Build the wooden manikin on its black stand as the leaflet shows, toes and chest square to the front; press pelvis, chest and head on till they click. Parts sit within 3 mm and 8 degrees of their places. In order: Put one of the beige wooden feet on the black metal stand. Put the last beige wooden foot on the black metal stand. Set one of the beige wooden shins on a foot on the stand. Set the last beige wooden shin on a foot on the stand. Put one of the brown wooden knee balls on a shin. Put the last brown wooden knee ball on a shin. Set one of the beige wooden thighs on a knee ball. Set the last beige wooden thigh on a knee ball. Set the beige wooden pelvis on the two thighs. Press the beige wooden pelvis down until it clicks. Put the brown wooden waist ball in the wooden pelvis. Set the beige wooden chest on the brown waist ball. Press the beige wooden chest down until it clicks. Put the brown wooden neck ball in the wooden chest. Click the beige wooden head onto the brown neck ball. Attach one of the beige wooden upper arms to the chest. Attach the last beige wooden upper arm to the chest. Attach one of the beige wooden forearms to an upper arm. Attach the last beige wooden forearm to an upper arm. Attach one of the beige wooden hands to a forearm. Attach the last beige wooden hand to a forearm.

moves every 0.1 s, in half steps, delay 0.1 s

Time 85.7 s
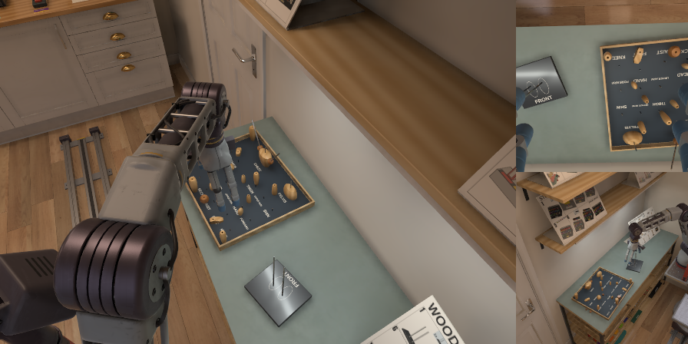C549 R469671390500600501458500591126t518426647i518574647m482574647r482426647e455597297

hold
B500503500
B500512500
B500523500
B500535500
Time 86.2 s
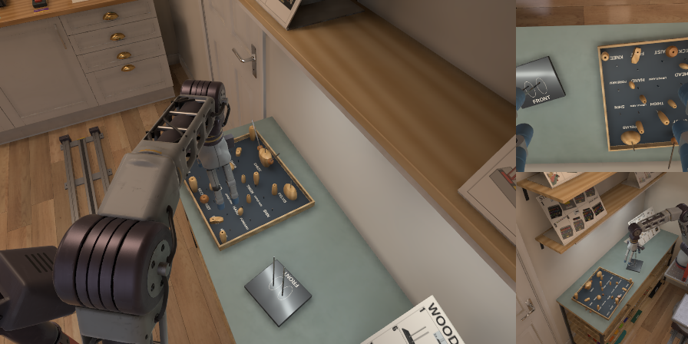C549 R468671393500600501458500591126t518426647i518574647m482574647r482426647e455597299

B500546500
B500555500
B500561500
B500565499
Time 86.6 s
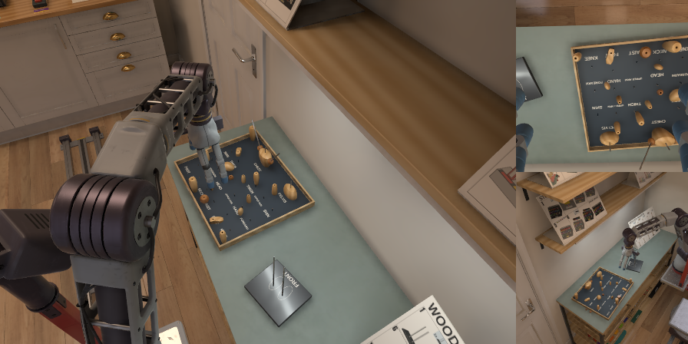C549 R460671411500600501458500591126t518426647i518574647m482574647r482426647e447597315

B500567499
B500568500
B500566500
B500562500
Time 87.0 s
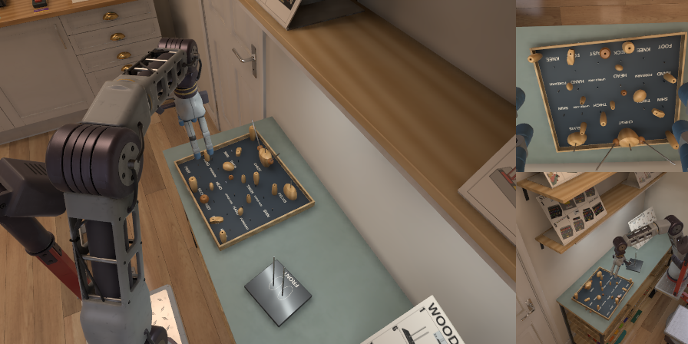C549 R449671437500600500459500591126t518426647i518574647m482574647r482426647e436597341

B500555499
B500547500
B500538500
B500527500
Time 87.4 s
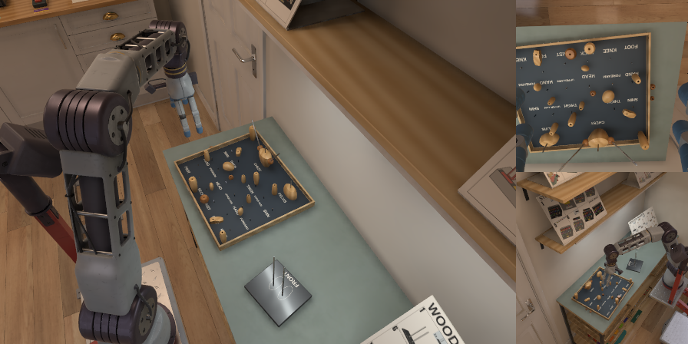C549 R440671458500600500459500591126t518426647i518574647m482574647r482426647e426597362

B500515500
hold
hold
hold
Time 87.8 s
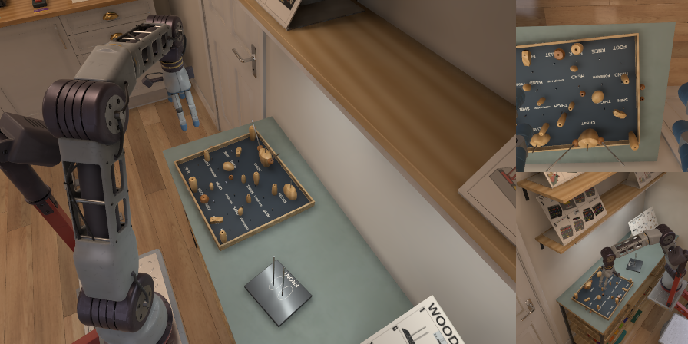C549 R437671463500600500459500591126t518426647i518574647m482574647r482426647e423597369

hold
hold
R508512489498502505500t500503500i500497500m500497500r500503500
R517528476497502512500t500506500i500494500m500494500r500506500
R534548459494504525500t500509500i500491500m500491500r500509500
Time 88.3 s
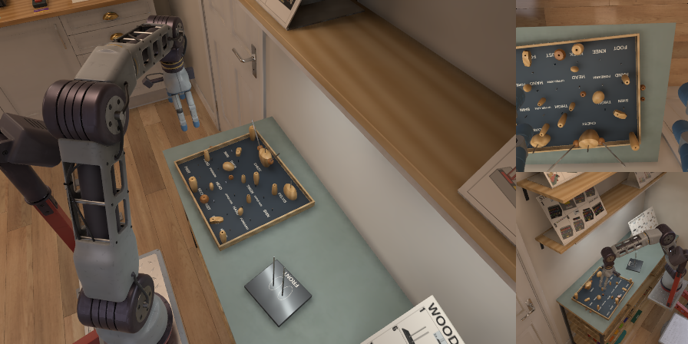C549 R438673461498600500459499591126t518428647i518572647m482572647r482428647e425597369

R543566446491506533500t500510500i500490500m500490500r500510500
R551580436490508538500t500509500i500490500m500490500r500510500
R551584431489508541500t500507500i500490500m500490500r500510500
R554588428489508541500t500505500i500489500m500489500r500511500
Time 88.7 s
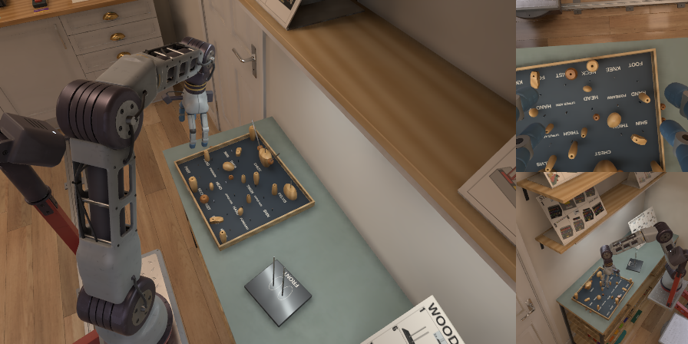C549 R445685451478597495463496593105t518439647i518560647m482560647r482440647e431597368

R552590428488508539500t500505500i500489500m500489500r500511500
R549592430486508540500t500506500i500489500m500489500r500511500
R547594431486508540500t500507500i500489500m500489500r500511500
R543596428485506538500t500508500i500489500m500489500r500511500
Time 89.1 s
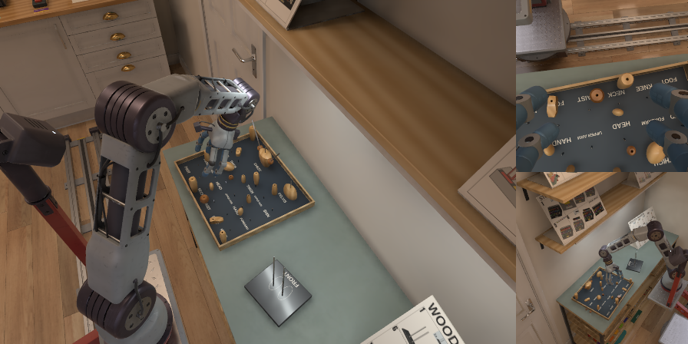C549 R457706434446583488471495596082t518448647i518545647m482545647r482455647e450605374

R537596429484506536500t500509500i500489500m500489500r500511500
R526598434485504534500t500509500i500489500m500489500r500511500
R514594442488504530500t500509500i500489500m500489500r500511500
R500572458492502520500t500509500i500489500m500489500r500511500
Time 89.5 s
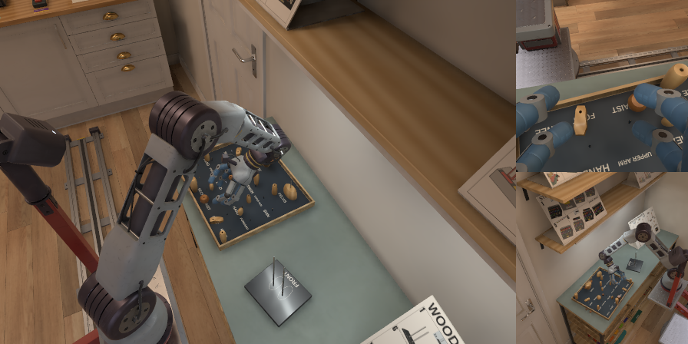C549 R463723421428567483476498597060t518458647i518534647m482534647r482466647e464615380

R491548476495502509500t500509500i500494500m500494500r500506500
R489522492t500510500i500496500m500496500r500504500
R496508497
Rt500506500
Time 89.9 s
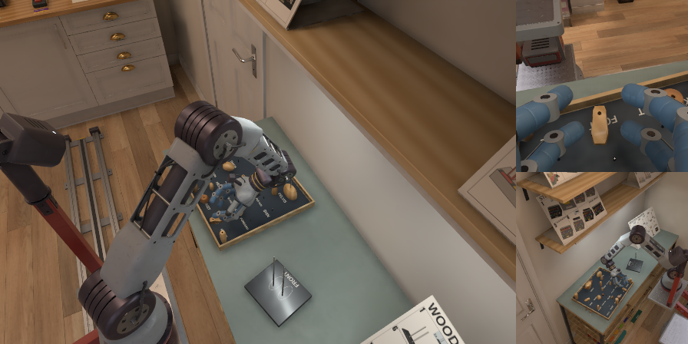C549 R461734415421559482477500597039t518470647i518524647m482524647r482476647e471623383

Rt500503499i500496499m500496499r500504499
R498502501i500499500m500499500r500501500
R492510497t500502500
R481520493i500501500m500501500r500499500
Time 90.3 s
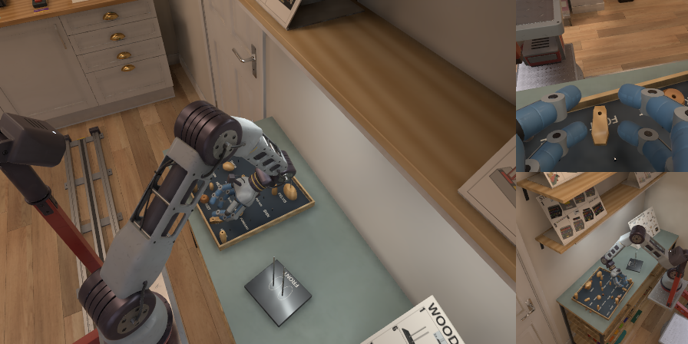C549 R461734415422560482477500597030t518475646i518522647m482522647r482478647e471623383

R474528492
R470532492
R474528492
R481520493
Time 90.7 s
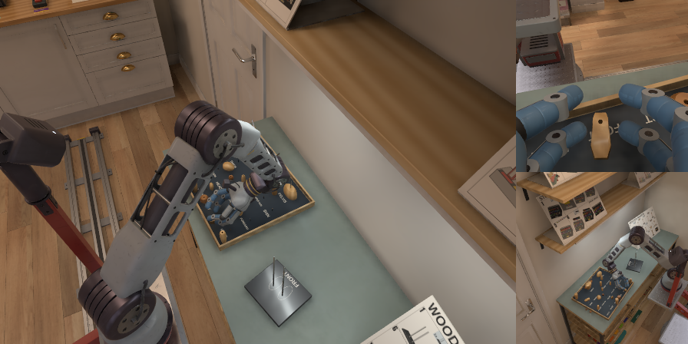C549 R456740413422559482477500597030t518477647i518522647m482522647r482478647e471624385

R490510498
hold
R500500500
hold
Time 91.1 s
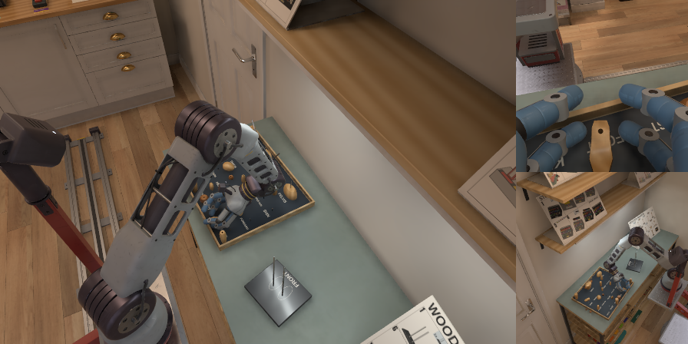C549 R454742412422560482477500597030t518477647i518523647m482523647r482477647e470625386

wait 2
Rt500489501i500507501m500497501r500503501
Rt500487502i500508502
Rt500487501i500508501m500497501r500503501
Rt500487500i500508501m500496500r500504500
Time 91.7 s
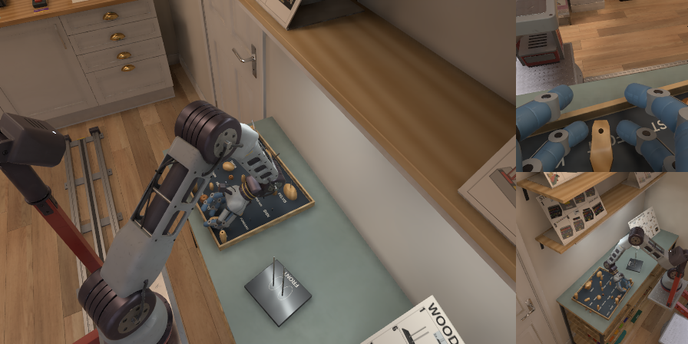C549 R454742412422560482477500597047t518466648i518529648m482520648r482480648e470625386

Rt500487500i500508501m500495500r500505500
Ri500509501m500495500r500505500
Rt500494500i500509500m500495499r500505499
Rt500495500i500509500m500494499r500506499
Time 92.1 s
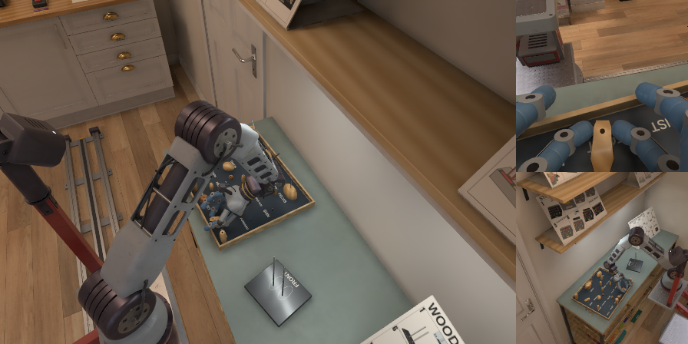C549 R454742412422560482477500597070t518452648i518538649m482516648r482484648e470625386

Ri500509500m500494499r500506499
Rt500497501i500509500
Rt500497500i500509499
Rt500497500i500509499
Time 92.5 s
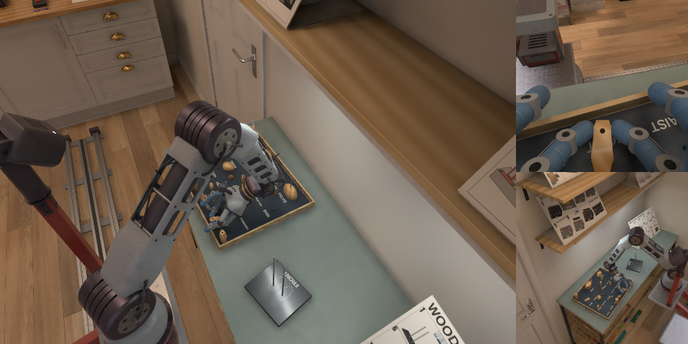C549 R454742412422560482477500597086t518447649i518549649m482515648r482485648e470625386

R500498500t500496500i500507499
R500488500
R500476500
R503458496500498500500
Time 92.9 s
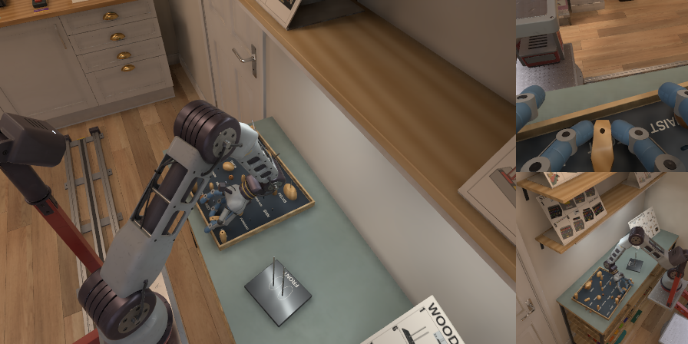C549 R454741412422560482477500597098t518443649i518557648m482515648r482485648e470624385

R508440489
R522426467500494500500
R540420445501488497500
R554424428503482496500
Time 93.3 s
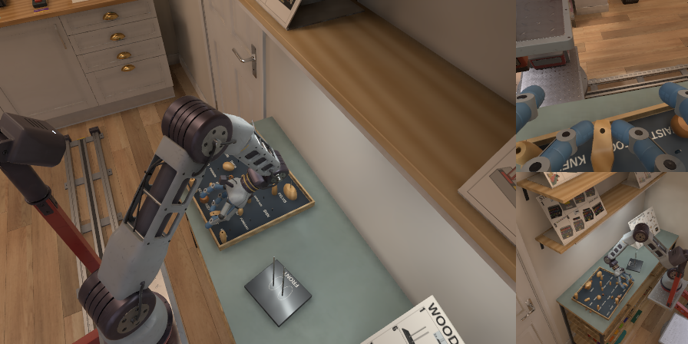C549 R459725406423561479473499596099t518443649i518557648m482515648r482485648e466614376

R560432418501480497500
R565440413501480497500
R566442411501480497500
R568444410501478497500
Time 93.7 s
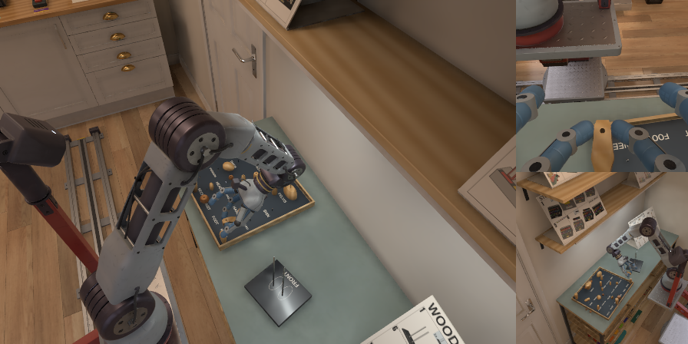C549 R470714390428563471462498592099t518443649i518557648m482515648r482485648e465608367

R568444410499478498500
R568444410497478499500
R568444410497478499500
R568446410499476498500
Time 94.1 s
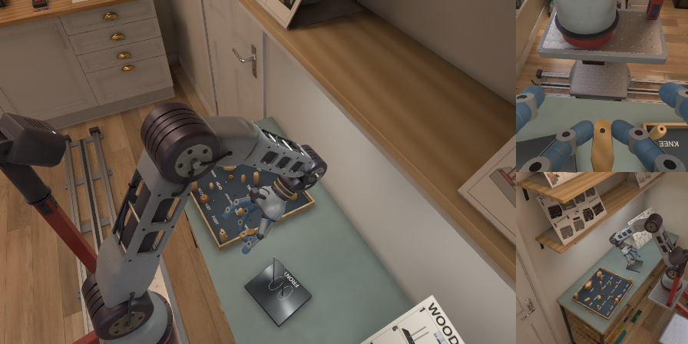C549 R485702371433564461449499586099t518443649i518557648m482515648r482485648e464604356

R568450410498478501500
R563462414496480502500
R558480426498482501500
R538502451498486501500
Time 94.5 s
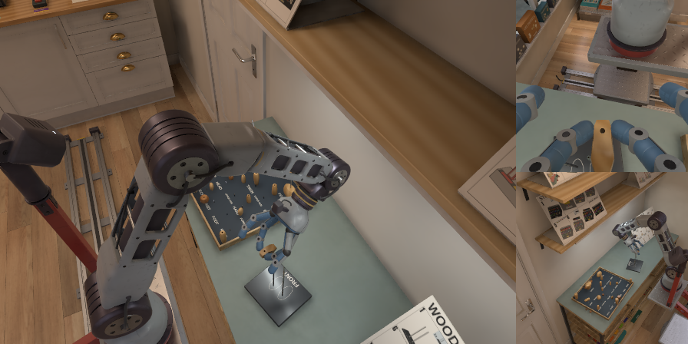C549 R498692353440563452437499578099t518443649i518557648m482515648r482485648e464602349

R523518474498490501500
R508516489
hold
R500502500
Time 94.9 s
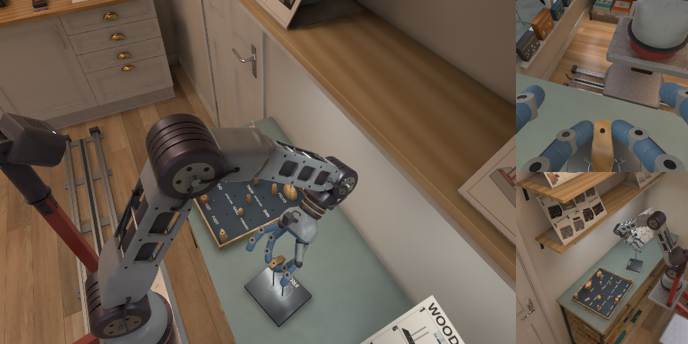C549 R503694347442563448433499574099t518443649i518557648m482515648r482485648e467603348

hold
R503502501
R514502502498500501500
R527502500496500502500
R529506501496500502500
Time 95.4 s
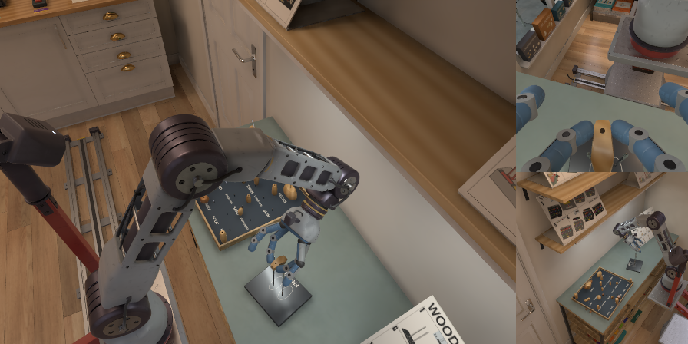C549 R505695347442562447433500574099t518443649i518557648m482515648r482485648e470604348

R525512501
R516516501498500501500
R506518499
R500524500
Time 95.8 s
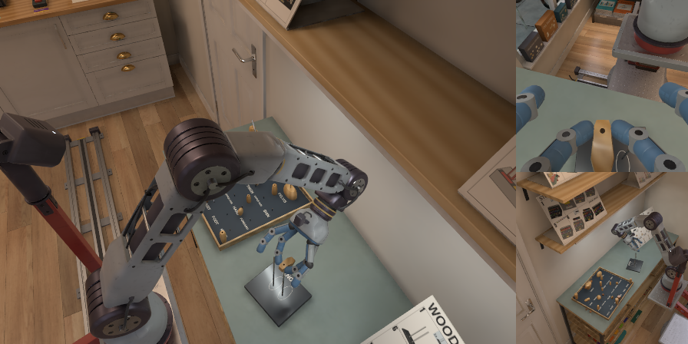C549 R509698348441561446433500574099t518443649i518557648m482515648r482485648e474607350

R500534500
R500554500
R499574498
R500584500
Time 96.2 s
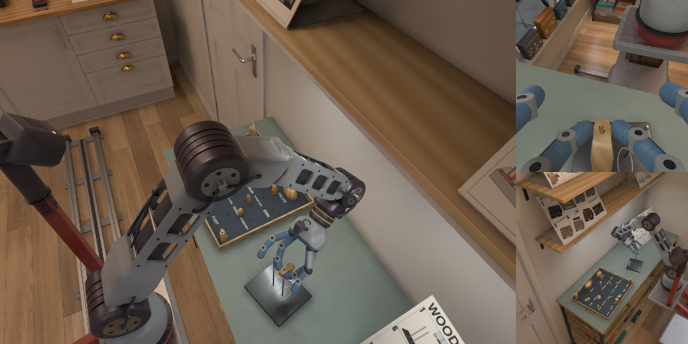C549 R509706348441560446433500574099t518443649i518557648m482514648r482485648e477610351

R500588500
R500588500
R500588500
R500586500
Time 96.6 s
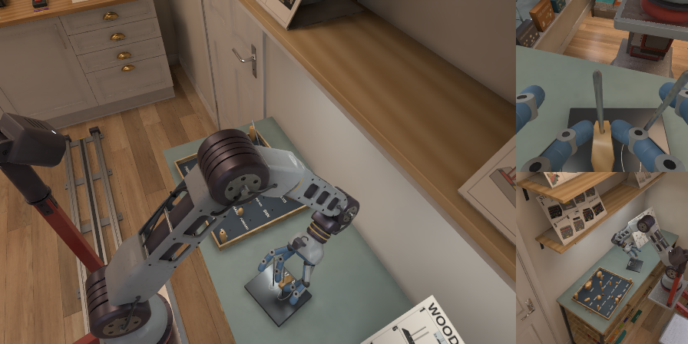C549 R509727348441560446433500574099t518443649i518557648m482514648r482485648e487620355

R500580500
R500562500
R500542500
R500520500
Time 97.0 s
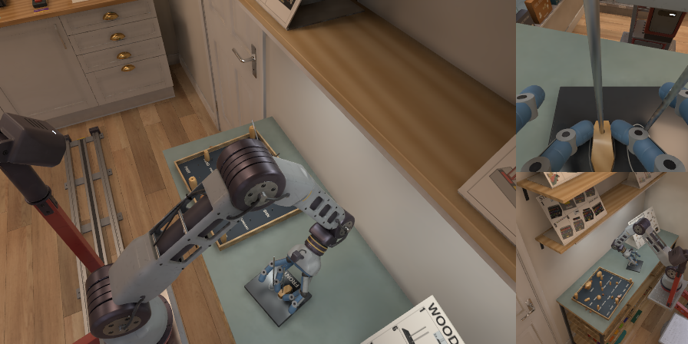C549 R509741348441560446433500574099t518443649i518557648m482514648r482485648e493628358

hold
Rt500497500i500502500
hold
Rt500501498i500506499m500503499r500498500
Rt500497500i500508498r500496500
Rt500493499m500503499r500495500
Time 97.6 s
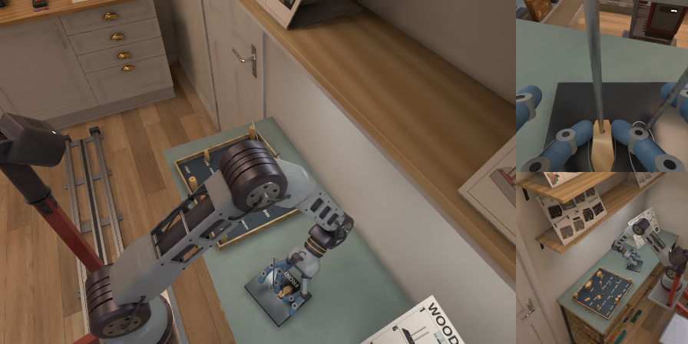C549 R509741348441561446433500574104t518442648i518561648m482516648r482485648e493628358

Rt500495500i500505499m500504499r500495501
Rt500494498
Rt500495499i500503500
Ri500503499m500502500r500498501
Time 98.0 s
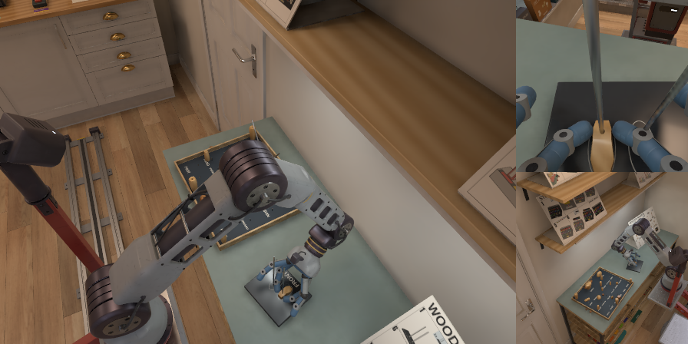C549 R509741348441561446433500574117t518435648i518567646m482517646r482483648e493628358

Rt500497500i500503500m500500501r500500501
hold
hold
R504488503t500515500i500494501r500499499
R508472507t500518500i500490501
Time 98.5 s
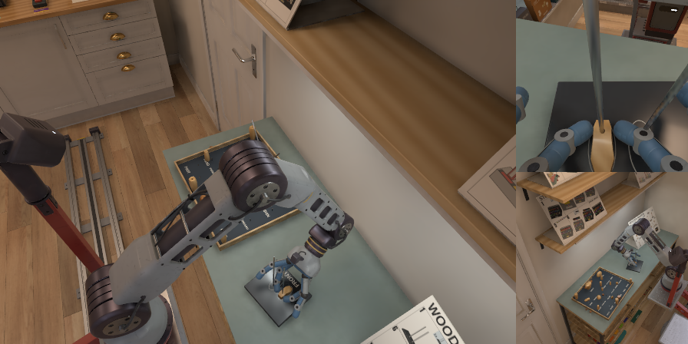C549 R509741348441561446433500574125t518430647i518571646m482518647r482484648e493628358

R511454515500502500500t500518499i500488500
R513446527499504498500t500512499i500489500r500499499
R506450559504512494500t500511500i500489500
R495466591506524488500t500510500i500489500
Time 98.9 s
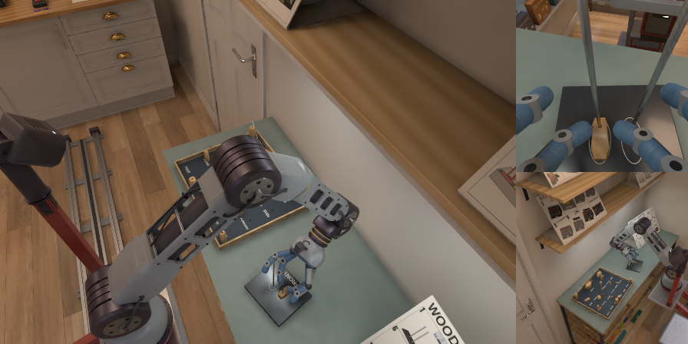C549 R512732352441562448434501575088t518453647i518557647m482518647r482483647e490624358

R484486610508532485500t500511500i500489500
R476500616508534480500t500511500i500489500
R464508615508536474500t500511500i500489500
R450510608508538465500t500511500i500489500
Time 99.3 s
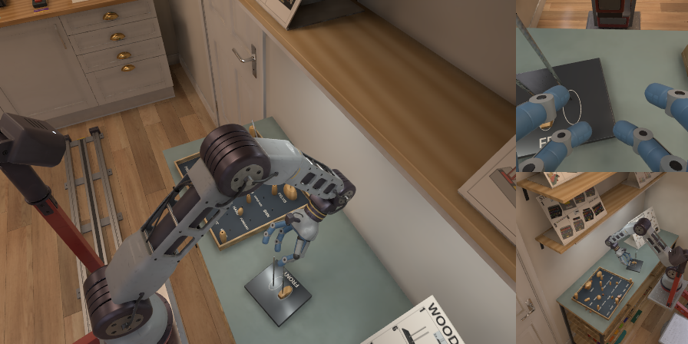C549 R508729376440572464453504588061t518467647i518543647m482518647r482482647e485621362

R436508597510538451500t500511500i500488500
R427506588509536440500t500511500i500488500
R430502589507542441500t500505500i500488500
R438498596507548450500t500503500i500488500
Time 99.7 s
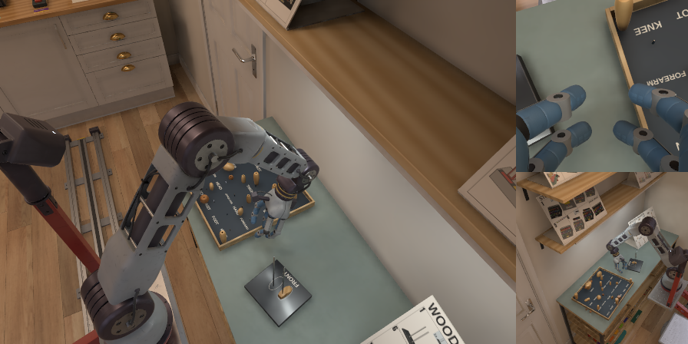C549 R495732396463591482480511597033t518481647i518529647m482518647r482482647e469610365

R450492604506552462500i500499499m500498499r500502499
R460488610506556471500t500506498i500496498m500493497r500507498
R468486613508558479500t500501500i500495500m500500499r500500501
R470482614508558485500m500502501r500498501
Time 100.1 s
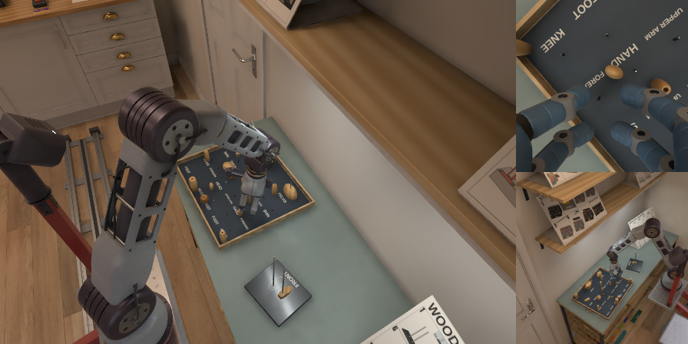C549 R485730419484599496521508597021t518485646i518522646m482514645r482486645e453603368

R476482616509558491500
R480482616511560495500
R482482615510560497500
R482482615509558500500
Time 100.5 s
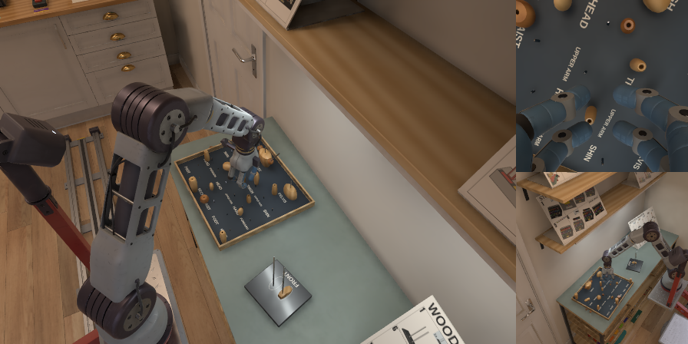C549 R481726444491599507560499580019t518483647i518518647m482517647r482483647e448605375

R483486617511558504500
R483490617511558504500
R484498619512558506500
R483506617512556506500
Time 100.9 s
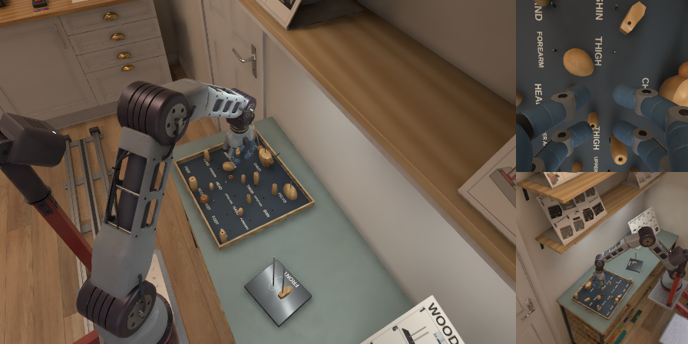C549 R477723469494598516588497548018t518483647i518517647m482517647r482483647e446610384

R485522612512550506500
R486536600510542506500
R491544569507528505500
R496540538505514502500
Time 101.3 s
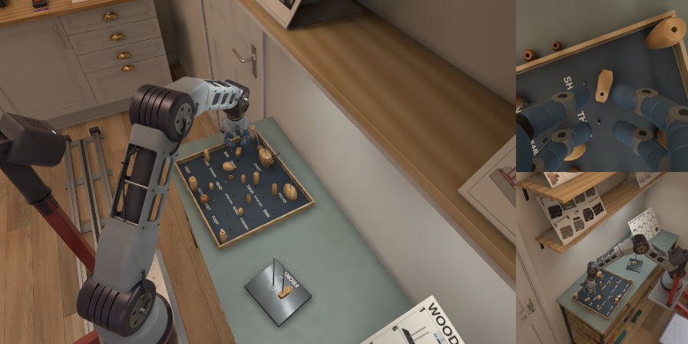C549 R473730492497597525599500514018t518483647i518517647m482517647r482483647e446623399

R501524515
R500510504502502499500
hold
hold
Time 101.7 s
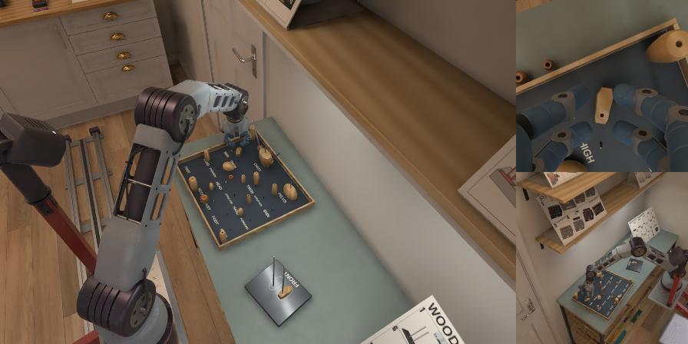C549 R473733494498596526599499512018t518483647i518517647m482517647r482483647e446625401

hold
hold
R502500499
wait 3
R500510500t500497500i500503500m500503500r500497500
R500522500t500493500i500507500m500507500r500493500
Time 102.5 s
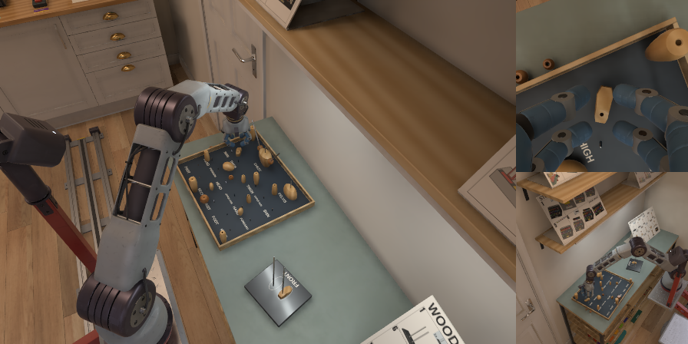C549 R473733494498596526599499512019t518483647i518517647m482517647r482483647e446625401

R501530502i500506500r500494500
R501528502
R499528503
R499530503
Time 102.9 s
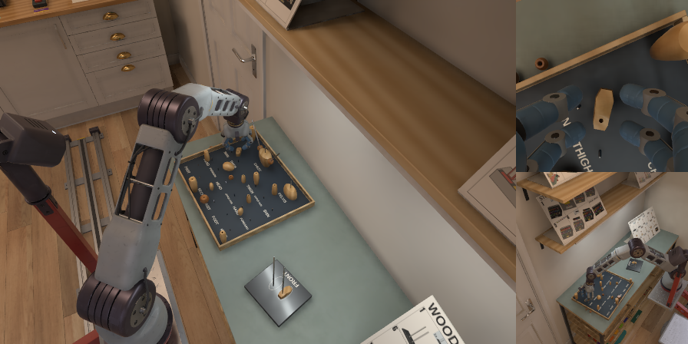C549 R473739494498596526599499512031t518476647i518524647m482524647r482476647e447627403

R499528503
R501522502
R500514500
hold
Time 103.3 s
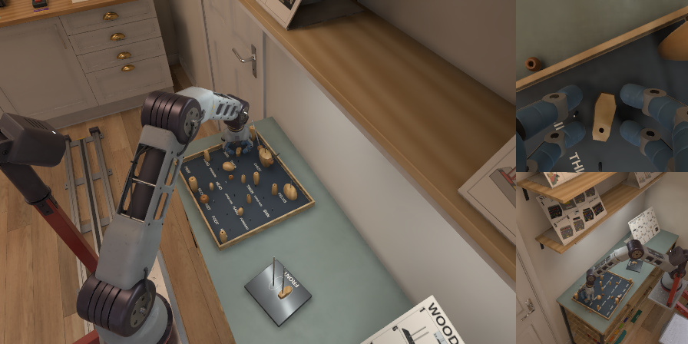C549 R473744495498596526599499512032t518476647i518524647m482524647r482476647e447630405

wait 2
Rm500497501r500503501
hold
Rm500497501r500503501
Rm500496501r500503501
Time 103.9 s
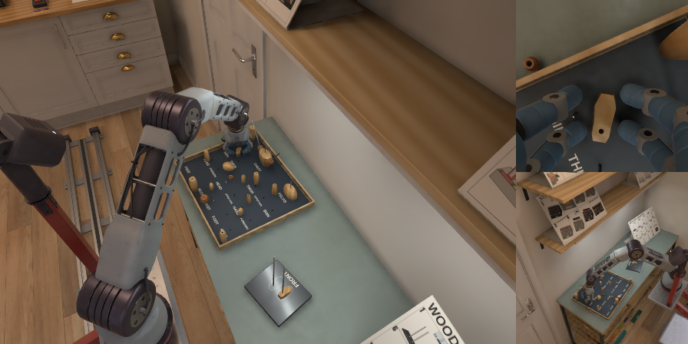C549 R473744495498596526599499512032t518476647i518524647m482522648r482478648e447630405

Rm500496501r500503501
Rm500496500r500504501
Rm500494499r500504500
Rr500504500
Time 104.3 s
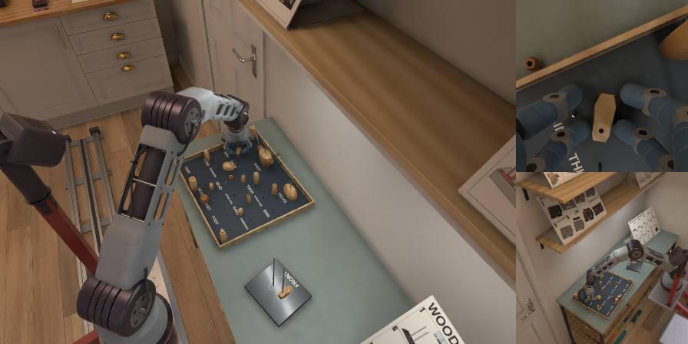C549 R473744495498596526599499512032t518476647i518524647m482518649r482481649e447630405

Rm500497500
hold
Rm500499500
Rm500498500
Rm500497500
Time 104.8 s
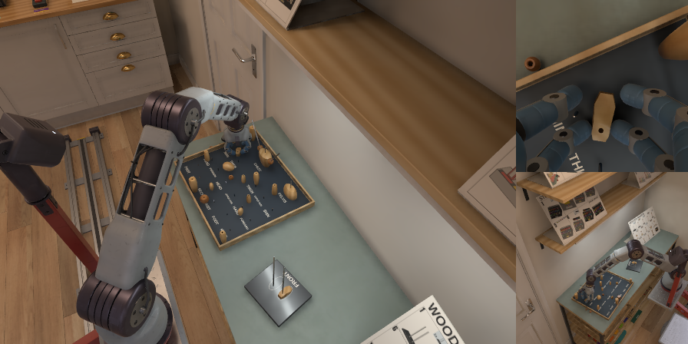C549 R473744495497596526599499512032t518476647i518524647m482515648r482482649e447630405

R500502500m500497499
R500500500m500497499
Rm500497499
Rm500497500
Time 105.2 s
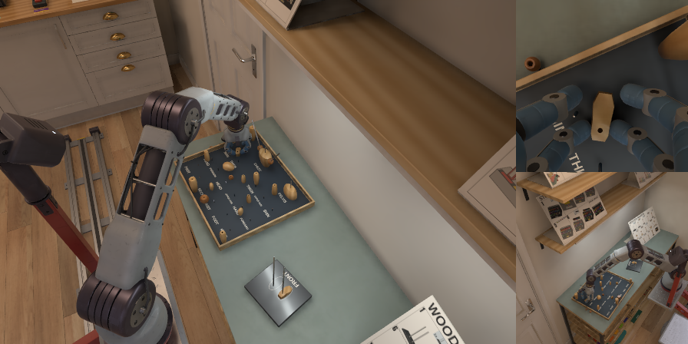C549 R473744495498596526599499512032t518476647i518524647m482514648r482482649e447630405

Rm500496500
hold
Rm500493497r500507498
Rm500494498r500508498
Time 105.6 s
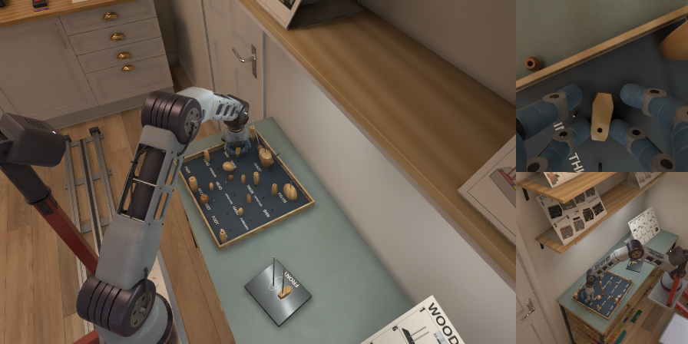C549 R473744495498596526599499512032t518476647i518524647m482513649r482482649e447630405

Rm500495498
Rm500495498
Rm500495498
hold
hold
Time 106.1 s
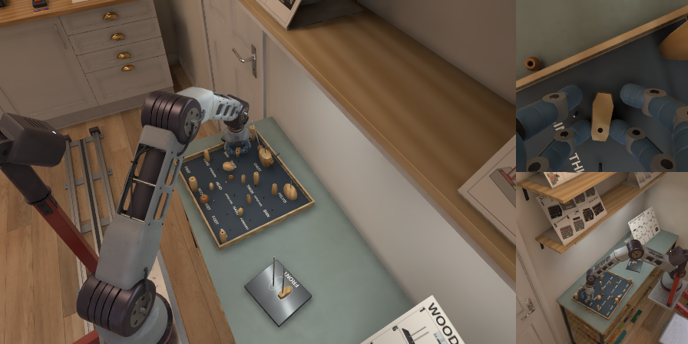C549 R473744495498596526599499512032t518476647i518524647m482513649r482483649e447630405

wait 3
R500488500
R500474500
R500456491
R500448478
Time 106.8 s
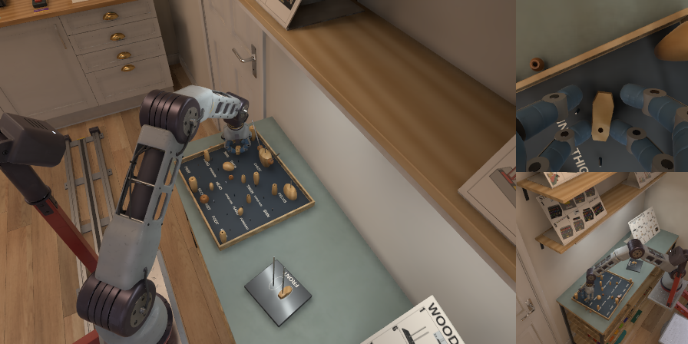C549 R473740494498596526599499512032t518476647i518524647m482513649r482483649e447629404

R501444442
R501454409500502500500
R500462385
R500476376500502500500
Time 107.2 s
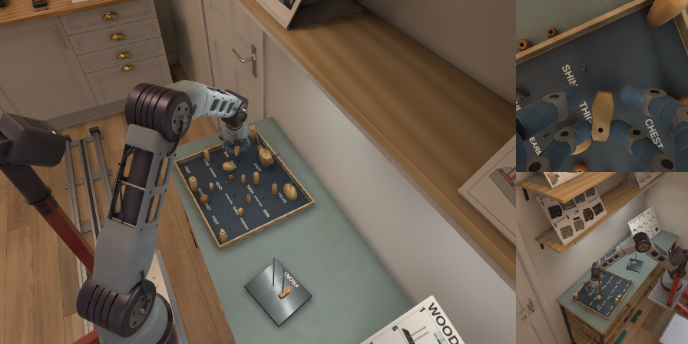C549 R473730480498596527599499511032t518476647i518524647m482513649r482483649e445617394

R500482371502500499500
R502488370502500499500
R505490371
R507494372500502500500
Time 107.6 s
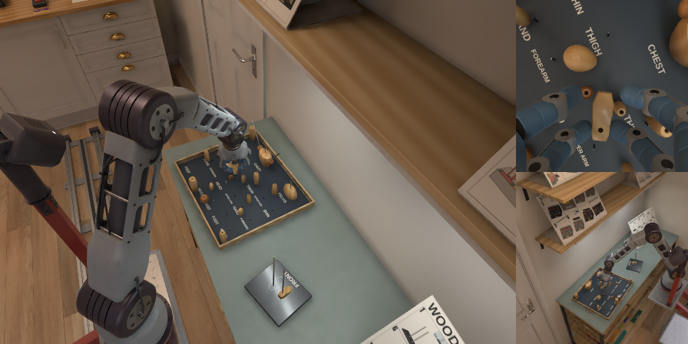C549 R474726450499596529599498510032t518476647i518524647m482513649r482483649e442601371

R514496371500502500500
R524498373502502499500
R537500378502502499500
R551504385502502499500
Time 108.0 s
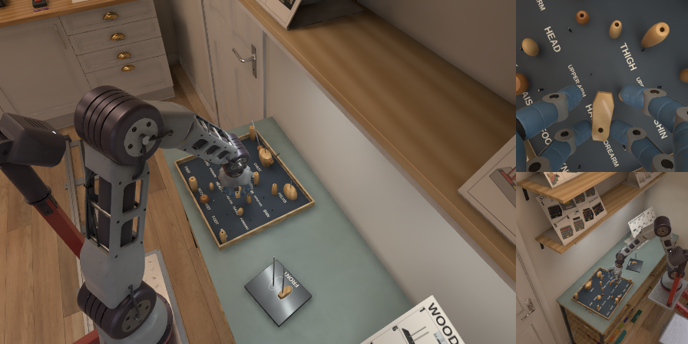C549 R479725423500595531600497509032t518476647i518524647m482513649r482483649e440594355

R572510397502502499500
R588516411502502499500
R603524428502502499500
R610532443502504499500
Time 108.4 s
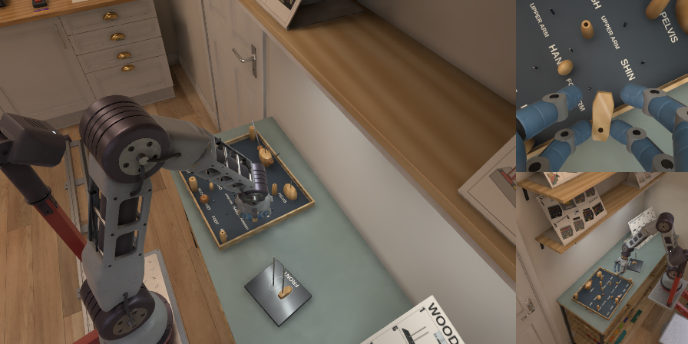C549 R494728406500595533600497507032t518476647i518524647m482513649r482483649e445594349

R606544453
R588552462501502497500
R555556476
R523548489
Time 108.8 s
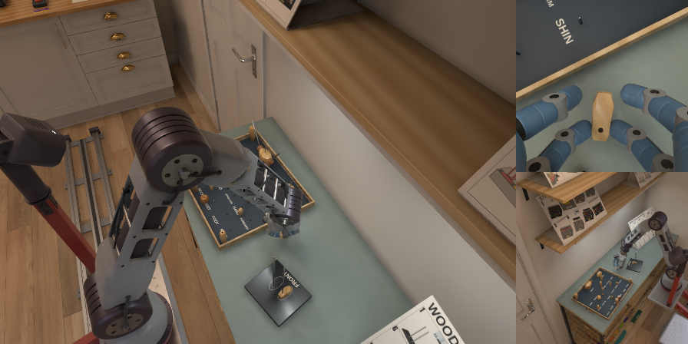C549 R514737396501594534600497506032t518476647i518524647m482513649r482483649e462600349

R505528497
R500510500
hold
hold
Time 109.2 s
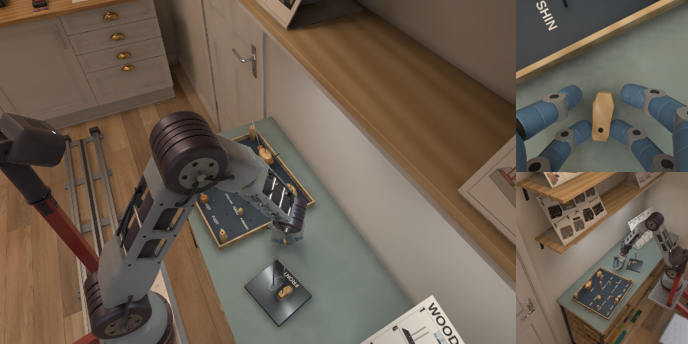C549 R515742396502594534600496506032t518476647i518524647m482513649r482483649e468604351

R499510498506502499500
R499518498513502498500
R501514497510502497500
R499504498
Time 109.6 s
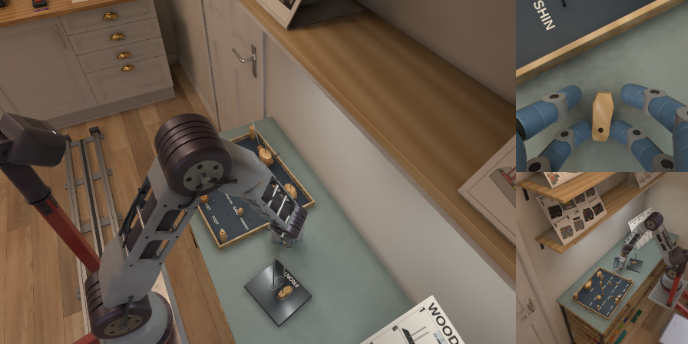C549 R515745395503592538600495504032t518476647i518524647m482513649r482483649e470605351

hold
R500500500
Rt500501500i500499500m500505500r500495500
Rm500504500r500496500
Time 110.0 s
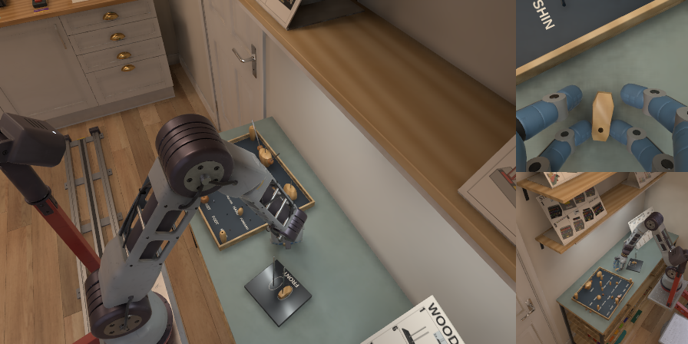C549 R515745395504592539600495504032t518476647i518524647m482513649r482483649e470605350

Rr500496499
Rm500504499r500497499
Rr500497499
Rm500503499r500497499
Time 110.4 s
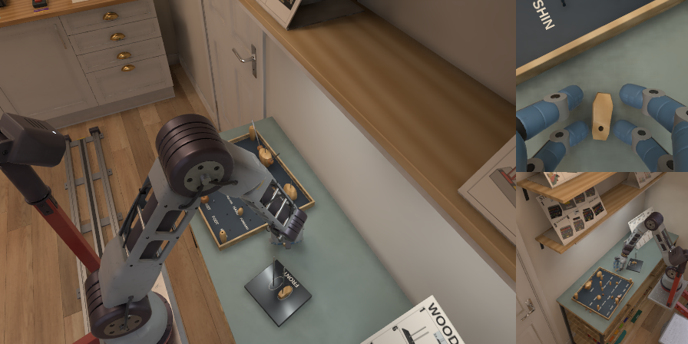C549 R515745395503592539600495504030t518477647i518523647m482518648r482479648e470605350

Rm500502499r500497499
hold
hold
hold
R500486496m500502500r500501500
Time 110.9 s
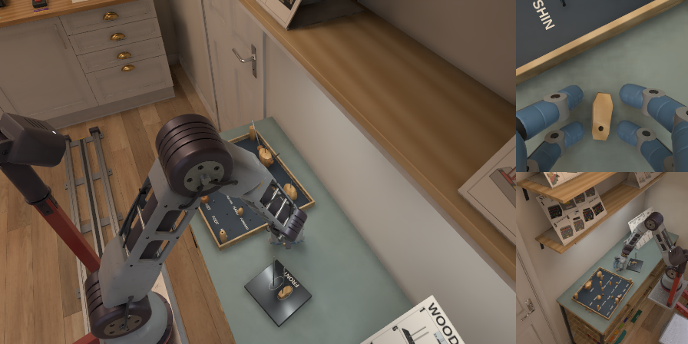C549 R515745395503592539600495504030t518477647i518523647m482520647r482476647e470605350

R499470494
R497450490494500501500m500502500
R498444492486502502500
R497458499474504506500
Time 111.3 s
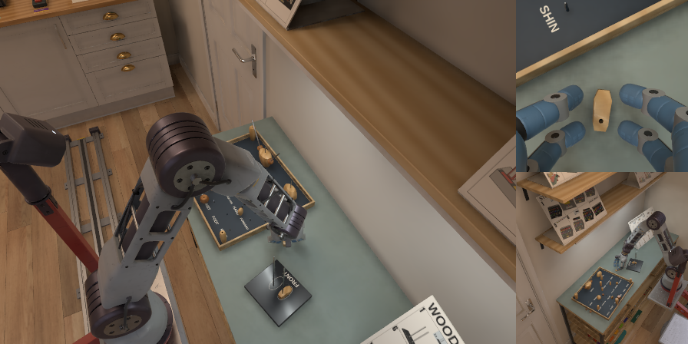C549 R515739394503593538600495504030t518477647i518523647m482522647r482476647e466602348

R499484507463506507500
R502498513458506505500
R503500512458508505500
R503504516447510505500
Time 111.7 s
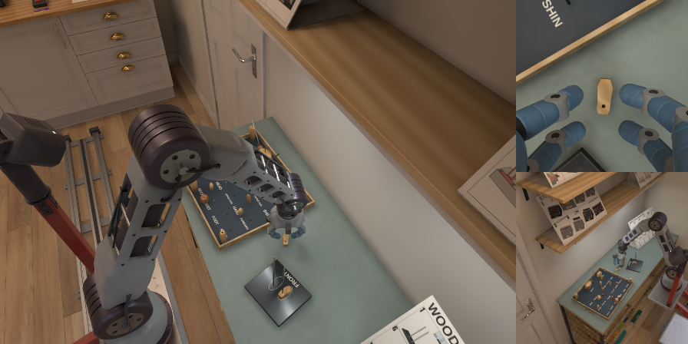C549 R515734395501599516600499502030t518477647i518523647m482523647r482477647e461601352

R504512522432510506500
R506516526428510503500
R507518523434510501500
R503512516453508500500
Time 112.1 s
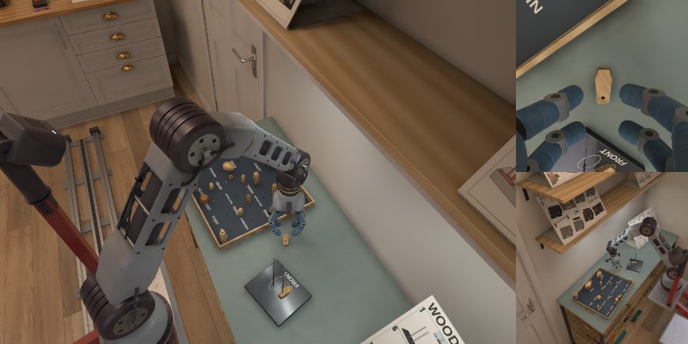C549 R516736398497595468600501493030t518477647i518523647m482523647r482477647e468614374

R499508507478504500500
hold
R500502500
hold
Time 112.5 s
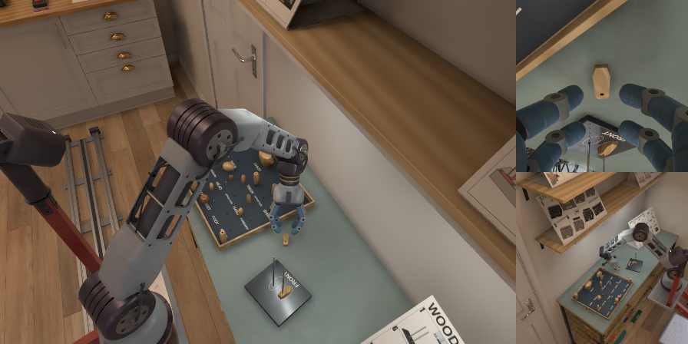C549 R516737399496589454600500491030t518477647i518523647m482523647r482477647e469618378

R500508496t500499500i500501500m500501500r500499500
R498518487
R499530479
R499536474
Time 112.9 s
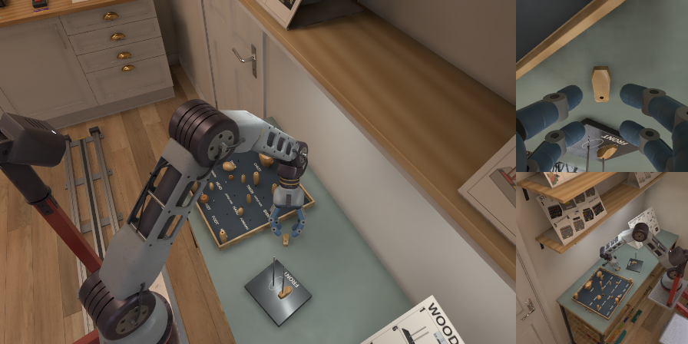C549 R516740397496589454600500491031t518476647i518524647m482524647r482476647e470618378

R500534476
R497526479
R498514487
hold
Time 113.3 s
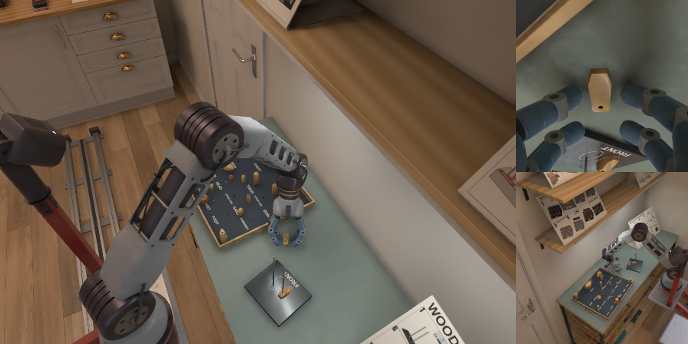C549 R515746393496589454600500491031t518476647i518524647m482524647r482476647e472620378

hold
Rt500501500m500499500r500502500
Rt500504500i500496500m500495500r500505500
Rt500505500i500495500m500494500r500506500
Rt500505500m500494500r500506500
Rt500505500i500495500m500494500r500506500
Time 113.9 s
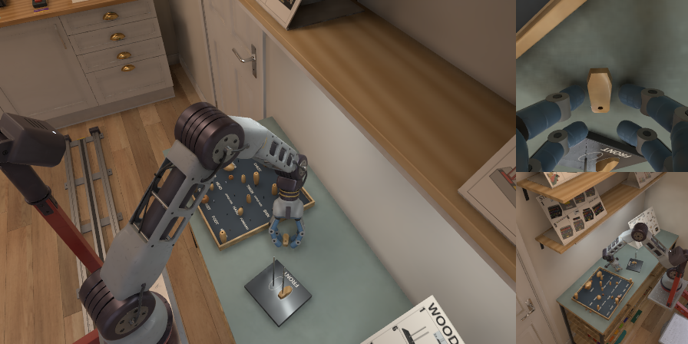C549 R515746393496589454600500491024t518480647i518520647m482519647r482481647e472620378

Rt500505500i500495500m500494499r500506499
R500502500t500505500i500495500m500494499r500506499
Rt500501500i500499500m500494500r500506500
Rr500505500
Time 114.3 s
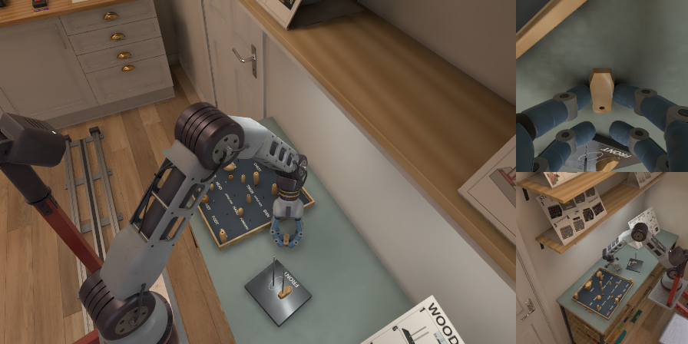C549 R515746393496589454600500491017t518484647i518517647m482513646r482487647e472620378

Rm500495500r500505500
Rm500494500r500505500
Rt500502499i500497499m500498499r500502499
Rt500508497i500490496m500492495r500508495
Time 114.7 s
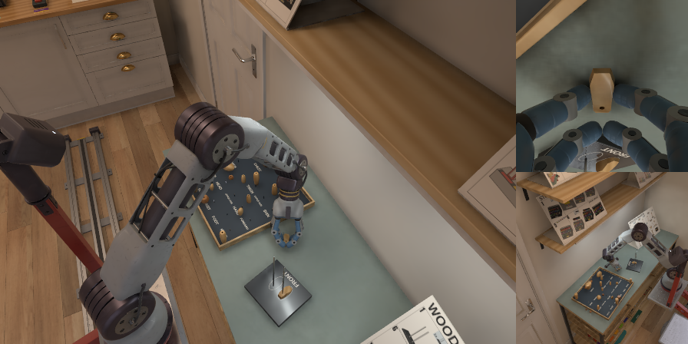C549 R515746393496589454600500491017t518484647i518517647m482507647r482492647e472620378

Rt500513495i500482493m500485492r500515492
Rt500515494i500480492m500482491r500518491
Rt500512495i500483493m500486493r500514493
Rt500510496i500485494m500488494r500512494
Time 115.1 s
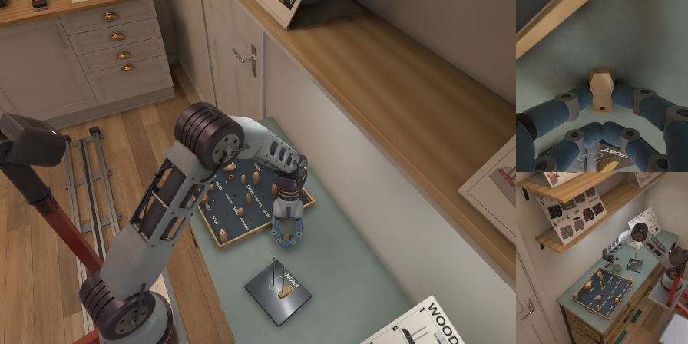C549 R515746393496589454600500491014t518486646i518515646m482505645r482494645e472620378

Rt500509496i500487495m500490495r500510495
Rt500507497i500489496m500492496r500508496
Rt500506498i500491497m500499500r500501500
Rm500503500r500497500
Rm500505501r500495501
Rm500508503r500492503
Rm500508503r500492503
Rm500508502r500492502
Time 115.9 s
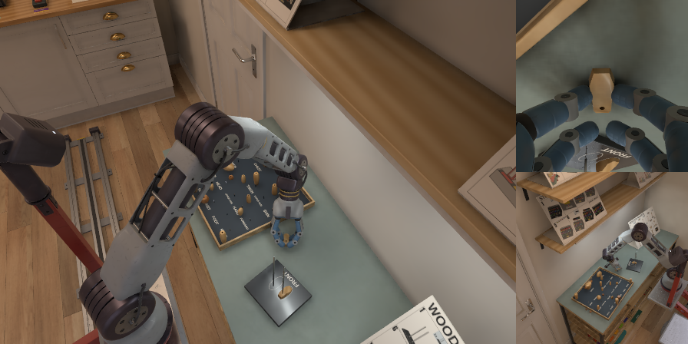C549 R515746393496589454600500491014t518485647i518516646m482512648r482487648e472620378

Rm500508502r500492502
Rm500508502r500492502
Rm500508502r500492502
Rm500509501r500491501
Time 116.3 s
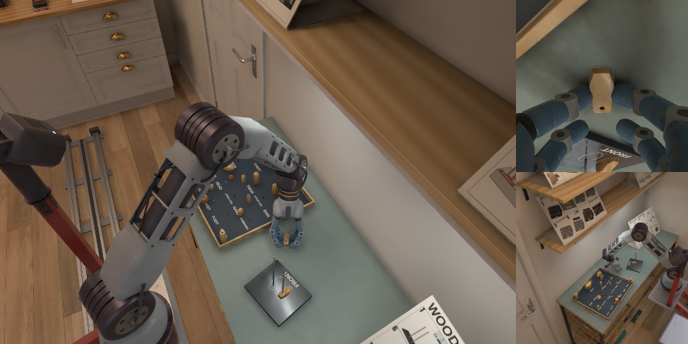C549 R515746393496589454600500491014t518485647i518516646m482522650r482478650e472620378

hold
hold
hold
R499488498
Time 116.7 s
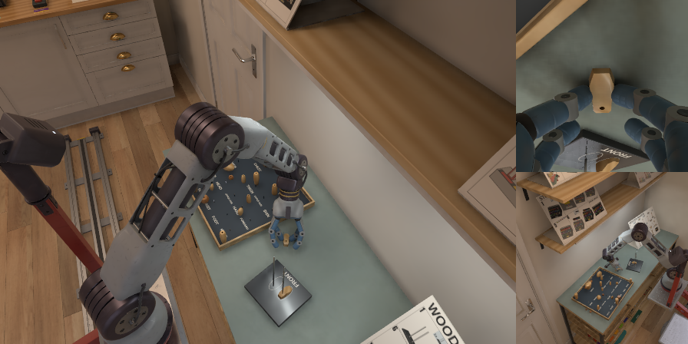C549 R515746393496589454600500491014t518485647i518516646m482529651r482470651e472620378

R499470498
R497446495500502500500
R496428487500508500500
R487406468502522499500
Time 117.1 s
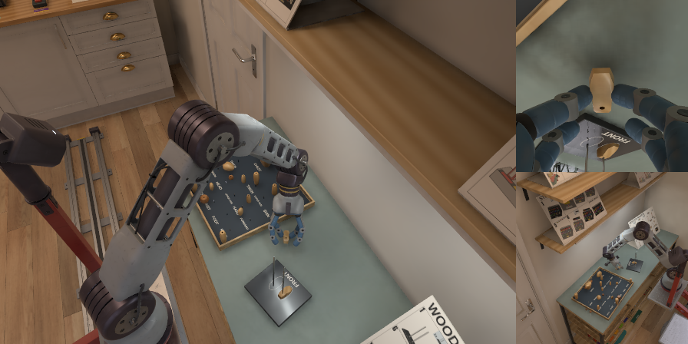C549 R515738392495589454599500490014t518485647i518516646m482529651r482470651e470616375

R481394451504534498500
R476388436504540498500
R473392429503546501500
R471396425501550502500
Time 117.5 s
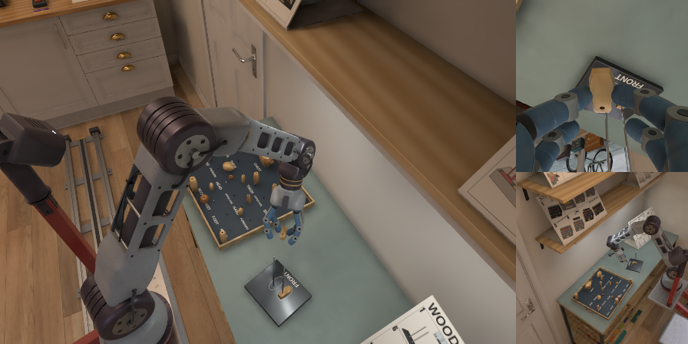C549 R510713379484590460592499462014t518485647i518516646m482530651r482470651e459601357

R470402423499550503500
R471412425497548504500
R473428429495546504500
R479462446495536504500
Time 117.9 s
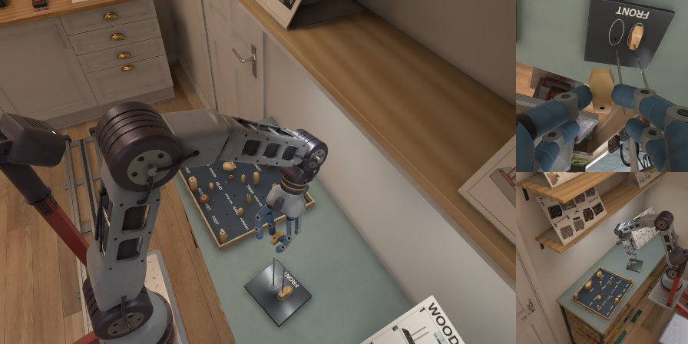C549 R504696365472590467576500435014t518485647i518516646m482530651r482470651e451595346

R488492466495522503500
R495506485496510502500
hold
hold
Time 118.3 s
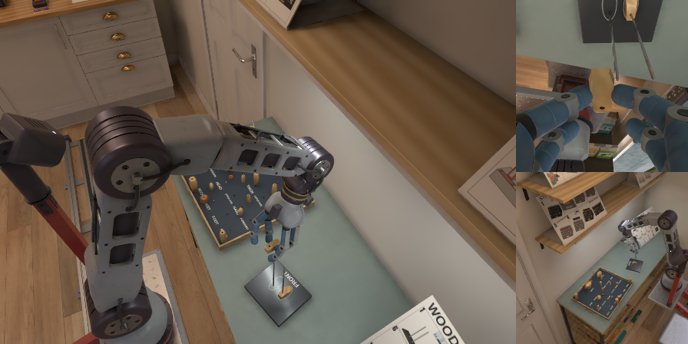C549 R501694359465589469566500425014t518485647i518516646m482530651r482470651e448593341

hold
Rm500503499r500497499
Rm500509501r500491501
Rm500509501r500491501
Rm500509501r500491501
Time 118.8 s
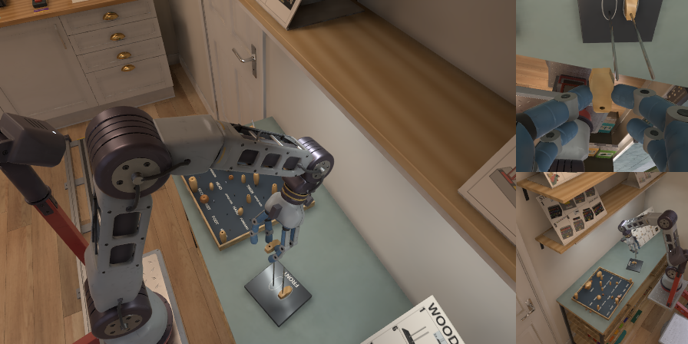C549 R501694359465589469566500425014t518485647i518516646m482535651r482465651e449593341

Rm500509500r500491500
Rm500509500r500491500
Rm500509500r500491500
Rm500509499r500491499
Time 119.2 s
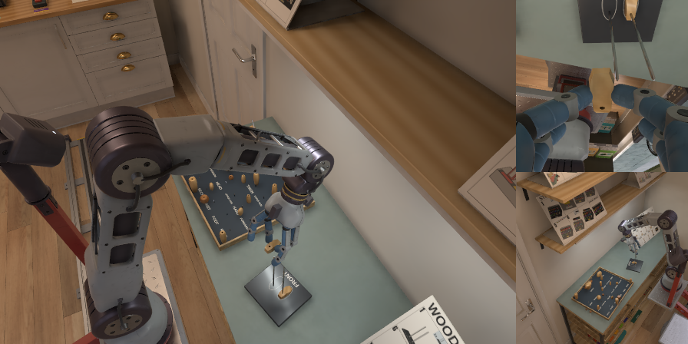C549 R501694359465589469566500425014t518485647i518516646m482546652r482454652e449593341

Rm500509499r500491499
hold
hold
R507506492501500502500
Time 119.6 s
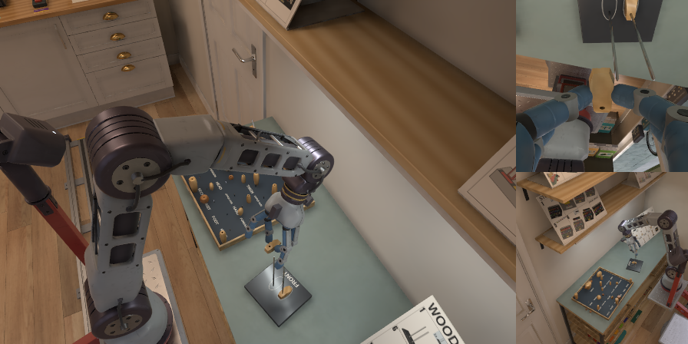C549 R501694359465589469566500425014t518485647i518516646m482555651r482445651e449593341

R515514484
R516518483501502502500
R510518489
R504520494
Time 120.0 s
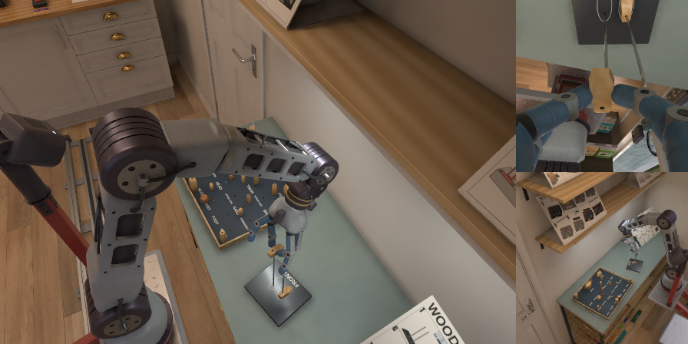C549 R504696357464588470566501424014t518485647i518516646m482556651r482444651e451594341

R501520497
R500526500
R500538500
R500558500
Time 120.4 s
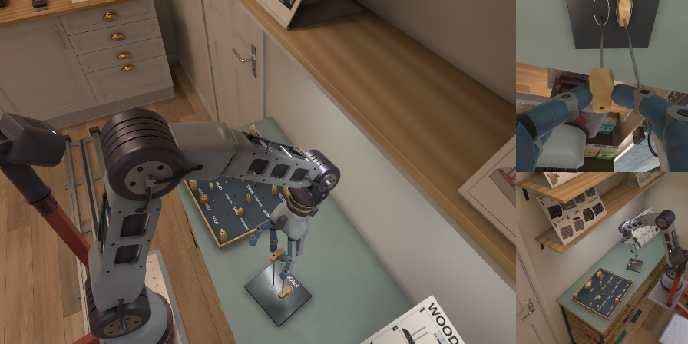C549 R504701356464588470565501424014t518485647i518516646m482556651r482444651e454595342

R500574500
R500584500
R500584500
R500586500
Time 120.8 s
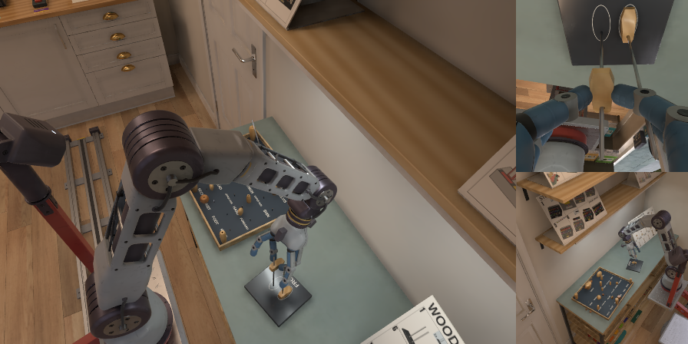C549 R504715356464588470565501424014t518485647i518516646m482556651r482444651e461599345

R500584500
R500582500
R500576500
R500558500
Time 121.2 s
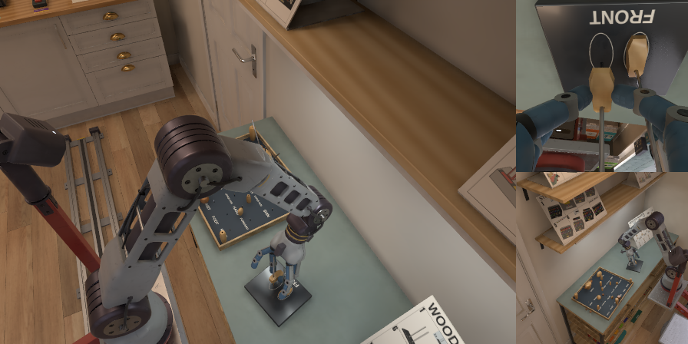C549 R504733356464588470565501424014t518485647i518516646m482556651r482444651e471605349

R498536501
R498516501
R500506500
hold
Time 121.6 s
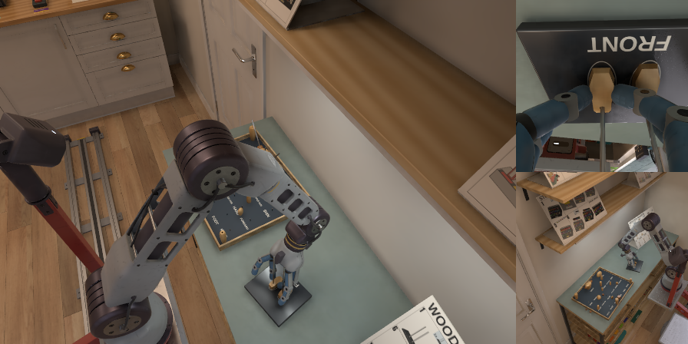C549 R504742356464588470565501424014t518485647i518516646m482556651r482444651e476610352

hold
Rt500496500i500502500m500505498r500495498
Rt500493500i500504500m500509498r500491498
Rt500494499i500505500m500509498r500491498
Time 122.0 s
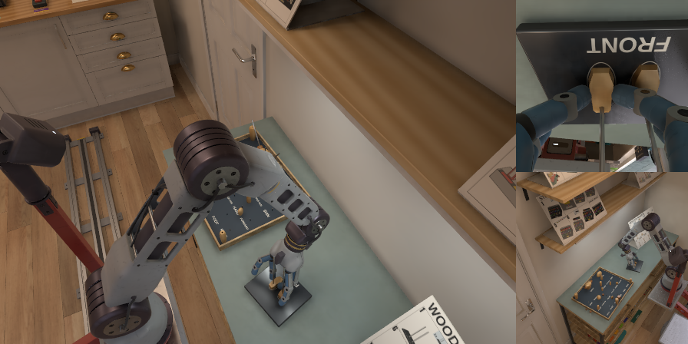C549 R504742356464588470565501424019t518482647i518517646m482560650r482440650e476610352

Rt500497500i500502500m500509498r500491498
Rt500501500i500499500m500509497r500491497
Rt500503500m500509497r500491497
Rt500503500m500508497r500492497
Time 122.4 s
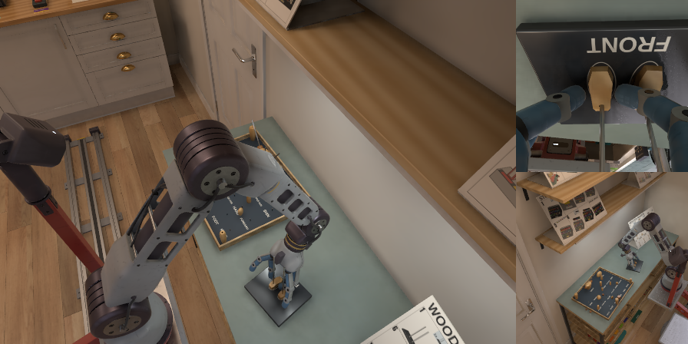C549 R504742356464588470565501424023t518480646i518519646m482570647r482430647e476610352

Rm500506498r500494498
Rm500505498r500495498
Rm500504499
Rm500503499r500497499
Rm500503499
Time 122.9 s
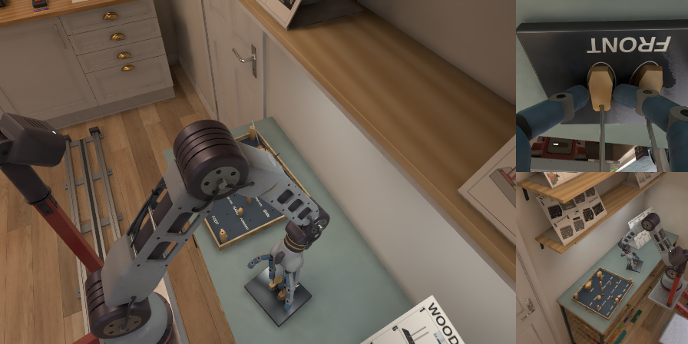C549 R504742356464588470565501424020t518482646i518518646m482579644r482422644e476610352

R500498500m500503498r500498499
R503488501r500498499
R504472505m500502499
R507456505m500500501
R508440507m500500501r500499500
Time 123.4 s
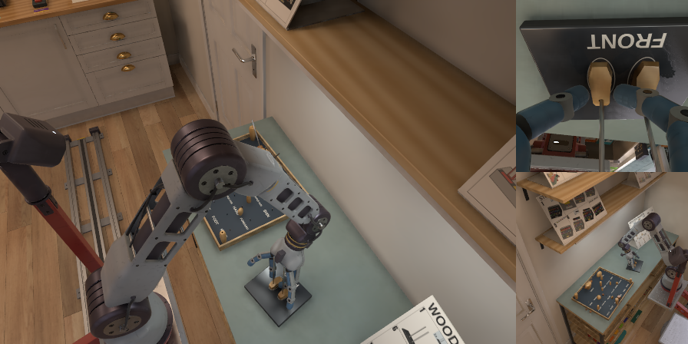C549 R505738356464588470565501424020t518482646i518518646m482582642r482419643e473607351

R510416506r500499500
R507394505498500501500
R504380503
R498376501500500500500m500500499
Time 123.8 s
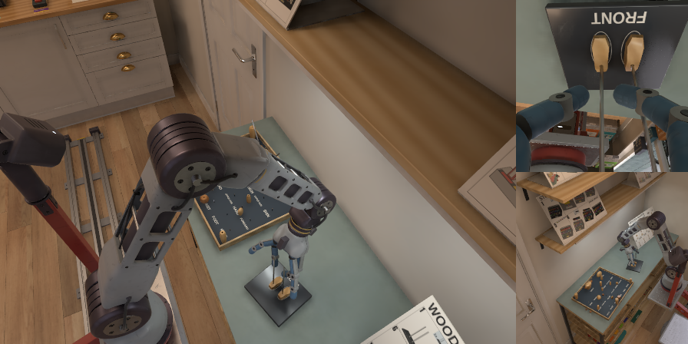C549 R506722358464588470565501424020t518482646i518518646m482582643r482418643e466602347

R483380493505500496500
R463390487508500489500
R438414477516500481500m500501500
R424442472520500477500
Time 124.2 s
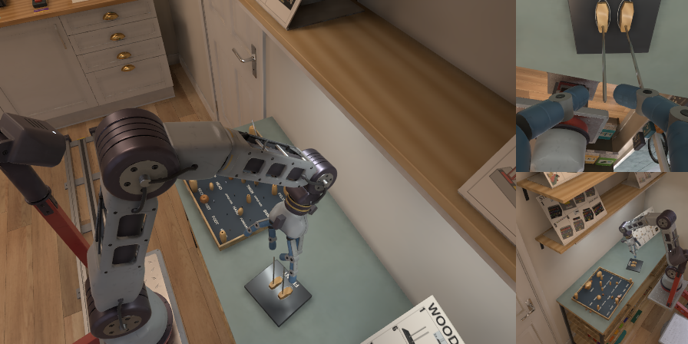C549 R503697356468591473565500424020t518482646i518518646m482582643r482418643e448593340

R437460475517500481500
R460470486510500489500
R481484493505500496500
R494494496
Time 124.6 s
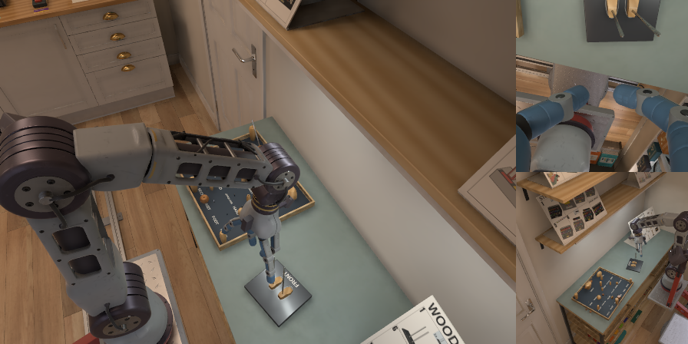C549 R491687352481597484566500425020t518482646i518518646m482583643r482418643e424587328

hold
hold
R517500507499500503500t500484501i500519501m500477506r500523506
R536504514498502505500t500476500i500524500m500460504r500540504
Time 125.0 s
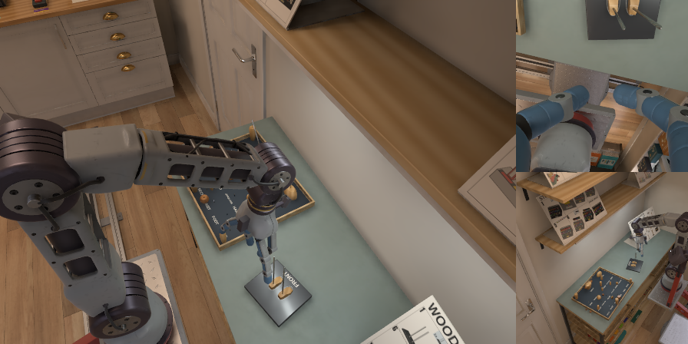C549 R490687352482597484566500425020t518482646i518518646m482583643r482418643e422587328

R564520523496502511500t500476500i500524500m500468502r500531502
R579538526494500516500t500483499i500518499m500488498r500512498
R578572525495500518500t500490500i500512500m500502499r500498499
R561598515496502515500
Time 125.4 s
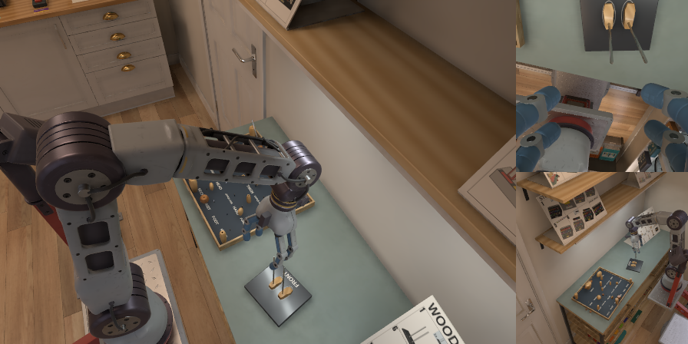C549 R502690356474595482565503424073t518455647i518544647m482547647r482453647e439590335

R539618503497502512500
R519624498498500510500
R500622491498500505500
R488612488499500503500
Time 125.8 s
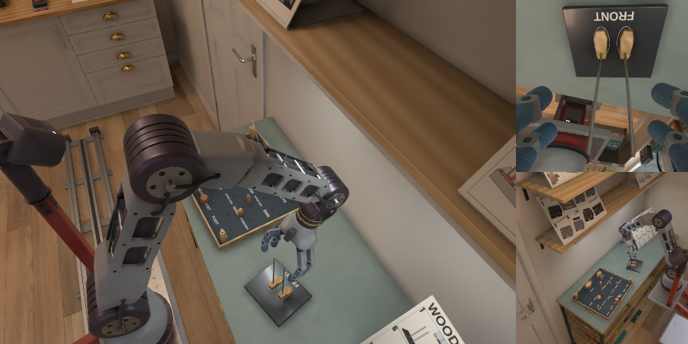C549 R510713357464591480564508423084t518450647i518550647m482550647r482450647e462599343

R482584486
R484554490
R491526495
R497510499500500500500
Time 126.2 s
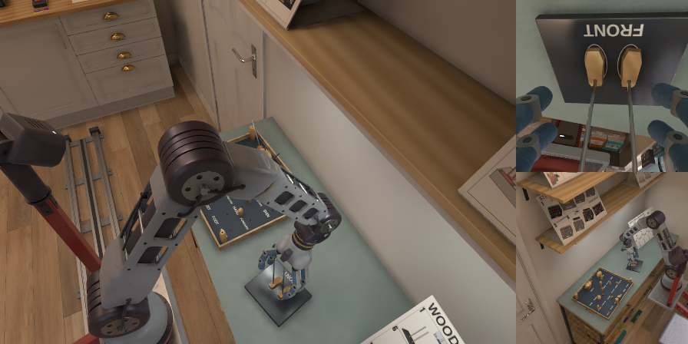C549 R508732355463590479563509423084t518450647i518550647m482550647r482450647e472605345

hold
R500498500
hold
hold
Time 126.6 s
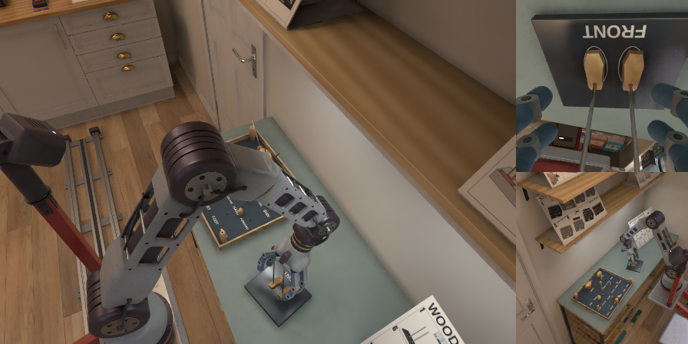C549 R507733355463590479563509423084t518450647i518550647m482550647r482450647e472605346

R500518500
R500536500
R500544500
R498536501
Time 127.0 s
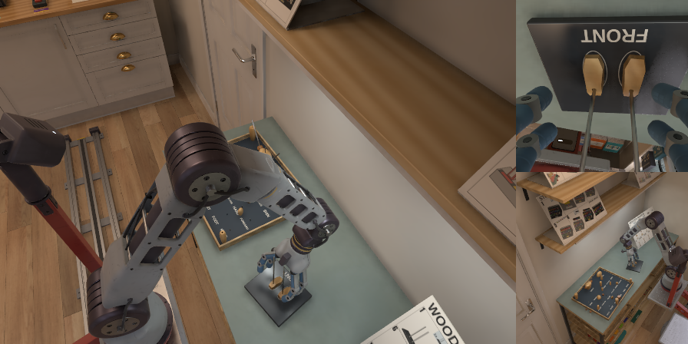C549 R507737355463590479563509423084t518450647i518550647m482550647r482450647e474607346

R498522505
R497508508
hold
hold
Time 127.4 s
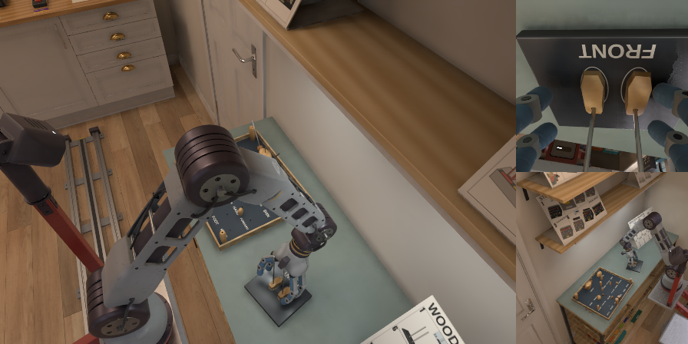C549 R507741355463590479563508423086t518450647i518552646m482550647r482450647e477609348

Ri500498500
Ri500497500
R501502502
R499502503
R500502504i500497501
Ri500496501
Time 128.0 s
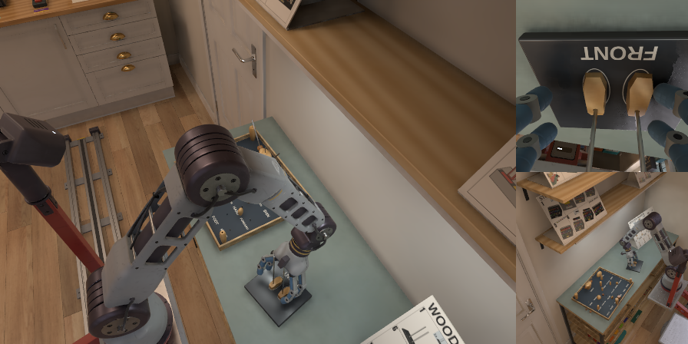C549 R507741356463590479563508423086t518450647i518552646m482550647r482450647e477609348

hold
hold
Ri500495501
hold
R499502503
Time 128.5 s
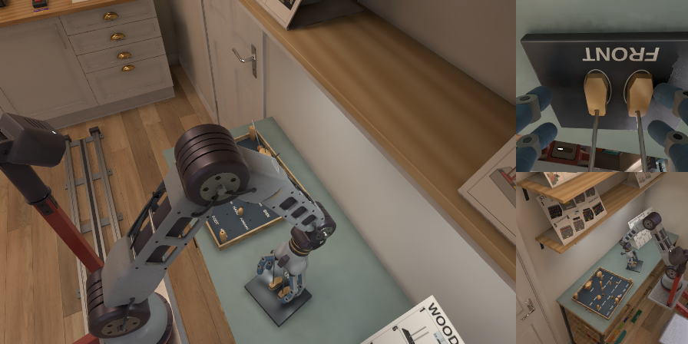C549 R507741356463590479563508423086t518450647i518552647m482550647r482450647e477609348

Ri500495501
R499502503i500494501
hold
Ri500494500
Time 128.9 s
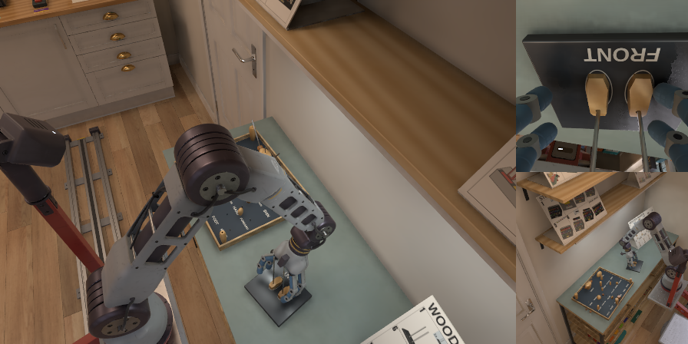C549 R507741357463591479563508423086t518450647i518552647m482550647r482450647e477609349

Ri500494500
hold
hold
hold
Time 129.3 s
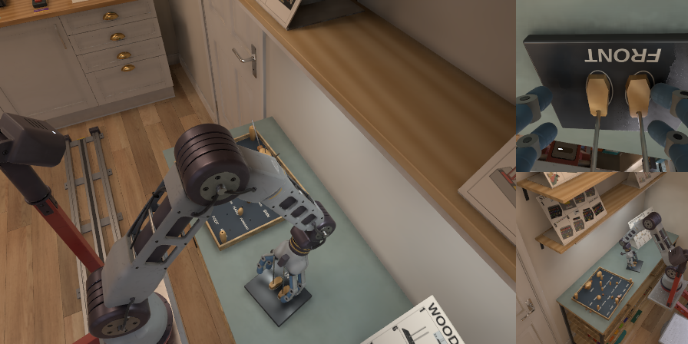C549 R507741357463591479563508423084t518450647i518550647m482550647r482450647e477609349

R502488499
R505470496501498502500
R509446496503494501500i500501500
R513430505507486501500i500504500
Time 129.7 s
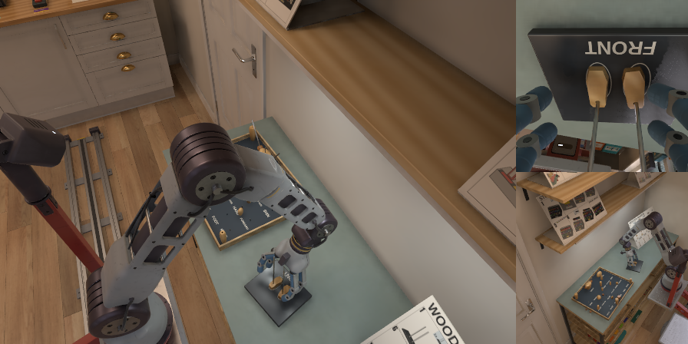C549 R507737356463590479564509424080t518450647i518546647m482550647r482450647e475608348

R510424535514464502500
R500432564518446505500
R465450585514450502500
R430470594509464500500
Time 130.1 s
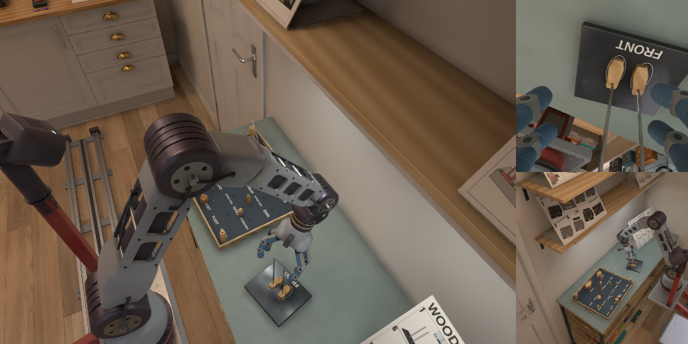C549 R508723365468592478583516446084t518450647i518550647m482550647r482450647e466602348

R407484598503478496500
R404490595499490494500
R407486598497502488500
R415486601497514484500
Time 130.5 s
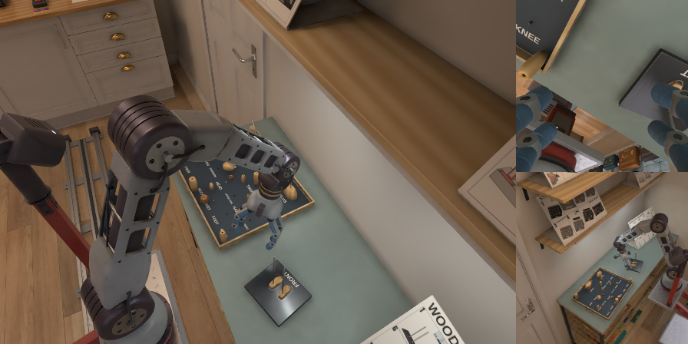C549 R487719388476594475590512458084t518450647i518550647m482550647r482450647e450597356

R422506588496524482500
R432528566498530481500
R453544531498522487500
R473544504
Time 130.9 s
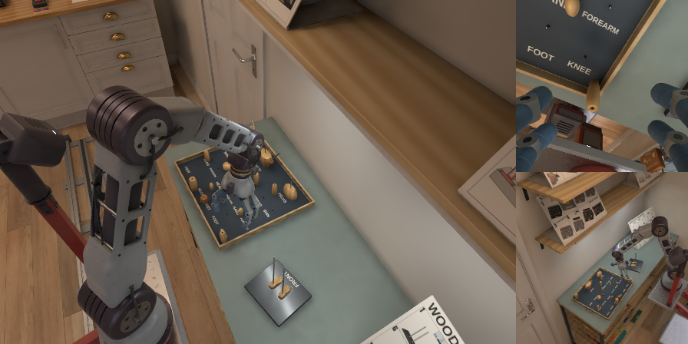C549 R474722402484596476583500444084t518450647i518550647m482550647r482450647e444597361

R490530494
hold
hold
hold
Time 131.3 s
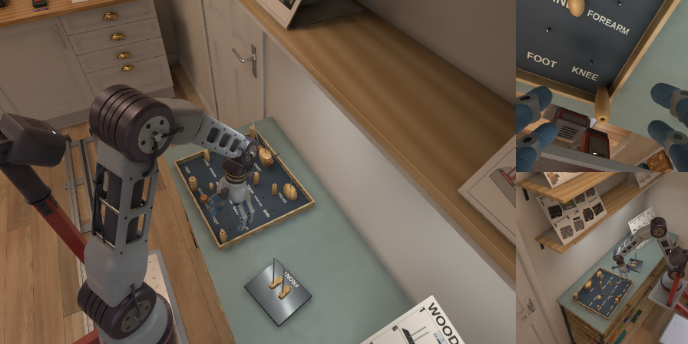C549 R472726401483596476582500443084t518450647i518550647m482550647r482450647e444598363

R499506498t500504500i500497500m500497500r500503500
R498510496t500507500i500494500m500493500r500507500
R497512495t500510500i500491500m500490500r500510500
R497510495t500509500i500489500m500489500r500511500
R496510495i500488500m500489500r500511500
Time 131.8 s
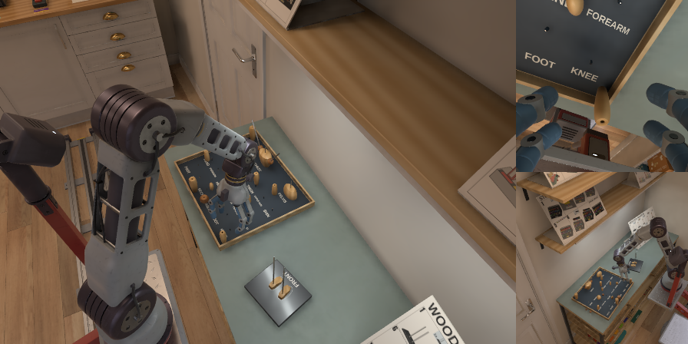C549 R472728400483596476582500443072t518457647i518545647m482544647r482456647e445598364

R496510495t500505500i500488500m500489500r500511500
R496510495502502499500t500507500i500489500m500488500r500512500
R497510495t500509500i500495500m500495500r500505500
R497510495500500500500t500505500i500494500m500495500r500505500
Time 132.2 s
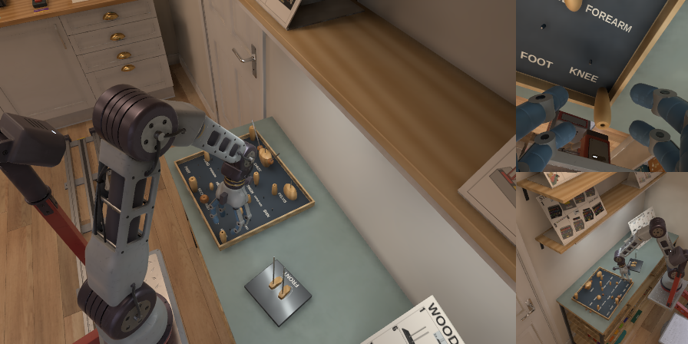C549 R471730399483596476582500442049t518465647i518531647m482531647r482469647e445599364

R498512496t500506500m500496500r500504500
R496512497t500503499i500496499m500495499r500505499
R496510495t500508498i500490497m500489497r500511497
R496510495t500502500i500498500m500499500r500501500
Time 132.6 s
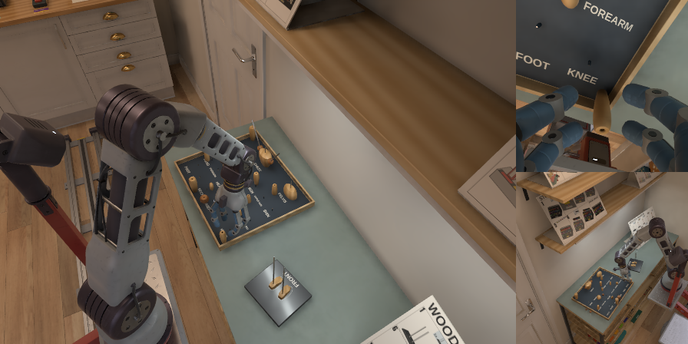C549 R470733399483596476582500442036t518473647i518525647m482525647r482475647e446599365

R497510495i500502501m500503501r500497501
R497512495
R497512495
R496512497r500499500
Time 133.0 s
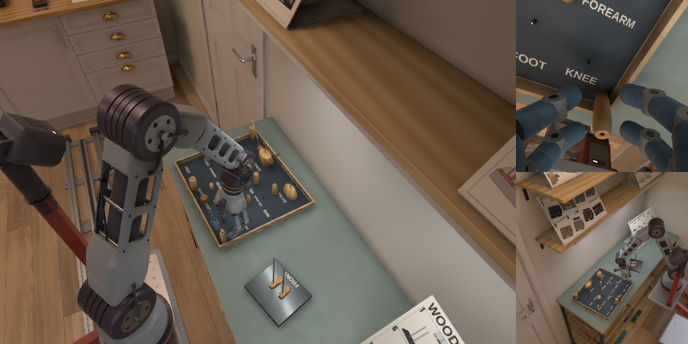C549 R470735397483596476582500442032t518475647i518524647m482524646r482476646e446600366

R496510497i500501500
hold
hold
hold
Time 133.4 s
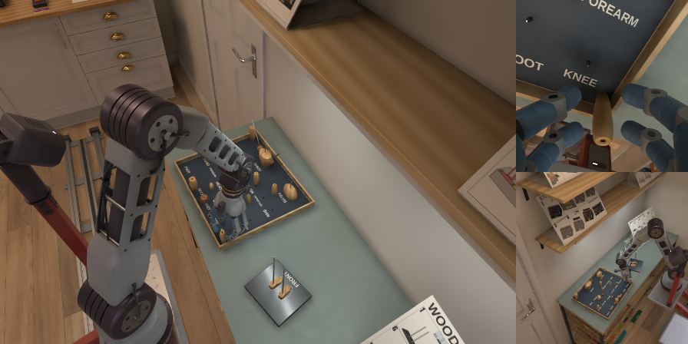C549 R469737397483596476582500442034t518475647i518525647m482525647r482475647e447600366

Rm500497501r500503501
hold
Rm500497501r500503501
Rm500496501r500504501
Rm500495500r500505500
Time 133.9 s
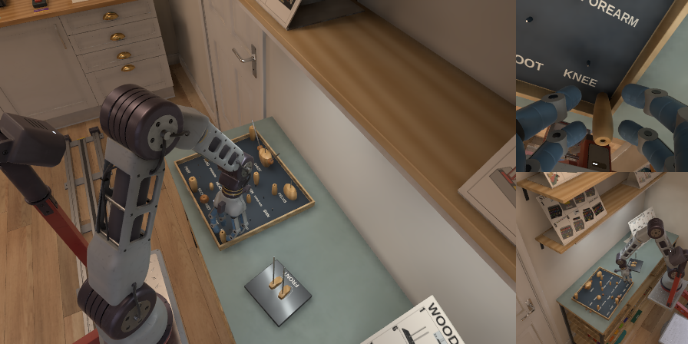C549 R469737397483596476582500442034t518475647i518525647m482522648r482478648e447600366

Rm500494500r500505500
Rm500494499r500506499
R499500498m500494499r500506499
Rm500493498r500506499
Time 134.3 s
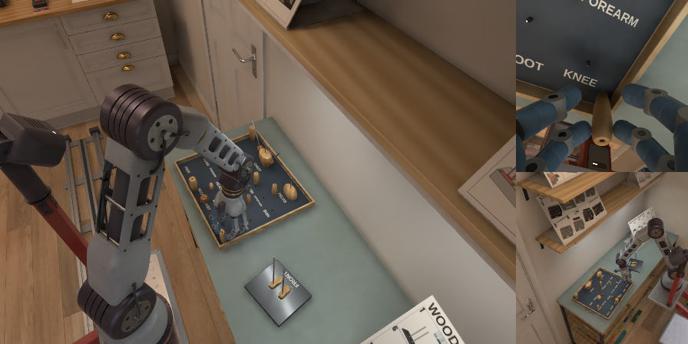C549 R469737397483596476582500442034t518475647i518525647m482517648r482483648e447600366

Rr500506499
hold
Rr500506498
R500498500
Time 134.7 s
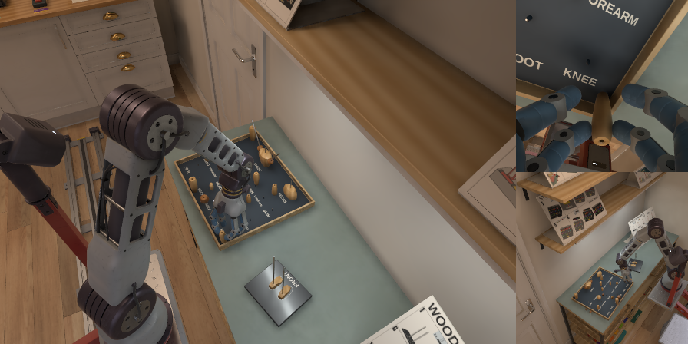C549 R469737397483596476582500442034t518475647i518525647m482516648r482483648e447600366

R500488500
R502474499
R505456497
R509442491500498500500
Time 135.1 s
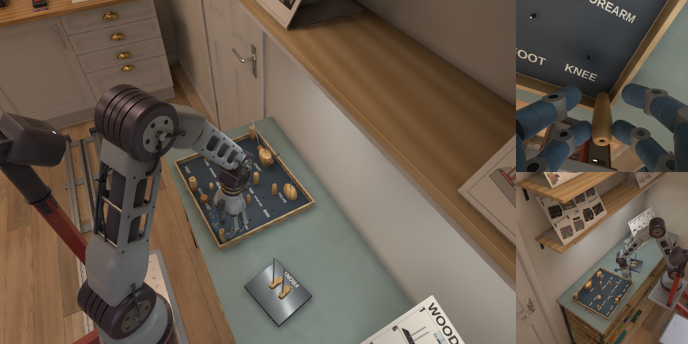C549 R469732396484596477582500442034t518475647i518525647m482516648r482484648e444598363

R524424475500494500500
R542412458498490501500
R555408445498488501500
R564412438498486501500
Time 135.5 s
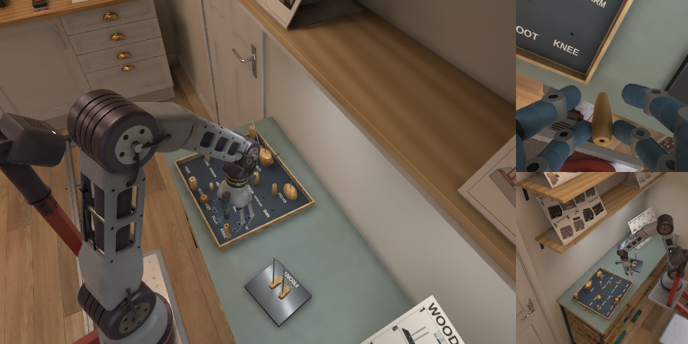C549 R477714389485596476585500447034t518475647i518525647m482516648r482484648e439592350

R568416434498486501500
R571420431498484501500
R572422428498484501500
R572426428498484501500
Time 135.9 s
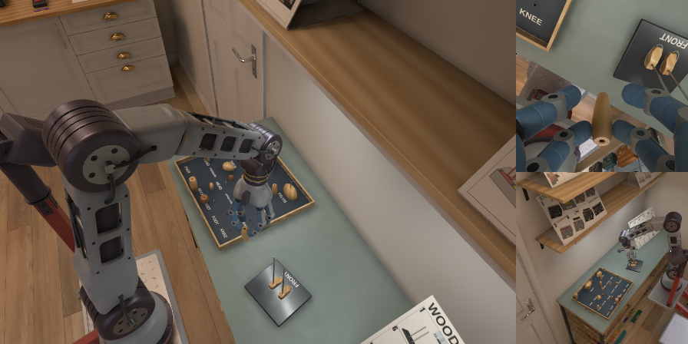C549 R490699376487596474590501456034t518475647i518525647m482516648r482484648e436590342

R569440431496484502500
R562456439496486500500
R545484459497490499500
R526504476498494501500
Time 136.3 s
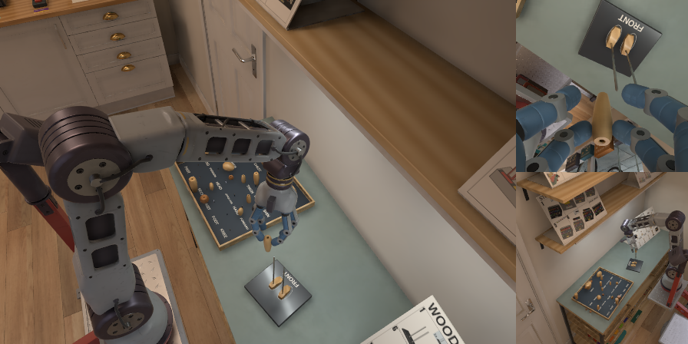C549 R504687363489595472594501465034t518475647i518525647m482516648r482484648e436589337

R513510489498496501500
hold
hold
hold
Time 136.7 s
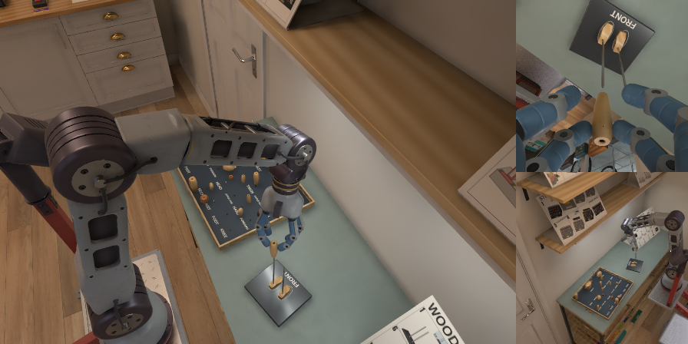C549 R506689360489595471594501467034t518475647i518525647m482516648r482484648e437590337

R501510502502500499500
R501520502
R501522502
R501524502
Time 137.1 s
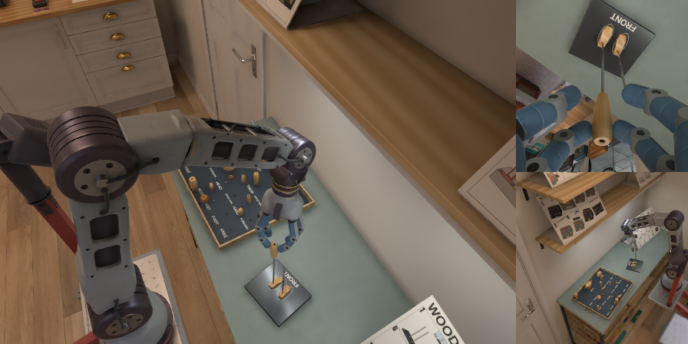C549 R506691361489595472594501467034t518475647i518525647m482516648r482484648e438590337

R500536500
R500554500
R500572500
R500586500
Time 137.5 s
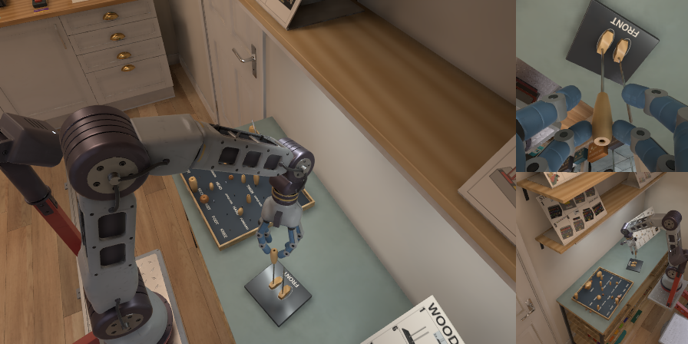C549 R506700361489595472594501467034t518475647i518525647m482516648r482484648e441591339

R500592500503500501500
R500592500
R500590500
R500584500
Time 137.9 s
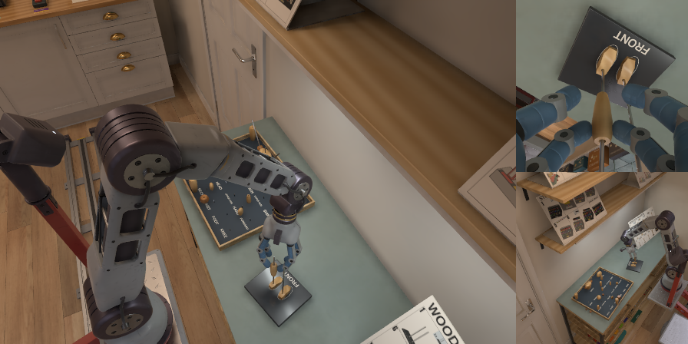C549 R506719361488595473594502467034t518475647i518525647m482516648r482484648e451595344

R500566500
R500544500
R500520500
R500506500
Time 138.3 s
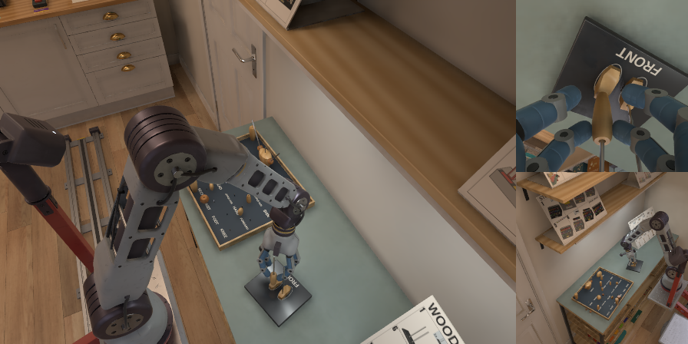C549 R506732361488596473594502467034t518475647i518525647m482516648r482484648e460599349

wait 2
Rt500502500i500498500m500504499r500496500
Rr500497499
Rr500497499
Rm500505500r500495500
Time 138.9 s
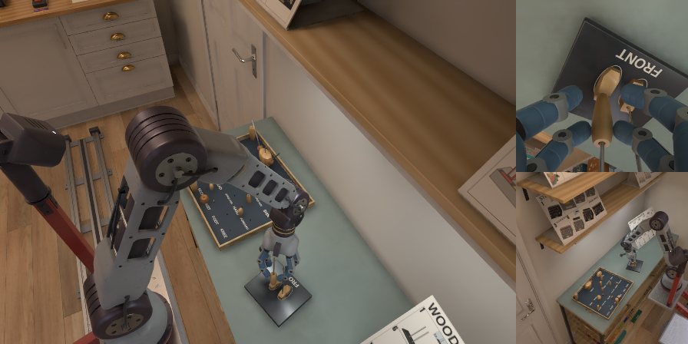C549 R506732361489596473594502467031t518477647i518524647m482518647r482482647e460599349

Rr500496500
hold
hold
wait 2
R502486504t500498500i500502500m500502500r500498500
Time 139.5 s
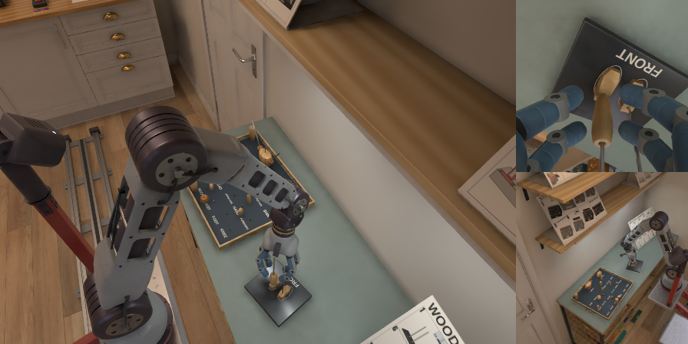C549 R506732361489596473594502467030t518477647i518523647m482523647r482477647e460599349

R504470509
R505452520m500502500
R505444533503496501500
R496448566512490501500
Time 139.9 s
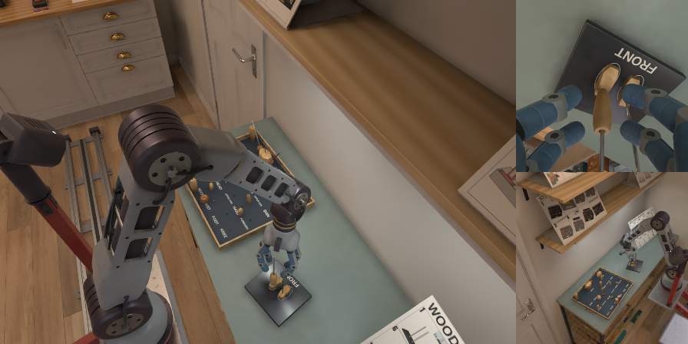C549 R507726363489596473594502467034t518475647i518525647m482524647r482476647e457598348

R488458599521484501500
R480470620527482500500
R478478626529480500500
R476484627529478500500
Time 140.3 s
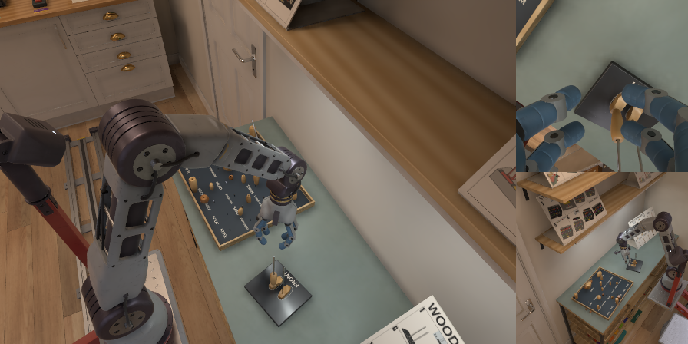C549 R505717382491598484597505477034t518475647i518525647m482525647r482476647e451596349

R477488628530478499500
R475492629530478499500
R475496629531478496500
R477504628531478494500
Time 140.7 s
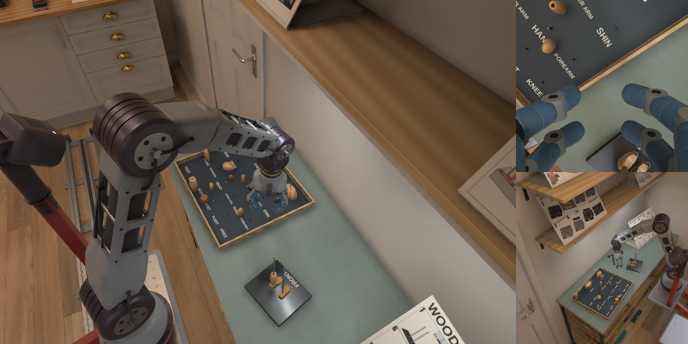C549 R500714409493600503600507494034t518475647i518525647m482525647r482476647e448596355

R476512627531478494500
R477528619528480493500
R480544607523482493500
R488550572517488494500
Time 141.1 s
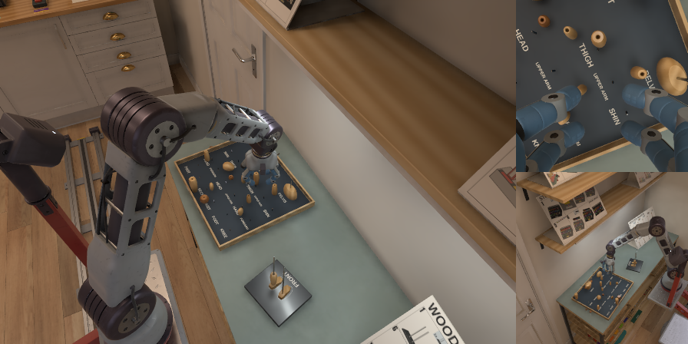C549 R495717436495598522599503511034t518475647i518525647m482525647r482476647e449600363

R494546538
R497528512504500500500
R500512504
hold
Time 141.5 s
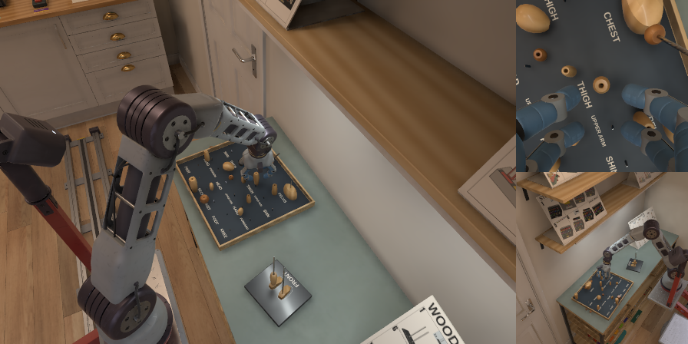C549 R493725446496596528599499516034t518475647i518525647m482525647r482476647e452604371

hold
R501516502
R500530504
R500542504
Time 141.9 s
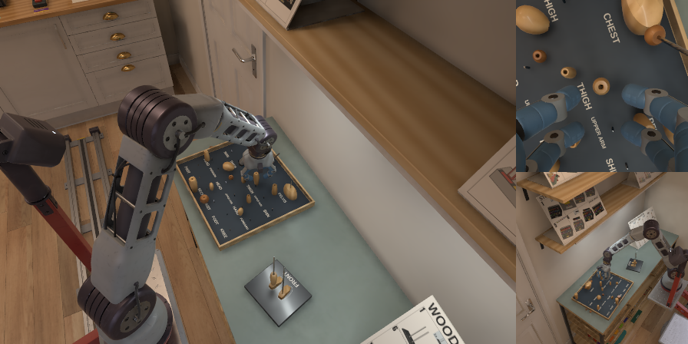C549 R493726446496596529599499516034t518475647i518525647m482525647r482476647e452604371

R500544504
R500540504
R499528503
R498514501
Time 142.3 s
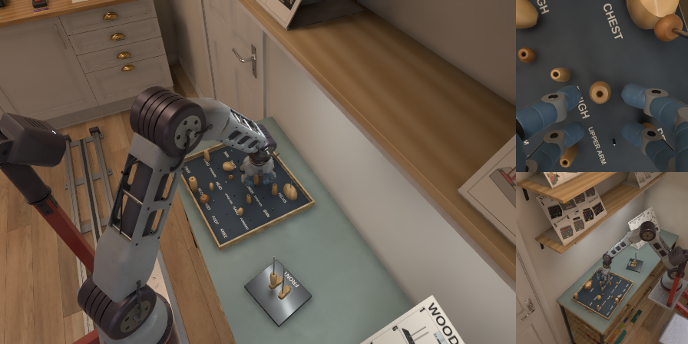C549 R493735447496596529599499516034t518475647i518525647m482525647r482476647e455608376

hold
hold
Rt500502500i500498500m500498500r500503500
Rt500505500i500495500m500494500r500506500
Rt500505500i500495500
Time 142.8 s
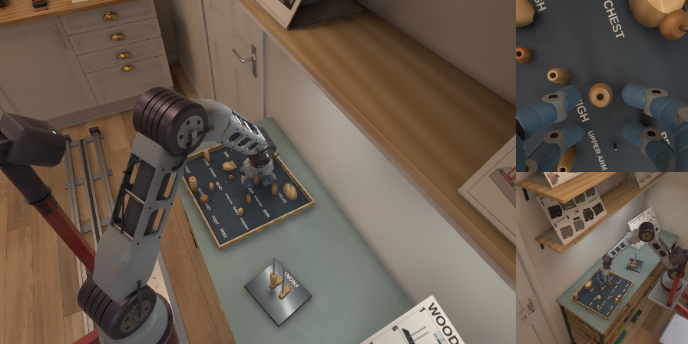C549 R493737448496596529599499516032t518476647i518524647m482524647r482477647e456609377

Rt500505500i500495500m500494500r500506500
Rt500505500i500495500m500494500r500506500
Rt500505500i500495500m500494500r500506500
Rt500505500i500495500m500494500r500506500
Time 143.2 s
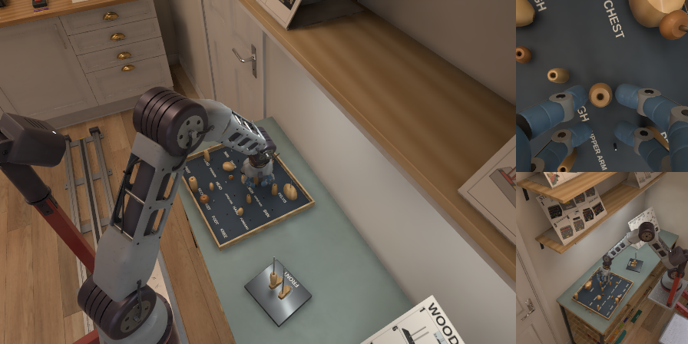C549 R493737448496596529599499516019t518483647i518518647m482516647r482484647e456609377

Rt500501500i500499500m500494500r500506500
Rm500494499r500506499
Rm500494499r500507499
Rm500494500
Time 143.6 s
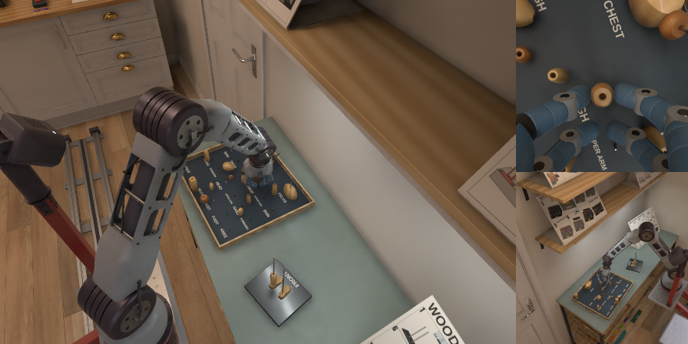C549 R493737448496596529599499516018t518484647i518517647m482510647r482490647e456609377

hold
Rt500507498i500491497m500494497r500506497
Rt500512495i500483493m500487492r500514492
Rt500515493i500478490m500482489r500519489
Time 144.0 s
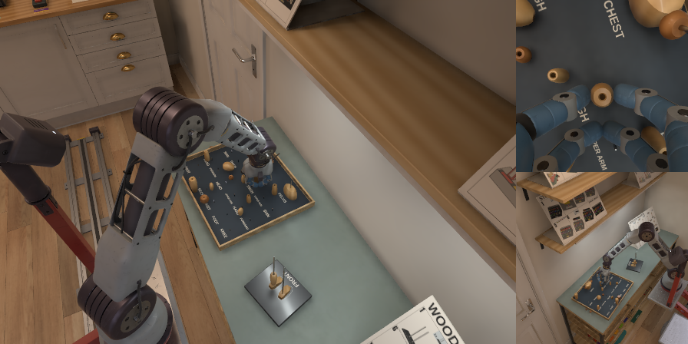C549 R493737448496596529599499516015t518485647i518516647m482506646r482494646e456609377

Ri500479491
Rm500483491
Ri500479491
hold
R500498500
R500486500
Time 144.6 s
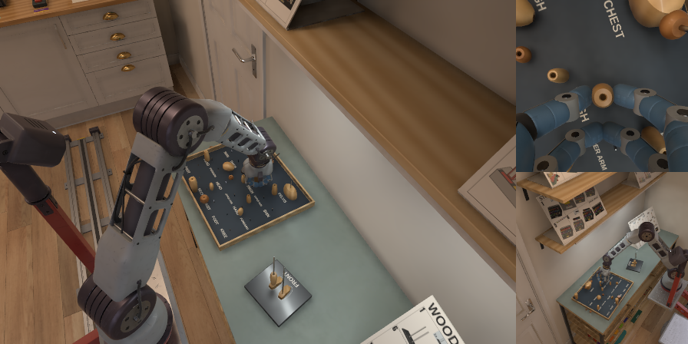C549 R493737448496596529599499516013t518486646i518516646m482506645r482495645e456609377

R500472500
R503452492
R505438478
R511426444
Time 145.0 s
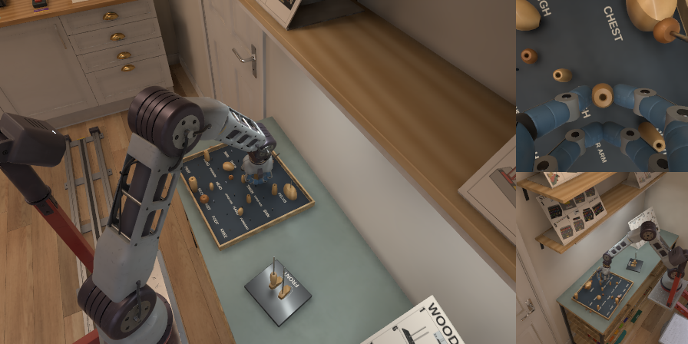C549 R493729446496596529599499516013t518486646i518516646m482506645r482495645e453605371

R516426413500498500500
R520432389
R520442380
R522448374499500498500
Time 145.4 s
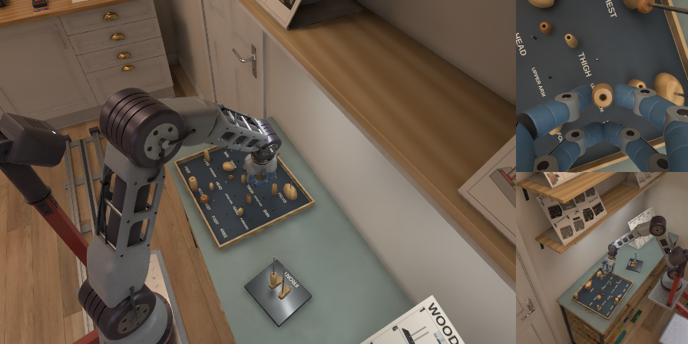C549 R497715428496596529599499517013t518486646i518516646m482506645r482495645e446595354

R521452372
R523454372
R523454372
R523454372
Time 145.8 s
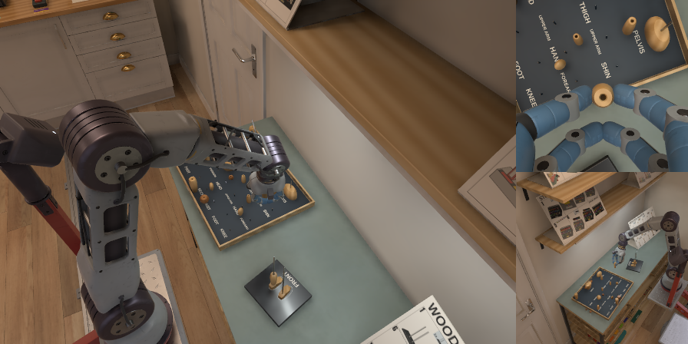C549 R501704401497595530599498517013t518486646i518516646m482506645r482495645e437590338

R523454372499498498500
R523454372
R523454372
R525456371
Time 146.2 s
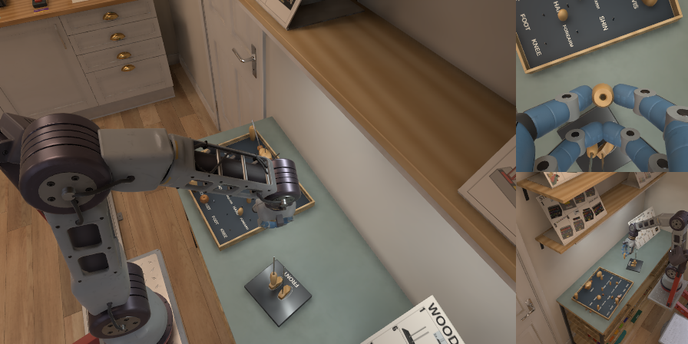C549 R505696377497595530598497518013t518486646i518516646m482506645r482495645e430588330

R525460371
R522472379
R519484391497500499500
R515504424
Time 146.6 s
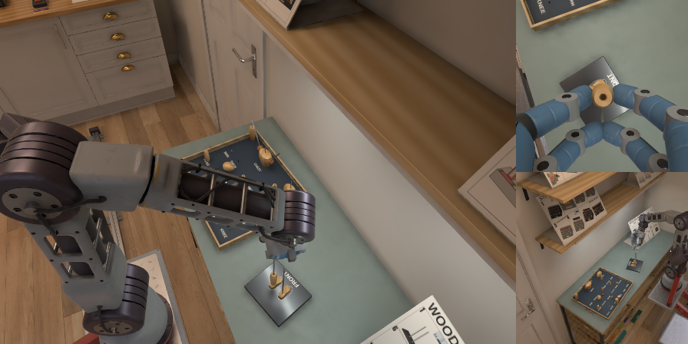C549 R510687351498595530598497518013t518486646i518516646m482506645r482495645e426588326

R509518458
R504518485
R502508495
hold
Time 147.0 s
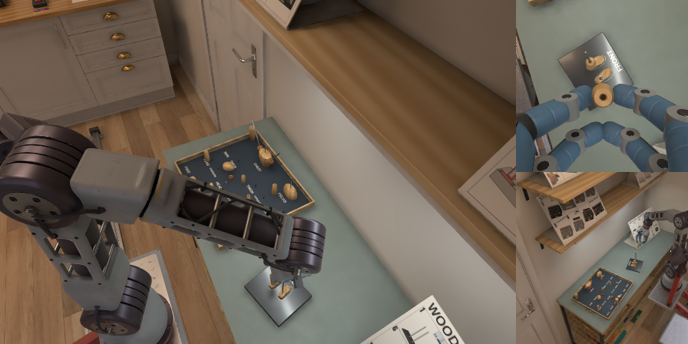C549 R512689340498596529598497518013t518486646i518516646m482506645r482495645e428588325

hold
R497502512
R496504524
R495510522
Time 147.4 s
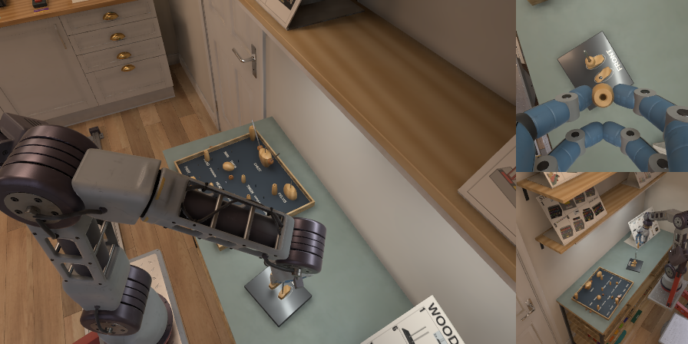C549 R512690341498596529598497518013t518486646i518516646m482506645r482495645e428588325

R497516512
R499520503
R500524500
R500540500
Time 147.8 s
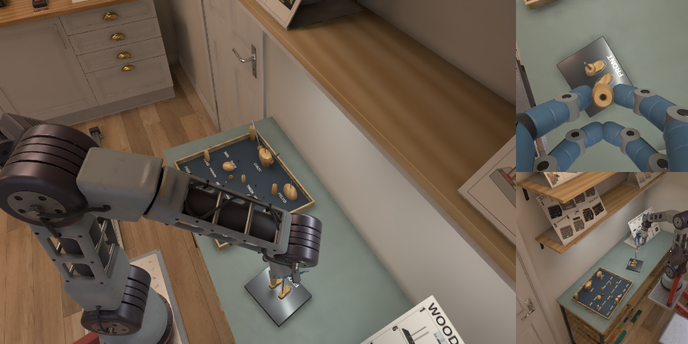C549 R511693344498596529598497518013t518486646i518516646m482506645r482495645e429588325

R500558500
R500576500
R500584500
R502590499
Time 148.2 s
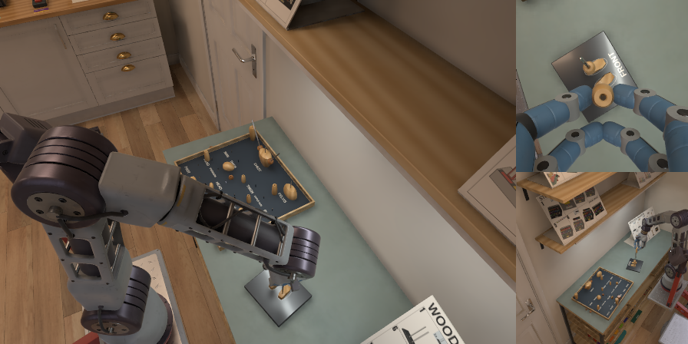C549 R511704344498596529598497518013t518486646i518516646m482506645r482495645e436589325

R500588500
R500586500
R500580500
R500562500
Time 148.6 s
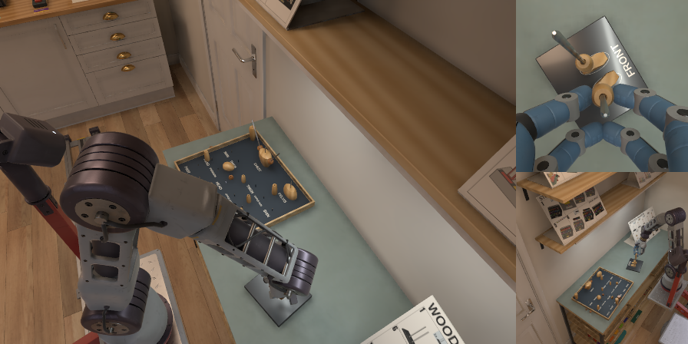C549 R511723344497596529598497518013t518486646i518516646m482506645r482495645e450592325

R500540500
R500518500
R500506500
hold
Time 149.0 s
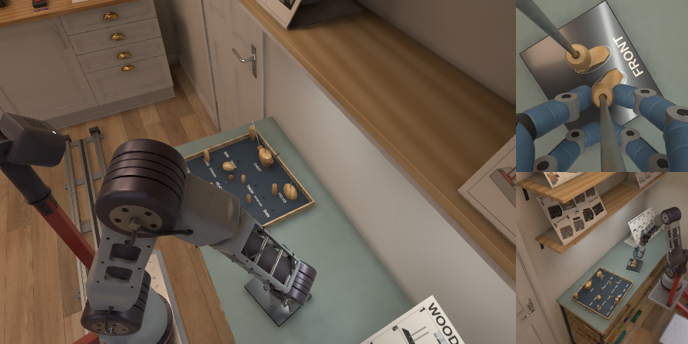C549 R511732344498596529598497518013t518486646i518516646m482506645r482495645e457595325

hold
Rt500496500i500501499m500504500r500497500
Rt500494499i500503499
Rt500495498r500497499
Rt500494499i500504500m500504500r500496500
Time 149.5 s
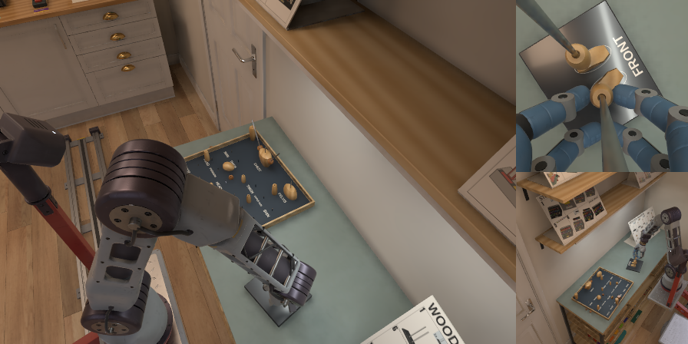C549 R511732344498596529598497518018t518483646i518517646m482508645r482493645e457595325

Rt500497501i500506501m500504500r500496500
Rt500499502i500504501m500505500r500495501
Rm500505501r500495501
Rm500506501r500495501
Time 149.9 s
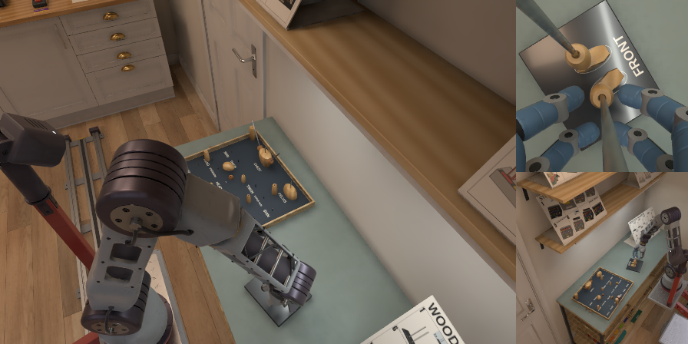C549 R511732344498596529598497518028t518478646i518522646m482513645r482489645e458595325

Rm500506501r500495501
Rm500505500r500495500
Rm500505500r500495500
Rr500495500
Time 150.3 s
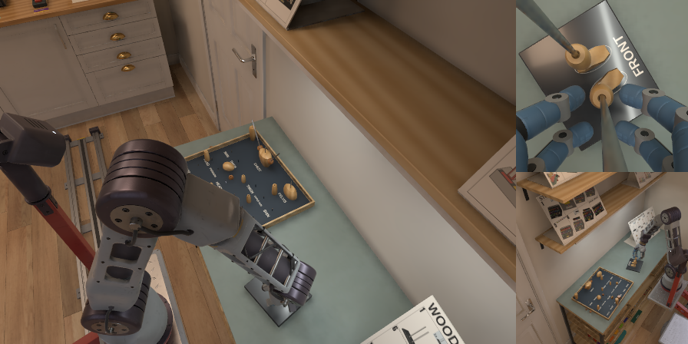C549 R511732344498596529598497518028t518479646i518523646m482519646r482483646e457595325

R500498500t500498500i500501500m500503500r500495500
R500488496t500495500i500504500m500505500r500493500
R500472491t500492500i500508500m500508500r500491500
R502454486500498500500t500491500i500509500m500509500r500490500
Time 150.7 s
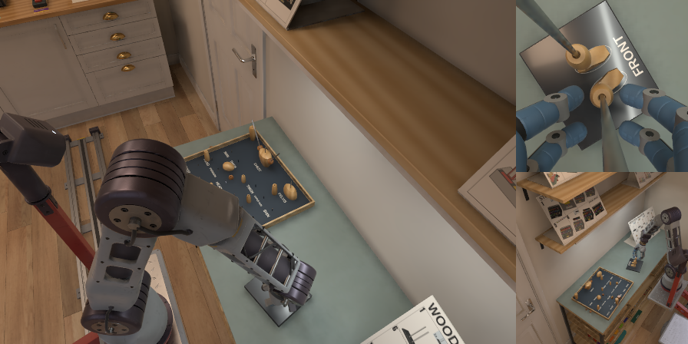C549 R511731343498596529598497518034t518475646i518525646m482525646r482475646e455594325

R501442488501494502500
R495440507506474513500
R491446531513454523500
R492466539521444530500
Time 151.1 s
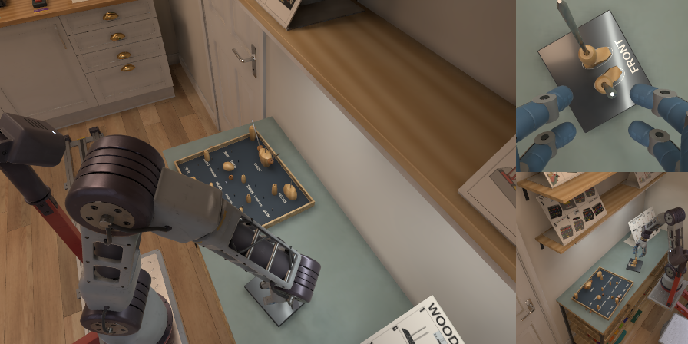C549 R511720343493595530597499525048t518468646i518532646m482532646r482467646e450593325

R492482539526440536500
R497496530533442542500
R500510522536448543500
R502550513533460537500
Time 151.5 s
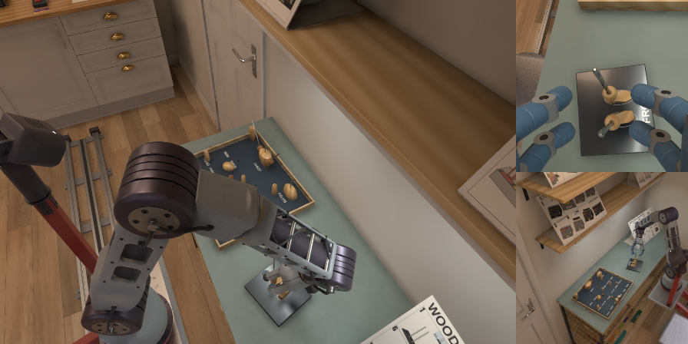C549 R508715350457583535576513563049t518467646i518533646m482533646r482467646e465599326

R500586509526472527500
R498586505515486517500
R499562503
R500532500
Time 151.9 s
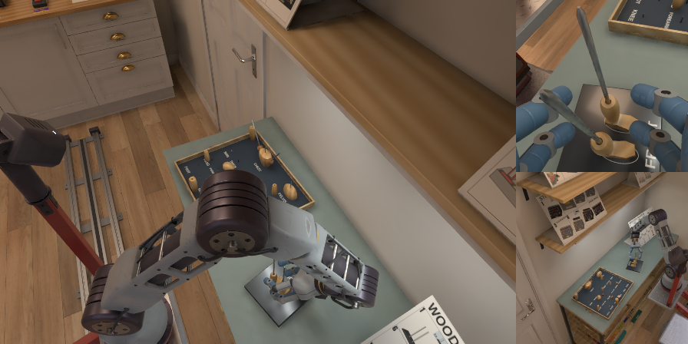C549 R507728352433565537558514580049t518467646i518533646m482533646r482467646e488615327

R500512500502500499500
hold
R500500500500500500500
R500502500
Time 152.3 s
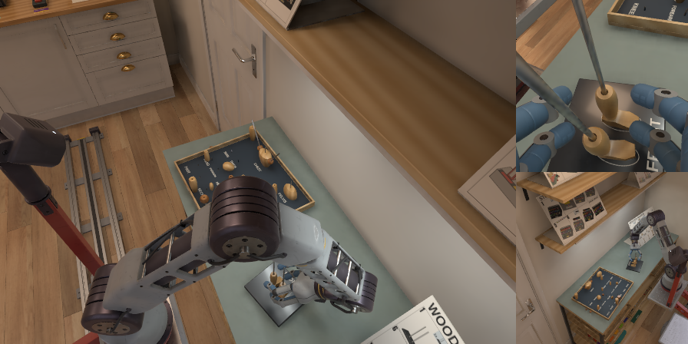C549 R507732352433564537558513581049t518467646i518533646m482533646r482467646e491618327

R501518502
R499534503
R498542501
R500538500
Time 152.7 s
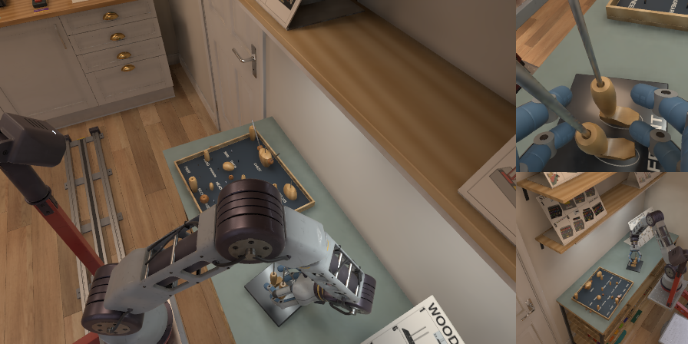C549 R507736353433564537558514581049t518467646i518533646m482533646r482467646e493620327

R504524498
R507508497
R508500494
R509500496
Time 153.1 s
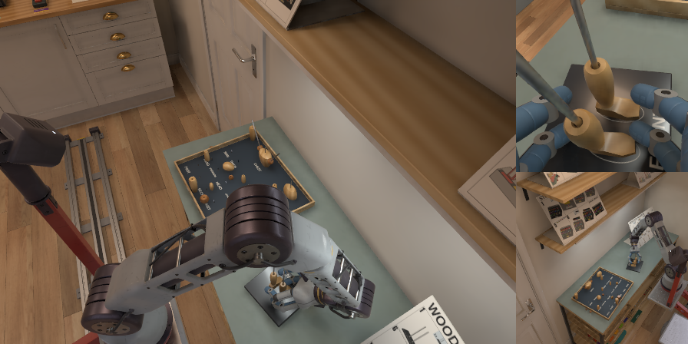C549 R508741352433564537557513581049t518467646i518533646m482532646r482467646e496623327

R505500497
hold
Rm500501500
Rm500501501
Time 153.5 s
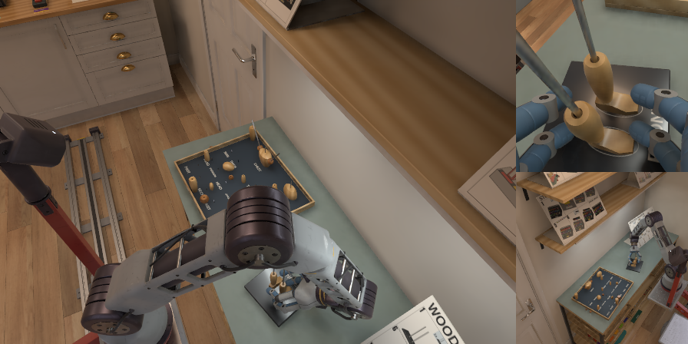C549 R509741352433564537558513581049t518467646i518533646m482532646r482467646e496623327

R500498500
R497486504m500502501
R494470505m500501500
R493446508
R493424508m500499499
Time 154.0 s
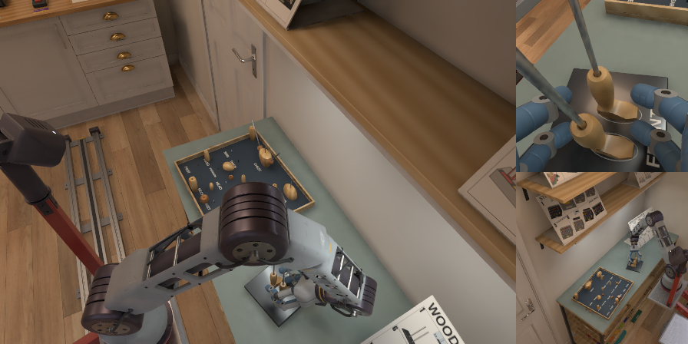C549 R508736352433564537558514581049t518467646i518533646m482534647r482467646e494621327

R490396507501500497500
R490378507503500496500
R488368512504500494500
R487374524497500490500
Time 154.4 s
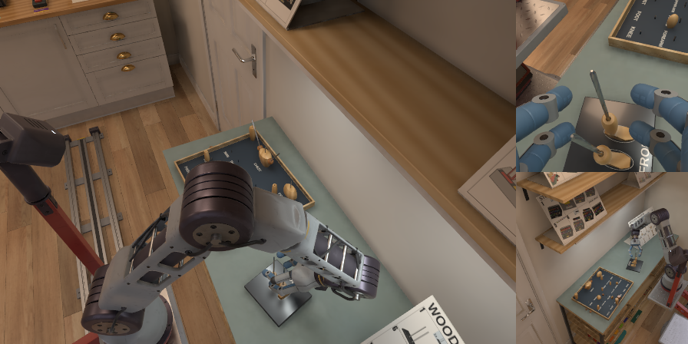C549 R507714354435566538558511581049t518467646i518533646m482533646r482467646e481609327

R480396556486502480500
R475428592474506473500
R473464615467510467500
R473492624463514464500
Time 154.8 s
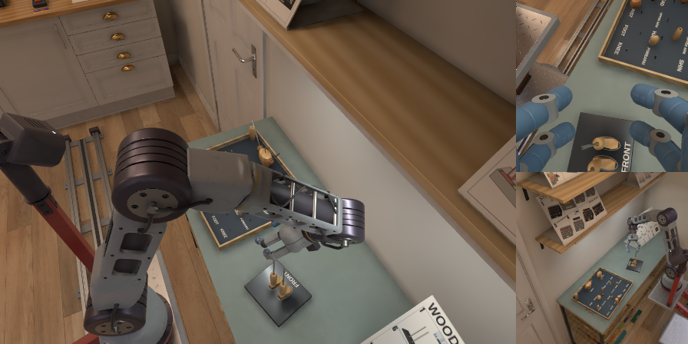C549 R503695368448580530562512577049t518467646i518533646m482533646r482467646e459596332

R471512625465516464500
R471520625465518464500
R468526624468520466500
R464530624471524472500
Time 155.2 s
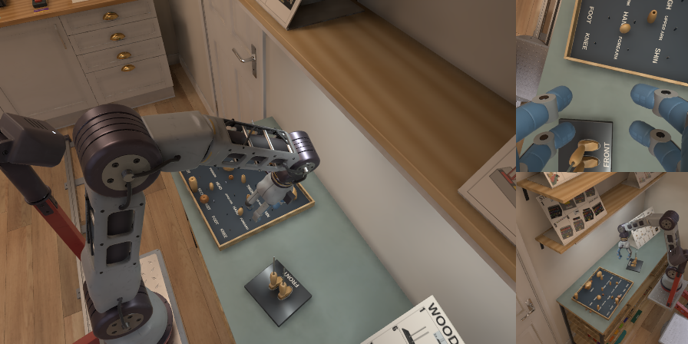C549 R497698394473596511574513566049t518467646i518533646m482533646r482467646e445592341

R460534621475528476500
R459536622479532479500
R455536619482536482500
R454540617484538485500
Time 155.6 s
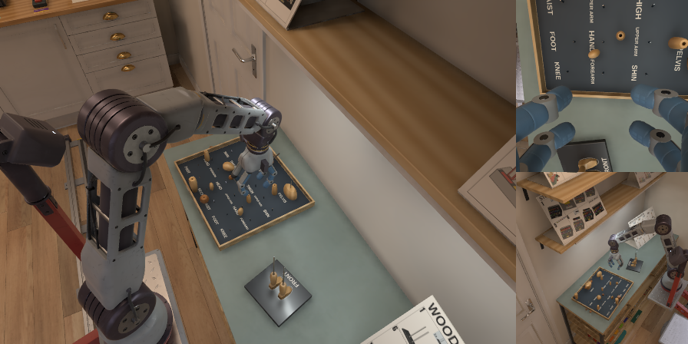C549 R489705419491599497588510547049t518467646i518533646m482533646r482467646e443595355

R452542614486540489500
R449546611489542490500
R447552607491542491500
R449560602491540491500
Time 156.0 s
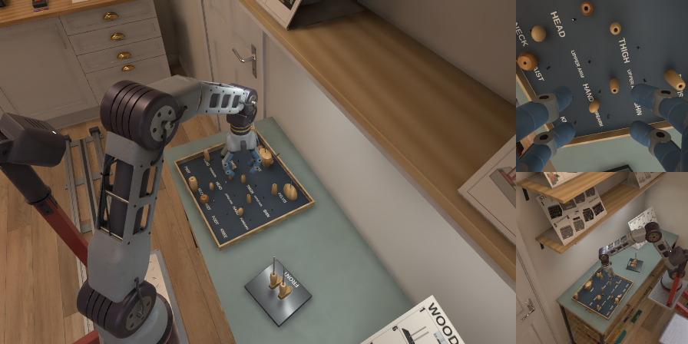C549 R479714443497599488598506519049t518467646i518533646m482533646r482467646e444603375

R453572587492538493500
R457582567494534492500
R473574535497522495500
R486556509499510498500
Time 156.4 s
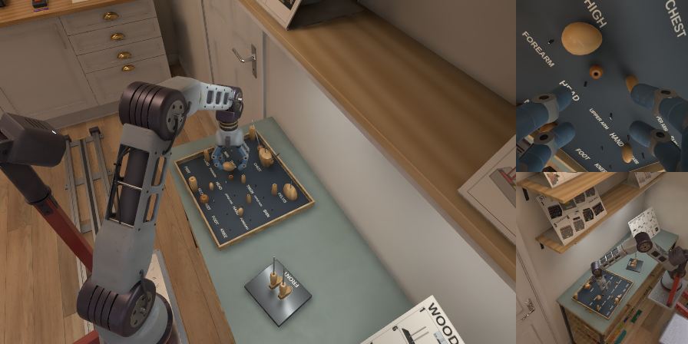C549 R469729459499598483600500493049t518467646i518533646m482533646r482467646e443616393

R496528497
hold
R499500498502500499500
hold
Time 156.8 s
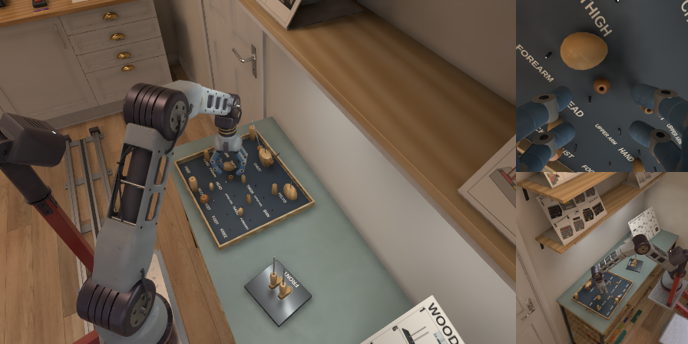C549 R468735459499599483600500491049t518467646i518533646m482533646r482467646e443619397

hold
R501508497t500501500i500499500m500499500r500501500
R502516495t500505500i500495500m500495500r500505500
R501522493t500508500i500492500m500492500r500508500
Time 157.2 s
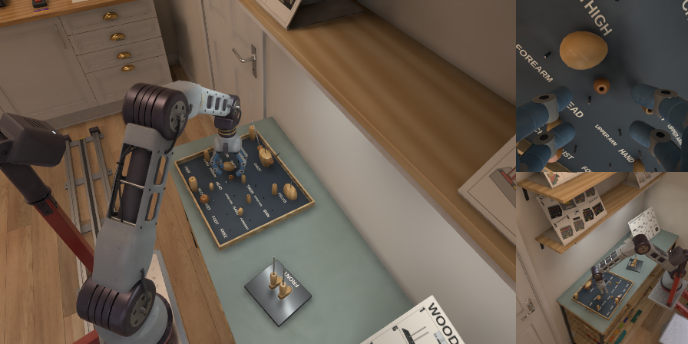C549 R468736459499599483600500491048t518468646i518532646m482532646r482467646e443619397

R498520492t500510500i500490500m500490500r500510500
R498520492t500505500i500496500m500496500r500504500
R498520492t500504500i500496500m500496500r500504500
R499520494i500497499m500497499r500503499
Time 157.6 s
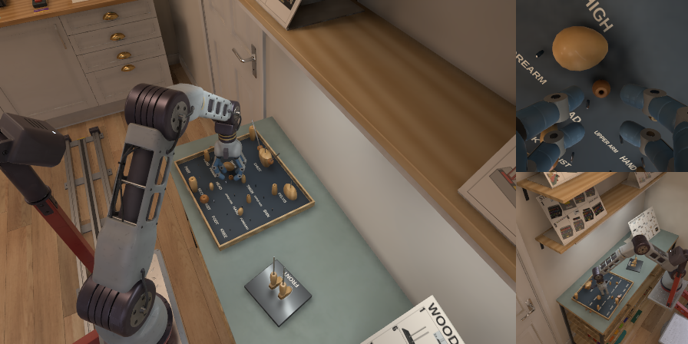C549 R468740457499599483600500491030t518478646i518524646m482524646r482476646e443620397

R499520494t500506498i500490497m500491497r500510497
R501520493t501500500i500499500m500499500r500501500
R498518492t500503500i500497500m500497500r500503500
R499512494t500497501i500503502m500503502r500497502
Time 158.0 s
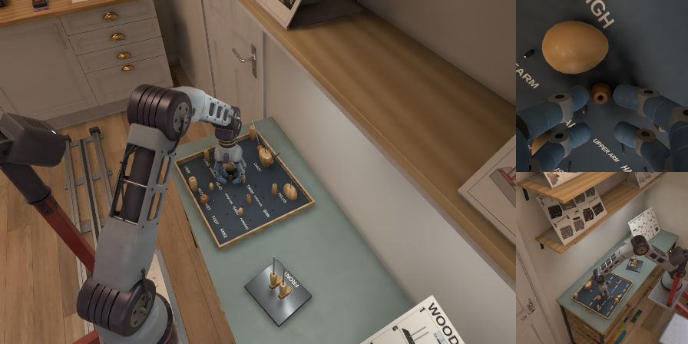C549 R468745455499599483600500491022t519481646i518519645m482519645r482481645e444621398

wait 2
Ri500503501
Rt500500501i500500501m500499500r500502500
Rt500504500i500496500m500495500r500505500
hold
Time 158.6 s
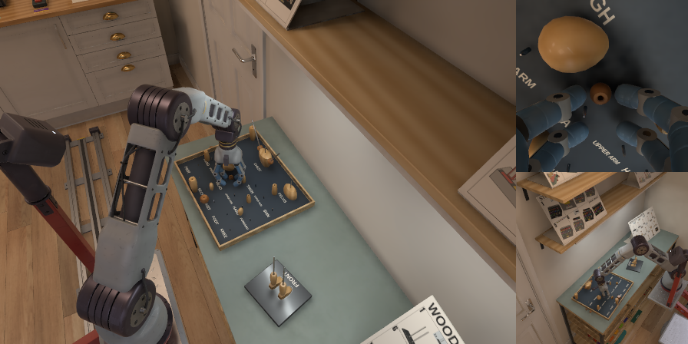C549 R468745455499599483600500491023t518480647i518519646m482520646r482480647e444621398

Rt500505500i500495500m500495500r500505500
Rt500504500i500496500m500495500r500505500
Rt500504500i500496500m500495500r500505500
Rt500499500i500501500m500495500r500505500
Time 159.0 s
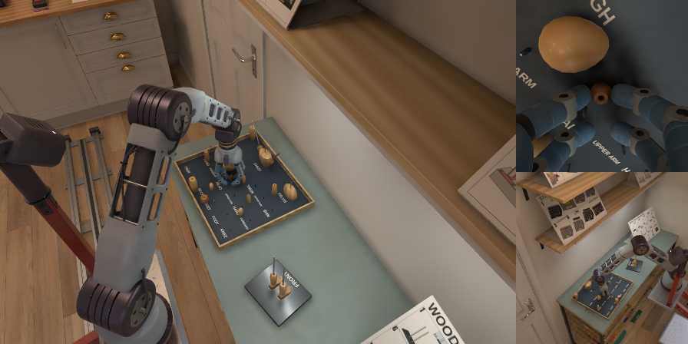C549 R468745455499599484600500491015t518484647i518515647m482514647r482486647e444621398

Rt500499500m500495500r500505500
Rm500495500r500505500
Rm500495500r500505500
Rt500501500i500499500m500499500r500501500
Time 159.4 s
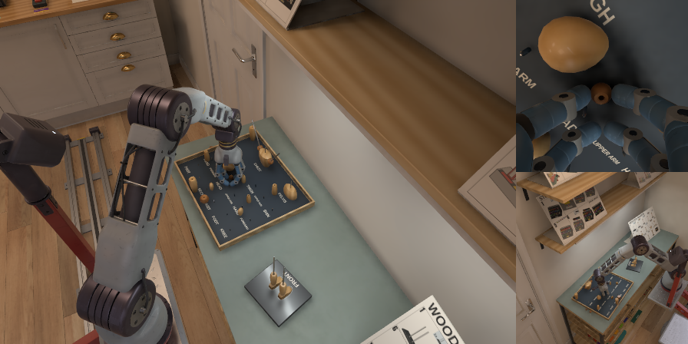C549 R468745455499599484600500491016t518484647i518516646m482508647r482492647e444621398

Rt500506498i500492497m500493496r500507496
Rt500511496i500484494m500486492r500514492
Rt500514494i500480491m500482490r500518490
Ri500482492
Ri500482492
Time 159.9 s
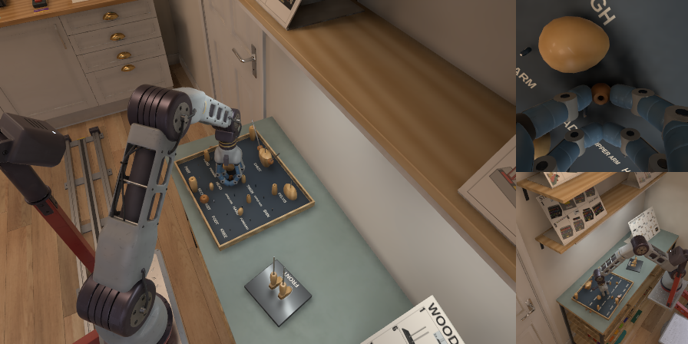C549 R468745455499599483600500491012t518486646i518514646m482505645r482495645e444621398

hold
hold
R500488500t500507498i500491497m500492497r500508497
R500474500t500505499i500493498m500494498r500506498
R505454491500498500500t500506498r500507497
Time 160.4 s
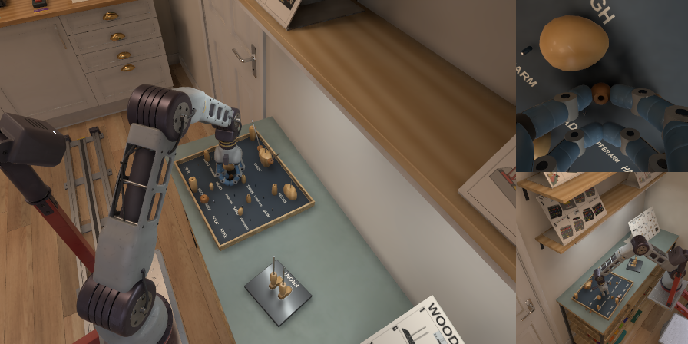C549 R468744455499599483600500491013t518485646i518514646m482506645r482494646e444621398

R510442475500496500500m500493497
R521434446500492500500i500492497
R532434418500488500500
R540436399500486500500
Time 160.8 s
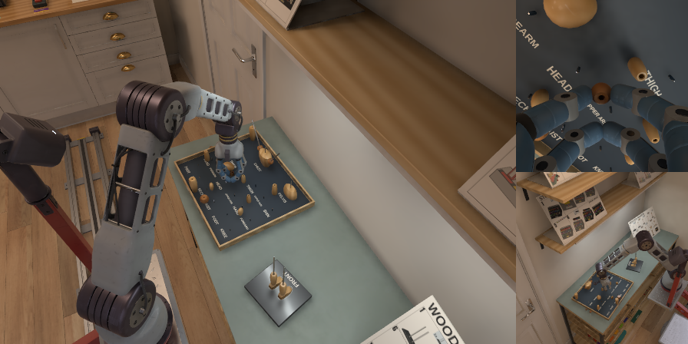C549 R472730445500599484600500496013t518485646i518514646m482506646r482494646e443610386

R544440392498486501500i500491496m500492496r500508496
R544444388498484501500t500508497i500489496m500490496r500510496
R546448387500484500500t500509496i500487495m500488494r500512494
R545450385499484498500t500511495i500485494m500486493r500514493
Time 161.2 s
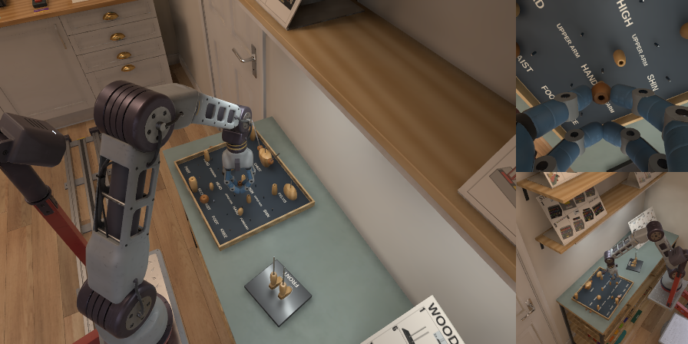C549 R480719425501599484600500506013t518485646i518514646m482506646r482494646e442601372

R548452386497484499500t500512495i500483493m500485492r500516492
R547454384498484501500t500513495i500481492m500483491r500517491
R547456384498484501500
R547456384497484499500
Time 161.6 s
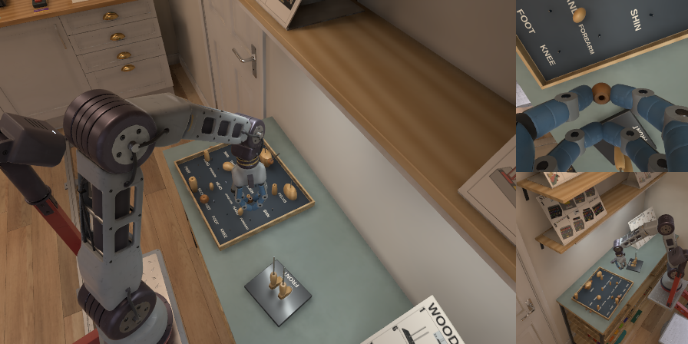C549 R491708397503599485598500519012t518486646i518514646m482505645r482495645e438592349

R547456384497484499500
R548458382499482498500
R548460382499482498500
R548462384497484499500
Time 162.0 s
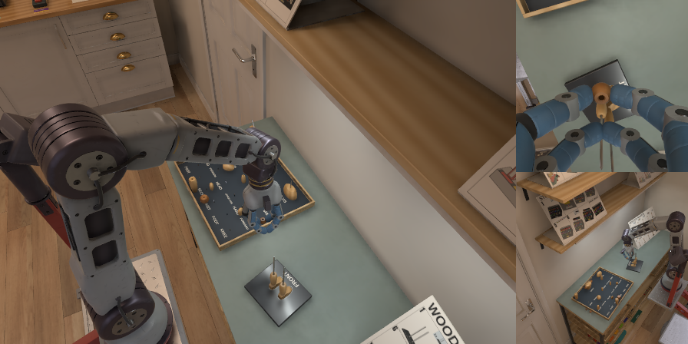C549 R500700376506599485595499530012t518486646i518514646m482505645r482495645e433589338

R548466384497484499500
R546474392497484499500
R538484404497486499500
R528500433497490499500
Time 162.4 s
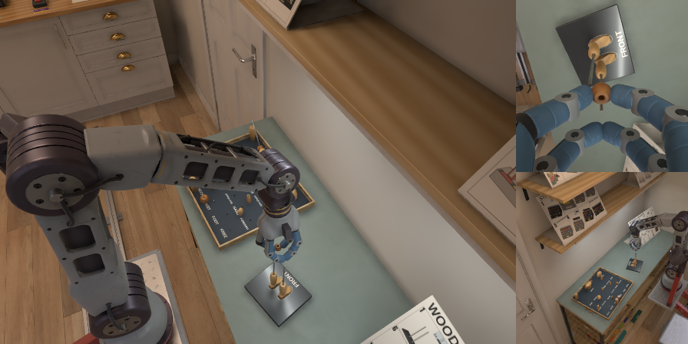C549 R509694352507599485591499541012t518486646i518514646m482505645r482495645e428588330

R519510460
R510512484t500510495i500484493m500486493r500514493
Rt500506497i500490496m500492496r500508496
R500500500t500505498i500492497m500494497r500506497
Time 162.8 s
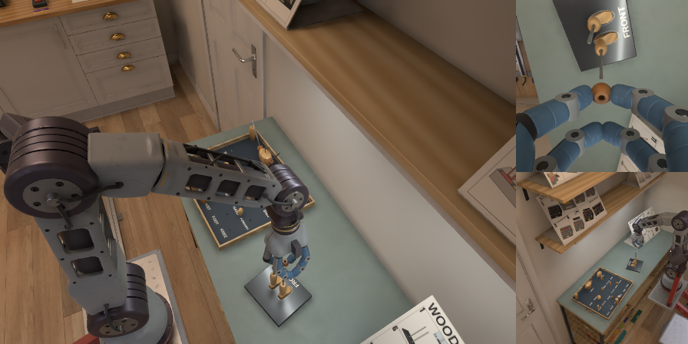C549 R513695345508598485590499543013t518485646i518514646m482506645r482494645e429588329

hold
R500502500m500493497r500507497
R500512500
R501524502498498501500
R501526502
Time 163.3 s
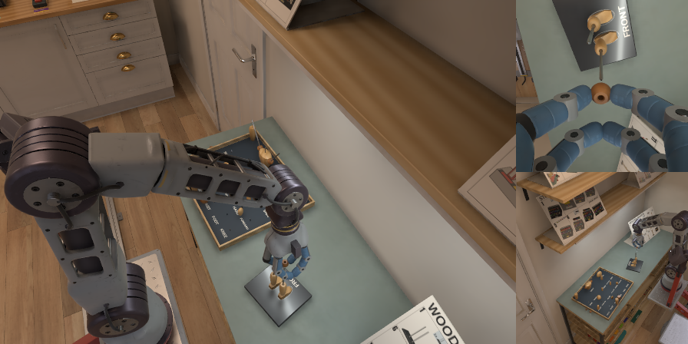C549 R513697345508598484590499543013t518485646i518514646m482506645r482494645e430588330

R500522500500500500500
R499524498
R500534500
R500552500
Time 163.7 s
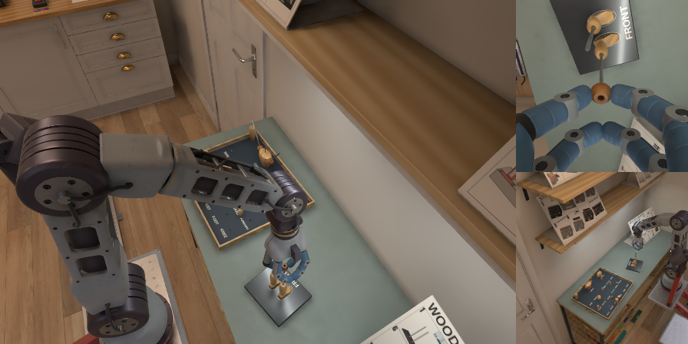C549 R513701345508598484590500544013t518485646i518514646m482506645r482494645e432588330

R500570500
R500582500
R500578500t500507498i500491497m500492497r500508497
R500560500t500508497i500489496m500490496r500510496
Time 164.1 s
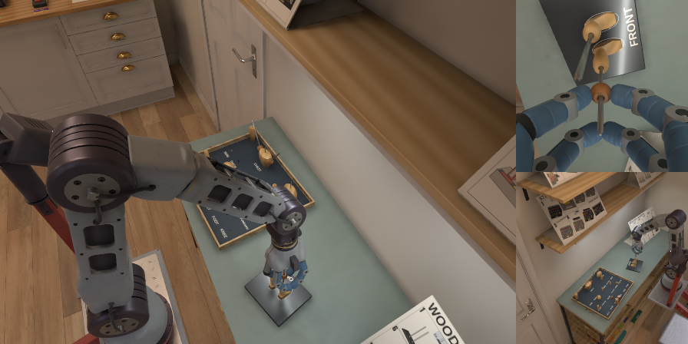C549 R513715345508598484590500544013t518485646i518514646m482506645r482494645e441590333

R500540500t500510496i500487495m500488494r500512494
R500518500t500506498i500492497m500493497r500507497
R500506500
hold
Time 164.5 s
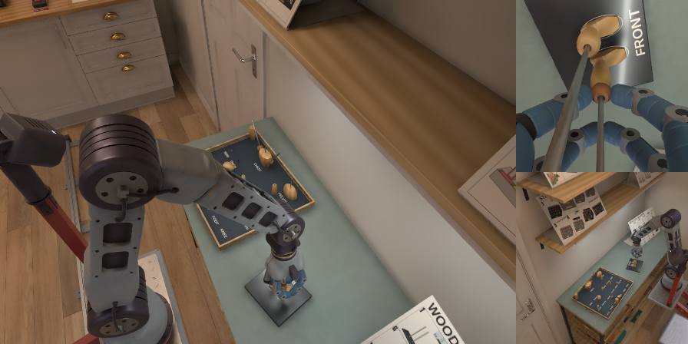C549 R513724345508598484590500544013t518486646i518514646m482506645r482494646e447592335

hold
Rt500494499i500503499m500503499r500497499
Rt500496498
Rt500495498i500503499m500504499r500496499
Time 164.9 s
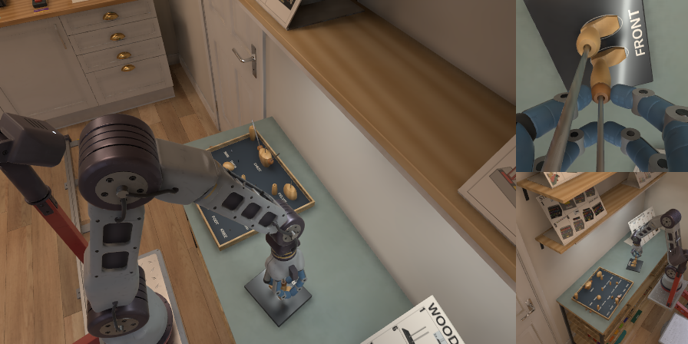C549 R513724345508598484590500544015t518484646i518515646m482507645r482494646e447592335

Rt500493500i500505500m500505500r500496500
Rt500496502i500505501m500505501r500495501
Rm500506501r500494501
Rm500506501r500494501
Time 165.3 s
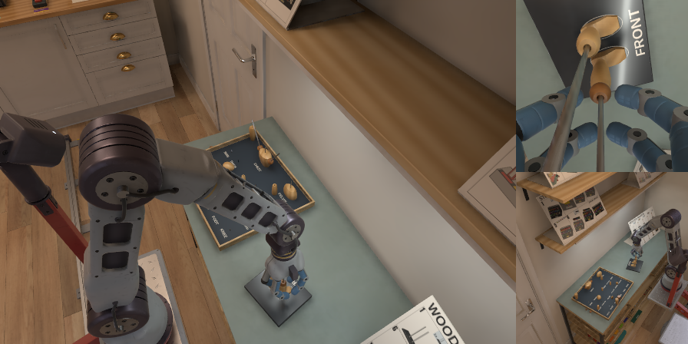C549 R513724345508598484590500544027t518476646i518520645m482512645r482489645e447592335

Ri500500501m500506501r500494501
Rm500506501r500494501
Rm500506501r500494501
hold
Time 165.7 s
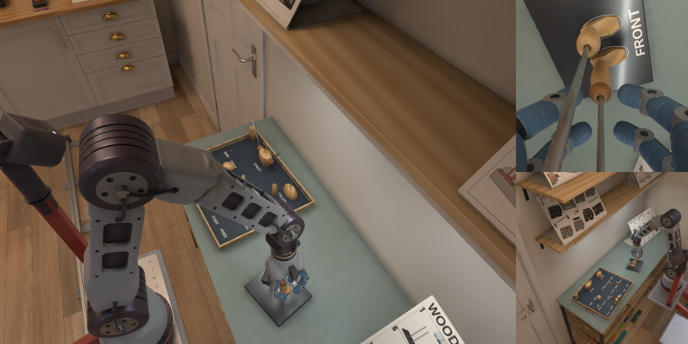C549 R513724345508598484590500544028t518477647i518521647m482519646r482482646e447592335

hold
R499486503t500499500i500503500m500502500r500498500
R498470505t500496500i500506500m500505500r500495500
R494452512500498500500t500493500i500509500m500508500r500492500
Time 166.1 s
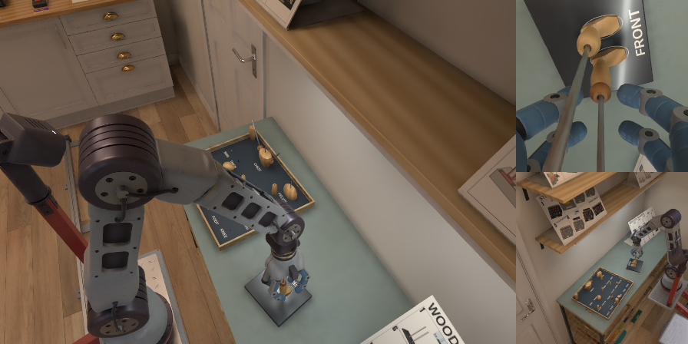C549 R513723345508598484590500544029t518477647i518521647m482523647r482478647e447592335

R488444521501494502500t500492500i500510500m500509500r500491500
R466452550502478504500i500507500
R446470577502460504500t500497500
R434488594502448504500
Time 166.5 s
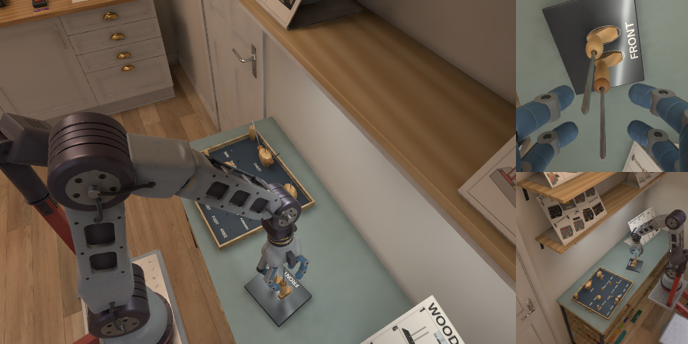C549 R509713351508599485587500550048t518468647i518532647m482532647r482469647e437590334

R431498597503446505500
R430508600503444505500
R431510602504444503500
R435512604504444503500
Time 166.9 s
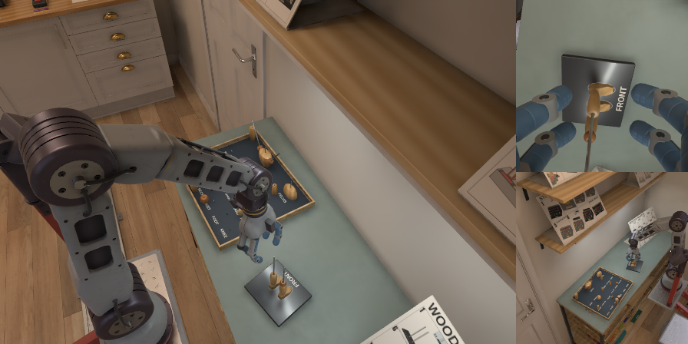C549 R495712371511599490562502579050t518467647i518533647m482533647r482467647e430588335

R438512607504444503500
R444514609503442501500
R446512610503442501500
R450512613500444500500
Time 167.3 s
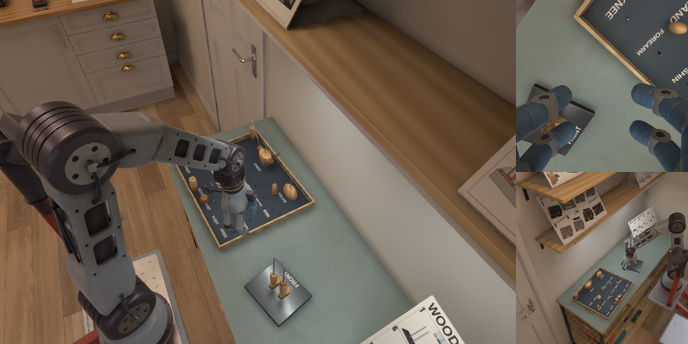C549 R482714393513599495525501597050t518467647i518533647m482533647r482467647e429589341

R453514616500444500500
R456514616501444497500
R458512616501444497500
R460512617501446497500
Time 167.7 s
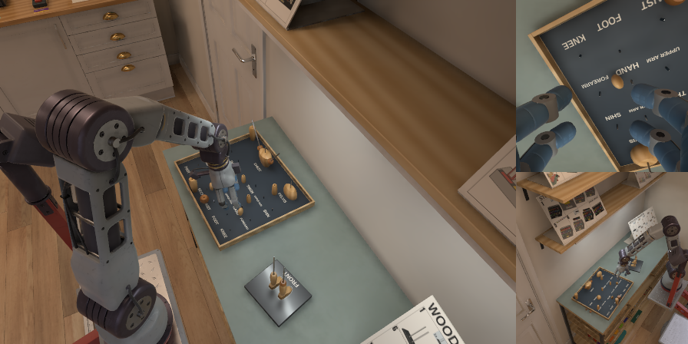C549 R472717417515599500484502599050t518467647i518533647m482533647r482467647e431592353

R463514617501446497500
R463512617500446496500
R465512617499446494500
R466512618499446494500
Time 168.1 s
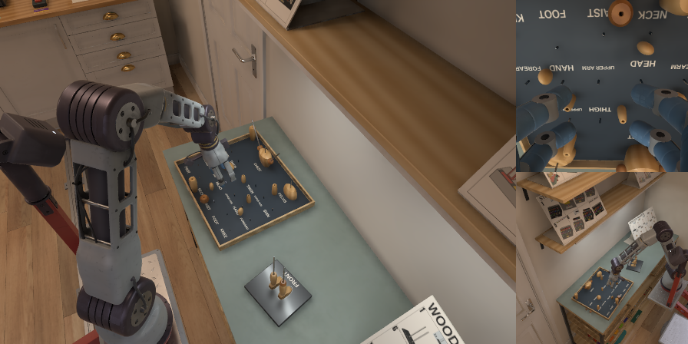C549 R463719445517598506444505582050t518467647i518533647m482533647r482467647e430599372

R468512619499448494500
R469510621498450492500
R471510620498452492500
R476510622498454492500
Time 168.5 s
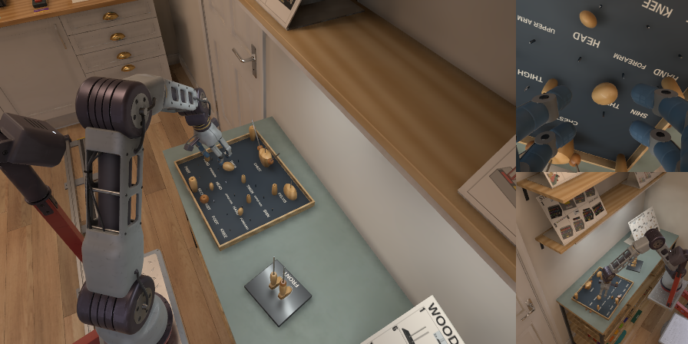C549 R457721467519598510420509559050t518467647i518533647m482533647r482467647e429606384

R484512623499460494500
R498526616500474496500
R510540599
R512550563502498499500
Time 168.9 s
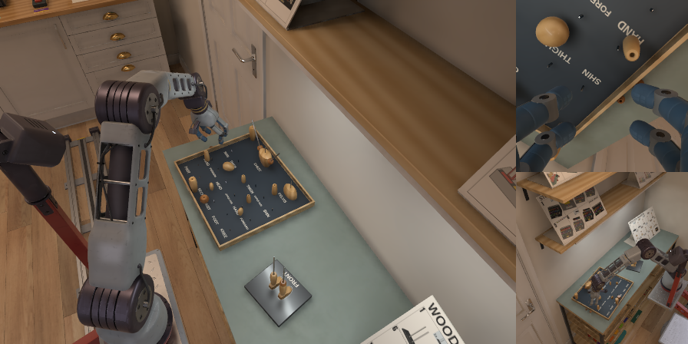C549 R453724492520597514407514535050t518467647i518533647m482533647r482467647e428619401

R506548526
R503530505
hold
hold
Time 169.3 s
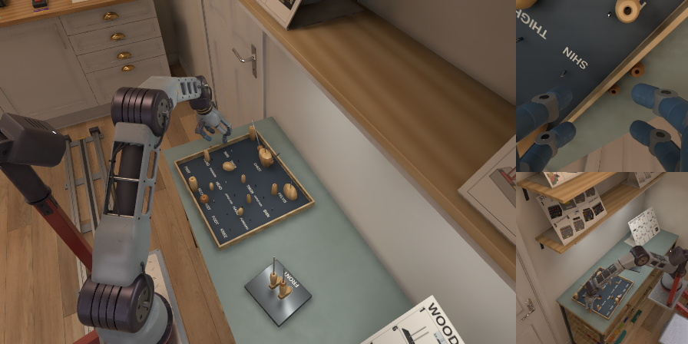C549 R455734501520597515407514534050t518467647i518533647m482533647r482467647e430629409

R500514500
R500528500
R500538500
R500536500
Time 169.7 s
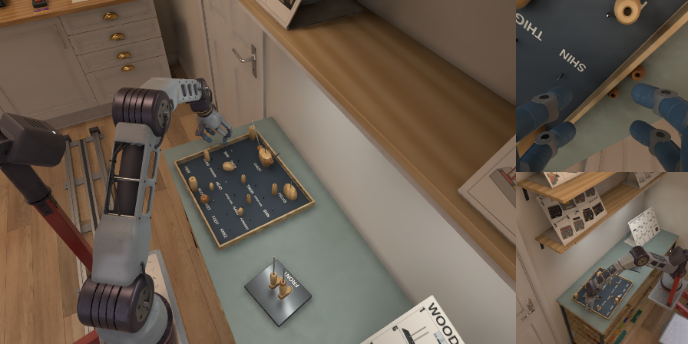C549 R455736501520597515407514534050t518467647i518533647m482533647r482467647e430630410

R500530500
R498518501
R489508501
R479506501
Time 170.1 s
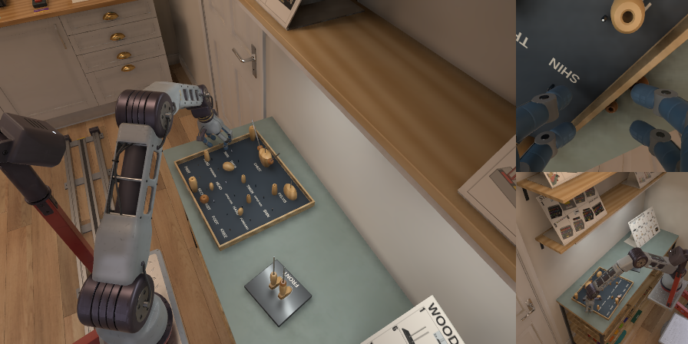C549 R454742501520597515407514534049t518467647i518532646m482533647r482467647e430632411

R470504501
R470502503i500504501
R481488502
R492474502500496500500
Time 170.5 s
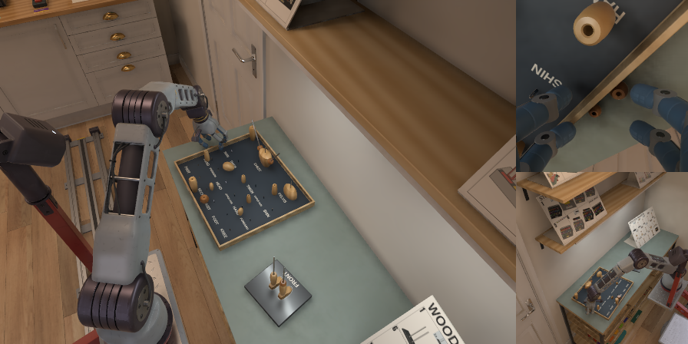C549 R449743501520597515407514534049t518467647i518533647m482533647r482467647e427632412

R489466501494482505500
R479466503485468510500
R472478507478452515500
R466496507477444518500
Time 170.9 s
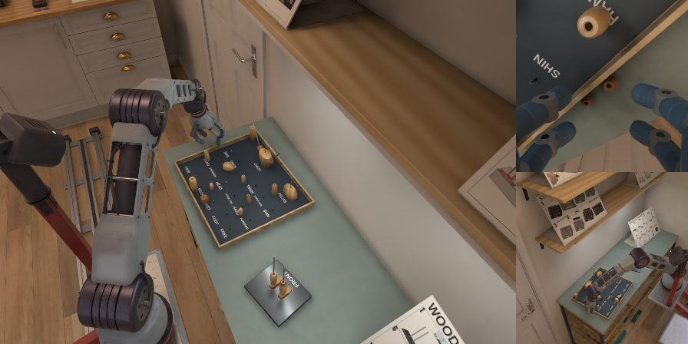C549 R446736502516598512403513522050t518467647i518533647m482533647r482467647e427631411

R470506508482450518500
R476508505487462515500
R490506503494478510500
R496502502497492504500
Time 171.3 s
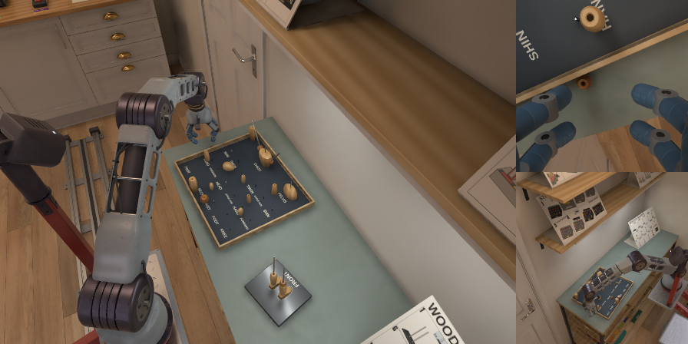C549 R439737503501600501401501484050t518467647i518533647m482533647r482467647e429638415

hold
hold
R509500500500490500500t500502500i500498500m500498500r500502500
R517500503500476500500t500505500i500495500m500494500r500506500
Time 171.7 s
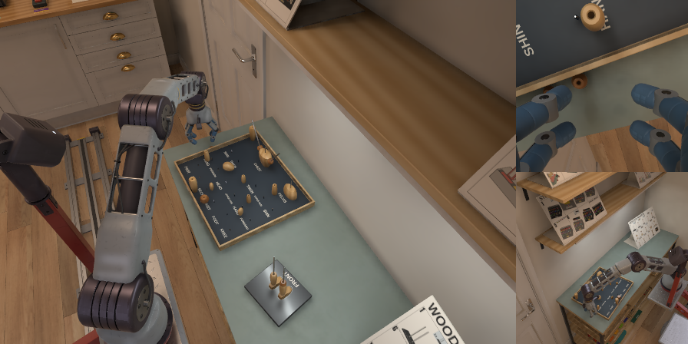C549 R439737503500600501402500482050t518467647i518533647m482533647r482467647e429638415

R522500505500466500500t500509500i500491500m500491500r500509500
R522500505500464500500t500505500i500490500m500493500r500506500
R515500504500476500500t500505500i500495500m500494500r500506500
R507500501500490500500t500501500i500499500m500499500r500502500
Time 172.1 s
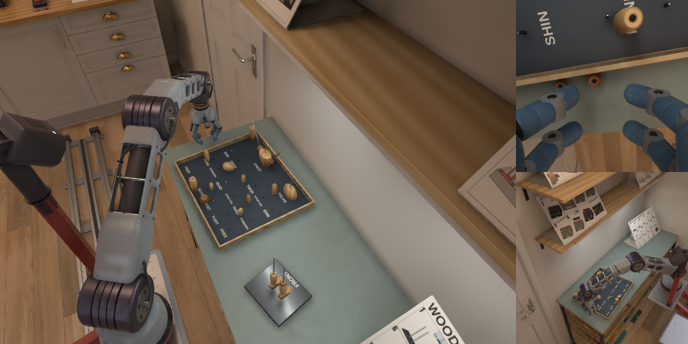C549 R444737504500600501408500460033t518475647i518524647m482525647r482475647e431640416

Rt500506499i500494498m500493498r500507498
R500500500t500502500i500498500m500498500r500502500
R498502501t500503499i500496499m500496499r500505499
R500514500t500500501i500501501m500501501r500499501
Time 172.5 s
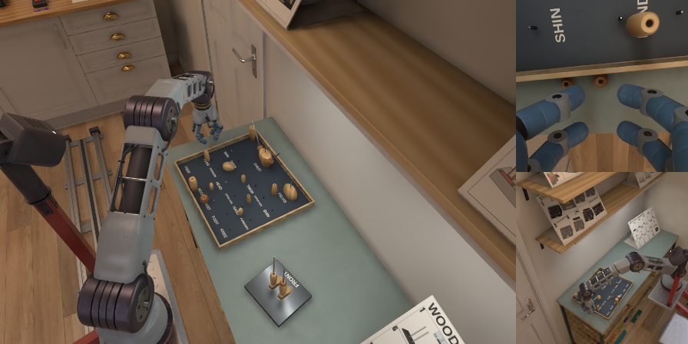C549 R444737504500600501409500458025t518479646i518520646m482520646r482480646e431640416

R500528500
R500542500
R500546500r500499500
R500538500t500500499
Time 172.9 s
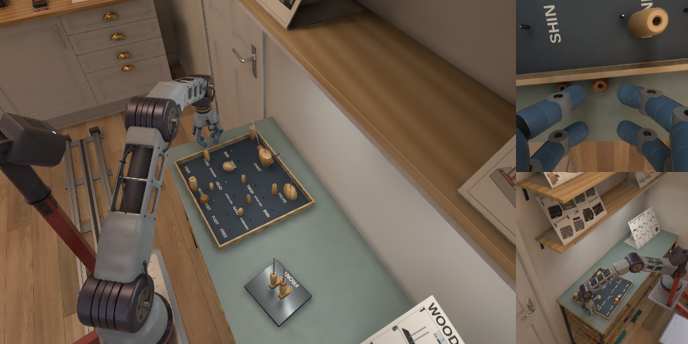C549 R444742504500600501409500458026t518479647i518521647m482521647r482479647e431642417

R500526500
R500514500
hold
hold
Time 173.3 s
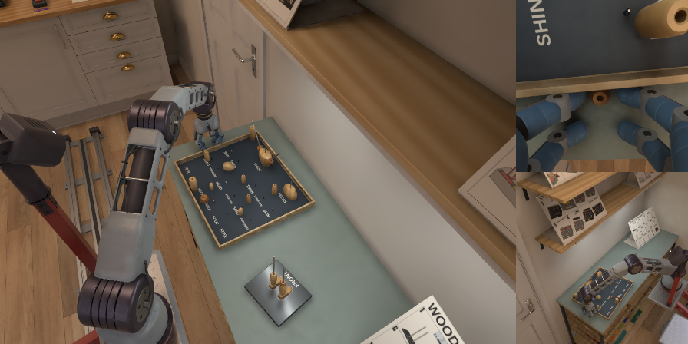C549 R444748504500600501409500458026t518479646i518521647m482521647r482479647e431645419

Rt500503500i500496500m500496500r500504500
Rt500504500i500495500m500495500r500505500
Rt500504500i500495500m500495500r500505500
Rt500504500i500495500m500495500r500505500
Rt500504500i500495500m500495500r500505500
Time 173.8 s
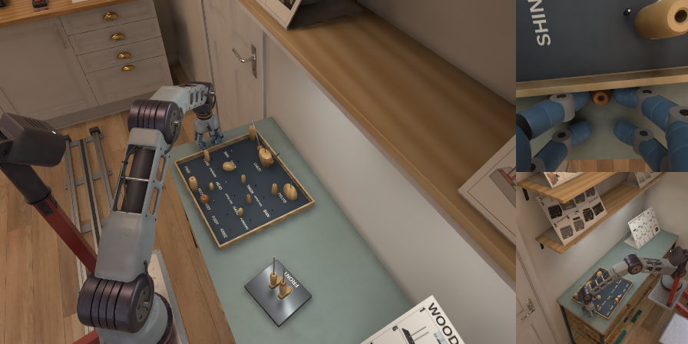C549 R444748504500600501409500458019t518483646i518517647m482517647r482483647e432645419

Rt500499500i500499500m500495500r500505500
Rm500495500r500505500
Rt500499500m500495500r500505500
Rm500494500r500505500
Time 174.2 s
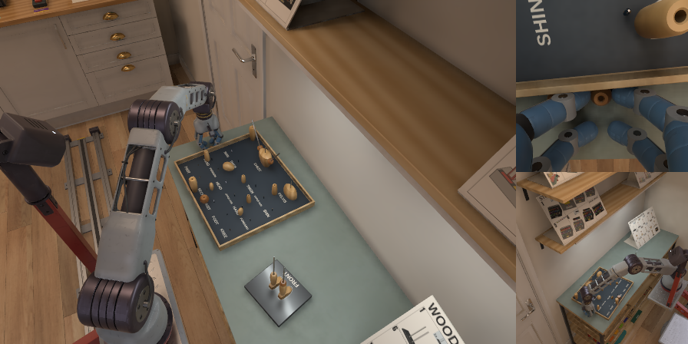C549 R444748504500600500409500458018t518483647i518516647m482512647r482489647e432645419

Rm500494500r500505500
Rt500503499i500495498m500496498r500504498
Rt500509497i500486495m500489494r500511494
Rt500514495i500480492m500482490r500518490
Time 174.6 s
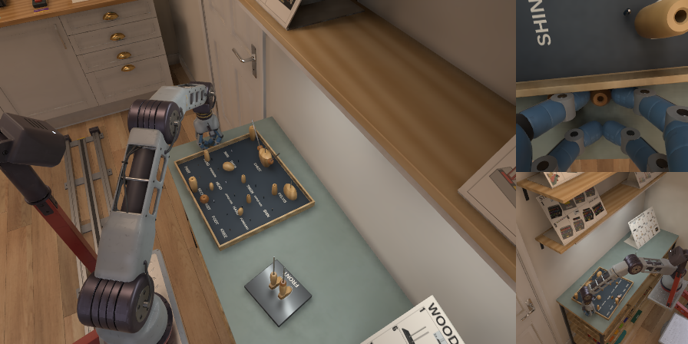C549 R444748504500600501409500458017t518483647i518516647m482507647r482493647e432645419

Rt500514494i500480491m500482490r500519490
Ri500481492
Rr500518491
hold
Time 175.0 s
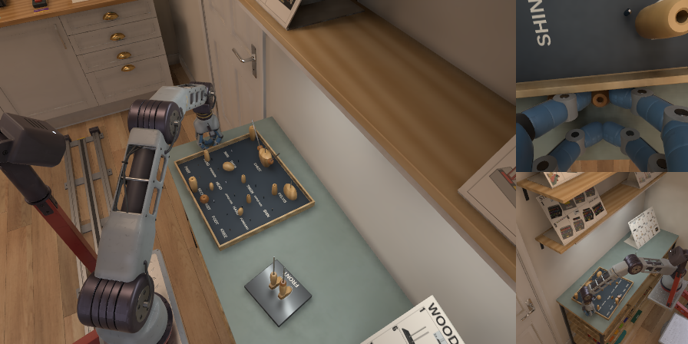C549 R444748504500600501409500458012t518485646i518513646m482505646r482495645e432645419

hold
R500488500
R502472499
R505450491
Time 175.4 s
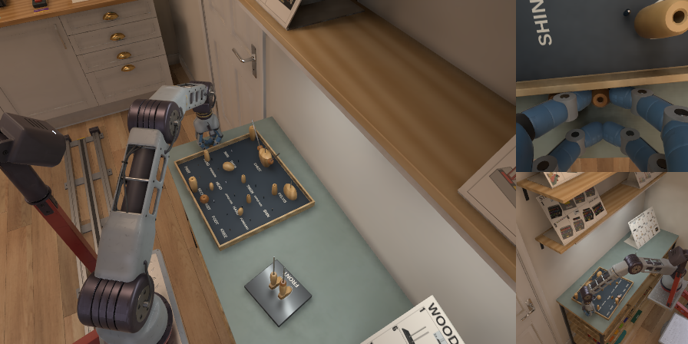C549 R444746504500600501409501458012t518485646i518513646m482506646r482495646e431644419

R510436475500502500500
R522424445500506500500
R535422417500508500500
R545422399500510500500
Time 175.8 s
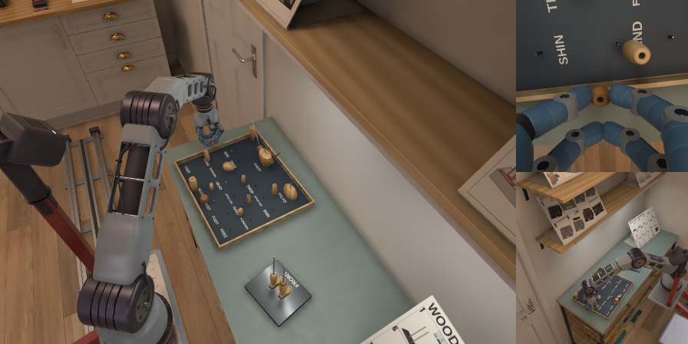C549 R448733496500600501408501461012t518485646i518513646m482506646r482495646e432634412

R546430392498512501500
R548436386498512501500
R548440384497512499500
R550442383499512498500
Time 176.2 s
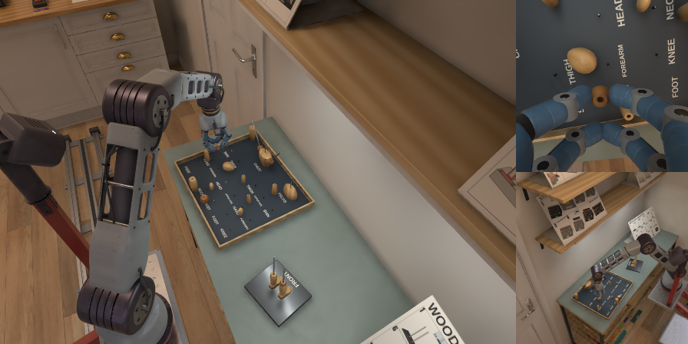C549 R458718473500600501405501469012t518485646i518513646m482506646r482495646e435614393

R550448383497512499500
R551450380498512501500
R551454380498512501500
R552456377500512500500
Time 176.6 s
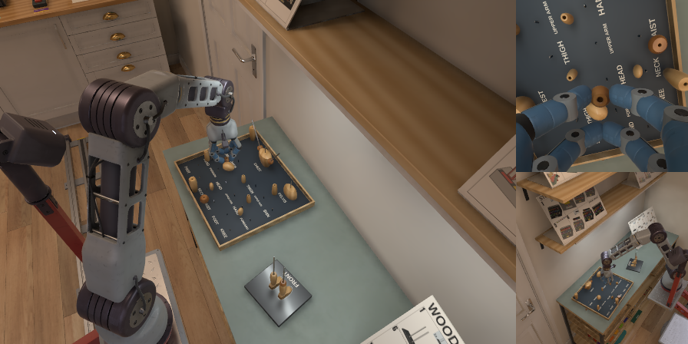C549 R470706444500600502402501478012t518485646i518513646m482506646r482495646e436598368

R552462377497512499500
R554466377497512499500
R554470377497512499500
R553472375498514501500
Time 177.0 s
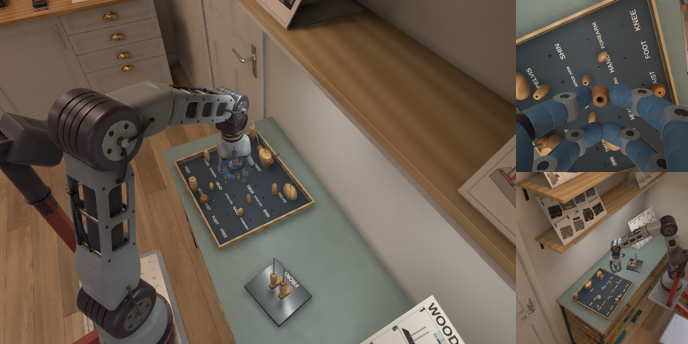C549 R481699418501600502401501487012t518485646i518513646m482506646r482495646e433591349

R553478375498514501500
R555482374499514498500
R557486373499512498500
R557490373497512499500
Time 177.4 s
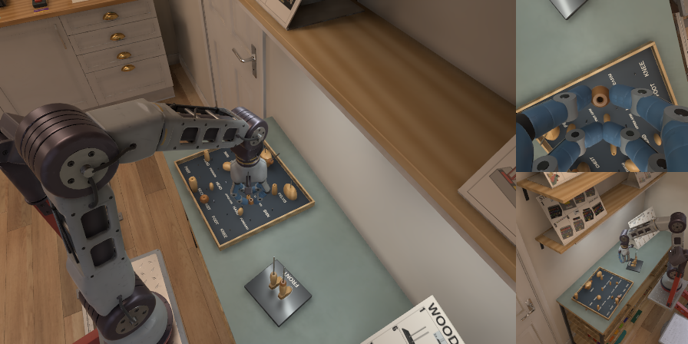C549 R491695395501600502400501496012t518485646i518513646m482506646r482495646e429589338

R557496373497512499500
R552504382497512499500
R546514398497512499500
R532524429
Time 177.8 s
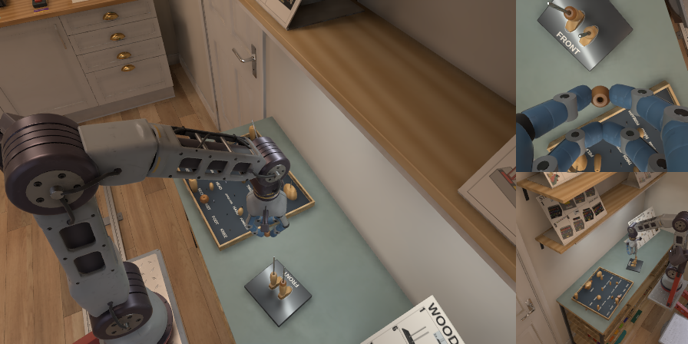C549 R502695370501600502400501505012t518485646i518513646m482506646r482495646e426588331

R519526460497504499500
R508518485
hold
hold
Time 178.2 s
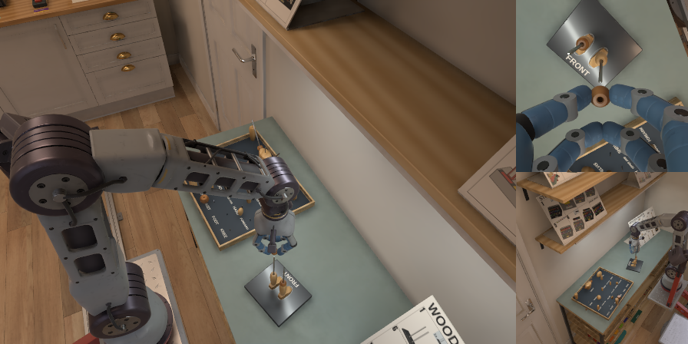C549 R505699362501600501400501507012t518485646i518513646m482506646r482495646e429588330

hold
hold
R499504494
R498508486501500497500
R498512487
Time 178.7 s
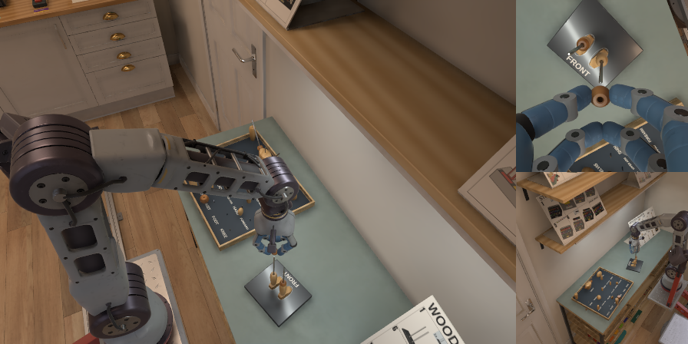C549 R505699362501600501400501507012t518485646i518513646m482506646r482495646e429588330

R500516496
R500526500
R500534500
R500552500
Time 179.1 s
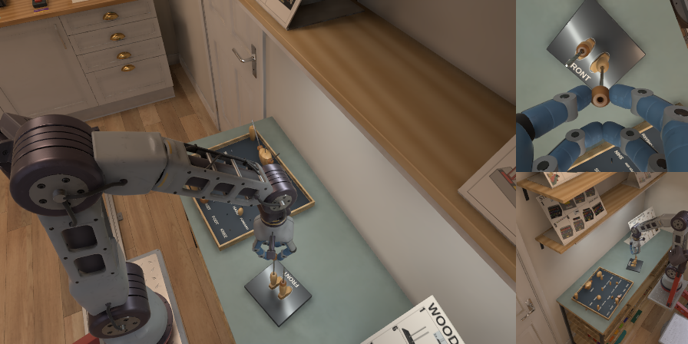C549 R505703360502600501400502507012t518485646i518513646m482506646r482495646e429588331

R500568500
R500576500
R500574500
R500558500
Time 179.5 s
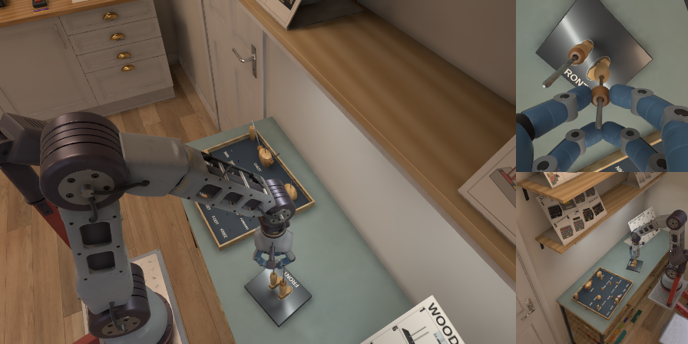C549 R505716360502600501400502507012t518485646i518513646m482506646r482495646e438590334

R500538500
R500516500
hold
R500500500
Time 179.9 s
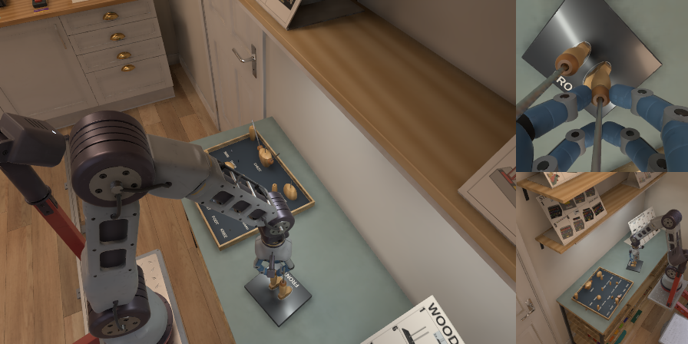C549 R505725360502600501400502507012t518485646i518513646m482506646r482495646e444591336

hold
Rt500495500i500502500m500503500r500497500
Rt500494500i500503500
Rt500495499m500503500r500497500
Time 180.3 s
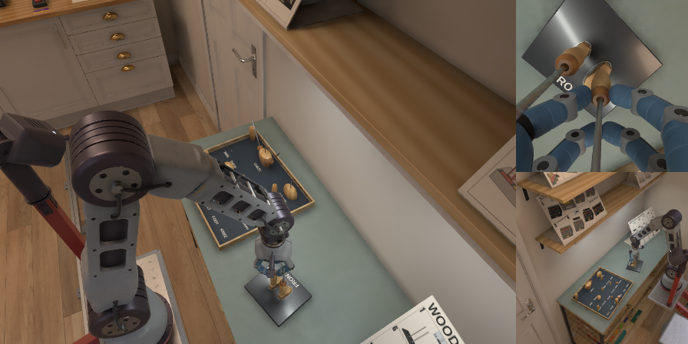C549 R505725360502600501400502507014t518484646i518514646m482506646r482494646e444591336

Rt500494499i500503499m500504499r500496499
Rt500497501i500504500
Rt500499501i500505500m500504500r500496500
Ri500503501m500506501r500494501
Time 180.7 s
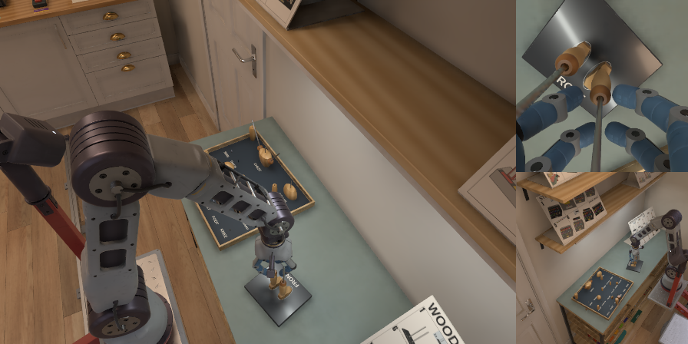C549 R505725360502600501400502507025t518477645i518518646m482510645r482490645e444591336

Ri500502501m500506501r500494501
Rm500506501r500494501
Rm500506501r500494501
Rm500506501r500494501
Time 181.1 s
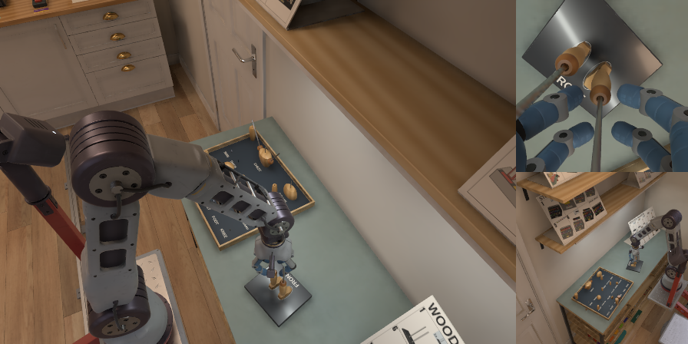C549 R505725360502600501400502507028t518477646i518521647m482517646r482484646e444591336

Rr500495501
Rr500497500
R500498500t500499500i500503500m500502500r500497500
R501486506t500495500i500506500m500505500r500494500
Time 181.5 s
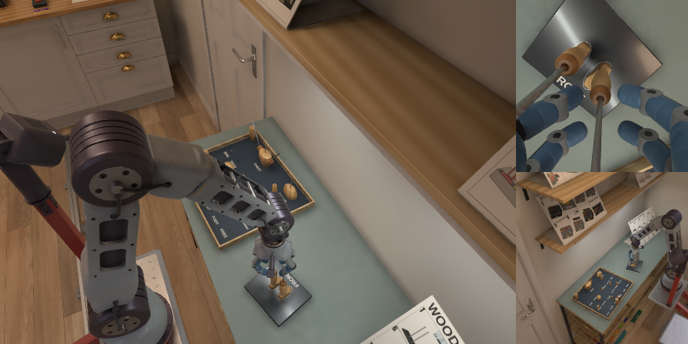C549 R505725360502600501400502507028t518477646i518521647m482522647r482478647e444591336

R501472515t500494500i500507500m500506500r500494500
R497458526m500505500
R488450539
R461454563r500499500
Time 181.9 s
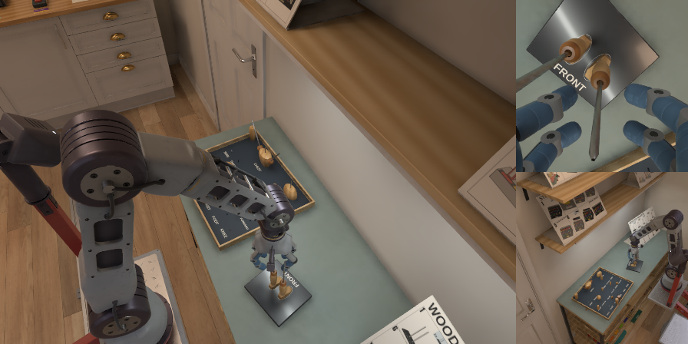C549 R504718364503600501400503507041t518471646i518528647m482528647r482472647e439590336

R435466587
R415478596
R408486600501500502500
R405490599
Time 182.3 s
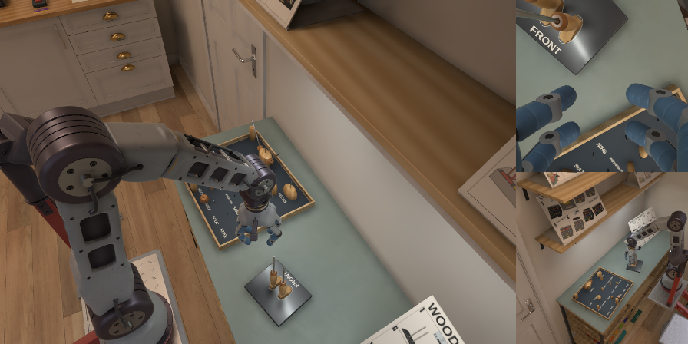C549 R493712379503600501400503507042t518471646i518529647m482529647r482471647e431589336

R405494599501502502500
R403496598
R403500598
R403502598500500504500
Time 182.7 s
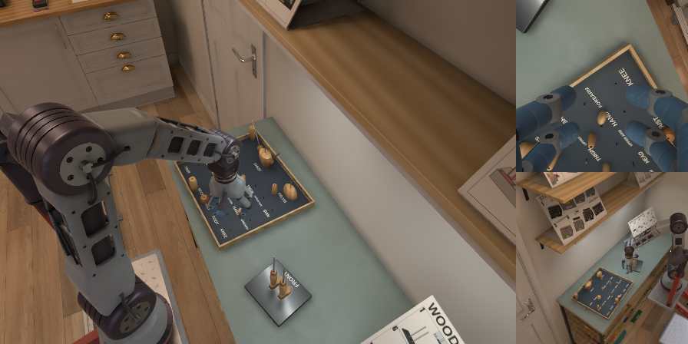C549 R473710400503600500400503508042t518471646i518529647m482529647r482471647e427589340

R404506599
R404512601502502504500
R405520599
R414534594
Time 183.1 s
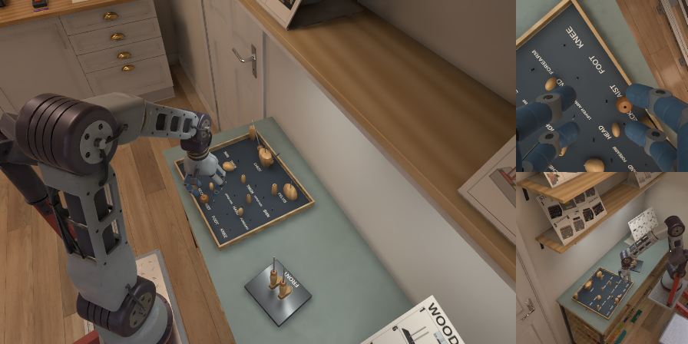C549 R450711423502600500400502509042t518471646i518529647m482529647r482471647e425591354

R425546585
R452550561
R474544534501500502500
R493528512
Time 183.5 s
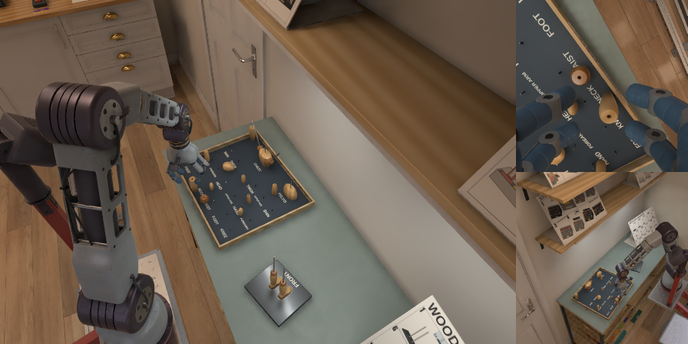C549 R437719437501600500400501509042t518471646i518529647m482529647r482471647e424595366

R498512505
hold
hold
R501512502
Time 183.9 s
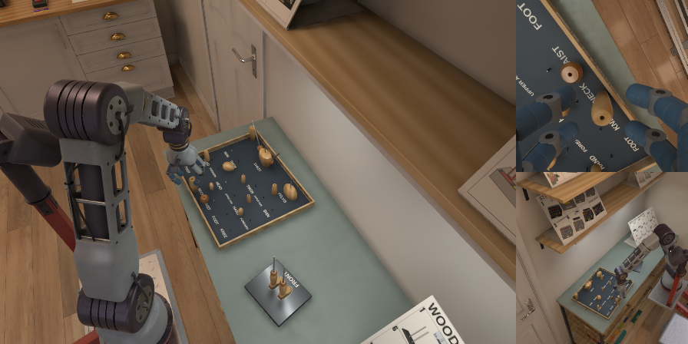C549 R436723439501600500400501509042t518471646i518529647m482529647r482471647e424597369

R500528504
R501542506
R502544508
R502538508
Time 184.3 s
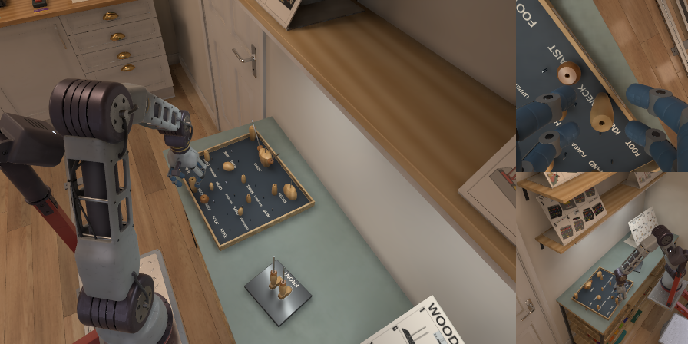C549 R436728440501600500400501509042t518471646i518529647m482529647r482471647e425599373

R500528504
hold
R500506500
hold
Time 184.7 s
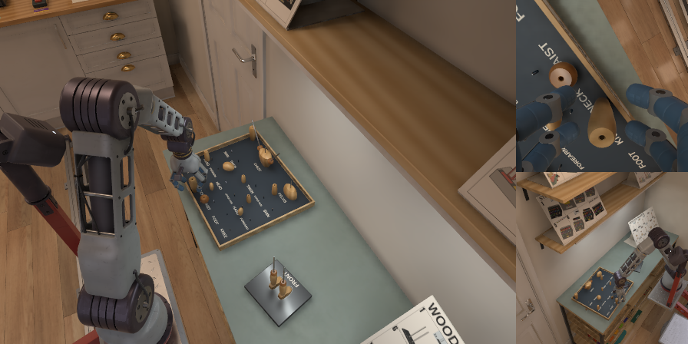C549 R436734441501600500400500509042t518471646i518529647m482529647r482471647e425601378

hold
Rm500495500r500505500
Rm500496501r500504501
Rm500496501
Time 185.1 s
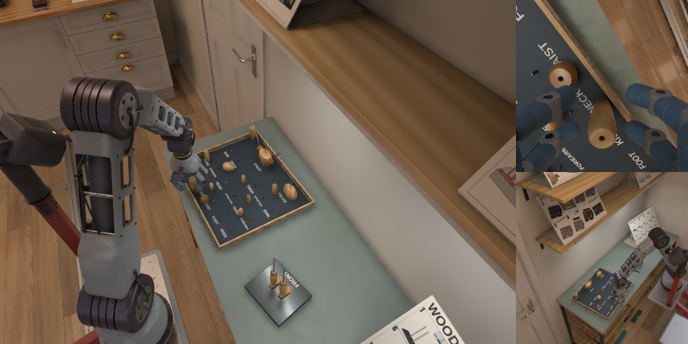C549 R436734441501600500400500509042t518471646i518529647m482528647r482472647e425601378

Rm500496501r500504501
Rm500495500r500505500
Rm500494499r500506499
Rm500494499r500506499
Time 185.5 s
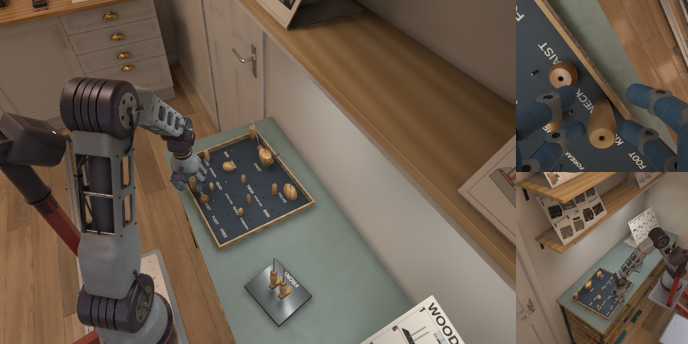C549 R436734441501600500400501509042t518471646i518529647m482523648r482477648e425601378

Rm500494499r500506499
Rm500494499
Rr500506499
Rr500507499
Rr500507498
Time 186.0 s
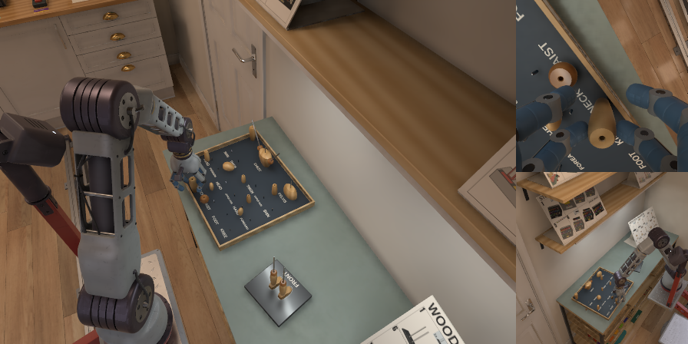C549 R436734441501600500400501509042t518471646i518529647m482519648r482481648e425601378

R500498500r500508498
R500486500
R502472499
R508454489
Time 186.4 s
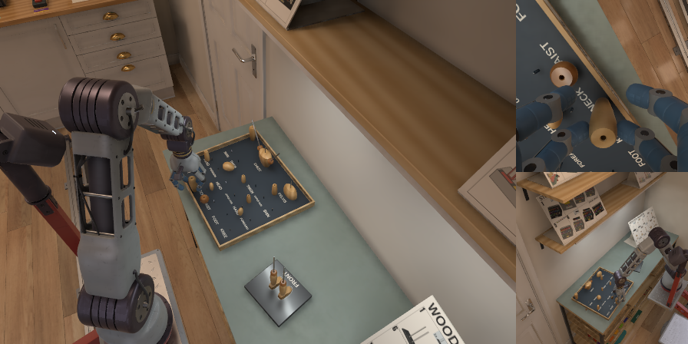C549 R436732441501600501400501509042t518471646i518529647m482520648r482482648e425601377

R518440478500502500500
R537430451500504500500
R556430427500506500500
R570434409500508500500
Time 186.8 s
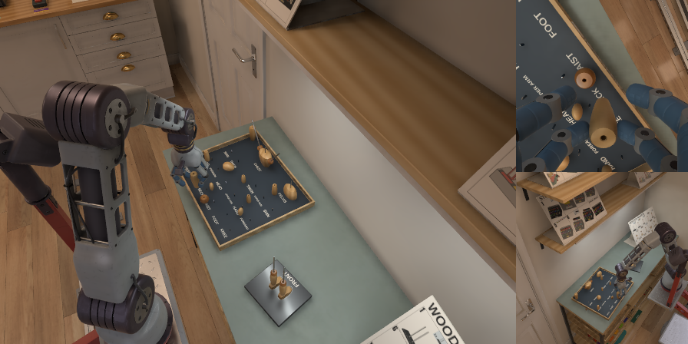C549 R442719434501600501401500511042t518471646i518529647m482520648r482482648e425596366

R573440403498508501500
R576444399498508501500
R578448398497508499500
R580450399499508498500
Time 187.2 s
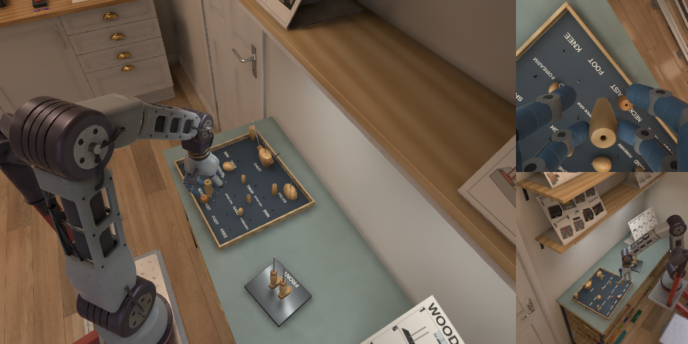C549 R457707414500600501401500517042t518471646i518529647m482520648r482482648e425589345

R580452398499508498500
R580452398497508499500
R580456398497508499500
R581456397497508499500
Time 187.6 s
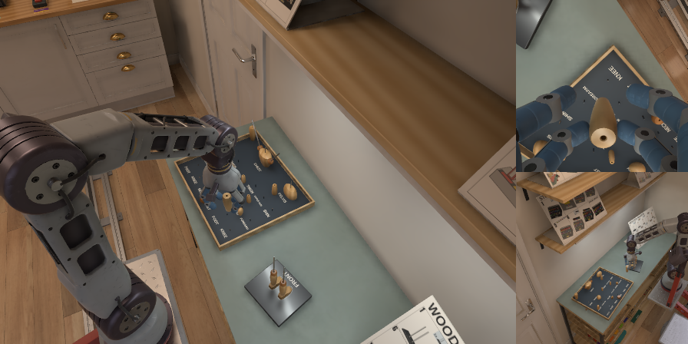C549 R474696392500600501403500523042t518471646i518529647m482520648r482482648e420587330

R580458395497508499500
R582460394497508499500
R580464395497508499500
R577472401499508498500
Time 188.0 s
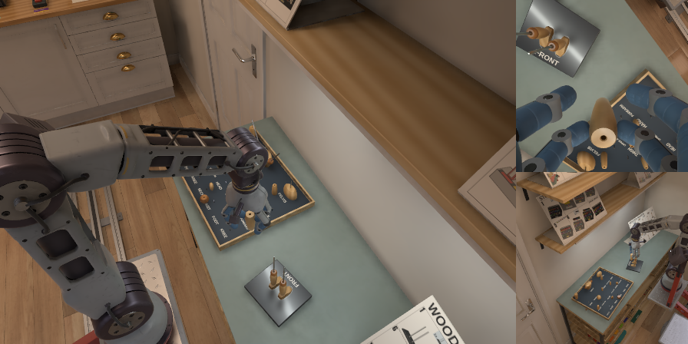C549 R493687368500600501404499529042t518471646i518529647m482520648r482482648e416587325

R568484414496506497500
R550500438496504497500
R529512464497504499500
R515510484
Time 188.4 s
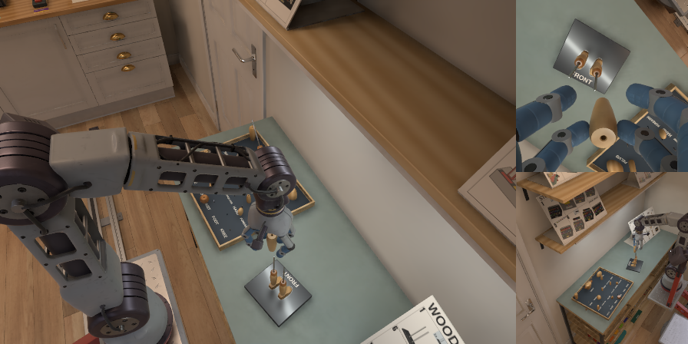C549 R503686355500600501405500532042t518471646i518529647m482520648r482482648e419587326

R506504495
hold
hold
R497504495
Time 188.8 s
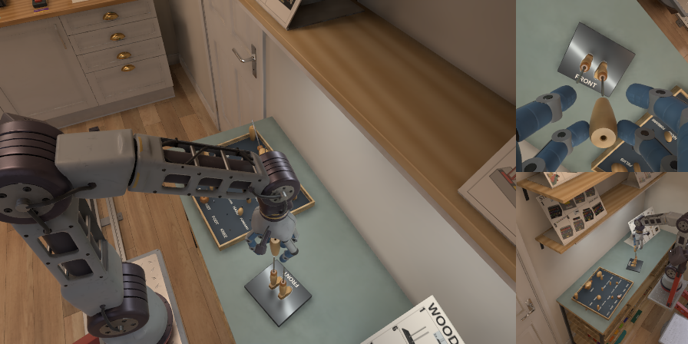C549 R504687353501600500406501533042t518471646i518529647m482520648r482482648e420587327

R496508487499500503500
R497512488
R500516496
R500520500
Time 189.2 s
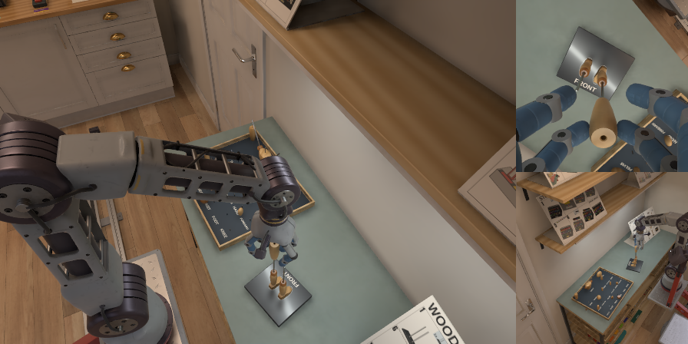C549 R503688351500600500406500533042t518471646i518529647m482520648r482482648e421587327

R500528500
R500544500
R500560500
R500570500
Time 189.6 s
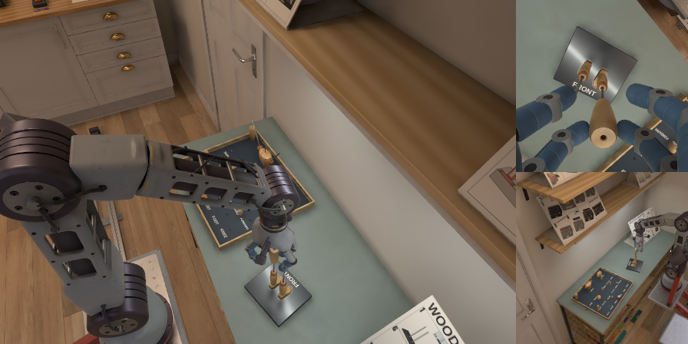C549 R503696351499600499406500533042t518471646i518529647m482520648r482482648e424587328

R500568500
R500552500
R500534500
R500516500
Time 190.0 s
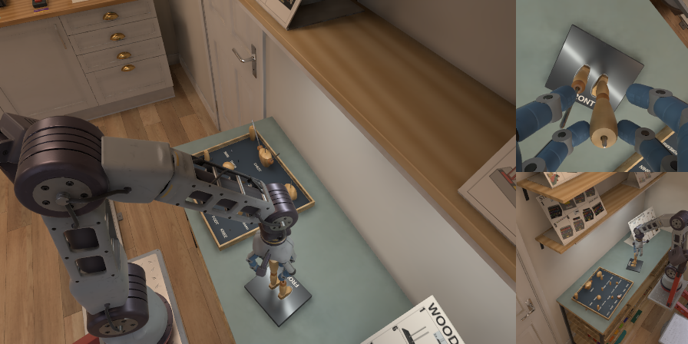C549 R503708352499600500406499533042t518471646i518529647m482520648r482482648e431588330

R500506500
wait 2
Rt500503500i500497500m500505500r500495500
Rm500504500r500496500
Rm500504499r500496499
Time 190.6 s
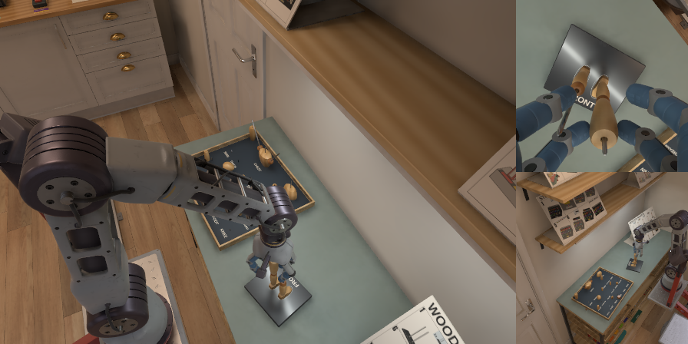C549 R503710352500600500406500533039t518473646i518527647m482522648r482480648e433588330

Rm500504500r500496500
Rm500504500r500497500
Rm500503500r500498500
Rm500502499
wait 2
R500486500t500497501i500503500m500501500r500495500
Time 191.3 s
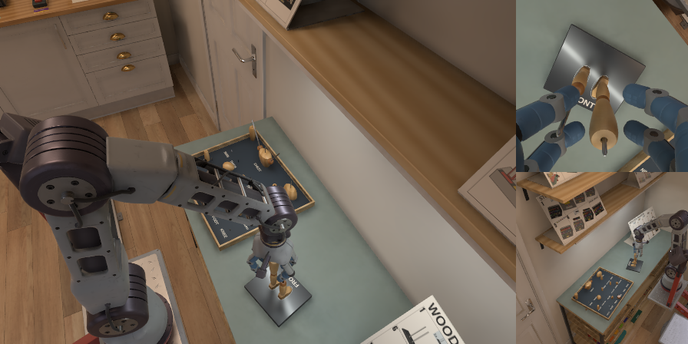C549 R503710352499600500406500533036t518474646i518526647m482528647r482476647e433588330

R501468502m500501500
R500450504t500498500
R499444516503500501500
R494452556510500502500
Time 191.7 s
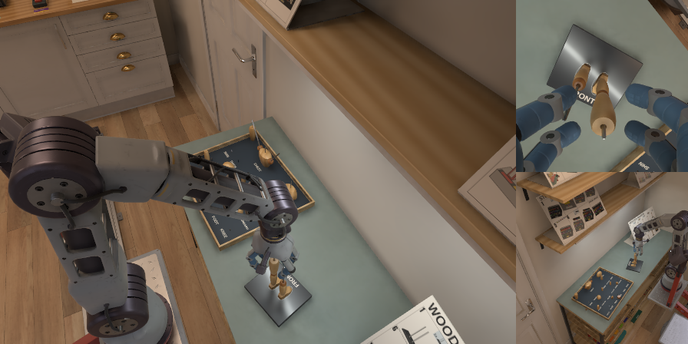C549 R503704352500600500406500533041t518471647i518528647m482528647r482471647e429588329

R490470596517502503500
R486488620522504505500r500500499
R486500629525504506500
R487508630525502506500
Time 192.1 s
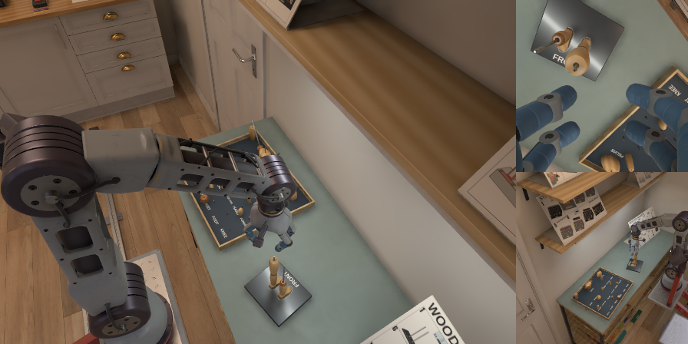C549 R501697373498599512406494534041t518471647i518529647m482529647r482471647e429588331

R490510631522502505500
R491510633519502502500
R493510634516500501500
R497508632512498501500
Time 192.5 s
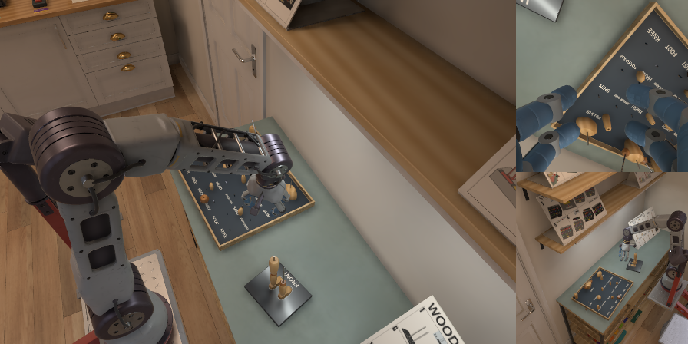C549 R499698397495597524407487534041t518471647i518529647m482529647r482471646e434589337

R500508635508498503500
R501506637506498499500
R503506636504498498500
R507504634501496497500
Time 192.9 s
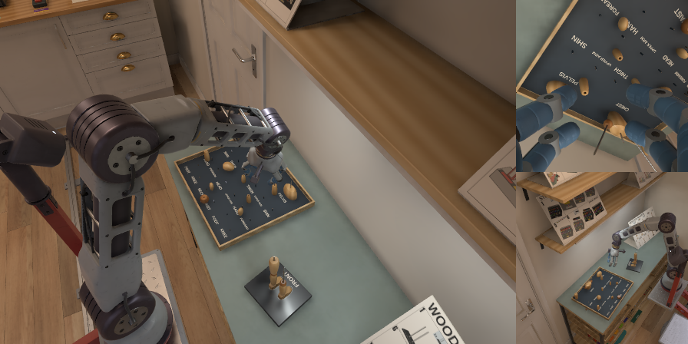C549 R498699426494595529406485532041t518471647i518529647m482529647r482471646e442593350

R509504635499496498500
R508504636496494497500
R506504637494494496500
R503504636494496496500
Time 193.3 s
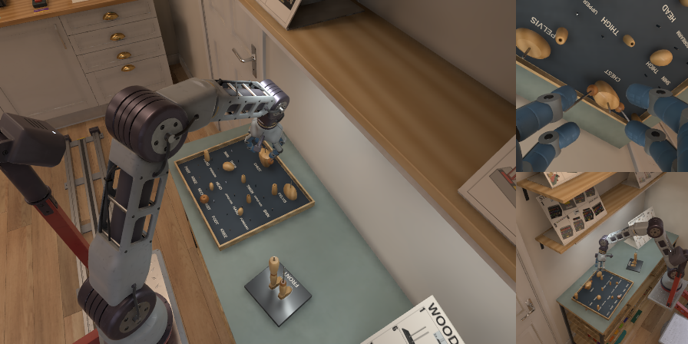C549 R500700454495596527405486529041t518471647i518529647m482529647r482471646e450602368

R500506635496498495500
R493510634495498494500
R482514633495500494500
R462524625494506492500
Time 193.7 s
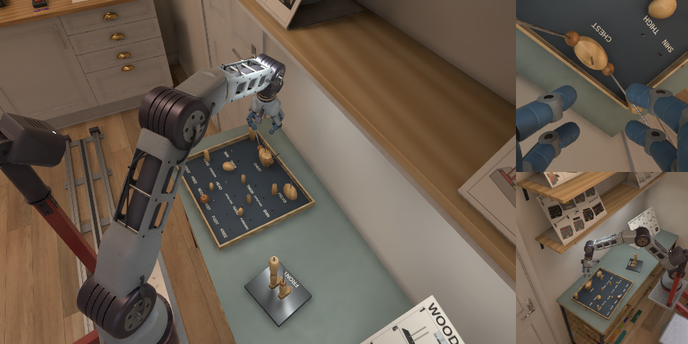C549 R499701482497598522404491527041t518471647i518529647m482529647r482471646e455618389

R449536611495510489500
R448562589497510490500
R461584567498508492500
R480580541
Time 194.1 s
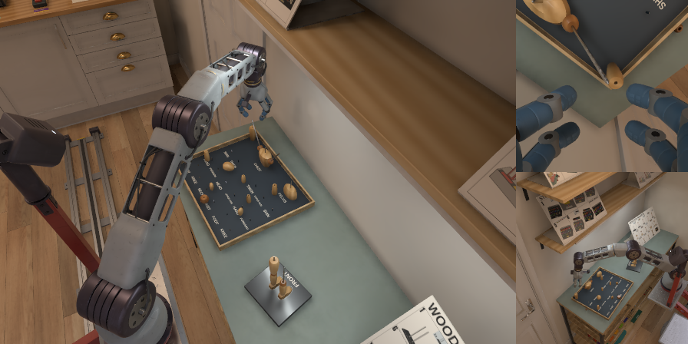C549 R490709505504598517405498532041t518471647i518529647m482529647r482471646e452636408

R492558521501502497500
R502528508
hold
R500500500
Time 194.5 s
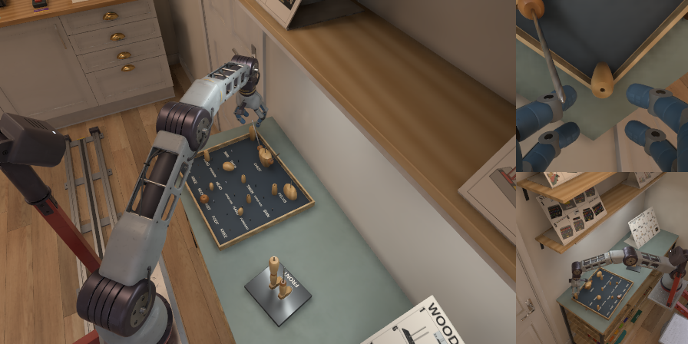C549 R488722511507598517406501535041t518471647i518529647m482529647r482471646e451645413

hold
R500502500
R502512504
R504526509
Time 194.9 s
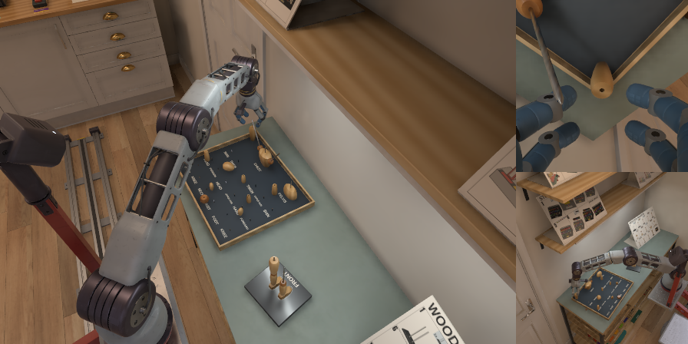C549 R488722511507598517406500535041t518471647i518529647m482529647r482471646e451644413

R504538513
R505542515
R504538513
R504528509
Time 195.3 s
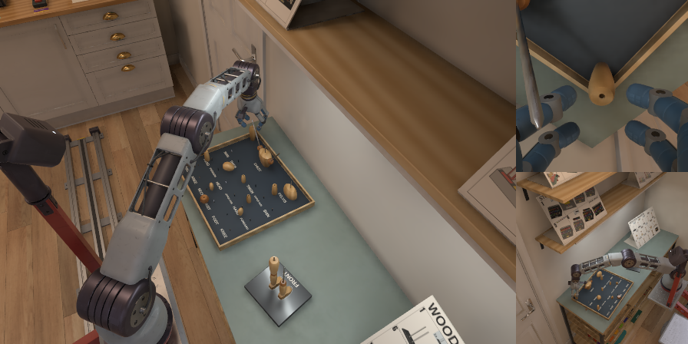C549 R488729514507598517406500535041t518471647i518529647m482529647r482471646e452650416

hold
R501504502
hold
hold
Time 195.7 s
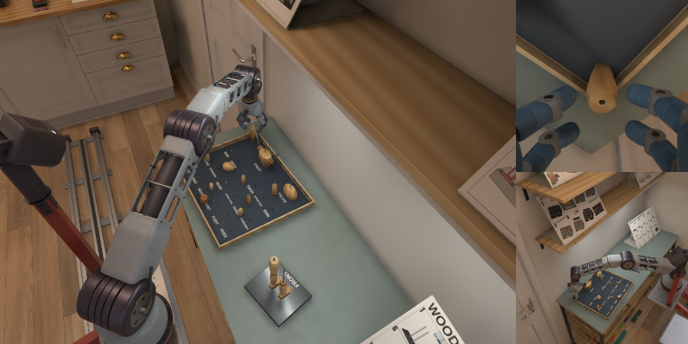C549 R489733515507598517406500535041t518471647i518529647m482529647r482471646e452653417

Rt500502500i500498500m500498500r500501500
Rt500505500i500495500m500495500r500504500
Ri500494500m500495500
Rt500505500i500495500m500495500r500504500
Rt500505500i500494500m500495500r500504500
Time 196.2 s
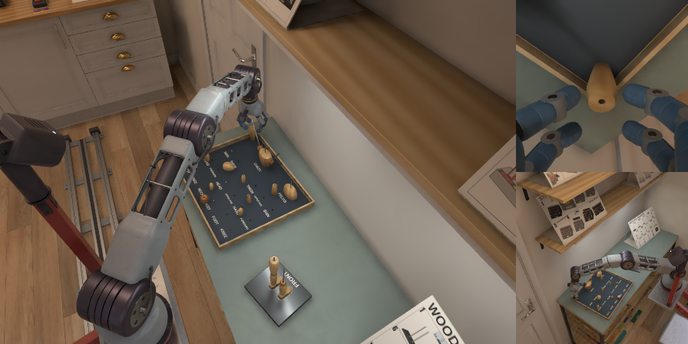C549 R489733515507598517406500535033t518475647i518525647m482525647r482474646e452653417

Rt500505500i500494500m500495500r500504500
Rt500505500i500494500m500495500r500504500
Rt500501500i500499500m500495500r500504501
Rm500495500r500504501
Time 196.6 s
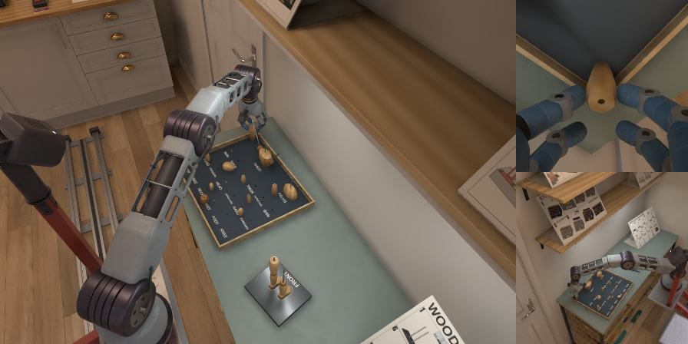C549 R489733515507598517406500535023t518481647i518520647m482518647r482479646e452653417

Rt500499500m500495500r500505500
Rm500494500r500506500
Rm500494500r500506500
Rm500494500r500506500
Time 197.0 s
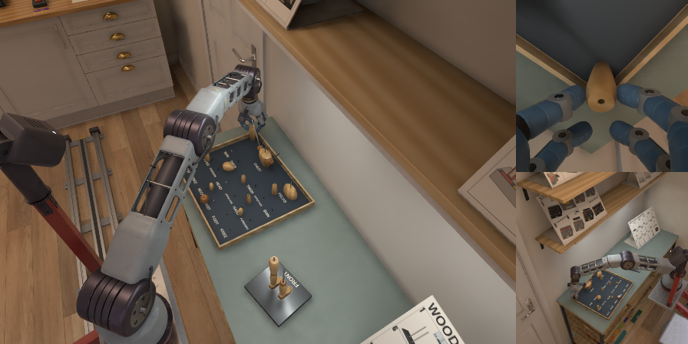C549 R489733515507598517406500535025t518479647i518520647m482513647r482484647e452653417

Rm500494500r500506500
Rm500494500r500506500
Rr500506500
Rt500504499i500495498m500496498r500504498
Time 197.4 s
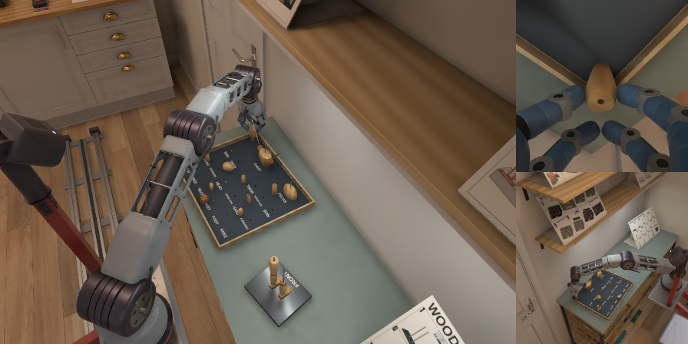C549 R489733515507598517406500535025t518479647i518520647m482506647r482491647e452653417

Rt500509497i500487495m500489494r500511494
Rt500514495i500480492m500482490r500517490
Rt500515494i500479492m500481489r500519490
hold
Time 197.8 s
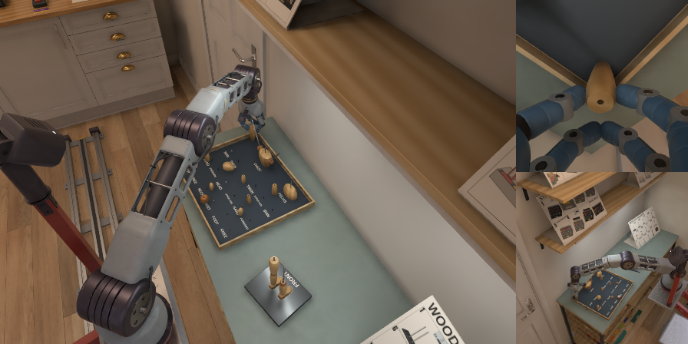C549 R489733515507598517406500535021t518481647i518518646m482504646r482493646e452653417

hold
R500488500
R500472500
R503450496502502499500
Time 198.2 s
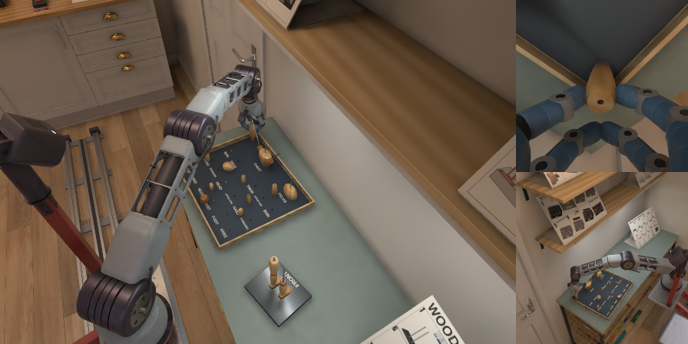C549 R489732515507598517406500535020t518481646i518518646m482504646r482493646e452653417

R507434492504502500500
R524414475514506498500
R541408456525510497500
R551414427529516495500
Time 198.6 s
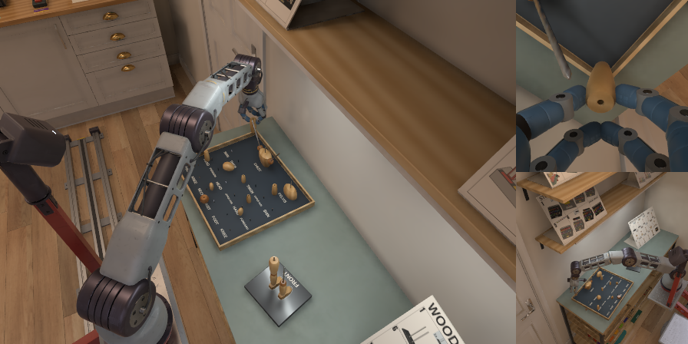C549 R491719513508597522407499536020t518481646i518518646m482504646r482493646e452644412

R550438405525522497500
R539456386518524500500
R529470375509526505500
R520480371501526506500
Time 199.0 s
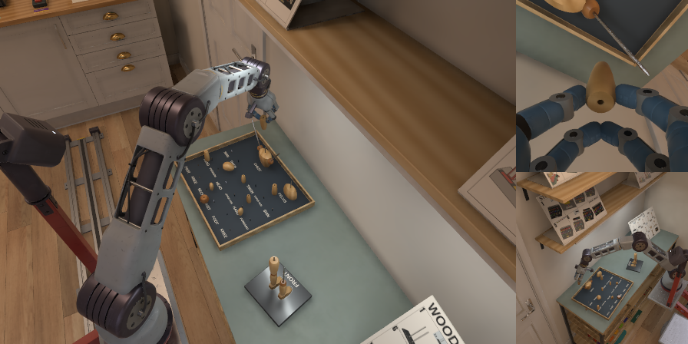C549 R501704495514592537413493549020t518481646i518518646m482504646r482493646e451618391

R515484369496526506500
R513488370495526507500
R512490368493526508500
R510492369493526508500
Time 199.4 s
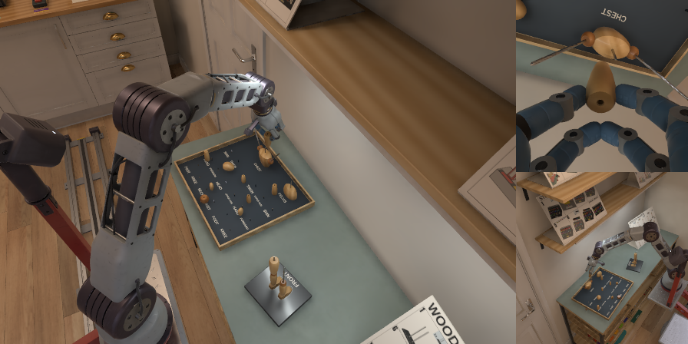C549 R505700464517592534426489566020t518481646i518518646m482504646r482493646e447601369

R508492370492528506500
R508490370492528506500
R508488370490528507500
R511484370490528507500
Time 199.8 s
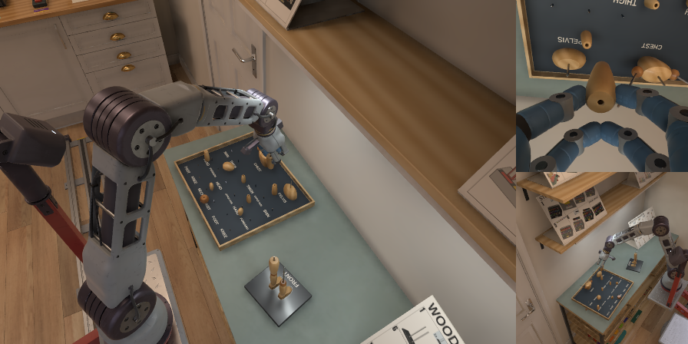C549 R507698436519595527441489580020t518481646i518518646m482504646r482493646e441594354

R511484370491528504500
R511480370491528504500
R512476372491528504500
R515474373491528504500
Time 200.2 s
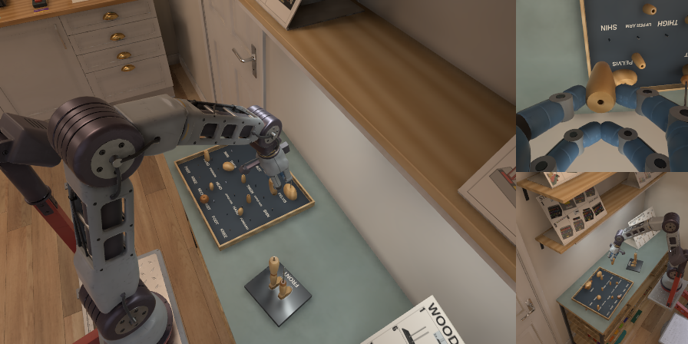C549 R509695412520596519456491590020t518481646i518518646m482504646r482493646e436590343

R515470373491530504500
R515466373491530504500
R516462375490530503500
R516464375490530503500
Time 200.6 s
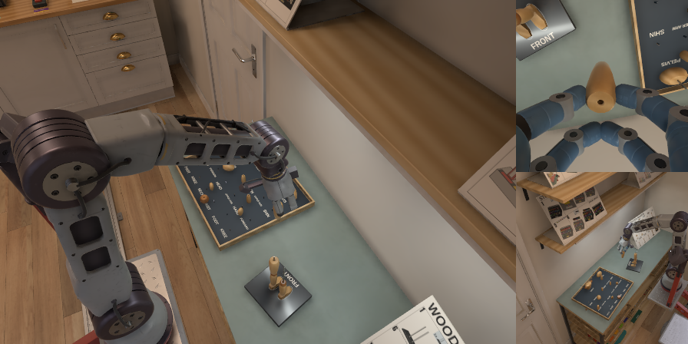C549 R512689385520597510476495597020t518481646i518518646m482504646r482493646e428588332

R516468377490532503500
R516478381490530503500
R515490397491526500500
R510506429493518499500
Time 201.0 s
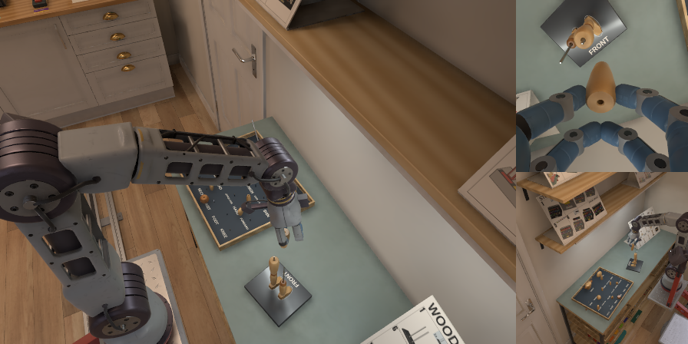C549 R515683356519598500500500600020t518481646i518518646m482504646r482493646e420587327

R507516459496510500500
R506514484
hold
R500500500
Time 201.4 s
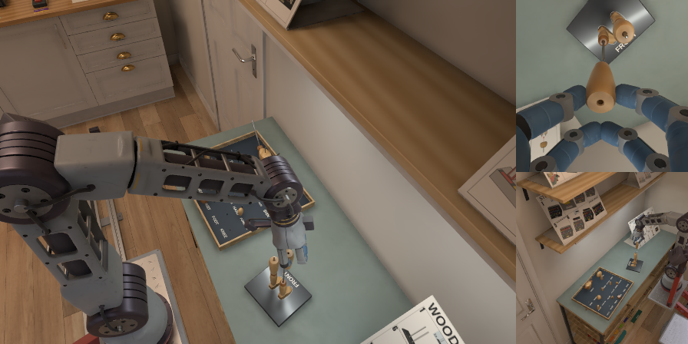C549 R517685348519598496507502600020t518481646i518518646m482504646r482493646e421587327

hold
hold
R494504501
R487508502501500502500
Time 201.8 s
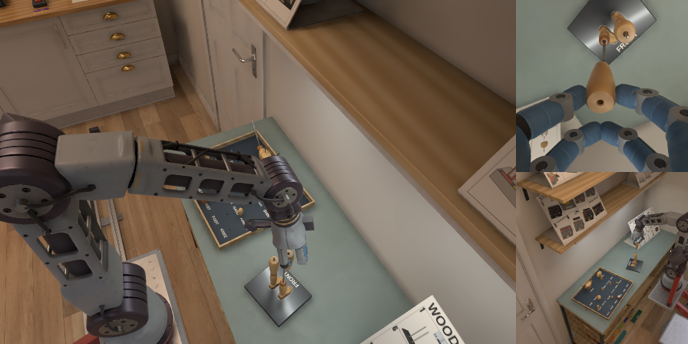C549 R516686348519598496507503600020t518481646i518518646m482504646r482493646e420587327

R488512503
R496516502
R500520500
R500526500
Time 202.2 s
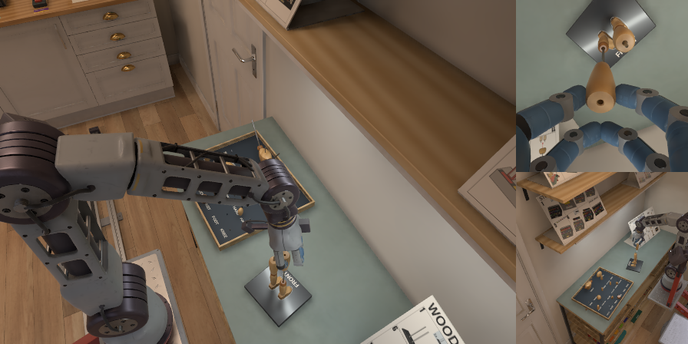C549 R515688349519598496507502600020t518481646i518518646m482504646r482493646e420587327

R500542500
R500560500
R500570500
R498570501
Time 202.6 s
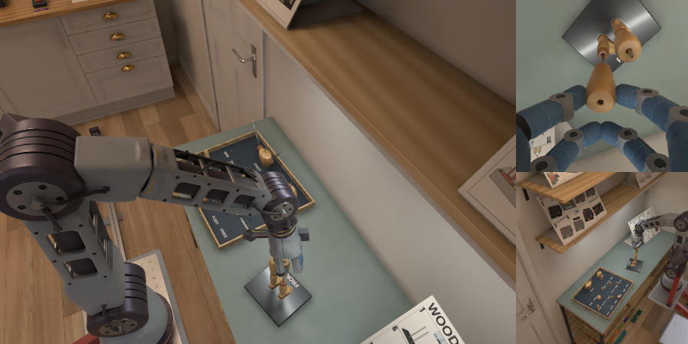C549 R515698349518598496507502600020t518482646i518518646m482504646r482493646e425587328

R499556498
R499536498
R497516499
R498506501
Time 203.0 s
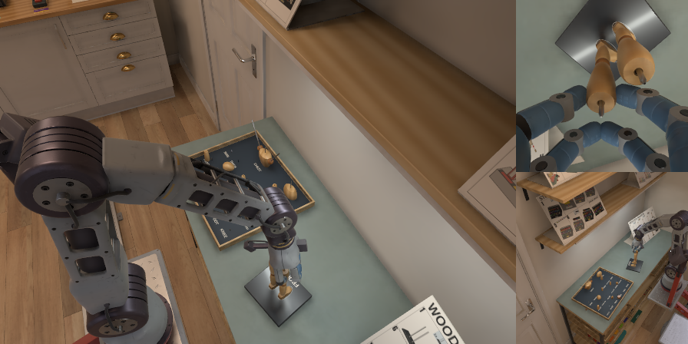C549 R515709349519598497507502600020t518482646i518518646m482504646r482493646e432588330

hold
hold
Rt500495500i500502500m500502500r500497500
Rt500493500i500503500m500503500
Rt500494499i500503499m500504500r500497500
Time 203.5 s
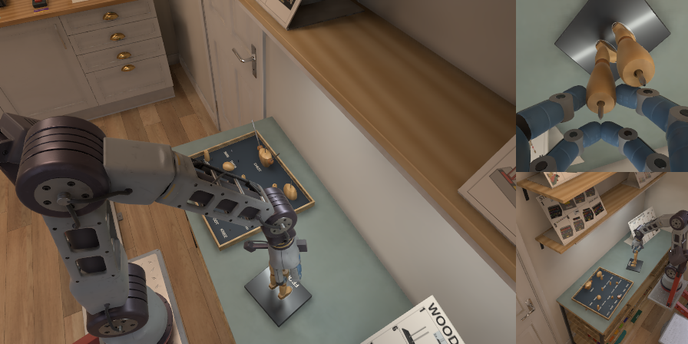C549 R515709349518598497507502600021t518481646i518518646m482504646r482493646e432588330

Rt500493500i500503499m500504500r500496500
Rt500498500i500505500
Rt500500501i500506501m500504500r500496500
Ri500504501r500496500
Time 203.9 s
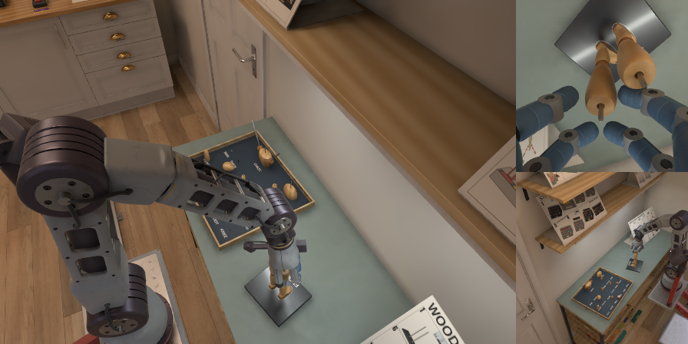C549 R514709349518598496507502600033t518473646i518522645m482509646r482488646e432588330

Rm500504500r500496500
Rm500504499r500495500
Rm500504500r500495500
Rm500505500r500495500
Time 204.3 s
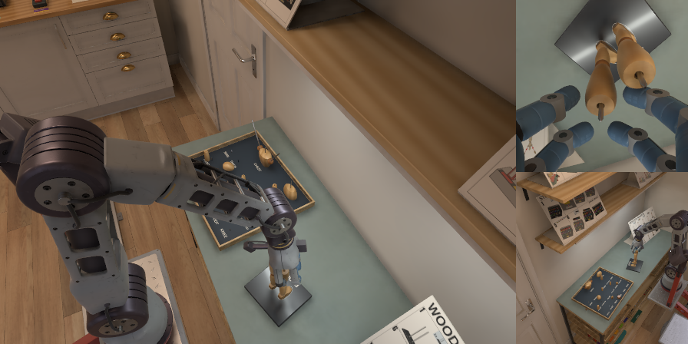C549 R514709349519598496507502600036t518474647i518526646m482514645r482483646e432588330

Rm500506501r500494501
R502498499i500499500m500510501r500494501
R506486499t500497500i500503500m500512501r500492500
R511470499t500493500i500507500m500512500r500491500
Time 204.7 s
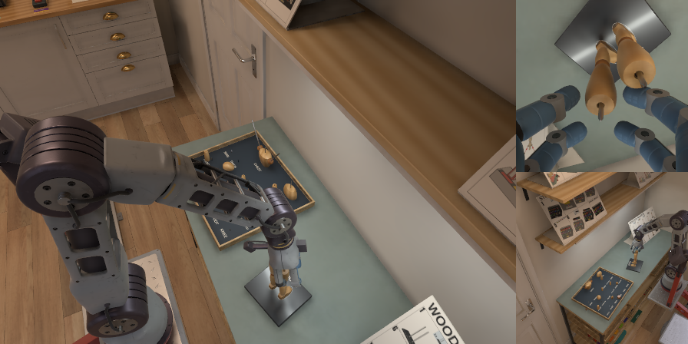C549 R515709349518598496507502600036t518474647i518526646m482522646r482476647e432588330

R516452506t500491500i500510500m500512500r500489500
R518444520502496499500t500490500i500511500m500512500r500489500
R514466562503488496500t500489500i500511500m500512500r500488500
R504496605504480494500t500489500i500511500m500512500r500488500
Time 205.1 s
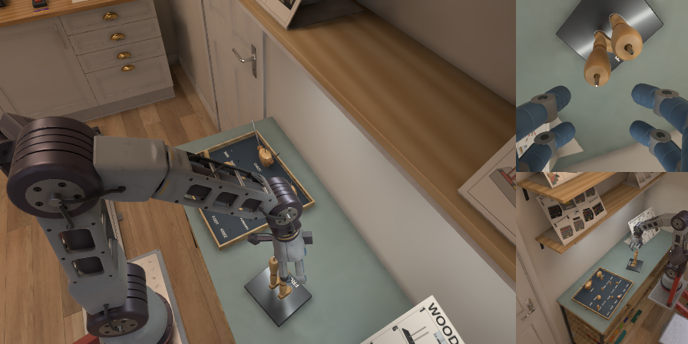C549 R518700350519598497506502600054t518465647i518535646m482535647r482465647e429588329

R496524626505476493500t500491500i500510500m500509500r500490500
R490534631506474490500m500506500r500494500
R489538634505474491500i500503500
R489534634505474491500
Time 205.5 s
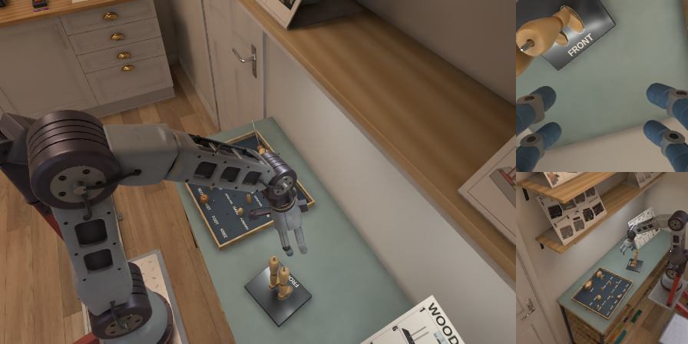C549 R518702375524597503490499599078t518453647i518547647m482547647r482453647e433589335

R489530634506474490500
R487526635506474488500
R487526635506474488500
R490528636506474488500
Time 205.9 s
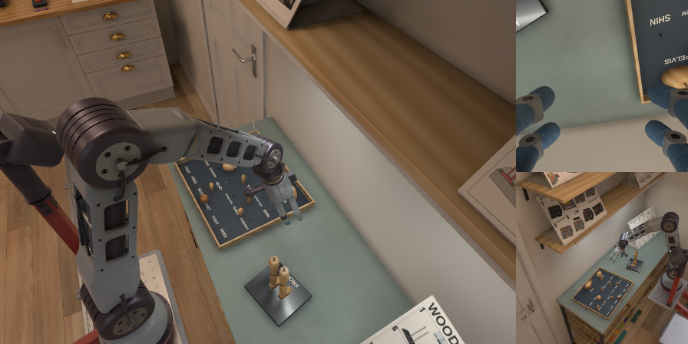C549 R515708403529595510472498596079t518452647i518548647m482548647r482452647e440592346

R491534633503476488500
R491546624503478488500
R507574592503484492500
R524598555503492496500
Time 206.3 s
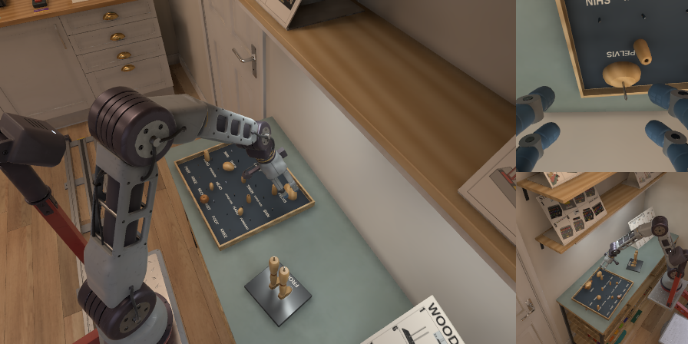C549 R513716431535592517455500590079t518452647i518548647m482548647r482452647e446598362

R534592528
R528562517502498499500
R519532507
R507512501
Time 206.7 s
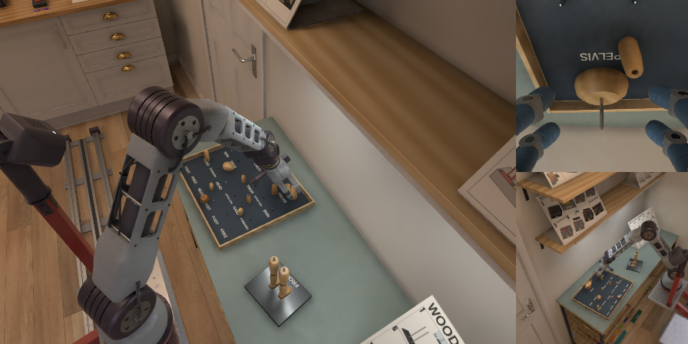C549 R518733439535591519452500588079t518452647i518548647m482548647r482452647e455608375

hold
hold
R506512504
R514524506
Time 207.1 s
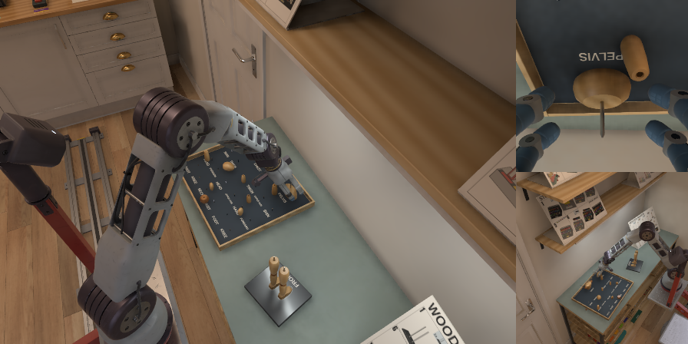C549 R519734440536591520452500588079t518452647i518548647m482548647r482452647e457609376

R520536510
R521536512
R519532511
R514522506
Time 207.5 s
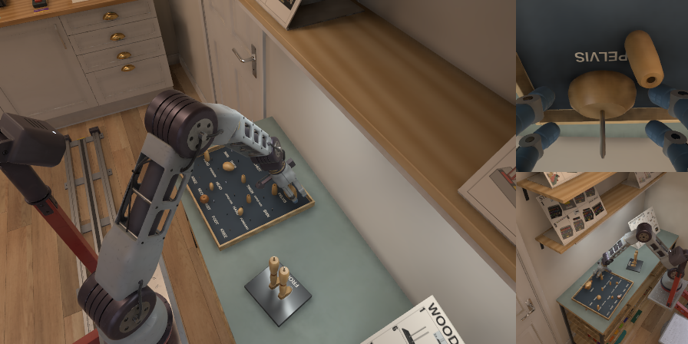C549 R522741442535591520452500588079t518452647i518548647m482548647r482452647e460613379

R509512505
hold
hold
hold
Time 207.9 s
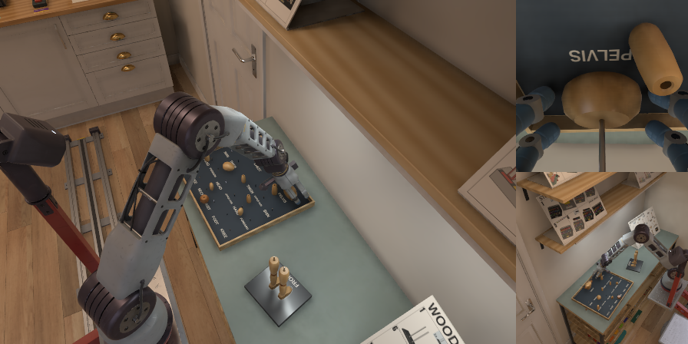C549 R524744443536591520452500588079t518452647i518548647m482548647r482452647e463616381

Rt500502500i500498500m500498500r500501500
Rt500506500i500495500m500495500r500505500
Rt500509500i500491500m500491500r500508500
Rt500510500i500490500m500490500r500511500
Rt500510500i500489500m500489500r500511500
Rt500505499i500491499m500492499r500508499
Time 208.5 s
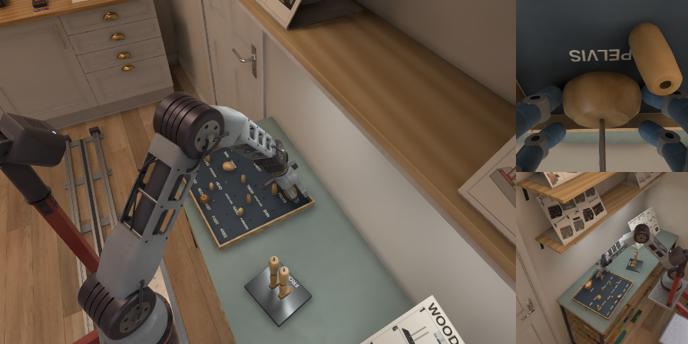C549 R524744443536591520452500588064t518461647i518540647m482540647r482460647e463616381

Rt500514497i500478496m500482496r500518496
Rt500522495i500466491m500472492r500527492
Rt500523494i500466490r500524492
Rt500529492i500461488m500481493r500519493
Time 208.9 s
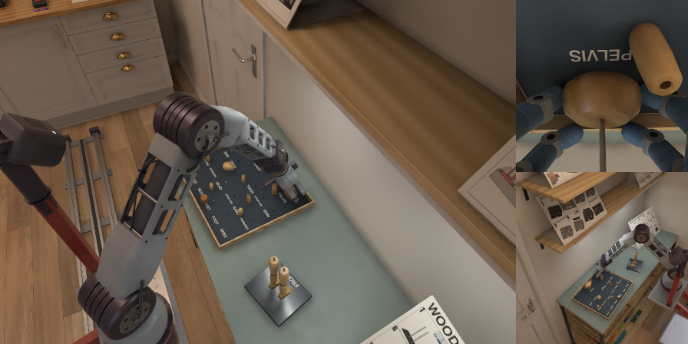C549 R524744443536591520452500588060t518462647i518538647m482515641r482485641e463616381

Rt500525494i500466491m500496499r500504500
Rt500519497i500473495m500508504r500492505
Rt500515498i500479497m500513506r500487506
R500498500t500511499i500484498m500516505r500484505
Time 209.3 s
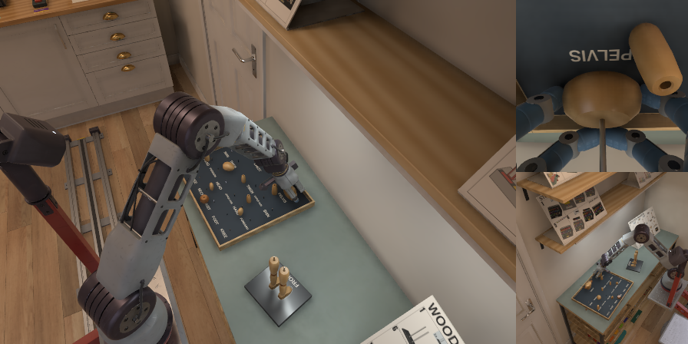C549 R524744443536591520452500588060t518463646i518538647m482509640r482491640e463616381

R500488500t500509499i500487498m500513503r500487503
R499474498t500508499i500488499m500510502r500490502
R498454492t500511499i500484498m500502501r500498500
R497442479500498500500t500516497i500477496m500493498r500507498
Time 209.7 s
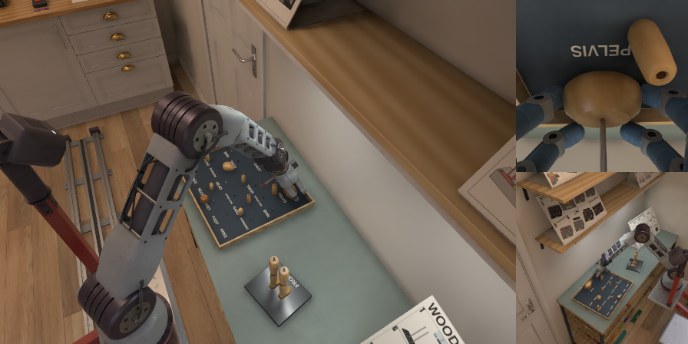C549 R524741442536591520452500588061t518462647i518539647m482525645r482474646e462614380

R492430451500496500500t500522495i500468492m500482494r500518494
R490424423500494500500t500524494i500465490m500482493r500518494
R486424400500494500500t500521495i500469492m500492497r500508497
R484432392500494500500t501516497i500475495m500505502r500495502
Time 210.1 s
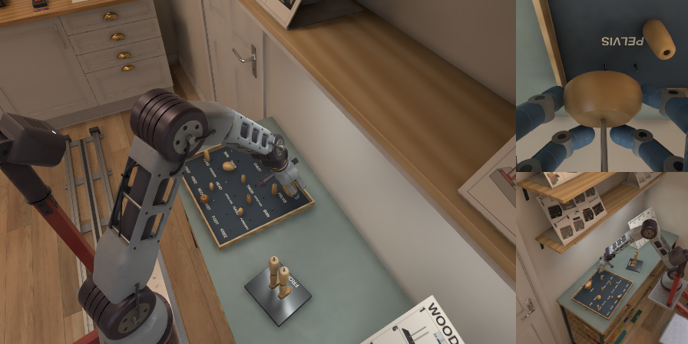C549 R523725430535591521449500586060t518463647i518539647m482509640r482490640e453601364

R483436386500492500500t501513498i500480497m500512505r500487505
R483440386500492500500t500510499i500484498m500514505r500486505
R482442384500492500500t500509499i500486498m500511503r500489503
R483444382500492500500t500508499i500487498m500508501r500492501
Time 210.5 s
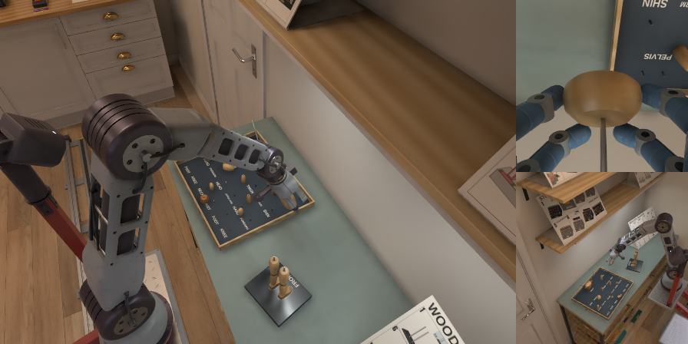C549 R520713409535591523445500583060t519463647i518539647m482520644r482480645e444593349

R483446382500492500500t500511498i500483497m500501499r500499499
R483448382498492501500t500516497i500477496m500493498r500508498
R482450380497492499500t500522495i500469492m500483495r500517495
R482454380499492498500t500524494i500465490m500482494r500518494
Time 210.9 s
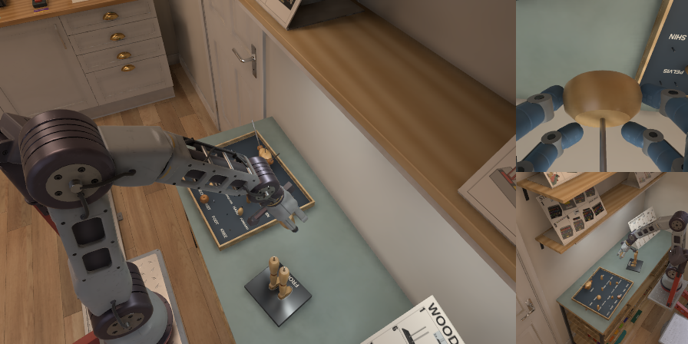C549 R516702385534590526440500580060t519463647i518539647m482524644r482476645e428588332

R484466388500492500500t500521495i500468492m500491497r500509497
R486478402498492501500t500517497i500475495m500505502r500495502
R491496431t500513498i500480497m500512505r500487505
R495510458t500510498i500484497m500514504r500486504
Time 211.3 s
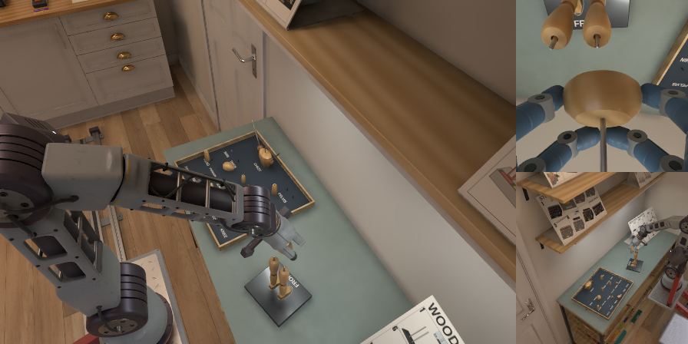C549 R513694361533590528436500576060t519463647i518539647m482510641r482489641e414587325

R500512482t500509499i500486498m500511503r500489502
R499504494t500508499i500488498m500508501r500492501
Rt500512498i501482497m500501500r500499500
R500500500t500517497i501475495m500491498r500509498
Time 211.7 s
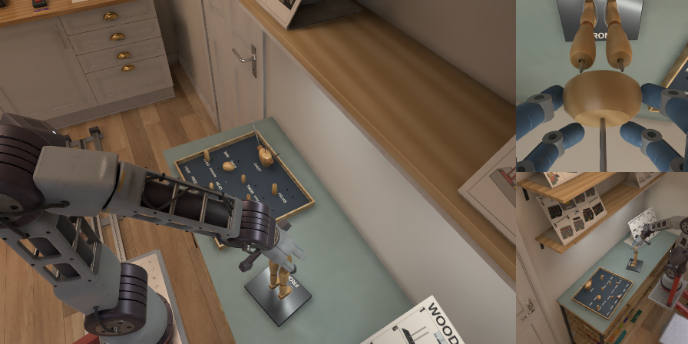C549 R512696356533590527435500576061t519462647i518539647m482525645r482475645e413587325

Rt500524495i501466491m500481494r500519494
R496504495496498502500t500525494i501464490m500482494r500518494
R491508491495498504500t500521495i501469492m500494498r500506498
R492512493495498504500t500516497i501475495m500507503r500493503
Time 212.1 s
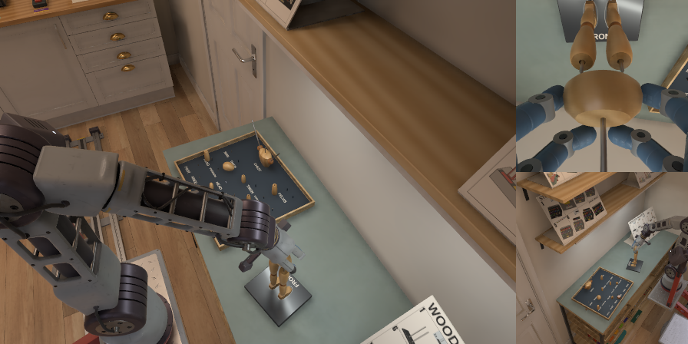C549 R511696355532591526435501576059t519464647i518539647m482508640r482491640e413587325

R496514497t500512498i501480497m500514505r500486505
R500516500t500510499i501484498m500514504r500486504
R500516500t500508499i501486499m500511503r500489503
R500520500t500507499i501488498m500508501r500492501
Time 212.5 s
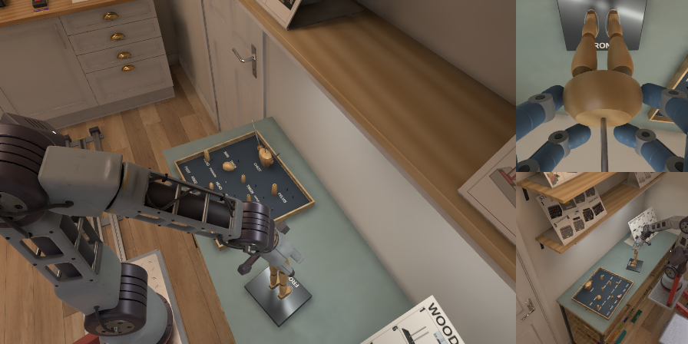C549 R511698354530592525434501575060t518463647i518539647m482520644r482479644e415587325

R500522500t500508499i501485498m500502500r500498500
R500514500t500507499i501484498m500499500r500501500
Ri501487499
Rt500497500i500504501m500507501r500494501
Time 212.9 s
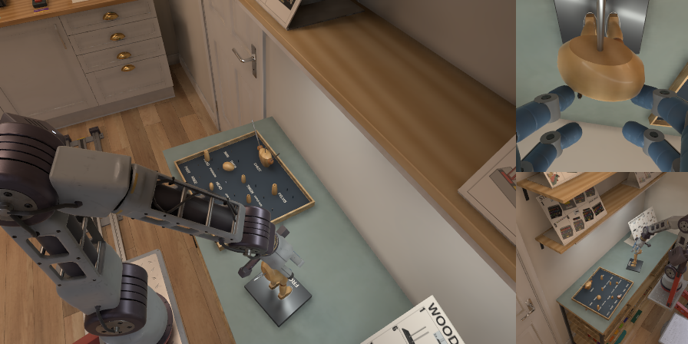C549 R510702355530592525434501575041t518471646i518528646m482525645r482474645e417587326

R502500499t500496501i500506501
Ri500506501
Ri500503500
Ri500500499
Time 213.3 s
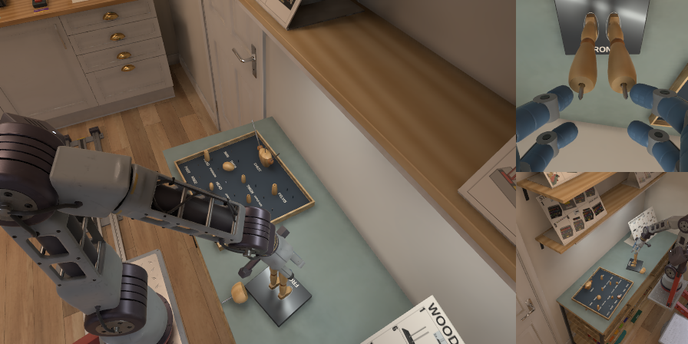C549 R511702354530592525434501575049t518468647i518533647m482532646r482469646e417587326

Ri500499500
hold
hold
hold
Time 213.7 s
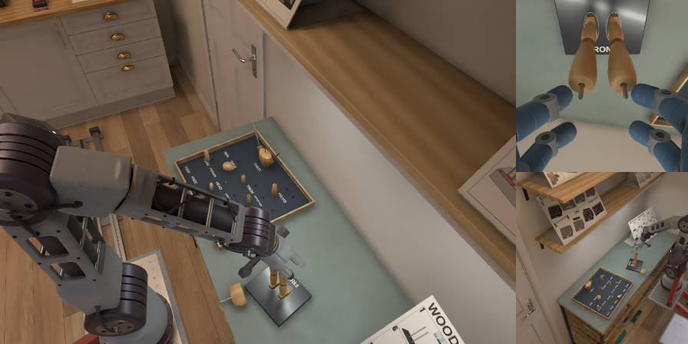C549 R511702354530592525434501575049t518468647i518533647m482532646r482468646e417587326

hold
hold
hold
hold
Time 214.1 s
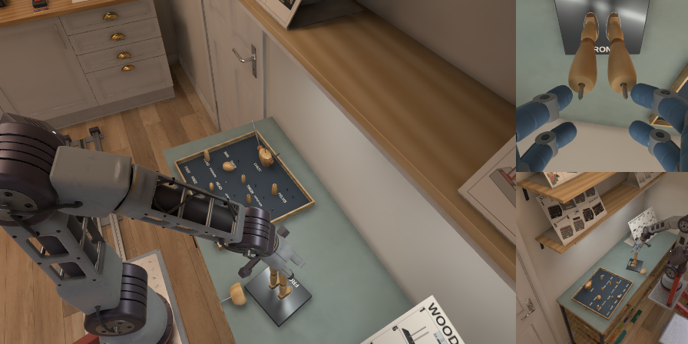C549 R511702354530592525434501575049t518468647i518533647m482532646r482468646e417587326

hold
hold
hold
hold
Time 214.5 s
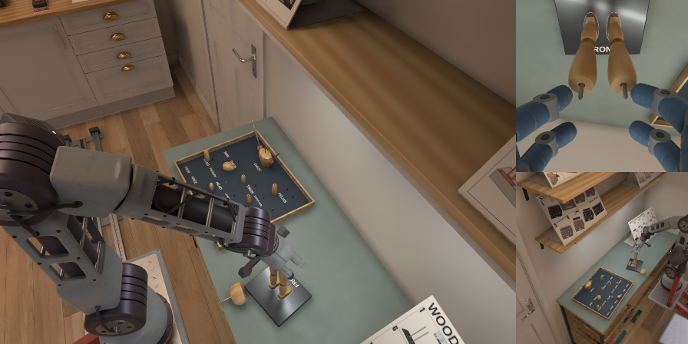C549 R511702354530592525434501575049t518468647i518533647m482532646r482468646e417587326

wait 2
R503486505501498506500
R507468510501498511500
R508450507500500504500
R505446502501500493500
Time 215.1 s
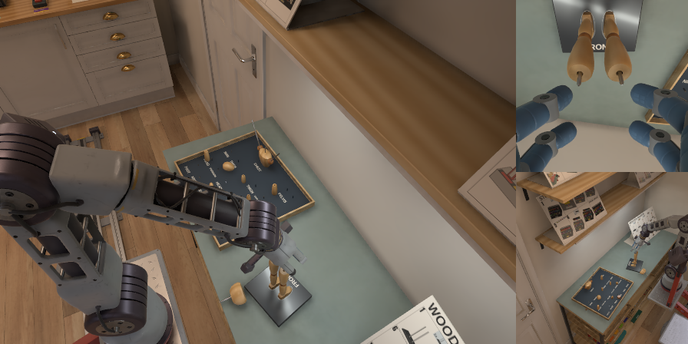C549 R512696356526593525434498575049t518468647i518533647m482532646r482468646e416587325

R502476499
R500514500500502496500
R501522502
R500508500
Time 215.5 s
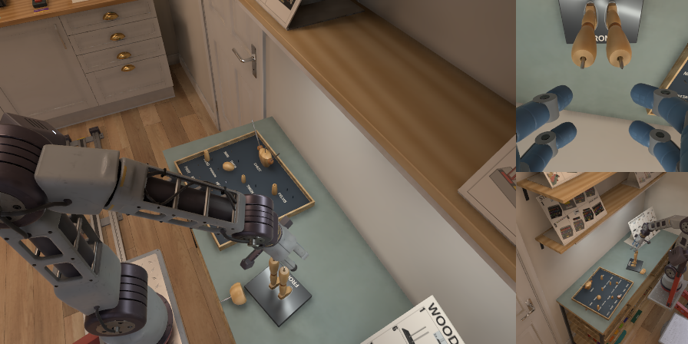C549 R512695356530592525434501575049t518468647i518533647m482532646r482468646e414587325

hold
hold
R489484501499500503500t500498500i500501500m500502500r500498500
R475468503496500506500t500495500i500505500m500505500r500495500
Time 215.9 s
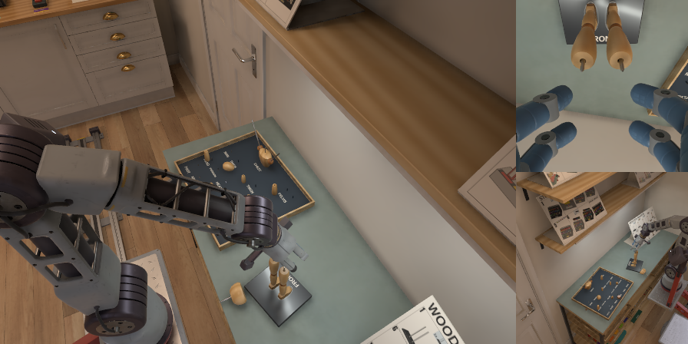C549 R511694356530592525434501575049t518467647i518533647m482533646r482468646e413587325

R445466524487500515500t500492500i500508500m500508500r500491500
R419476548479502526500t500490500i500511500m500510500r500489500
R407492565474504533500t500489500i500511500m500511500r500489500
R411508569472504534500r500492500
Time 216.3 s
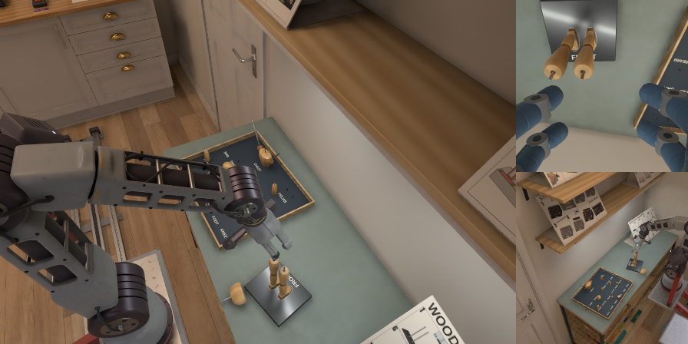C549 R496689364516598513435500576072t518456647i518544647m482543646r482456646e408587322

R430516558476502529500m500505500
R451514541485500520500
R475508521494500512500
hold
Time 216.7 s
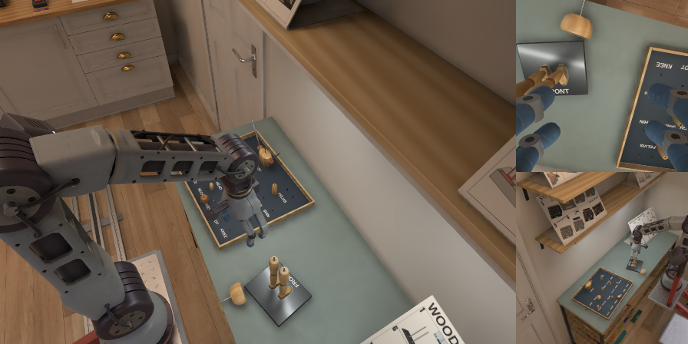C549 R485692372502600500436501577079t518452647i518547647m482548646r482452646e413587324

hold
hold
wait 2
R499502503
hold
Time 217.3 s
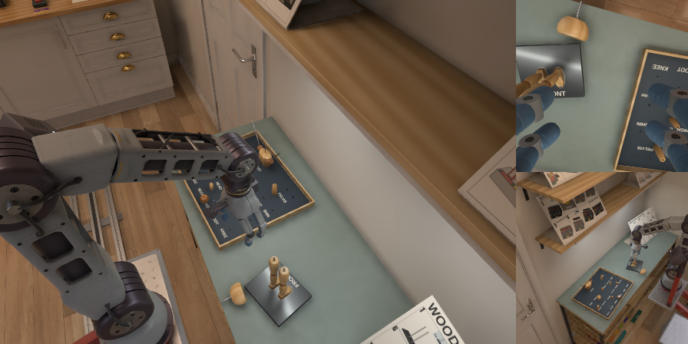C549 R484692373501600501436500577079t518452647i518547647m482548646r482452646e414587324

hold
hold
R497514488495502507500t500501500m500499500r500501500
R492530473491504513500
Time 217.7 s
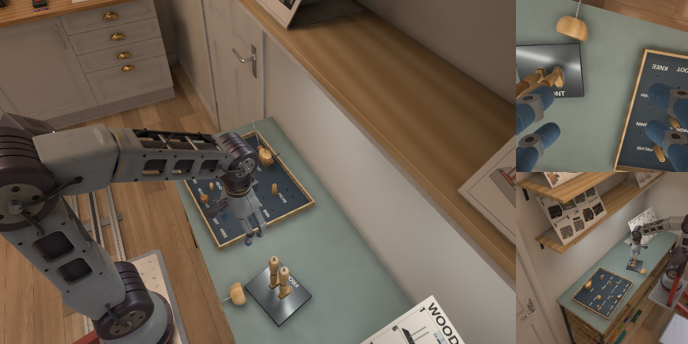C549 R484692373500600500436500577079t518452647i518547647m482548646r482452646e414587324

R486556453484504521500
R481576438478506528500
R480594430476508534500
R477600429476508534500
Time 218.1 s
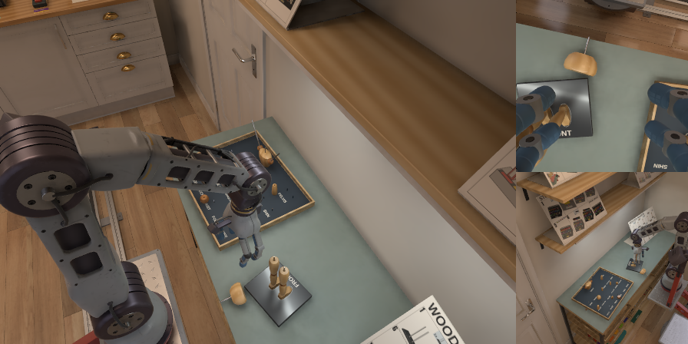C549 R481705362483598488439499579079t518453647i518547647m482547646r482453646e423587330

R480608436476506529500
R484606448480504523500
R489584468487502515500
R492558484
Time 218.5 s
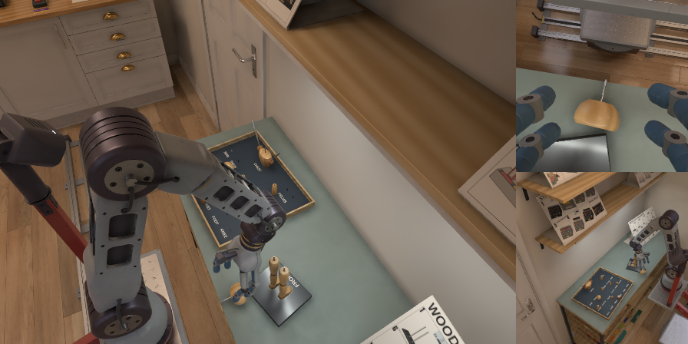C549 R476727349463589475443499582079t518453647i518547647m482547646r482453646e447593340

R497530495498500501500
hold
hold
hold
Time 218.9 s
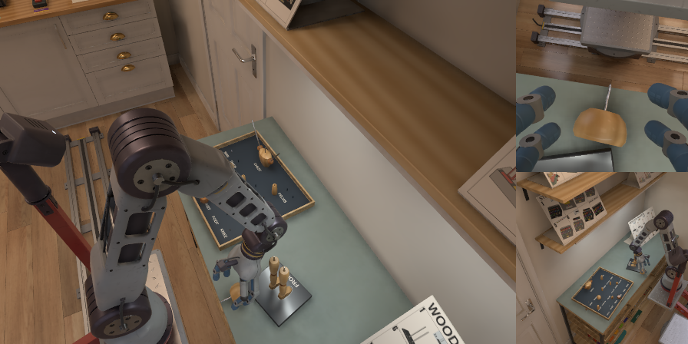C549 R475732348462589474443500582079t518453647i518547647m482547646r482453646e455596343

R501514502498500501500
R501528502496498502500
R501542502
R499542498498498501500
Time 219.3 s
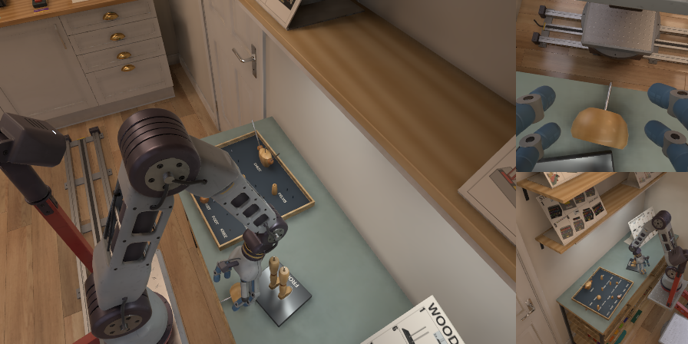C549 R476736348461588472442500582079t518453647i518547647m482547646r482453646e458598345

R500538500
R500528500
hold
R500504500
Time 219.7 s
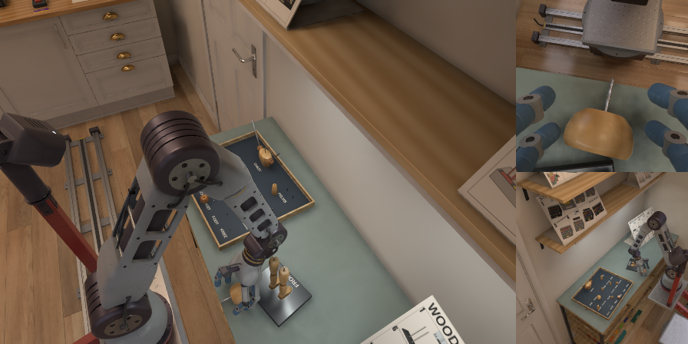C549 R475743348461587471442501581079t518453647i518547647m482547646r482453646e465602349

hold
hold
R501500497
hold
hold
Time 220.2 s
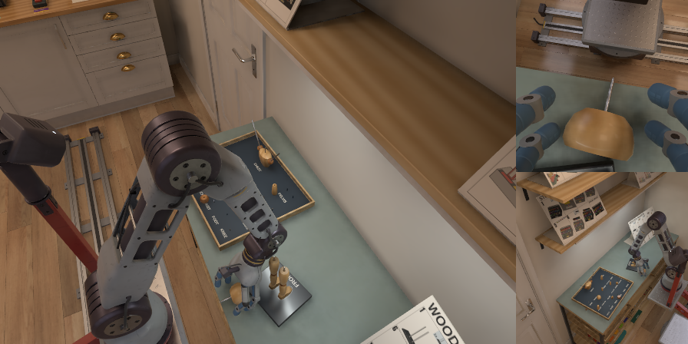C549 R476743348461588471442501581079t518453647i518547647m482547646r482453646e465602349

hold
Rm500488500r500512500
hold
Rm500490500r500510500
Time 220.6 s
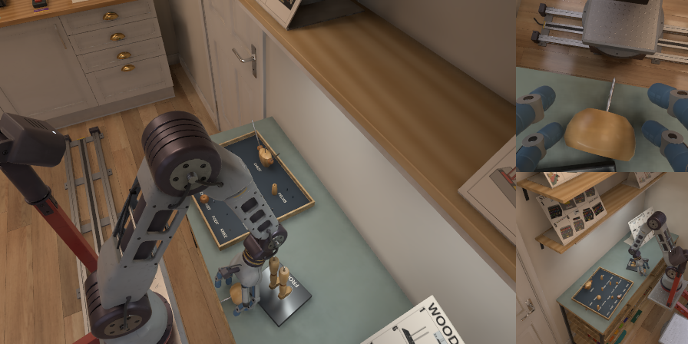C549 R476743347461588471442501581079t518453647i518547647m482541647r482459647e466602349

Rm500495500r500505500
Rm500493500r500508500
Rm500490500r500510500
Rm500489499r500511499
Rm500488499r500512499
Rm500487498r500513498
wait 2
R499488498
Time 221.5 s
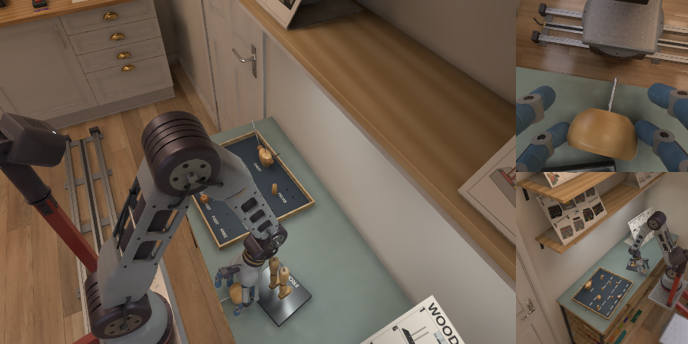C549 R476743347461588471442501581078t518453647i518547647m482537647r482464647e466602348

R501472497
R506452486
R515438471
R524420444
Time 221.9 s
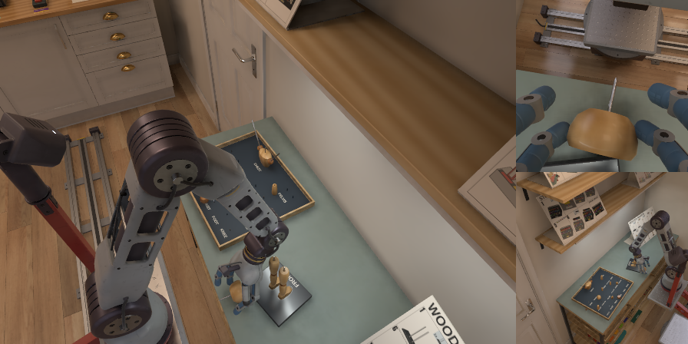C549 R477736345461588472442501581078t518453647i518547647m482537647r482464647e461599346

R531414436502504499500
R529426486510518493500
R521446554519532489500
R513468600523540489500
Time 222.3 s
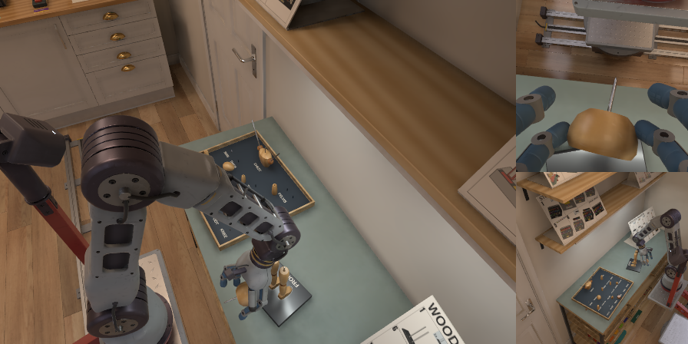C549 R483719342463591483452497588078t518453647i518547647m482537647r482464647e446592334

R505486617524544491500
R498498621522552494500
R496504617517560498500
R524518606511562510500
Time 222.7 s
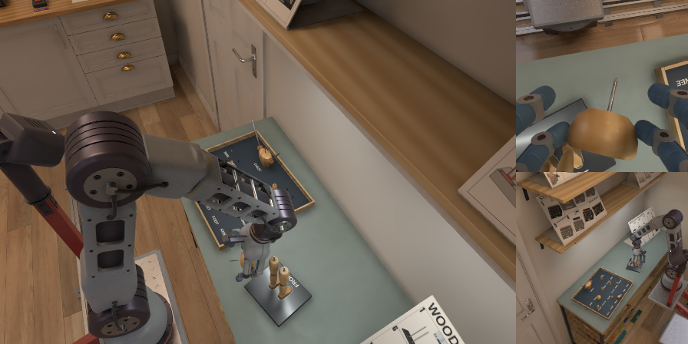C549 R483718367466594509486485598078t518453647i518547647m482537647r482464647e443591336

R557532595508558525500
R586544583508546536500
R597548573508536540500
R597560564507528539500
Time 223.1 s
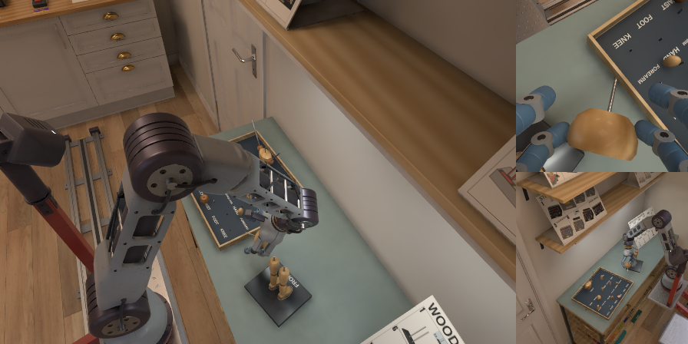C549 R495724384455586525520482596078t518453647i518547647m482537647r482464647e460598343

R584570555506522535500
R554572534504514522500
R523562516503506510500
R504536505
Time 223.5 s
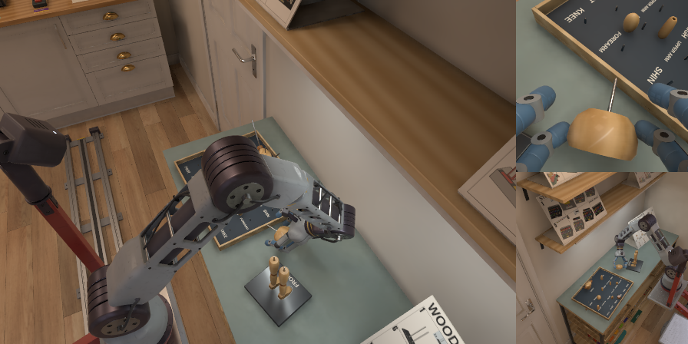C549 R509737393442574534536485592078t518453647i518547647m482537647r482464647e487618350

hold
R500502500500502500500
hold
R500502500
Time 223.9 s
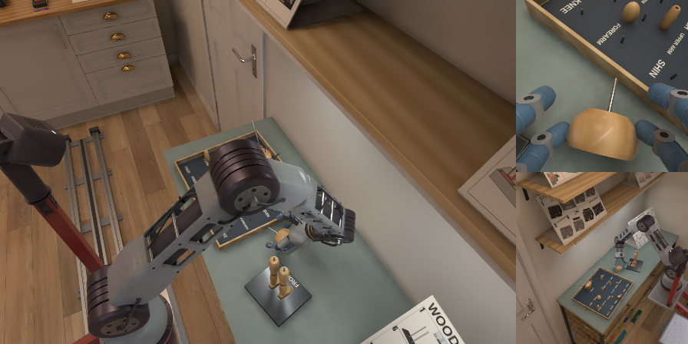C549 R510740394442573535537485592078t518453647i518547647m482537647r482464647e490621351

R500510500498500501500
R500520500496500502500
R500516500496500502500
R500506500
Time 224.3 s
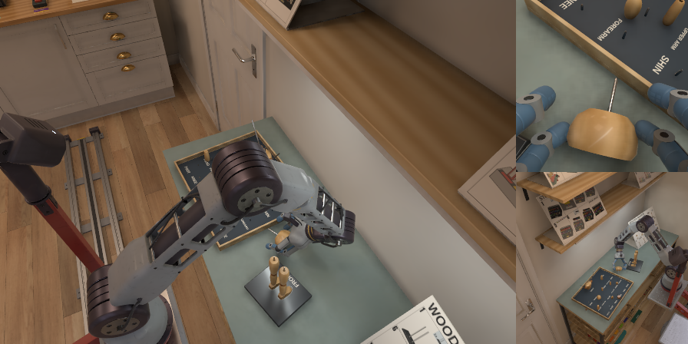C549 R510742394441573534537487592078t518453647i518547647m482537647r482464647e491622352

hold
hold
Rt500501500i500499500m500513500r500488500
Rr500487500
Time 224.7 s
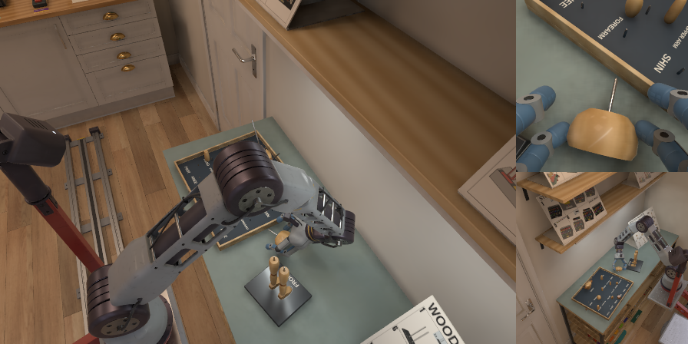C549 R510743394441573534537488592078t518453647i518547647m482537647r482464647e491623352

Rm500513500r500487500
Ri500499500r500494499
Rm500500499r500501500
Rr500503500
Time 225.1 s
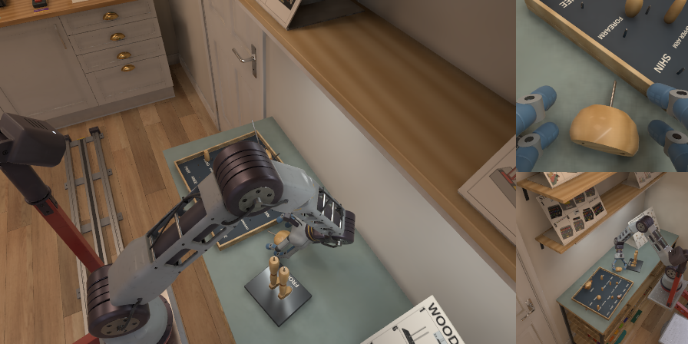C549 R510743394441573534537488592077t518454647i518547647m482551647r482451647e491623352

Rm500498500r500503500
Rm500499500
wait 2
R507488497t500498500i500502500r500498500
R515472490
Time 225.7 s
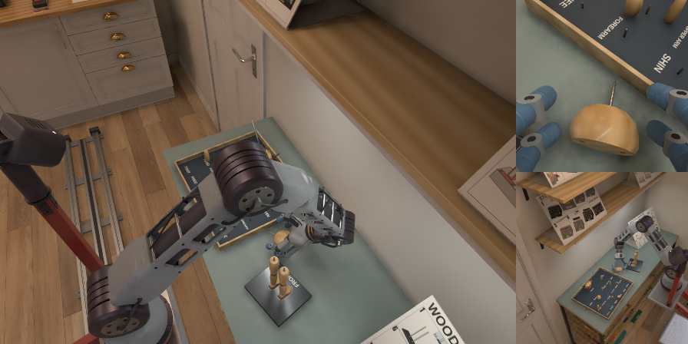C549 R510743394441573534537488592077t518454647i518546647m482548647r482454647e491623352

R522458485494502492500
R522452485484502481500
R507462497468506462500
R493482508453510443500
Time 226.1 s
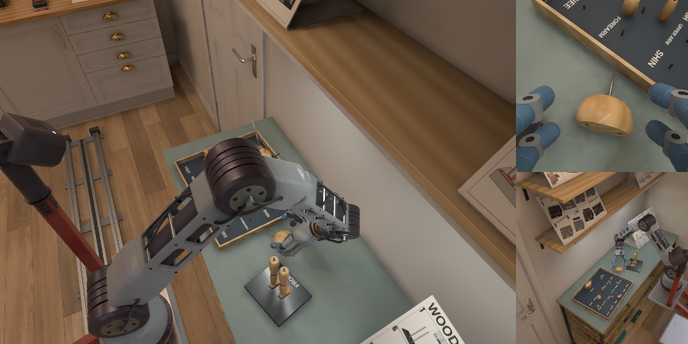C549 R514735391446579530537490592080t518452647i518548647m482548647r482452647e486617350

R483494515451512435500
R483500515454512436500
R483504515461510441500
R483504515465508446500
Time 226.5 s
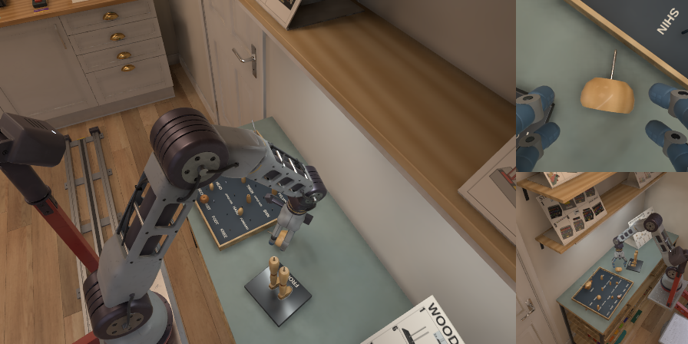C549 R513733392486599504543503590080t518452647i518548647m482548647r482452647e465604355

R485506514469508448500
R485508514471508449500
R485510514471508449500
R485510514471508449500
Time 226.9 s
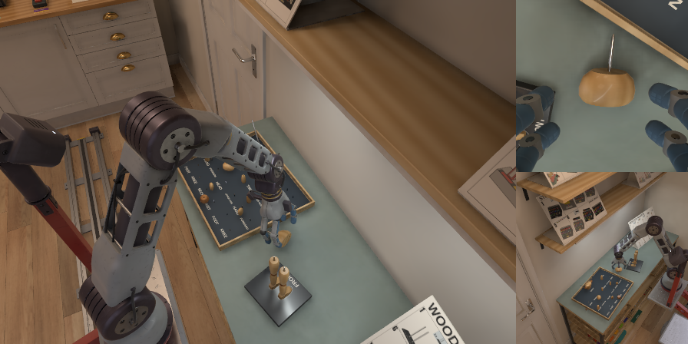C549 R511734395522596481550505586080t518452647i518548647m482548647r482452647e454602363

R485510514472508447500
R484514512472508447500
R488510512478506455500
R495506507490504474500
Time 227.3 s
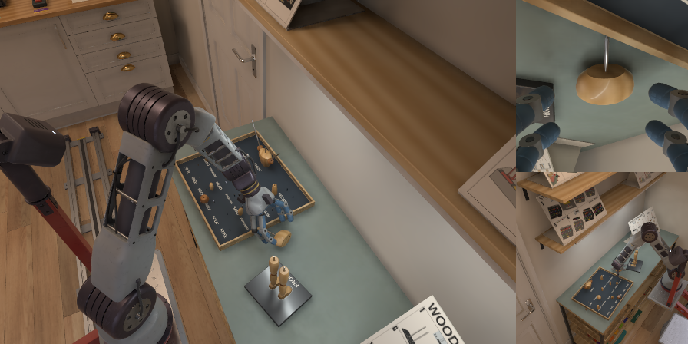C549 R508736397553576462556503583080t518452647i518548647m482548647r482452647e450608379

hold
R501500497499500498500
R500500500
hold
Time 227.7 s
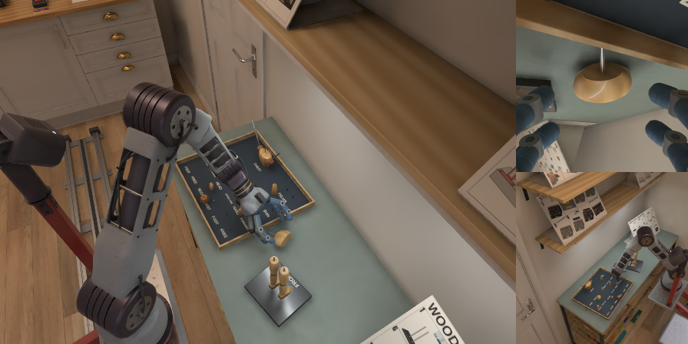C549 R507737398561567457558500582080t518452647i518548647m482548647r482452647e449611385

R504504500496502502500
R514512498487502506500
R523520493484504508500
R529524486486502507500
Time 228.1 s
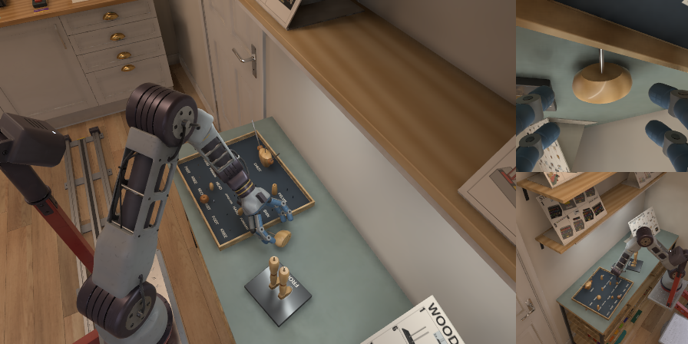C549 R509738398559567455558504581080t518452647i518548647m482548647r482452647e450613386

R529522482491502504500
R523518482
R514512487
hold
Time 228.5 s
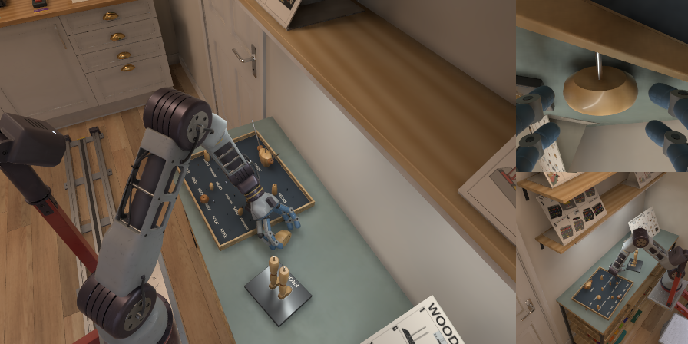C549 R514742394556565449559512580080t518452647i518548647m482548647r482452647e456618388

hold
hold
Rt500512500i500487500
hold
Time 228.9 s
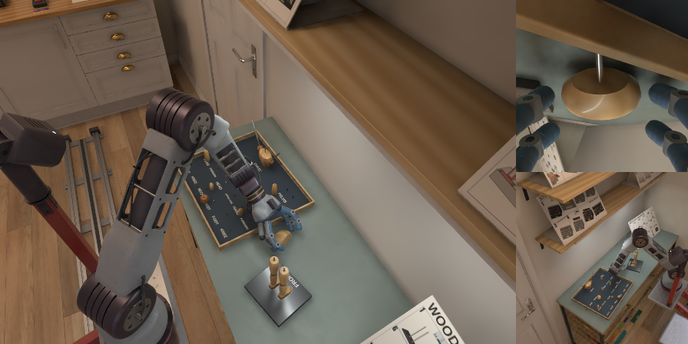C549 R515743393556565449559512580079t518452647i518548647m482548647r482452647e457618389

Ri500488500
Rt500505500i500491500
Rt500508499i500488499
Rt500512498
Rt500514497
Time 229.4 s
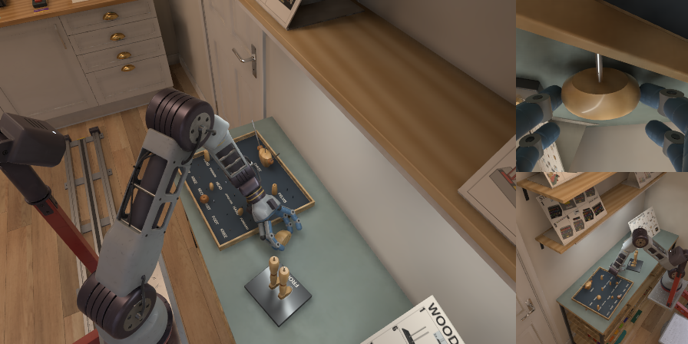C549 R515743393556565449559512580061t518461647i518538647m482548647r482452647e457618389

Rt500515496
Rt500516496
hold
hold
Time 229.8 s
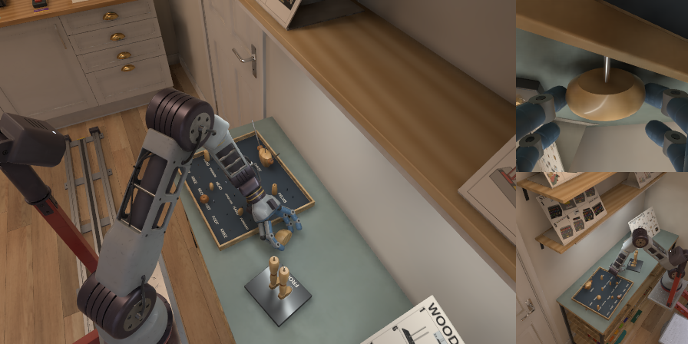C549 R515743393556565449559512580060t518466645i518542647m482548647r482452647e457618389

R500486500
R500470500
R501446497498498505500
R500428496495496513500
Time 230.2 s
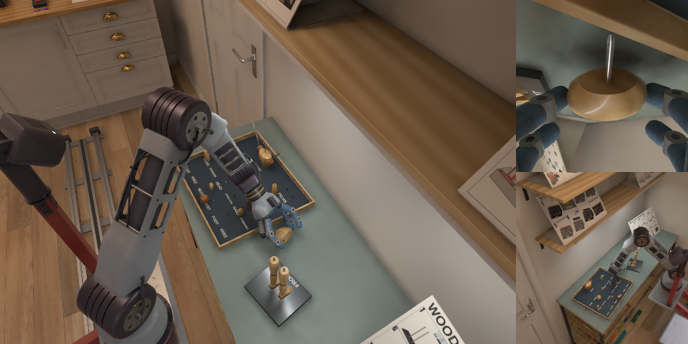C549 R515739394556565449559512580060t518467645i518543647m482548647r482452647e456616387

R498410487491492533500
R497400479485488552500
R499400474485482565500
R498412472485480571500
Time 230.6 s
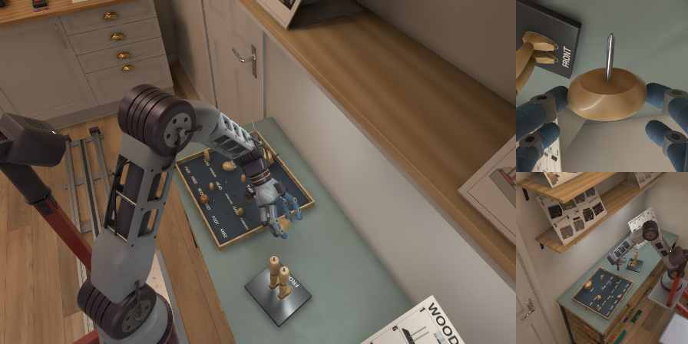C549 R514717390537576447543537583060t518467645i518543648m482548647r482452647e450603369

R498420468488478577500
R496426460491474582500
R495434449496470588500
R494446436502470592500
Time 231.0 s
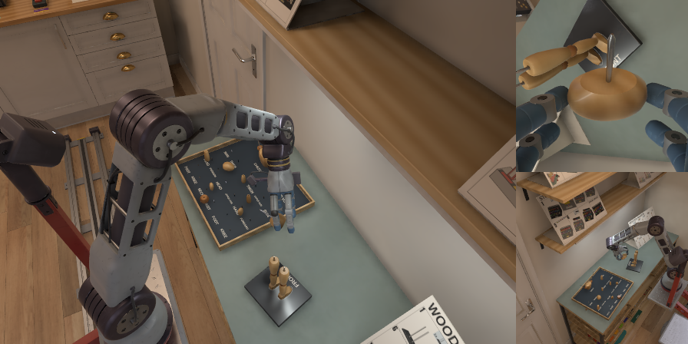C549 R513703383506583445506555584060t518467645i518543648m482548647r482452647e452600362

R495462425507470592500
R493478412512472594500
R492494409515472592500
R492510409520476588500
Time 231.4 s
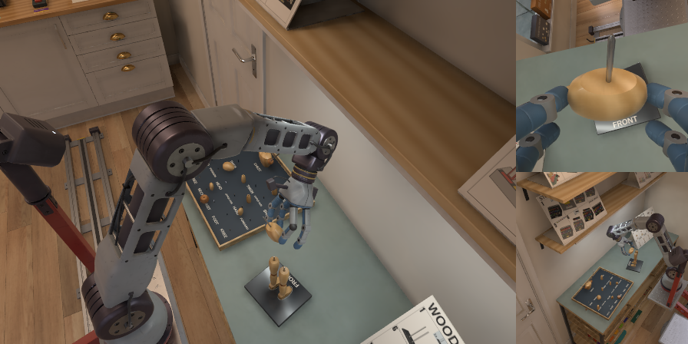C549 R510696366463576447455535582060t518467645i518543648m482548647r482452647e461602355

R491524422520482575500
R495534449514488549500
R497532475508494525500
R499520489
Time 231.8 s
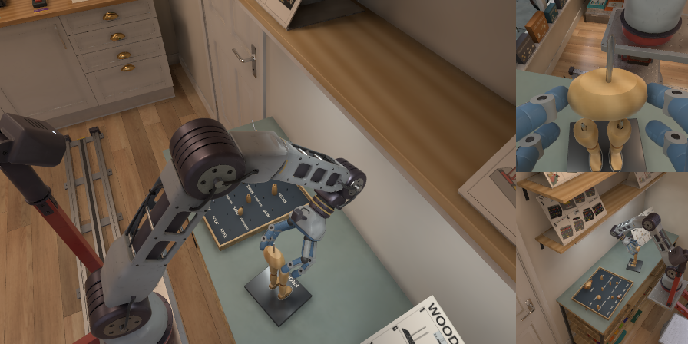C549 R508701352438560449437500577060t518467645i518543648m482548647r482452647e475609352

hold
hold
hold
R510500506501502497500
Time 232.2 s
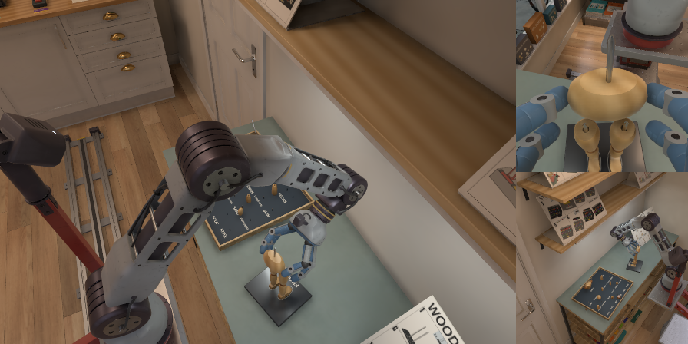C549 R508702351437559449437499577060t518467645i518543648m482548647r482452647e477610352

R519502511503504496500
R518508509503502496500
R510514506503502496500
R504518503
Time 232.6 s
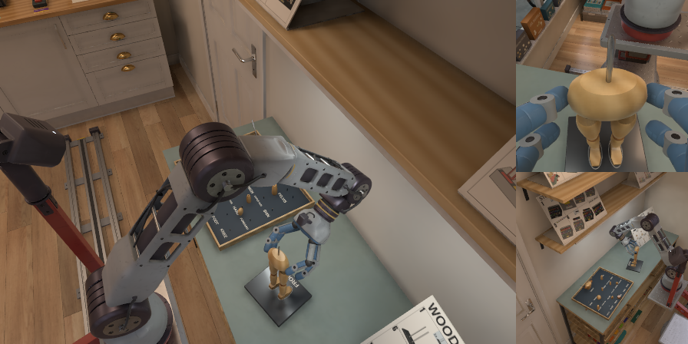C549 R511704353438561452438499578060t518467645i518543648m482548647r482452647e479611352

R503518501
R500518500
R500518500
R500512500
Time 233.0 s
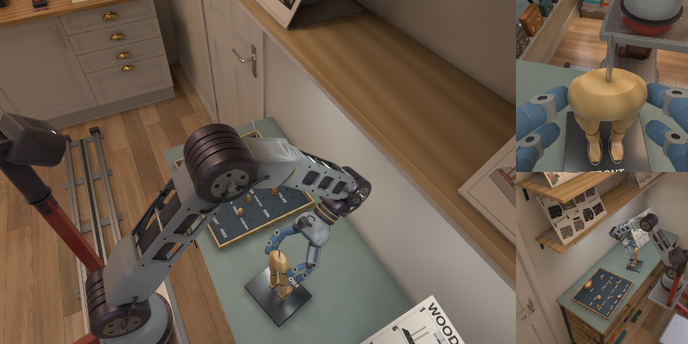C549 R511708354438562452438499579060t518467645i518543648m482548647r482452647e480613353

hold
hold
Rt500489500i500510500
R500502500500500500500t500483500i500513499
Rt500480500i500513499
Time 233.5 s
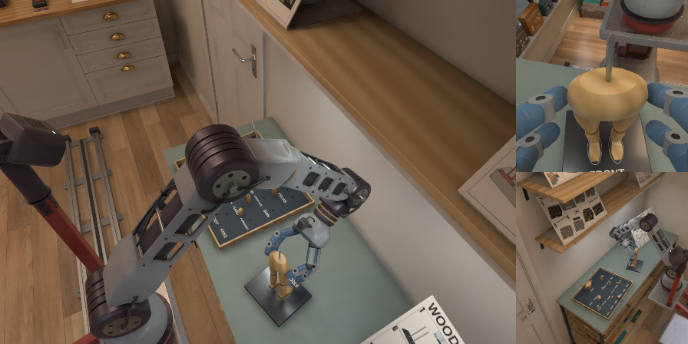C549 R511708354438562452438499579068t519462645i518546648m482548647r482452647e481613353

Rt500495500i500505499
Rt500505501i500498500
Rt500508501i500496500
hold
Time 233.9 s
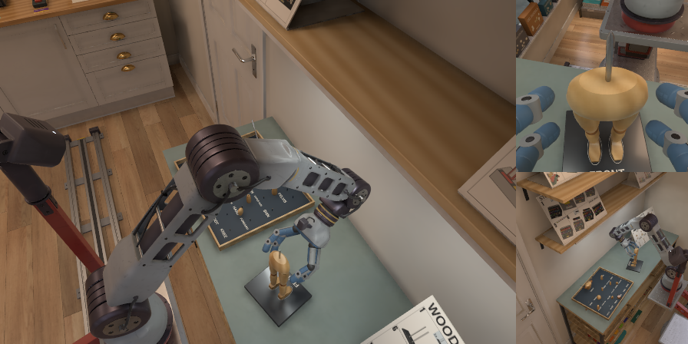C549 R511708353438562452438499579083t519454646i518553647m482548647r482452647e481613353

hold
Ri500499500
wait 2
R500488500501500497500t500495500i500497500
R498474501505500493500
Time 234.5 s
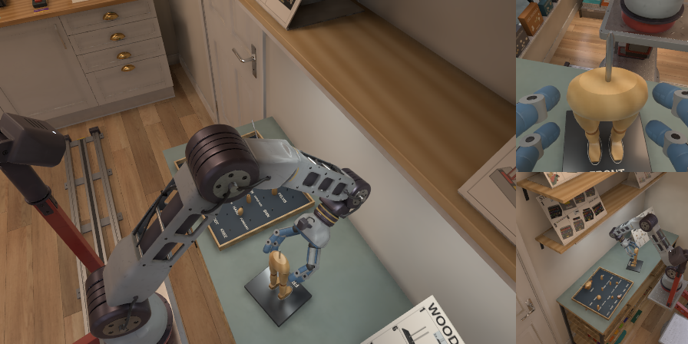C549 R511708353438562452438499579078t519457646i518551647m482548647r482452647e481613353

R496462500522500472500i500497500
R496460500537500451500
R495460498545500441500
R496468502547500440500
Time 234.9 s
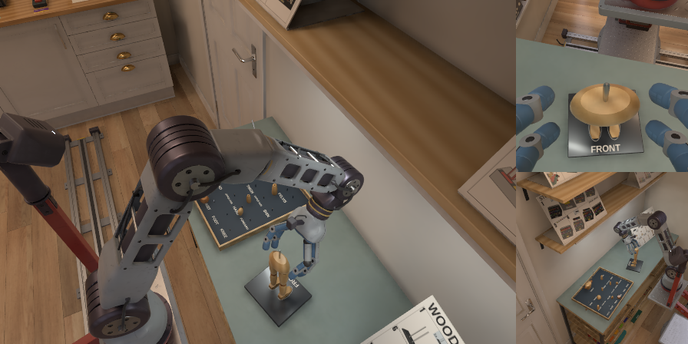C549 R511701354460586469438499578080t519452646i518548647m482548647r482452647e461598343

R493468499546500438500
R493472499546502438500
R493476499544502443500
R496480500537500451500
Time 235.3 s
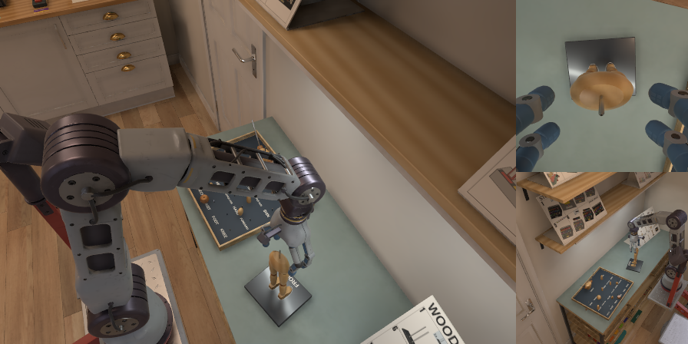C549 R511696355496600497438500579080t519452646i518548647m482548647r482452647e437589332

R499488498521500470500
R500494500507500488500
hold
R500500500
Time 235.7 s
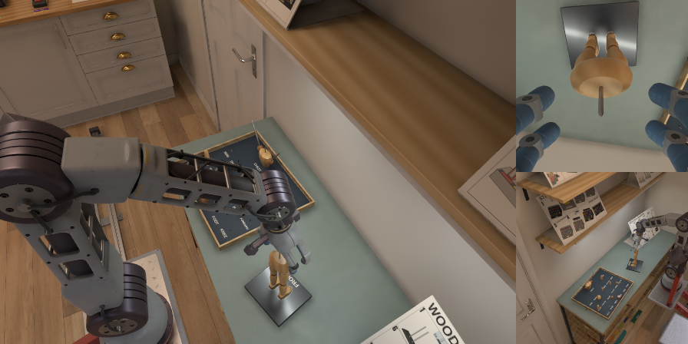C549 R511693355514598510438501579080t519452646i518548647m482548647r482452647e421587327

Rt500501500i500499500m500499500r500501500
R500502500t500505500i500495500m500495500r500504500
R501502502t500508500i500492500m500492500r500508500
Rt500510500i500490500m500489500r500510500
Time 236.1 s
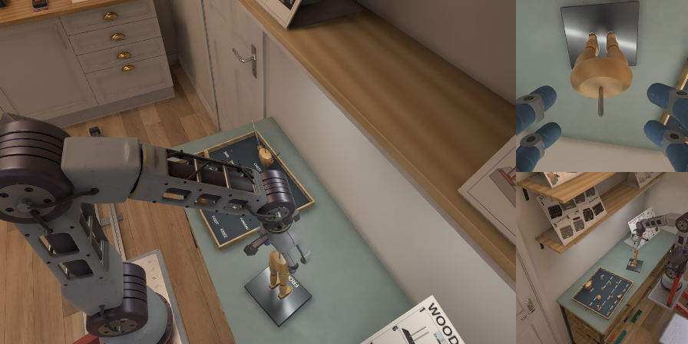C549 R511694355514598510438501579071t519457646i518544647m482544647r482456647e422587327

Rt500511500i500489500m500489500r500511500
Rt500511500i500488500m500489500r500512500
R500502500t500511500i500488500m500489500r500512500
Rt500511500i500488500m500488500r500512500
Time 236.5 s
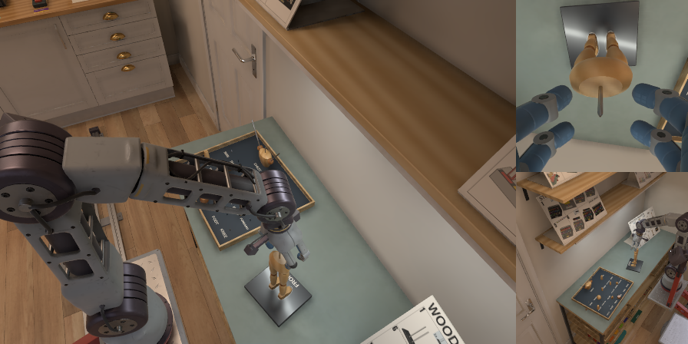C549 R511694355514598510438501579047t519469647i518532647m482532647r482468647e422587327

Rt500511500i500488500m500488500r500512500
R500500500502500499500t500511500i500489500m500488500r500511500
Rt500503499i500494498m500494498r500507498
Rt500515494i500478491m500478491r500523491
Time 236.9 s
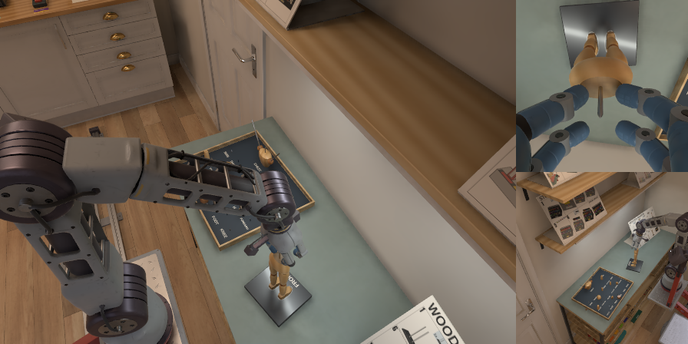C549 R511694355514598511438501579020t519483646i518519647m482518647r482481647e422587327

R500502500t500526487i500462479m500464479r500537479
Rt500531481i500459471m500459471r500541470
Rt500491504i500511505m500509505r500491505
R498502501t500496503i500505504m500501503r500499502
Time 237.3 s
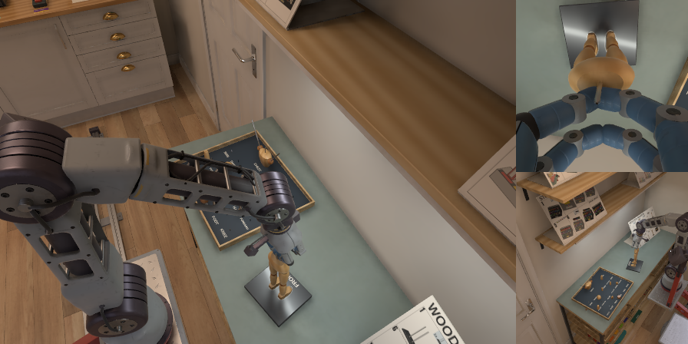C549 R511694355515598511438501579000t519495642i518501639m482505641r482495641e422587327

Rt500502500i500497500m500493498r500507498
R500508500t500496503i500508504m500506503r500493503
R500514500t500493503i500509504r500492503
R500518500t500492504i500511504
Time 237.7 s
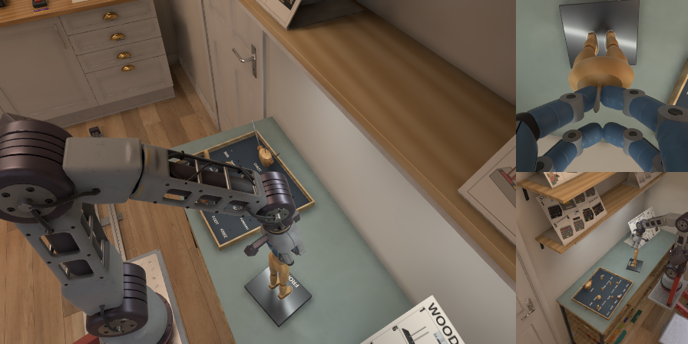C549 R511694355515598511438501579001t518491645i518508644m482509645r482491645e422587327

R500522500t500492503i500509503
R500526500t501491504i500510504m500501500
R498528501t501489504i500511504
R498528501t501488505i500511505
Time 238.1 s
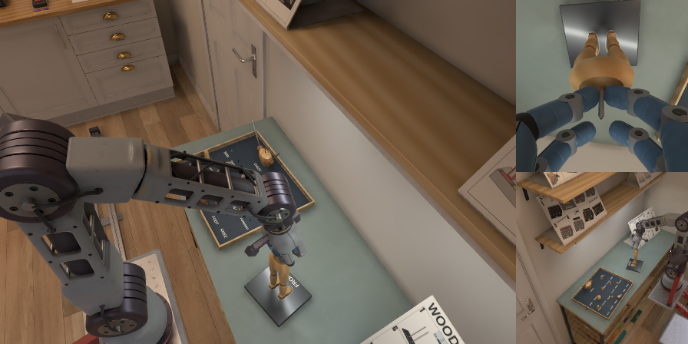C549 R512695355515598510438501579002t518491644i518509644m482514647r482486646e423587327

Rt501487505i500512505
Rt501486506i500514506
Rt501485506i500515506
Rt501484507i500516506
R498530501t501483507i500517507
R498532501t501482507i500518507
R498534501t502481507i500519507
Rt502480507i500520507
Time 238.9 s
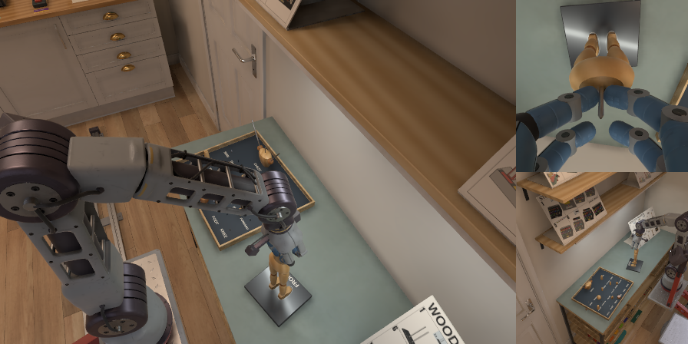C549 R512695356514599509438502579003t518491644i518509644m482514647r482486646e423587327

Rt502479507i500521507
Rt502478508i500522508
R498532501t502477508i500523508
R497522499i500524508
R497512499t502476507i500525508
R496504497i500526507
R499504498
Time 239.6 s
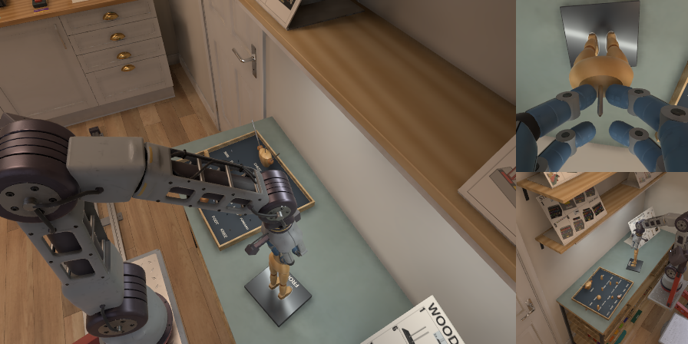C549 R511694356514599509438501579011t519486647i518513647m482514647r482486646e423587327

R498504501t499504499
Rt499515496i500518503
Rt499515495i500515502
Rt499509497i500493498
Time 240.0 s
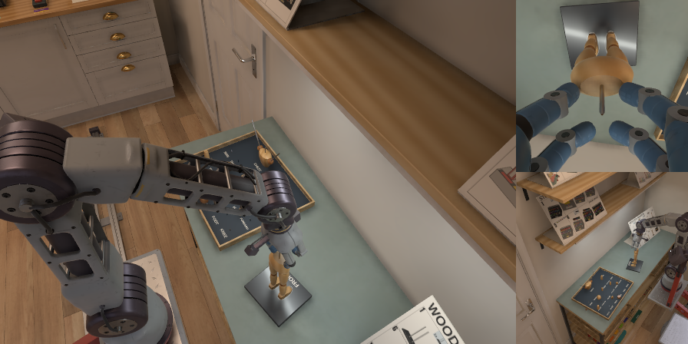C549 R511694355514598510438500579036t519477650i518529652m482514647r482486646e422587327

Rt499506498i500483496
R500500500500500500500t500504499i500481496m500496500r500503500
Rt500503499i500486497m500495500r500505500
Ri500492497m500495500
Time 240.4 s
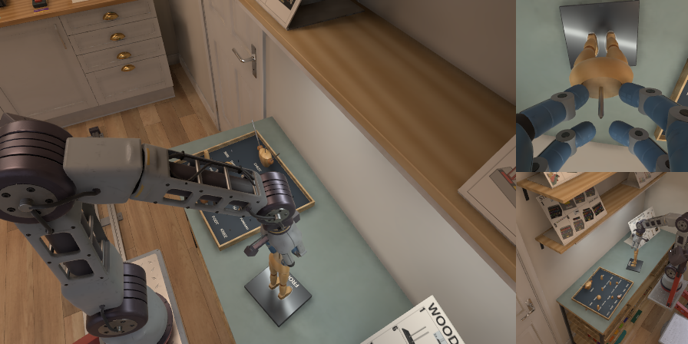C549 R511694355514598510438501579024t518482648i518522649m482513647r482486647e422587327

Rm500495500r500505500
Rm500495500r500505500
Ri500494498m500496500r500505500
Rt500506498i500490497m500496498r500503498
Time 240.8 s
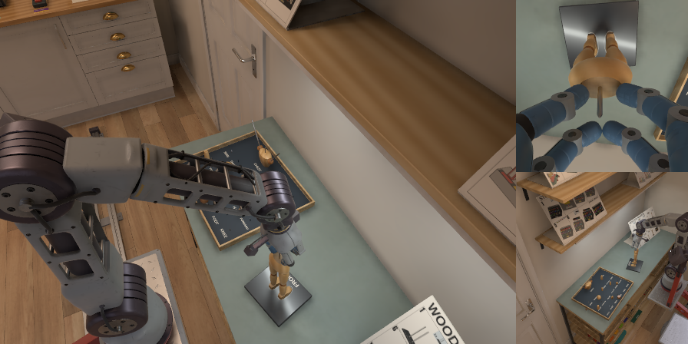C549 R511694355514598510438501579022t519482648i518520648m482507647r482492647e422587327

Rt500509497i500485495m500492496r500507496
hold
R502498499
R502494499
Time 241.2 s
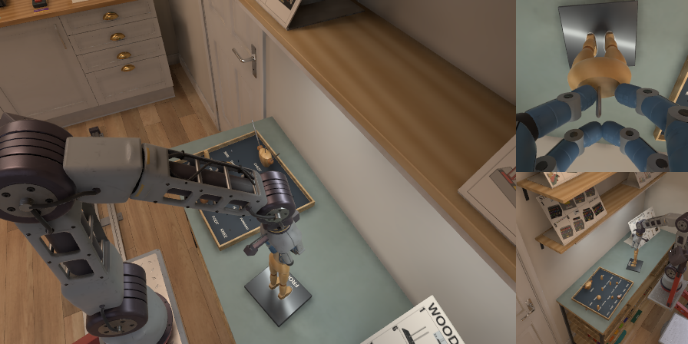C549 R511694356514598511438500579014t519489645i518519648m482506646r482493646e422587327

R502494499t500503499i500489496m500492496r500508497
R500494500t500503499i500494498m500490496r500510496
Rt500504499i500494498m500489495r500511495
Rt500505498i500492497m500487494r500513494
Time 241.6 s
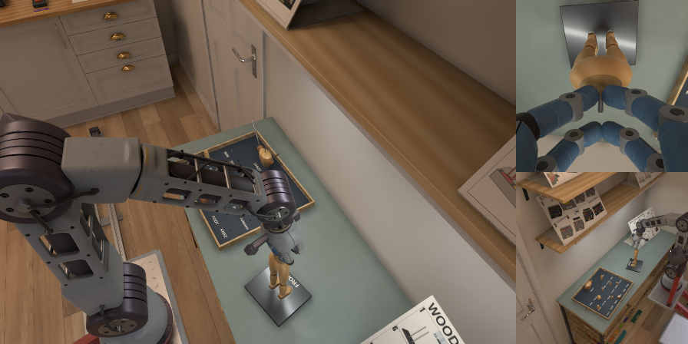C549 R511693355514598511438501579001t519491645i518508644m482505646r482494646e421587327

Rt500506498i500491497m500486494
Rt500504498i500493497m500488495r500512495
Rt500502500i500497499m500494498r500506498
R500500500t500499500i500500499m500500499r500501500
Ri500501500m500501500r500500499
Rr500499500
Rt500499500i500501500m500500499
Rt500498500i500502500m500501500r500499500
Rt500495500i500505500m500505500r500495500
Rt500491501i500510501m500512500r500489500
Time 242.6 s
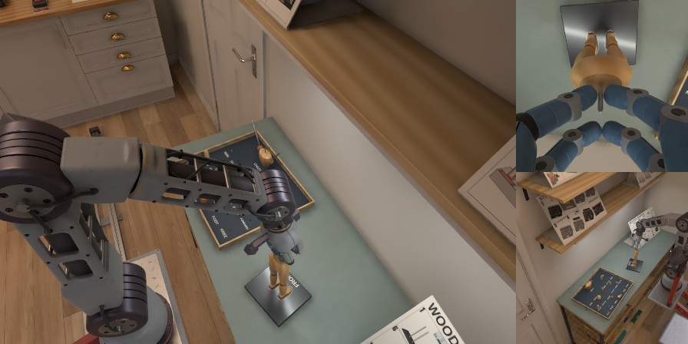C549 R511693355514598511438501579007t519487645i518511645m482508647r482491647e421587327

Rt500488501i500513501m500515500r500486500
Rt500487501i500514501m500515500r500486500
Rt500487500i500514501m500514500r500487500
Rt500492500i500509501r500491500
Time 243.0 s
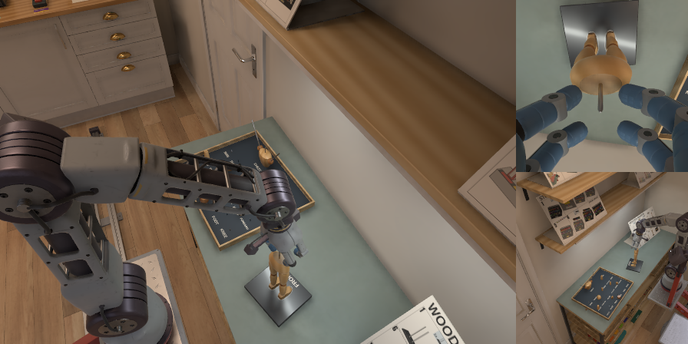C549 R511693355514598511438501579035t519474647i518524646m482523647r482477647e421587327

Rt500497500
hold
Rt500501500r500499500
hold
R500492500
R500478500
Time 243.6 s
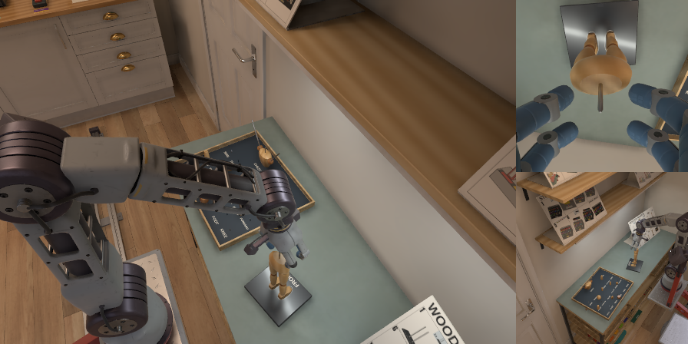C549 R511693355514598511438501579046t519469646i518531647m482531647r482470647e421587327

R495462503
R485452511498502505500
R461464530494504512500
R430498553492506520500
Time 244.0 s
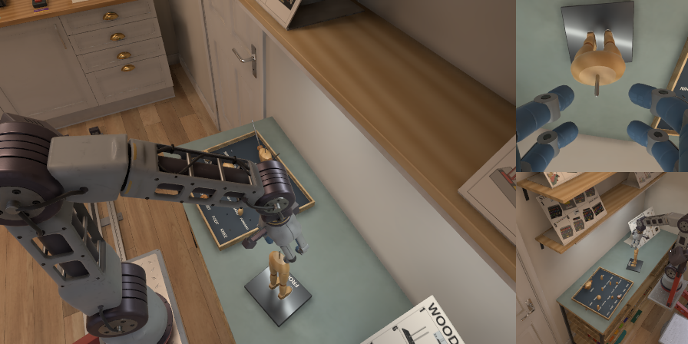C549 R510686356513599510439500579046t519469646i518531647m482531646r482469647e418587326

R409526568488508526500
R404542573487508528500
R406550576487508528500
R409554583486508527500
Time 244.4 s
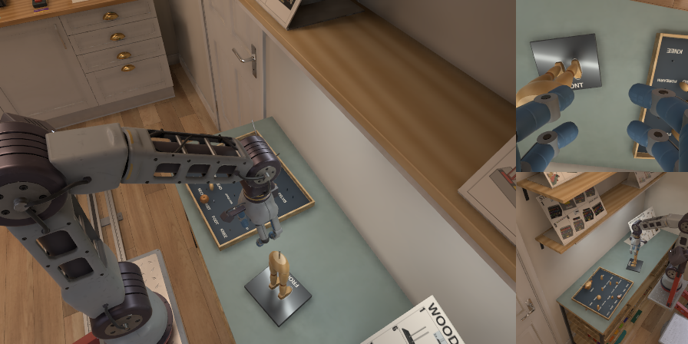C549 R490690371495600500444497583046t519469646i518531647m482531646r482469647e420587328

R417552591486508527500
R424552596487508528500
R435552604489508528500
R444552609488508526500
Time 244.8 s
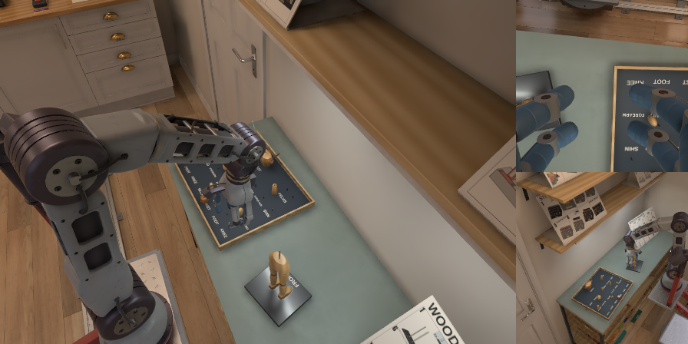C549 R474700387479597492449496586046t519469646i518531647m482531646r482469647e429588337

R451550615487508524500
R458552620487506524500
R460554621487506524500
R461560618487508524500
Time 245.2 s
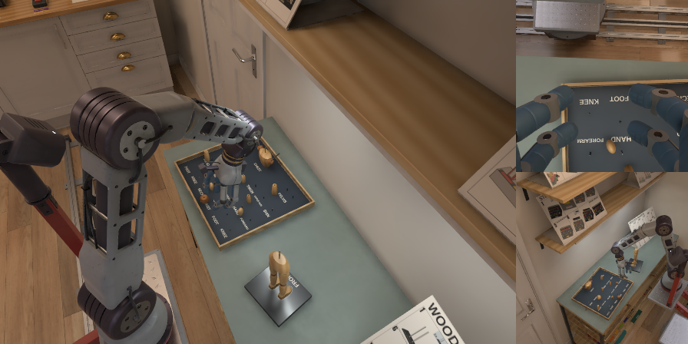C549 R463710410463591483453498588046t519469646i518531647m482531646r482469647e442596360

R459568604488508521500
R456582588491506518500
R458578560494504514500
R468566531
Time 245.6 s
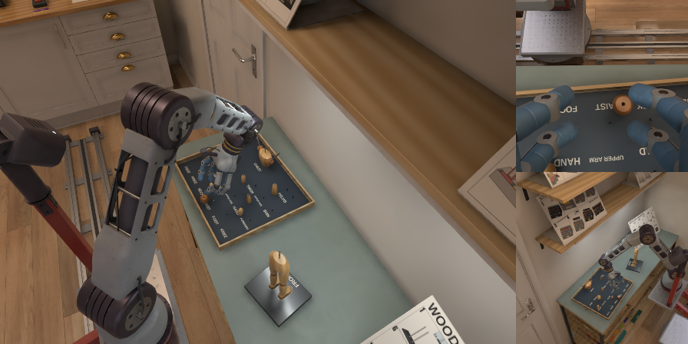C549 R452726433448582475458500591046t519469646i518531647m482531646r482469647e451614387

R482540509499502503500
R492518502
R498506501
R500502500
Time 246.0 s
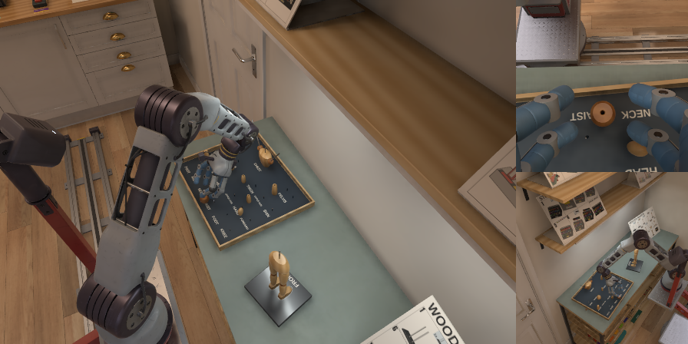C549 R448733435446580475458501591046t519469646i518531647m482531646r482469647e451617391

hold
R497506499
R492518497
R486532494
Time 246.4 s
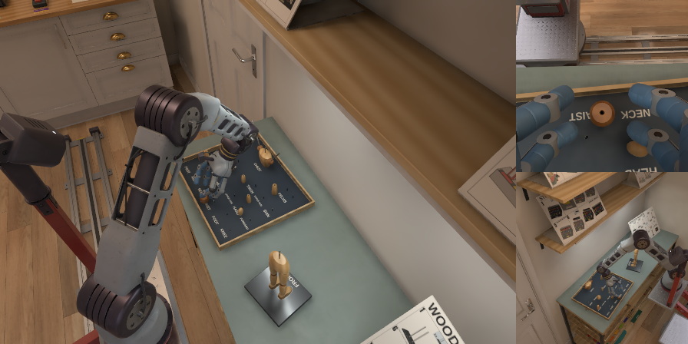C549 R448734435446580475459500591046t519469646i518531647m482531646r482469647e451617391

R482540491
R483538493
R486530494
R491518495
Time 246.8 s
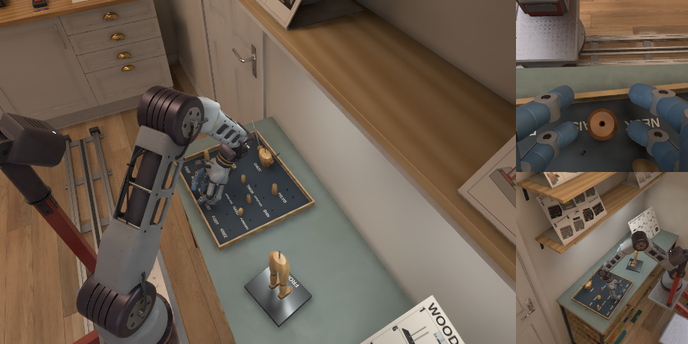C549 R445741434446580475459500591046t519469646i518531647m482531646r482469647e451619393

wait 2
R500500500
hold
Rt500503500i500496500m500497500r500504500
Rt500507500i500492500m500493500r500507500
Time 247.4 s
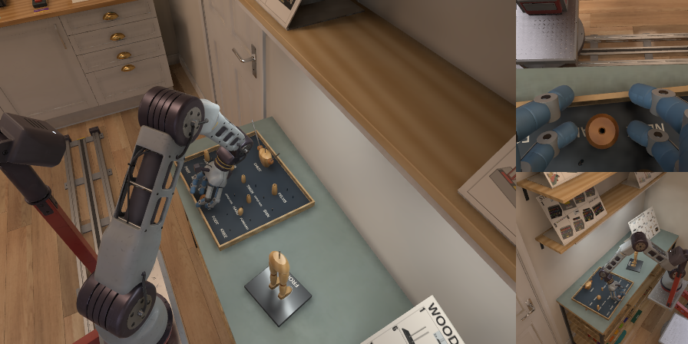C549 R444743433446580475459500591046t519469646i518531647m482531646r482469647e451620394

Rt500509500i500490500m500490500r500510500
Rt500510500i500489500m500489500r500511500
Rt500505500i500494500m500495500r500505500
Rt500505500i500494500m500501500r500500499
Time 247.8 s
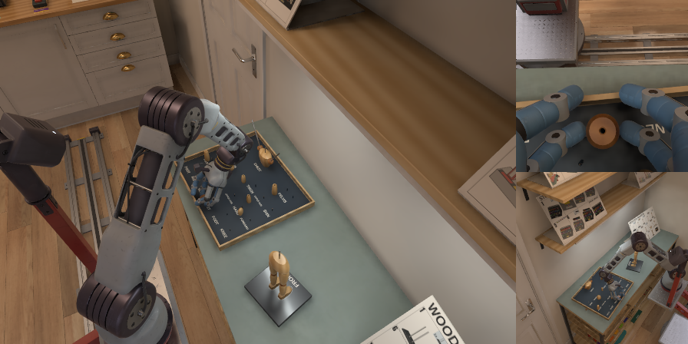C549 R444743433446580475459500591026t519479646i518521647m482522647r482478647e451620394

Rt500501500i500497499m500495499r500505499
Rt500505498i500491496m500488496r500512496
Rt500509496i500486494m500481494r500518494
Rt500511496i500484493m500478492r500522492
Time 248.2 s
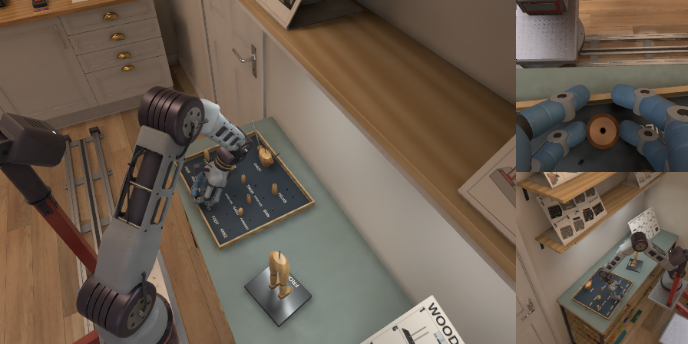C549 R444743433446580475459500591015t519483646i518514646m482522647r482479647e451620394

Rt500507497
Ri500495498m500479492r500521492
Rt500497501i500504502m500488496r500512496
Rt500492503i500510504m500494499r500505499
Rm500494498
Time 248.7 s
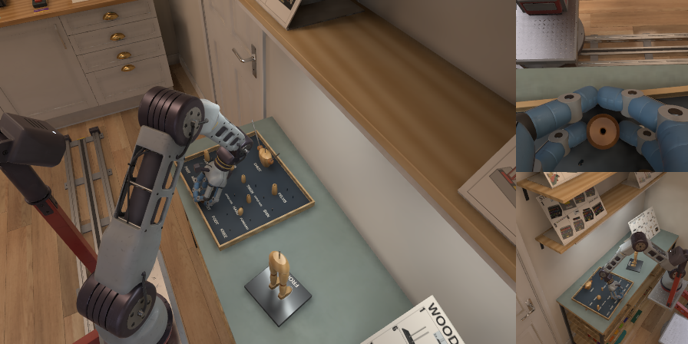C549 R444743433446580475459500591000t519490643i518504642m482521647r482480646e451620394

Rt500501500i500500499m500487496r500513496
Rt500509496i500489495m500479492r500521492
Rt500509496i500487495m500478492r500522492
Ri500492497r500521492
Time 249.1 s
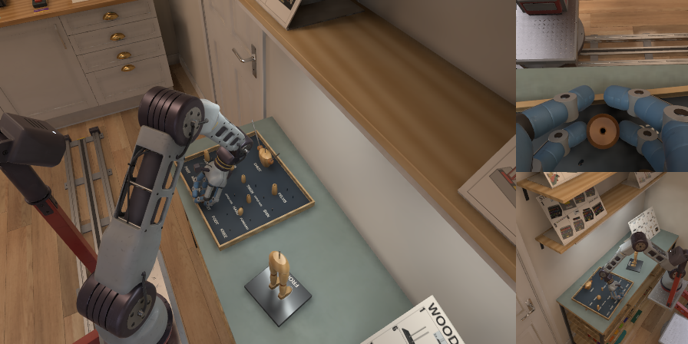C549 R444743433446580475459500591003t519489644i518507642m482521647r482480647e451620394

R500494500t499500500i500499500m500483494r500517494
R500482500t500493503i500509504m500493498r500506498
R503464496t500493503i500510504m500494499
R506448490502502499500t500497501i500505502m500491497r500509497
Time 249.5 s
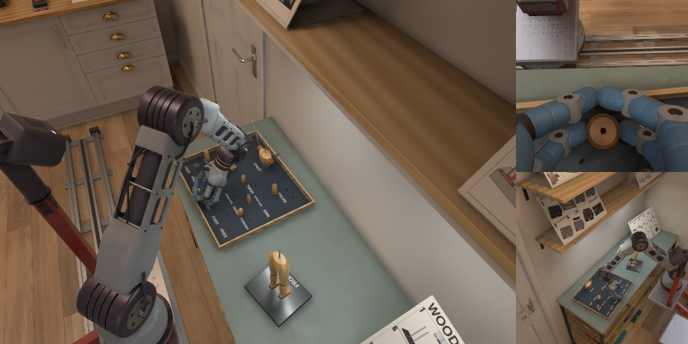C549 R444742433446580475459500591000t518489644i518505642m482521647r482480647e451619393

R520434473502506499500t500505498i500494497m500483494r500517494
R536424450500510500500t500510496i500487494m500478491r500521492
R550420429500512500500t500508497r500521492
R558420417500514500500t500504498i500494497
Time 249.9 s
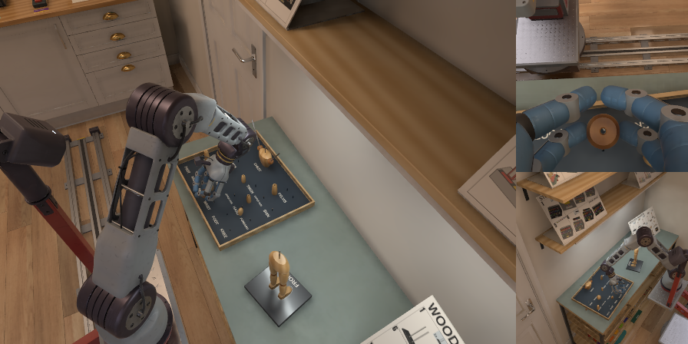C549 R448729427445581478462500593000t518490643i518505642m482521647r482480646e450611383

R561424411499516498500t500496501i500504502m500488496r500512496
R563428410499516498500t500492503i500510504m500494499r500506499
R563430410499516498500
R565434409500516500500t500501500i500500499m500487496r500513496
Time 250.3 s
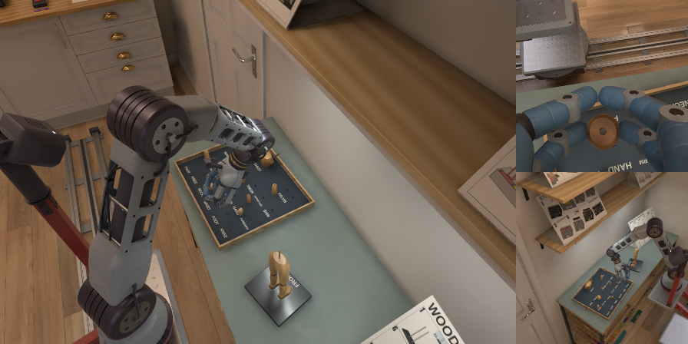C549 R460712410444582485473499596004t518487644i518507643m482521647r482480647e449600364

R564436407498516501500t500509496i500489495m500479492r500520492
R566436406498516501500t500509496i500487494m500478491r500522491
R566436406498516501500i500492497r500521492
R568438405498516501500t501500500i500499500m500483494r500517494
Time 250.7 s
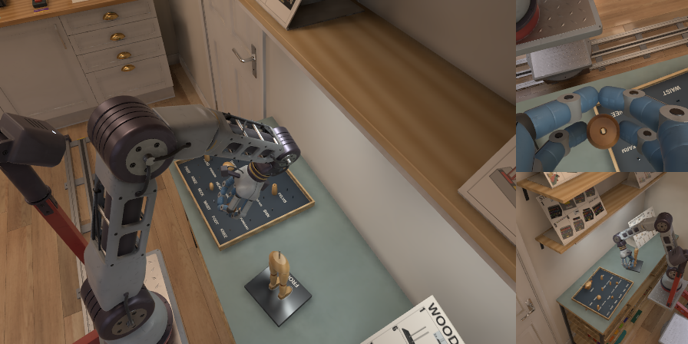C549 R474698390442581492486499599000t518491643i518504641m482521647r482480646e447594348

R568442405498516501500t500493503i500509504m500493498r500506498
R570442405498516501500t500493503i500510504m500494499r500505499
R567450408498516501500t500497501i500505502m500491497r500509497
R562460412499514503500t500505498i500494497m500483494r500517494
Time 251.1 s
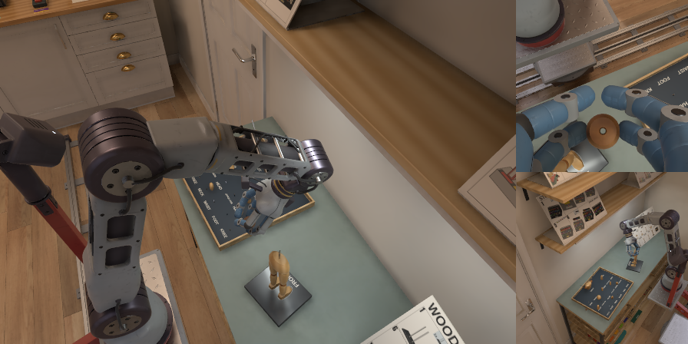C549 R488686371441581500498499600008t519486645i518510644m482521647r482479647e447592338

R549478432499512503500t500509496i500487494m500478492r500522492
R534500455498508501500r500521492
R516510479i500494498m500479492
R507508492498500501500t500497501i500505502m500488496r500512496
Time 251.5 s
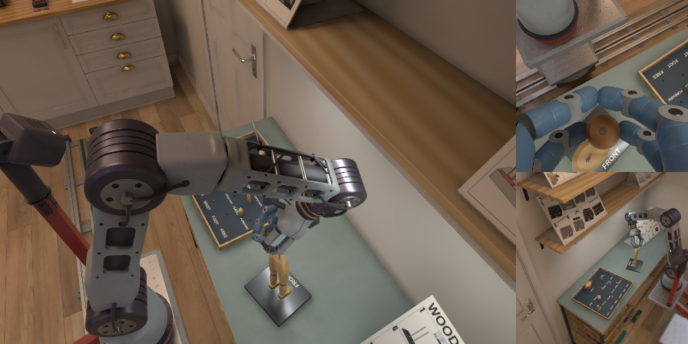C549 R498680356441580505508499600000t519491643i518503641m482521647r482480646e451593333

Rt500493503i500510504m500494499r500505499
R500500500
Rt500501500i500499500m500487496r500513496
Rt500508496i500489495m500479492r500520492
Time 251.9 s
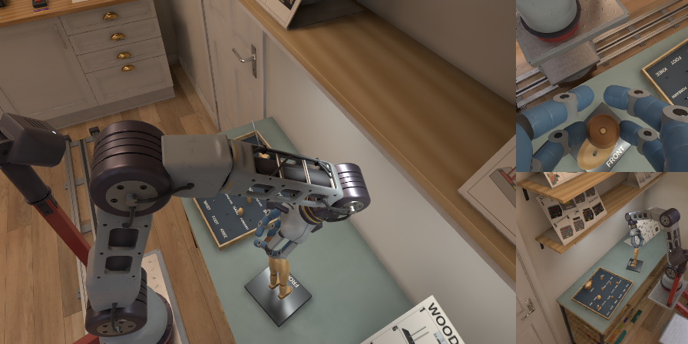C549 R499681355440580505508500600010t519485645i518511644m482522647r482479647e452594333

R502500499t500509496i500488494m500478491r500522491
R513500494t500505498i500492496r500521492
R524502486t500500501i500499500m500483494r500517494
R528506484t500493503i500509504m500493498r500506498
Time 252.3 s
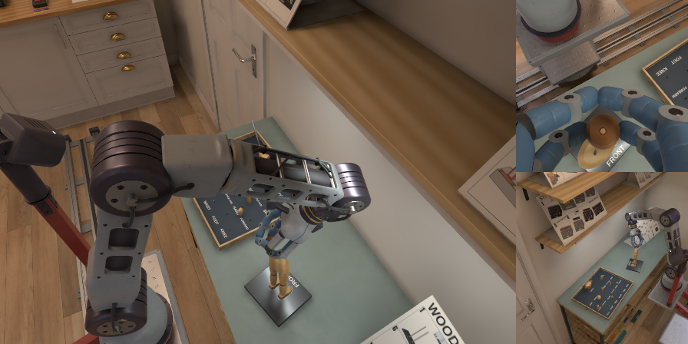C549 R500681355441580504508500600000t519491643i518504641m482521647r482480646e453594333

R523510489t500493503i500510504m500494499r500505499
R513514494t500497501i500505502m500491498r500509498
R505520497t500505498i500493497m500483494r500517494
R500530500t500509496i500487494m500478492r500522492
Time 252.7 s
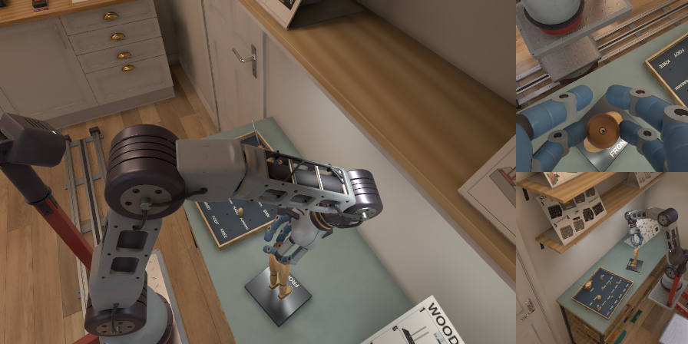C549 R505683352440580504508500600011t519485646i518512645m482521647r482479647e457595333

R500540500
R500540500i500495497
R500532500t500497501i500504502m500488496r500512496
R500518500t500493502i500510504m500494498r500505498
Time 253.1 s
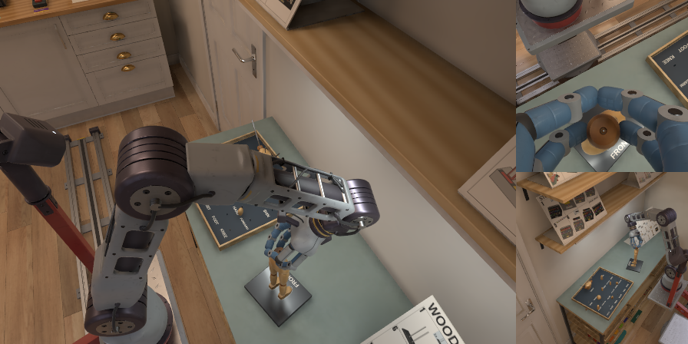C549 R505691352440580504507500600000t519491643i518503641m482521647r482480647e460597333

Rt500493502
Rt500501500i500500499m500487496r500513496
Rt500508497i500489495m500479492r500520492
Rt500509497i500488495m500478492r500521492
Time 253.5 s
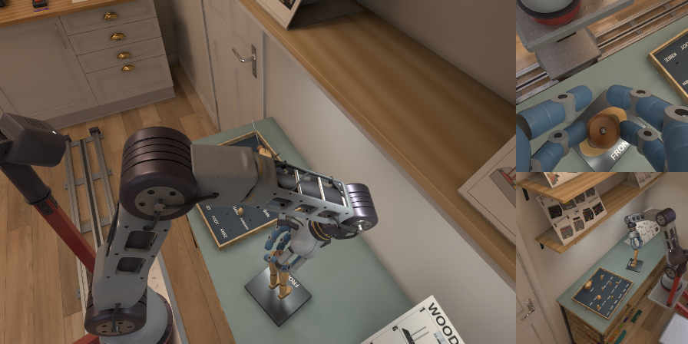C549 R505693352440580504507500600010t519485645i518511644m482521647r482480646e461597334

hold
Rt500488503i500507503m500502499r500498499
Rm500504499r500496499
Rt500489503i500508503
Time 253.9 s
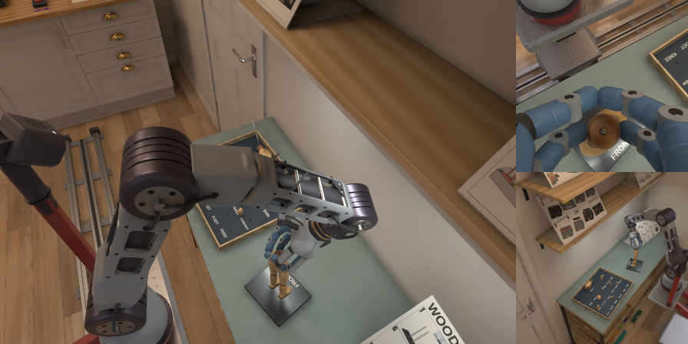C549 R505693352440580504507500600000t519489644i518504641m482521647r482480646e461597334

Rt500489502i500507503m500505500r500496500
Rt500491501i500507502m500506501r500494501
Ri500506501
Ri500506501r500497501
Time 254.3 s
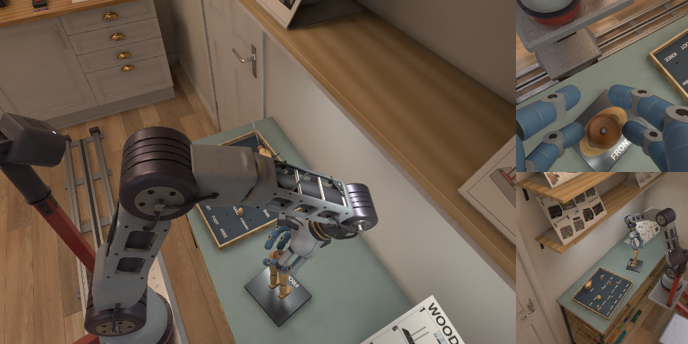C549 R505693352441580504507500600025t519473647i518514645m482527646r482475646e461597334

Ri500506501m500501500
Ri500506501
Ri500506500
Ri500505500
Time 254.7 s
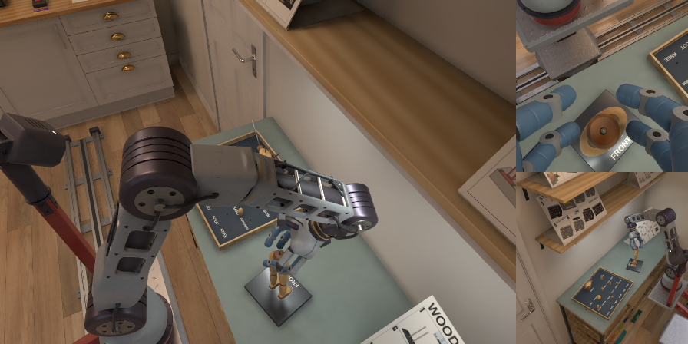C549 R505693352441580504507500600034t519471647i518521646m482530647r482472647e461597334

Ri500506500
Ri500505500
R500498500t500499500i500504500r500498500
R502486499t500496500i500505500m500503500r500495500
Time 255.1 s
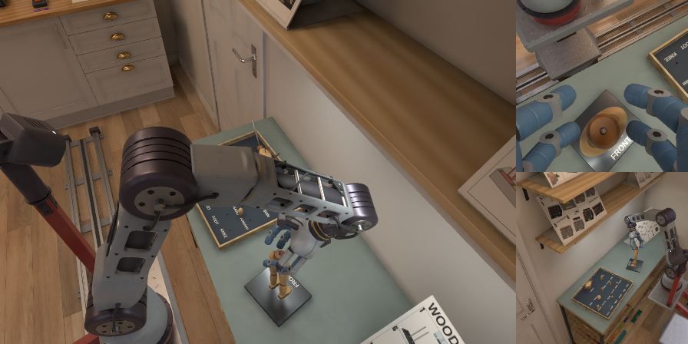C549 R505693352441580504507500600042t519471647i518528646m482530647r482472647e461597334

R504472500
R506454504r500497500
R504446513498504496500
R489462552491512491500
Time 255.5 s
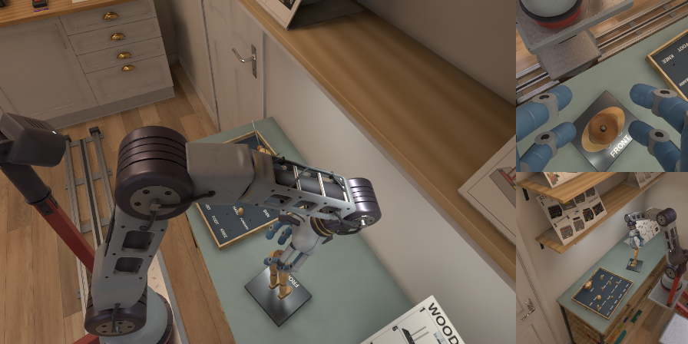C549 R506687353441580504508500600049t519467647i518532646m482532647r482467647e459596333

R475486592484520485500
R466512614482526482500
R463524617484528481500
R464534619484528481500
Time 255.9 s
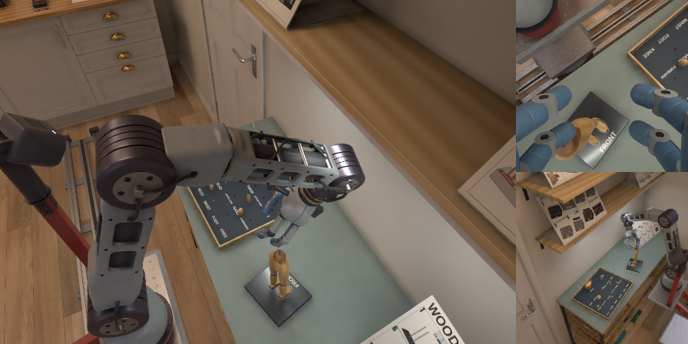C549 R502683369449586504521508598050t519467647i518532646m482532647r482467647e451594337

R467534620486528480500
R472534622488528479500
R479534623489528481500
R486534624491528482500
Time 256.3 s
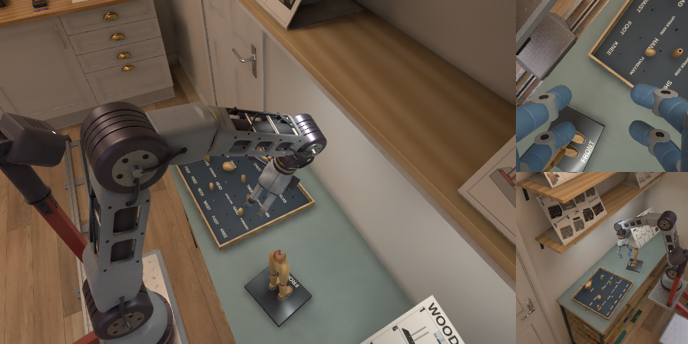C549 R495690394463593502541514590050t519467647i518532646m482532647r482467647e447593345

R492534626491528482500
R495532629494526483500
R500532629494524483500
R503530627495524485500
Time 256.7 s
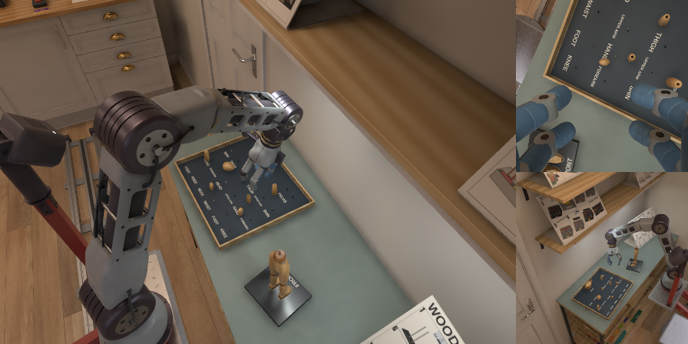C549 R493697420475597502559514579050t519467647i518532646m482532647r482467647e449597358

R509530629497524484500
R510530628497524484500
R512534627497524484500
R513542625498524486500
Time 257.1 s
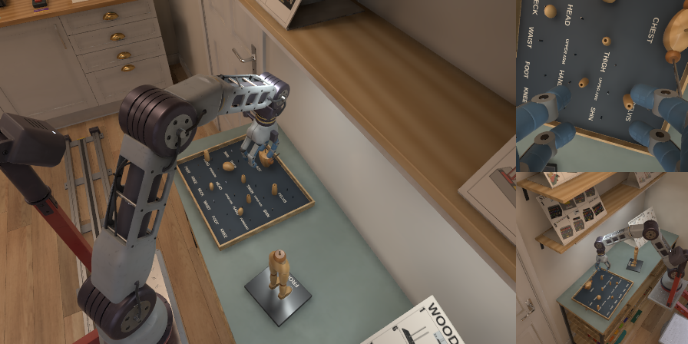C549 R494703447486599501573510568050t519467647i518532646m482532647r482467647e452606375

R515548619499522485500
R514562608499520485500
R515572591500518487500
R512568557500512491500
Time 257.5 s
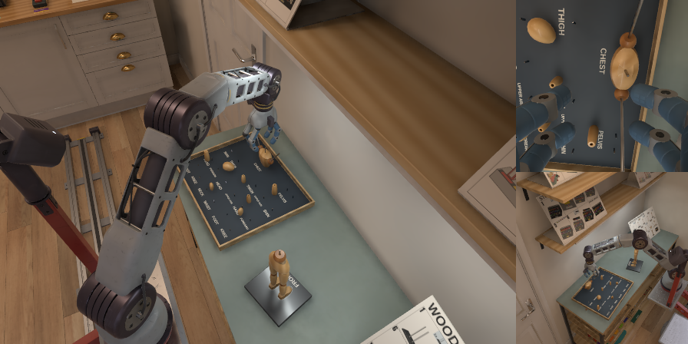C549 R497713472496600500584503555050t519467647i518532646m482532647r482467647e455621393

R509552524
R504528505
R504512498502500499500
hold
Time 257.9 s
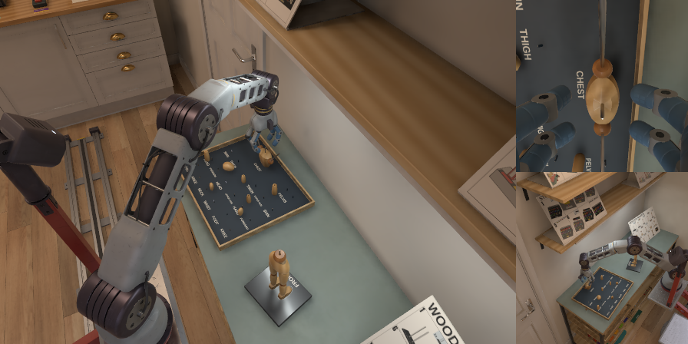C549 R499724479500600500586500550050t519467647i518532646m482532647r482467647e457630400

hold
R502514499
R503528496500502500500
R504542494
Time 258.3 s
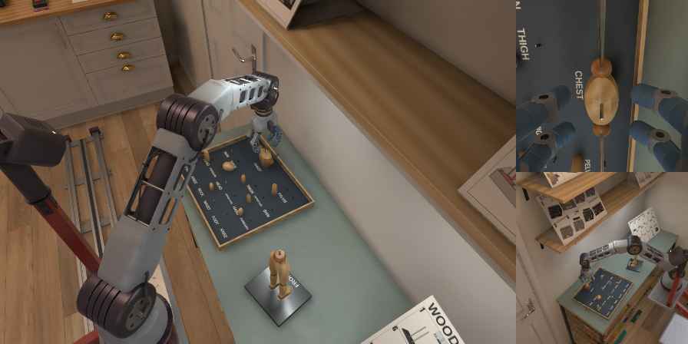C549 R499726479501600501587499550050t519467647i518532646m482532647r482467647e458630401

R504544494
R504540494
R502528495
R501514497
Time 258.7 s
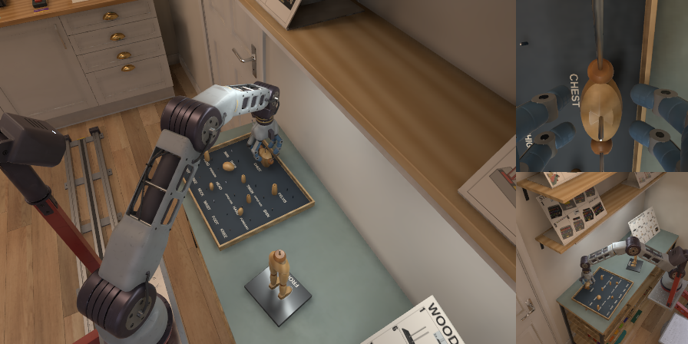C549 R500734478501600501587499549050t519467647i518532646m482532647r482467647e459633402

hold
hold
Rt500502500i500499500m500498500r500502500
Rt500506500i500495500m500495500r500505500
Rt500509500i500492500m500491500r500508500
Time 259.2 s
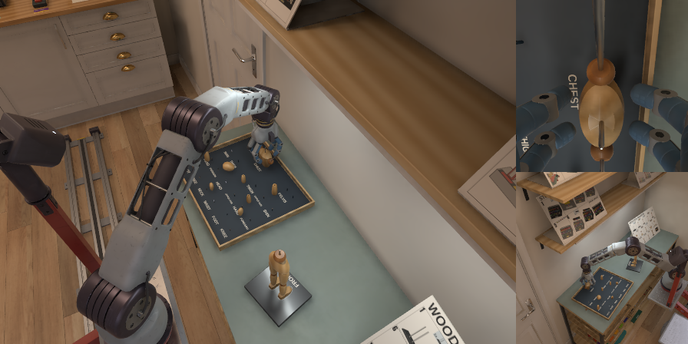C549 R500736478501600501587499549048t519468647i518532646m482532647r482468647e459633402

Rt500510500i500489500m500489500r500510500
Rt500510500i500489500m500489500r500511500
Rt500506500i500495500m500495500r500505500
Rt500505498i500494498m500493498r500507498
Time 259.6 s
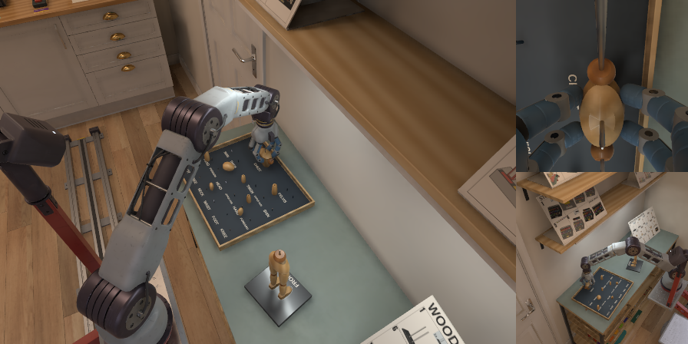C549 R500735478501600501587499549029t519478647i518523647m482523647r482476647e459633402

Rt500513494i500481492m500481492r500519492
Rt500521490i500470486m500469485r500530486
Rt500523490i500468485m500467484r500532485
R500500500m500468485
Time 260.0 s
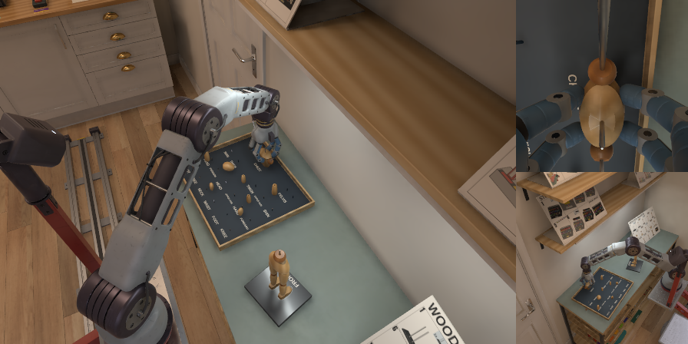C549 R500736478501600501587499549026t519480646i518522646m482521646r482478646e459633402

Rm500469485
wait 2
R500486500
R501470497
R502450490
R502436477
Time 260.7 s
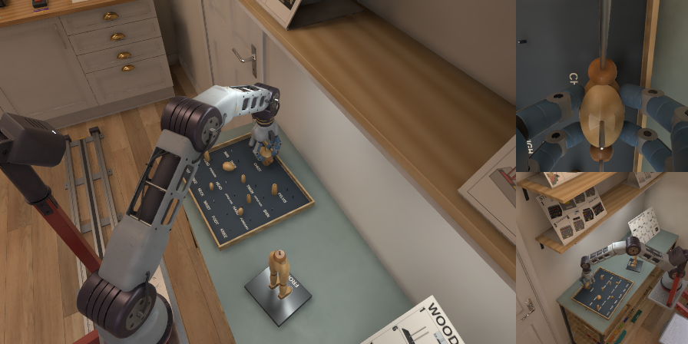C549 R500733477501600501587499549026t519480646i518522646m482521646r482478646e459632401

R501420446500498500500
R504414416500496500500
R505416395500494500500
R505424386498494501500
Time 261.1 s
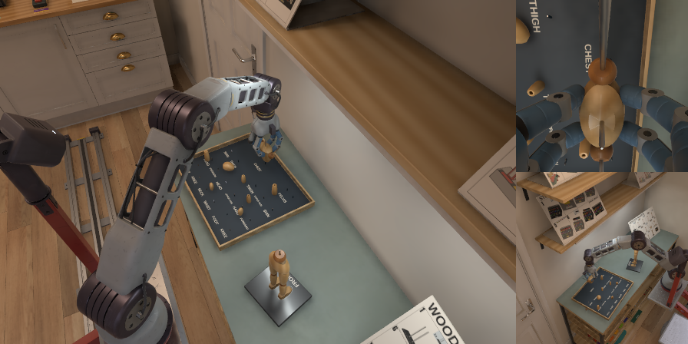C549 R501717467501600501586499551026t519480646i518522646m482521646r482478646e456619391

R506430382498494501500
R506434378498494501500
R505438376498494501500
R505440376498494501500
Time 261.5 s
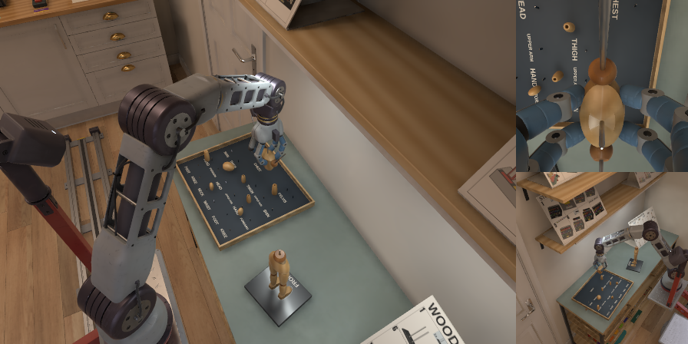C549 R502702442501600501584499554026t519480646i518522646m482521646r482478646e450603371

R507442375498494501500
R506444373498494501500
R506446373498494501500
R505448371498494501500
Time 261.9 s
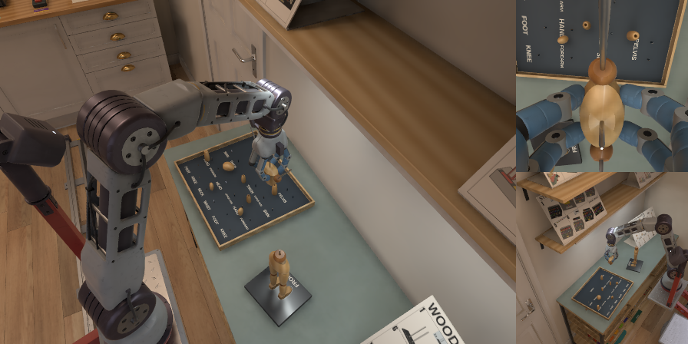C549 R503690416500600501582499558026t519480646i518522646m482521646r482478646e442594352

R507450370498494501500
R508454368498494501500
R508456368498494501500
R508458368498494501500
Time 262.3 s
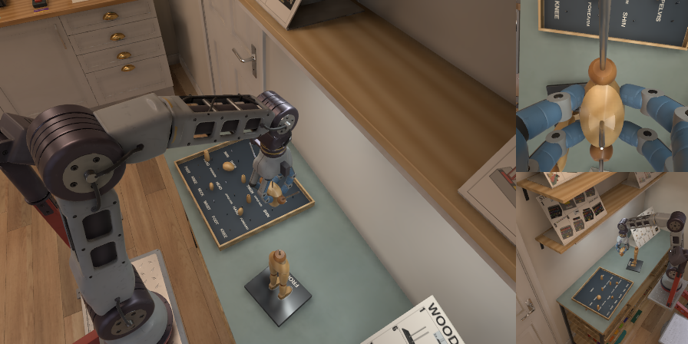C549 R504680389500600501579499561026t519480646i518522646m482521646r482478646e431589336

R508462368497494499500
R508468368497494499500
R506480373498494501500
R506492388498494501500
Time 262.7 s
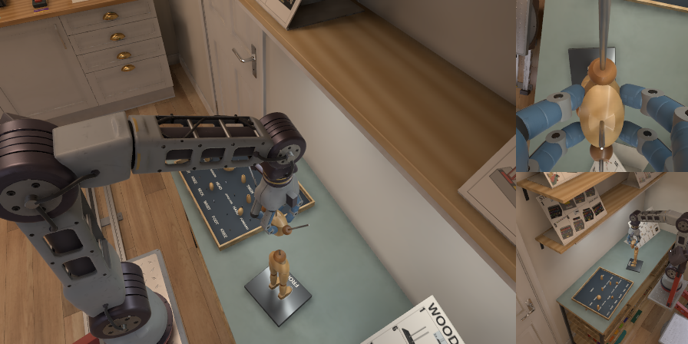C549 R506672361500600501576499565026t519480646i518522646m482521646r482478646e420587327

R505506422
R503518456
R502516481
hold
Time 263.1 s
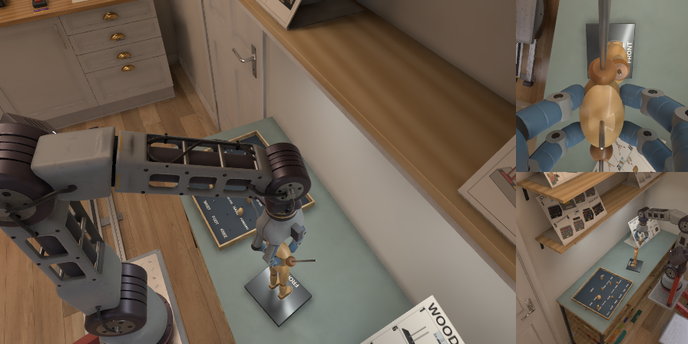C549 R507673344500600501575499567026t519480646i518522646m482521646r482478646e417587326

hold
R501498502498500501500
hold
R500500500
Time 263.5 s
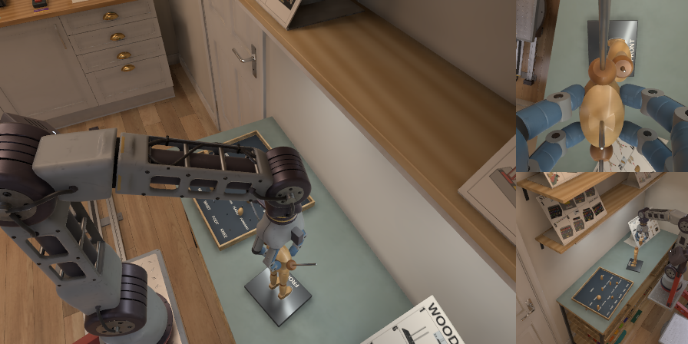C549 R507674343500600500574500567026t519480646i518522646m482521646r482478646e417587326

R501500502
R503500512500498500500
R502500523
R503500534
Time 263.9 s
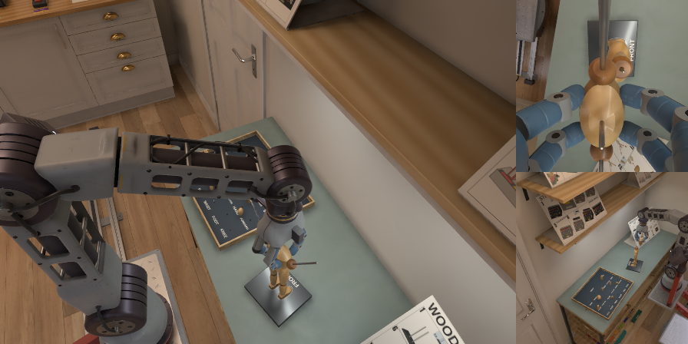C549 R507674345499600500574501567026t519480646i518522646m482521646r482478646e418587326

R505502538502500499500
R504506531502498499500
R502510519t499521491i501468485m501469485r501532485
R502514508
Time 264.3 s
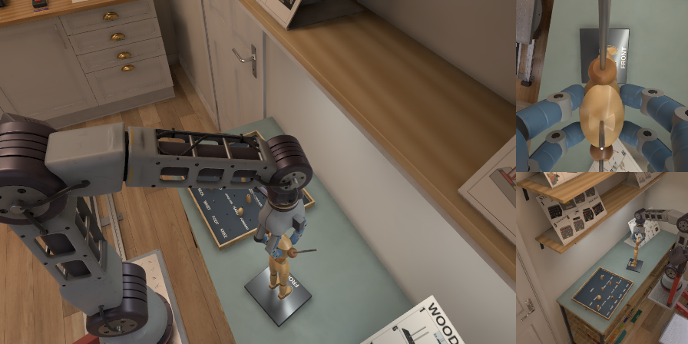C549 R508674351500600500574500568026t519480646i518522646m482521646r482478646e420587326

R501516502i501468485m501469485r501532485
R500518500i501469485m501469485r501532485
R500518500i501469485m501469485r501532485
R500512500i501469485m501469485r501532485
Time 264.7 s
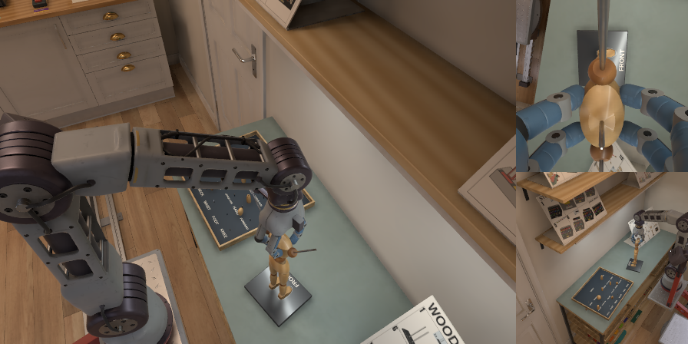C549 R508678352500600500573500568026t519480646i518521646m482521646r482478646e421587327

Ri501469485m501469485r501532485
Ri501469485m501469485r501532485
Ri501469485m501469485r501532485
Rt500501498i501490496m501491496r501510496
Rt500487500i500507500m500507500r500492500
Rt500488499i500507499
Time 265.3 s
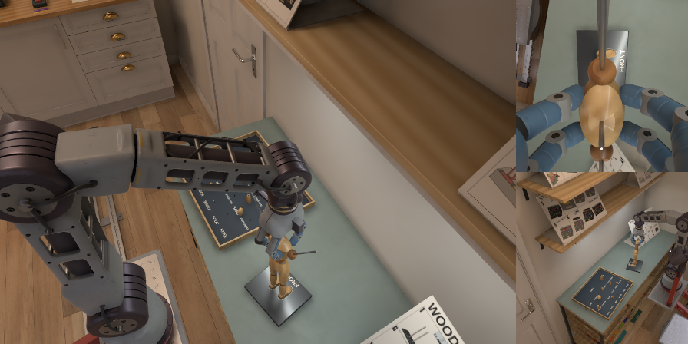C549 R508679352500600500573500568027t519479646i518521646m482521646r482477646e421587327

Rt500486500i500508500m500508500r500492500
Rt500496500i500509500m500509500r500493500
Rt500502501i500505501m500505500r500498500
Ri500502501m500502501
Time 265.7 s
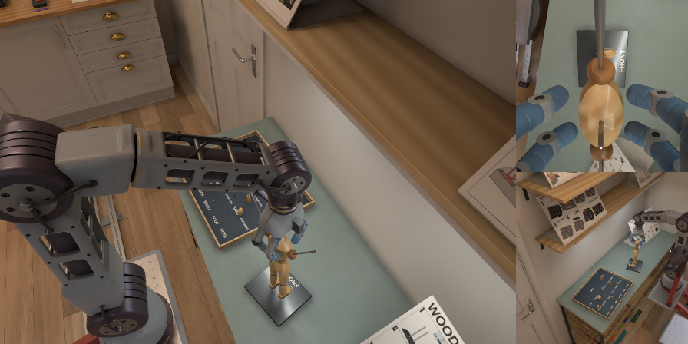C549 R508679352500600501573500568050t519464646i518530645m482529646r482468646e421587327

Rt500503501i500499501
hold
hold
hold
R500488500t500502500i500498500m500498500r500501501
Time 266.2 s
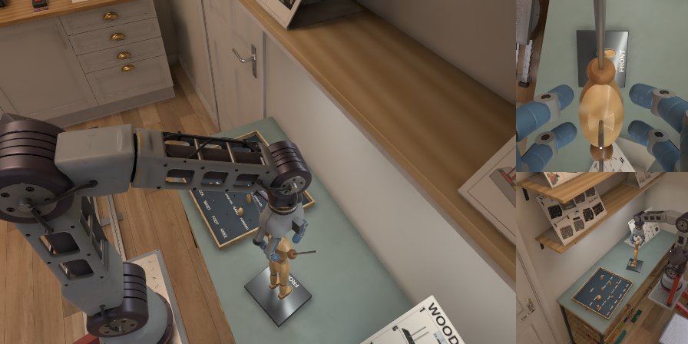C549 R508679352500600501573500568047t519469647i518531647m482532647r482468646e421587327

R500472500499500498500t500506500i500495500m500495500r500504501
R505458496493500495500t500509500i500492500m500491500r500508500
R508458489488500488500t500510500i500490500m500489500r500510500
R512478488483500484500t499510500i500489500m500489500r500511500
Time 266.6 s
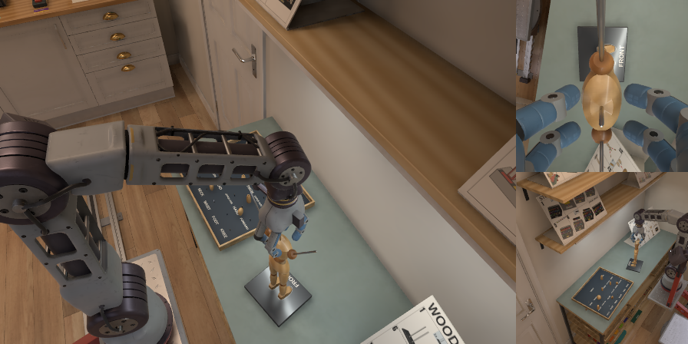C549 R509673352503600497573500568033t519476647i518525647m482525647r482474647e420587326

R510502489482500482500t499506500i500493500m500494500r500511500
R508512494488500488500t500505500i500495500m500494500r500505500
Rt500502499i500498499m500498499r500502499
Rt500507497i500490496m500490496r500509496
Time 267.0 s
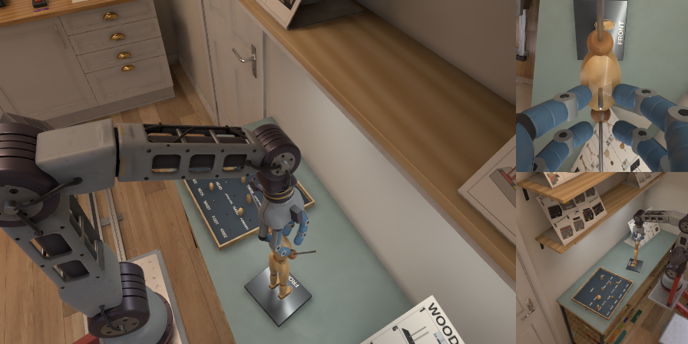C549 R511672350513598488573499568016t518485647i518517647m482516647r482484647e417587326

Rt500501500i500499500m500498500r500502500
R500502500t500502499i500497499m500496499r500504499
R499508498t500508497i500489496m500488496r500511496
R499516498t500498501i500501501m500502501r500498501
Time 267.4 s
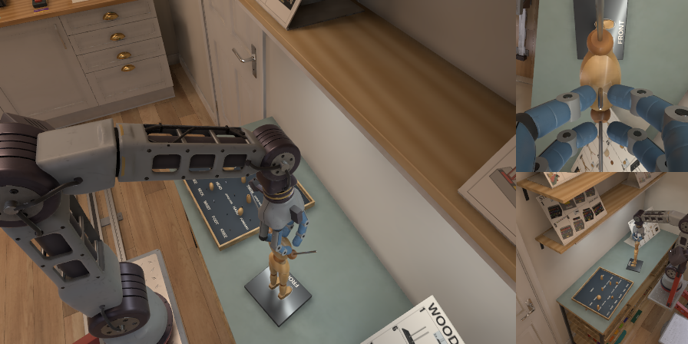C549 R511673350513598488573499568007t518489645i518512645m482511645r482489645e417587326

R501520497
R502522499498500501500t500493503i500507503
R502526499t500492504i500508504
R502528499t500492504i500509504
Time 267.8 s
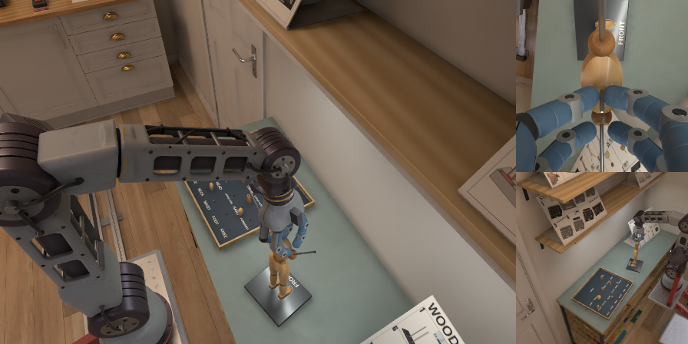C549 R511674349512599488573499568002t518491644i518509643m482513646r482487646e417587326

R501530497t500491504i500510505
Rt501490505i500511506
Rt501489505i500512506
Rt501488506i500513507
R502528499t501487506i500515507
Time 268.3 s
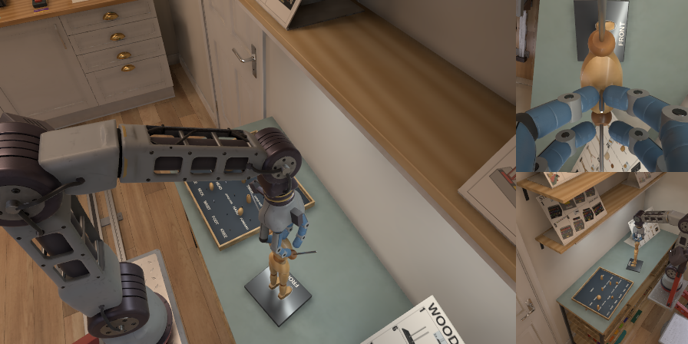C549 R511674349512599489573499568002t518490644i518509643m482513646r482486646e418587326

R500520500t501486506i500516507
R500512500t501485506i500518507
R499504498t500497501i500519508
R501498497t499507498i500520508
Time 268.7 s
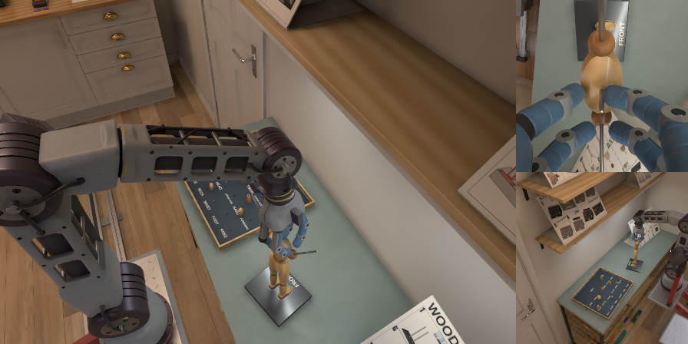C549 R511673349512599488573500568016t519477650i518509644m482513646r482486646e417587326

R502498499t499508497i500520507
Rt500506498i500512503
Ri500493497
Ri500488495
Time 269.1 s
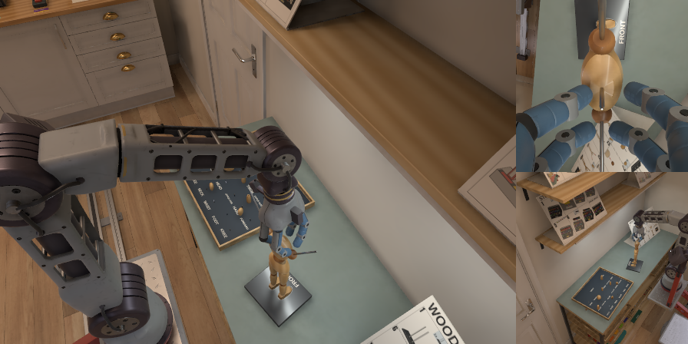C549 R511673349512598487573500568023t519486647i518525651m482513646r482486646e417587326

Rt500503499i500486496m500499500r500501500
Rt500506500i500490498m500496500r500504500
Ri500493499
Rt500505500i500499500m500495500r500505500
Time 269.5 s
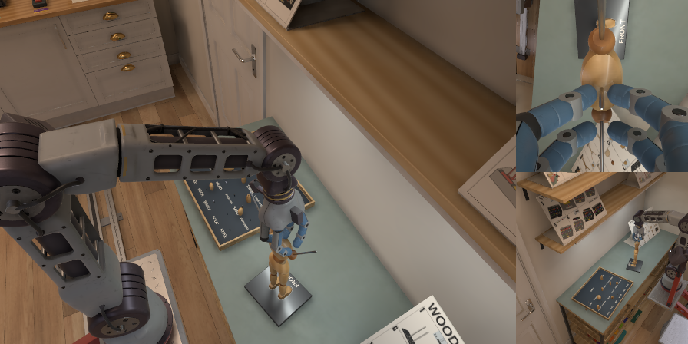C549 R511673349512598487573500568006t519491647i518512647m482511646r482489646e417587326

Rm500495500r500505500
Rt500501499m500495500r500505500
Rt500502499i500498499m500498500r500502500
Rt500505498i500492497m500496498r500504498
Rt500508497i500489496m500493496r500507496
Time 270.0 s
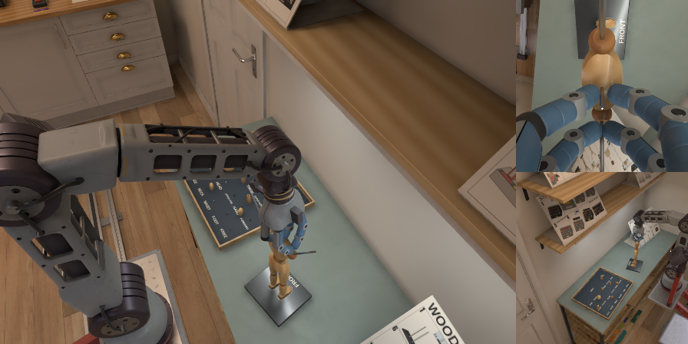C549 R511673349512598487573500568003t519492647i518512647m482506646r482493646e417587326

R500500500t500507497
R500498500
R500496500
R500494500t500507497i500492497m500492497r500507497
hold
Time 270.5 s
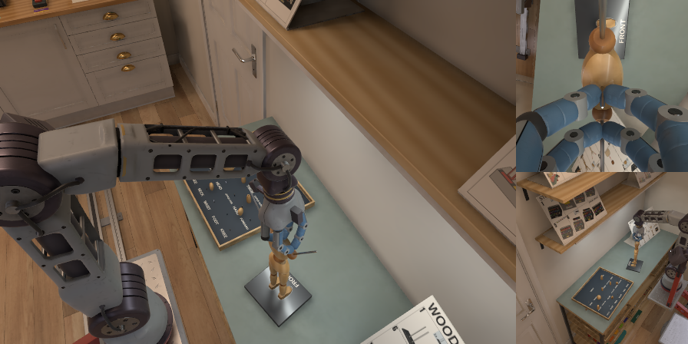C549 R511672349512598487573500568000t519493647i518509646m482506646r482494646e417587326

R500496500
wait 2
Rt500506497i500493497m500494497r500506497
Rt500502499i500498499m500498499r500502499
Rt500499500i500501500m500501500r500499500
hold
Rt500499500i500501500m500501500r500499500
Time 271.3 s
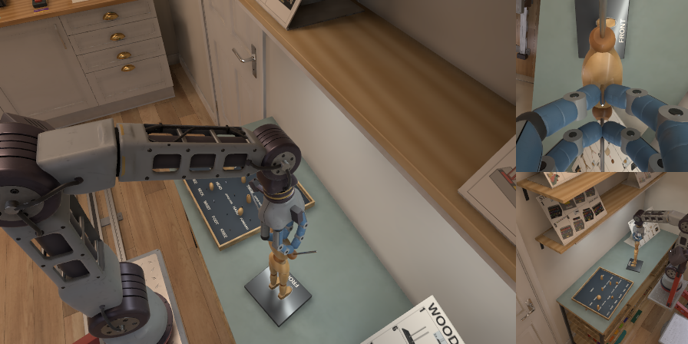C549 R511672349512598487573500568002t519492647i518510647m482507646r482492646e417587326

Ri500501500m500501500
Rt500497500i500503500m500503500r500497500
Rt500493500i500506500m500507500r500493500
Rm500507500
Ri500503500
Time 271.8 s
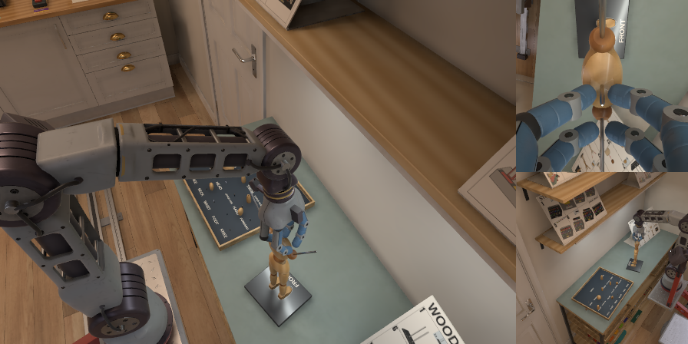C549 R511672349512598487573500568012t519486647i518514647m482511646r482488646e417587326

Rm500503501
Rr500499501
R500498500m500501500
R500486500
R500474500
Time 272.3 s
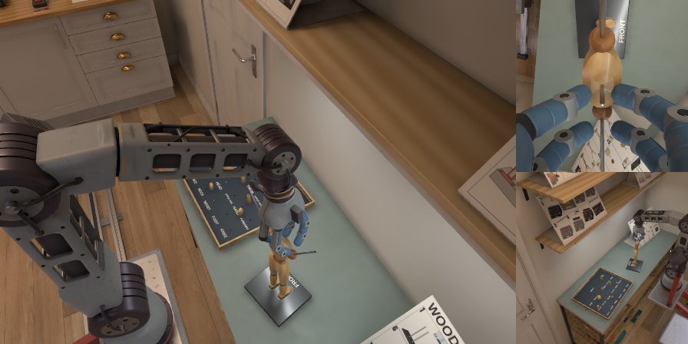C549 R511672349512598487573500568016t519484647i518516647m482515647r482484647e417587326

R500464500
R500460500
R500462500
R500470500
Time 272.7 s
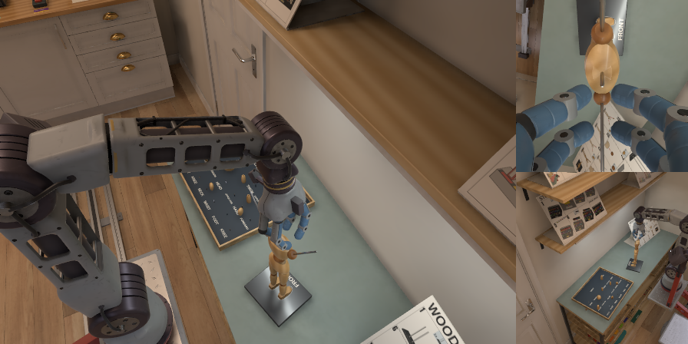C549 R511664349512598487573500568016t519484647i518516647m482516646r482484647e415587325

R500484500
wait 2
R500500500m500501500r500499500
Rt500491503i500508503m500509503r500491503
Rt500473505i500527505m500527505r500473505
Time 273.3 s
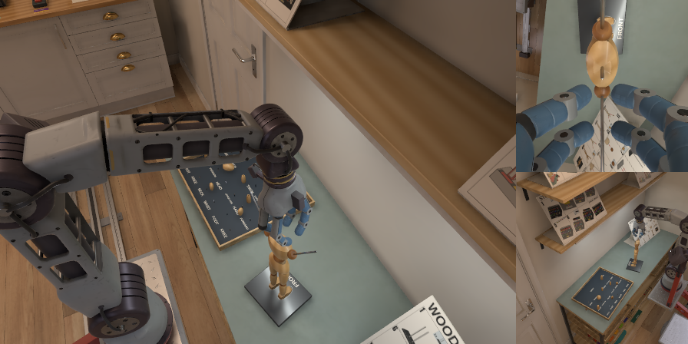C549 R511661349512598487573500568016t519484647i518516647m482516646r482484647e415587325

Rt500456502i500545502m500545502r500455502
Rt500457497i500547497m500547497r500453496
Rt500469495i500533495m500533495r500467495
Rt500485496i500516496m500516496r500484496
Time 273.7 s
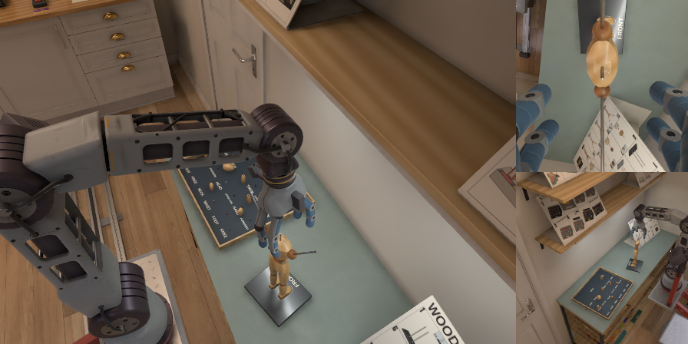C549 R511661349512598487573500568101t519441650i518558651m482558651r482442651e415587325

hold
hold
hold
R491504518t500505500i500499500m500499500r500501500
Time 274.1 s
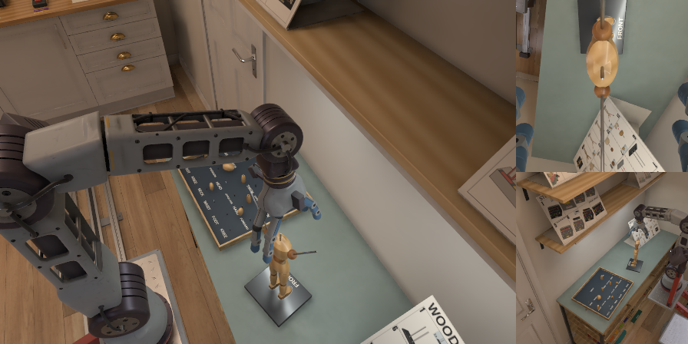C549 R511661349512598487573500568126t519426647i518574647m482574647r482426647e415587325

R481512538503502501500t500509500i500495500m500495500r500505500
R463520566503504501500t500511500i500492500m500492500r500508500
R449528589504504503500t500510500i500490500m500490500r500510500
R442532605504504503500t500507500i500490499m500490499r500510499
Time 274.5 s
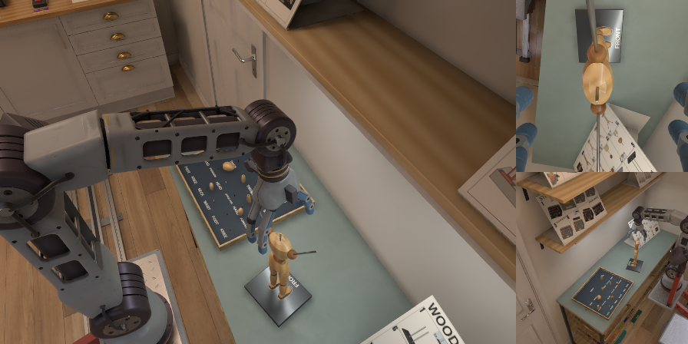C549 R507663357512599488574499567117t519435647i518568647m482568647r482432647e414587325

R441538613504504503500t500505500i500490499m500490499r500510499
R439538618505504502500t500504500i500490500m500490500r500510500
R439538618506504504500t500505500i500490500m500490500r500510500
R441540617506504504500t500506500i500489500m500489500r500511500
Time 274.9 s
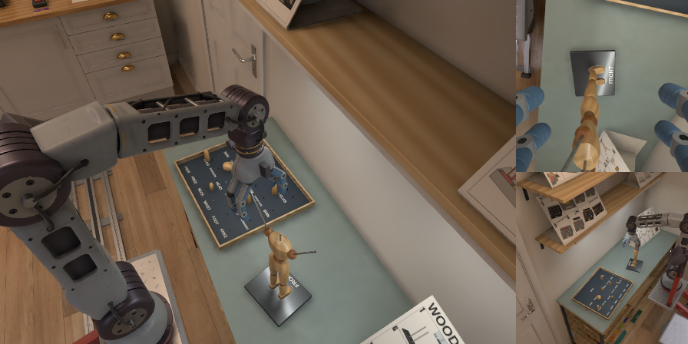C549 R494671380510599489576499565095t519444647i518555647m482555646r482445647e418587326

R443542618506504504500t500507500i500489496m500489496r500511496
R444544620506504504500t500508500i500489491m500489491r500511491
R447544621504504505500t500508498i500489487m500489487r500510487
R451546619504504505500t500508494i500490488m500490488r500510488
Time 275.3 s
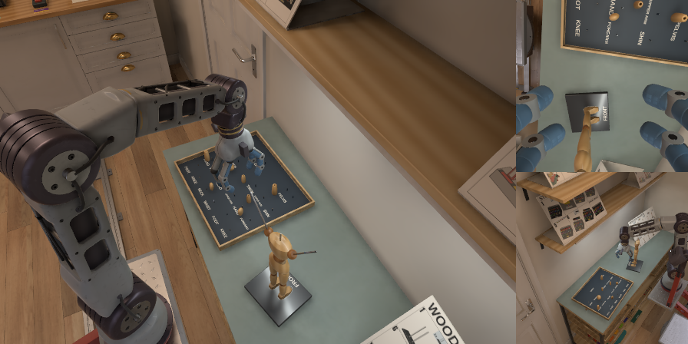C549 R480680408508599492578499562069t519454647i518538640m482538640r482462640e426589340

R453546620505504502500t500508491i500491493m500490493r500509493
R456548621505504502500t500509489i500490497m500490497r500510497
R457550623506504504500t500509490i500497499m500497499r500503499
R461552623506504504500t500509493i500496499m500496499r500504499
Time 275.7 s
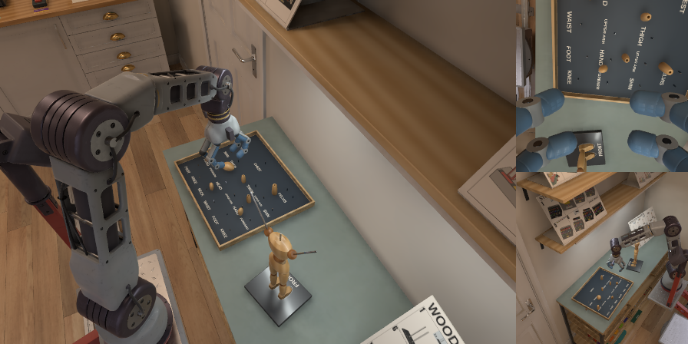C549 R471689429506600494580499560048t519464637i518528631m482527631r482472631e430592354

R463554622504504503500t500507497i500497500m500497500r500503500
R467556625504504503500t500506499r500503500
R470556623505504502500t500494503i500499500m500499500
R474558621505502502500t500503500
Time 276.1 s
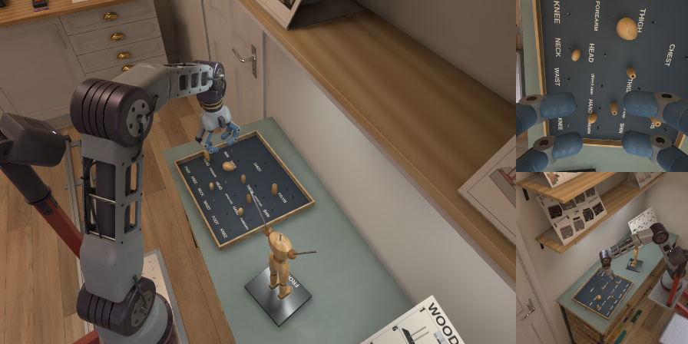C549 R463700455504600495582499558033t519474631i518523631m482523631r482476631e433601375

R476562622505502502500
R476566622504504503500
R477566619504504503500
R478572617505504502500
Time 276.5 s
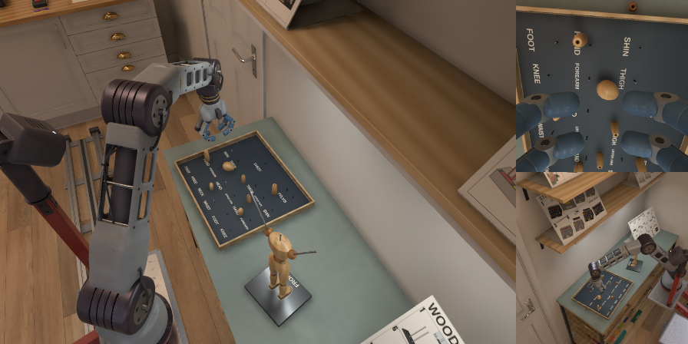C549 R457713480503600497583499556031t519477631i518523631m482523630r482477631e434616396

R480578611505502502500
R483586599505502502500
R487590584504502503500
R495576554
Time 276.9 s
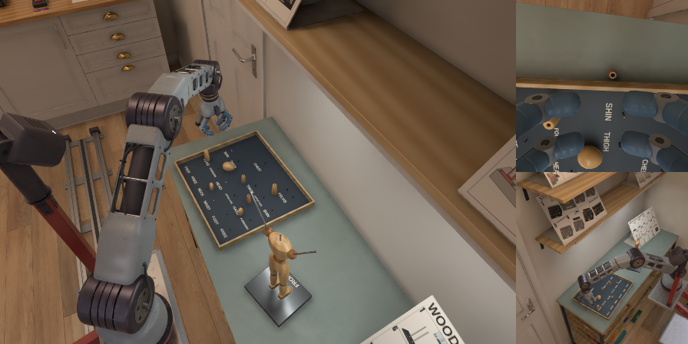C549 R452729503501600499584500554030t519477631i518523631m482523630r482477631e435638415

R501558526
R502528508
hold
R502500499
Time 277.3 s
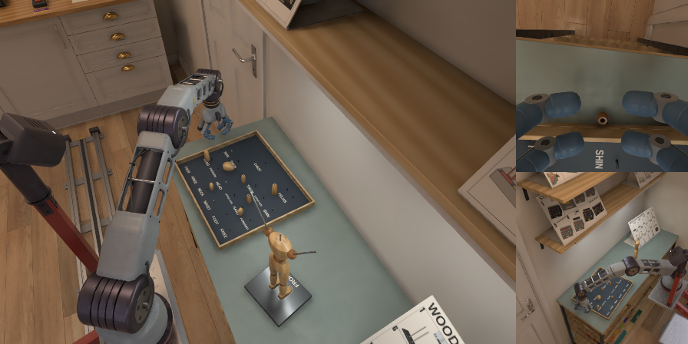C549 R451741510500600499585500553030t519477631i518523631m482523630r482477631e435651421

hold
R502502499
R502514499
R503528496
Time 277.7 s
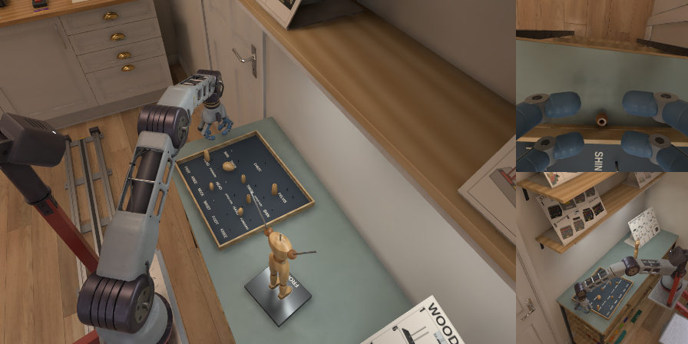C549 R452741510500600500584500553030t519477631i518523631m482523630r482477631e435651421

R504540494502502499500
R505544493
R504538494
R502528495
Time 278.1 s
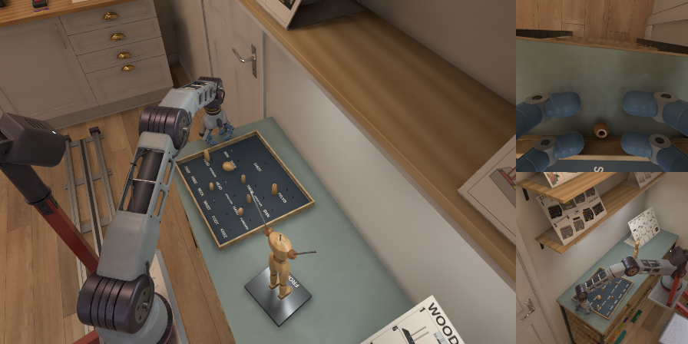C549 R452748509501600501585499553030t519477631i518523631m482523630r482477631e436653422

R501514497
hold
hold
hold
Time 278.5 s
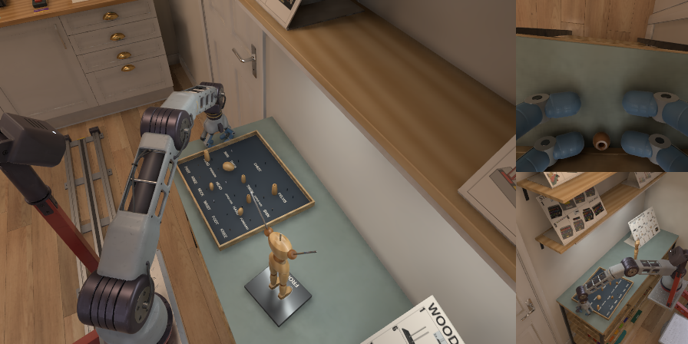C549 R453752509501600501585499553030t519477631i518523631m482523630r482477631e436654422

Rt500503500i500497500m500497500r500504500
Rt500504500i500495500m500495500r500505500
Rt500504500i500495500r500505500
Rt500503500i500495500m500495500r500505500
Rt500503500i500495500m500495500r500505500
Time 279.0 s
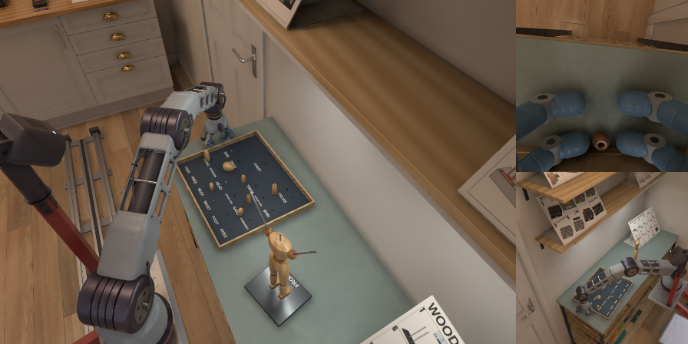C549 R453752509501600501585499553022t519481631i518519631m482519630r482482631e436654422

Rt500503500i500495500m500495500r500505500
Rt500503500i500495500m500495500r500505500
Rt500504500i500495500m500495500r500505500
Rt500504500i500495500m500501500r500500499
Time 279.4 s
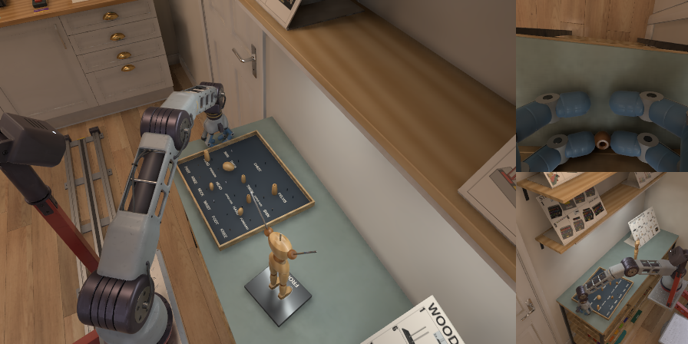C549 R453752509501600501585499553012t519485631i518513631m482514631r482487631e436654422

Rt500504500i500495500m500501500
Rt500504500i500495500r500500499
Rt500504500i500495500
Rt500504500
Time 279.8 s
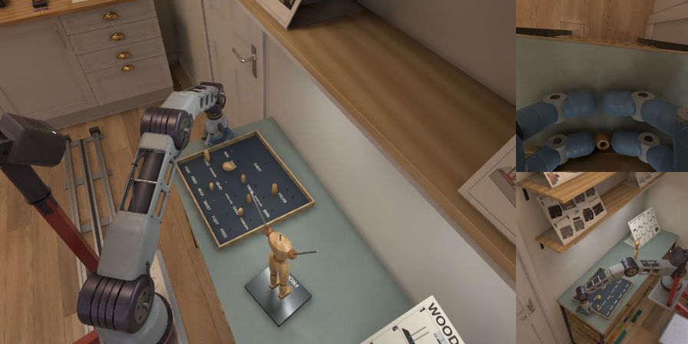C549 R453752509501600501585499553001t519490631i518507631m482515631r482486630e436654422

Rt500504500
Rt500504499
Rt500501498i500496498m500496498r500503499
Rt500502497i500493495m500493496r500506497
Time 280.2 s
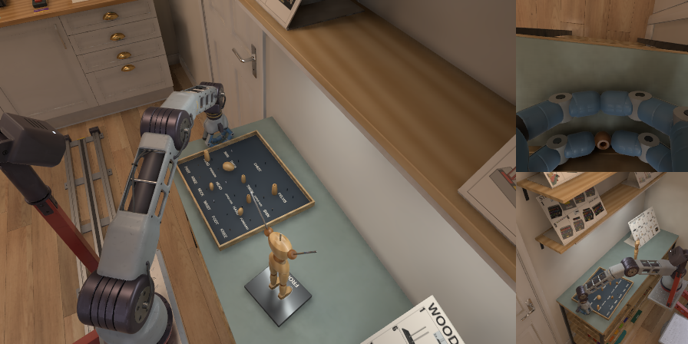C549 R453752509501600501585499553000t519493631i518506631m482515631r482486630e436654422

Rt500504496i500491494m500491495r500508496
Rr500508496
hold
hold
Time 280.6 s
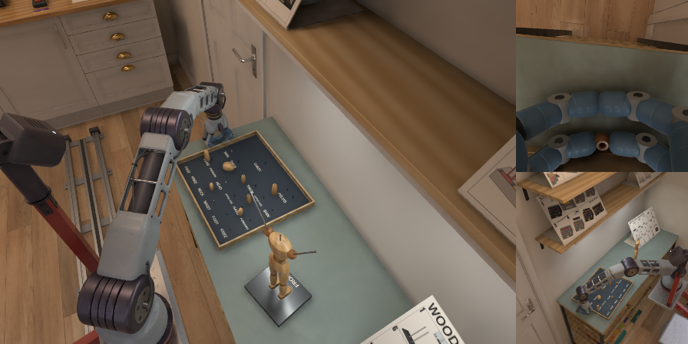C549 R453752509501600501585499553000t519493630i518504630m482513630r482488630e436654422

R500488500
R499472498
R499454489t500502498i500495497m500495498r500505498
R500444473500498500500t500500499i500498499m500498499r500502499
R503434441
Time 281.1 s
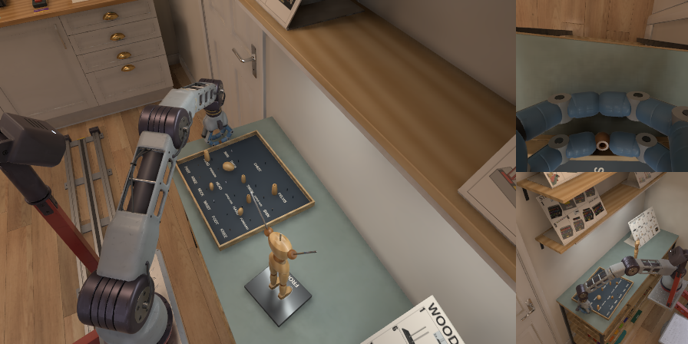C549 R453746507501600501585499553000t519492630i518504630m482513630r482487630e436647419

R506432411498496501500i500499499m500498499
R506436388t500501500
R505444380500496500500
R505448376500496500500
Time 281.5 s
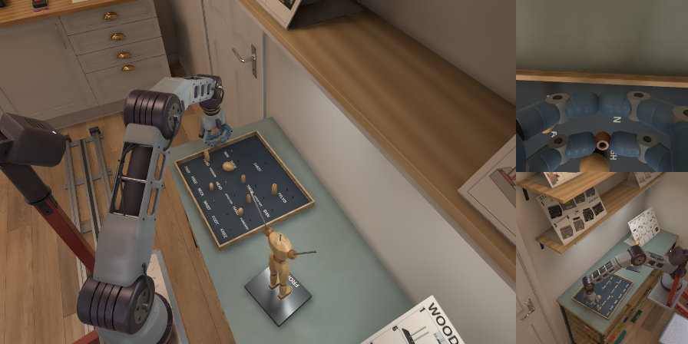C549 R454732488501600501584499555000t519491630i518505630m482513630r482487630e435623403

R507452375498496501500t500501499i500498499
R506456373498496501500
R506458373498496501500
R506458373497496499500
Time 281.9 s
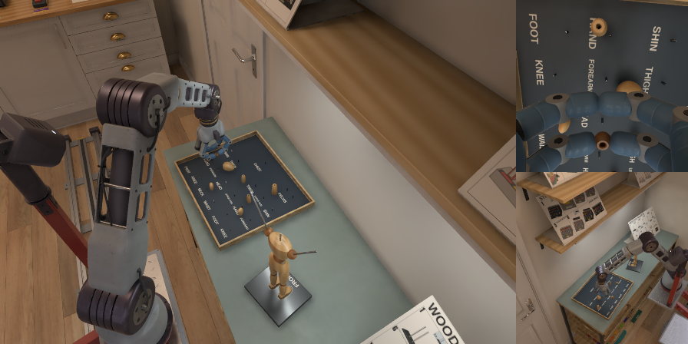C549 R455723465501600502582499557000t519491630i518505630m482513630r482487630e434609387

R508456374497496499500
R508454374498496501500
R509452376498496501500
R508448378498494501500t500502500i500497499
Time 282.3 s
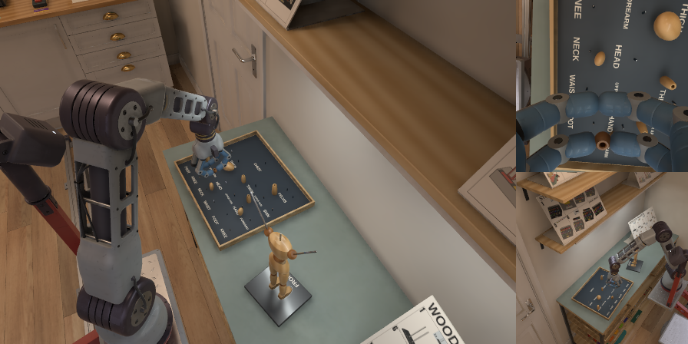C549 R456714438501600502580498560000t519491630i518505630m482513630r482487630e431596365

R511446379497494499500
R513444379497494499500
R513442379498494501500
R514438382498494501500
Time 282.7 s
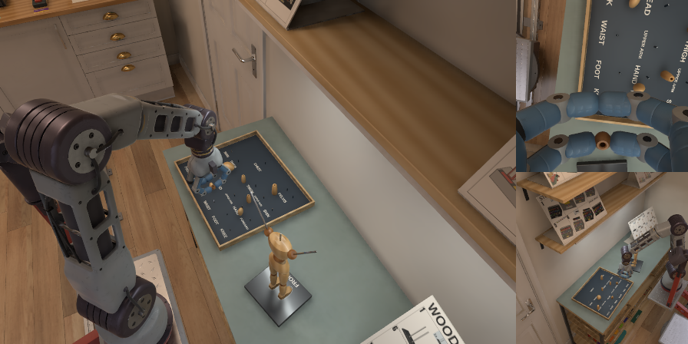C549 R459703412501600502578498563000t519492631i518504630m482513630r482487630e424588340

R515436384497494499500
R516432386497494499500t500501499
R517430388497494499500
R521428390497494499500i500498499
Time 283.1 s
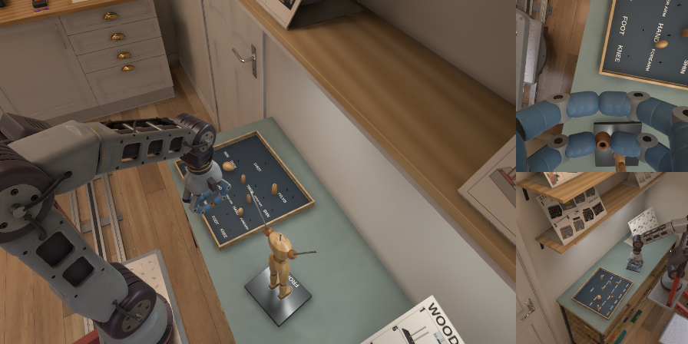C549 R462690387501600502575498566000t519492631i518504630m482513630r482487630e410588317

R525426390497492499500
R533426393497492499500
R543426395497494499500
R562428408497494499500
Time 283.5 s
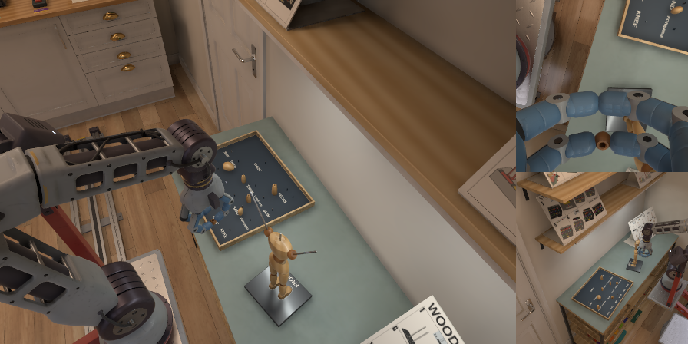C549 R467675364501600502571498570000t519491630i518504630m482513630r482487630e392591307

R583434427496494500500
R609456468496496502500
R622480504
R619508527497498499500
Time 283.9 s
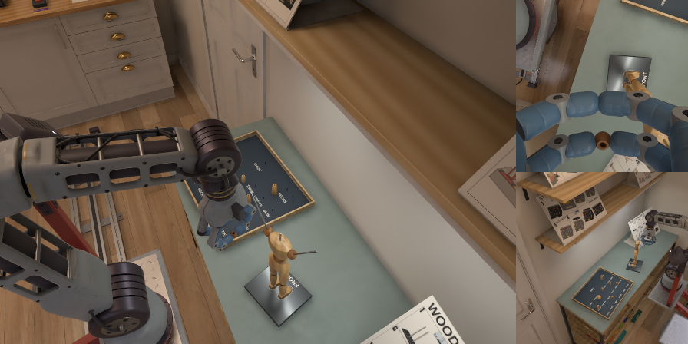C549 R486662350500600502568499573000t519491630i518504630m482513630r482487630e400589320

R601524529
R569532523
R535532512
R513518505
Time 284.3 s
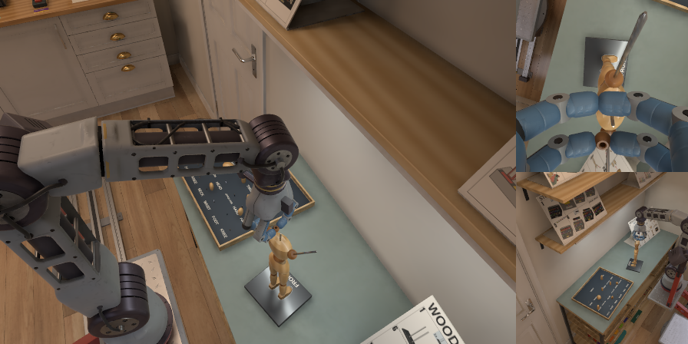C549 R503667355500600500568500573000t519491630i518504630m482513630r482487630e414587325

R505508502
hold
hold
hold
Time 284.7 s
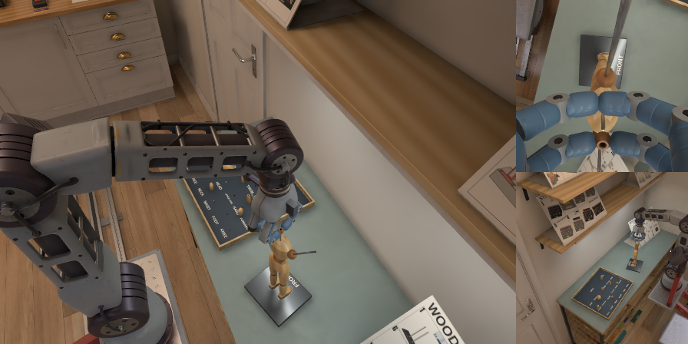C549 R504669355501600500568499573000t519491630i518504630m482513630r482487630e416587325

R500506500
R500512500
R500516500
R500518500t500502499i500497499
R500524500
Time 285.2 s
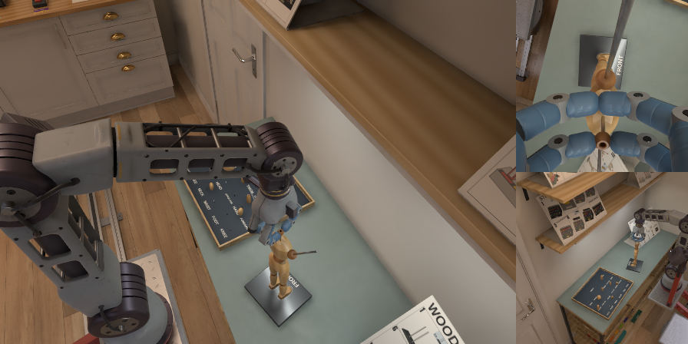C549 R504671355501600500568499573000t519491630i518504630m482513630r482487630e416587325

R500528500
R500528500t500501499i500498498
R500524500
R500514500
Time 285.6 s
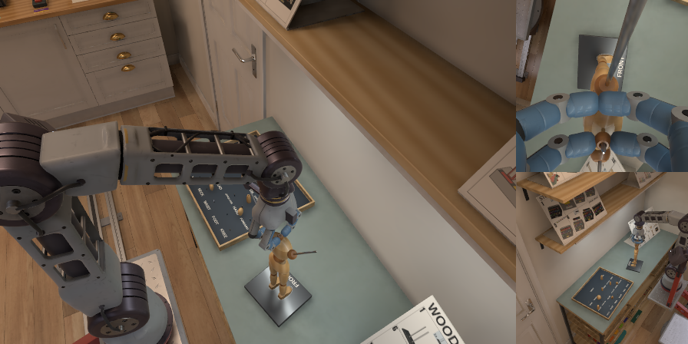C549 R504676355501600500568499573000t519491630i518504630m482513630r482487630e418587326

hold
hold
Rr500502499
Rt500498500i500503500m500500499r500500499
Rt500492501i500511501m500504500r500496500
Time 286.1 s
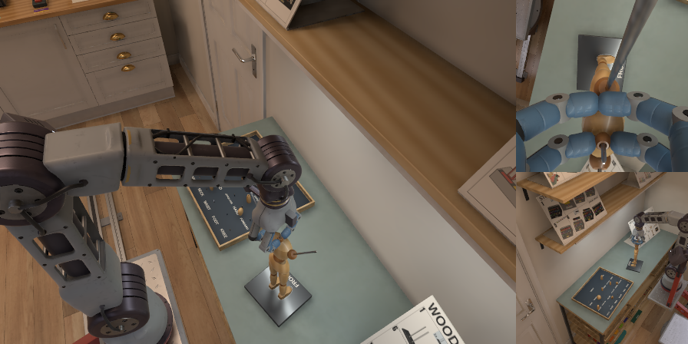C549 R504678355501600500568499573000t519491630i518504630m482514630r482487630e418587326

Rt500489502i500515501m500506501r500493501
Rt500491500i500513501m500506501r500493501
hold
Ri500503500r500498500
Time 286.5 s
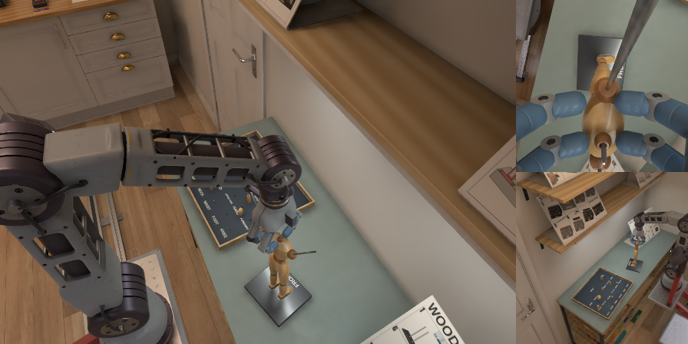C549 R504678355501600500568499573023t519480631i518519631m482519631r482480631e418587326

hold
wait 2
R500486500
R500472500
R500458500
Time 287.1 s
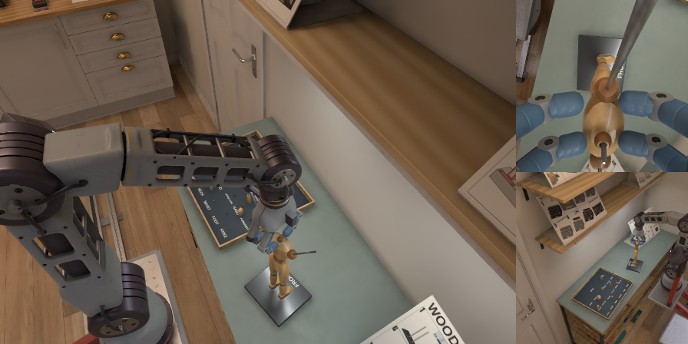C549 R504676355501600500568499573025t519479630i518520631m482521631r482479631e417587326

R500454500
R500458500
R500466500
R500480500
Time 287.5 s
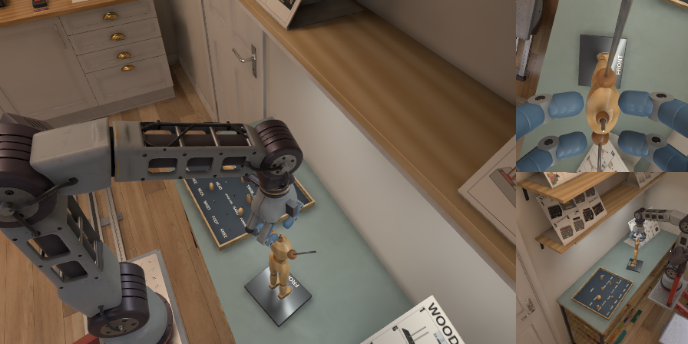C549 R504668355501600500568499573025t519479630i518520631m482521631r482479631e416587325

hold
hold
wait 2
Rt500494506i500506506m500506506r500494506
Rt500481514i500523515m500522515r500478515
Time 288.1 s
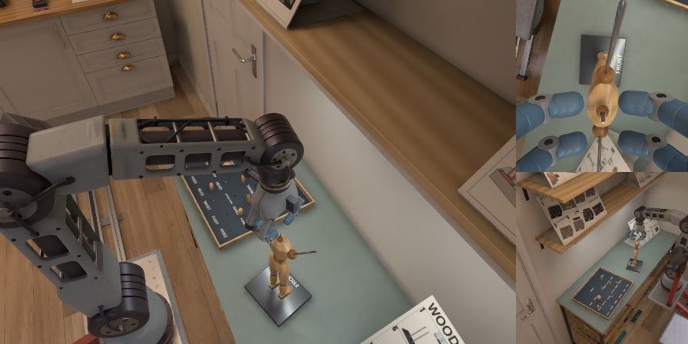C549 R504666355501600500568499573025t519479630i518520631m482521631r482479631e415587325

Rt500462516i500541516m500541516r500459516
Rt500461509i500544508m500544508r500456508
Rt500470502i500530501m500530501r500470501
Rt500483498i500514498m500514498r500486498
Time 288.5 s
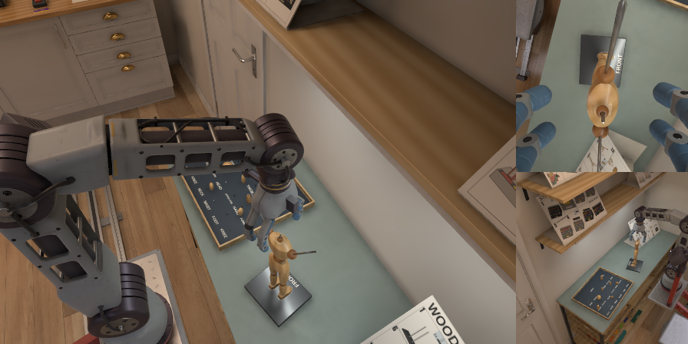C549 R504666355501600500568499573101t519443648i518560649m482560649r482440648e415587325

Rr500495499
hold
R499500503t500505500i500499500m500499500r500502500
R489502514500498500500t500511500i500495500m500495500r500506500
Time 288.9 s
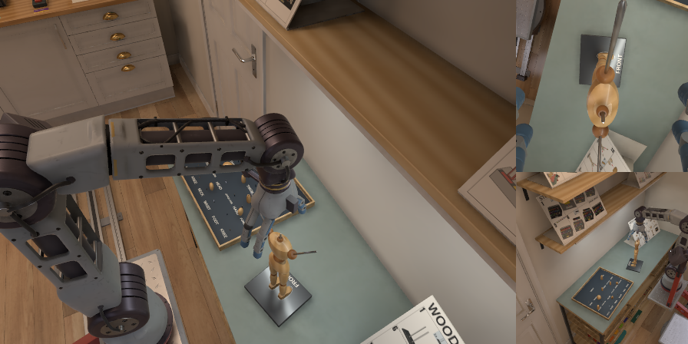C549 R504666355501600500568499573126t519426646i518573647m482573647r482426646e415587325

R475506532500494500500t500513500i500492500m500492500r500509500
R458512560500488500500t500510500i500491500m500490500r500510500
R443518585500482500500t500507500i500490500m500490500r500510500
R435522600499480498500i500490500m500490500r500510500
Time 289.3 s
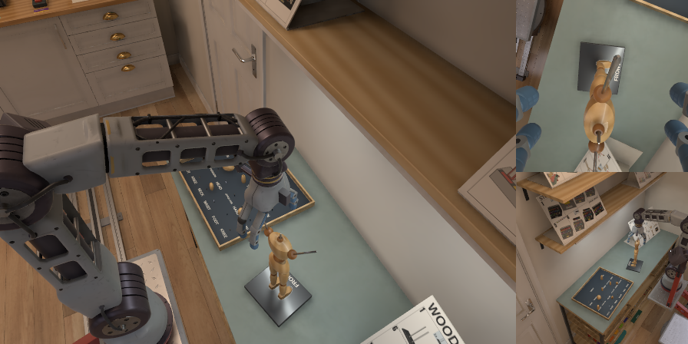C549 R498668365501600500563499577106t519441647i518563647m482563647r482438647e413587324

R431526606501480497500t500504500i500490500m500489500r500511500
R434532612502480499500t500504500i500490500m500489500r500511500
R436536613500478500500t500506500i500490500m500489500r500511500
R442540614500478500500t500507500i500490500m500489500r500511500
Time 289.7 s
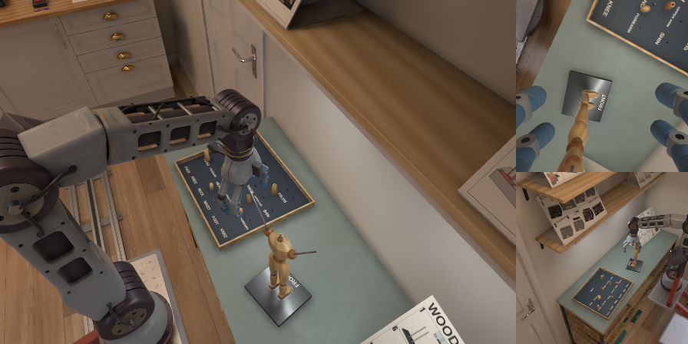C549 R485673384503600500553499585091t519446647i518552647m482551647r482449647e414587324

R444542615502480499500t500508500i500489500m500489500r500511500
R452548616502482499500t500508500i500489500m500489500r500512500
R456552616502482499500t500508500i500489500m500489500r500512500
R460558617501482502500t500508500i500489500m500489500r500510500
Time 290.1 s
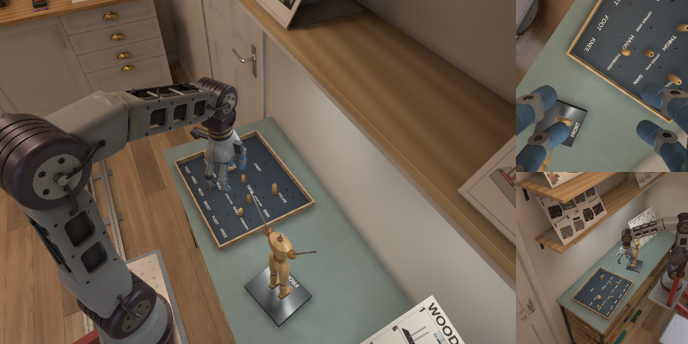C549 R474682408504600499540499592068t519455647i518540647m482538647r482463647e422588334

R467560616501484502500t500508500i500495500m500495500r500505500
R474566617502484499500t500509500i500494500m500496500r500504500
R479570614502484499500r500502500
R483576612502486499500t500503499i500492498m500492498r500507498
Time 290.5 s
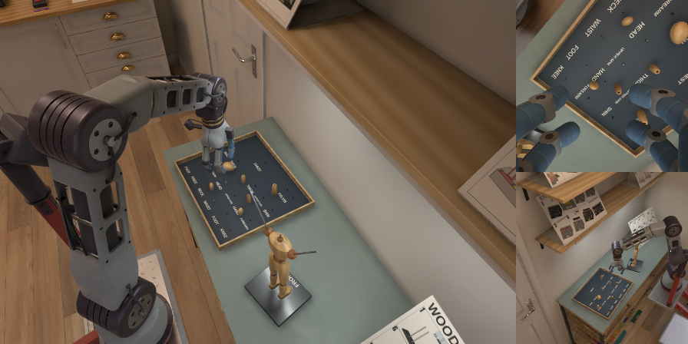C549 R465696435504600499526500596046t519467647i518529647m482529647r482472647e430594359

R487578611502486499500t500501500i500498500m500499500r500501500
R487582608502486499500t500504500r500499500
R491588602502486499500t500503500i500497500m500498500r500502500
R495596591500488500500t500501500i500501500m500501500r500498500
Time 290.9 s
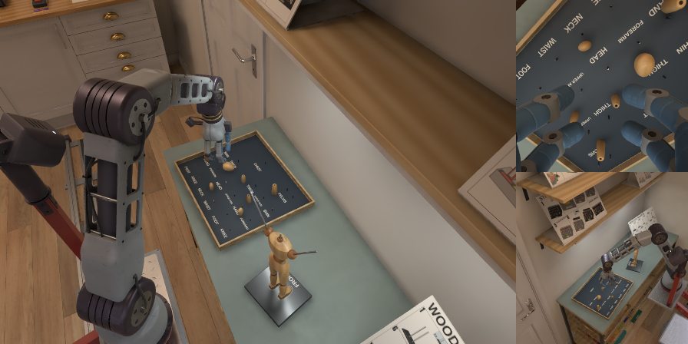C549 R462712458505600499517500599039t519471646i518526647m482526647r482474646e434605382

R501596575500490500500t499500500i500500499m500500499r500499500
R505580548502494499500t500501500i500502500m500502500
R509556523r500499500
R508530507
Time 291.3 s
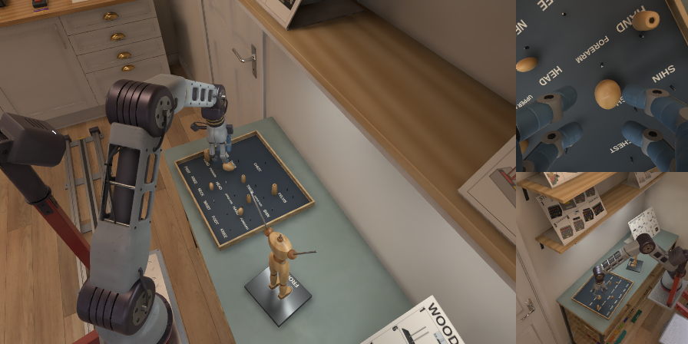C549 R462729470505600499511501599038t518472646i518526646m482526646r482474646e437615394

Ri500501500
hold
hold
R502514499
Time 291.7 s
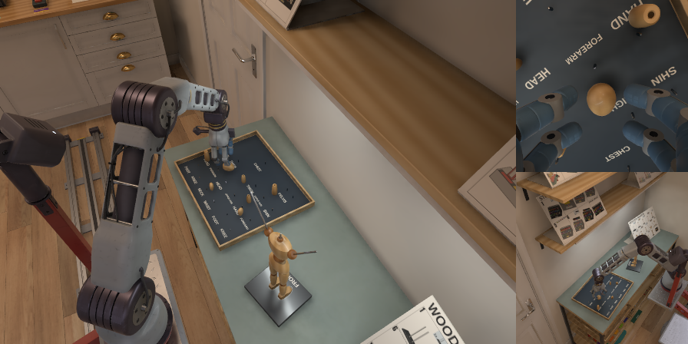C549 R462733471505600500511500599038t519473646i518527647m482527646r482473646e438617396

R506530499
R509542500
R510544497499500498500
R508538498
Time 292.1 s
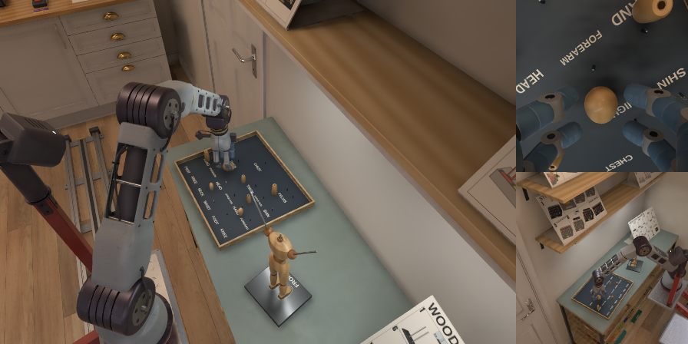C549 R464739471505600500511500599038t519473646i518527647m482527646r482473646e439619398

R506528499
R504514500
hold
hold
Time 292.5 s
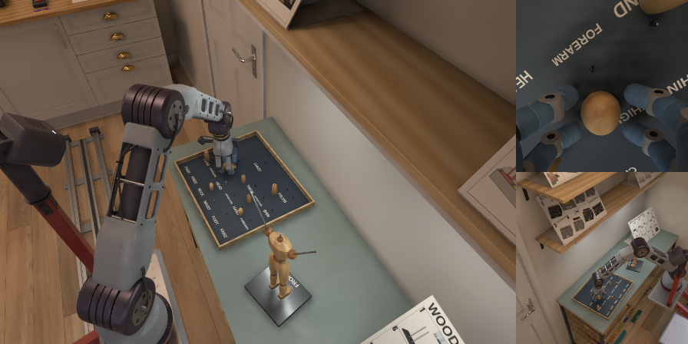C549 R465744471506600500511500599038t519473646i518527647m482527646r482473646e440622401

hold
Rt500503500i500497500m500497500r500503500
Rt500504500i500495500m500495500r500504500
Rt500504500i500495500r500504500
Rt500504500i500495500m500495500r500504500
Rt500504500i500495500m500495500r500504500
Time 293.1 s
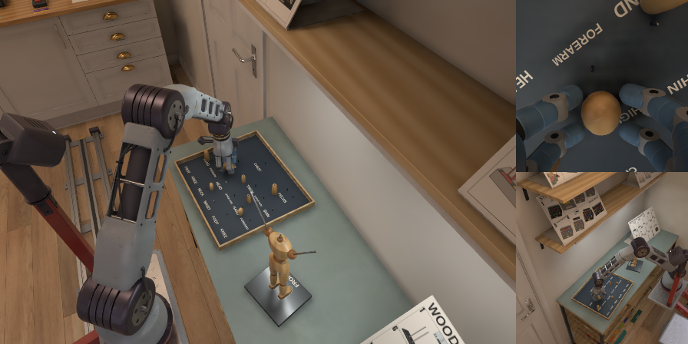C549 R465744471506600500511500599028t519478646i518522647m482522646r482478646e440622401

Rt500504500i500495500m500495500r500504500
Rt500504500i500495500m500495500r500504500
Rt500504500i500495500m500495500r500504500
Rt499500500i500499500m500499500r500500501
Rt500505498i500492497m500492497r500507498
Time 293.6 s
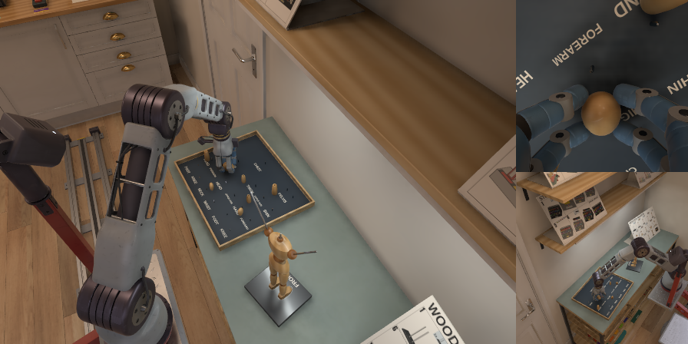C549 R465744471506600500511500599020t519482647i518518647m482517647r482481647e440622401

Rt500510496i500485494m500485494r500515494
Rt500514494i500480491m500480491r500520491
Rt500513495i500482492m500482492
hold
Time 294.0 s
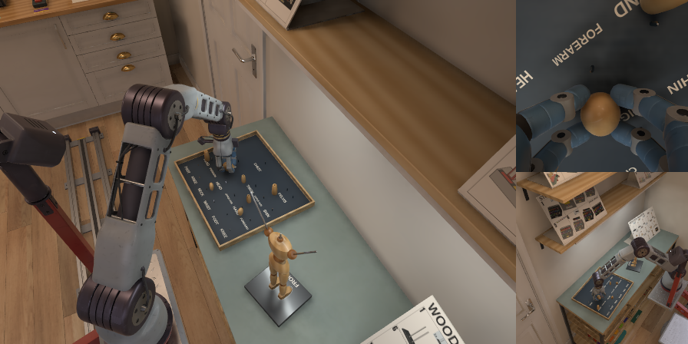C549 R465744471506600500511500599016t519483646i518515646m482515646r482483646e440622401

hold
R500486500t499511496
R500470500
R502450495503502501500
R507436488504506500500
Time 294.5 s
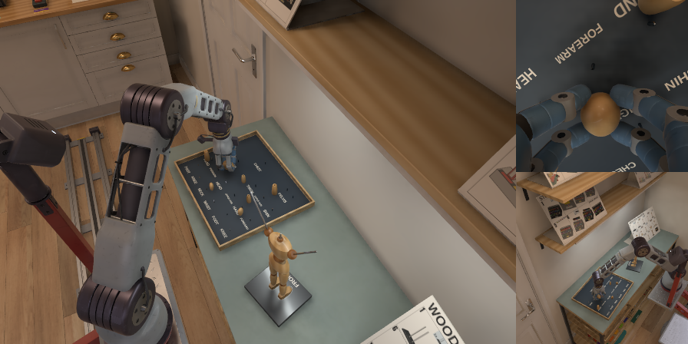C549 R465740471506600500511500599015t519484646i518515646m482515646r482483646e439619398

R522422463510518502500
R537420438517530503500
R550426414521540508500
R554438405522546509500
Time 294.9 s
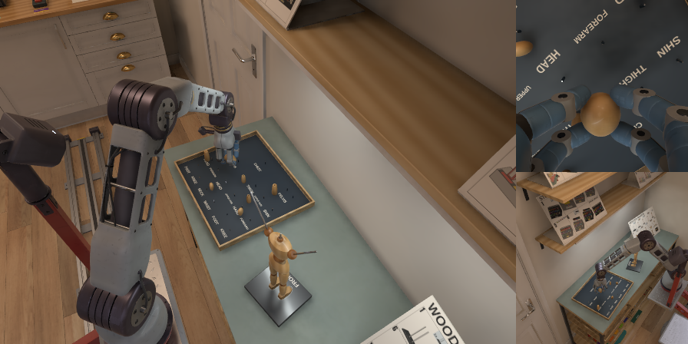C549 R469726464505600507523492597015t519484646i518515646m482515646r482483646e439610387

R559446401522548514500
R559446401520546519500
R561448400518544524500
R561448400515544526500
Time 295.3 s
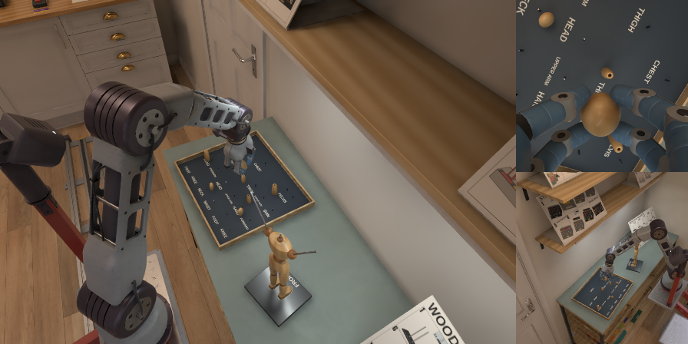C549 R483712441499597524558482579015t519484646i518515646m482515646r482483646e441596360

R559448401514544529500
R557448402513544532500
R555446403515546531500
R551442402515548531500
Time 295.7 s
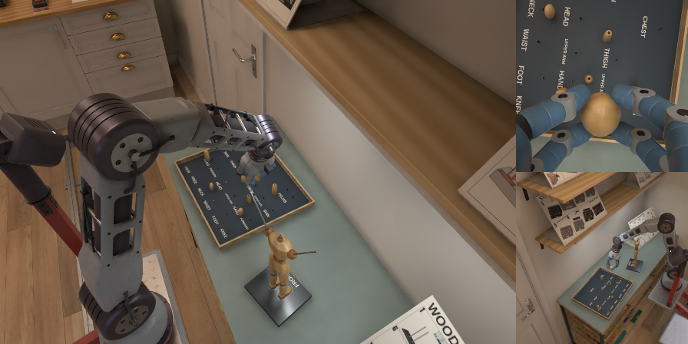C549 R494702423489593535581488557015t519484646i518515646m482515646r482483646e442593348

R545438405517548532500
R542438407518550533500
R536436409520552533500
R533432411520554533500
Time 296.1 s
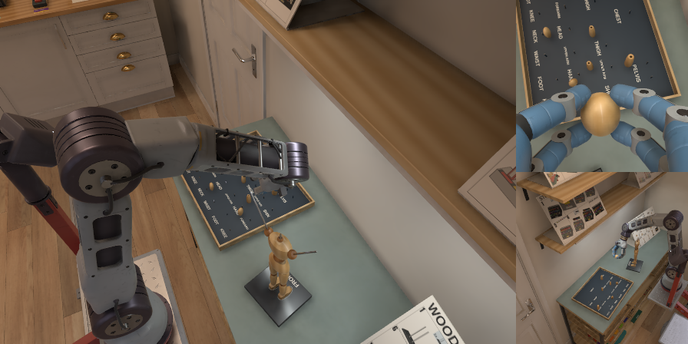C549 R503689403484584551597504524015t519484646i518515646m482515646r482483646e439590336

R529430413521554530500
R525428413522554527500
R518426414524552522500
R514428413527550514500
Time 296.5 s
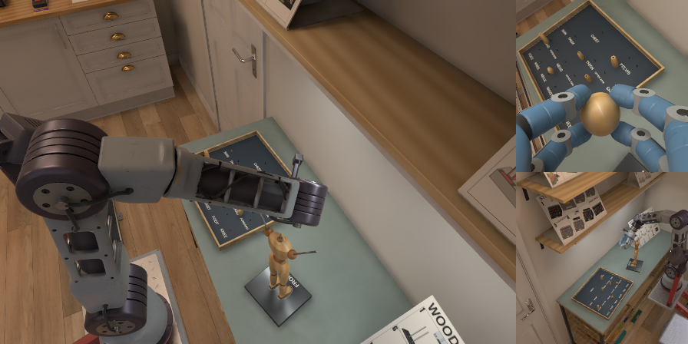C549 R511672383493570571595527483015t519484646i518515646m482515646r482483646e429588327

R502436406530542492500
R488448401527532469500
R478472404521522450500
R475496416512514441500
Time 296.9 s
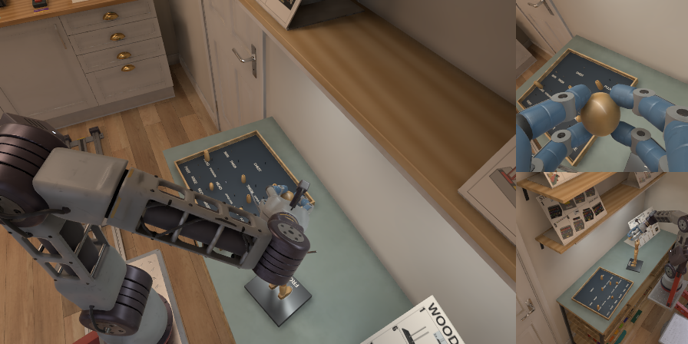C549 R511659363520552583590523463015t519484646i518515646m482515646r482483646e411587327

R480520445505508455500
R490532474500504478500i501484493
R498526492498502492500
hold
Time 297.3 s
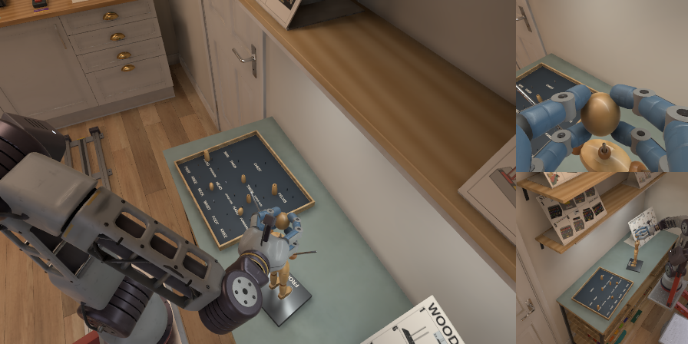C549 R508662353537542583591502459015t519484646i518515646m482515646r482483646e408587328

hold
hold
R497506495498498501500
R496510487497498504500
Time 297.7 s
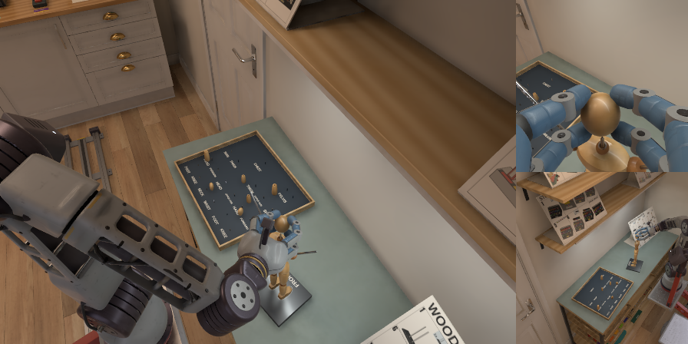C549 R508663353538542583591500458015t519484646i518515646m482515646r482483646e408587328

R497514488
R498518496
R501522502
R500522500
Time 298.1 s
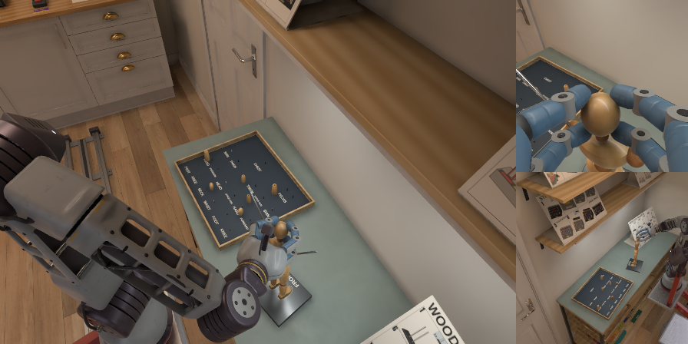C549 R507667351537543582591501459015t519484646i518515646m482515646r482483646e411587327

R500516500
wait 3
Rt499520490i501472485m501471484r501530484
R501508502t499531482i501458472m501458471r501543470
R502512504t499532481i501457471m501457469r501545469
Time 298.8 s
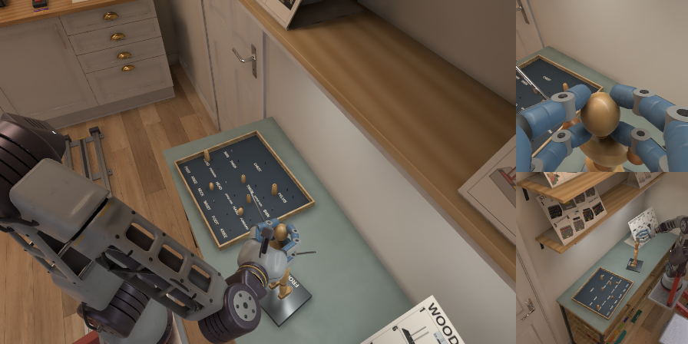C549 R507669351537543583591501459014t519484645i518514645m482514645r482483645e412587327

R500514504i501457470r501544469
R500516504i501457470m501458470
R502518504i500456469m500457470r500543471
hold
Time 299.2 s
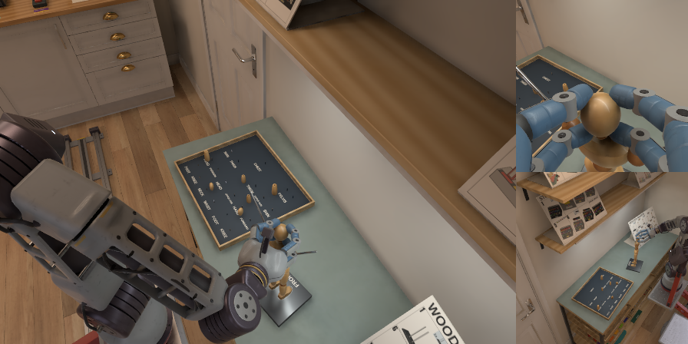C549 R508669352537542583591501459013t520485645i518514645m482513645r482484644e413587327

hold
R500518504
R500520504
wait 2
R499512503
R498506501
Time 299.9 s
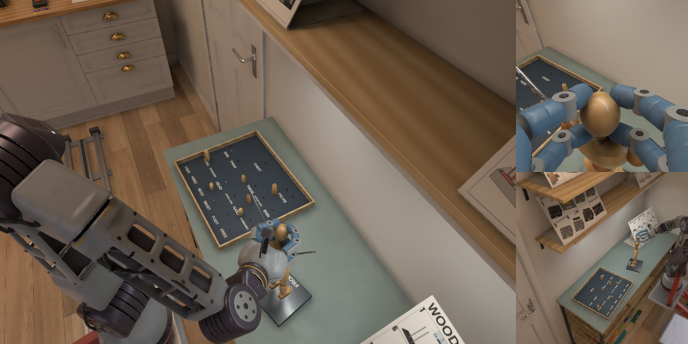C549 R508669351537542583591500459013t520485645i518514645m482513644r482485644e413587327

R497502499
R499500498
R499500498
R497498499
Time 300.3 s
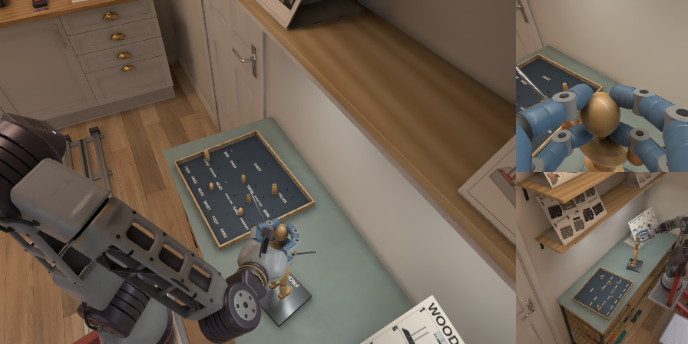C549 R508669351537543582591501459013t520485645i518514645m482513645r482484645e412587327

hold
hold
R499498498t500494499i500493495m500494495r500507495
Rt500480499i500508498m500508498r500491498
Rm500508498
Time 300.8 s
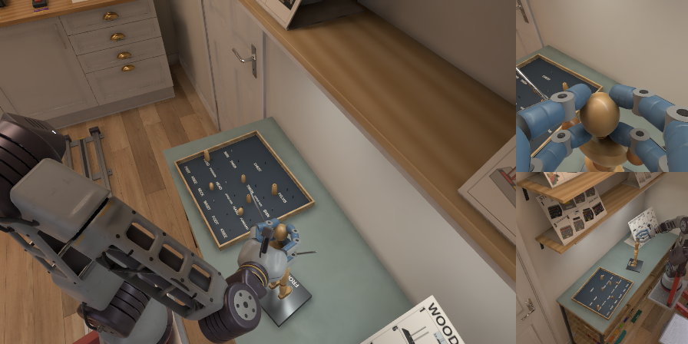C549 R508669351537543582591501459016t520482644i518514644m482514644r482482644e412587327

Rt500484499i500510498m500510498r500491497
Rt500502501i500509501m500509501r500491501
Rt499508502i500503503m500504503r500496503
Rt499509502i500499503m500499503r500501503
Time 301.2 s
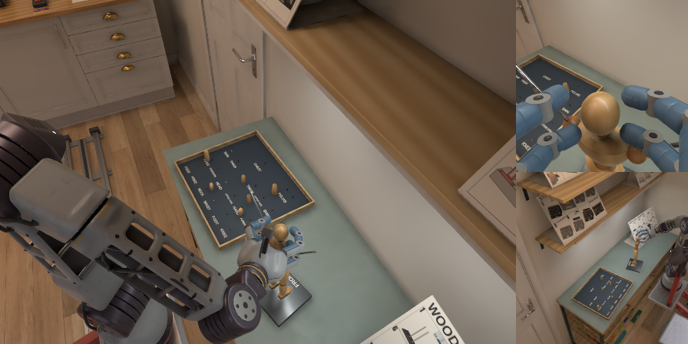C549 R507669351537543582591501459042t520468644i518526643m482525643r482472643e412587327

Rm500498503r500503503
Rt499501501i500498501
Ri500499501m500499501
hold
hold
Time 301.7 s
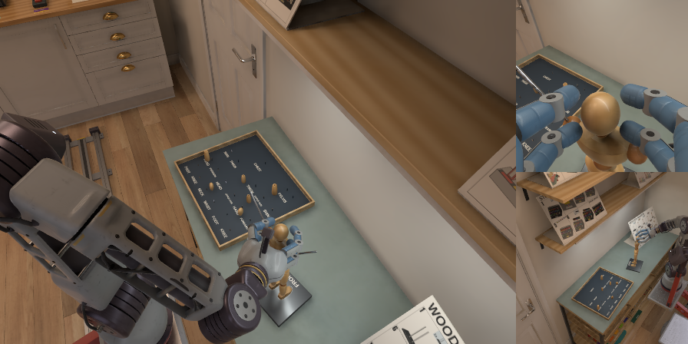C549 R507669351537543582591501459034t518474646i518524646m482523647r482474647e412587327

R494494487t500501500i500502500m500502500r500501500
R488486475
R481476460t500501500
R481466460500496500500
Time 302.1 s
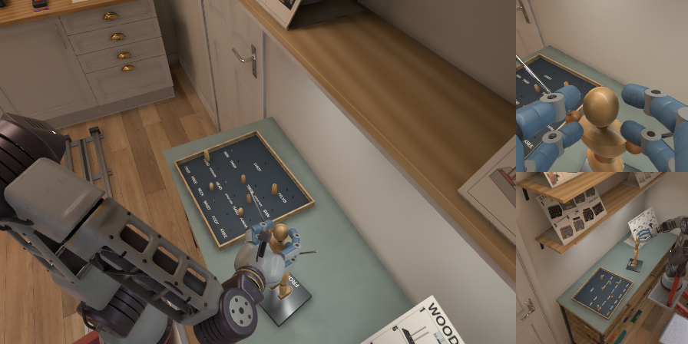C549 R506667348537543582591501459034t518474646i518525647m482525647r482475647e411587328

R492446502498486501500
R512438557493476503500
R528454595481472511500
R538484606467474520500
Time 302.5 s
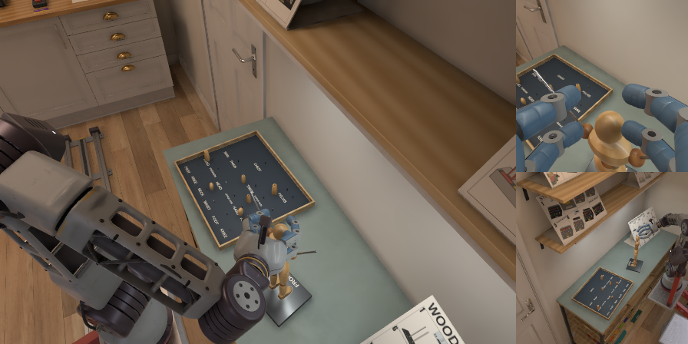C549 R505656352526547584595501470035t518475646i518525647m482525647r482475646e408587329

R539520601451480528500
R538546593436486528500
R530558585427494519500
R520556584426498507500
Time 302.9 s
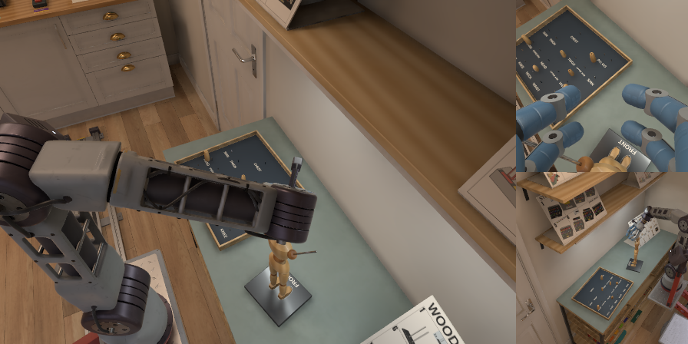C549 R512662372504579562597511480035t518475646i518525647m482525647r482475646e417587325

R509550580427500495500
R503550581428502488500
R493546583429502481500
R488548590428502475500
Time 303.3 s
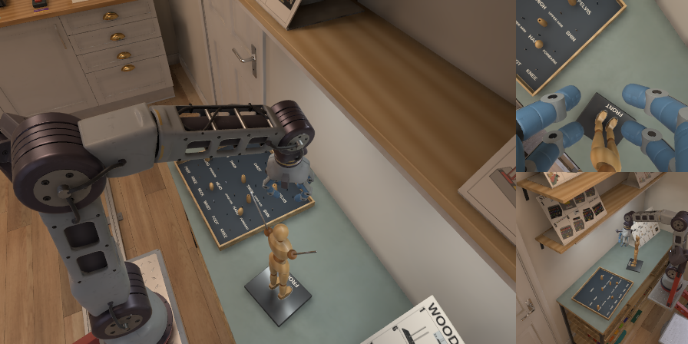C549 R514674388507599513597496478035t518475646i518525647m482525647r482475646e429588332

R481548595431502471500
R478552602436504469500
R478558606449508473500
R483570608473514484500
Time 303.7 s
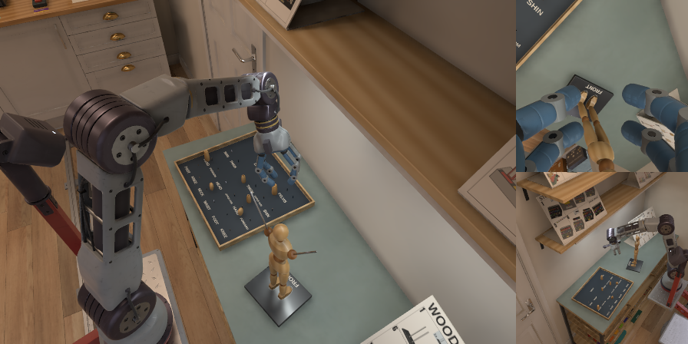C549 R510684407527590466593467486035t518475646i518525647m482525647r482475646e439593353

R494578603495522498500
R501582595517528512500
R508586585530532521500
R509588575537534527500
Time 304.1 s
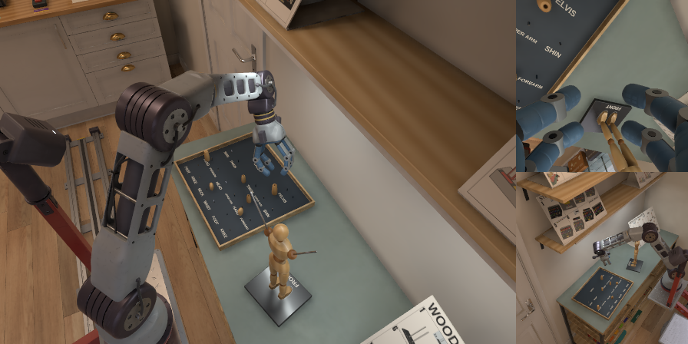C549 R508700428519590462590468470035t518475646i518525647m482525647r482475646e449606377

R510596566538534528500
R504604549533530526500
R499600529525524519500
R495580509515514513500
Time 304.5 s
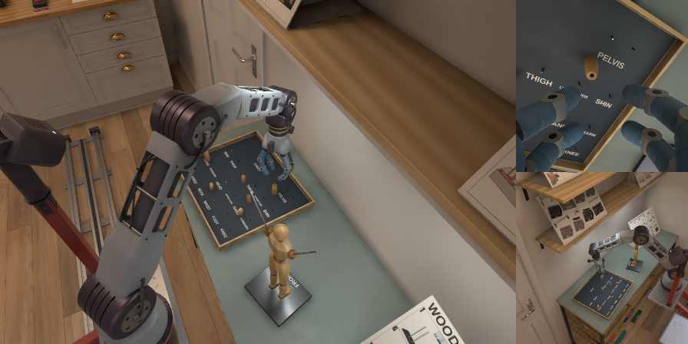C549 R509721441495598481584494446035t518475646i518525647m482525647r482475646e460616384

R494550496
R497524495
hold
hold
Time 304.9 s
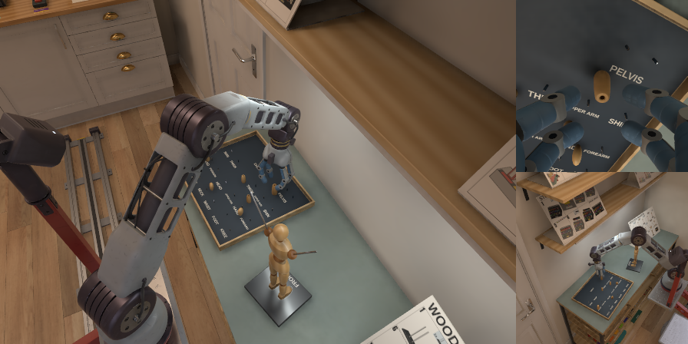C549 R507731441491599486582499442035t518475646i518525647m482525647r482475646e464620386

hold
R496512497
R494526492
R492540488
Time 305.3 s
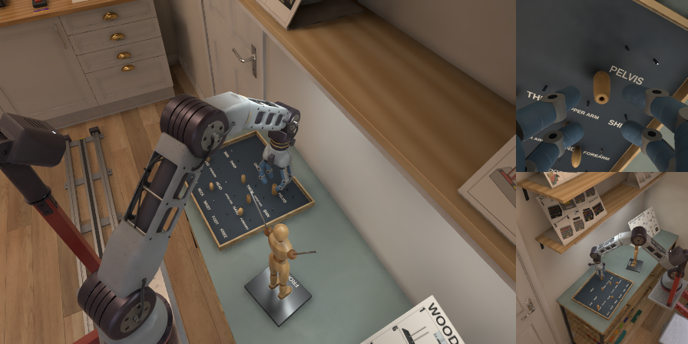C549 R507732441491599486582500442035t518475646i518525647m482525647r482475646e464620386

R492542488
R493536490
R494526492
R497514495
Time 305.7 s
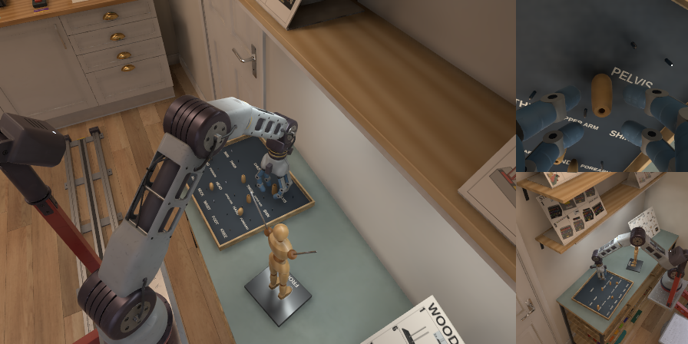C549 R505740438491599486582500442035t518475646i518525647m482525647r482475646e465622387

hold
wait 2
Rt500501500i500498500m500498500r500501500
Rt500505500i500495500m500495500r500505500
Rm500495500
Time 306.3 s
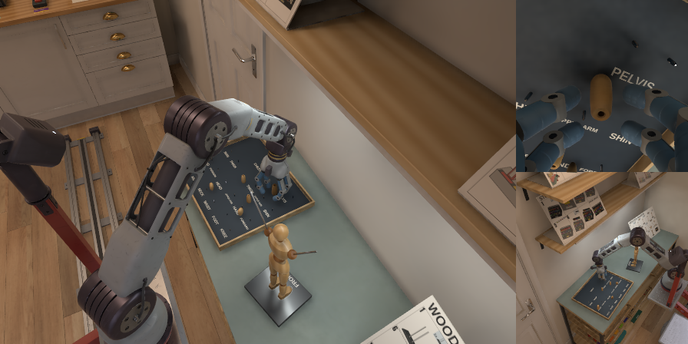C549 R505741438491599486582500442031t518477646i518524647m482523647r482476646e465622387

Rt500505500i500495500m500495500r500505500
Rt500504500i500495500m500495500r500505500
Rt500504500i500495500m500495500r500505500
Rt500504500i500495500m500495500r500505500
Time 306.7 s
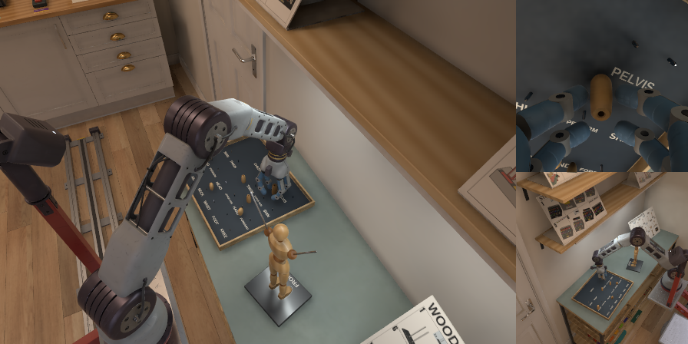C549 R505741438491599486582500442019t518483646i518517647m482517647r482482647e465622387

Rt500504500i500495500m500495500r500505500
Rt500499500i500499500m500495500r500505500
Rt500499500m500495500r500505500
Rm500495500r500505500
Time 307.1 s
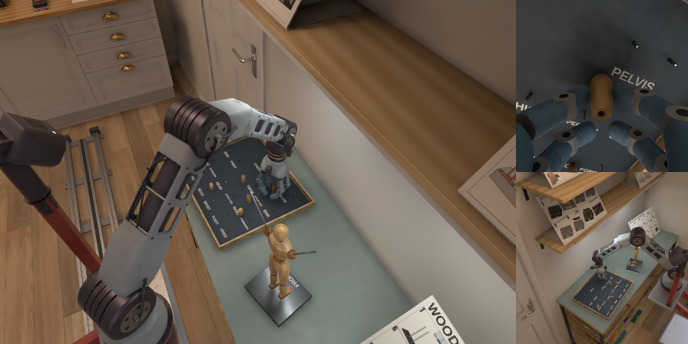C549 R505741438491599486582500442017t518483647i518516647m482512647r482488647e465622387

Rm500494500r500505500
Rm500494500r500505500
Rt500501499i500498499m500499499r500501499
Rt500506498i500491497m500493496r500507496
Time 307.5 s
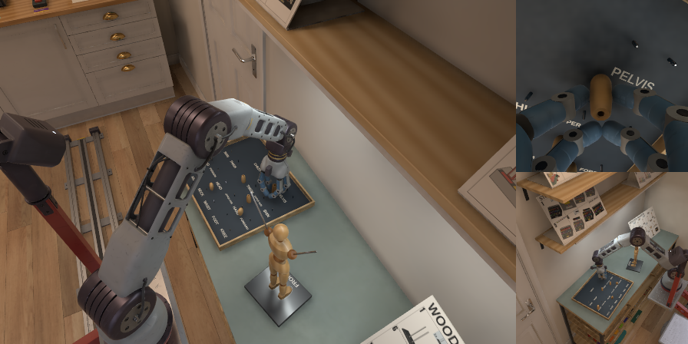C549 R505741438491599486582500442017t518483647i518516647m482507647r482492647e465622387

Rt500512496i500484494m500486492r500514493
Rt500514494i500480491m500482490r500518490
Rr500517491
hold
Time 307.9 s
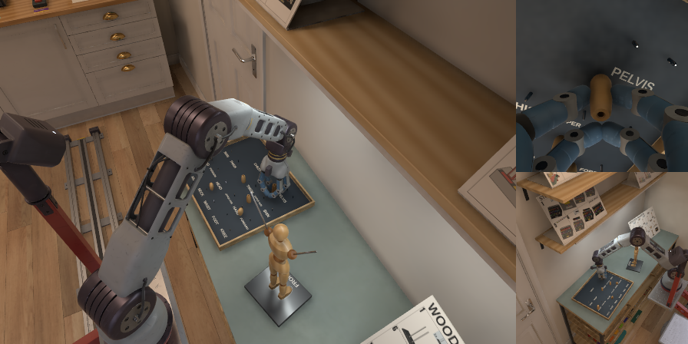C549 R505741438491599486582500442013t518485646i518514646m482505645r482494645e465622387

Ri500480491
hold
R500498500
R500488500
R500474500
R497454495500502500500
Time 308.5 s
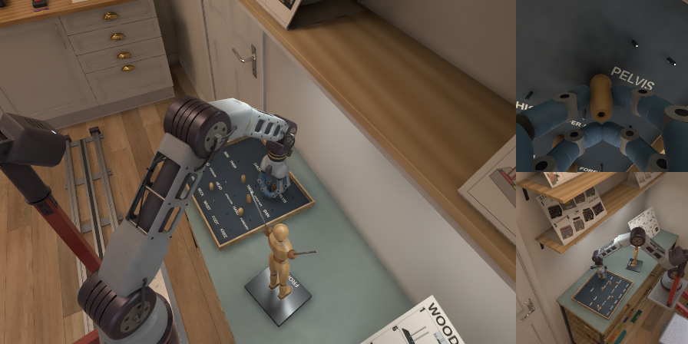C549 R505740438491599486582500442013t518485646i518514646m482505645r482494645e465622387

R494436487499502498500
R488414470495504494500
R480400454489504492500
R473392440487506491500
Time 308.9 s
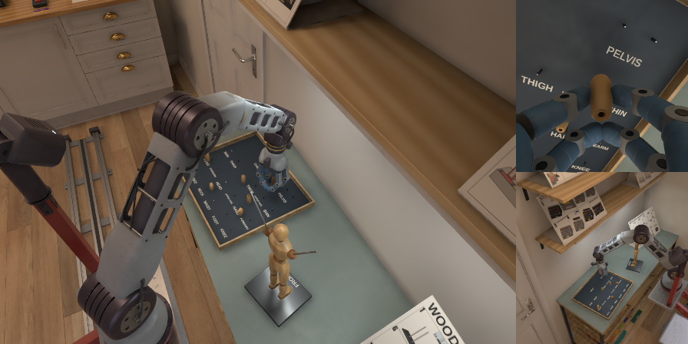C549 R504725434493598484580496441013t518485646i518514646m482505645r482494645e458611378

R472394436486508489500
R472394432486508489500
R470394428485508487500
R469396426485508487500
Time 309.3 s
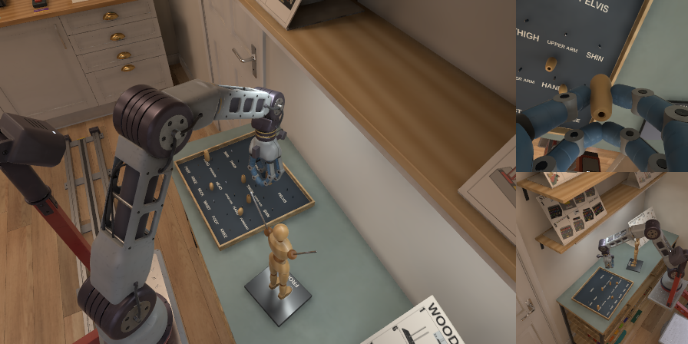C549 R499705422499597477577486438013t518485646i518514646m482505645r482494645e449602368

R467396427485508487500
R469398426483508488500
R468398424482508486500
R468402424484508485500
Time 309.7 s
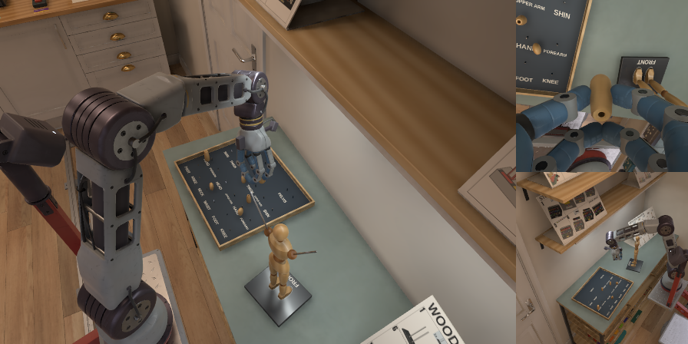C549 R492680404508594466570470435013t518485646i518514646m482505645r482494645e434591350

R467400423484508485500
R470402419484508485500
R472406418484508485500
R475416421486506485500
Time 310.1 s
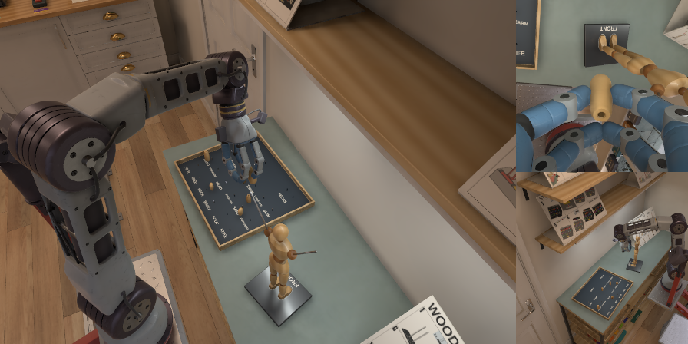C549 R486659387516588456563457435013t518485646i518514646m482505645r482494645e423588335

R482432429487506486500
R491460444489504492500
R498488463493502495500
R500500482496502497500
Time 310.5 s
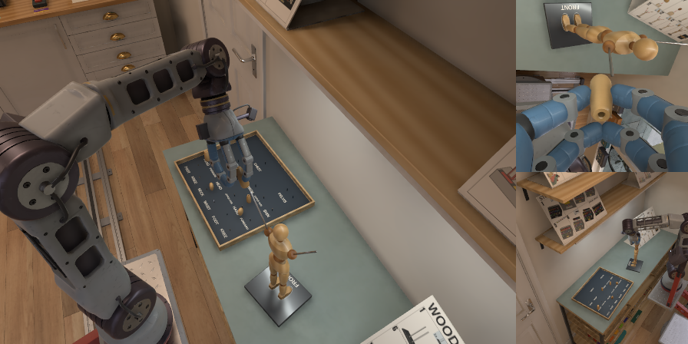C549 R483648374521584450557447437013t518485646i518514646m482505645r482494645e417587327

R501500493
hold
hold
R508504503
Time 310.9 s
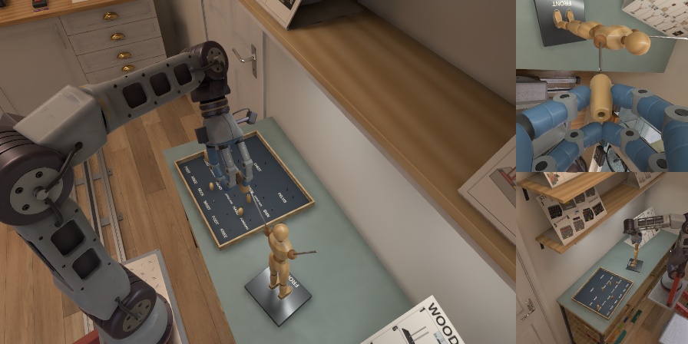C549 R483648371522583448556446437013t518485646i518514646m482505645r482494645e417587326

R515508504
R514512502
R509516496
R509524491
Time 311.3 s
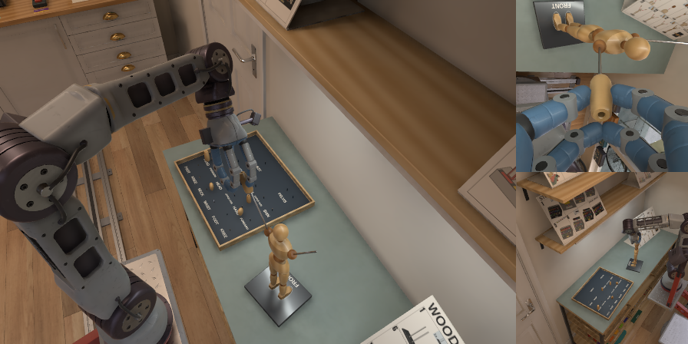C549 R485649372522583448556446437013t518485646i518514646m482505645r482494645e418587327

R513532485
R520548477
R526564470
R528570466
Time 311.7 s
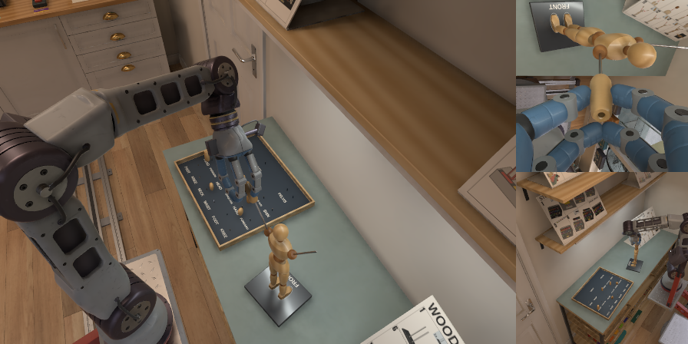C549 R488656369522583448556446437013t518485646i518514646m482505645r482494645e418587327

R527566469
R521552474
R513534485
R505516493
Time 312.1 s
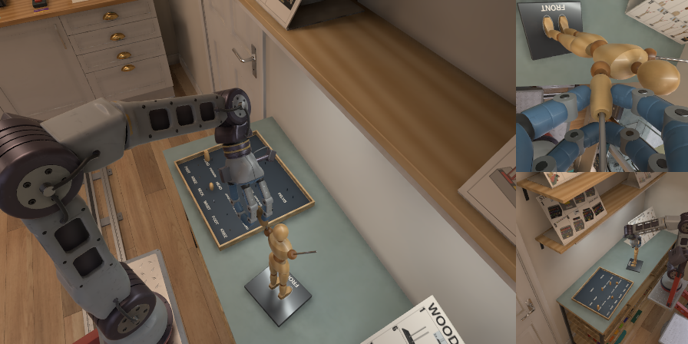C549 R494670362521583448556446437013t518485646i518514646m482505645r482494645e420587329

hold
hold
Rt500494500i500502499m500503500r500496500
Rt500494499i500503499
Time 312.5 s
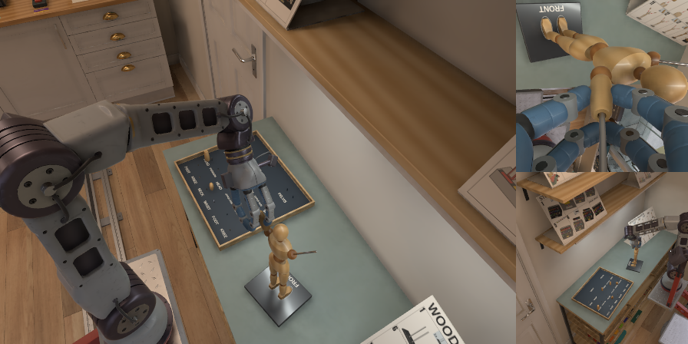C549 R494671361522583448556446437013t518485646i518514646m482505645r482494645e420587329

Rt500494499m500503500
Rt500495500i500504500m500504500r500495500
Rt500498501i500505501m500504500r500495501
Rm500504500r500495501
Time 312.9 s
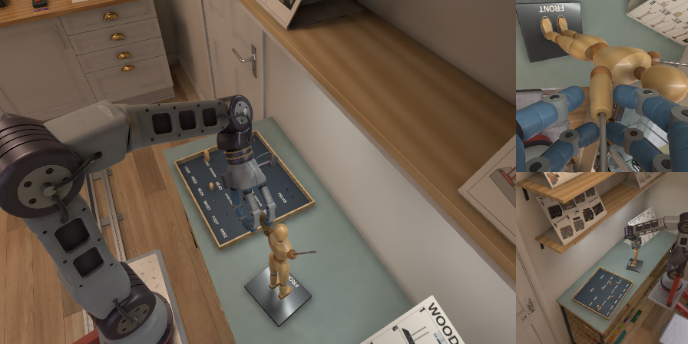C549 R494672361522583448556446437024t518478645i518518645m482509645r482489645e420587329

Rt500500501m500505500r500494501
Rt500500501m500505501r500495501
Rm500506501r500495501
Rm500506501r500495500
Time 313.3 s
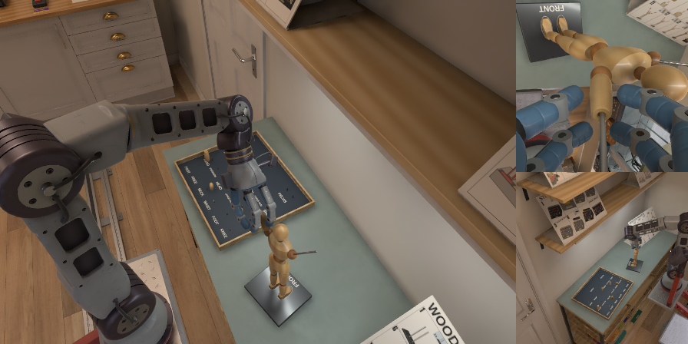C549 R494672361522583448556446437028t518477646i518521646m482515646r482483646e420587329

Rm500506500r500495500
Rm500505500
Rt500499500i500503500m500504500r500497500
R497488508
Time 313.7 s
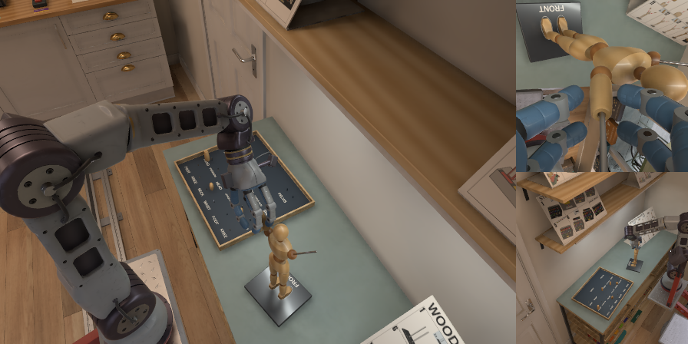C549 R494672361522583448556446437028t518477647i518522646m482522646r482477646e420587329

R493474517t500499500
R486456527
R474448528m500501500
R440458513501498502500
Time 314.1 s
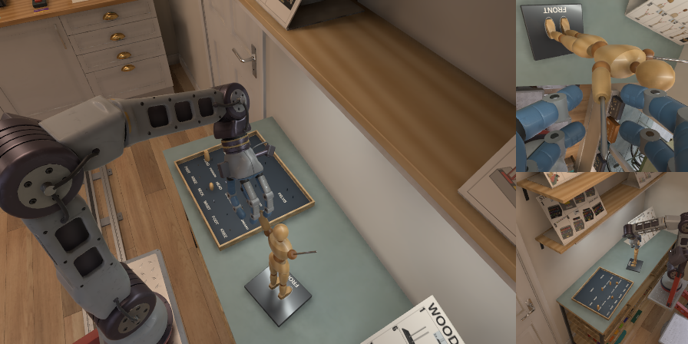C549 R491664366522583448556446437031t518476647i518524646m482523646r482476646e419587328

R410482503500496504500
R410516534499490512500
R429548578498484519500
R446562606500482522500
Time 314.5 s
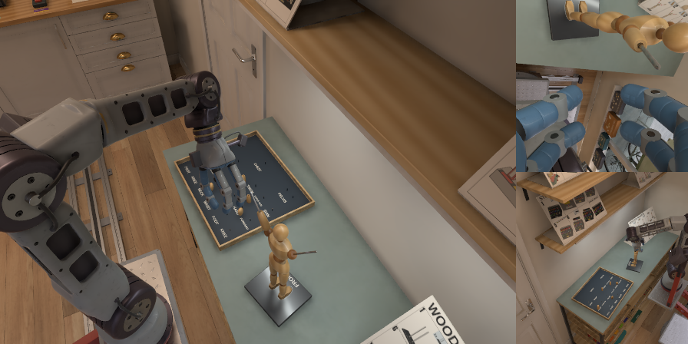C549 R476664371521584449562449440032t518476647i518524646m482524646r482476646e415587323

R457562614501482521500
R464564619501482521500
R466564618501482521500
R469562621503480521500
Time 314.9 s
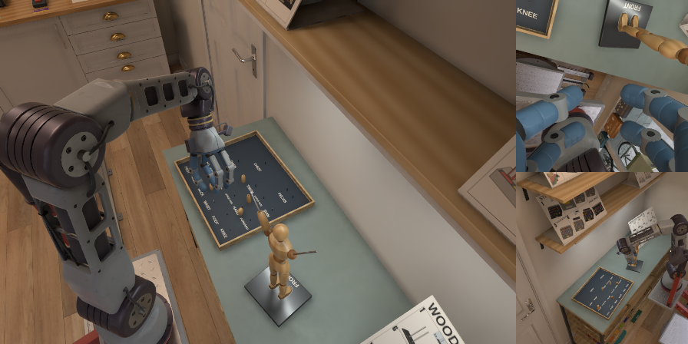C549 R466677395515586451576458450032t518476647i518524646m482524646r482476646e423588341

R469560621503480521500
R470560623503482521500
R473560624504482518500
R474556626504482518500
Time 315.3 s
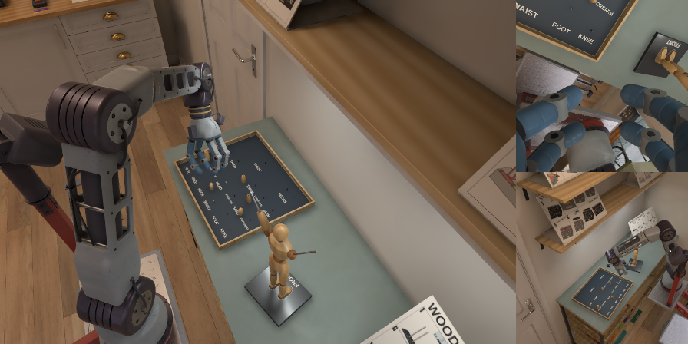C549 R459689420509588453587470461032t518476647i518524646m482524646r482476646e428595363

R474554626504484518500
R475554627503484516500
R477554628505484515500
R477552628505484515500
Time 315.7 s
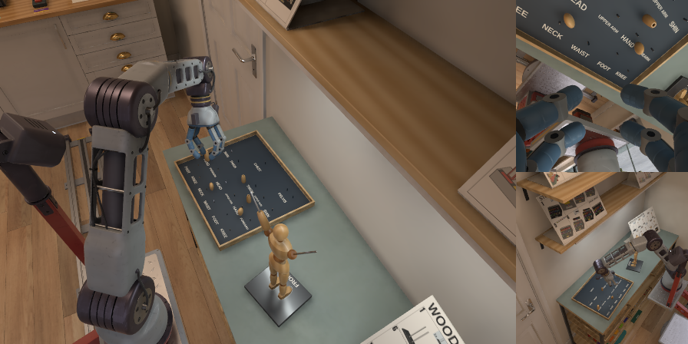C549 R453699446504589456594482472032t518476647i518524646m482524646r482476646e431607385

R479552628505484515500
R479556628504484513500
R477562624504484513500
R479576608504486513500
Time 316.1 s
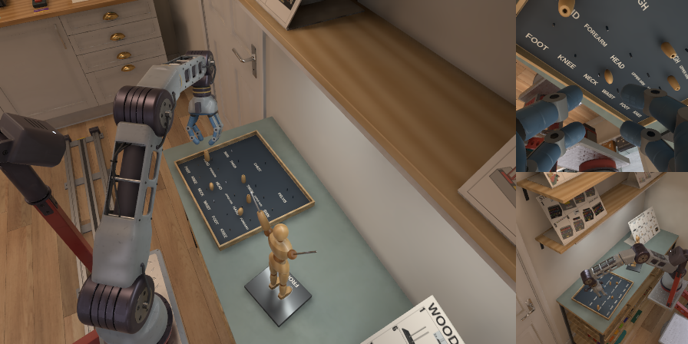C549 R448710473500591458598492483032t518476647i518524646m482524646r482476646e432626406

R479586586503488512500
R486578544503492507500
R491560509504496505500
R497530495504498503500
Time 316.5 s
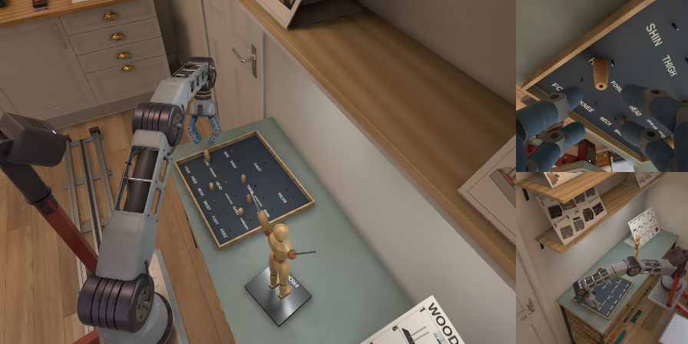C549 R444727487497591460600499490032t518476647i518524646m482524646r482476646e432649421

R501512497
hold
hold
R499512494
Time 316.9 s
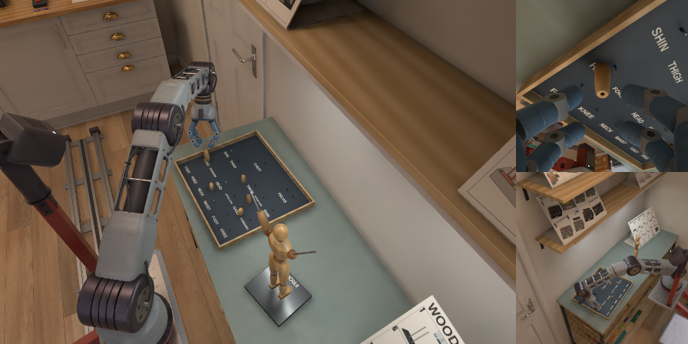C549 R444728486496592460600500491032t518476647i518524646m482524646r482476646e432648420

R499526485
R498534477
R499536474
R499532479
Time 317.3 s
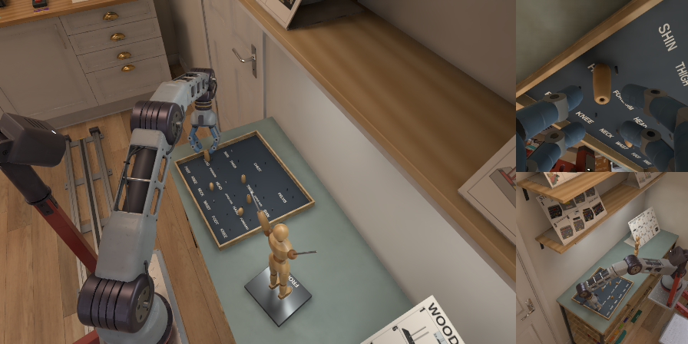C549 R444734483496592460600500491032t518476647i518524646m482524646r482476646e432646419

R499524485
R498512492
hold
hold
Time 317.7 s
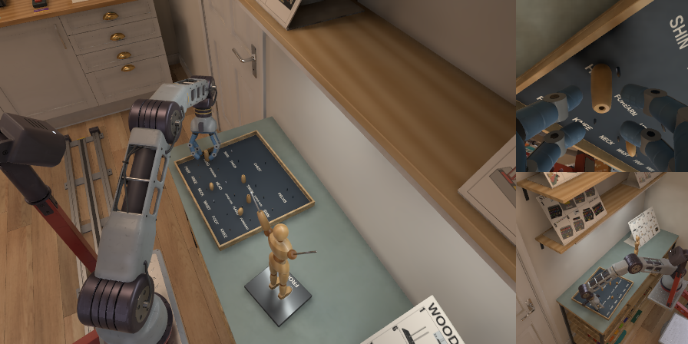C549 R444738480496592460600500491032t518476647i518524646m482524646r482476646e432644418

Rt500502500i500499500m500499500r500501500
Rt500505500i500496500m500496500r500505500
hold
Rt500505500i500496500m500496500r500505500
Rt500505500i500496500m500496500r500505500
Rt500505500i500496500m500496500r500505500
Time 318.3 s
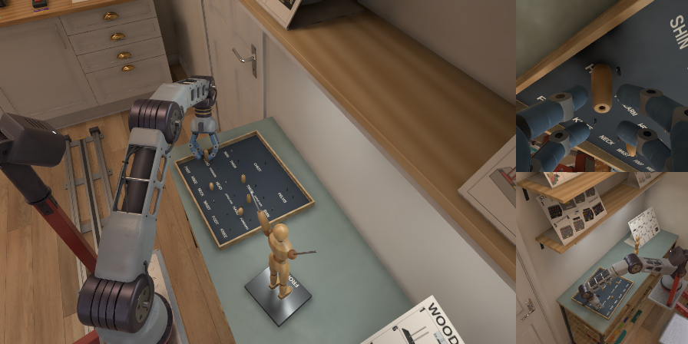C549 R444738480496592460600500491023t518482647i518520646m482520646r482481646e432644418

Rt500505500i500496500m500496500r500505500
Rt500505500i500496500m500496500r500505500
Rt500499500i500501500m500496500r500505500
Rt500499499m500496500r500505500
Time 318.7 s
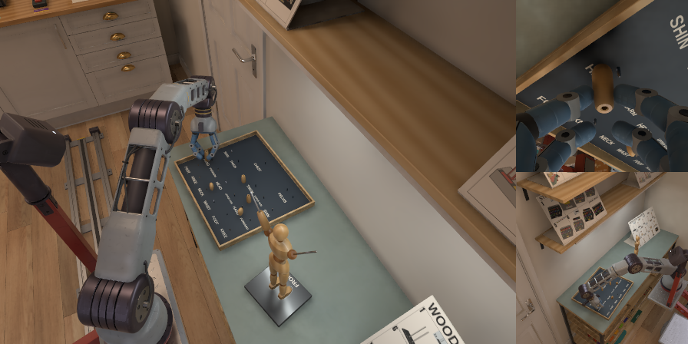C549 R444738480496592460600500491014t518487647i518517647m482516646r482487647e432644418

Rm500496500r500505500
Rm500496500r500505500
Rt500499500m500496500r500505500
Rm500496500
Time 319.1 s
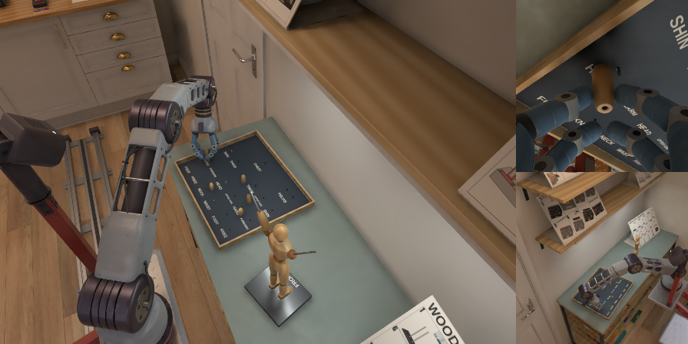C549 R444738480496592460600500491016t518486646i518518646m482511646r482493647e432644418

Rm500496500
Rm500495500
Rt500503499i500495499m500495498r500506497
Rt500508497i500487496m500488494r500514493
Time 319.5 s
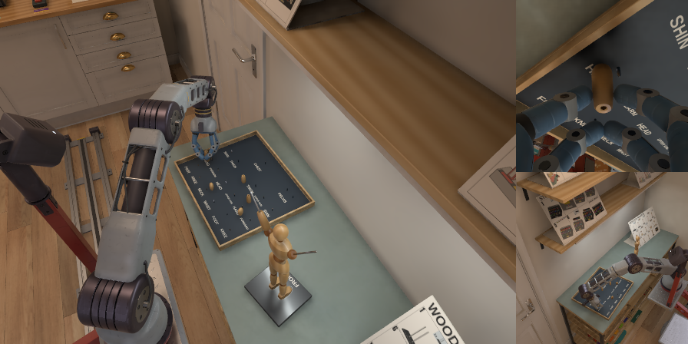C549 R444738480496592460600500491017t518485646i518518646m482508647r482494647e432644418

Rt500502500i500498500m500497499r500502499
Rt500502500i500496499m500493498r500506498
Rt500508497i500489496m500486494r500514494
Rt500513494i500482492m500479489r500521489
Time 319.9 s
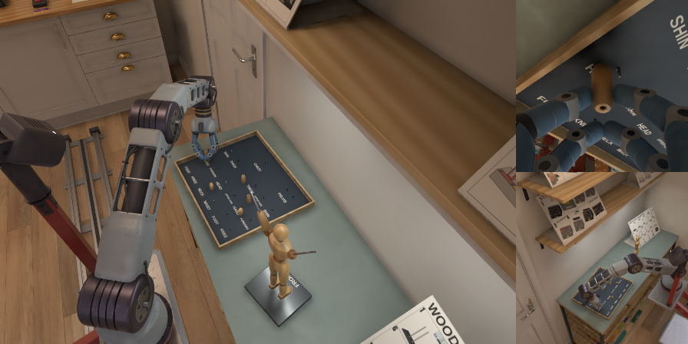C549 R444738480496592460600500491013t518487646i518515646m482507647r482495647e432644418

hold
Rt500512495i500482493m500479489r500521489
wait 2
R500488500i500482492
R502472499
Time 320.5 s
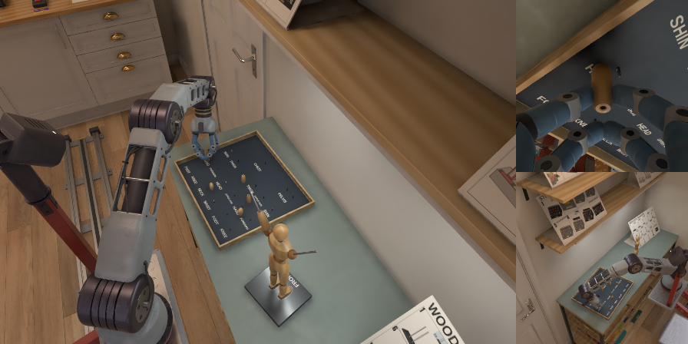C549 R444738480496592460600500491011t518487646i518515646m482506647r482496647e432644418

R505452491
R511436481501498502500
R526420457504496503500
R540412434506494504500
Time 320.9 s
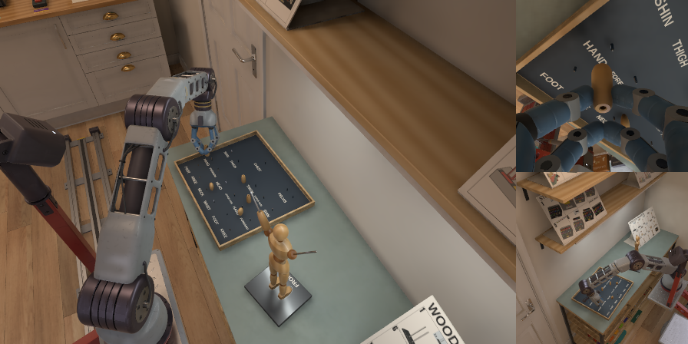C549 R445727477496592461600501492011t518487646i518514646m482506647r482496647e433638415

R550410419507492505500
R553414412507492505500
R556416409507492505500
R556418404507490505500
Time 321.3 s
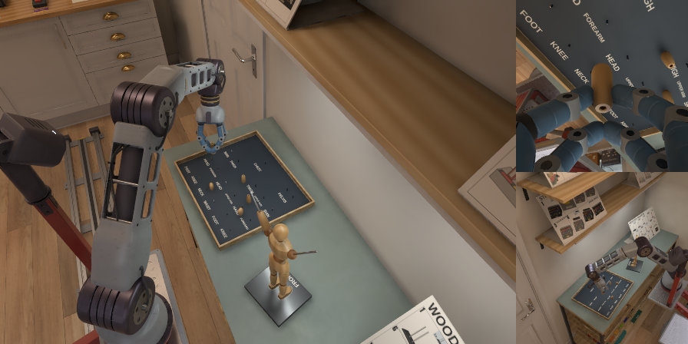C549 R456708460495594466600505497011t518487646i518514646m482506647r482496647e436618398

R558422403509490505500
R558424403509490505500
R558426403507490505500
R560428403507490505500
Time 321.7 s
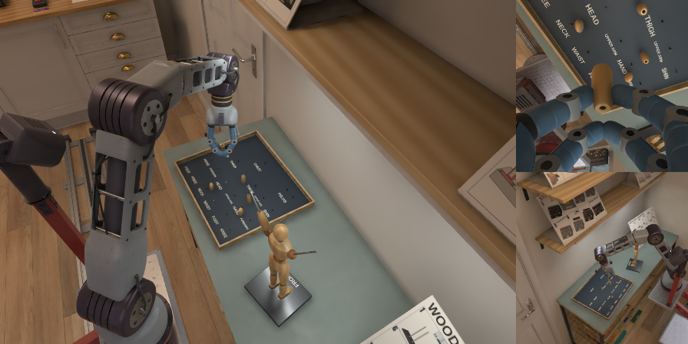C549 R468692440493596472600508505011t518487646i518514646m482506647r482496647e438603377

R559428401509490505500
R560432398509490505500
R559436396509490505500
R559438396509490505500
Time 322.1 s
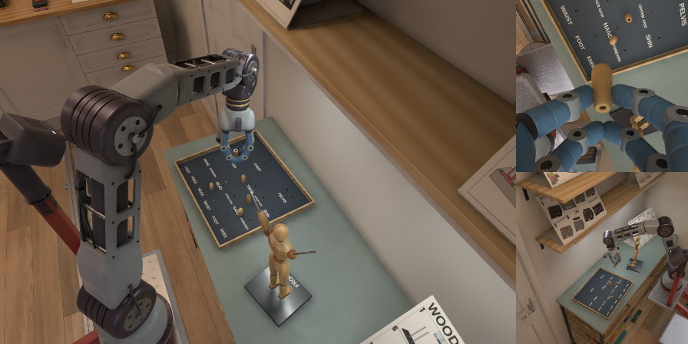C549 R482676416491597479598512514011t518487646i518514646m482506647r482496647e436593353

R558440395508490503500
R560442394506490504500
R561446391508490503500
R563450390509490505500
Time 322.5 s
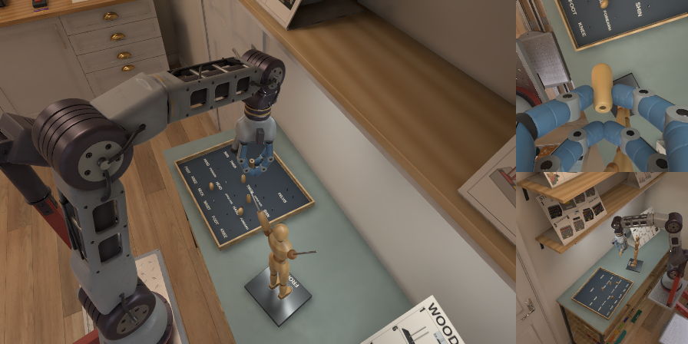C549 R493665397490598484597514521011t518487646i518514646m482506647r482496647e433590342

R560452389509490505500
R562456388508488503500
R561458387510488502500
R562462384508490503500
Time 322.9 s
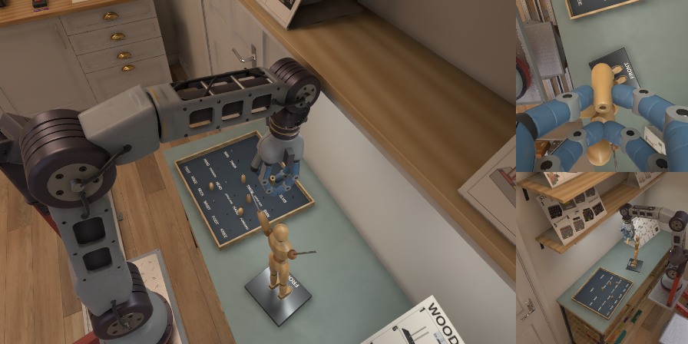C549 R508654370487599492594514531011t518487646i518514646m482506647r482496647e431588333

R562464384508490503500
R562466384510488502500
R562470384510488502500
R559472383510488502500
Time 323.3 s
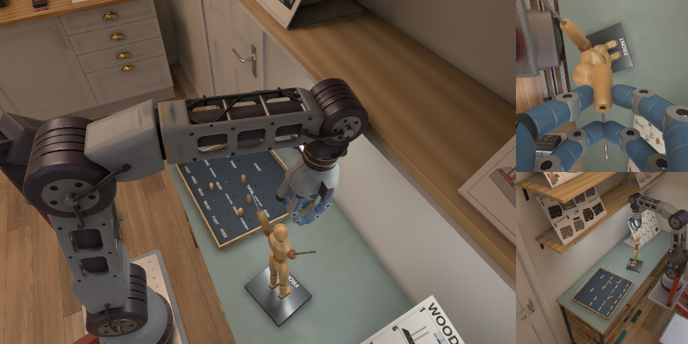C549 R519647349486599498591513538011t518487646i518514646m482506647r482496647e434589330

R556480391508490503500
R547488404508490503500
R531504436505492502500
R514512464503496501500
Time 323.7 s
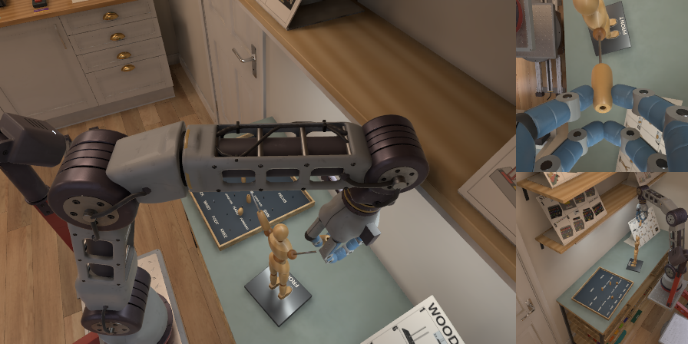C549 R530644326484599504588512546011t518487646i518514646m482506647r482496647e446591325

R505512487502498499500
hold
R500500500
R501500502498500501500
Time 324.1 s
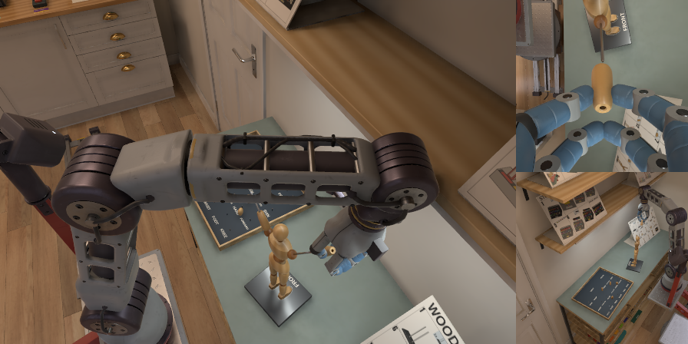C549 R530645324484599505587512547011t518487646i518514646m482506647r482496647e446591324

hold
hold
R496506502
R495514507
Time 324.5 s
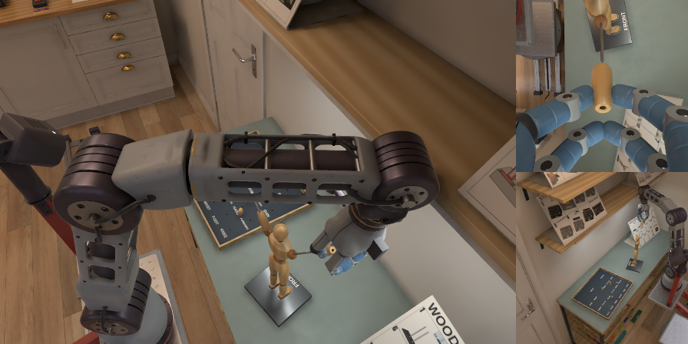C549 R530646325484599505587512547011t518487646i518514646m482506647r482496647e446591324

R493516508
R493518508
R490526511
R486538518
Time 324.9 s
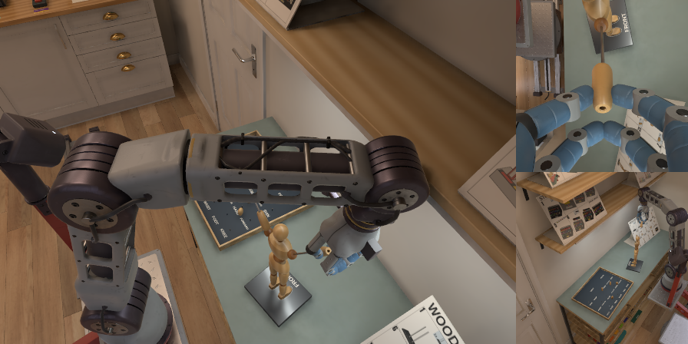C549 R528650327484599505587512547011t518487646i518514646m482506647r482496647e444591325

R479552526
R473564531
R472568534
R473566531
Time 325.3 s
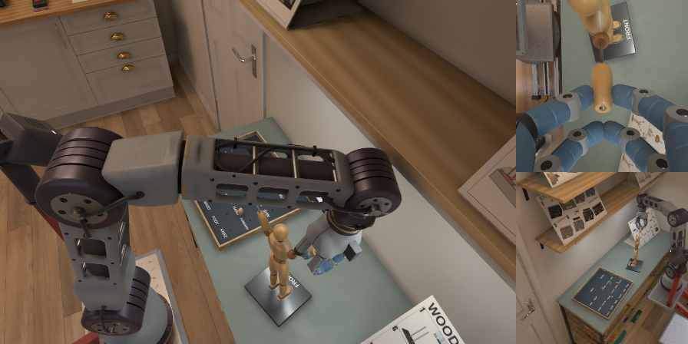C549 R523663333484599504587512547011t518487646i518514646m482506647r482496647e440590326

R480550523
R487532515502500499500
R495516507
hold
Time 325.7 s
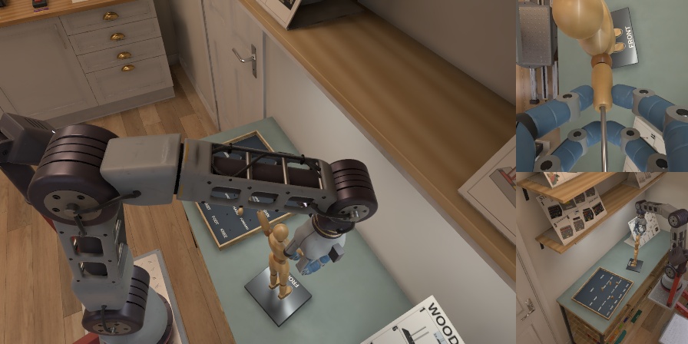C549 R520670336484599505587512547011t518487646i518514646m482506647r482496647e438589327

hold
Rt500493500i500503499m500503500r500497500
Rt500494499
Rm500503500r500496500
Rt500497500i500504500m500504500r500496500
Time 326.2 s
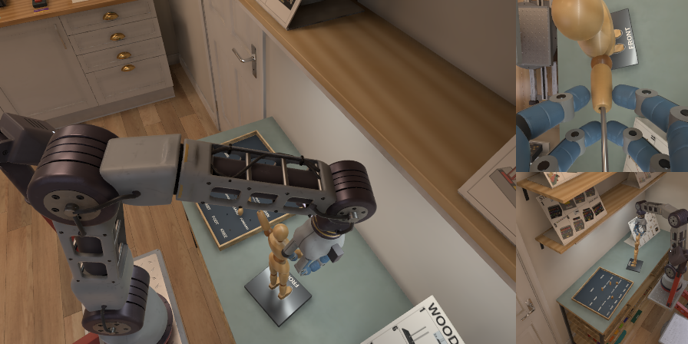C549 R520671336484599505587512547018t518482645i518517645m482509647r482493647e438589327

Rt500499501i500506501
Rm500504499r500496499
Rt500500501i500503501m500504499r500496499
hold
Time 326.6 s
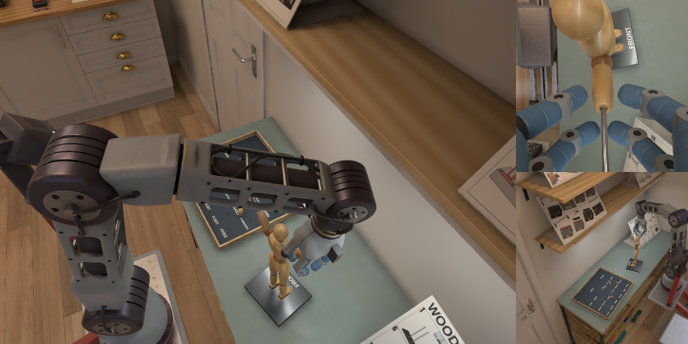C549 R520671336484599505587512547025t518481646i518522646m482513646r482489646e438589327

Rm500505501r500496500
Rm500506501r500495501
Rr500495500
Rm500504500r500495500
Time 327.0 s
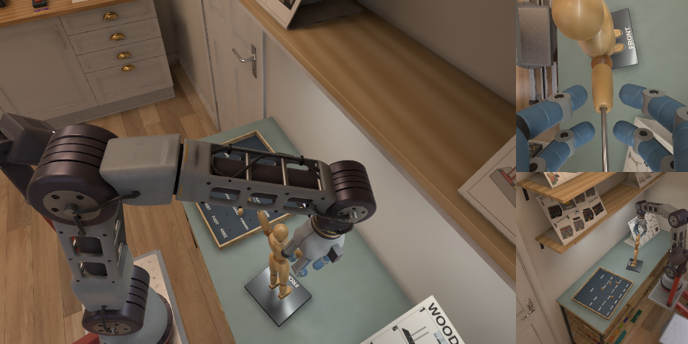C549 R520670336484599505587512547026t518481646i518523646m482519647r482484646e438589327

R500498500t500498500i500499501r500495500
R502486499t500496500i500500501m500503500r500495500
R504470500t500497500
R505452502
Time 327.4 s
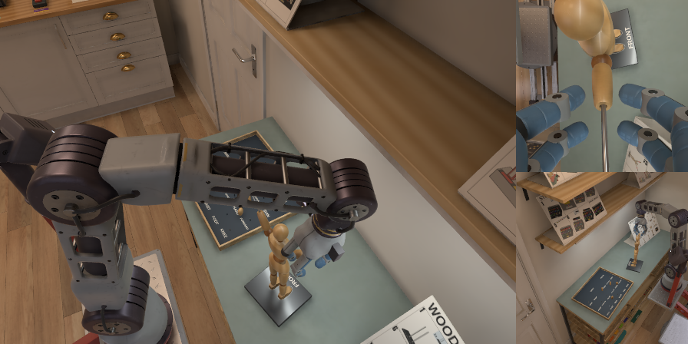C549 R521667336484599505587512547029t518477646i518523647m482522647r482478646e438589327

R504442513
R489450552499502498500
R474466594498502496500
R460482619497502495500
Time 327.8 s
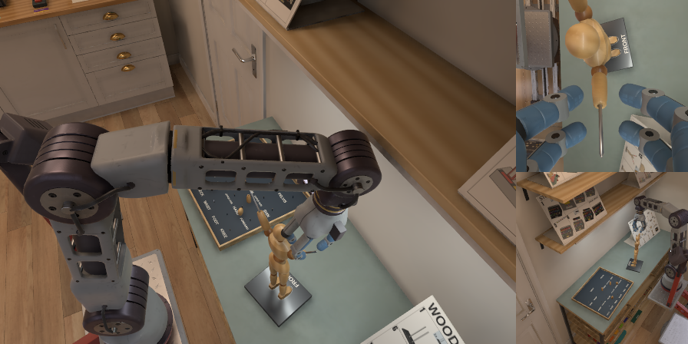C549 R519657347485599505588511546030t518477646i518523647m482523647r482477646e435589328

R455496624497502495500
R453510624499502494500
R455524624499502494500
R454538622500502496500
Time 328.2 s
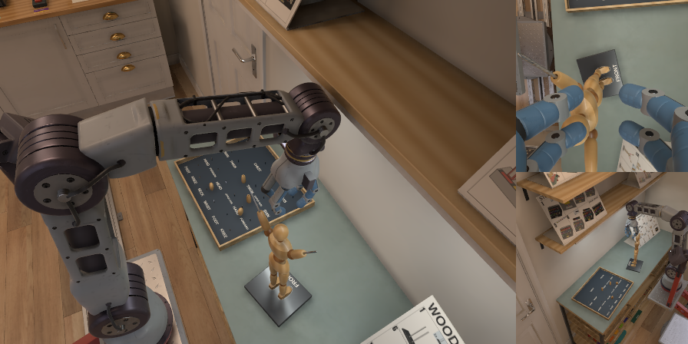C549 R510658369490599503589508545030t518477646i518523647m482523647r482477646e430588331

R455552619500502496500
R456564612500502496500
R458572607500502496500
R460580601500502496500
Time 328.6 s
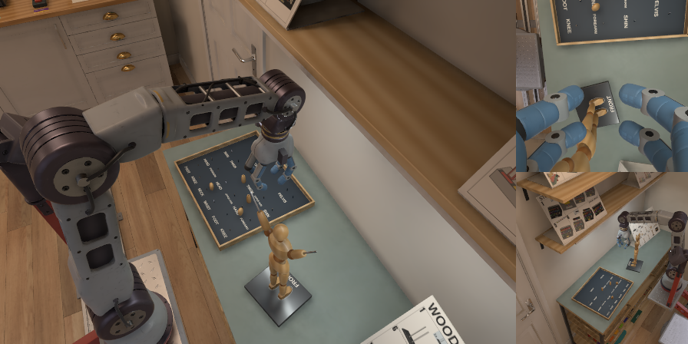C549 R501669394493600501590506544030t518477646i518523647m482523647r482477646e431589336

R462588596500502496500
R464594591
R465598588501502497500
R465602585502502495500
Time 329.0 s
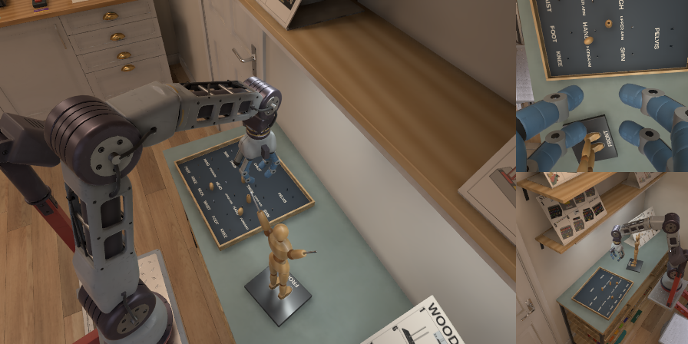C549 R492690416496600501590503543030t518477646i518523647m482523647r482477646e437592349

R466604583
R468608577500500496500
R472612571
R476614560501502497500
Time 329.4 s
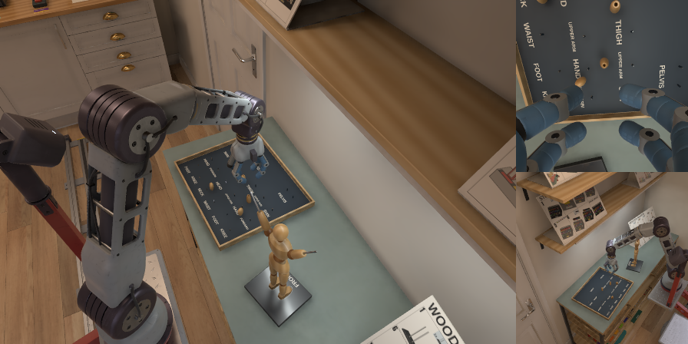C549 R485712432499600500591501543030t518477646i518523647m482523647r482477646e442598365

R482612546501502497500
R490590525
R498560510
R500530500
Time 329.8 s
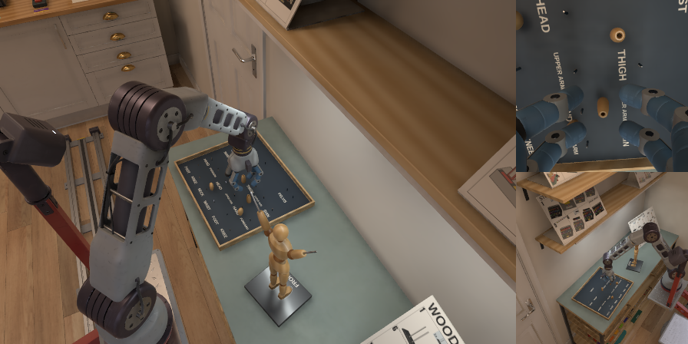C549 R482731439500600500591500542030t518477646i518523647m482523647r482477646e447606377

hold
hold
hold
R502514499
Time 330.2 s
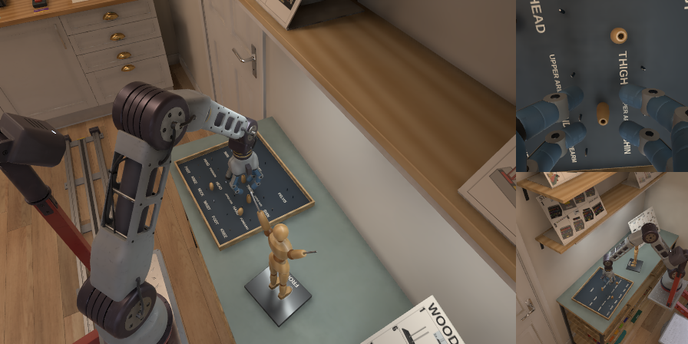C549 R482732438500600500591500542030t518477646i518523647m482523647r482477646e447606377

R503528496
R504542494
R505544491
R504538494
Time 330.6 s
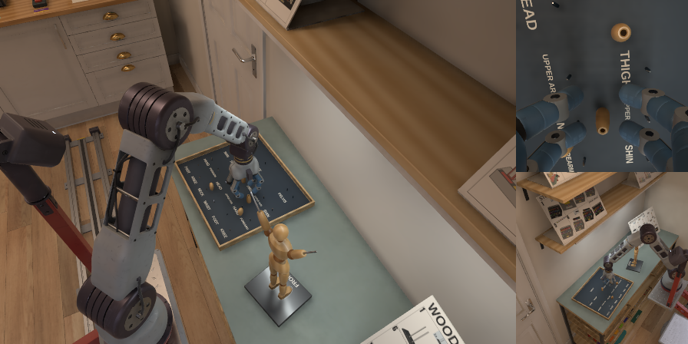C549 R483738438500600500591500542030t518477646i518523647m482523647r482477646e449608380

R502526495
R501514497
hold
hold
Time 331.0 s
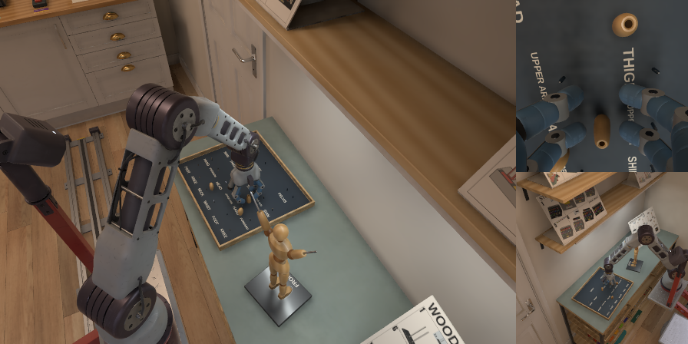C549 R483743437500600500591500542030t518477646i518523647m482523647r482477646e451610382

hold
Rm500497501r500503501
hold
Rm500497501r500503501
Rm500497501r500503501
Rm500496501r500503501
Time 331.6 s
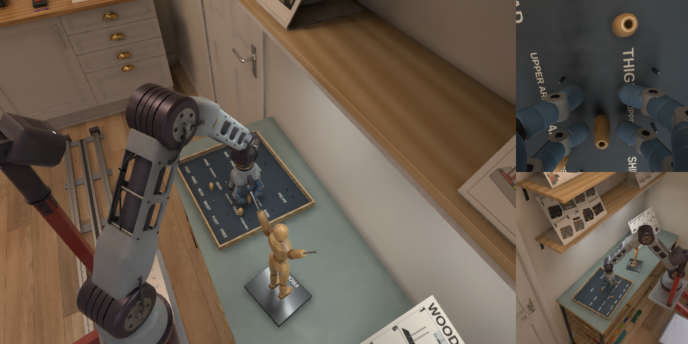C549 R483743437500600500591500542030t518477646i518523647m482520648r482480647e451610382

Rm500495500r500504501
Rm500494499r500505500
Rm500494498r500506499
Rm500494499r500506499
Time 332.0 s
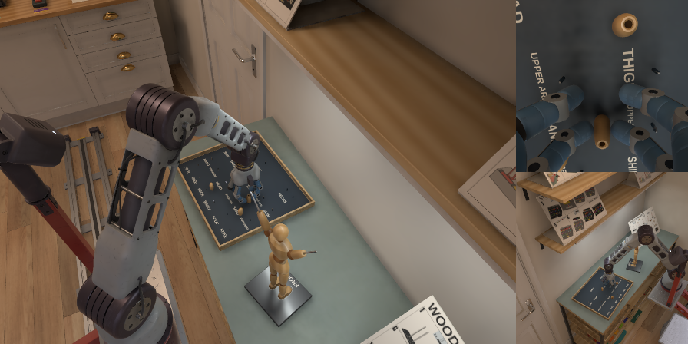C549 R483743437500600500591500542030t518477646i518523647m482515648r482484648e451610382

Rm500494499r500507499
Rr500506498
hold
R500498500
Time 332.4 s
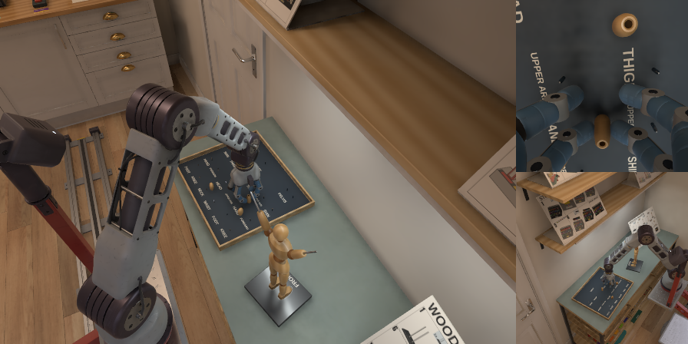C549 R483743437500600500591500542030t518477646i518523647m482514649r482486648e451610382

R500488500
R500472500m500494498
R500450496499500498500
R500430487496502497500
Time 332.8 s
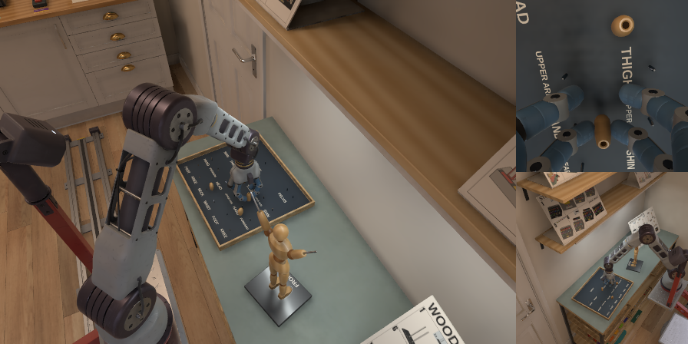C549 R483739437500600500591500542029t518477646i518523647m482514649r482486648e450609381

R499406470493504495500
R500390453489506490500
R498382441487508486500
R500382436485508487500
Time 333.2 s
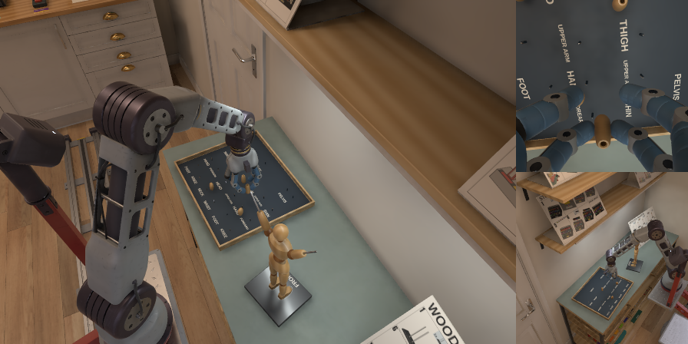C549 R483719429506600495592497539029t518477646i518523647m482514649r482486648e443600369

R500382431485508487500
R502384430484508485500
R501384428483510484500
R501384428481510484500
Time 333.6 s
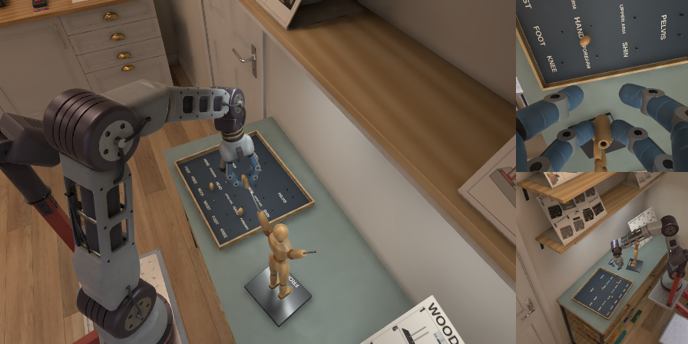C549 R484691413517597483594490533029t518477646i518523647m482514648r482486648e430591349

R500386427481510484500
R500388427483508484500
R501390424482508482500
R503392423482510482500
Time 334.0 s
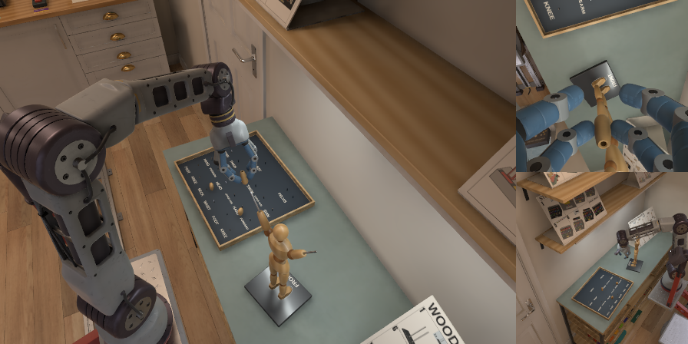C549 R485667397527592471594482529029t518477646i518523647m482514648r482486648e422588335

R506404424485510483500
R507420428486508485500
R510452442490504489500
R512482461492502493500
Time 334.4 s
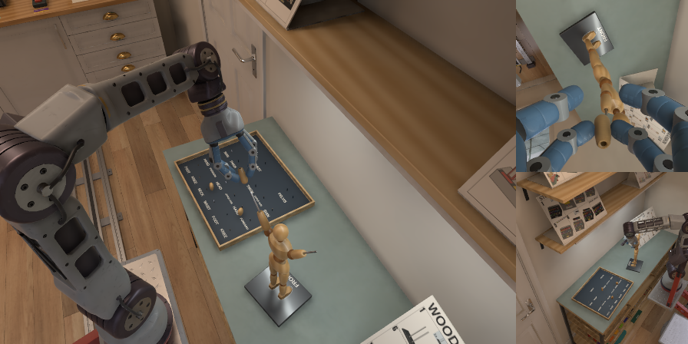C549 R486651382534586463593474526029t518477646i518523647m482514648r482486648e416587325

R508498480
hold
hold
R500500500
R500502500
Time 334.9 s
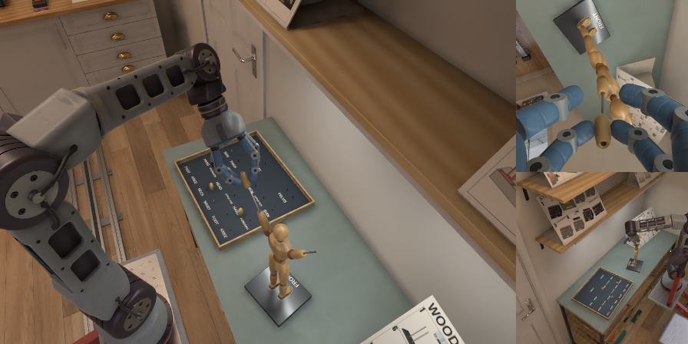C549 R487650379535585461593473526029t518477646i518523647m482514648r482486648e415587324

R503508496501500497500
R505514493500498496500
R505516491500498496500
R505516493
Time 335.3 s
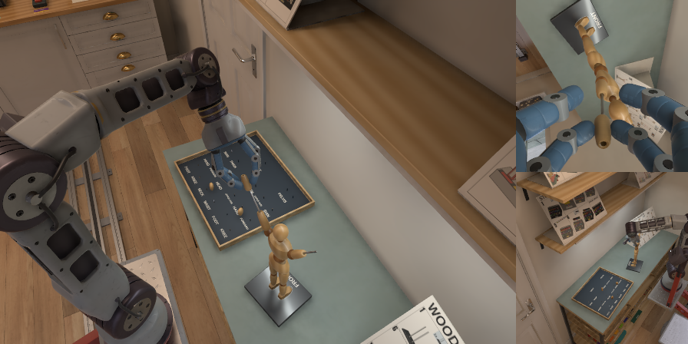C549 R488652378537584461592471527029t518477646i518523647m482514648r482486648e415587323

R509518491
R512526488
R516540481
R520548477
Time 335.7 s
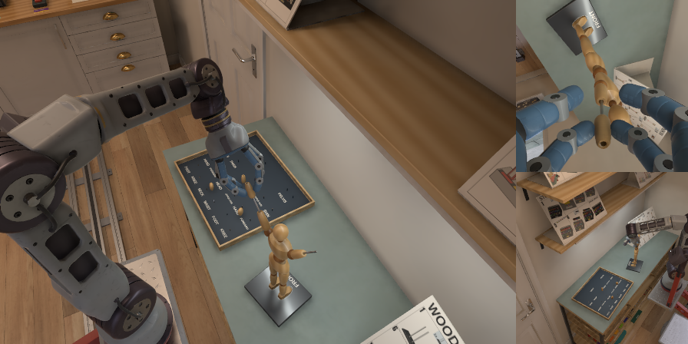C549 R491658375538584461592471527029t518477646i518523647m482514648r482486648e415587323

R517542481
R511528486
R505512493
R501504497
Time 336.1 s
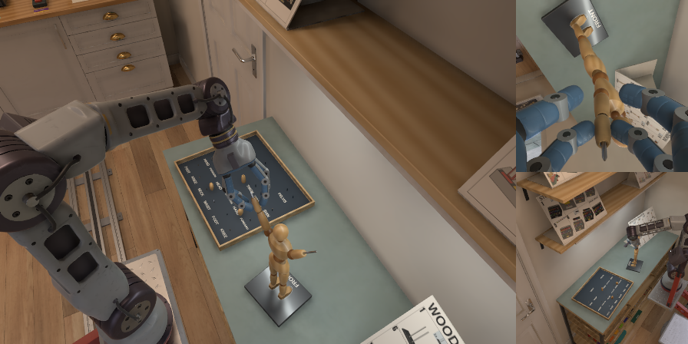C549 R493665372538584461592471527029t518477646i518523647m482514648r482486648e415587324

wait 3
Rt500502500i500498500m500504500r500496500
hold
hold
Rm500504500r500497500
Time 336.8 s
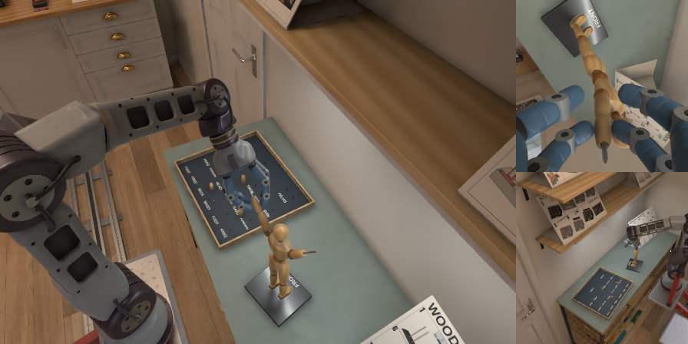C549 R493665372538584461592471527026t518479646i518521647m482517648r482483648e415587323

Rm500503499r500498499
Rm500503499
Rm500502499
Rm500501499
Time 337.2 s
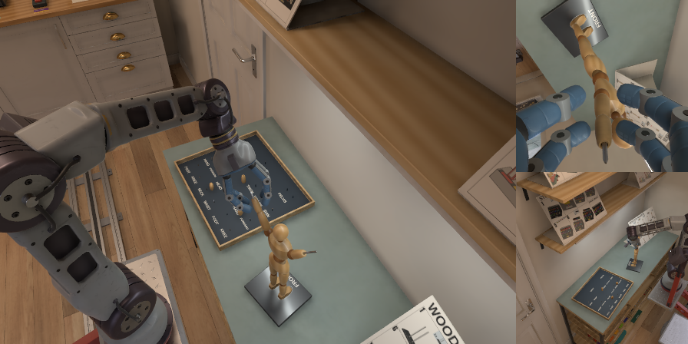C549 R493665372538584461592471527026t518479646i518521647m482521647r482481647e415587323

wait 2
R496488506t500498501i500502500m500502500r500496500
R489476514t500498500
R483464524
R477466535
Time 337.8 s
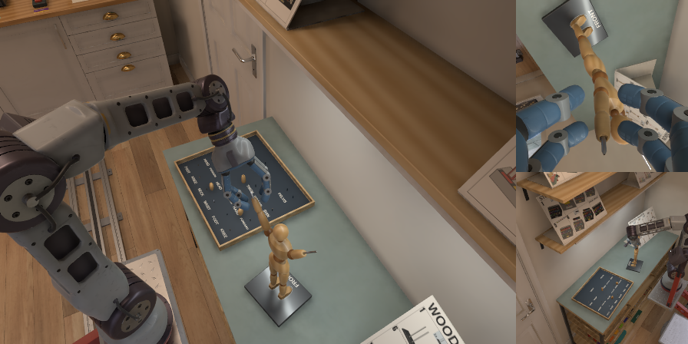C549 R492662374538584461592471527028t518478647i518522647m482522647r482478647e415587323

R474496566500498504500
R477534595498496510500
R481560609499494512500
R483570608499494512500
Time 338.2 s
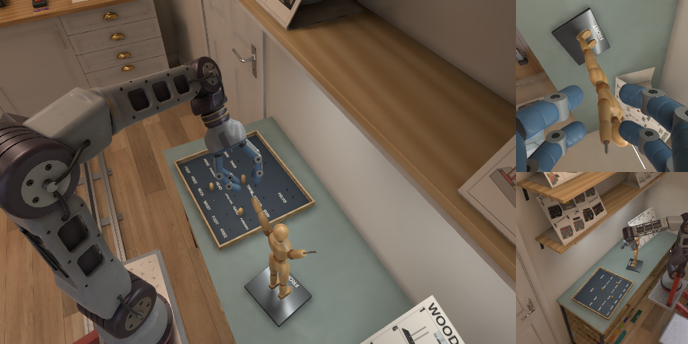C549 R487662387536585461592474528030t518477646i518523647m482523647r482477647e419587331

R485576607499494512500
R485580607499494512500
R486580604501494511500
R488582605501494511500
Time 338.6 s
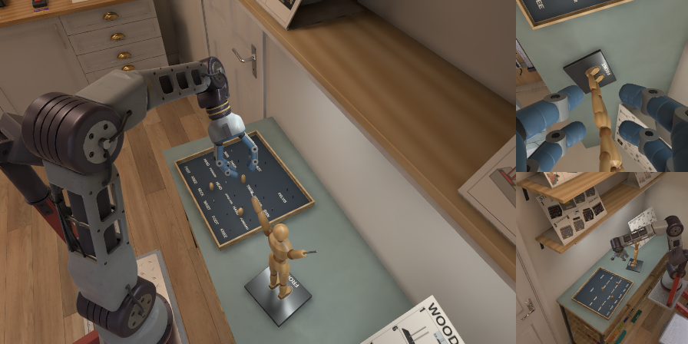C549 R483677409531587461593482532030t518477646i518523647m482523647r482477647e428591352

R488584604501494511500
R489586603503494510500
R490586600503494510500
R491588597501494511500
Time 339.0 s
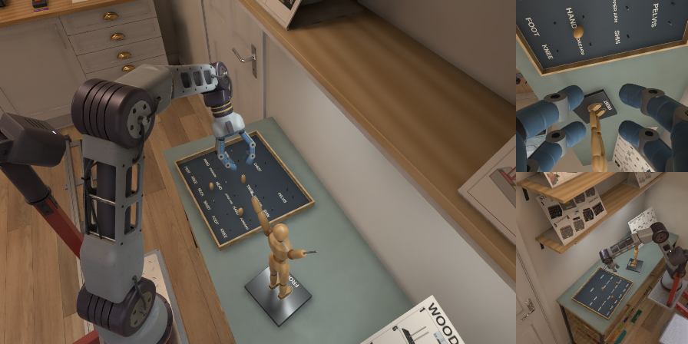C549 R480694431526589462593489536030t518477646i518523647m482523647r482477647e435600374

R491594593501494511500
R493598588501494511500
R498602574503496510500
R504602558502496508500
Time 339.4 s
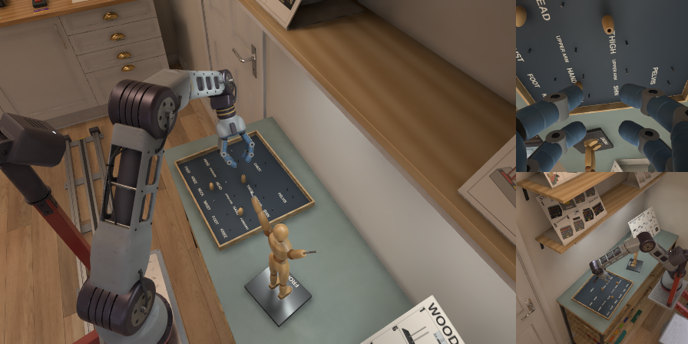C549 R478717453520591462592497540030t518477646i518523647m482523647r482477647e440619398

R505582529503496505500
R507556505
R506524495
hold
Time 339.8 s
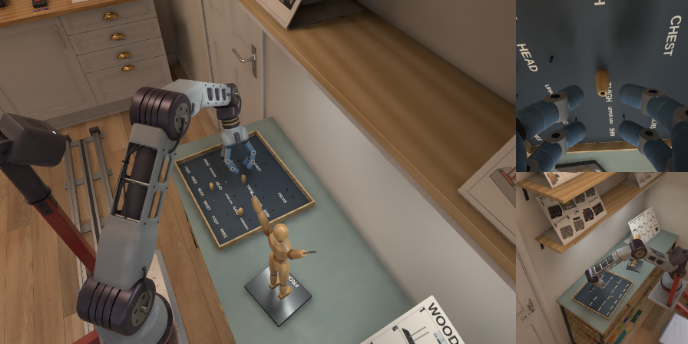C549 R479732458517591463591500542030t518477646i518523647m482523647r482477647e443626404

hold
R500500500
R501502497
R503512492
R506524486
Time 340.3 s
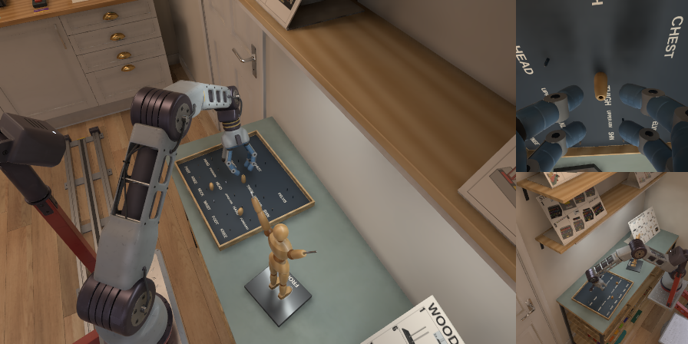C549 R479732458517592464591499542030t518477646i518523647m482523647r482477647e443626403

R508534480
R509536478
R508532480
R506524486
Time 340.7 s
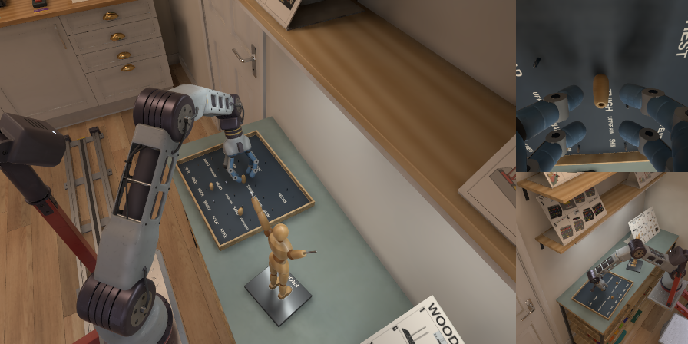C549 R481739453517592464591499542030t518477646i518523647m482523647r482477647e445627403

R503512492
hold
R500500500
hold
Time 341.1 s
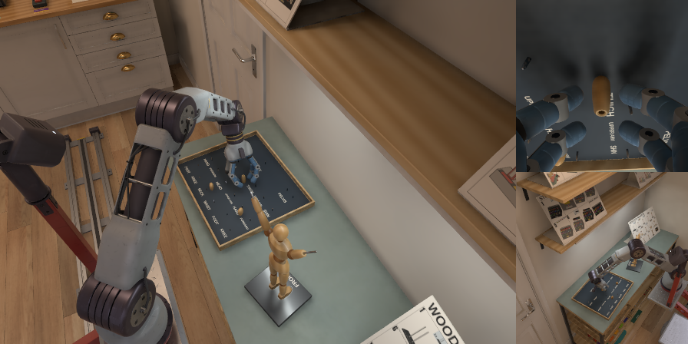C549 R481742452517592464591499542030t518477646i518523647m482523647r482477647e445627403

Rt500501501i500497500m500498500r500503500
Rt500504501i500494500m500495500r500506500
Rt500505500m500495500r500506500
Rt500507500i500494500m500494500r500506500
Rt500506500i500494500m500494500r500506500
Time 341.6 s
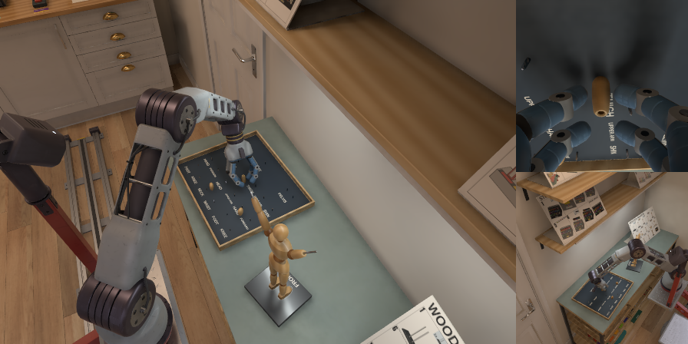C549 R481742452517592464591499542020t518481647i518518647m482518647r482482647e445627404

Rt500506500i500494500m500494500r500506500
Rt500506500i500494500m500494500r500506500
Rt500501499i500499499m500494499r500506499
Rm500494500r500506500
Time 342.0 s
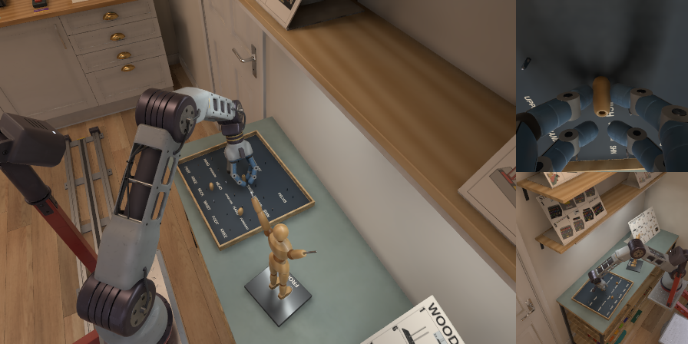C549 R481742452517592464591499542012t518486648i518514648m482511647r482489647e445627404

Rm500495500r500506500
Rm500495500
Rt500507498i500491497m500494497r500507496
Rt500512496i500483494m500487493r500514492
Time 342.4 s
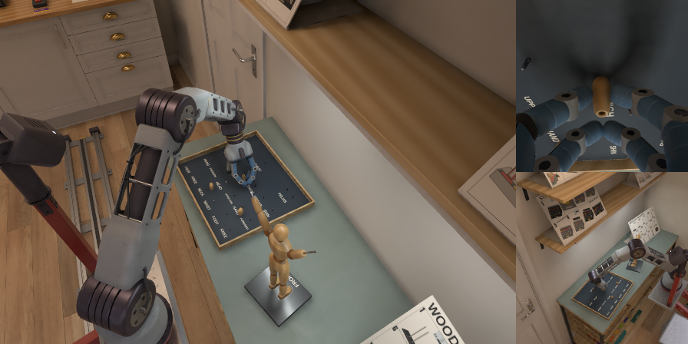C549 R481742452517592464591499542013t518486647i518515647m482507647r482494648e445627404

Rt500515493i500478490m500482489r500519488
Rr500518490
Rt500515493i500479490m500482490r500518490
Rt500514494m500482491
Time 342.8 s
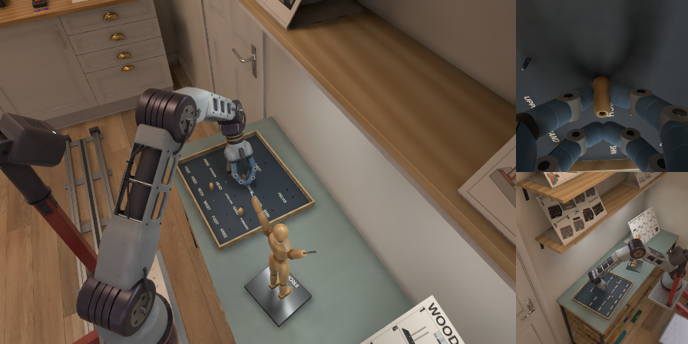C549 R481742452517592464591499542009t518488646i518513647m482506646r482495646e445627404

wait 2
R502486499
R501470497
R503448492
R507432481501500502500
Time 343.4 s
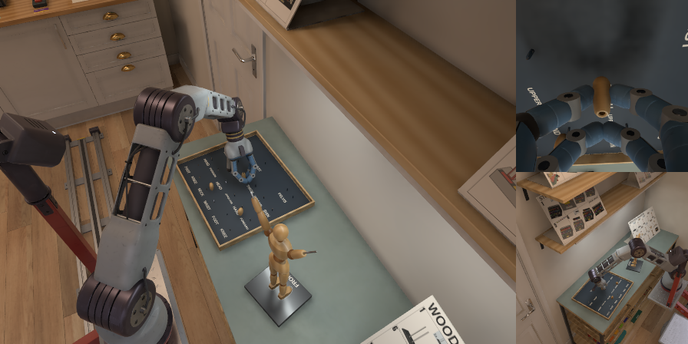C549 R482738452517592464591499542009t518488646i518513647m482506646r482495646e445626402

R518412458504498505500
R527398436505496506500
R530392419507496505500
R534396413508494507500
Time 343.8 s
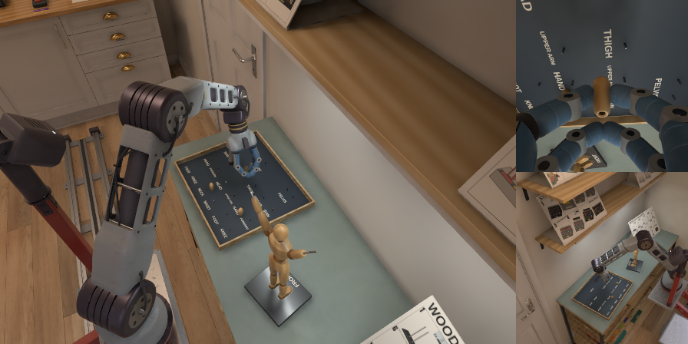C549 R486719442515593467590501544009t518488646i518513647m482506646r482495646e444614390

R536400409508494507500
R537404407508496507500
R536404405510496506500
R537406402510494506500
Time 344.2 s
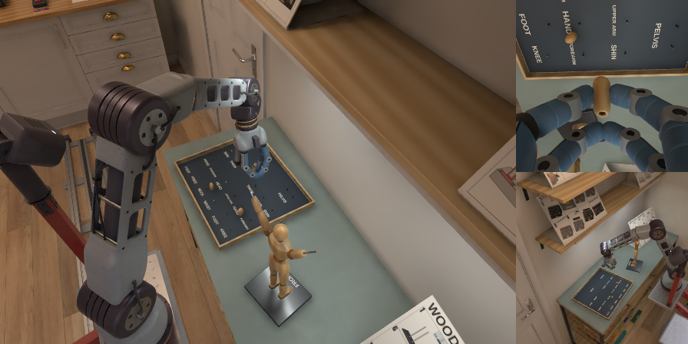C549 R494695420511596476588502548009t518488646i518513647m482506646r482495646e441597362

R539408401508494507500
R540412399508494507500
R541416396510494506500
R540420394510494506500
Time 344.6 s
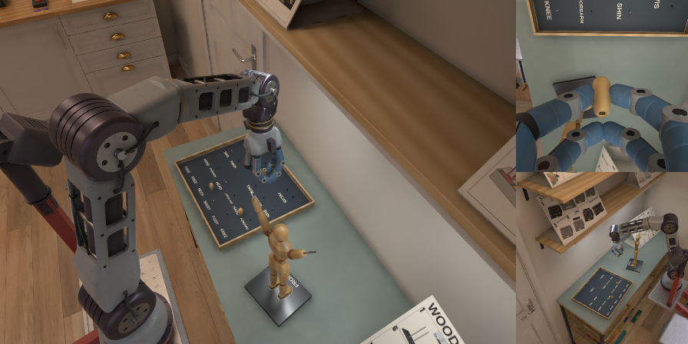C549 R502679402508598482586503551009t518488646i518513647m482506646r482495646e436591348

R543426391510494506500
R544430388512494507500
R547434384512492507500
R546440383510492506500
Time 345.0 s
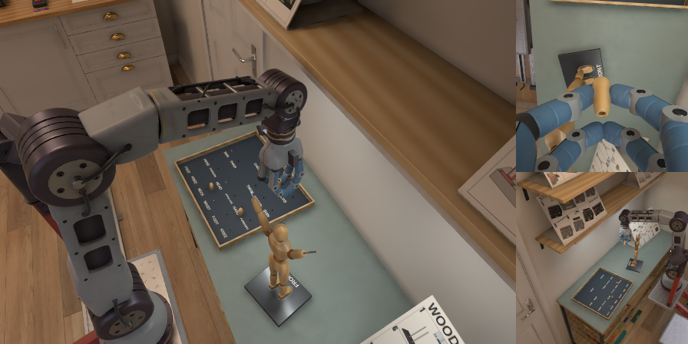C549 R511663379503600492583502555009t518488646i518513647m482506646r482495646e430588335

R547448380510492506500
R548456377512494507500
R549462375512494507500
R549466375512492507500
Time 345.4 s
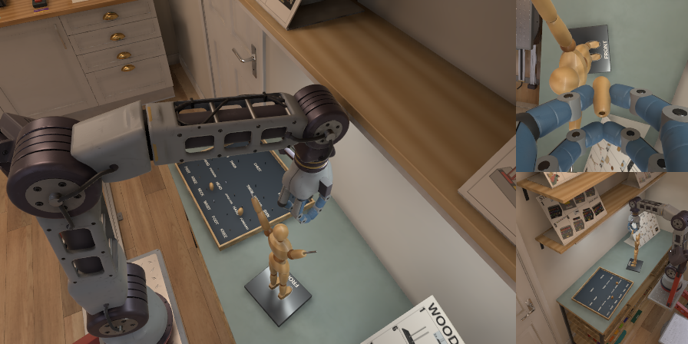C549 R520652353498600501580501560009t518488646i518513647m482506646r482495646e429588329

R545474381512492506500
R538484395512492506500
R524500429508494503500
R510514462505496502500
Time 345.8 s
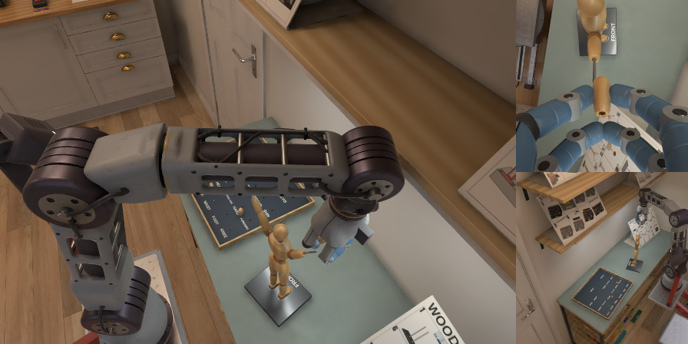C549 R529647330493599510577498564009t518488646i518513647m482506646r482495646e438589325

R500514487
hold
hold
hold
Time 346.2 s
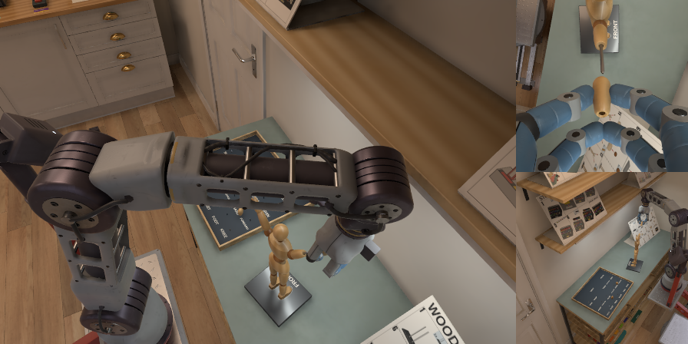C549 R529650327493599512576498565009t518488646i518513647m482506646r482495646e440590324

R499504503498500501500
R496510506
R495514509498500501500
R495514507
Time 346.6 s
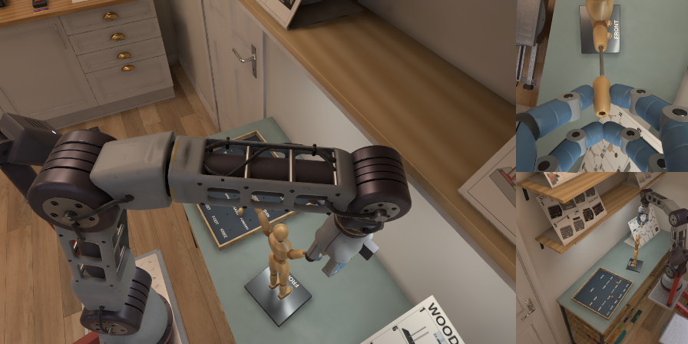C549 R529651328492599511576499565009t518488646i518513647m482506646r482495646e439590324

R494520510
R488528512
R483540519
R482548522
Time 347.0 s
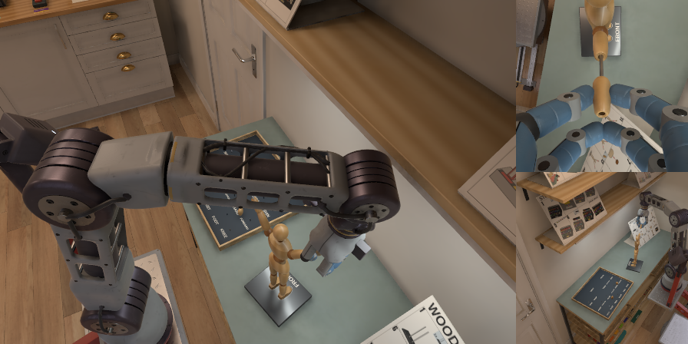C549 R527656330492599510576499565009t518488646i518513647m482506646r482495646e438589325

R484540519
R488526512
R494512505
hold
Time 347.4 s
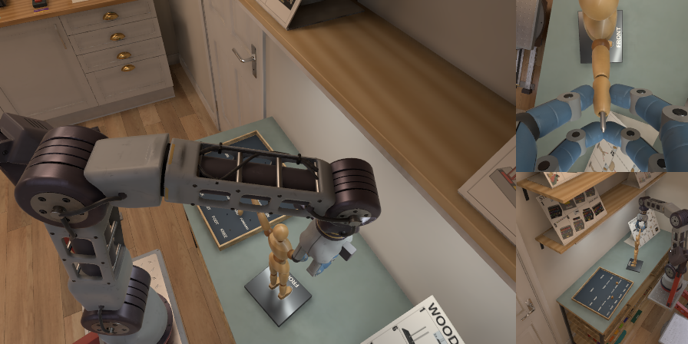C549 R524663334492599510576499565009t518488646i518513647m482506646r482495646e435589326

hold
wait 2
Rt500496500i500500499m500503500r500497500
Rt500495499i500503500
Ri500503499m500503499r500496499
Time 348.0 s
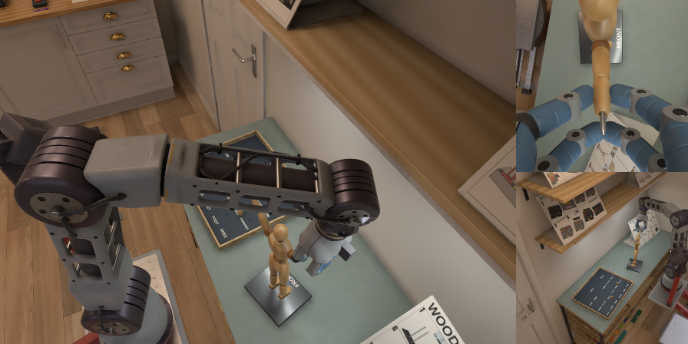C549 R524663334492599511576499565010t518487646i518513647m482506646r482495646e435589326

Rt500494499i500503499m500504499r500496499
Rt500497501i500504500m500504500r500496500
Ri500506501m500505501r500495501
Ri500504501m500506501r500494501
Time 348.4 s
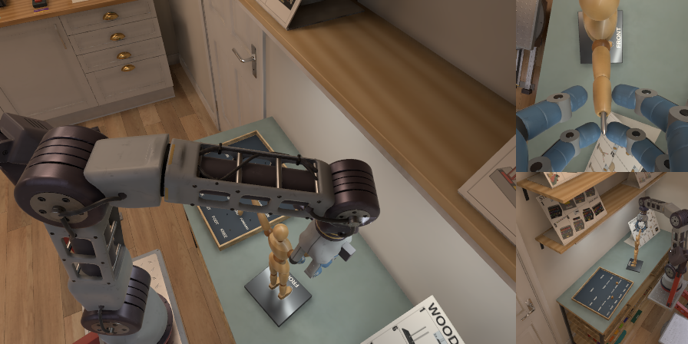C549 R524664333492599511576499565021t518480646i518517646m482511645r482490645e435589326

Rm500506501r500495501
Rm500506501r500495501
Rm500505501r500495501
Rr500495500
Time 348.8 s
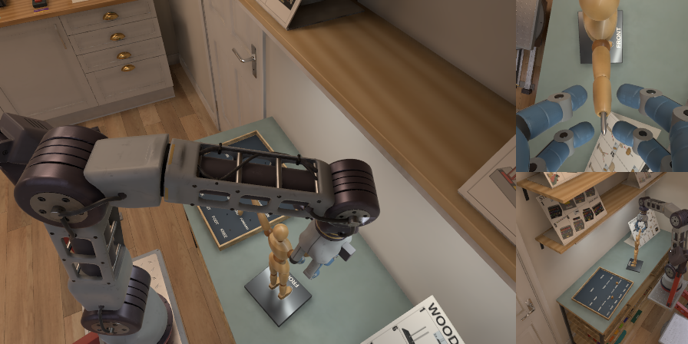C549 R524663333492599511576499565024t518480647i518521647m482518646r482484646e435589326

Rm500502500r500496500
R498498501t500498500
R495486504t500497500i500502500m500502500r500497500
R494472510m500502500
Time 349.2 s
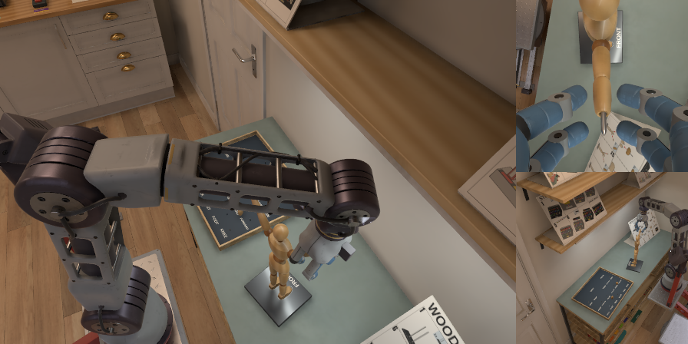C549 R524663334492599511576499565025t518480647i518521647m482521647r482479646e435589326

R489454519
R479442530496506502500
R468442562491520504500
R458454593486532507500
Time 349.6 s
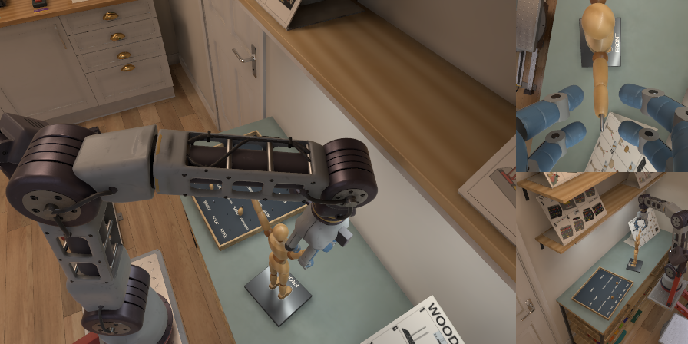C549 R521655337492599510577500564029t518477647i518523647m482523647r482477646e432588326

R454468613482542509500
R452480618479546508500
R454500622478548506500
R456518621478548504500
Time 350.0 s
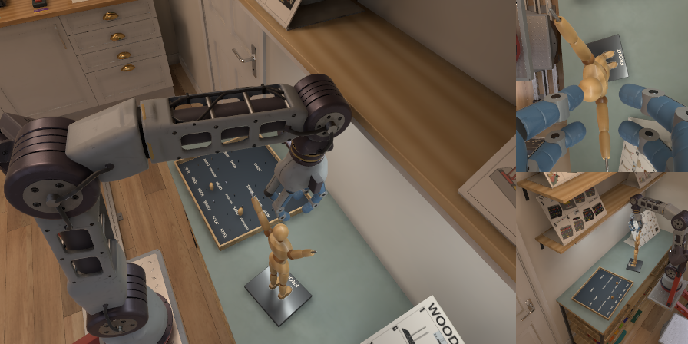C549 R512647359489599499591510540029t518477647i518523647m482523647r482477646e429588330

R458542616479546503500
R461562608481542502500
R503500501500500500500
R501500502
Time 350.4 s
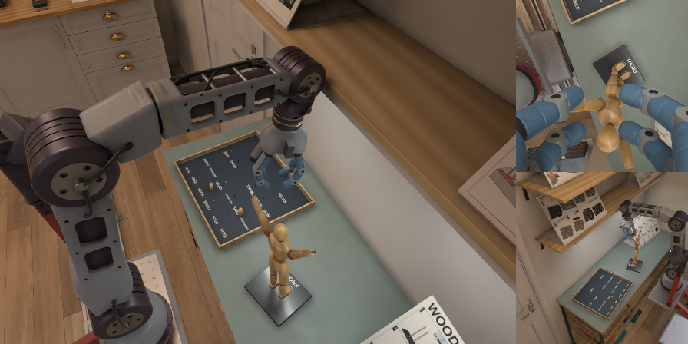C549 R505650376486599491598515516029t518477647i518523647m482523647r482477646e432589334

hold
hold
hold
R489502510502500495500
R476502520504500489500
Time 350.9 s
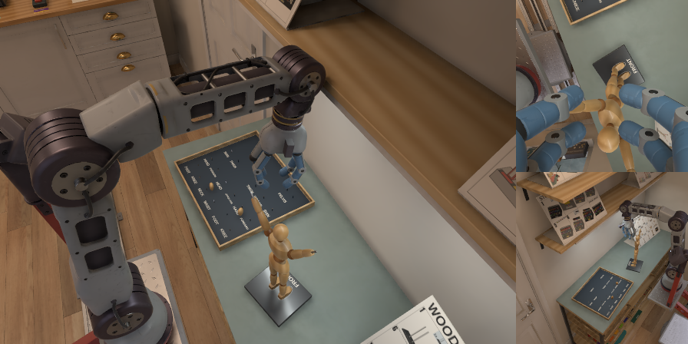C549 R505650377487599491598515515029t518477647i518523647m482523647r482477646e432589335

R459504531506502486500
R455516539506506484500
R448542549501514488500
R449572556496522495500
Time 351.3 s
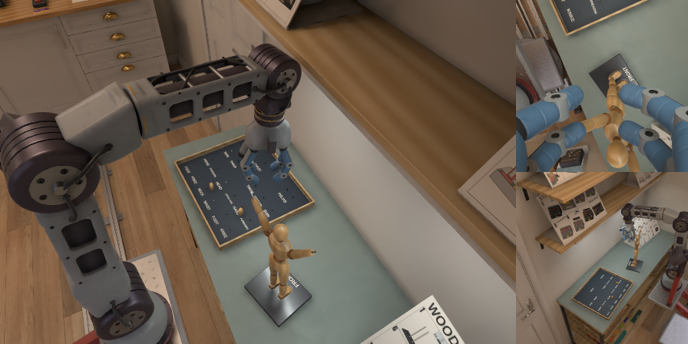C549 R498652383496600494599505514029t518477647i518523647m482523647r482477646e424588331

R453594558490528503500
R456602557487530506500
R465606557486530507500
R473604559486532507500
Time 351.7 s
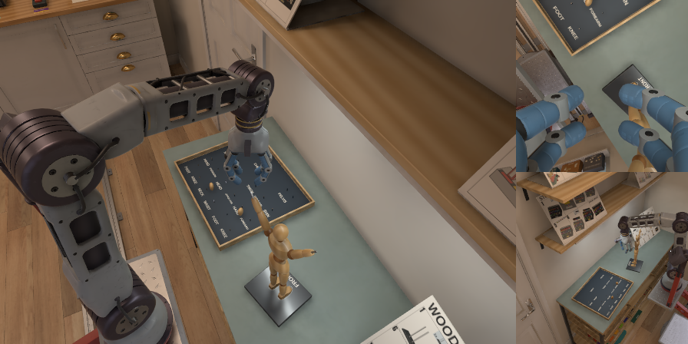C549 R488670394494599488600505495029t518477647i518523647m482523647r482477646e427588336

R482606564485532505500
R490604567484532503500
R498604570484530503500
R503604572484530503500
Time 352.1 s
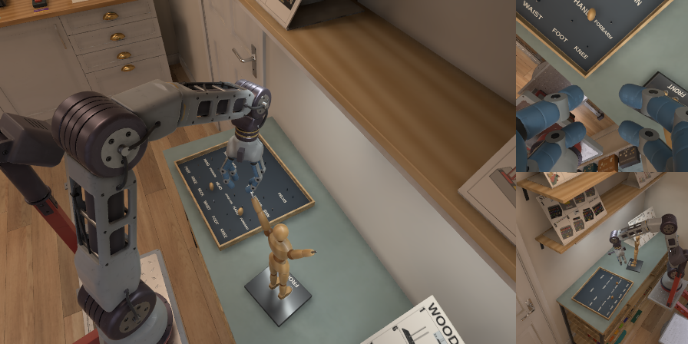C549 R483692407487597478596506471029t518477647i518523647m482523647r482477646e438593353

R503606567485528501500
R502610559485526501500
R495612540487522500500
R490608520489518501500
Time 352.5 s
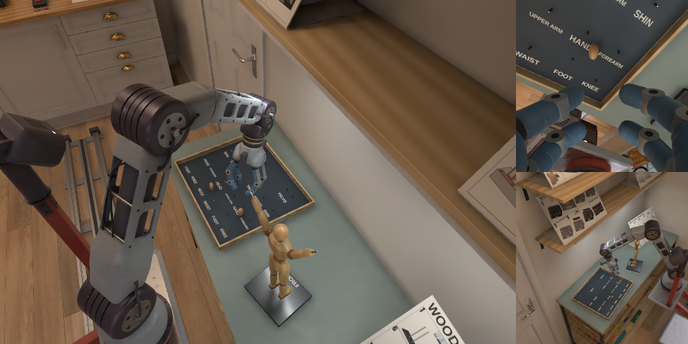C549 R483714421480593470588503452029t518477647i518523647m482523647r482477646e450605374

R485582501496510500500
R487554491499504498500
R491524491
R498508496500500500500
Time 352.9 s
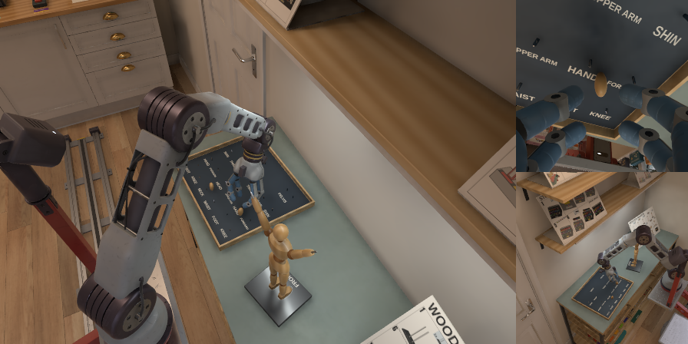C549 R480733422478592467583500444029t518477647i518523647m482523647r482477646e455613383

hold
hold
R496510495
R491524486
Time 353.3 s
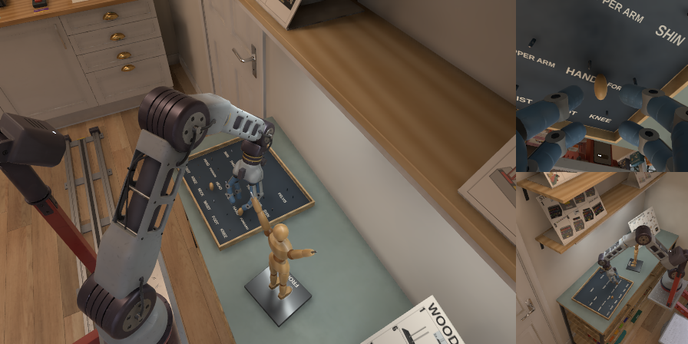C549 R480733422478592467583500444029t518477647i518523647m482523647r482477646e455613383

R487534482
R486536480
R487532482
R490524485
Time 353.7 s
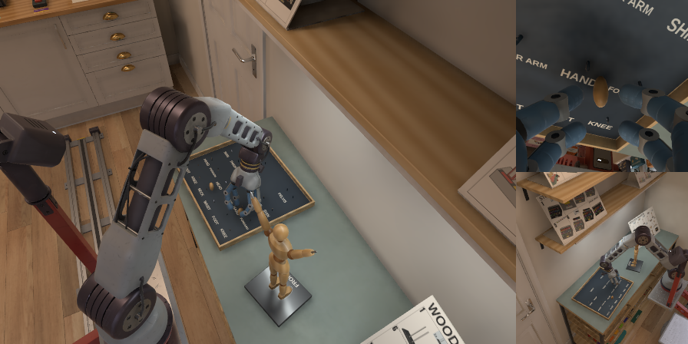C549 R478740418478592467583500444029t518477647i518523647m482523647r482477646e456614384

R495512494
hold
R500500500
hold
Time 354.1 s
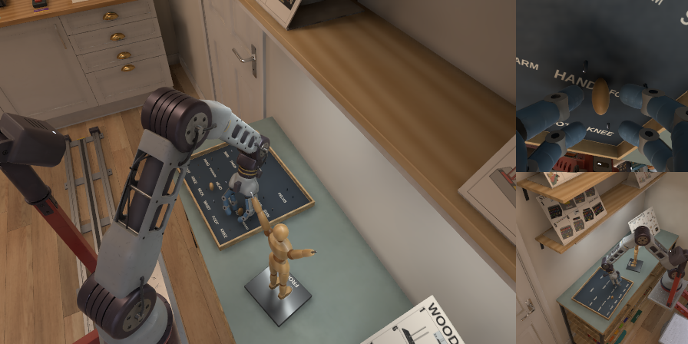C549 R477743417478592467583500444029t518477647i518523647m482523647r482477646e456615385

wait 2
Rt500504500i500496500m500496500r500503500
Rt500505500i500495500m500495500r500505500
Rt500505500i500495500m500495500
Rt500505500i500495500m500495500r500505500
Rt500505500i500495500m500495500r500505500
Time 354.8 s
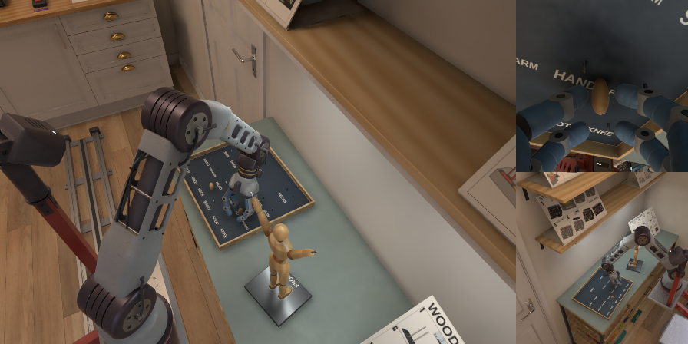C549 R477743417478592467583500444020t518482647i518518647m482518647r482481646e456615385

Rt500505500i500495500m500495500r500505500
Rt500505500i500495500m500495500r500505500
Rt500500499i500500499m500495500r500505500
Rt500499499i500500499m500495500r500505500
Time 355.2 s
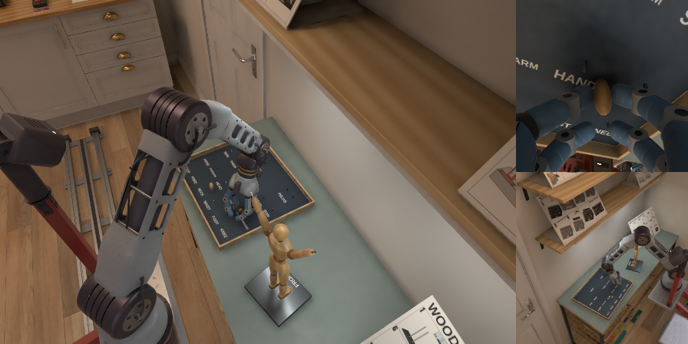C549 R477742417478592467583500444012t518487647i518515647m482512647r482487647e456615385

Rm500494500r500505500
Rm500494500r500505500
Rr500505500
Rt500504499i500493498m500494497r500506497
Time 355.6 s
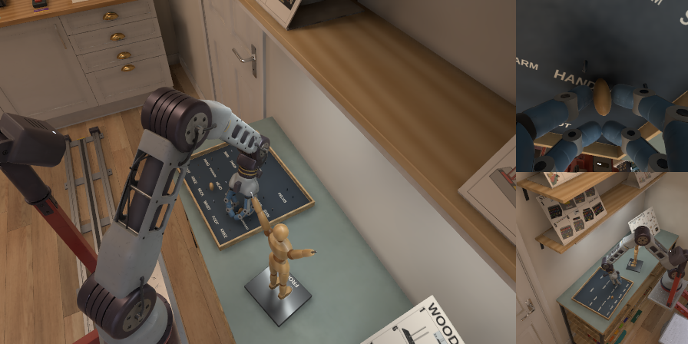C549 R477743417478592467583500444014t518485646i518515647m482507647r482492647e456615385

Rt500510496i500486494m500487492r500513493
Rt500511495i500483493m500484490r500516491
Rt500511495
Rt500511496i500484494m500484492r500516492
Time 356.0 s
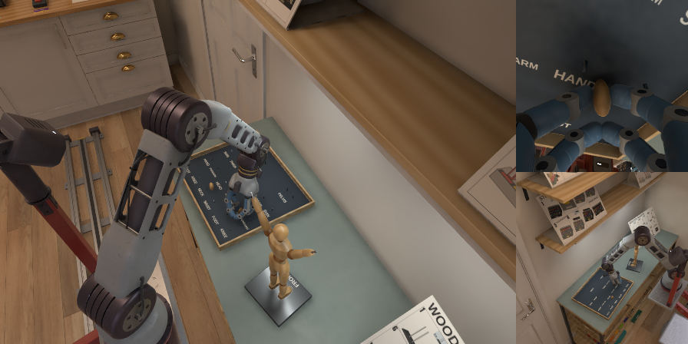C549 R477743417478592467583500444010t518487646i518513646m482505646r482494646e456615385

Ri500483493m500483492
hold
Rt500512495m500482491r500517492
Rt500513494i500482492r500517491
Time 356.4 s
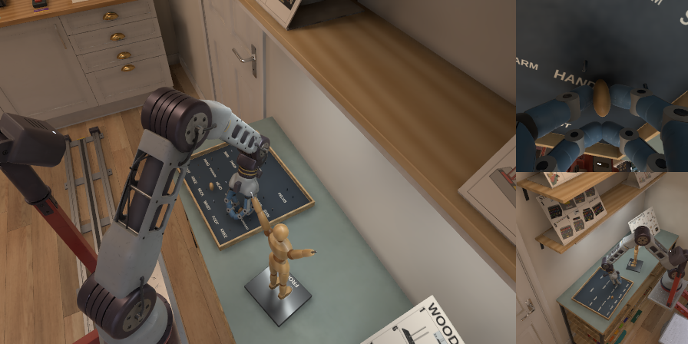C549 R477743417478592467583500444010t518487646i518513646m482505646r482494646e456615385

R500494500m500482490r500518491
R500482500
R500464500
R500448496499496498500
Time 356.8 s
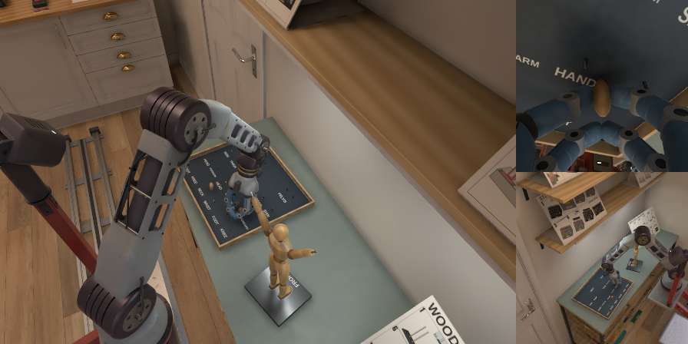C549 R477741417478592467583500444009t518487646i518513646m482505646r482494646e456614384

R503428488498488496500
R504408476498476492500
R506394466495466489500
R505390460492460488500
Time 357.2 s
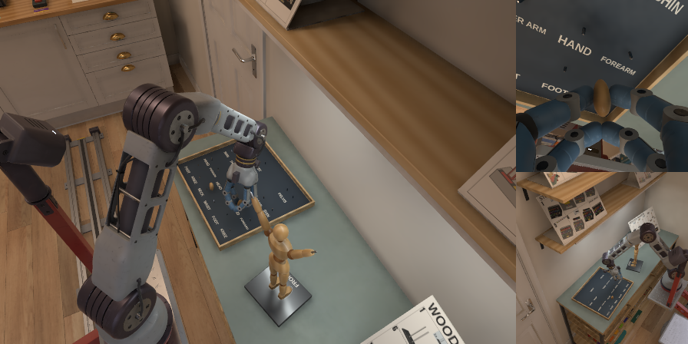C549 R477726414483592465588497452009t518487646i518513646m482505646r482494646e450606376

R508392456490458489500
R507390454488456488500
R510392455484454490500
R509394454480454490500
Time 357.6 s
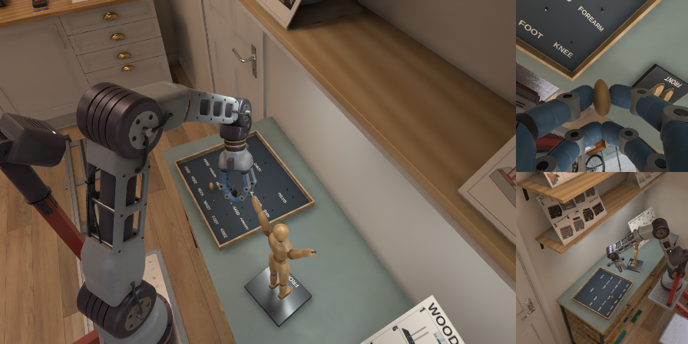C549 R480703405503590457597487481009t518487646i518513646m482505646r482494646e438596362

R510396451478454491500
R508398452476456492500
R510398451472456491500
R510398451470458492500
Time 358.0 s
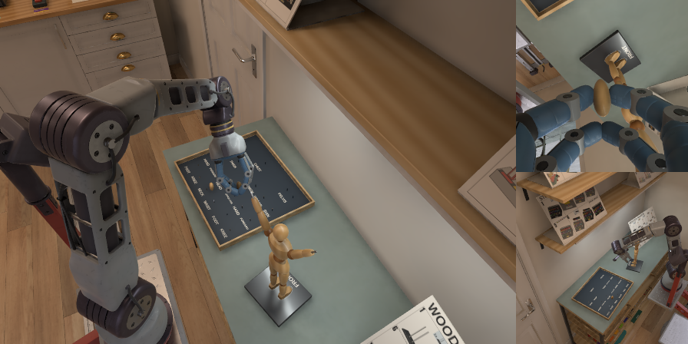C549 R482681395525583450597480516009t518487646i518513646m482505646r482494646e428590349

R511400448468460493500
R513402447464460495500
R514410447464462495500
R514422447464468495500
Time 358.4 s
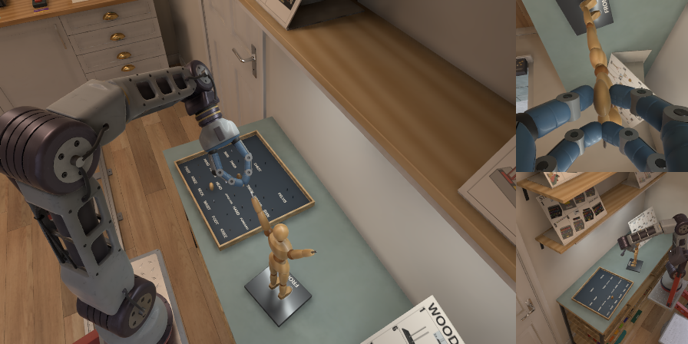C549 R485659384545569443586483549009t518487646i518513646m482505646r482494646e421588336

R516444455470476497500
R515474466479484497500
R512494479488492497500
hold
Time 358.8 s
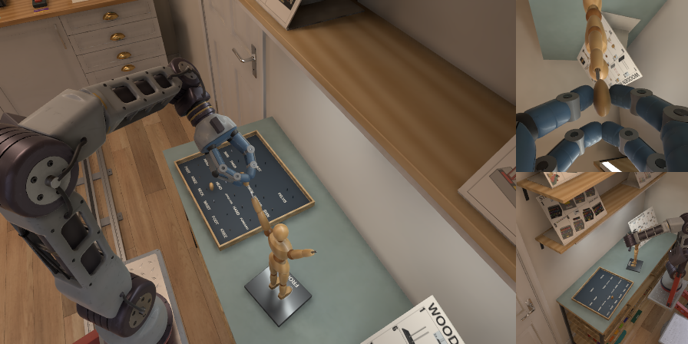C549 R489647374558555440575493566009t518487646i518513646m482505646r482494646e417587327

R502502499
hold
hold
R503506496503500501500
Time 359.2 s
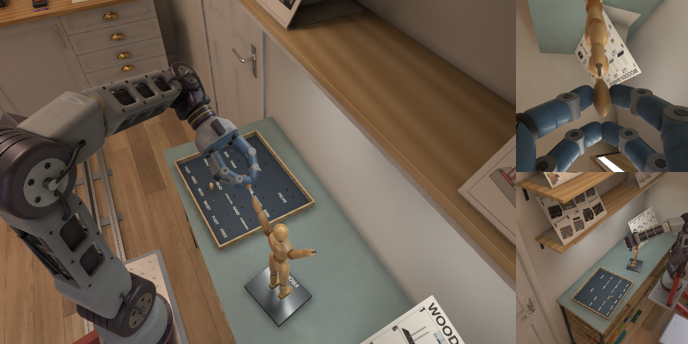C549 R490647373559553440574494567009t518487646i518513646m482505646r482494646e417587327

R505512493
R507516492
R507518492
R506520490
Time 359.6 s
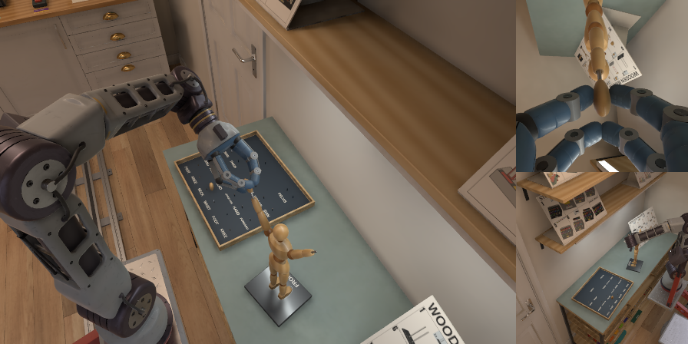C549 R491649372559554440574494567009t518487646i518513646m482505646r482494646e417587327

R508520489
R505514493
hold
hold
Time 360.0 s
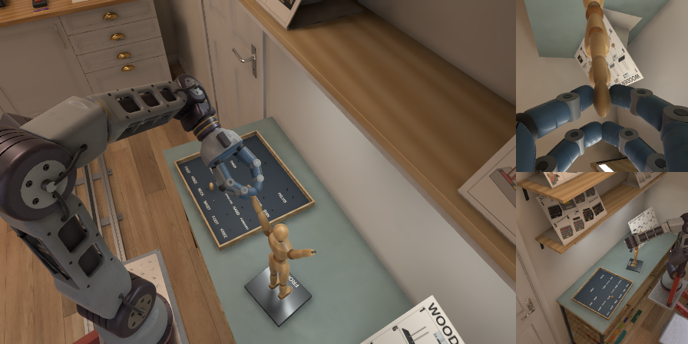C549 R492653370559554440574494567009t518488646i518513646m482505646r482494646e417587327

hold
Rt500507498i500491497m500491496r500509496
Rt500501500i500499500m500499500r500501500
Rt500499500i500501500m500501500r500499500
hold
Rt500499499i500500499m500500499r500500499
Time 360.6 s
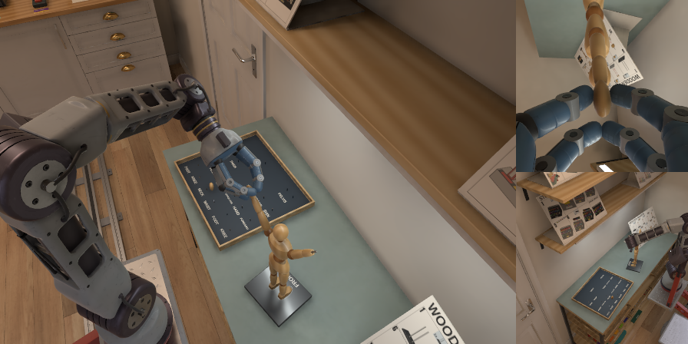C549 R492653370559554440574494567013t518486646i518515646m482507647r482492646e417587327

Ri500501500m500501500r500499500
Rt500495500i500505500m500505500r500495500
Rt500492500i500508500m500511500r500489500
Ri500506500m500512500r500489500
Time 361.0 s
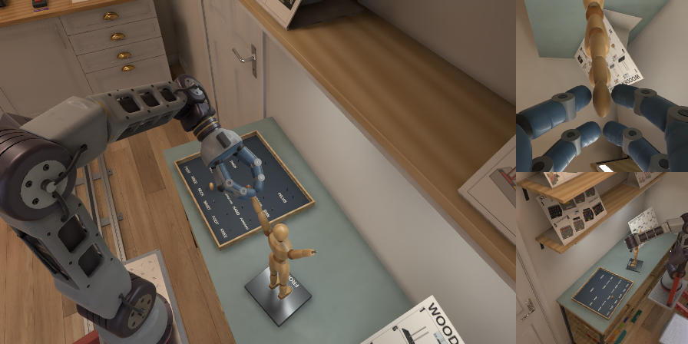C549 R492653370559554440574494567019t518482646i518517646m482509646r482489646e417587327

Rt500498500i500502500
Rt500501501
hold
hold
hold
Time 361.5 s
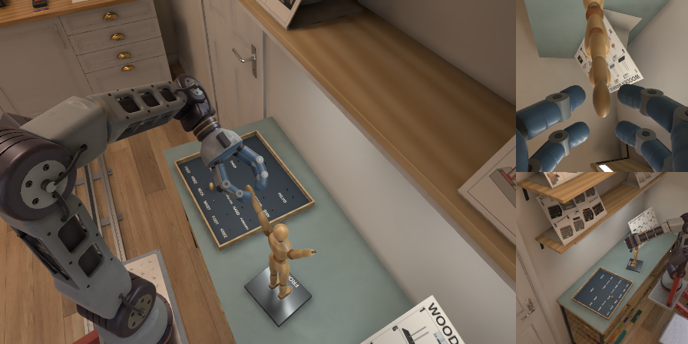C549 R492653370559554440574494567026t518479647i518521646m482520646r482480646e417587327

R492508511t500498499i500502500m500503500r500497500
R484516521t500495499i500505500m500506500r500494500
R473524535501500502500t500495500
R466532545502498504500
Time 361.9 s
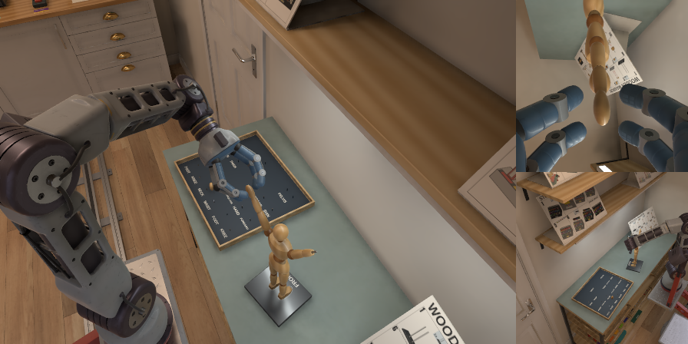C549 R490655373559554440574494567032t518476646i518524646m482524646r482476646e418587328

R457548563502490513500
R452562576503482521500
R452570585506476526500
R453574587508472530500
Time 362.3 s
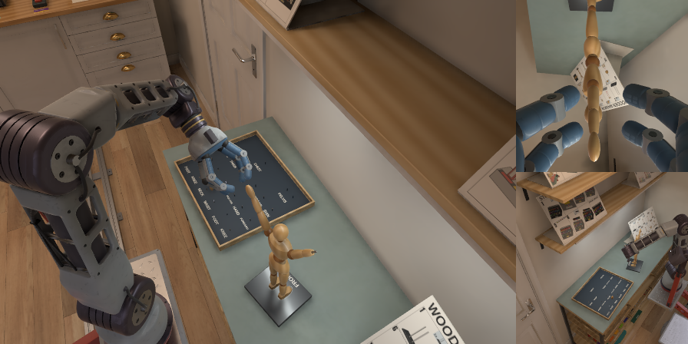C549 R479668389558563448566501575036t518474647i518526646m482526646r482474646e420588339

R453574587508470530500
R455574586508466530500
R455576586507464528500
R455576586508462527500
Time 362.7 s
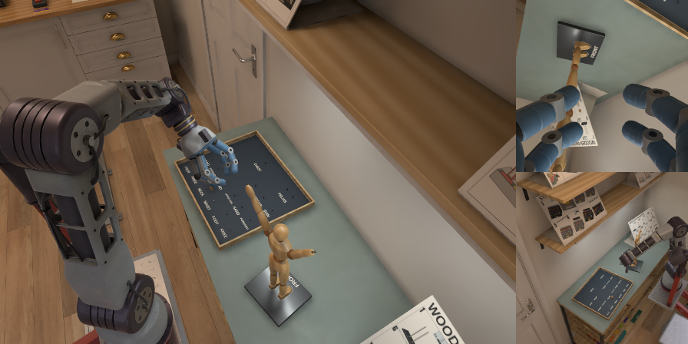C549 R470682406555575462549509587036t518474647i518526646m482526646r482474646e421589347

R457578585509462524500
R458578584511462523500
R458582584510460522500
R457584582511460519500
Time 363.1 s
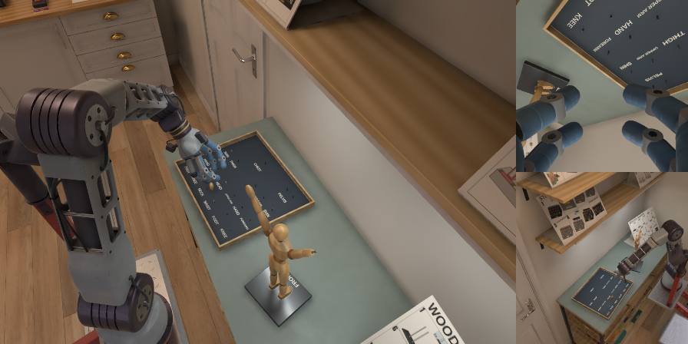C549 R460701426548586483519509598036t518474647i518526646m482526646r482474646e421593360

R460588579511460515500
R462592574512462512500
R467598565511466510500
R472598553509472509500
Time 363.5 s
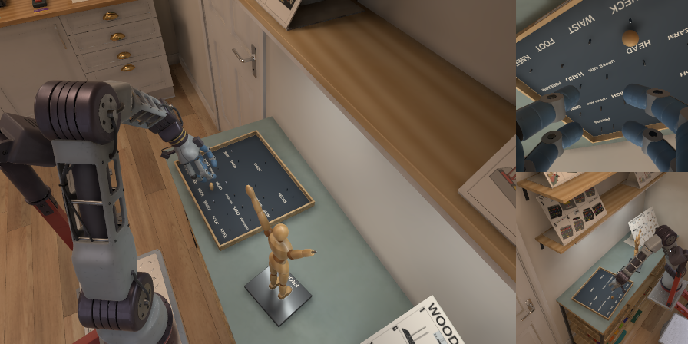C549 R451720442543590501492503600036t518474647i518526646m482526646r482474646e420598373

R483580535507482505500
R493558517
R498530505503496501500
hold
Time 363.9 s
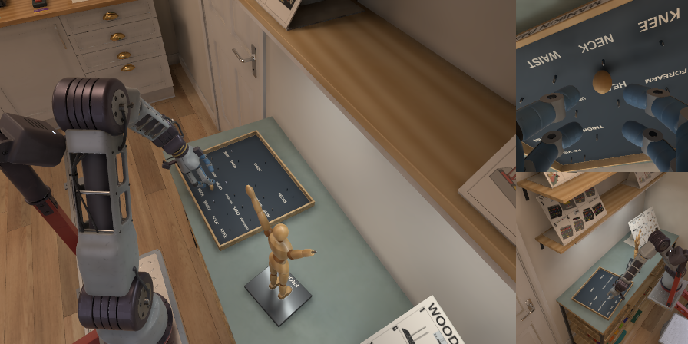C549 R449733447540591506484500599036t518474647i518526646m482526646r482474646e420603381

hold
R500500500
R500502500
R507512501
R517524503
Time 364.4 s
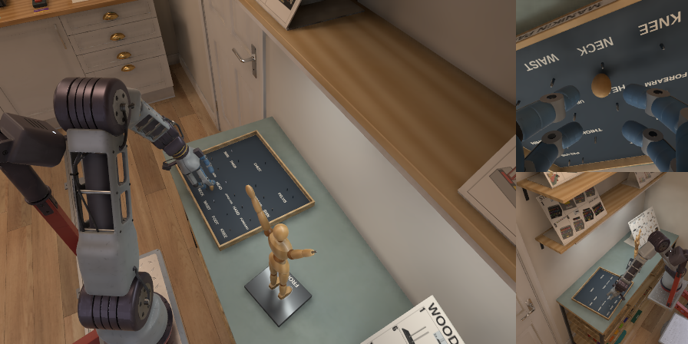C549 R449733447540591507483500599036t518474647i518526646m482526646r482474646e420604382

R524534504
R524536504
R520532504
R514524502
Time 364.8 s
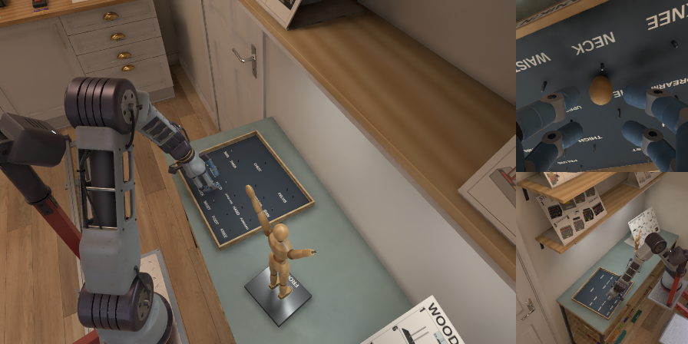C549 R453739448540591507483500599036t518474647i518526646m482526646r482474646e423606386

R509512500
hold
R500500500
hold
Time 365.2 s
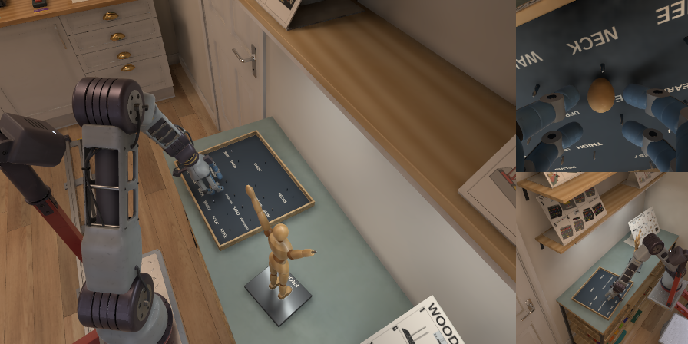C549 R455742448540591507483500599036t518474647i518526646m482526646r482474646e424608389

Rt500502500i500499500m500499500r500501500
Rt500505500i500496500m500495500r500504500
hold
Rt500505500i500496500m500495500r500504500
Rt500505500i500496500m500495500r500504500
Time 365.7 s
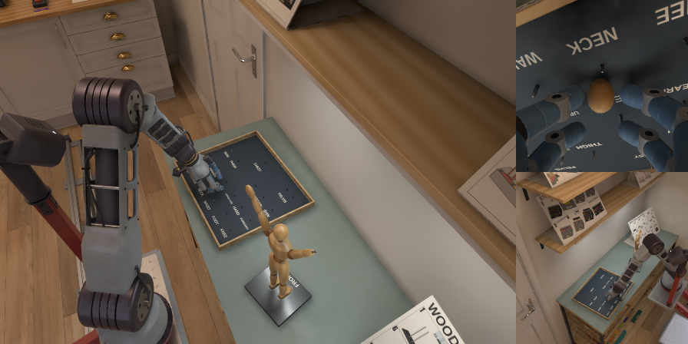C549 R455742448540591507483500599028t518479646i518523646m482522646r482477646e424608389

Rt500505500i500496500m500496500r500504500
Rt500505500i500496500m500495500r500504500
Rt501500500i500499500m500495500r500504500
Rt500499500i500501500m500495500r500504500
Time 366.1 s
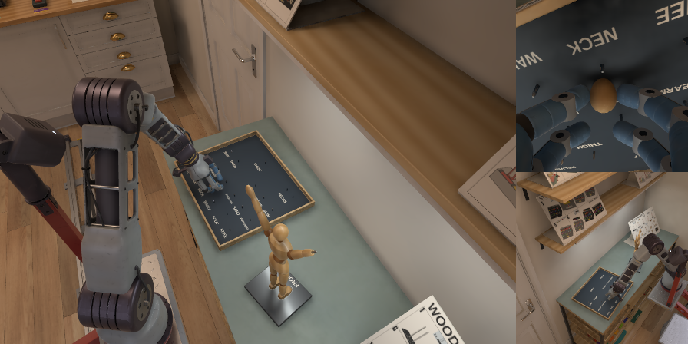C549 R455742448540591507483500599020t518483647i518520647m482516646r482482646e424608389

Rm500495500r500504500
Rm500495500r500504500
Rm500495500r500504500
Rm500495500r500504500
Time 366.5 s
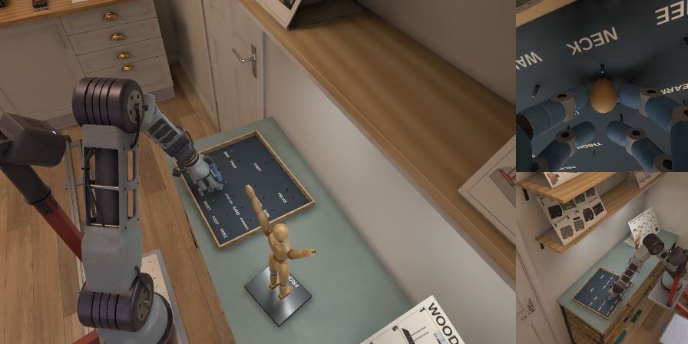C549 R455742448540591507483500599023t518482647i518521646m482511647r482486646e424608389

Rm500495500r500504500
Rm500496500r500504500
Rm500497500r500504500
Rr500505500
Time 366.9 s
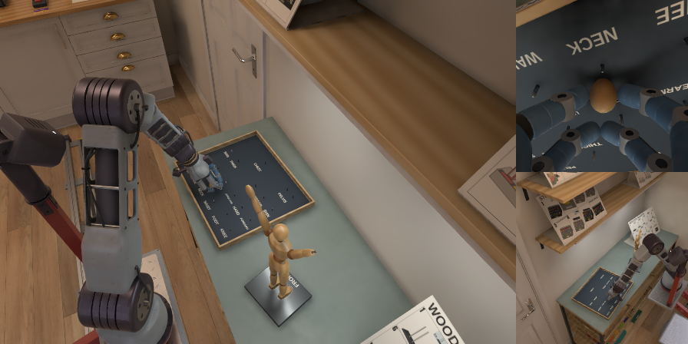C549 R455742448540591507483500599023t518482647i518521646m482506647r482491647e424608389

Rt500501500r500503500
Rt500506498i500492498m500491496r500507497
Rt500502500i500499500m500498499r500503499
Rt500501500i500499500m500497499r500503499
Rt500507497i500491497m500489495r500511495
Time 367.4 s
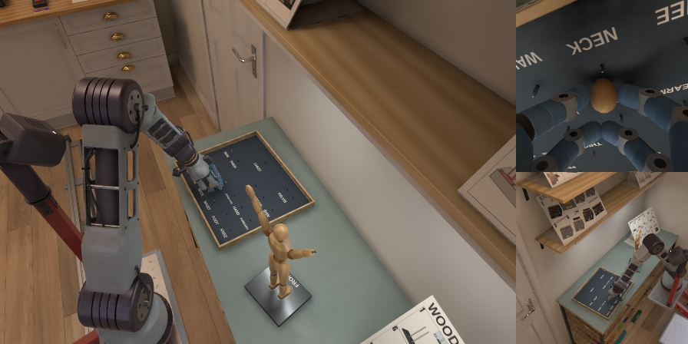C549 R455742448540591507483500599021t518483647i518520647m482505647r482492647e424608389

Rt500512495i500483494m500482491r500518491
Rt500514494i500480492m500479488r500521489
hold
hold
R500488500m500480489
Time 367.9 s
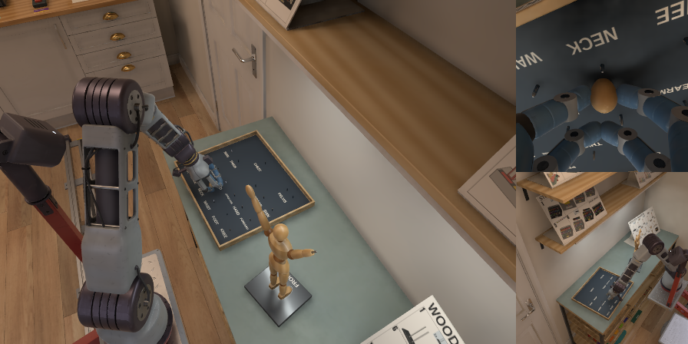C549 R455742448540591507483500599017t518485646i518519646m482504646r482494646e424608389

R502472499
R505452496501498502500
R507436488
R517414472504496503500
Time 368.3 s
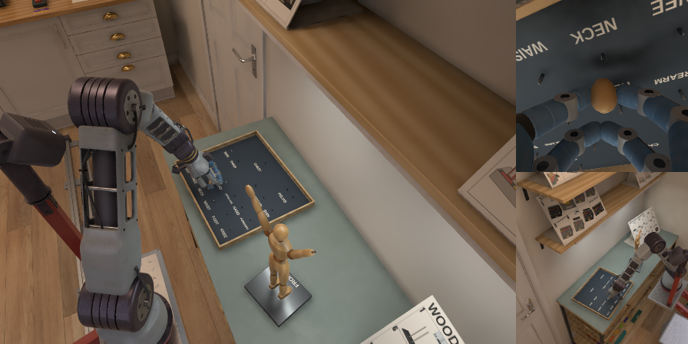C549 R455737448540591508483499599017t518485646i518519646m482504646r482494646e424605385

R528398456504494505500
R538390444507494505500
R539392439507494505500
R542392435506492504500
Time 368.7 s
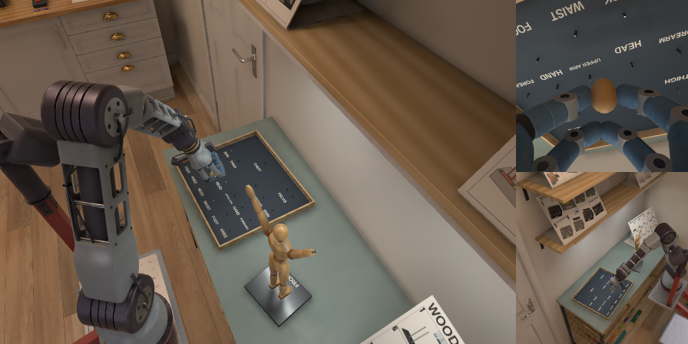C549 R460717440537592512479495598017t518485646i518519646m482504646r482494646e424595364

R544392435506492504500
R545394432507492505500
R545396432507492505500
R544396430507490505500
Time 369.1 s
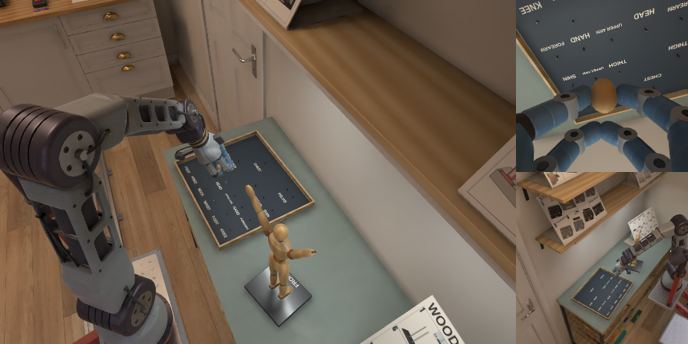C549 R470694426533592520474489596017t518485646i518519646m482504646r482494646e421588337

R546398429506490504500
R549400426506490504500
R550404425507490505500
R552408419509490505500
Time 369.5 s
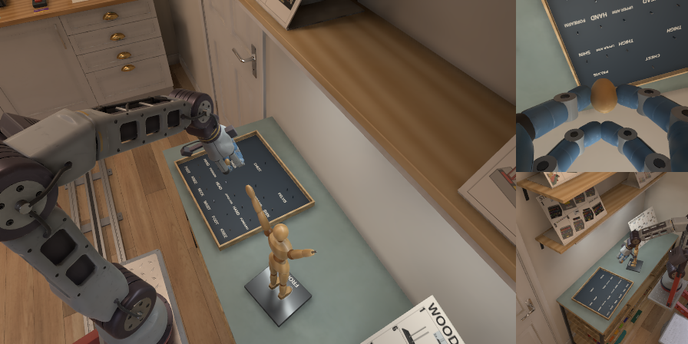C549 R481670409527592528467481593017t518485646i518519646m482504646r482494646e409588316

R553414417511490504500
R558420412511490504500
R561428409511488504500
R565438404512488506500
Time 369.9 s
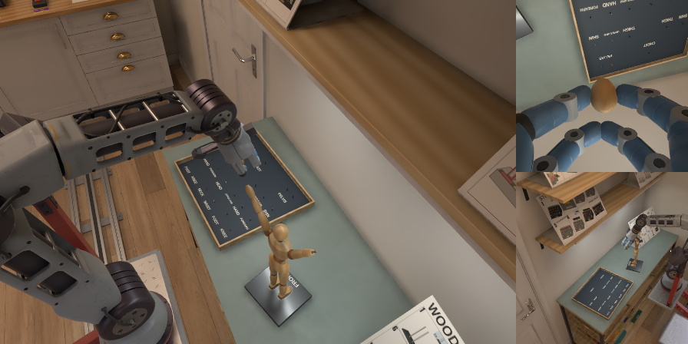C549 R491654394522590536462473589017t518485646i518519646m482504646r482494646e401589314

R567446399512486506500
R570460396512486506500
R571474393513486505500
R573492389513488505500
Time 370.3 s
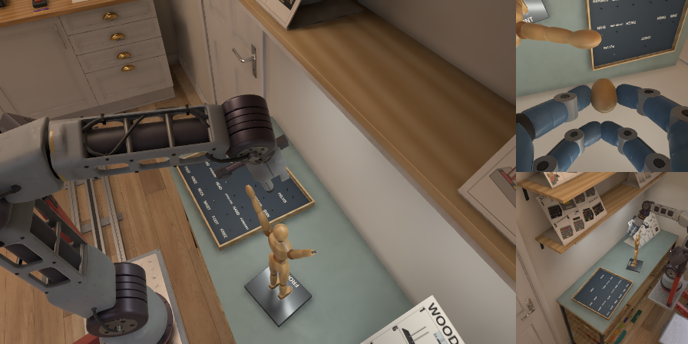C549 R504642373514587547455464582017t518485646i518519646m482504646r482494646e403588322

R575504389515488504500
R575514389515486504500
R572522390515486504500
R565528400515488504500
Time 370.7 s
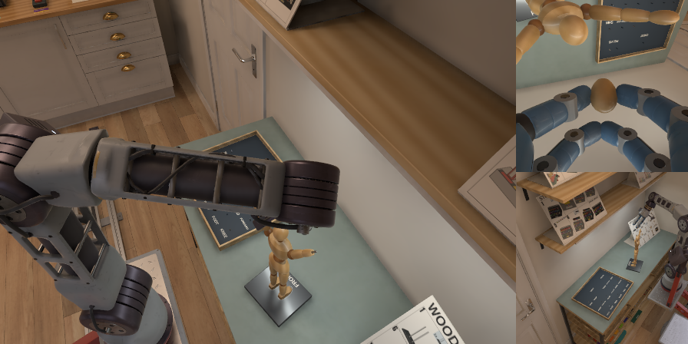C549 R519641350507582558449453572017t518485646i518519646m482504646r482494646e421587325

R554532414512490503500
R534534446508492503500
R513532476504496500500
R502520495
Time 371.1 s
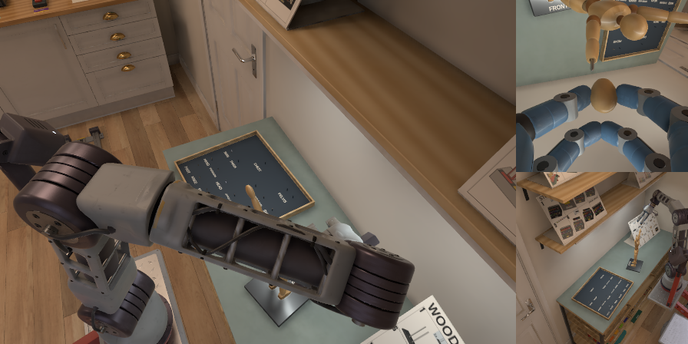C549 R530647332500576565445446563017t518485646i518519646m482504646r482494646e440590318

R501508497500500500500
hold
hold
R498504505499498503500
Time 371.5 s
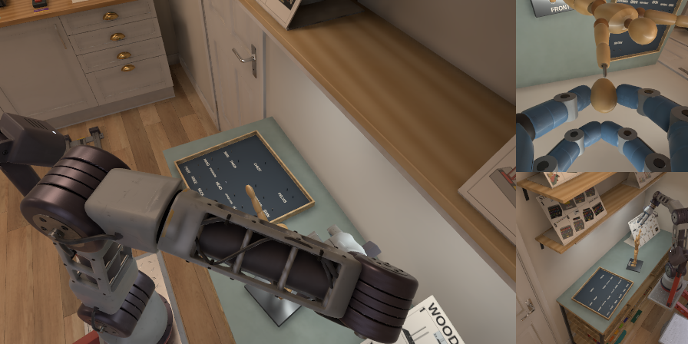C549 R531650332500575566444445562017t518485646i518519646m482504646r482494646e441590318

R497510508
R495514509499498503500
R492514506
R493518508
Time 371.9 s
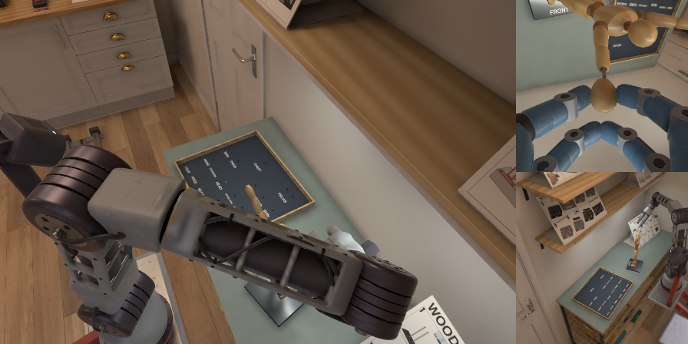C549 R530651333498575566444445562017t518485646i518519646m482504646r482494646e441590318

R493520508
R496514506
R496506502t500511495i500480492
hold
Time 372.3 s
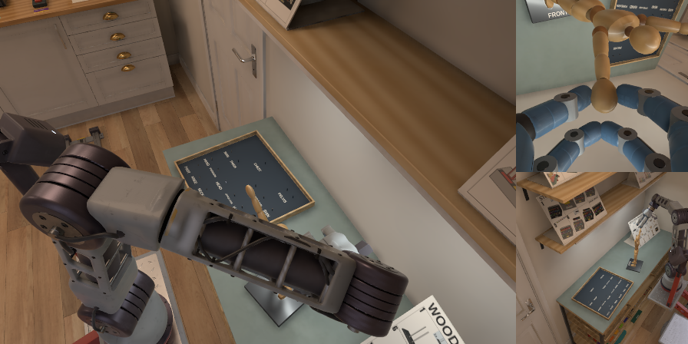C549 R528655334497575566444444562017t518486646i518519646m482504646r482494646e440590318

hold
Rt500509497i500485495m500485493r500516493
Rt500503499i500495499m500495498r500505498
Rt500499500i500501500m500501500r500499500
hold
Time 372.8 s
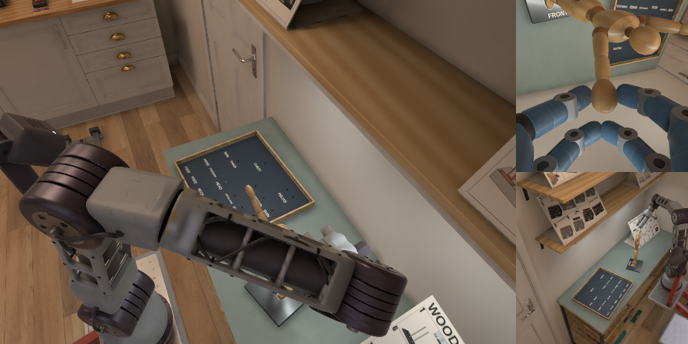C549 R528655334497576565444445562019t518485646i518520646m482505647r482493647e440590318

Rt500499500
Rt500499500i500500499m500500499r500499500
Rt500497500i500502500m500502500r500498500
Rt500493500i500507500m500508500r500492500
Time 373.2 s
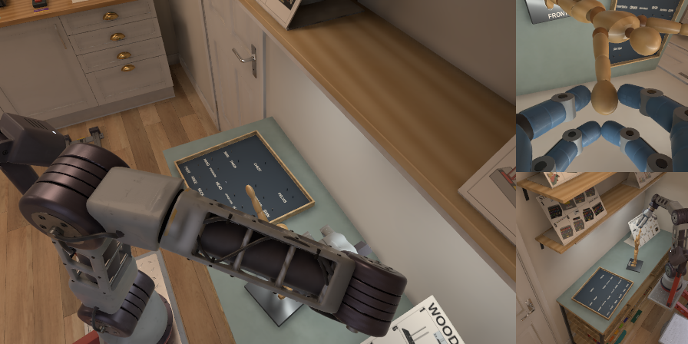C549 R528655334497576565444445562022t518483646i518521646m482506647r482491647e440590318

Rt500491500i500510500m500514500r500486499
Ri500507501m500516500r500487500
Rt500498500i500503500r500491500
Ri500499500
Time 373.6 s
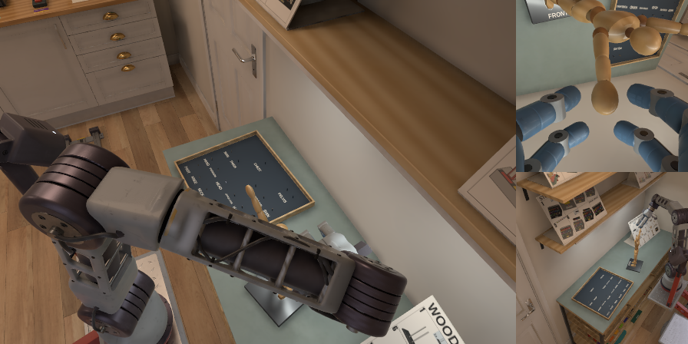C549 R528655334497576565444445562039t518474646i518530647m482520647r482478647e440590318

Ri500498500
Ri500497500
Ri500497500
Ri500497500
Ri500497500
R499500498
R490498489
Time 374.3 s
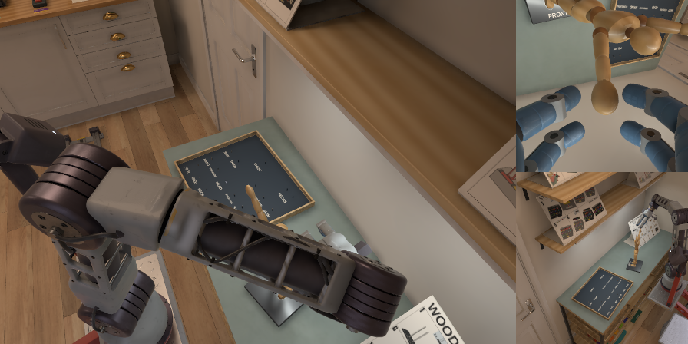C549 R528655334497576565444445562034t518475646i518525646m482524647r482476647e440590318

R479498479
R464496466
R456496459
R459496460
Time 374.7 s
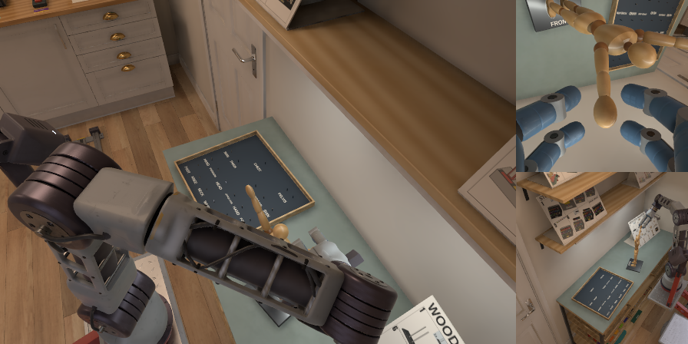C549 R523654329498575566444445562033t518475646i518524646m482524647r482476647e437589318

R470498470
R483500484
R493500495
hold
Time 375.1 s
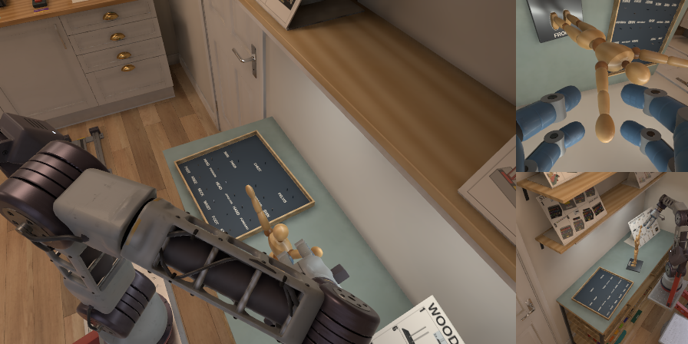C549 R517654324498575566444445562033t518475646i518524646m482524647r482476647e433589318

R500500500
hold
hold
R500488491t500502500i500498500m500498500r500502500
R500478482498504501500t500503500i500495499m500494499r500505499
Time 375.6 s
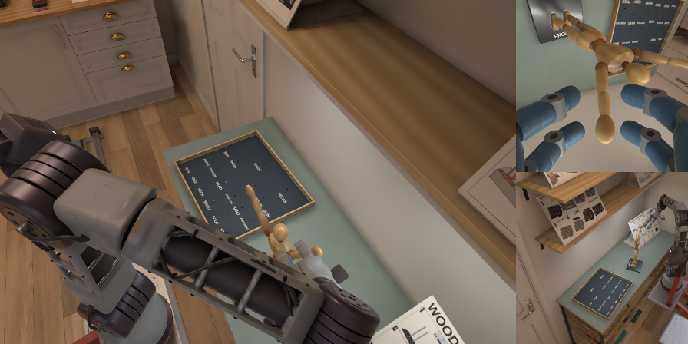C549 R517654324497576565444445562033t518475646i518524646m482524647r482476647e433589318

R504468480490516507500t500500501i500499500m500498500r500501500
R506462488478530515500t500501500i500498500m500498500r500502500
R508468503469546519500i500501500m500502500r500499500
R508478516464558522500t500501500i500501500
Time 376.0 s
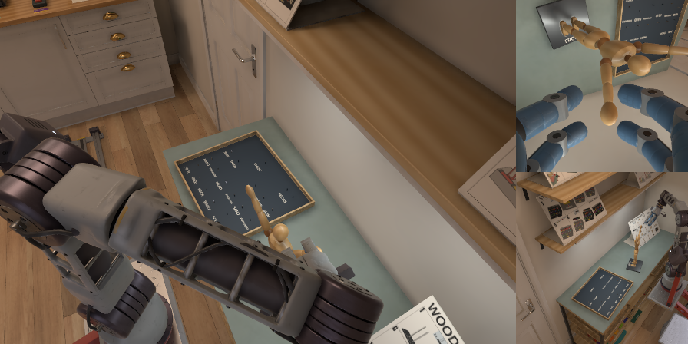C549 R518647320501582557459448575029t518477646i518521646m482521647r482478646e431588319

R508488525463564520500r500499500
R508492530465566515500
R507494532466568507500
R508494531469568504500
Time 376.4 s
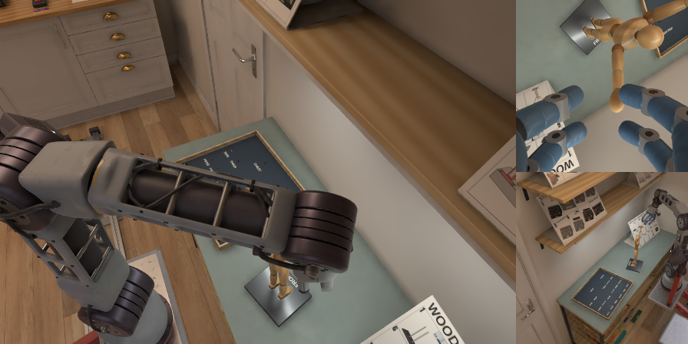C549 R520645325511594531504468595029t518477647i518522646m482523646r482478646e422587324

R507494532471570499500
R508498531472570493500
R506498531478562491500
R507500523482548491500
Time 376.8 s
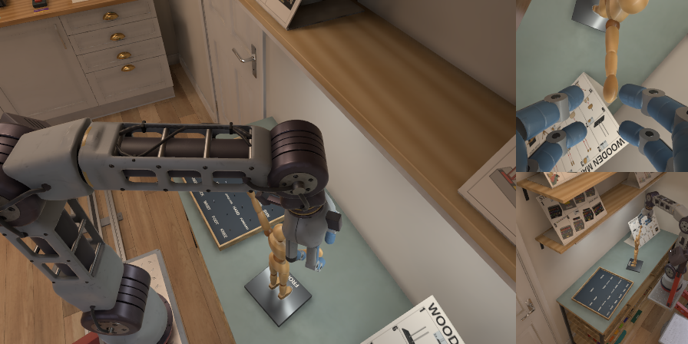C549 R522644331522598502550487586029t518477647i518522646m482523646r482478646e415587325

R504500513490528494500
hold
hold
hold
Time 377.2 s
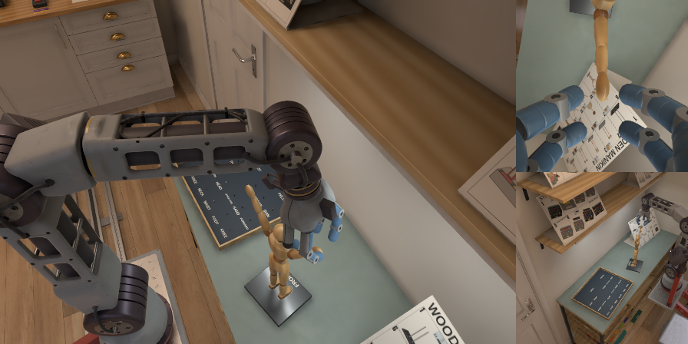C549 R523644333525597493563490577029t518477647i518522646m482523646r482478646e414587325

R504510498
R507520497
R511528495
R510528493
R510528493
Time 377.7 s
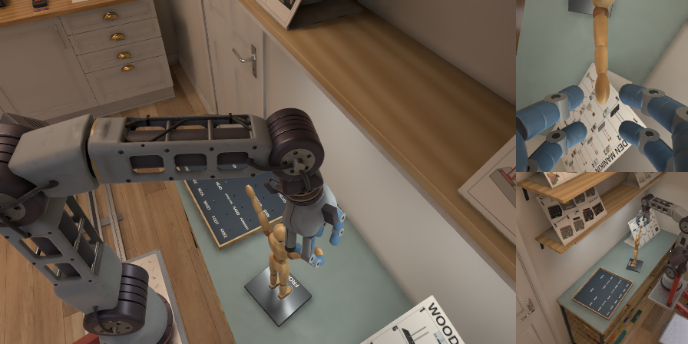C549 R524647332525597493563490577029t518477647i518522646m482523646r482478646e415587325

R511526495
R509524496
R507518497
R504510498
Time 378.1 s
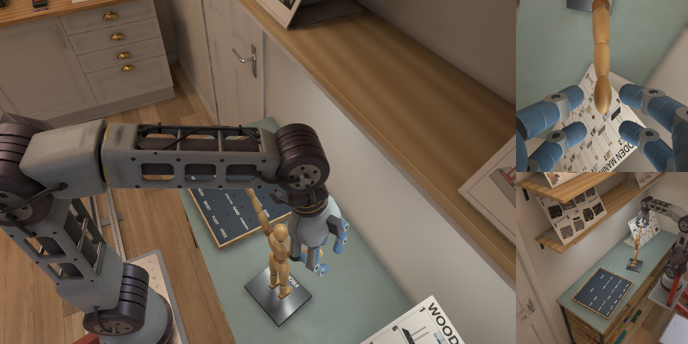C549 R526653331525597493563490577029t518477647i518522646m482523646r482478646e417587326

hold
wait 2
Rt500503500i500497500m500497500r500503500
Rt500505500i500496500m500495500r500504500
Rt500505500r500505500
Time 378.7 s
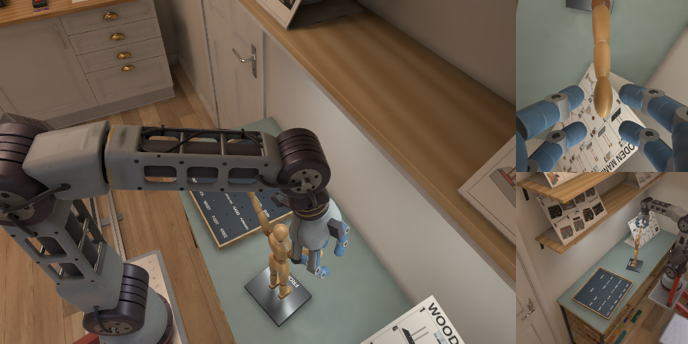C549 R527654331525597493563490577028t518478647i518522646m482522646r482478646e417587326

Rt500505500i500496500m500495500r500505500
Rt500505500i500496500m500495500r500505500
Rt500505500i500496500m500495500r500505500
Rt500505500i500496500m500495500r500505500
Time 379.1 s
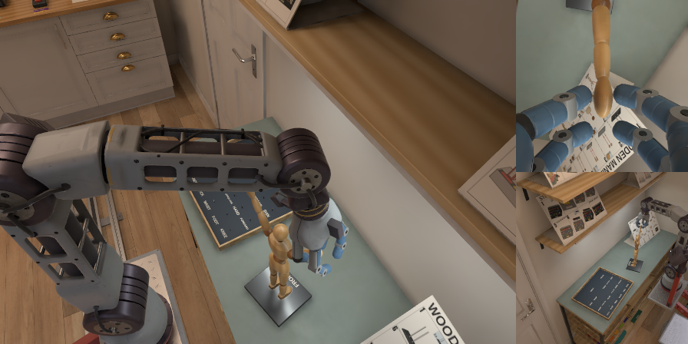C549 R527654331525597493563490577016t518485647i518517646m482516646r482484646e417587326

Rt500501500i500501500m500495500r500505500
Rm500495500r500505500
Rm500495500r500505500
Rm500495500r500505500
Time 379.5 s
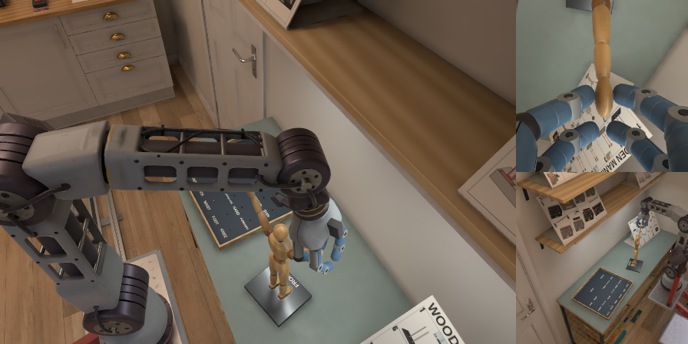C549 R527654331525597493563490577014t518487647i518517647m482510647r482490647e417587326

Rm500495500r500505500
Rt500505499i500495499m500496498r500504498
Rt500509497i500489497m500491495r500509495
Rt500511496i500485495m500487493r500513493
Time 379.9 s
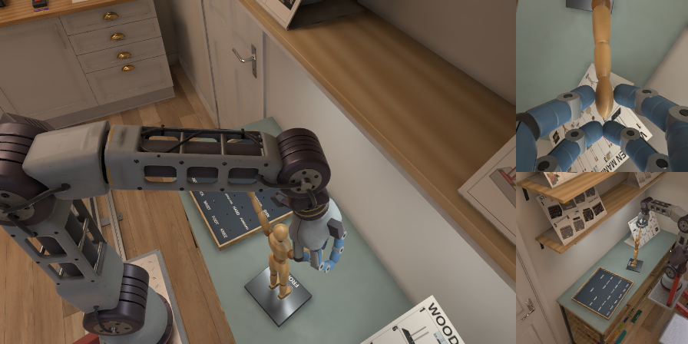C549 R527654331525597493563490577012t518488647i518516646m482507647r482494647e417587326

hold
hold
hold
R500500500495510504500
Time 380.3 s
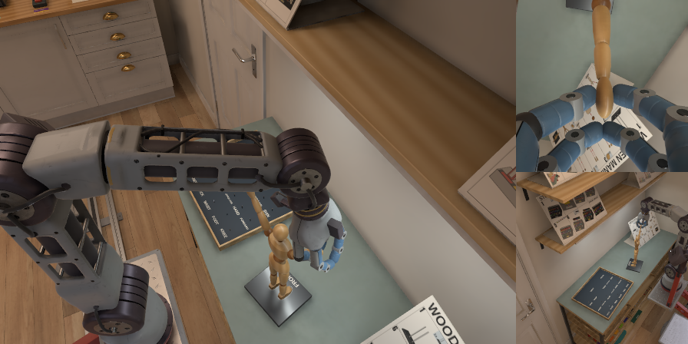C549 R527654331525597493563490577010t518489647i518515646m482506646r482495646e417587326

R500500500493520508500
R503500501492522511500
R500498500492520511500
R500500500495514507500
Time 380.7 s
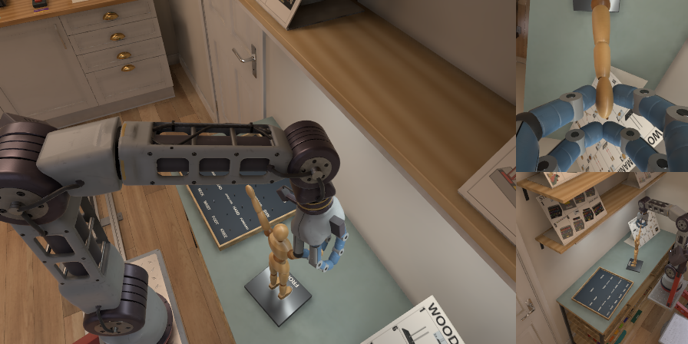C549 R527654331518597486573497569010t518489647i518515646m482506646r482495646e421587326

R500500500
hold
hold
Rt500507497i500490497m500491496r500509496
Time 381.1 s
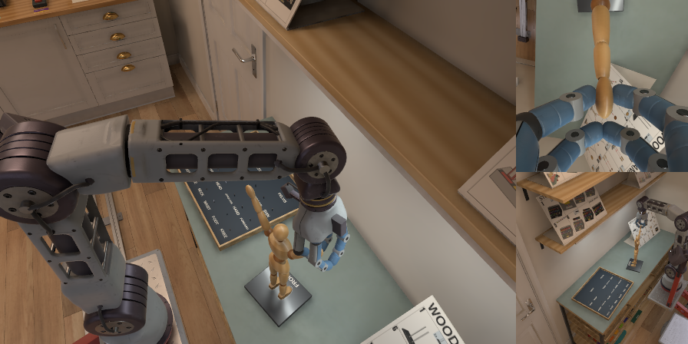C549 R527654331515597483576500565010t518489647i518515646m482506646r482495646e424587327

Rt500502499i500497499m500497499r500503499
Rt500499500i500501500m500501500r500499500
hold
Rm500501500r500499500
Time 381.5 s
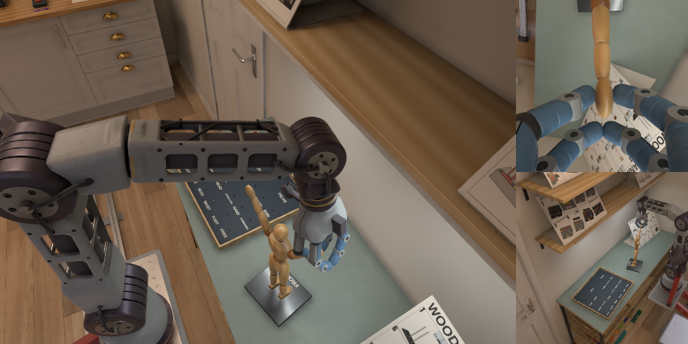C549 R527654331515597483576500565013t518488647i518517647m482507646r482493646e424587327

Rt500499500i500501500
Rt500497500i500503500m500503500r500497500
Rt500493500i500507500m500509500r500491500
Rt500492500i500509500m500513500r500487500
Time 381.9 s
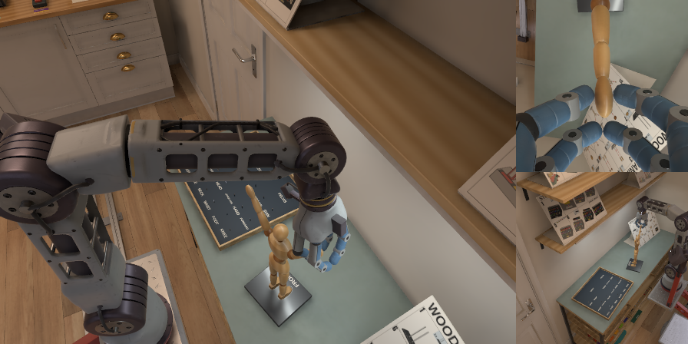C549 R527654331515597483576500565017t518485647i518519647m482509646r482491646e424587327

Ri500506500
Ri500502500
Ri500499500
Ri500498500
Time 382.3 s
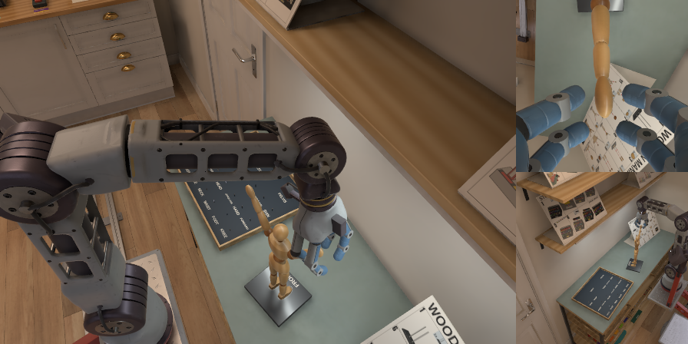C549 R527654331515597483576500565030t518478647i518525647m482521646r482479646e424587327

Ri500497500r500499500
Ri500497500
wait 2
R497488504t500497499i500503500m500504500r500497500
R493476508t500493499i500507500m500507500r500493500
R488460512t500491500i500510500m500510500r500490500
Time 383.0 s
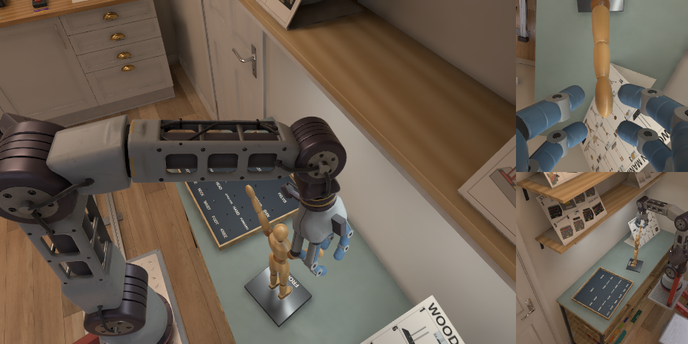C549 R526654331515597483576500565029t518478647i518522647m482522646r482478646e424587327

R484450512t500490500i500511500m500511500r500489500
R469432508504500503500t500489500i500511500m500511500r500489500
R454418497507500505500t500489500i500511500m500511500r500489500
R444416485509500509500t500489500i500511500m500512500r500488500
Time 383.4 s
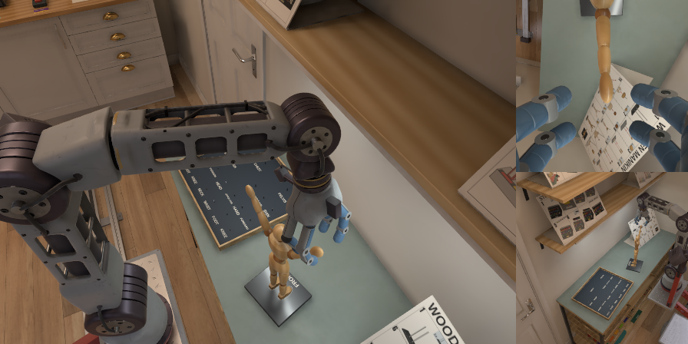C549 R523643333515598484576499565053t518465646i518534647m482534646r482466646e420587326

R441424479509500509500t500491500i500510500m500510500r500489500
R453444480508500507500m500507500r500493500
R467464487505500506500
R488484493
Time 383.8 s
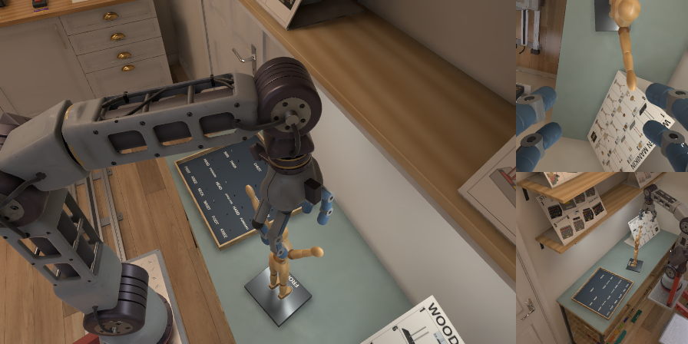C549 R511627330510599490576499565077t518453646i518546647m482547647r482453647e413587325

R495494498501500502500
hold
hold
R498506501500494491500t500503500i500498500m500498500r500502500
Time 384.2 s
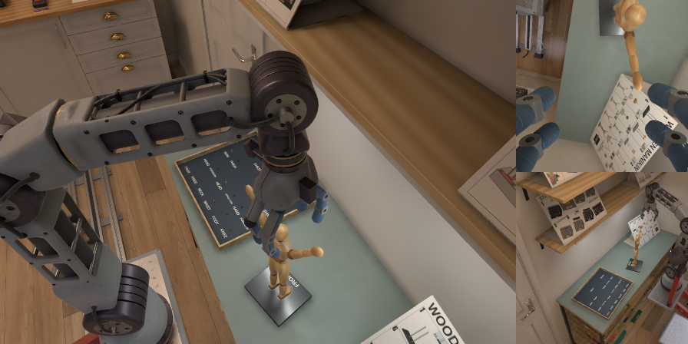C549 R509625329508599491576500565079t518453646i518547647m482548647r482452647e413587325

R494514505499488479500t500506500i500495500m500495500r500505500
R486526509498480463500t500509500i500492500m500491500r500509500
R488538512495472449500t500510500i500490500m500490500r500510500
R488546512492468437500t500511500i500489500m500489500r500511500
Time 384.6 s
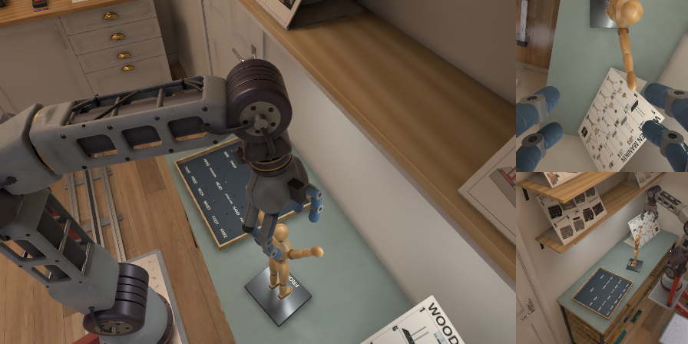C549 R508628330522597492569490571068t518459646i518543647m482543647r482457647e403588324

R495556513489466435500t500511500i500488500m500489500r500511500
R511564510485468436500t500511500i500488500m500488500r500512500
R526568508485474441500t500505500i500489500m500489500r500511500
R531554505489482459500t500505500i500495500m500495500r500505500
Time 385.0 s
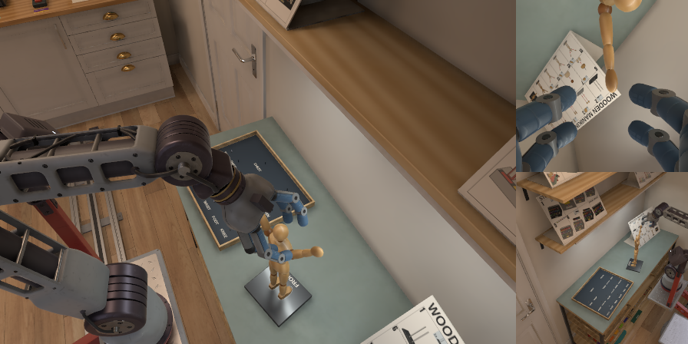C549 R510641333568574496538470588037t518474647i518528647m482528647r482472647e374596317

R529534501495492480500t500501500
R521518499499498494500t500505499i500494498m500494498r500506498
Rt500501500i500498500m500498500r500502500
Rt500502499i500496499m500497499r500504499
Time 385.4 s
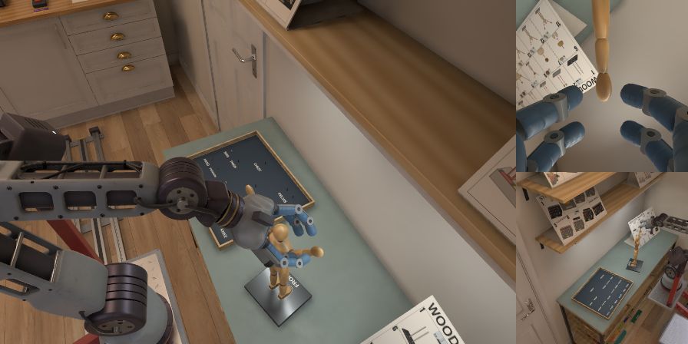C549 R515647333577564497529469591030t518477646i518523646m482523646r482477646e374596318

Rt500499501i500502501m500501501r500499501
R503500501
R511506499
R519512498
R523514498
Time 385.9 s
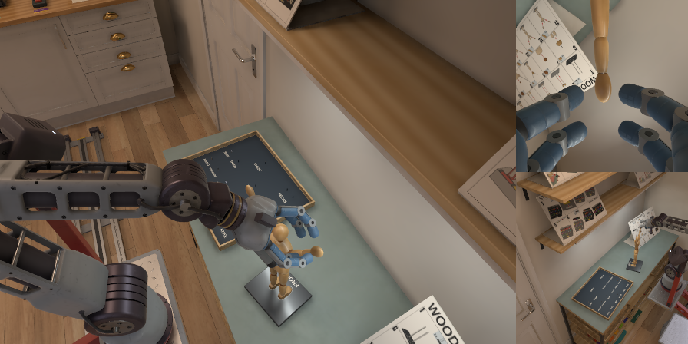C549 R517648333577563498529469591029t518477647i518522647m482523647r482478647e376595319

R526514499
R527516496
R527516496499500498500
R522512496
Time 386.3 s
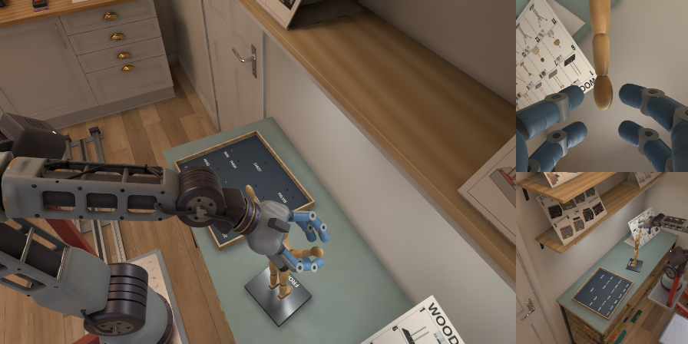C549 R522651332577563498529469591029t518477647i518523647m482523647r482478647e381593320

R517510498
hold
R503502501
R500500500
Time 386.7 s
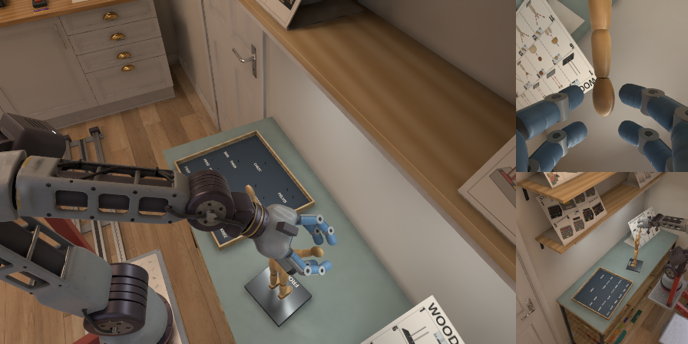C549 R525652332578563497528469591029t518477647i518523647m482523647r482478647e385592321

hold
Rt500503500i500498500m500498500r500502500
Rt500506500i500495500m500495500r500505500
Rt500506500i500494500m500495500r500505500
Rt500506500i500494500m500495500r500505500
Rt500506500i500494500m500495500r500505500
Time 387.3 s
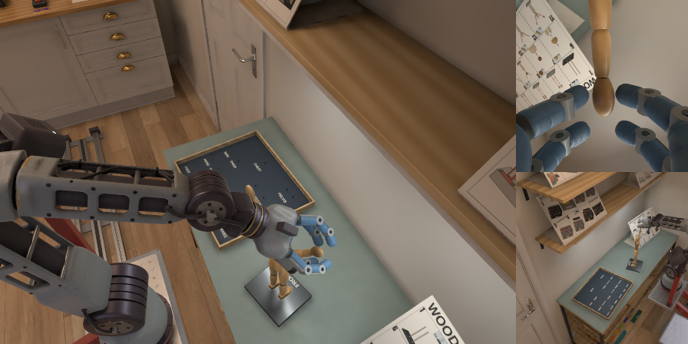C549 R525652332578563497528469591020t518483647i518519647m482519647r482482647e385592321

Rt500506500i500494500m500495500r500505500
Rt500501500i500499500m500495500r500505500
Rt500500499m500495500r500505500
Ri500499499m500495500r500505500
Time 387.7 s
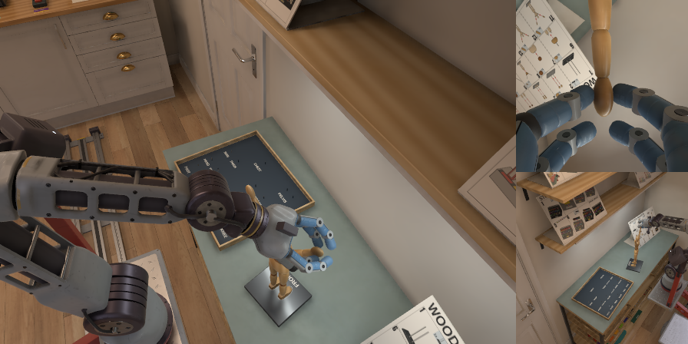C549 R525652332578563497528469591014t518486648i518516648m482513647r482487647e385592321

Rm500494500r500506500
Rm500494500r500506500
Rt500503499i500495499m500497499r500503499
Rt500507497i500490496m500494496r500507496
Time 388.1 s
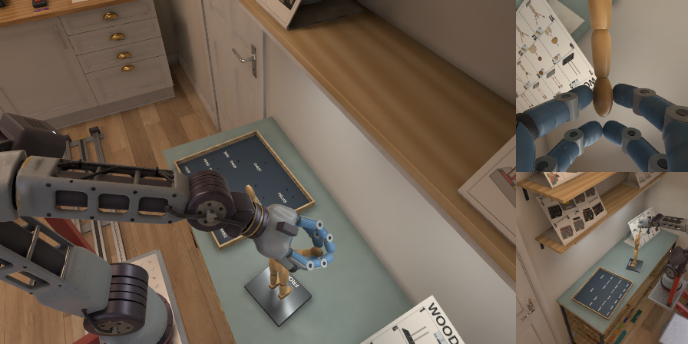C549 R525652332578563497528469591015t518485647i518516647m482507647r482493647e385592321

Rt500510496i500485494m500489493r500511493
Rt500511496m500488494r500511494
hold
Rm500489495
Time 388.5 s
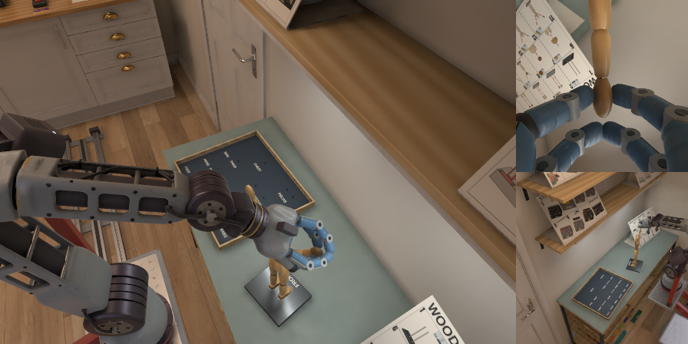C549 R525652332578563497528469591011t518487646i518514647m482506645r482495645e385592321

hold
hold
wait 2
R501500502496508506500
R501500502494516510500
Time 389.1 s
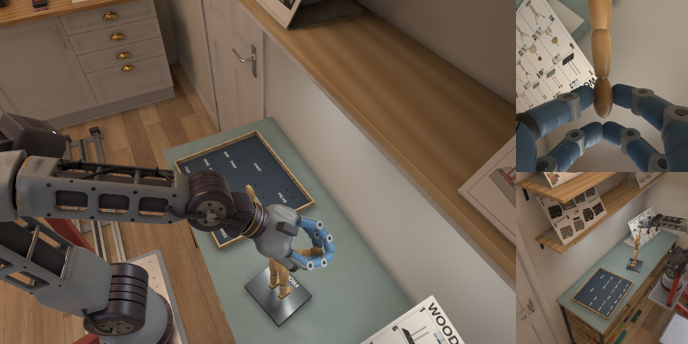C549 R525652332578563497529469591011t518487647i518514647m482506645r482495645e386592321

R501500502490522511500
R501498502490526511500
R504498503490526511500
R501498502490526511500
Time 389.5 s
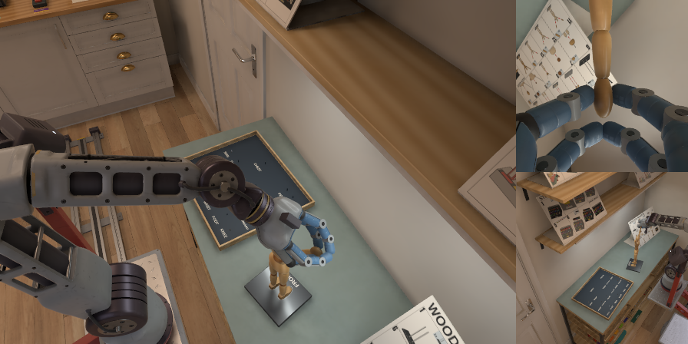C549 R525653332571568483543477587011t518487647i518514647m482506645r482495645e391590319

R501500502488526512500
R504500503488526512500
R504500503490526511500
R502500504490526511500
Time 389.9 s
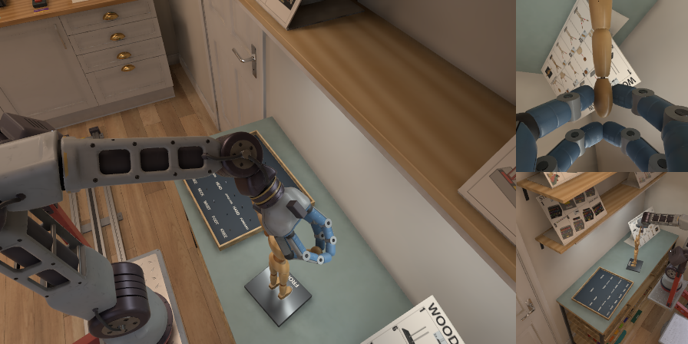C549 R525653332560572465560488579011t518487647i518514647m482506645r482495645e402588320

R502500504490524511500
R504500503490520511500
R502500499495514507500
R500500500
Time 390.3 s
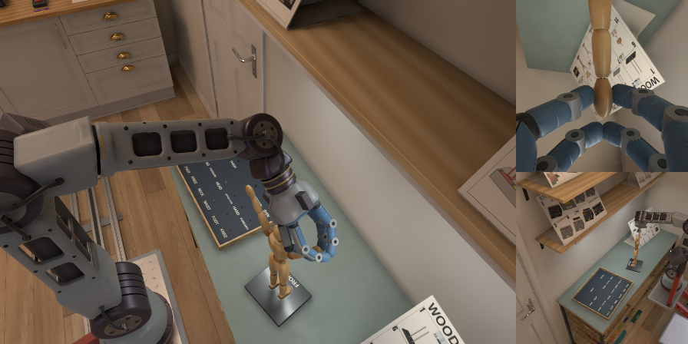C549 R525652332547573451573498568011t518487647i518514647m482506645r482495645e412587323

hold
hold
hold
hold
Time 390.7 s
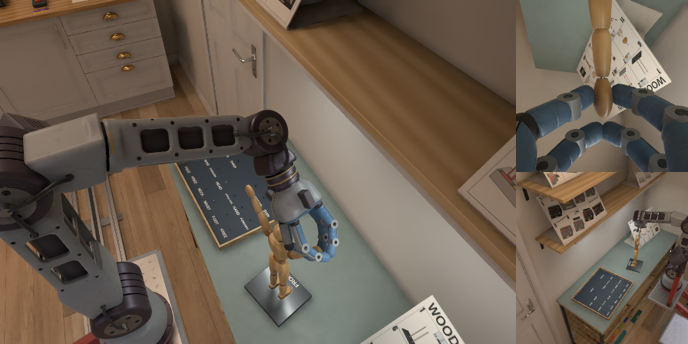C549 R525652332545573449575500566011t518487647i518514647m482506645r482495645e414587324

Rt500509496i500488495m500490495r500510495
Rt500504498i500494498m500496498r500504498
Rt500499500i500500501m500500501r500499500
Ri500501500m500501500
hold
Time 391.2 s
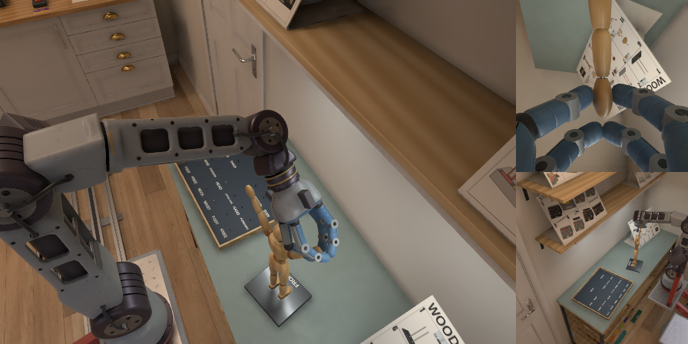C549 R525652332545573449575500566014t518486647i518516647m482507646r482493646e414587324

Rt500499500i500501499m500501499r500499500
Rt500498500i500502500m500502500r500498500
Rt500494500i500506500m500506500r500494500
Rt500493500i500508500m500512501r500487501
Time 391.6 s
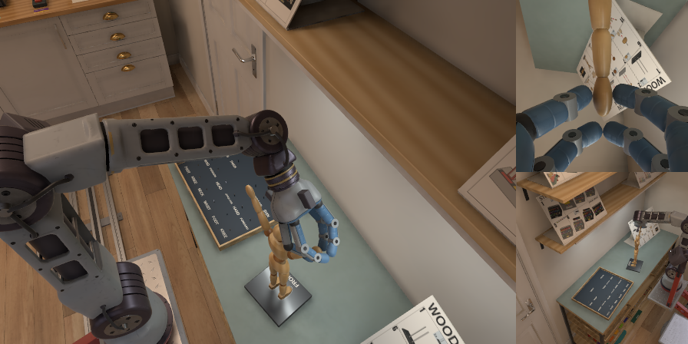C549 R525652332545573449575500566018t518484647i518517647m482509646r482492646e414587324

Rt500495500i500505500m500511501
Rt500499500i500501500
Rm500504500
Ri500498500r500498500
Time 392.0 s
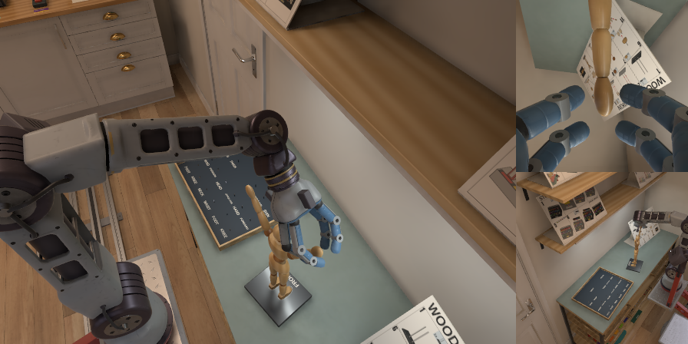C549 R525652332545573449575500566028t518479647i518522647m482521647r482479647e414587324

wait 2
R493492508t500499500i500501500m500501500r500499500
R483480519
R473466531506496504500
R470460530514490511500
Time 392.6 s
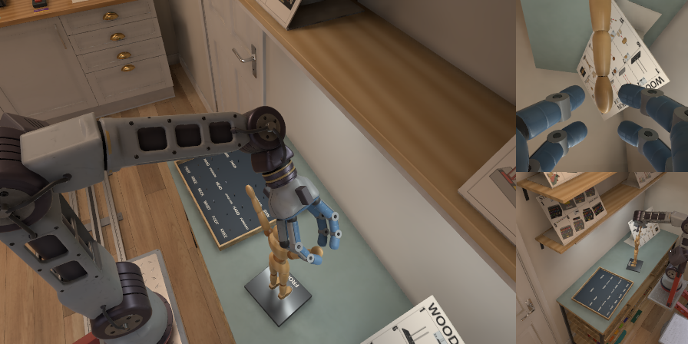C549 R524651334545573449575500566028t518478647i518522647m482522647r482478647e413587324

R483468506534480524500
R501480479550470534500
R515488466555466531500
R518494467550470525500
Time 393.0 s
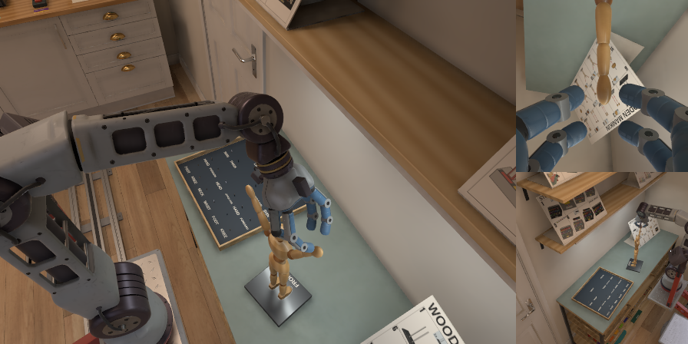C549 R520645336538588472566496575029t518478647i518523647m482522647r482478647e407588322

R512498479531480514500
R505500493
hold
hold
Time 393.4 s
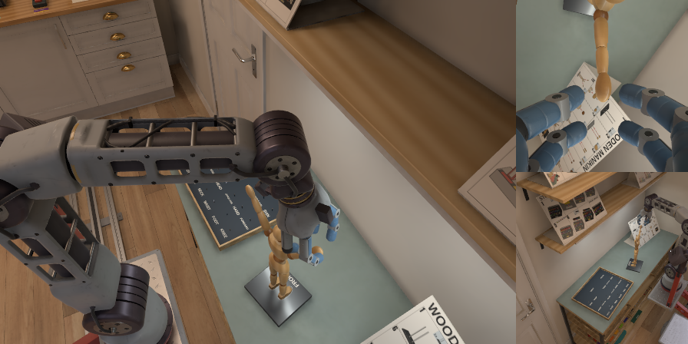C549 R522644332529596499556484581029t518478647i518523647m482522647r482478647e410587325

R504510498
R510520497
R513528496
R512528497
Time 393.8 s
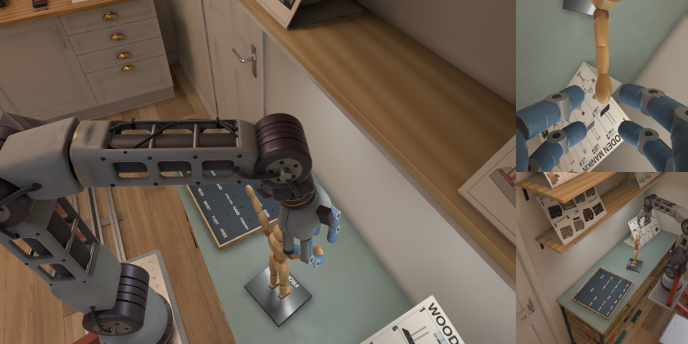C549 R523646332529596498556484581029t518478647i518523647m482522647r482478647e410587325

R512528497
R512528497
R512524497
R510516497
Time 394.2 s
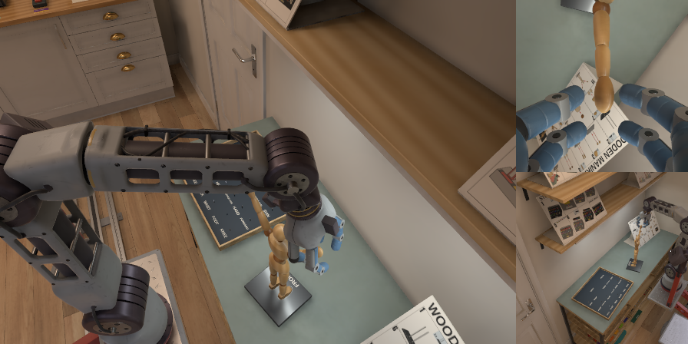C549 R526652331529596498556484581029t518478647i518523647m482522647r482478647e413587325

R504510500
R502504499
hold
hold
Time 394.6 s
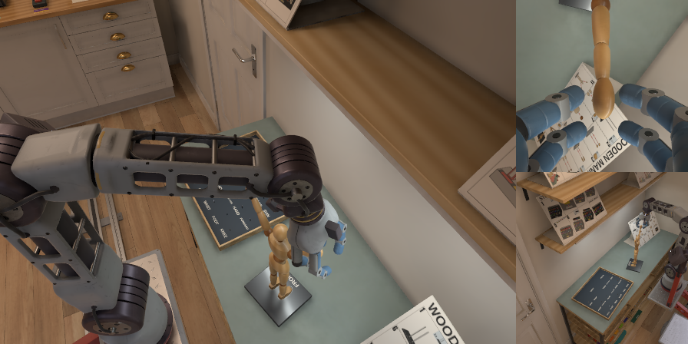C549 R527654331529596498556484581029t518478647i518523647m482522647r482478647e414587325

Rt500503500i500498500m500498500r500503500
Rt500506500i500494500m500495500r500506500
Rt500506500
Rt500506500i500494500m500495500r500506500
Rt500506500i500494500m500495500r500506500
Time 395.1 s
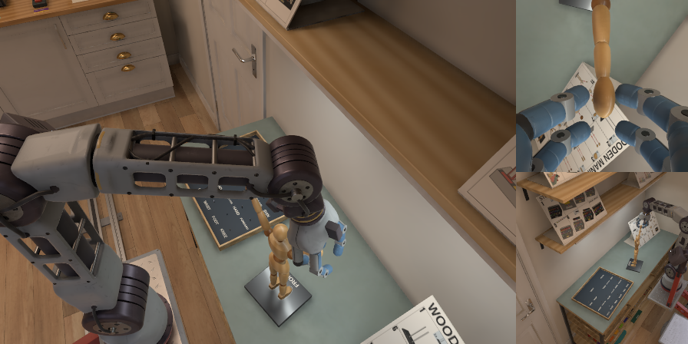C549 R527654331529596498556484581019t518483647i518518647m482519647r482482647e414587325

Rt500506500i500494500m500495500r500506500
Rt500501499i500499499m500495500r500506499
Rm500495500r500506500
Ri500499499m500495500r500506500
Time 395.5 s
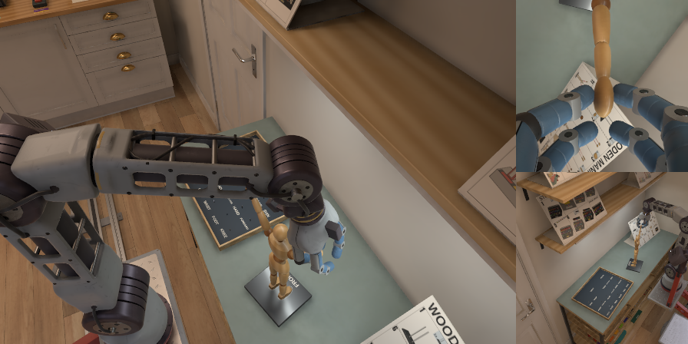C549 R527654331529596498556484581014t518486647i518516647m482512647r482490647e414587325

Rm500495500r500505500
Rm500495500
Rt500502499i500497499m500498499r500503499
Rt500505498i500492497m500494496r500508496
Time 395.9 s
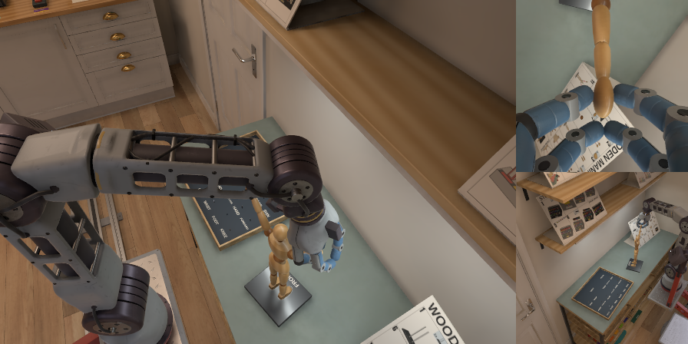C549 R527654331529596498556484581015t518486647i518517647m482508647r482494647e414587325

Rt500508497i500487495m500489494r500512494
Rt500509496i500486494m500487494r500513493
Ri500487495
Rm500488495
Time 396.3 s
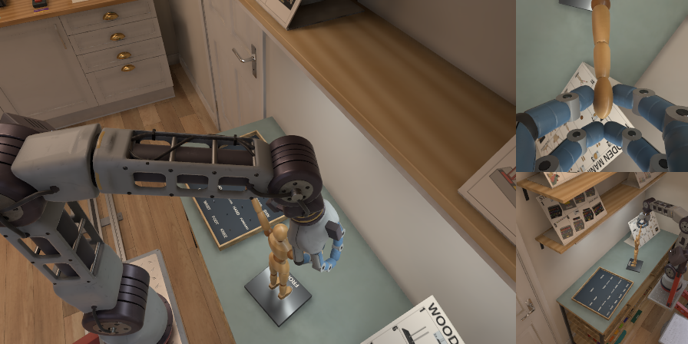C549 R527654331529596498556484581011t518487646i518515646m482507646r482496646e414587325

hold
hold
hold
hold
R500500500495508504500
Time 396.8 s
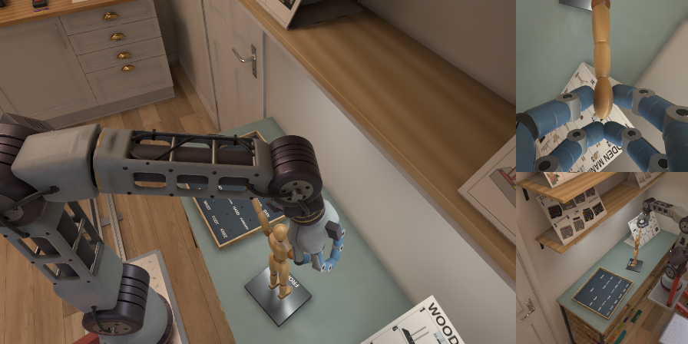C549 R527654331529596498556484581011t518487646i518515646m482507646r482496646e414587325

R500500500494518510500
R500500500492524511500
R500498500490524511500
R498500501490524511500
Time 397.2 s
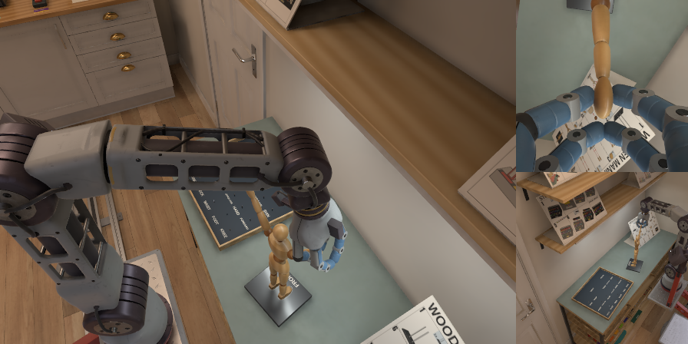C549 R527654331523597490567492574011t518488646i518514646m482507646r482496646e418587326

R500500500492522511500
R500498500495512507500
hold
hold
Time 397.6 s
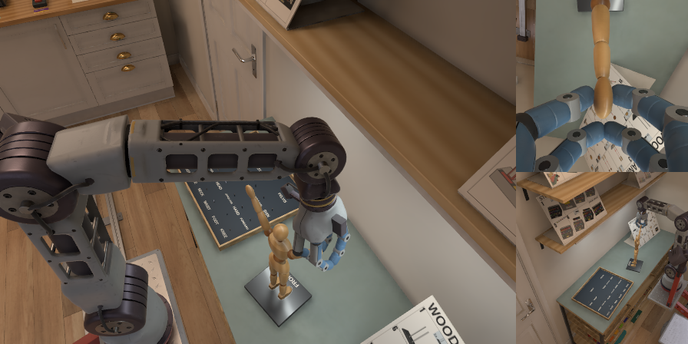C549 R527654330515597483575500566011t518488646i518514646m482507646r482496646e424587327

hold
Rt500504498i500494498m500494497r500506497
Rt500499500i500500501m500499500r500501500
Ri500501500m500501500r500499500
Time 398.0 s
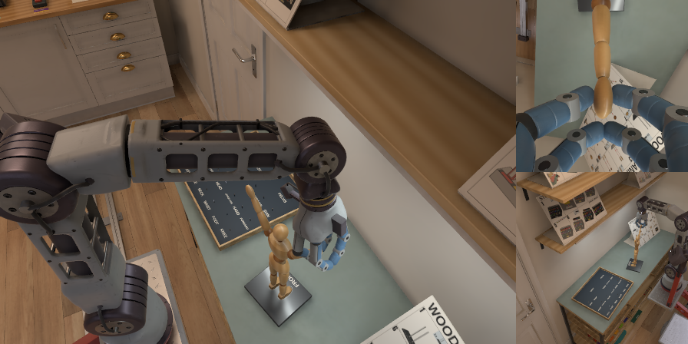C549 R527654330515597483575500566012t518487646i518515646m482507646r482495646e424587327

hold
Rt500499499i500501499m500501499r500499499
Rt500499500m500501500
Rt500495500i500505500m500505500r500495500
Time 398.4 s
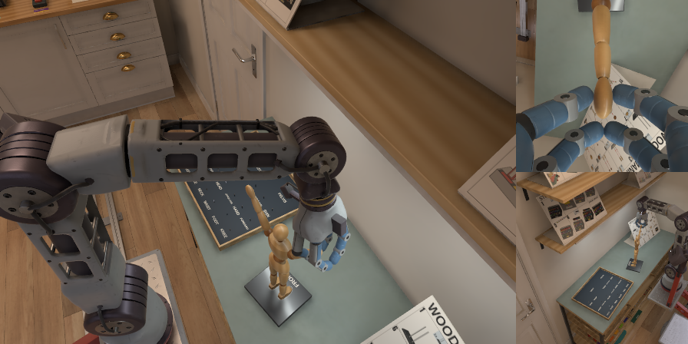C549 R527654330515597483575500566015t518485646i518516646m482509646r482494646e424587327

Rt500492501i500508501m500512501r500488501
Ri500506501r500486501
Rt500498500i500503500
Ri500499500
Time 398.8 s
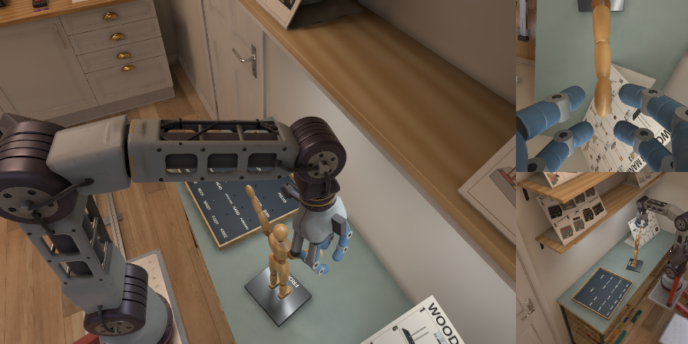C549 R527654330515597483575500566029t518478646i518523647m482519647r482482647e424587327

hold
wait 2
R495490504t501496501i500503500m500504500r500496500
R493476508t501493501i500507500m500508500r500493500
R488460512t500490500i500510500m500510500r500490500
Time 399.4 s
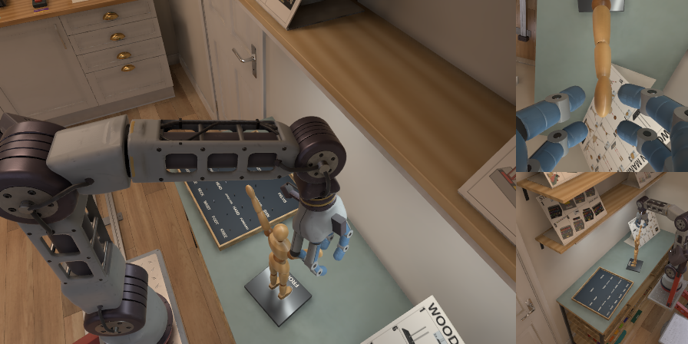C549 R526654331515597483575500566028t518478646i518522647m482522647r482478647e424587327

R485450514t500489500i500511500m500511500r500489500
R469432508504500503500t500489500i500511500m500511500r500488500
R454418497507500505500t500489500i500512500m500512500r500488500
R442416486508502507500t500489500i500512500m500512500r500488500
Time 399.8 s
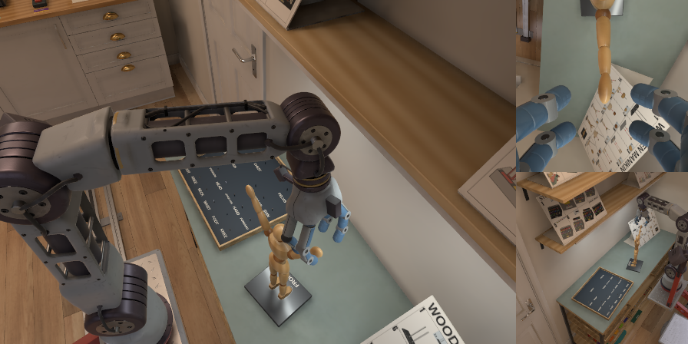C549 R521641333514598485575500566057t518463647i518536647m482536647r482464647e418587326

R441426479509500509500t500491500i500510500m500510500r500490500
R453444480509500509500
R469462486507500505500
R486482494
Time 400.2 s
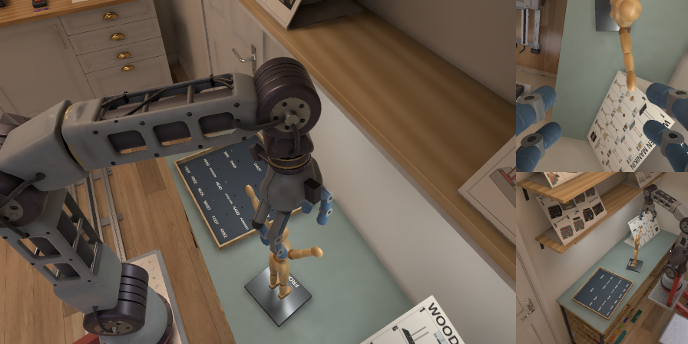C549 R511627330510599490575499566078t518453647i518547647m482547647r482453647e414587325

R495494498501500502500
hold
hold
R493504503499490498500
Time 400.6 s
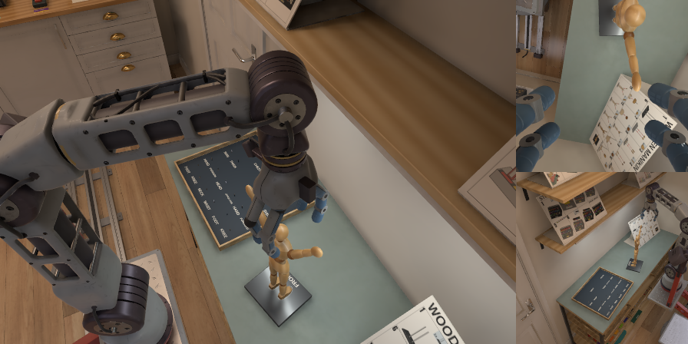C549 R509625329508599492575499566079t518452647i518547647m482547647r482452647e413587325

R485508510498478496500
R472514516497462495500
R465520524497448493500
R454524529496436491500
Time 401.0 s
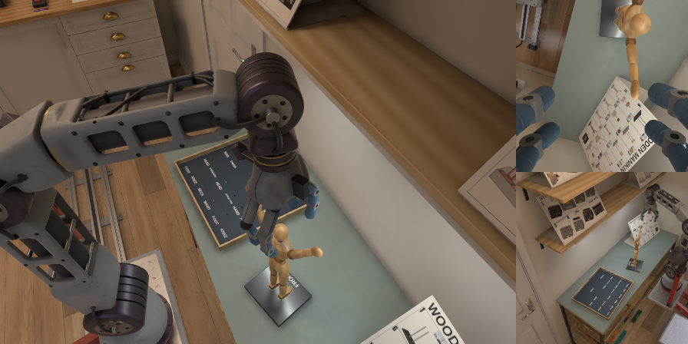C549 R505627331512599492561499580079t518452647i518548647m482547647r482452647e404588324

R451526532495430489500
R452526530492432488500
R457522525492440488500
R467516520494454492500
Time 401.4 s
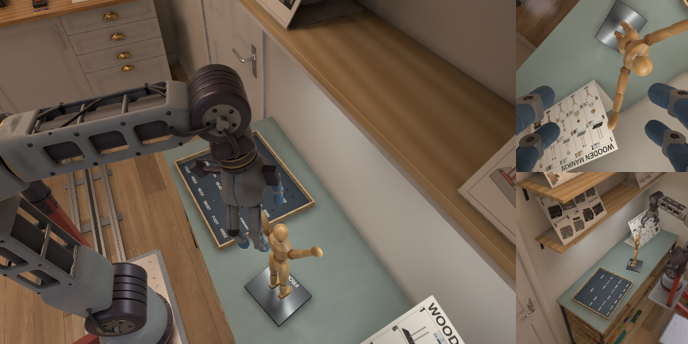C549 R497632337522597495522500598079t518452647i518548647m482548647r482452647e392590320

R479510512495470494500
R492506506496486497500
R496502502
hold
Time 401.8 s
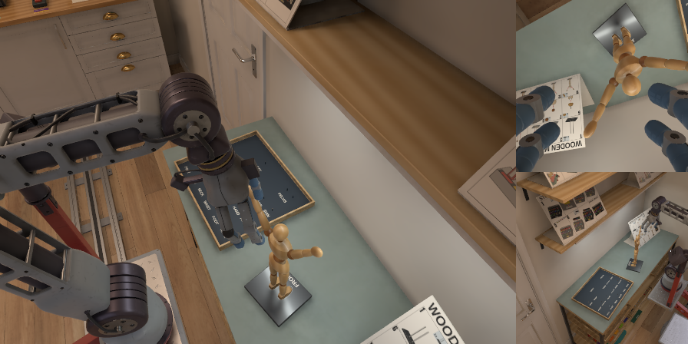C549 R492635340528596497497504600079t518452647i518548647m482548647r482452647e385592317

hold
R492488497
R480474492
R469458486
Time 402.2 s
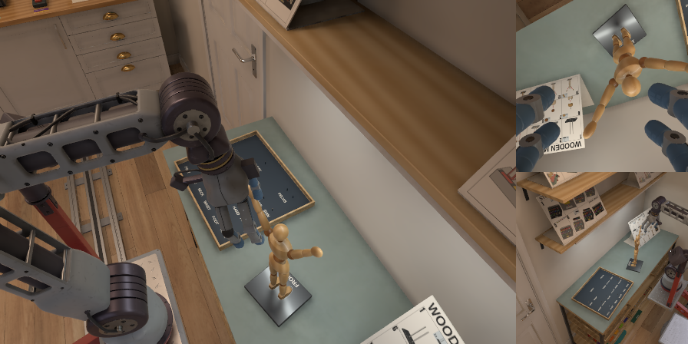C549 R491634340528596497498504600079t518452647i518548647m482548647r482452647e385592317

R463448482
R466452485
R475466490
R488484494
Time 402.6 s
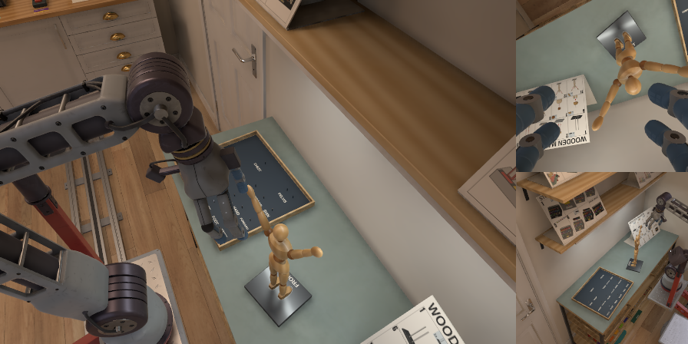C549 R484624337528596497498504600079t518452647i518548647m482548647r482452647e380594316

hold
R500500500
hold
hold
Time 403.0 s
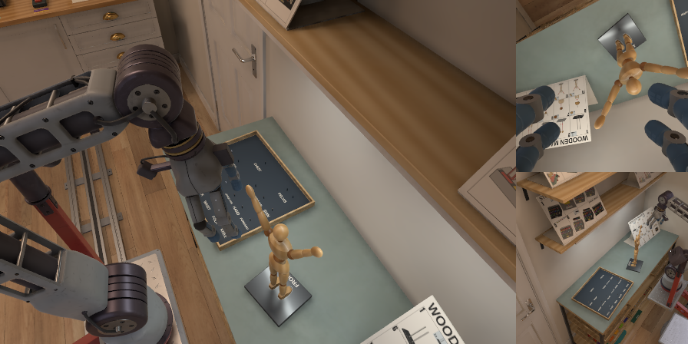C549 R483622336528596497498504600079t518452647i518548647m482548647r482452647e379594316

hold
hold
hold
hold
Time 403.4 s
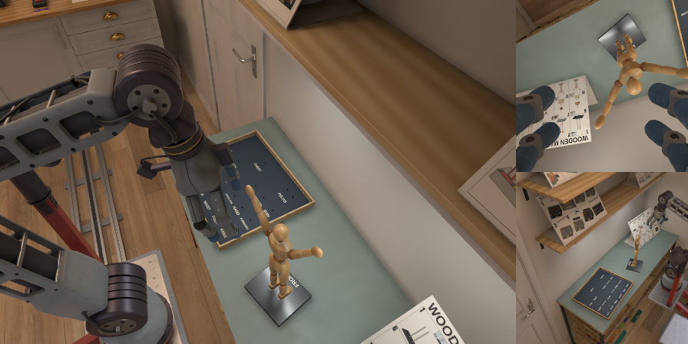C549 R483622336528596497498504600079t518452647i518548647m482548647r482452647e379594316

hold
hold
hold
hold
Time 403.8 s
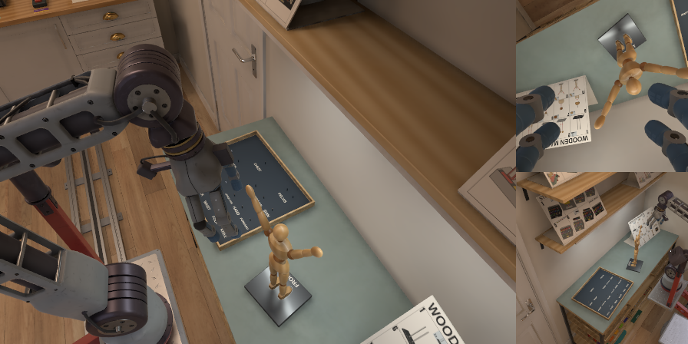C549 R483622336528596497498504600079t518452647i518548647m482548647r482452647e379594316

done
